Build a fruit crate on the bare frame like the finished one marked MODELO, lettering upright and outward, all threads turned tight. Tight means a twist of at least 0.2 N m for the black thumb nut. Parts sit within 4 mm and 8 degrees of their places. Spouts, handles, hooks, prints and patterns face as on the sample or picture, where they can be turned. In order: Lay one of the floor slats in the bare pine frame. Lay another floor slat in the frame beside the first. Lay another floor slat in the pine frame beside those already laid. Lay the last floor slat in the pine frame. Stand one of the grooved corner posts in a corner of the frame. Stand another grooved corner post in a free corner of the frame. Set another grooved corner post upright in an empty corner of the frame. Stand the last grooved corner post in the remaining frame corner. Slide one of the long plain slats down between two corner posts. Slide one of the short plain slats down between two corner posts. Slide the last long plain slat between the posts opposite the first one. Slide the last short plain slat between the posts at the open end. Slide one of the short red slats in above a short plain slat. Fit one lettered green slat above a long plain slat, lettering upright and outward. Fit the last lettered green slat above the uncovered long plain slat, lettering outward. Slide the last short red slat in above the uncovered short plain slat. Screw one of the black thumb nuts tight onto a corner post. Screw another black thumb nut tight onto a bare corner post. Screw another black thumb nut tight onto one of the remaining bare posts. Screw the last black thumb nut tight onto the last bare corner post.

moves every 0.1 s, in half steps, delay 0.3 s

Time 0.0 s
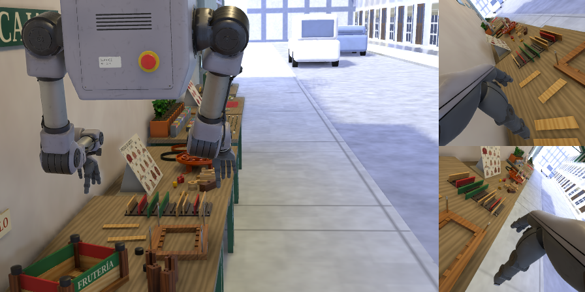C513 R498639727500600500506500600096t515488623i526605624m505606625r484606622l460602603e489580624 L383640719500600500494500400096t515512623i526395624m505394625r484394622l460398603e390588615

hold
Rm500498500
Rm500481499r501490501l500498501
Rm500456485r504458494l505476507
Rm500445462r505437467l511447495
Ri500499500m500459456r503450447l512440467
Rm500483469r501478458l507462454
Rr500496480l501490466
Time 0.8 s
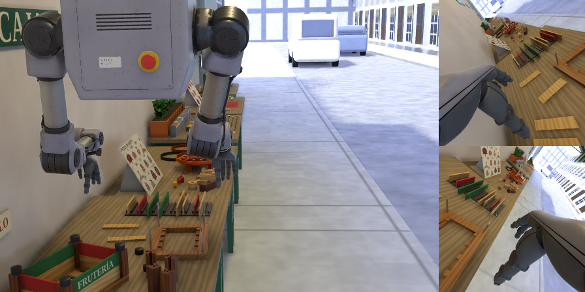C513 R498639727500600500506500600085t515488623i526605624m505572617r487576620l464587609e489580624 L383640719500600500494500400096t515512623i526395624m505394625r484394622l460398603e390588615

Ri500501500m500499494r500499493l499502485
Rm500500496r500500495l500501494
R512500490499498506500r500501496 L501494496504500501500
R532502474499492516500 L502486489512500500500
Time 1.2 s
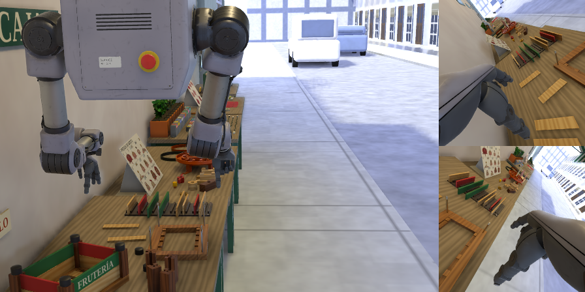C513 R498639727500600500506500600071t515488623i526604625m505544578r489539571l473537564e489580624 L383640719500600500494500400096t515512623i526395624m505394625r484394622l460398603e390588615

R554502453500494510500l500500499 L506474477520502500500
R567500435501504492500 L504458465529502501500
R575502423499508486500 L504442457533502502500
R581502420 L505434452535504500500
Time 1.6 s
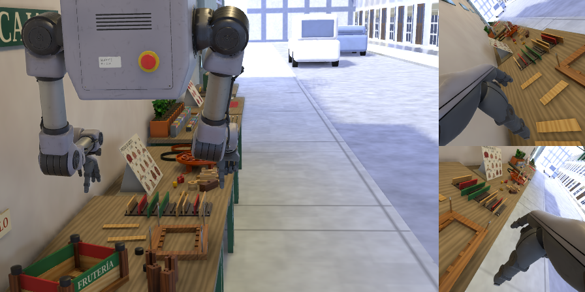C513 R503639724493600500503500600071t515488623i526605625m505544575r489540566l473537560e493582622 L383638718500600506494506400096t515512623i526395624m505394625r484394622l460398603e390589612

R589500421500502498500 L509424452536504499500
R583502422 L507420448535502500500
R585502421 L506414446535502500500
R585500421 L508414446532502498500
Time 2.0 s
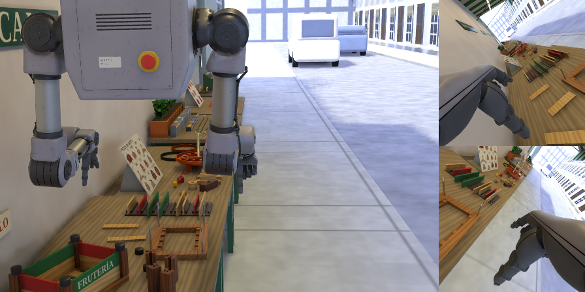C513 R520639708500600500506500600071t515488623i526605625m505544575r489540566l473537560e501588607 L385625709499595530492530405096t515512623i526395624m505394625r484394622l460398603e389591594

R584498424 L507414448530502499500
R580498424 L507414448528504499500
R567500435 L504424457524502500500
R548500453 L504442467516502499500
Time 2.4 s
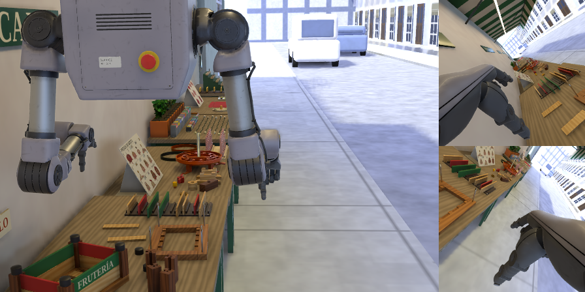C513 R538639691500600500507500600071t515488623i526605625m505544575r489540566l473537560e518590590 L386606699500585552490552415096t515512623i526395624m505394625r484394622l460398603e389589576

R528500477 L503464481510502500500
R511500492500498500500
hold
hold
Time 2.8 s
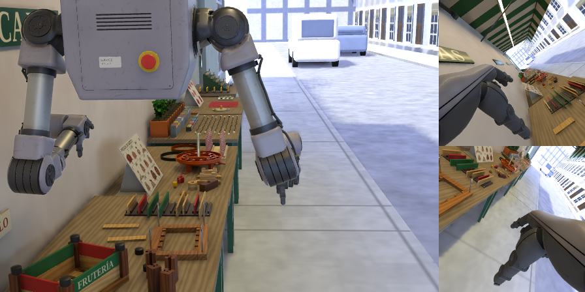C513 R551639679500600500506500600071t515488623i526605625m505544575r489540566l473537560e535586575 L387591691501576565489564424096t515512623i526395624m505394625r484394622l460398603e388586563

hold
R500500500 B500499502
B501498506
L500500500 B501496511
B502494518
B502491524
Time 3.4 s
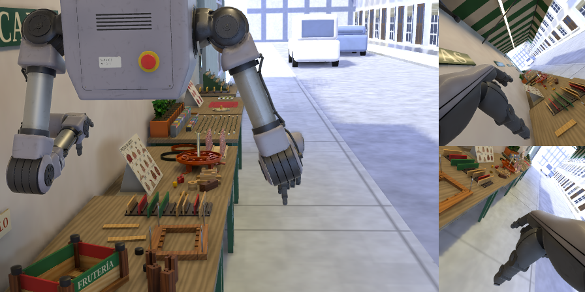C513 R551639678500600500505500600071t515488623i526605625m505544575r489540566l473537560e538585574 L387590690501575566489565425096t515512623i526395624m505394625r484394622l460398603e388585562

B503489530
B503487535
B504485540
B505483546
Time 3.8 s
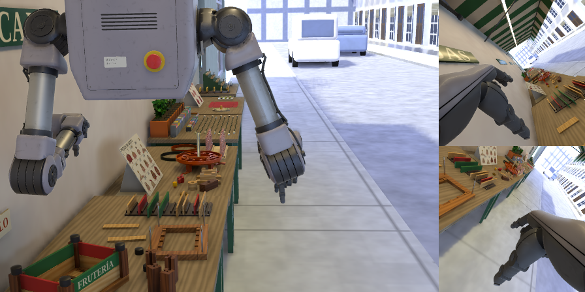C513 R549639684500600500501500600071t515488623i526605625m505544575r489540566l473537560e540585579 L384590688498576566492565425096t515512623i526395624m505394625r484394622l460398603e391585559

B505481550
B506480555
B506478560
B507477565
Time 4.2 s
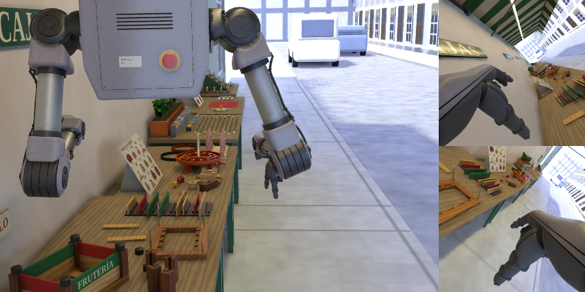C513 R542639696500600500489500599071t515488623i526605625m505544575r489540566l473537560e546585591 L378590680490576565501565424096t515512623i526395624m505394625r484394622l460398603e400585554

B507475569
B508474571
B509473575
B509472577
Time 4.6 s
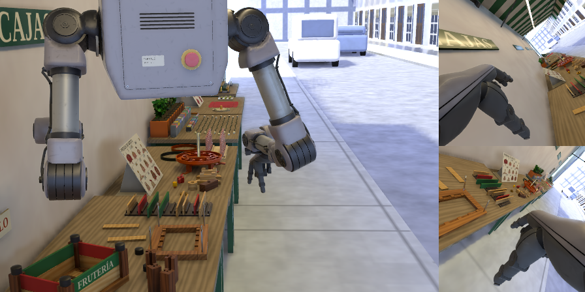C513 R529639713500600500471500596071t515488623i526605625m505544575r489540566l473537560e552585610 L371590668479576562515565426096t515512623i526395624m505394625r484394622l460398603e415585548

B509471581
B509470581
L500500500500498500500 B510469584
B510469584
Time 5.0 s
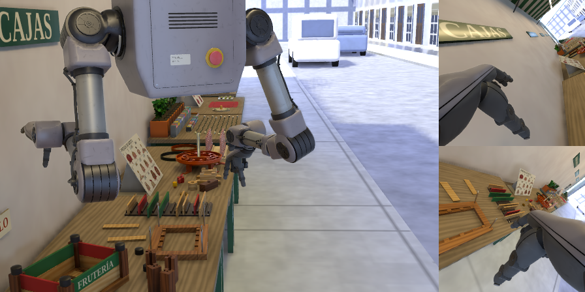C513 R509639731500600500451500587071t515488623i526605625m505544575r489540566l473537560e554585636 L364590652466576556531565431096t515512623i526395624m505394625r484394622l460398603e434585544

B510469587
B510469587
B510469587
B510469586
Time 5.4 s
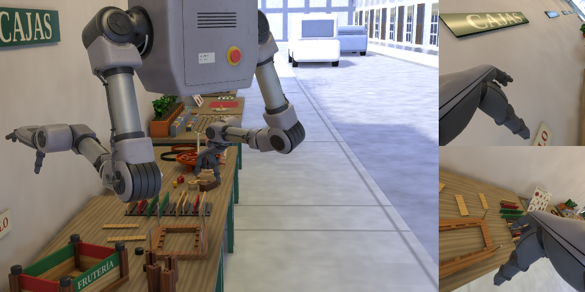C513 R483639744500600500431500572071t515488623i526605625m505544575r489540566l473537560e550585663 L362590633453576546547565441096t515512623i526395624m505394625r484394622l460398603e457585546

B510468587
B510469586
B509470583
B509471580
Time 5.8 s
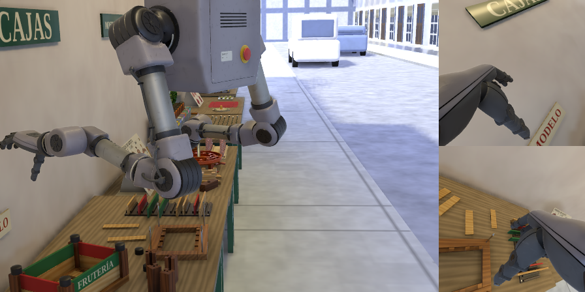C513 R453639751500600500415500552071t515488623i526605625m505544575r489540566l473537560e538585690 L365590612443576532561565455096t515512623i526395624m505394625r484394622l460398603e479585552

B509471578
B509473576
B508474573
B507475569
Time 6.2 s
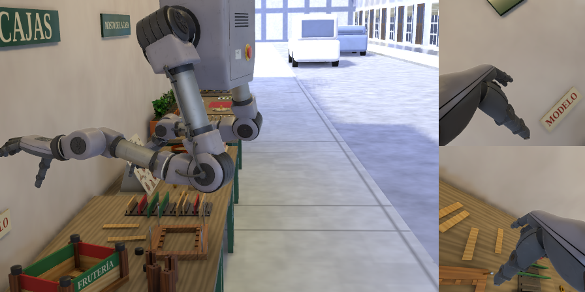C513 R423639750500600500404500529071t515488623i526605625m505544575r489540566l473537560e521585712 L373590594437576517570565472096t515512623i526395624m505394625r484394622l460398603e498585564

B507476566
B507478561
B506479557
B505480553
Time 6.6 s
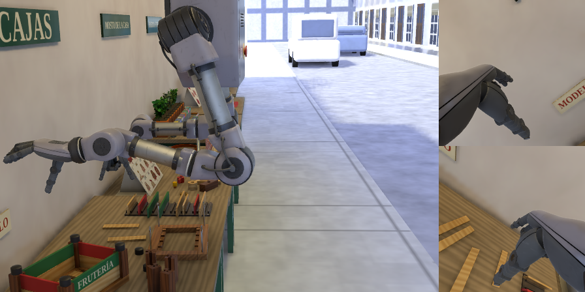C513 R398639744500600500400500507071t515488623i526605625m505544575r489540566l473537560e501585728 L383590579434576502575565488096t515512623i526395624m505394625r484394622l460398603e511585578

B505482548
B504485542
B504487537
B503489531
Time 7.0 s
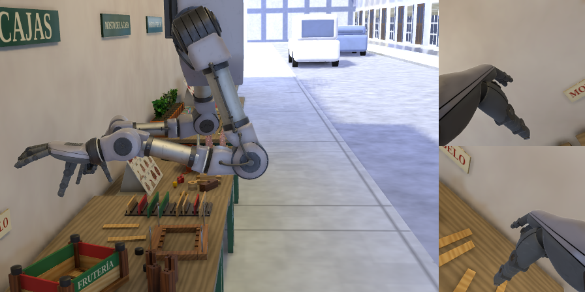C513 R379639735500600500400500490071t515488623i526605625m505544575r489540566l473537560e484585737 L393590570435576491576565501096t515512623i526395624m505394625r484394622l460398603e520585591

B502490526
B502493519
B501495513
B501497508
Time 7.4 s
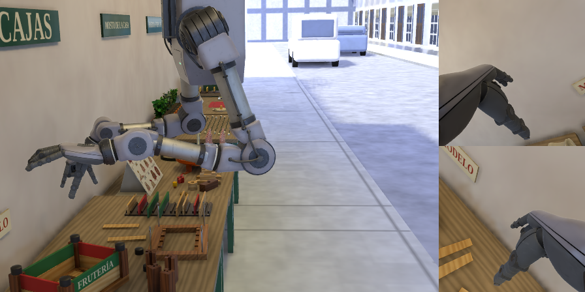C513 R368639727500600500402500479071t515488623i526605625m505544575r489540566l473537560e472585741 L400590565437575483575565510096t515512623i526395624m505394625r484394622l460398603e524585600

hold
hold
hold
hold
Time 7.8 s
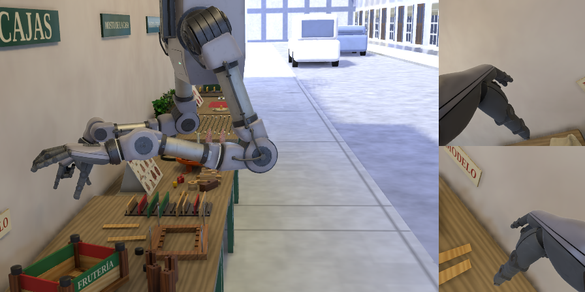C513 R364639723500600500403500474071t515488623i526605625m505544575r489540566l473537560e467585742 L403590563437576481575565513096t515512623i526395624m505394625r484394622l460398603e525585604

hold
R500502500 L500502500
R500514500e500514500 L500514500e500514500
R500528500e500528500 L500528500e500528500
R500532500e500534502 L500532500e500536500
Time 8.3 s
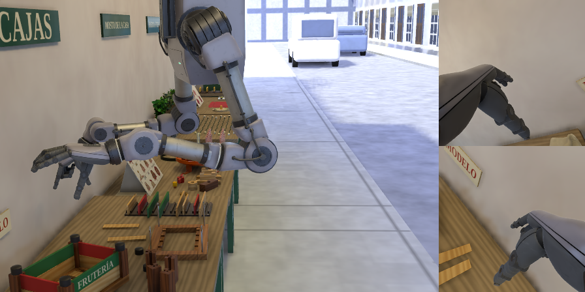C513 R364639723500600500403500474071t515488623i526605625m505544575r489540566l473537560e467585742 L403590563437576480575565513096t515512623i526395624m505394625r484394622l460398603e525585604

R500524500e500526502 L500524500e500528500
hold
hold
hold
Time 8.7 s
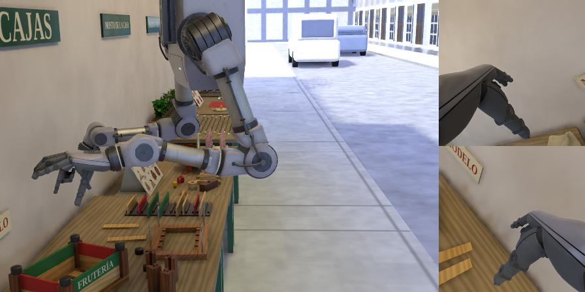C513 R364644723500600500403500474071t515488623i526605625m505544575r489540566l473537560e467590742 L403595563437576480575565513096t515512623i526395624m505394625r484394622l460398603e525590604

hold
hold
R505508495500496500500t500502501i500498501
R511518492500490500500t500506501i499494501
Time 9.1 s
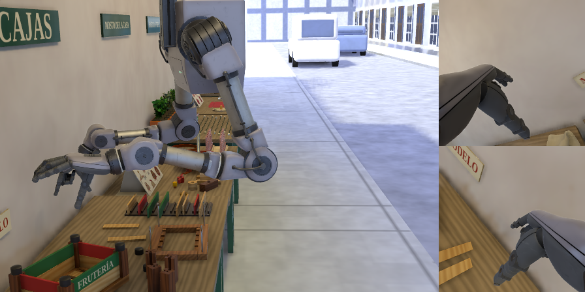C513 R364645723500600500403500474071t515488623i526605625m505544575r489540566l473537560e467591742 L403596563437575480575565513096t515512623i526395624m505394625r484394622l460398603e525592604

R513522492500488500500t500509501i499491501
R513522492500488500500t500511501i499490500
R515524491500486500500t500511500i499490499
R516528489500484500500i499490494
R518534487500482500500t500503498i499490490
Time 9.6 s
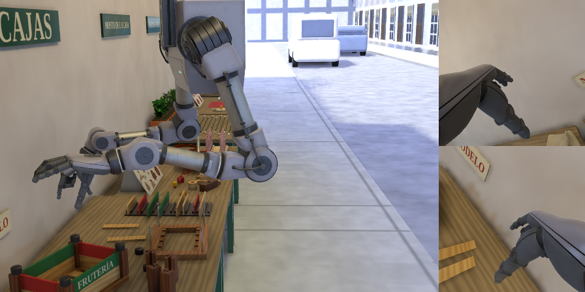C513 R366648722500600500405500469063t515492624i525598626m505544575r489540566l473537560e468591742 L403596563437576480575565513096t515512623i526395624m505394625r484394622l460398603e525592604

R521538484500480500500t500501496i500491487
R523540484500478500500t500505493i499491490
R523538484500478500500t500508488i500496494
R524540485500478500500t500510487i500496498
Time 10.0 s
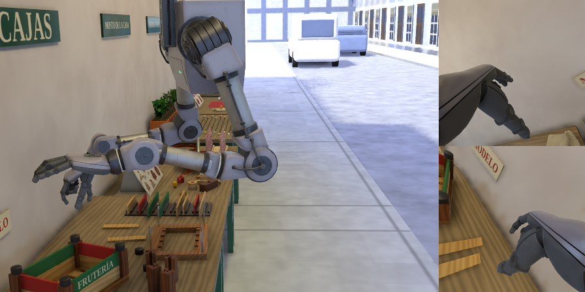C513 R369654720500600500409500458044t515504625i524584620m505544575r489540566l473537560e469592740 L403596563437576480575565513096t515512623i526395624m505394625r484394622l460398603e525592604

R524540485500480500500t500510491i500496500
R523540484498480500500t500501501i500496499
R523540484498478498500t500509500i499489496m500500497r500500498l500500498
R522538486500478498500t500500498i500499500m500500499r500501500l500501500
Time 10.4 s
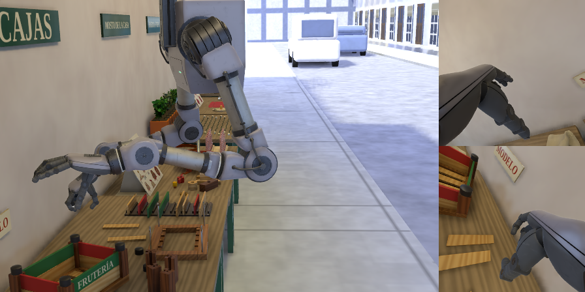C513 R374663716500600500417500444031t515513613i524576610m505544575r489540566l473538560e471592738 L403596563437576480575565513096t515512623i526395624m505394625r484394622l460398603e525592604

R522538486500480500500t500500496i500502501r500500501l500500501
R521542484500480500500t500498498m500500501r500500501l500500501
R520542486500480500500t500503499i500499500
R518542487500480500500t500502500i500501500m500500501
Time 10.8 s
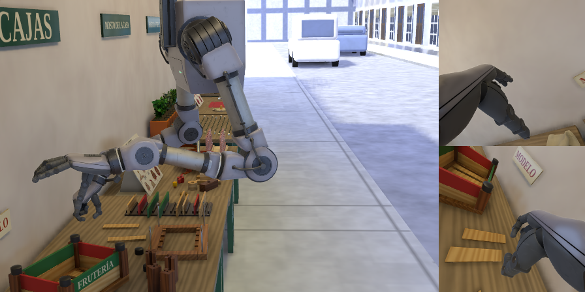C513 R379672713500600500427500432019t515521610i523567608m505544573r489540565l473538559e470593736 L403596563437576480575565513096t515512623i526395624m505394625r484394622l460398603e525592604

R518540489500480500500
R517536491500484500500
R511532492500488500500
R507526495500492500500
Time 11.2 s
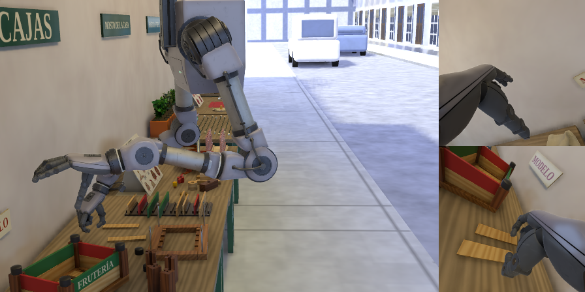C513 R383681710500600500438500422021t515520608i523570609m505544574r489540566l473538560e467594733 L403596563437576480575565513096t515512623i526395624m505394625r484394622l460398603e525592604

R504522497
R502520500500498500500
R502520500500496500500
R504512499
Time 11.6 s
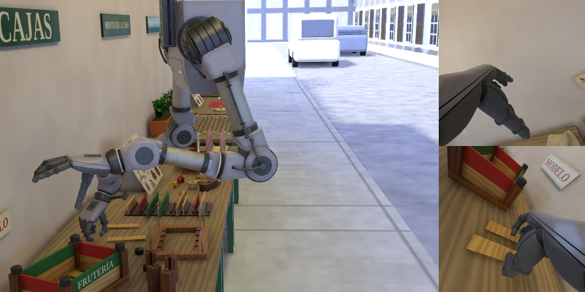C513 R386688708500600500446500416023t515520608i523572609m505544574r489540566l473538560e464595731 L403596563437575480575565513096t515512623i526395624m505394625r484394622l460398603e525592604

hold
R500500500
hold
hold
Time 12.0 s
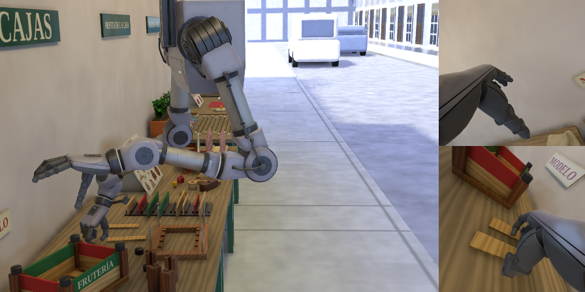C513 R387692708500600500448500415023t515520608i523572609m505544574r489540566l473538560e462595729 L403596563437576480575565513096t515512623i526395624m505394625r484394622l460398603e525592604

R501502504
R503506508
R501508508
R501510506
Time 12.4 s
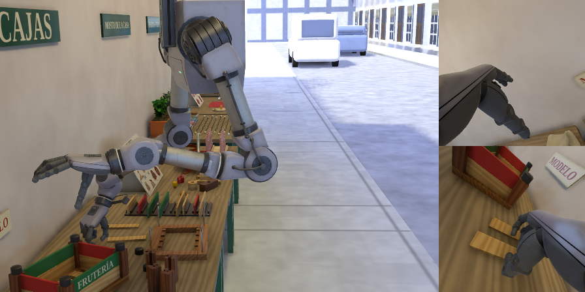C513 R387692708500600500448500415023t515520608i523572609m505544574r489540566l473538560e462595729 L403596563437576480575565513096t515512623i526395624m505394625r484394622l460398603e525592604

R500510502
R502510502
R502510500
R500512500
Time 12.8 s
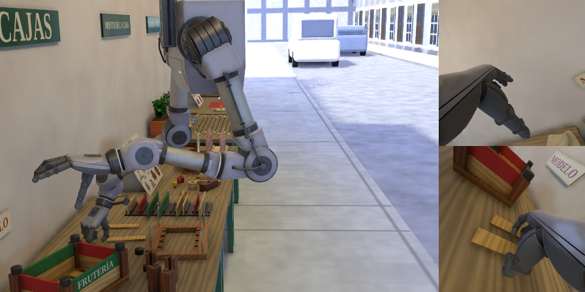C513 R387693710500600500448500415023t515520608i523572609m505544574r489540566l473538560e461595730 L403596563437576480575565513096t515512623i526395624m505394625r484394622l460398603e525592604

R498512500
R500510500
R502510500
R500512500
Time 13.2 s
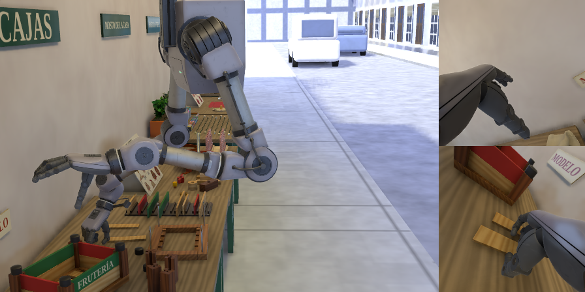C513 R387696710500600500448500415023t515520608i523572609m505544574r489540566l473538560e459595729 L403596563437576480575565513096t515512623i526395624m505394625r484394622l460398603e525592604

R498512500
R498510500
R502510500
R500500500
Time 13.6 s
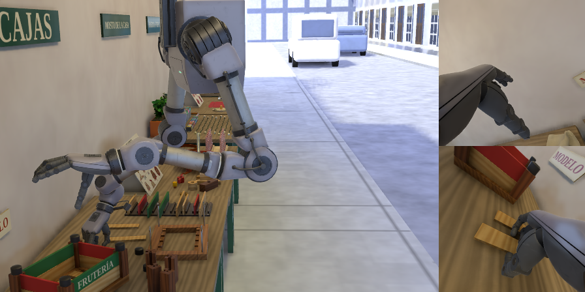C513 R387698710500600500448500415023t515520608i523572609m505544574r489540566l473538560e457595728 L403596563437576480575565513096t515512623i526395624m505394625r484394622l460398603e525592604

hold
Ri500500501
hold
hold
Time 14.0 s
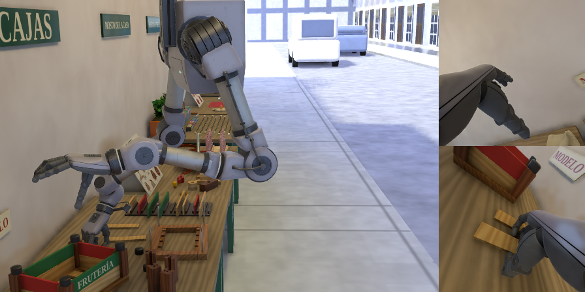C513 R387699710500600500448500415023t515520608i523572609m505544574r489540566l473538560e455595728 L403597563437576480575565513096t515512623i526395624m505394625r484394622l460398603e525592604

hold
R502500500t500501500
R502498500t500504500i500496500
R502494500t500505500i499495500
Ri499495500
Ri499495500
R498500500t500497500i500499499
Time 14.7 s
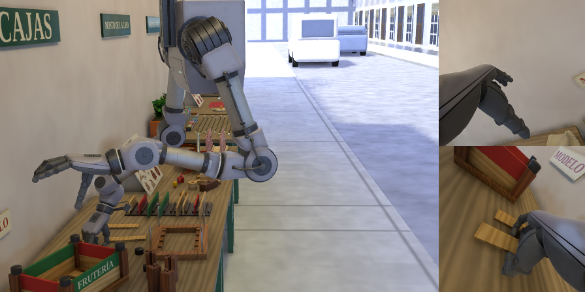C513 R387699710500600500448500415021t515521608i523571610m505544574r489540566l473538560e456595728 L403596563437576480575565513096t515512623i526395624m505394625r484394622l460398603e525592604

Rt501501499i500496498m500500499r500500499l500500499
Rt501505498i500494497m500500497r500500497l500500497
Rt501509498i500491497
Rm500500497r500500497l500500497
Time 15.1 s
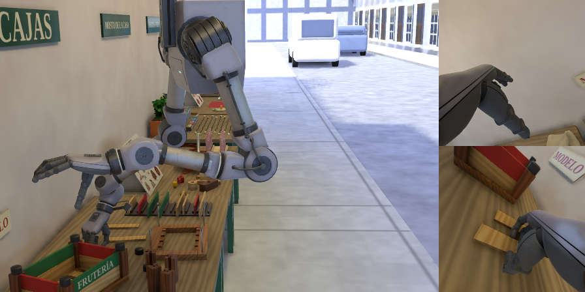C513 R387698710500600500448500415016t515523609i523567610m505544574r489540566l473538560e457595728 L403596563437576480575565513096t515512623i526395624m505394625r484394622l460398603e525592604

Ri499490496m500500497r500500497l500500498
Rm500500497l500500498
R502498500m500500497r500500497l500500498
R508480501500498500500
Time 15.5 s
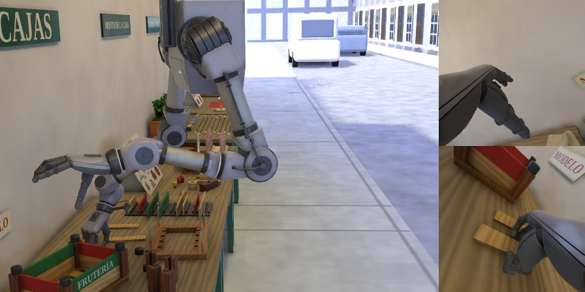C513 R387698710500600500448500415016t516523609i523566610m505544571r489540563l473538556e457595728 L403596563437576480575565513096t515512623i526395624m505394625r484394622l460398603e525592604

R523462502500494500500t501509497m500500497r500501497l500501498
R564460507500488500500
R601466510498482500500t501509496m500500497r500501498l500501498
R622476510498480500500
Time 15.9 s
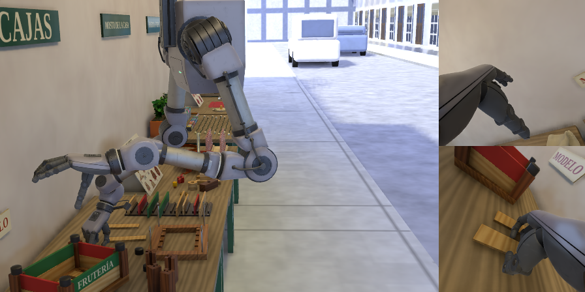C513 R388696710500600500448500414016t515523609i523566610m505544568r489540559l473538554e459595729 L403596563437576480575565513096t515512623i526395624m505394625r484394622l460398603e525592604

R628482511498480500500
R630490511500482498500m500501498r500501499l500501499
R628492511500482498500
R628492511500482498500
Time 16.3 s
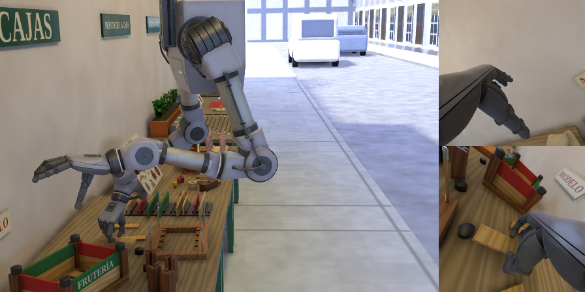C513 R406689712499600500458500409016t515523609i523566610m505544564r488541557l473539552e478592737 L403597563437576481575565513096t515512623i526395624m505394625r484394622l460398603e525592604

R626494511500482500500
R620502511498482500500
R614512510500482498500
R578524506500486498500
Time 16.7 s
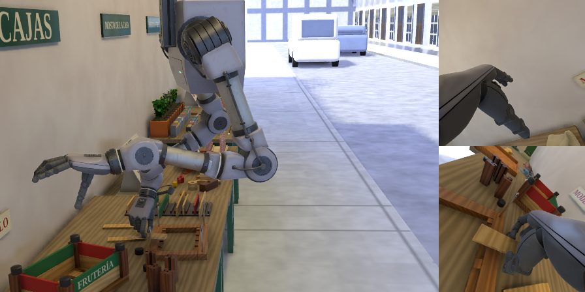C513 R434687714500600500471500404017t515523609i523566610m505545562r488542556l472540551e497584743 L403596563437576481575565513096t515512623i526395624m505394625r484394622l460398603e525592604

R543530502500492500500
R514522501
hold
hold
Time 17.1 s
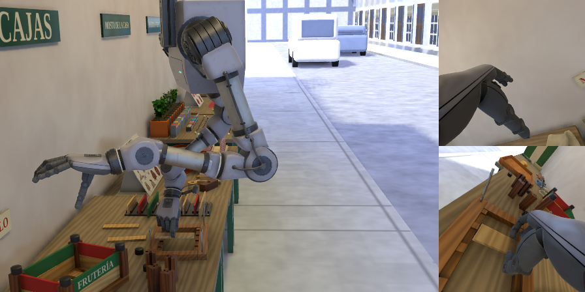C513 R456689716500600500483500401017t515523609i523566610m505545562r488542556l472540551e508578745 L403597563437576481575565513096t515512623i526395624m505394625r484394622l460398603e525592604

hold
R500500498
R501502496502498498500
R501502496504496497500
R502504498
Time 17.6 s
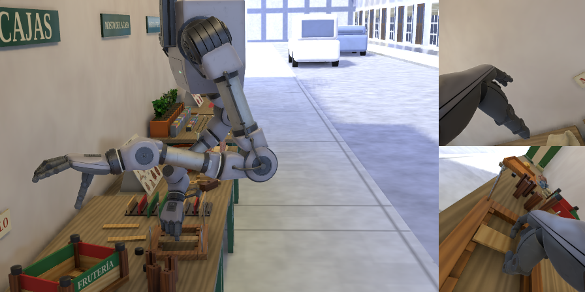C513 R458692716500600500484500401017t515523609i523566610m505545562r488542556l472540551e507579743 L403596563437576480575565513096t515512623i526395624m505394625r484394622l460398603e525592604

R502506500500500500500
R500508500
R498510500
R500510498
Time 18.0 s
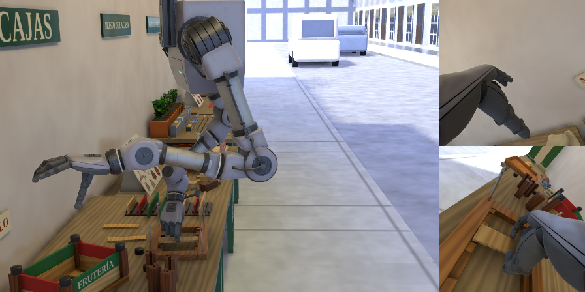C513 R459692716501600502486502401017t515523609i523566610m505545562r488542556l472540551e507579742 L403596563437576480575565513096t515512623i526395624m505394625r484394622l460398603e525592604

R502510500
R500510500
R498508500
R500500500
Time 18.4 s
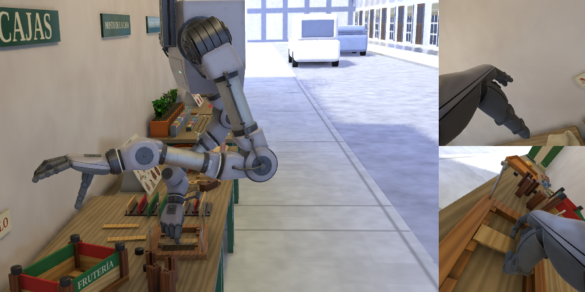C513 R458694716501600501486502401017t515523609i523566610m505545562r488542556l472540551e506581741 L403596563437576480575565513096t515512623i526395624m505394625r484394622l460398603e525592604

R502496500
hold
hold
hold
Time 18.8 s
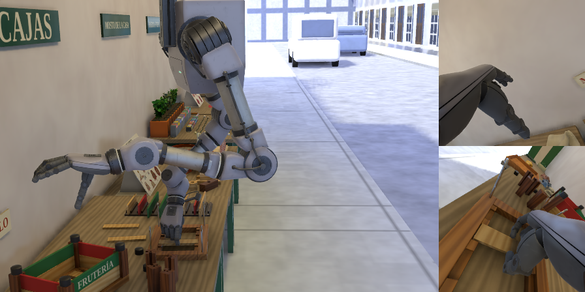C513 R459695716501600501485502401017t515523609i523566610m505545562r488542556l472540551e506581741 L403597563437575480575565513096t515512623i526395624m505394625r484394622l460398603e525592604

hold
Rt501504499i500495498
Rt501500500i500499500
Rt500499500i500501500
hold
Rt499498500i500502500
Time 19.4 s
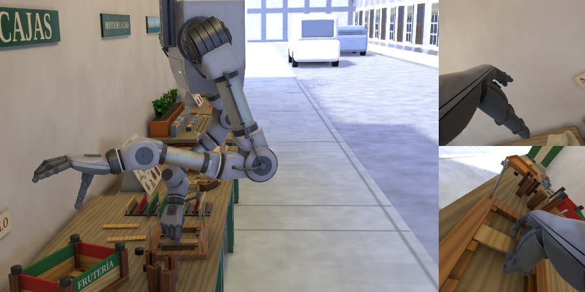C513 R459695716501600501485502401017t515523609i523566610m505545562r488542556l472540551e506581741 L403596563437576480575565513096t515512623i526395624m505394625r484394622l460398603e525592604

Rt500496500i501506500m500499505r500499504l500499503
Ri501506500m500498507r500498506l501498505
Rt501498499m500499509r500498507l501498506
Rm500500506r500499505l500499505
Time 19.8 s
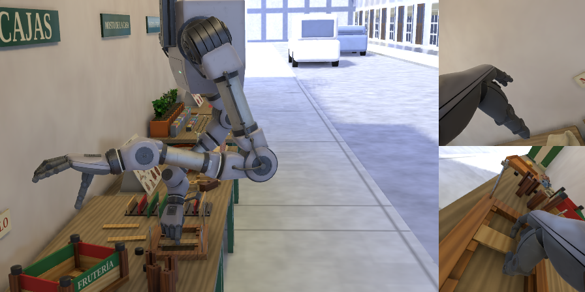C513 R459695716501600501486502401019t515522609i523568610m505545563r488542556l472540551e506581741 L403596563437576480575565513096t515512623i526395624m505394625r484394622l460398603e525592604

Rt500501500m500500504r500500504
R498496500m500500502l500500502
R494476503
R485456507500498500500
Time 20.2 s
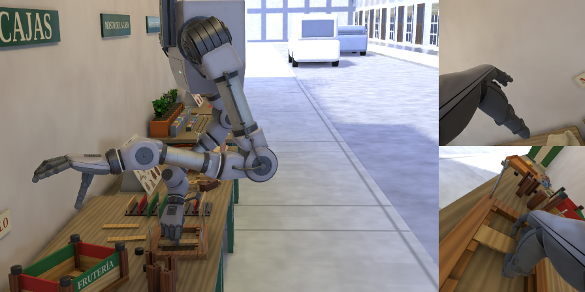C513 R459695716501600501486502401024t515519608i523573610m505543572r489540564l473538558e506581741 L403596563437576480575565513096t515512623i526395624m505394625r484394622l460398603e525592604

R451456521498496500500m500500501
R410468533498494500500
R386482541498494500500
R384494542498494500500
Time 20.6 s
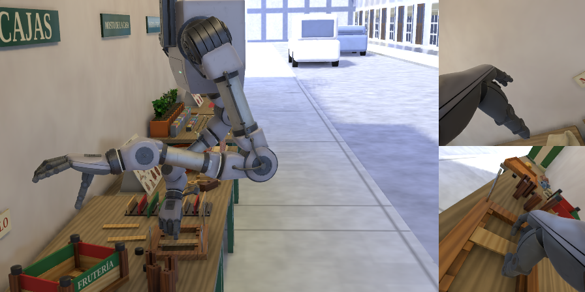C513 R456689717501600501486502401023t515520609i523573610m505543574r489540566l473537559e508578744 L403597563437576481575565513096t515512623i526395624m505394625r484394622l460398603e525592604

R388502543
R386506541500496502500
R390514541500494502500
R399524537
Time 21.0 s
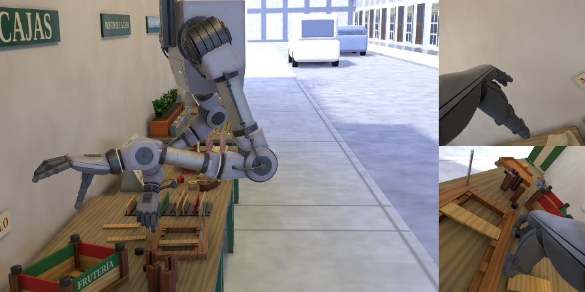C513 R433685725501600500491500400023t515520609i523573610m505543574r489540566l473537559e493581752 L403596563437576480575565513096t515512623i526395624m505394625r484394622l460398603e525592604

R429534525500498500500
R466538512
R492528503
hold
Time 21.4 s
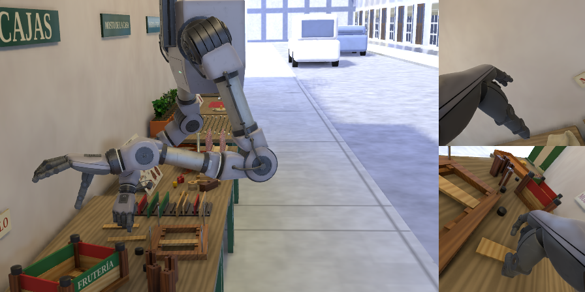C513 R410689733500600500494500400023t515520609i523573610m505543574r489540566l473537559e470587751 L403596563437575480575565513096t515512623i526395624m505394625r484394622l460398603e525592604

hold
hold
R500516498
R500530498
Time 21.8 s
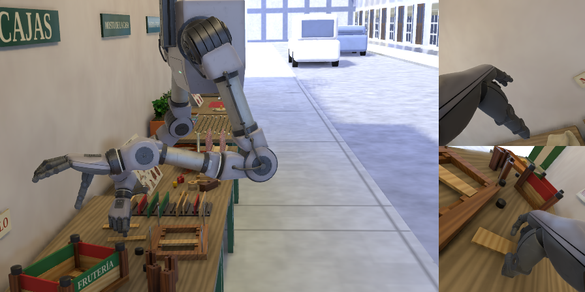C513 R408694734500600500494500400023t515520609i523573610m505543574r489540566l473537559e461589747 L403596563437576480575565513096t515512623i526395624m505394625r484394622l460398603e525592604

R499522496
hold
R500500502502500500500
hold
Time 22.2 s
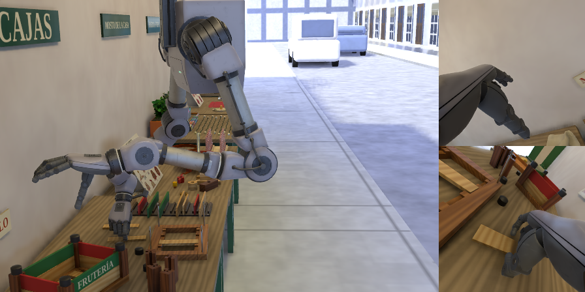C513 R408698734500600500494500400023t515520609i523573610m505543574r489540566l473537559e458590744 L403596563437575480575565513096t515512623i526395624m505394625r484394622l460398603e525592604

hold
Rt500502500i500498500
Rt500505500i499494500
R500502500
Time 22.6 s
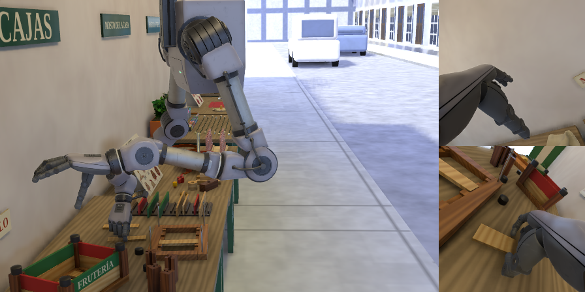C513 R408698734500600500494500400023t515520609i523573610m505543574r489540566l473537559e458590744 L403596563437576480575565513096t515512623i526395624m505394625r484394622l460398603e525592604

Ri499494500
R500500500i499494500
Rt500498499i500498499
Rt501502498i500496497m500500498r500500499l500500499
Rt501507497i499494496m500500497r500500497l500500497
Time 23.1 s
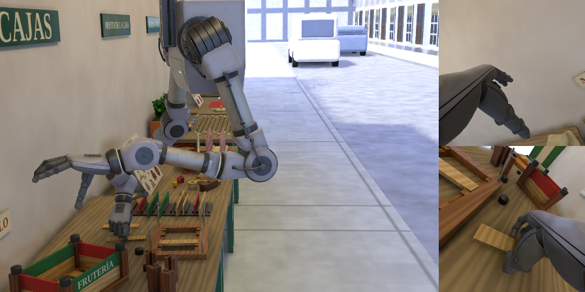C513 R408698734500600500494500400016t515524609i523567610m505543574r489540566l473537559e457590744 L403596563437576480575565513096t515512623i526395624m505394625r484394622l460398603e525592604

Rt501508498m500500497
Rt501508497i499491496m500500497r500500497
Rt501509497i499490496m500500497r500500497l500500498
R500496500m500500497l500500498
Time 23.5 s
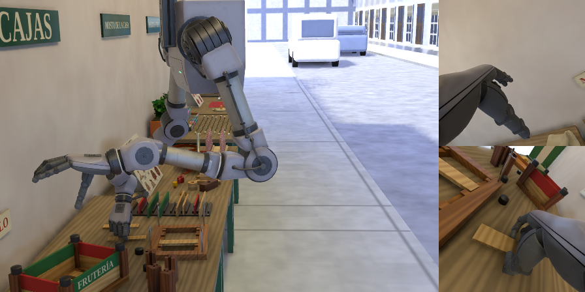C513 R408698734500600500494500400016t515523608i523566610m505543573r489540565l473538558e457590744 L403596563437576480575565513096t515512623i526395624m505394625r484394622l460398603e525592604

R504476499m500500497r500500497l500500498
R516456499500500498500m500500497l500501498
R550448497500502498500m500500497r500501497l500501498
R584454493498504498500
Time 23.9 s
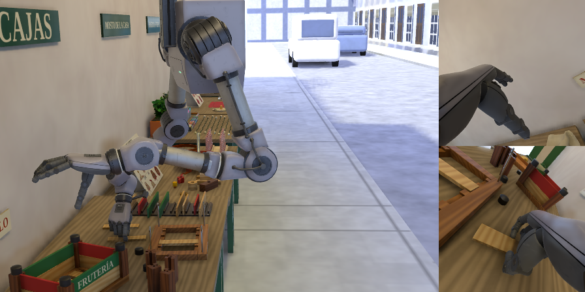C513 R408698734500600500494500400016t515523609i523566610m505543569r489540561l473538555e458590744 L403596563437576480575565513096t515512623i526395624m505394625r484394622l460398603e525592604

R610468490498506500500m500501497r500501498l500501498
R618480487498506502500
R621488486498506500500
R620494488498506500500m500501499r500501499l500501499
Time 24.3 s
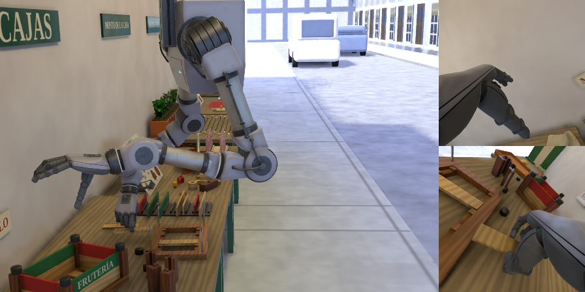C513 R417688733501600500493500400016t515523609i523566610m505543565r488541557l473538553e474585753 L403596563437576481575565513096t515512623i526395624m505394625r484394622l460398603e525592604

R614504489500506500500
R604516489500506500500
R570526491500506500500
R534532496
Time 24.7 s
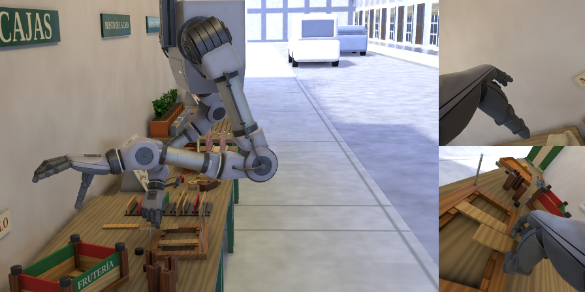C513 R442685731500600500488500401017t515523609i523566610m505545563r488542556l472539551e495576758 L403596563437576481575565513096t515512623i526395624m505394625r484394622l460398603e525592604

R508522499
hold
hold
hold
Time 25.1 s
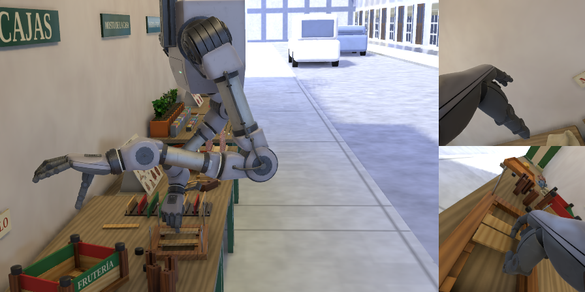C513 R458690729500600500484500401017t515523609i523566610m505545563r488543556l472540551e504574755 L403597563437576480575565513096t515512623i526395624m505394625r484394622l460398603e525592604

hold
hold
R500502500502500502500
R500504498504500501500
R501506496506500501500
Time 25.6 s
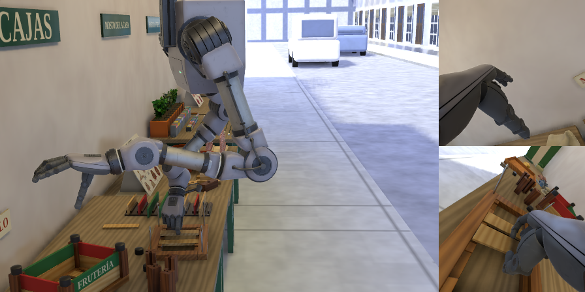C513 R458691729500600500484500401017t515523609i523566610m505545563r488543556l472540551e503575754 L403596563437576480575565513096t515512623i526395624m505394625r484394622l460398603e525592604

R500506498
R500506500
R500508502
R500510500
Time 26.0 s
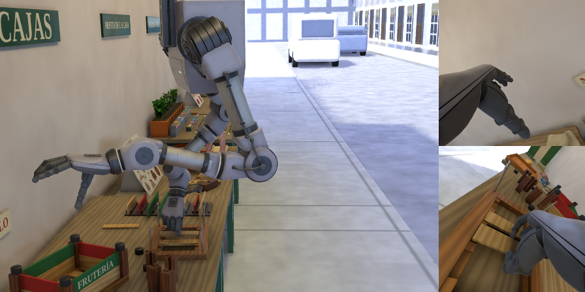C513 R458692729499600503484503401017t515523609i523566610m505545563r488543556l472540551e504576752 L403596563437576480575565513096t515512623i526395624m505394625r484394622l460398603e525592604

R500510500
R500510500
R500510500
R500508500
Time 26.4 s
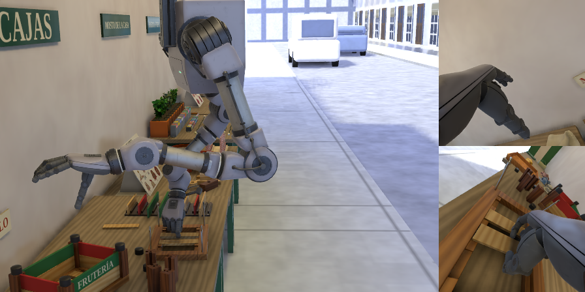C513 R458694729499600503484503401017t515523609i523566610m505545563r488543556l472540551e503577751 L403596563437576480575565513096t515512623i526395624m505394625r484394622l460398603e525592604

R500500500
hold
hold
hold
hold
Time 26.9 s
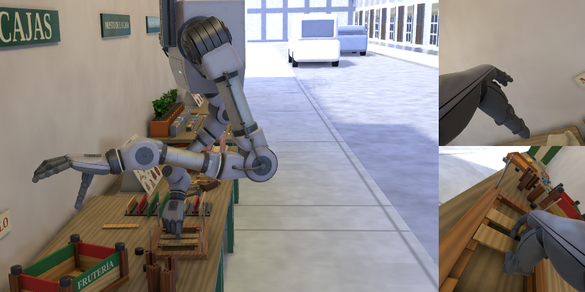C513 R458695729499600503484503401017t515523609i523566610m505545563r488543556l472540551e502578750 L403596563437576480575565513096t515512623i526395624m505394625r484394622l460398603e525592604

hold
Rt501508497i500491497
Rt500504499i499496499
Rt500499500i500499500
Ri500501500
Rt500499500
Rt500499500i500502500
Rt500498500i500503500
Rt500495500i500506500m500500501r500500501l500500501
Rt500497500m500499505r500499505l500499504
R500500500t500499500i500505500m500498507r500497506l500499504
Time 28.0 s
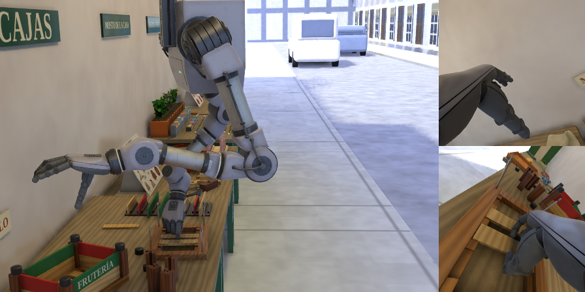C513 R458695729499600503484503401019t515522609i523568610m505545563r488543556l472540551e502578750 L403596563437576480575565513096t515512623i526395624m505394625r484394622l460398603e525592604

Rm500498508r500498507l500499505
R500498500i500503500m500500506r500499505l500499504
R498478498m500500504r500500504l500499504
R489458496500502500500i500501500l500499503
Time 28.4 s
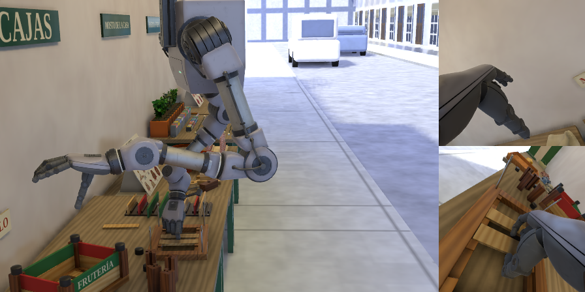C513 R458695729499600503484503401024t515519609i523572610m505543568r489540561l473539554e502578750 L403596563437576480575565513096t515512623i526395624m505394625r484394622l460398603e525592604

R457458486498508498500i500499500m500500501
R419468470496512499500
R395482460496514501500
R395492460498514500500m500500501
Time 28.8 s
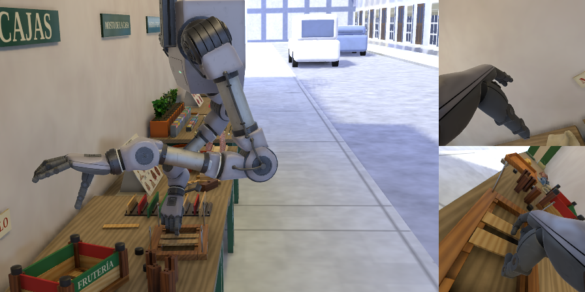C513 R456689729500600503483503401025t515519609i523575610m505543573r489540566l473538559e505575753 L403597563437576481575565513096t515512623i526395624m505394625r484394622l460398603e525592604

R393500459498514500500
R393502459498512500500
R390502457500514500500
R395502458500514500500
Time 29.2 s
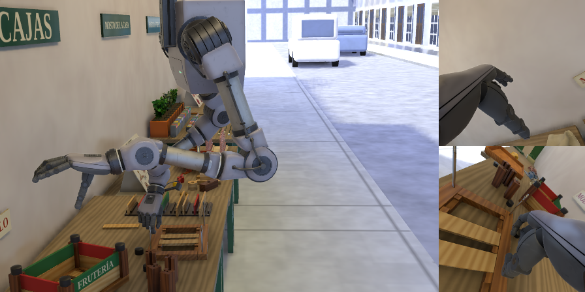C513 R435686720500600501473501404024t515519609i523574610m505543574r489540566l473538559e498580750 L403596563437575480575565513096t515512623i526395624m505394625r484394622l460398603e525592604

R395502458498514500500
R393502461500514500500
R391504459500514502500
R395506458500514502500
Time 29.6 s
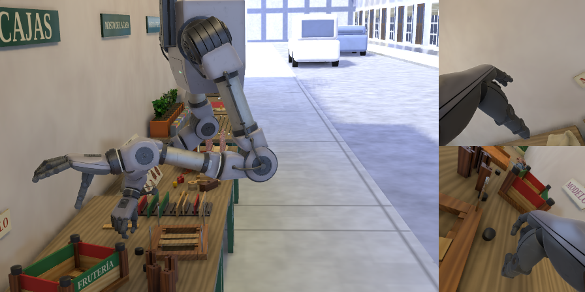C513 R412686711501600500464500407024t515519609i523574610m505543575r489540566l473538559e485590740 L403596563437575480575565513096t515512623i526395624m505394625r484394622l460398603e525592604

R397512460500516500500
R408520464500514500500
R439530477502510500500
R469534487502506502500
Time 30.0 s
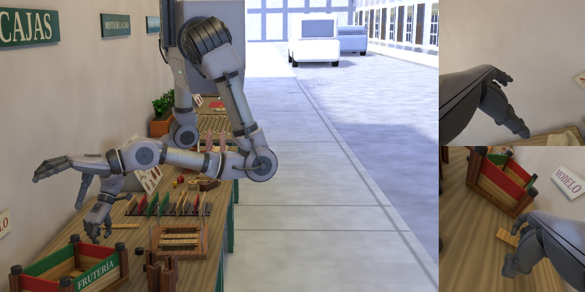C513 R389688702500600499454500411024t515519609i523574610m505543575r489540566l473538559e467595729 L403596563437575480575565513096t515512623i526395624m505394625r484394622l460398603e525592604

R491522496
hold
hold
hold
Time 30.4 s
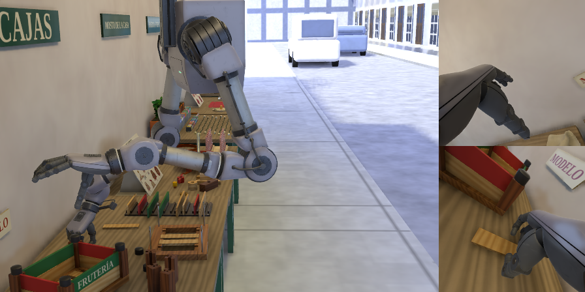C513 R378694697501600500448500415024t515519609i523574610m505543575r489540566l473538559e451596720 L403596563437575480575565513096t515512623i526395624m505394625r484394622l460398603e525592604

R500518500
R500532500
R500522498
hold
hold
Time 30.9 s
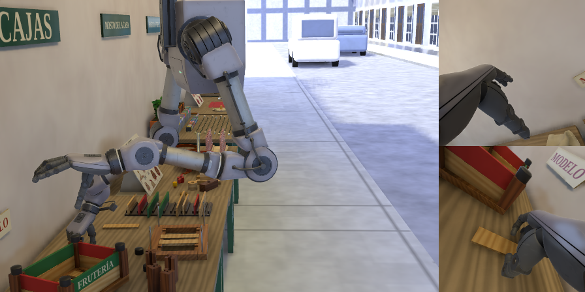C513 R377695698500600500448500415024t515519609i523574610m505543575r489540566l473538559e449595719 L403597563437576480575565513096t515512623i526395624m505394625r484394622l460398603e525592604

hold
Rt501502499i500498500
Rt500505499i499495500
hold
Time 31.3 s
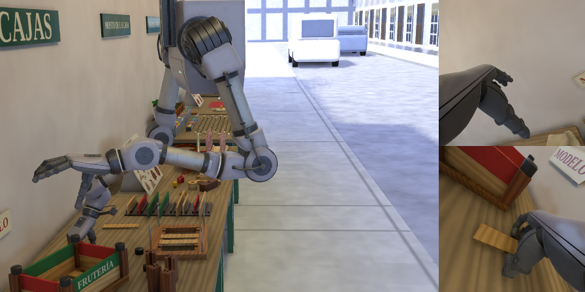C513 R377698697500600500448500415024t515519609i523574610m505543575r489540566l473538559e446595718 L403596563437576480575565513096t515512623i526395624m505394625r484394622l460398603e525592604

Rt500504500i500495500
Ri499495500
Ri499495500
Rt500498500i500498499
Rt501503499i500496498m500500498r500500498l500500498
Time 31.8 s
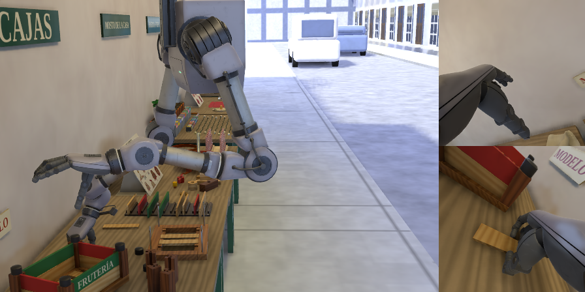C513 R377698697500600500448500415017t515524608i523568610m505543575r489540566l473538559e446595718 L403596563437576480575565513096t515512623i526395624m505394625r484394622l460398603e525592604

Rt501507498i500494497m500500497r500500497
Rm500500497l500500497
Rt501510497i499491497m500500497r500500497
R502498500i499491496m500500497r500500497l500500498
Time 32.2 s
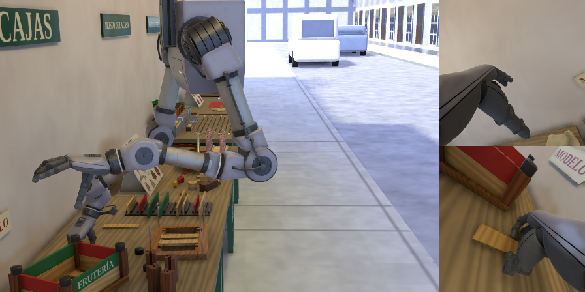C513 R377698697500600500448500415016t515523609i523566610m505543573r489540565l473538558e447595718 L403596563437576480575565513096t515512623i526395624m505394625r484394622l460398603e525592604

R511480502500498500500m500500497l500500498
R526460507500496500500m500500497r500500497l500500498
R562458519498490500500
R596468525498486500500m500500497r500501497l500501498
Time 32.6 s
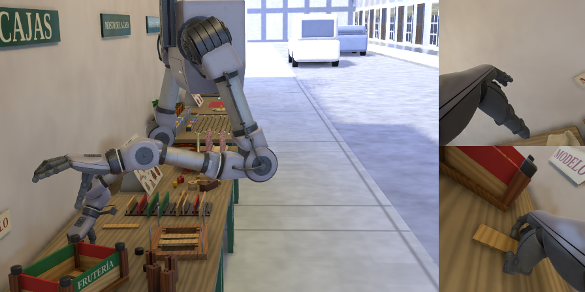C513 R378697697500600500448500414016t515524609i523566610m505543569r489540561l473538556e447595718 L403596563437575480575565513096t515512623i526395624m505394625r484394622l460398603e525592604

R620478531500484500500
R619486529500484500500m500500497l500501498
R621488529498484500500m500501498r500501499l500501498
R625490530498484500500
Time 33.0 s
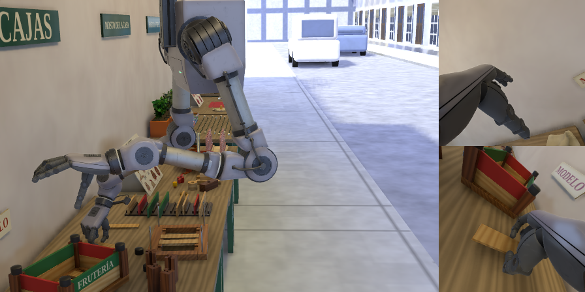C513 R393689702500600500455500411016t515524609i523566610m505543566r488541558l473538553e465596725 L403597563437576481575565513096t515512623i526395624m505394625r484394622l460398603e525592604

R623492526500486498500
R624492520500486498500
R623494508500486500500
R625496495500484500500
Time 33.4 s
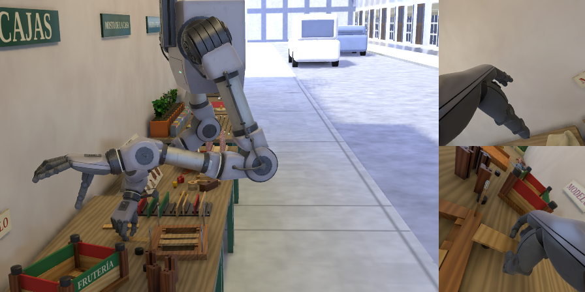C513 R419687708499600500466499406016t515524609i523566610m505544564r488542556l472539551e486591736 L403597563437576481575565513096t515512623i526395624m505394625r484394622l460398603e525592604

R617504474500482500500
R603512465500484498500
R570524469500488498500
R536530483
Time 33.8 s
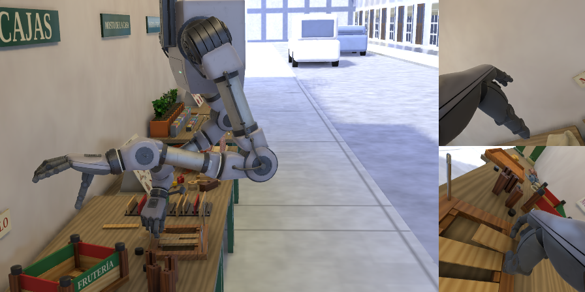C513 R445686709500600500476500403016t515524609i523566610m505544564r488542556l472539551e504582740 L403597563437576481575565513096t515512623i526395624m505394625r484394622l460398603e525592604

R513520492500498500500
hold
hold
hold
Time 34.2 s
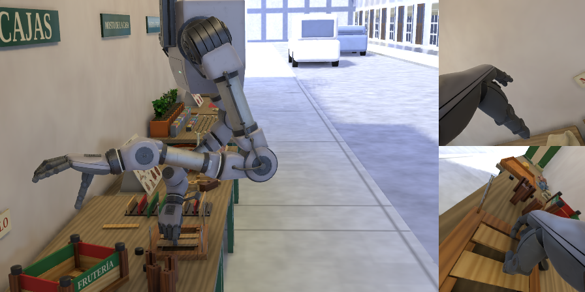C513 R458691704500600500483500401016t515524609i523566610m505544564r488542556l472539551e511581733 L403596563437576480575565513096t515512623i526395624m505394625r484394622l460398603e525592604

hold
hold
R498502500500498500500
R498506500
R500506500
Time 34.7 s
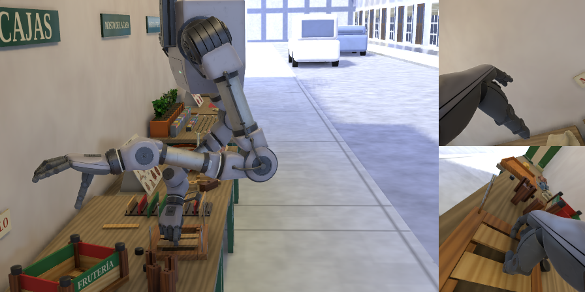C513 R458691703500600500483500401016t515524609i523566610m505544564r488542556l472539551e511581732 L403596563437576480575565513096t515512623i526395624m505394625r484394622l460398603e525592604

R502506500
R502506500
R500508500
R500510500
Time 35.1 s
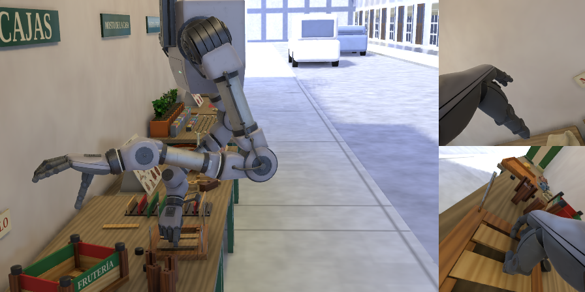C513 R458692703500600500484500401016t515524609i523566610m505544564r488542556l472539551e510582732 L403596563437576480575565513096t515512623i526395624m505394625r484394622l460398603e525592604

R500512500
R500512500
R498508500
R500500500
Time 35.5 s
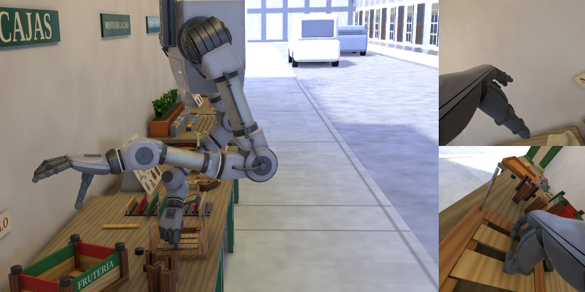C513 R458694703500600500484500401016t515524609i523566610m505544564r488542556l472539551e509582731 L403596563437576480575565513096t515512623i526395624m505394625r484394622l460398603e525592604

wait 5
Rt501508497i500493497m500501499r500501499l500501500
Rt500503499i500497499m500500499r500501500
Rt500499500i500501500m500499500r500499500l500499500
Rm500499501r500499501l500499500
Rt500498500
Rt500497500i500504500m500500504r500499503l500499503
Rt500496500i500506500m500500506r500499505l500499505
Rt500498500m500500506r500499506
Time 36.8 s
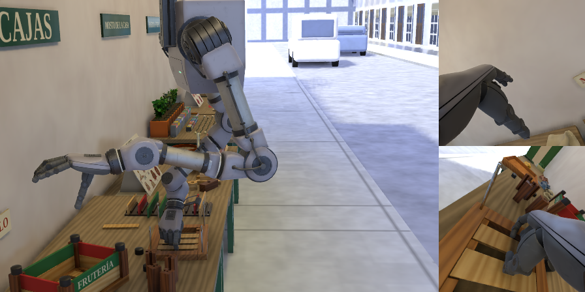C513 R458695703500600500484500401017t515523609i523567610m505544563r488542556l472539551e508583731 L403596563437576480575565513096t515512623i526395624m505394625r484394622l460398603e525592604

Rm500500506r500499506l500499505
Rm500500505
R498496500i500501500l500500503
R496478503502504500500r500500501
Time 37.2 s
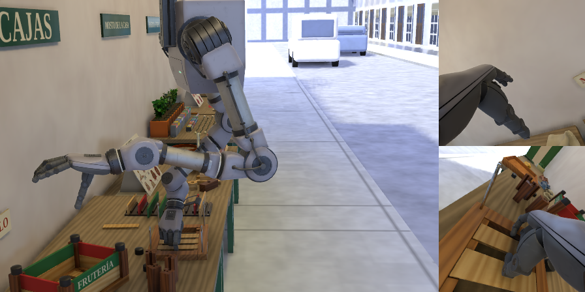C513 R458695703500600500484500401023t515519609i523572610m505544570r489540562l473538556e508583731 L403596563437576480575565513096t515512623i526395624m505394625r484394622l460398603e525592604

R491460508502512500500
R476464523504538497500
R455476541507564493500
R444488551507576493500
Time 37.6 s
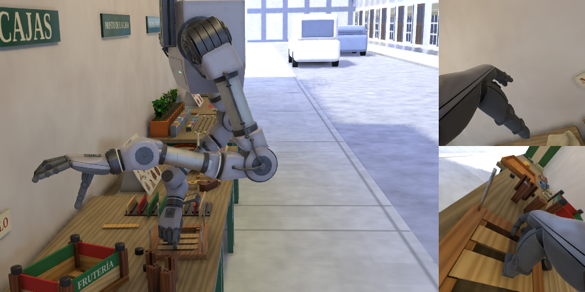C513 R458692704500600501482501402024t515519609i523573610m505544574r489540565l473538559e510582732 L403596563437576480575565513096t515512623i526395624m505394625r484394622l460398603e525592604

R439494556507582495500
R438498562508584497500
R436498563506582497500
R438498562504578497500
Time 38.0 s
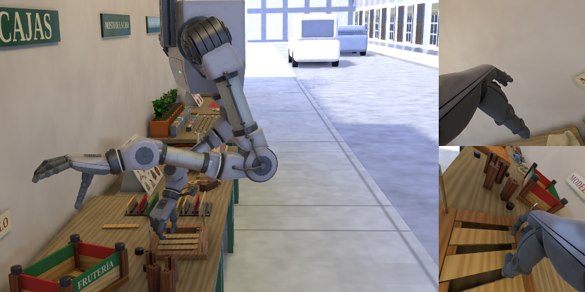C513 R448687713506600503440506420024t515519609i523573610m505544574r489540566l473538559e513579736 L403596563437576481575565513096t515512623i526395624m505394625r484394622l460398603e525592604

R442500559504574497500
R445500557504570497500
R447502554504568497500
R446502559506572499500
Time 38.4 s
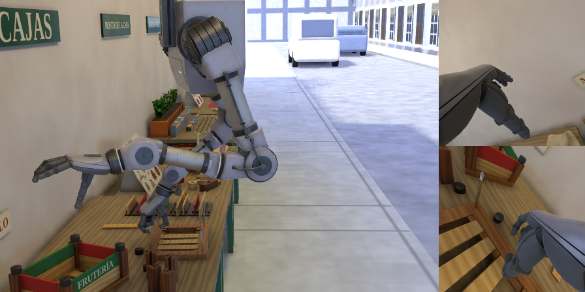C513 R435686726511599501406511467024t515519609i523573610m505544574r489540566l473538559e511580736 L403596563437576481575565513096t515512623i526395624m505394625r484394622l460398603e525592604

R446502561508576499500
R448504560508580501500
R446504561511584502500
R448506560511584502500
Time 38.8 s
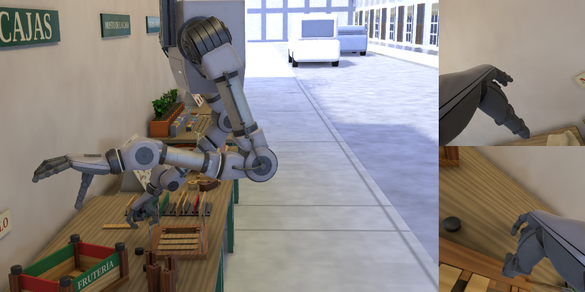C513 R424686737513599496403513518024t515519609i523573610m505544574r489540566l473538559e505583736 L403596563437576480575565513096t515512623i526395624m505394625r484394622l460398603e525592604

R450506560511582504500
R450506560513584504500
R454506557511584504500
R455506553509582504500
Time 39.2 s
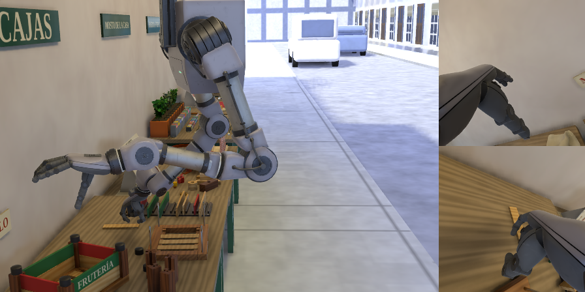C513 R413688750509599494430510571024t515519609i523573610m505544574r489540566l473538559e494588736 L403596563437576480575565513096t515512623i526395624m505394625r484394622l460398603e525592604

R459510552509580504500
R464514545509572502500
R475522531506550501500
R489524516504528499500
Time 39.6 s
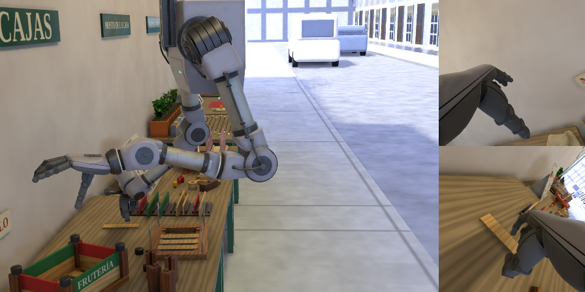C513 R403689762502600497483503599024t515520609i523573610m505544574r489540566l473538559e476594733 L403597563437576480575565513096t515512623i526395624m505394625r484394622l460398603e525592604

R499516504502512500500
hold
hold
hold
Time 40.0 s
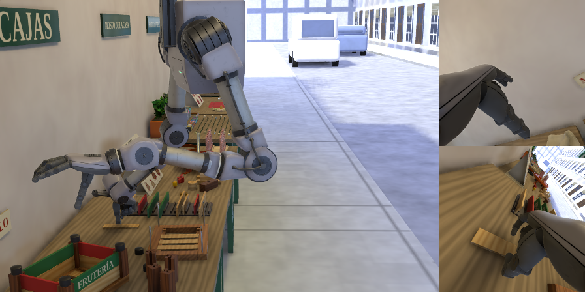C513 R398693768500600500515500599024t515520609i523573610m505544574r489540566l473538559e458595729 L403596563437575480575565513096t515512623i526395624m505394625r484394622l460398603e525592604

R498510500
R498520500
R500522500
R502520500
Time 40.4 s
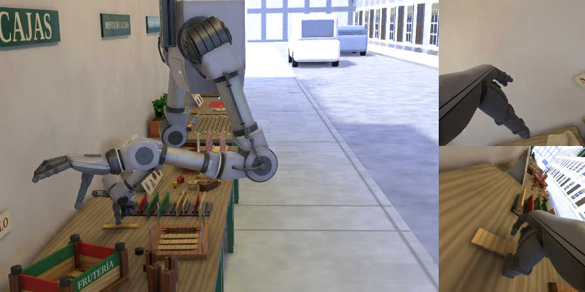C513 R398694768500600501515499599024t515520609i523573610m505544574r489540566l473538559e457595729 L403596563437576480575565513096t515512623i526395624m505394625r484394622l460398603e525592604

R500512502
hold
hold
hold
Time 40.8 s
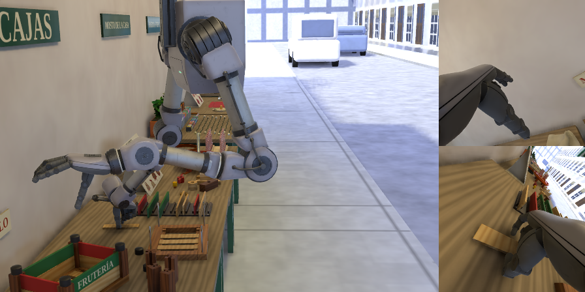C513 R398698768500600501515499599024t515520609i523573610m505544574r489540566l473538559e453595727 L403596563437576480575565513096t515512623i526395624m505394625r484394622l460398603e525592604

Rt501502500i500498500
Rt501506500i500495500
hold
Ri500495500
Ri500495500
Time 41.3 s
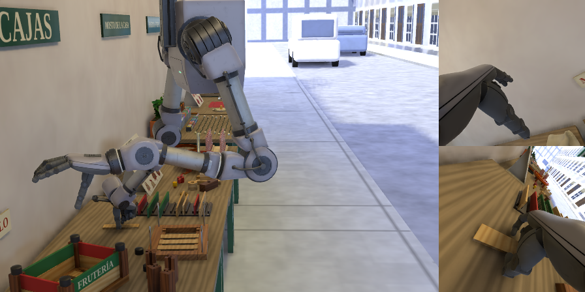C513 R398698768500600501515499599022t515521609i523572610m505544574r489540566l473538559e452595726 L403596563437576480575565513096t515512623i526395624m505394625r484394622l460398603e525592604

Rt500498500i500499500
R500500498t500500498i500497498m500500499l500500499
Rt500504498i499495497m500500497r500500497l500500497
Rt500509497i499491496
Rm500500497r500500497
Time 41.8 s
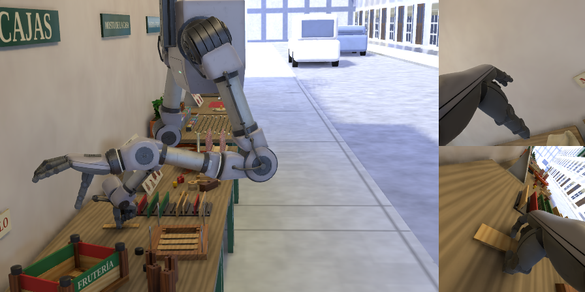C513 R398698768500600501515499599016t516524609i523567610m505544574r489540566l473538559e452595726 L403596563437576480575565513096t515512623i526395624m505394625r484394622l460398603e525592604

Rt501509497m500500497r500500497l500500498
R500496500m500500497l500500498
R504476497m500500497r500500497l500500498
R509454492500500498500m500500497r500501497l500501498
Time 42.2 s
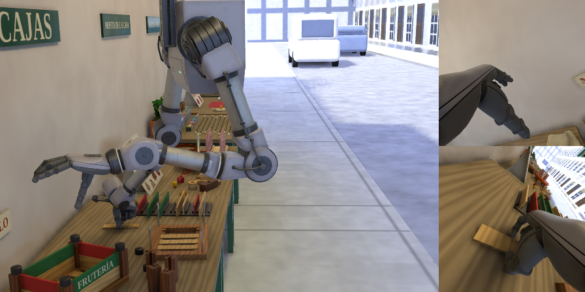C513 R398698768500600501515499599016t515524609i523567609m505544571r489540563l473538557e452595726 L403596563437576480575565513096t515512623i526395624m505394625r484394622l460398603e525592604

R525430479501500494500
R536414465502502491500m500500497r500501498l500501498
R552408452502502489500
R560414448502502489500
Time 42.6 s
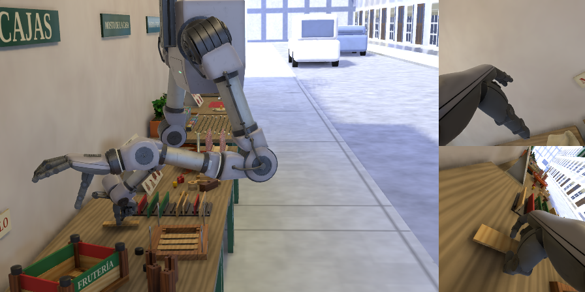C513 R399693767501600501515499599016t515524609i523567609m505544567r489540559l473538554e458595729 L403596563437576481575565513096t515512623i526395624m505394625r484394622l460398603e525592604

R571424446502502489500m500501498r500501499l500501498
R581440444502502491500
R594464446502502500500
R606486448503502506500
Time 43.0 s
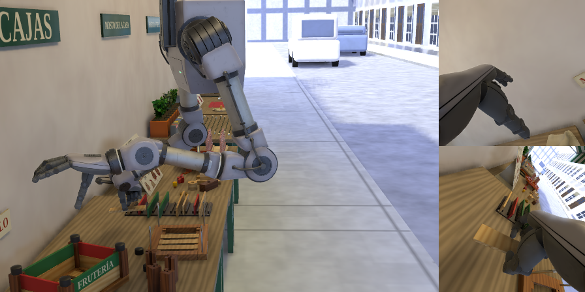C513 R409674758507600502516497599016t515524609i523567609m505544564r488541557l473539552e477594731 L403596563437576481575565513096t515512623i526395624m505394625r484394622l460398603e525592604

R612512457501502508500
R606532466499500508500
R602550479497500507500
R596566489495498505500t501506498i500494498r500501499
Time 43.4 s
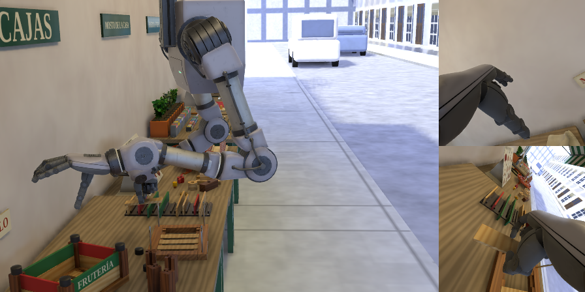C513 R429666747508600504518495598017t515524609i523567609m505545563r488542556l472540551e497590724 L403596563437576480575565513096t515512623i526395624m505394625r484394622l460398603e525592604

R579576498495496505500t500503500i500497500
R559568499495498505500t499496503i500502504m500499512r500498510l501498509
R529536501t499498503i500500504
Rt499502502i500498503
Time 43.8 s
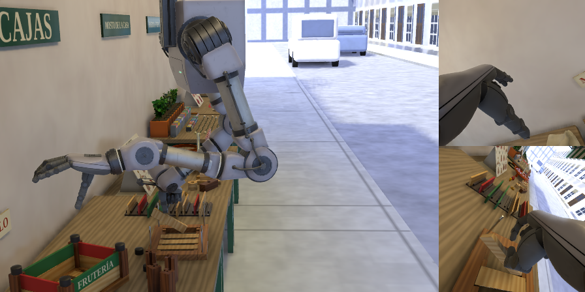C513 R450676742503600503518497598004t516532606i522558606m505545563r488542556l472540551e512583718 L403597563437576480575565513096t515512623i526395624m505394625r484394622l460398603e525592604

Rt500506500i500496500
R500500500t500506500i500495500
Rt500505500i499495500
Rt500499500i500500501
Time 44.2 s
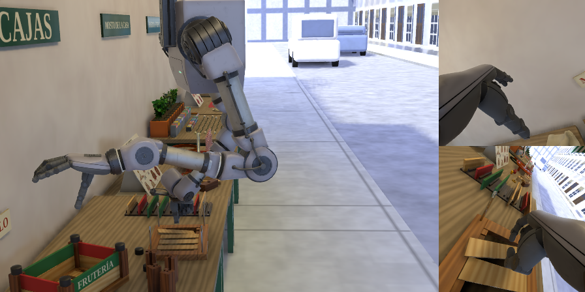C513 R458685742500600500517500599003t515532609i522557610m505544574r489540565l473538559e514582718 L403596563437576480575565513096t515512623i526395624m505394625r484394622l460398603e525592604

R493496497500496502500t500495500i501508500
R485490495500492502500t500491500i501512500
R479484494501488504500t500490500i501513499
R474482493503484506500t500489500i501512500
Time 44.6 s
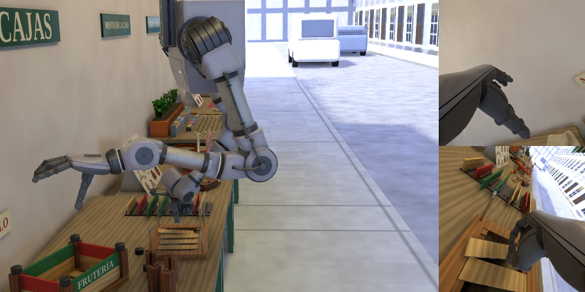C513 R458685742500600500517500599000t515538609i521552610m505544574r489540566l473538559e514582718 L403596563437576480575565513096t515512623i526395624m505394625r484394622l460398603e525592604

R472482491504480509500t500489501i501511500
R465480488503478516500t500492501
R466486490503478518500t500496500
R474500493503482514500
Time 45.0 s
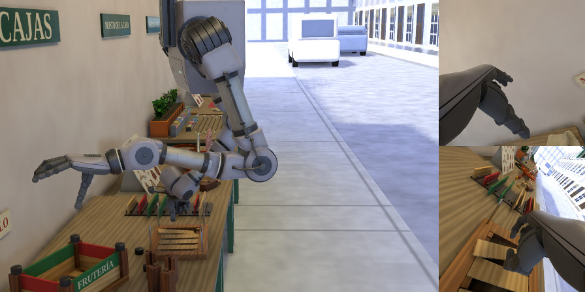C513 R453682741498600501508499600014t516526608i523567609m505544574r489540566l473538560e515582717 L403596563437576480575565513096t515512623i526395624m505394625r484394622l460398603e525592604

R485518495502488512500
R491530498500492510500
R496534499
R498530500500498502500
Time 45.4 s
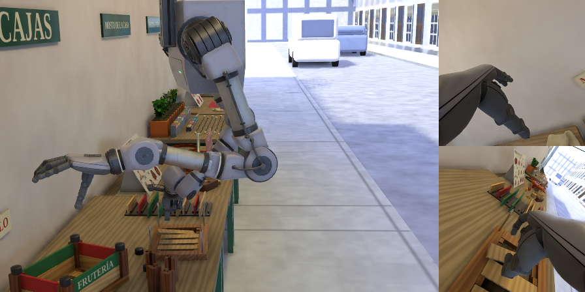C513 R446679739487599503493496600025t515519609i523574610m505544574r489540566l473538560e516581717 L403596563437576480575565513096t515512623i526395624m505394625r484394622l460398603e525592604

R498526500
R500522500
R500514500
R500506500
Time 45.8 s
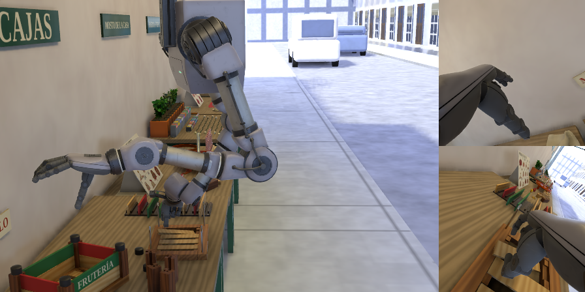C513 R445686738482598502490496599025t515519609i523574610m505544574r489540566l473538560e513583718 L403596563437576480575565513096t515512623i526395624m505394625r484394622l460398603e525592604

hold
R500500500
hold
R500502500
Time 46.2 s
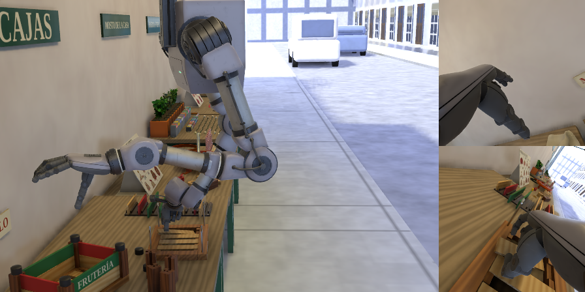C513 R445689738482598502489496599025t515519609i523574610m505544574r489540566l473538560e511584717 L403596563437576480575565513096t515512623i526395624m505394625r484394622l460398603e525592604

R500506500498502500500
R500510502
R500510502
R500510500
R500510498
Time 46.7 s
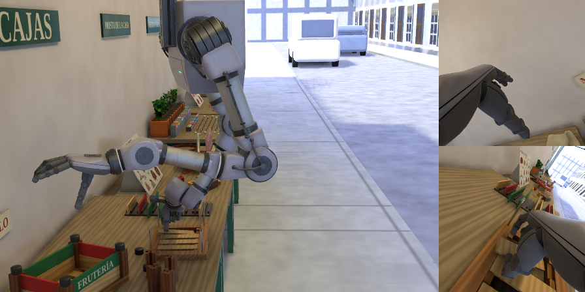C513 R445690738482598502490496599025t515519609i523574610m505544574r489540566l473538560e510584717 L403596563437576480575565513096t515512623i526395624m505394625r484394622l460398603e525592604

R500510500
R500508500
R500506500
hold
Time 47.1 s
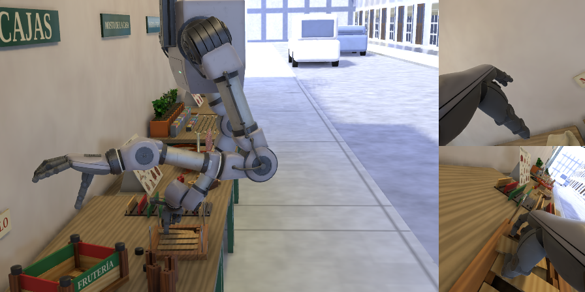C513 R445692738482598502490496599025t515519609i523574610m505544574r489540566l473538560e509585717 L403596563437576480575565513096t515512623i526395624m505394625r484394622l460398603e525592604

hold
hold
Rt500504500i500497500
Rt500506500i500495500
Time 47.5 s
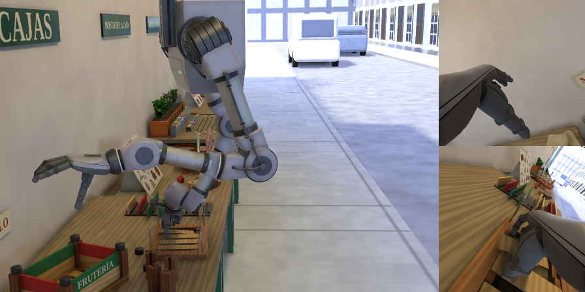C513 R445693738482598502490496599025t515519609i523574610m505544574r489540566l473538560e508586717 L403596563437576480575565513096t515512623i526395624m505394625r484394622l460398603e525592604

Ri500495500
Ri500495500
Ri500495500
Rt500501500i500495500
Rt500499499i500498499
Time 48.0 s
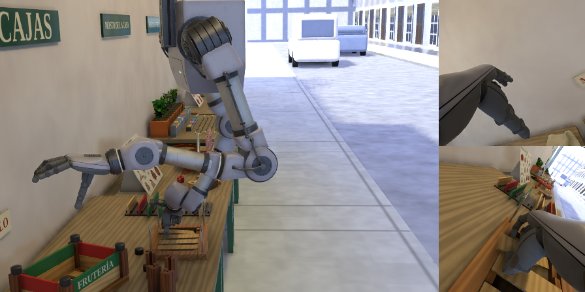C513 R445693738482598502490496599017t515524609i523569610m505544574r489540566l473538560e508586717 L403596563437576480575565513096t515512623i526395624m505394625r484394622l460398603e525592604

Rt501503498i500495497m500500498r500500498l500500498
Rt501508497i500492496m500500497r500500497
Rt501509497m500500497l500500497
Rt501511497i499489496m500500497r500500497
Rm500500497r500500497l500500498
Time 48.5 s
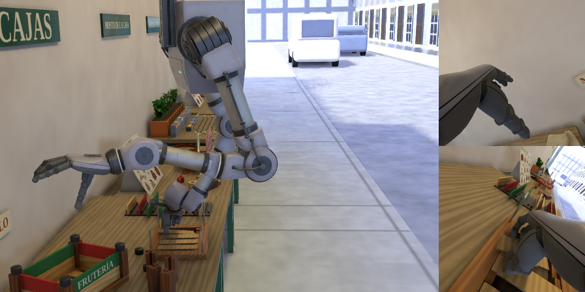C513 R445693738482598502490496599017t516523608i523566609m505544574r489540566l473538559e508586717 L403597563437576480575565513096t515512623i526395624m505394625r484394622l460398603e525592604

R498496500499500492500m500500497l500500498
R498490500499500484500i499489495m500500497r500500497l500500498
R496488501498500480500
R498488500498500480500t501511496m500500497r500501497l500501498
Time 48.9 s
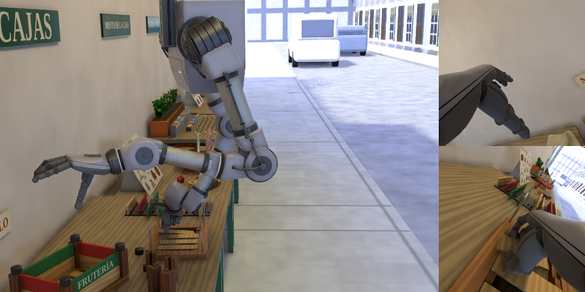C513 R445693738482598502490496599016t515524609i523567610m505544570r489540561l473538556e508586717 L403596563437576480575565513096t515512623i526395624m505394625r484394622l460398603e525592604

R501490504497508484500
R507494507498516490500m500500497r500501498l500501498
R512498512499522494500
R515502514502524498500
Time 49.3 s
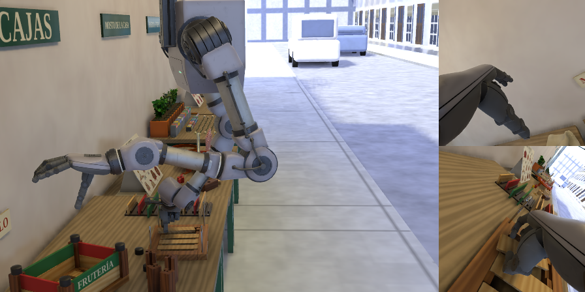C513 R445691738495600500490499599016t515524609i523566610m505544567r488541558l473538554e507586717 L403596563437575480575565513096t515512623i526395624m505394625r484394622l460398603e525592604

R513502514502526500500m500501499r500501499l500501499
R512502510500524500500
R507500507500514500500
hold
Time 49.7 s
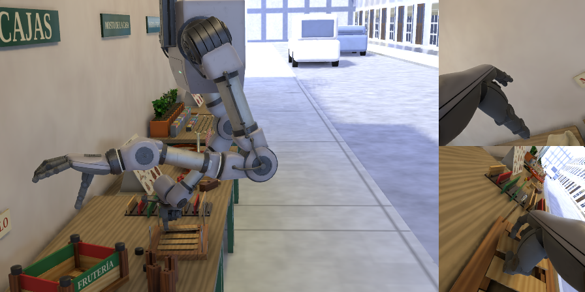C513 R447690741500600500505500600016t515524609i523566610m505544564r488542556l473539552e506587717 L403596563437576480575565513096t515512623i526395624m505394625r484394622l460398603e525592604

hold
hold
R498502500500500498500
R498506502501500496500
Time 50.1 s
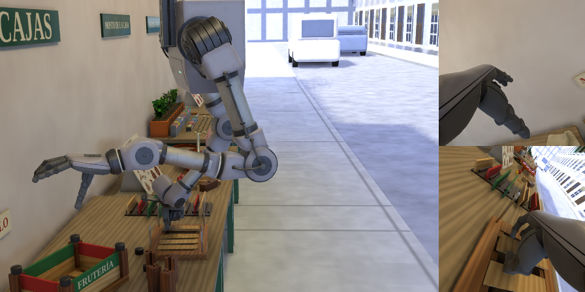C513 R449691742499600500516500599017t515524609i523566610m505545563r488543556l472540551e505588718 L403596563437576480575565513096t515512623i526395624m505394625r484394622l460398603e525592604

R496508503501500496500
R498508502
R500508500
R500508500
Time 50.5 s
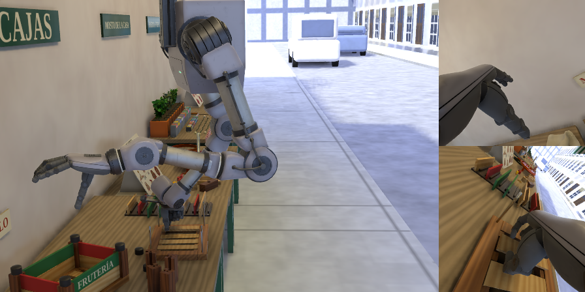C513 R449691742501600501516499599017t515524609i523566610m505545563r488543556l472540551e504588718 L403596563437576480575565513096t515512623i526395624m505394625r484394622l460398603e525592604

R500510498
R500510500
R500510500
R500510500
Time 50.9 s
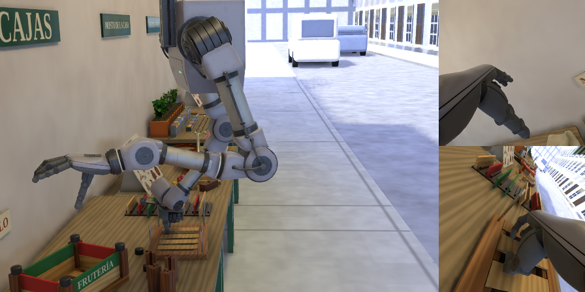C513 R448693742502600501516499599017t515524609i523566610m505545563r488543556l472540551e502589718 L403596563437576480575565513096t515512623i526395624m505394625r484394622l460398603e525592604

R500508500
R500500500
hold
hold
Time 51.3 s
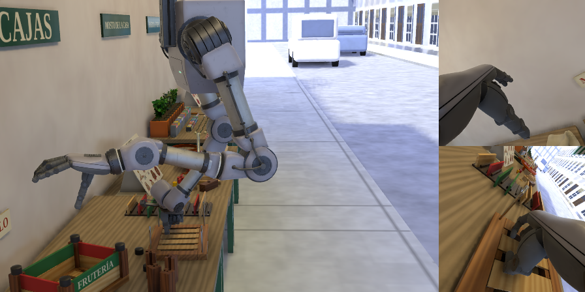C513 R449695742502600501516499599017t515524609i523566610m505545563r488543556l472540551e501589717 L403596563437575480575565513096t515512623i526395624m505394625r484394622l460398603e525592604

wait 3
Rt502507498i500493497
Rt501502499i500498499
Rt500499500i500501500
hold
Rt500498500i500501500
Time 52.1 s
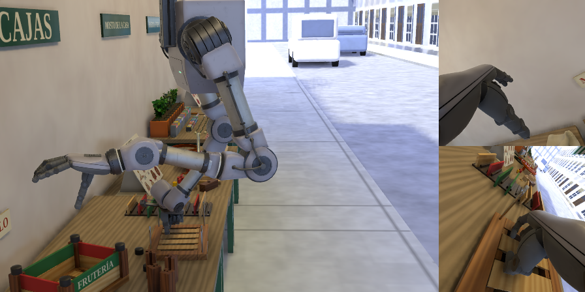C513 R449695742502600501516499599017t515524609i523566610m505545563r488543556l472540551e501590718 L403596563437576480575565513096t515512623i526395624m505394625r484394622l460398603e525592604

Rt500497500i500505500m500499504r500499503l500499503
Rt501496500i501506500m500498507r500499505l500499504
Rt501498500m500498507r500499506l500499504
Rm500500506r500499506l500499504
Ri500502500m500501504r500499505l500499504
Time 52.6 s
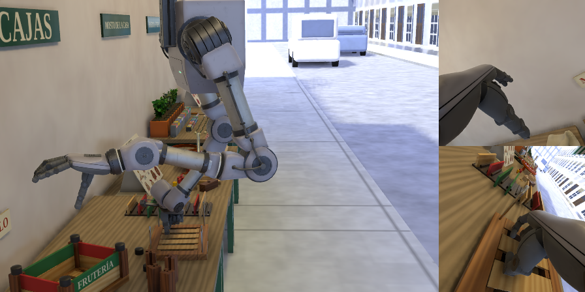C513 R449695742502600501516499599020t515522609i523568610m505545564r488542556l472540552e501590718 L403596563437576480575565513096t515512623i526395624m505394625r484394622l460398603e525592604

R500496500m500501503
R500472500
R500442500r500500501l500500501
R502410502
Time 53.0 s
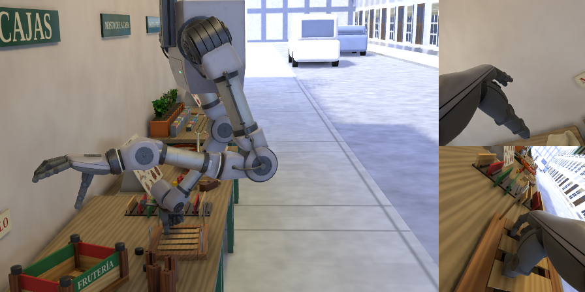C513 R448695742502600501516499599023t515519609i523573610m505543572r489541564l473538557e501589718 L403596563437576480575565513096t515512623i526395624m505394625r484394622l460398603e525592604

R502386500500502502500i500499500
R500376500
R500378500500500502500
R500404500
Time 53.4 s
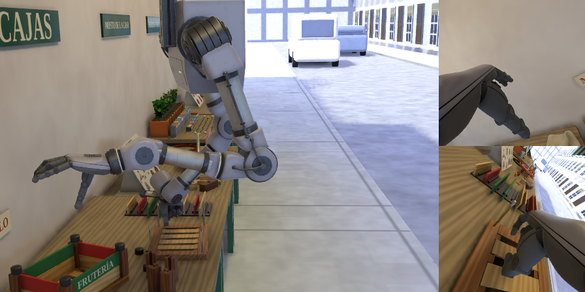C513 R448683742502600500516499599024t515520609i523574610m505544574r489540566l473538559e508586719 L403596563437576480575565513096t515512623i526395624m505394625r484394622l460398603e525592604

R502432500
R500464500
R500488500
hold
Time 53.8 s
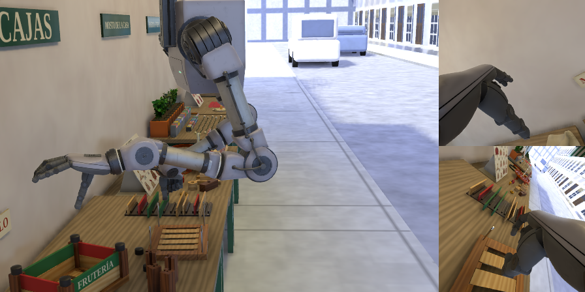C513 R449659743500600501516499599023t515520609i523573610m505544574r489540566l473538559e519578720 L403597563437576481575565513096t515512623i526395624m505394625r484394622l460398603e525592604

R500500500498500500500
R500500500
hold
hold
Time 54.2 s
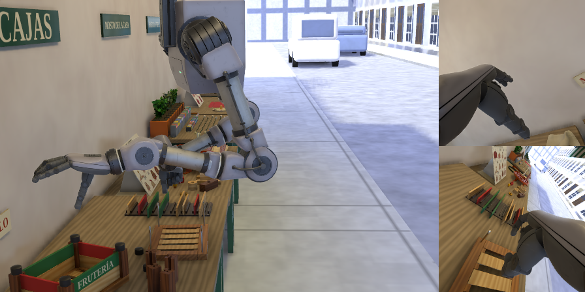C513 R449654742500600501516499599023t515520609i523573610m505544574r489540566l473538559e521577720 L403596563437576480575565513096t515512623i526395624m505394625r484394622l460398603e525592604

B495502503
B487504509
B478507515
B470510520
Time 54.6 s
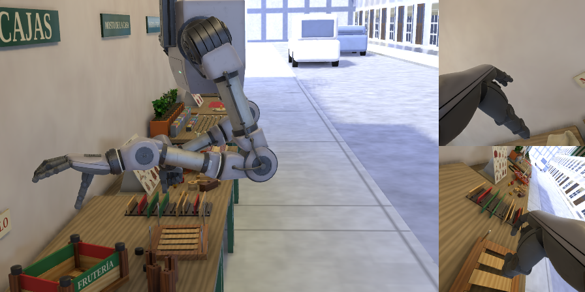C513 R449654742500600500516500599023t515520609i523573610m505544574r489540566l473538559e521577721 L403596563437576480575565513096t515512623i526395624m505394625r484394622l460398603e525592604

B461513526
B454516531
B447517536
B441519540
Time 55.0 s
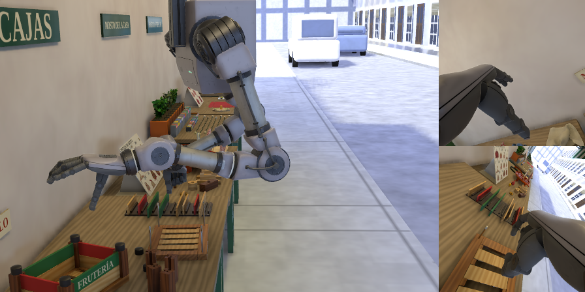C513 R454654740500600500512500599023t515520609i523573610m505544574r489540566l473538559e527577721 L416596560438575478574565516096t515512623i526395624m505394625r484394622l460398603e536592605

B438520542
B435520543
B434520544
B434520544
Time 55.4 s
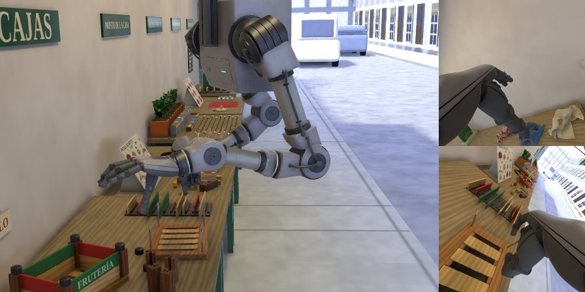C513 R469654735500600500502500600023t515520609i523573610m505544574r489540566l473538559e543577724 L450596551441576472572565524096t515512623i526395624m505394625r484394622l460398603e564592609

B436520543
B438520542
B441519540
B446517536
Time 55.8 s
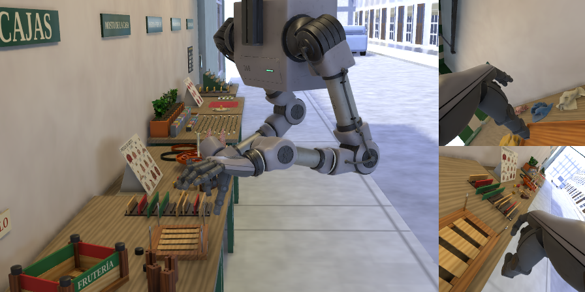C513 R489654731501600500488500599023t515520609i523573610m505544574r489540566l473538559e564577730 L494596547445576464568565533096t515512623i526395624m505394625r484394622l460398603e600592619

B452515533
B459513528
B468511522
B475509517
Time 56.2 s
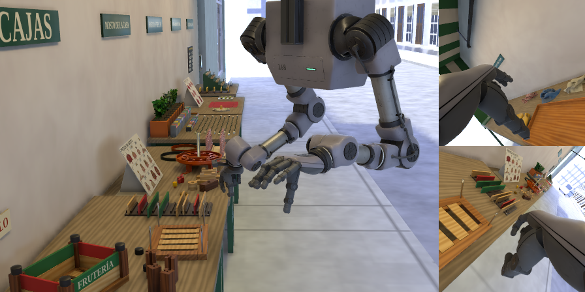C513 R507654730500600500477500597023t515520609i523573610m505544574r489540566l473538559e582577738 L534596547450576458564565541096t515512623i526395624m505394625r484394622l460398603e631592632

B484506511
hold
hold
hold
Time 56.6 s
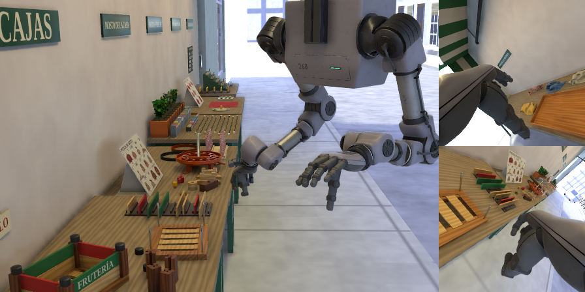C513 R518654730500600500470500595023t515520609i523573610m505544574r489540566l473538559e591577743 L558597550453576454561565545096t515512623i526395624m505394625r484394622l460398603e648592641

hold
hold
hold
hold
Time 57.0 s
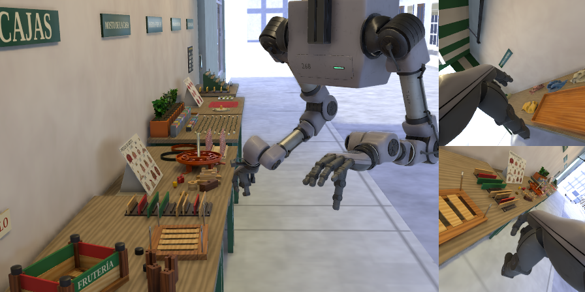C513 R518654730500600500469500595023t515520609i523573610m505544574r489540566l473538559e593577744 L560596550453575454560565546096t515512623i526395624m505394625r484394622l460398603e650592642

Rt500499503i500503505m500500504
Rt500492511i501513513m500503520
Rt500479515i502524515m500523542
Rt500472510i502527508m500547544
Ri501515501m500551528
Ri501507498m500537508
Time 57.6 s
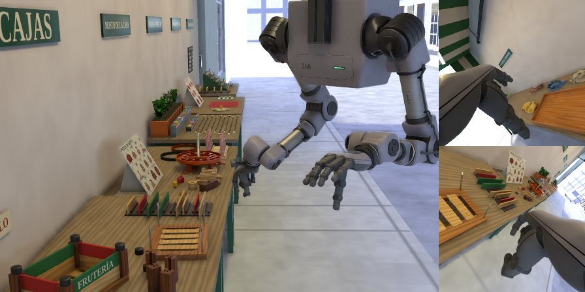C513 R519654730500600500469500595028t515517613i524578617m505543581r489540566l473538559e593577744 L560596550453576454560565546096t515512623i526395624m505394625r484394622l460398603e650592642

Rt500495499i500503499m500521501
hold
hold
hold
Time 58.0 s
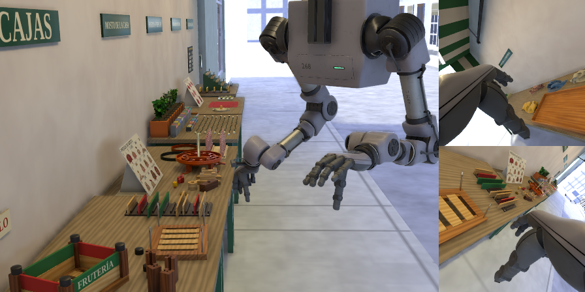C513 R519654730500600500469500595094t515490623i526603625m505596625r489540566l473538559e593577744 L560596550453576454560565546096t515512623i526395624m505394625r484394622l460398603e650592642

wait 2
R487502482500484500500t500502501i499494502m500499500
R471504463500464498500t500505502i499491502m500496500
R452508440497444496500t500508502i499489501m500492500
R439510424497428496500t500510501i499489500m500490500
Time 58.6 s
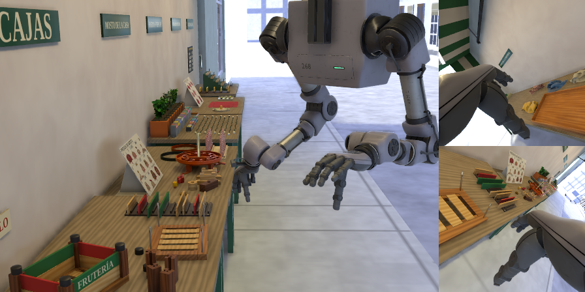C513 R519654730500600500469500595096t515487623i526606624m505606625r489540566l473538559e593577744 L560596550453576454560565546096t515512623i526395624m505394625r484394622l460398603e650592642

R433510415498422498500t500510500i499491499m500489500
R433510411498420498500t500510500i499491500m500489500
R433510411496418499500t500509500i499491500m500489500
R435512410496418501500t500510500i499490500m500489500
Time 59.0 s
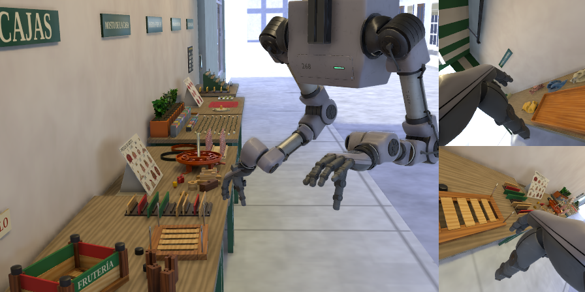C513 R509656718503600500436502577085t515496625i525593626m505598625r489540566l473538559e591580739 L560596550453576454560565546096t515512623i526395624m505394625r484394622l460398603e650592642

R435512410496418501500t500510500i499491500m500489500
R435512410496418501500t500509500i500496500m500495500
R430510407496416501500t500503500i500497500m500495500
R434512408496418501500t500502500
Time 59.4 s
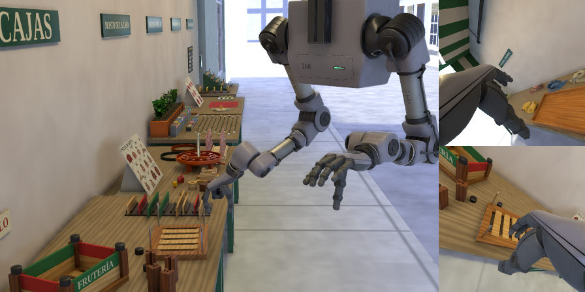C513 R495658699504600500404504527059t515508625i524581626m505584625r489540566l473538559e584586735 L560597550453576454560565546096t515512623i526395624m505394625r484394622l460398603e650592642

R434512406496418501500t500503500m500497500
R432512407496418501500t500505499i500497499m500498499
R434514408496418503500t500501500i500499500m500499500
R434514408496418503500t500501500
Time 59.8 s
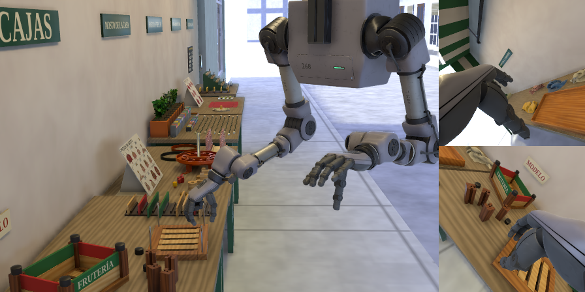C513 R482661680503600501406504467046t515515625i523576626m505576625r489540566l473538559e569592730 L560596550453576454560565546096t515512623i526395624m505394625r484394622l460398603e650592642

R439518412496418501500i500501500
R445520423496424501500
R464526450498448500500
R480530471498470500500
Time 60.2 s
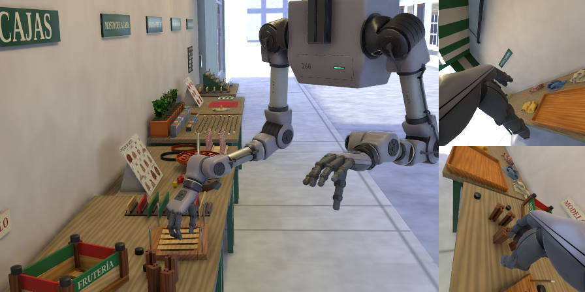C513 R468664660501600501441502419041t515518625i523574625m505575625r489540566l473538559e547596721 L560596550453576454560565546096t515512623i526395624m505394625r484394622l460398603e650592642

R494520489
R500508498
R500500500500500500500
hold
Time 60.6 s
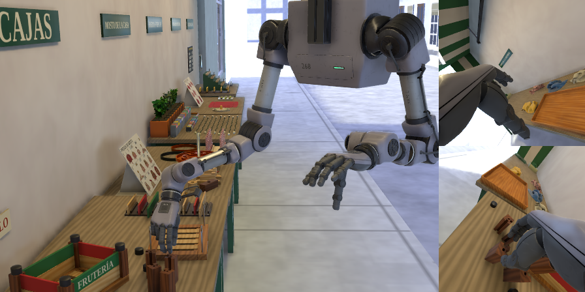C513 R460670648500600500477500403041t515518625i523575625m505575625r489540566l473538559e529595710 L560596550453575454560565546096t515512623i526395624m505394625r484394622l460398603e650592642

R500502500
R502512502
R503522504
R500528502
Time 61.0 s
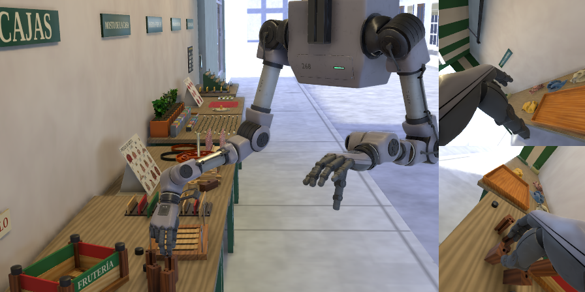C513 R459670647500600500479500402041t515518625i523575625m505575625r489540566l473538559e528595709 L560596550453576454560565546096t515512623i526395624m505394625r484394622l460398603e650592642

R500530500
R500528500
R500524500
R500514500
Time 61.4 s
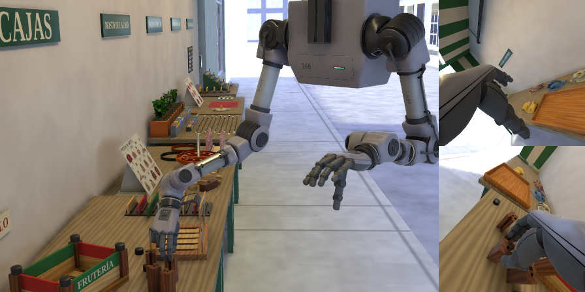C513 R460675648500600500478500402041t515518625i523575625m505575625r489540566l473538559e527595708 L560596550453576454560565546096t515512623i526395624m505394625r484394622l460398603e650592642

hold
hold
hold
Rt500504500i500497500m500496500
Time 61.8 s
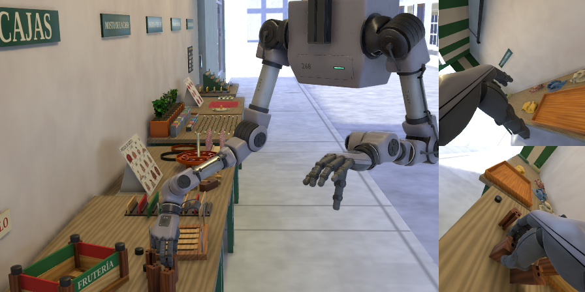C513 R460680648500600500478500402041t515518625i523575625m505575625r489540566l473538559e526594706 L560596550453576454560565546096t515512623i526395624m505394625r484394622l460398603e650592642

Rt500506500i500496500m500495500
Ri500496500m500495500
Rt500505500i500496500m500495500
Rt500505500i500496500m500495500
Rt499500500i500496501m500499500
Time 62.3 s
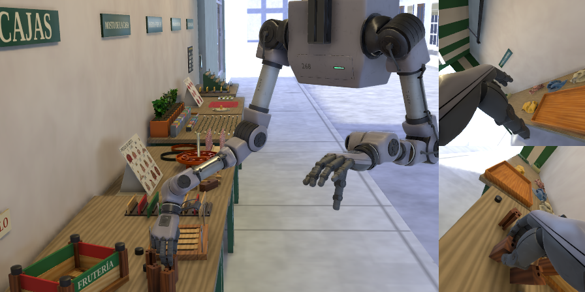C513 R460680648500600500478500402033t515522625i523572625m505571625r489540566l473538559e526594706 L560596550453576454560565546096t515512623i526395624m505394625r484394622l460398603e650592642

Rt500504499i500499500m500498499
Rt500510497i500498499m500496498r500500499l500500499
Rt501516496i500496498m500493497r500500497l500500497
R500496502t501516496i500494498m500492497
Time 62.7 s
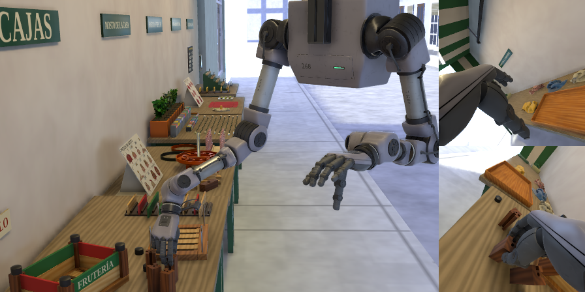C513 R460679648500600500478500402030t515523625i522568626m505569626r489540566l473538559e526594706 L560596550453576454560565546096t515512623i526395624m505394625r484394622l460398603e650592642

R503474506500508500500r500500497
R509450517500520500500t502514497r500500497l500500498
R524436544502542498500l500500498
R535426571502564498500r500500497l500500498
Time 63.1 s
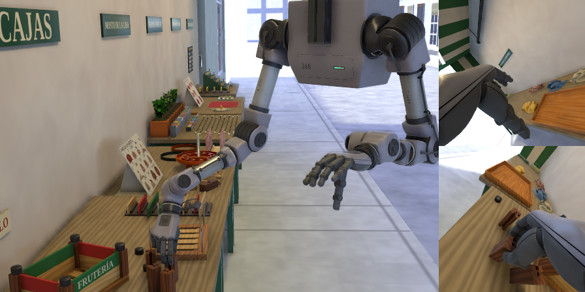C513 R460678648500600500478500402027t515526624i522569625m505568625r489540563l473538557e526594706 L560596550453576454560565546096t515512623i526395624m505394625r484394622l460398603e650592642

R545424587500576500500l500501498
R549426591500580500500r500501497l500501498
R549428591500580500500
R550430595500582502500r500501498l500501498
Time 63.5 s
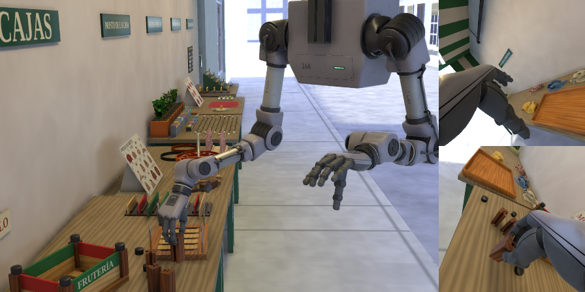C513 R465664659501600501445501416027t516526624i522569625m505568625r489541560l473538554e540596719 L560597550453576454560565546096t515512623i526395624m505394625r484394622l460398603e650592642

R550442597500582502500
R547460589502578502500
R532488565502558500500r500501499l500501499
R519512537502536500500
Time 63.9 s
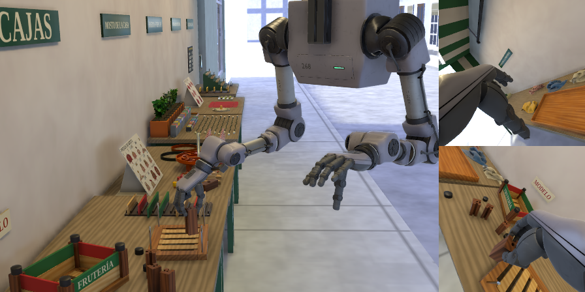C513 R476649679501600500408500462027t516526624i522569625m505568625r488542557l472539552e562593734 L560596550453576454560565546096t515512623i526395624m505394625r484394622l460398603e650592642

R509516517502518500500
R505508505
hold
hold
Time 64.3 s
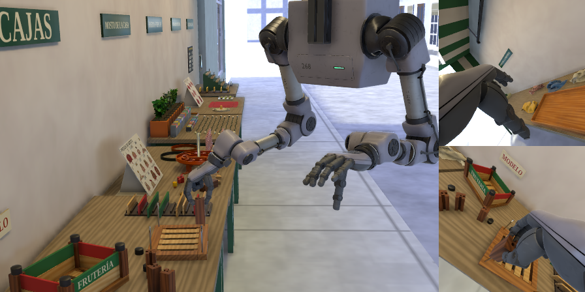C513 R482647691500600500400500498027t516526624i522569625m505568625r488543556l472540551e573589738 L560597550453576454560565546096t515512623i526395624m505394625r484394622l460398603e650592642

hold
R500504500500496502500
R500508500500492502500
R500508500
R500506500
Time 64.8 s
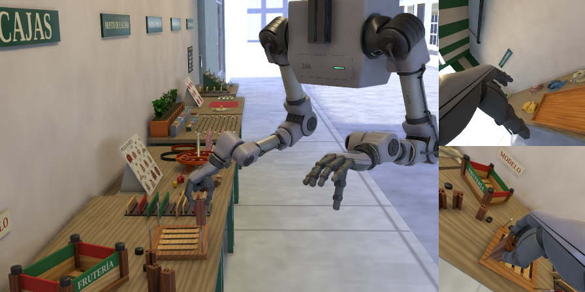C513 R482648691500600500400500499027t516526624i522569625m505568625r488543556l472541551e573589737 L560596550453576454560565546096t515512623i526395624m505394625r484394622l460398603e650592642

R500506500
R500508500
R500508500
R500508500
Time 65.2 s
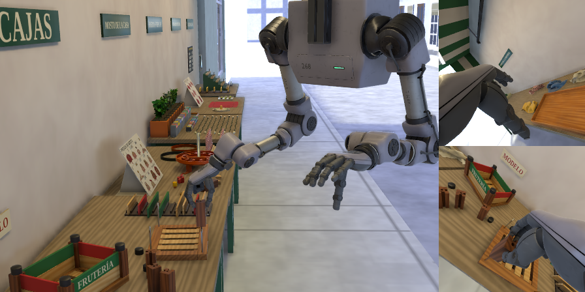C513 R482649691500600500400500495027t516526624i522569625m505568625r488543556l472541551e573589738 L560596550453576454560565546096t515512623i526395624m505394625r484394622l460398603e650592642

R500506500
hold
hold
hold
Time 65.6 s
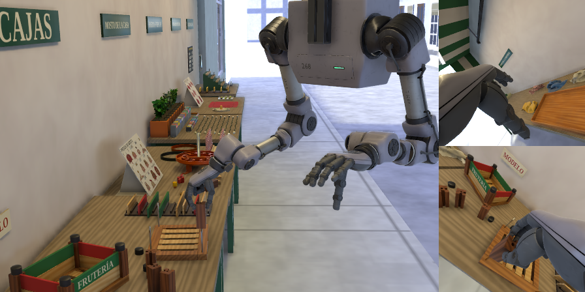C513 R482651691500600500400500495027t516526624i522569625m505568625r488543556l472541551e573589738 L560596550453576454560565546096t515512623i526395624m505394625r484394622l460398603e650592642

R500522500
R502546500t500514497i500493499
R502558500
R500562500498498500500
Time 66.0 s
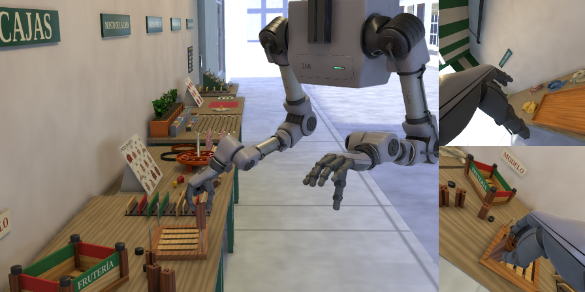C513 R482652691500600500400500495027t516526624i522569625m505568625r488543556l472541551e573589738 L560596550453576454560565546096t515512623i526395624m505394625r484394622l460398603e650592642

R498564500
R500560500
R502550500
R500536500
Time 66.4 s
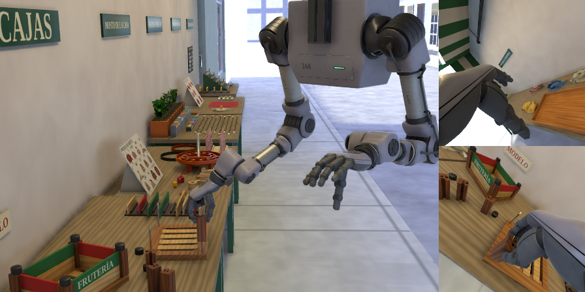C513 R482664691500600500400500495027t515525625i522568625m505568625r488543556l472541551e571590736 L560596550453576454560565546096t515512623i526395624m505394625r484394622l460398603e650592642

R500520502
R500506500
hold
hold
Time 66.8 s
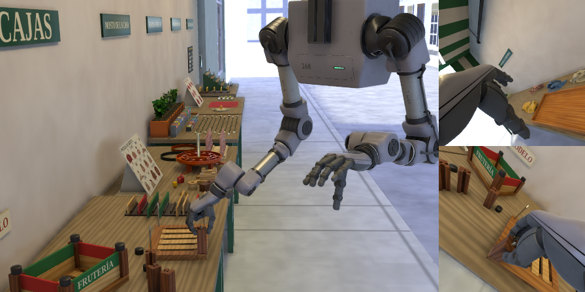C513 R482674691500600500400500494027t515525625i522568625m505568625r488543556l472541551e569591733 L560596550453576454560565546096t515512623i526395624m505394625r484394622l460398603e650592642

R500500500
Rt502515496m500493498
hold
hold
R500500500
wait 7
R500502500t502512498i500495499m500494499
R500504500t501504499i500498499m500498499
Rt500499500i500501500m500501500
hold
Ri500501500m500501500
Rt500499500i500501500m500501500
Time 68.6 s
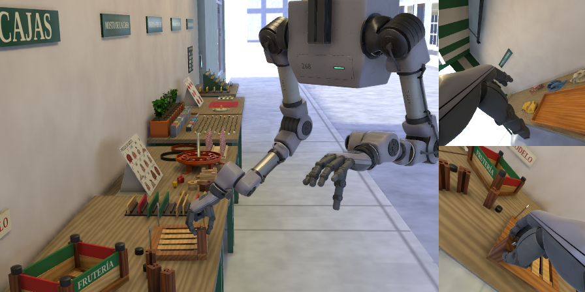C513 R482674691499600500400499494029t515524625i522569625m505568625r488543556l472541551e568592733 L560596550453576454560565546096t515512623i526395624m505394625r484394622l460398603e650592642

Rt500498500i500503500m500503500
Rt500494500i501506500m500506500r500499502l500499502
Ri500504500m500505500r500499505l500499504
Rt500497500r500499505l500499504
R500496500r500499506l500499505
R500476500r500499505l500499504
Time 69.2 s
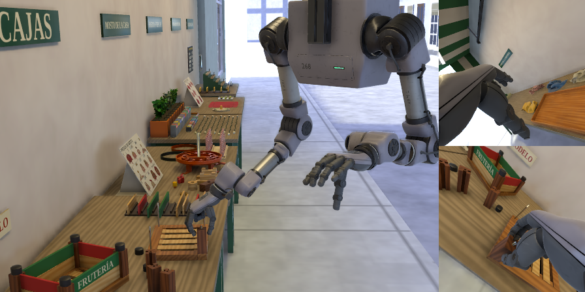C513 R482674691500600500400500495038t515520625i523574625m505574625r488542557l472540552e568592733 L560596550453576454560565546096t515512623i526395624m505394625r484394622l460398603e650592642

R500454500r500499504l500499504
R500444498l500499502
R497448494500498500500
R488460480500492500500r500500501
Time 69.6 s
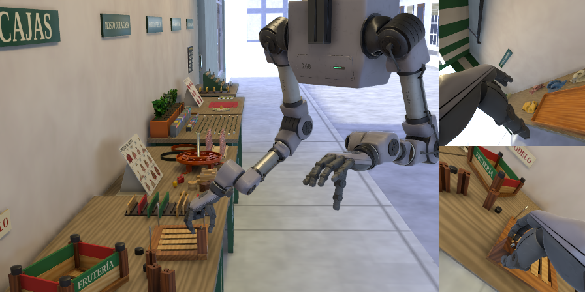C513 R482671691500600499400499495041t515518625i523575625m505575625r489541564l473539558e569591734 L560596550453576454560565546096t515512623i526395624m505394625r484394622l460398603e650592642

R479472461502486500500
R461484432500480500500
R449494412500476500500
R443500403500474500500
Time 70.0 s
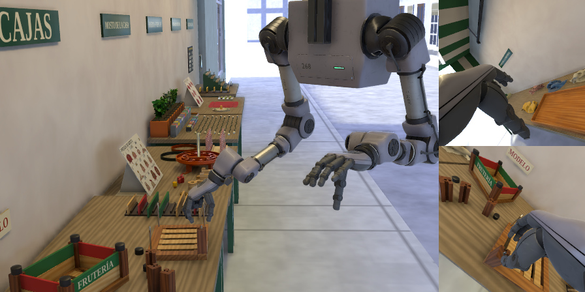C513 R480661688499600500400499491041t515518625i523575625m505575625r489540566l473538559e571590735 L560597550453576454560565546096t515512623i526395624m505394625r484394622l460398603e650592642

R443504399500472500500
R441506399500472500500
R440506395500472500500
R440508395500472500500
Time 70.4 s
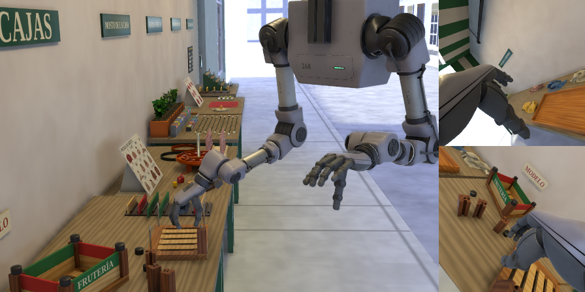C513 R470660669500600500404500473041t515518625i523575625m505575625r489540566l473538559e562595722 L560596550453575454560565546096t515512623i526395624m505394625r484394622l460398603e650592642

R442512397500472500500
R445518402498470500500
R449526410498472500500
R464534439500480500500
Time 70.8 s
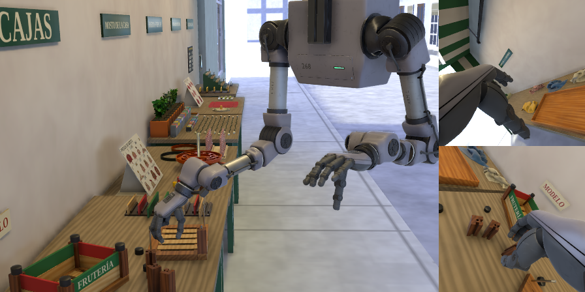C513 R457662647500600501412500453041t515518625i523575625m505575625r489540566l473538559e547597704 L560596550453575454560565546096t515512623i526395624m505394625r484394622l460398603e650592642

R484538470500488500500
R497528492
hold
hold
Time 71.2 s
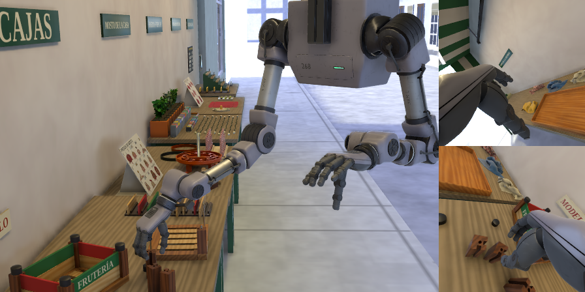C513 R448668631500600501421500438041t515518625i523575625m505575625r489540566l473538559e531593689 L560596550453575454560565546096t515512623i526395624m505394625r484394622l460398603e650592642

hold
hold
hold
R500512500
R500524500
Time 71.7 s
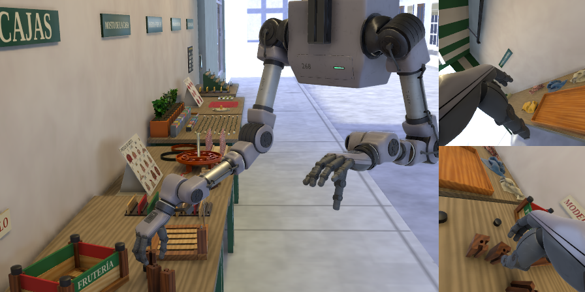C513 R448670630500600500422500438041t515518625i523575625m505575625r489540566l473538559e529592687 L560596550453576454560565546096t515512623i526395624m505394625r484394622l460398603e650592642

R500530500
R500530500
R500528500
R500526500
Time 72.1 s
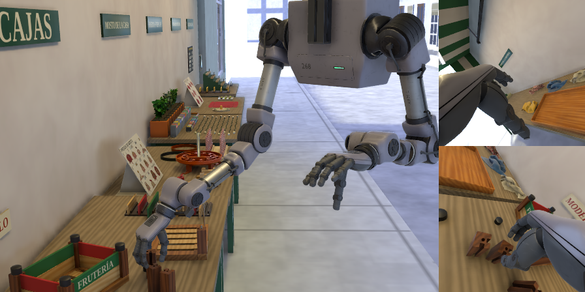C513 R448674630500600500422500438041t515518625i523575625m505575625r489540566l473538559e528592686 L560596550453576454560565546096t515512623i526395624m505394625r484394622l460398603e650592642

R500514500
hold
hold
hold
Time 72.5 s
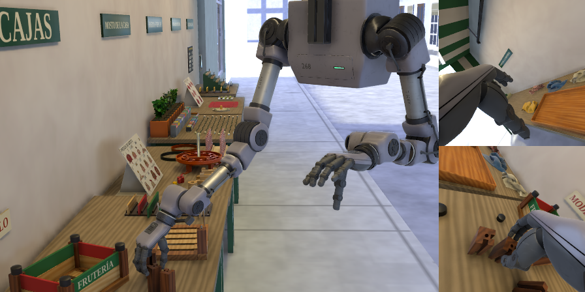C513 R448680630500600500422500438041t515518625i523575625m505575625r489540566l473538559e525590684 L560596550453575454560565546096t515512623i526395624m505394625r484394622l460398603e650592642

Rt500502500i500499500m500498500
Rt500506500i500496500m500495500
Ri500496500
Rt500505500i500496500m500495500
Rt500505500i500496500m500495500
Rt500505500i500496500m500495500
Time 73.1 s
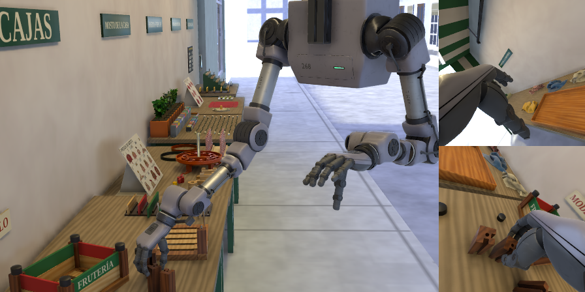C513 R448680630500600500422500438035t515522625i523572625m505572625r489540566l473538559e525590684 L560596550453576454560565546096t515512623i526395624m505394625r484394622l460398603e650592642

Rt500499500i500496500m500500499
Rt500504499i500499500m500498499
Rt501511497i500498499m500496498r500500498l500500499
R500496500t501517496i500496499m500493498r500500497l500500497
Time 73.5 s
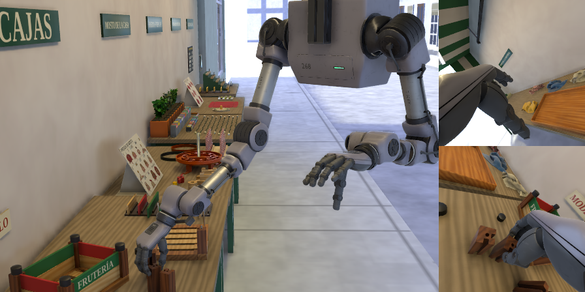C513 R448680630500600500422500438028t515525625i522569625m505568626r489540566l473538559e525590684 L560596550453576454560565546096t515512623i526395624m505394625r484394622l460398603e650592642

R500476500i500494498
R500454500m500492498r500500497l500500498
R500440500t501513497i499493499r500500497l500500498
R500434502l500500498
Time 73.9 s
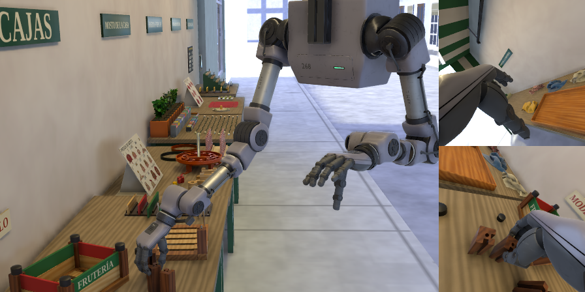C513 R448679630500600500422500438026t515527624i522569625m505568625r489540564l473538557e525590684 L560596550453576454560565546096t515512623i526395624m505394625r484394622l460398603e650592642

R503434518500490500500r500500497l500500498
R512444543500476500500
R520460578502456500500t502514496r500501497l500501498
R529474604502438500500
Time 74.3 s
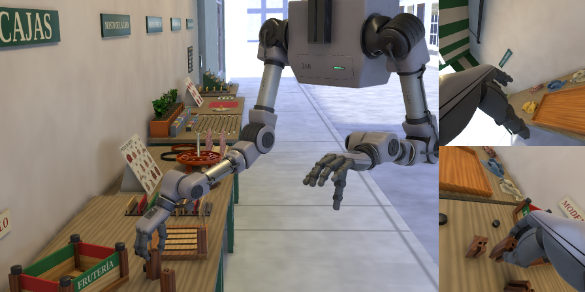C513 R448665631500600500422500437026t515527624i522568626m505568625r489540561l473538555e530593688 L560596550453576454560565546096t515512623i526395624m505394625r484394622l460398603e650592642

R535480622502428500500
R535484626502428498500r500501498l500501498
R535486622502430498500
R533486624502428498500
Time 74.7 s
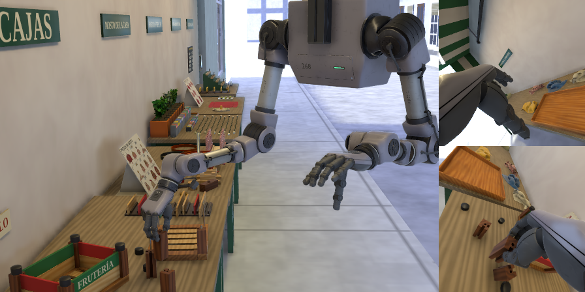C513 R453657648499600501449500414026t515527624i522568626m505568625r488541558l473539553e533596707 L560596550453576454560565546096t515512623i526395624m505394625r484394622l460398603e650592642

R533486626501430496500
R531486622499432496500
R533486626501430496500
R531484626502430498500
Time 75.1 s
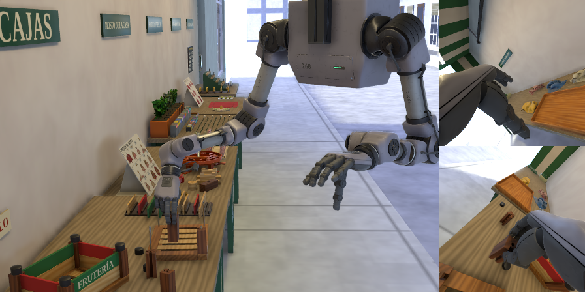C513 R461654674498600502499502400026t515527624i522568626m505568625r488542556l472539551e526589738 L560597550453576454560565546096t515512623i526395624m505394625r484394622l460398603e650592642

R531484622500432498500
R531484626500432498500
R531486624501434496500
R529486627502432498500
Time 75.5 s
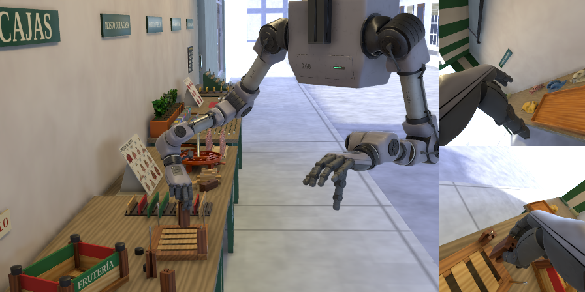C513 R468651700498600502549503413026t515527624i522568626m505568625r488542556l472540551e517574759 L560596550453576454560565546096t515512623i526395624m505394625r484394622l460398603e650592642

R529484625502434498500
R529484627502432498500
R529488623500432498500
R527496613500436498500
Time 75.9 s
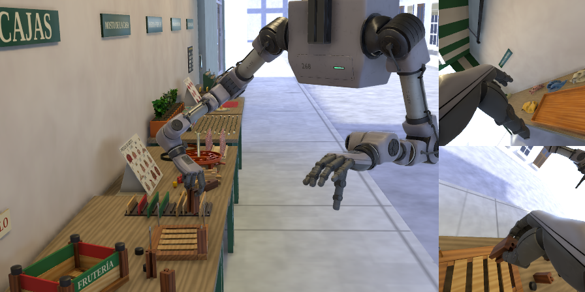C513 R475648726498600501585502447026t515527624i522568626m505568625r488542556l472540551e511558771 L560596550453576454560565546096t515512623i526395624m505394625r484394622l460398603e650592642

R519506584502452498500
R509516551502472500500t501513497i500493498m500492497r500501500l500501500
R502514524502486500500
hold
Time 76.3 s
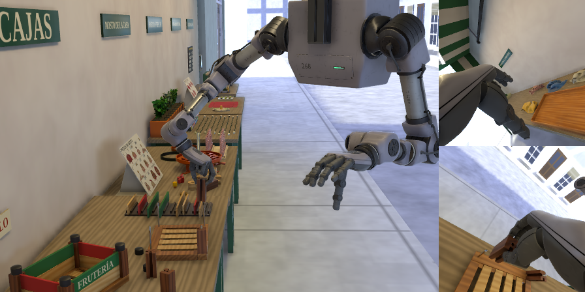C513 R481646750500600499600500492026t515527624i522568626m505568625r488542556l472540551e508544777 L560597550453576454560565546096t515512623i526395624m505394625r484394622l460398603e650592642

R498500502
hold
hold
R498502500
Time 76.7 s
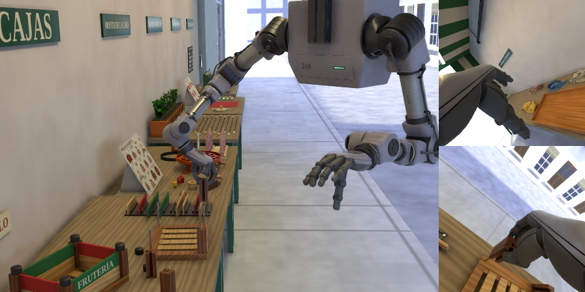C513 R482648755500600500600500501026t515526624i522568625m505567625r488543556l472540551e510546778 L560596550453576454560565546096t515512623i526395624m505394625r484394622l460398603e650592642

R496506501502498498500
hold
R498506498500498500500
R498506502
R500510500
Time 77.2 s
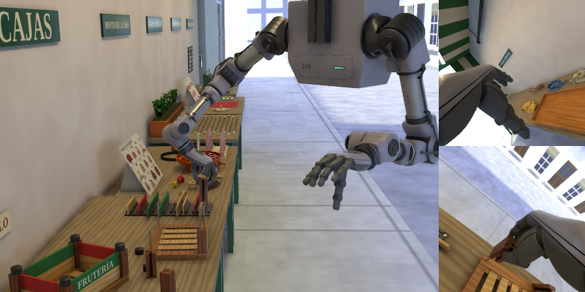C513 R482649755501600501600499502026t515526624i522568625m505567625r488543556l472540551e511548777 L560597550453576454560565546096t515512623i526395624m505394625r484394622l460398603e650592642

R500510500
R500510500
hold
hold
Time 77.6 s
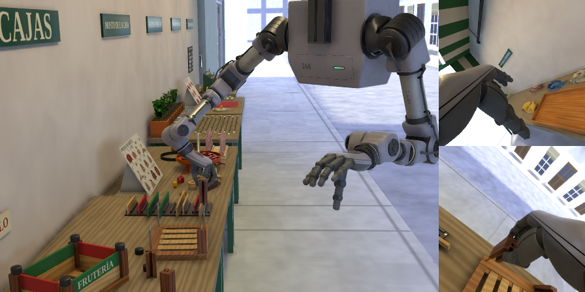C513 R482650755501600500600499502026t515526624i522568625m505567625r488543556l472540551e512551776 L560596550453576454560565546096t515512623i526395624m505394625r484394622l460398603e650592642

hold
hold
hold
R500522500
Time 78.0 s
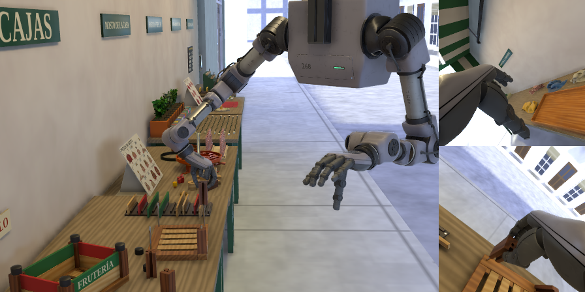C513 R482651755501600501600499503026t515526624i522568625m505567625r488543556l472540551e513553775 L560596550453576454560565546096t515512623i526395624m505394625r484394622l460398603e650592642

R500544500
R502558498
R500562498
R500564498
R502562498
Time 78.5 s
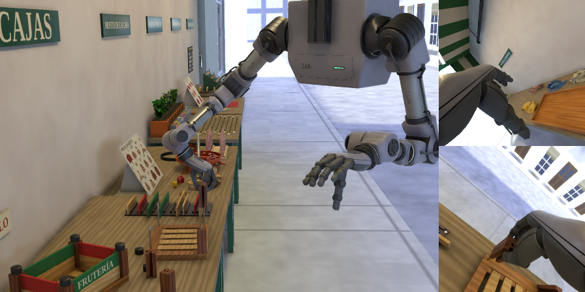C513 R482656755501600500600499502026t515526624i522568625m505567625r488543556l472540551e516559772 L560597550453576454560565546096t515512623i526395624m505394625r484394622l460398603e650592642

R500552500
R500536500
R500520500
hold
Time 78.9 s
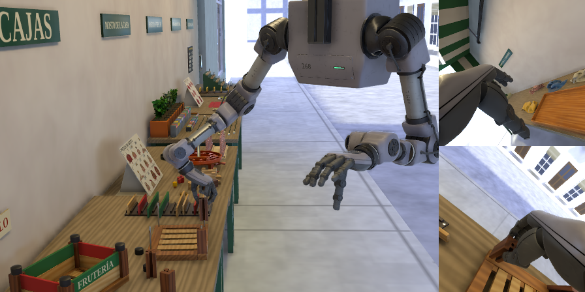C513 R482669755501600500600498502026t515526624i522568625m505567625r488543556l472540551e519574760 L560596550453576454560565546096t515512623i526395624m505394625r484394622l460398603e650592642

hold
hold
R500500500
hold
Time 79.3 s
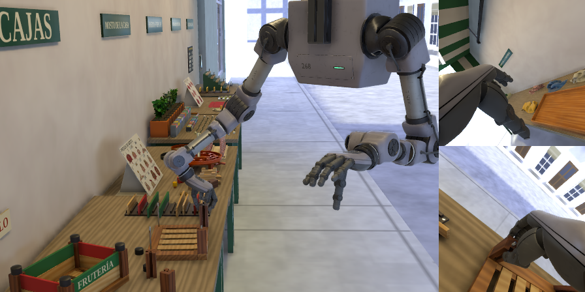C513 R482674755501600500600499503026t515526624i522568625m505567625r488543556l472540551e519577755 L560596550453576454560565546096t515512623i526395624m505394625r484394622l460398603e650592642

hold
hold
R500500500
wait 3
R500502500t500510498i500496499m500495498
Rt500503500i500499500m500499500
Rt500499500i500501500m500501500
hold
Rt500499500i500501500m500501500
Rt500499500i500501500
R500502500t500496500i500503500m500503500
Rt500492500i501506500m500507500r500499503l500499503
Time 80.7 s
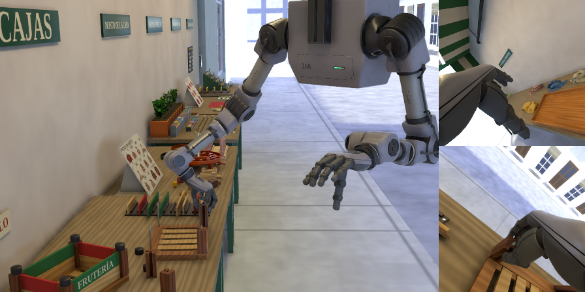C513 R482674755501600501600499502029t515525625i522569625m505569625r488543556l472540551e519577756 L560597550453576454560565546096t515512623i526395624m505394625r484394622l460398603e650592642

Rt500494500m500506500r500497506l500499504
Rt500497500i500503500m500503500r500497507l500499504
R500496500r500499506l500499504
R500476500r500500504l500499504
R500452498500502500500r500500503l500499504
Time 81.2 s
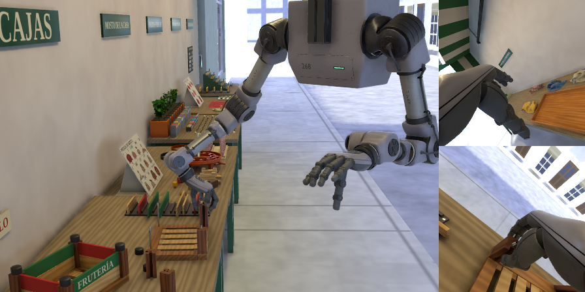C513 R482674755501600501600499502041t515519625i523575625m505575625r488541559l472540553e519577755 L560596550453576454560565546096t515512623i526395624m505394625r484394622l460398603e650592642

R494442481500510500500l500499502
R489444453500522500500
R485464419500538500500
R481484396500548500500
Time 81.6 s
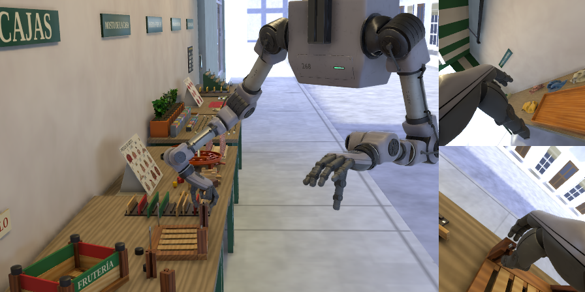C513 R482669754501600501600499502042t515518625i523575625m505576625r489540565l473538558e519574761 L560596550453576454560565546096t515512623i526395624m505394625r484394622l460398603e650592642

R478498382500552500500
R476502382500552502500
R478504382500554502500
R479504384498552502500
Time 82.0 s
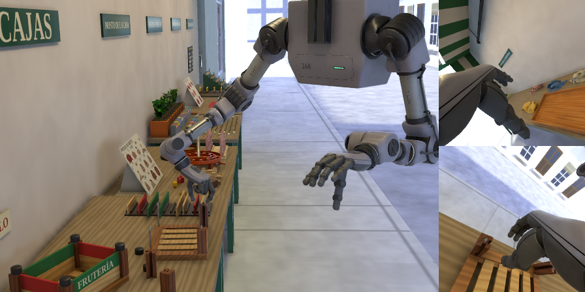C513 R479661739500600501597500477042t515518625i523575625m505576625r489540566l473538559e517570763 L560597550453576454560565546096t515512623i526395624m505394625r484394622l460398603e650592642

R479504384498552502500
R476504382498552502500
R479504384500550502500
R479506384500552502500
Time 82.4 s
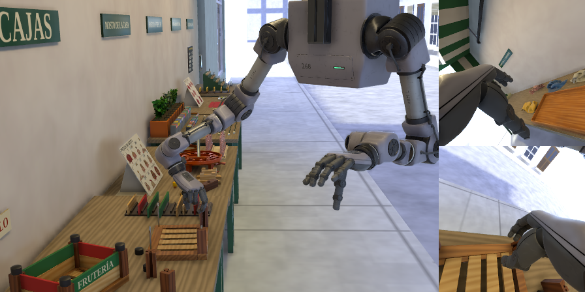C513 R474662714500600502581501442042t515518625i523575625m505576625r489540566l473538559e517577754 L560596550453575454560565546096t515512623i526395624m505394625r484394622l460398603e650592642

R480506382498554502500
R480506382498552500500
R481506384498552500500
R479506384500552502500
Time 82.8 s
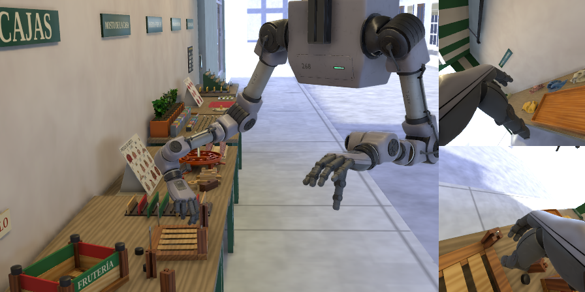C513 R470663689500600502554502416042t515518625i523575625m505575625r489540566l473538559e520585742 L560596550453575454560565546096t515512623i526395624m505394625r484394622l460398603e650592642

R481506386500552502500
R481504384498552502500
R481506386500552502500
R481508386500554502500
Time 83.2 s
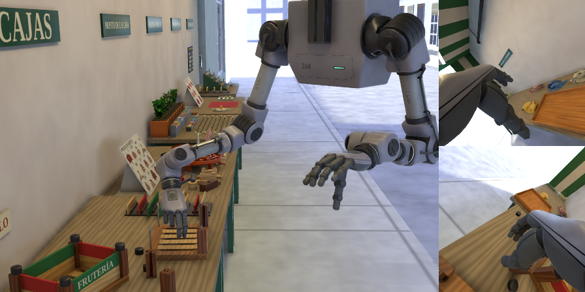C513 R466664663501600501517501401042t515518625i523575625m505575625r489540566l473538559e525592725 L560596550453575454560565546096t515512623i526395624m505394625r484394622l460398603e649592642

R483512385501554504500
R484518393501552504500
R491524426500536502500
R495528462500520502500
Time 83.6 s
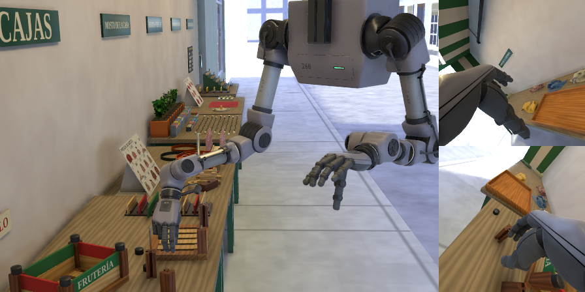C513 R462665639501600501478501402042t515518625i523575625m505575625r489540566l473538559e530595703 L560596550453575454560565546096t515512623i526395624m505394625r484394622l460398603e649592642

R498522488
hold
R500502502
hold
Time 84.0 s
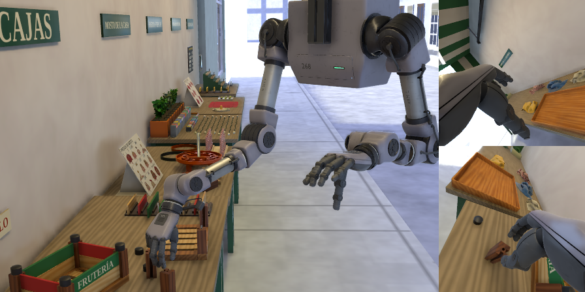C513 R459670622501600500452501412042t515518625i523575625m505575625r489540566l473538559e531592686 L560596550453575454560565546096t515512623i526395624m505394625r484394622l460398603e650592642

hold
hold
R500518500500502500500
R500536500
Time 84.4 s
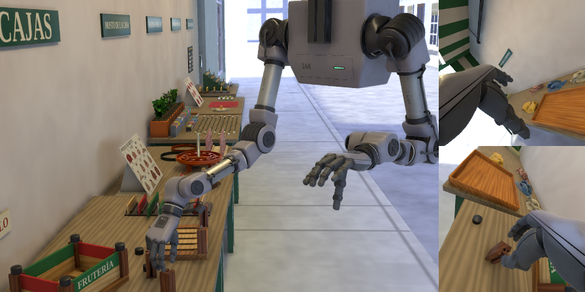C513 R459671621500600500451500413042t515518625i523575625m505575625r489540566l473538559e531592685 L560596550453576454560565546096t515512623i526395624m505394625r484394622l460398603e650592642

R500544502
R498538500
R500524500
R500506500
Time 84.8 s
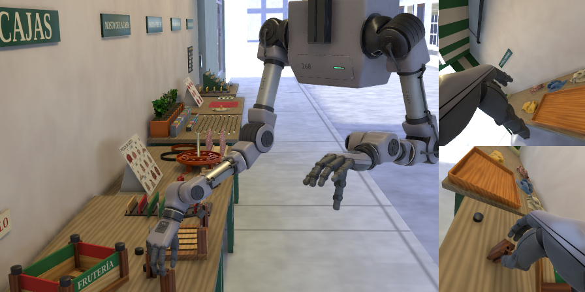C513 R459676621500600500451500413042t515518625i523575625m505575625r489540566l473538559e529591684 L560596550453576454560565546096t515512623i526395624m505394625r484394622l460398603e650592642

hold
hold
Rt500502500i500498500m500499500
Rt500506500i500495500m500495500
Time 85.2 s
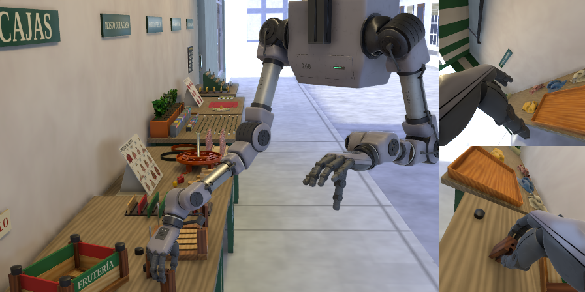C513 R459680621500600500451500413042t515518625i523575625m505575625r489540566l473538559e527590682 L560596550453576454560565546096t515512623i526395624m505394625r484394622l460398603e650592642

hold
Rt500505500i500495500m500495500
Rt500505500i500495500m500495500
Rt500505500i500495500m500495500
Rt500501500i500499500m500499500
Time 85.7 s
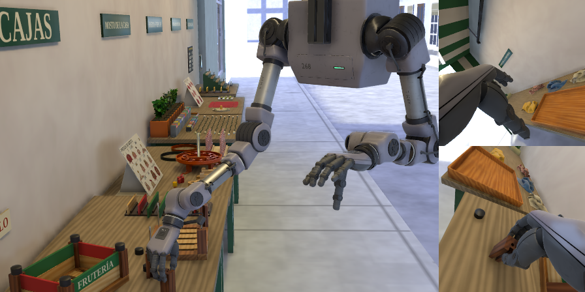C513 R459680621500600500451500413032t515523625i523571625m505571625r489540566l473538559e527590682 L560596550453576454560565546096t515512623i526395624m505394625r484394622l460398603e650592642

Rt501506498i500498499m500498499r500500499
Rt501512497i500496499m500496498r500500497l500500498
R500498500t502516496i499493498m500494498
R497476505498504500500t501514497m500494498r500500497l500500497
R493454516498510500500i499492498m500493498r500500497
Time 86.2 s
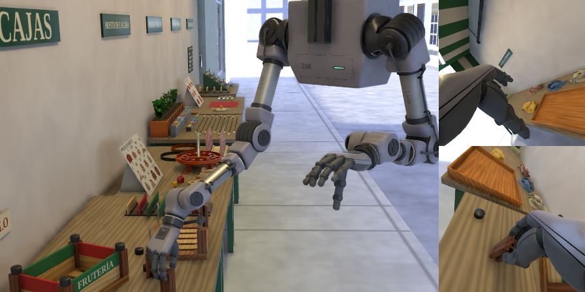C513 R459680621500600500451500413028t515525624i522568625m505568625r489540565l473538559e527590682 L560596550453576454560565546096t515512623i526395624m505394625r484394622l460398603e650592642

R486438545500522498500l500500498
R477430571500534498500r500500497l500500498
R472430591498540498500
R471436597498542498500t501514496r500501497l500501498
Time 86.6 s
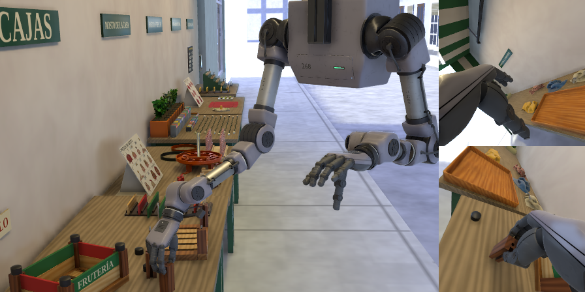C513 R458673624500600499446500416026t515527624i522568625m505568625r489540561l473538556e530592685 L560596550453576454560565546096t515512623i526395624m505394625r484394622l460398603e650592642

R468444601500542498500
R468450603500542500500
R467456606502542500500r500501498l500501498
R469464607502542500500
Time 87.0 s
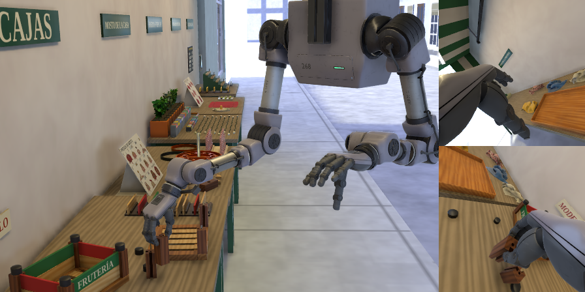C513 R452659643501600498424499435026t514527624i522568625m505568625r488541558l473538554e537596701 L560596550453576454560565546096t515512623i526395624m505394625r484394622l460398603e650592642

R465466610502542502500
R466470612504544501500
R467476608502546500500
R471488597502544500500
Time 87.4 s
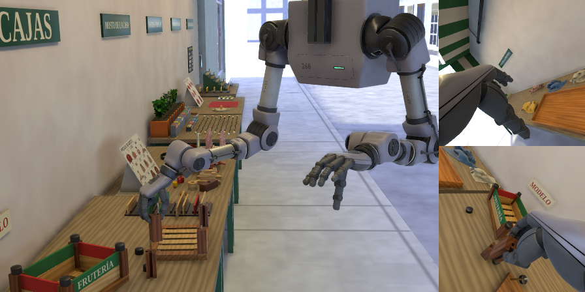C513 R445650666501600498408500462026t514527624i522568625m505568625r488542556l472539552e536596718 L560596550453576454560565546096t515512623i526395624m505394625r484394622l460398603e650592642

R479506575502534500500
R489518541502520500500
R497518515502510500500
hold
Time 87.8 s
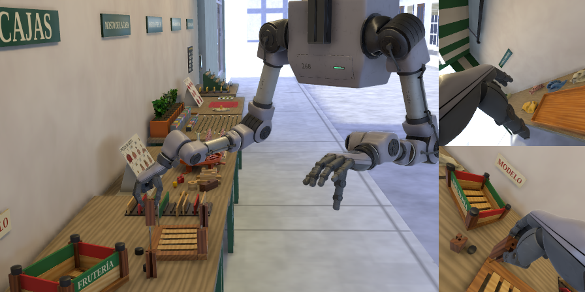C513 R438645688500600499400500493026t514527624i522568625m505568625r488542556l472539551e532592734 L560597550453576454560565546096t515512623i526395624m505394625r484394622l460398603e650592642

R500500500500500502500
hold
hold
R500500498
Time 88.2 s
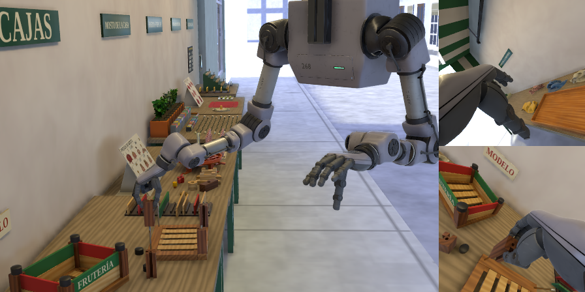C513 R437648691500600500400500500026t514527624i522568625m505568625r488542556l472539551e531591735 L560596550453576454560565546096t515512623i526395624m505394625r484394622l460398603e650592642

R499502496500502500500
R501504494502504502500
R501504496t503514496r500501500l500501499
R500506500
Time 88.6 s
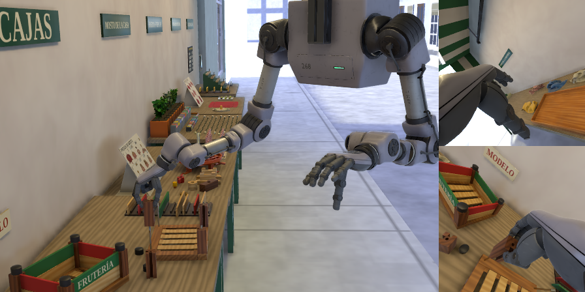C513 R437648691500600500400500500026t514527624i522568625m505568625r488542556l472539551e531591735 L560596550453576454560565546096t515512623i526395624m505394625r484394622l460398603e650592642

R498506502
R500508500
R500510498
R500510500t501514497
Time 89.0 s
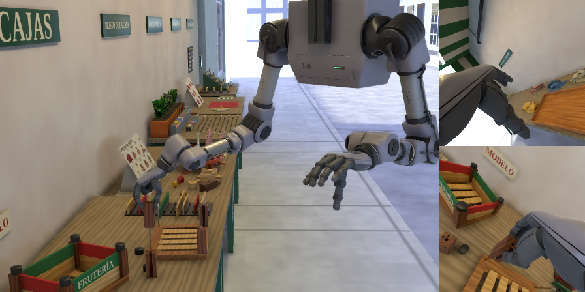C513 R438649691499600501400499501026t515527624i522568625m505568625r488543556l472540551e532592733 L560596550453576454560565546096t515512623i526395624m505394625r484394622l460398603e650592642

hold
hold
hold
R500522500
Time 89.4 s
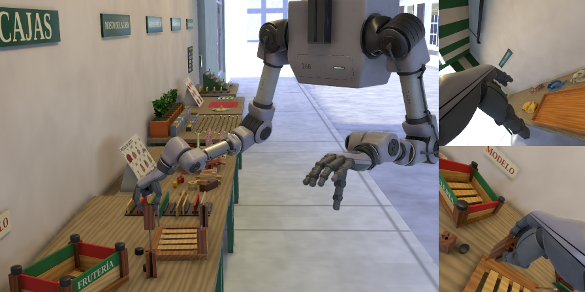C513 R438651691499600501400499501026t515526624i522568625m505568625r488543556l472540550e532592732 L560596550453576454560565546096t515512623i526395624m505394625r484394622l460398603e650592642

R500546500
R502558498
R500560500
R500562500
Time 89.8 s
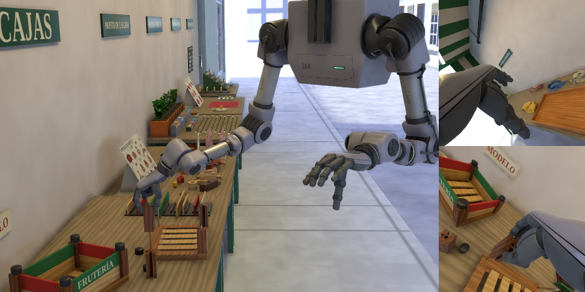C513 R438655691499600501400499501026t515526624i522568625m505568625r488543556l472540550e532593732 L560597550453576454560565546096t515512623i526395624m505394625r484394622l460398603e650592642

R500562500498502502500
R500550500
R502538500
R500518500500500500500
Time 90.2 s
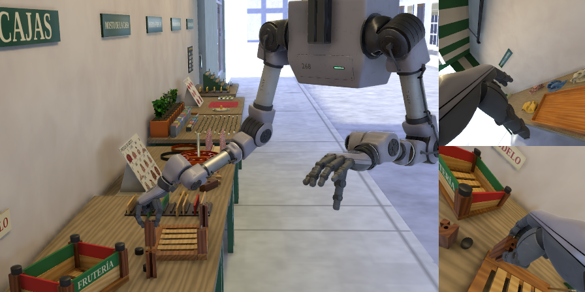C513 R438668691499600501400499501026t515526624i522568625m505568625r488543556l472540550e532594726 L560596550453576454560565546096t515512623i526395624m505394625r484394622l460398603e650592642

R500506500
hold
R502502500
R500500500
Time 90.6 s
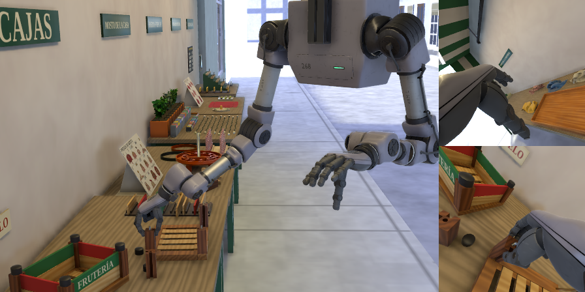C513 R437674691498600500400498502026t515527624i522568625m505568625r488543556l472540550e531594722 L560596550453575454560565546096t515512623i526395624m505394625r484394622l460398603e650592642

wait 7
Rt501513497
Rt500506499i500497500m500497499
R502502500t500499500i500501500m500500501
Rm500501500
hold
Rt500499500i500501500m500501499
Rt500498500i500502500m500502500
R500502500t500494500i501506500m500506500r500500501l500500501
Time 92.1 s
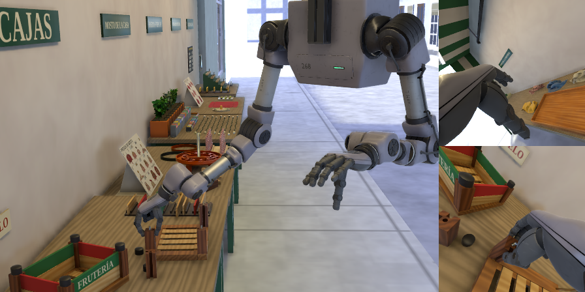C513 R437674691498600500400498502029t515525624i522569625m505569626r488543556l472540550e531594722 L560596550453576454560565546096t515512623i526395624m505394625r484394622l460398603e650592642

Rt500493500m500506500r500499505l500499504
Rt500495500m500503500r500497506l501497505
Rt500498500i500501500r500498507l501498506
R500496500r500499505
R500474500r500500504l500500503
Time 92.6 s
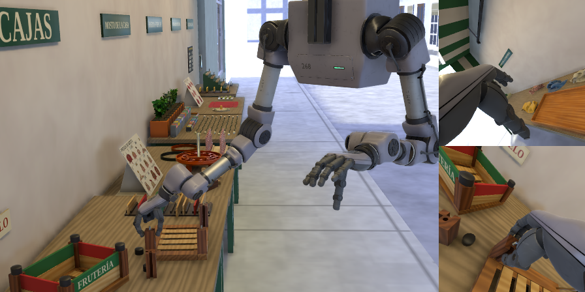C513 R438674691499600500400499502039t515520624i523574625m505575625r488542557l472540552e531594722 L560596550453576454560565546096t515512623i526395624m505394625r484394622l460398603e650592642

R499448496l500500502
R502434477500496500500
R505436452500494498500l500500501
R509462417500490498500
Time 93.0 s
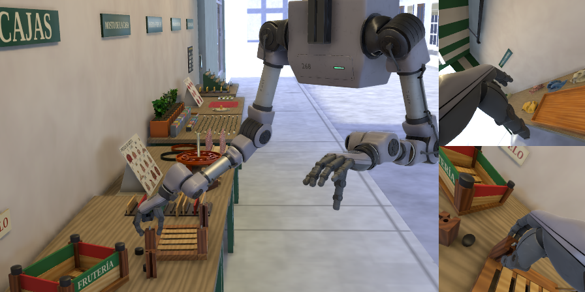C513 R438672690498600500400498502042t514518624i523575625m505575625r489540565l473538558e531594723 L560596550453576454560565546096t515512623i526395624m505394625r484394622l460398603e650592642

R511494392500488498500
R515522381500488498500
R514536390500488498500
R509542427500490500500
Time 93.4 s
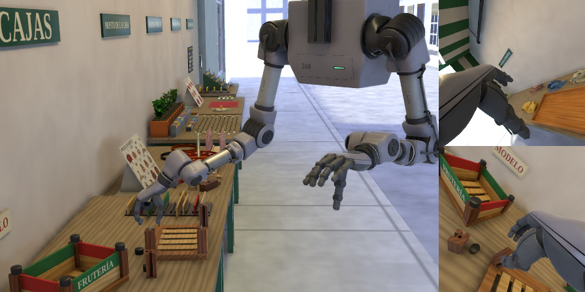C513 R439660681499600500400499498042t514518624i523575625m505575625r489540566l473538559e533595721 L560597550453576454560565546096t515512623i526395624m505394625r484394622l460398603e650592642

R506544464500494500500
R502530489
hold
hold
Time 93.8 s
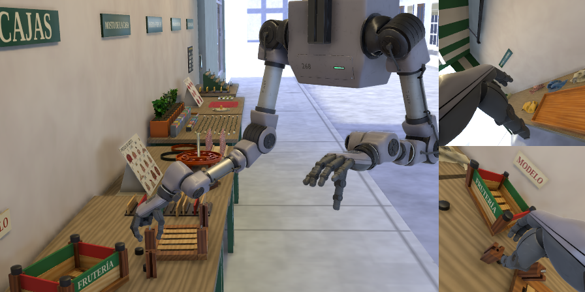C513 R442667659500600500401500489042t514518624i523575625m505575625r489540566l473538559e533596702 L560596550453575454560565546096t515512623i526395624m505394625r484394622l460398603e649592642

hold
hold
hold
R500512502
R501524504
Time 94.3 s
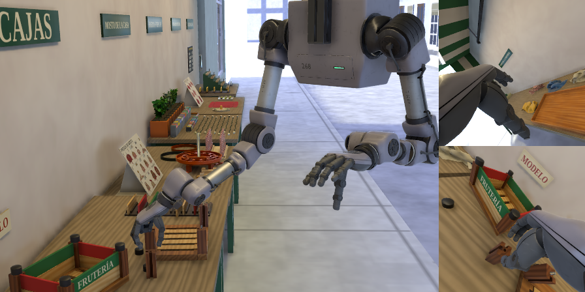C513 R442671658500600500401500489042t514518624i523575625m505575625r489540566l473538559e532595700 L560596550453576454560565546096t515512623i526395624m505394625r484394622l460398603e650592642

R500528502
R500528500
R500528498
R500524500
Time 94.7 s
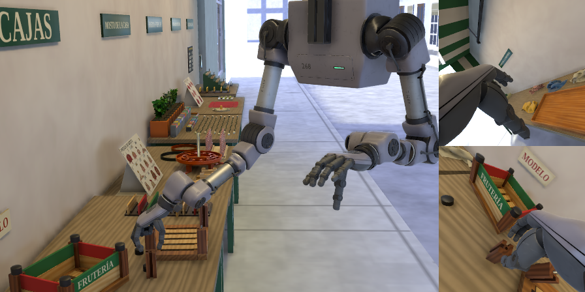C513 R442674658500600500401500489042t514518624i523575625m505575625r489540566l473538559e531595700 L560596550453576454560565546096t515512623i526395624m505394625r484394622l460398603e650592642

R500514500
hold
hold
hold
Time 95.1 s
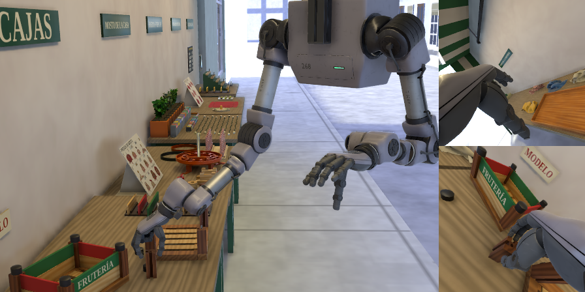C513 R442679658500600500401500489042t514518624i523575625m505575625r489540566l473538559e529594698 L560596550453576454560565546096t515512623i526395624m505394625r484394622l460398603e650592642

Rt501502500i500498500m500498500
Rt501505500i500495500m500495500
Rt500505500m500495500
Rt500505500i500495500m500495500
Rt500504500i500495500m500495500
Rt500504500i500495500m500495500
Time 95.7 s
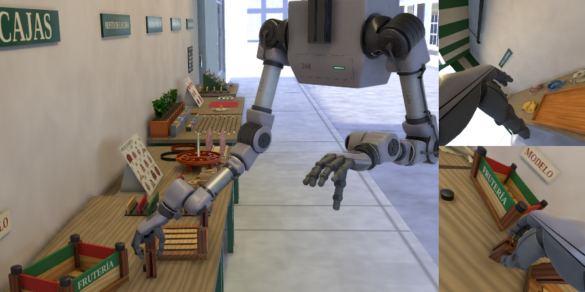C513 R442679658500600500401500489038t515520624i523573625m505573625r489540566l473538559e528594697 L560596550453576454560565546096t515512623i526395624m505394625r484394622l460398603e650592642

Rt500501500i500499500m500499500
Rt500507499i500498500m500498499r500500499
Rt501513497i500496499m500496498r500500497l500500497
R500496500t501516496i499493498m500493497
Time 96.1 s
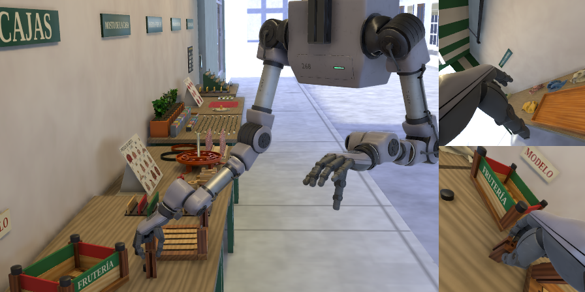C513 R442679658500600500401500489029t515523625i522568626m505567626r489540566l473538559e528594697 L560596550453576454560565546096t515512623i526395624m505394625r484394622l460398603e650592642

R500474500r500500497
R500442500t501515497i499491498m500491498r500500497l500500498
R500408500t501515496l500500498
R498384500r500500497l500500498
R498376500
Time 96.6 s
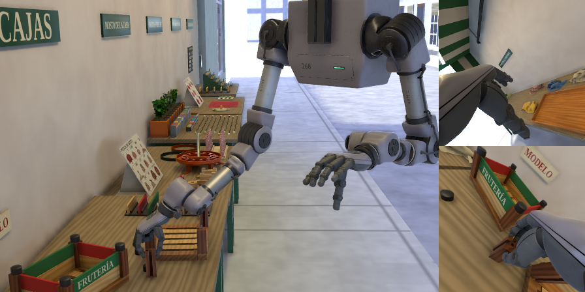C513 R442677658500600500401500489027t515525624i522568625m505568625r489540563l473538557e529595698 L560596550453576454560565546096t515512623i526395624m505394625r484394622l460398603e650592642

R500378500t502516496i499493498m500492497r500501497l500501498
R500402500
R500430500
R498466500r500501498l500501498
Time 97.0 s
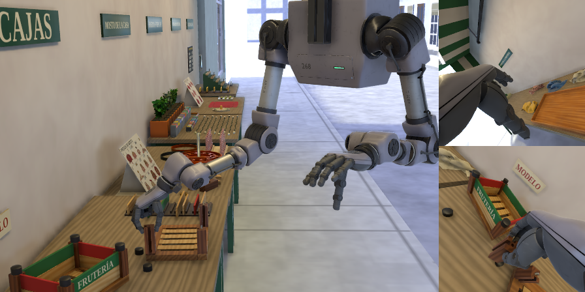C513 R442655658500600500401500489027t515524624i522567626m505567626r489540559l473538554e535596704 L560596550453576454560565546096t515512623i526395624m505394625r484394622l460398603e650592642

R498488500
hold
hold
hold
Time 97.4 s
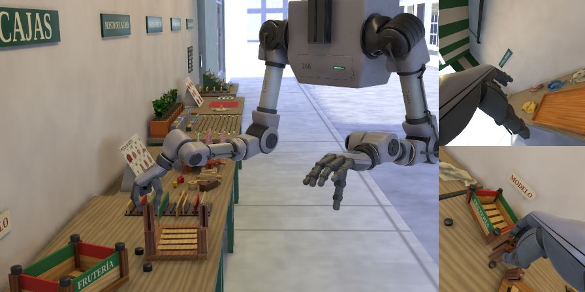C513 R442639658500600500401500489027t515524624i522567625m505567626r488541557l473539552e535596705 L560596550453576454560565546096t515512623i526395624m505394625r484394622l460398603e650592642

B497497503
B492492508
B486486514
B480480520
B475474526
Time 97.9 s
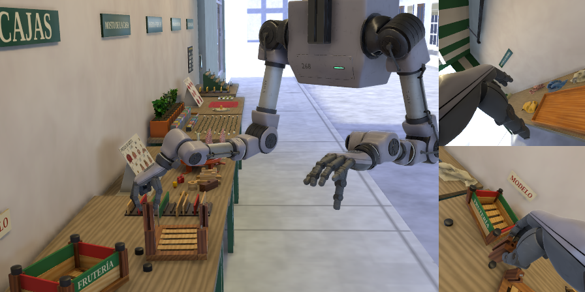C513 R442639658500600500401500488027t515524624i522567625m505567626r488542556l472539551e535596705 L561596551454575454560565546096t515512623i526395624m505394625r484394622l460398603e650592643

B470469532
B466465536
B462460540
B459456544
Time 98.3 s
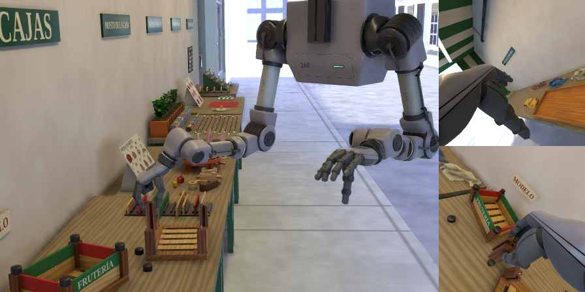C513 R444639661500600500402500482027t515524624i522567625m505567626r488542556l472539551e533596713 L569596562457576451557565550096t515512623i526395624m505394625r484394622l460398603e652592657

B456453547
B455451549
B453450551
B451448553
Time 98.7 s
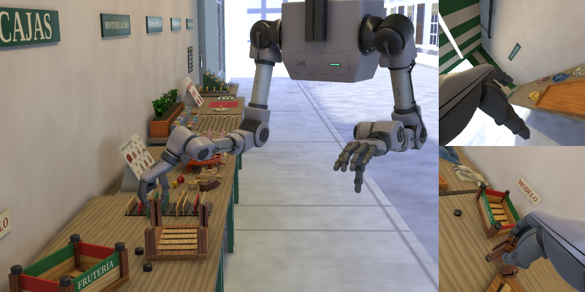C513 R447639667500600500405500470027t515524624i522567625m505567626r488542556l472539551e529596729 L584596584463576446550565557096t515512623i526395624m505394625r484394622l460398603e654592687

B451447553
B451447552
B452448552
B454450550
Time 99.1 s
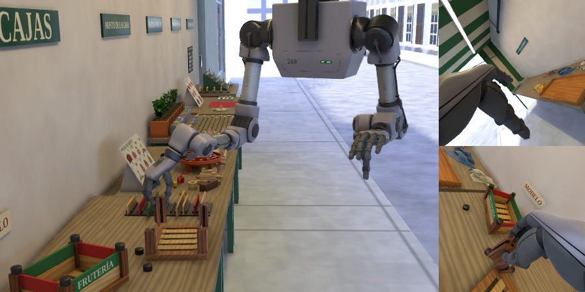C513 R449639675500600500411500455027t515524624i522567625m505567626r488542556l472539551e522596748 L598597614472576441541565564096t515512623i526395624m505394625r484394622l460398603e651592726

B457454547
B458456545
B461459541
B465463537
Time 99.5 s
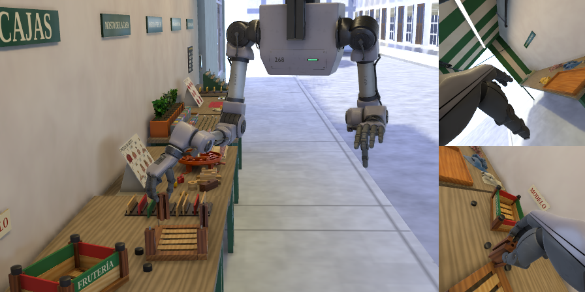C513 R450639683500600500418500442027t515524624i522567625m505567626r488542556l472539551e510596766 L606596645481576437531565569096t515512623i526395624m505394625r484394622l460398603e642592764

B470469532
B475474527
B480479521
B485485515
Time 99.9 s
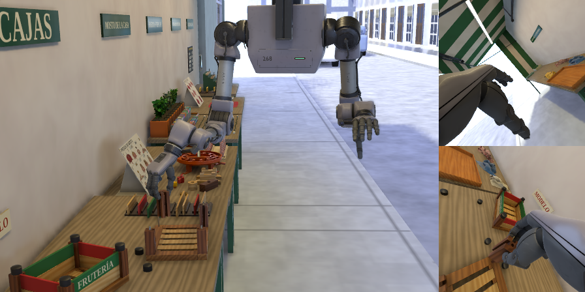C513 R450639689500600500426500433027t515524624i522567625m505567626r488542556l472539551e500596780 L609597670489575435522565572096t515512623i526395624m505394625r484394622l460398603e630592794

B490490510
hold
hold
hold
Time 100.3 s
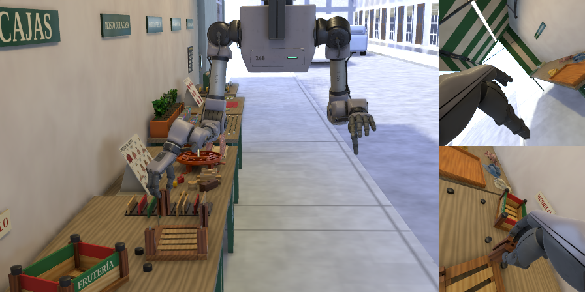C513 R450639692500600500430500429027t515524624i522567625m505567626r488542556l472539551e493596786 L610597682492576435518565574096t515512623i526395624m505394625r484394622l460398603e622592809

hold
hold
hold
R495502527500490500500
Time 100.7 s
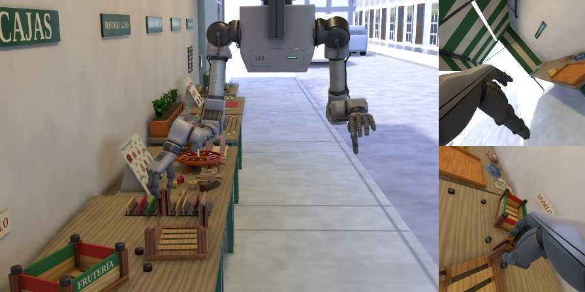C513 R450639692500600500430500428027t515524624i522567625m505567626r488542556l472539551e492596787 L610596683493576435518565574096t515512623i526395624m505394625r484394622l460398603e621592811

R488504559500480500500
R479506593500470500500
R475504610498464500500
R474504623498458500500
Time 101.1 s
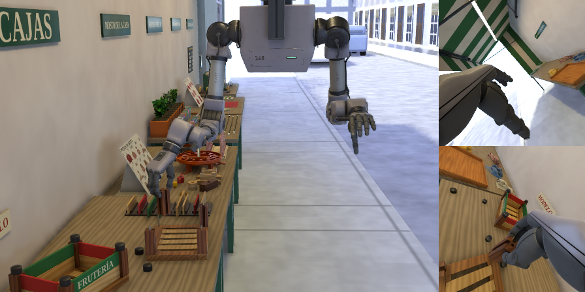C513 R449639696500600500434500425027t515524624i522567625m505567626r488542556l472539551e491596789 L610596682493575435518565574096t515512623i526395624m505394625r484394622l460398603e621592811

R474506627500456500500
R474506625500456500500
R474506625500456500500
R477512620502454498500
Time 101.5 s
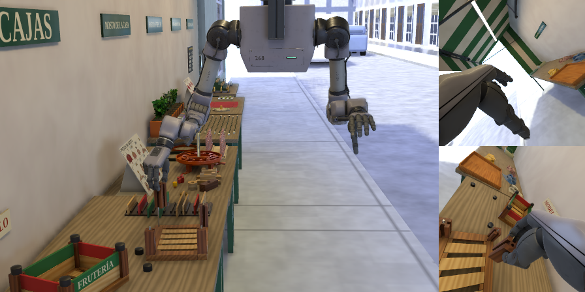C513 R444640720499600499457499410027t515524624i522567625m505567626r488542556l472539551e476591818 L610597683492576435518565574096t515512623i526395624m505394625r484394622l460398603e622592811

R480518613504454497500
R484528580502468498500
R490532543500484498500
R497522517500492498500
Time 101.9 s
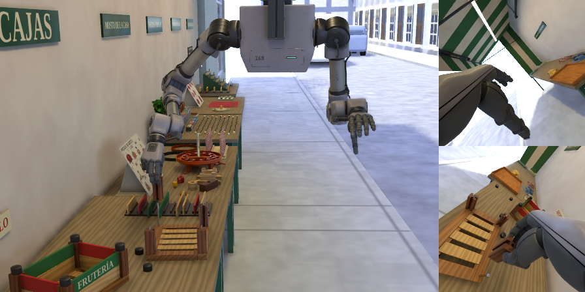C513 R439643746499600500489500401027t515524624i522567625m505567626r488542556l472539551e449564843 L610597683492576435518565574096t515512623i526395624m505394625r484394622l460398603e622592811

hold
R498502500500500500500
hold
R500500500
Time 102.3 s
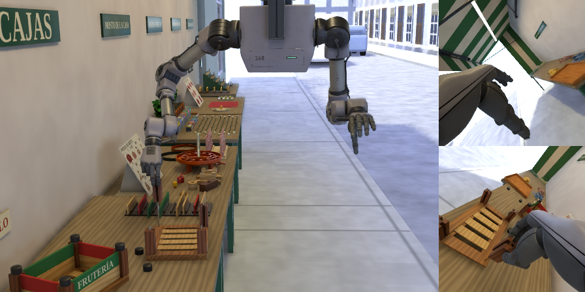C513 R437647754500600500501500400027t515524624i522567625m505567626r488542556l472539551e443554846 L610596683493576435518565574096t515512623i526395624m505394625r484394622l460398603e621592811

hold
hold
R502502498500498502500
R502504498499496504500
R502504498
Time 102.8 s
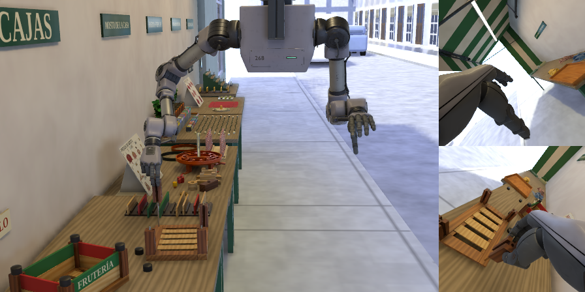C513 R437648754500600500501500400027t515524624i522567625m505567626r488542556l472539551e443554846 L610596683493576435518565574096t515512623i526395624m505394625r484394622l460398603e621592811

R500504500
R500506500t501515496m500492496r500501500l500501500
R500510500
R500510500
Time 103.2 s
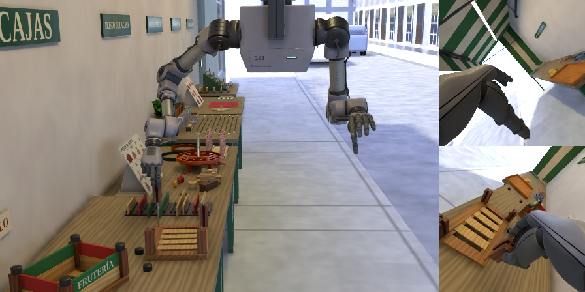C513 R437648754498600499503499400027t515524624i522567625m505567626r488542556l472539551e444556846 L610596683493576435518565574096t515512623i526395624m505394625r484394622l460398603e621592811

R500498502
R500498502
hold
hold
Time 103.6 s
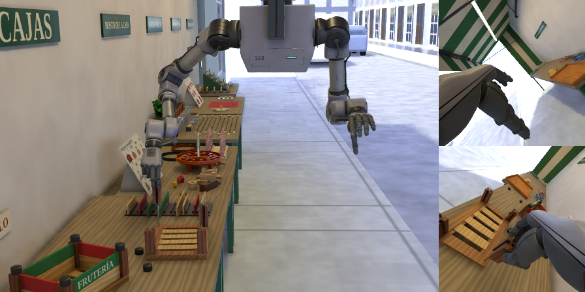C513 R437649754498600499503499400027t515524624i522567625m505567625r488543556l472540551e445557846 L610596683493575435518565574096t515512623i526395624m505394625r484394622l460398603e621592811

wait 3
R500498500
R502494500
R502494500500500498500
R500498500501500494500
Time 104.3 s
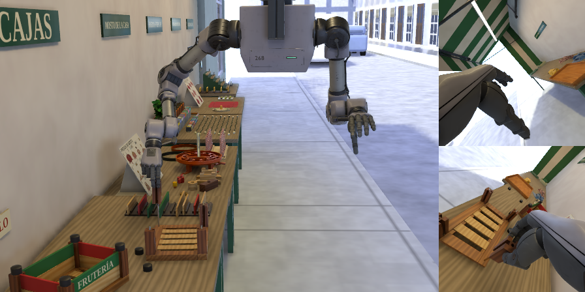C513 R437649754498600499503499400027t515524624i522567625m505567625r488543556l472540551e445557846 L610596683493576435518565574096t515512623i526395624m505394625r484394622l460398603e621592811

hold
R498502500
R500506500
R502510500
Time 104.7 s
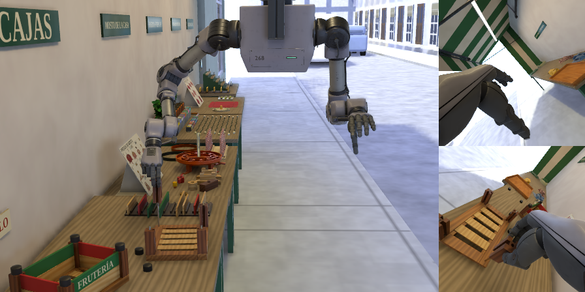C513 R438649754500600500503500400027t515524624i522567625m505567625r488543556l472540551e444555846 L610596683493576435518565574096t515512623i526395624m505394625r484394622l460398603e621592811

R502510500
R500508500
R500506500
R500502500
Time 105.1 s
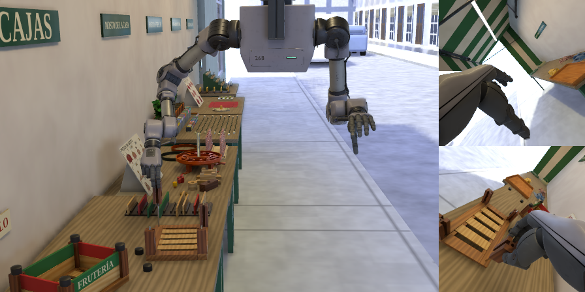C513 R438650754501600500503500400027t515524624i522567625m505567625r488543556l472540551e444557845 L610596683493576435518565574096t515512623i526395624m505394625r484394622l460398603e621592811

hold
hold
R498522500
R498544500
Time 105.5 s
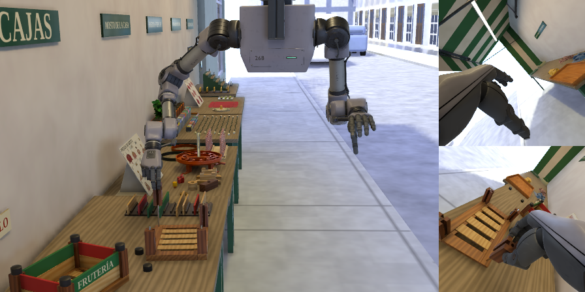C513 R438651754501600500503500400027t515524624i522567625m505567625r488543556l472540551e446558845 L610596683493576435518565574096t515512623i526395624m505394625r484394622l460398603e621592811

R502558500
R500562500500502500500
R500564500
R500560500
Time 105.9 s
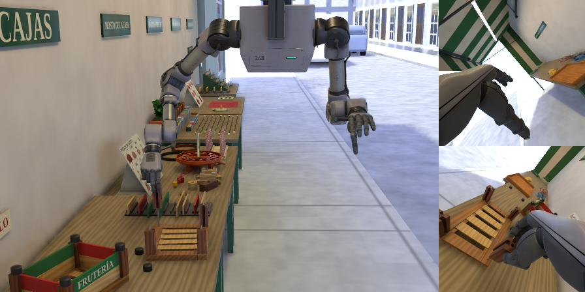C513 R437656754501600500503500400027t515524624i522567625m505567625r488543556l472540551e449562845 L610597683493576435518565574096t515512623i526395624m505394625r484394622l460398603e621592811

R500550498
R500536498
R500520500
hold
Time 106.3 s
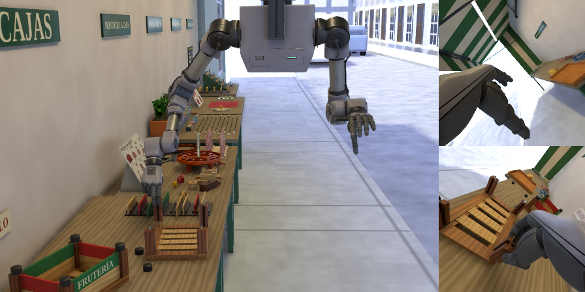C513 R437669754501600499502499400027t515524624i522567625m505567625r488543556l472540551e458573840 L610596683493576435518565574096t515512623i526395624m505394625r484394622l460398603e621592811

hold
hold
Rt501508499i500496499m500496499
Rt501500500i500499500m500499500
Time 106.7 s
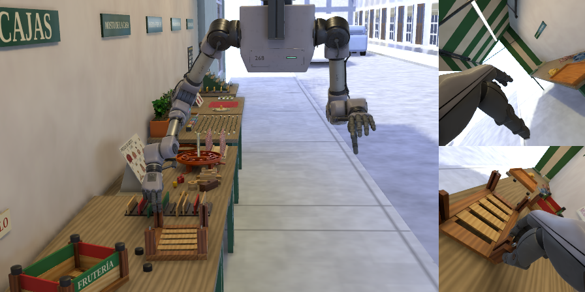C513 R437674754501600500502500400027t515524624i522567625m505567625r488543556l472540551e460577837 L610596683493576435518565574096t515512623i526395624m505394625r484394622l460398603e621592811

Rt500499500i500501500m500501500
hold
Rt499500500i500501500m500501500
Rt500499500i500502500m500501500
Rt500495500i501505500m500506500
Ri501506500m500506500r500498505l500498504
R498500500t500497500m500505500r500497506l501498505
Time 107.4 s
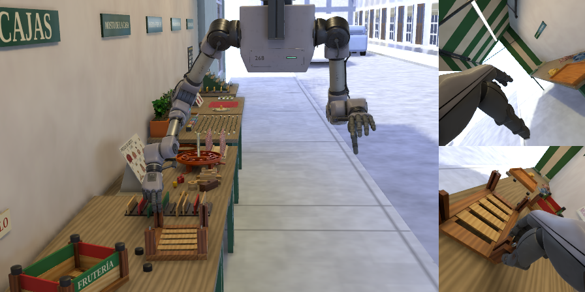C513 R437674754501600500502500400031t515522624i522568625m505568625r488543556l472540551e460577837 L610596683493576435518565574096t515512623i526395624m505394625r484394622l460398603e621592811

Rt501500500r500497507l501498506
R500496500t500501500r500499505l500499504
R500470500r500500504l500500503
R500444500l500500502
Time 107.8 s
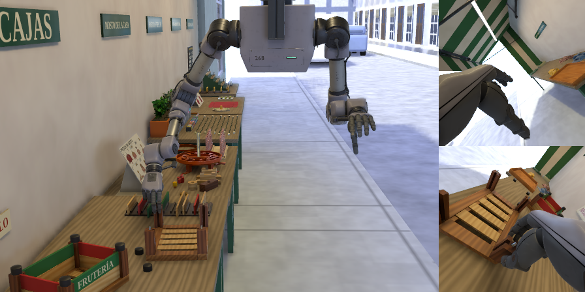C513 R437674754501600500502500400041t515518624i523574625m505574625r489540561l473538555e460577837 L610596683493576435518565574096t515512623i526395624m505394625r484394622l460398603e621592811

R498432500
R502440500500500502500
R502464500
hold
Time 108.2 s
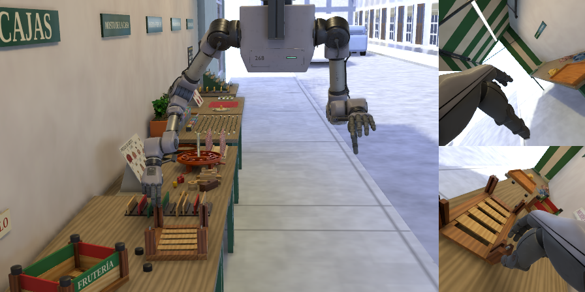C513 R437666754501600500502500400041t515519624i523575625m505575625r489540565l473538559e457573840 L610596683493576435518565574096t515512623i526395624m505394625r484394622l460398603e621592811

hold
hold
R506504521502516500500t500504500i500496500m500497500
R511508547504534497500t500507500i499493500m500493500
R520516574506552497500t500510500i499490500m500490500
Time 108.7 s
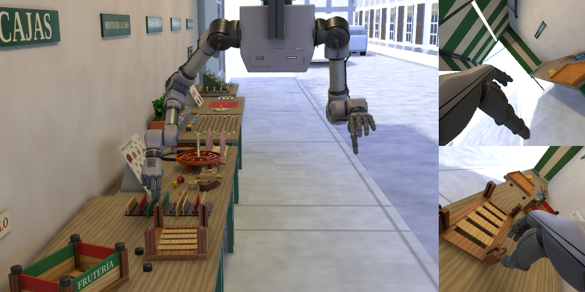C513 R437660754500600500502500400041t515519624i523575625m505575625r489540566l473538560e453567844 L610596683493576435518565574096t515512623i526395624m505394625r484394622l460398603e621592811

R524520587506564499500t500510500i499495500m500490500
R530522598506572501500t500504500i499494500m500495500
R529522604504576501500t500504500m500497500
R527522605503578504500t500503499i500497499m500499499
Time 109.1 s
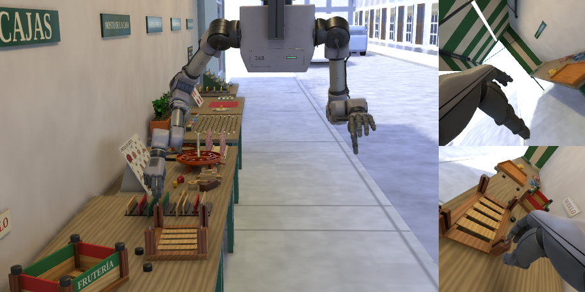C513 R439661763502600502480503402028t515525624i522568626m505568625r489540566l473538560e459567850 L610597683493576435518565574096t515512623i526395624m505394625r484394622l460398603e621592811

R528522607501578504500t500499500i500499500m500500501
R528524611499580504500t500501500i500499500m500499500
R526524609499578504500t501506498i500496499m500497499r500500499l500500499
R526528607497578505500t500501500i500501500m500499500
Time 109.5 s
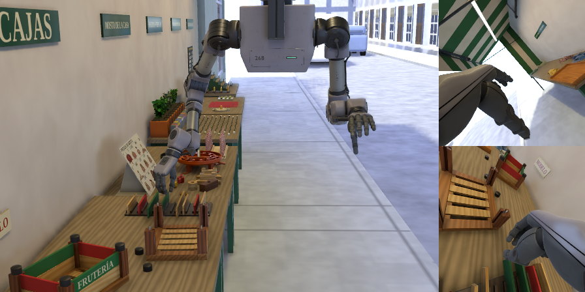C513 R445666784503600505432506427016t515531624i522562625m505562625r489540566l473538560e476565861 L610597683493576435518565574096t515512623i526395624m505394625r484394622l460398603e621592811

R525534601497576505500i500501500r500500501l500500501
R520538574497558505500r500500501l500500501
R511538539498534502500
R503528514500514500500
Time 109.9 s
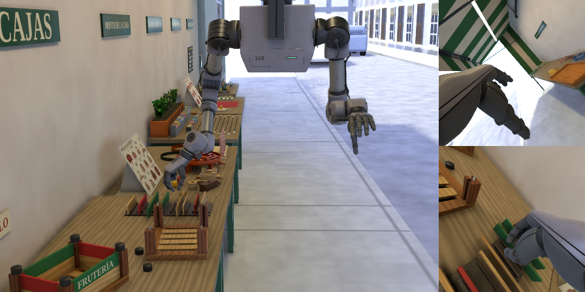C513 R451671808502600502403502477010t515535623i522560625m505561625r489540565l473538559e491564866 L610596683493576435518565574096t515512623i526395624m505394625r484394622l460398603e621592811

R498512502500504500500
R500502500
hold
hold
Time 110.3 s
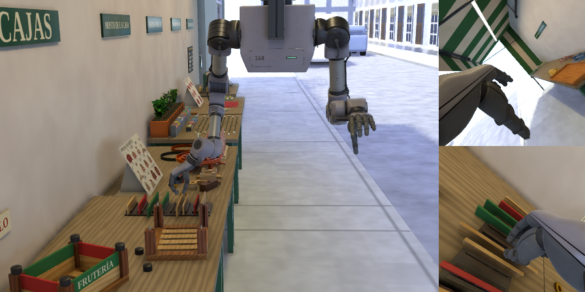C513 R453678818500600500400500506014t515532624i522562625m505562625r489540566l473538560e497567864 L610596683493576435518565574096t515512623i526395624m505394625r484394622l460398603e621592811

R500512500
R500528500
R500536500
R500536500
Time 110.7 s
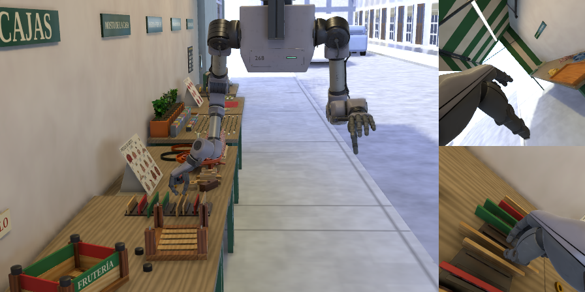C513 R453679819500600500400500506014t515532624i522562625m505562625r489540566l473538560e497568864 L610596683493576435518565574096t515512623i526395624m505394625r484394622l460398603e621592811

R500526500
hold
hold
hold
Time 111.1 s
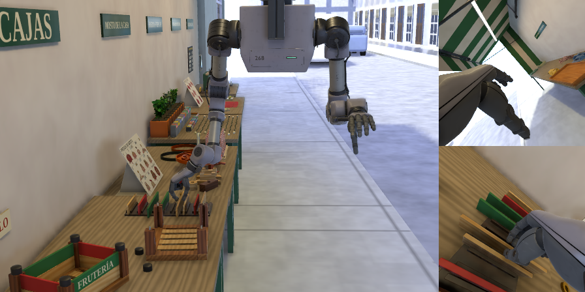C513 R453686819500600500400500506014t515532624i522562625m505562625r489540566l473538560e497572860 L610596683493576435518565574096t515512623i526395624m505394625r484394622l460398603e621592811

hold
hold
hold
hold
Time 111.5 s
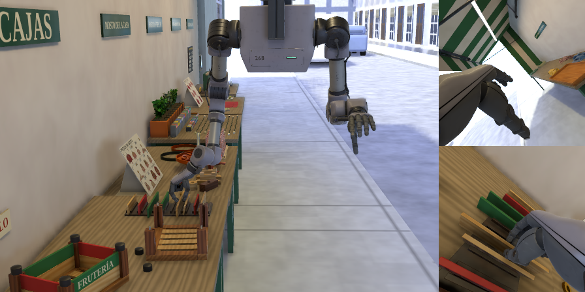C513 R453687819500600500400500506014t515532624i522562625m505562625r489540566l473538560e497573859 L610596683493576435518565574096t515512623i526395624m505394625r484394622l460398603e621592811

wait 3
Rt500503500i500498500m500496500
Rt500505500i500496500m500495500
Rm500494500
Rt500504500i500496500m500494500
Rt500501500i500496500m500499499
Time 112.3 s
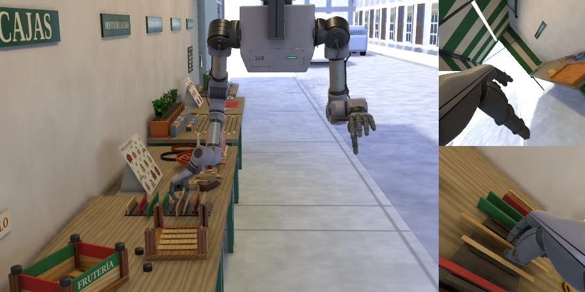C513 R453687819500600500400500506011t515533624i522561625m505560626r489540566l473538560e497573859 L610596683493576435518565574096t515512623i526395624m505394625r484394622l460398603e621592811

Rt500499500i500496500m500500499
Ri500495500
Rt501509498i500497499m500495499l500500499
Rt502522492i499493497m500489496r500500498l500500497
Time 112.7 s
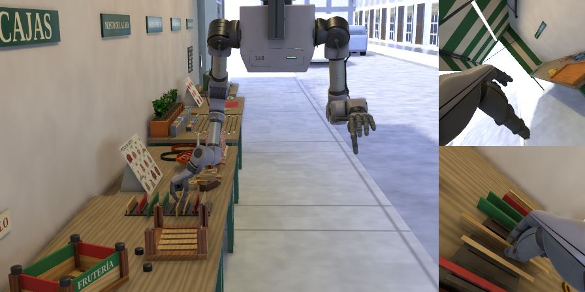C513 R453687819500600500400500506005t515535625i521556625m505556626r489540566l473538560e497573859 L610596683493576435518565574096t515512623i526395624m505394625r484394622l460398603e621592811

R500498500t504533485i499487493m500485492r500500497
R500480500t504533483i499484492m500484490r500500497l500500497
R500458500t504532484i499483492m500483490r500500497l500500498
R500442500r500500497l500500498
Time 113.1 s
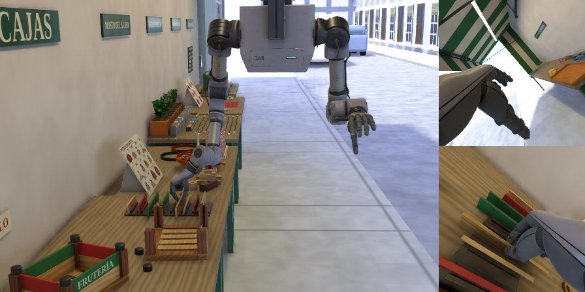C513 R453687819500600500400500506002t515537624i521555625m505555625r489540565l473538558e497573859 L610596683493576435518565574096t515512623i526395624m505394625r484394622l460398603e621592811

R499436492r500500497l500500498
R495440460500498500500r500500497l500500498
R488446425500496502500
R486458399498496502500r500501498l500501498
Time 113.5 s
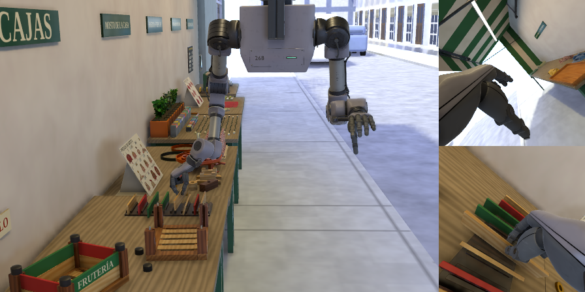C513 R453678818500600500400500506001t515538624i521555625m505554625r489540561l473538555e497568864 L610596683493576435518565574096t515512623i526395624m505394625r484394622l460398603e621592811

R484468391498496502500
R484474389500496500500
R484476389500496500500r500501498l500501499
R482476389500496500500
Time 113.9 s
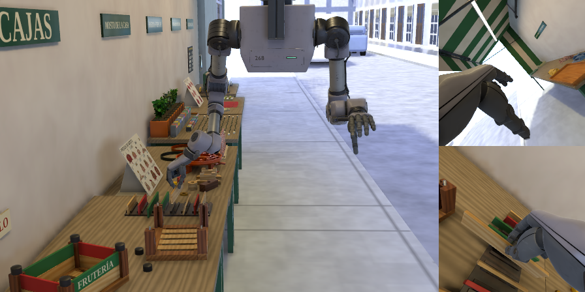C513 R451667802499600499400499504001t515538624i521555625m505554625r488541558l473538553e496568864 L610597683493575435518565574096t515512623i526395624m505394625r484394622l460398603e621592811

R481476388500496500500
R481476386498496500500
R482478389500496502500
R480478390
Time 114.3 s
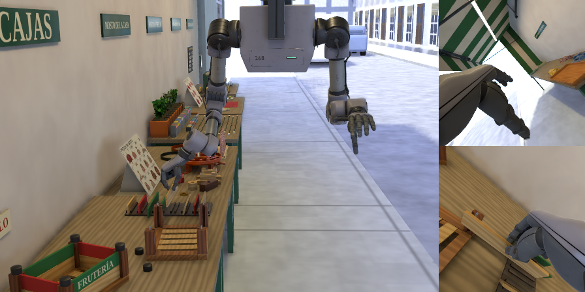C513 R448662778500600500400500501001t515538624i521555625m505554625r488542556l472539552e495579852 L610596683493575435518565574096t515512623i526395624m505394625r484394622l460398603e621592811

R477478388500498500500
R477480388
R477484386500498500500
R478490390500496500500
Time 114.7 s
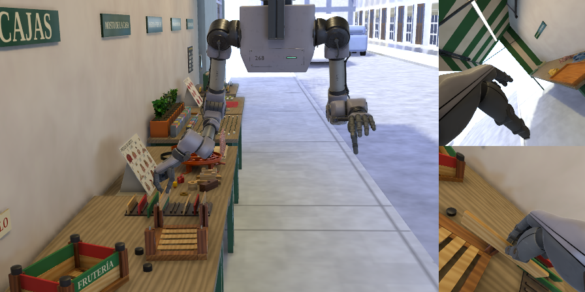C513 R443657754499600500400499498001t515538624i521555625m505554625r488542556l472539552e493590834 L610596683493575435518565574096t515512623i526395624m505394625r484394622l460398603e621592811

R480498402
R485512430500498500500
R490520459
R496516487
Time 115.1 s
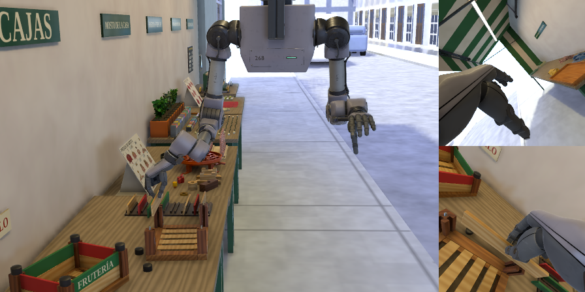C513 R439654730500600500400500496001t515538624i521555625m505554625r488542556l472539552e490596811 L610596683493575435518565574096t515512623i526395624m505394625r484394622l460398603e621592811

R500506498500500500500
hold
hold
R500512500501496506500
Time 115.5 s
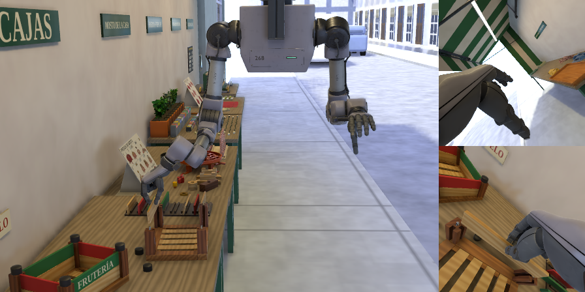C513 R437657722500600500400500496001t515538624i521555625m505554625r488542556l472539552e489597800 L610596683493576435518565574096t515512623i526395624m505394625r484394622l460398603e621592811

R502524500502494510500
R504520499t505531485r500501500l500501499
R502506500500498502500
hold
hold
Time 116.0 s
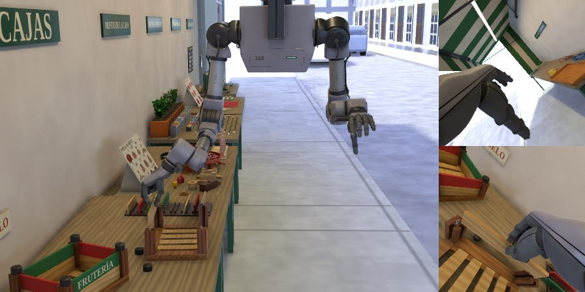C513 R437660722496600501400496493001t515538624i521555625m505554625r488542556l472539552e491597800 L610597683493576435518565574096t515512623i526395624m505394625r484394622l460398603e621592811

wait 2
R498502500
R498504500
R500508500
R502508500
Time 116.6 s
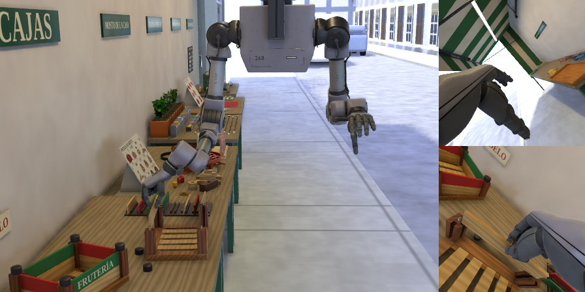C513 R437661722495600501400495492001t515538624i521555625m505554625r488543556l472540551e491597800 L610596683493576435518565574096t515512623i526395624m505394625r484394622l460398603e621592811

hold
R500502500
hold
hold
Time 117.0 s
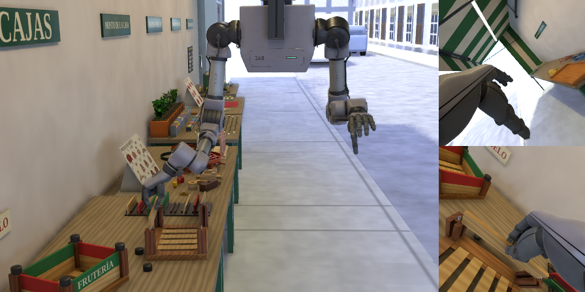C513 R437662722495600501400495492001t515538624i521555625m505554625r488543556l472540551e491597799 L610596683493576435518565574096t515512623i526395624m505394625r484394622l460398603e621592811

R498514500498500500500
R498528500
R500536500
R500540500
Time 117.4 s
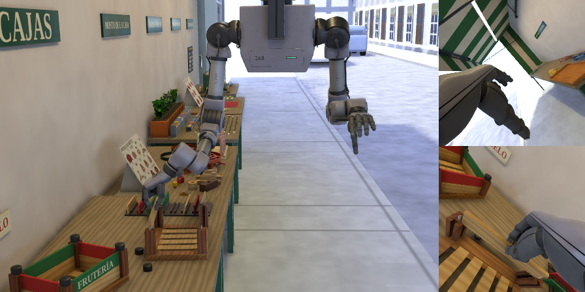C513 R438662722495600501400495492001t515538624i521555625m505554625r488543556l472540551e491597799 L610596683493576435518565574096t515512623i526395624m505394625r484394622l460398603e621592811

R500544500
R500544500
R500544500
R500542500
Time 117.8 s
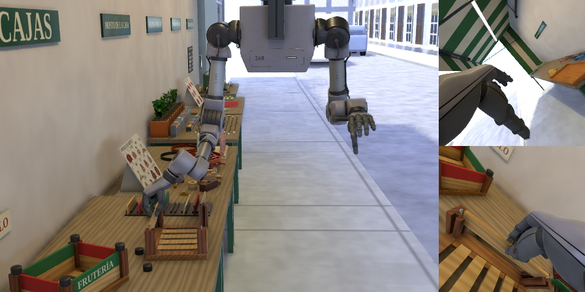C513 R437670722495600500400495492001t515538624i521555625m505554625r488543556l472540551e491597797 L610596683493576435518565574096t515512623i526395624m505394625r484394622l460398603e621592811

R500536500
R500528500t504530485m500482489
R500516500
R500506500
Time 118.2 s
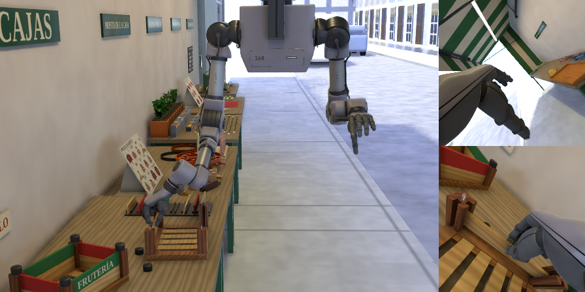C513 R437679722495600500400495492001t515538624i521555625m505554625r488543556l472540551e491597793 L610596683493576435518565574096t515512623i526395624m505394625r484394622l460398603e621592811

hold
hold
Rt502516494i499491496m500491495
Rt500499500i500499500m500499500
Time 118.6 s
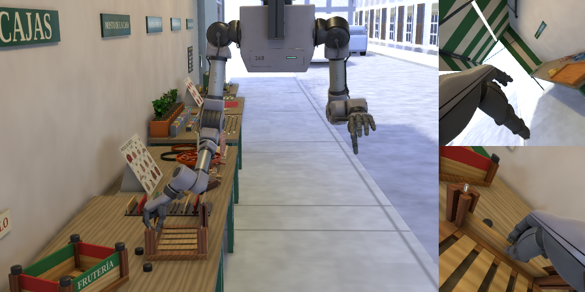C513 R437683722495600500400495492001t515538624i521555625m505554625r488543556l472540551e491596790 L610596683493576435518565574096t515512623i526395624m505394625r484394622l460398603e621592811

Ri500501500m500501500
hold
Rt500501500i500501500m500501500
Rt500500499i500501500m500501500
Rt500496500i500505500m500505500
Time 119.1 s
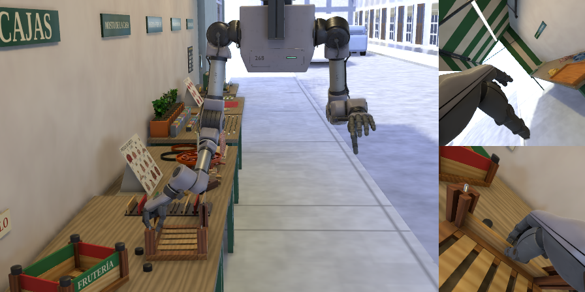C513 R437683722495600500400495492005t515536624i521557625m505555625r488543556l472540551e491596790 L610596683493576435518565574096t515512623i526395624m505394625r484394622l460398603e621592811

Rt500494500i501507500m500508500r500498505l500499504
Ri500505500m500506500r500499505
Rt500498500i500502500r500499505l500499504
R500496500r500499505l500499504
R500474500m500499500r500499505l500499504
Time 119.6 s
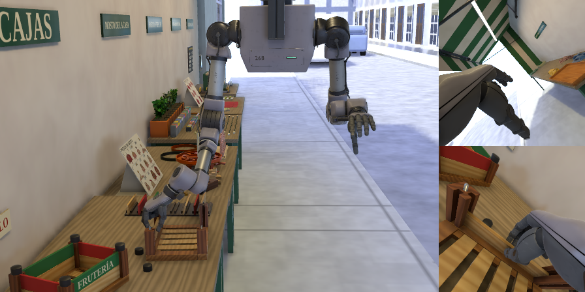C513 R437683722495600500400495492013t515533624i522561625m505560625r488542557l472540551e491596790 L610596683493576435518565574096t515512623i526395624m505394625r484394622l460398603e621592811

R503452506l500499504
R512436530l500499502
R521432561500502500500
R528444588500504500500
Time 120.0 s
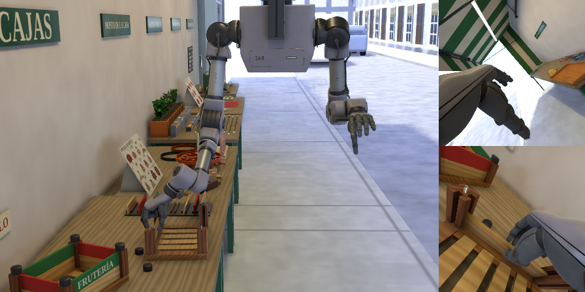C513 R437681722495600500400495492017t515531624i522563625m505563625r489540564l473538557e491597792 L610596683493576435518565574096t515512623i526395624m505394625r484394622l460398603e621592811

R535458601500504500500
R534474608500504500500
R533486614500506500500
R530500619500506498500
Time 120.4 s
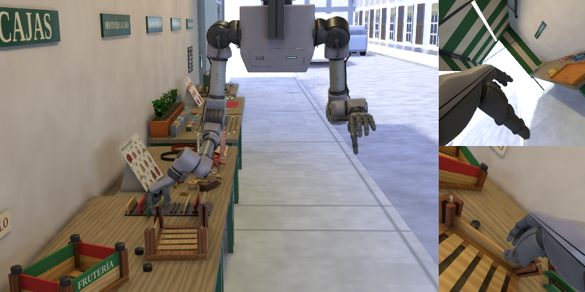C513 R441667734495600500400495494017t515531624i522563625m505562625r489540566l473538559e494596810 L610596683493576435518565574096t515512623i526395624m505394625r484394622l460398603e621592811

R528510617500504498500
R523514614500504498500
R521518616500504498500
R522520618500504498500
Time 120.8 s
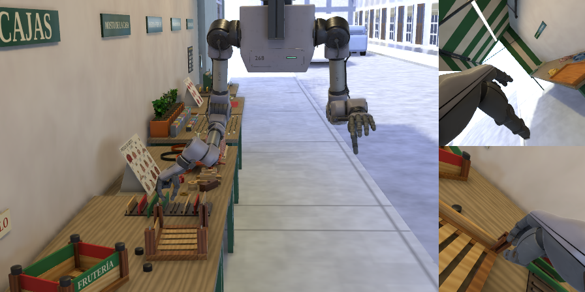C513 R448664758496600500400496497017t515531624i522563625m505562625r489540566l473538559e499591832 L610596683493576435518565574096t515512623i526395624m505394625r484394622l460398603e621592811

R521520616500504498500
R523520616501506496500
R521522614
R520530610500504498500
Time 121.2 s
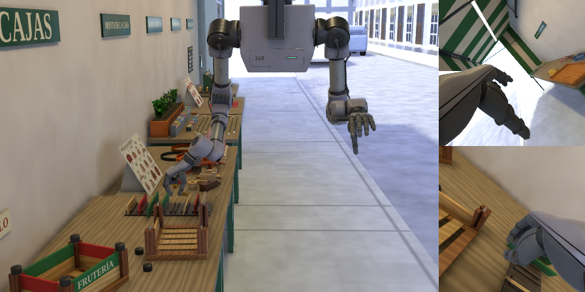C513 R453667782497600499400497500017t515531624i522563625m505562625r489540566l473538559e501580850 L610597683493576435518565574096t515512623i526395624m505394625r484394622l460398603e621592811

R518536600500506498500
R513540569
R506538535
R502522510
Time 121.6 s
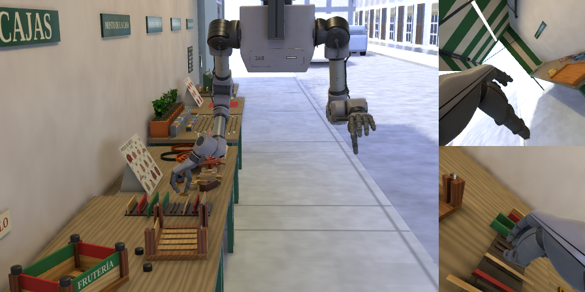C513 R457673807499600500400499503017t515531624i522563625m505562625r489540566l473538559e502570862 L610597683493576435518565574096t515512623i526395624m505394625r484394622l460398603e621592811

R500508502
hold
hold
R508514499502502498500
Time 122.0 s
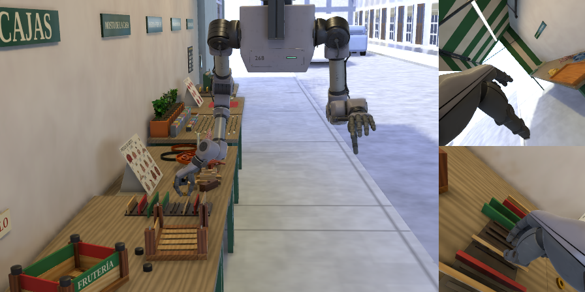C513 R459680816499600499400499505017t515531624i522563625m505562625r489540566l473538559e502569863 L610596683493576435518565574096t515512623i526395624m505394625r484394622l460398603e621592811

R514528497
R512536498
R504536499
R500522500
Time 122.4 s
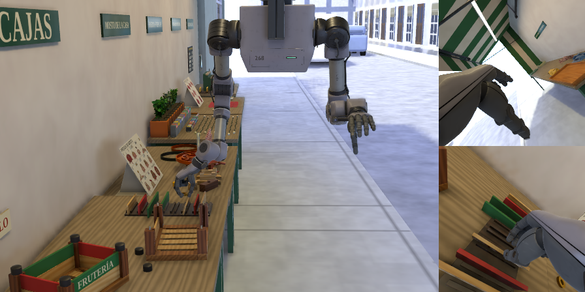C513 R460682816500600500400500506017t515531624i522563625m505562625r489540566l473538559e503570862 L610597683493576435518565574096t515512623i526395624m505394625r484394622l460398603e621592811

hold
hold
hold
R498500500t500501500i500498500m500498500
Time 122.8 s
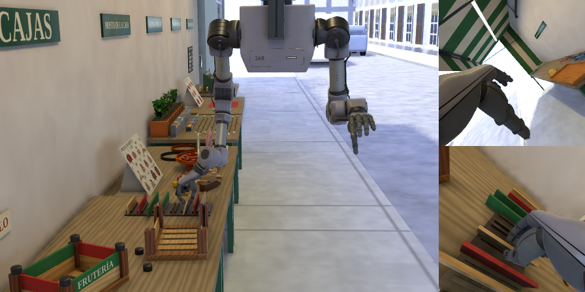C513 R461688816500600500400500506017t515531624i522563625m505562625r489540566l473538559e503574858 L610596683493576435518565574096t515512623i526395624m505394625r484394622l460398603e621592811

R494500501t500504500i500495500m500495500
R492500501m500495500
R494500499t500504500i499495500m500495500
R494500499t500504500i499495500m500495500
R494500499t500504500i499495500m500495500
R496500501t500499500i499494500m500499500
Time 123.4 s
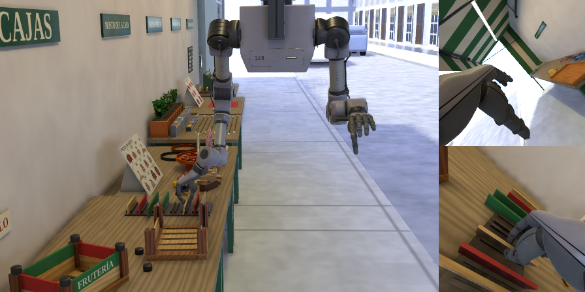C513 R460688816500600500400500506010t515533624i522560625m505558625r489540566l473538559e503574858 L610596683493576435518565574096t515512623i526395624m505394625r484394622l460398603e621592811

Rt501506498i500496499m500496498
Rt502520493i499491496m500491495r500500498l500500498
Rt504532486i499487493m500486492r500500497
Rt504533484i499484492m500485491l500500497
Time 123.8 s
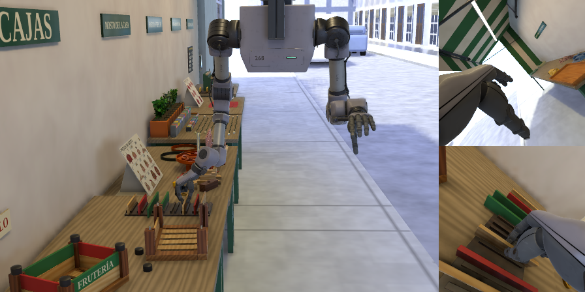C513 R459688816500600500400500506005t515535625i521555626m505555626r489540566l473538559e502574858 L610596683493576435518565574096t515512623i526395624m505394625r484394622l460398603e621592811

Ri499483492m500483491r500500497
Rr500500497l500500498
Rl500500498
Rt505531485m500483490r500501497l500500498
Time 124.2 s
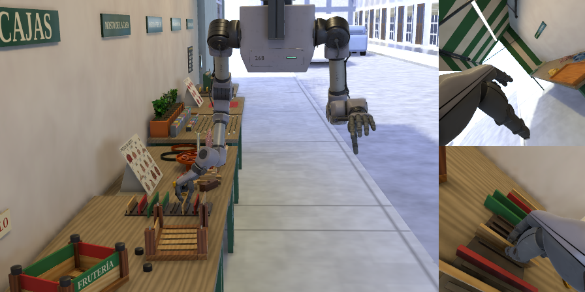C513 R459688816500600500400500506001t515538624i521554625m505554625r489540563l473538557e502574858 L610596683493576435518565574096t515512623i526395624m505394625r484394622l460398603e621592811

hold
Rr500501497l500501498
hold
hold
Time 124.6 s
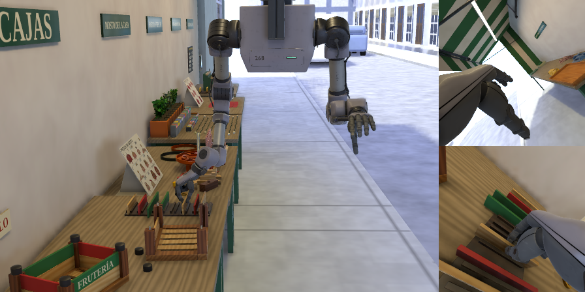C513 R459688816500600500400500506001t514538624i521554625m505554626r489541560l473538554e502574858 L610596683493576435518565574096t515512623i526395624m505394625r484394622l460398603e621592811

Rr500501499l500501499
R500496500
R500480500
R499460496500496500500l500501499
R500444478502478500500
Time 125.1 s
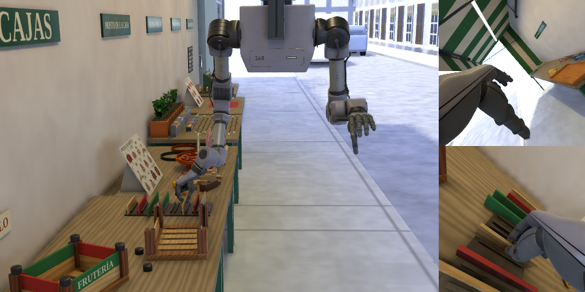C513 R459688816500600500400500506001t515538624i521554625m505554626r488542556l473539552e502574858 L610596683493576435518565574096t515512623i526395624m505394625r484394622l460398603e621592811

R499438451502458498500
R498442423501442496500
R499450405503430495500
R499454394502424498500
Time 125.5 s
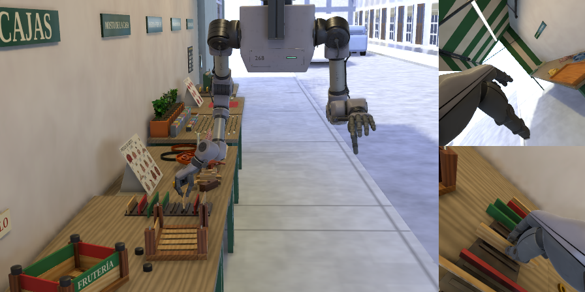C513 R459678813501600501400501495001t515538624i521554625m505554626r488543556l472540551e502570862 L610596683493576435518565574096t515512623i526395624m505394625r484394622l460398603e621592811

R501456392500424498500
R501458392498422498500
R501460396498422498500
R501460396496422499500
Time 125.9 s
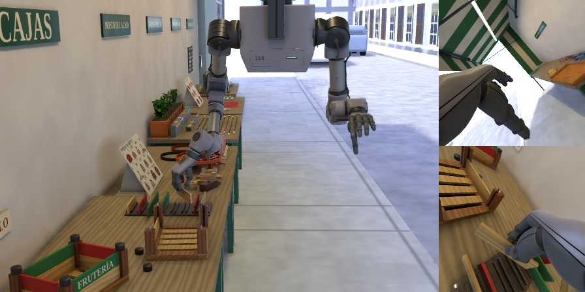C513 R459668793502600504415504447001t515538624i521554625m505554626r488543556l472540551e496567865 L610596683493576435518565574096t515512623i526395624m505394625r484394622l460398603e621592811

R501460394496420501500
R501470404496422501500
R501482416496430501500
R502500443498448500500
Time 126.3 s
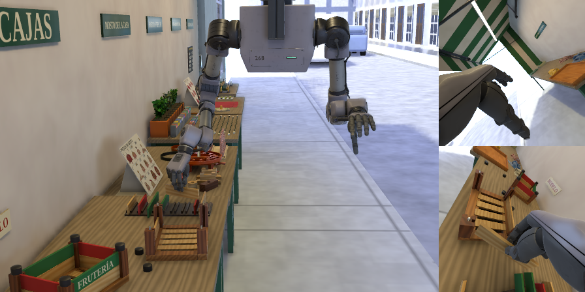C513 R459659770501600502458502409001t515538624i521554625m505554626r488543556l472540551e486569861 L610596683493576435518565574096t515512623i526395624m505394625r484394622l460398603e621592811

R502514469498468500500
R502514491
hold
hold
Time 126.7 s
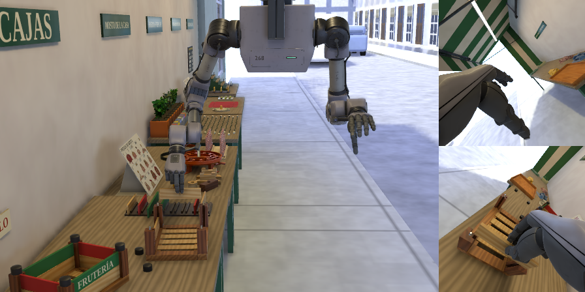C513 R460656754500600500501500400001t515538624i521554625m505554626r488543556l472540551e473574851 L610596683493575435518565574096t515512623i526395624m505394625r484394622l460398603e621592811

hold
hold
hold
R498500502
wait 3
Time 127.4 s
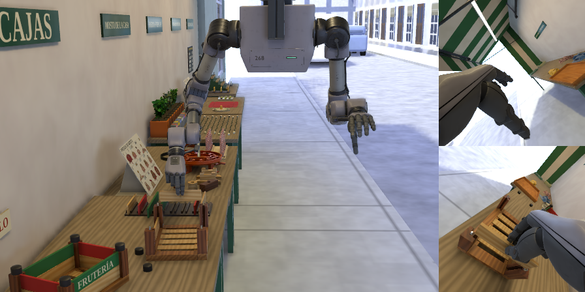C513 R460658754500600500504500400001t515538624i521554625m505554626r488543556l472540551e473575850 L610596683493576435518565574096t515512623i526395624m505394625r484394622l460398603e621592811

R502514500496498501500
R502526500494498501500
R502522500494500501500
hold
hold
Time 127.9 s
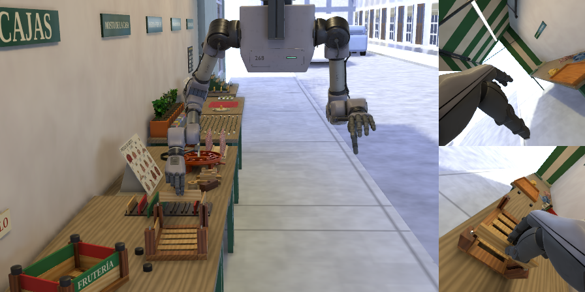C513 R460659754500600499504499400001t515538624i521554625m505554626r488543556l472540551e473575850 L610596683493576435518565574096t515512623i526395624m505394625r484394622l460398603e621592811

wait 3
R500500498
hold
R500498498
hold
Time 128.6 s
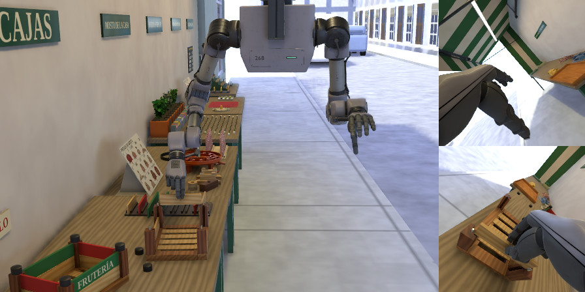C513 R460661754499600496504496400001t515538624i521554625m505554626r488543556l472540551e475576849 L610596683493576435518565574096t515512623i526395624m505394625r484394622l460398603e621592811

hold
hold
R500502502
hold
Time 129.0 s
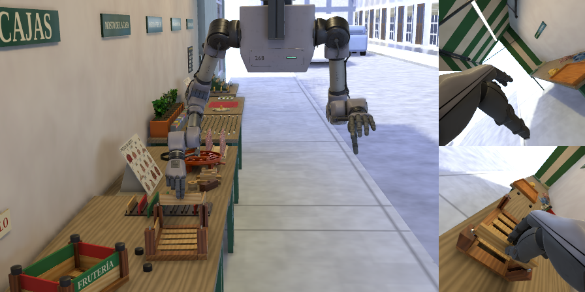C513 R460661754499600496504496400001t515538624i521554625m505554626r488543556l472540551e475576849 L610596683493576435518565574096t515512623i526395624m505394625r484394622l460398603e621592811

R500502502
R500504500
R500508500
R500508498
hold
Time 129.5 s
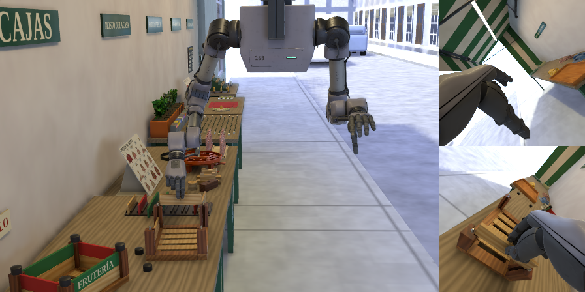C513 R460662754499600496504496400001t515538624i521554625m505554626r488543556l472540551e475576849 L610596683493576435518565574096t515512623i526395624m505394625r484394622l460398603e621592811

R500502500
hold
hold
R500514500
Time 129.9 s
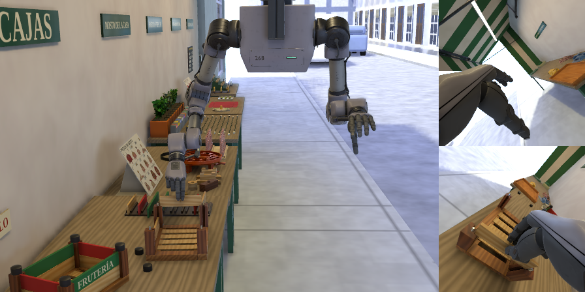C513 R460663754499600496504496400001t515538624i521554625m505554625r488543556l472540551e476577849 L610596683493576435518565574096t515512623i526395624m505394625r484394622l460398603e621592811

R498528500
R500538500
R500540500
R500544500500500502500
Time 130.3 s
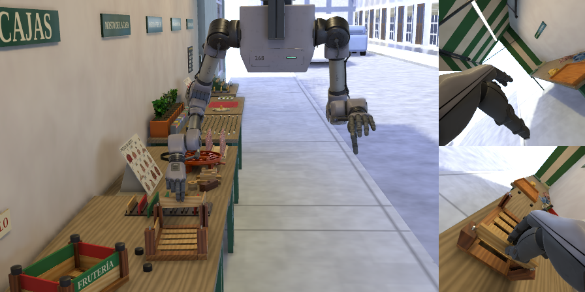C513 R460665754499600496504496400001t515538624i521554625m505554626r488543556l472540551e476577848 L610597683493576435518565574096t515512623i526395624m505394625r484394622l460398603e621592811

R500544500
R500542500
R500542500
R500536500
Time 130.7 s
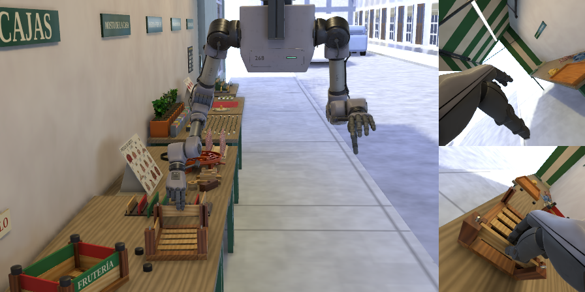C513 R460674754498600496504496400001t515538624i521554625m505554625r488543556l472540551e479581844 L610596683493576435518565574096t515512623i526395624m505394625r484394622l460398603e621592811

R500530500
R498516500
R500504500
hold
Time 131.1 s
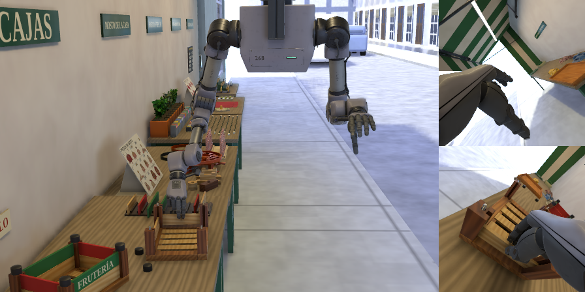C513 R460683754498600496504496400001t515538624i521554625m505554625r488543556l472540551e482585839 L610596683493576435518565574096t515512623i526395624m505394625r484394622l460398603e621592811

hold
Rt503516494i499491496m500491496
Rt501500500i500499500m500499500
Rt500499500i500501500m500501500
hold
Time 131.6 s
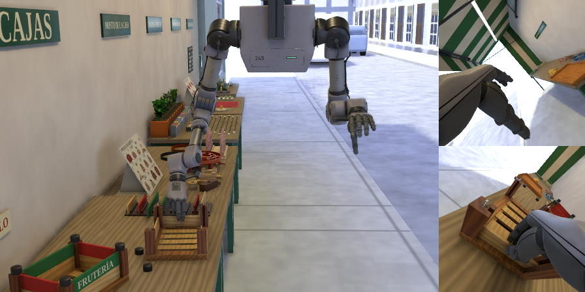C513 R460684754498600496504496400001t515538624i521554625m505554625r488543556l472540551e482586838 L610597683493576435518565574096t515512623i526395624m505394625r484394622l460398603e621592811

Rt500500499i500501500m500501500
Ri500501500m500501500
Rt500496500i500505500m500505500
Rt500493500i501507499m500509499r500498505l500499504
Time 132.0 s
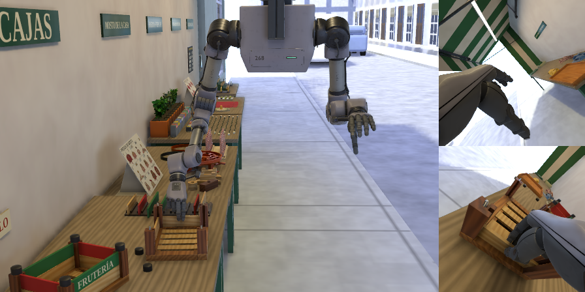C513 R460684754498600496504496400005t515535624i521556626m505556626r488543556l472540551e482586838 L610597683493576435518565574096t515512623i526395624m505394625r484394622l460398603e621592811

Rt500495501m500506500r500497506
Rt500499501i500503500m500503500r500498507l500499504
R500496500i500499500m500499500r500500506l500498506
R500476500t501507499i500498500m500496499r500500503l500499504
R500458502500498500500t500502500i500499500m500499500r500500502l500499503
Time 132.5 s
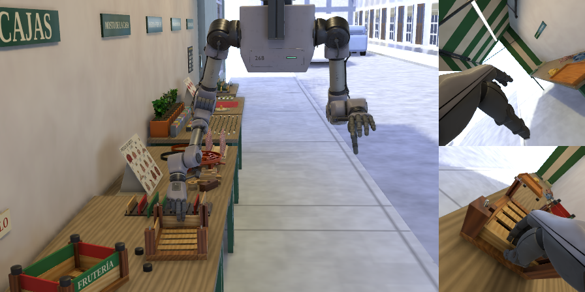C513 R460684754498600496504496400018t515530624i522562625m505563625r489540560l473539554e482586838 L610596683493576435518565574096t515512623i526395624m505394625r484394622l460398603e621592811

R501454506500494500500
R505460515500486500500m500501500
R513470540502468500500t500499500
R523478569504450501500
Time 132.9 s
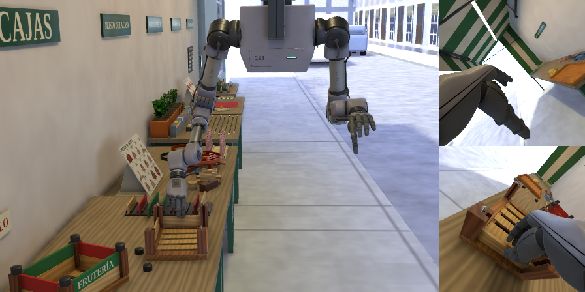C513 R460679754498600496505496400012t515534624i522562625m505561625r489540565l473538559e481584841 L610596683493576435518565574096t515512623i526395624m505394625r484394622l460398603e621592811

R531488594506436501500
R537496611506426501500
R537500615506426499500
R537502615504426497500
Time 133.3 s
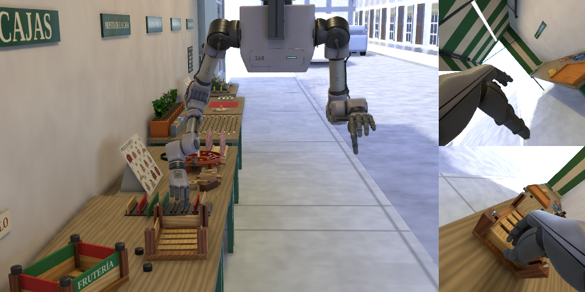C513 R462672762498600498526498404014t515532625i522562625m505562625r489540566l473537559e473576849 L610596683493576435518565574096t515512623i526395624m505394625r484394622l460398603e621592811

R535504616504424497500
R534504618503422495500
R531510616501424496500
R528518609501426496500
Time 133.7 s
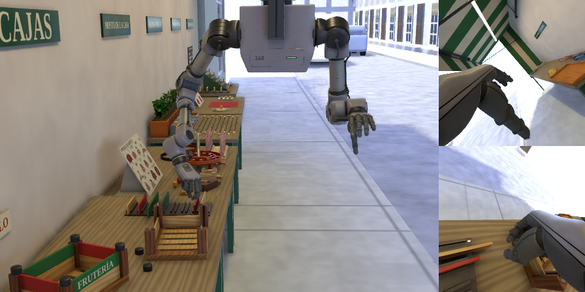C513 R470672786497600500572502431015t515532624i522562625m505562625r489540566l473537559e463564855 L610596683493576435518565574096t515512623i526395624m505394625r484394622l460398603e621592811

R520530576501446496500
R511536539502470498500
R503526514500486500500
R501510506
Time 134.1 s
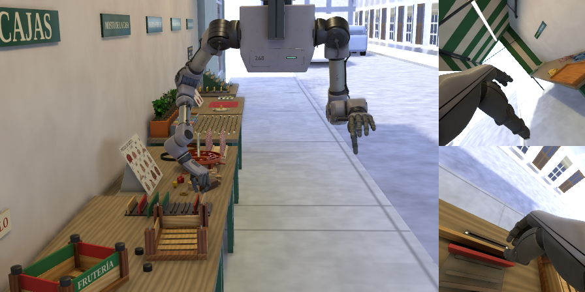C513 R477674811499600500598501480015t515532624i522562625m505562625r489540566l473537559e464561859 L610597683493576435518565574096t515512623i526395624m505394625r484394622l460398603e621592811

hold
hold
R502516500
R502532500502502500500
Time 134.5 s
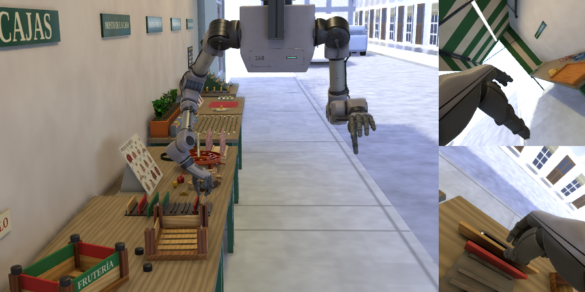C513 R478679816500600499600500494015t515532624i522562625m505562625r489540566l473537559e468565858 L610596683493576435518565574096t515512623i526395624m505394625r484394622l460398603e621592811

R504538497
R500532498
R500518500
hold
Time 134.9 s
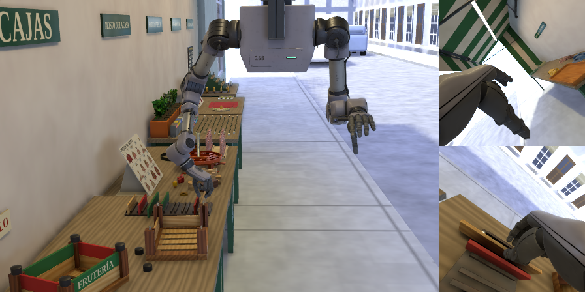C513 R478682816500600500600500493015t515532624i522562625m505562625r489540566l473537559e470568856 L610597683493576435518565574096t515512623i526395624m505394625r484394622l460398603e621592811

R500502500
hold
R500500500
Rt500502500i500499500m500499500
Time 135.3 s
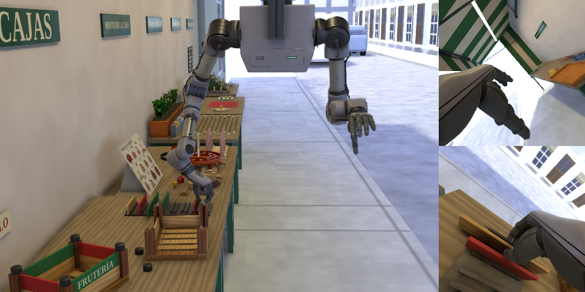C513 R478687816500600500600500493015t515532624i522562625m505562625r489540566l473537559e473571854 L610596683493576435518565574096t515512623i526395624m505394625r484394622l460398603e621592811

Rt500505500i500496500m500495500
Rt500505500
Rt500505500i500496500m500495500
Rt500505500i500496500m500495500
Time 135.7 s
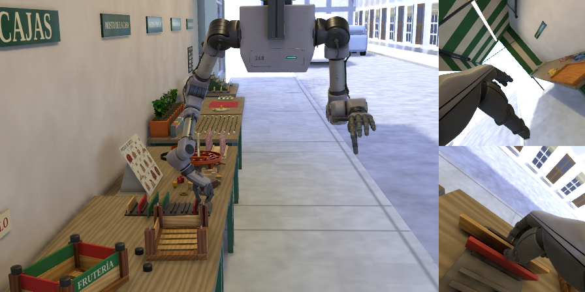C513 R478687816500600500600500493014t515532624i522562625m505562625r489540566l473537559e473571854 L610596683493576435518565574096t515512623i526395624m505394625r484394622l460398603e621592811

Rt500500499i500496500m500500499
Rt500500499m500501499
Rt501515495i500495498m500494497r500500499l500500499
Rt503528489i499490495m500487495r500500497l500500497
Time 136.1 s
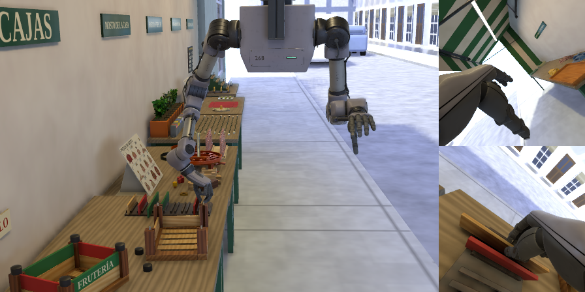C513 R478687816500600500600500493005t515537625i521557625m505557626r489540566l473537559e473571854 L610596683493576435518565574096t515512623i526395624m505394625r484394622l460398603e621592811

Rt505535483i499485493m500483492
R500496500t505532484i499483493r500500497l500500497
R498478500r500500497l500500498
R498456498i499483492l500500498
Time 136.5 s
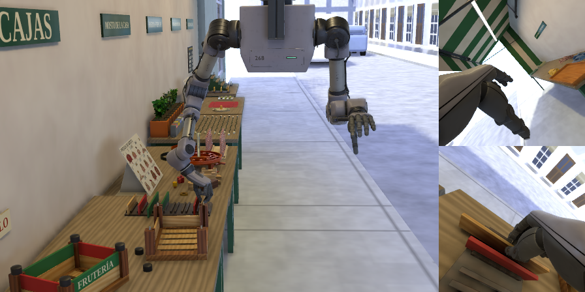C513 R478687816500600500600500493002t515539624i521556625m505556625r489540565l473537558e473571854 L610596683493576435518565574096t515512623i526395624m505394625r484394622l460398603e621592811

R497440482m500484491r500500497l500500498
R495434462
R491438430r500501497l500501498
R489446406498500500500
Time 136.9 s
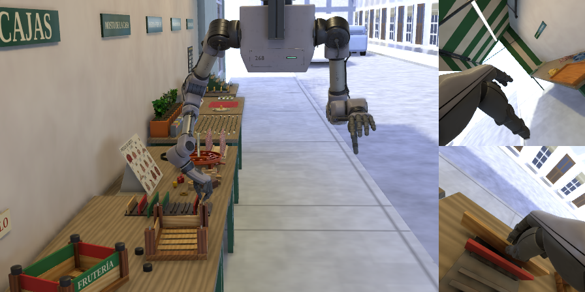C513 R478682816500600501600500493001t515540624i521556625m505556625r489540561l473537555e470568856 L610596683493576435518565574096t515512623i526395624m505394625r484394622l460398603e621592811

R488452390
R490458388498502500500r500501498l500501499
R493462385496500501500
R497466385
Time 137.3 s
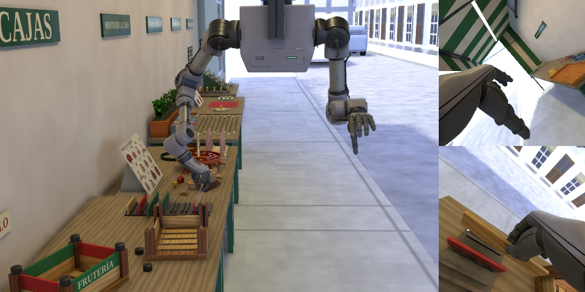C513 R477669802500600500600500493001t515540624i521556625m505556625r488541558l473538553e462563856 L610597683493576435518565574096t515512623i526395624m505394625r484394622l460398603e621592811

R501470382500496500500m500483491r500501500l500501499
R507474381500494500500
R513478382500494500500
R515480381502494500500
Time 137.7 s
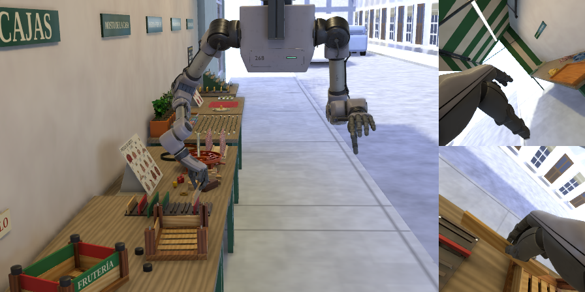C513 R475661778499600498600501493001t515540624i521556625m505556625r488542556l472539552e459570845 L610597683493575435518565574096t515512623i526395624m505394625r484394622l460398603e621592811

R515482381502494500500
R516484379502494500500
R518492385500494500500
R517502393500494500500
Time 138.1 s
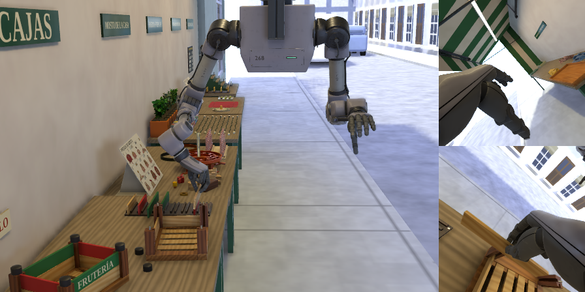C513 R478656753499600499600501498001t515539624i521556625m505555625r488543556l472540551e468586826 L610596683493575435518565574096t515512623i526395624m505394625r484394622l460398603e621592811

R511514425500496500500
R506522456500496500500
R502518487
R501506496500500500500
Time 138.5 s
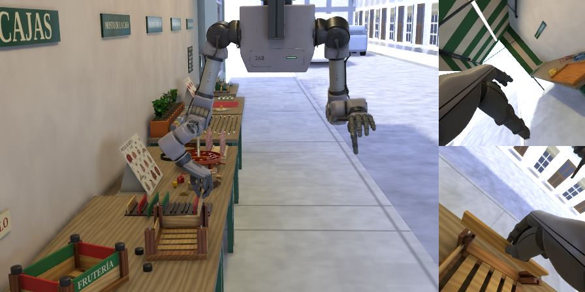C513 R481654729500600500600500502001t515539624i521556625m505555625r488543556l472540551e479594800 L610596683493575435518565574096t515512623i526395624m505394625r484394622l460398603e621592811

hold
hold
R496514503497498494500
R495524505496498489500
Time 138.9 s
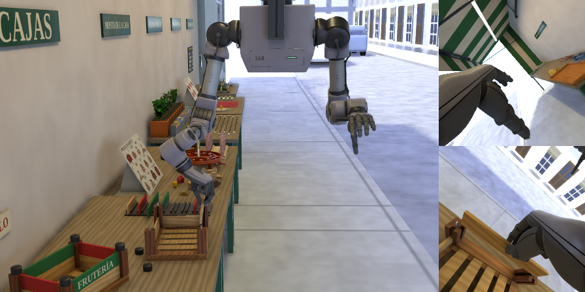C513 R482657723500600500600500504001t515539624i521556625m505555625r488543556l472540551e482595793 L610596683493576435518565574096t515512623i526395624m505394625r484394622l460398603e621592811

R496518503496498491500t505531485i499484493m500483490
hold
R500500500
hold
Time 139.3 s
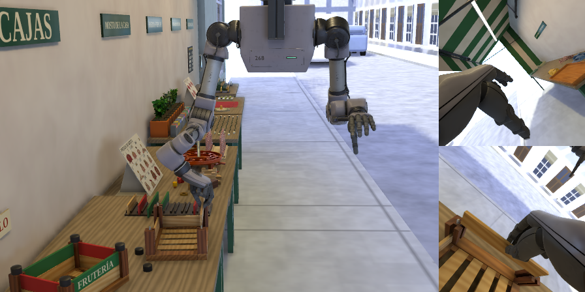C513 R482660723505600499600495505001t515539624i521556625m505555625r488543556l472540551e480595793 L610597683493576435518565574096t515512623i526395624m505394625r484394622l460398603e621592811

hold
hold
R500500500502498502500
R500500498504496501500
R502500498
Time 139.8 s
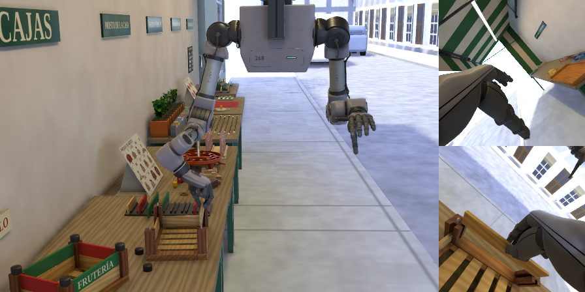C513 R482660723506600498600494505001t515539624i521556625m505555625r488543556l472540551e479594793 L610596683493576435518565574096t515512623i526395624m505394625r484394622l460398603e621592811

hold
hold
R500500500
hold
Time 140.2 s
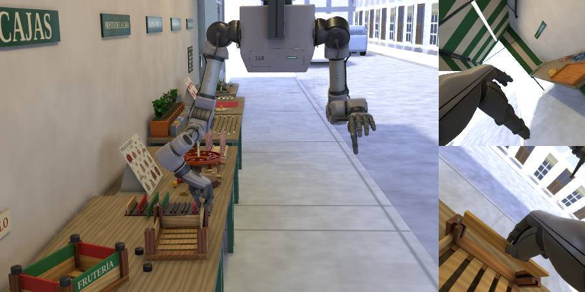C513 R482660723505600500600495507001t515539624i521556625m505555625r488543556l472540551e480594791 L610596683493575435518565574096t515512623i526395624m505394625r484394622l460398603e621592811

hold
R500502500498498500500
hold
R500504500500500500500
R500506500
R500508500m500482489
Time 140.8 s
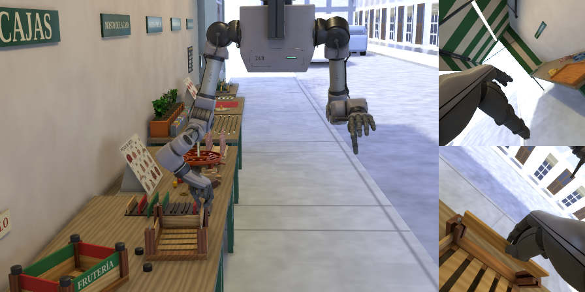C513 R482661723505600499600495507001t515539624i521556625m505555625r488543556l472540551e480594791 L610596683493576435518565574096t515512623i526395624m505394625r484394622l460398603e621592811

R500506500
hold
hold
hold
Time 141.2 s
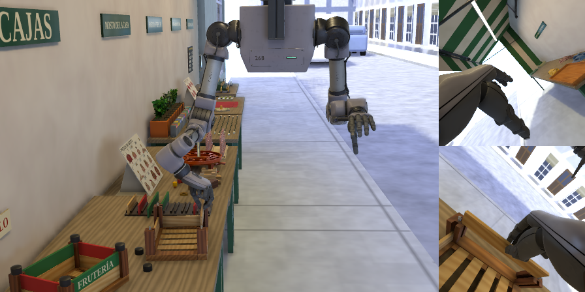C513 R482662723505600499600495507001t515539624i521556625m505555625r488543556l472540551e480595791 L610596683493576435518565574096t515512623i526395624m505394625r484394622l460398603e621592811

R500514500500500502500
R500528500502498502500
R502538500502498502500
R500542498
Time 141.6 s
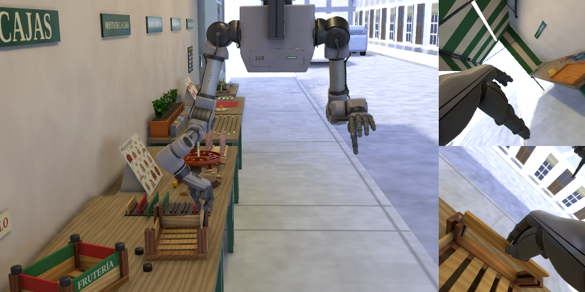C513 R482663723505600499600495508001t515539624i521556625m505555625r488543556l472540551e480595791 L610596683493576435518565574096t515512623i526395624m505394625r484394622l460398603e621592811

R500542500
R500542500
R500542500
R500542500
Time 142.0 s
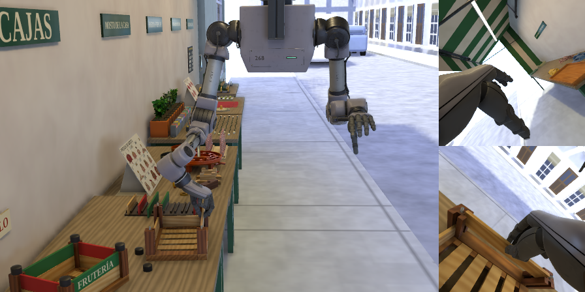C513 R482671723504600501600496508001t515539624i521556625m505555624r488543556l472540551e482594787 L610596683493576435518565574096t515512623i526395624m505394625r484394622l460398603e621592811

R500536500
R500530500
R500516500
R500504500t504530485
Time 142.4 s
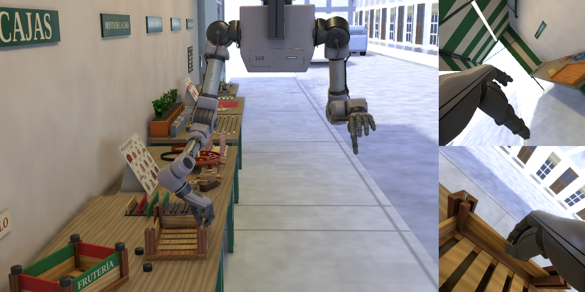C513 R482680723504600501600496508001t515539624i521556625m505555624r488543556l472540551e483594781 L610596683493575435518565574096t515512623i526395624m505394625r484394622l460398603e621592811

hold
hold
Rt503523490i499488495m500487492
Rt501508498i500496499m500495498
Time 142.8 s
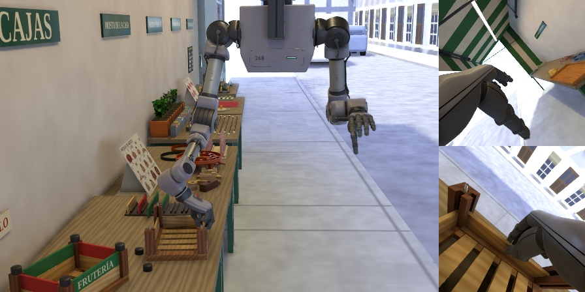C513 R482683723504600500600496508001t515539624i521556625m505555624r488543556l472540551e484593778 L610596683493576435518565574096t515512623i526395624m505394625r484394622l460398603e621592811

Rt500499500i500501500m500501500
hold
Ri500501500m500501500
Rt500500499i500501500m500501500
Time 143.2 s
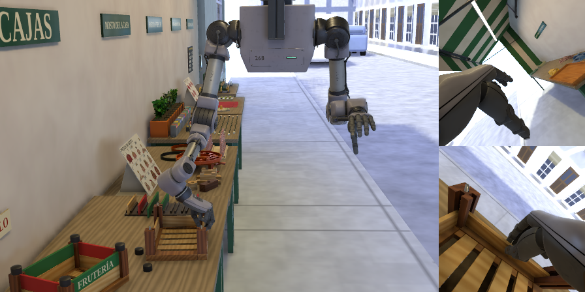C513 R482683723504600500600496508003t515538625i521557625m505555625r488543556l472540551e484593778 L610596683493576435518565574096t515512623i526395624m505394625r484394622l460398603e621592811

Rt500498500i500503500m500503500
Rt500493500i501506500m500506500r500499503l500499502
Rr500499505l500498505
Rt500496500i500502500r500499505l501498506
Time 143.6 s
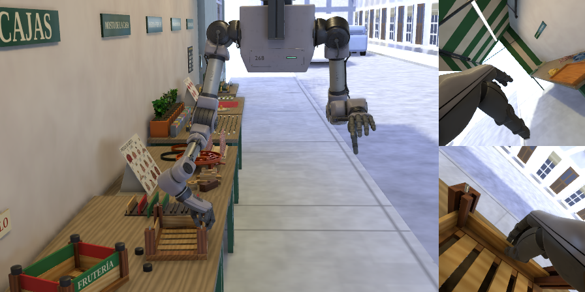C513 R482683723504600500600496508006t515536624i521559625m505557625r488543556l472540551e484593778 L610596683493576435518565574096t515512623i526395624m505394625r484394622l460398603e621592811

R500496500r500499505l500499505
R500474500r500499505l500500503
R495452505500504500500r500499504l500500502
R475450529503532504500
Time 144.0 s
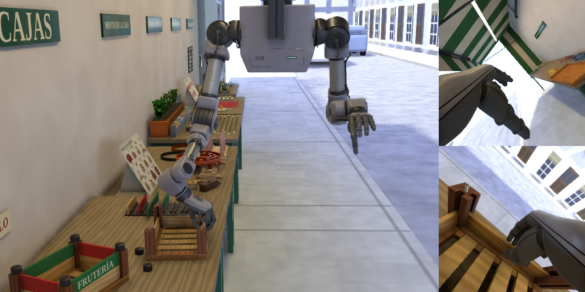C513 R482683723504600500600496508018t515530624i522564625m505563625r488541561l473538556e484593778 L610596683493576435518565574096t515512623i526395624m505394625r484394622l460398603e621592811

R456464559507564507500
R444478581508582509500
R440486584505588507500
R437492587503588508500
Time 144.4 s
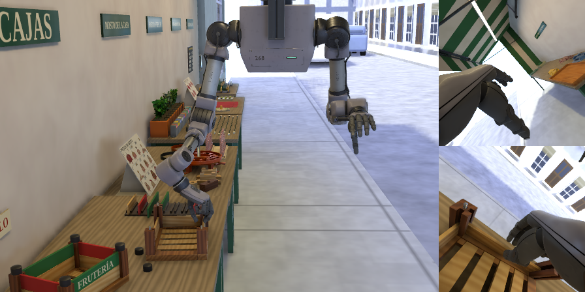C513 R478674727502600501600498493017t515530624i522563625m505563625r489540566l473538559e481595789 L610596683493575435518565574096t515512623i526395624m505394625r484394622l460398603e621592811

R435494589504588509500
R434496593504588509500
R431496592503588508500
R426498593501588508500
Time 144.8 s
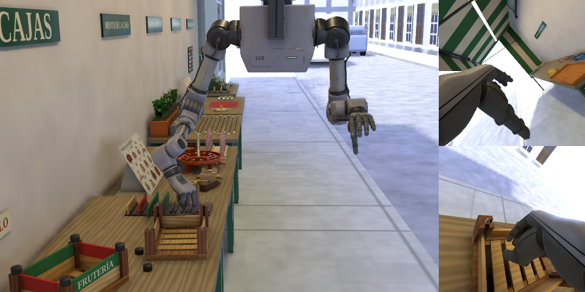C513 R465671745498600506576506435017t515530624i522563625m505563625r489540566l473538559e469588821 L610596683492576435518565574096t515512623i526395624m505394625r484394622l460398603e622592811

R422500596501590508500
R423502589503584506500
R425506579503576506500
R424508575503574506500
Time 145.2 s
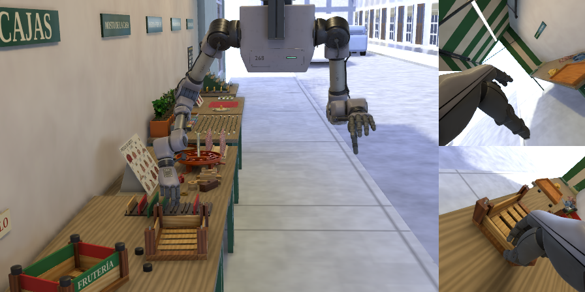C513 R450671765498599511520511403017t515530624i522563625m505563625r489540566l473538559e463574844 L610596683492576435518565574096t515512623i526395624m505394625r484394622l460398603e622592811

R430510572503570504500
R426510573503572506500
R426510575501572508500
R427510578499574508500
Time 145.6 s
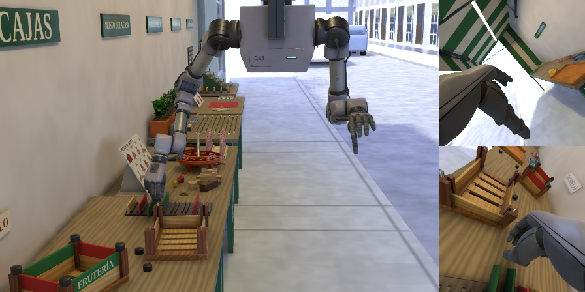C513 R434671781503599513465513407017t515530624i522563625m505563625r489540566l473538559e463566853 L610596683493576435518565574096t515512623i526395624m505394625r484394622l460398603e621592811

R426510583498576509500
R421510588496582511500
R420512594492584512500
R422514594488584512500
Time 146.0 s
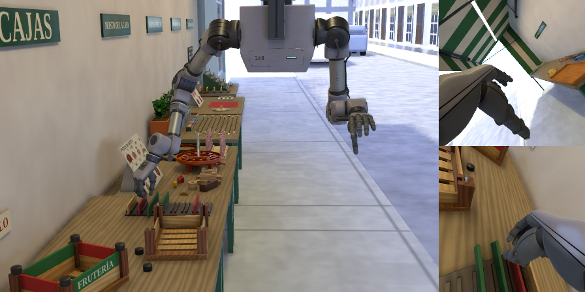C513 R419673797506599512422512438017t515530624i522563625m505563625r489540566l473538559e461563855 L610597683493576435518565574096t515512623i526395624m505394625r484394622l460398603e621592811

R440520572490566512500
R465528543493542507500
R487524519496520503500
R495512507
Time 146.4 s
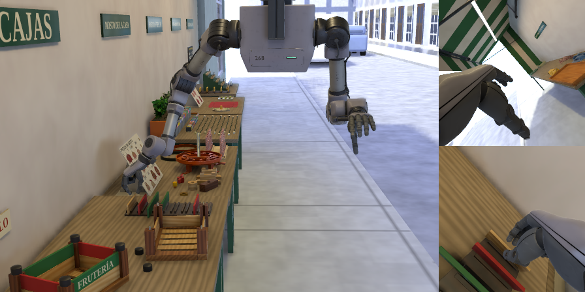C513 R402676816502600502400503492017t515530624i522563625m505563625r489540566l473538559e459563854 L610597683493576435518565574096t515512623i526395624m505394625r484394622l460398603e621592811

R498502502500502502500
R500500500
hold
hold
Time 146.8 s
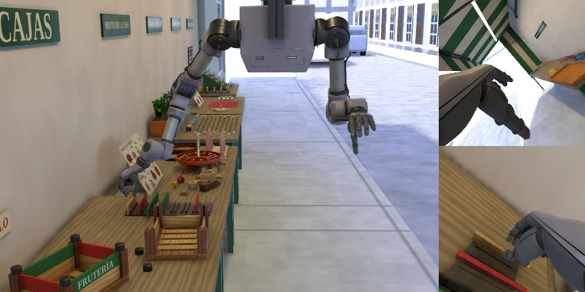C513 R399680820500600500400500505017t515530624i522563625m505563625r489540566l473538559e461568851 L610596683493576435518565574096t515512623i526395624m505394625r484394622l460398603e621592811

R502512500
R504526499
R504534499
R502536502
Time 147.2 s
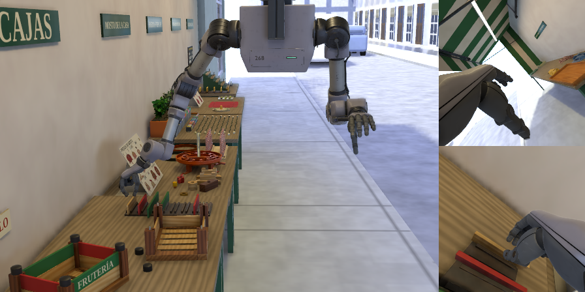C513 R399680820500600500400500506017t515530624i522563625m505563625r489540566l473538559e461568850 L610596683493576435518565574096t515512623i526395624m505394625r484394622l460398603e621592811

R500524502502500500500
R500512500
hold
hold
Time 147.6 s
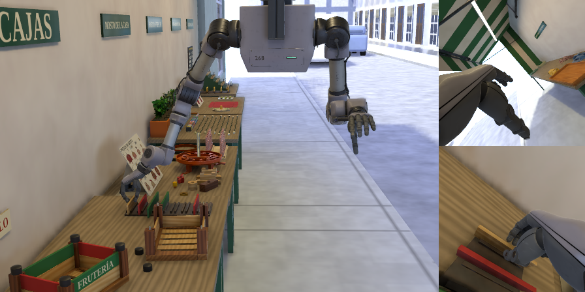C513 R400687820500600500400500506017t515530624i522563625m505563625r489540566l473538559e464574845 L610596683493576435518565574096t515512623i526395624m505394625r484394622l460398603e621592811

Rt500501500
Rt500504500i500496500m500496500
Rt500505500i500495500
Rt500505500i500495500m500495500
Rt500505500i500495500m500495500
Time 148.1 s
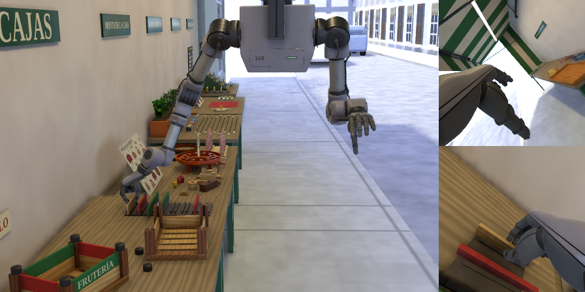C513 R399688820500600500400500506017t515531624i522563625m505563625r489540566l473538559e465575844 L610596683493576435518565574096t515512623i526395624m505394625r484394622l460398603e621592811

Rt500504500i500495500m500495500
Ri499494500m500495500
Rt501507498i500497499m500498499
Rt502520492i499492496m500493496r500500498l500500498
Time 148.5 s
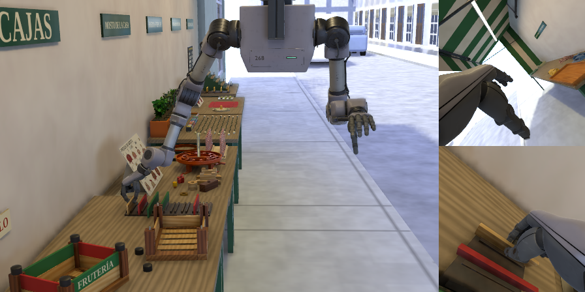C513 R399688820500600500400500506005t515536625i521557626m505557625r489540566l473538559e465575844 L610596683493576435518565574096t515512623i526395624m505394625r484394622l460398603e621592811

R502496500t504532485i499486493m500488492r500500497
R500476500t504532483i499483492m500486491l500500497
R501454496500498500500t504531484i499482492m500484491r500500497
R510444466500488498500r500500497l500500498
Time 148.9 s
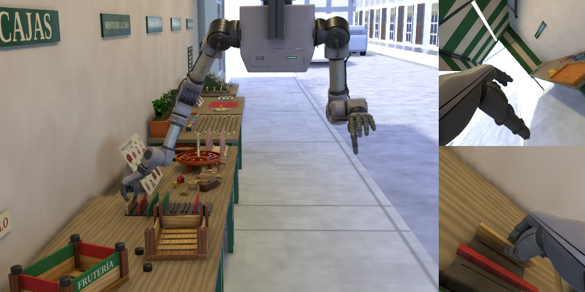C513 R400688820500600500400500506002t515538624i521556626m505556625r489540565l473538558e464575844 L610596683493576435518565574096t515512623i526395624m505394625r484394622l460398603e621592811

R522446431500474498500l500500498
R531452403498466498500r500500497l500500498
R533458394498464498500
R536462386498462498500r500501497l500501498
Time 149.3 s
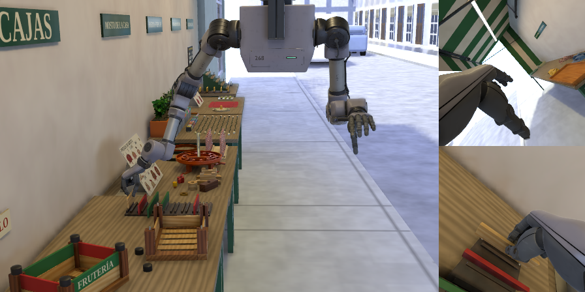C513 R401678815501600500400501499001t515539624i521556625m505556625r489540561l473538555e462568851 L610597683493576435518565574096t515512623i526395624m505394625r484394622l460398603e621592811

R538464383498464498500
R540466387496464499500
R540468387496462499500r500501499l500501499
R543470388496462499500
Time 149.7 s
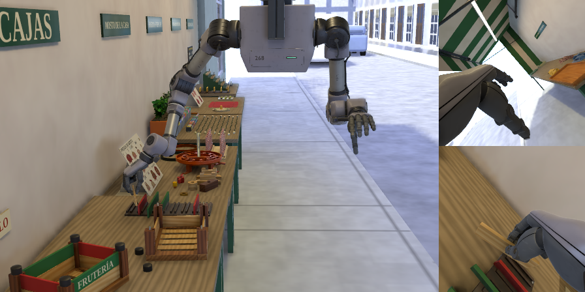C513 R409669792501600500404501473001t515539624i521556625m505556625r488541558l473538553e458564852 L610596683493575435518565574096t515512623i526395624m505394625r484394622l460398603e621592811

R546472386496462499500
R549476389498462500500
R551482391500460500500
R557484388500458502500
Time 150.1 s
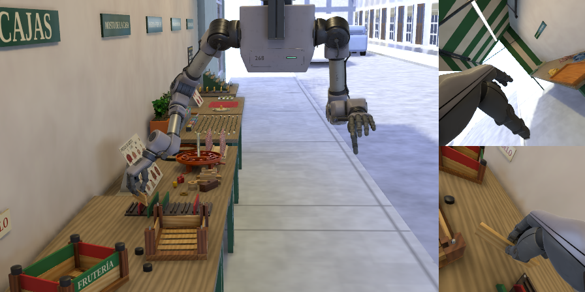C513 R418662768503600497415501447001t515539624i521556625m505556625r488542556l472539552e459568848 L610596683493575435518565574096t515512623i526395624m505394625r484394622l460398603e621592811

R559486390500458502500
R560488393500458502500
R559488392500456502500
R559488390500456502500
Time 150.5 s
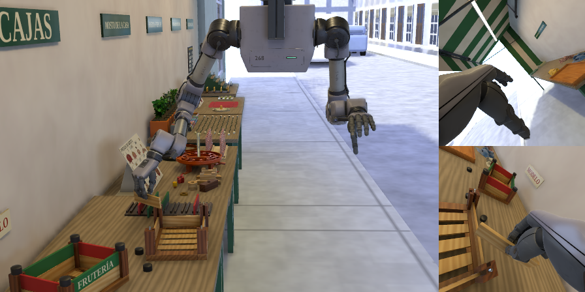C513 R430659744502600498434500425001t515539624i521556625m505556625r488542556l472539552e465579838 L610596683493575435518565574096t515512623i526395624m505394625r484394622l460398603e621592811

R559488390500456502500
R561488389500456502500
R560490393500456502500
R558496396500454500500t505530485i498481492r500501499l500501499
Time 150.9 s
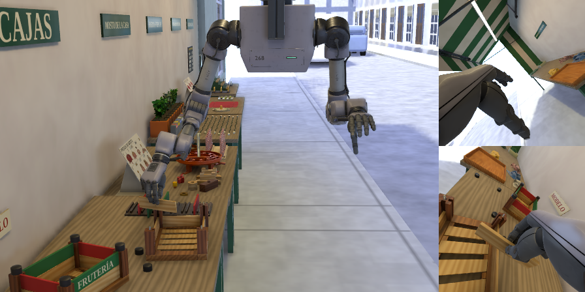C513 R443656721501600499460500408001t515539624i521556625m505556625r488542556l472539552e474589823 L610597683493575435518565574096t515512623i526395624m505394625r484394622l460398603e621592811

R553502403500456500500
R538512430500468502500
R523518459500480502500
R510516486
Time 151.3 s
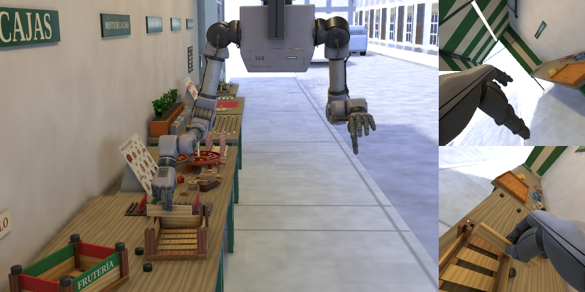C513 R456655698501600500492500400001t515539624i521556626m505555625r488543556l472540551e482595801 L610596683493575435518565574096t515512623i526395624m505394625r484394622l460398603e621592811

hold
hold
hold
R498516502493502497500
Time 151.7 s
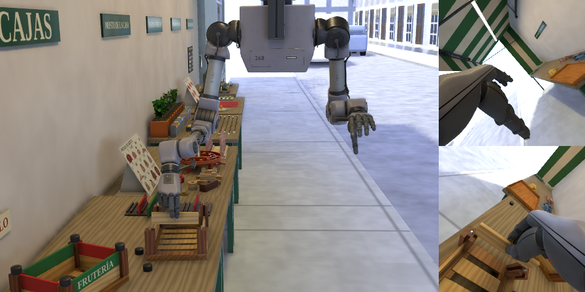C513 R460658690500600500505500400001t515539624i521556626m505555625r488543555l472540551e485595789 L610596683493575435518565574096t515512623i526395624m505394625r484394622l460398603e621592811

R497528505487502494500
R497524507489502496500
hold
hold
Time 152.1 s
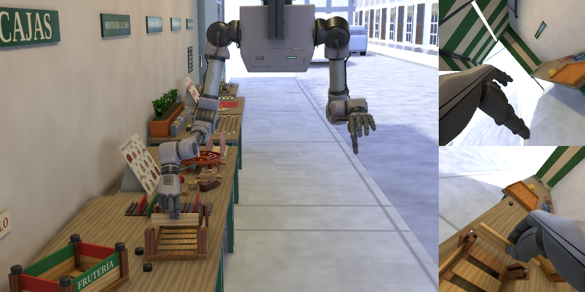C513 R460660691501600497504497400001t515539624i521556626m505555625r488543555l472540551e485595790 L610596683493575435518565574096t515512623i526395624m505394625r484394622l460398603e621592811

hold
R502500500
hold
R502502500
R500504500502500500500
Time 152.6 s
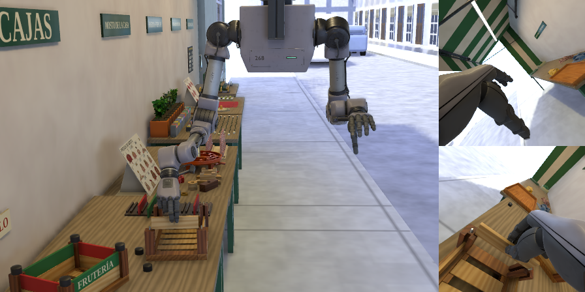C513 R460662691502600493504493400001t515539624i521556626m505555625r488543555l472540551e484595791 L610596683493576435518565574096t515512623i526395624m505394625r484394622l460398603e621592811

R500508500
R500508500
R500506500
hold
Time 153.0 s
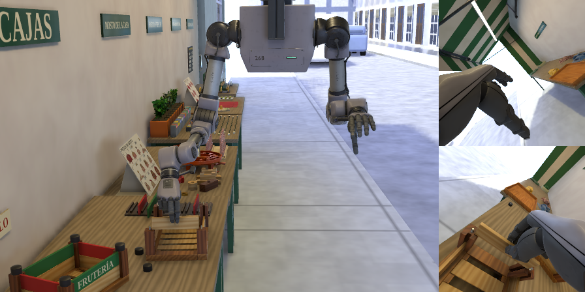C513 R460662691502600494504494400001t515539624i521556626m505555625r488543555l472540551e484595791 L610597683493576435518565574096t515512623i526395624m505394625r484394622l460398603e621592811

Rt505530485i498481490m500485492
hold
R500502500
R500514500498500500500
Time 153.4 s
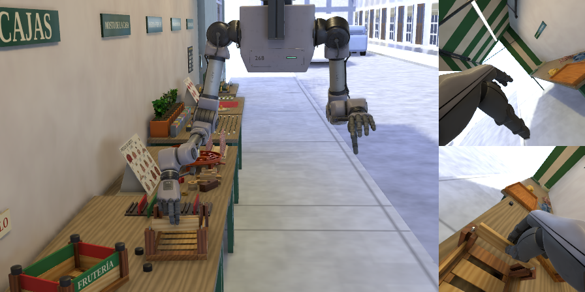C513 R460664691503600494504494400001t515539624i521556626m505555625r488543555l472540551e484595790 L610596683493576435518565574096t515512623i526395624m505394625r484394622l460398603e621592811

R500526500
R500536500
R500540500
R500542500
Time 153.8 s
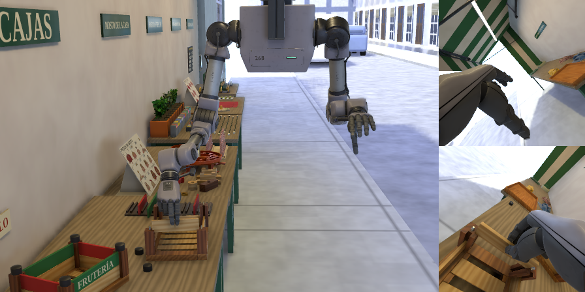C513 R460665691502600493504493400001t515539624i521555625m505555625r488543555l472540551e485595790 L610596683493576435518565574096t515512623i526395624m505394625r484394622l460398603e621592811

R500544502
R500544500
R500542500
R500536500
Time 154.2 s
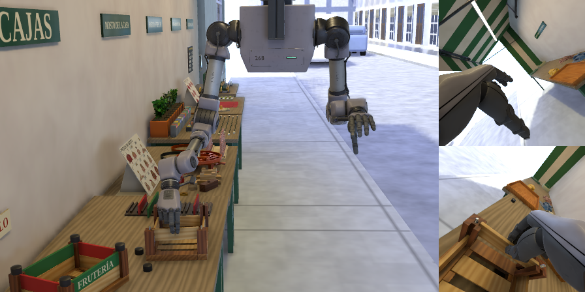C513 R460673691502600493504493400001t515539624i521555625m505555625r488543555l472540551e485595787 L610596683493576435518565574096t515512623i526395624m505394625r484394622l460398603e621592811

R500530500
R500518500
hold
hold
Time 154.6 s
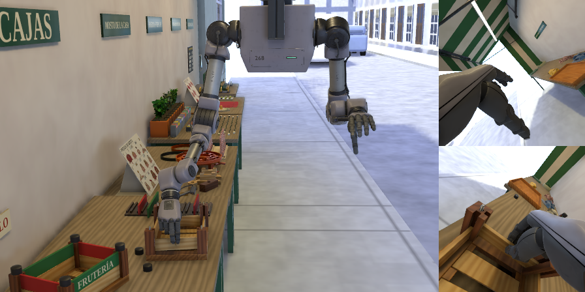C513 R460682691503600493504493400001t515539624i521555625m505555625r488543555l472540551e485594781 L610596683493575435518565574096t515512623i526395624m505394625r484394622l460398603e621592811

R500500500500498500500t504523490i499485494m500489494
Rt501508497i500495498m500496498
Rt500499500i500501500m500501500
hold
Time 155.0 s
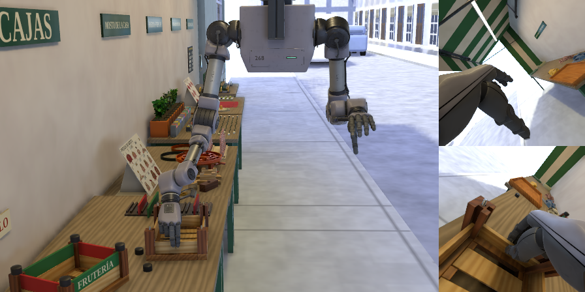C513 R460684691502600493504493400001t515539624i521556625m505555625r488543555l472540551e485594779 L610596683493576435518565574096t515512623i526395624m505394625r484394622l460398603e621592811

Ri500501500m500501500
Rt500500499m500501500
Rt500498500i500502500m500503500
Rt500494500i501506500m500506500r500499503l500499502
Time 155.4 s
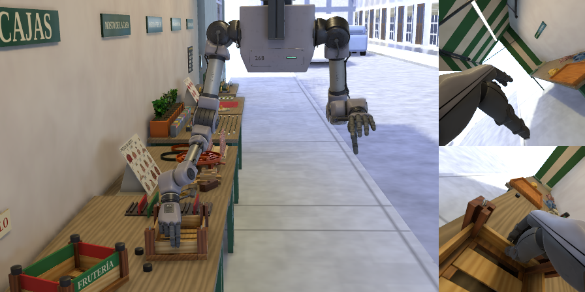C513 R460684691502600493505493400005t515537624i521557625m505557625r488543555l472540551e485594779 L610596683493576435518565574096t515512623i526395624m505394625r484394622l460398603e621592811

Rt500493500m500505500r500499505l501498505
R500500500t500496500i500503500r500499505l501497506
R500496500r500499506l500498505
R500478500r500499505l500500504
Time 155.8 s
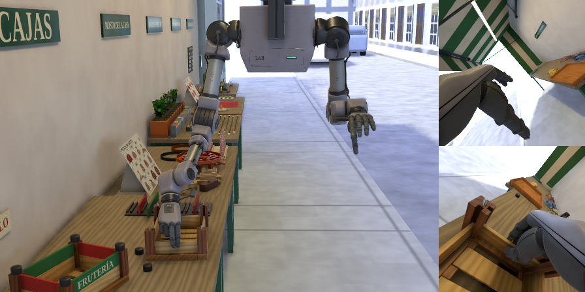C513 R460684691502600493505493400010t515535624i522560625m505560625r488543556l472540551e485594779 L610596683493576435518565574096t515512623i526395624m505394625r484394622l460398603e621592811

R500458502r500499504
R501454508500498500500
R501460516500494502500l500500501
R503472538502484502500r500500501
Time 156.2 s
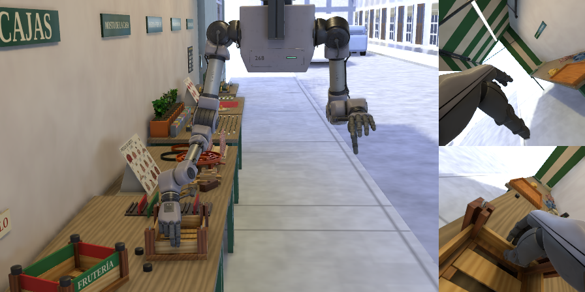C513 R460682691502600493505493400017t515531624i522563625m505563625r489541564l473537558e485594781 L610596683493576435518565574096t515512623i526395624m505394625r484394622l460398603e621592811

R506480564502476502500
R507488592502468502500
R508494610502462502500
R507500617502460502500
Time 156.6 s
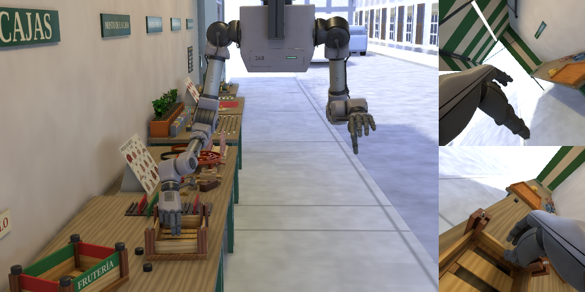C513 R460674695502600494510494401017t515531624i522563625m505563625r489540566l473538560e484595790 L610596683493576435518565574096t515512623i526395624m505394625r484394622l460398603e621592811

R509500618502460502500
R510502620502460500500
R510502620502460500500
R508502621504460501500
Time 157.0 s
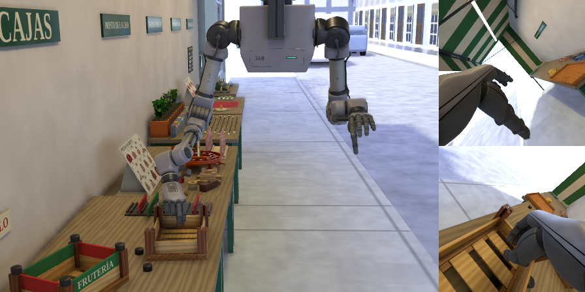C513 R462672717501600496535496407017t515531624i522563625m505563625r489540566l473538560e477593810 L610596683493576435518565574096t515512623i526395624m505394625r484394622l460398603e622592811

R509502618504462501500
R510502620502460500500
R512502620502460500500
R511504618502462500500
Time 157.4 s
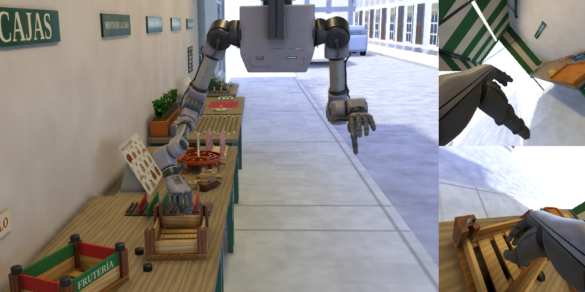C513 R464672742500600498561498421017t515531624i522563625m505563625r489540566l473538560e468585828 L610597683493576435518565574096t515512623i526395624m505394625r484394622l460398603e621592811

R513504618502462500500
R514504619502462500500
R513504618502462500500
R515504615502462500500
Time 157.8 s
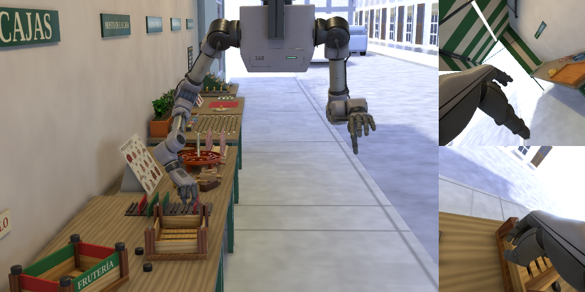C513 R466672767500600499581500441017t515531624i522563625m505563625r489540566l473538560e461575841 L610596683493576435518565574096t515512623i526395624m505394625r484394622l460398603e621592811

R515506617502460500500
R515512615502460500500
R513518603502464500500
R510526575502474500500
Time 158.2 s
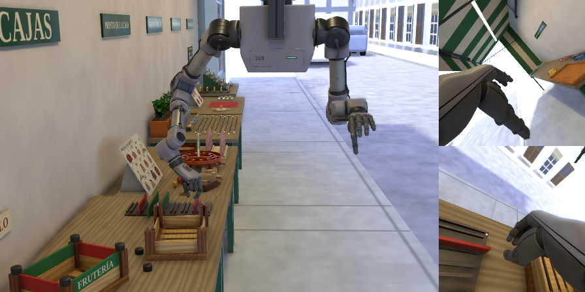C513 R469673793499600499594500466017t515531624i522563625m505563625r489540566l473538560e458565851 L610596683493576435518565574096t515512623i526395624m505394625r484394622l460398603e621592811

R505530540502486500500
R502520512500494500500
R498508502500498500500
R498502500
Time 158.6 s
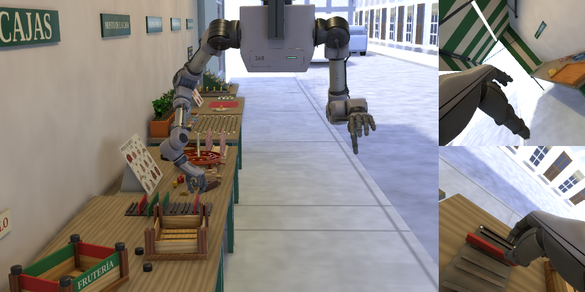C513 R471677814500600500600500491017t515531624i522563625m505563625r489540566l473538560e462562856 L610597683493576435518565574096t515512623i526395624m505394625r484394622l460398603e621592811

hold
hold
hold
R498516498
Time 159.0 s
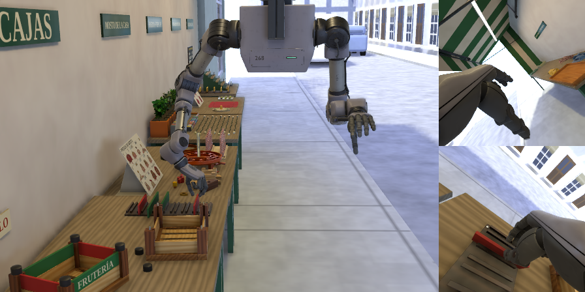C513 R471680816500600500600500494017t515531624i522563625m505563625r489540566l473538560e463564855 L610596683493576435518565574096t515512623i526395624m505394625r484394622l460398603e621592811

R498532498
R500538500
R498534500
R498520500
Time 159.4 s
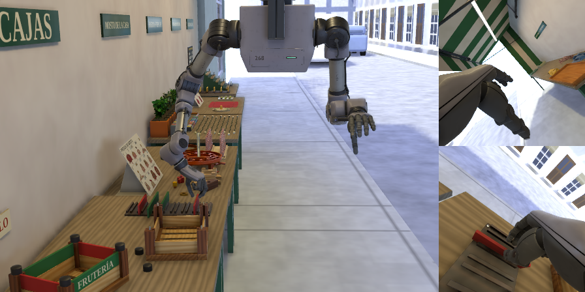C513 R471682816500600500600500494017t515531624i522563625m505563625r489540566l473538560e464566855 L610597683493576435518565574096t515512623i526395624m505394625r484394622l460398603e621592811

R500506500
hold
hold
Ri500498500m500499501
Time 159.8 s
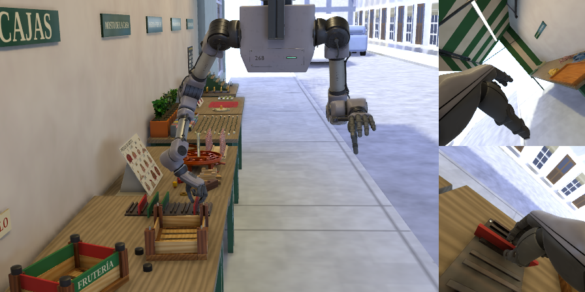C513 R471688816500600500600500494017t515531624i522563625m505563625r489540566l473538560e468571851 L610596683493576435518565574096t515512623i526395624m505394625r484394622l460398603e621592811

Rt500503501i499495500m500496501
Ri499494500m500495500
Rt500504500i499494499m500494499
Rt500506500i499494500m500494500
Ri500495500m500495500
Rt500501500i500500499m500495500
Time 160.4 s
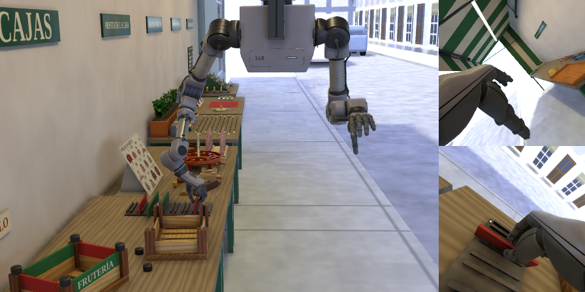C513 R471688816500600500600500494012t515532625i521559626m505560626r489540566l473538560e468571851 L610596683493576435518565574096t515512623i526395624m505394625r484394622l460398603e621592811

Rt501508497i500496498m500497498
Rt502521492i499490496m500492495r500500497l500500498
R498498500t504532485i499484494m500487492
R498480500t504532484i499483492m500485491r500500497l500500497
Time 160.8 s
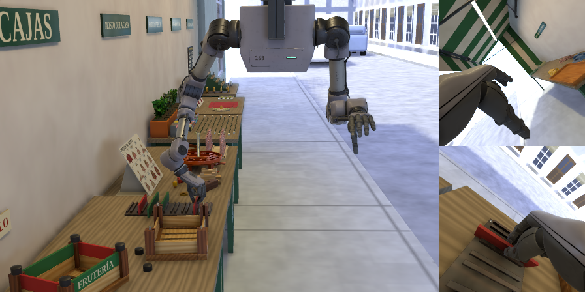C513 R471687816500600500600500494005t515535625i521555626m505555626r489540566l473538560e468571851 L610596683493576435518565574096t515512623i526395624m505394625r484394622l460398603e621592811

R499460496500502500500t505532484i499482492m500484491r500500497
R496444476500518502500l500500498
R493438450502536502500r500500497l500500498
R488444425502552502500r500500497l500500498
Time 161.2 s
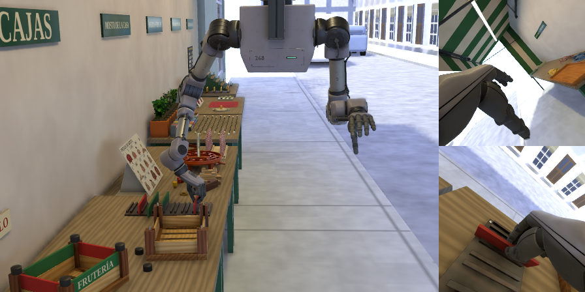C513 R471686816500600500600500494001t515538624i521554625m505554625r489540563l473538557e467570852 L610596683493576435518565574096t515512623i526395624m505394625r484394622l460398603e621592811

R487450405501564504500
R485456397498568502500r500501497l500501498
R483460397498566502500
R479460396498566502500
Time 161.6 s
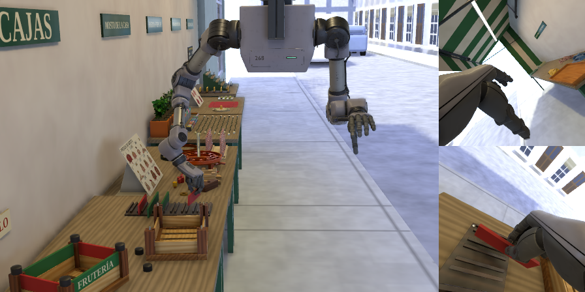C513 R470674807499600502596502471001t515538624i521554625m505554625r489541560l473538555e458560856 L610597683493576435518565574096t515512623i526395624m505394625r484394622l460398603e621592811

R479460396496566501500r500501499l500501498
R479462396496566501500
R477462396496568501500
R477468398496570501500
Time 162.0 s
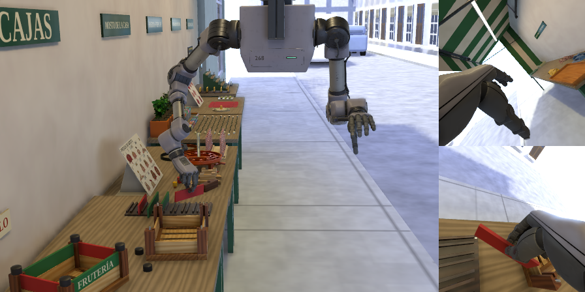C513 R466665784498600503570504429001t515538624i521554625m505554625r488541557l473539553e455558855 L610596683493575435518565574096t515512623i526395624m505394625r484394622l460398603e621592811

R477480411496566501500
R484498436496550501500
R492516469498528502500
R496516489
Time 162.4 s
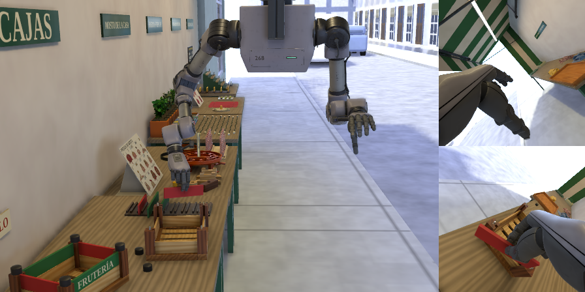C513 R462657763500600502528502404001t515538624i521554625m505554625r488542556l472540551e462566853 L610596683493575435518565574096t515512623i526395624m505394625r484394622l460398603e621592811

hold
hold
hold
R500516502493504497500
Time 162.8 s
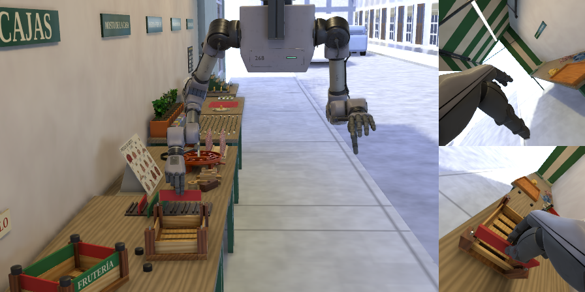C513 R460658754501600501504501400001t515538624i521554625m505554625r488542556l472540551e472575849 L610596683493576435518565574096t515512623i526395624m505394625r484394622l460398603e621592811

R499528504491504494500
R499520504493502495500
R498506500
hold
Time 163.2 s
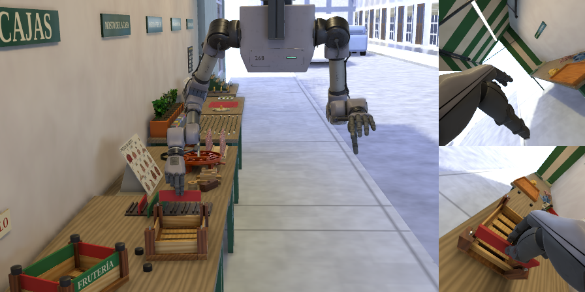C513 R460659754501600499503499400001t515538624i521554625m505554625r488542556l472540551e473575849 L610596683493575435518565574096t515512623i526395624m505394625r484394622l460398603e621592811

hold
R500500498500500498500
hold
R500502500502500498500
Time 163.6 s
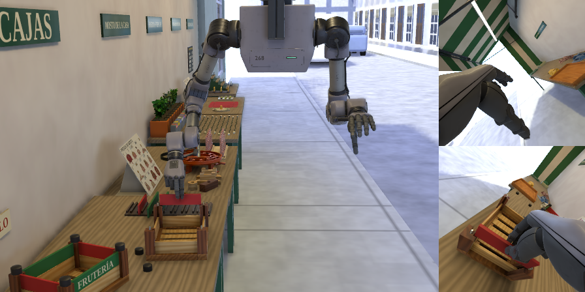C513 R460662754503600495502495400001t515538624i521554625m505554625r488542556l472540551e473575849 L610596683493576435518565574096t515512623i526395624m505394625r484394622l460398603e621592811

R502504500
R502506500
R500508500
hold
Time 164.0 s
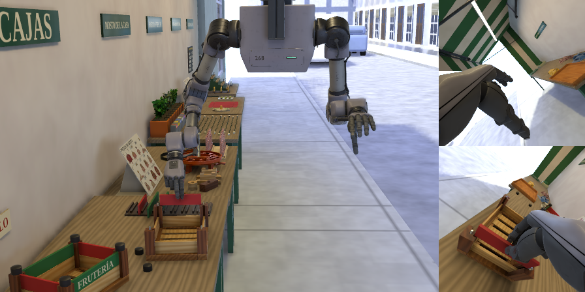C513 R460662754504600496502496400001t515538624i521554625m505554625r488542556l472540551e472575849 L610596683493576435518565574096t515512623i526395624m505394625r484394622l460398603e621592811

R500502500
hold
Rt506531485i498481491r500501500l500501499
R500502500
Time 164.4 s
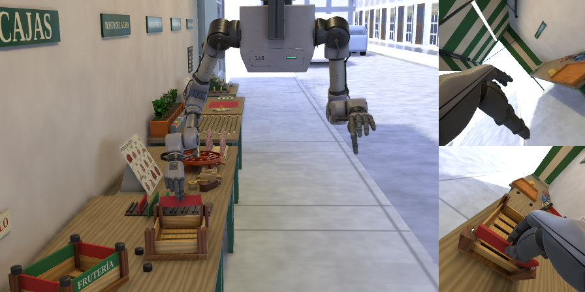C513 R460663754505600496502496400001t515538624i521554625m505554625r488542556l472540551e473576848 L610596683493576435518565574096t515512623i526395624m505394625r484394622l460398603e621592811

R500512500498500500500
R500524500
R500532502
R500536502500498500500
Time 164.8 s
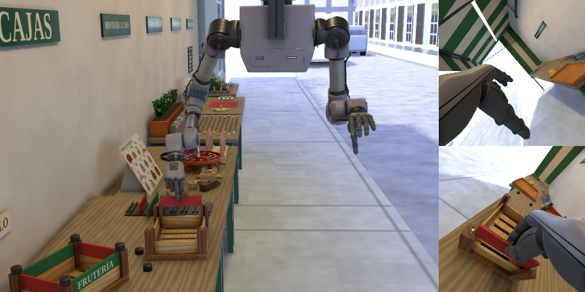C513 R460663754505600496502496400001t515538624i521554625m505554625r488543556l472540551e473576848 L610596683493576435518565574096t515512623i526395624m505394625r484394622l460398603e621592811

R500532500
R500526500
R500514500
hold
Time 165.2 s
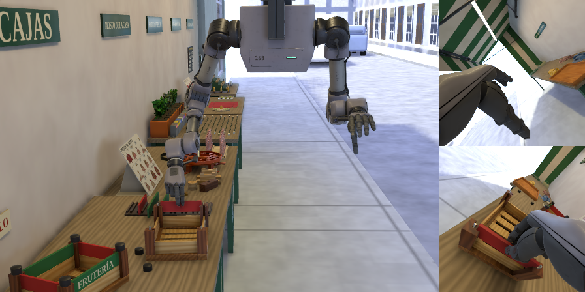C513 R460670754505600495502495400001t515538624i521554625m505554625r488543556l472540550e475579846 L610596683493576435518565574096t515512623i526395624m505394625r484394622l460398603e621592811

hold
hold
R500502500t502516494i499490496m500492496
Rt501500500i500499500m500499500
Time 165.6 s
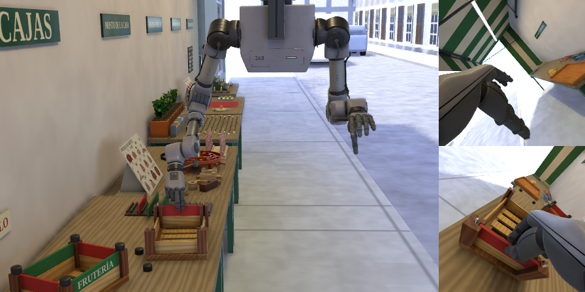C513 R460673754505600495503495400001t515538624i521554625m505554625r488543556l472540550e476580844 L610596683493576435518565574096t515512623i526395624m505394625r484394622l460398603e621592811

Rt500499500i500501500m500501500
hold
Rt500500499i500501500m500501500
Ri500501500m500501500
Rt500496500i501505500m500505500
Rt500494500i501509499m500508499r500498504l500499504
Ri501506500m500506500r500499505l500499505
Rt500498500r500499505l500499504
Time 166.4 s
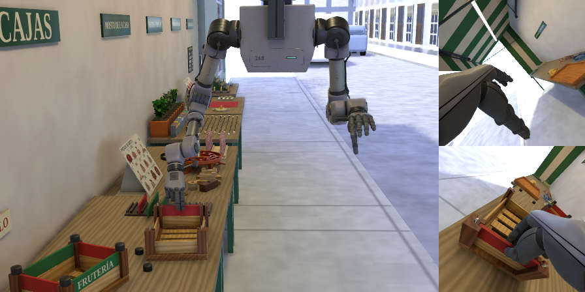C513 R460673754505600495503495400006t515535624i521557626m505556625r488543556l472540550e476580844 L610597683493576435518565574096t515512623i526395624m505394625r484394622l460398603e621592811

R500496500t500501500r500499505l500499504
R500476500i500499500r500499504l500499504
R500456502r500499504l500499504
R496452509502508500500r500499502l500499502
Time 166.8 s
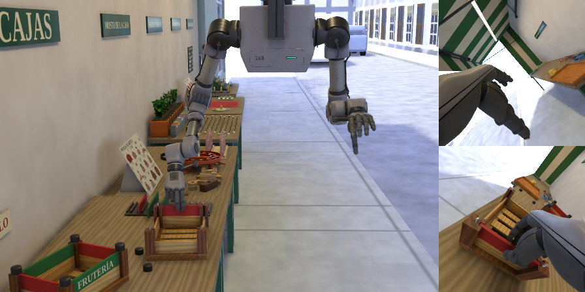C513 R460673754505600495503495400018t515530624i522564626m505563625r488542561l472539555e476581844 L610596683493576435518565574096t515512623i526395624m505394625r484394622l460398603e621592811

R491464520504520501500
R480482546506540501500
R471496572508558501500
R467506587510566500500
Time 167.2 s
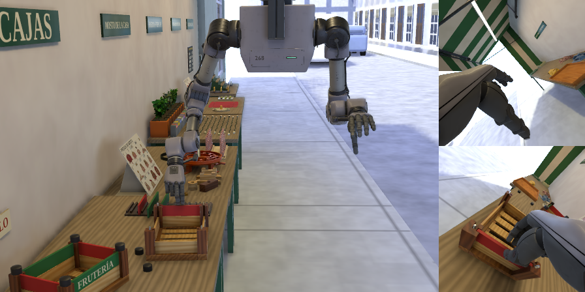C513 R459666755505600496501496400017t515531624i522563626m505563625r489540566l473538559e474577848 L610596683493576435518565574096t515512623i526395624m505394625r484394622l460398603e621592811

R466514592509570502500
R464520594509572502500
R462522605507576503500
R459522609503578506500
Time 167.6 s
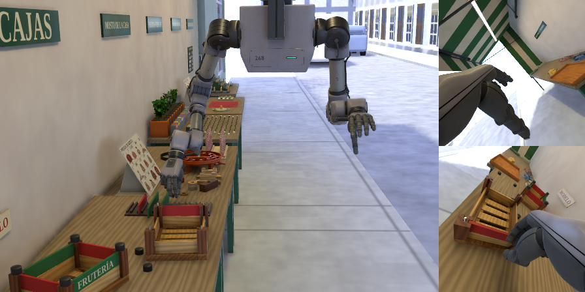C513 R454664769504600501464502407017t515531624i522563626m505563625r489540566l473538559e478571856 L610597683493576435518565574096t515512623i526395624m505394625r484394622l460398603e621592811

R458524615501582506500
R458526615499582504500
R460532613497582505500
R465536600497574507500
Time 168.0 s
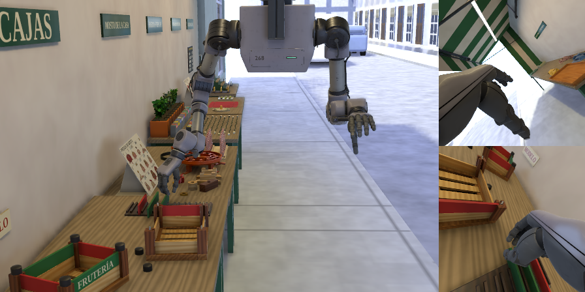C513 R445668790503600504420505440017t515531624i522563626m505563625r489540566l473538559e479565862 L610596683493576435518565574096t515512623i526395624m505394625r484394622l460398603e621592811

R479542565497552505500
R489538530498528502500
R496522509500512500500
hold
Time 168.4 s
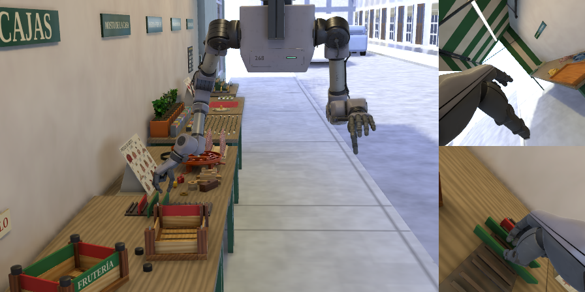C513 R437675814501600501400501493017t515531624i522563626m505563625r489540566l473538559e481565864 L610597683493576435518565574096t515512623i526395624m505394625r484394622l460398603e621592811

hold
hold
hold
R500518500
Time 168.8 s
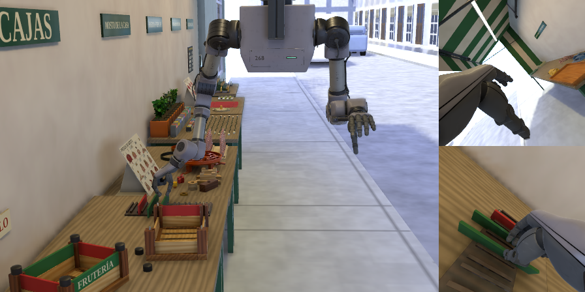C513 R435680818500600500400500506017t515531624i522563626m505563625r489540566l473538559e483568861 L610596683493576435518565574096t515512623i526395624m505394625r484394622l460398603e621592811

R500534500
R500540500
R500534500
R500520500
R500506500
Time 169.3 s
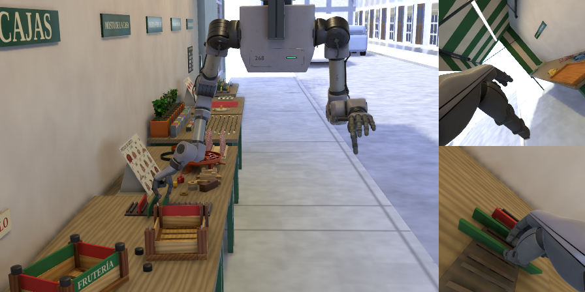C513 R435683818500600500400500506017t515531624i522563626m505563625r489540566l473538559e484570859 L610596683493576435518565574096t515512623i526395624m505394625r484394622l460398603e621592811

hold
hold
Ri500497500m500498500
Rt500503501i499494500m500495500
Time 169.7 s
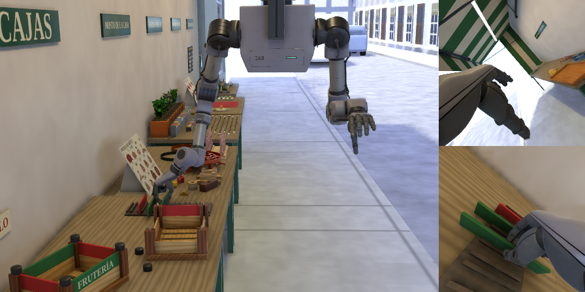C513 R435688818500600500400500506017t515531624i522563626m505563625r489540566l473538559e485574856 L610596683493576435518565574096t515512623i526395624m505394625r484394622l460398603e621592811

Rm500495500
Rt500504500i499494500m500495500
Rt500506500i499494500m500495500
Ri499494500m500495500
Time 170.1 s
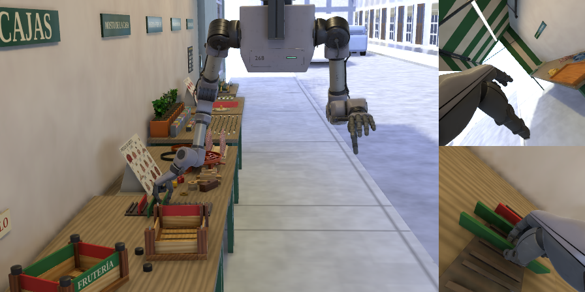C513 R435688818500600500400500506012t515532624i521559626m505560625r489540566l473538559e484574856 L610596683493576435518565574096t515512623i526395624m505394625r484394622l460398603e621592811

Rt499500500i500498499m500495500
Rt500508497i499494497m500497498
Rt502522492i499488495m500492495r500500498l500500498
R500498500t504533485i499483493m500488492r500500497
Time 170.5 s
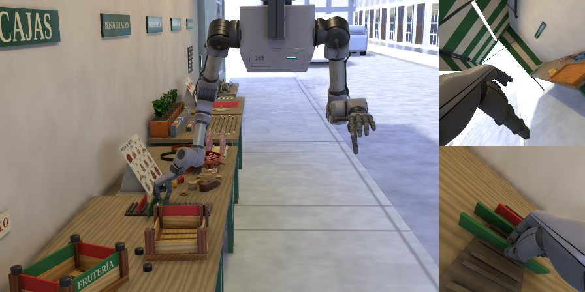C513 R435688818500600500400500506004t515535625i521555627m505555626r489540566l473538559e484574856 L610596683493576435518565574096t515512623i526395624m505394625r484394622l460398603e621592811

R500478500t505535483i498481492m500486492r500500497l500500497
R499456496m500485491r500500497
R497440472498502502500i498480491m500485492r500500497l500500498
R493432442r500500497l500500498
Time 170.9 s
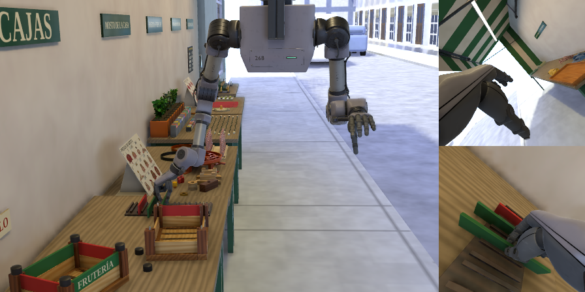C513 R435687818500600500400500506001t514537624i521554626m505554625r489540563l473538557e484574856 L610596683493576435518565574096t515512623i526395624m505394625r484394622l460398603e621592811

R490436414496502503500r500500497l500500498
R486446401496504503500
R486452391496504503500r500501498l500501498
R487454386
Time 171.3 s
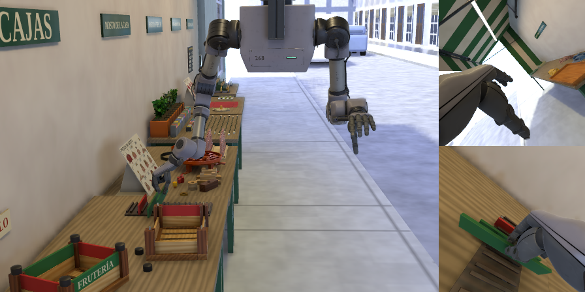C513 R434674809499600499400499507001t514537624i521554626m505554625r489540560l473538555e482568861 L610596683493575435518565574096t515512623i526395624m505394625r484394622l460398603e621592811

R492460390498500502500
R496462387498498500500r500501499l500501498
R501468384500494500500
R505474381502494500500
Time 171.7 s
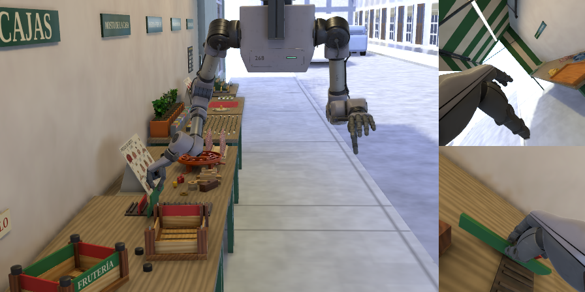C513 R432664786497600497400498509001t514537624i521554626m505554625r488541557l473539553e479573854 L610596683493575435518565574096t515512623i526395624m505394625r484394622l460398603e621592811

R509480382502494500500t506533484r500501499l500501500
R511480380502492500500
R513482380502492498500
R513486382502492498500
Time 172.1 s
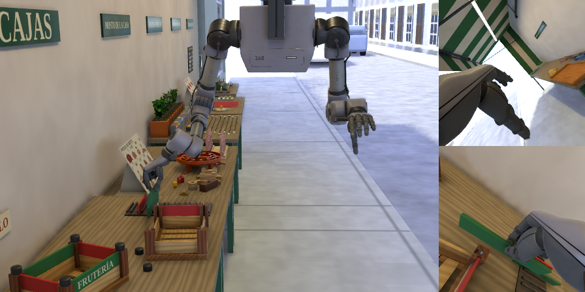C513 R432657762498600497400498505001t514537624i521554626m505554625r488542557l472539551e480584840 L610596683493575435518565574096t515512623i526395624m505394625r484394622l460398603e621592811

R512494386502492500500
R513504392502492500500
R510516423
R505522460500498498500
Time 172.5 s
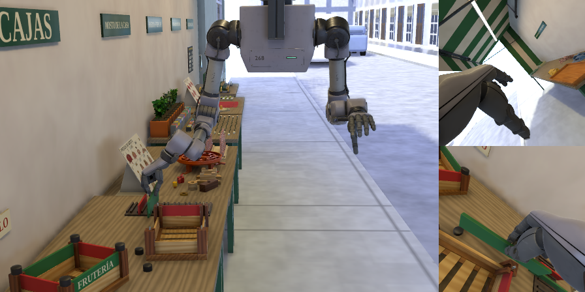C513 R435654737499600499400499499001t515537624i521554626m505554625r488543556l472540551e485594818 L610596683493575435518565574096t515512623i526395624m505394625r484394622l460398603e621592811

R502518487
hold
hold
hold
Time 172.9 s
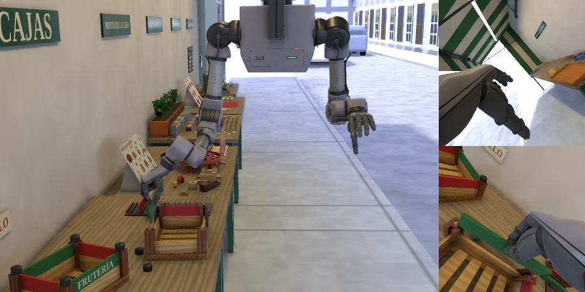C513 R437657723500600500400500496001t515537624i521554626m505554625r488543556l472540551e489597801 L610596683493576435518565574096t515512623i526395624m505394625r484394622l460398603e621592811

R500514500497502505500
R500526500494502509500
R502520502495502507500
hold
R500500500
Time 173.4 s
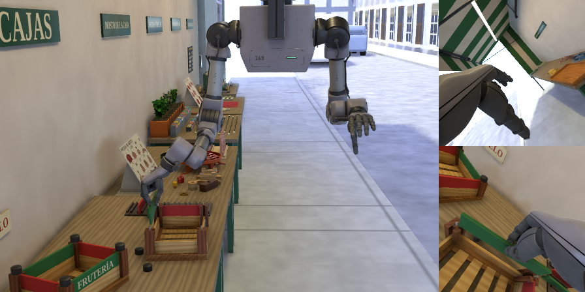C513 R437659722498600499400498497001t515537624i521554626m505554625r488543556l472540551e490597800 L610596683493576435518565574096t515512623i526395624m505394625r484394622l460398603e621592811

hold
hold
hold
R500502500
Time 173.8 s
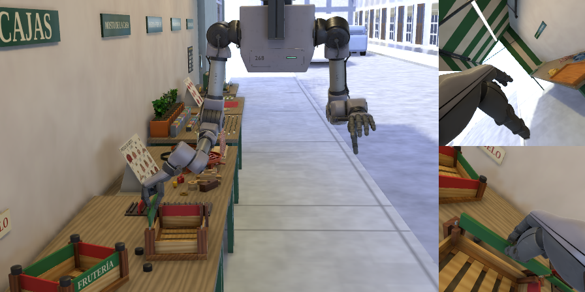C513 R437661722495600497400495498001t515537624i521554626m505554625r488543556l472540551e491597800 L610596683493576435518565574096t515512623i526395624m505394625r484394622l460398603e621592811

hold
R500504500
R500506500
R500508500
R500506500
hold
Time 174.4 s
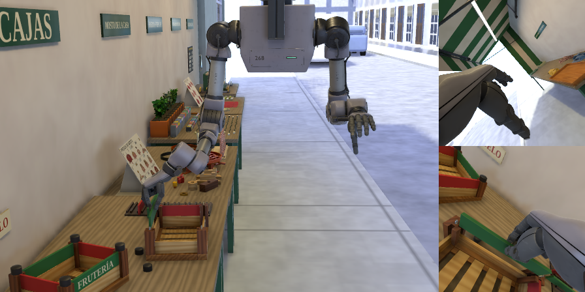C513 R437662722495600497400495498001t515537624i521554626m505554625r488543556l472540551e491597800 L610596683493576435518565574096t515512623i526395624m505394625r484394622l460398603e621592811

hold
hold
R500512498498502500500
R500524498
R500534500
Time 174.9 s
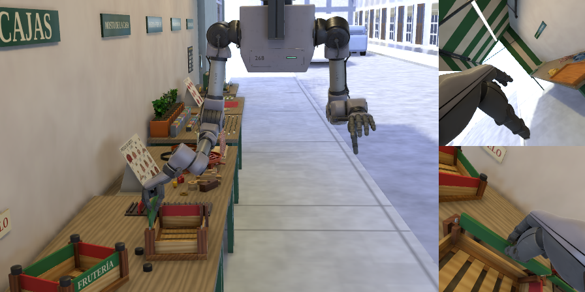C513 R437663722495600497400495498001t515537624i521554626m505554625r488543556l472540551e491597800 L610596683493576435518565574096t515512623i526395624m505394625r484394622l460398603e621592811

R500536500
R500534502
R500524500
R500514500
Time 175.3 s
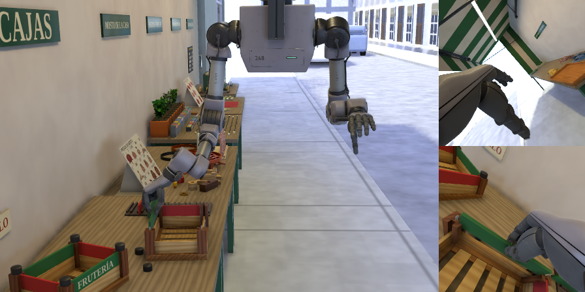C513 R437668722495600496400495499001t515537624i521554626m505554625r488543556l472540551e491597798 L610596683493576435518565574096t515512623i526395624m505394625r484394622l460398603e621592811

hold
Rt507533483i498479490m500486492
hold
Rt505526489i499484493m500489494
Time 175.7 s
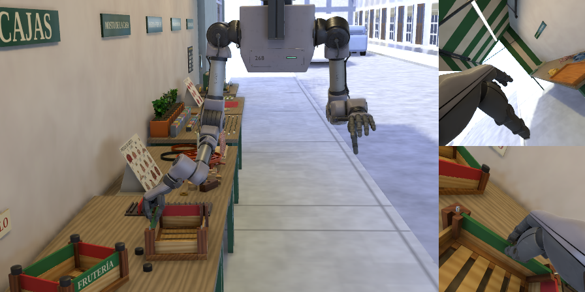C513 R437673722495600496400495499001t515537624i521554626m505554625r488543556l472540551e491597796 L610596683493576435518565574096t515512623i526395624m505394625r484394622l460398603e621592811

Rt501509497i500495498m500496498
Rt499500500i500501500m500501500
Rt500499500
hold
Rt500499500i500501500m500501500
Rt500498500i500503500m500503500
Rt500494500i501510500m500507500r500499503l500499502
Ri501508499r500498506l501498505
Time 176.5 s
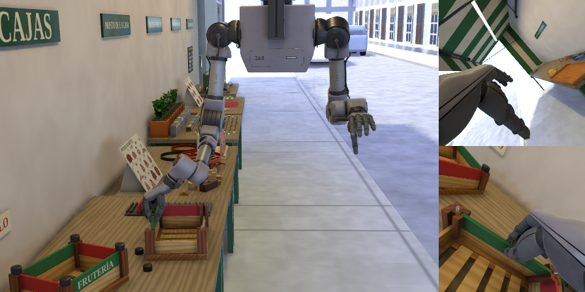C513 R437673722495600496400495499005t515535625i521555626m505555625r488543556l472540551e491597796 L610596683493576435518565574096t515512623i526395624m505394625r484394622l460398603e621592811

Rt500498500i500505499r500497507l501498506
Rr500499506
R500496500i500499500r500500504l500500503
R500476500l500500502
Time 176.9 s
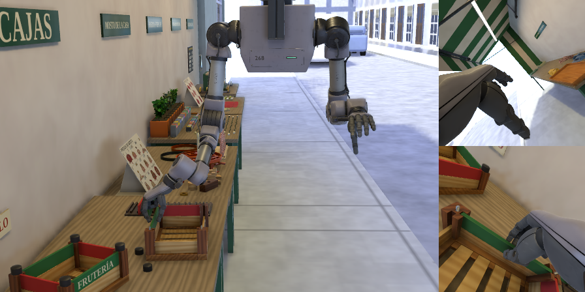C513 R437673722495600496400495499018t515529625i522564626m505562625r489541560l473538555e491597796 L610596683493576435518565574096t515512623i526395624m505394625r484394622l460398603e621592811

R499454504
R492444532502500498500r500500501
R486448568502502498500
R483466595502502498500
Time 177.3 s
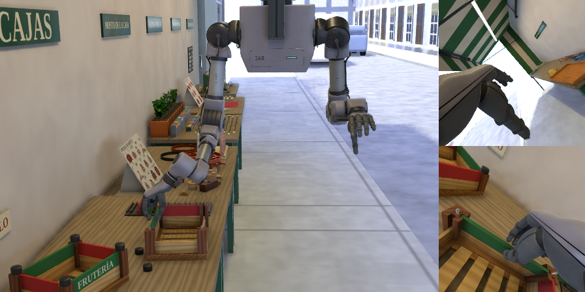C513 R437670722495600496400495499017t515530625i522563625m505563625r489540565l473538559e492597797 L610596683493576435518565574096t515512623i526395624m505394625r484394622l460398603e621592811

R481484609502502498500
R479498618504502497500
R479506618
R482510613502502498500
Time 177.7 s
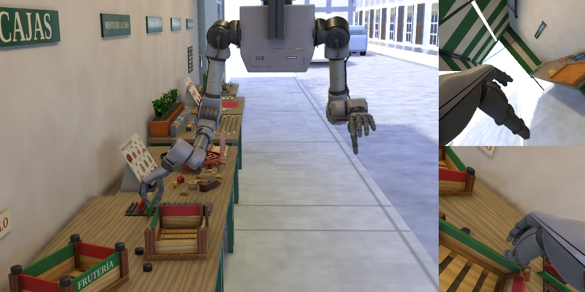C513 R434661737497600497400497500017t515530625i522563625m505563625r489540566l473538559e488595812 L610596683493576435518565574096t515512623i526395624m505394625r484394622l460398603e621592811

R485514617
R486518614502502500500
R487522618502504500500
R487524616
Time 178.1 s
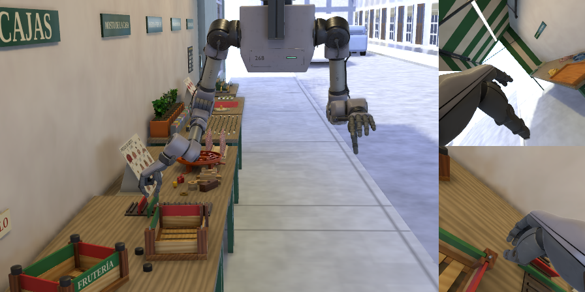C513 R430662763498600498400498501017t515530625i522563625m505563625r489540566l473538559e480587834 L610597683493576435518565574096t515512623i526395624m505394625r484394622l460398603e622592811

R487524616
R487526616502502498500
R486526612502504498500
R487532606
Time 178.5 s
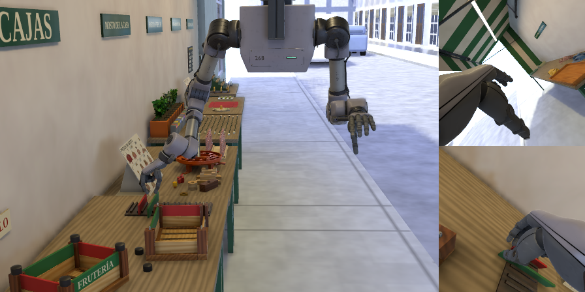C513 R427667787499600499400499503017t515530625i522563625m505563625r489540566l473538559e475575850 L610596683493576435518565574096t515512623i526395624m505394625r484394622l460398603e621592811

R490540601502502500500
R494542566
R496538535500502498500
R500524512
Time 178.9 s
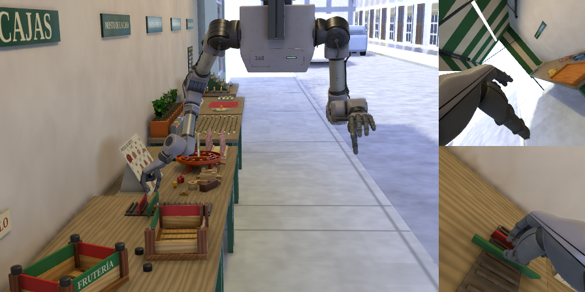C513 R424673811500600500400500504017t515530625i522563625m505563625r489540566l473538559e472565859 L610597683493576435518565574096t515512623i526395624m505394625r484394622l460398603e621592811

hold
hold
hold
R498516500500500502500
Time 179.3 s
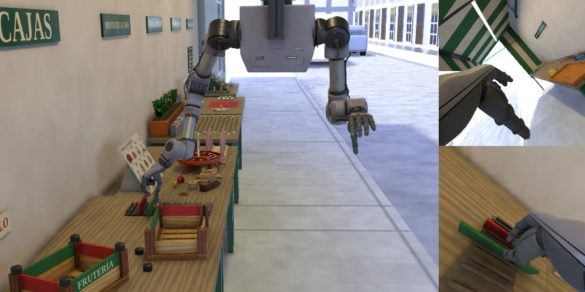C513 R423680818501600500400501506017t515530625i522563625m505563625r489540566l473538559e474567859 L610596683493576435518565574096t515512623i526395624m505394625r484394622l460398603e621592811

R498532500
R500538498
R500534500
R500520502
R500508500
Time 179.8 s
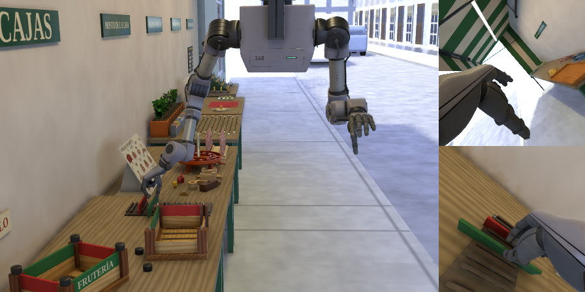C513 R423683819500600500400500506017t515530625i522563625m505563625r489540566l473538559e475570857 L610597683493576435518565574096t515512623i526395624m505394625r484394622l460398603e621592811

hold
hold
Rt500503500i500498500m500498500
Rt500506500i499495500m500495500
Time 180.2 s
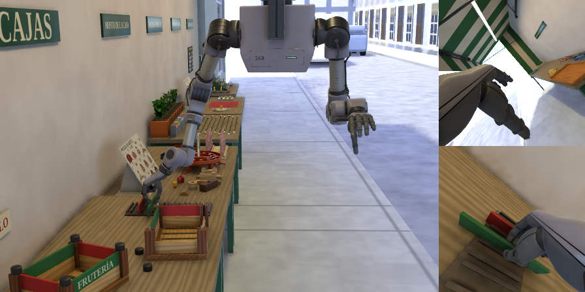C513 R423688819500600500400500506017t515530625i522563625m505563625r489540566l473538559e477573853 L610596683493576435518565574096t515512623i526395624m505394625r484394622l460398603e621592811

Rt500506500i499494500m500495500
Rt500506500i499494500m500495500
Rt500506500i499494500m500495500
Rt500501500m500494500
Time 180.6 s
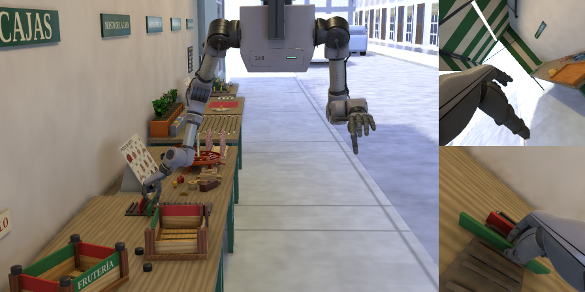C513 R423688818500600500400500506010t515534625i522560626m505559625r489540566l473538559e477574853 L610596683493576435518565574096t515512623i526395624m505394625r484394622l460398603e621592811

Rt501508497i500496498m500497498
R500500500500502500500t503522491i499491496m500492495r500500497l500500498
Rt504534484i499486493m500488492
R500496500500500500500t505534483i499483492m500485491r500500497l500500497
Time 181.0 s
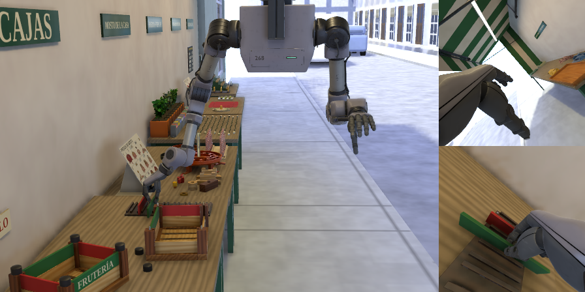C513 R423688818500600500400500506004t515535626i521555626m505555626r489540566l473538559e477573853 L610596683493576435518565574096t515512623i526395624m505394625r484394622l460398603e621592811

R500476500i499482492r500500497
R501456496502494500500l500500498
R517446468506472497500r500500497l500500498
R533446437507446495500r500500497l500500498
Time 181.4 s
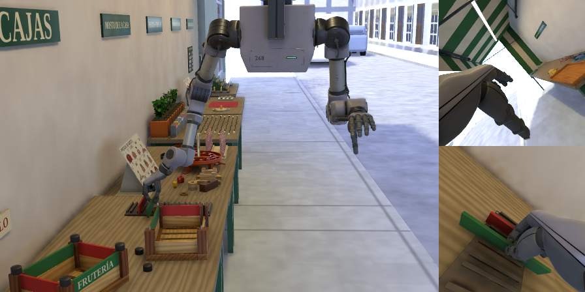C513 R423687818500600500400500506001t514539624i521555625m505555625r489540563l473538556e477573853 L610596683493576435518565574096t515512623i526395624m505394625r484394622l460398603e621592811

R547454412509428492500
R553460403509418492500r500501497l500501498
R558460396507412493500
R559462400505414493500
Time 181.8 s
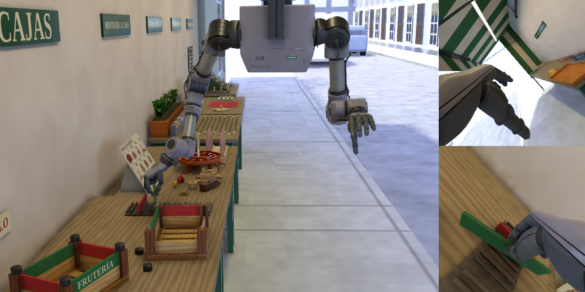C513 R428676810502600505402503479001t515539624i521555626m505555625r489540559l473538554e474566860 L610596683493576435518565574096t515512623i526395624m505394625r484394622l460398603e621592811

R557464402503416493500r500501499l500501499
R558466404499416494500
R555466411499418496500
R553466413500420498500
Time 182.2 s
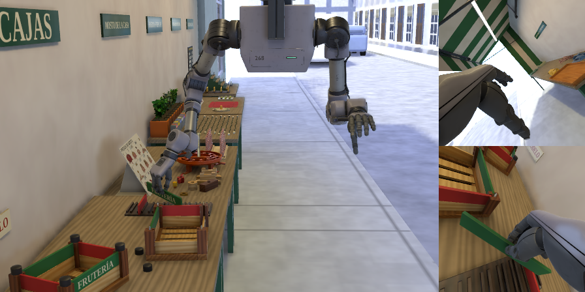C513 R441667789502599511434509426001t515539624i521555626m505555625r488541557l473539552e472564861 L610597683493576435518565574096t515512623i526395624m505394625r484394622l460398603e621592811

R555468413500418498500
R557472412500416498500
R557476410499414496500
R556482408501412494500
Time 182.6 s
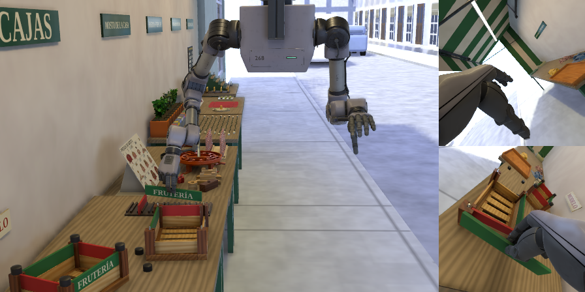C513 R452660769496599511487510401001t515539624i521555626m505555625r488542556l472540552e470567857 L610596683493575435518565574096t515512623i526395624m505394625r484394622l460398603e621592811

R553490413501412492500
R551494413500412490500
R550496416502410489500
R548496416502412489500
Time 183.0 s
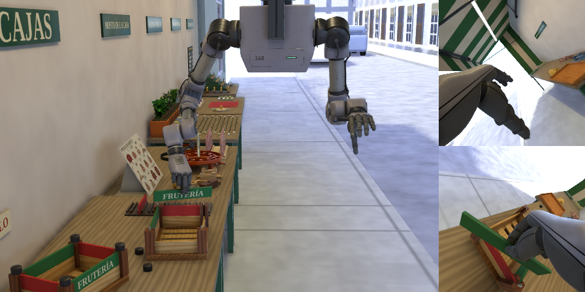C513 R464656751493599507548510413001t515539624i521555626m505555625r488542556l472540552e467576845 L610597683493575435518565574096t515512623i526395624m505394625r484394622l460398603e621592811

R544498421500414490500
R542502427498416490500
R532510443499432492500
R522520463499456494500
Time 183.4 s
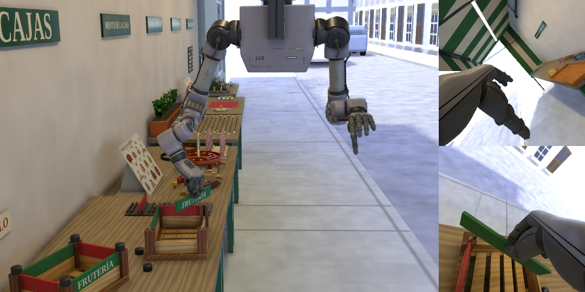C513 R475655733496600503592505460001t515539624i521555626m505555625r488542556l472540552e471589819 L610596683493575435518565574096t515512623i526395624m505394625r484394622l460398603e621592811

R510518486502478498500
R506510497
hold
R500500500
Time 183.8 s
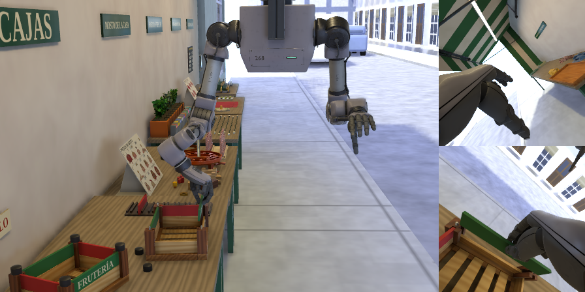C513 R481658723500600500600500502001t515539624i521555626m505555625r488542556l472540552e480595794 L610596683493575435518565574096t515512623i526395624m505394625r484394622l460398603e621592811

hold
hold
R498512500503502493500
R498524502504502489500
R496518503502502491500
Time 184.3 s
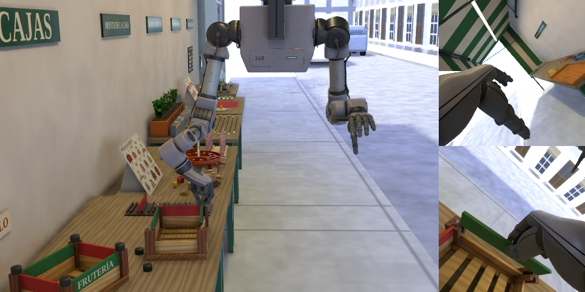C513 R482658722500600501600500503001t515539624i521555626m505555625r488542556l472540552e482595792 L610596683493576435518565574096t515512623i526395624m505394625r484394622l460398603e621592811

R500506500
hold
hold
R500500500
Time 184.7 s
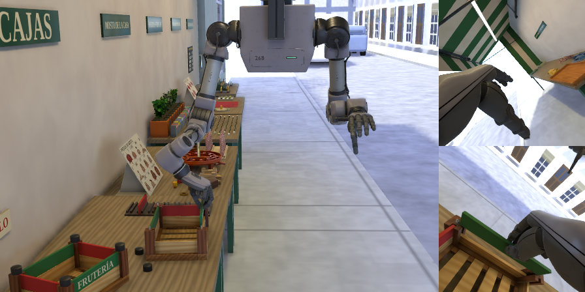C513 R482662723506600503600494502001t515539624i521555626m505555625r488542556l472540552e480594790 L610596683493576435518565574096t515512623i526395624m505394625r484394622l460398603e621592811

R500502500502498500500
hold
R502504500
R500508502
R500510500
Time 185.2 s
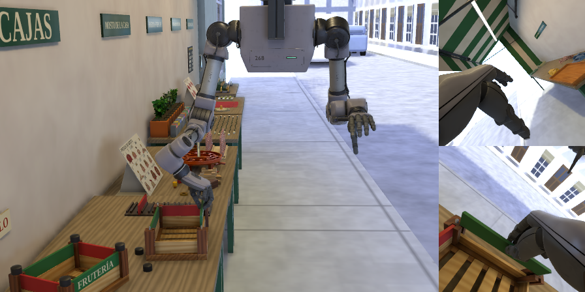C513 R482662723506600503600494503001t515539624i521555626m505555625r488542556l472540552e480594790 L610597683493576435518565574096t515512623i526395624m505394625r484394622l460398603e621592811

Rt506532484i498481491m500485492r500501500l500501499
hold
hold
R500494502
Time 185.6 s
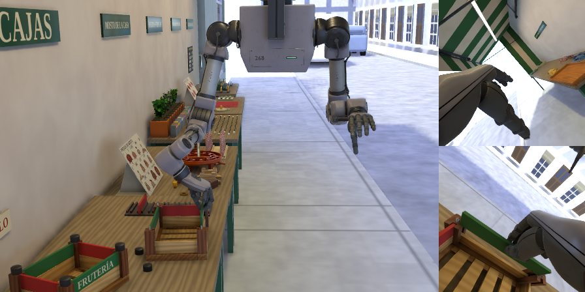C513 R482663723506600503600494503001t515539624i521555626m505555625r488542556l472540552e480594789 L610596683493576435518565574096t515512623i526395624m505394625r484394622l460398603e621592811

R500488502
R500490500
hold
hold
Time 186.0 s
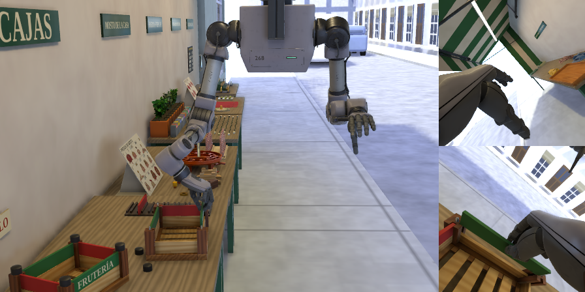C513 R482663723506600503600494503001t515539624i521555625m505555625r488543556l472541551e480594789 L610596683493576435518565574096t515512623i526395624m505394625r484394622l460398603e621592811

hold
R500500502496502501500
R503502504494502501500
R501504504
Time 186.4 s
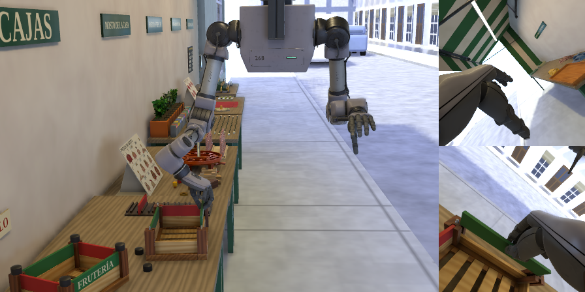C513 R482662723506600503600494503001t515539624i521555625m505555625r488543556l472541551e480594789 L610596683493576435518565574096t515512623i526395624m505394625r484394622l460398603e621592811

R500504500498500500500
R500506500
R500508502
R500506500
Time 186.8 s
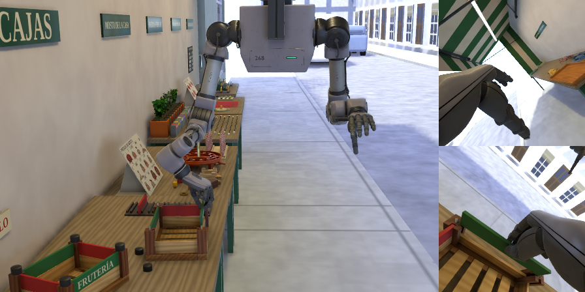C513 R482662723505600501600495502001t515539624i521555625m505555625r488543556l472541551e480595791 L610596683493576435518565574096t515512623i526395624m505394625r484394622l460398603e621592811

hold
hold
hold
R500512498502500498500
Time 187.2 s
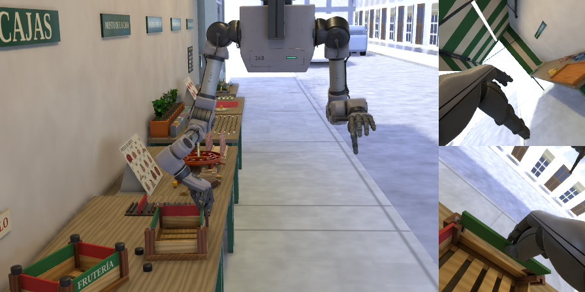C513 R482663723505600500600495502001t515539624i521555625m505555625r488543556l472541551e481595791 L610596683493576435518565574096t515512623i526395624m505394625r484394622l460398603e621592811

R499524496506498497500
R499532496
R500536498502498500500
R498532500
R498524500
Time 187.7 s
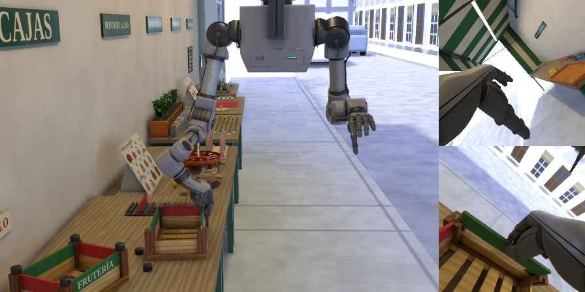C513 R482666723507600502600493503001t515539624i521555625m505555625r488543556l472541551e481594788 L610597683493576435518565574096t515512623i526395624m505394625r484394622l460398603e621592811

R500514500
hold
hold
hold
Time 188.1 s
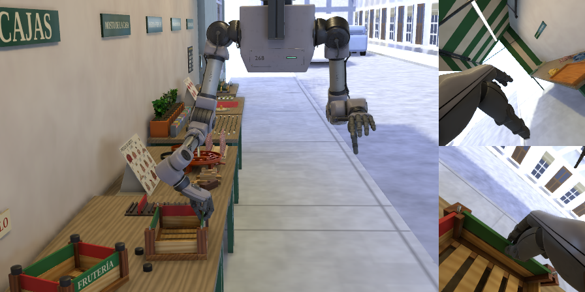C513 R482673723507600503600493503001t515539624i521555625m505555625r488543556l472541551e482594784 L610596683493575435518565574096t515512623i526395624m505394625r484394622l460398603e621592811

Rt504525489i499485494m500489494
Rt501509497i500495498m500496498
Rt500499500i500501500m500501500
hold
Ri500501500m500501500
Rt500500499
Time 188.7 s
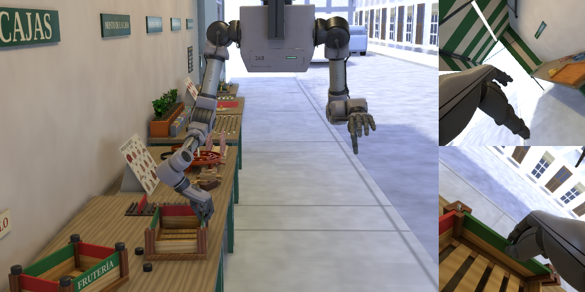C513 R482673723507600503600493503003t515538624i521556626m505556625r488543556l472541551e482594784 L610596683493576435518565574096t515512623i526395624m505394625r484394622l460398603e621592811

Rt500498500i500503500m500503500
Rt500493500i501506500m500507500r500499503l500499502
Rm500506500r500499505l501498505
Rt500496500i500503500m500503500r500499505l501497505
R500496500r500499505l500498505
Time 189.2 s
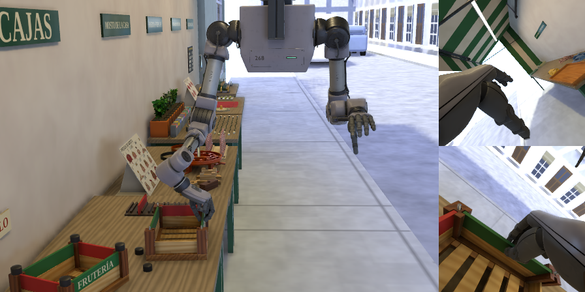C513 R482673723507600503600493503008t515535624i521559626m505559625r488543556l472540551e482594784 L610596683493576435518565574096t515512623i526395624m505394625r484394622l460398603e621592811

R500476500t500501500r500499504l500499504
R498456502r500499504l500500503
R495454505500506500500r500499503
R490466512502516502500
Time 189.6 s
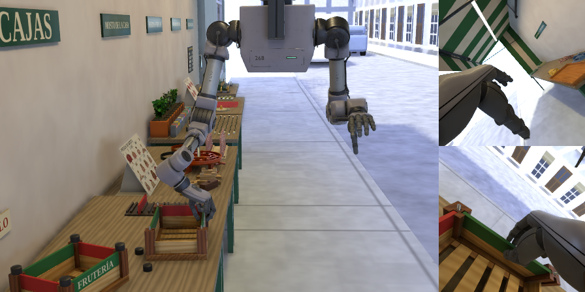C513 R482673723507600503600493503018t515530624i522563626m505563625r489541563l473537557e482594784 L610596683493576435518565574096t515512623i526395624m505394625r484394622l460398603e621592811

R477476529503536504500
R464484547505554505500
R453492566505572507500
R446498573506582509500
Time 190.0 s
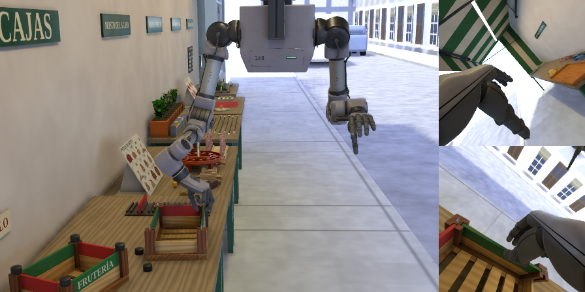C513 R480664724506600503600494495017t515531624i522563626m505563625r489540566l473537559e479594791 L610596683493576435518565574096t515512623i526395624m505394625r484394622l460398603e621592811

R441500580506586509500
R439502580504586509500
R440506582504586509500
R438508585504586509500
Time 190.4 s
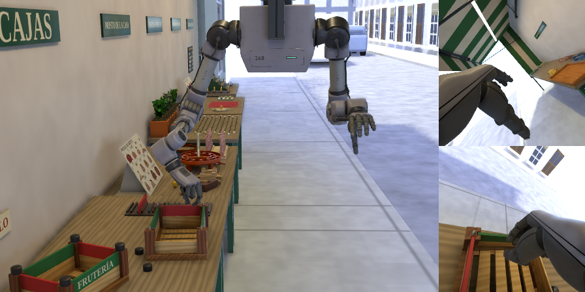C513 R470662738502600506583502444017t515531624i522563626m505563625r489540566l473537559e468589816 L610596683493576435518565574096t515512623i526395624m505394625r484394622l460398603e622592811

R433512590504590509500
R431514588501586508500
R434516585503580508500
R436518585503578508500
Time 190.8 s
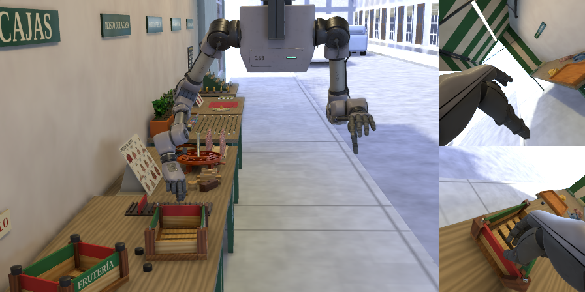C513 R456663756500600509533508406017t515531624i522563626m505563625r489540566l473537559e461575841 L610596683492576435518565574096t515512623i526395624m505394625r484394622l460398603e622592811

R438520585503576506500
R438522585503574506500
R436520585503572508500
R435522591501578508500
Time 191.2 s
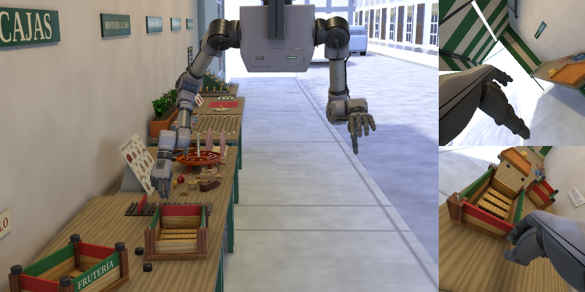C513 R443666774503599511474511404017t515531624i522563626m505563625r489540566l473537559e464567853 L610596683493576435518565574096t515512623i526395624m505394625r484394622l460398603e622592811

R434522595499580508500
R433522600498584511500
R433520602494584511500
R437524599492584510500
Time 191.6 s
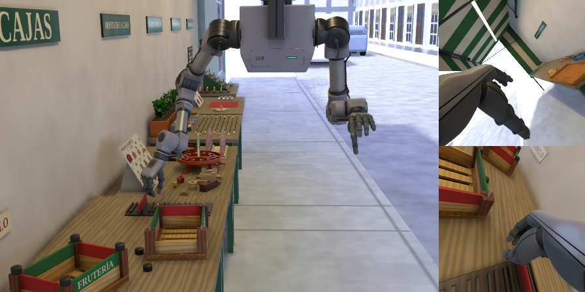C513 R429670792505599510427511433017t515531624i522563626m505563625r489540566l473537559e464563858 L610597683493576435518565574096t515512623i526395624m505394625r484394622l460398603e621592811

R443528590492576510500
R464532559493554507500
R483532530497528505500
R494520511498512502500
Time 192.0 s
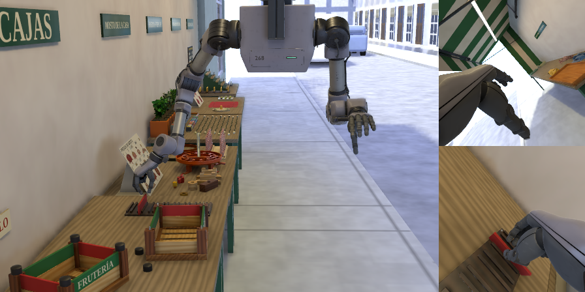C513 R415675813503600503401503486017t515531624i522563626m505563625r489540566l473537559e465562858 L610597683493576435518565574096t515512623i526395624m505394625r484394622l460398603e621592811

hold
hold
hold
R500516500
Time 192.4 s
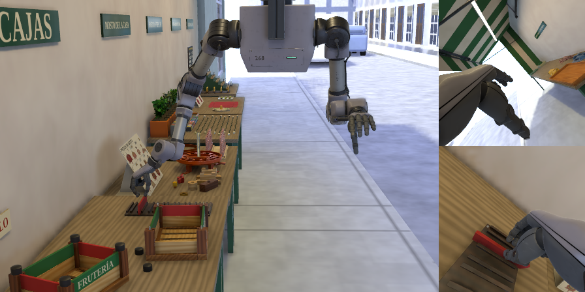C513 R411680819500600499400500505017t515531624i522563626m505563625r489540566l473537559e467567855 L610596683493576435518565574096t515512623i526395624m505394625r484394622l460398603e621592811

R500532500
R502538500502502500500
R502534500
R500520500
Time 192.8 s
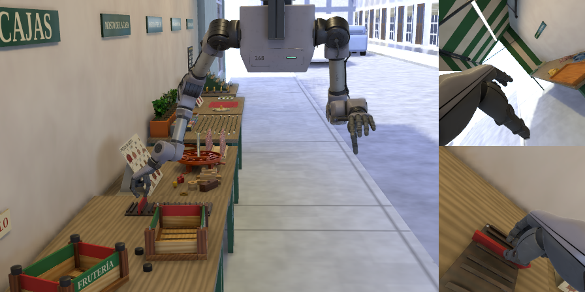C513 R411682819500600499400500505017t515531624i522563626m505563625r489540566l473537559e468568854 L610597683493576435518565574096t515512623i526395624m505394625r484394622l460398603e621592811

hold
R500500502
hold
Rt500502500i500497500m500498500
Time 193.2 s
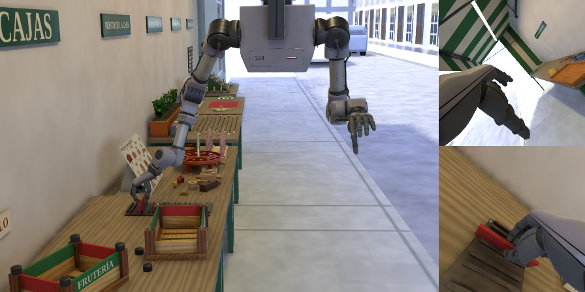C513 R411688819500600500400500506017t515531624i522563626m505563625r489540566l473537559e470574849 L610596683493576435518565574096t515512623i526395624m505394625r484394622l460398603e621592811

Rt500505500i499493500m500495500
R498500500500498500500t500505500m500495500
Rt500505500i499493499m500495500
R500500500500500500500t500505500i499493499m500495500
Rt500500499i500498500m500495500
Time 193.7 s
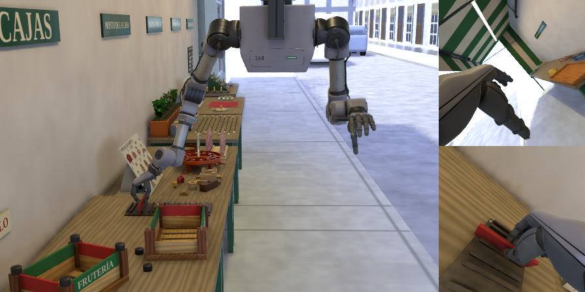C513 R411688819500600500400500506010t515534624i521559626m505560625r489540566l473537559e470574849 L610596683493576435518565574096t515512623i526395624m505394625r484394622l460398603e621592811

Rm500494500
R500500500t502514495i499493497m500495497r500500499l500500499
Rt503528489i499487494m500491494r500500497l500500498
Rt505537483i499483492m500487491l500500497
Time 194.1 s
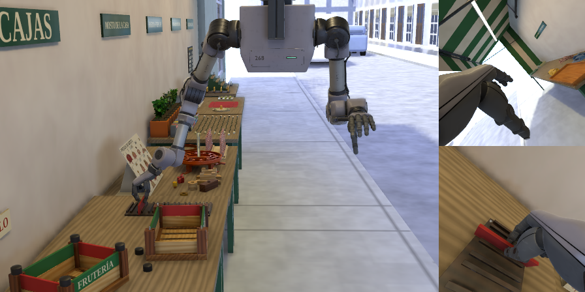C513 R411688819500600500400500506005t515535625i521555626m505555626r489540566l473537559e470574849 L610596683493576435518565574096t515512623i526395624m505394625r484394622l460398603e621592811

R500496500t505534484i499482492m500486491r500500497
R500476500m500485491r500500497l500500498
R501456496500498500500t505532484l500500498
R511442470500486500500i498481491r500500497l500500498
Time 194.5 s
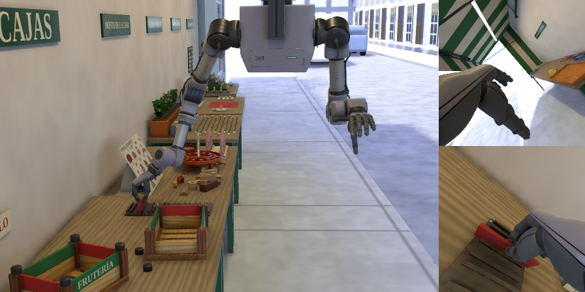C513 R411688819500600500400500506001t514538624i521555625m505555625r489540563l473537557e470574849 L610596683493576435518565574096t515512623i526395624m505394625r484394622l460398603e621592811

R524438441500474498500
R535440416500464498500r500501497l500501498
R539444403500458498500
R542450399498458498500
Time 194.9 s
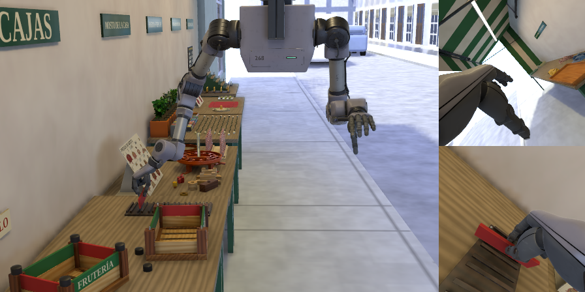C513 R413678815500600501400500499001t514539624i521555626m505555625r489540560l473537554e467567855 L610597683493576435518565574096t515512623i526395624m505394625r484394622l460398603e621592811

R542452395498458498500r500501498l500501498
R544456394497458496500
R544460394497460496500
R543464390498458498500
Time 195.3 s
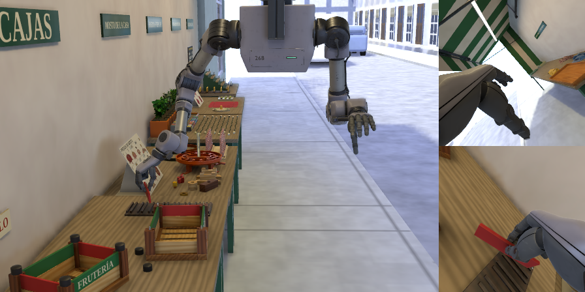C513 R422666795501600500405501470001t514538624i521555626m505555625r488541558l473538553e464562858 L610596683493576435518565574096t515512623i526395624m505394625r484394622l460398603e621592811

R541472391498458500500
R541480389498460500500
R542484385500460502500
R540490385500460502500
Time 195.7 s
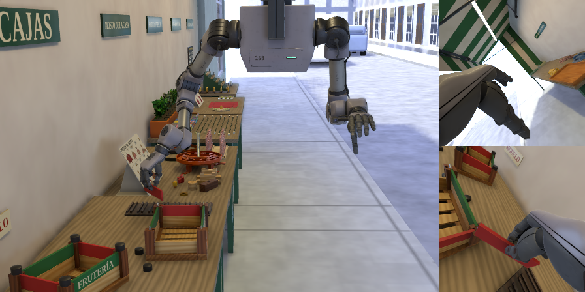C513 R431658772503600500418502442001t514538624i521555626m505555625r488542556l472539551e464565855 L610596683493575435518565574096t515512623i526395624m505394625r484394622l460398603e621592811

R540492383498460502500
R540494385498460500500
R540494387500460500500
R540494385500460502500
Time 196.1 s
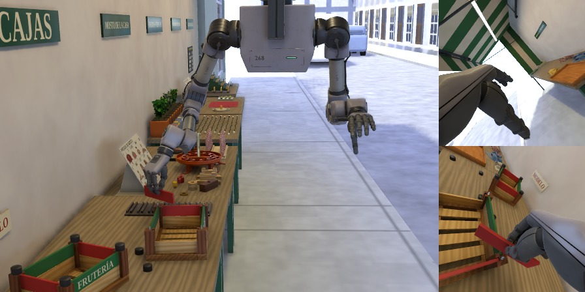C513 R440655747501600500439501421001t514538624i521555626m505555625r488542556l472539551e471578844 L610596683493575435518565574096t515512623i526395624m505394625r484394622l460398603e621592811

R538496387500460502500
R538498387500460500500
R540498383500458500500
R539502389498458502500
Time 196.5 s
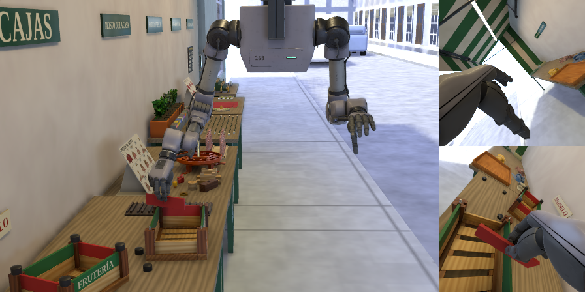C513 R449654723501600500464500407001t514539624i521555626m505555625r488542556l472539551e478590825 L610596683493575435518565574096t515512623i526395624m505394625r484394622l460398603e621592811

R535510400498462502500
R524518431500472500500
R513522459500482500500
R504516487
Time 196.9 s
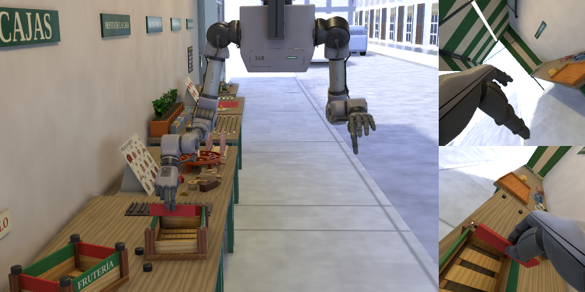C513 R458655698500600500494500400001t514539624i521555626m505555625r488542556l472539551e484596801 L610596683493575435518565574096t515512623i526395624m505394625r484394622l460398603e621592811

R502506498
Rt506531485i498480491r500501500l500501500
hold
R500502502
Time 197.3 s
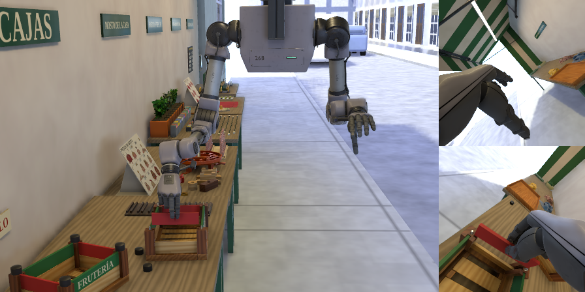C513 R460658690500600500505500400001t514539624i521555626m505555625r488542556l472539551e485595789 L610596683493575435518565574096t515512623i526395624m505394625r484394622l460398603e621592811

R498514502493504497500
R496526503489506496500
R496522503
R498508500498502498500
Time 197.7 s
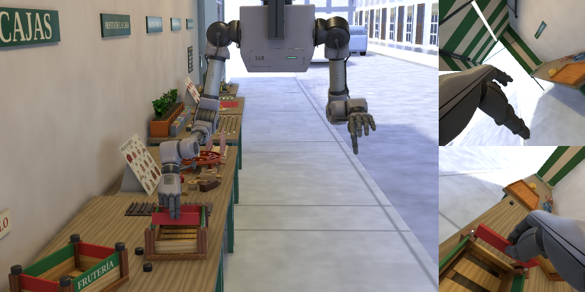C513 R460658691500600499504499400001t515538624i521555626m505555625r488543556l472540551e485595789 L610596683493576435518565574096t515512623i526395624m505394625r484394622l460398603e621592811

hold
hold
R500502500
hold
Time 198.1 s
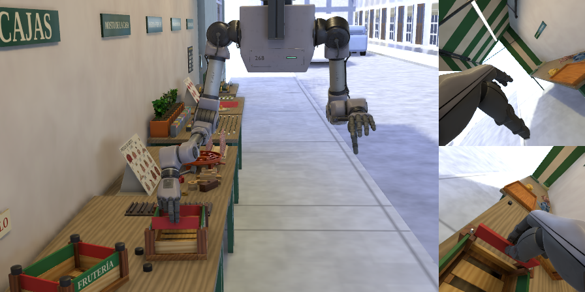C513 R460662691502600495502495400001t515538624i521555626m505555625r488543556l472540551e485595790 L610596683493576435518565574096t515512623i526395624m505394625r484394622l460398603e621592811

R500502498500498500500
R500504500
R500508500
R500508500
R500506500
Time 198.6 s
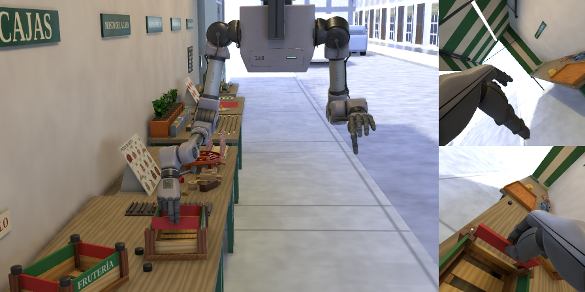C513 R460662691502600495502495400001t515538624i521555626m505555625r488543556l472540551e485595790 L610596683493576435518565574096t515512623i526395624m505394625r484394622l460398603e621592811

hold
R500500500
hold
R500500500
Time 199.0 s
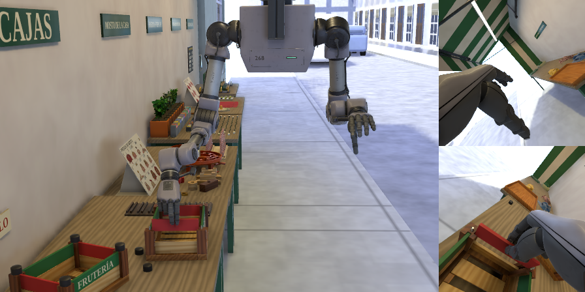C513 R460664691502600495502495400001t515538624i521555626m505555625r488543556l472540551e485595790 L610596683493576435518565574096t515512623i526395624m505394625r484394622l460398603e621592811

R500512500
R500524500
R502534498
R500536498
R500534500
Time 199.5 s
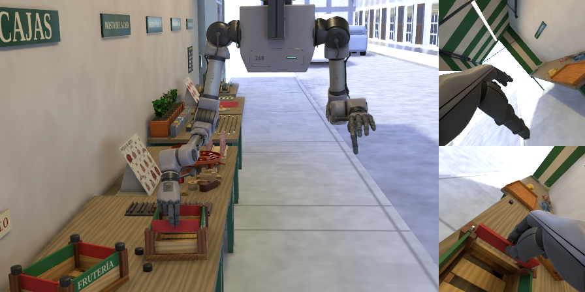C513 R460666691502600495503495400001t515538624i521555626m505555625r488543556l472540551e485595789 L610596683493576435518565574096t515512623i526395624m505394625r484394622l460398603e621592811

R500526500
R502514500
hold
hold
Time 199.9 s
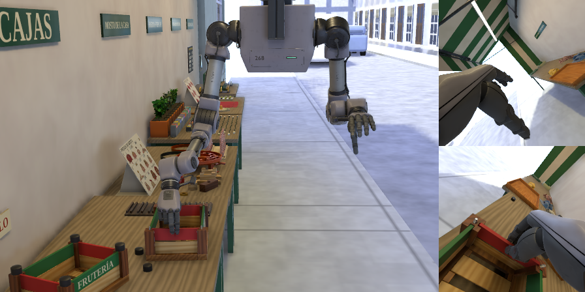C513 R460673690502600495503495400001t515538624i521555626m505555625r488543556l472540551e485595786 L610596683493576435518565574096t515512623i526395624m505394625r484394622l460398603e621592811

R500500500
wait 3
R502502500t504527488i499482492m500487493
R502504502t501512496i499492497m500494497
Rt500499500i500501500m500501500
R500504502
Ri500501500m500501500
Rt500500499i500501500m500501500
Rt500498500i500502500m500502500
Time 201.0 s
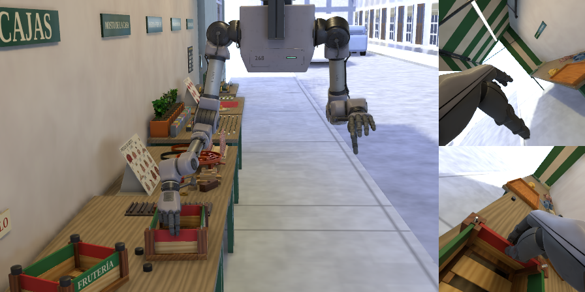C513 R460673690502600495502495400003t515537624i521555626m505555625r488543556l472540551e486595785 L610596683493575435518565574096t515512623i526395624m505394625r484394622l460398603e621592811

Rt500494500i501507500m500506500r500499502l500499502
Rt500493500i501507499m500507500r500499505l500499504
Rt500496500i500505499m500504500r500499505l501498505
R500494498t500499500i500501500r500499506l500498505
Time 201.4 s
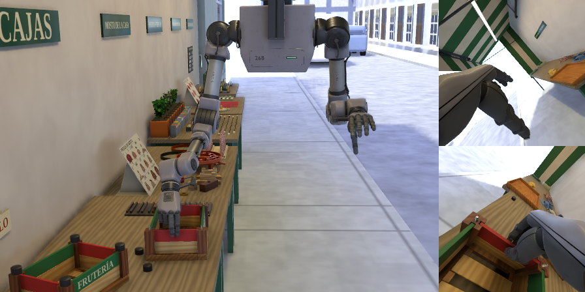C513 R460674691502600495502495400007t515535624i521558626m505558625r488543556l472540551e486595785 L610597683493576435518565574096t515512623i526395624m505394625r484394622l460398603e621592811

R500472500t500501500r500499505l500499504
R500444500r500499504l500500503
R500414500504500501500r500499502
R500396498509500502500
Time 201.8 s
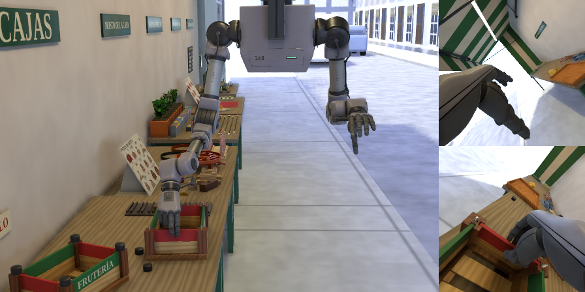C513 R460673690502600495502495400018t515530624i522564625m505563625r489541563l473538557e486595785 L610596683493576435518565574096t515512623i526395624m505394625r484394622l460398603e621592811

R500408498507500503500
R500434498504500501500
R500466500
R500488500502500500500
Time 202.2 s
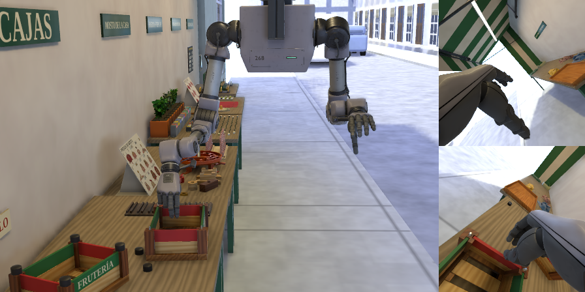C513 R460654690501600498502498400017t515531624i522563626m505563625r489540566l473538559e485595790 L610596683493576435518565574096t515512623i526395624m505394625r484394622l460398603e621592811

hold
hold
R500500498
B503502498
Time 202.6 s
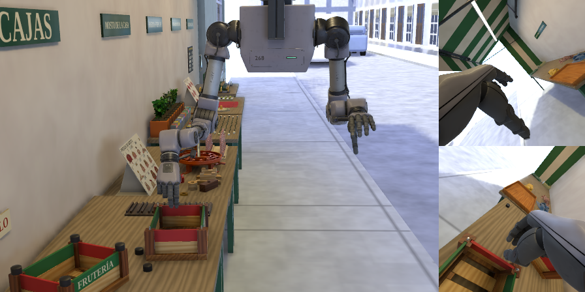C513 R460648691500600500502500400017t515531624i522563626m505563625r489540566l473538559e484595791 L610596683493576435518565574096t515512623i526395624m505394625r484394622l460398603e621592811

B509505495
B517509491
B524513486
B531516482
B536519480
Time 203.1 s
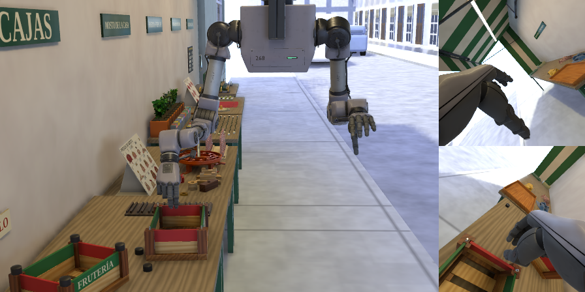C513 R460648689500600500501500400017t515531624i522563626m505563625r489540566l473538559e484595790 L610597680492576435519565573096t515512623i526395624m505394625r484394622l460398603e622592809

B541521477
B547524473
B551526471
B556529469
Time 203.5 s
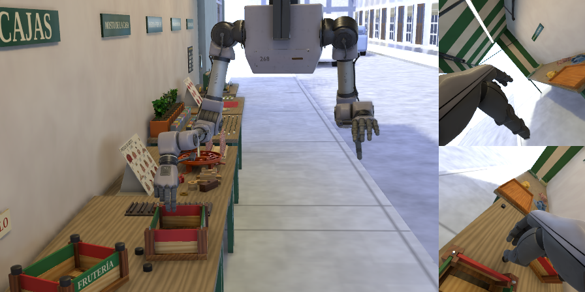C513 R459648680500600500496500400017t515531624i522563626m505563625r489540566l473538559e488595780 L608597662489576435523565572096t515512623i526395624m505394625r484394622l460398603e627592792

B559530467
B560531466
B563532464
B565533463
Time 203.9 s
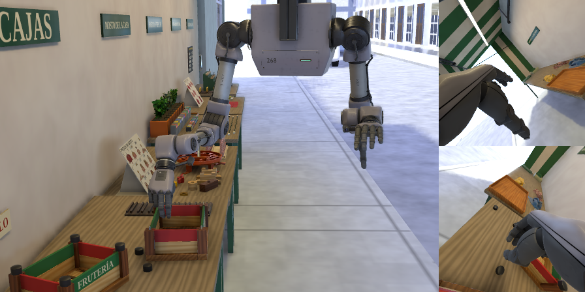C513 R456648664500600500487500401017t515531624i522563626m505563625r489540566l473538559e494595762 L603596634483575437529565570096t515512623i526395624m505394625r484394622l460398603e633592763

B565533463
B565533463
B563532465
B561531466
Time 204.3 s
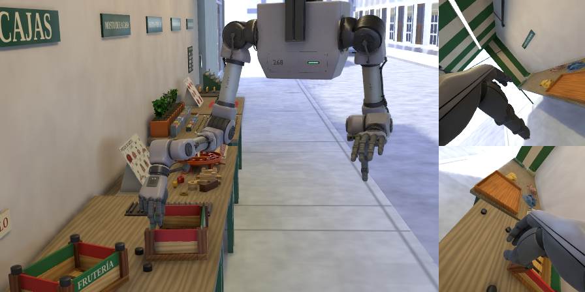C513 R451648647500600500476500403017t515531624i522563626m505563625r489540566l473538559e499595741 L594597601476576439536565566096t515512623i526395624m505394625r484394622l460398603e637592726

B558529467
B556528468
B550526472
B546524474
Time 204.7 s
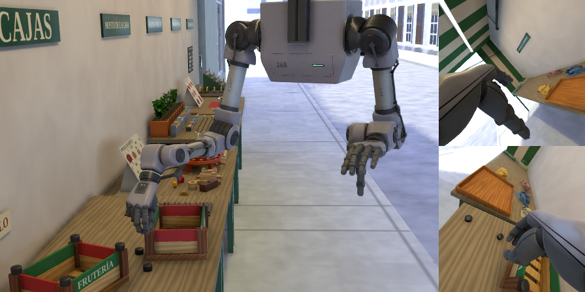C513 R444648630500600500466500406017t515531624i522563626m505563625r489540566l473538559e502595718 L581597570470576442543565562096t515512623i526395624m505394625r484394622l460398603e638592689

B540521477
B535518480
B529515483
B522512487
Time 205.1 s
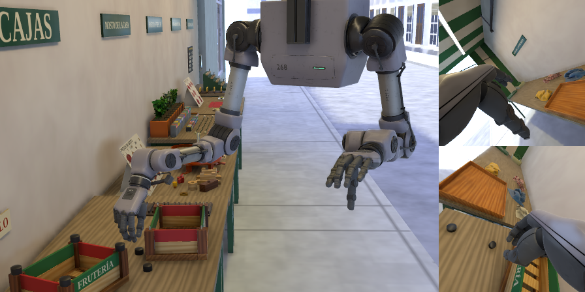C513 R437648617500600500459500409017t515531624i522563626m505563625r489540566l473538559e502595699 L569596545465575444548565558096t515512623i526395624m505394625r484394622l460398603e635592659

B515508491
B509505495
hold
hold
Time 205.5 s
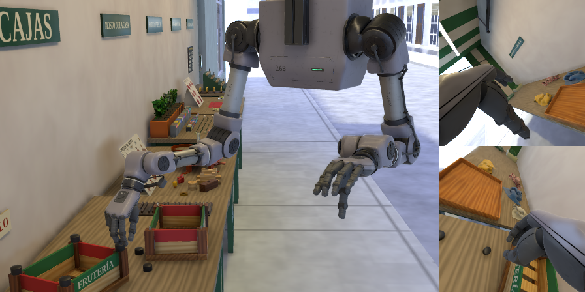C513 R433648611500600500454500411017t515531624i522563626m505563625r489540566l473538559e502595688 L561597533463576446551565556096t515512623i526395624m505394625r484394622l460398603e632592641

hold
hold
hold
R500504500 L500504500
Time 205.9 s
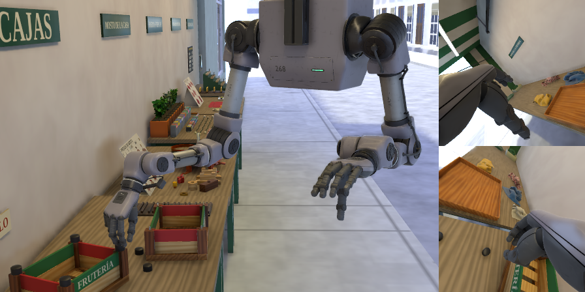C513 R433648610500600500454500411017t515531624i522563626m505563625r489540566l473538559e502595687 L560597532462576446551565556096t515512623i526395624m505394625r484394622l460398603e632592638

R500516500e500516500 L500516500e500516500
R500528500e500530500 L500528500e500530500
R500532502e500534500 L500532500e500536500
R500522500e500524500 L500520500e500524500
L500510500
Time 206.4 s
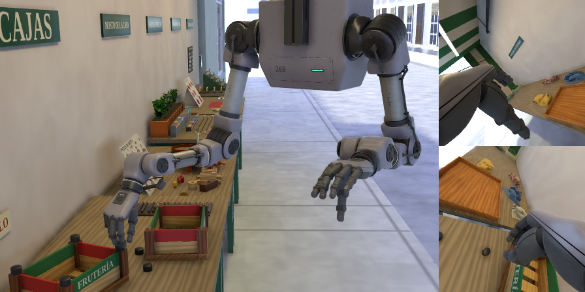C513 R432649610500600500454500411017t515531624i522563626m505563625r489540566l473538559e502596686 L560598531462575446551565556096t515512623i526395624m505394625r484394622l460398603e632593638

hold
hold
hold
R500500500
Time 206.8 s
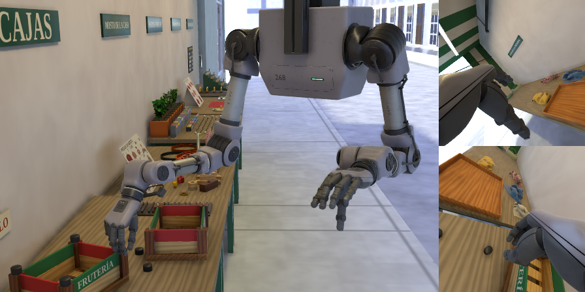C513 R433654610500600500454500411017t515531624i522563626m505563625r489540566l473538559e502602687 L560603531462576446551565556096t515512623i526395624m505394625r484394622l460398603e632598638

R506500509500494500500
R518502531500480500500
R533506559502464500500
R546508587502446500500
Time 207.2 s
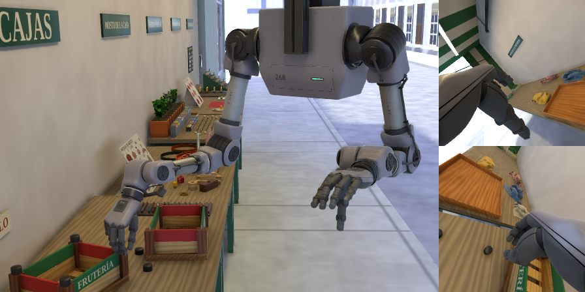C513 R433654610500600500454500411017t515531624i522563626m505563625r489540566l473538559e502601687 L560603531462575446551565556096t515512623i526395624m505394625r484394622l460398603e632598638

R558508603500434500500
R561508611500428500500
R565508612502426498500
R563508610502428498500
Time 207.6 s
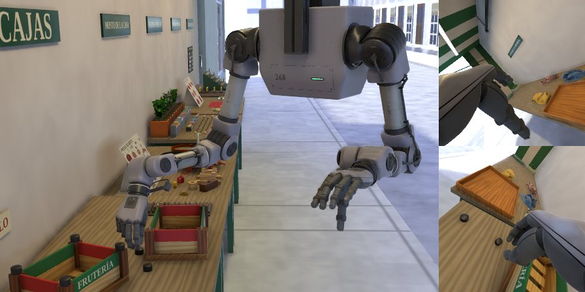C513 R440655624499600501483501401017t515531624i522563626m505563625r489540566l473538559e500600701 L560603531462576446551565556096t515512623i526395624m505394625r484394622l460398603e632598638

R563508610502430498500
R564508614501428496500
R564508614501426496500
R559506611502428498500
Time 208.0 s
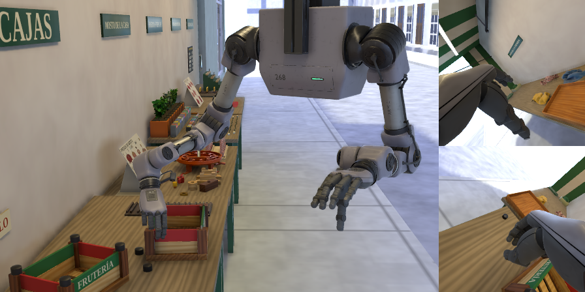C513 R454657648498600502535502406017t515531624i522563626m505563625r489540566l473538559e494589726 L560603531462576447551565556096t515512623i526395624m505394625r484394622l460398603e632598638

R559506611502430498500
R559508613501430496500
R562510615501428496500
R559514611499428496500
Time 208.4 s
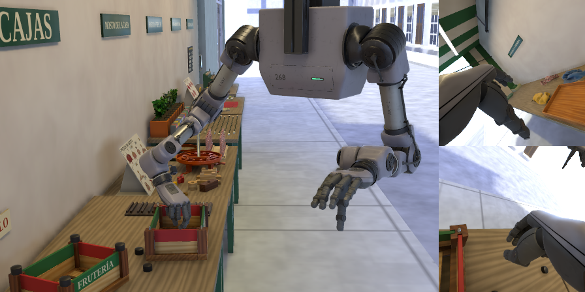C513 R467658672498600502577503437017t515531624i522563626m505563625r489540566l473538559e489575741 L560603531462576446551565556096t515512623i526395624m505394625r484394622l460398603e632598638

R551520598499436496500
R533530567500456498500
R516532534500476500500
R506518511500490500500
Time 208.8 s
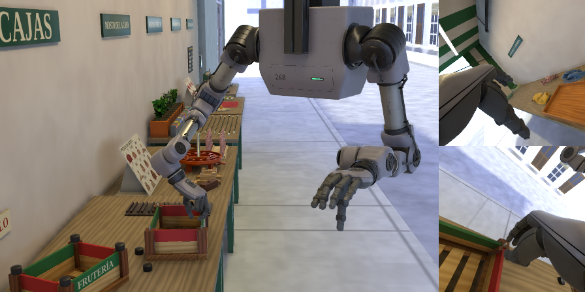C513 R479661695500600500599500484017t515531624i522563626m505563625r489540566l473538559e490567749 L560603531462576446551565556096t515512623i526395624m505394625r484394622l460398603e632598638

hold
hold
hold
R500516502
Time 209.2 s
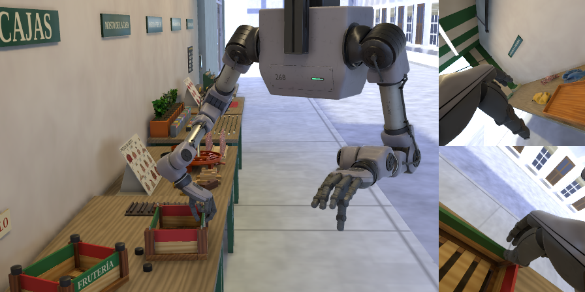C513 R482666702500600499600500500017t515531624i522563626m505563625r489540566l473538559e497570750 L560603531462576446551565556096t515512623i526395624m505394625r484394622l460398603e632598638

R500532502
R502536500
R502532500502500500500
R500520500
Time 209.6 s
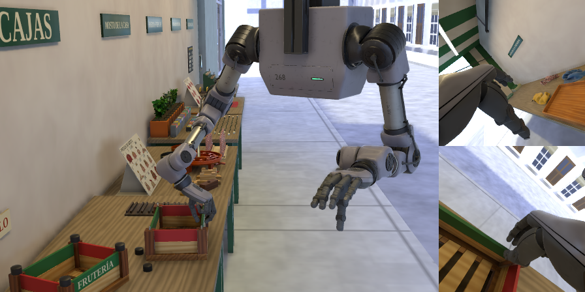C513 R482668702500600500600500500017t515531624i522563626m505563625r489540566l473538559e498571749 L560603531462576446551565556096t515512623i526395624m505394625r484394622l460398603e632598638

hold
hold
hold
Ri500497499m500499500
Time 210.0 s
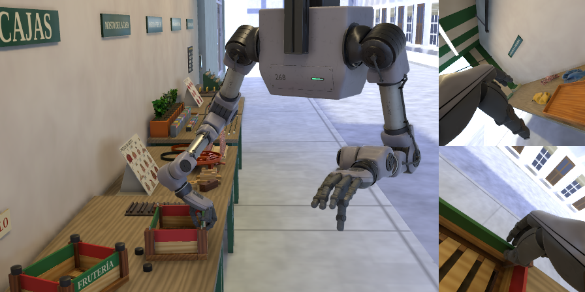C513 R483674702501600500600499499017t515531624i522563626m505563625r489540566l473538559e502578744 L560603531462576446551565556096t515512623i526395624m505394625r484394622l460398603e632598638

R498500502498498500500t500504500i499494499m500495500
Ri499495500
R500500500500500500500i500496500m500495500
Rt500503500i500496500m500495500
Rt500504500i500495500m500495500
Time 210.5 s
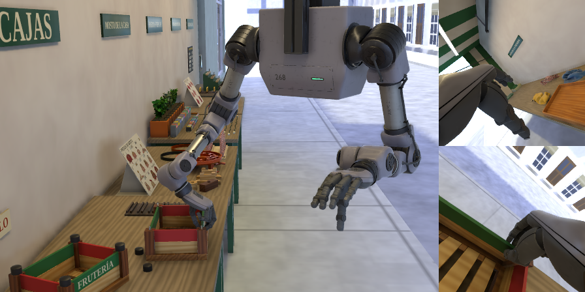C513 R482673702500600500600500500012t515532624i522559625m505560625r489540566l473538559e502578744 L560603531462576446551565556096t515512623i526395624m505394625r484394622l460398603e632598638

Rt500502500i500496500m500495500
Rt500501500i500499500m500499500
R500500500t501506498i500498499m500498498r500500499l500500499
Rt501511496i500497498m500497497r500500497l500500497
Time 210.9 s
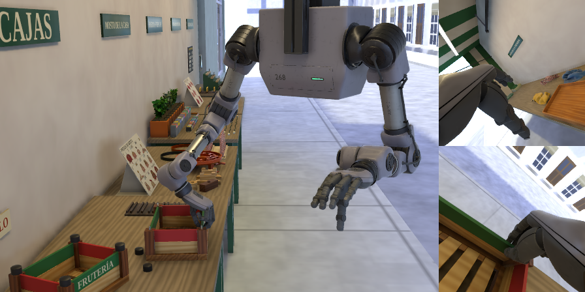C513 R482673702500600500600500500005t515535625i521555626m505555626r489540566l473538559e502578744 L560603531462576446551565556096t515512623i526395624m505394625r484394622l460398603e632598638

Rt501512496i500495498m500495497
Rr500500497
Ri500494498m500494498r500500497l500500498
Rl500500498
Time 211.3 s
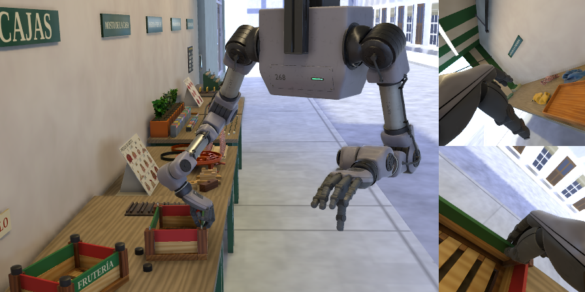C513 R482673702500600500600500500003t515536624i521555625m505555625r489540564l473538557e502577744 L560603531462576446551565556096t515512623i526395624m505394625r484394622l460398603e632598638

Rr500500497l500500498
Rl500501498
R502500500r500501497l500501498
hold
Rr500501498l500501498
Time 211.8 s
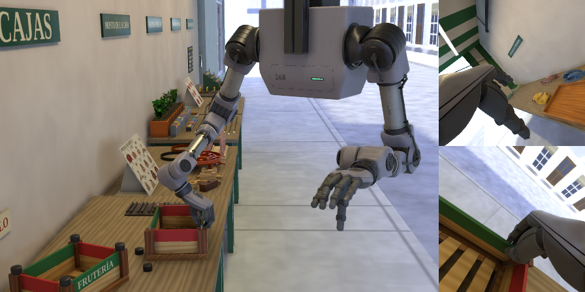C513 R483673702500600500600500500003t515536624i521554625m505554625r489540559l473538554e502578744 L560603531462576446551565556096t515512623i526395624m505394625r484394622l460398603e632598638

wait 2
Rt501505499i500497499m500497499
Rt500501500i500500501m500499500l500500501
Rt500499500i500501500m500501500
R500500500500502500500
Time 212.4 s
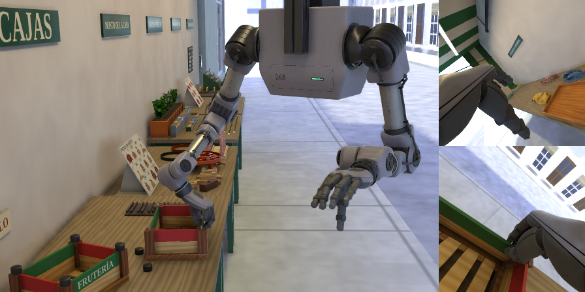C513 R483673702500600500600500500003t515536624i521554625m505554625r488541556l472540551e503578744 L560603531462576446551565556096t515512623i526395624m505394625r484394622l460398603e632598638

Rt500499499i500501499m500501499
Ri500502500m500502500
Rt500495500i501505500m500505500r500500501l500499500
Ri501507500m500507500r500499505l500499503
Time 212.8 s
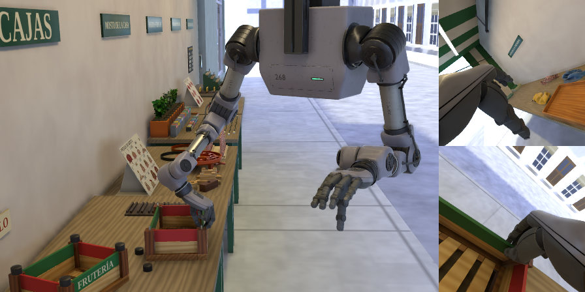C513 R483673702500600500600500500006t515534624i521555625m505556626r488541556l472540552e502577745 L560603531462576446551565556096t515512623i526395624m505394625r484394622l460398603e632598638

Rm500505500r500499505l500499505
Rt501500500r500499506l500499505
R500496500t501500500i500502500m500502500r500500505l500499504
R500478500t500496500i500505500m500505500
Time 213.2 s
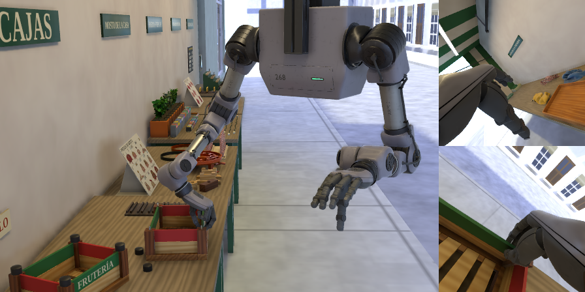C513 R483673702500600500600500499014t514530624i522560625m505560625r488541558l473539553e502577745 L560603531462576446551565556096t515512623i526395624m505394625r484394622l460398603e632598638

R498460500t500492500i501508500m500508500r500500502
R495456497500504500500t500490500i501510500m500510500l500500501
R488460488500510500500
R468464469500524500500
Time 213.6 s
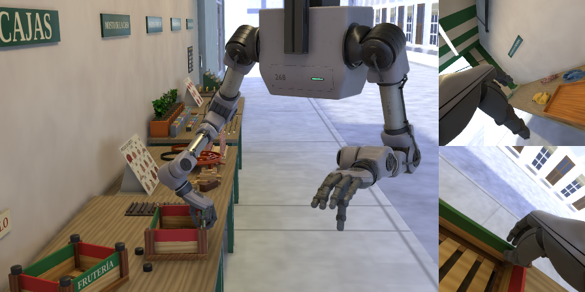C513 R483672702500600500600500499020t515529624i522564625m505564625r489540565l473538559e501576746 L560603531462576446551565556096t515512623i526395624m505394625r484394622l460398603e632598638

R447472453500538498500
R427490436500550500500
R418512428500556500500
R413528426498560500500
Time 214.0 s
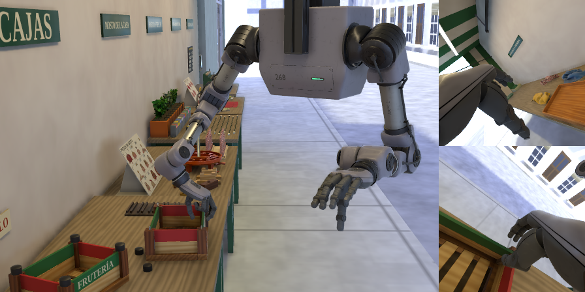C513 R480663699500600500600500490039t515520624i523574625m505574625r489540566l473538560e492567750 L560603531462576446551565556096t515512623i526395624m505394625r484394622l460398603e632598638

R408538429498562502500
R410548439500562502500
R413558445500562502500
R416568454498562502500
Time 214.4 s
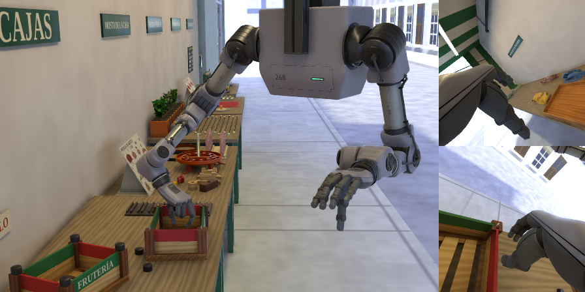C513 R463664684501600500588500452040t515519624i523574625m505574625r489540566l473538560e485572742 L560603531462575446551565556096t515512623i526395624m505394625r484394622l460398603e632598638

R426574463498558502500
R453568478500540502500
R480554489500520502500
R496532501
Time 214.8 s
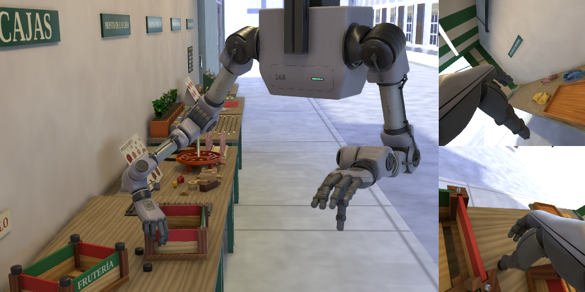C513 R444676672501600500558500418040t515519624i523574625m505574625r489540566l473538560e484583727 L560603531462575446551565556096t515512623i526395624m505394625r484394622l460398603e632598638

hold
hold
hold
R500514500502498502500
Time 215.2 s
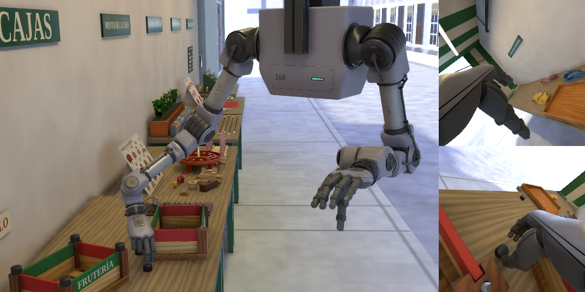C513 R438687669501600499540499409040t515519624i523574625m505574625r489540566l473538560e482589715 L560603531462576446551565556096t515512623i526395624m505394625r484394622l460398603e632598638

R500526500
R502530498500498500500
R500528500
R500516500
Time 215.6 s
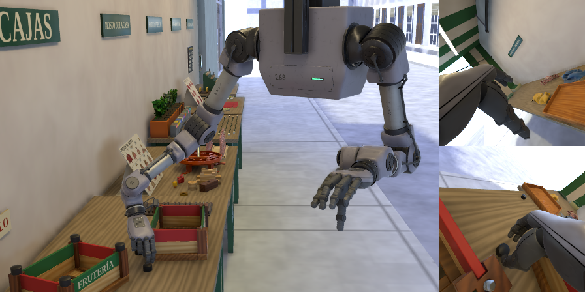C513 R437688670500600500541500409040t515519624i523574625m505574625r489540566l473538560e483589714 L560603532462576446551565556096t515512623i526395624m505394625r484394622l460398603e632598638

R500506500
hold
hold
Rt500501500i500499500m500498500
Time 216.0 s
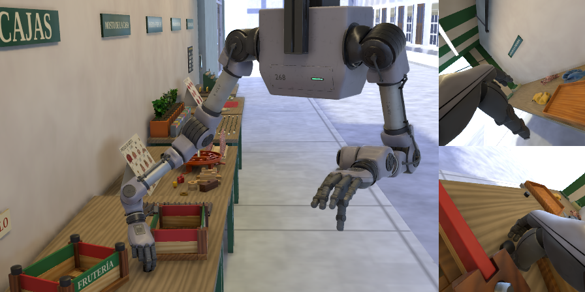C513 R438694669500600500542500409040t515519624i523574625m505574625r489540566l473538560e481591707 L560603531462575446551565556096t515512623i526395624m505394625r484394622l460398603e632598638

Rt500505500i500496500m500495500
Rm500495500
Ri500496500m500495500
Rt500503500i500496500m500495500
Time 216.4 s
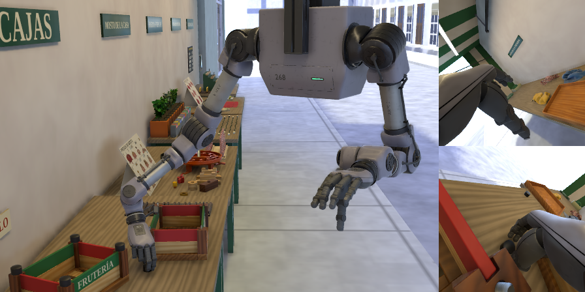C513 R438694669500600500542500409039t515520624i523574625m505573625r489540566l473538560e481591707 L560603531462576446551565556096t515512623i526395624m505394625r484394622l460398603e632598638

Rt500503500i500496500m500495500
Rt500503500i500496500m500495500
R498496502t500498500i500496500m500500499
R498478502500498500500t500501500i500501500m500498499
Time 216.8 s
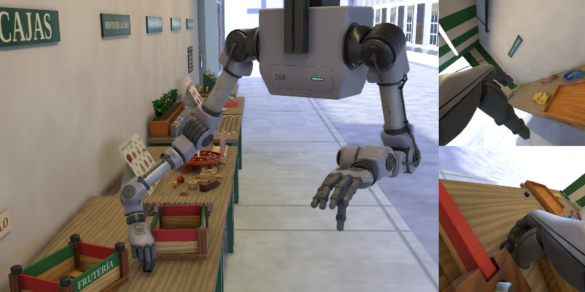C513 R438694669500600500542500409028t515524624i522568625m505567626r489540566l473538560e481591707 L560603531462576446551565556096t515512623i526395624m505394625r484394622l460398603e632598638

R498456502500492500500t500508498i500499499m500496498l500500499
R500438510500468500500t501515497i500496499m500493498r500500497l500500497
R499428516500440500500t501516496i499493498m500492497
R496426523500426498500t501516496i499492498m500491497r500500497l500500497
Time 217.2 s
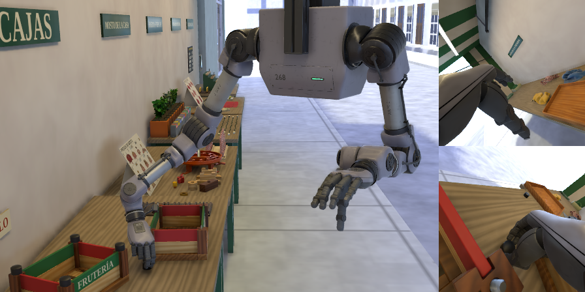C513 R437691669499600500543500410028t515523624i522567625m505565625r489540566l473538560e482590709 L560603531462576446551565556096t515512623i526395624m505394625r484394622l460398603e632598638

R497428529502420498500r500500497l500500498
R498430533502416498500l500500498
R499434537502416498500r500500497l500500498
R498442545502418498500
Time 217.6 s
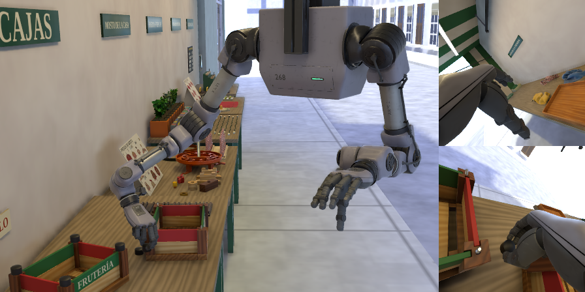C513 R437675673499600500577501436024t515526624i522566625m505565625r489540562l473538556e479586716 L560603531462575446551565556096t515512623i526395624m505394625r484394622l460398603e632598638

R502452553500416498500t502516496r500501497l500501498
R503468552500420498500
R505484548502428498500
R504506532502452498500r500501499l500501498
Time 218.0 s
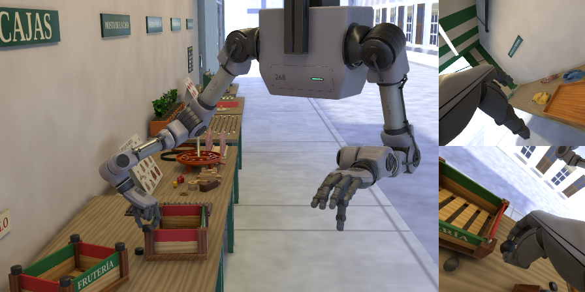C513 R437662682499600500600501492024t515526624i522566625m505565625r489540559l473538554e476583717 L560603531462576446551565556096t515512623i526395624m505394625r484394622l460398603e632598638

R503522518500474500500
R501518506500488500500
Rr500501499l500501499
hold
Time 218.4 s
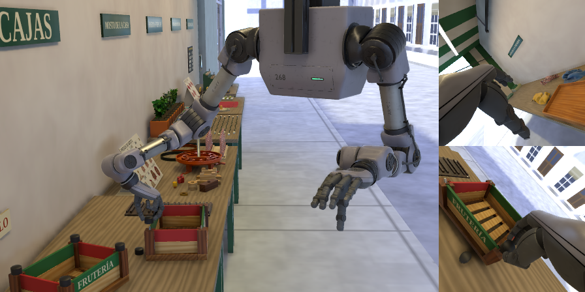C513 R438660691500600500594500535024t515526624i522566625m505565625r488542557l473539552e478585719 L560603531462576446551565556096t515512623i526395624m505394625r484394622l460398603e632598638

R500500500
hold
R500502500
R500502500500500502500
R500502500
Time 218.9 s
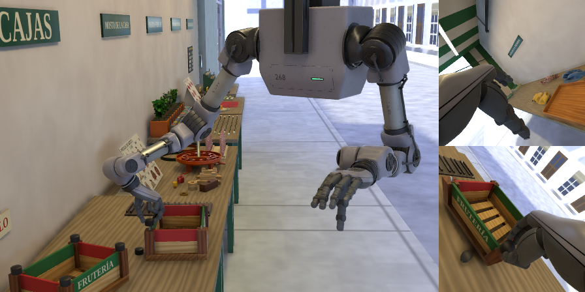C513 R438662691500600500592500539024t515526624i522566625m505565625r488543556l472540550e479586717 L560603531462576446551565556096t515512623i526395624m505394625r484394622l460398603e632598638

R500504500
R500508500
R500510498
R500512500
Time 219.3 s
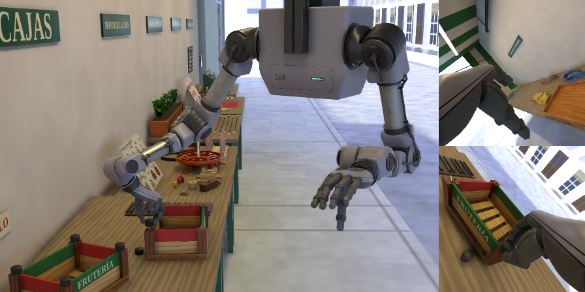C513 R438663691499600500592501539024t515526624i522566625m505565625r488543556l472540550e480586717 L560603531462576446551565556096t515512623i526395624m505394625r484394622l460398603e632598638

R500512500
R500512500
R500510500
R500500500
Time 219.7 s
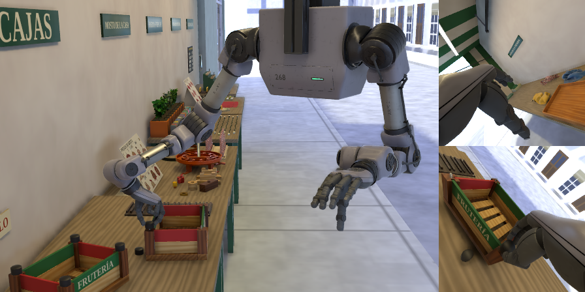C513 R438665691499600500592501539024t515526624i522566625m505565625r488543556l472540550e480587716 L560603531462576446551565556096t515512623i526395624m505394625r484394622l460398603e632598638

hold
R500500502
hold
hold
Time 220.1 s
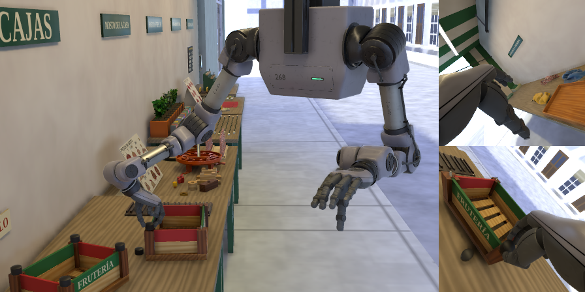C513 R438666691499600500592501539024t515526624i522566625m505565625r488543556l472540550e481588714 L560603531462576446551565556096t515512623i526395624m505394625r484394622l460398603e632598638

hold
R498502502500524500500
R498502502500550498500t502518495i499492498m500490496
R498502502500574498500
R498502502500596500500
R500502502500608500500
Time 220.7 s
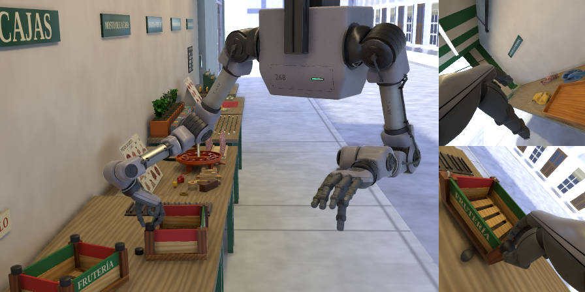C513 R438666691499600500595501532024t515526624i522566625m505565625r488543556l472540550e480587715 L560603531462575446551565556096t515512623i526395624m505394625r484394622l460398603e632598638

R500502502500610500500
R498502502498610500500
R499502504498610502500
R501502504498608502500
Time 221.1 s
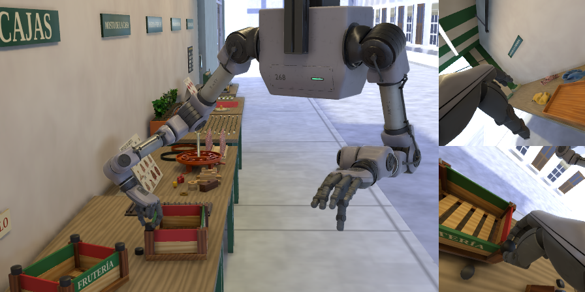C513 R438666691500600501595501469024t515526624i522566625m505565625r488543556l472540550e475578726 L560603531462576446551565556096t515512623i526395624m505394625r484394622l460398603e632598638

R500502502498606500500
R500502502498592500500
R501502504500574502500
R501504504500566502500
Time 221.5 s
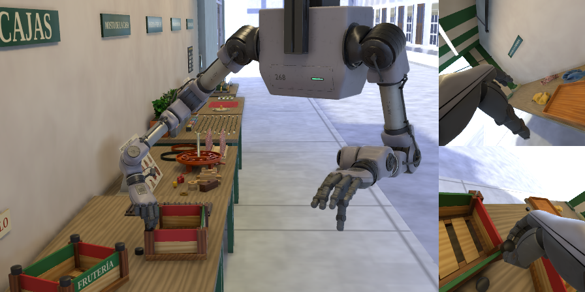C513 R437666691500600501545501411024t515526624i522566625m505565625r488543556l472540550e475563742 L560603531462576446551565556096t515512623i526395624m505394625r484394622l460398603e632598638

R501504504500560502500
R502502502498554500500
R502502502498550500500
R502502502500548502500
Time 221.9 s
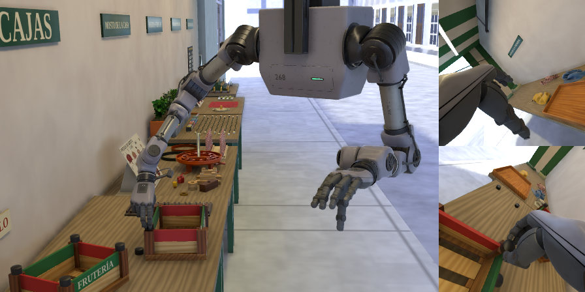C513 R437666691500600501488501401024t515527624i522566625m505565625r488543556l472540550e479556750 L560603531462575446551565556096t515512623i526395624m505394625r484394622l460398603e632598638

R502502502500548502500
R502502502500552502500
R502502500500554502500
R502502500500558502500
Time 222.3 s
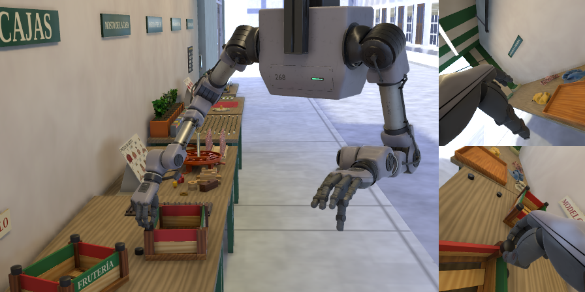C513 R437666691501600501453501412024t515527624i522566625m505565625r488543556l472540550e491562753 L560603531462576446551565556096t515512623i526395624m505394625r484394622l460398603e632598638

R502502500498562502500
R502504500498580502500
R502504500500600502500
R502502500500606502500
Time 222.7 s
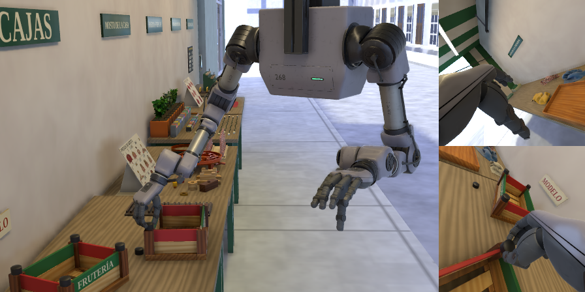C513 R437666691500600501422501437024t515527624i522566625m505565625r488543556l472540550e502569752 L560603531462575446551565556096t515512623i526395624m505394625r484394622l460398603e632598638

R502502500500610500500
R502502500500610500500
R502502500502608500500
R502502500502608500500
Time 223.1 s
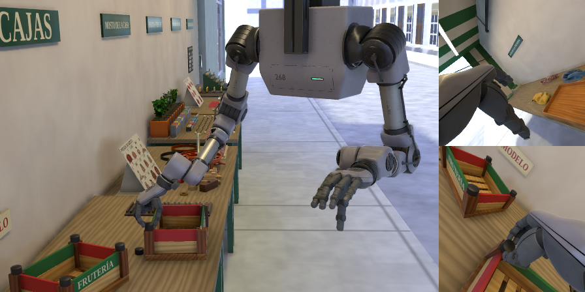C513 R437666691500600500400500498024t515527624i522566625m505565625r488543556l472540550e512580745 L560603531462575446551565556096t515512623i526395624m505394625r484394622l460398603e632598638

R502502500502608500500
R502502500502608500500
R502502500502608500500
R502502500502608498500
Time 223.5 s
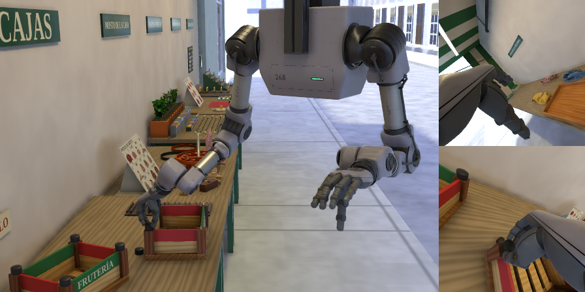C513 R437666691500600499429500571024t515526624i522566625m505565625r488543556l472540550e513593727 L560603531462575446551565556096t515512623i526395624m505394625r484394622l460398603e632598638

R502502500502602498500
R502502500502582498500
R502502500500556498500
R502502500500526498500
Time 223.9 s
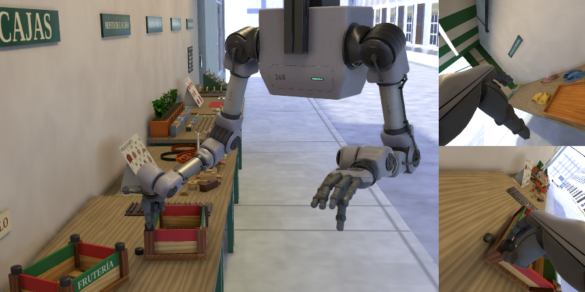C513 R437666691499600500501500600024t515526624i522566625m505565625r488543556l472540550e501597713 L560603531462575446551565556096t515512623i526395624m505394625r484394622l460398603e632598638

hold
hold
R502502500500500500500t500512497i500494498m500493497
Rt500504499i500498499m500498499
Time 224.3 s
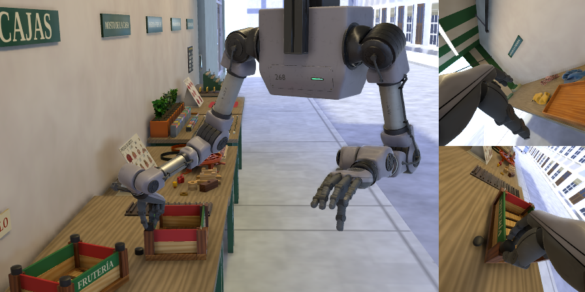C513 R437666691500600500543500590024t515526624i522566625m505565625r488543556l472540550e493595709 L560603531462575446551565556096t515512623i526395624m505394625r484394622l460398603e632598638

Rt500499500i500501500m500501500
hold
Ri500501500m500501500
R500502500500496500500t500499500i500501500m500501500
R500502502500476500500t500497500i500504500m500503500
R500502502500450500500t500494500i501507500m500508500r500499503l500499503
R500502502500422500500i500505500m500508500r500499505l501498505
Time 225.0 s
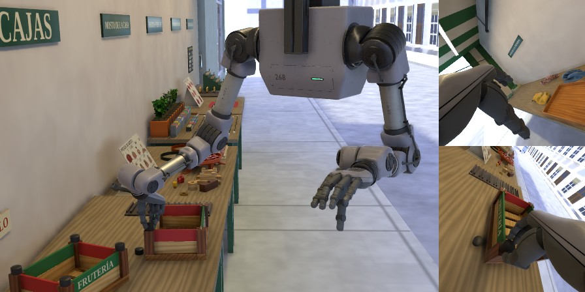C513 R437666691500600501543500590027t516525624i522568625m505566625r488543556l472540550e493595709 L560603531462576446551565556096t515512623i526395624m505394625r484394622l460398603e632598638

R498500500500400500500t499497500m500505500r500499505l501497506
R500500500500392500500t499500500m500501500r500499506l500499505
R500500500500388500500r500499505l500500504
R500498500500390500500r500499504
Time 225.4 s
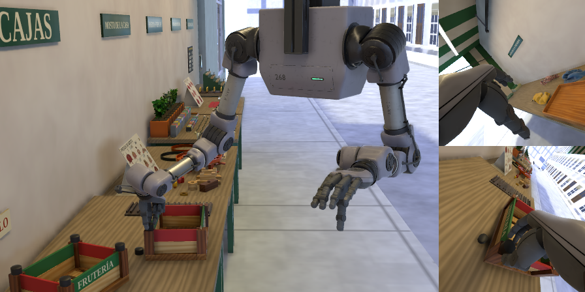C513 R437666691500600500510500600038t516520624i523574625m505573625r488542559l473539553e499597711 L560603531462576446551565556096t515512623i526395624m505394625r484394622l460398603e632598638

R498498498498390500500
R498498498498390502500
R500498498498388502500
R500500498498390500500
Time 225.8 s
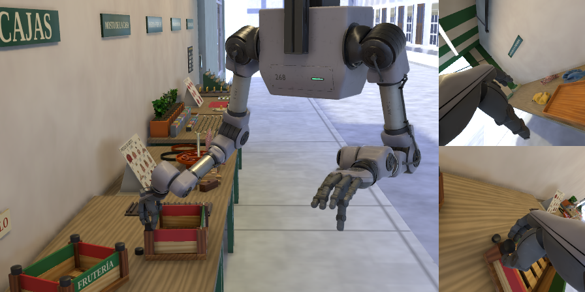C513 R437666691501600501435500576039t515520624i523574625m505574625r489540565l473538559e512594724 L560603531462576446551565556096t515512623i526395624m505394625r484394622l460398603e632598638

R500500498498388498500
R500498500498394498500
R500498500498400498500
R500498500498418498500
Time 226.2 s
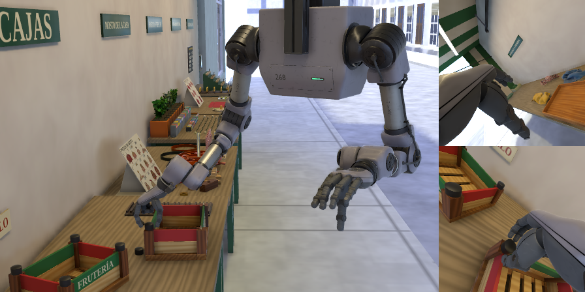C513 R437666691500600502400500505039t515520624i523574625m505574625r489540566l473538559e514582742 L560603531462576446551565556096t515512623i526395624m505394625r484394622l460398603e632598638

R498498500498434498500
R498498500498446498500
R498498500498448500500
R500500500500450500500
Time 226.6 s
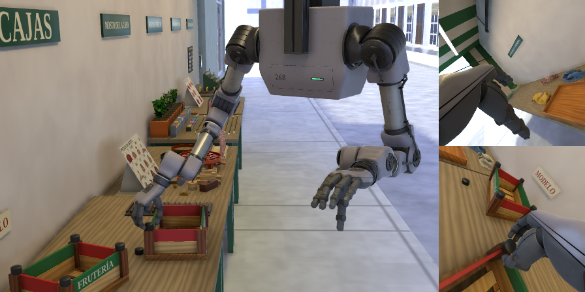C513 R438666691500600502422501438039t515520624i523574625m505574625r489540566l473538559e504570751 L560603531462576446551565556096t515512623i526395624m505394625r484394622l460398603e632598638

R500500500502452500500
R500500498502452498500
R500500500500452498500
R502498500500452498500
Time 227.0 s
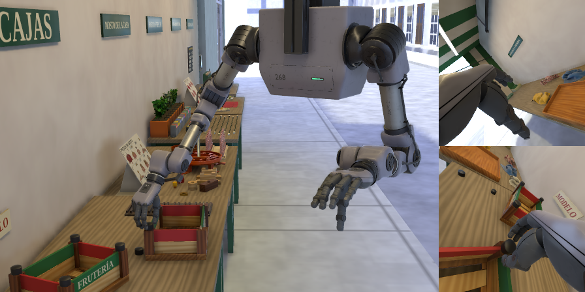C513 R437666691500600500451500413039t515520624i523574625m505574625r489540566l473538559e493563753 L560603531462576446551565556096t515512623i526395624m505394625r484394622l460398603e632598638

R502498500502438498500
R502498498500418498500
R500498498500404498500
R502500500500394498500
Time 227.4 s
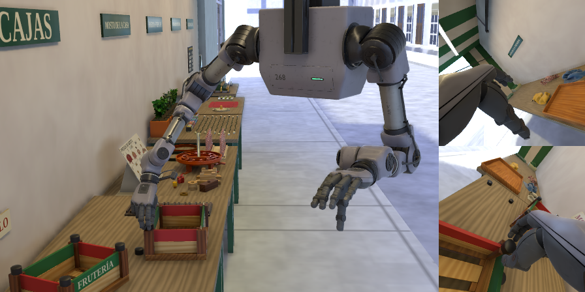C513 R438666691499600501484501401039t515520624i523574625m505574625r489540566l473538559e480557750 L560603531462576446551565556096t515512623i526395624m505394625r484394622l460398603e632598638

R502500502502390498500
R500500502502388498500
R500502502504390497500
R500502502504390497500
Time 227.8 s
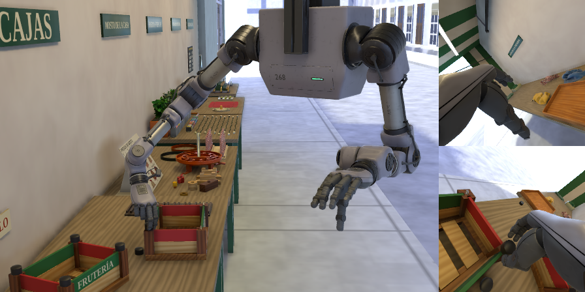C513 R438666691499600500549501413039t515520624i523574625m505574625r489540566l473538559e475564742 L560603531462576446551565556096t515512623i526395624m505394625r484394622l460398603e632598638

R500500502504388499500
R500500502504388499500
R500500500504400499500
R500500500504416501500
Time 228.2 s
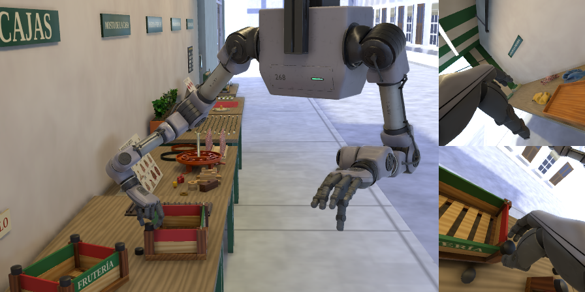C513 R438666691500600499597500475039t515520624i523574625m505574625r489540566l473538559e475579726 L560603531462575446551565556096t515512623i526395624m505394625r484394622l460398603e632598638

R500500500504444501500
R500500502504474501500
hold
hold
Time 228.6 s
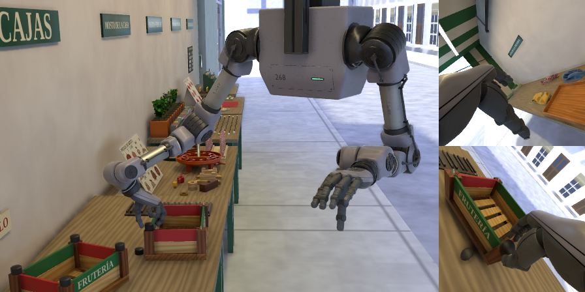C513 R438666691500600499588500547039t515520624i523574625m505574625r489540566l473538559e481589714 L560603531462575446551565556096t515512623i526395624m505394625r484394622l460398603e632598638

hold
Rt500502500i500498500m500497500
Rt500504500i500496500m500495500
Rt500504500
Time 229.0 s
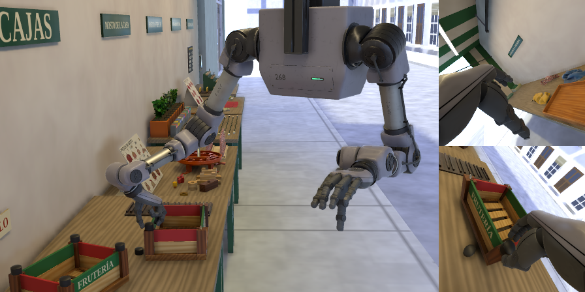C513 R438666692500600500583500556039t515520624i523574625m505574625r489540566l473538559e483590712 L560603531462576446551565556096t515512623i526395624m505394625r484394622l460398603e632598638

Rt500504500i500496500m500495500
Rt500499500i500497500m500495500
Rt500498500i500497500m500495500
Ri500497500m500495500
R500500500500504500500i500497500m500495500
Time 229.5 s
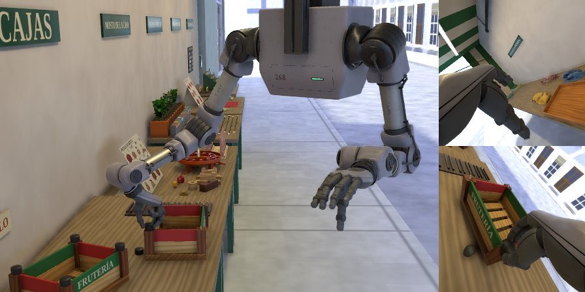C513 R438666692500600500583500556031t515523624i523570625m505569625r489540566l473538559e483590712 L560603531462576446551565556096t515512623i526395624m505394625r484394622l460398603e632598638

R498500500500522500500i500496500m500499500
R496500501500546500500m500501499
R496502501500572500500i500496500
R498502498498592500500t501505500i500499500m500496499
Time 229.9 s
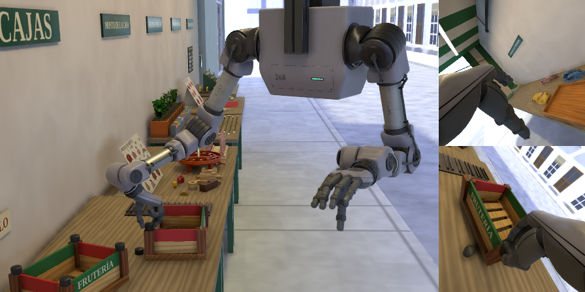C513 R438666692500600501583500555028t515521624i522566625m505564626r489540566l473538559e483590712 L560603531462576446551565556096t515512623i526395624m505394625r484394622l460398603e632598638

R500500498498604502500t501513498i500496499m500492498r500500498l500500498
R500500498498604500500t502520495i499492497m500488496r500500497
R498500498498604500500i499491497l500500497
R498500498498606500500t501519495i499491497m500488496r500500497
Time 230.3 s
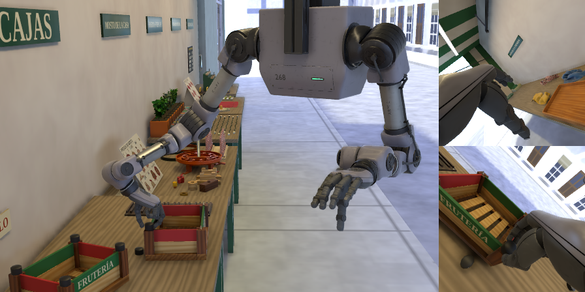C513 R438667692500600501600500510028t515522624i522564625m505565625r489540566l473538559e477584718 L560603531462576446551565556096t515512623i526395624m505394625r484394622l460398603e632598638

R498498500498608500500r500500497l500500498
R498498500498606500500l500500498
R498500500498604502500r500500497l500500498
R498500500498600502500
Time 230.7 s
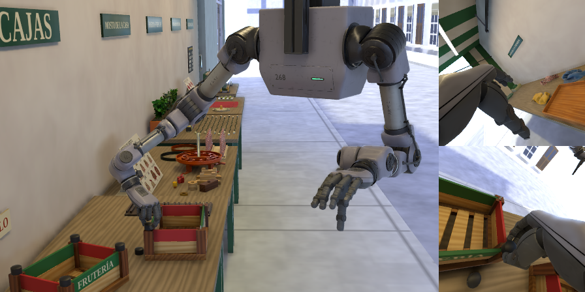C513 R438667691500600501579501438024t515525624i522563625m505564625r489540563l473538556e475573733 L560603531462576447551565556096t515512623i526395624m505394625r484394622l460398603e632598638

R498500502500582502500t502519495m500488495r500501497l500501498
R498500502500564500500
R500500502500552500500
R500500502500550502500m500487495r500501499l500501499
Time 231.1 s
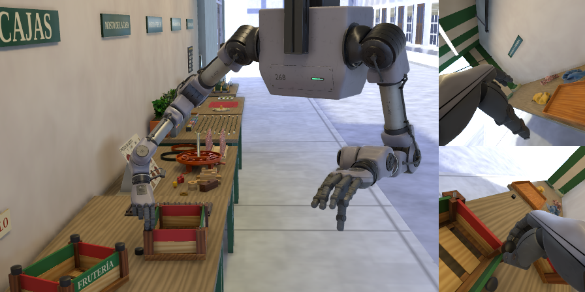C513 R437667691500600501514501401024t514525624i522563625m505564626r489540559l473538554e477560746 L560603531462576446551565556096t515512623i526395624m505394625r484394622l460398603e632598638

R502500502500550502500
R502500502498548502500
R502500502498548502500
R502500502500546502500
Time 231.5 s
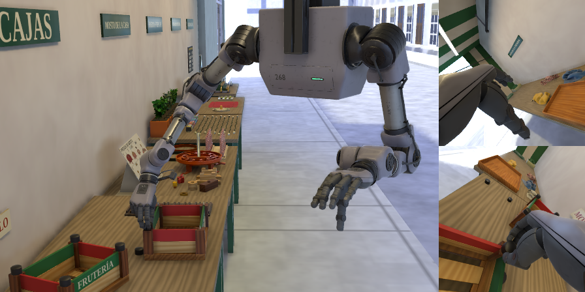C513 R437667691501600501472501404023t514524624i522563625m505564626r488541557l473539552e483559751 L560603531462575446551565556096t515512623i526395624m505394625r484394622l460398603e632598638

R502500500500550502500
R500500500500556502500
R502500500500560502500
R500500500500562502500
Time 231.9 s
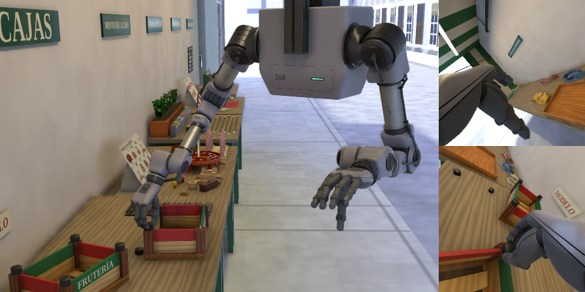C513 R437667691501600501441501419024t514524624i522563625m505564626r488542556l472540552e496566752 L560603531462576446551565556096t515512623i526395624m505394625r484394622l460398603e632598638

R500500502500576502500
R500500502500594502500
R500500500500602502500
R500500502500604500500
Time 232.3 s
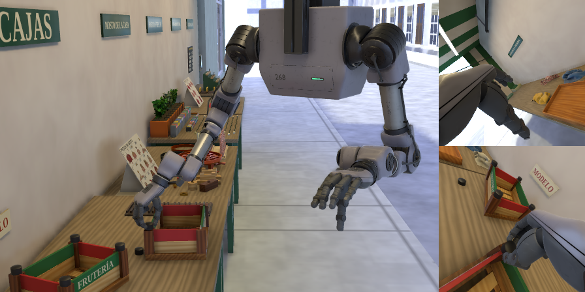C513 R437667691500600501413501451023t514524624i522563625m505563626r488542556l472540552e505572750 L560603531462575446551565556096t515512623i526395624m505394625r484394622l460398603e632598638

R502500500500606500500
R502500500502606500500
R502500500502604500500
R502500500502604500500
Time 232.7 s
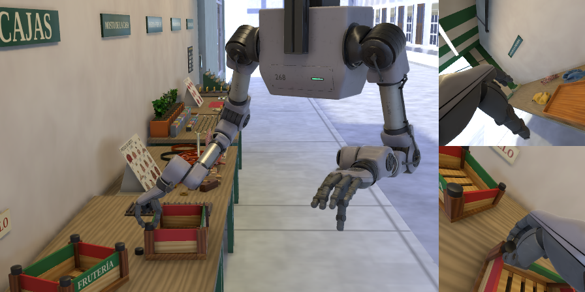C513 R436667691500600500402500521023t514524624i522563625m505563626r488542556l472540552e514584739 L560603531462575446551565556096t515512623i526395624m505394625r484394622l460398603e632598638

R502500500502606500500
R502500498502604500500
R502500498502604498500
R500500498500602498500t503519495i499492498m500486494r500501499l500501499
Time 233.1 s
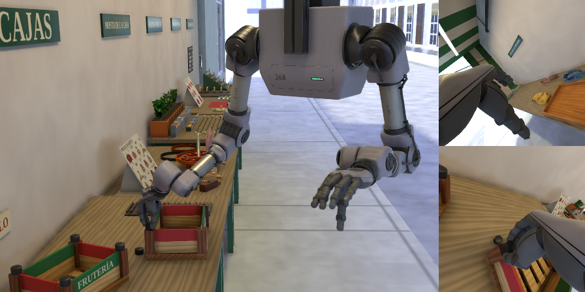C513 R437667692499600500445500583023t514524624i522563625m505563626r488542556l472540552e511595722 L560603531462575446551565556096t515512623i526395624m505394625r484394622l460398603e632598638

R500500498500584498500
R500498498500558500500
R500498498500530498500
R500500498500510498500
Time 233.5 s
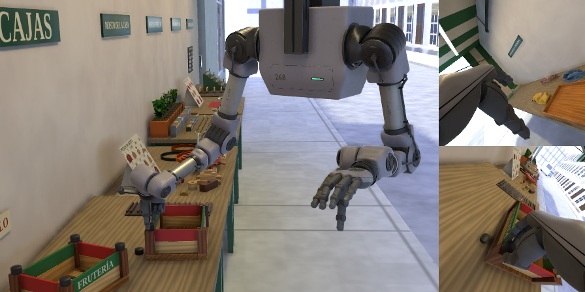C513 R437667692499600500517500599023t514524624i522563625m505563626r488542556l472540551e498597711 L560603531462575446551565556096t515512623i526395624m505394625r484394622l460398603e632598638

hold
hold
Rt501511498i500496499m500492497
Rt500501500i500499500m500499500
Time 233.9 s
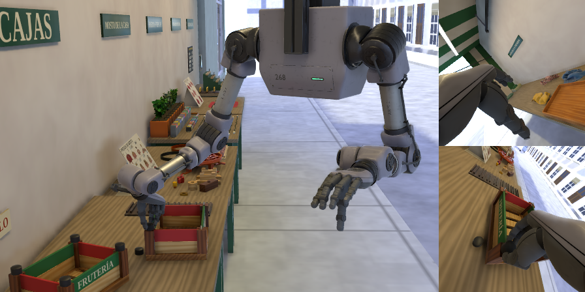C513 R437667692500600501544500590023t515524624i522563625m505563626r488543555l472540551e492595709 L560603531462576446551565556096t515512623i526395624m505394625r484394622l460398603e632598638

Rt500499500i500501500m500501500
hold
Rt500499500i500501500m500500499
R498500500500496500500t500499500m500500499
R498498498500476500500t500496500i500504500m500504500
R498498498500450500500t500494500i501509500m500510500r500498504l500498504
R500498500500422500500t500496500m500510499r500497506l501497505
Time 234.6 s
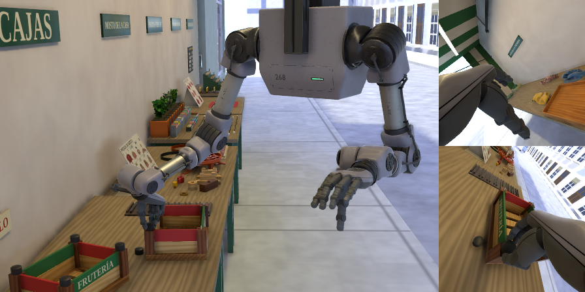C513 R437667692500600500543500590028t515523624i522566625m505566626r488543555l472540551e492595709 L560603531462576446551565556096t515512623i526395624m505394625r484394622l460398603e632598638

R500500500498400500500t500499500i500504500m500506499r500498508l501498506
R502502500500390500500t500502500m500500499l500499505
R500500500500388500500m500498500r500500504
R498500500500390500500l500500502
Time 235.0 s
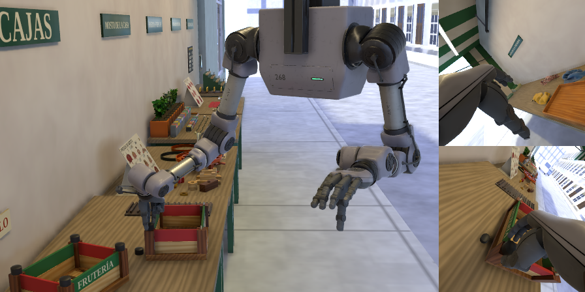C513 R437666691500600500501500600042t515518624i523574625m505576625r489540560l473538555e499597711 L560603531462576446551565556096t515512623i526395624m505394625r484394622l460398603e632598638

R498500502498388502500r500500502
R500500500498390502500
R502500500498388500500
R502500500498388500500
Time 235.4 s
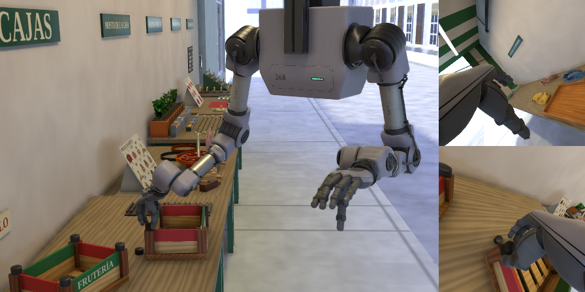C513 R436666691501600501428500569039t515520624i523574625m505574625r489540565l473537559e512594724 L560603531462576446551565556096t515512623i526395624m505394625r484394622l460398603e632598638

R500498500498392500500
R500498500498398498500
R500500500498400498500
R500500502498418498500
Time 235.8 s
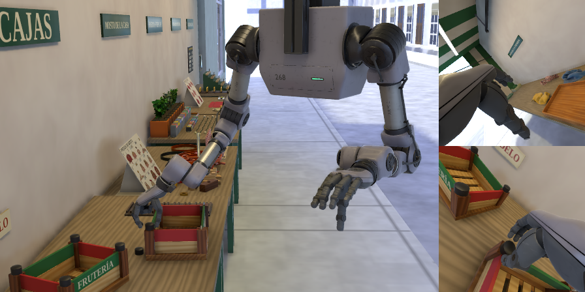C513 R437666691500600501400500494039t515520624i523574625m505574625r489540566l473538559e513582742 L560603531462576447551565556096t515512623i526395624m505394625r484394622l460398603e632598638

R500498502498436498500
R498498500498448498500
R498500500498450500500
R500500500500450500500
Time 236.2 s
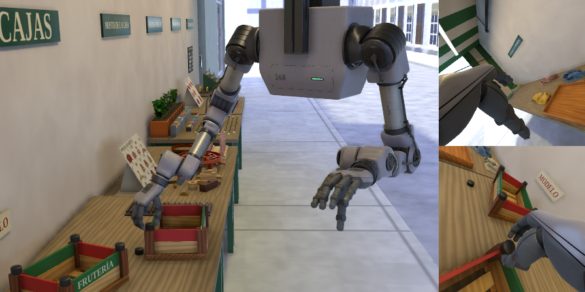C513 R437666691500600501425501434039t515520624i523574625m505574625r489540566l473538559e503570751 L560603531462576446551565556096t515512623i526395624m505394625r484394622l460398603e632598638

R500500502502452500500
R500500500500454500500
R502500500500454498500
R502498500502454498500
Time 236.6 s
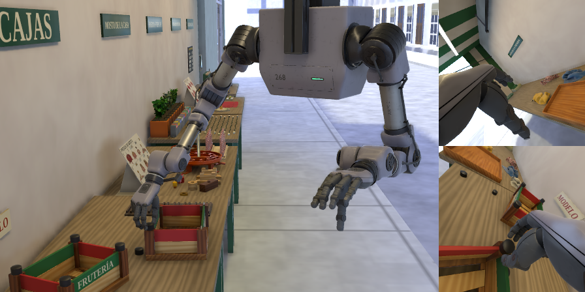C513 R437666691500600500454500411039t515520624i523574625m505574625r489540566l473538559e493564753 L560603531462576446551565556096t515512623i526395624m505394625r484394622l460398603e632598638

R500498500502442498500
R502500500500422498500
R500498498498404498500
R502498498500394498500
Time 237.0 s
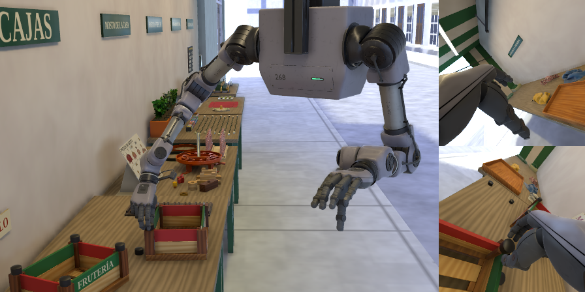C513 R437666691499600501486500401039t515520624i523574625m505574625r489540566l473538559e481557750 L560603531462576446551565556096t515512623i526395624m505394625r484394622l460398603e632598638

R502500500502390498500
R502502502502388498500
R501502504502390500500
R501500504504388499500
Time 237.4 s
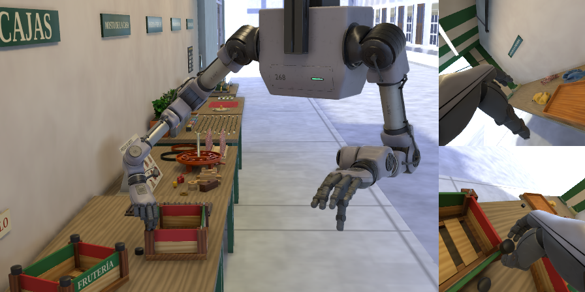C513 R437666691499600499554500416039t515520624i523574625m505574625r489540566l473538559e475564742 L560603531462576446551565556096t515512623i526395624m505394625r484394622l460398603e632598638

R500500502504386499500
R500500500504390499500
R500500500504396501500
R500500500504414501500
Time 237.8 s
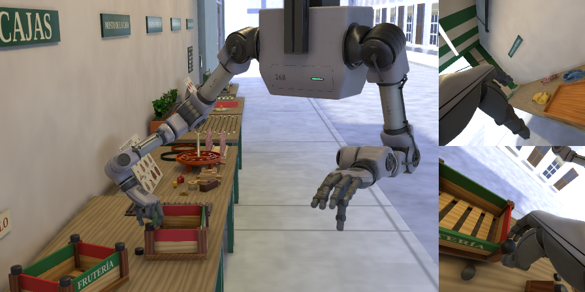C513 R437666691500600498598500483039t515520624i523574625m505574625r489540566l473538559e475578726 L560603531462575446551565556096t515512623i526395624m505394625r484394622l460398603e632598638

R500500500504438501500
R500500502504466501500
hold
hold
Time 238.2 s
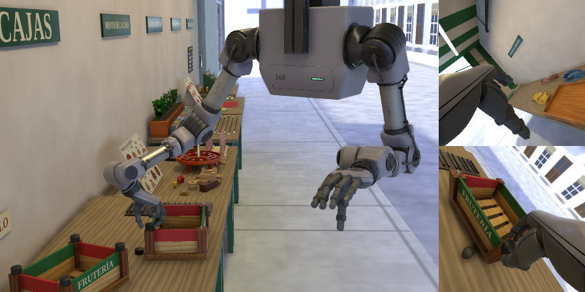C513 R437666691500600498587500549039t515520624i523574625m505574625r489540566l473538559e481588714 L560603531462575446551565556096t515512623i526395624m505394625r484394622l460398603e632598638

hold
Rt500502500i500497500m500498500
Rt500505500i500495500m500495500
Ri500495500
Rt500504500i499495500m500495500
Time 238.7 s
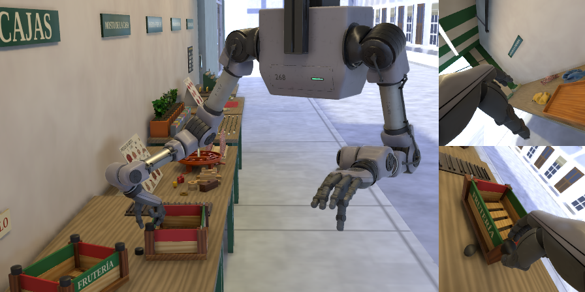C513 R437666692500600500582500557039t515520624i523574625m505574625r489540566l473538559e483590712 L560603531462576446551565556096t515512623i526395624m505394625r484394622l460398603e632598638

Rt500504500i499495500m500495500
R500500500500502500500t500504500i499495500m500495500
Rt499500500i500499500m500499500
R498500500500504500500t501512497i500494498m500495498r500500499l500500499
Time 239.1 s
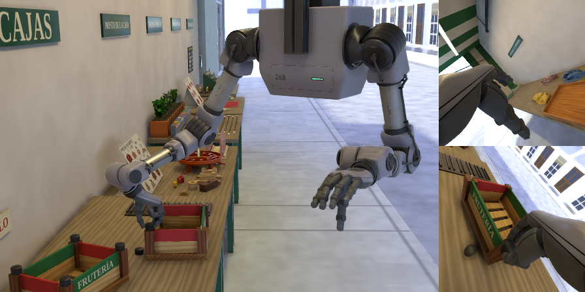C513 R437666692500600500582500557028t515525624i522567626m505568625r489540566l473538559e483590712 L560603531462576446551565556096t515512623i526395624m505394625r484394622l460398603e632598638

R500502498500524500500t502523492i499489496m500490495r500500497l500500497
R502502498500548500500t503531489i499484495m500486494
R502502500500576500500t503529489r500500497
R502502500500598500500t503529489i499484495m500485494r500500497l500500498
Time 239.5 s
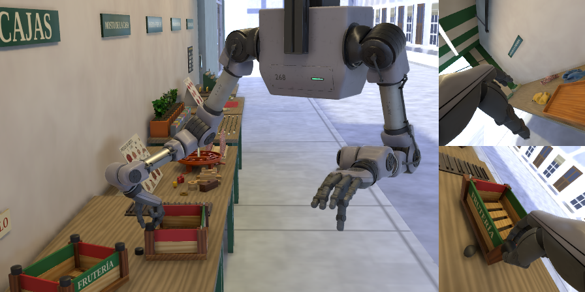C513 R437666692500600500585500553025t515526624i522566625m505567625r489540566l473538559e483590712 L560603531462576446551565556096t515512623i526395624m505394625r484394622l460398603e632598638

R502502500498610500500l500500498
R502502498498610500500r500500497l500500498
R500502498498612500500l500501498
R500502498498610500500r500501497l500501498
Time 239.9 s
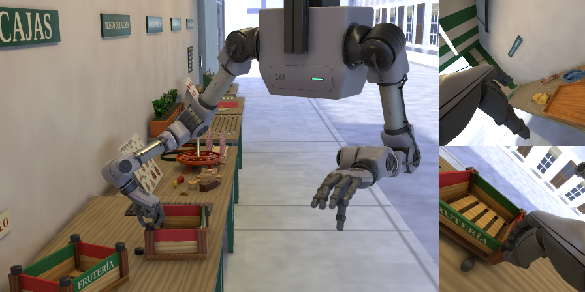C513 R437667692500600501600500497023t515528624i522565625m505566625r489540562l473538556e477584719 L560603531462576446551565556096t515512623i526395624m505394625r484394622l460398603e632598638

R498502498498610502500
R498502498498610502500r500501498l500501498
R498502498498606502500
R498504500500602502500r500501498
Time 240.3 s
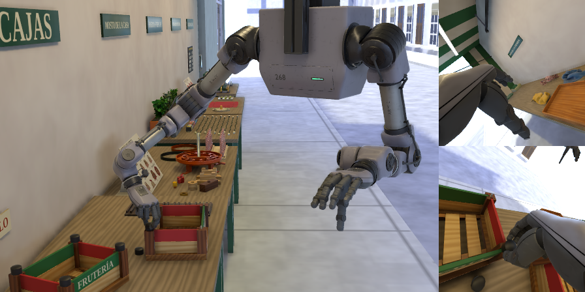C513 R438667692501600501565500424023t515528624i522565625m505566625r488541558l473538553e475571735 L560603532462576447551565556096t515512623i526395624m505394625r484394622l460398603e632598638

R498504500500582502500
R500502502500562502500
R500502502500550502500
R500504502500546502500
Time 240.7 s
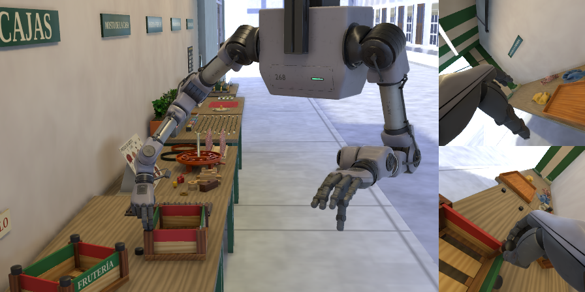C513 R437667691501600501495501400023t515528624i522565625m505566625r488542556l472539551e477558748 L560603531462576446551565556096t515512623i526395624m505394625r484394622l460398603e632598638

R500502502501546504500
R500502502501546504500
R500502502500550502500
R500502502500552502500
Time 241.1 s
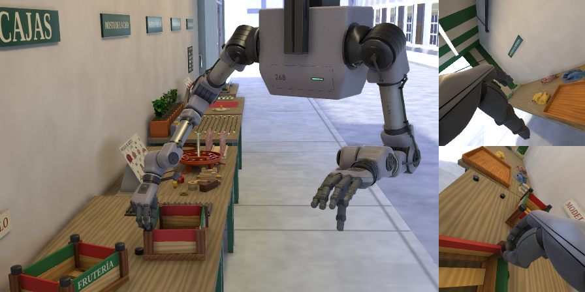C513 R437667691501600500458501409023t515528624i522565625m505566625r488542556l472539551e487560752 L560603531462576446551565556096t515512623i526395624m505394625r484394622l460398603e632598638

R500504502502556502500
R502502502502560502500
R500502502502564502500
R500504502500566502500
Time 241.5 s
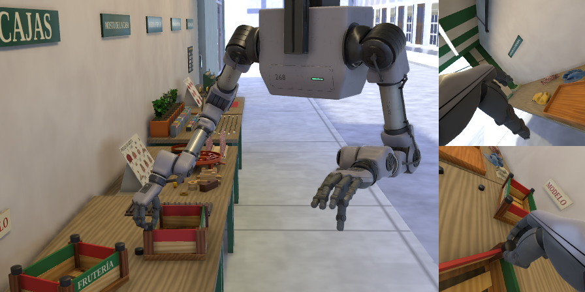C513 R437667691501600500428500431023t515528624i522565625m505566625r488542556l472539551e500568752 L560603531462575446551565556096t515512623i526395624m505394625r484394622l460398603e632598638

R500502502500566502500
R501502504502566500500
R503502504502566500500
R503502504502566500500
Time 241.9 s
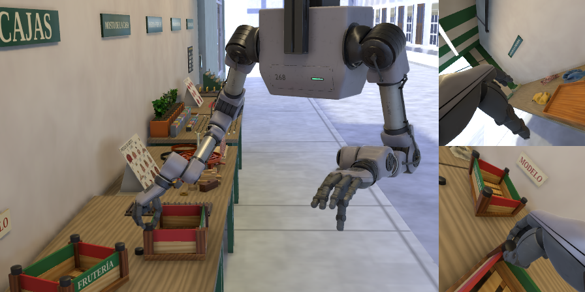C513 R437667691500600499404500471023t515528624i522565625m505566625r488542556l472539551e508575749 L560603531462575446551565556096t515512623i526395624m505394625r484394622l460398603e632598638

R503502504502566500500
R502502502502566500500
R503502504502566500500
R503502504502566500500
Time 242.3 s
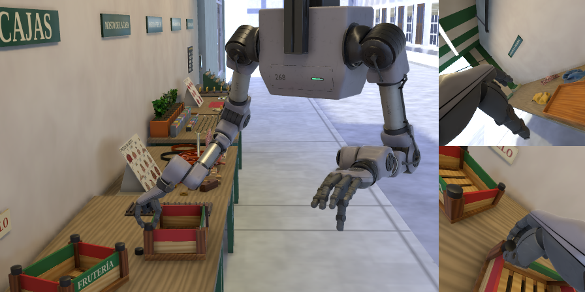C513 R437667691500600499402500518023t515528624i522565625m505566625r488542556l472539551e514583741 L560603531462575446551565556096t515512623i526395624m505394625r484394622l460398603e632598638

R502502502502566500500
R502502502502566498500
R502502502500566498500
R502502502500564500500
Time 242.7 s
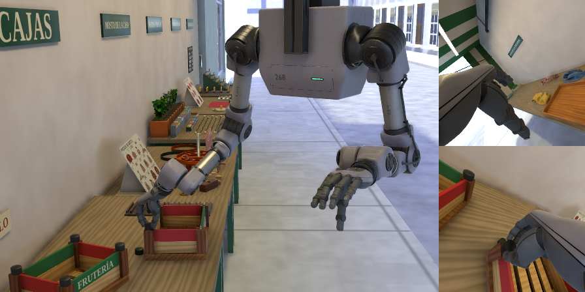C513 R437667691499600500422500563023t515528624i522565625m505566625r488542556l472539551e514591730 L560603531462575446551565556096t515512623i526395624m505394625r484394622l460398603e632598638

R502502502502566500500
R502502502502566498500
R502502500500564498500
R502502500500564500500
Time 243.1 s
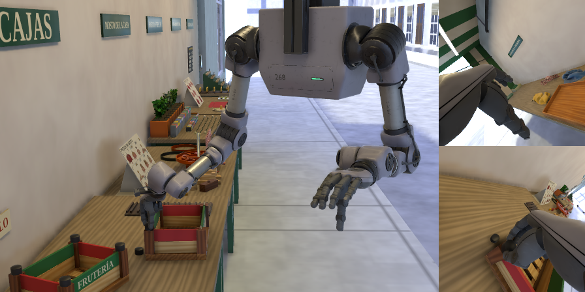C513 R437667691499600500461500592023t515528624i522565625m505566625r488542556l472539551e509596720 L560603531462575446551565556096t515512623i526395624m505394625r484394622l460398603e632598638

R502502500500564500500
R502502500500562500500
R502502500500556498500
R502502500500542498500
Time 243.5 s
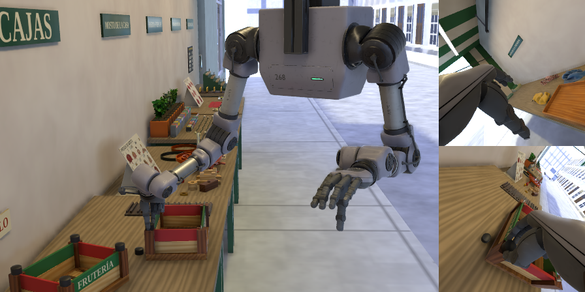C513 R437667692499600500508500600023t515528624i522565625m505566625r488542556l472539551e501597712 L560603531462575446551565556096t515512623i526395624m505394625r484394622l460398603e632598638

R502502500500522500500
hold
hold
Rt504525491i499486495m500488495r500501500l500501499
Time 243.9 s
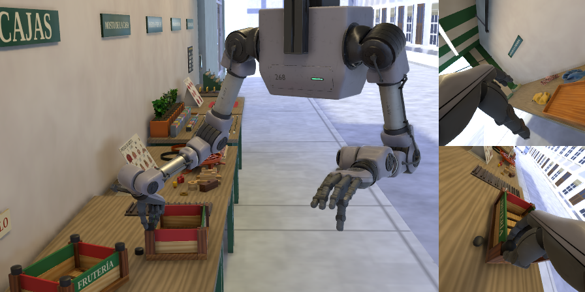C513 R437667692500600501543499590023t515528624i522565625m505566625r488542556l472539551e493595709 L560603531462575446551565556096t515512623i526395624m505394625r484394622l460398603e632598638

Rt501511497i500494498m500495498l500501500
Rt499500500i500501500m500500501r500499500l500499500
Rt499500500m500501500r500499500l500499501
Rt500499500i500501500
R500502500500496500500m500501500
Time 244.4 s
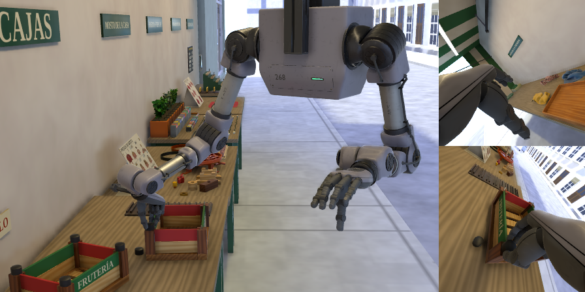C513 R437667692500600501544499590023t516527624i522565625m505566625r488543556l472540551e492595709 L560603531462576446551565556096t515512623i526395624m505394625r484394622l460398603e632598638

R500500500500476500500t500498500i500502500m500502500
R500498498500450500500t500494500i501506500m500507500r500499502l500500501
R500500500500422500500t500493500i501508500m500509500r500499505l500499504
R498500500500400500500t500496500i500505500m500505500r500498508l500499505
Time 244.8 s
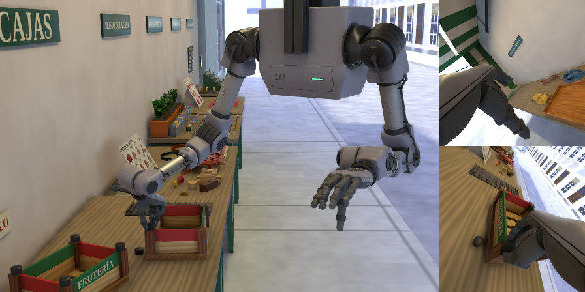C513 R437667692500600500543500590027t515525624i522567625m505568625r488542556l472539552e492595709 L560603531462576446551565556096t515512623i526395624m505394625r484394622l460398603e632598638

R500500500500392500500i500501500m500500501r500499506l500499505
R500500500498390500500m500498500r500500505l500499504
R498500500498388502500r500500503
R498498500500388502500
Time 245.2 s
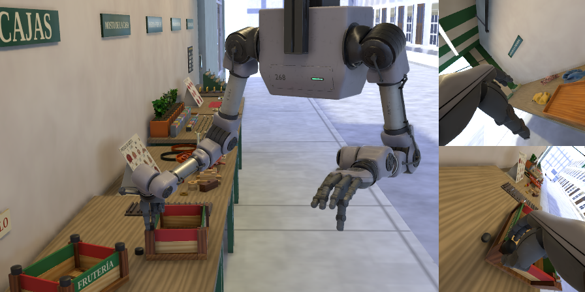C513 R437667692501600500491500600041t515519624i523575625m505576625r489541561l473538555e503597713 L560603531462576446551565556096t515512623i526395624m505394625r484394622l460398603e632598638

R500498500500388500500
R500500498498388500500
R500500500496388501500
R500498498496388501500
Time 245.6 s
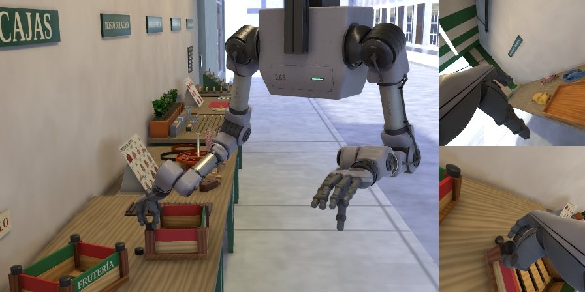C513 R437667691501600501422500562039t515519624i523574625m505574625r489540566l473537559e514592728 L560603531462576446551565556096t515512623i526395624m505394625r484394622l460398603e632598638

R500498500498394498500
R500498500498400498500
R500498500498416498500
R498498500498436500500
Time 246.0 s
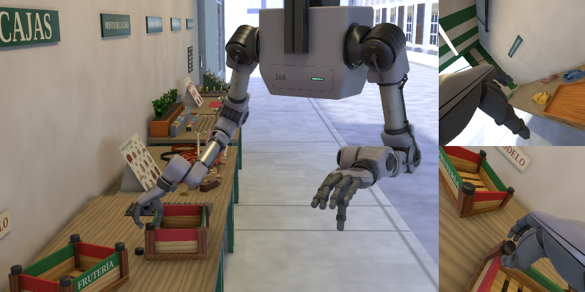C513 R437667691500600501401500485039t515519624i523574625m505574625r489540566l473537559e511579746 L560603531462576447551565556096t515512623i526395624m505394625r484394622l460398603e632598638

R498500500498446500500
R498500502500450500500
R498500500500450500500
R500500500500452498500
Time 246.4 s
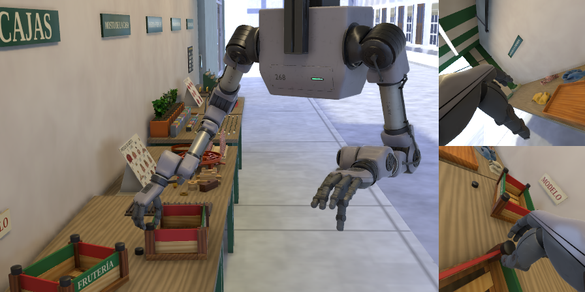C513 R437667691500600501429500430039t515519624i523574625m505574625r489540566l473537559e501569752 L560603531462576446551565556096t515512623i526395624m505394625r484394622l460398603e632598638

R502498500500452498500
R502498500502452498500
R500498500502450500500
R500500498500438498500
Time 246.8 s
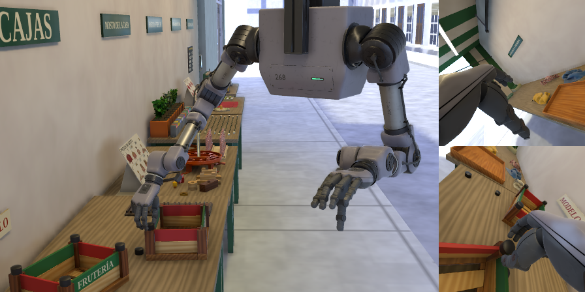C513 R437667691500600500458500409039t515519624i523574625m505574625r489540566l473537559e490562752 L560603531462576446551565556096t515512623i526395624m505394625r484394622l460398603e632598638

R502500500500420498500
R500498498500406498500
R502498500500396498500
R502500500502390498500
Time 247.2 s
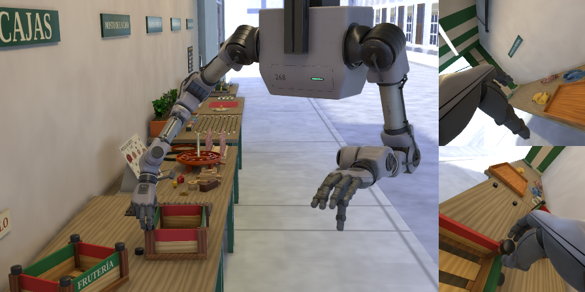C513 R437667692499600501495501400039t515519624i523574625m505574625r489540566l473537559e479558749 L560603531462576446551565556096t515512623i526395624m505394625r484394622l460398603e632598638

R500500502502388498500
R500500502504390497500
R501500504504390499500
R500502502504386499500
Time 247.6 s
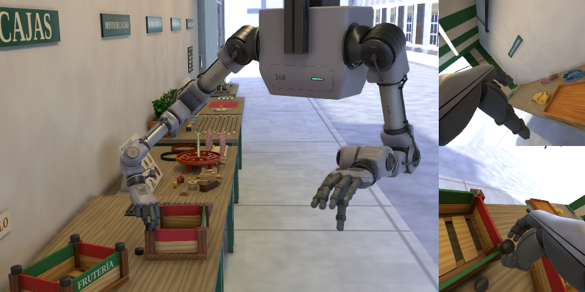C513 R438667691499600499564500423039t515519624i523574625m505574625r489540566l473537559e475568738 L560603531462576446551565556096t515512623i526395624m505394625r484394622l460398603e632598638

R500502502504386499500
R500500500504396499500
R500498500504418501500
R500498500504442501500
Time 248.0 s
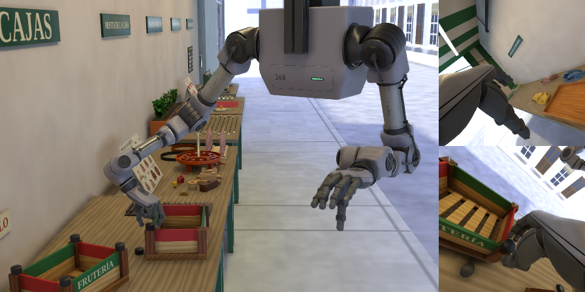C513 R437667692500600498600500494039t515519624i523574625m505574625r489540566l473537559e476582722 L560603531462575446551565556096t515512623i526395624m505394625r484394622l460398603e632598638

R498500500504470501500
R498500500
hold
hold
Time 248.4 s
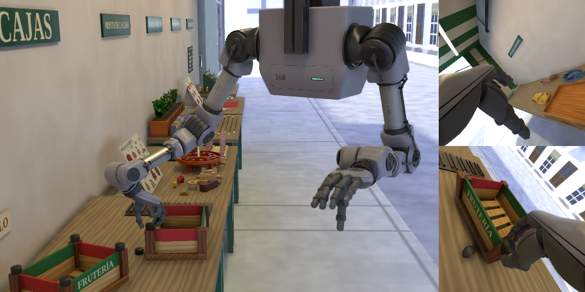C513 R438667692500600499584500554039t515519624i523574625m505574625r489540566l473537559e482590712 L560603531462576446551565556096t515512623i526395624m505394625r484394622l460398603e632598638

R502500500500500500500t500502500i500497500m500497500
R500500500t500504500i500495500m500495500
Rt500504500i500495500
Rt500504500i500495500m500495500
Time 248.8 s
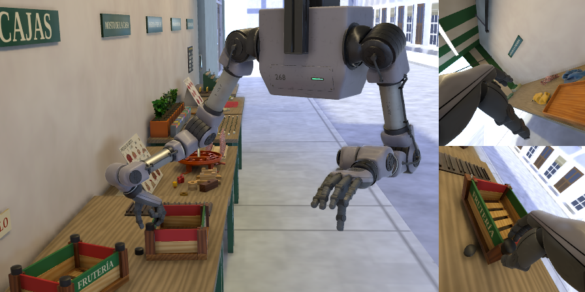C513 R437667692500600500582500557039t515519624i523574625m505574625r489540566l473537559e483590711 L560603531462576446551565556096t515512623i526395624m505394625r484394622l460398603e632598638

R500500500t500504500i500495500m500495500
Ri500499500m500495500
R500500500500502500500t500504500i500501500m500501500
R500500500500506500500t500505499i500496499m500497499
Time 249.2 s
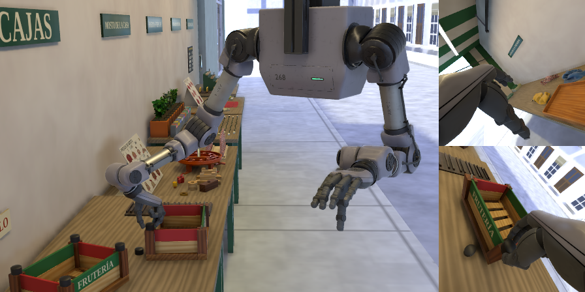C513 R437667692500600500582500557029t515524624i522568626m505568625r489540566l473537559e483590711 L560603531462576446551565556096t515512623i526395624m505394625r484394622l460398603e632598638

R500502500500524500500t501516496i499489498m500491497r500500498l500501498
R502502502500544500500t502524492i499484496m500486495r500500497l500500497
R502502502500558500500t502525491
R502502502500564500500t503527490i499486495m500487494r500500497l500500498
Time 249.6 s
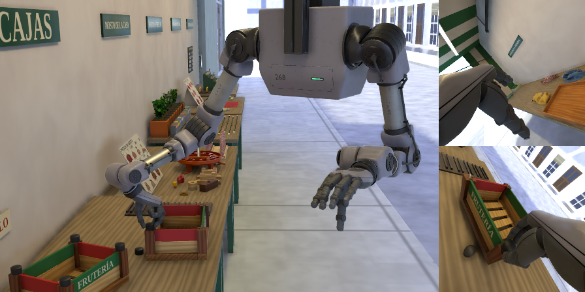C513 R438667692500600500585500553026t515526624i522567625m505567625r489540566l473537559e483590712 L560603531462576446551565556096t515512623i526395624m505394625r484394622l460398603e632598638

R502502500500566500500t504529489i499485495m500486494r500500497l500500498
R502502500500564500500l500500498
R500502500498566500500r500500497l500500498
R500502500498566500500l500501498
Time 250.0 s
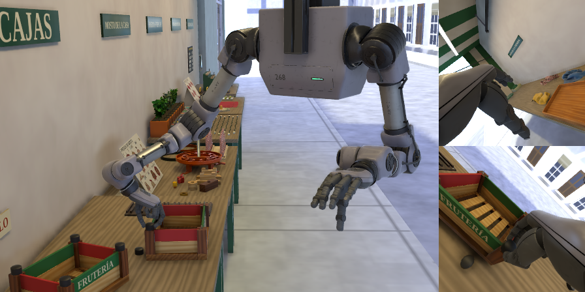C513 R438667692500600501599500513023t514527624i522565625m505565625r489540562l473538556e478585717 L560603531462576446551565556096t515512623i526395624m505394625r484394622l460398603e632598638

R500502500498568500500r500501497l500501498
R500502500500566500500
R500502500500566500500
R500502498498566502500r500501499l500501499
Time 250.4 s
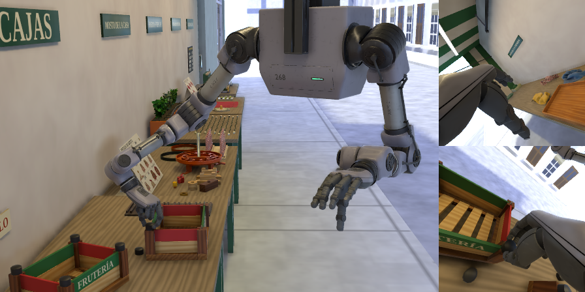C513 R438667692500600501594500465023t515527624i522565625m505565625r489540559l473538553e475579726 L560603531462576446551565556096t515512623i526395624m505394625r484394622l460398603e632598638

R500502498498566502500
R500502500498566502500
R498502500500564502500r500501499l500501499
R498502498500564502500
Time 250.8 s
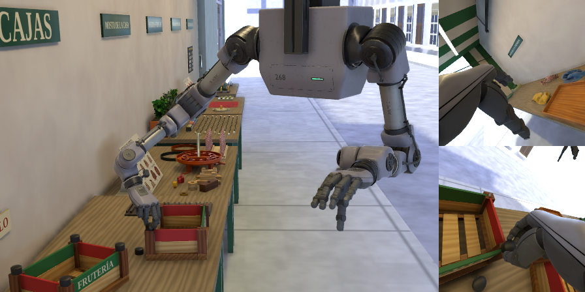C513 R438667692500600501566500425023t515527624i522565625m505565625r488541557l473539552e475570736 L560603532462576447551565556096t515512623i526395624m505394625r484394622l460398603e632598638

R498502498498566502500
R498502500498566502500
R498502500500564502500
R498504502502562502500
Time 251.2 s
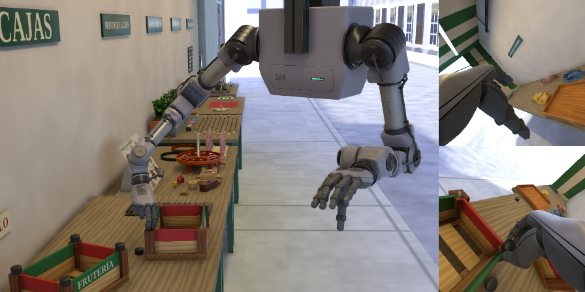C513 R438667692500600501523501403023t515527624i522565625m505565625r488543556l472540551e476562744 L560603531462576446551565556096t515512623i526395624m505394625r484394622l460398603e632598638

R500502500500558502500
R500502500498550502500
R500502500500546502500
R500502500500546502500
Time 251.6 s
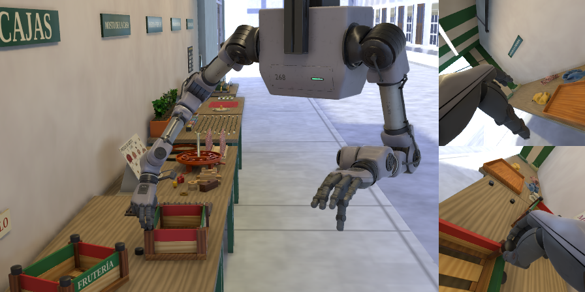C513 R438667692501600501476501403023t515527624i522566625m505565625r488543556l472540551e481558750 L560603531462576446551565556096t515512623i526395624m505394625r484394622l460398603e632598638

R500502500500548502500
R500502500500550502500
R500502500503554504500
R500502500502560502500
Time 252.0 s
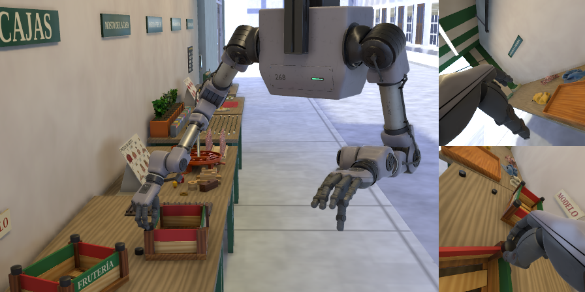C513 R437667692501600500444500417023t515527624i522565625m505565625r488543556l472540551e493564753 L560603531462576446551565556096t515512623i526395624m505394625r484394622l460398603e632598638

R500502500500564502500
R500502500500566502500
R500502502500566502500
R500502502500566500500
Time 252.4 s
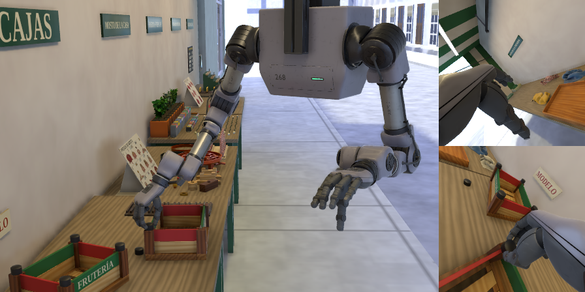C513 R437667691501600500415501447023t515527624i522565625m505565625r488543556l472540551e504571751 L560603531462575446551565556096t515512623i526395624m505394625r484394622l460398603e632598638

R500502502500566500500
R500502502502566500500
R500502502502566500500
R500502502502564500500
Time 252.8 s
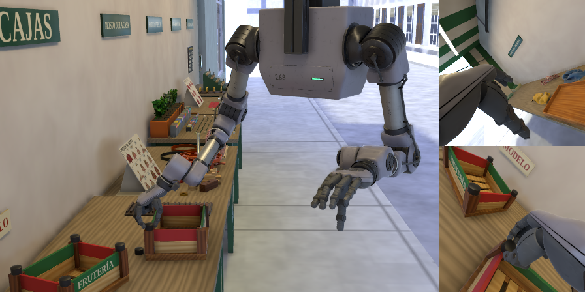C513 R437667691500600500400500493023t515527624i522565625m505565625r488543556l472540551e511578746 L560603531462575446551565556096t515512623i526395624m505394625r484394622l460398603e632598638

R500502502502566500500
R500502502500566500500
R502502502500566500500
R502502502502564500500
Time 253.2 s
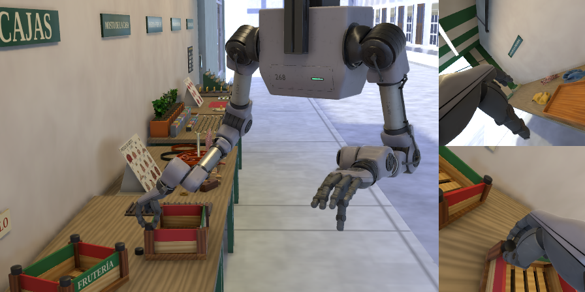C513 R437667692500600500409500540023t515527624i522565625m505565625r488543556l472540551e515587736 L560603531462575446551565556096t515512623i526395624m505394625r484394622l460398603e632598638

R502502502502564500500
R502502502502564500500
R500502502500564498500
R500502500500566498500
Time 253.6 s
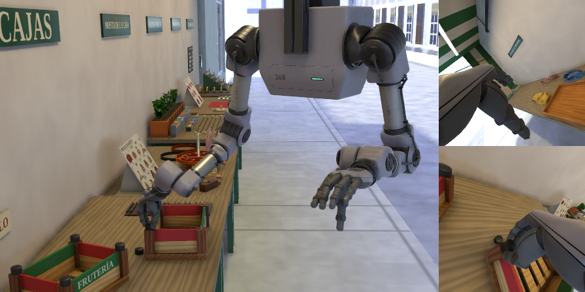C513 R437667692499600500439500579023t515527624i522565625m505565625r488543556l472540551e513594725 L560603531462575446551565556096t515512623i526395624m505394625r484394622l460398603e632598638

R502502500502566500500
R502502500502566500500
R502502502500566500500t507528490
R502502502500558500500
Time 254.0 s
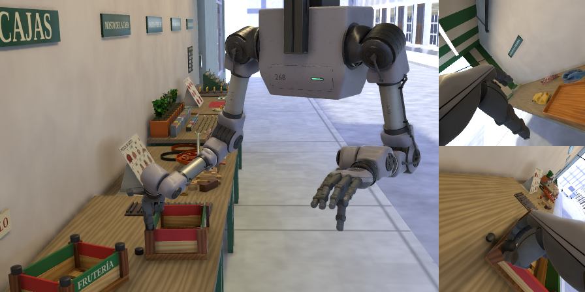C513 R437667692500600500482500598023t514527624i522565625m505566625r488543556l472540551e506597716 L560603531462575446551565556096t515512623i526395624m505394625r484394622l460398603e632598638

R502500500500500500500
hold
hold
hold
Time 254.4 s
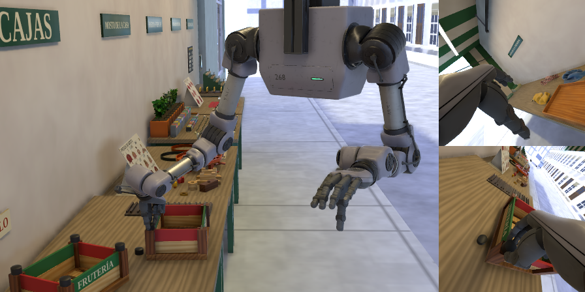C513 R437667692499600501523499597023t512527624i522565625m505566625r488543556l472540551e497596710 L560603531462575446551565556096t515512623i526395624m505394625r484394622l460398603e632598638

hold
R498502500500504500500
R498500500500516500500
R498500500498532500500
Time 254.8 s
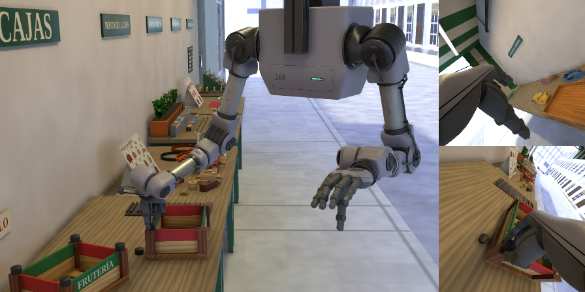C513 R438667692499600501512500599023t515527624i522565625m505565625r488543556l472540551e499597711 L560603531462576446551565556096t515512623i526395624m505394625r484394622l460398603e632598638

R498500500498540500500
R500500500500538498500t509529489m500486494
R500500500500524498500
hold
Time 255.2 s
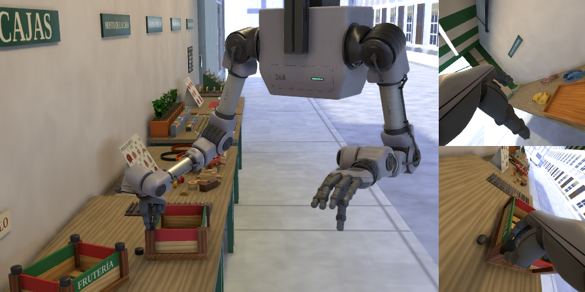C513 R437667692499600500527500596023t512527624i522565625m505566625r488543556l472540551e497596711 L560603531462576446551565556096t515512623i526395624m505394625r484394622l460398603e632598638

hold
Rt509522493i499489497m500489496
Rt503508498i500496499m500496499
Rt500499500i500501500m500501500
R502502498
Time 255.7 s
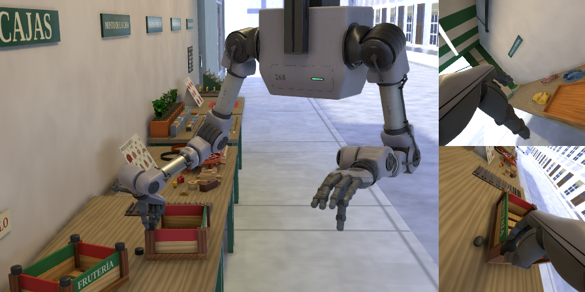C513 R437667692500600500540500592023t512527624i522565625m505566625r488543556l472540551e493595710 L560603531462576446551565556096t515512623i526395624m505394625r484394622l460398603e632598638

Rt501500500i500501500
Rt501500500i500501500m500501500
Rt501498500i500503500m500503500
Rt502493500i501508500m500507500r500499503l500499502
Rt503493500i501509500m500507500r500498506l500499504
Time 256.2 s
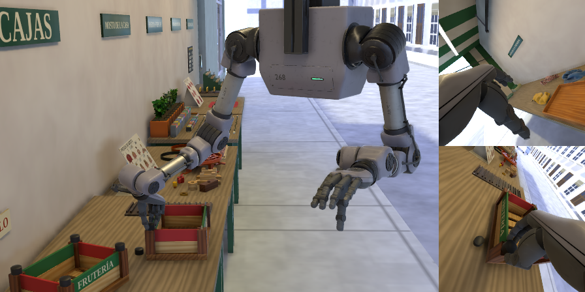C513 R437667692500600500540500592027t511525624i522567625m505568625r488543556l472540551e493595710 L560603531462576446551565556096t515512623i526395624m505394625r484394622l460398603e632598638

Rt503496500i500505500m500503500r500497507l500499504
R500496500r500499506l500499505
R500476500r500500504l500499504
R500458500500498500500r500500503l500499504
R501460496496490503500
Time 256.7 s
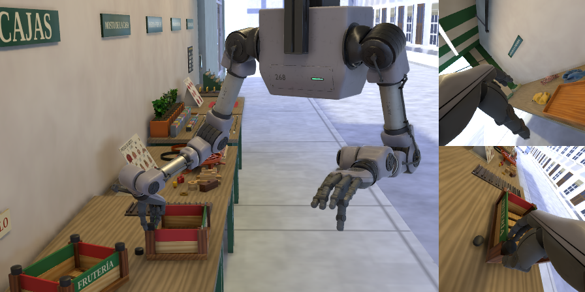C513 R437667692500600500540500591042t514518624i523575625m505575625r489540561l473539554e493595710 L560603531462576446551565556096t515512623i526395624m505394625r484394622l460398603e632598638

R505472485494480503500t500501501
R510482468498460498500
R513490451501440494500
R518502434501424494500
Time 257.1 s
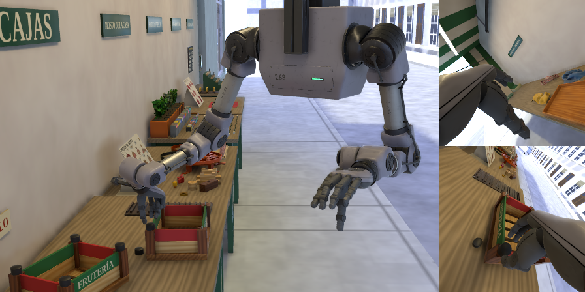C513 R437660692499600499538502593041t515518624i523575625m505575625r489540566l473538559e493594714 L560603531462575446551565556096t515512623i526395624m505394625r484394622l460398603e632598638

R523510429497418496500
R525516424496412499500
R525518424496414501500
R525520424496414501500
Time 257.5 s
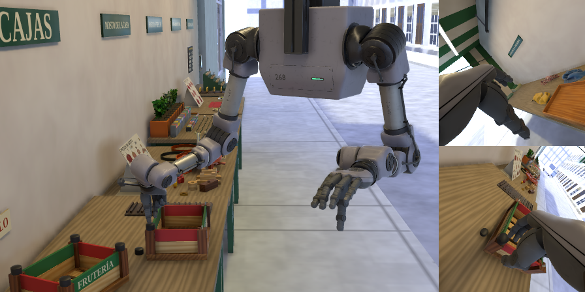C513 R440658682503600498498502600040t515519625i523575625m505575625r489540566l473538559e502598708 L560603531462576446551565556096t515512623i526395624m505394625r484394622l460398603e632598638

R526522420496412499500
R524522422496414499500
R524522420494414499500
R528524420494414499500
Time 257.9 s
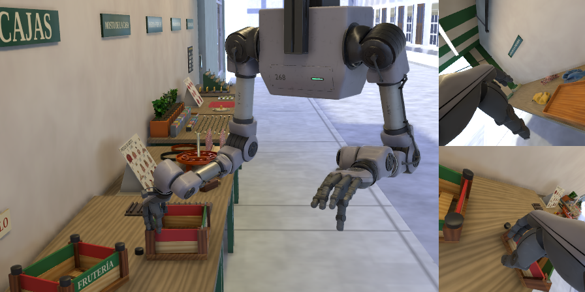C513 R446661666506600498439505579040t515519625i523575625m505575625r489540566l473538559e520602701 L560603531462576446551565556096t515512623i526395624m505394625r484394622l460398603e632598638

R528524420494412499500
R528522420494412499500
R528522422494414499500
R530524419494414499500
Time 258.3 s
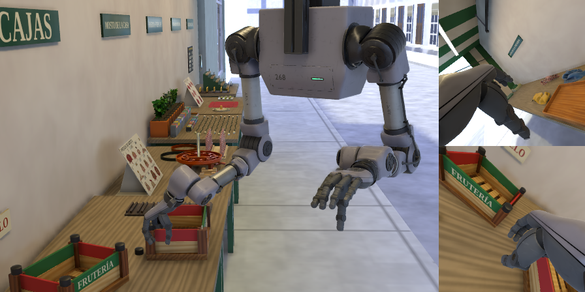C513 R451666649508600500404507527040t515519625i523575625m505575625r489540566l473538559e531602698 L560603531462576446551565556096t515512623i526395624m505394625r484394622l460398603e632598638

R532524417492412499500
R532524417492414499500
R532526417494416501500
R531526415494414501500
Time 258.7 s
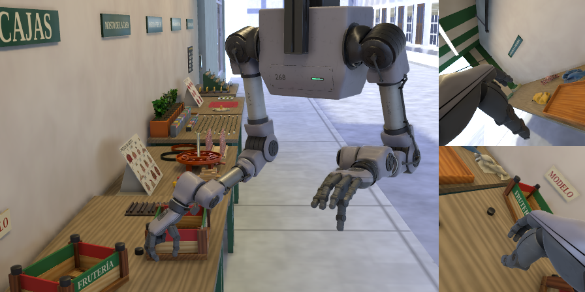C513 R458671632508600503407508464040t515519625i523575625m505575625r489540566l473538559e534602694 L560603531462576446551565556096t515512623i526395624m505394625r484394622l460398603e632598638

R531526415494412501500
R532524419494414501500
R532526419494414501500
R531526425494416499500
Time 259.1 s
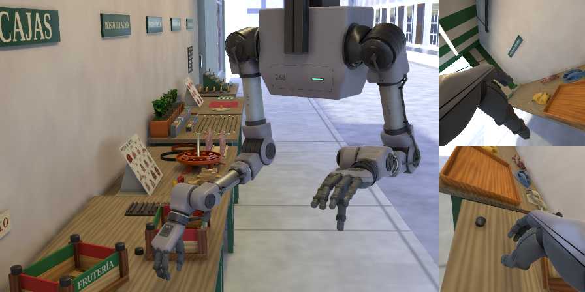C513 R465676615504600504447506415040t515519625i523575625m505575625r489540566l473538559e530603686 L560603531462576446551565556096t515512623i526395624m505394625r484394622l460398603e632598638

R526528432494420499500
R520530452496442499500
R511532472498466498500
R506522491498486498500
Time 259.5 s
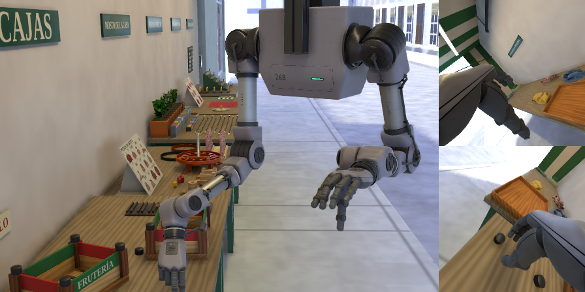C513 R471682598500600503507502400040t515519625i523575625m505575625r489540566l473538559e520603673 L560603531462575446551565556096t515512623i526395624m505394625r484394622l460398603e632598638

hold
R500502502500500500500
hold
hold
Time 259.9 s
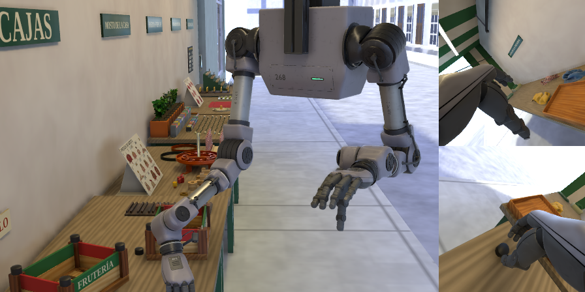C513 R474687591500600500536500407040t515519625i523575625m505575625r489540566l473538559e511600663 L560603531462575446551565556096t515512623i526395624m505394625r484394622l460398603e632598638

R502512498500504498500
R504524497500508498500
R502528500
R500526500
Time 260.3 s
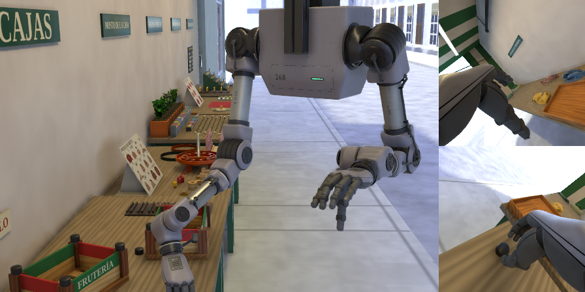C513 R474688591500600500537500407040t515519625i523575625m505575625r489540566l473538559e511600663 L560603531462576446551565556096t515512623i526395624m505394625r484394622l460398603e632598638

R498516500
hold
hold
Rt500503500i500498500m500498500
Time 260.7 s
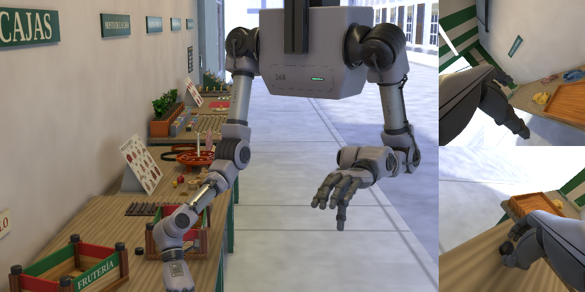C513 R475693591500600500533500406040t515519625i523575625m505575625r489540566l473538559e509599660 L560603531462576446551565556096t515512623i526395624m505394625r484394622l460398603e632598638

Rt500506500i500495500m500495500
Rm500495500
Rt500506500i500495500m500495500
Rt500505500i500495500m500495500
Rt500505500i500495500m500495500
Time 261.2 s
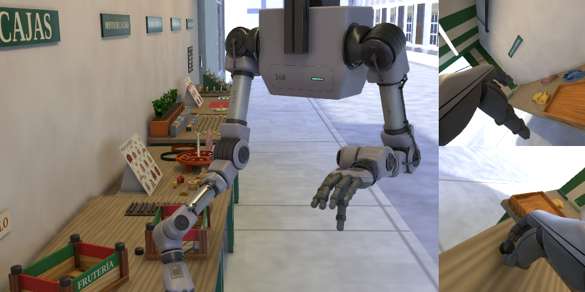C513 R474694591500600500533500406035t515522625i523573625m505572625r489540566l473538559e509599660 L560603531462576446551565556096t515512623i526395624m505394625r484394622l460398603e632598638

Rt500502500i500499500m500499500
R500498502t501509498i500497499m500497499r500500499l500500499
R501480508500496500500t502516495i500494498m500495497r500500497l500500497
R502460522500488500500t502519494i499491498m500492497
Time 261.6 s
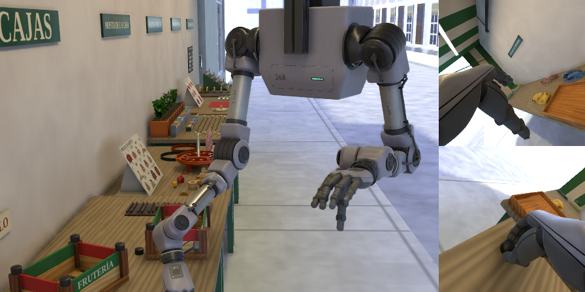C513 R474694591500600500533500406026t515526625i522568626m505567626r489540566l473538559e509599660 L560603531462576446551565556096t515512623i526395624m505394625r484394622l460398603e632598638

R504450556500470500500m500492497r500500497
R508450590500454500500i499489497m500491497r500500497l500500498
R510456608500446500500l500500498
R511462616500444500500r500500497l500500498
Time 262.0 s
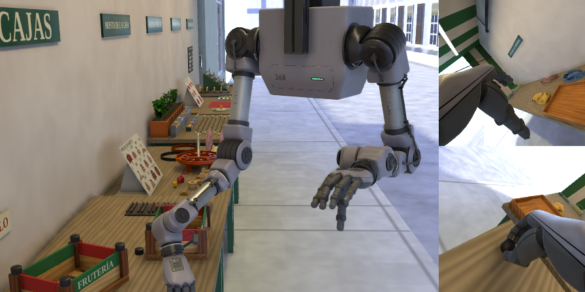C513 R475688594500600500539500408024t515529624i522569626m505567625r489540563l473538557e511600664 L560603531462576446551565556096t515512623i526395624m505394625r484394622l460398603e632598638

R509466616500444500500r500501497l500501498
R509466616502444498500
R511466616502446498500t502518495i499490498r500501498l500501498
R511466616502446498500
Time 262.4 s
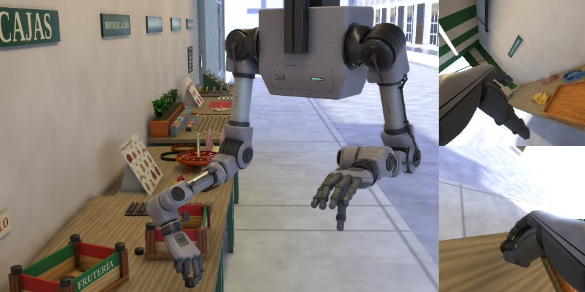C513 R477679617499600499571501430024t515528624i522568625m505567625r489540560l473538554e512603681 L560603531462576446551565556096t515512623i526395624m505394625r484394622l460398603e632598638

R511468618502444500500
R509468616502444500500r500501499l500501499
R509468616502446498500
R509466618502446498500
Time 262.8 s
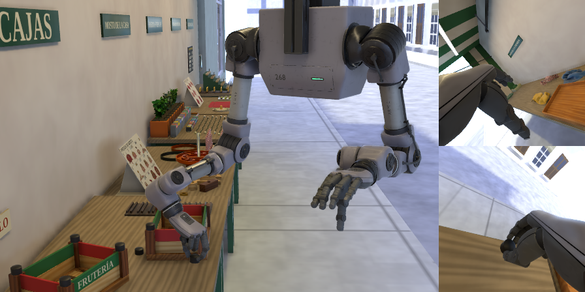C513 R479671641499600500593501463024t515528624i522568626m505567625r488541557l473539552e511602698 L560603531462576447551565556096t515512623i526395624m505394625r484394622l460398603e632598638

R511466616502446498500
R511468614502444500500
R510476612502444500500
R508486600502448498500
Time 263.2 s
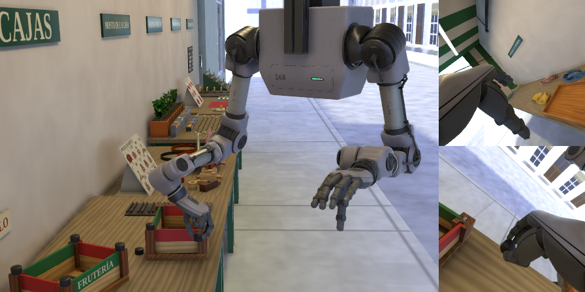C513 R481664666499600499600501502024t515528624i522568626m505567625r488542556l472540551e509597716 L560603531462576447551565556096t515512623i526395624m505394625r484394622l460398603e632598638

R505502572502462498500
R503516540502480500500
R503516514500492500500
hold
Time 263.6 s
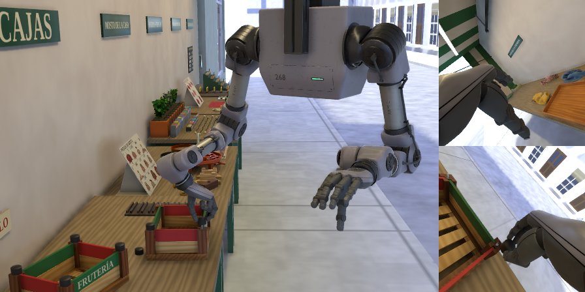C513 R483660688500600500591500540024t515528624i522568626m505567625r488542556l472540551e510589732 L560603531462576447551565556096t515512623i526395624m505394625r484394622l460398603e632598638

hold
hold
R500500498502502500500
R497502496506504501500
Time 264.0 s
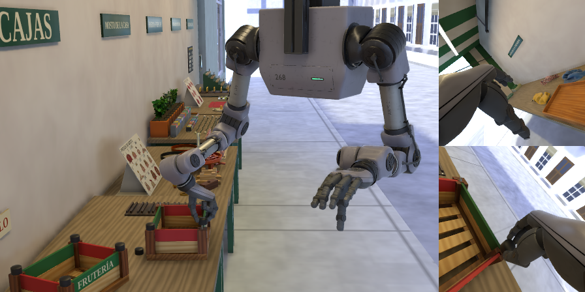C513 R483662692500600500589500546024t515528624i522568626m505567625r488542556l472540551e512588734 L560603531462576446551565556096t515512623i526395624m505394625r484394622l460398603e632598638

R495502493508506501500
R497504494
R498504498502502500500
R500508502
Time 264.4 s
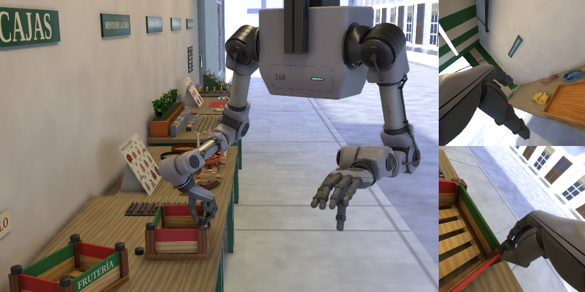C513 R483662691500600502590499544024t515528624i522568626m505567625r488542556l472540551e512589732 L560603531462576446551565556096t515512623i526395624m505394625r484394622l460398603e632598638

R500510500
R500510500
R500510500
R500512500
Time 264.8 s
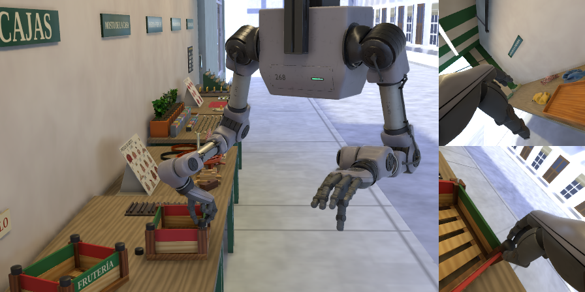C513 R482664691500600504590498543024t515528624i522568626m505567625r488542556l472540551e512591730 L560603531462576446551565556096t515512623i526395624m505394625r484394622l460398603e632598638

R500510500
R500500500
hold
hold
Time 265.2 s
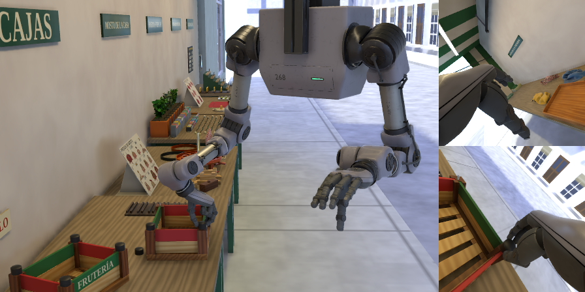C513 R482666691500600504590498543024t515528624i522568626m505567625r488542556l472540551e513592729 L560603531462576446551565556096t515512623i526395624m505394625r484394622l460398603e632598638

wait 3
R498502502494522501500
R499502504490548502500t502520494i499489497m500491497r500501499
R499502504492576501500
R498502502498596500500m500490497
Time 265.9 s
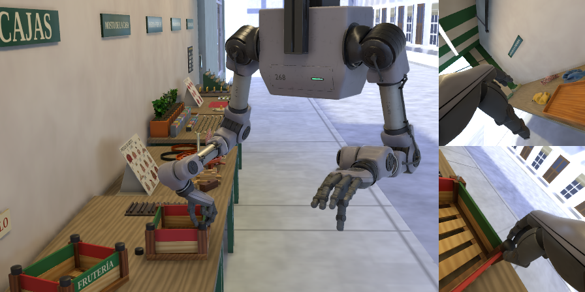C513 R482666691500600504591499541024t515528624i522568626m505566625r488542556l472540551e513592729 L560603531462576446551565556096t515512623i526395624m505394625r484394622l460398603e632598638

R500502502500604500500t504520494i499489497
R500502502498608500500
R500502502498606500500
R500502502498606500500
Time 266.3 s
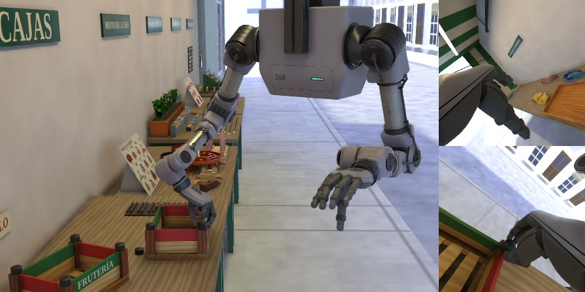C513 R482666691500600501599501484023t514528624i522567625m505567625r488543555l472540551e501578743 L560603531462576446551565556096t515512623i526395624m505394625r484394622l460398603e632598638

R500502502498606500500
R500502502498606500500
R500504502498598500500
R500502502498592502500
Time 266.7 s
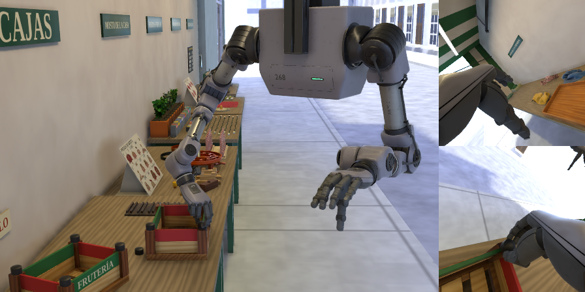C513 R482666691500600500559500419023t515528624i522567625m505566625r488543555l472540551e494560755 L560603531462576447551565556096t515512623i526395624m505394625r484394622l460398603e632598638

R500502502500584502500
R502504502500572502500
R500502500500564502500
R500502500500562502500
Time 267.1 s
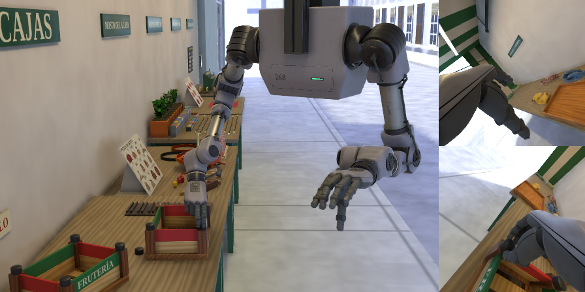C513 R482666691500600500494500400023t515528624i522568625m505566625r488543555l472540551e508557761 L560603531462576446551565556096t515512623i526395624m505394625r484394622l460398603e632598638

R500502500500556502500
R500502500500546500500
R502502500500544500500
R502504500500544500500
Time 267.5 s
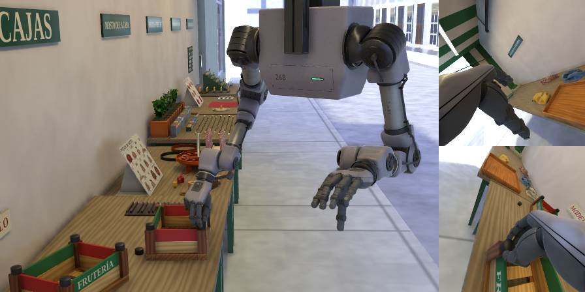C513 R482666691500600500449500414023t515528624i522568625m505566625r488543555l472540551e531563758 L560603531462576446551565556096t515512623i526395624m505394625r484394622l460398603e632598638

R502504500500550502500
R502502500500572500500
R502502498498594500500
R500502498500604500500
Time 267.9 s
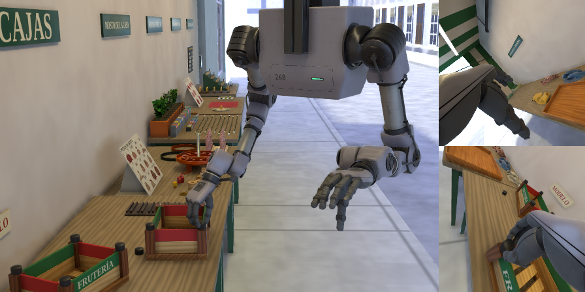C513 R482666691500600500424500435023t515528624i522567625m505566625r488543555l472540551e539565755 L560603531462576446551565556096t515512623i526395624m505394625r484394622l460398603e632598638

R500502498500606500500
R500502498500608500500
R500502498502606500500
R500502498502608498500
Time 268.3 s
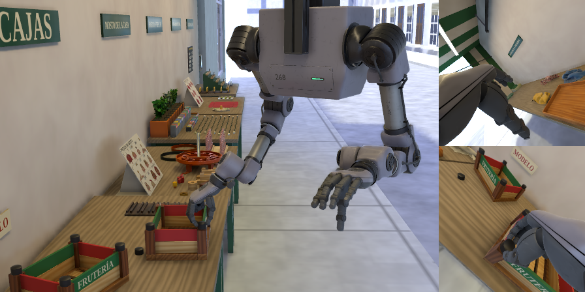C513 R483666691500600499400500497023t515528624i522567625m505566625r488543555l472540551e553572744 L561603531462576446551565556096t515512623i526395624m505394625r484394622l460398603e632598638

R500502498502606498500
R500502498502606498500
R500504498502608498500
R500502498500606498500
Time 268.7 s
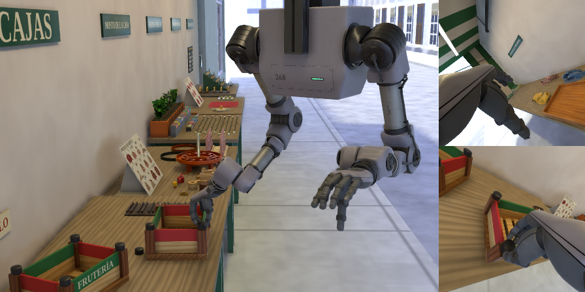C513 R482666691499600499427500568023t515528625i522567625m505566625r488543555l472540551e558584726 L560603531462575446551565556096t515512623i526395624m505394625r484394622l460398603e632598638

R500502500500602498500
R498502500502580498500
R500502500501554496500
R500502500499528496500
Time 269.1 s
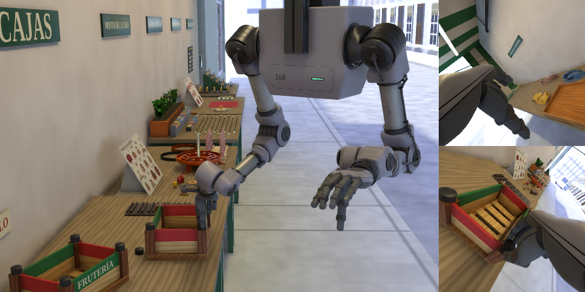C513 R482666691498600499496501600023t515528624i522567625m505566625r488543555l472540551e547594716 L560603531462575446551565556096t515512623i526395624m505394625r484394622l460398603e632598638

hold
R500502500500500498500
hold
hold
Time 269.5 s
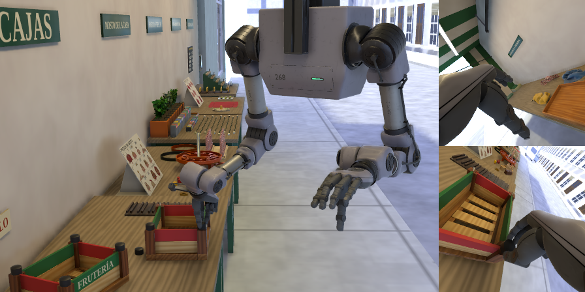C513 R482666691499600500529500596023t514528624i522567625m505566625r488543555l472540551e536597715 L560603531462575446551565556096t515512623i526395624m505394625r484394622l460398603e632598638

Rt502515496i499493498m500494498
Rt500504499i500498499m500498499
Rt500499500i500501500m500501500
hold
Ri500501500m500501500
R500502500500496500500t500499500i500501500m500501500
R500502502500476500500t500497500i500504500m500504500
R500502502500452500500t501493500i501507500m500508500r500499503l500499503
R500502502500424500500i500505500r500499505l500498505
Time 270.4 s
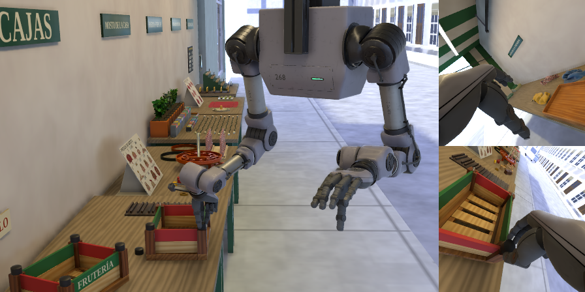C513 R482666691500600500529500596027t514525625i522568625m505567625r488543555l472540551e535597715 L560603531462576446551565556096t515512623i526395624m505394625r484394622l460398603e632598638

R500500502500406500500t501497500i500502500m500503500r500499505l501498505
R502500500500394500500r500499505l500499504
R500500500498392502500m500499500r500499505l500500503
R500500500498392502500r500499504
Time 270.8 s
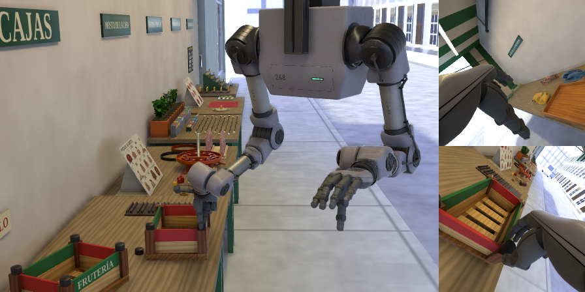C513 R482666691500600500497500600039t515520625i523574625m505574625r488542558l473539554e543595715 L560603531462576446551565556096t515512623i526395624m505394625r484394622l460398603e632598638

R500498500498392502500r500499503
R502498498498392502500l500500501
R500498500498392500500
R500500500498394500500
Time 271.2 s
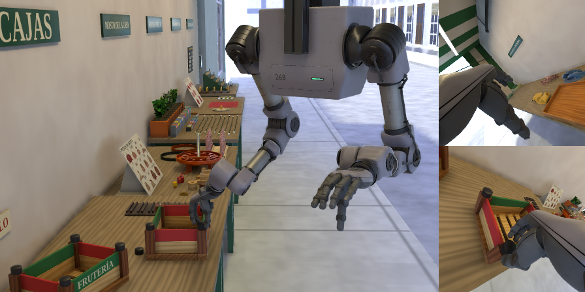C513 R482666691500600500427500569040t515519625i523574625m505574625r489541564l473538559e557586724 L560603531462576446551565556096t515512623i526395624m505394625r484394622l460398603e632598638

R500500500498392500500
R502500500498394500500
R502498500498398498500
R500498500498418498500
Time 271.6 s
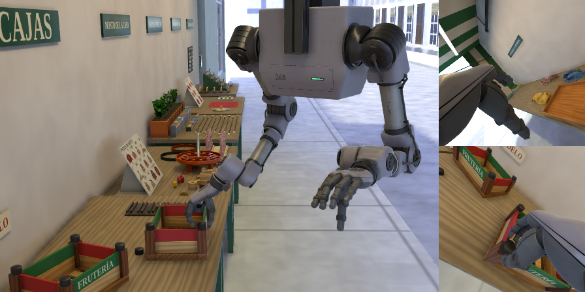C513 R482666691500600501400500496040t515519625i523574625m505574625r489540566l473538559e554574741 L560603531462576446551565556096t515512623i526395624m505394625r484394622l460398603e632598638

R498498498498442500500
R500500498500454500500
R502500500500454500500
R500500502500450500500
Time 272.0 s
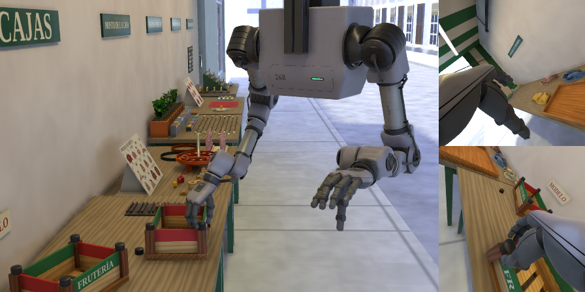C513 R482666691500600500427500431040t515519625i523574625m505574625r489540566l473538560e540566754 L560603532462576446551565556096t515512623i526395624m505394625r484394622l460398603e632598638

R500500502502442500500
R500500500502436500500
R502500500500430500500
R502500500500420498500
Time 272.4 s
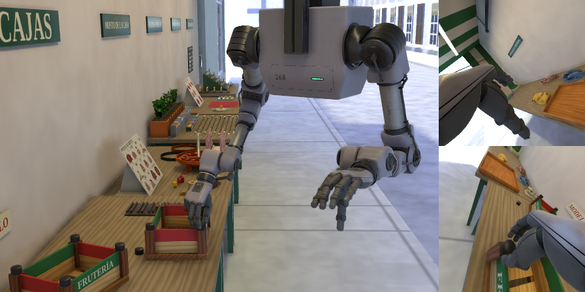C513 R482666691500600499456499410040t515519625i523574625m505574625r489540566l473538560e531563758 L560603531462576446551565556096t515512623i526395624m505394625r484394622l460398603e632598638

R500500500502410498500
R498498500502402498500
R500498500500396498500
R500498500500394498500
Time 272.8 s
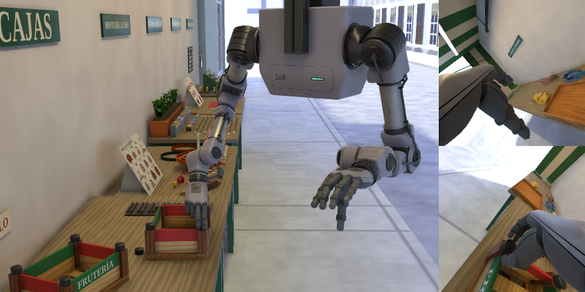C513 R483666691499600500506500400040t515519625i523574625m505574625r489540566l473538560e508558761 L560603531462576446551565556096t515512623i526395624m505394625r484394622l460398603e632598638

R500500500502394498500
R500502502502392500500
R498502502502392500500
R498502502504394499500
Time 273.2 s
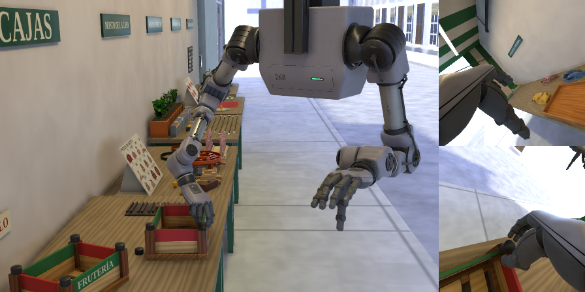C513 R483666691499600499572500431040t515519625i523574625m505574625r489540566l473538560e495561755 L560603531462575446551565556096t515512623i526395624m505394625r484394622l460398603e632598638

R498502500504396501500
R498500500504410501500
R500500500504430501500
R498500502504460501500
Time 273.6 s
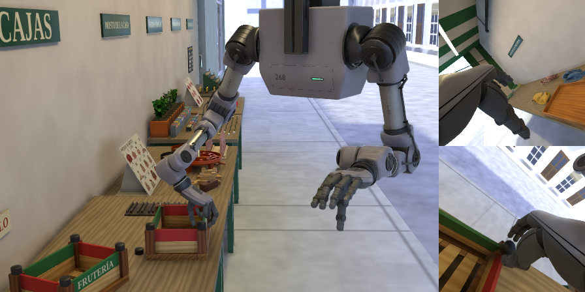C513 R483666691500600498600500502040t515519625i523574625m505574625r489540566l473538560e502579743 L560603531462575446551565556096t515512623i526395624m505394625r484394622l460398603e632598638

R500500500
hold
hold
Rt500502500i500499500m500499500
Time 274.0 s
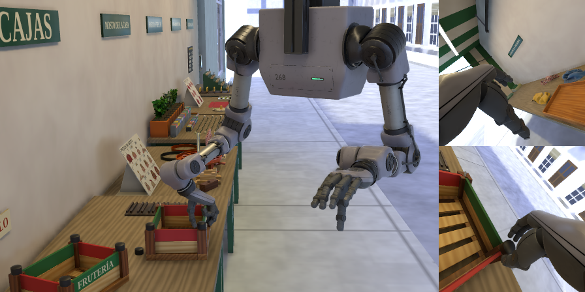C513 R483666691500600498586500551040t515519625i523574625m505574625r489540566l473538560e514591730 L560603531462575446551565556096t515512623i526395624m505394625r484394622l460398603e632598638

Rt500506500i500495500m500495500
hold
Rt500505500i500495500m500495500
Rt500500499i500495500m500495500
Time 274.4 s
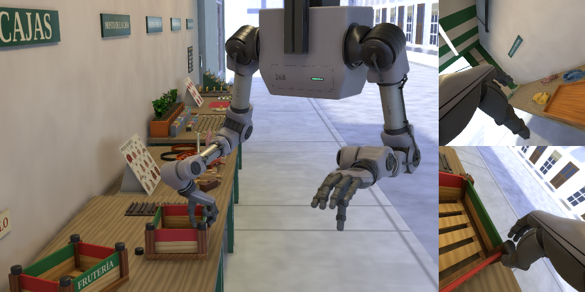C513 R482666691500600500586500552039t515520625i523574625m505574625r489540566l473538560e515591729 L560603531462576446551565556096t515512623i526395624m505394625r484394622l460398603e632598638

Rt500499500i500495500m500495500
R500500502500502500500i500495500m500495500
R500500500500506500500i500500499m500497500
R498502500500524500500t501509498i500497499m500498499r500500499l500500499
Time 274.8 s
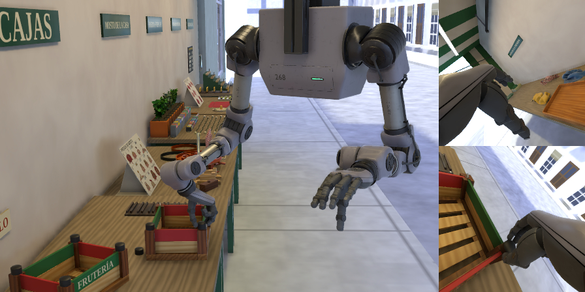C513 R482666691500600500586500552028t515524625i522568625m505568625r489540566l473538560e515592729 L560603531462576446551565556096t515512623i526395624m505394625r484394622l460398603e632598638

R498502500500546500500t501516496i499493498m500494497r500500497l500500497
R498502500500574500500t501521495i499490498m500491496
R500502500500596500500t502519495i499490497m500490496r500500497
R500502500500608500500i499489497m500490496r500500497l500500498
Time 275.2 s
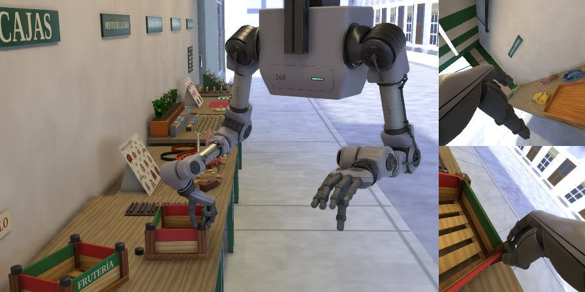C513 R483666691500600500589500545027t515523625i522566625m505565626r489540566l473538559e513590731 L561603531462576446551565556096t515512623i526395624m505394625r484394622l460398603e632598638

R500502500498608500500l500500498
R498500500498610500500t503519495r500500497l500500498
R498502500498610500500l500500498
R498502500498610500500r500501497l500501498
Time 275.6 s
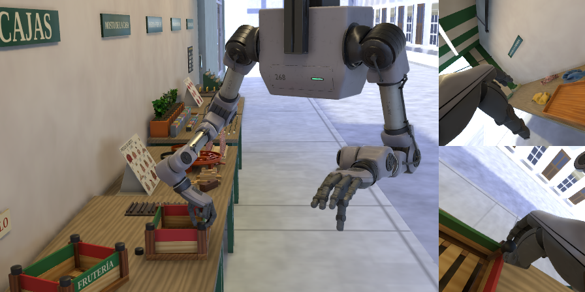C513 R483667691499600501599501483024t514525624i522565625m505564625r489540562l473538556e500576745 L560603531462576446551565556096t515512623i526395624m505394625r484394622l460398603e632598638

R498502502498608502500
R498502502498602502500r500501498l500501498
R500502502498594502500
R500502502500586502500
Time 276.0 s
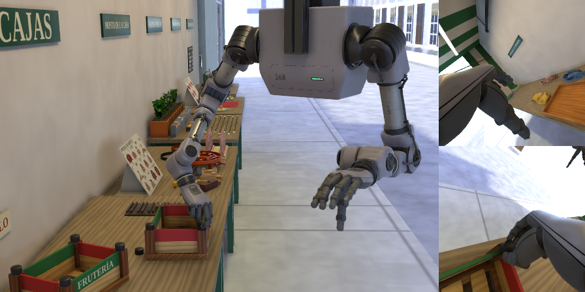C513 R483667691500600501557501418024t515525624i522565625m505564625r489540558l473538554e496560756 L560603531462576446551565556096t515512623i526395624m505394625r484394622l460398603e632598638

R500502502500578502500r500501499l500501499
R498502502500570502500
R500502502500564502500
R500502502500558502500
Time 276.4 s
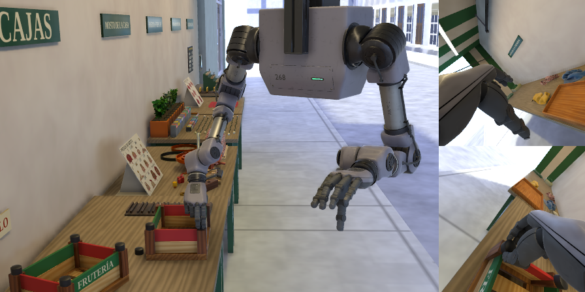C513 R482667691501600501490501400024t515525624i522565625m505564625r488541557l472539552e514559761 L560603531462576446551565556096t515512623i526395624m505394625r484394622l460398603e632598638

R500502502500550502500
R500502502500546502500
R502502500500548502500
R502502500500568502500
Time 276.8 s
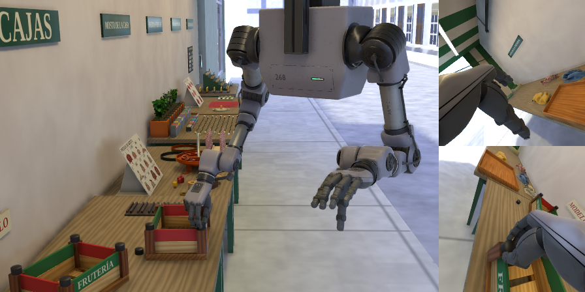C513 R482666691501600500446501416024t515525624i522565625m505564625r488542556l472540551e534565756 L560603531462576446551565556096t515512623i526395624m505394625r484394622l460398603e632598638

R500502500500590502500
R500502502500606502500
R500502502500610500500
R500502502500610500500t501519495m500492498r500501500
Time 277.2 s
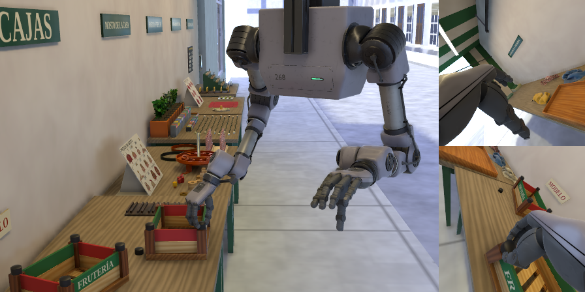C513 R482666691500600500418500443024t515525624i522565625m505564625r488542556l472540551e542567752 L560603531462575446551565556096t515512623i526395624m505394625r484394622l460398603e632598638

R500502502502608500500
R500502500502608500500
R502502500502610500500
R502502502502610500500
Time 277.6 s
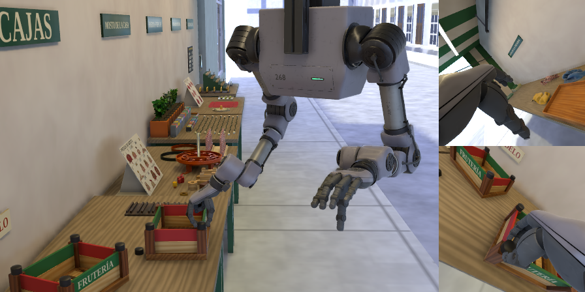C513 R482667691500600499402500518024t515525624i522565625m505564625r488542556l472540551e556577736 L560603531462575446551565556096t515512623i526395624m505394625r484394622l460398603e632598638

R502502502500608498500
R502502500500610498500
R502502500502606498500
R502502500501588496500
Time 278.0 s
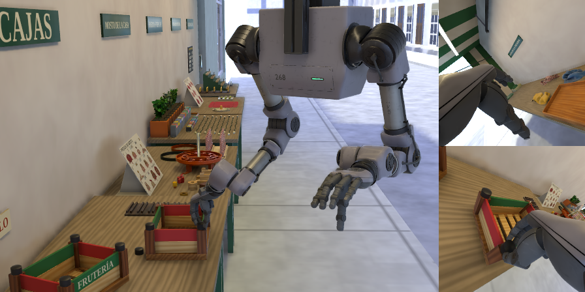C513 R482667691499600500444500583024t514525624i522564625m505564625r488543556l472540551e554589720 L560603531462575446551565556096t515512623i526395624m505394625r484394622l460398603e632598638

R502502500501562496500
R502502500500534498500
R500502500500512498500
hold
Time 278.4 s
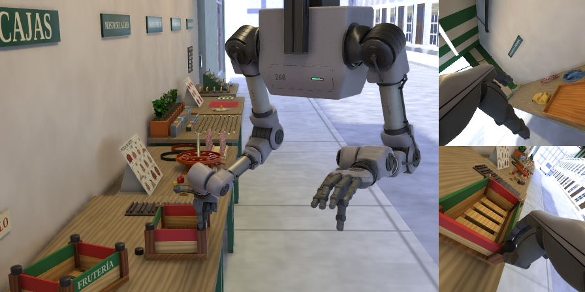C513 R482667692499600500515500599024t514525624i522564625m505564625r488543556l472540551e539596715 L560603531462575446551565556096t515512623i526395624m505394625r484394622l460398603e632598638

hold
Rt503517495i499491497m500493497
Rt501507499i500496499m500497499
Rt500499500i500501500m500501500
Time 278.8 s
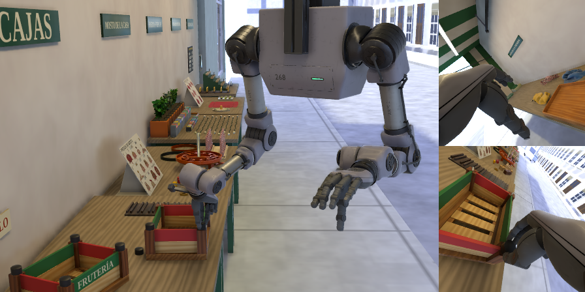C513 R482667692499600501530500595024t514525624i522564625m505564625r488543556l472540551e535597716 L560603531462576446551565556096t515512623i526395624m505394625r484394622l460398603e632598638

hold
Ri500501500m500501500
R500502500500496500500t500499500i500501500m500501500
R500500500500476500500t500498500i500502500m500503500
R502498498500452500500t500495500i501507500m500508500r500499502l500499502
R502498498500424500500t501495500i501507500m500510500r500498506l500499504
R500500500500402500500t501498500m500506500r500497507l501498505
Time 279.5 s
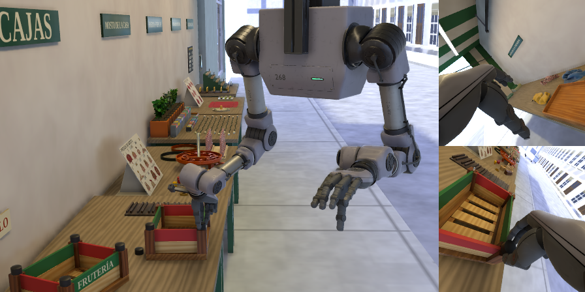C513 R482667692500600500527500596028t514522624i522566625m505566625r488543556l472540551e535597716 L560603531462576446551565556096t515512623i526395624m505394625r484394622l460398603e632598638

R500500502500392500500t501501500r500498506l500499505
R500500500500392500500m500499500r500499504l500499504
R500500498500394500500r500500503l500500503
R500500500498392500500
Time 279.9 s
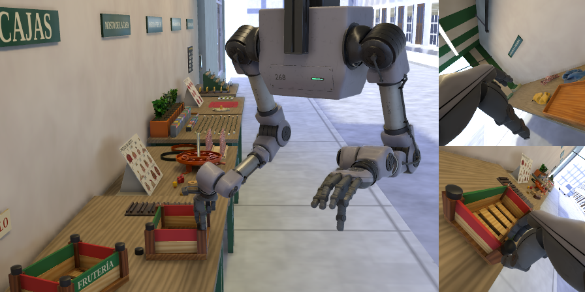C513 R482667691500600500468500595041t515518624i523573625m505575625r489540562l473538556e547594716 L560603531462576446551565556096t515512623i526395624m505394625r484394622l460398603e632598638

R500498500498394500500l500500501
R500498500498394500500
R502500498498394500500
R502500500498392500500
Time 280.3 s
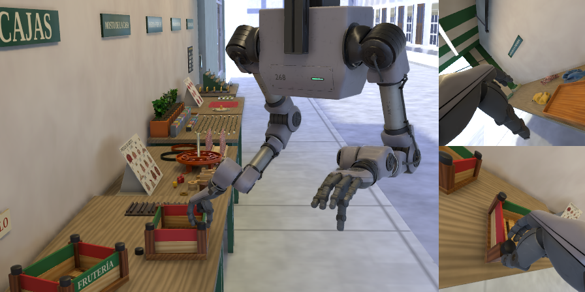C513 R482667691501600501410500544039t515520624i523574625m505574625r489540566l473538559e557583727 L560603531462576446551565556096t515512623i526395624m505394625r484394622l460398603e632598638

R502500500498392498500
R500500502498394498500
R500498502498416498500
R500498500498438498500
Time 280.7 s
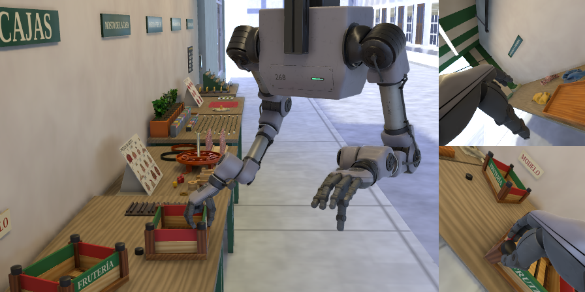C513 R482667691500600501405500468039t515520624i523574625m505574625r489540566l473538559e551572745 L560603531462576446551565556096t515512623i526395624m505394625r484394622l460398603e632598638

R499498496498450500500
R500500500500452500500
R500500502502446500500
R500500500500438500500
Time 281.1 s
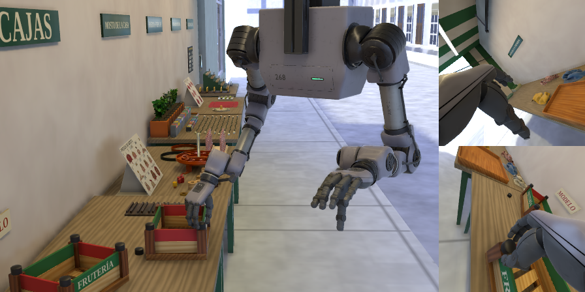C513 R482667691500600500437500422039t515520624i523574625m505574625r489540566l473538559e539566755 L560603531462576446551565556096t515512623i526395624m505394625r484394622l460398603e632598638

R500500500500432498500
R500500502502424498500
R500498500502416498500
R502498500500408498500
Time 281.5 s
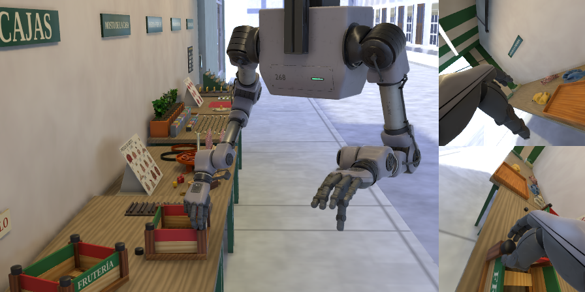C513 R482667691499600500474500403039t515520624i523574625m505574625r489540566l473538559e525562759 L560603531462576446551565556096t515512623i526395624m505394625r484394622l460398603e632598638

R500500500500400498500
R500500500500394498500
R500500500502392498500
R500500502502392498500
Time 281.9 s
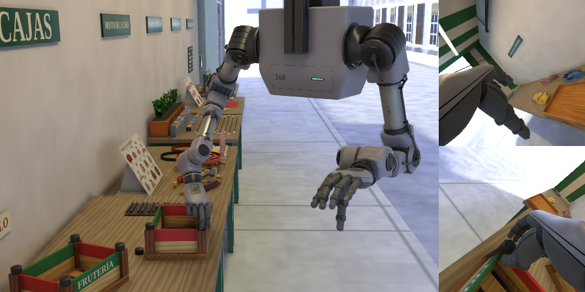C513 R483667691499600500537501407039t515520624i523574625m505574625r489540566l473538559e501557759 L560603531462576446551565556096t515512623i526395624m505394625r484394622l460398603e632598638

R498500502502394498500
R496500503504394499500
R496502501504390501500
R498502500504398499500
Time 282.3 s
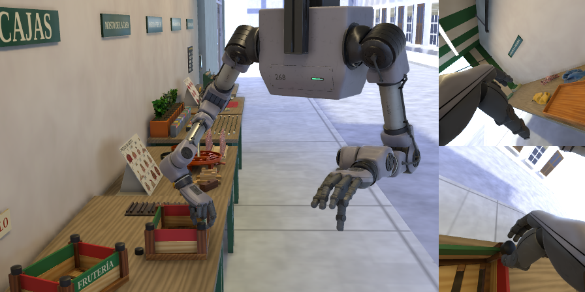C513 R483666691499600499591500460039t515520624i523574625m505574625r489540566l473538559e496567751 L560603531462575446551565556096t515512623i526395624m505394625r484394622l460398603e632598638

R500500502504418499500
R500498502504440501500
R500500502504468501500
hold
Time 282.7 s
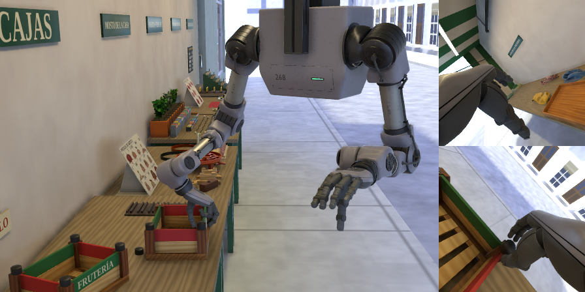C513 R482667691501600498594500534039t515520624i523574625m505574625r489540566l473538559e507586736 L560603531462575446551565556096t515512623i526395624m505394625r484394622l460398603e632598638

hold
R498500500
hold
hold
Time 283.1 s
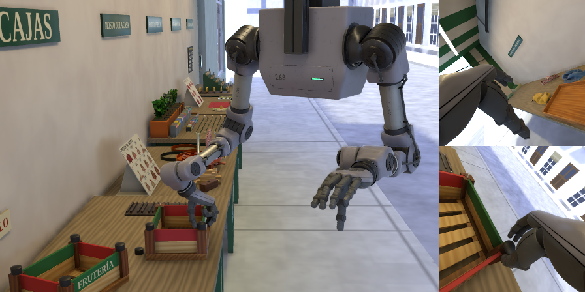C513 R482666692500600500585500552039t515520624i523574625m505574625r489540566l473538559e515592729 L560603531462575446551565556096t515512623i526395624m505394625r484394622l460398603e632598638

hold
R498500500
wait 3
Rt500503500i500498500m500497500
Rt500505500i500495500m500495500
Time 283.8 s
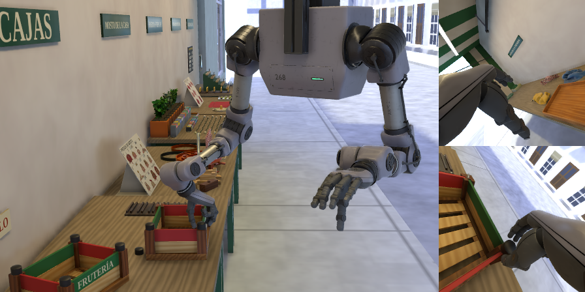C513 R482666692500600500585500552039t515520624i523574625m505574625r489540566l473538559e515592728 L560603531462576446551565556096t515512623i526395624m505394625r484394622l460398603e632598638

Rt500505500m500495500
R500500500500502500500t500505500i500495500m500495500
Rt500504500i500495500m500495500
Rt500499500i500495500m500495500
Rt500501500i500499500m500499500
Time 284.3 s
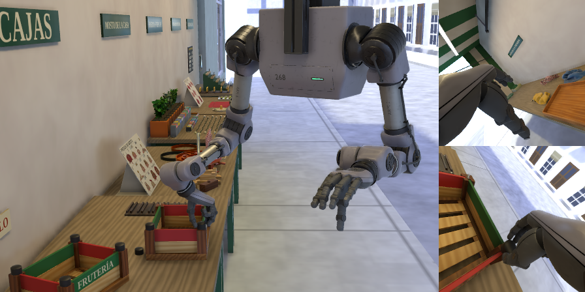C513 R482666692500600500585500552030t515524625i522569625m505569625r489540566l473538559e515592728 L560603531462576446551565556096t515512623i526395624m505394625r484394622l460398603e632598638

R500500500500504500500t501510498i500497499m500497498r500500499l500500499
R500500500500524500500t501519495i500494498m500494497r500500497l500500497
R500502500500546500500t502522493i499491497m500491496
R500502502498574500500t502521494r500500497
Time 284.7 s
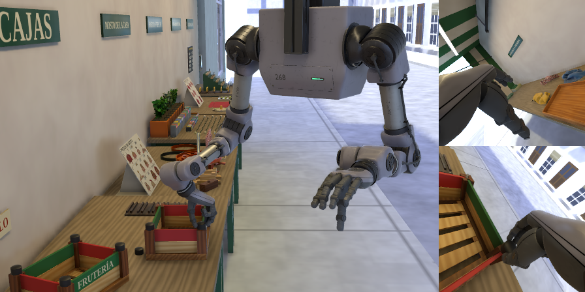C513 R482666692500600500586500551027t515524625i522566626m505566626r489540566l473538559e515592729 L560603531462576446551565556096t515512623i526395624m505394625r484394622l460398603e632598638

R502502500498596500500i499490497m500490496r500500497l500500498
R502502500498608500500m500490497l500500498
R502502500498610500500r500500497l500500498
R500500500498608500500m500491497l500501498
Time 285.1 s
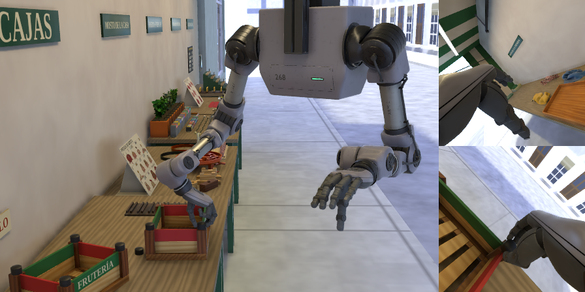C513 R482667692499600500599501513024t515527624i522566625m505566625r489540562l473538556e507585737 L560603531462576446551565556096t515512623i526395624m505394625r484394622l460398603e632598638

R500500498498610500500r500501497l500501498
R500502498498608500500
R500502500498608500500r500501498l500501498
R498502500498602502500
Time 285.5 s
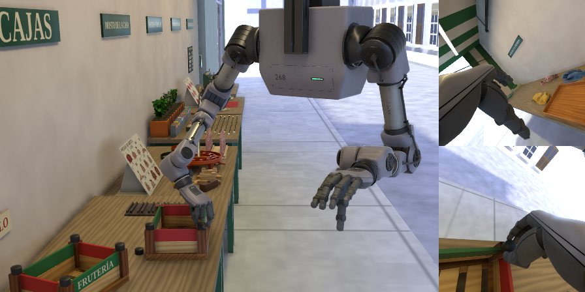C513 R482667691500600501578501438024t515527624i522566625m505566625r489540559l473538554e496566752 L560603531462576447551565556096t515512623i526395624m505394625r484394622l460398603e632598638

R498502500498592502500
R500502500498584502500r500501499l500501499
R500502500500572502500
R500502500500568502500
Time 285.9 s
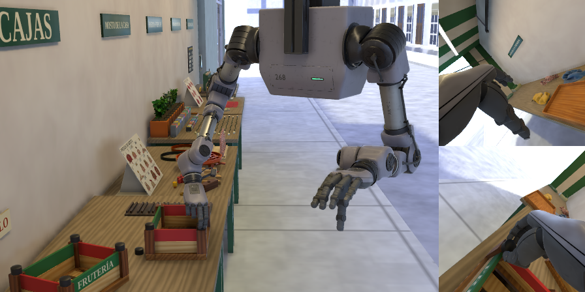C513 R482667691500600501513501401024t515527624i522566625m505566625r488541557l472539552e502557760 L560603531462576446551565556096t515512623i526395624m505394625r484394622l460398603e632598638

R500502502500564502500
R500502502500556502500
R500502502500548502500
R500502500502546502500
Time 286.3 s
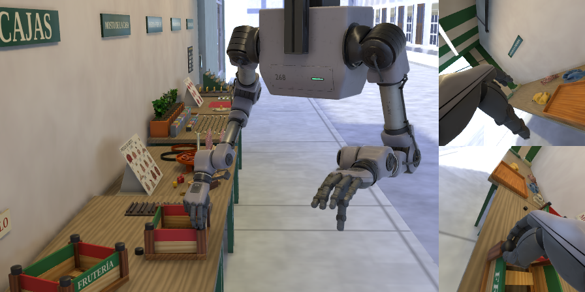C513 R482667691501600500460500408024t515527624i522566625m505566625r488542556l472540551e525562759 L560603531462576446551565556096t515512623i526395624m505394625r484394622l460398603e632598638

R500502500502544502500
R500502500500560500500
R498502502498584500500
R498502502500604502500
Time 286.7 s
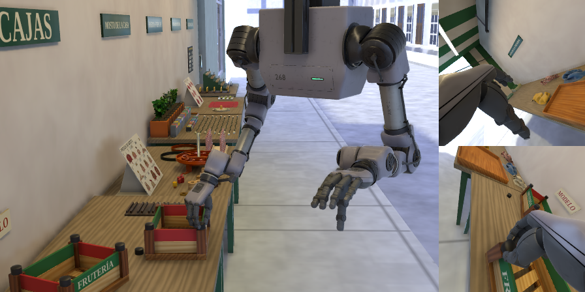C513 R482667691500600500431500428024t515527624i522566625m505566625r488542556l472540551e538566755 L560603531462575446551565556096t515512623i526395624m505394625r484394622l460398603e632598638

R498502502500608502500
R498502502500610500500
R498502502502608500500
R500502502502608500500
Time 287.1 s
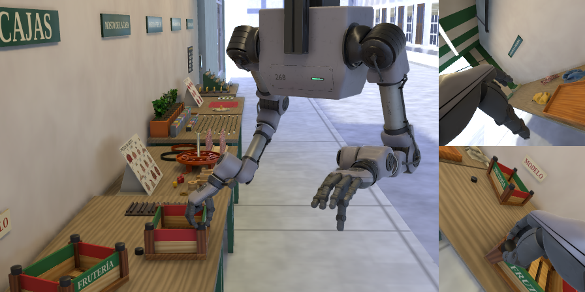C513 R482667691500600500402500482024t515527624i522566625m505566625r488542556l472540551e549571747 L560603531462575446551565556096t515512623i526395624m505394625r484394622l460398603e632598638

R500502502502608500500
R501502504502610498500
R501502504502608498500
R503502504502608498500
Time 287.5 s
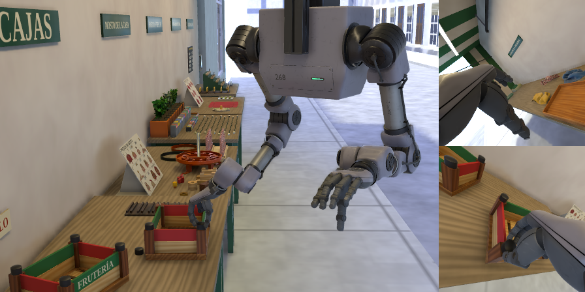C513 R481667691499600499419500558024t515527624i522566625m505565625r488542556l472540551e558582729 L560603531462575446551565556096t515512623i526395624m505394625r484394622l460398603e632598638

R502502502502608498500
R502502502502592498500
R502500502502570498500
R502500502500542498500
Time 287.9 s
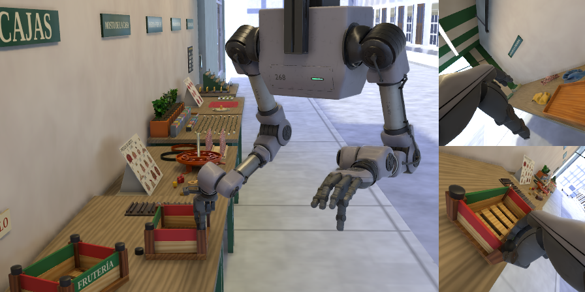C513 R482667691499600499485500599024t515527624i522566625m505565625r488542556l472540551e548593716 L560603531462575446551565556096t515512623i526395624m505394625r484394622l460398603e632598638

R502502502500518498500
hold
hold
Rt501515496i499493498m500493498
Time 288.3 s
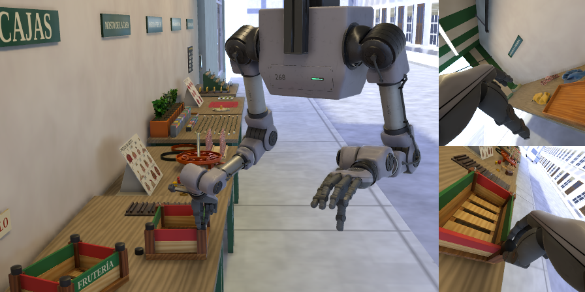C513 R482667692499600500529500596024t515527624i522566625m505565625r488542556l472540551e536597716 L560603531462575446551565556096t515512623i526395624m505394625r484394622l460398603e632598638

Rt500505499i500498499m500498499
Rt500499500i500501500m500501500
hold
Ri500501500m500501500
R500500500500496500500t500499500i500501500m500501500
R500500500500476500500t500498500i500503500m500503500
R500498500500452500500t500494500i501506500m500506500r500499503l500499502
R500498498500426500500t500495500m500506500r500499505l500499504
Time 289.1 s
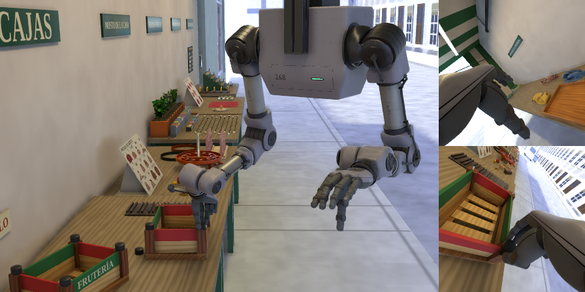C513 R482667692500600500530500596027t515524624i522567625m505567625r488542556l472540551e535597716 L560603531462576446551565556096t515512623i526395624m505394625r484394622l460398603e632598638

R500500498500404500500t500497500r500499505l500499504
R500500500500394500500r500499506l500499505
R500500500500390502500r500499505l500499504
R500498500498392502500r500499504l500499504
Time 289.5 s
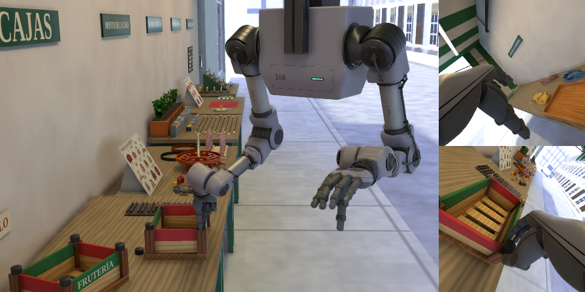C513 R482667692500600500498500600037t515520624i523573625m505572625r488541558l472539553e542595715 L560603531462576446551565556096t515512623i526395624m505394625r484394622l460398603e632598638

R500498500498392500500t500501500
R500500500498394500500
R500500498498392502500
R500498498498394500500
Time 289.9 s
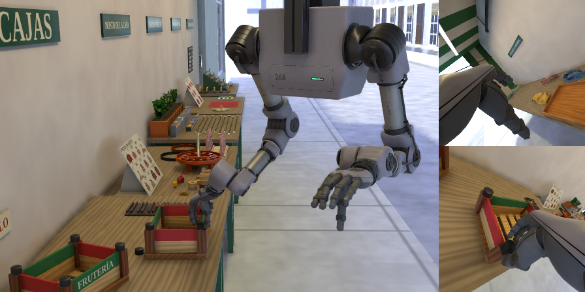C513 R482667691500600501427500568039t515519624i523574625m505574625r489540565l473538558e556586724 L560603531462576446551565556096t515512623i526395624m505394625r484394622l460398603e632598638

R500498500498392500500
R500498500498392500500
R502500500498396498500
R500500500498416498500
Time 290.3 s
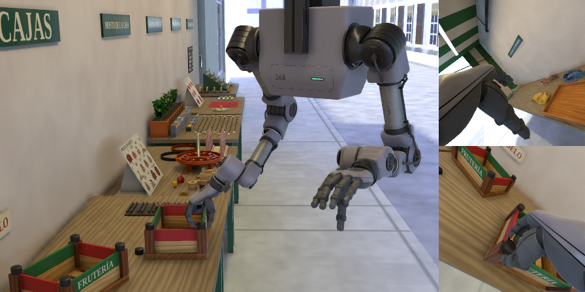C513 R482667691500600501400500497039t515520624i523574625m505574625r489540566l473538559e554575741 L560603531462576446551565556096t515512623i526395624m505394625r484394622l460398603e632598638

R498498500498440498500
R500498498500452500500
R500500498500454500500
R500500500500450500500
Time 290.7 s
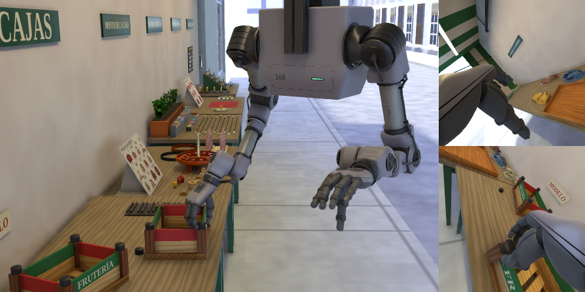C513 R482667691500600501427500432039t515520624i523574625m505574625r489540566l473538559e540566754 L560603532462576446551565556096t515512623i526395624m505394625r484394622l460398603e632598638

R500500500500442500500
R502500500502436500500
R502500502502430498500
R500500502502420498500
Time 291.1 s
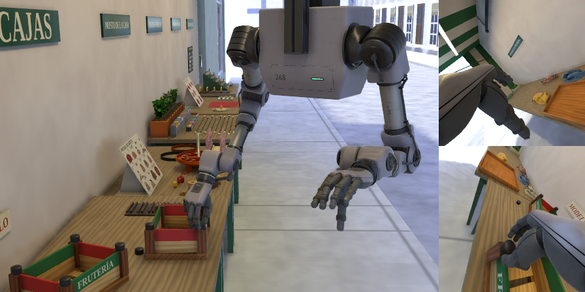C513 R482667691499600500456500410039t515520624i523574625m505574625r489540566l473538559e531564758 L560603531462576446551565556096t515512623i526395624m505394625r484394622l460398603e632598638

R498498500500410498500
R500498498500402498500
R500498500500398498500
R500500502502392498500
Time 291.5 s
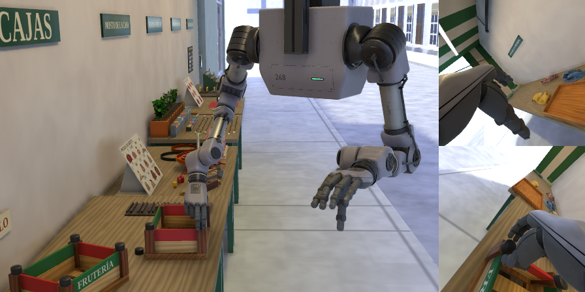C513 R482667691499600501506501400039t515520624i523574625m505574625r489540566l473538559e508558761 L560603531462576446551565556096t515512623i526395624m505394625r484394622l460398603e632598638

R498500502502392498500
R498502500502392498500
R498502502502392500500
R498502500504390501500
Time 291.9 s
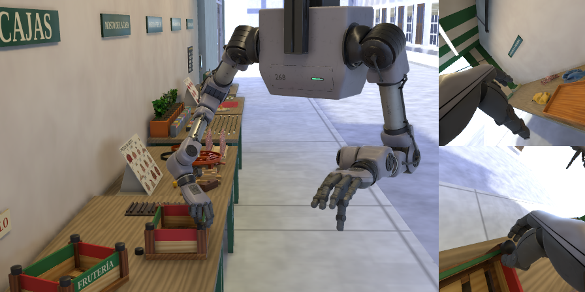C513 R482667691499600499572500431039t515520624i523574625m505574625r489540566l473538559e495562755 L560603531462576446551565556096t515512623i526395624m505394625r484394622l460398603e632598638

R498500502504396501500
R500500500504410499500
R498500502504432499500
R500500500504460501500
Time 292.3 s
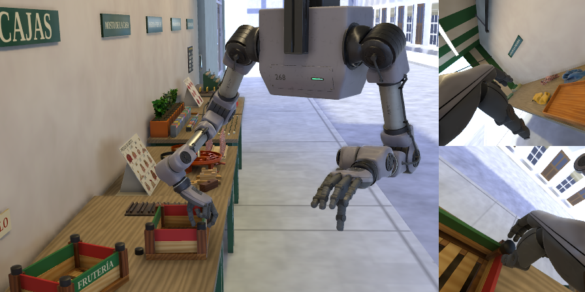C513 R482667692499600498600501503039t515520624i523574625m505574625r489540566l473538559e502580742 L560603531462575446551565556096t515512623i526395624m505394625r484394622l460398603e632598638

hold
hold
hold
Rt500502500m500499500
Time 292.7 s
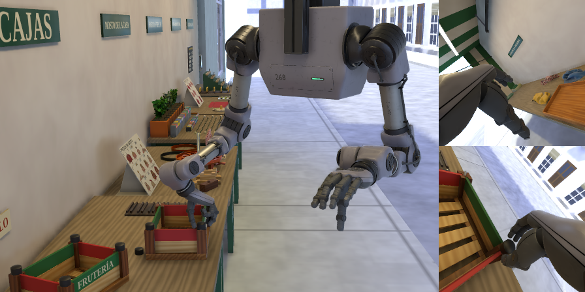C513 R482667691501600499586500551039t515520624i523574625m505574625r489540566l473538559e514591730 L560603531462575446551565556096t515512623i526395624m505394625r484394622l460398603e632598638

Rt500505500i500496500m500496500
R498500500t500505500m500495500
Rt500505500m500495500
Rt500504500i500497500m500495500
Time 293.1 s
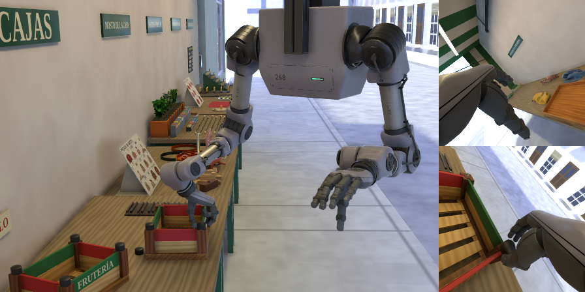C513 R482667692500600500586500552037t515521624i523574625m505573625r489540566l473538559e515592729 L560603531462576446551565556096t515512623i526395624m505394625r484394622l460398603e632598638

Rt500499500i500497500m500495500
Ri500497500m500495500
R500500502500506500500t500499500i500497501m500501500
R500500502500524500500i500496501
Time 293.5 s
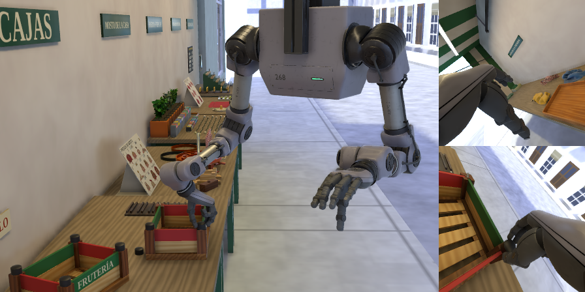C513 R482667691500600500586500552027t515525625i522569625m505567625r489540566l473538559e515592729 L560603531462576446551565556096t515512623i526395624m505394625r484394622l460398603e632598638

R498502502500546500500i500495500
R498502502500572502500t501513497i500495498m500493498r500500499l500500499
R498502500500594500500t502524493i499490496m500487496r500500497l500500497
R500502498498604500500t503532489i499486495m500484494
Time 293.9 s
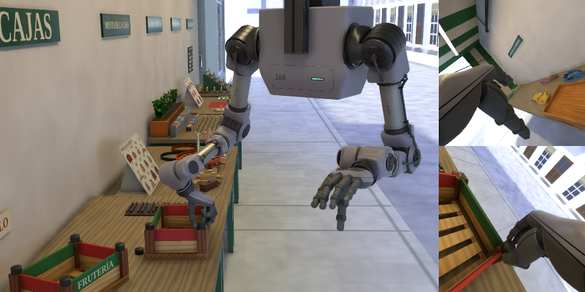C513 R482667692500600500591500541028t515523625i522566626m505567625r489540566l473538559e513590731 L560603531462576446551565556096t515512623i526395624m505394625r484394622l460398603e632598638

R500500498498610500500r500500497
R500500498498608500500t503529489i499485495r500500497l500500498
R498500498498608500500l500500498
R498500498498608502500m500484493r500500497l500500498
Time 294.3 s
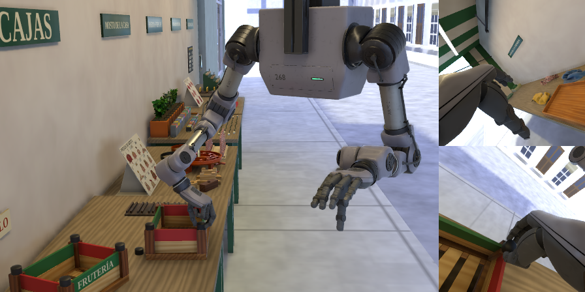C513 R482667692499600501597501474023t515527624i522565625m505566625r489540563l473538557e500576745 L560603532462576447551565556096t515512623i526395624m505394625r484394622l460398603e632598638

R498500498498606502500r500501497l500501498
R500500500498604502500
R500500502498598502500r500501498l500501498
R500500502498588502500
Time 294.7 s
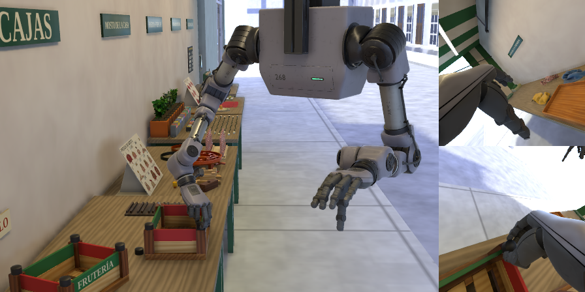C513 R482667692500600502550502413023t514527624i522565625m505566625r489540559l473538555e496560756 L560603531462576446551565556096t515512623i526395624m505394625r484394622l460398603e632598638

R500500502498576502500
R498500502500568502500r500501499l500501498
R500500502500560502500
R500500500500554502500
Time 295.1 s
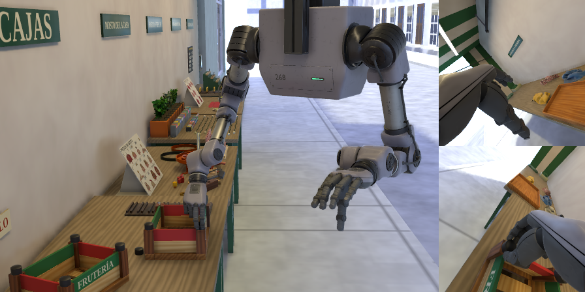C513 R482667691500600501483501401023t514527624i522565625m505566625r488541557l473539552e514559761 L560603531462576446551565556096t515512623i526395624m505394625r484394622l460398603e632598638

R500500500500548502500
R500500500500546502500
R502500500500548502500
R502500500500558502500
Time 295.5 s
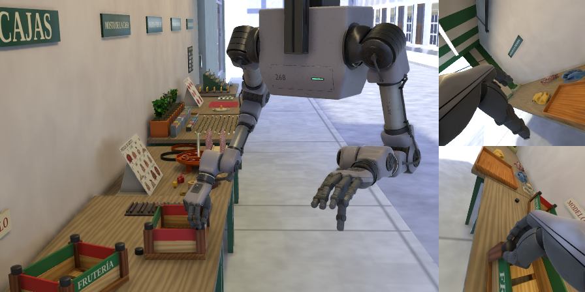C513 R482667691501600500444501417023t514527624i522565625m505566625r488542556l472540551e533565757 L560603531462576446551565556096t515512623i526395624m505394625r484394622l460398603e632598638

R500500500500570502500
R500500500498580500500
R500500500498592500500t504528490i499486495r500501499
R500500502500596500500t504526491i499487496
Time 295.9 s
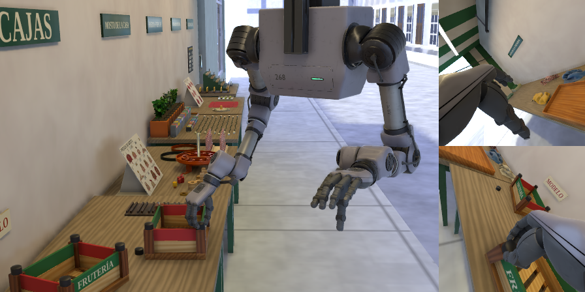C513 R482667691500600501416500445023t514527624i522565625m505566625r488542556l472540551e541567753 L560603531462575446551565556096t515512623i526395624m505394625r484394622l460398603e632598638

R500500502500586500500t504524492i499488496m500486494
R500500502500572500500t504527491i499487496m500484494
R500500500502564500500t504529489i499486495m500484493
R502500500502564500500t502524492i499488496m500486494
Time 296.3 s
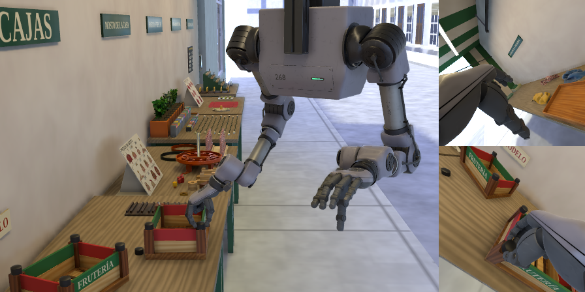C513 R481667692500600500400500508023t515527624i522565625m505566625r488543555l472540551e554575741 L560603531462575446551565556096t515512623i526395624m505394625r484394622l460398603e632598638

R502500500500562500500t502522493i499489497m500487495
R500500500500556500500t503525492i499487496m500485494
R500500500502542500500t503528490i499486496m500484493
R500500500502528500500t503529489i499485495
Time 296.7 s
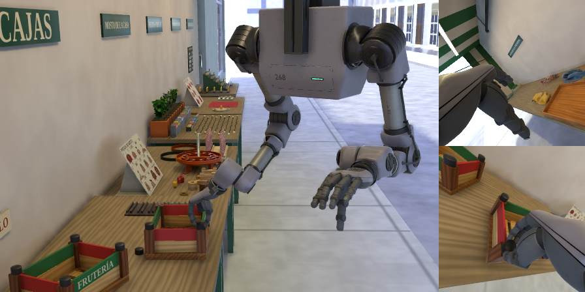C513 R481667692499600500416500554023t515527624i522565625m505566625r488543555l472540551e557582729 L560603531462575446551565556096t515512623i526395624m505394625r484394622l460398603e632598638

R500500500500522500500t503528490i499486495
R502500500500520500500t502520494i499490497m500488495
R502500500500520498500
R502500500500526498500m500487495
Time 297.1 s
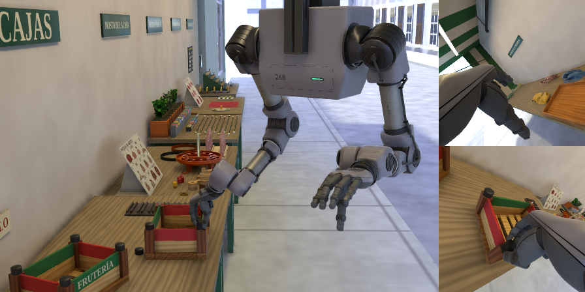C513 R481667692499600500435499576023t515527624i522565625m505566625r488543555l472540551e555587722 L560603531462575446551565556096t515512623i526395624m505394625r484394622l460398603e632598638

R500500500500542500500t503524492i499488496m500486493
R500500500500556500500t502520494i499490497m500488495
R500500500500560500500t502522493i499489497m500487494
R500500500500562500500t503526491i499488496m500485493
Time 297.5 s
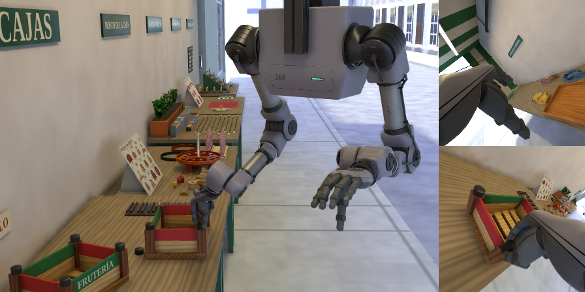C513 R482667692500600500450500587023t515527624i522565625m505566625r488543555l472540551e553589720 L560603531462576446551565556096t515512623i526395624m505394625r484394622l460398603e632598638

R500500500500564500500t503529490i499486496m500484493
R500500500500562500500m500483493
R500500498502554498500
R500500498500542498500t505529489
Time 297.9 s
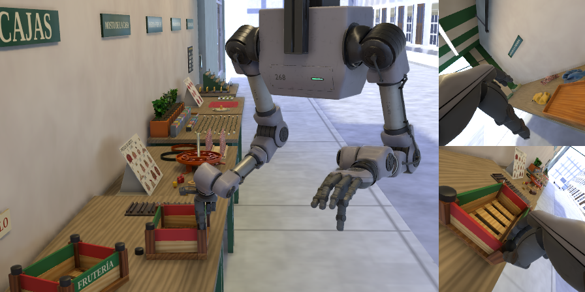C513 R482667692499600500493500600023t514527624i522565625m505566625r488543555l472540551e545594716 L560603531462575446551565556096t515512623i526395624m505394625r484394622l460398603e632598638

R500500500500524500500
hold
hold
Rt508529489m500483492
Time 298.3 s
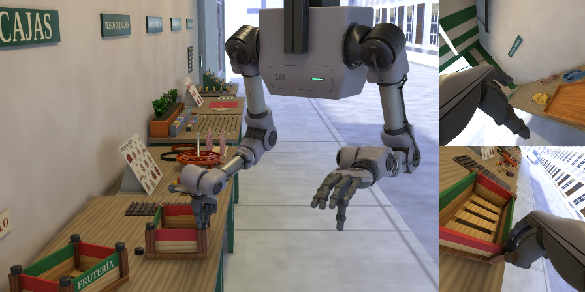C513 R481667692499600500529500596023t512527624i522564625m505566625r488543555l472540551e536597716 L560603531462575446551565556096t515512623i526395624m505394625r484394622l460398603e632598638

hold
hold
hold
hold
Rt506522493i499490497m500487495
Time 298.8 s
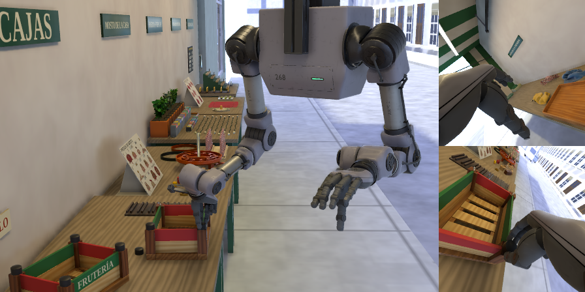C513 R482667692499600501529500596023t513527624i522564625m505566625r488543555l472540551e535597716 L560603531462576446551565556096t515512623i526395624m505394625r484394622l460398603e632598638

Rt502508498i500497499m500495498
Rt499500500i500501500m500501500
Rt500499500
Ri500501500m500501500
Rt501500500i500501500
Rt501498500i500503500m500503500
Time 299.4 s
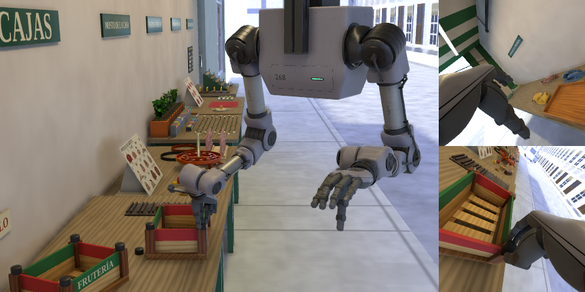C513 R481667692499600501529500596026t512525624i522565625m505567625r488543555l472540551e535597716 L560603531462576446551565556096t515512623i526395624m505394625r484394622l460398603e632598638

R500500500500496500500t501494500i501508500m500507500r500499503l500499502
R500498500500478500500t502494500i501509500m500508500r500497506l500499504
R502496498500452498500t501497500i501505500m500504500r500497507l500499505
R502496498500424498500t501500500r500498506l500499505
R502498500500406500500m500499500r500500505l500499504
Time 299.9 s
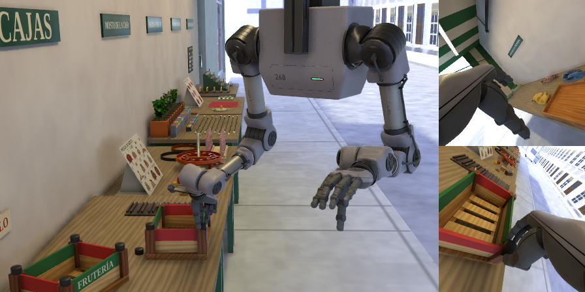C513 R481667692499600501527500596036t513520624i523571625m505572625r488542557l472539552e535597716 L560603531462576446551565556096t515512623i526395624m505394625r484394622l460398603e632598638

R500500502500398500500l500499503
R500500500498396500500l500499502
R500500498498394502500
R500500500498398502500
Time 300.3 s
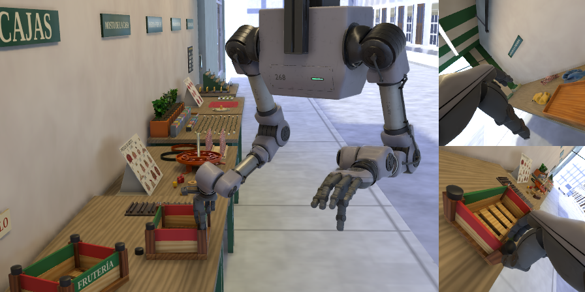C513 R482667692501600500470500595040t515519624i523574625m505575625r489540565l473538558e547594716 L560603531462576446551565556096t515512623i526395624m505394625r484394622l460398603e632598638

R500498500498414502500
R500498500498434500500
R502500498498462500500
hold
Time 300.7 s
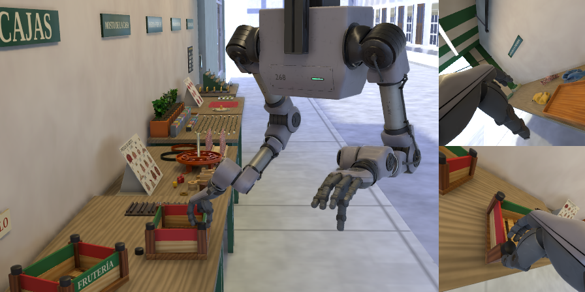C513 R481667692500600501413500550040t515519624i523574625m505574625r489540566l473537559e557584727 L560603531462576446551565556096t515512623i526395624m505394625r484394622l460398603e632598638

hold
hold
R500500502t500501500i500498500m500498500
R501500504t500505500i500495500m500495500
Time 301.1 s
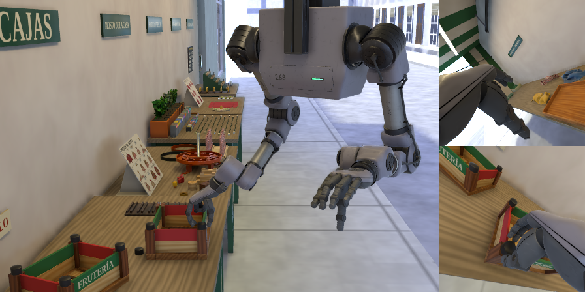C513 R482667691500600500404500529040t515519624i523574625m505574625r489540566l473537559e557579734 L560603531462576446551565556096t515512623i526395624m505394625r484394622l460398603e632598638

Rm500495500
Ri500495500m500495500
Rt500499500i500495500m500495500
R500498500i500495500m500495500
R500498500500502500500i500495500m500495500
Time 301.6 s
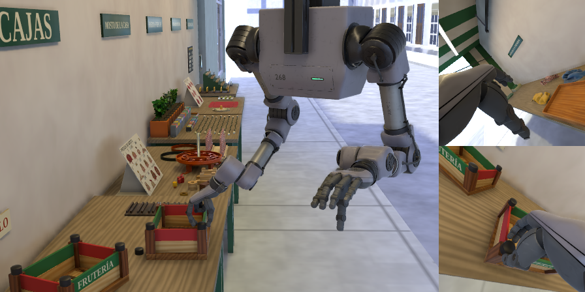C513 R482667692500600500404500529032t515522624i523570625m505570625r489540566l473537559e557579734 L560603531462576446551565556096t515512623i526395624m505394625r484394622l460398603e632598638

Ri500495500m500495500
Rt500501500i500499500m500499500
R502502500500502500500t501512498i500494498m500495498r500500499l500500499
R502502500500514500500t502524494i499489496m500490495r500500497l500500498
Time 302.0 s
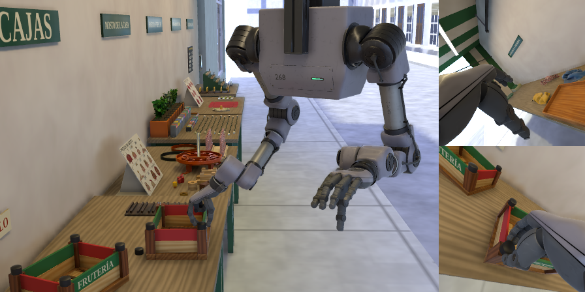C513 R482666692500600500404500530028t515521624i522565626m505565626r489540566l473537559e557579734 L560603531462576446551565556096t515512623i526395624m505394625r484394622l460398603e632598638

R502502500500528500500t503531490i499484494m500485493l500500497
R500502500500534500500r500500497
R500500500502534500500t506530490i499483494m500484493r500500497l500500498
R502500502502522500500l500500498
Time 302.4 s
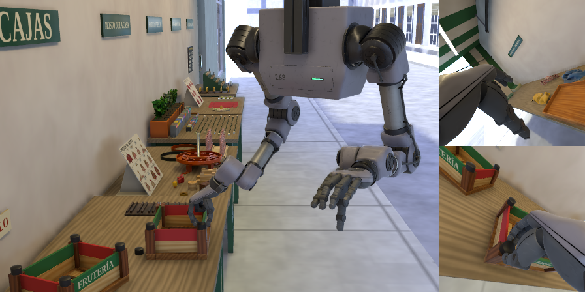C513 R482667692500600500406500534024t514524624i522564625m505563625r489540564l473537558e557579733 L560603531462576446551565556096t515512623i526395624m505394625r484394622l460398603e632598638

Rr500500497l500500498
hold
Rt509531489r500501497l500501498
hold
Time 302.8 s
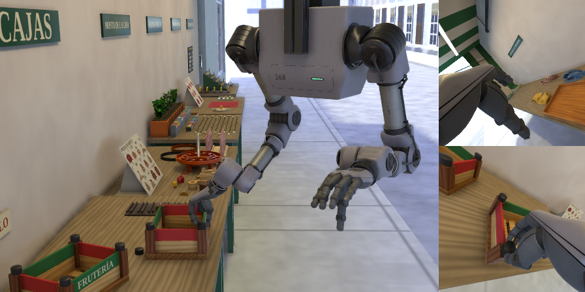C513 R482667692500600500415500553023t511525624i522563625m505563625r489540561l473537555e558583728 L560603531462575446551565556096t515512623i526395624m505394625r484394622l460398603e632598638

R500502500500504500500
R500502500500514500500t509531489r500501499l500501499
R500502500500524500500
R500502498500528500500
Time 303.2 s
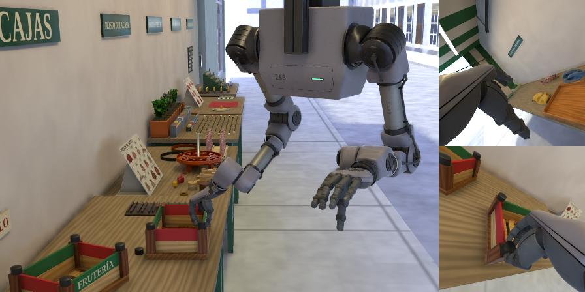C513 R482667692500600500415500553023t512525624i522563625m505563625r488541557l473538553e558583728 L560603531462576446551565556096t515512623i526395624m505394625r484394622l460398603e632598638

R500502498500526500500t510531489r500501499l500501499
R500502498500518500500
hold
hold
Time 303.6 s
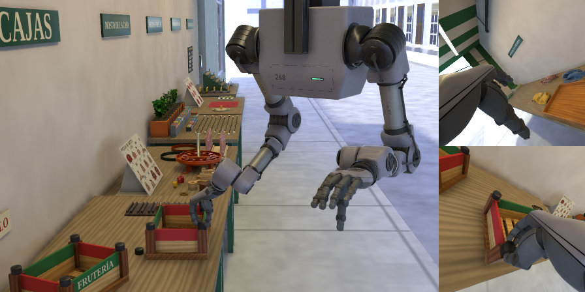C513 R482667692500600500423500564023t512525624i522563625m505563625r488542556l473539552e557585725 L560603531462576446551565556096t515512623i526395624m505394625r484394622l460398603e632598638

R500502500500506500500
R500502498500510500500
R500502498500512500500
R500502498500514500500t511531489
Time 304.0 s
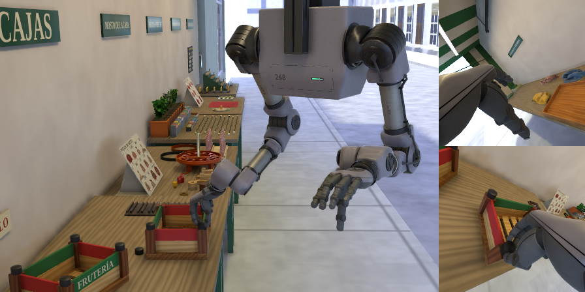C513 R482667692500600500428500569023t512525624i522563625m505563625r488543556l472540551e556586724 L560603531462576446551565556096t515512623i526395624m505394625r484394622l460398603e632598638

hold
hold
Rt509524493i499488496m500488495
Rt503508499i500496499m500496499
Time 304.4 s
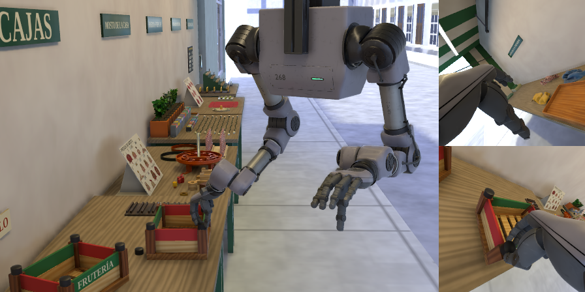C513 R482667692500600500433500574023t512525624i522563625m505563625r488543556l472540551e556587723 L560603532462576446551565556096t515512623i526395624m505394625r484394622l460398603e632598638

Rt500499500i500501500m500501500
hold
Rt501500500i500501500
Rt501499500i500501500m500500499
R500502500t501497500i500503500m500502500
Rt503495500i501508500m500508500r500499503l500499502
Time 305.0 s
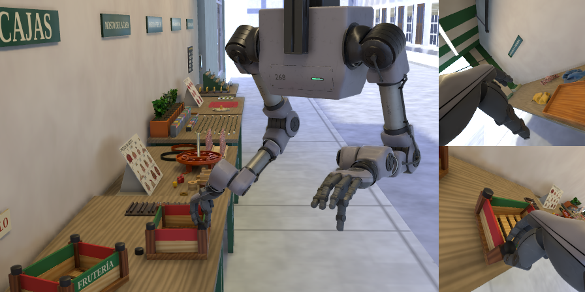C513 R482667692500600500434500575027t511523624i522565625m505565626r488543556l472540551e556587722 L560603531462576446551565556096t515512623i526395624m505394625r484394622l460398603e632598638

Rt503495500i501510500m500511500r500499505l500499504
R500500500t503498500i501507500m500508500r500499505l500499504
Rt502501500i500503500m500503500r500499506l500499505
Rm500499500r500499505l500499504
R502500500m500499500r500499504l500499503
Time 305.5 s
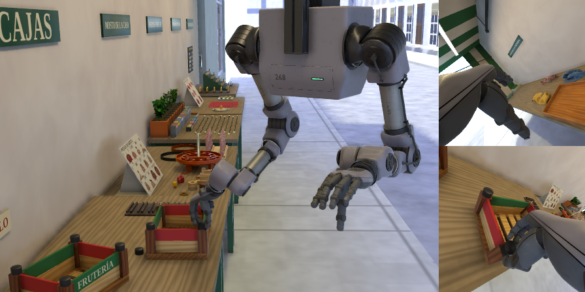C513 R482667692500600500435500576039t513518624i523572625m505572625r488542558l473539553e555587722 L560603531462576446551565556096t515512623i526395624m505394625r484394622l460398603e632598638

hold
Rl500500501
hold
hold
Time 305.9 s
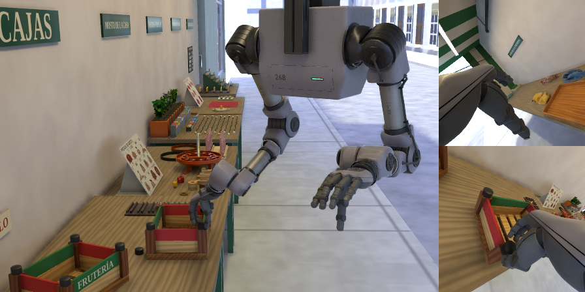C513 R482667692500600500435500576041t515519624i523575625m505575625r489541565l473538558e556587722 L560603531462576446551565556096t515512623i526395624m505394625r484394622l460398603e632598638

R500478500
R500458498
R494458491500492498500
R485472476500482498500
R469490451500464500500
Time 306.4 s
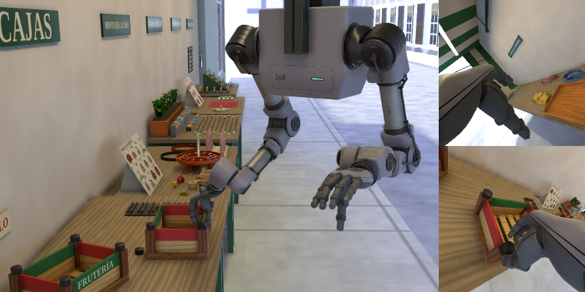C513 R482664692500600500434500576040t515519624i523575625m505575625r489540566l473538559e556587722 L560603531462576446551565556096t515512623i526395624m505394625r484394622l460398603e632598638

R454504425498446500500
R445516410498438498500
R442522403498434498500
R441526399498434498500
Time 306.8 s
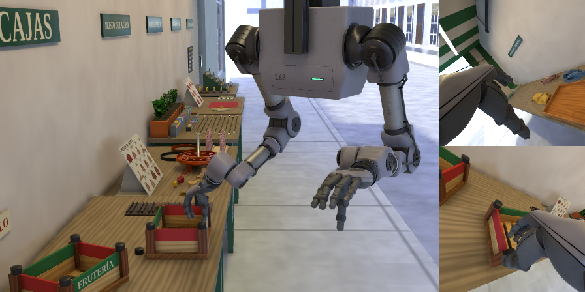C513 R478659684501600500421500561040t515519624i523575625m505575625r489540566l473538559e557587721 L560603531462576446551565556096t515512623i526395624m505394625r484394622l460398603e632598638

R440528397498434498500
R438528397498434500500
R438528397498434500500
R441530399498434498500
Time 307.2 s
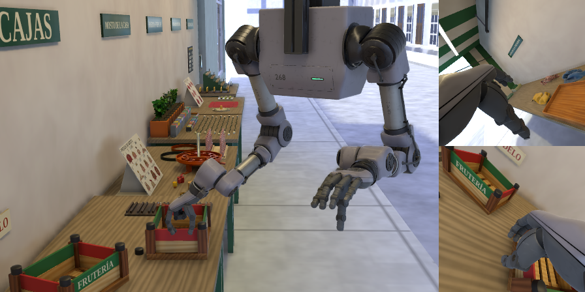C513 R466664663502600500402502518040t515519624i523575625m505575625r489540566l473538559e548594714 L560603531462575446551565556096t515512623i526395624m505394625r484394622l460398603e632598638

R440530395496434499500
R440528395496434501500
R443528399496436501500
R440530397496436501500
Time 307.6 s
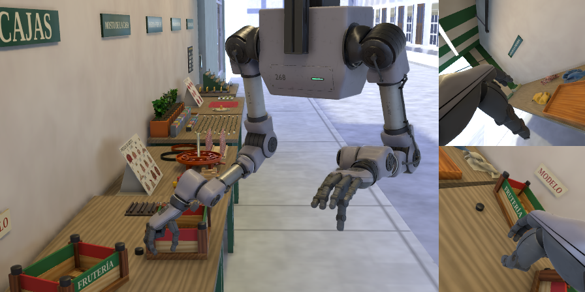C513 R453671642503600501405503469040t515519624i523575625m505575625r489540566l473538559e534600704 L560603531462576446551565556096t515512623i526395624m505394625r484394622l460398603e632598638

R441532399498438502500
R443536399498436502500
R451538409498440502500
R464540435498456500500
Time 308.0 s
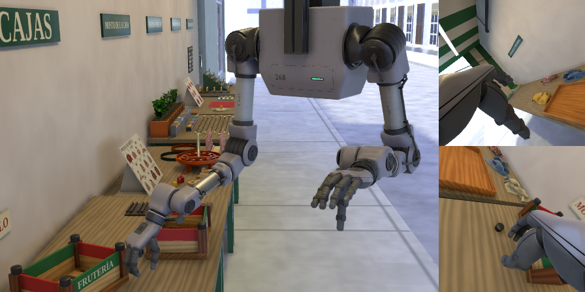C513 R441677620502600500429501429040t515519624i523575625m505575625r489540566l473538559e517603690 L560603532462576446551565556096t515512623i526395624m505394625r484394622l460398603e632598638

R481536465498478500500
R496524491500492500500
R500508498
hold
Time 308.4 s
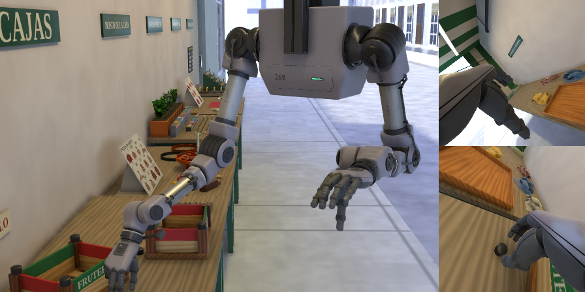C513 R432685603500600500459500409040t515519624i523575625m505575625r489540566l473538559e497599670 L560603531462575446551565556096t515512623i526395624m505394625r484394622l460398603e632598638

hold
R500516500
R500528500
R500532500
R500528500
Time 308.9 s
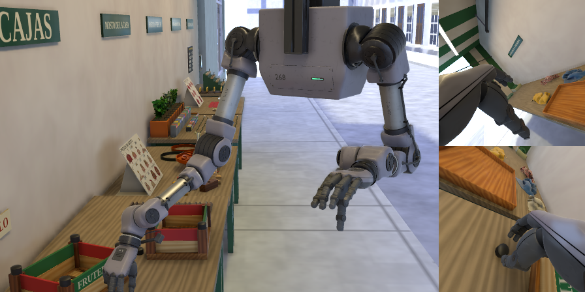C513 R431687602500600500461500408040t515519624i523575625m505575625r489540566l473538559e494597667 L560603531462576446551565556096t515512623i526395624m505394625r484394622l460398603e632598638

R500516500
R500506500
hold
hold
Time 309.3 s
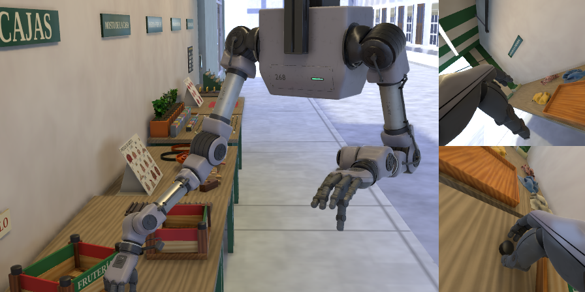C513 R431693602500600500461500408040t515519624i523575625m505575625r489540566l473538559e490594662 L560603531462576446551565556096t515512623i526395624m505394625r484394622l460398603e632598638

Rt500501500i500499500m500498500
Rt500504500i500495500m500495500
hold
Rt500504500i500495500m500495500
Rt500504500i500495500m500495500
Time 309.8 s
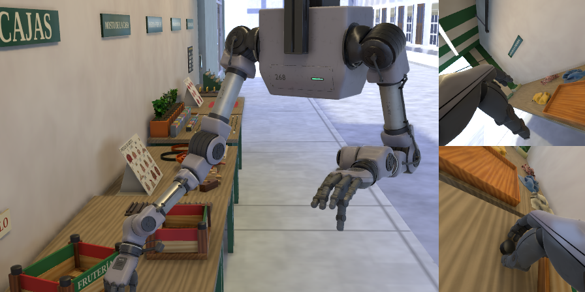C513 R431694602500600500461500408040t515519624i523575625m505574625r489540566l473538559e490594661 L560603531462576446551565556096t515512623i526395624m505394625r484394622l460398603e632598638

Ri500495500m500495500
Rt500504500i500495500m500495500
R500496500t500499500i500501500m500495500
R500472500t500504499i500498499m500499499
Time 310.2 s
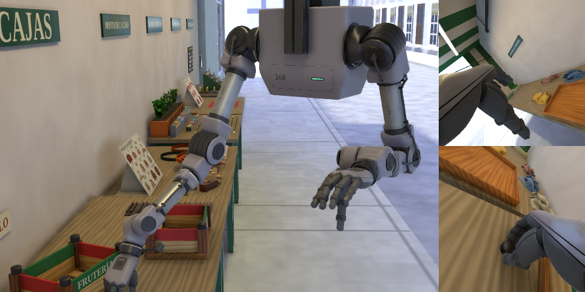C513 R431694602500600500461500408029t515524624i522568625m505568625r489540566l473538559e490594661 L560603531462576446551565556096t515512623i526395624m505394625r484394622l460398603e632598638

R500442500t501512498i500495499m500497498r500500498l500500498
R500408500498500500500t501514497i499494499m500496498r500500497
R498386500t501514497i499493499m500494498l500500497
R498376500t501514496i499492497m500493497r500500497
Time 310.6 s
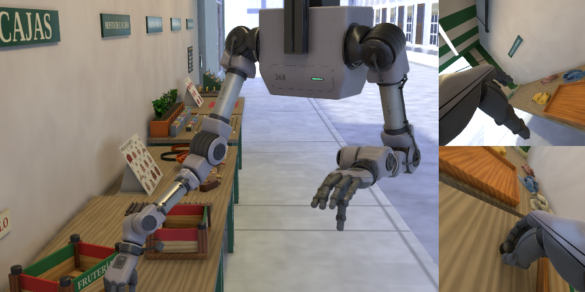C513 R431692602500600500461500408027t515523624i522567625m505564626r489540566l473538559e492595663 L560603531462575446551565556096t515512623i526395624m505394625r484394622l460398603e632598638

R500374500t501515496i499491497m500492497r500500497l500500498
R502402500l500500498
R500428500r500501497l500500498
R500464500t502516496l500501498
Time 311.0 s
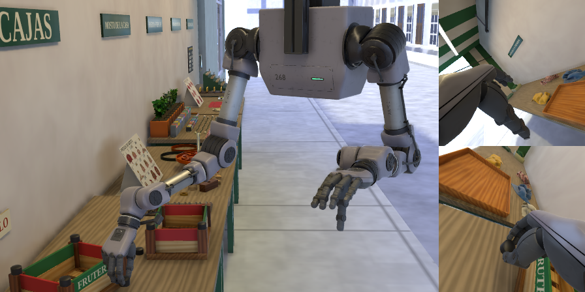C513 R431669602500600499461499408024t515526624i522566626m505565625r489540562l473538556e499600675 L560603531462576446551565556096t515512623i526395624m505394625r484394622l460398603e632598638

R500488500
Rr500501498l500501498
hold
hold
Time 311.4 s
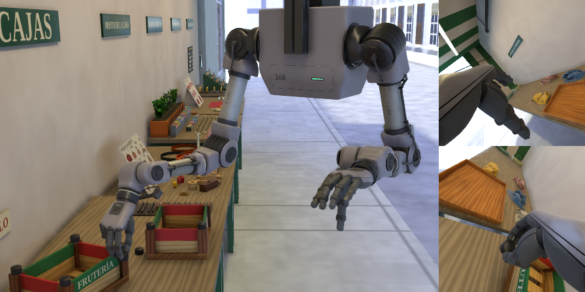C513 R431653602500600499461499408024t515526624i522566625m505564625r488541559l473538554e499601679 L560603531462576446551565556096t515512623i526395624m505394625r484394622l460398603e632598638

Rm500493498r500501499l500501499 B501499495
B504497485
B507495474
B509494464
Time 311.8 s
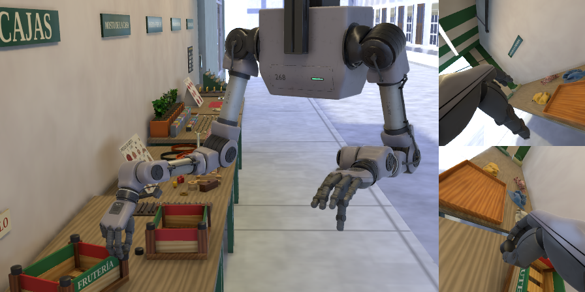C513 R431653602500600499461499408024t515526624i522566625m505564625r488542557l473539552e499601679 L560603531462576446551565556096t515512623i526395624m505394625r484394622l460398603e632598638

B512492454
B514490445
B515488439
B517486431
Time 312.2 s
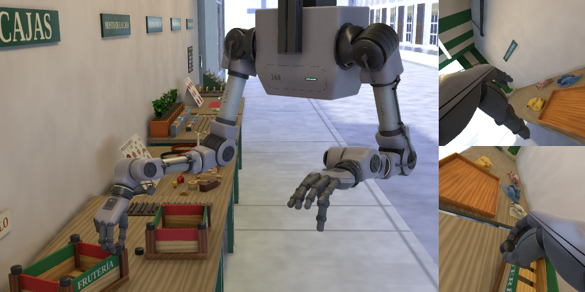C513 R423653613500600499453499412024t515526624i522566625m505564625r488543556l472540551e498601683 L546603532458576450556565551096t515512623i526395624m505394625r484394622l460398603e627598633

B519486426
B519485422
B519485420
R500502502502500500500 B520484418
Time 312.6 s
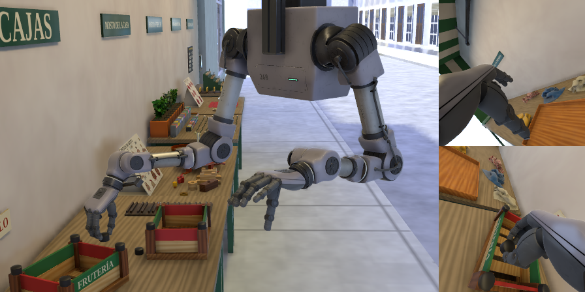C513 R409653641500600499437499422024t515526624i522566625m505564625r488543556l472540551e495601694 L513603537449576459565565540096t515512623i526395624m505394625r484394622l460398603e614598622

B520484421
B520485422
B518486426
R502500500 B517487430
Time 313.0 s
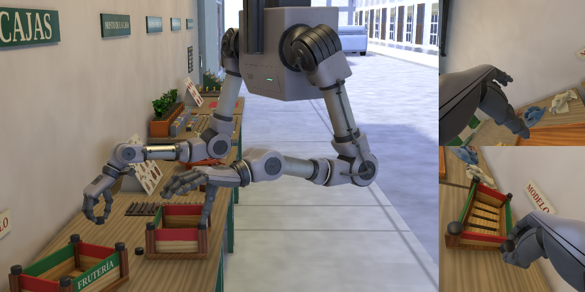C513 R399653677500600499421499439024t515526624i522566625m505564625r488543556l472540551e495601709 L476603552441576472572565523096t515512623i526395624m505394625r484394622l460398603e593598611

B516488437
B514489444
B512491453
B509493463
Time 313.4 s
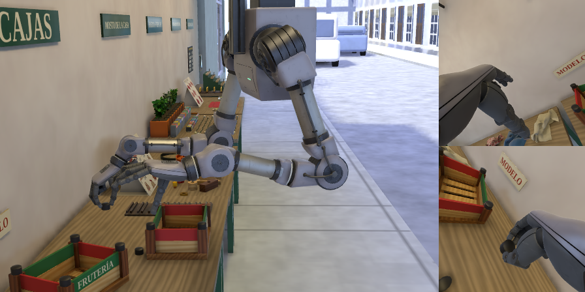C513 R397653712500600500409500458024t515526624i522566625m505564625r488543556l472540551e498601722 L445603573436576485576565507096t515512623i526395624m505394625r484394622l460398603e572598605

B507495473
B504497483
hold
hold
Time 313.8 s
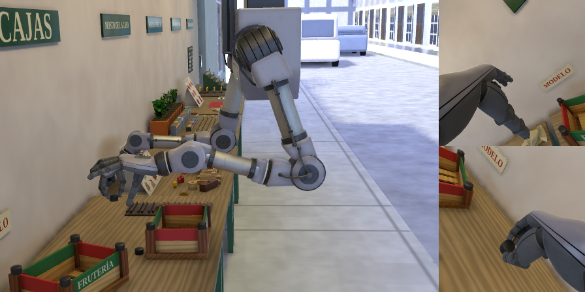C513 R400653733500600500405500470024t515526624i522566625m505564625r488543556l472540551e502601731 L429603589435576494576565497096t515512623i526395624m505394625r484394622l460398603e558598604

hold
hold
hold
R504500501500498500500
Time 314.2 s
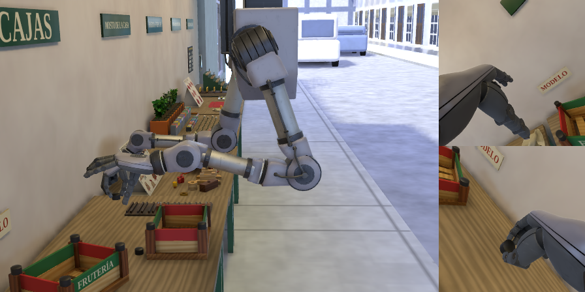C513 R401653736500600500404500472024t515526624i522566625m505564625r488543556l472540551e503601732 L427603591435576495576565496096t515512623i526395624m505394625r484394622l460398603e555598603

R521502504500484500500
R545502510502466500500
R572504515502446500500
R591506518502430498500
R604506522500420498500
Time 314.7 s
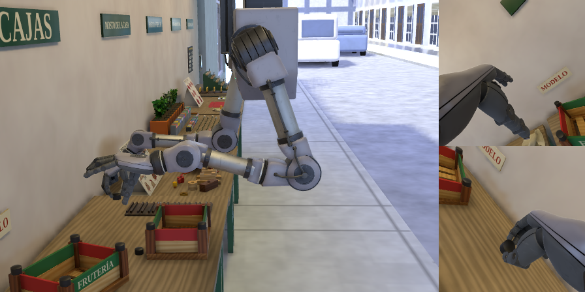C513 R402653736500600500406500467024t515526624i522566625m505564625r488543556l472540551e504601734 L427603591435575495576565496096t515512623i526395624m505394625r484394622l460398603e555598603

R606504523500418498500
R608504523499416496500
R608506523499416496500
R606506525497416496500
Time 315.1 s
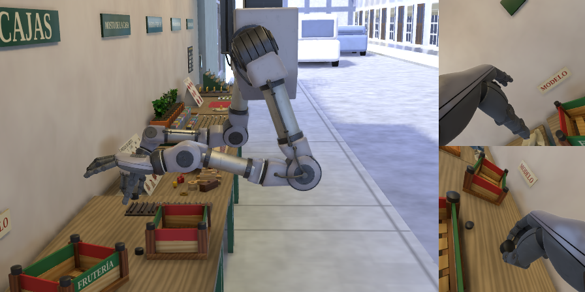C513 R420654740500600502431501428024t515526624i522566625m505564625r488543556l472540551e514598749 L427603591435576495576565496096t515512623i526395624m505394625r484394622l460398603e555598603

R608506525497416496500
R609504527497416496500
R608504525499418496500
R609506527500416498500
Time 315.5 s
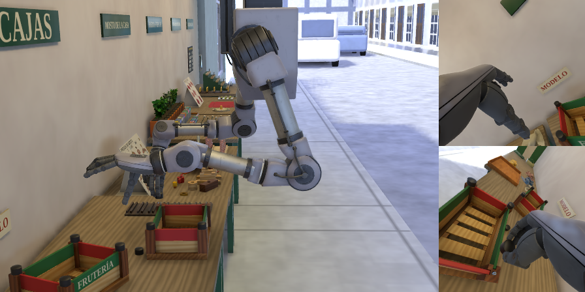C513 R443655745500600502484502401024t515526624i522566625m505564625r488543556l472540551e522592762 L427603591435576495576565496096t515512623i526395624m505394625r484394622l460398603e555598603

R604508526498418498500
R598512525497422496500
R585516521499430496500
R559524514500450498500
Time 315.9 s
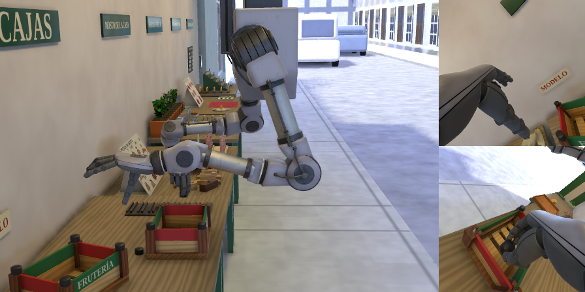C513 R466656751499600502544502410024t515526624i522566625m505564625r488543556l472540551e529589766 L427603591435576495576565496096t515512623i526395624m505394625r484394622l460398603e555598603

R532528508500474498500
R509518504
hold
R500500500
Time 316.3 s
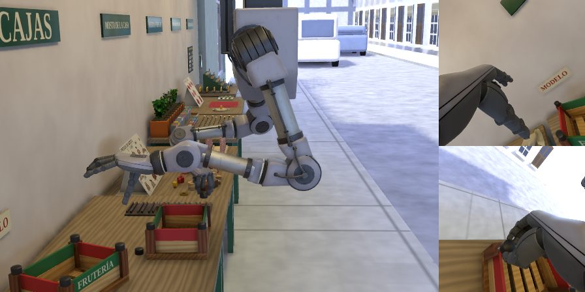C513 R483660755500600500581500442024t515526624i522566625m505564625r488543556l472540551e537591762 L427603591435576495576565496096t515512623i526395624m505394625r484394622l460398603e555598603

hold
hold
R500502500
R498504498502498500500
R498504498
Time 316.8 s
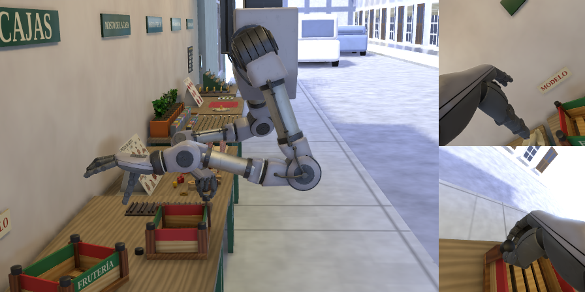C513 R484662756500600500583500445024t515526624i522566625m505564625r488543556l472540551e537592760 L427603591435576495576565496096t515512623i526395624m505394625r484394622l460398603e555598603

R500504498
R500508502
R500510500
R500510500
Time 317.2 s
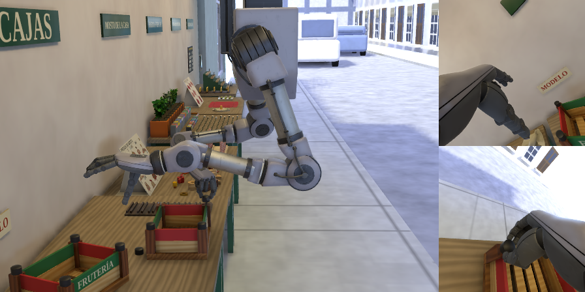C513 R484663755501600501584500445024t515526624i522566625m505564625r488543556l472540551e537593758 L427603591435575495576565496096t515512623i526395624m505394625r484394622l460398603e555598603

R500512500
R500512500
R500510500
R500500500
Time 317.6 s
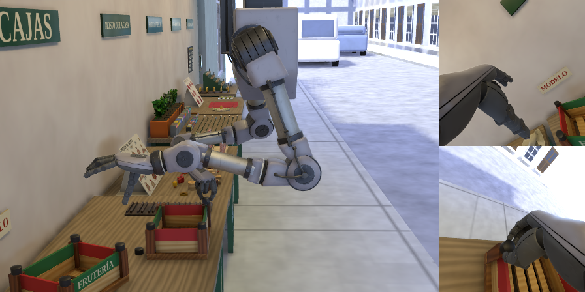C513 R484665755501600501584500445024t515526624i522566625m505564625r488543556l472540551e536593757 L427603591435576495576565496096t515512623i526395624m505394625r484394622l460398603e555598603

hold
hold
R500500500
hold
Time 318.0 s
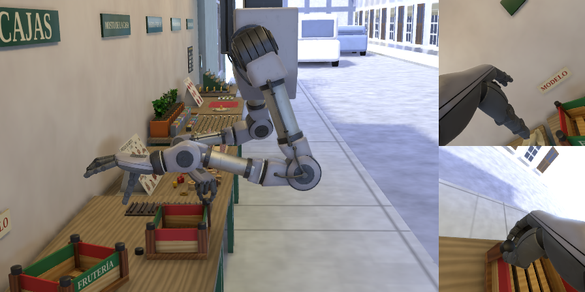C513 R484666755501600501584500445024t515526624i522566625m505564625r488543556l472540551e536594756 L427603591435576495576565496096t515512623i526395624m505394625r484394622l460398603e555598603

hold
R500502500498524500500t501517495m500492496
R500502500498550502500t501518495i499491498
R500502500500576502500
R500502500500592500500
R500502500498576500500
R500502500498552500500
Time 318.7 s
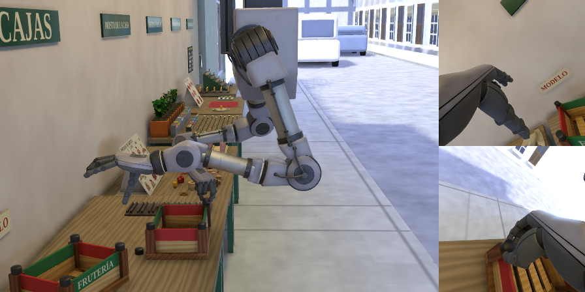C513 R484666755500600500573500432024t514526624i522566625m505564625r488543556l472540551e538591762 L427603592435576495576565496096t515512623i526395624m505394625r484394622l460398603e555598603

R500502500498540502500
R500502500498538502500
R500502500500536500500
R500502500500540500500
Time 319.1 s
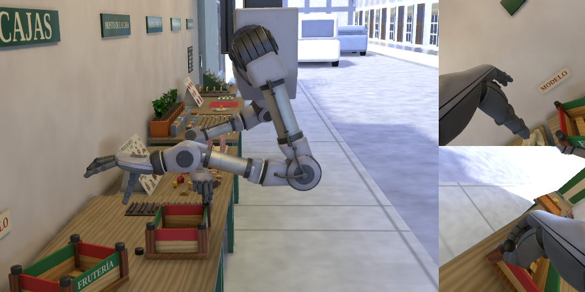C513 R484666755501600500529500404024t514526624i522566625m505565625r488543556l472540551e544580774 L427603591435576495576565496096t515512623i526395624m505394625r484394622l460398603e555598603

R500502500500566502500
R500502500500592502500
R500502500500604500500
R500502502500608502500
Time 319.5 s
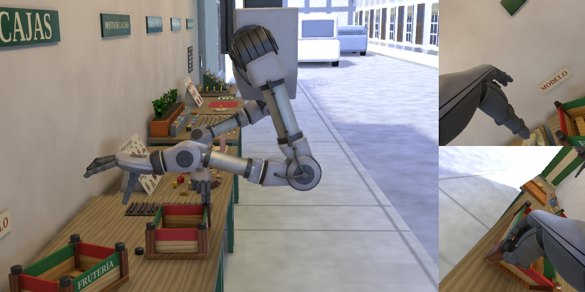C513 R484666755501600500502500400024t514526624i522566625m505565625r488543556l472540551e547574779 L427603591435576495576565496096t515512623i526395624m505394625r484394622l460398603e555598603

R500502502500600502500
R500502500500590502500
R500502500500588502500
R500502500500588502500
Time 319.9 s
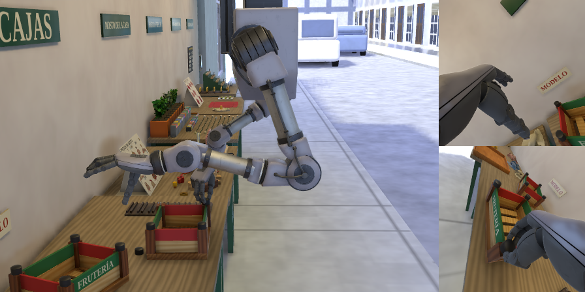C513 R484666756501600500435501424024t514526624i522566625m505565624r488543556l472540551e560566780 L427603591435576495576565496096t515512623i526395624m505394625r484394622l460398603e555598603

R500502500502586502500
R500502500502584502500t503518495i499490497m500492497
R502502500502584502500
R502502500502590500500
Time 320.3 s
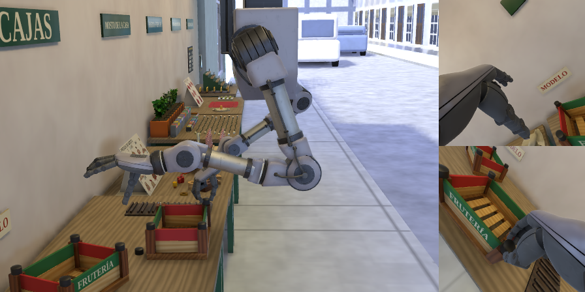C513 R484666756501600499402500479024t514526624i522566625m505565624r488543556l472540551e573572762 L427603591435576495576565496096t515512623i526395624m505394625r484394622l460398603e555598603

R500504500502600500500
R500502500502606500500
R502502500502610500500
R502502500502608500500
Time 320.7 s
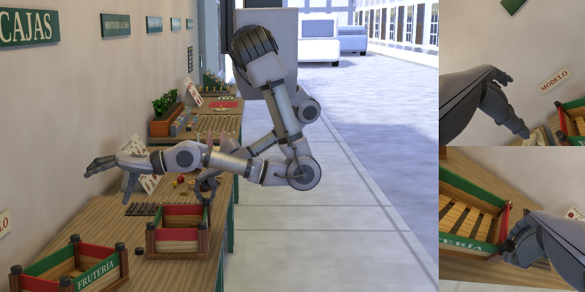C513 R484666756500600499409501541024t515526624i522566625m505565624r488543556l472540551e577579742 L427603591435575495576565496096t515512623i526395624m505394625r484394622l460398603e555598603

R502502500502610500500
R502502500502608500500
R502502500500608498500
R502502500500608498500
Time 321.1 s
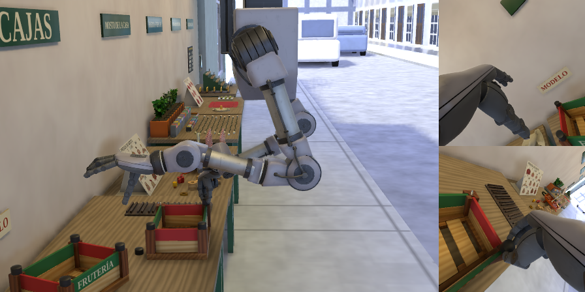C513 R484666756500600499464500593024t515526624i522566625m505564624r488543556l472540551e569589724 L427603591435575495576565496096t515512623i526395624m505394625r484394622l460398603e555598604

R502502500500608498500
R502502498500596498500
R500502500499574496500
R502502500499548496500
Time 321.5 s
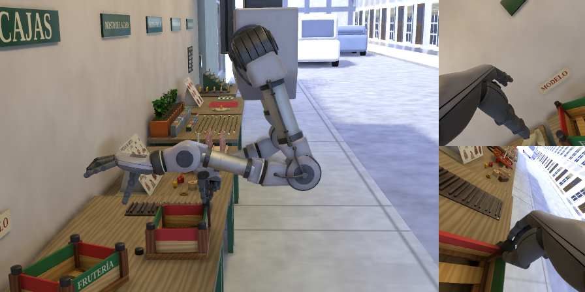C513 R484666756499600500541501591024t515526624i522566625m505564624r488543556l472540551e553598719 L427603591435575495576565496096t515512623i526395624m505394625r484394622l460398603e555598603

R502500500500522498500
hold
hold
R502502500t501515496i499492498m500495498
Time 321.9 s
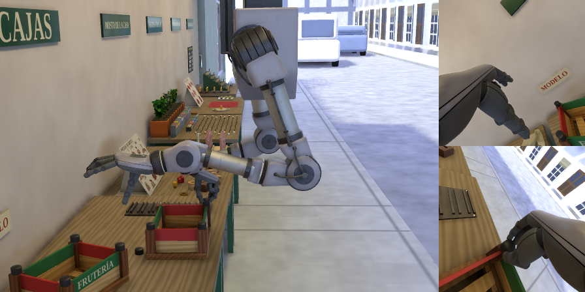C513 R484666756499600500583501556024t515526624i522566625m505564624r488543556l472540551e541601725 L427603591435575495576565496096t515512623i526395624m505394625r484394622l460398603e555598603

Rt500506499i500497500m500498500
Rt500499500i500501500m500501500
hold
Ri500501500
R500502500500496500500t500500499i500501500m500501500
R500502500500476500500t500498500i500503500m500503500
R500502502500452498500t500495500i501506500m500509500r500499502l500499502
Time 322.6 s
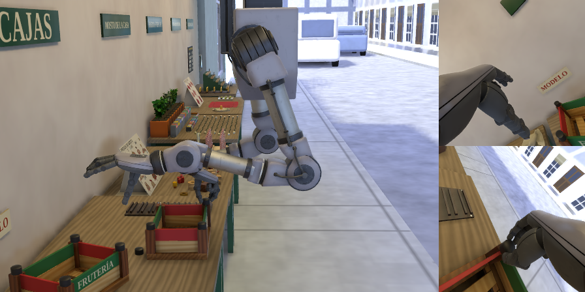C513 R484666756500600500584500554027t515524624i522567625m505565625r488543556l472540551e541601726 L427603591435576495576565496096t515512623i526395624m505394625r484394622l460398603e555598603

R500500502500424500500t500494500r500498506l500499504
R498500500500402500500t500497500r500497507l500499505
R500500498500394500500r500498506l500499505
R498500500500394502500t500501500r500499504l500499504
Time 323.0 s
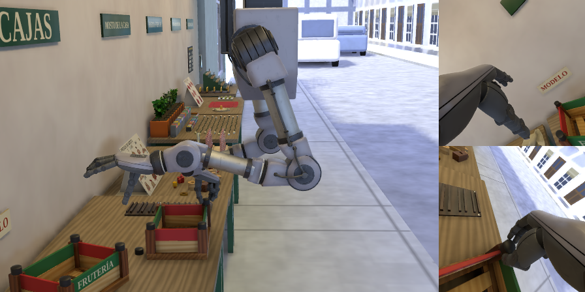C513 R484666756501600500568500573035t515521624i523572625m505571625r488542557l472539552e543601723 L427603591435576495576565496096t515512623i526395624m505394625r484394622l460398603e555598603

R500500502500392502500
R500500500498394502500m500500501r500500502
R498498498498392502500
R500498500498392502500
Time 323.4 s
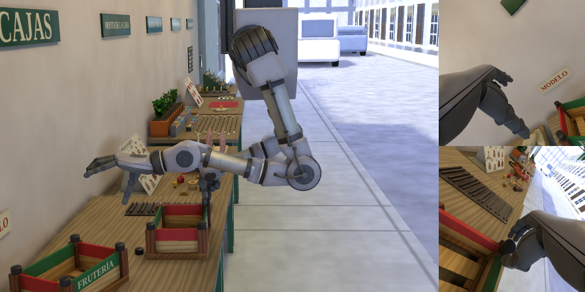C513 R484667756501600500498500600040t515519624i523574625m505574625r489540565l473538558e559595719 L427603591435576495576565496096t515512623i526395624m505394625r484394622l460398603e555598603

R500498500498390502500
R500498500496392503500
R500498498496400503500
R498498500498410502500
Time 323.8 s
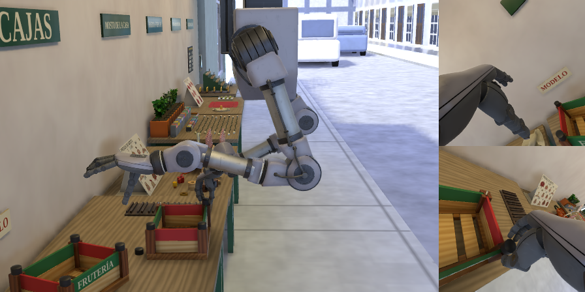C513 R484667756502600501428501569039t515519624i523574625m505574626r489540566l473538559e574585730 L427603591435576495576565496096t515512623i526395624m505394625r484394622l460398603e555598603

R498498500498414502500
R498498500498416500500
R500498500498414500500
R500500500498412498500
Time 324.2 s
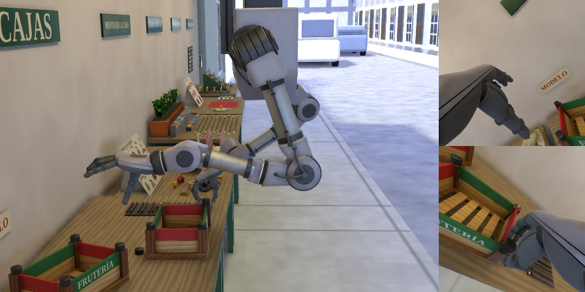C513 R484667755501600501400501505039t515519624i523574625m505574626r489540566l473538559e577576749 L427603591435576495576565496096t515512623i526395624m505394625r484394622l460398603e555598603

R500500500498412498500
R498498498498406498500
R500496498498398498500
R498496498496392499500
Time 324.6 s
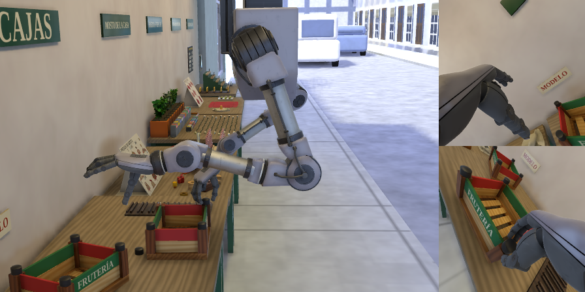C513 R484667756500600501417501445039t515519624i523574625m505574626r489540566l473538559e569569770 L427603591435576495576565496096t515512623i526395624m505394625r484394622l460398603e555598603

R500496498495392497500
R500498498497390496500
R500498498500390498500
R500498500500392498500
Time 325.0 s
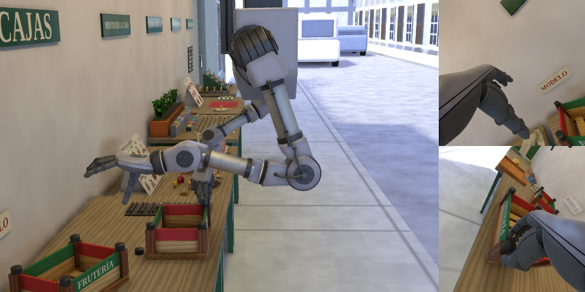C513 R484667756499600501476501403039t515519624i523574625m505574626r489540566l473538559e553568781 L427603592435576495576565496096t515512623i526395624m505394625r484394622l460398603e555598604

R500500502499394496500
R498498500499404496500
R498498498502424498500
R500498500502450498500
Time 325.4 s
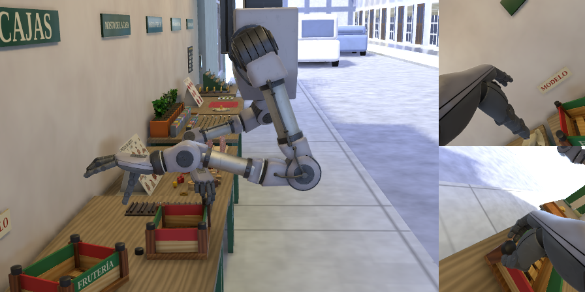C513 R485667756499600500553501415039t515519624i523574625m505574626r489540566l473538559e543583772 L427603591435575495576565496096t515512623i526395624m505394625r484394622l460398603e555598604

hold
hold
hold
Rm500499500
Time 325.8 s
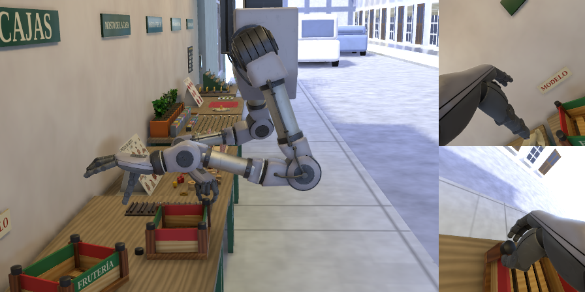C513 R484666755500600499586500449039t515519624i523574625m505574626r489540566l473538559e536594757 L427603591435575495576565496096t515512623i526395624m505394625r484394622l460398603e555598604

Rt500503501i500497500m500496500
Rt500504501i500495500m500495500
Rt500504500m500495500
Rt500505500i500495500m500494500
Rt500501500i500495500m500495500
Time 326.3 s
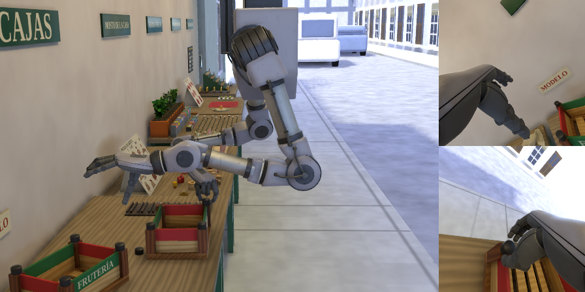C513 R484666756500600499586500449038t515520624i523573625m505573626r489540566l473538559e536594756 L427603591435576495576565496096t515512623i526395624m505394625r484394622l460398603e555598603

Ri500495500m500494500
Ri500495500m500494500
R500500500500506500500t500505499i500499500m500498499
R498500500502524500500t501514497i500496499m500496498r500501498l500500499
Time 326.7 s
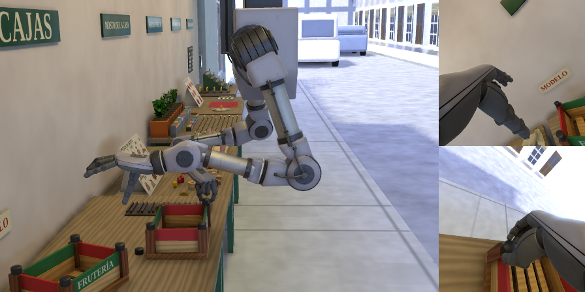C513 R484666756500600500586500449028t515523625i522567625m505566626r489540566l473538559e536594756 L427603591435576495576565496096t515512623i526395624m505394625r484394622l460398603e555598603

R498502502502546500500t501521494i499493497m500493496r500500497l500500497
R498502502502574502500t502522494i499490497m500491496r500500497
R500502500500596502500i499489497m500489496r500500497
R500502500498608502500m500489496r500500497l500500498
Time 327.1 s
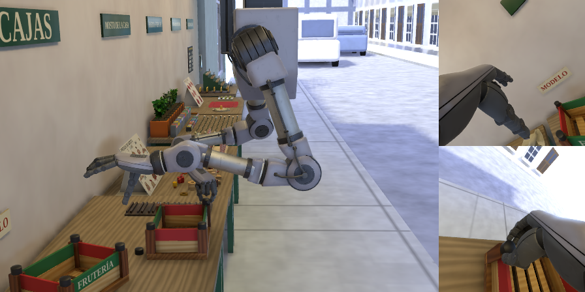C513 R484666755500600500582500443026t515524625i522565626m505564626r489540566l473538559e536593758 L427603591435576495576565496096t515512623i526395624m505394625r484394622l460398603e555598603

R500500500498608502500r500500497l500500498
R500500500500612502500r500500497l500500498
R500502502500610502500r500501497l500501498
R500502502500608502500
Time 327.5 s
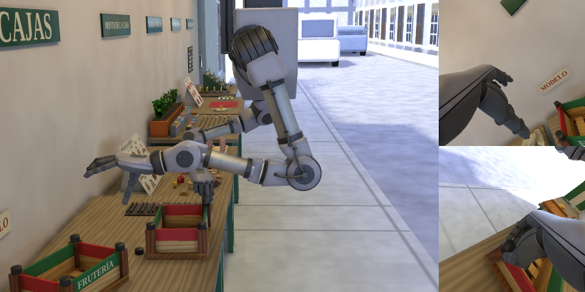C513 R484667755500600501532501405024t515525624i522565625m505564625r489540562l473538556e544581773 L427603591435576496576565496096t515512623i526395624m505394625r484394622l460398603e555598603

R500502502500606502500
R500502500500602502500r500501498l500501498
R500502500500594502500
R502502500502590502500
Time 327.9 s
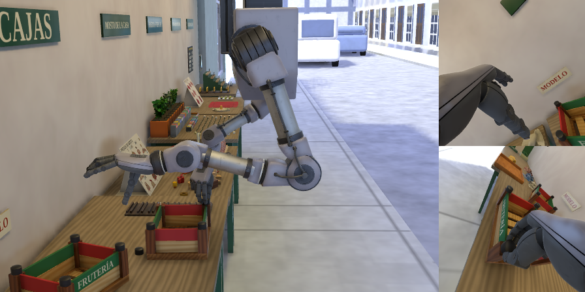C513 R484667755501600501453501412024t515525624i522565625m505564625r488541558l473539553e555567781 L427603591435576496576565496096t515512623i526395624m505394625r484394622l460398603e555598603

R502502500502586502500
R502502500502584502500
R502502500502586502500
R502502500504588501500
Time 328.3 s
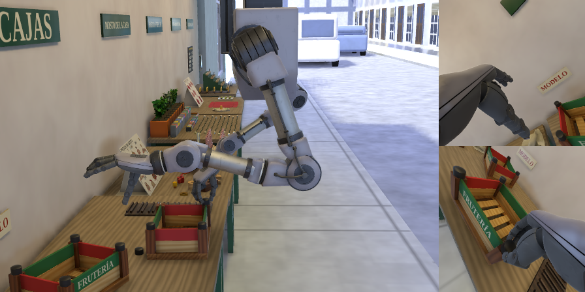C513 R484667756501600500407501463024t515525624i522565625m505564625r488542556l472539551e570570767 L427603591435576495576565496096t515512623i526395624m505394625r484394622l460398603e555598603

R502502500504592499500
R502502500502600500500
R500502500502608502500
R502502500502610502500
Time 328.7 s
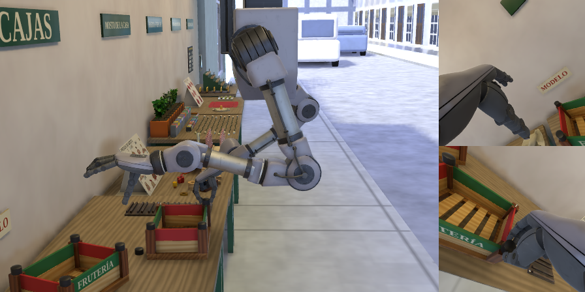C513 R483667756500600500403501525024t515525624i522565625m505564625r488542556l472539551e577578746 L427603591435575495576565496096t515512623i526395624m505394625r484394622l460398603e555598603

R502502500502610500500
R502502500502608498500
R502500500502610498500
R502500500502612498500
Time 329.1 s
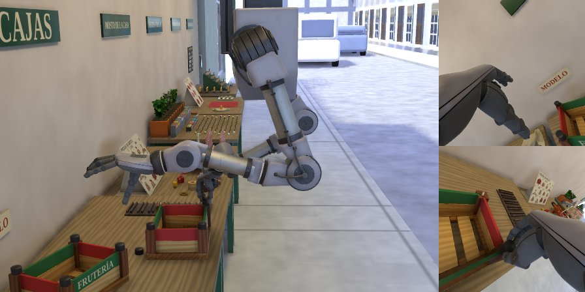C513 R484667756499600500448500585024t515525624i522565625m505564625r488542556l472539551e572587727 L427603591435575495576565496096t515512623i526395624m505394625r484394622l460398603e555598604

R502502498502610498500
R502500498502610498500
R500500498500596498500
R500500498500570498500
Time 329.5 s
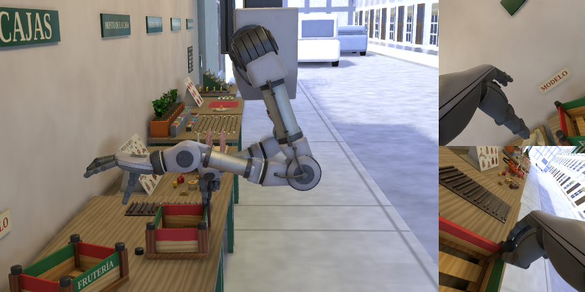C513 R484667756499600500525500597024t515525624i522565625m505564625r488542556l472539551e556596719 L427603591435575495576565496096t515512623i526395624m505394625r484394622l460398603e555598604

R500500498500542498500
R500500498500518498500
hold
hold
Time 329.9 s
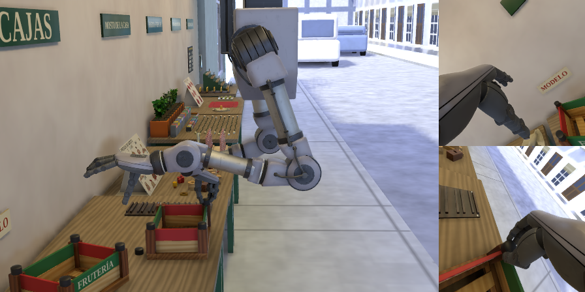C513 R484667756499600501580500560024t515525624i522565626m505564625r488542556l472539551e542601724 L427603592435575495576565496096t515512623i526395624m505394625r484394622l460398603e555598603

Rt502515496i499491497m500492497r500501500l500501500
Rt501505499i500497499m500497499
Rt500499500i500501500m500501500r500499500l500499500
R500500500500502500500r500499500l500499500
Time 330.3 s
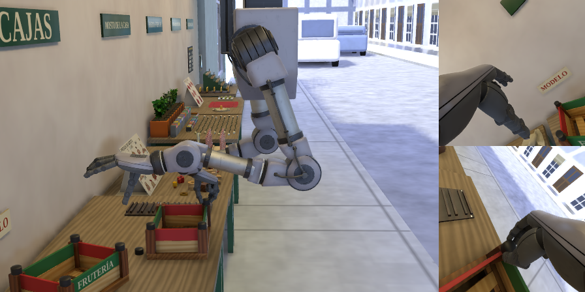C513 R484667756500600501584500554024t515525624i522565626m505564625r488542556l472540551e540601726 L427603592435576495576565496096t515512623i526395624m505394625r484394622l460398603e555598603

Rt500499500i500501500m500501500
R500500500500496500500
R500500498498474500500t500497500i500503500m500503500
R500498498498450500500t500494500i501508500m500509500r500499503l500499502
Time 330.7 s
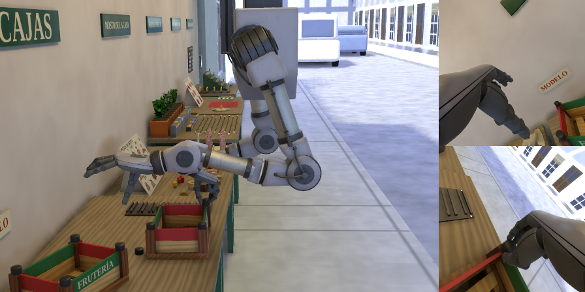C513 R484667756500600501585500553027t515524624i522566626m505566626r488542556l472539551e540601726 L427603591435576495576565496096t515512623i526395624m505394625r484394622l460398603e555598603

R500498500500424500500t500495500i501508499m500509499r500499505l500499504
R500500500500404500500t500498500i500504500m500505500r500500506l500499505
R500500500500394500500t500501500r500499506l500499505
R500500500500394502500t500501500m500499500r500499505l500499504
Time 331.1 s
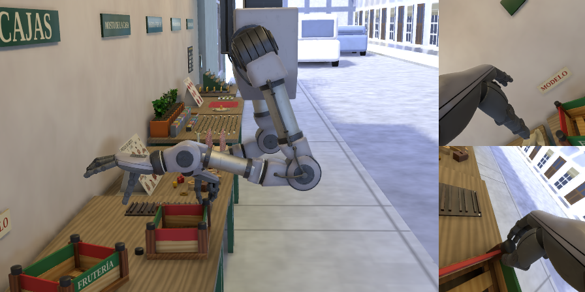C513 R484666756500600500569500573037t515520624i523572626m505572626r488541558l473539552e543601723 L427603591435576495576565496096t515512623i526395624m505394625r484394622l460398603e555598603

R500500500500394502500
R500500500500392502500
R498498500498392502500l500500501
R500500500498392502500
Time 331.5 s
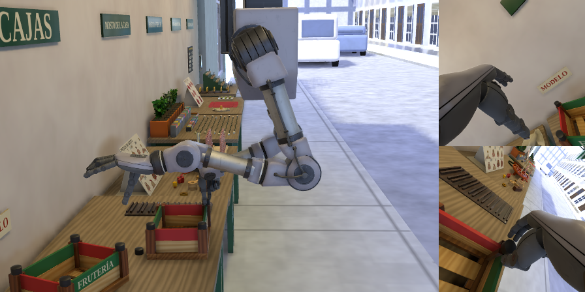C513 R484667756501600500498500600040t515519624i523574626m505574625r489540565l473537558e559595719 L427603591435576495576565496096t515512623i526395624m505394625r484394622l460398603e555598603

R500500500498392502500
R502500500498394500500
R500498500496400501500
R498498500496408503500
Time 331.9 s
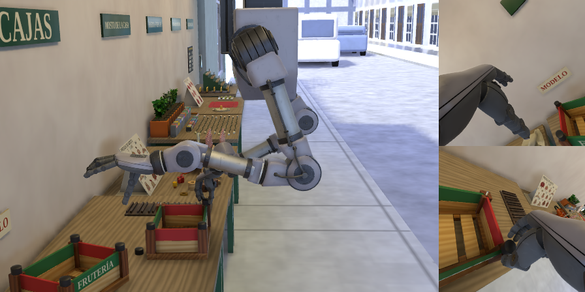C513 R484667756501600501428500569039t515519624i523574626m505574625r489540566l473537559e573585730 L427603591435576495576565496096t515512623i526395624m505394625r484394622l460398603e555598603

R498498500498414502500
R500498500498414500500
R500498500498416500500
R500498500498412498500
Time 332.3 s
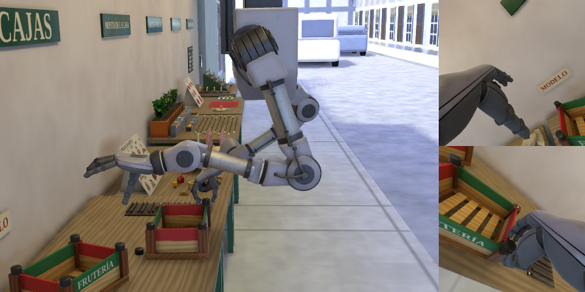C513 R484667755501600501400501504039t515519624i523574626m505574625r489540566l473537559e577577749 L427603591435576495576565496096t515512623i526395624m505394625r484394622l460398603e555598603

R500500500498410498500
R498498500496404499500
R500498498496398499500
R500496498498394498500
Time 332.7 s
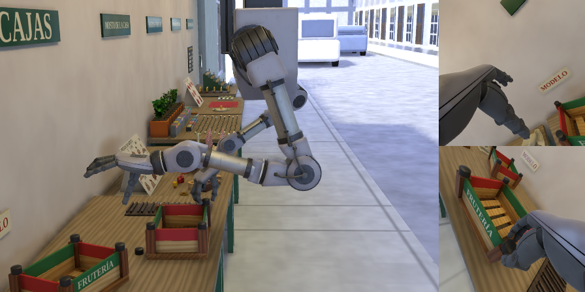C513 R484667756500600501417501445039t515519624i523574626m505574625r489540566l473537559e569569770 L427603591435576495576565496096t515512623i526395624m505394625r484394622l460398603e555598603

R500496498497394496500
R500498500497392496500
R500498500497392496500
R500498500500392498500
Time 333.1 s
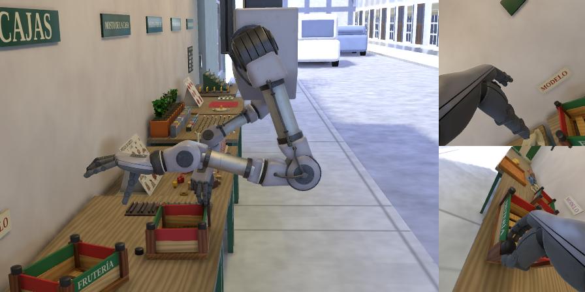C513 R484667755499600501477501403039t515519624i523574626m505574625r489540566l473537559e553568781 L427603591435576495576565496096t515512623i526395624m505394625r484394622l460398603e555598604

R500498500500394498500
R500500500499404496500
R498498498501422496500
R500498500502450498500
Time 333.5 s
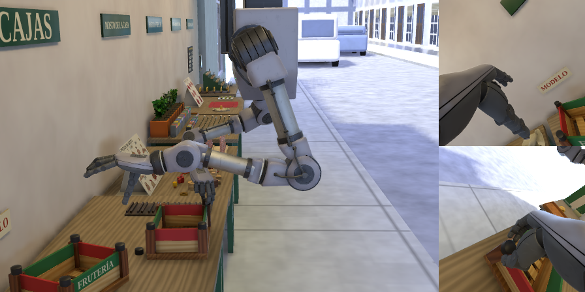C513 R484667756499600500553501415039t515519624i523574626m505574625r489540566l473537559e542583771 L427603591435575495576565496096t515512623i526395624m505394625r484394622l460398603e555598604

R500498500502480498500
hold
hold
R500500500i500498500
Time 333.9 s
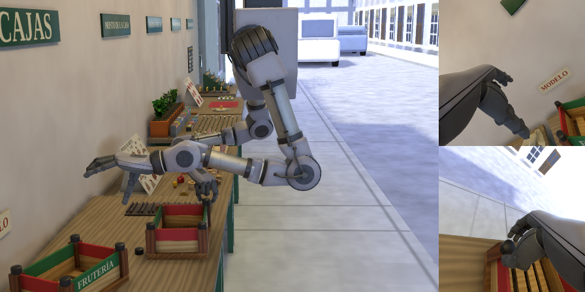C513 R484667756500600499586500449039t515519624i523574626m505574625r489540566l473537559e536594756 L427603591435575495576565496096t515512623i526395624m505394625r484394622l460398603e555598604

Rt500504500i500495500m500496500
Rt500505500i499494500m500495500
Ri499494500m500495500
Rt500504500i499493500m500495500
Rt500499500i499493500m500495500
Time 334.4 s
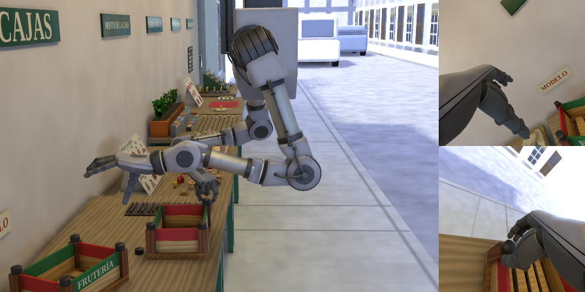C513 R484666756500600500586500449037t515520624i523572626m505573625r489540566l473537559e536594755 L427603591435576495576565496096t515512623i526395624m505394625r484394622l460398603e555598603

Ri500498499m500495500
Rm500495500
R498500500500504500500m500495500
R498500500500524500500t500505499i500495499m500498499
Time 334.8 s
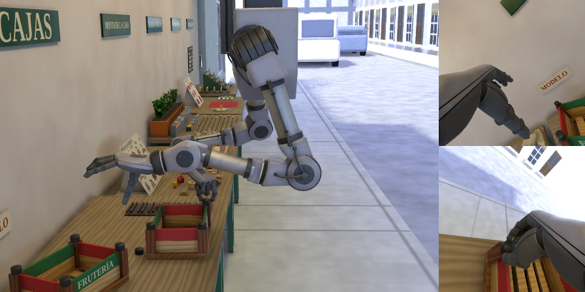C513 R484666756500600500586500449028t515523625i522566626m505566625r489540566l473537559e536594755 L427603591435576495576565496096t515512623i526395624m505394625r484394622l460398603e555598603

R498502502500548500500t501513497i499492498m500495497r500501498l500501498
R498502502500576502500t501520495i499488497m500492496r500500497l500500497
R500502500502596502500t502520495i499488497m500491496r500500497
R500502502500608500500r500500497l500500498
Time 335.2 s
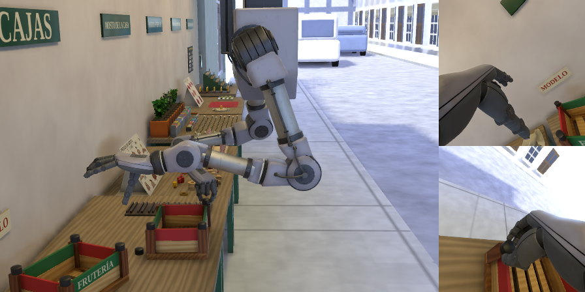C513 R484666755501600500582499443027t515522624i522565625m505563626r489540566l473537559e536593757 L427603591435576495576565496096t515512623i526395624m505394625r484394622l460398603e555598603

R500500502498608500500r500500497l500500498
R500500502500610502500r500500497l500500498
R500502502500610502500i499488496r500501497l500500498
R500502502500610502500
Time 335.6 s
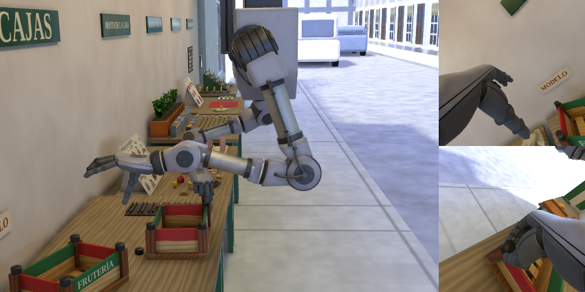C513 R484667755501600501532501405024t514525624i522564626m505563625r489540562l473537556e543581773 L427603591435576495576565496096t515512623i526395624m505394625r484394622l460398603e555598603

R500502502500610502500t503518495r500501498l500501498
R502502500500600502500
R502500500500596502500m500492497r500501498l500501498
R502502500500590502500
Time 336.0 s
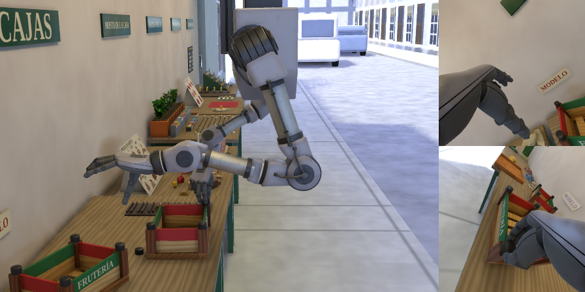C513 R484667756501600501453501412024t514525624i522564625m505563625r488541558l473538554e555568781 L427603591435576496576565496096t515512623i526395624m505394625r484394622l460398603e555598603

R502502500500588502500
R502502498502584502500t503519495r500501499l500501499
R504502497502586502500
R502502498502588502500
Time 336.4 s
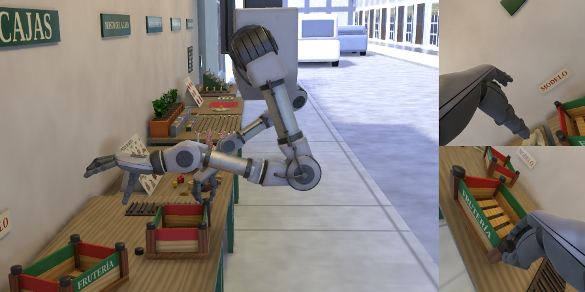C513 R483667756501600500407501463024t515525624i522564625m505563625r488542556l473539552e570571767 L427603591435576495576565496096t515512623i526395624m505394625r484394622l460398603e555598603

R502502498502594500500
R502502498502600500500
R500502498502610502500
R500502498502608502500
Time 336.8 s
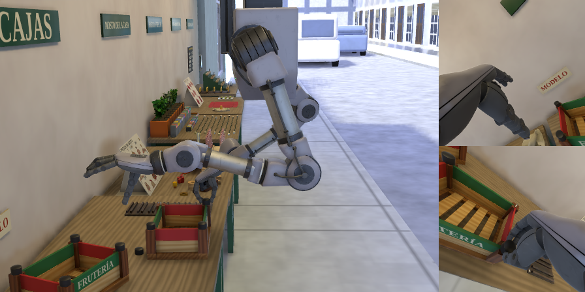C513 R483667756501600500403501525024t515524624i522564625m505563625r488543555l472540551e577578746 L427603592435575495576565496096t515512623i526395624m505394625r484394622l460398603e555598603

R500502498502612500500
R500502498502610500500
R500500498502612500500
R500500498500610500500
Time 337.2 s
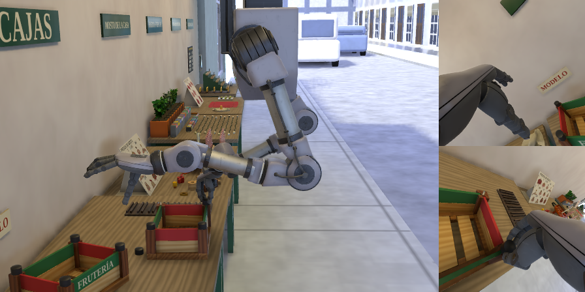C513 R484667756500600500447500585024t515525624i522564625m505563625r488543555l472540551e572587727 L427603591435576495576565496096t515512623i526395624m505394625r484394622l460398603e555598604

R498502498500608498500
R498502498500610498500
R498500498502598498500
R500500498502572498500
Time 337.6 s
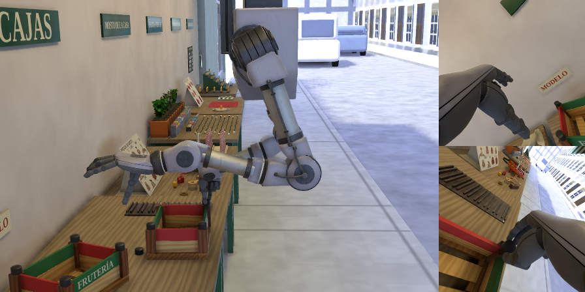C513 R484667756499600500524500597024t515525624i522564625m505563625r488543555l472540551e556596719 L427603591435575495576565496096t515512623i526395624m505394625r484394622l460398603e555598604

R500500498500542498500
R500500500500518498500i499487496m500493498l500501500
hold
hold
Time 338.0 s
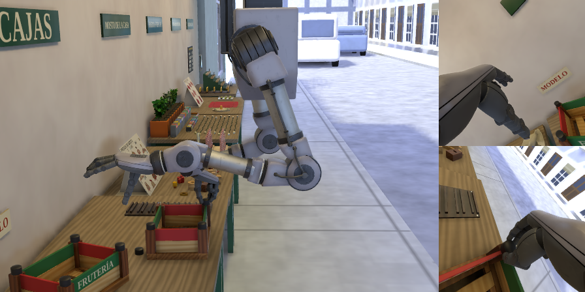C513 R484667756500600501580500560024t515525624i522564625m505563625r488543555l472540551e541601725 L427603591435575495576565496096t515512623i526395624m505394625r484394622l460398603e555598603

Rt503513497i499490497m500496499
Rt501506499i500495499m500498499
Rt499500500i500499500m500499500
Rt499500500i500501500m500501500
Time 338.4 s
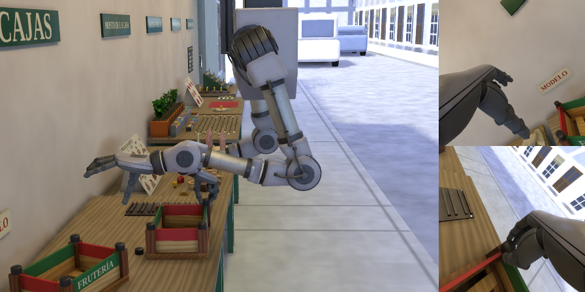C513 R484667756500600501584499554024t515525624i522564625m505563625r488543555l472541551e540601726 L427603591435576495576565496096t515512623i526395624m505394625r484394622l460398603e555598603

Rt500500499
Rt501500500i500501500m500501500
Rt500499500i500501500m500501500
R500500500498488500500t500495500i501505500m500506500r500500501
R500498500498464500500t500494500i501508499m500511499r500498505l500498504
R500500500498436500500t500496500r500499505l500499504
R500500498500412502500t500500501i500504500m500504500r500499505l500499504
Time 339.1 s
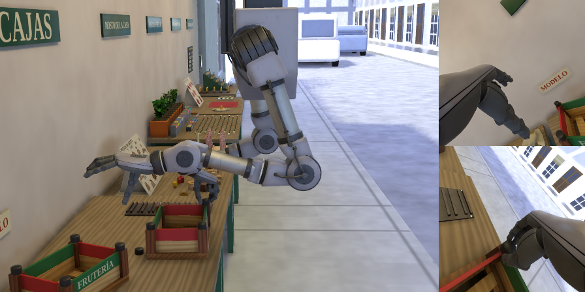C513 R484667756501600500584499555029t515522624i522567626m505565625r488543555l472541551e540601726 L427603591435576495576565496096t515512623i526395624m505394625r484394622l460398603e555598603

R500500498500398502500t500502500r500499505l500499504
R500500500500392502500r500499505l500499504
R498500500500394502500r500499504l500499503
R500498500500390502500t500501500
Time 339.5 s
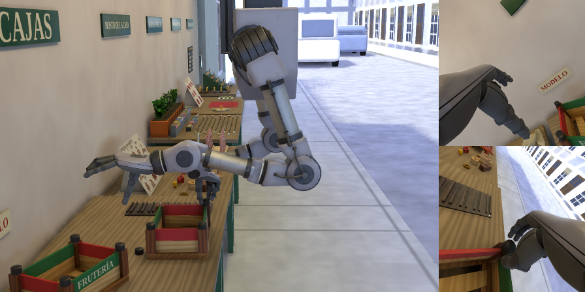C513 R484667756500600499546500589042t515518624i523574625m505575625r488542561l473539555e548599721 L427603591435576495576565496096t515512623i526395624m505394625r484394622l460398603e555598603

R500498500500392502500
R500500500498392502500l500500501
R500500498498392502500
R500498498498390502500
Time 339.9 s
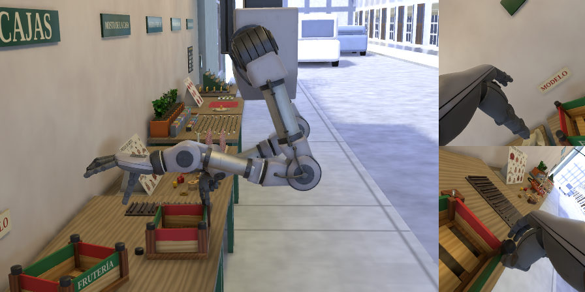C513 R484667756501600500469500595040t515519624i523575625m505574625r489540566l473538559e565592721 L427603591435576495576565496096t515512623i526395624m505394625r484394622l460398603e555598603

R500498500498396502500
R500498502498406502500
R500498500498412500500
R500498500498416500500
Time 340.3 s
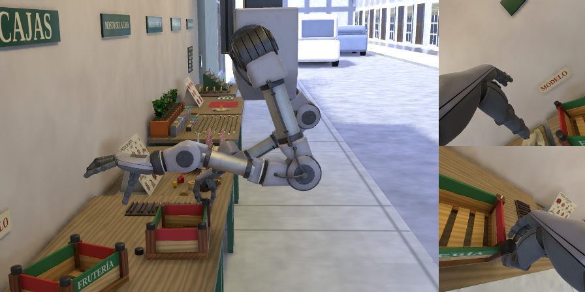C513 R484667756501600500411501545039t515520624i523575625m505574625r489540566l473538560e576582737 L427603591435576495576565496096t515512623i526395624m505394625r484394622l460398603e555598603

R498498500498416500500
R500500500498416500500
R500500498498412498500
R500498500498410498500
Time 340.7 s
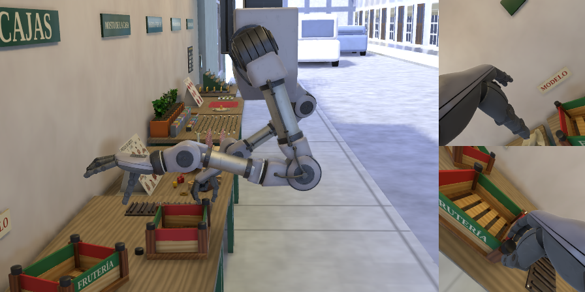C513 R484667756500600501402500482039t515520624i523575625m505574625r489540566l473538560e575574756 L427603591435576495576565496096t515512623i526395624m505394625r484394622l460398603e555598603

R498496500498404498500
R500498498498396498500
R500498498496394499500
R500498498496392499500
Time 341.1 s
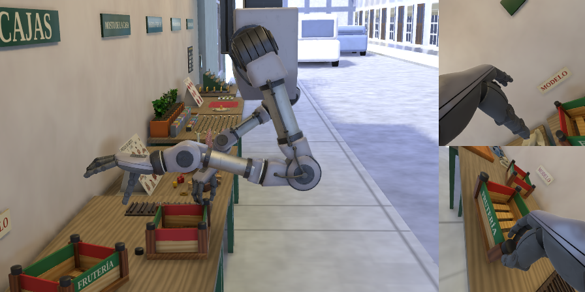C513 R484667756500600501433501426039t515520624i523575625m505574625r489540566l473538560e563567777 L427603592435576495576565496096t515512623i526395624m505394625r484394622l460398603e555598603

R500498500498392498500
R500498500500392498500
R500498502502394498500
R500500500501396496500
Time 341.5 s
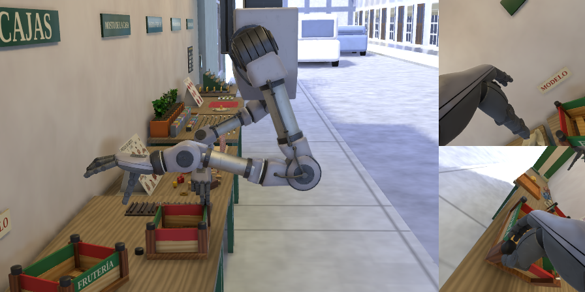C513 R484667756499600500505500400039t515520624i523575625m505574625r489540566l473538560e549573780 L427603592435576495576565496096t515512623i526395624m505394625r484394622l460398603e555598604

R500500500501412496500
R498498498502434498500
R500498502502464498500
R500500500502488498500
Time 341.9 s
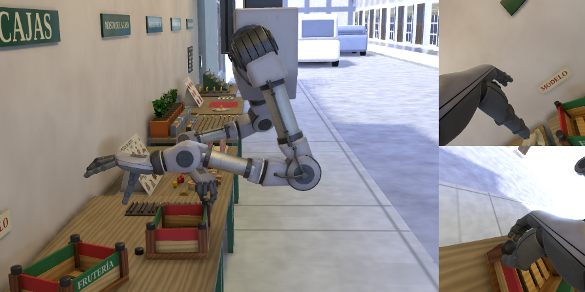C513 R484667756499600499573500431039t515520624i523575625m505574625r489540566l473538560e539589765 L427603591435575495576565496096t515512623i526395624m505394625r484394622l460398603e555598604

hold
hold
Rt500501500i500498500m500499500
Rt500504500i500495500m500495500
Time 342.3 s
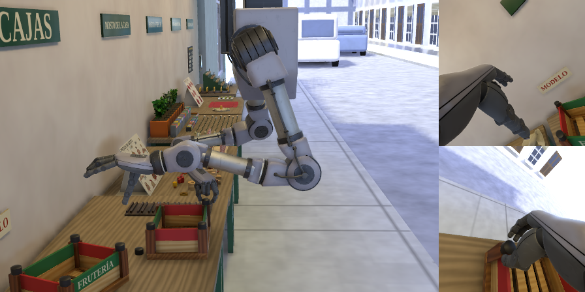C513 R484667756500600499586500450039t515520624i523575625m505574625r489540566l473538560e536594756 L427603591435576495576565496096t515512623i526395624m505394625r484394622l460398603e555598603

Ri500495500
Rt500504500i499495500m500495500
Rt500501500i499495500m500495500
R500500500500502500500t500499500i499495500m500495500
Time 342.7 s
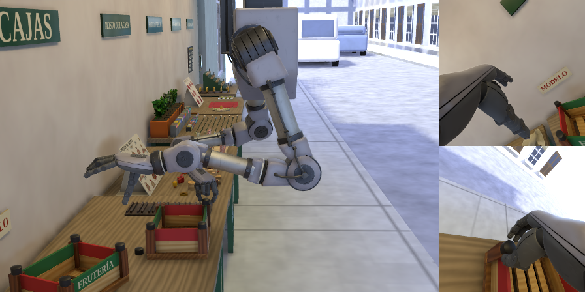C513 R484667756500600499586500449034t515522624i523571625m505572625r489540566l473538560e536594755 L427603591435576495576565496096t515512623i526395624m505394625r484394622l460398603e555598603

Ri499494500m500495500
R500500500500504500500i500499500m500495500
R500500500502522500500t500505499i500497499m500498499
R498500502502546500500t501518496i499491497m500494497r500500498l500500498
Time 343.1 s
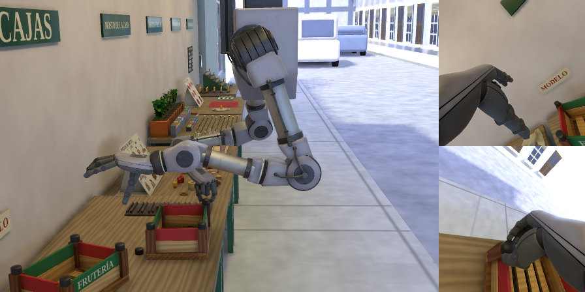C513 R484667756500600499586500449028t515522624i522566626m505566625r489540566l473538560e536594756 L427603591435576495576565496096t515512623i526395624m505394625r484394622l460398603e555598603

R498502502502576500500t503528491i499486495m500489494r500500497
R498502500500598502500t504530490i499484494m500486494l500500497
R500500500500608502500i499483494m500485494r500500497
R500500500498610502500r500500497l500500498
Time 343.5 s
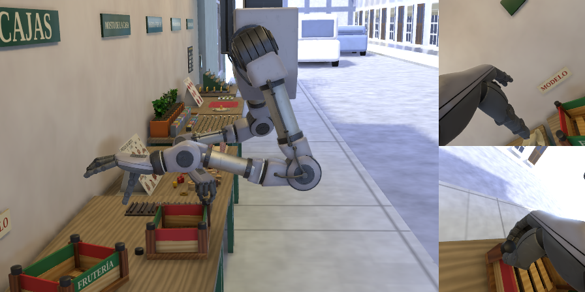C513 R484667756500600501572500431024t514525624i522565625m505564625r489540565l473538559e537592760 L427603591435576495576565496096t515512623i526395624m505394625r484394622l460398603e555598603

R500500502498612502500l500500498
R500500502500610502500t504529490m500486494r500500497l500500498
R500500502500608502500
R500500502500606502500r500501497l500501498
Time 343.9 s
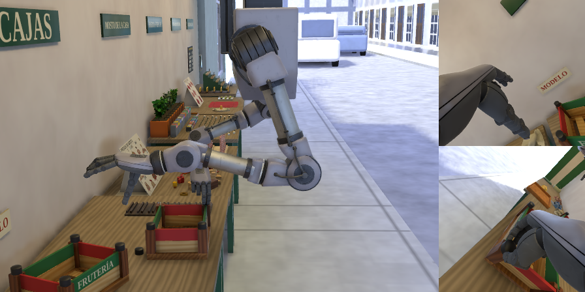C513 R484667755500600501502501400023t514526624i522564625m505563625r489540561l473538556e546577776 L427603591435576496576565496096t515512623i526395624m505394625r484394622l460398603e555598603

R500500502500602502500
R500500500500596502500
R502500500500592502500r500501499l500501498
R502500500500586502500
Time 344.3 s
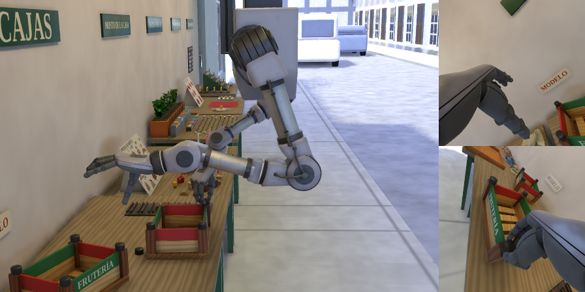C513 R483667756501600501430501428023t514526624i522564625m505563625r488541558l473539554e559567779 L427603591435576495576565496096t515512623i526395624m505394625r484394622l460398603e555598603

R502502500502584502500
R500502500502586502500r500501499l500501499
R500500498502586502500
R502500498502594502500
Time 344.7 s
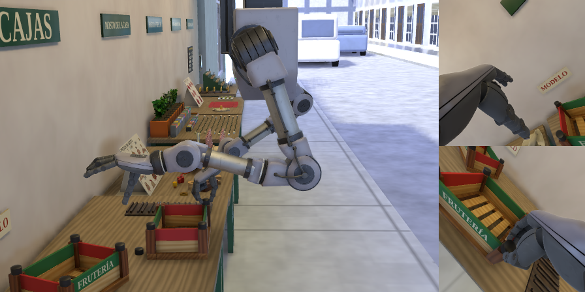C513 R483667756501600499401501486023t514525624i522564625m505563625r488542557l472540552e573573761 L427603591435576495576565496096t515512623i526395624m505394625r484394622l460398603e555598603

R500502500502602502500
R500502500502608502500
R500500500502608500500
R500500498502610500500
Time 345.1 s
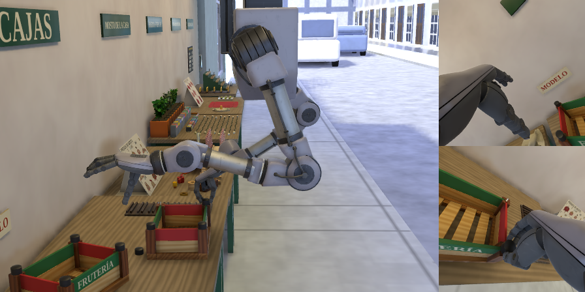C513 R483667756500600499413501550023t514525624i522564625m505563625r488543556l472540551e577580742 L427603592435575495576565496096t515512623i526395624m505394625r484394622l460398603e555598603

R500500498502610500500
R500500498502612500500
R500500498502610498500
R500500498502612498500
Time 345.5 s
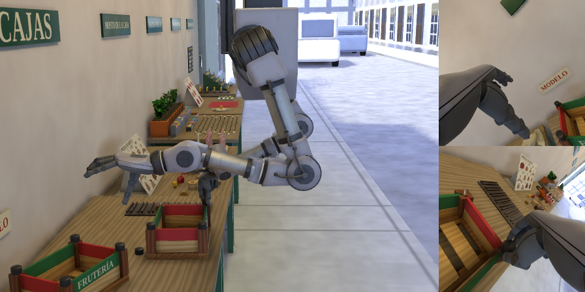C513 R484667756499600500474500597023t514525624i522564625m505563625r488543556l472540551e568589724 L427603591435575495576565496096t515512623i526395624m505394625r484394622l460398603e555598604

R500500498500610498500
R498500498500596498500
R498500498500572498500
R500500498500542498500t506529489
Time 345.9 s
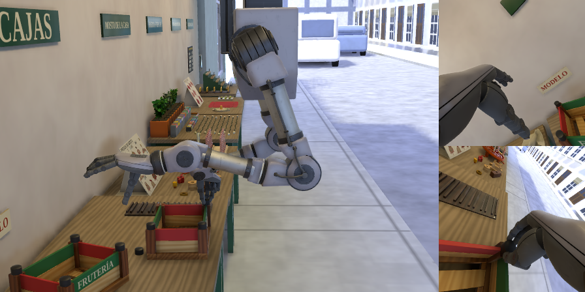C513 R484667756499600500552500586023t514526624i522564625m505563625r488543556l472540551e551598720 L427603591435575495576565496096t515512623i526395624m505394625r484394622l460398603e555598603

R500500498500518498500
R500500498500506498500
hold
Rt503529490i498482494m500487494
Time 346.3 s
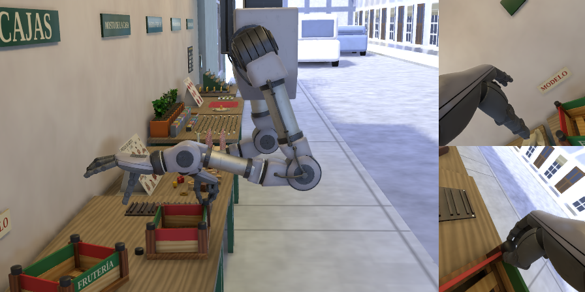C513 R484667756500600501584500554023t515526624i522564625m505563625r488543556l472540551e540601726 L427603591435576495576565496096t515512623i526395624m505394625r484394622l460398603e555598603

Rt501515496i499491497m500493497
Rt500500499i500499500m500499500
Rt500499500i500501500m500501500
R500500500
Rt500501500i500501500m500501500
Rt500499500m500501500
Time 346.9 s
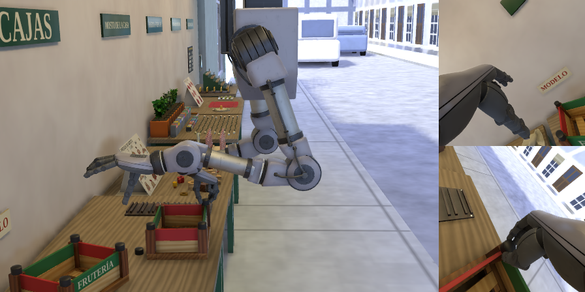C513 R484667756500600500585500553025t516524624i522566626m505564625r488543556l472540551e539601726 L427603591435576495576565496096t515512623i526395624m505394625r484394622l460398603e555598603

R500498500500486500500t500496500i500505500m500505500
R500498500500464500500t500493500i501509499m500510500r500498505l500499504
R500498500498438500500t499496501i501507500m500509500r500497506
R500500500498414500500t499499500i500503500m500504500r500497507l500499504
R500500500500402500500t499502500r500499505l500499504
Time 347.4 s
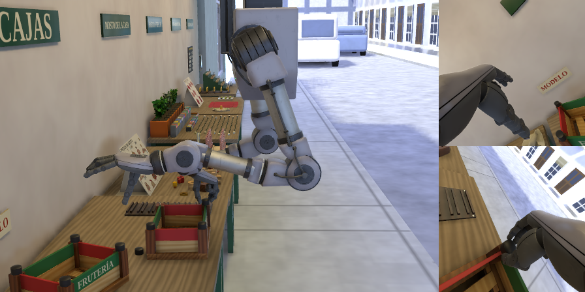C513 R484667756500600500581500559032t516521624i522570626m505568625r488543556l472540551e540601725 L427603591435576495576565496096t515512623i526395624m505394625r484394622l460398603e555598603

R500500500500396500500r500500504l500499504
R500500500500396502500l500499503
R500500500500396502500l500499502
R500500500500394502500
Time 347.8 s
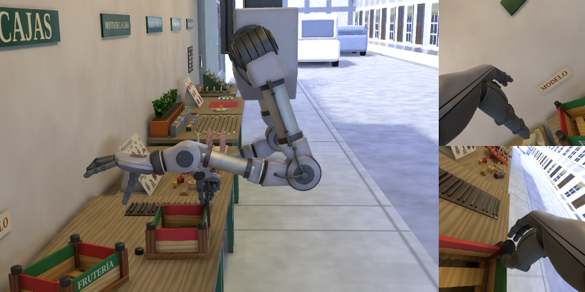C513 R483667756501600499530500596040t515519624i523575626m505574625r489540564l473539557e551598720 L427603591435576495576565496096t515512623i526395624m505394625r484394622l460398603e555598603

R500498500498392502500
R502498500498396502500
R500500498498396502500
R500500498498398500500
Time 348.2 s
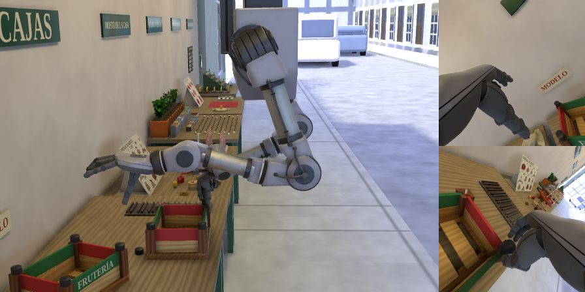C513 R483667756501600501454500589039t515520624i523574626m505574625r489540566l473538559e568590724 L427603591435576495576565496096t515512623i526395624m505394625r484394622l460398603e555598603

R500498500496404501500
R500498500496410501500
R500498500498414502500
R500498500498416500500
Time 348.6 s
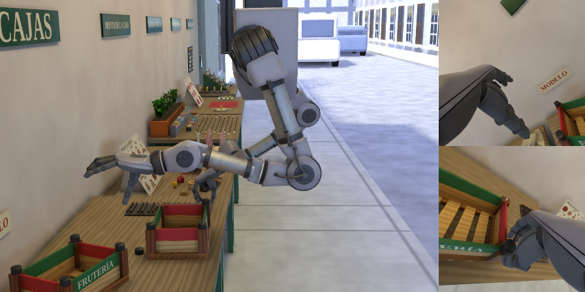C513 R483667756501600501406501533039t515520624i523574626m505574625r489540566l473538559e577580740 L427603591435576495576565496096t515512623i526395624m505394625r484394622l460398603e555598603

R500498500498422500500
R498498500498434500500
R500500498498454498500
hold
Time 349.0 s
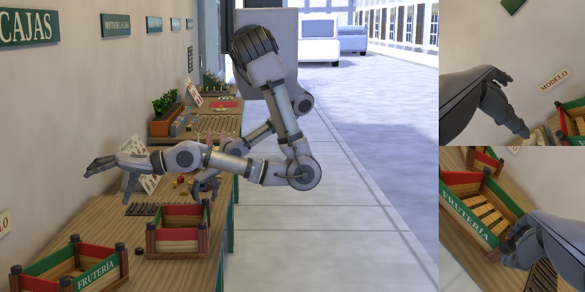C513 R484667756500600501404501472039t515520624i523574626m505574625r489540566l473538559e574573760 L427603591435576495576565496096t515512623i526395624m505394625r484394622l460398603e555598603

hold
hold
Ri500499500
Rt500503500i500496500m500497500
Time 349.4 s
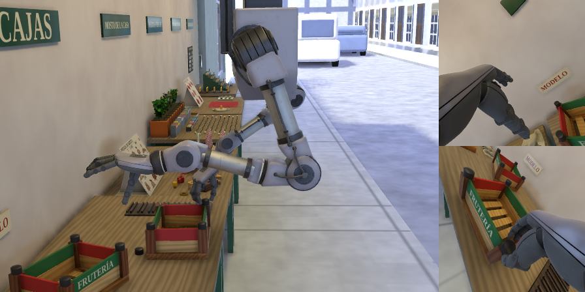C513 R483667756500600501415501447039t515520624i523574626m505574625r489540566l473538559e567569772 L427603591435576495576565496096t515512623i526395624m505394625r484394622l460398603e555598603

Rt500504500i499495500m500495500
Ri499495500
Rt500503500i499494500m500495500
Rt500503500i499494500m500495500
Rt500503500i499494500m500495500
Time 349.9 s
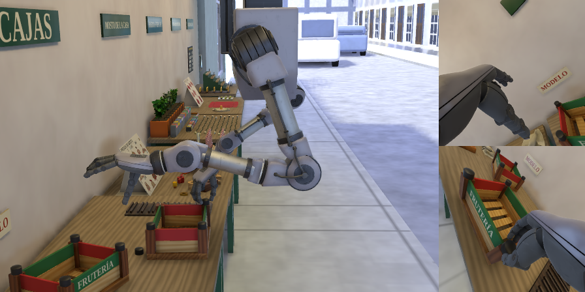C513 R484667756501600500415501447032t515523624i523570626m505570625r489540566l473538559e567568772 L427603591435576495576565496096t515512623i526395624m505394625r484394622l460398603e555598603

R500500500500502500500t500499500i500498499m500500501
R500500502500506500500t501511498i499494498m500496498r500500499l500500499
R500500502500522500500t502523493i499488496m500491495r500500497l500500497
R498502502500542500500t503531489i499484494m500486493
R498502500500558500500t503529490r500500497
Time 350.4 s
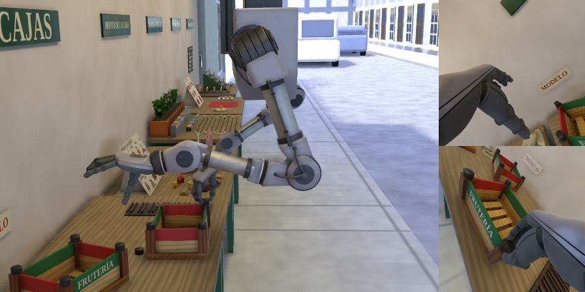C513 R483667755500600500415500448027t515524624i522566626m505566626r489540566l473538559e567568772 L427603591435576495576565496096t515512623i526395624m505394625r484394622l460398603e555598603

R498502500500562502500i499483495m500486495r500500497l500500498
R500502500500564502500t504529490l500500498
R500502500500564500500t504529489r500500497l500500498
R500502500502566500500l500501498
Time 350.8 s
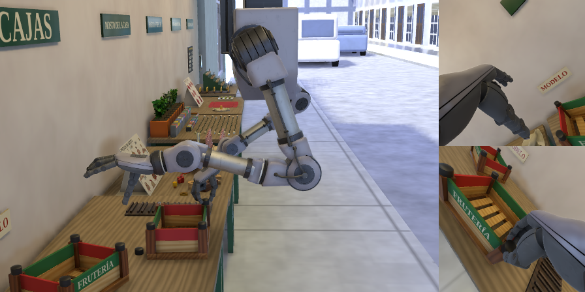C513 R483667756501600500404501473023t514527624i522565625m505565624r489540563l473538557e572572763 L427603591435576495576565496096t515512623i526395624m505394625r484394622l460398603e555598603

R500502500502564500500r500501497l500501498
R500502500502564500500
R500502502500564500500l500501498
R500502502500564500500t506529489r500501499
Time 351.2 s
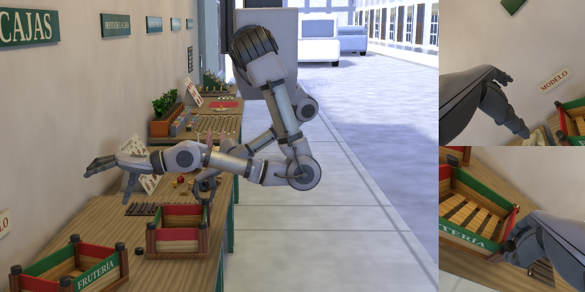C513 R483667756500600499402501520023t514527624i522565626m505565625r489540559l473538554e576577748 L427603591435575495576565496096t515512623i526395624m505394625r484394622l460398603e555598603

R500502502502562500500
R500502500502558500500
R500500500500500500500t508530489r500501499l500501499
hold
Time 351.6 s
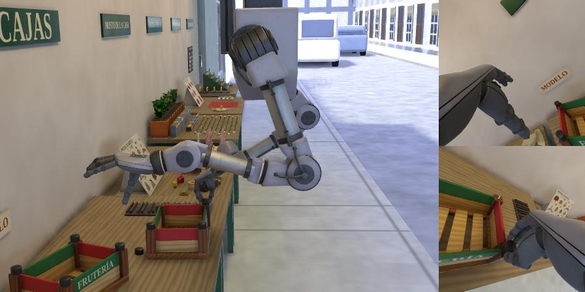C513 R483667756500600499421500562023t512526624i522564626m505565625r488541557l472539552e575583736 L427603591435575495576565496096t515512623i526395624m505394625r484394622l460398603e555598603

R503500504
hold
hold
R500500500500504500500t508530489m500486494
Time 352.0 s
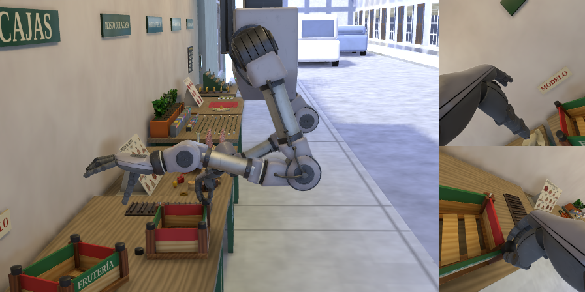C513 R483667756500600500429500570023t513526624i522564626m505565625r488542556l472540551e574584732 L427603592435576495576565496096t515512623i526395624m505394625r484394622l460398603e555598603

R500502498500520500500
R500502498500536500500
R500502498500546498500
R500502500502546498500
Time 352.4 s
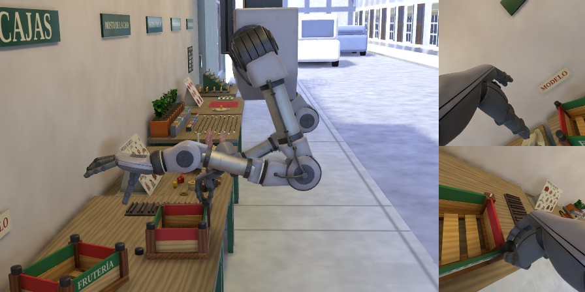C513 R483667756500600500429500571023t513526624i522564626m505565625r488543556l472540551e574584733 L427603591435576495576565496096t515512623i526395624m505394625r484394622l460398603e555598603

R500502500502528500500
R500502500500512500500t511530489
hold
hold
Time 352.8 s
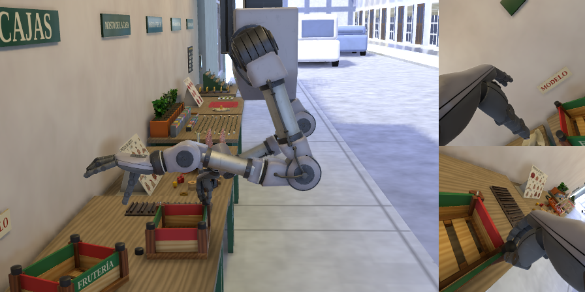C513 R483667756500600500452500588023t512526624i522563625m505565625r488543556l472540551e570588726 L427603591435575495576565496096t515512623i526395624m505394625r484394622l460398603e555598603

Rt509523493i499489496m500489496
Rt503508499i500496499m500496499
Rt499500500i500501500m500501500
Rt500499500
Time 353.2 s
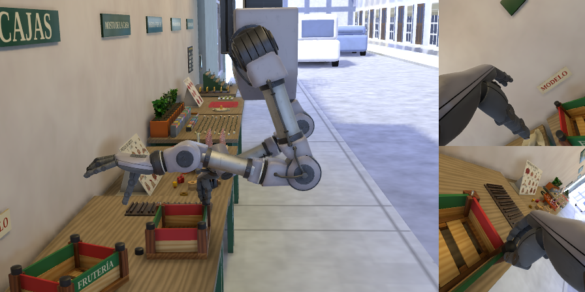C513 R483667756500600500456500590024t511525624i522563625m505566625r488543556l472540551e569589725 L427603591435576495576565496096t515512623i526395624m505394625r484394622l460398603e555598603

Ri500501500m500501500
Rt502500500i500501500
Rt502498500i500503500m500503500
Rt503495500i501510500m500507500r500499503l500499502
Rt503494500i501513500m500509500r500498506l501498505
Rt502497500i501507500m500505500r500497507l501498506
R500496500m500501500r500499506l500498505
R500474500t501501500i500498500r500500504l500499504
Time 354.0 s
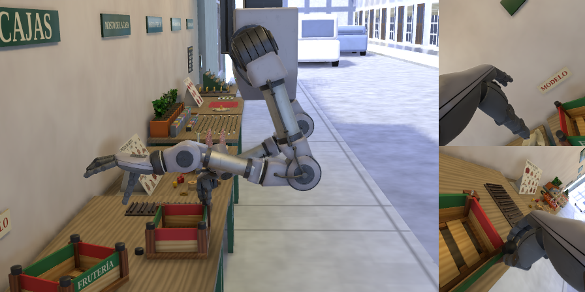C513 R483667756500600500457500590032t512522624i522568626m505571625r488542556l472540551e569589725 L427603591435576495576565496096t515512623i526395624m505394625r484394622l460398603e555598603

R495454497500494500500m500499500
R474458480500468498500r500500502
R450472460499440496500
R433488445498422498500
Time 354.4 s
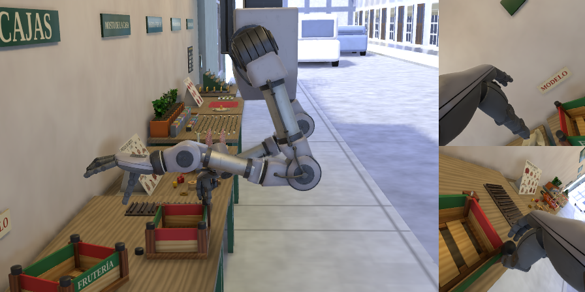C513 R483665756500600500457500590041t514519624i523575626m505575625r489540564l473537558e570588725 L427603591435576495576565496096t515512623i526395624m505394625r484394622l460398603e555598603

R426498440498416498500
R423504437498414498500
R421506435498414500500
R421508437498416500500l500500501
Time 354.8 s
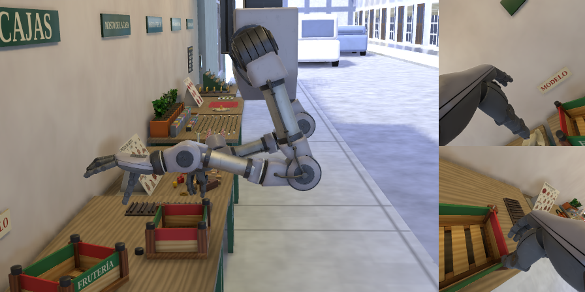C513 R474658749502600500427502569040t515519624i523574626m505575625r489540566l473537559e570589723 L427603591435575495576565496096t515512623i526395624m505394625r484394622l460398603e555598603

R421510435498414500500
R421510435498414500500
R425510436498414498500
R427510436498414498500
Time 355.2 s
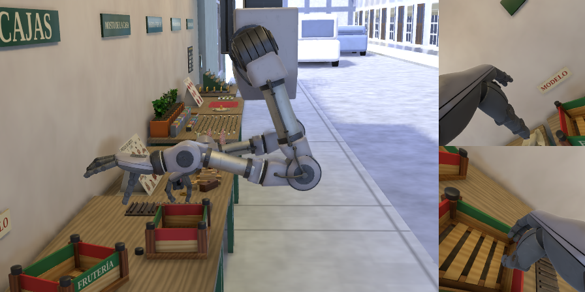C513 R458660735503600501401503513040t515519624i523574626m505575625r489540566l473537559e559595722 L427603591435576495576565496096t515512623i526395624m505394625r484394622l460398603e555598604

R427510436496414499500
R432516437496414499500
R434524439496414501500
R444540441496416501500
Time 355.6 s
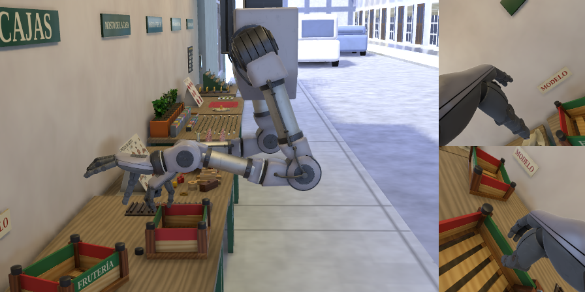C513 R442662722502600503412504452040t515519624i523574626m505575625r489540566l473537560e540601724 L427603591435575495576565496096t515512623i526395624m505394625r484394622l460398603e555598604

R455558445494418501500
R473572462496442501500
R490580481498468500500
R501572494
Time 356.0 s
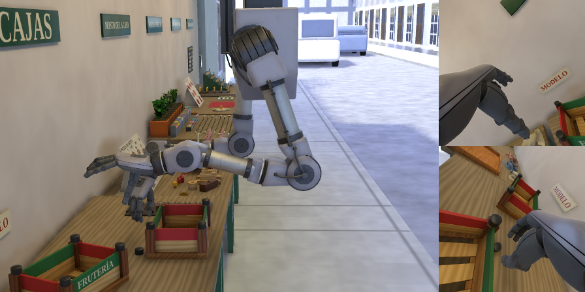C513 R429668709501600502458502409040t515519624i523574626m505575625r489540566l473537560e514603721 L427603591435576495576565496096t515512623i526395624m505394625r484394622l460398603e555598604

R502556498
R500530500
hold
hold
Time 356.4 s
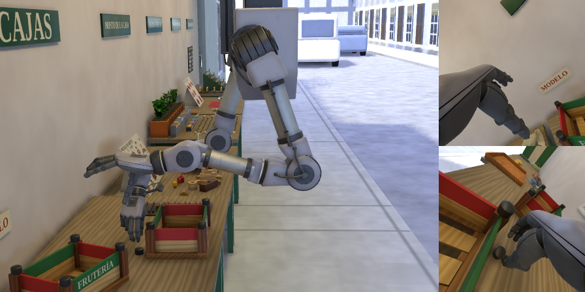C513 R425684703500600500485500401040t515519624i523574626m505575625r489540566l473537560e496600719 L427603591435575495576565496096t515512623i526395624m505394625r484394622l460398603e555598604

hold
R500514500
R500526500
R498530500
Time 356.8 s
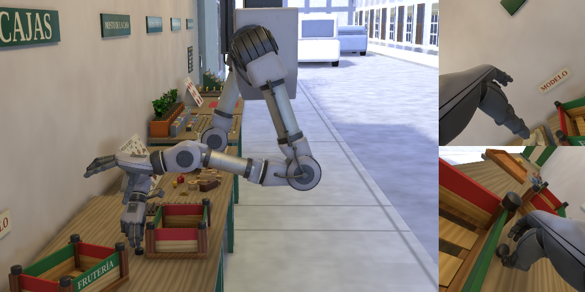C513 R425687703500600500485500401040t515519624i523574626m505575625r489540566l473537560e494599719 L427603591435576495576565496096t515512623i526395624m505394625r484394622l460398603e555598603

R498526500
R500516500
hold
hold
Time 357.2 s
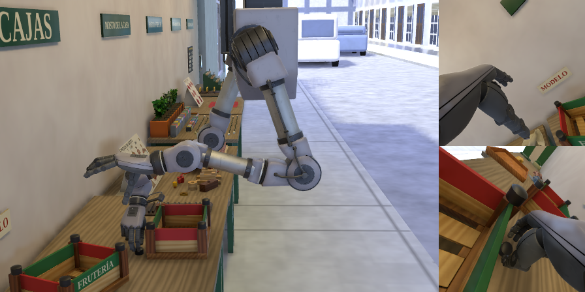C513 R425692703500600500485500401040t515519624i523574626m505575625r489540566l473537560e491598719 L427603591435576495576565496096t515512623i526395624m505394625r484394622l460398603e555598603

hold
Rt500501500i500498500m500498500
Rt500504500i499495500m500495500
Ri499495500m500495500
Rt500504500i499494500m500495500
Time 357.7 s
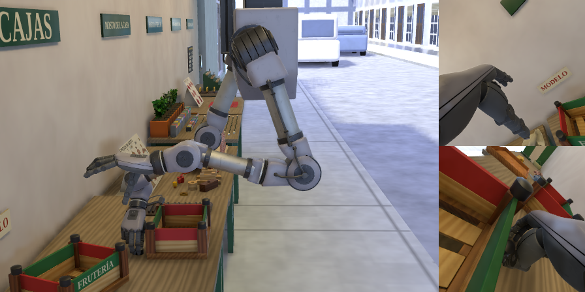C513 R425694703500600500485500401040t515519624i523574626m505575625r489540566l473537560e489597719 L427603591435576495576565496096t515512623i526395624m505394625r484394622l460398603e555598603

Rt500503500i499494500m500495500
Rt500503500i499494500m500495500
Rt500499500i500499500m500495500
R500496500m500495500
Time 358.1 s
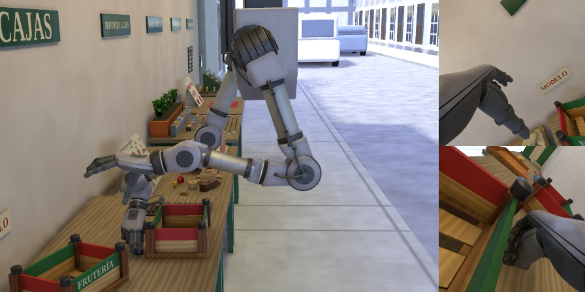C513 R425694703500600500485500401031t515523624i522569626m505569625r489540566l473537560e489597719 L427603591435576495576565496096t515512623i526395624m505394625r484394622l460398603e555598603

R500480500t501504499i500496499m500499499
R500460500t501512498i499493498m500498498r500500498l500500498
R502446500m500498498r500500497l500500497
R500440500t501512498i499493499m500496499r500500497
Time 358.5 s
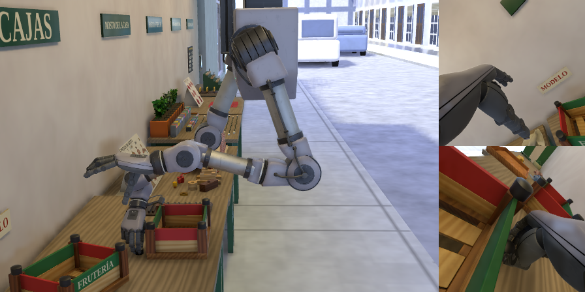C513 R425694703500600500485500401028t515522624i522566626m505564626r489540566l473537560e489597719 L427603591435576495576565496096t515512623i526395624m505394625r484394622l460398603e555598603

R500436502t501513497i499492498m500495498r500500497l500500497
R501434506498496500500t501515497i499491498m500494498r500500497
R506436531498484500500t501516496i499490497m500493497r500500497l500500498
R512438563500470500500t502517496r500500497l500500498
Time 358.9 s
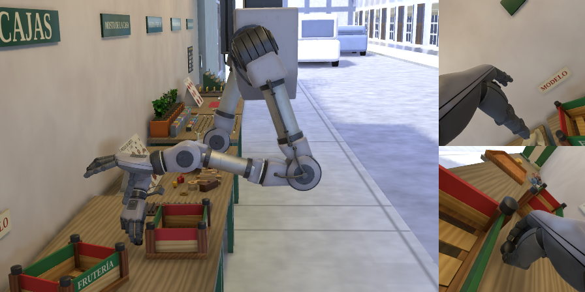C513 R425683703500600500485500401025t515524624i522565626m505565625r489540563l473537557e497600719 L427603591435576495576565496096t515512623i526395624m505394625r484394622l460398603e555598603

R519448590500462498500r500501497l500501498
R525460603500458498500r500501497l500501498
R528468609500456498500
R530472610500456498500
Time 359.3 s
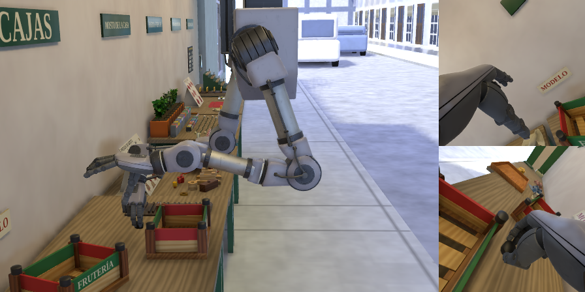C513 R427669710499600500496500400024t514525624i522564626m505564625r489540560l473537555e501601724 L427603591435576495576565496096t515512623i526395624m505394625r484394622l460398603e555598603

R530474610500458498500r500501499l500501499
R530478608500460500500
R529488602500458500500
R527500593500460500500i499490497r500501499l500501499
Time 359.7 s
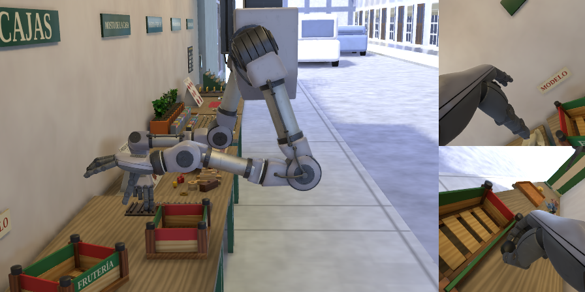C513 R432661732500600500527500404024t514525624i522564626m505564625r488541557l473538553e499598740 L427603591435576495576565496096t515512623i526395624m505394625r484394622l460398603e555598603

R517516562500472500500
R509526529502486500500
R503520506
R500508500
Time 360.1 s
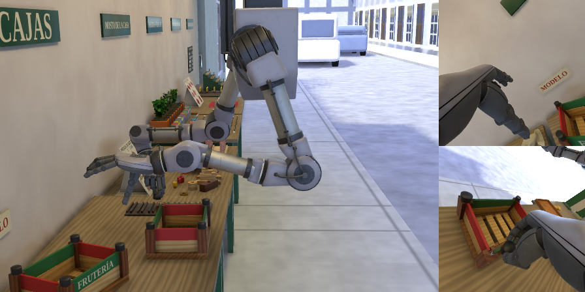C513 R438659754499600499555500416024t514525624i522564626m505564625r488542556l472539552e497593752 L427603591435576495576565496096t515512623i526395624m505394625r484394622l460398603e555598603

hold
hold
R500500498503500493500
R500500498506500489500
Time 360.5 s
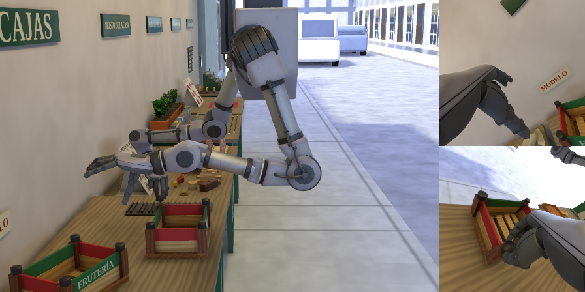C513 R439662758500600500560500420024t514525624i522564626m505564625r488543555l472540551e494593752 L427603591435576495576565496096t515512623i526395624m505394625r484394622l460398603e555598603

R497498496508500488500
R501500496508500488500
R502500498506500491500
hold
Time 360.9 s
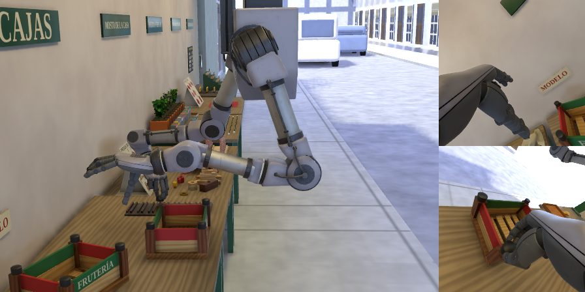C513 R439662758503600502560499420024t514525624i522564626m505564625r488543555l472540551e492593750 L427603591435575495576565496096t515512623i526395624m505394625r484394622l460398603e555598603

hold
hold
R498500498
R498502498
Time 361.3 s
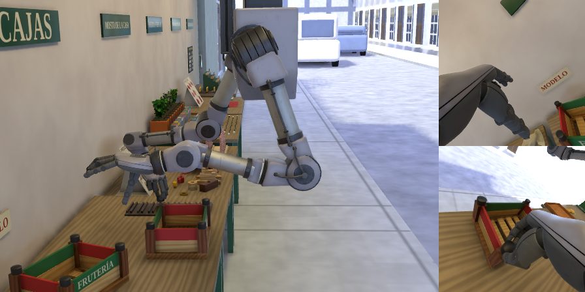C513 R440662757510599506560499420024t514525624i522564626m505564625r488543555l472540551e489592747 L427603591435575495576565496096t515512623i526395624m505394625r484394622l460398603e555598603

R498504500498500498500
R500504500
R500504500
R502508500
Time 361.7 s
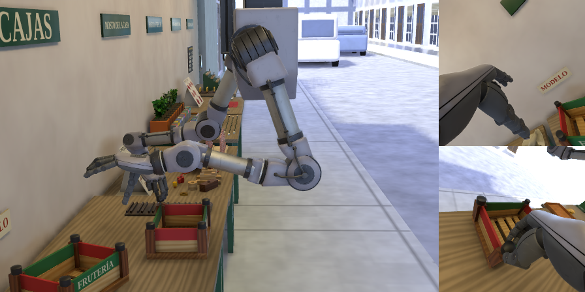C513 R440663757510599506560499420024t514525624i522564626m505564625r488543555l472540551e489592747 L427603591435576495576565496096t515512623i526395624m505394625r484394622l460398603e555598603

R500512500
R500512500t503517496m500494499
R500510500
R500510500
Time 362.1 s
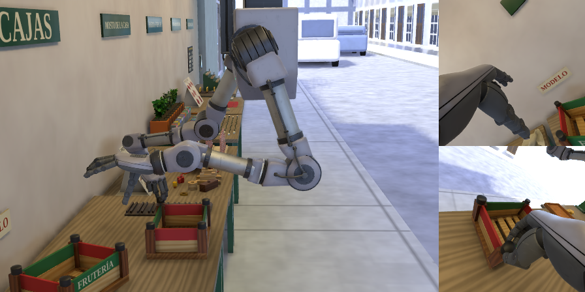C513 R440664757511599505560498420024t514525624i522564626m505564625r488543555l472540551e488592747 L427603591435576495576565496096t515512623i526395624m505394625r484394622l460398603e555598603

R500500500
hold
hold
hold
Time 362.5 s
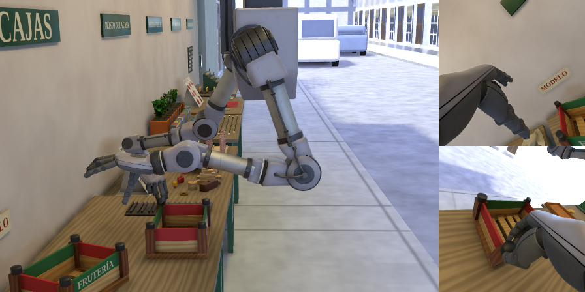C513 R440666757510599505560498420024t515525624i522564626m505564625r488543555l472540551e486592746 L427603591435575495576565496096t515512623i526395624m505394625r484394622l460398603e555598603

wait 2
R500500500500504502500
R504502501496522513500t502519495i499488496m500493497
R507504503494546521500
R508502501495572517500
R504502499497588507500t504520495m500492497
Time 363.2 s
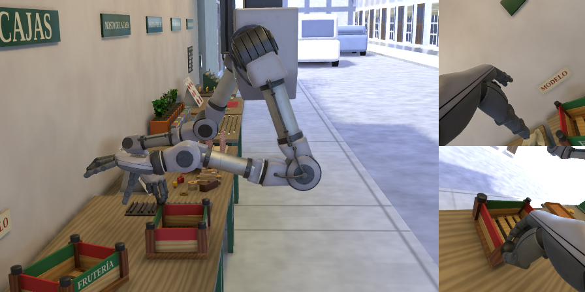C513 R440666757510599505559498419024t515525624i522564626m505564626r488543555l472540551e487592747 L427603591435576495576565496096t515512623i526395624m505394625r484394622l460398603e555598603

R502502500498576502500
R500500500500492500500
hold
hold
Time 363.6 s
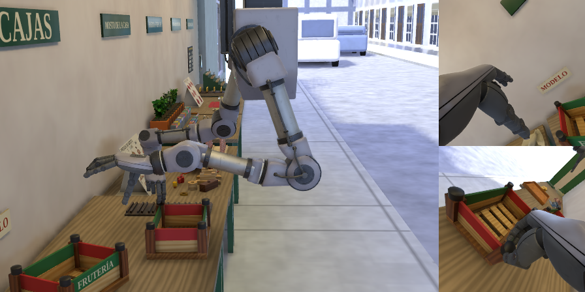C513 R440666757500600501516501401024t514525624i522563625m505564625r488543555l472540551e505592759 L427603591435576496576565496096t515512623i526395624m505394625r484394622l460398603e555598603

hold
hold
R502502500500520500500
R504502499500540500500t502528490i499485494m500489495
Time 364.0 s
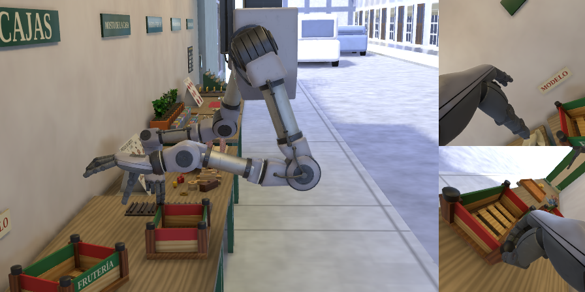C513 R439666757500600501519501402024t516525624i522564625m505564625r488543555l472540551e504592758 L427603591435575495576565496096t515512623i526395624m505394625r484394622l460398603e555598603

R504502499498550500500t503530489i499484494m500488495
R502502500498548500500t504531489
R502502500500528500500
R502502500500510500500
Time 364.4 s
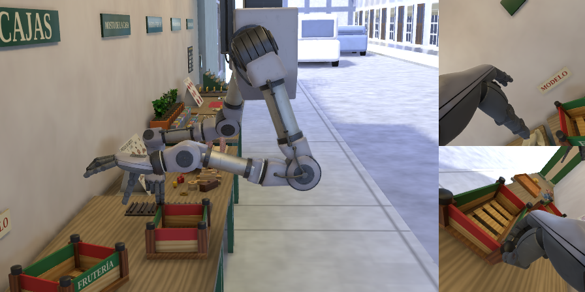C513 R440666757500600501505501400023t515525624i522563625m505564625r488543555l472540551e508592760 L427603591435576495576565496096t515512623i526395624m505394625r484394622l460398603e555598603

hold
hold
R500502498500522502500t505527490i499486495m500489495
R500502498500546502500t505525492i499487496m500490496
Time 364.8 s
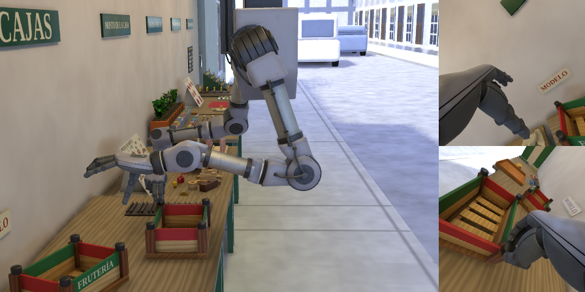C513 R440666757501600500483500401023t514525624i522563625m505564625r488543555l472540551e514591763 L427603591435576495576565496096t515512623i526395624m505394625r484394622l460398603e555598603

R500502498500572500500t504524492m500491496
R498502498500592500500t504523493i499488496
R500502498500602500500t503522494m500492497
R498502498500604502500t503521494
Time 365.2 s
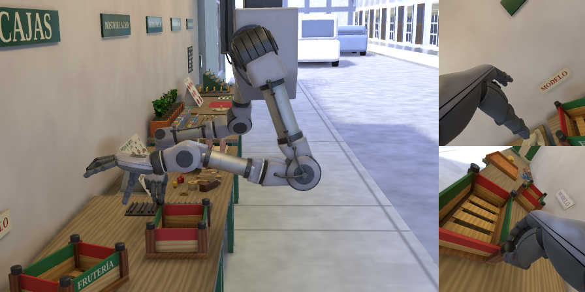C513 R440666757500600500467500406023t514525624i522563625m505564625r488543555l472540551e519591765 L427603592435576495576565496096t515512623i526395624m505394625r484394622l460398603e555598603

R498502500500604502500i499488497
R498502500502602502500t503521494i499489497
R498502500502604502500
R496502501502604502500
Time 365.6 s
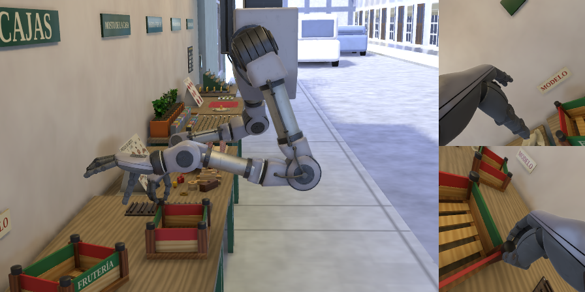C513 R439666757501600500413501450024t515525624i522564625m505564625r488543555l472540551e535592761 L427603592435576495576565496096t515512623i526395624m505394625r484394622l460398603e555598603

R496502501502606502500
R496502501502606502500
R498502502502606500500
R498502502502604500500
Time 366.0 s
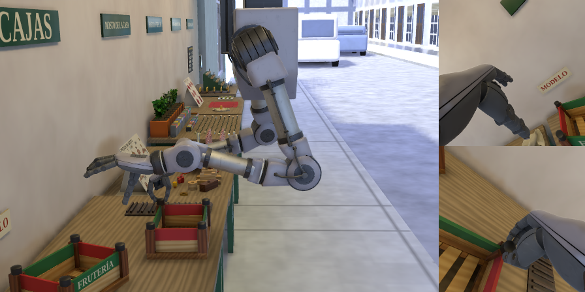C513 R439666757501600499403501522024t515525624i522564625m505564625r488543555l472540551e541598743 L427603591435576495576565496096t515512623i526395624m505394625r484394622l460398603e555598603

R498502502502602500500
R498502502502604500500
R499502504502604500500
R499502504502604498500
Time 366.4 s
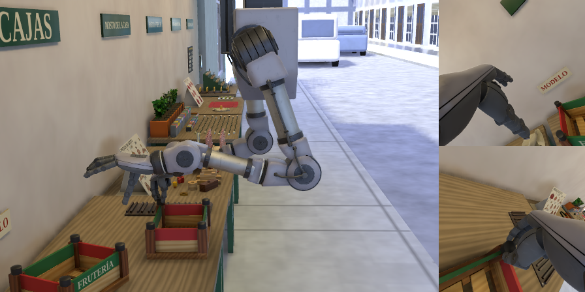C513 R439666758500600499445501583024t515525624i522563625m505564625r488543555l472540551e532603727 L427603591435575495576565496096t515512623i526395624m505394625r484394622l460398603e555598604

R500502502502604498500t504520494i499490497m500493497
R500502502502604498500
R502502502502604498500
R502500502500600498500t504521495
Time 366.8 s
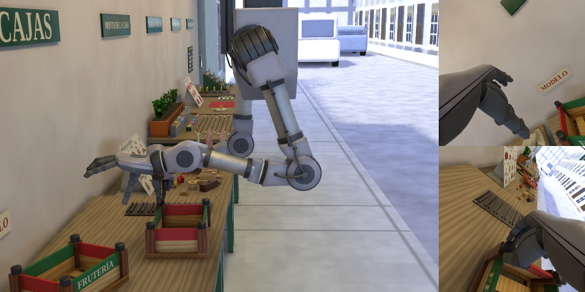C513 R439666758499600499518501598024t514524624i522563625m505563625r488543555l472540551e514603721 L427603591435575495576565496096t515512623i526395624m505394625r484394622l460398603e555598604

R500500502500580500500
R500500502500554500500
R500500502500528498500
hold
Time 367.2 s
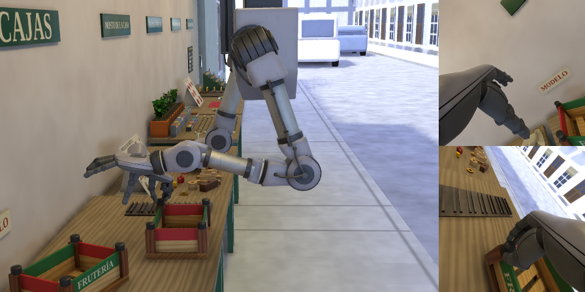C513 R439666758500600500580500559024t514524624i522563625m505564625r488543555l472540551e496600724 L427603591435575495576565496096t515512623i526395624m505394625r484394622l460398603e555598603

R500502502500502500500
hold
Rt503516496i499492498m500495498
Rt501505499i500497499m500498499
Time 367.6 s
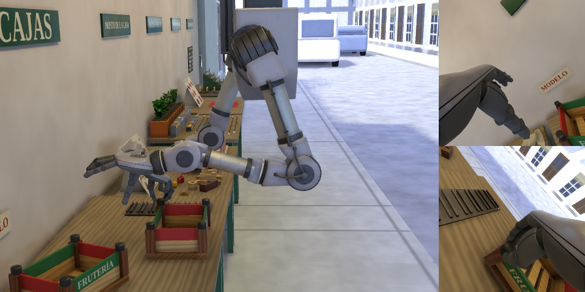C513 R440666758500600500593500538024t514524624i522563625m505564625r488543555l472540551e491598727 L427603591435575495576565496096t515512623i526395624m505394625r484394622l460398603e555598603

Rt500499500i500501500m500501500
hold
Ri500501500m500501500
R498500502t501500500i500501500m500501500
R498500502500496500500t501498500i500503500m500504500
R498502500500476500500t501494500i501509500m500509500r500499503l500499502
R499502496500450500500m500510500r500499505l500498505
R501502494500424500500t500498500m500505500r500499506l501498505
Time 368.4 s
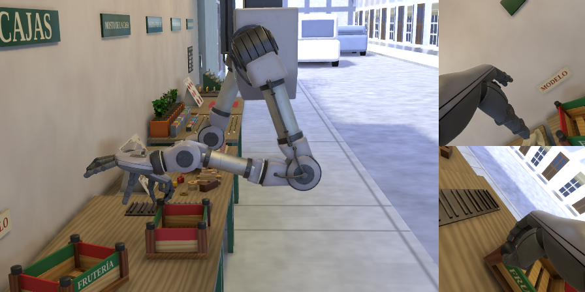C513 R440666758500600500593500537028t514522624i522565625m505565625r488543555l472540551e491598727 L427603591435576495576565496096t515512623i526395624m505394625r484394622l460398603e555598603

R500500498500404500500t500502500r500499506l500499505
R500500500500394500500r500499505l500500504
R500500500500392500500r500499504
R500500498500392502500
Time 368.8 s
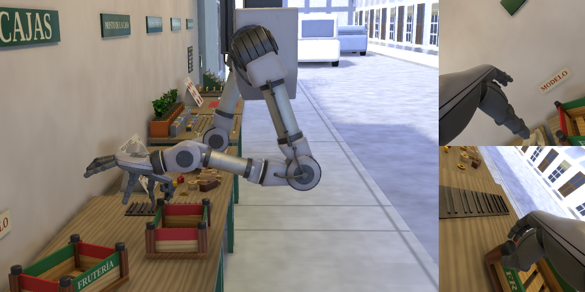C513 R439666758500600500575500566042t515517624i523573625m505575625r488542560l473538555e498600724 L427603591435576495576565496096t515512623i526395624m505394625r484394622l460398603e555598603

R498500500500390502500
R500500500500392502500
R500500500500394502500
R500500500498392502500
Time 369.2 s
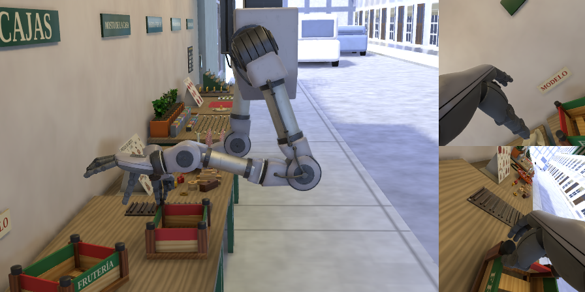C513 R439666758501600499507501600039t515519624i523574625m505574625r489540566l473538559e517603721 L427603591435576495576565496096t515512623i526395624m505394625r484394622l460398603e555598603

R500500500498390502500
R498498500498392502500
R500498500498394502500
R500498500498394500500
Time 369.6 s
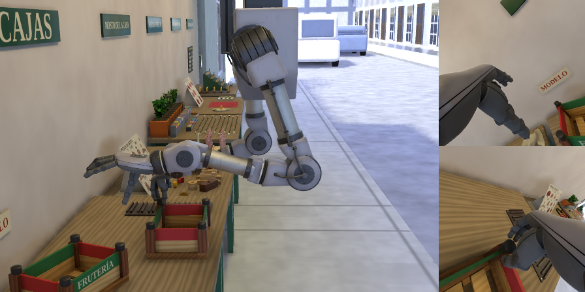C513 R439667757501600500434501575039t515519624i523574625m505574625r489540566l473538559e535602729 L427603591435576495576565496096t515512623i526395624m505394625r484394622l460398603e555598603

R500498500498394500500
R498498498496392501500
R500498500496390499500
R498496500496392499500
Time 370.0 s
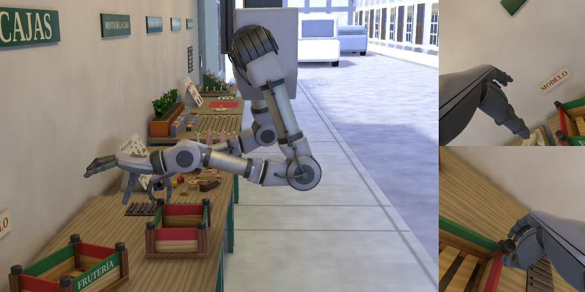C513 R439667757501600502400501506039t515519624i523574625m505574625r489540566l473538559e541597746 L427603591435576495576565496096t515512623i526395624m505394625r484394622l460398603e555598603

R498496498496394499500
R500496498496392499500
R500496498496394499500
R500496498498392498500
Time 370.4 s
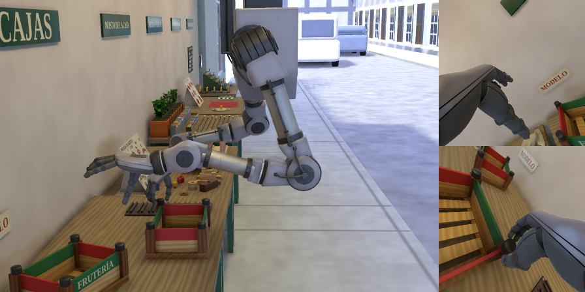C513 R440667758500600502426502433039t515519624i523574625m505574625r489540566l473538559e531591764 L427603592435576495576565496096t515512623i526395624m505394625r484394622l460398603e555598603

R498498498498390498500
R500498500499392496500
R500496500499396496500
R500496498499412496500
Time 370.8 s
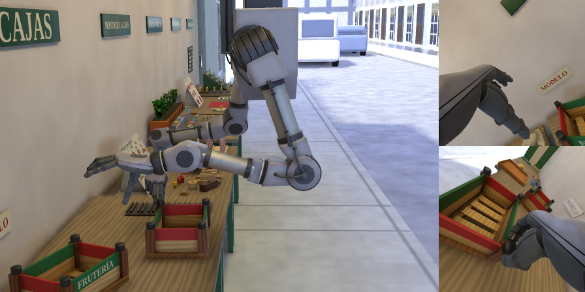C513 R440667757499600501496501400039t515519624i523574625m505574625r489540566l473538559e511592762 L427603592435575495576565496096t515512623i526395624m505394625r484394622l460398603e555598604

R500498498500436498500
R500498498502464498500
R500498498502486498500
hold
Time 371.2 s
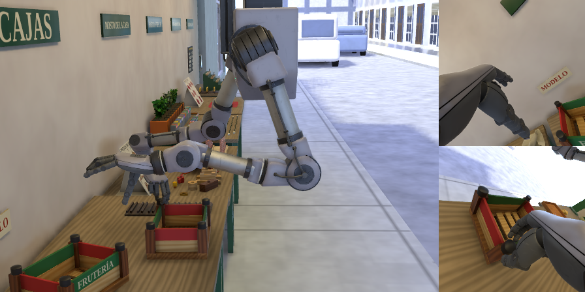C513 R440666758499600500564500423039t515519624i523574625m505574625r489540566l473538559e492593749 L427603591435575495576565496096t515512623i526395624m505394625r484394622l460398603e555598604

hold
Rt500502500i500498500m500499500
Rt500505500i500495500m500496500
R500500502500502500500m500496500
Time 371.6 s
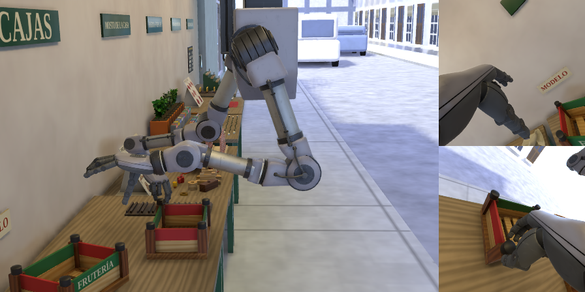C513 R440666757500600500576500435039t515519624i523574625m505574625r489540566l473538559e489593746 L427603591435576495576565496096t515512623i526395624m505394625r484394622l460398603e555598603

Rt500505500i500495500m500496500
R500500500t500504500i500495500m500496500
Rt500499500i500495500m500496500
Ri500497500m500496500
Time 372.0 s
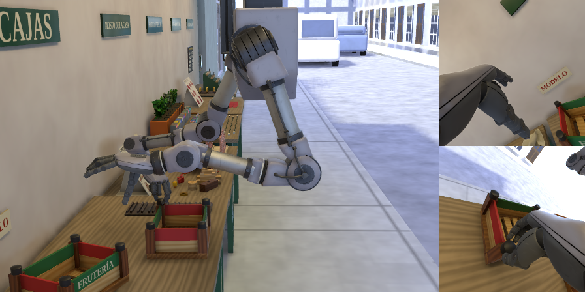C513 R440666757500600500575500434031t515524624i522569625m505571625r489540566l473538559e489593746 L427603591435576495576565496096t515512623i526395624m505394625r484394622l460398603e555598603

R500500500500504500500i500500499m500496501
R498500500500524500500i500501500m500496500
R498502500500548500500t501504499i500497499m500499499
R498502502500576500500t501512498i499493499m500496498r500500498l500500499
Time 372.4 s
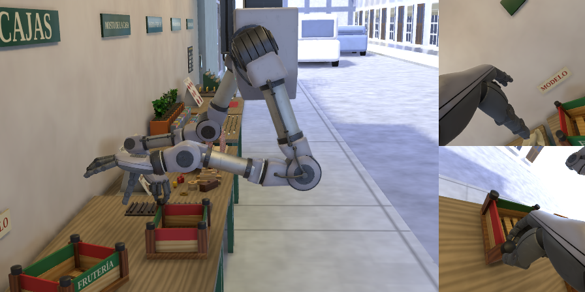C513 R440666757500600500575500434028t515523625i522566626m505566625r489540566l473538559e489593746 L427603591435576495576565496096t515512623i526395624m505394625r484394622l460398603e555598603

R498502502500598502500t502519495i499489497m500492496r500500497l500500497
R500502502500608502500t502520495i499488497m500491497
R500502500500608502500r500500497
R498500500500608500500t502518495m500491497r500500497l500500498
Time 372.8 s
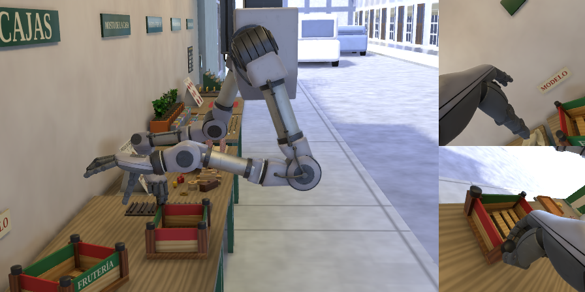C513 R439666757500600501541500409025t515526624i522566625m505566625r489540565l473538559e495593752 L427603591435576495576565496096t515512623i526395624m505394625r484394622l460398603e555598603

R498502502498608502500l500500498
R500502502500610502500r500500497l500500498
R500502502500608502500l500501498
R500502500501608504500
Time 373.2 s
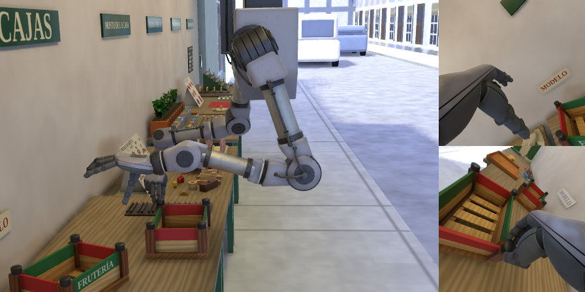C513 R439666757502600501463501407024t515526624i522566625m505565625r489540561l473538556e516591764 L427603591435576496576565496096t515512623i526395624m505394625r484394622l460398603e555598603

R500502500503608504500m500492497r500501498l500501498
R500502500502612502500
R500502500502610502500
R500502500502608502500r500501499l500501499
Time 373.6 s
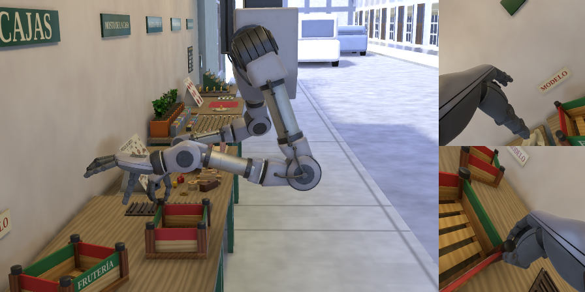C513 R439666758501600500408501462024t515526624i522565625m505564625r489540558l473539553e535592761 L427603591435576495576565496096t515512623i526395624m505394625r484394622l460398603e555598603

R500502498502608500500
R500502500502610500500
R500502500504610499500
R500502500504610499500
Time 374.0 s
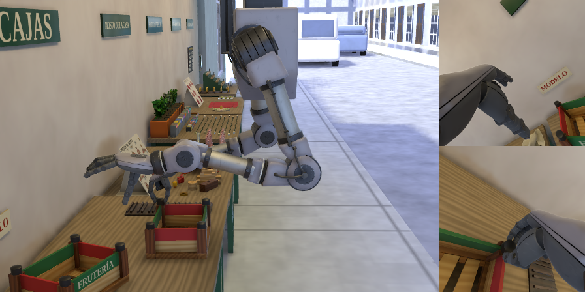C513 R439666758500600499408501539024t515526624i522565625m505564625r488542557l472540552e540599741 L427603591435576495576565496096t515512623i526395624m505394625r484394622l460398603e555598603

R500502500502610500500
R500502500502612500500
R500500500502608498500
R500500498502608498500
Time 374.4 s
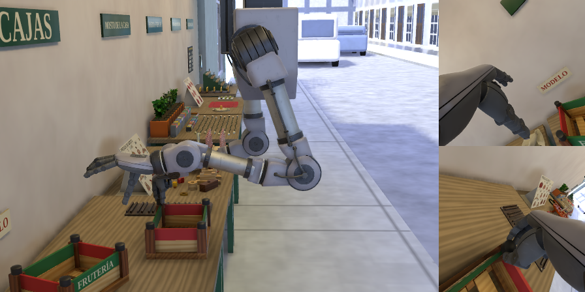C513 R439667758500600499465501594024t514526624i522565625m505564625r488542556l472540551e530603725 L427603591435575495576565496096t515512623i526395624m505394625r484394622l460398603e555598604

R500500498502610498500
R500500498500610498500
R500500498500604498500
R500500498500586498500
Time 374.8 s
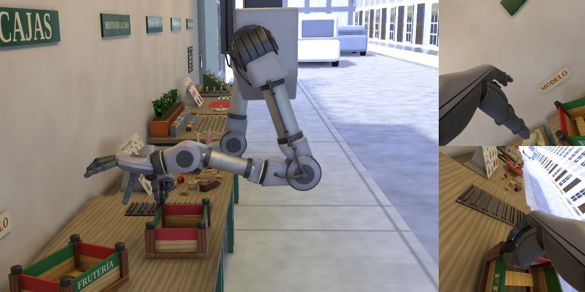C513 R439667758499600500543500590024t514526624i522565625m505565625r488542556l472540551e511603721 L427603591435575495576565496096t515512623i526395624m505394625r484394622l460398603e555598604

R500500498500558498500
R500500500500530498500
hold
Rt504513497i499492498m500496499r500501499l500500499
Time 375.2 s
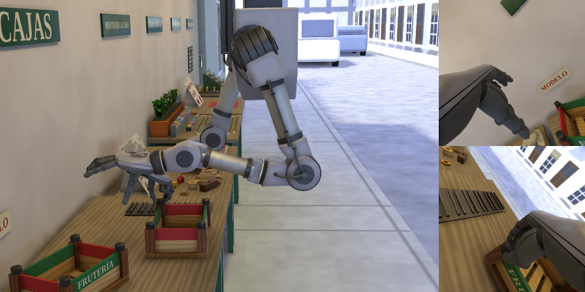C513 R439667758499600501590500544024t514526624i522565625m505565625r488542556l472540551e493599725 L427603591435575495576565496096t515512623i526395624m505394625r484394622l460398603e555598603

hold
Rt502510498i499494498m500497499
Rt500504499i500498499m500499499r500499501l500500501
Rt499500500i500499500m500500499l500500501
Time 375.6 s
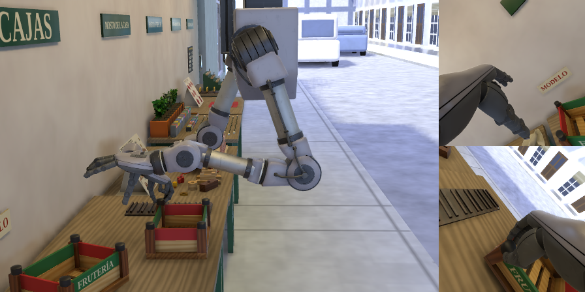C513 R439667758500600501593500536024t515525624i522565626m505565625r488543556l472540551e490597727 L427603591435576495576565496096t515512623i526395624m505394625r484394622l460398603e555598603

Rt499499500i500501500
Rm500501500
Rt500499500i500501500
R500500500500496500500t500497500i500503500m500503500
R500500500498476500500t500493500i501508500m500508500r500499503l500499502
R500498498498452500500t501495500i501507500m500508500r500499505l500498505
R502498498498424500500t501499500i500504500m500505501r500498506l501498506
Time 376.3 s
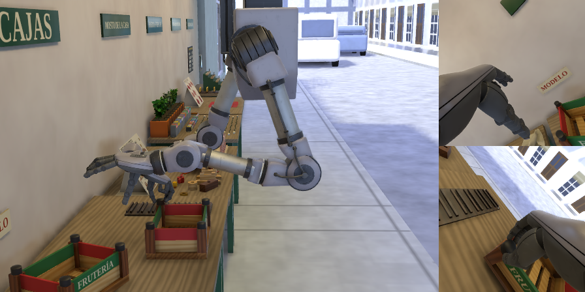C513 R439667758500600501593500537029t514523624i522567626m505567625r488542557l472540551e490597727 L427603591435576495576565496096t515512623i526395624m505394625r484394622l460398603e555598603

R502500500500404500500r500499505
R502502500500394500500r500499504l500500503
R500502500500392502500m500499500r500500503l500500502
R498500500500394502500
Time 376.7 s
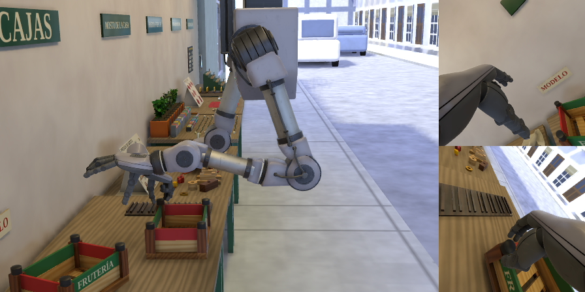C513 R439666758500600499570501571041t515519624i523574626m505575625r489540562l473538557e497600724 L427603591435576495576565496096t515512623i526395624m505394625r484394622l460398603e555598603

R500500500500392502500
R500500500500390502500
R500500500500390502500
R500500500499392504500
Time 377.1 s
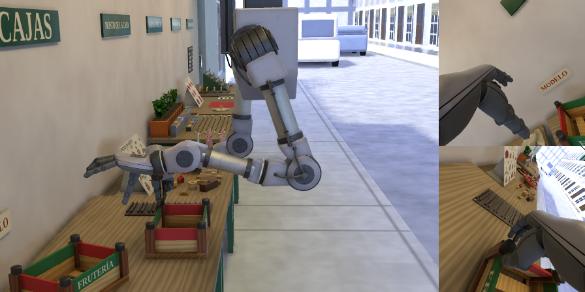C513 R439666758501600499499501600039t515520624i523574626m505574626r489540566l473538559e516603721 L427603591435576495576565496096t515512623i526395624m505394625r484394622l460398603e555598603

R500500500498392502500
R500500500498392502500
R498498500496394503500
R500498500496392503500
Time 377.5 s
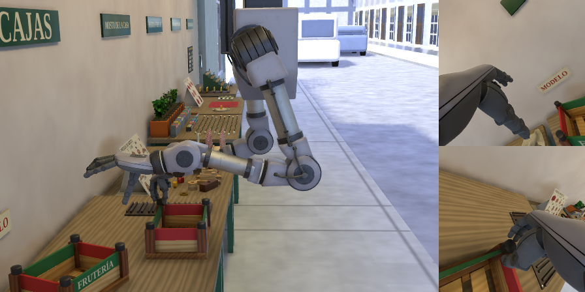C513 R439667757501600500427501568039t515520624i523574626m505574626r489540566l473538559e534602728 L427603591435576495576565496096t515512623i526395624m505394625r484394622l460398603e555598603

R500498500498390500500
R500498500498392500500
R498498500496392501500
R500498500496392501500
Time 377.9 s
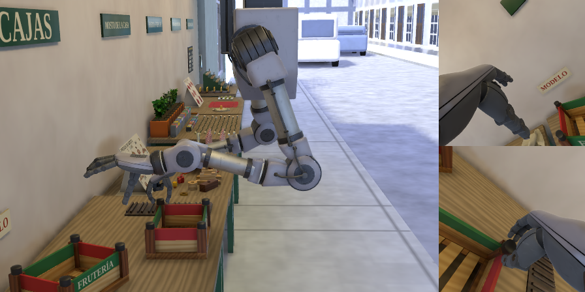C513 R439667757501600501400501497039t515520624i523574626m505574626r489540566l473538559e541597746 L427603591435576495576565496096t515512623i526395624m505394625r484394622l460398603e555598603

R500496500496392499500
R500496500496394499500
R498496500498394498500
R500498498498392498500
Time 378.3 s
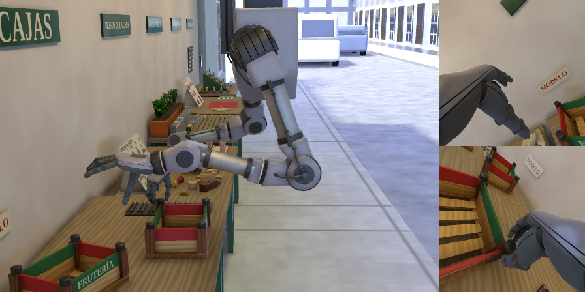C513 R440667757500600501433501426039t515520624i523574626m505574626r489540566l473538559e531591764 L427603592435576495576565496096t515512623i526395624m505394625r484394622l460398603e555598603

R500498498498392498500
R500498500499394496500
R500498498499394496500
R498496498499412496500
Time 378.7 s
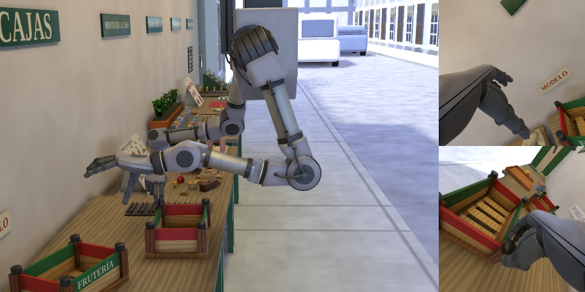C513 R439667757499600500505500400039t515520624i523574626m505574626r489540566l473538559e511592762 L427603591435575495576565496096t515512623i526395624m505394625r484394622l460398603e555598604

R500496500500436498500
R502498500502464498500
R500500498502486498500
hold
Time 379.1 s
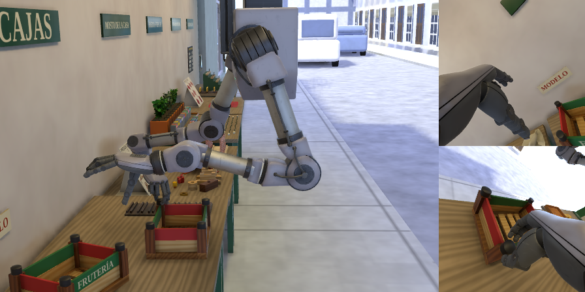C513 R439667757499600499568500426039t515520624i523574626m505574626r489540566l473538559e492593749 L427603591435575495576565496096t515512623i526395624m505394625r484394622l460398603e555598604

hold
Rt500502500i500497500m500498500
Rt500505500i499494500m500494500
hold
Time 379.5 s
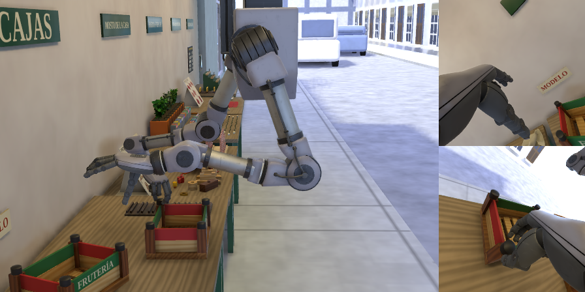C513 R439666757500600500575500434039t515520624i523574626m505574626r489540566l473538559e489593746 L427603591435576495576565496096t515512623i526395624m505394625r484394622l460398603e555598603

R500500500500502500500t500504500i499494500m500494500
Rt500499500i499494500m500494500
R502500500i499494500m500494500
Ri500499500m500494500
R500500502500504500500t500506499i500497499m500498499
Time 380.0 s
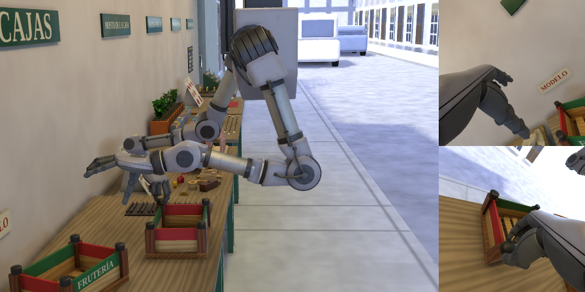C513 R439666757500600500575500434029t515523624i522568626m505568626r489540566l473538559e489593746 L427603591435576495576565496096t515512623i526395624m505394625r484394622l460398603e555598603

R498500502500524500500t501514497i500494498m500496497r500500498l500500498
R498500502502548500500t502520495i499490497m500493496r500500497
R498502502502576500500t502515497i499492498m500494497l500500497
R498502502500596500500t502515496i499491497m500492497r500500497
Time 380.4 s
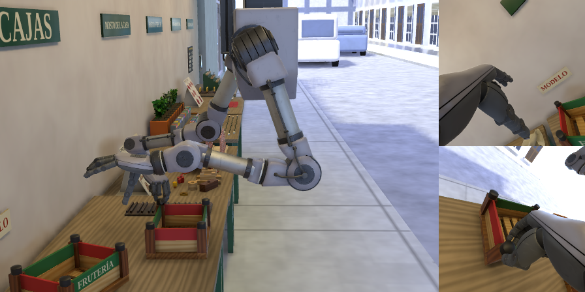C513 R440666757500600500574500433027t515522624i522565626m505563626r489540566l473538559e489593746 L427603591435576495576565496096t515512623i526395624m505394625r484394622l460398603e555598603

R500502502498608502500t502517496i499489497m500491497r500500497l500500498
R500502502500608502500t503519495i499488496m500490496l500500498
R500502502500608500500r500500497l500500498
R500502502500610502500l500501498
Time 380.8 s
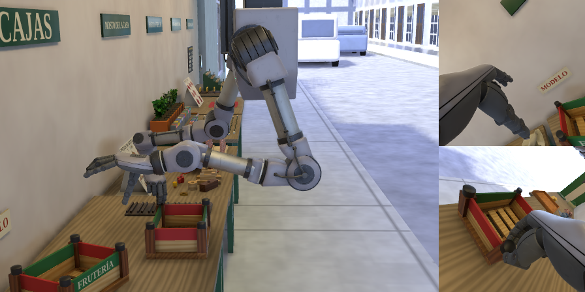C513 R439667757501600501531500405024t514525624i522565626m505564625r489540563l473538556e499592755 L427603591435576495576565496096t515512623i526395624m505394625r484394622l460398603e555598603

R502502502500610502500r500501497l500501498
R502502502500610502500
R502502500500610502500m500491497l500501498
R502502500500610502500t502519495r500501499
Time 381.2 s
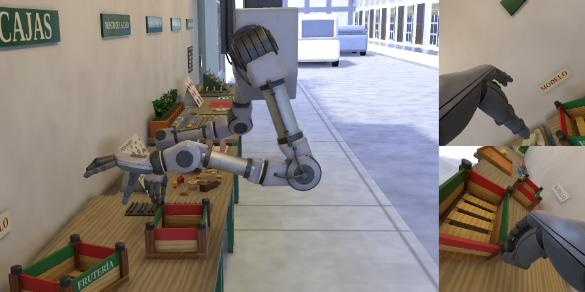C513 R439667757501600501454501411024t515525624i522565625m505563625r489540559l473538554e521591765 L427603591435576496576565496096t515512623i526395624m505394625r484394622l460398603e555598603

R502502500500610502500
R502502500502610502500
R500502498504608501500r500501499l500501499
R500502498504610501500
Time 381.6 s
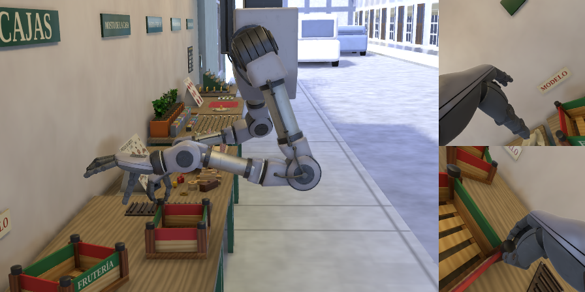C513 R439667758502600500404501471024t515525624i522565625m505563625r488541557l472539552e537593757 L427603591435576495576565496096t515512623i526395624m505394625r484394622l460398603e555598603

R500502498502610502500
R500502498502610500500
R500502498502610500500
R500502498502610500500
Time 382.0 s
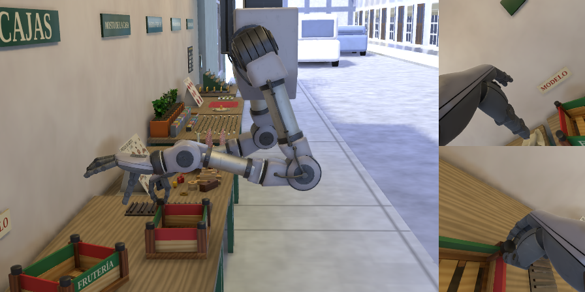C513 R439667758501600499412501548024t514525624i522564625m505563625r488543556l472540551e539600736 L427603592435576495576565496096t515512623i526395624m505394625r484394622l460398603e555598604

R500502498502610500500
R500500498502608498500
R498500498502608498500t505519495i499489497m500491496
R498500498502610498500
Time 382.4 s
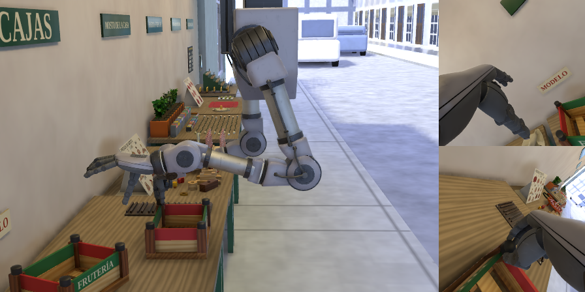C513 R439667758499600499475501597024t514525624i522564625m505563625r488543556l472540550e526603723 L427603591435575495576565496096t515512623i526395624m505394625r484394622l460398603e555598604

R498500498500610498500
R500500498500606498500
R500500500502582498500
R500500500500558498500
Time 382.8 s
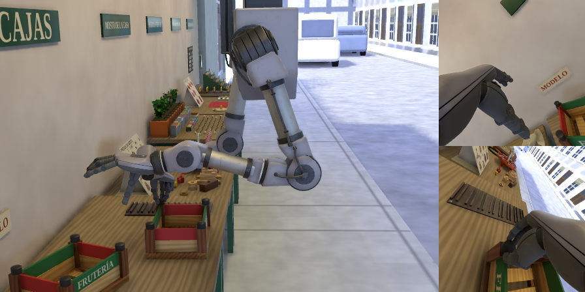C513 R439667758499600500551501586024t514525624i522564625m505563625r488543556l472540550e505602721 L427603591435575495576565496096t515512623i526395624m505394625r484394622l460398603e555598603

R500500500500530498500
R500500500500512498500
hold
hold
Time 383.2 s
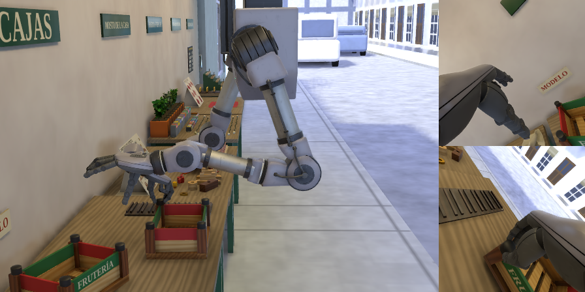C513 R439667758499600500591501541024t515525624i522564625m505563625r488543556l472540550e492598727 L427603591435575495576565496096t515512623i526395624m505394625r484394622l460398603e555598603

Rt502515497i499492498m500494498
Rt501505499i500497499m500498499
Rt500499500i500501500m500501500
hold
Ri500501500m500501500
R500500502500496500500t500499500i500501500
R498500502500476500500t500497500i500503500m500503500
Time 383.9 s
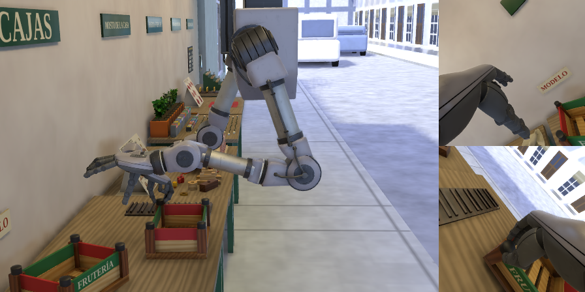C513 R439667758500600500593500536027t515523624i522566626m505564625r488543556l472540550e490597727 L427603591435576495576565496096t515512623i526395624m505394625r484394622l460398603e555598603

R498500502500450500500t500493500i501508500m500509500r500499503l500499503
R500500500500422500500t500495500m500511500r500498506l501498505
R502500500500404500500t500498500m500506500r500497507l501498506
R500500498500396500500t500502500i500501500r500499506l500499505
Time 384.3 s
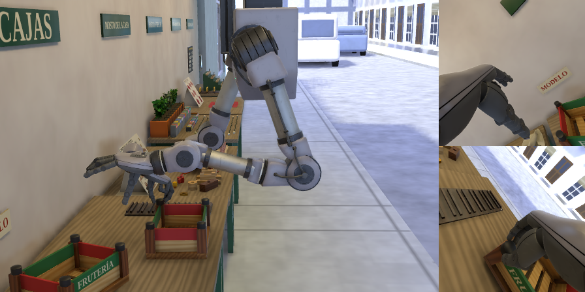C513 R439667758500600500588500547031t515521624i522568626m505567625r488543556l472540550e491598727 L427603591435576495576565496096t515512623i526395624m505394625r484394622l460398603e555598603

R500500500500392500500r500500504l500499504
R500500500500390502500r500500503
R500500500500392502500
R500500500500392502500
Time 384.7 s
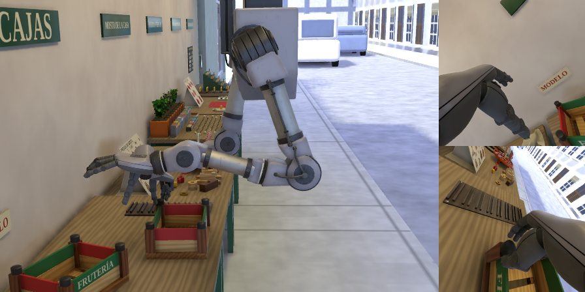C513 R439667758501600499537500593041t515518624i523574626m505575625r489540564l473538557e506602721 L427603591435576495576565496096t515512623i526395624m505394625r484394622l460398603e555598603

R500500500498392502500
R502500500498390502500
R500500500498390502500
R500500498498392502500
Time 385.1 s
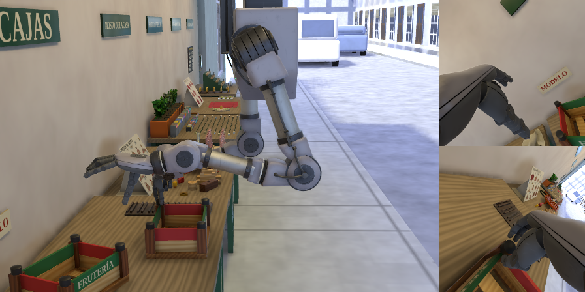C513 R439667758501600500460501592040t515519624i523574626m505574625r489540566l473537559e526603723 L427603591435576495576565496096t515512623i526395624m505394625r484394622l460398603e555598603

R500498500498394502500
R500498500498390500500
R498498500498394500500
R498498498496394501500
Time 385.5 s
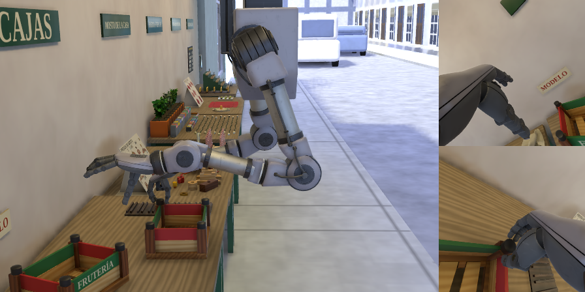C513 R439667758501600501406501535040t515519624i523574626m505574625r489540566l473537559e539600737 L427603591435576495576565496096t515512623i526395624m505394625r484394622l460398603e555598603

R500498500496392501500
R500496500496392499500
R500496500496392499500
R500496498496392499500
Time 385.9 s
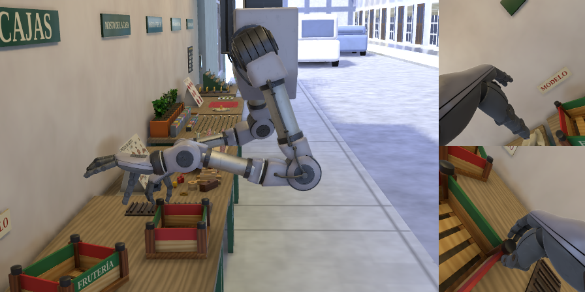C513 R439667758501600502409501458040t515519624i523574626m505574625r489540566l473537559e537594757 L427603591435576495576565496096t515512623i526395624m505394625r484394622l460398603e555598603

R500498500496392499500
R498498498498390498500
R498496498498392498500
R500498498497394496500
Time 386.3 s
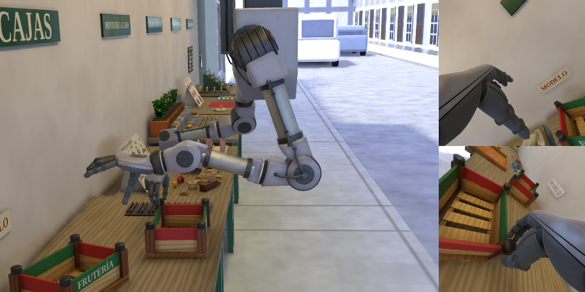C513 R439667758500600501466501406040t515519624i523574626m505574625r489540566l473537559e521590765 L427603592435576495576565496096t515512623i526395624m505394625r484394622l460398603e555598603

R502498498499396496500
R500496498500412498500
R500498498500432498500
R500498500501462496500
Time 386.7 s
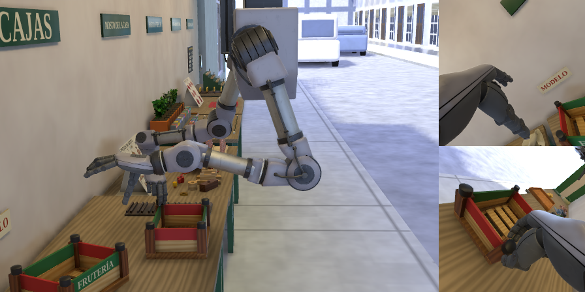C513 R439667758499600500543500410040t515519624i523574626m505574625r489540566l473537559e499592756 L427603591435575495576565496096t515512623i526395624m505394625r484394622l460398603e555598604

hold
hold
hold
Rt500501500i500497500m500498500
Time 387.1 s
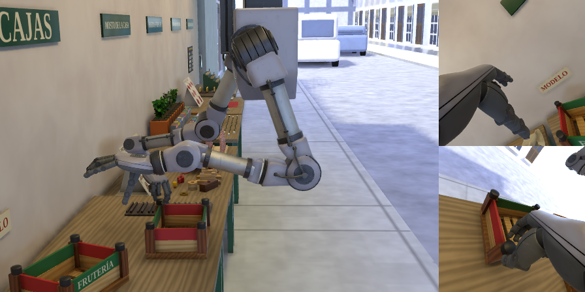C513 R439667758500600499575500434040t515519624i523574626m505574625r489540566l473537559e488592746 L427603591435575495576565496096t515512623i526395624m505394625r484394622l460398603e555598604

Rt500505500i499494500m500495500
Ri499494500m500495500
Rt500504500i499494500m500495500
Rt500504500i499494500m500495500
Rt500499500i499494500m500495500
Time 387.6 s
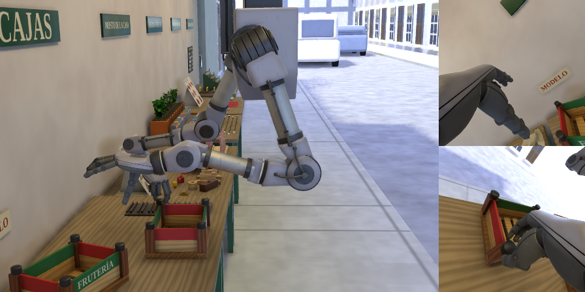C513 R439666758501600500575499434036t515521624i523571626m505572625r489540566l473537559e488592746 L427603591435576495576565496096t515512623i526395624m505394625r484394622l460398603e555598603

R502500500500502500500i500498499m500495500
R500500500500506502500t500506499i500495499m500498499
R498502500500524502500t502520495i499491497m500494497r500501498l500500499
R496502501500546500500t503530491i499485496m500489495r500500497l500500497
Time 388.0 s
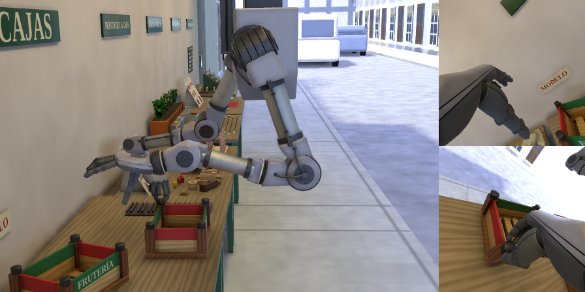C513 R439666758501600500575499434027t515523625i522565626m505566626r489540566l473537559e488592746 L427603591435576495576565496096t515512623i526395624m505394625r484394622l460398603e555598603

R498502500500574500500t503532489i499483494m500487494r500500497
R498502500500596502500i499482494m500486494r500500497
R500504502500606502500r500500497l500500498
R500502502500612502500t505530489r500500497l500500498
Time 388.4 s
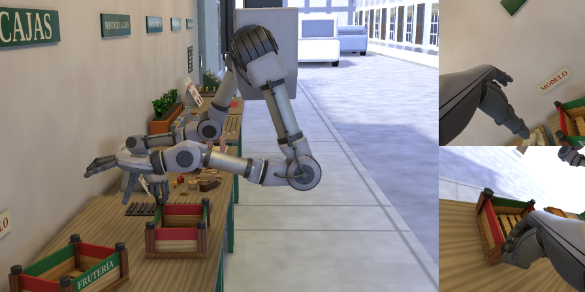C513 R439667758501600500562500422024t515525624i522564626m505565625r489540564l473537558e491592749 L427603591435576495576565496096t515512623i526395624m505394625r484394622l460398603e555598603

R500502502500610502500r500500497l500500498
R500502502500608502500r500501497l500501498
R500504502500608502500
R501504504500610502500
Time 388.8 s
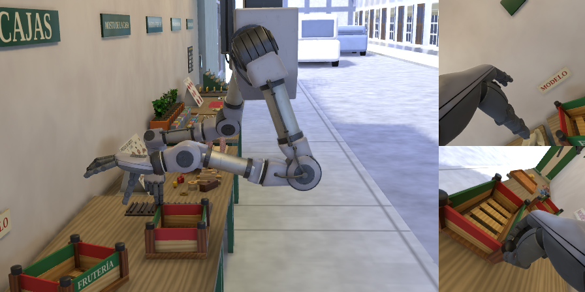C513 R439667757501600501492501400023t514526624i522564626m505565625r489540560l473537555e510592762 L427603591435576495576565496096t515512623i526395624m505394625r484394622l460398603e555598603

R501504504500608502500r500501498l500501498
R501504504502608502500
R500502502502606502500
R502502500502604502500
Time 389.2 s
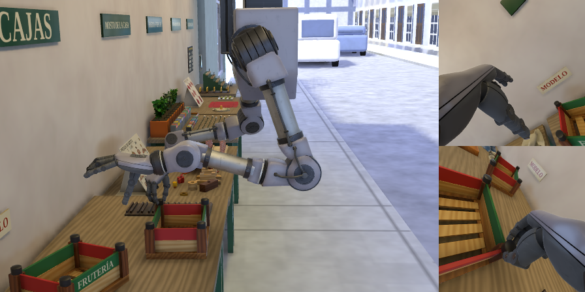C513 R439667757501600500423501436023t515526624i522564626m505565625r488541557l473538553e530591764 L427603591435576495576565496096t515512623i526395624m505394625r484394622l460398603e555598603

R502504500502608500500i498481493r500501500l500501499
R502504500504610499500
R502504500504610499500
R502504500502610500500
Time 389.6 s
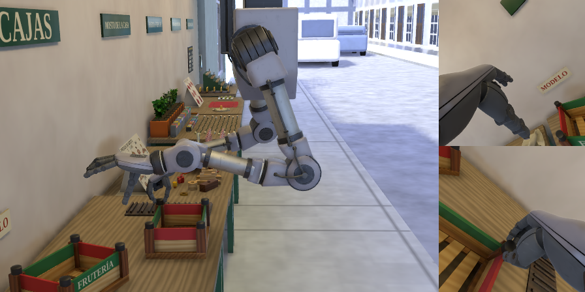C513 R438667758500600499400500508023t515526624i522564626m505565625r488542556l472539551e540597747 L427603591435576495576565496096t515512623i526395624m505394625r484394622l460398603e555598603

R504504499502608498500
R504502499502610498500
R504502497502608498500
R504504497502608498500
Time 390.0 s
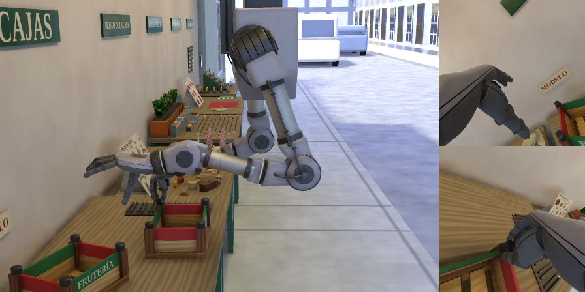C513 R438667758499600499437500577023t515526624i522564626m505565625r488543556l472540550e534602729 L427603591435575495576565496096t515512623i526395624m505394625r484394622l460398603e555598604

R504504497501608496500
R504502497499612496500
R503502495500610498500
R503502495500606498500
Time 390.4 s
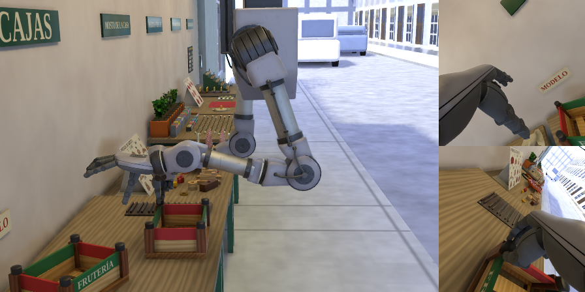C513 R438667759498600500511501599023t515526624i522564626m505565625r488543556l472540550e516603721 L427603592435575495576565496096t515512623i526395624m505394625r484394622l460398603e555598604

R503502495499584496500
R503502495499562496500
R503502495498534498500
hold
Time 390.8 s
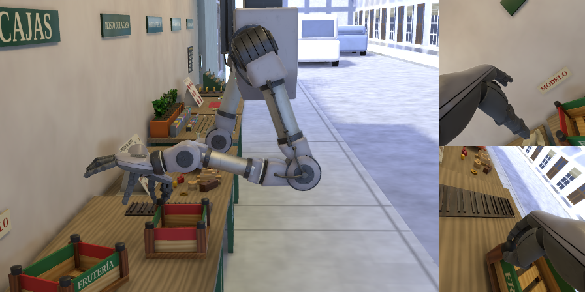C513 R439667759498600501579501562023t515526624i522564626m505565625r488543556l472540550e496600724 L427603592435575495576565496096t515512623i526395624m505394625r484394622l460398603e555598603

hold
R501502496
R500500498500500500500
hold
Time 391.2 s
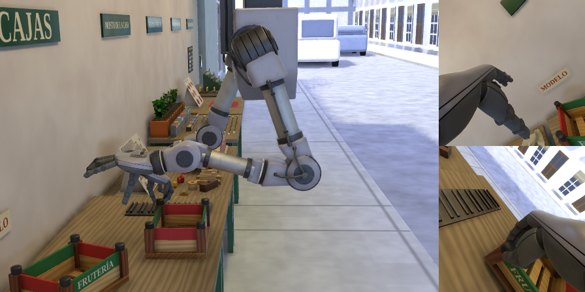C513 R439667759499600501593500536023t515526624i522564626m505564625r488543556l472540550e490597728 L427603592435575495576565496096t515512623i526395624m505394625r484394622l460398603e555598603

hold
hold
R500500500500500500500
hold
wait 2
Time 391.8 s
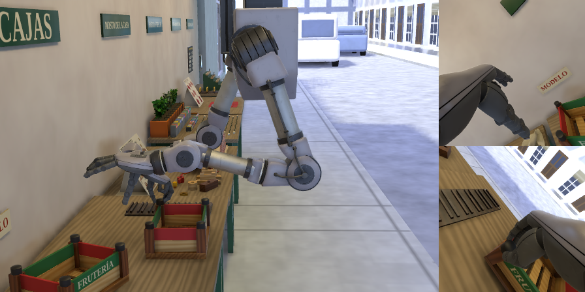C513 R439667759499600501594500535023t515526624i522564626m505565625r488543556l472540550e490597728 L427603591435576495576565496096t515512623i526395624m505394625r484394622l460398603e555598603

hold
R502502498t501516496i499490497m500493498
R501502496500498498500t500501500i500499500m500499500
Rt500499500i500501500m500501500
hold
Rt500500499i500501500m500501500
R502502498498496500500t500499500m500501500
R502500498498476500500t500496500i500505500m500505500
R500498498500452500500t499493500i501510499m500509500r500498505l500499504
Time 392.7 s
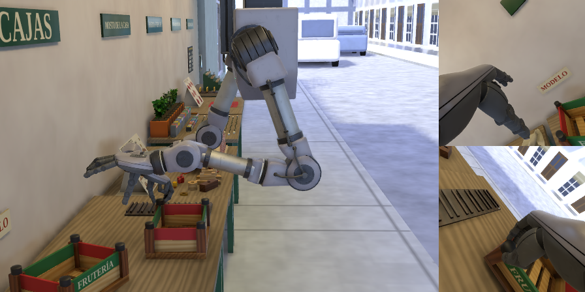C513 R439667759500600501593500536027t516524624i522566626m505566625r488543556l472540550e490597727 L427603592435576495576565496096t515512623i526395624m505394625r484394622l460398603e555598603

R500498498500426500500t499496500m500507500r500497506l501497505
R498500500500406500500t500499500i500504499m500503500r500497507l501498506
R500502500500396502500t500501500r500499505l500499505
R500500500500394502500i500499500r500500504l500500504
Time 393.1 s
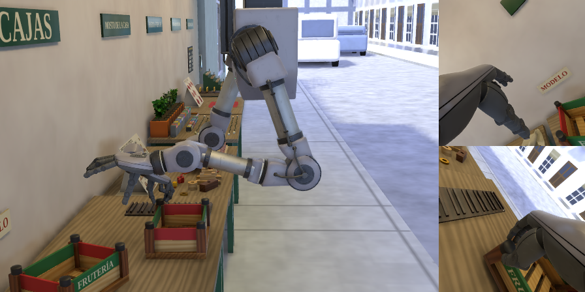C513 R439667758500600500585500552036t515520624i523571626m505571625r488542557l472540551e493599725 L427603591435576495576565496096t515512623i526395624m505394625r484394622l460398603e555598603

R500500500502394502500t500501500i500499500
R498500502502396502500
R498500500500392502500
R500498502498394502500
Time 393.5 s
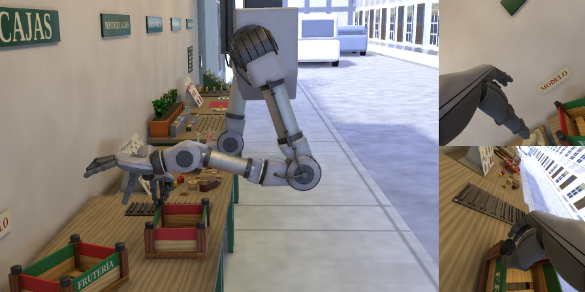C513 R439667758501600499528501596040t515519624i523575625m505574625r489540565l473537558e511603721 L427603591435576495576565496096t515512623i526395624m505394625r484394622l460398603e555598603

R500498500498392502500
R500498500498394502500
R498500500498394502500
R498498500498394502500
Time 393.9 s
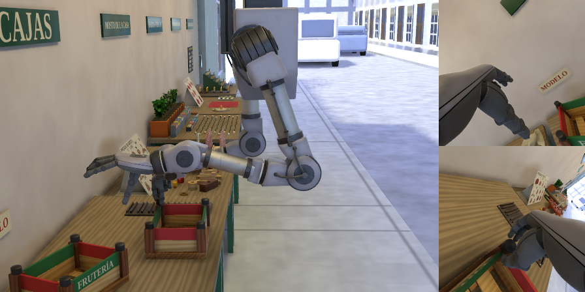C513 R439667758501600500453501588039t515520624i523574625m505574625r489540566l473537559e530603725 L427603591435576495576565496096t515512623i526395624m505394625r484394622l460398603e555598603

R498498500498392502500
R500498500498396500500
R498496502498414500500
R498496500496436501500
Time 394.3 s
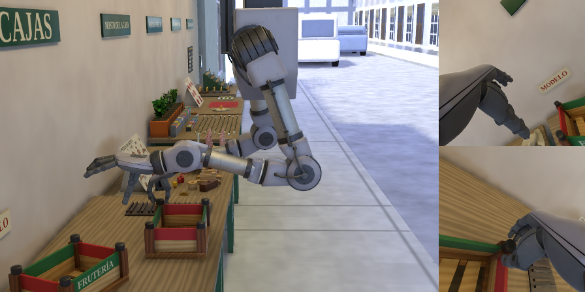C513 R439667758501600501405501530039t515520624i523574625m505574625r489540566l473537559e540599740 L427603591435576495576565496096t515512623i526395624m505394625r484394622l460398603e555598603

R498498500496462501500
hold
hold
hold
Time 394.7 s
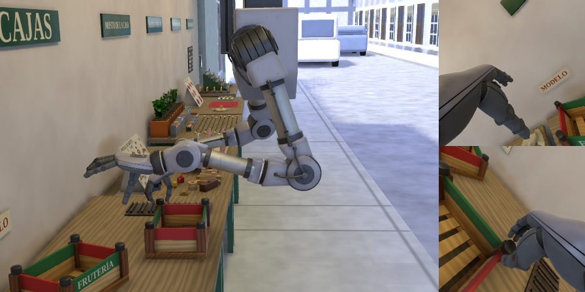C513 R439667758500600501405501467039t515520624i523574625m505574625r489540566l473537559e537593757 L427603591435576495576565496096t515512623i526395624m505394625r484394622l460398603e555598603

R500500500t500503500i500498500m500497500
Rt500504500i500496500m500495500
Rt500504500
R500500500500502500500t500504500i500496500m500495500
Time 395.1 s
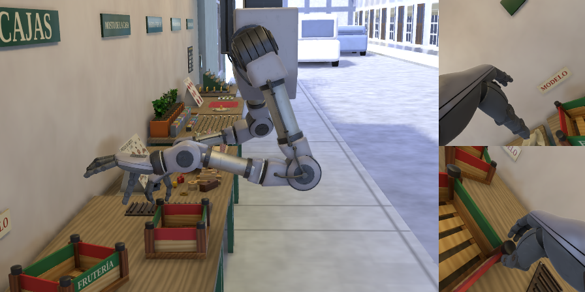C513 R439667758500600500408500462039t515520624i523574625m505574625r489540566l473537559e536593759 L427603591435576495576565496096t515512623i526395624m505394625r484394622l460398603e555598603

Rt500504500i500496500m500495500
Rt500499500i500496500m500495500
Rt500498500i500496500m500498500
R500500500500504500500i500496500m500501500
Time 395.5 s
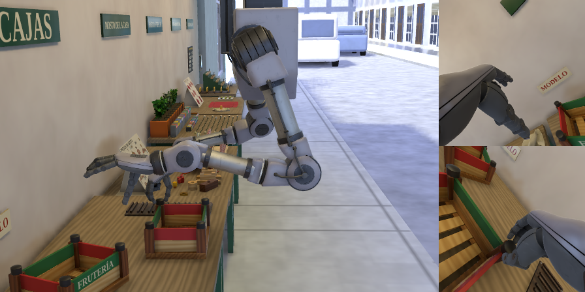C513 R439667758500600500407500463030t515524624i523570625m505568625r489540566l473537559e536593759 L427603591435576495576565496096t515512623i526395624m505394625r484394622l460398603e555598603

R500500500500522500500i500496500
R500502502500544500500t500502500i500501500m500499500
R500502502500556500500t501511498i500497499m500494498r500500499l500500499
R500502502502560500500t501517496i499493498m500491497r500500497l500500497
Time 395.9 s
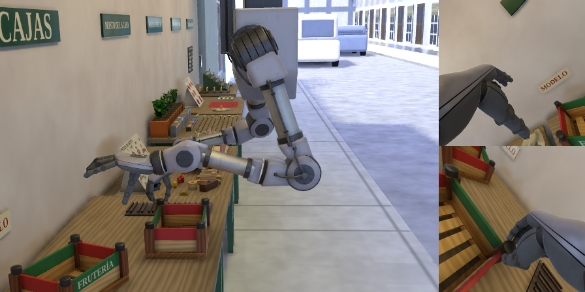C513 R438667758500600500406500466029t515522624i522565625m505567625r489540566l473537559e537593759 L427603591435575495576565496096t515512623i526395624m505394625r484394622l460398603e555598603

R500502500502562500500t501522494i499490497m500489496
R498500500502564500500t501522494i499489497m500489496r500500497l500500497
R498500502500562500500t503524492i499488496m500487495r500500497l500500498
R500502502500562500500t503526491i499487496l500500498
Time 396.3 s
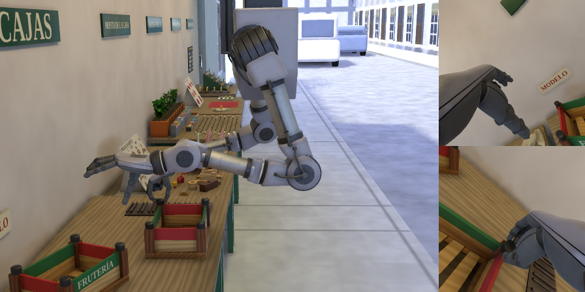C513 R438667758500600500400500506024t515526624i522565625m505565625r489540564l473538557e540596749 L427603591435576495576565496096t515512623i526395624m505394625r484394622l460398603e555598603

R500500502502564500500t504527491m500486494r500500497l500500498
R500500502502562500500t504528490i499486496m500485494l500501498
R500500500502562500500r500501497l500501498
R500502500500562500500l500501498
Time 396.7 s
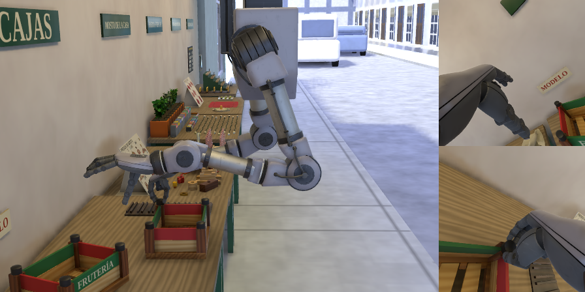C513 R438667758500600499413500550023t515526624i522564625m505565625r489540560l473537555e539600737 L427603591435575495576565496096t515512623i526395624m505394625r484394622l460398603e555598603

R500502500500554500500
R500500500500546498500i499486495r500501499l500501499
R500500500500528498500
hold
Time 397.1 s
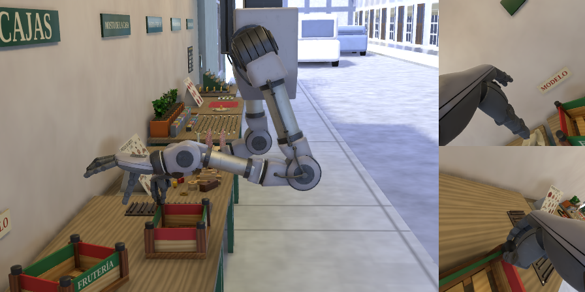C513 R438667758500600500444500583023t514526624i522564625m505565625r488541557l473539552e533602728 L427603591435575495576565496096t515512623i526395624m505394625r484394622l460398603e555598604

Rr500501499l500501499
hold
R500500500500504500500t507528489
R500500500500516500500
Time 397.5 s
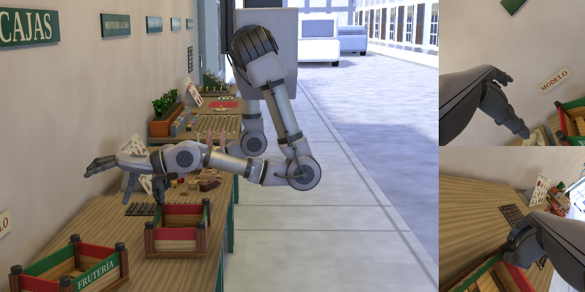C513 R438667758500600500458500591023t513526624i522564625m505565625r488542556l472540551e529603725 L427603591435576495576565496096t515512623i526395624m505394625r484394622l460398603e555598603

R500500500500530500500
R500500500500536500500
R500500500500536500500t508528490m500485493
R500500498500524500500
hold
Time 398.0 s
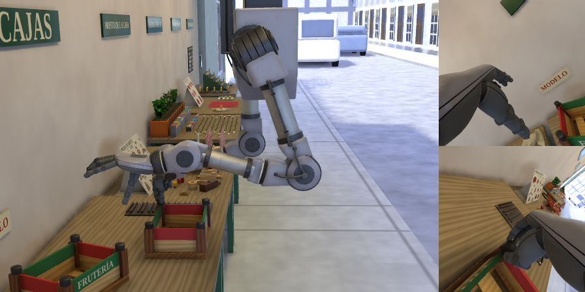C513 R438667758500600500469500595023t513526624i522564625m505565625r488543556l472540550e526603724 L427603591435576495576565496096t515512623i526395624m505394625r484394622l460398603e555598603

hold
R498500500500510498500t510529490
R498500500498520498500
R498500500498524500500
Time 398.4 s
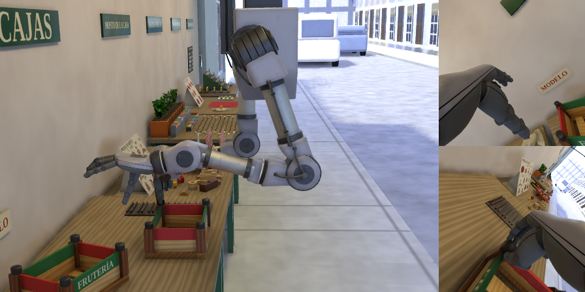C513 R438667758500600500485500599023t512526624i522564625m505565625r488543556l472540550e522604722 L427603592435576495576565496096t515512623i526395624m505394625r484394622l460398603e555598603

R500500500500524500500
R500500498500516500500
hold
hold
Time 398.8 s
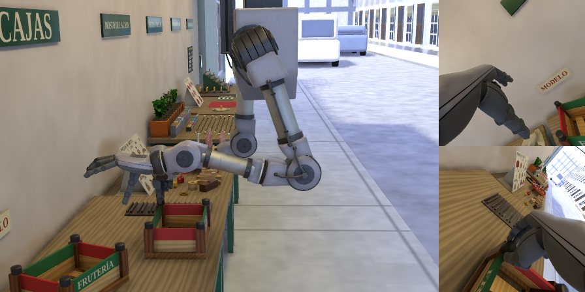C513 R438667759500600500496500600023t513526624i522563625m505565625r488543556l472540550e519604722 L427603591435576495576565496096t515512623i526395624m505394625r484394622l460398603e555598603

Rt508522494i499490497m500489496
Rt503508499i500497499m500496499
Rt500499500i500501500m500501500
hold
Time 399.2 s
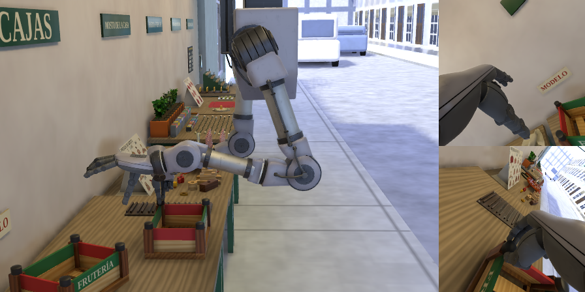C513 R438667758500600500502500600024t513525624i522564625m505565625r488543556l472540550e518603721 L427603591435576495576565496096t515512623i526395624m505394625r484394622l460398603e555598603

Ri500501500m500501500
Rt501500500i500501500
Rt501498500i500503500m500503500
Rt502494500i501508500m500507500r500499503l500499502
Rt503494500i501508500m500508500r500498506l500499504
Rt502497500m500505500r500497507l500499505
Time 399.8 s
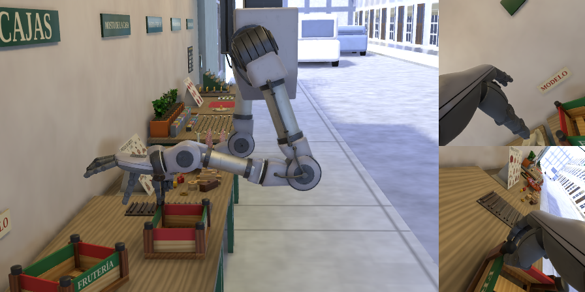C513 R438667758500600500502500600028t512523624i522566625m505567625r488543556l472540550e517603721 L427603591435576495576565496096t515512623i526395624m505394625r484394622l460398603e555598603

R500496500m500501500r500499506l500499505
R500480500r500500504l500499504
R500460500t500501500l500499503
R498436500r500500502l500499502
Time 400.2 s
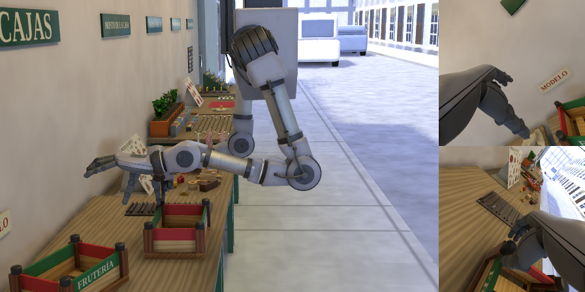C513 R438667758500600499503501600041t514518624i523574625m505575625r489540562l473539555e517603721 L427603591435576495576565496096t515512623i526395624m505394625r484394622l460398603e555598603

R500418502
R500408502l500500501
R500410500502500500500
R500432498
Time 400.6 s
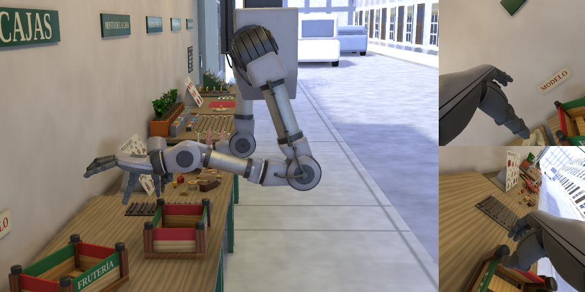C513 R438657758500600499503501600040t515519624i523574625m505574625r489540566l473538559e519604721 L427603591435576495576565496096t515512623i526395624m505394625r484394622l460398603e555598603

R500454498
R500476500
hold
hold
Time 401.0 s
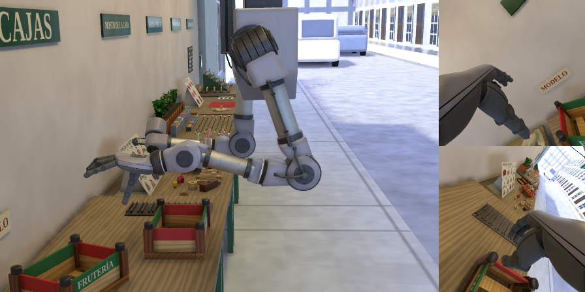C513 R438640758500600500503500600040t515519624i523574625m505574625r489540566l473538559e518603722 L427603591435575495576565496096t515512623i526395624m505394625r484394622l460398603e555598603

hold
hold
hold
hold
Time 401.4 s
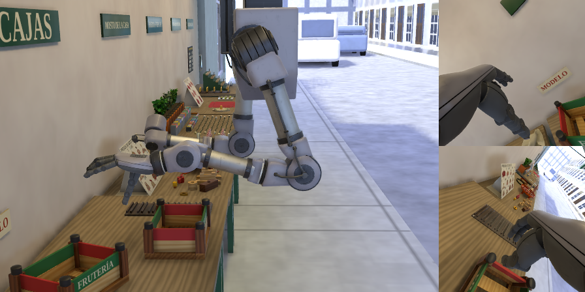C513 R438638758500600500503500600040t515519624i523574625m505574625r489540566l473538560e518603722 L427603591435576495576565496096t515512623i526395624m505394625r484394622l460398603e555598603

hold
hold
hold
hold
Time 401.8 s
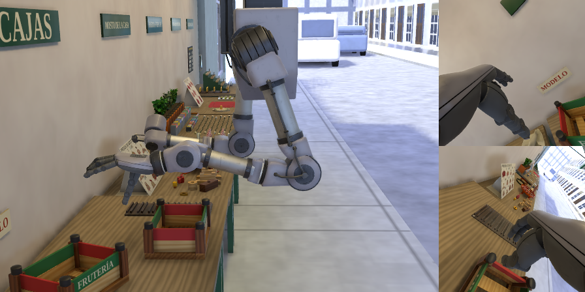C513 R438638758500600500503500600040t515519624i523574625m505574625r489540566l473538560e518603722 L427603591435576495576565496096t515512623i526395624m505394625r484394622l460398603e555598603

hold
hold
hold
hold
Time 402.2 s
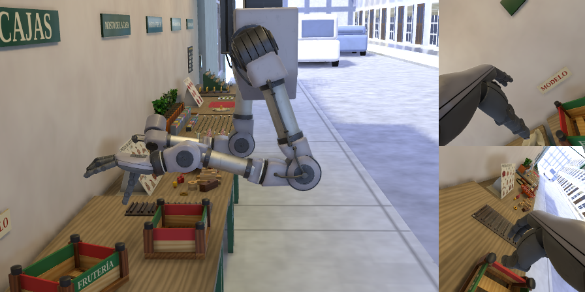C513 R438638758500600500503500600040t515519624i523574625m505574625r489540566l473538560e518603722 L427603591435576495576565496096t515512623i526395624m505394625r484394622l460398603e555598603

done
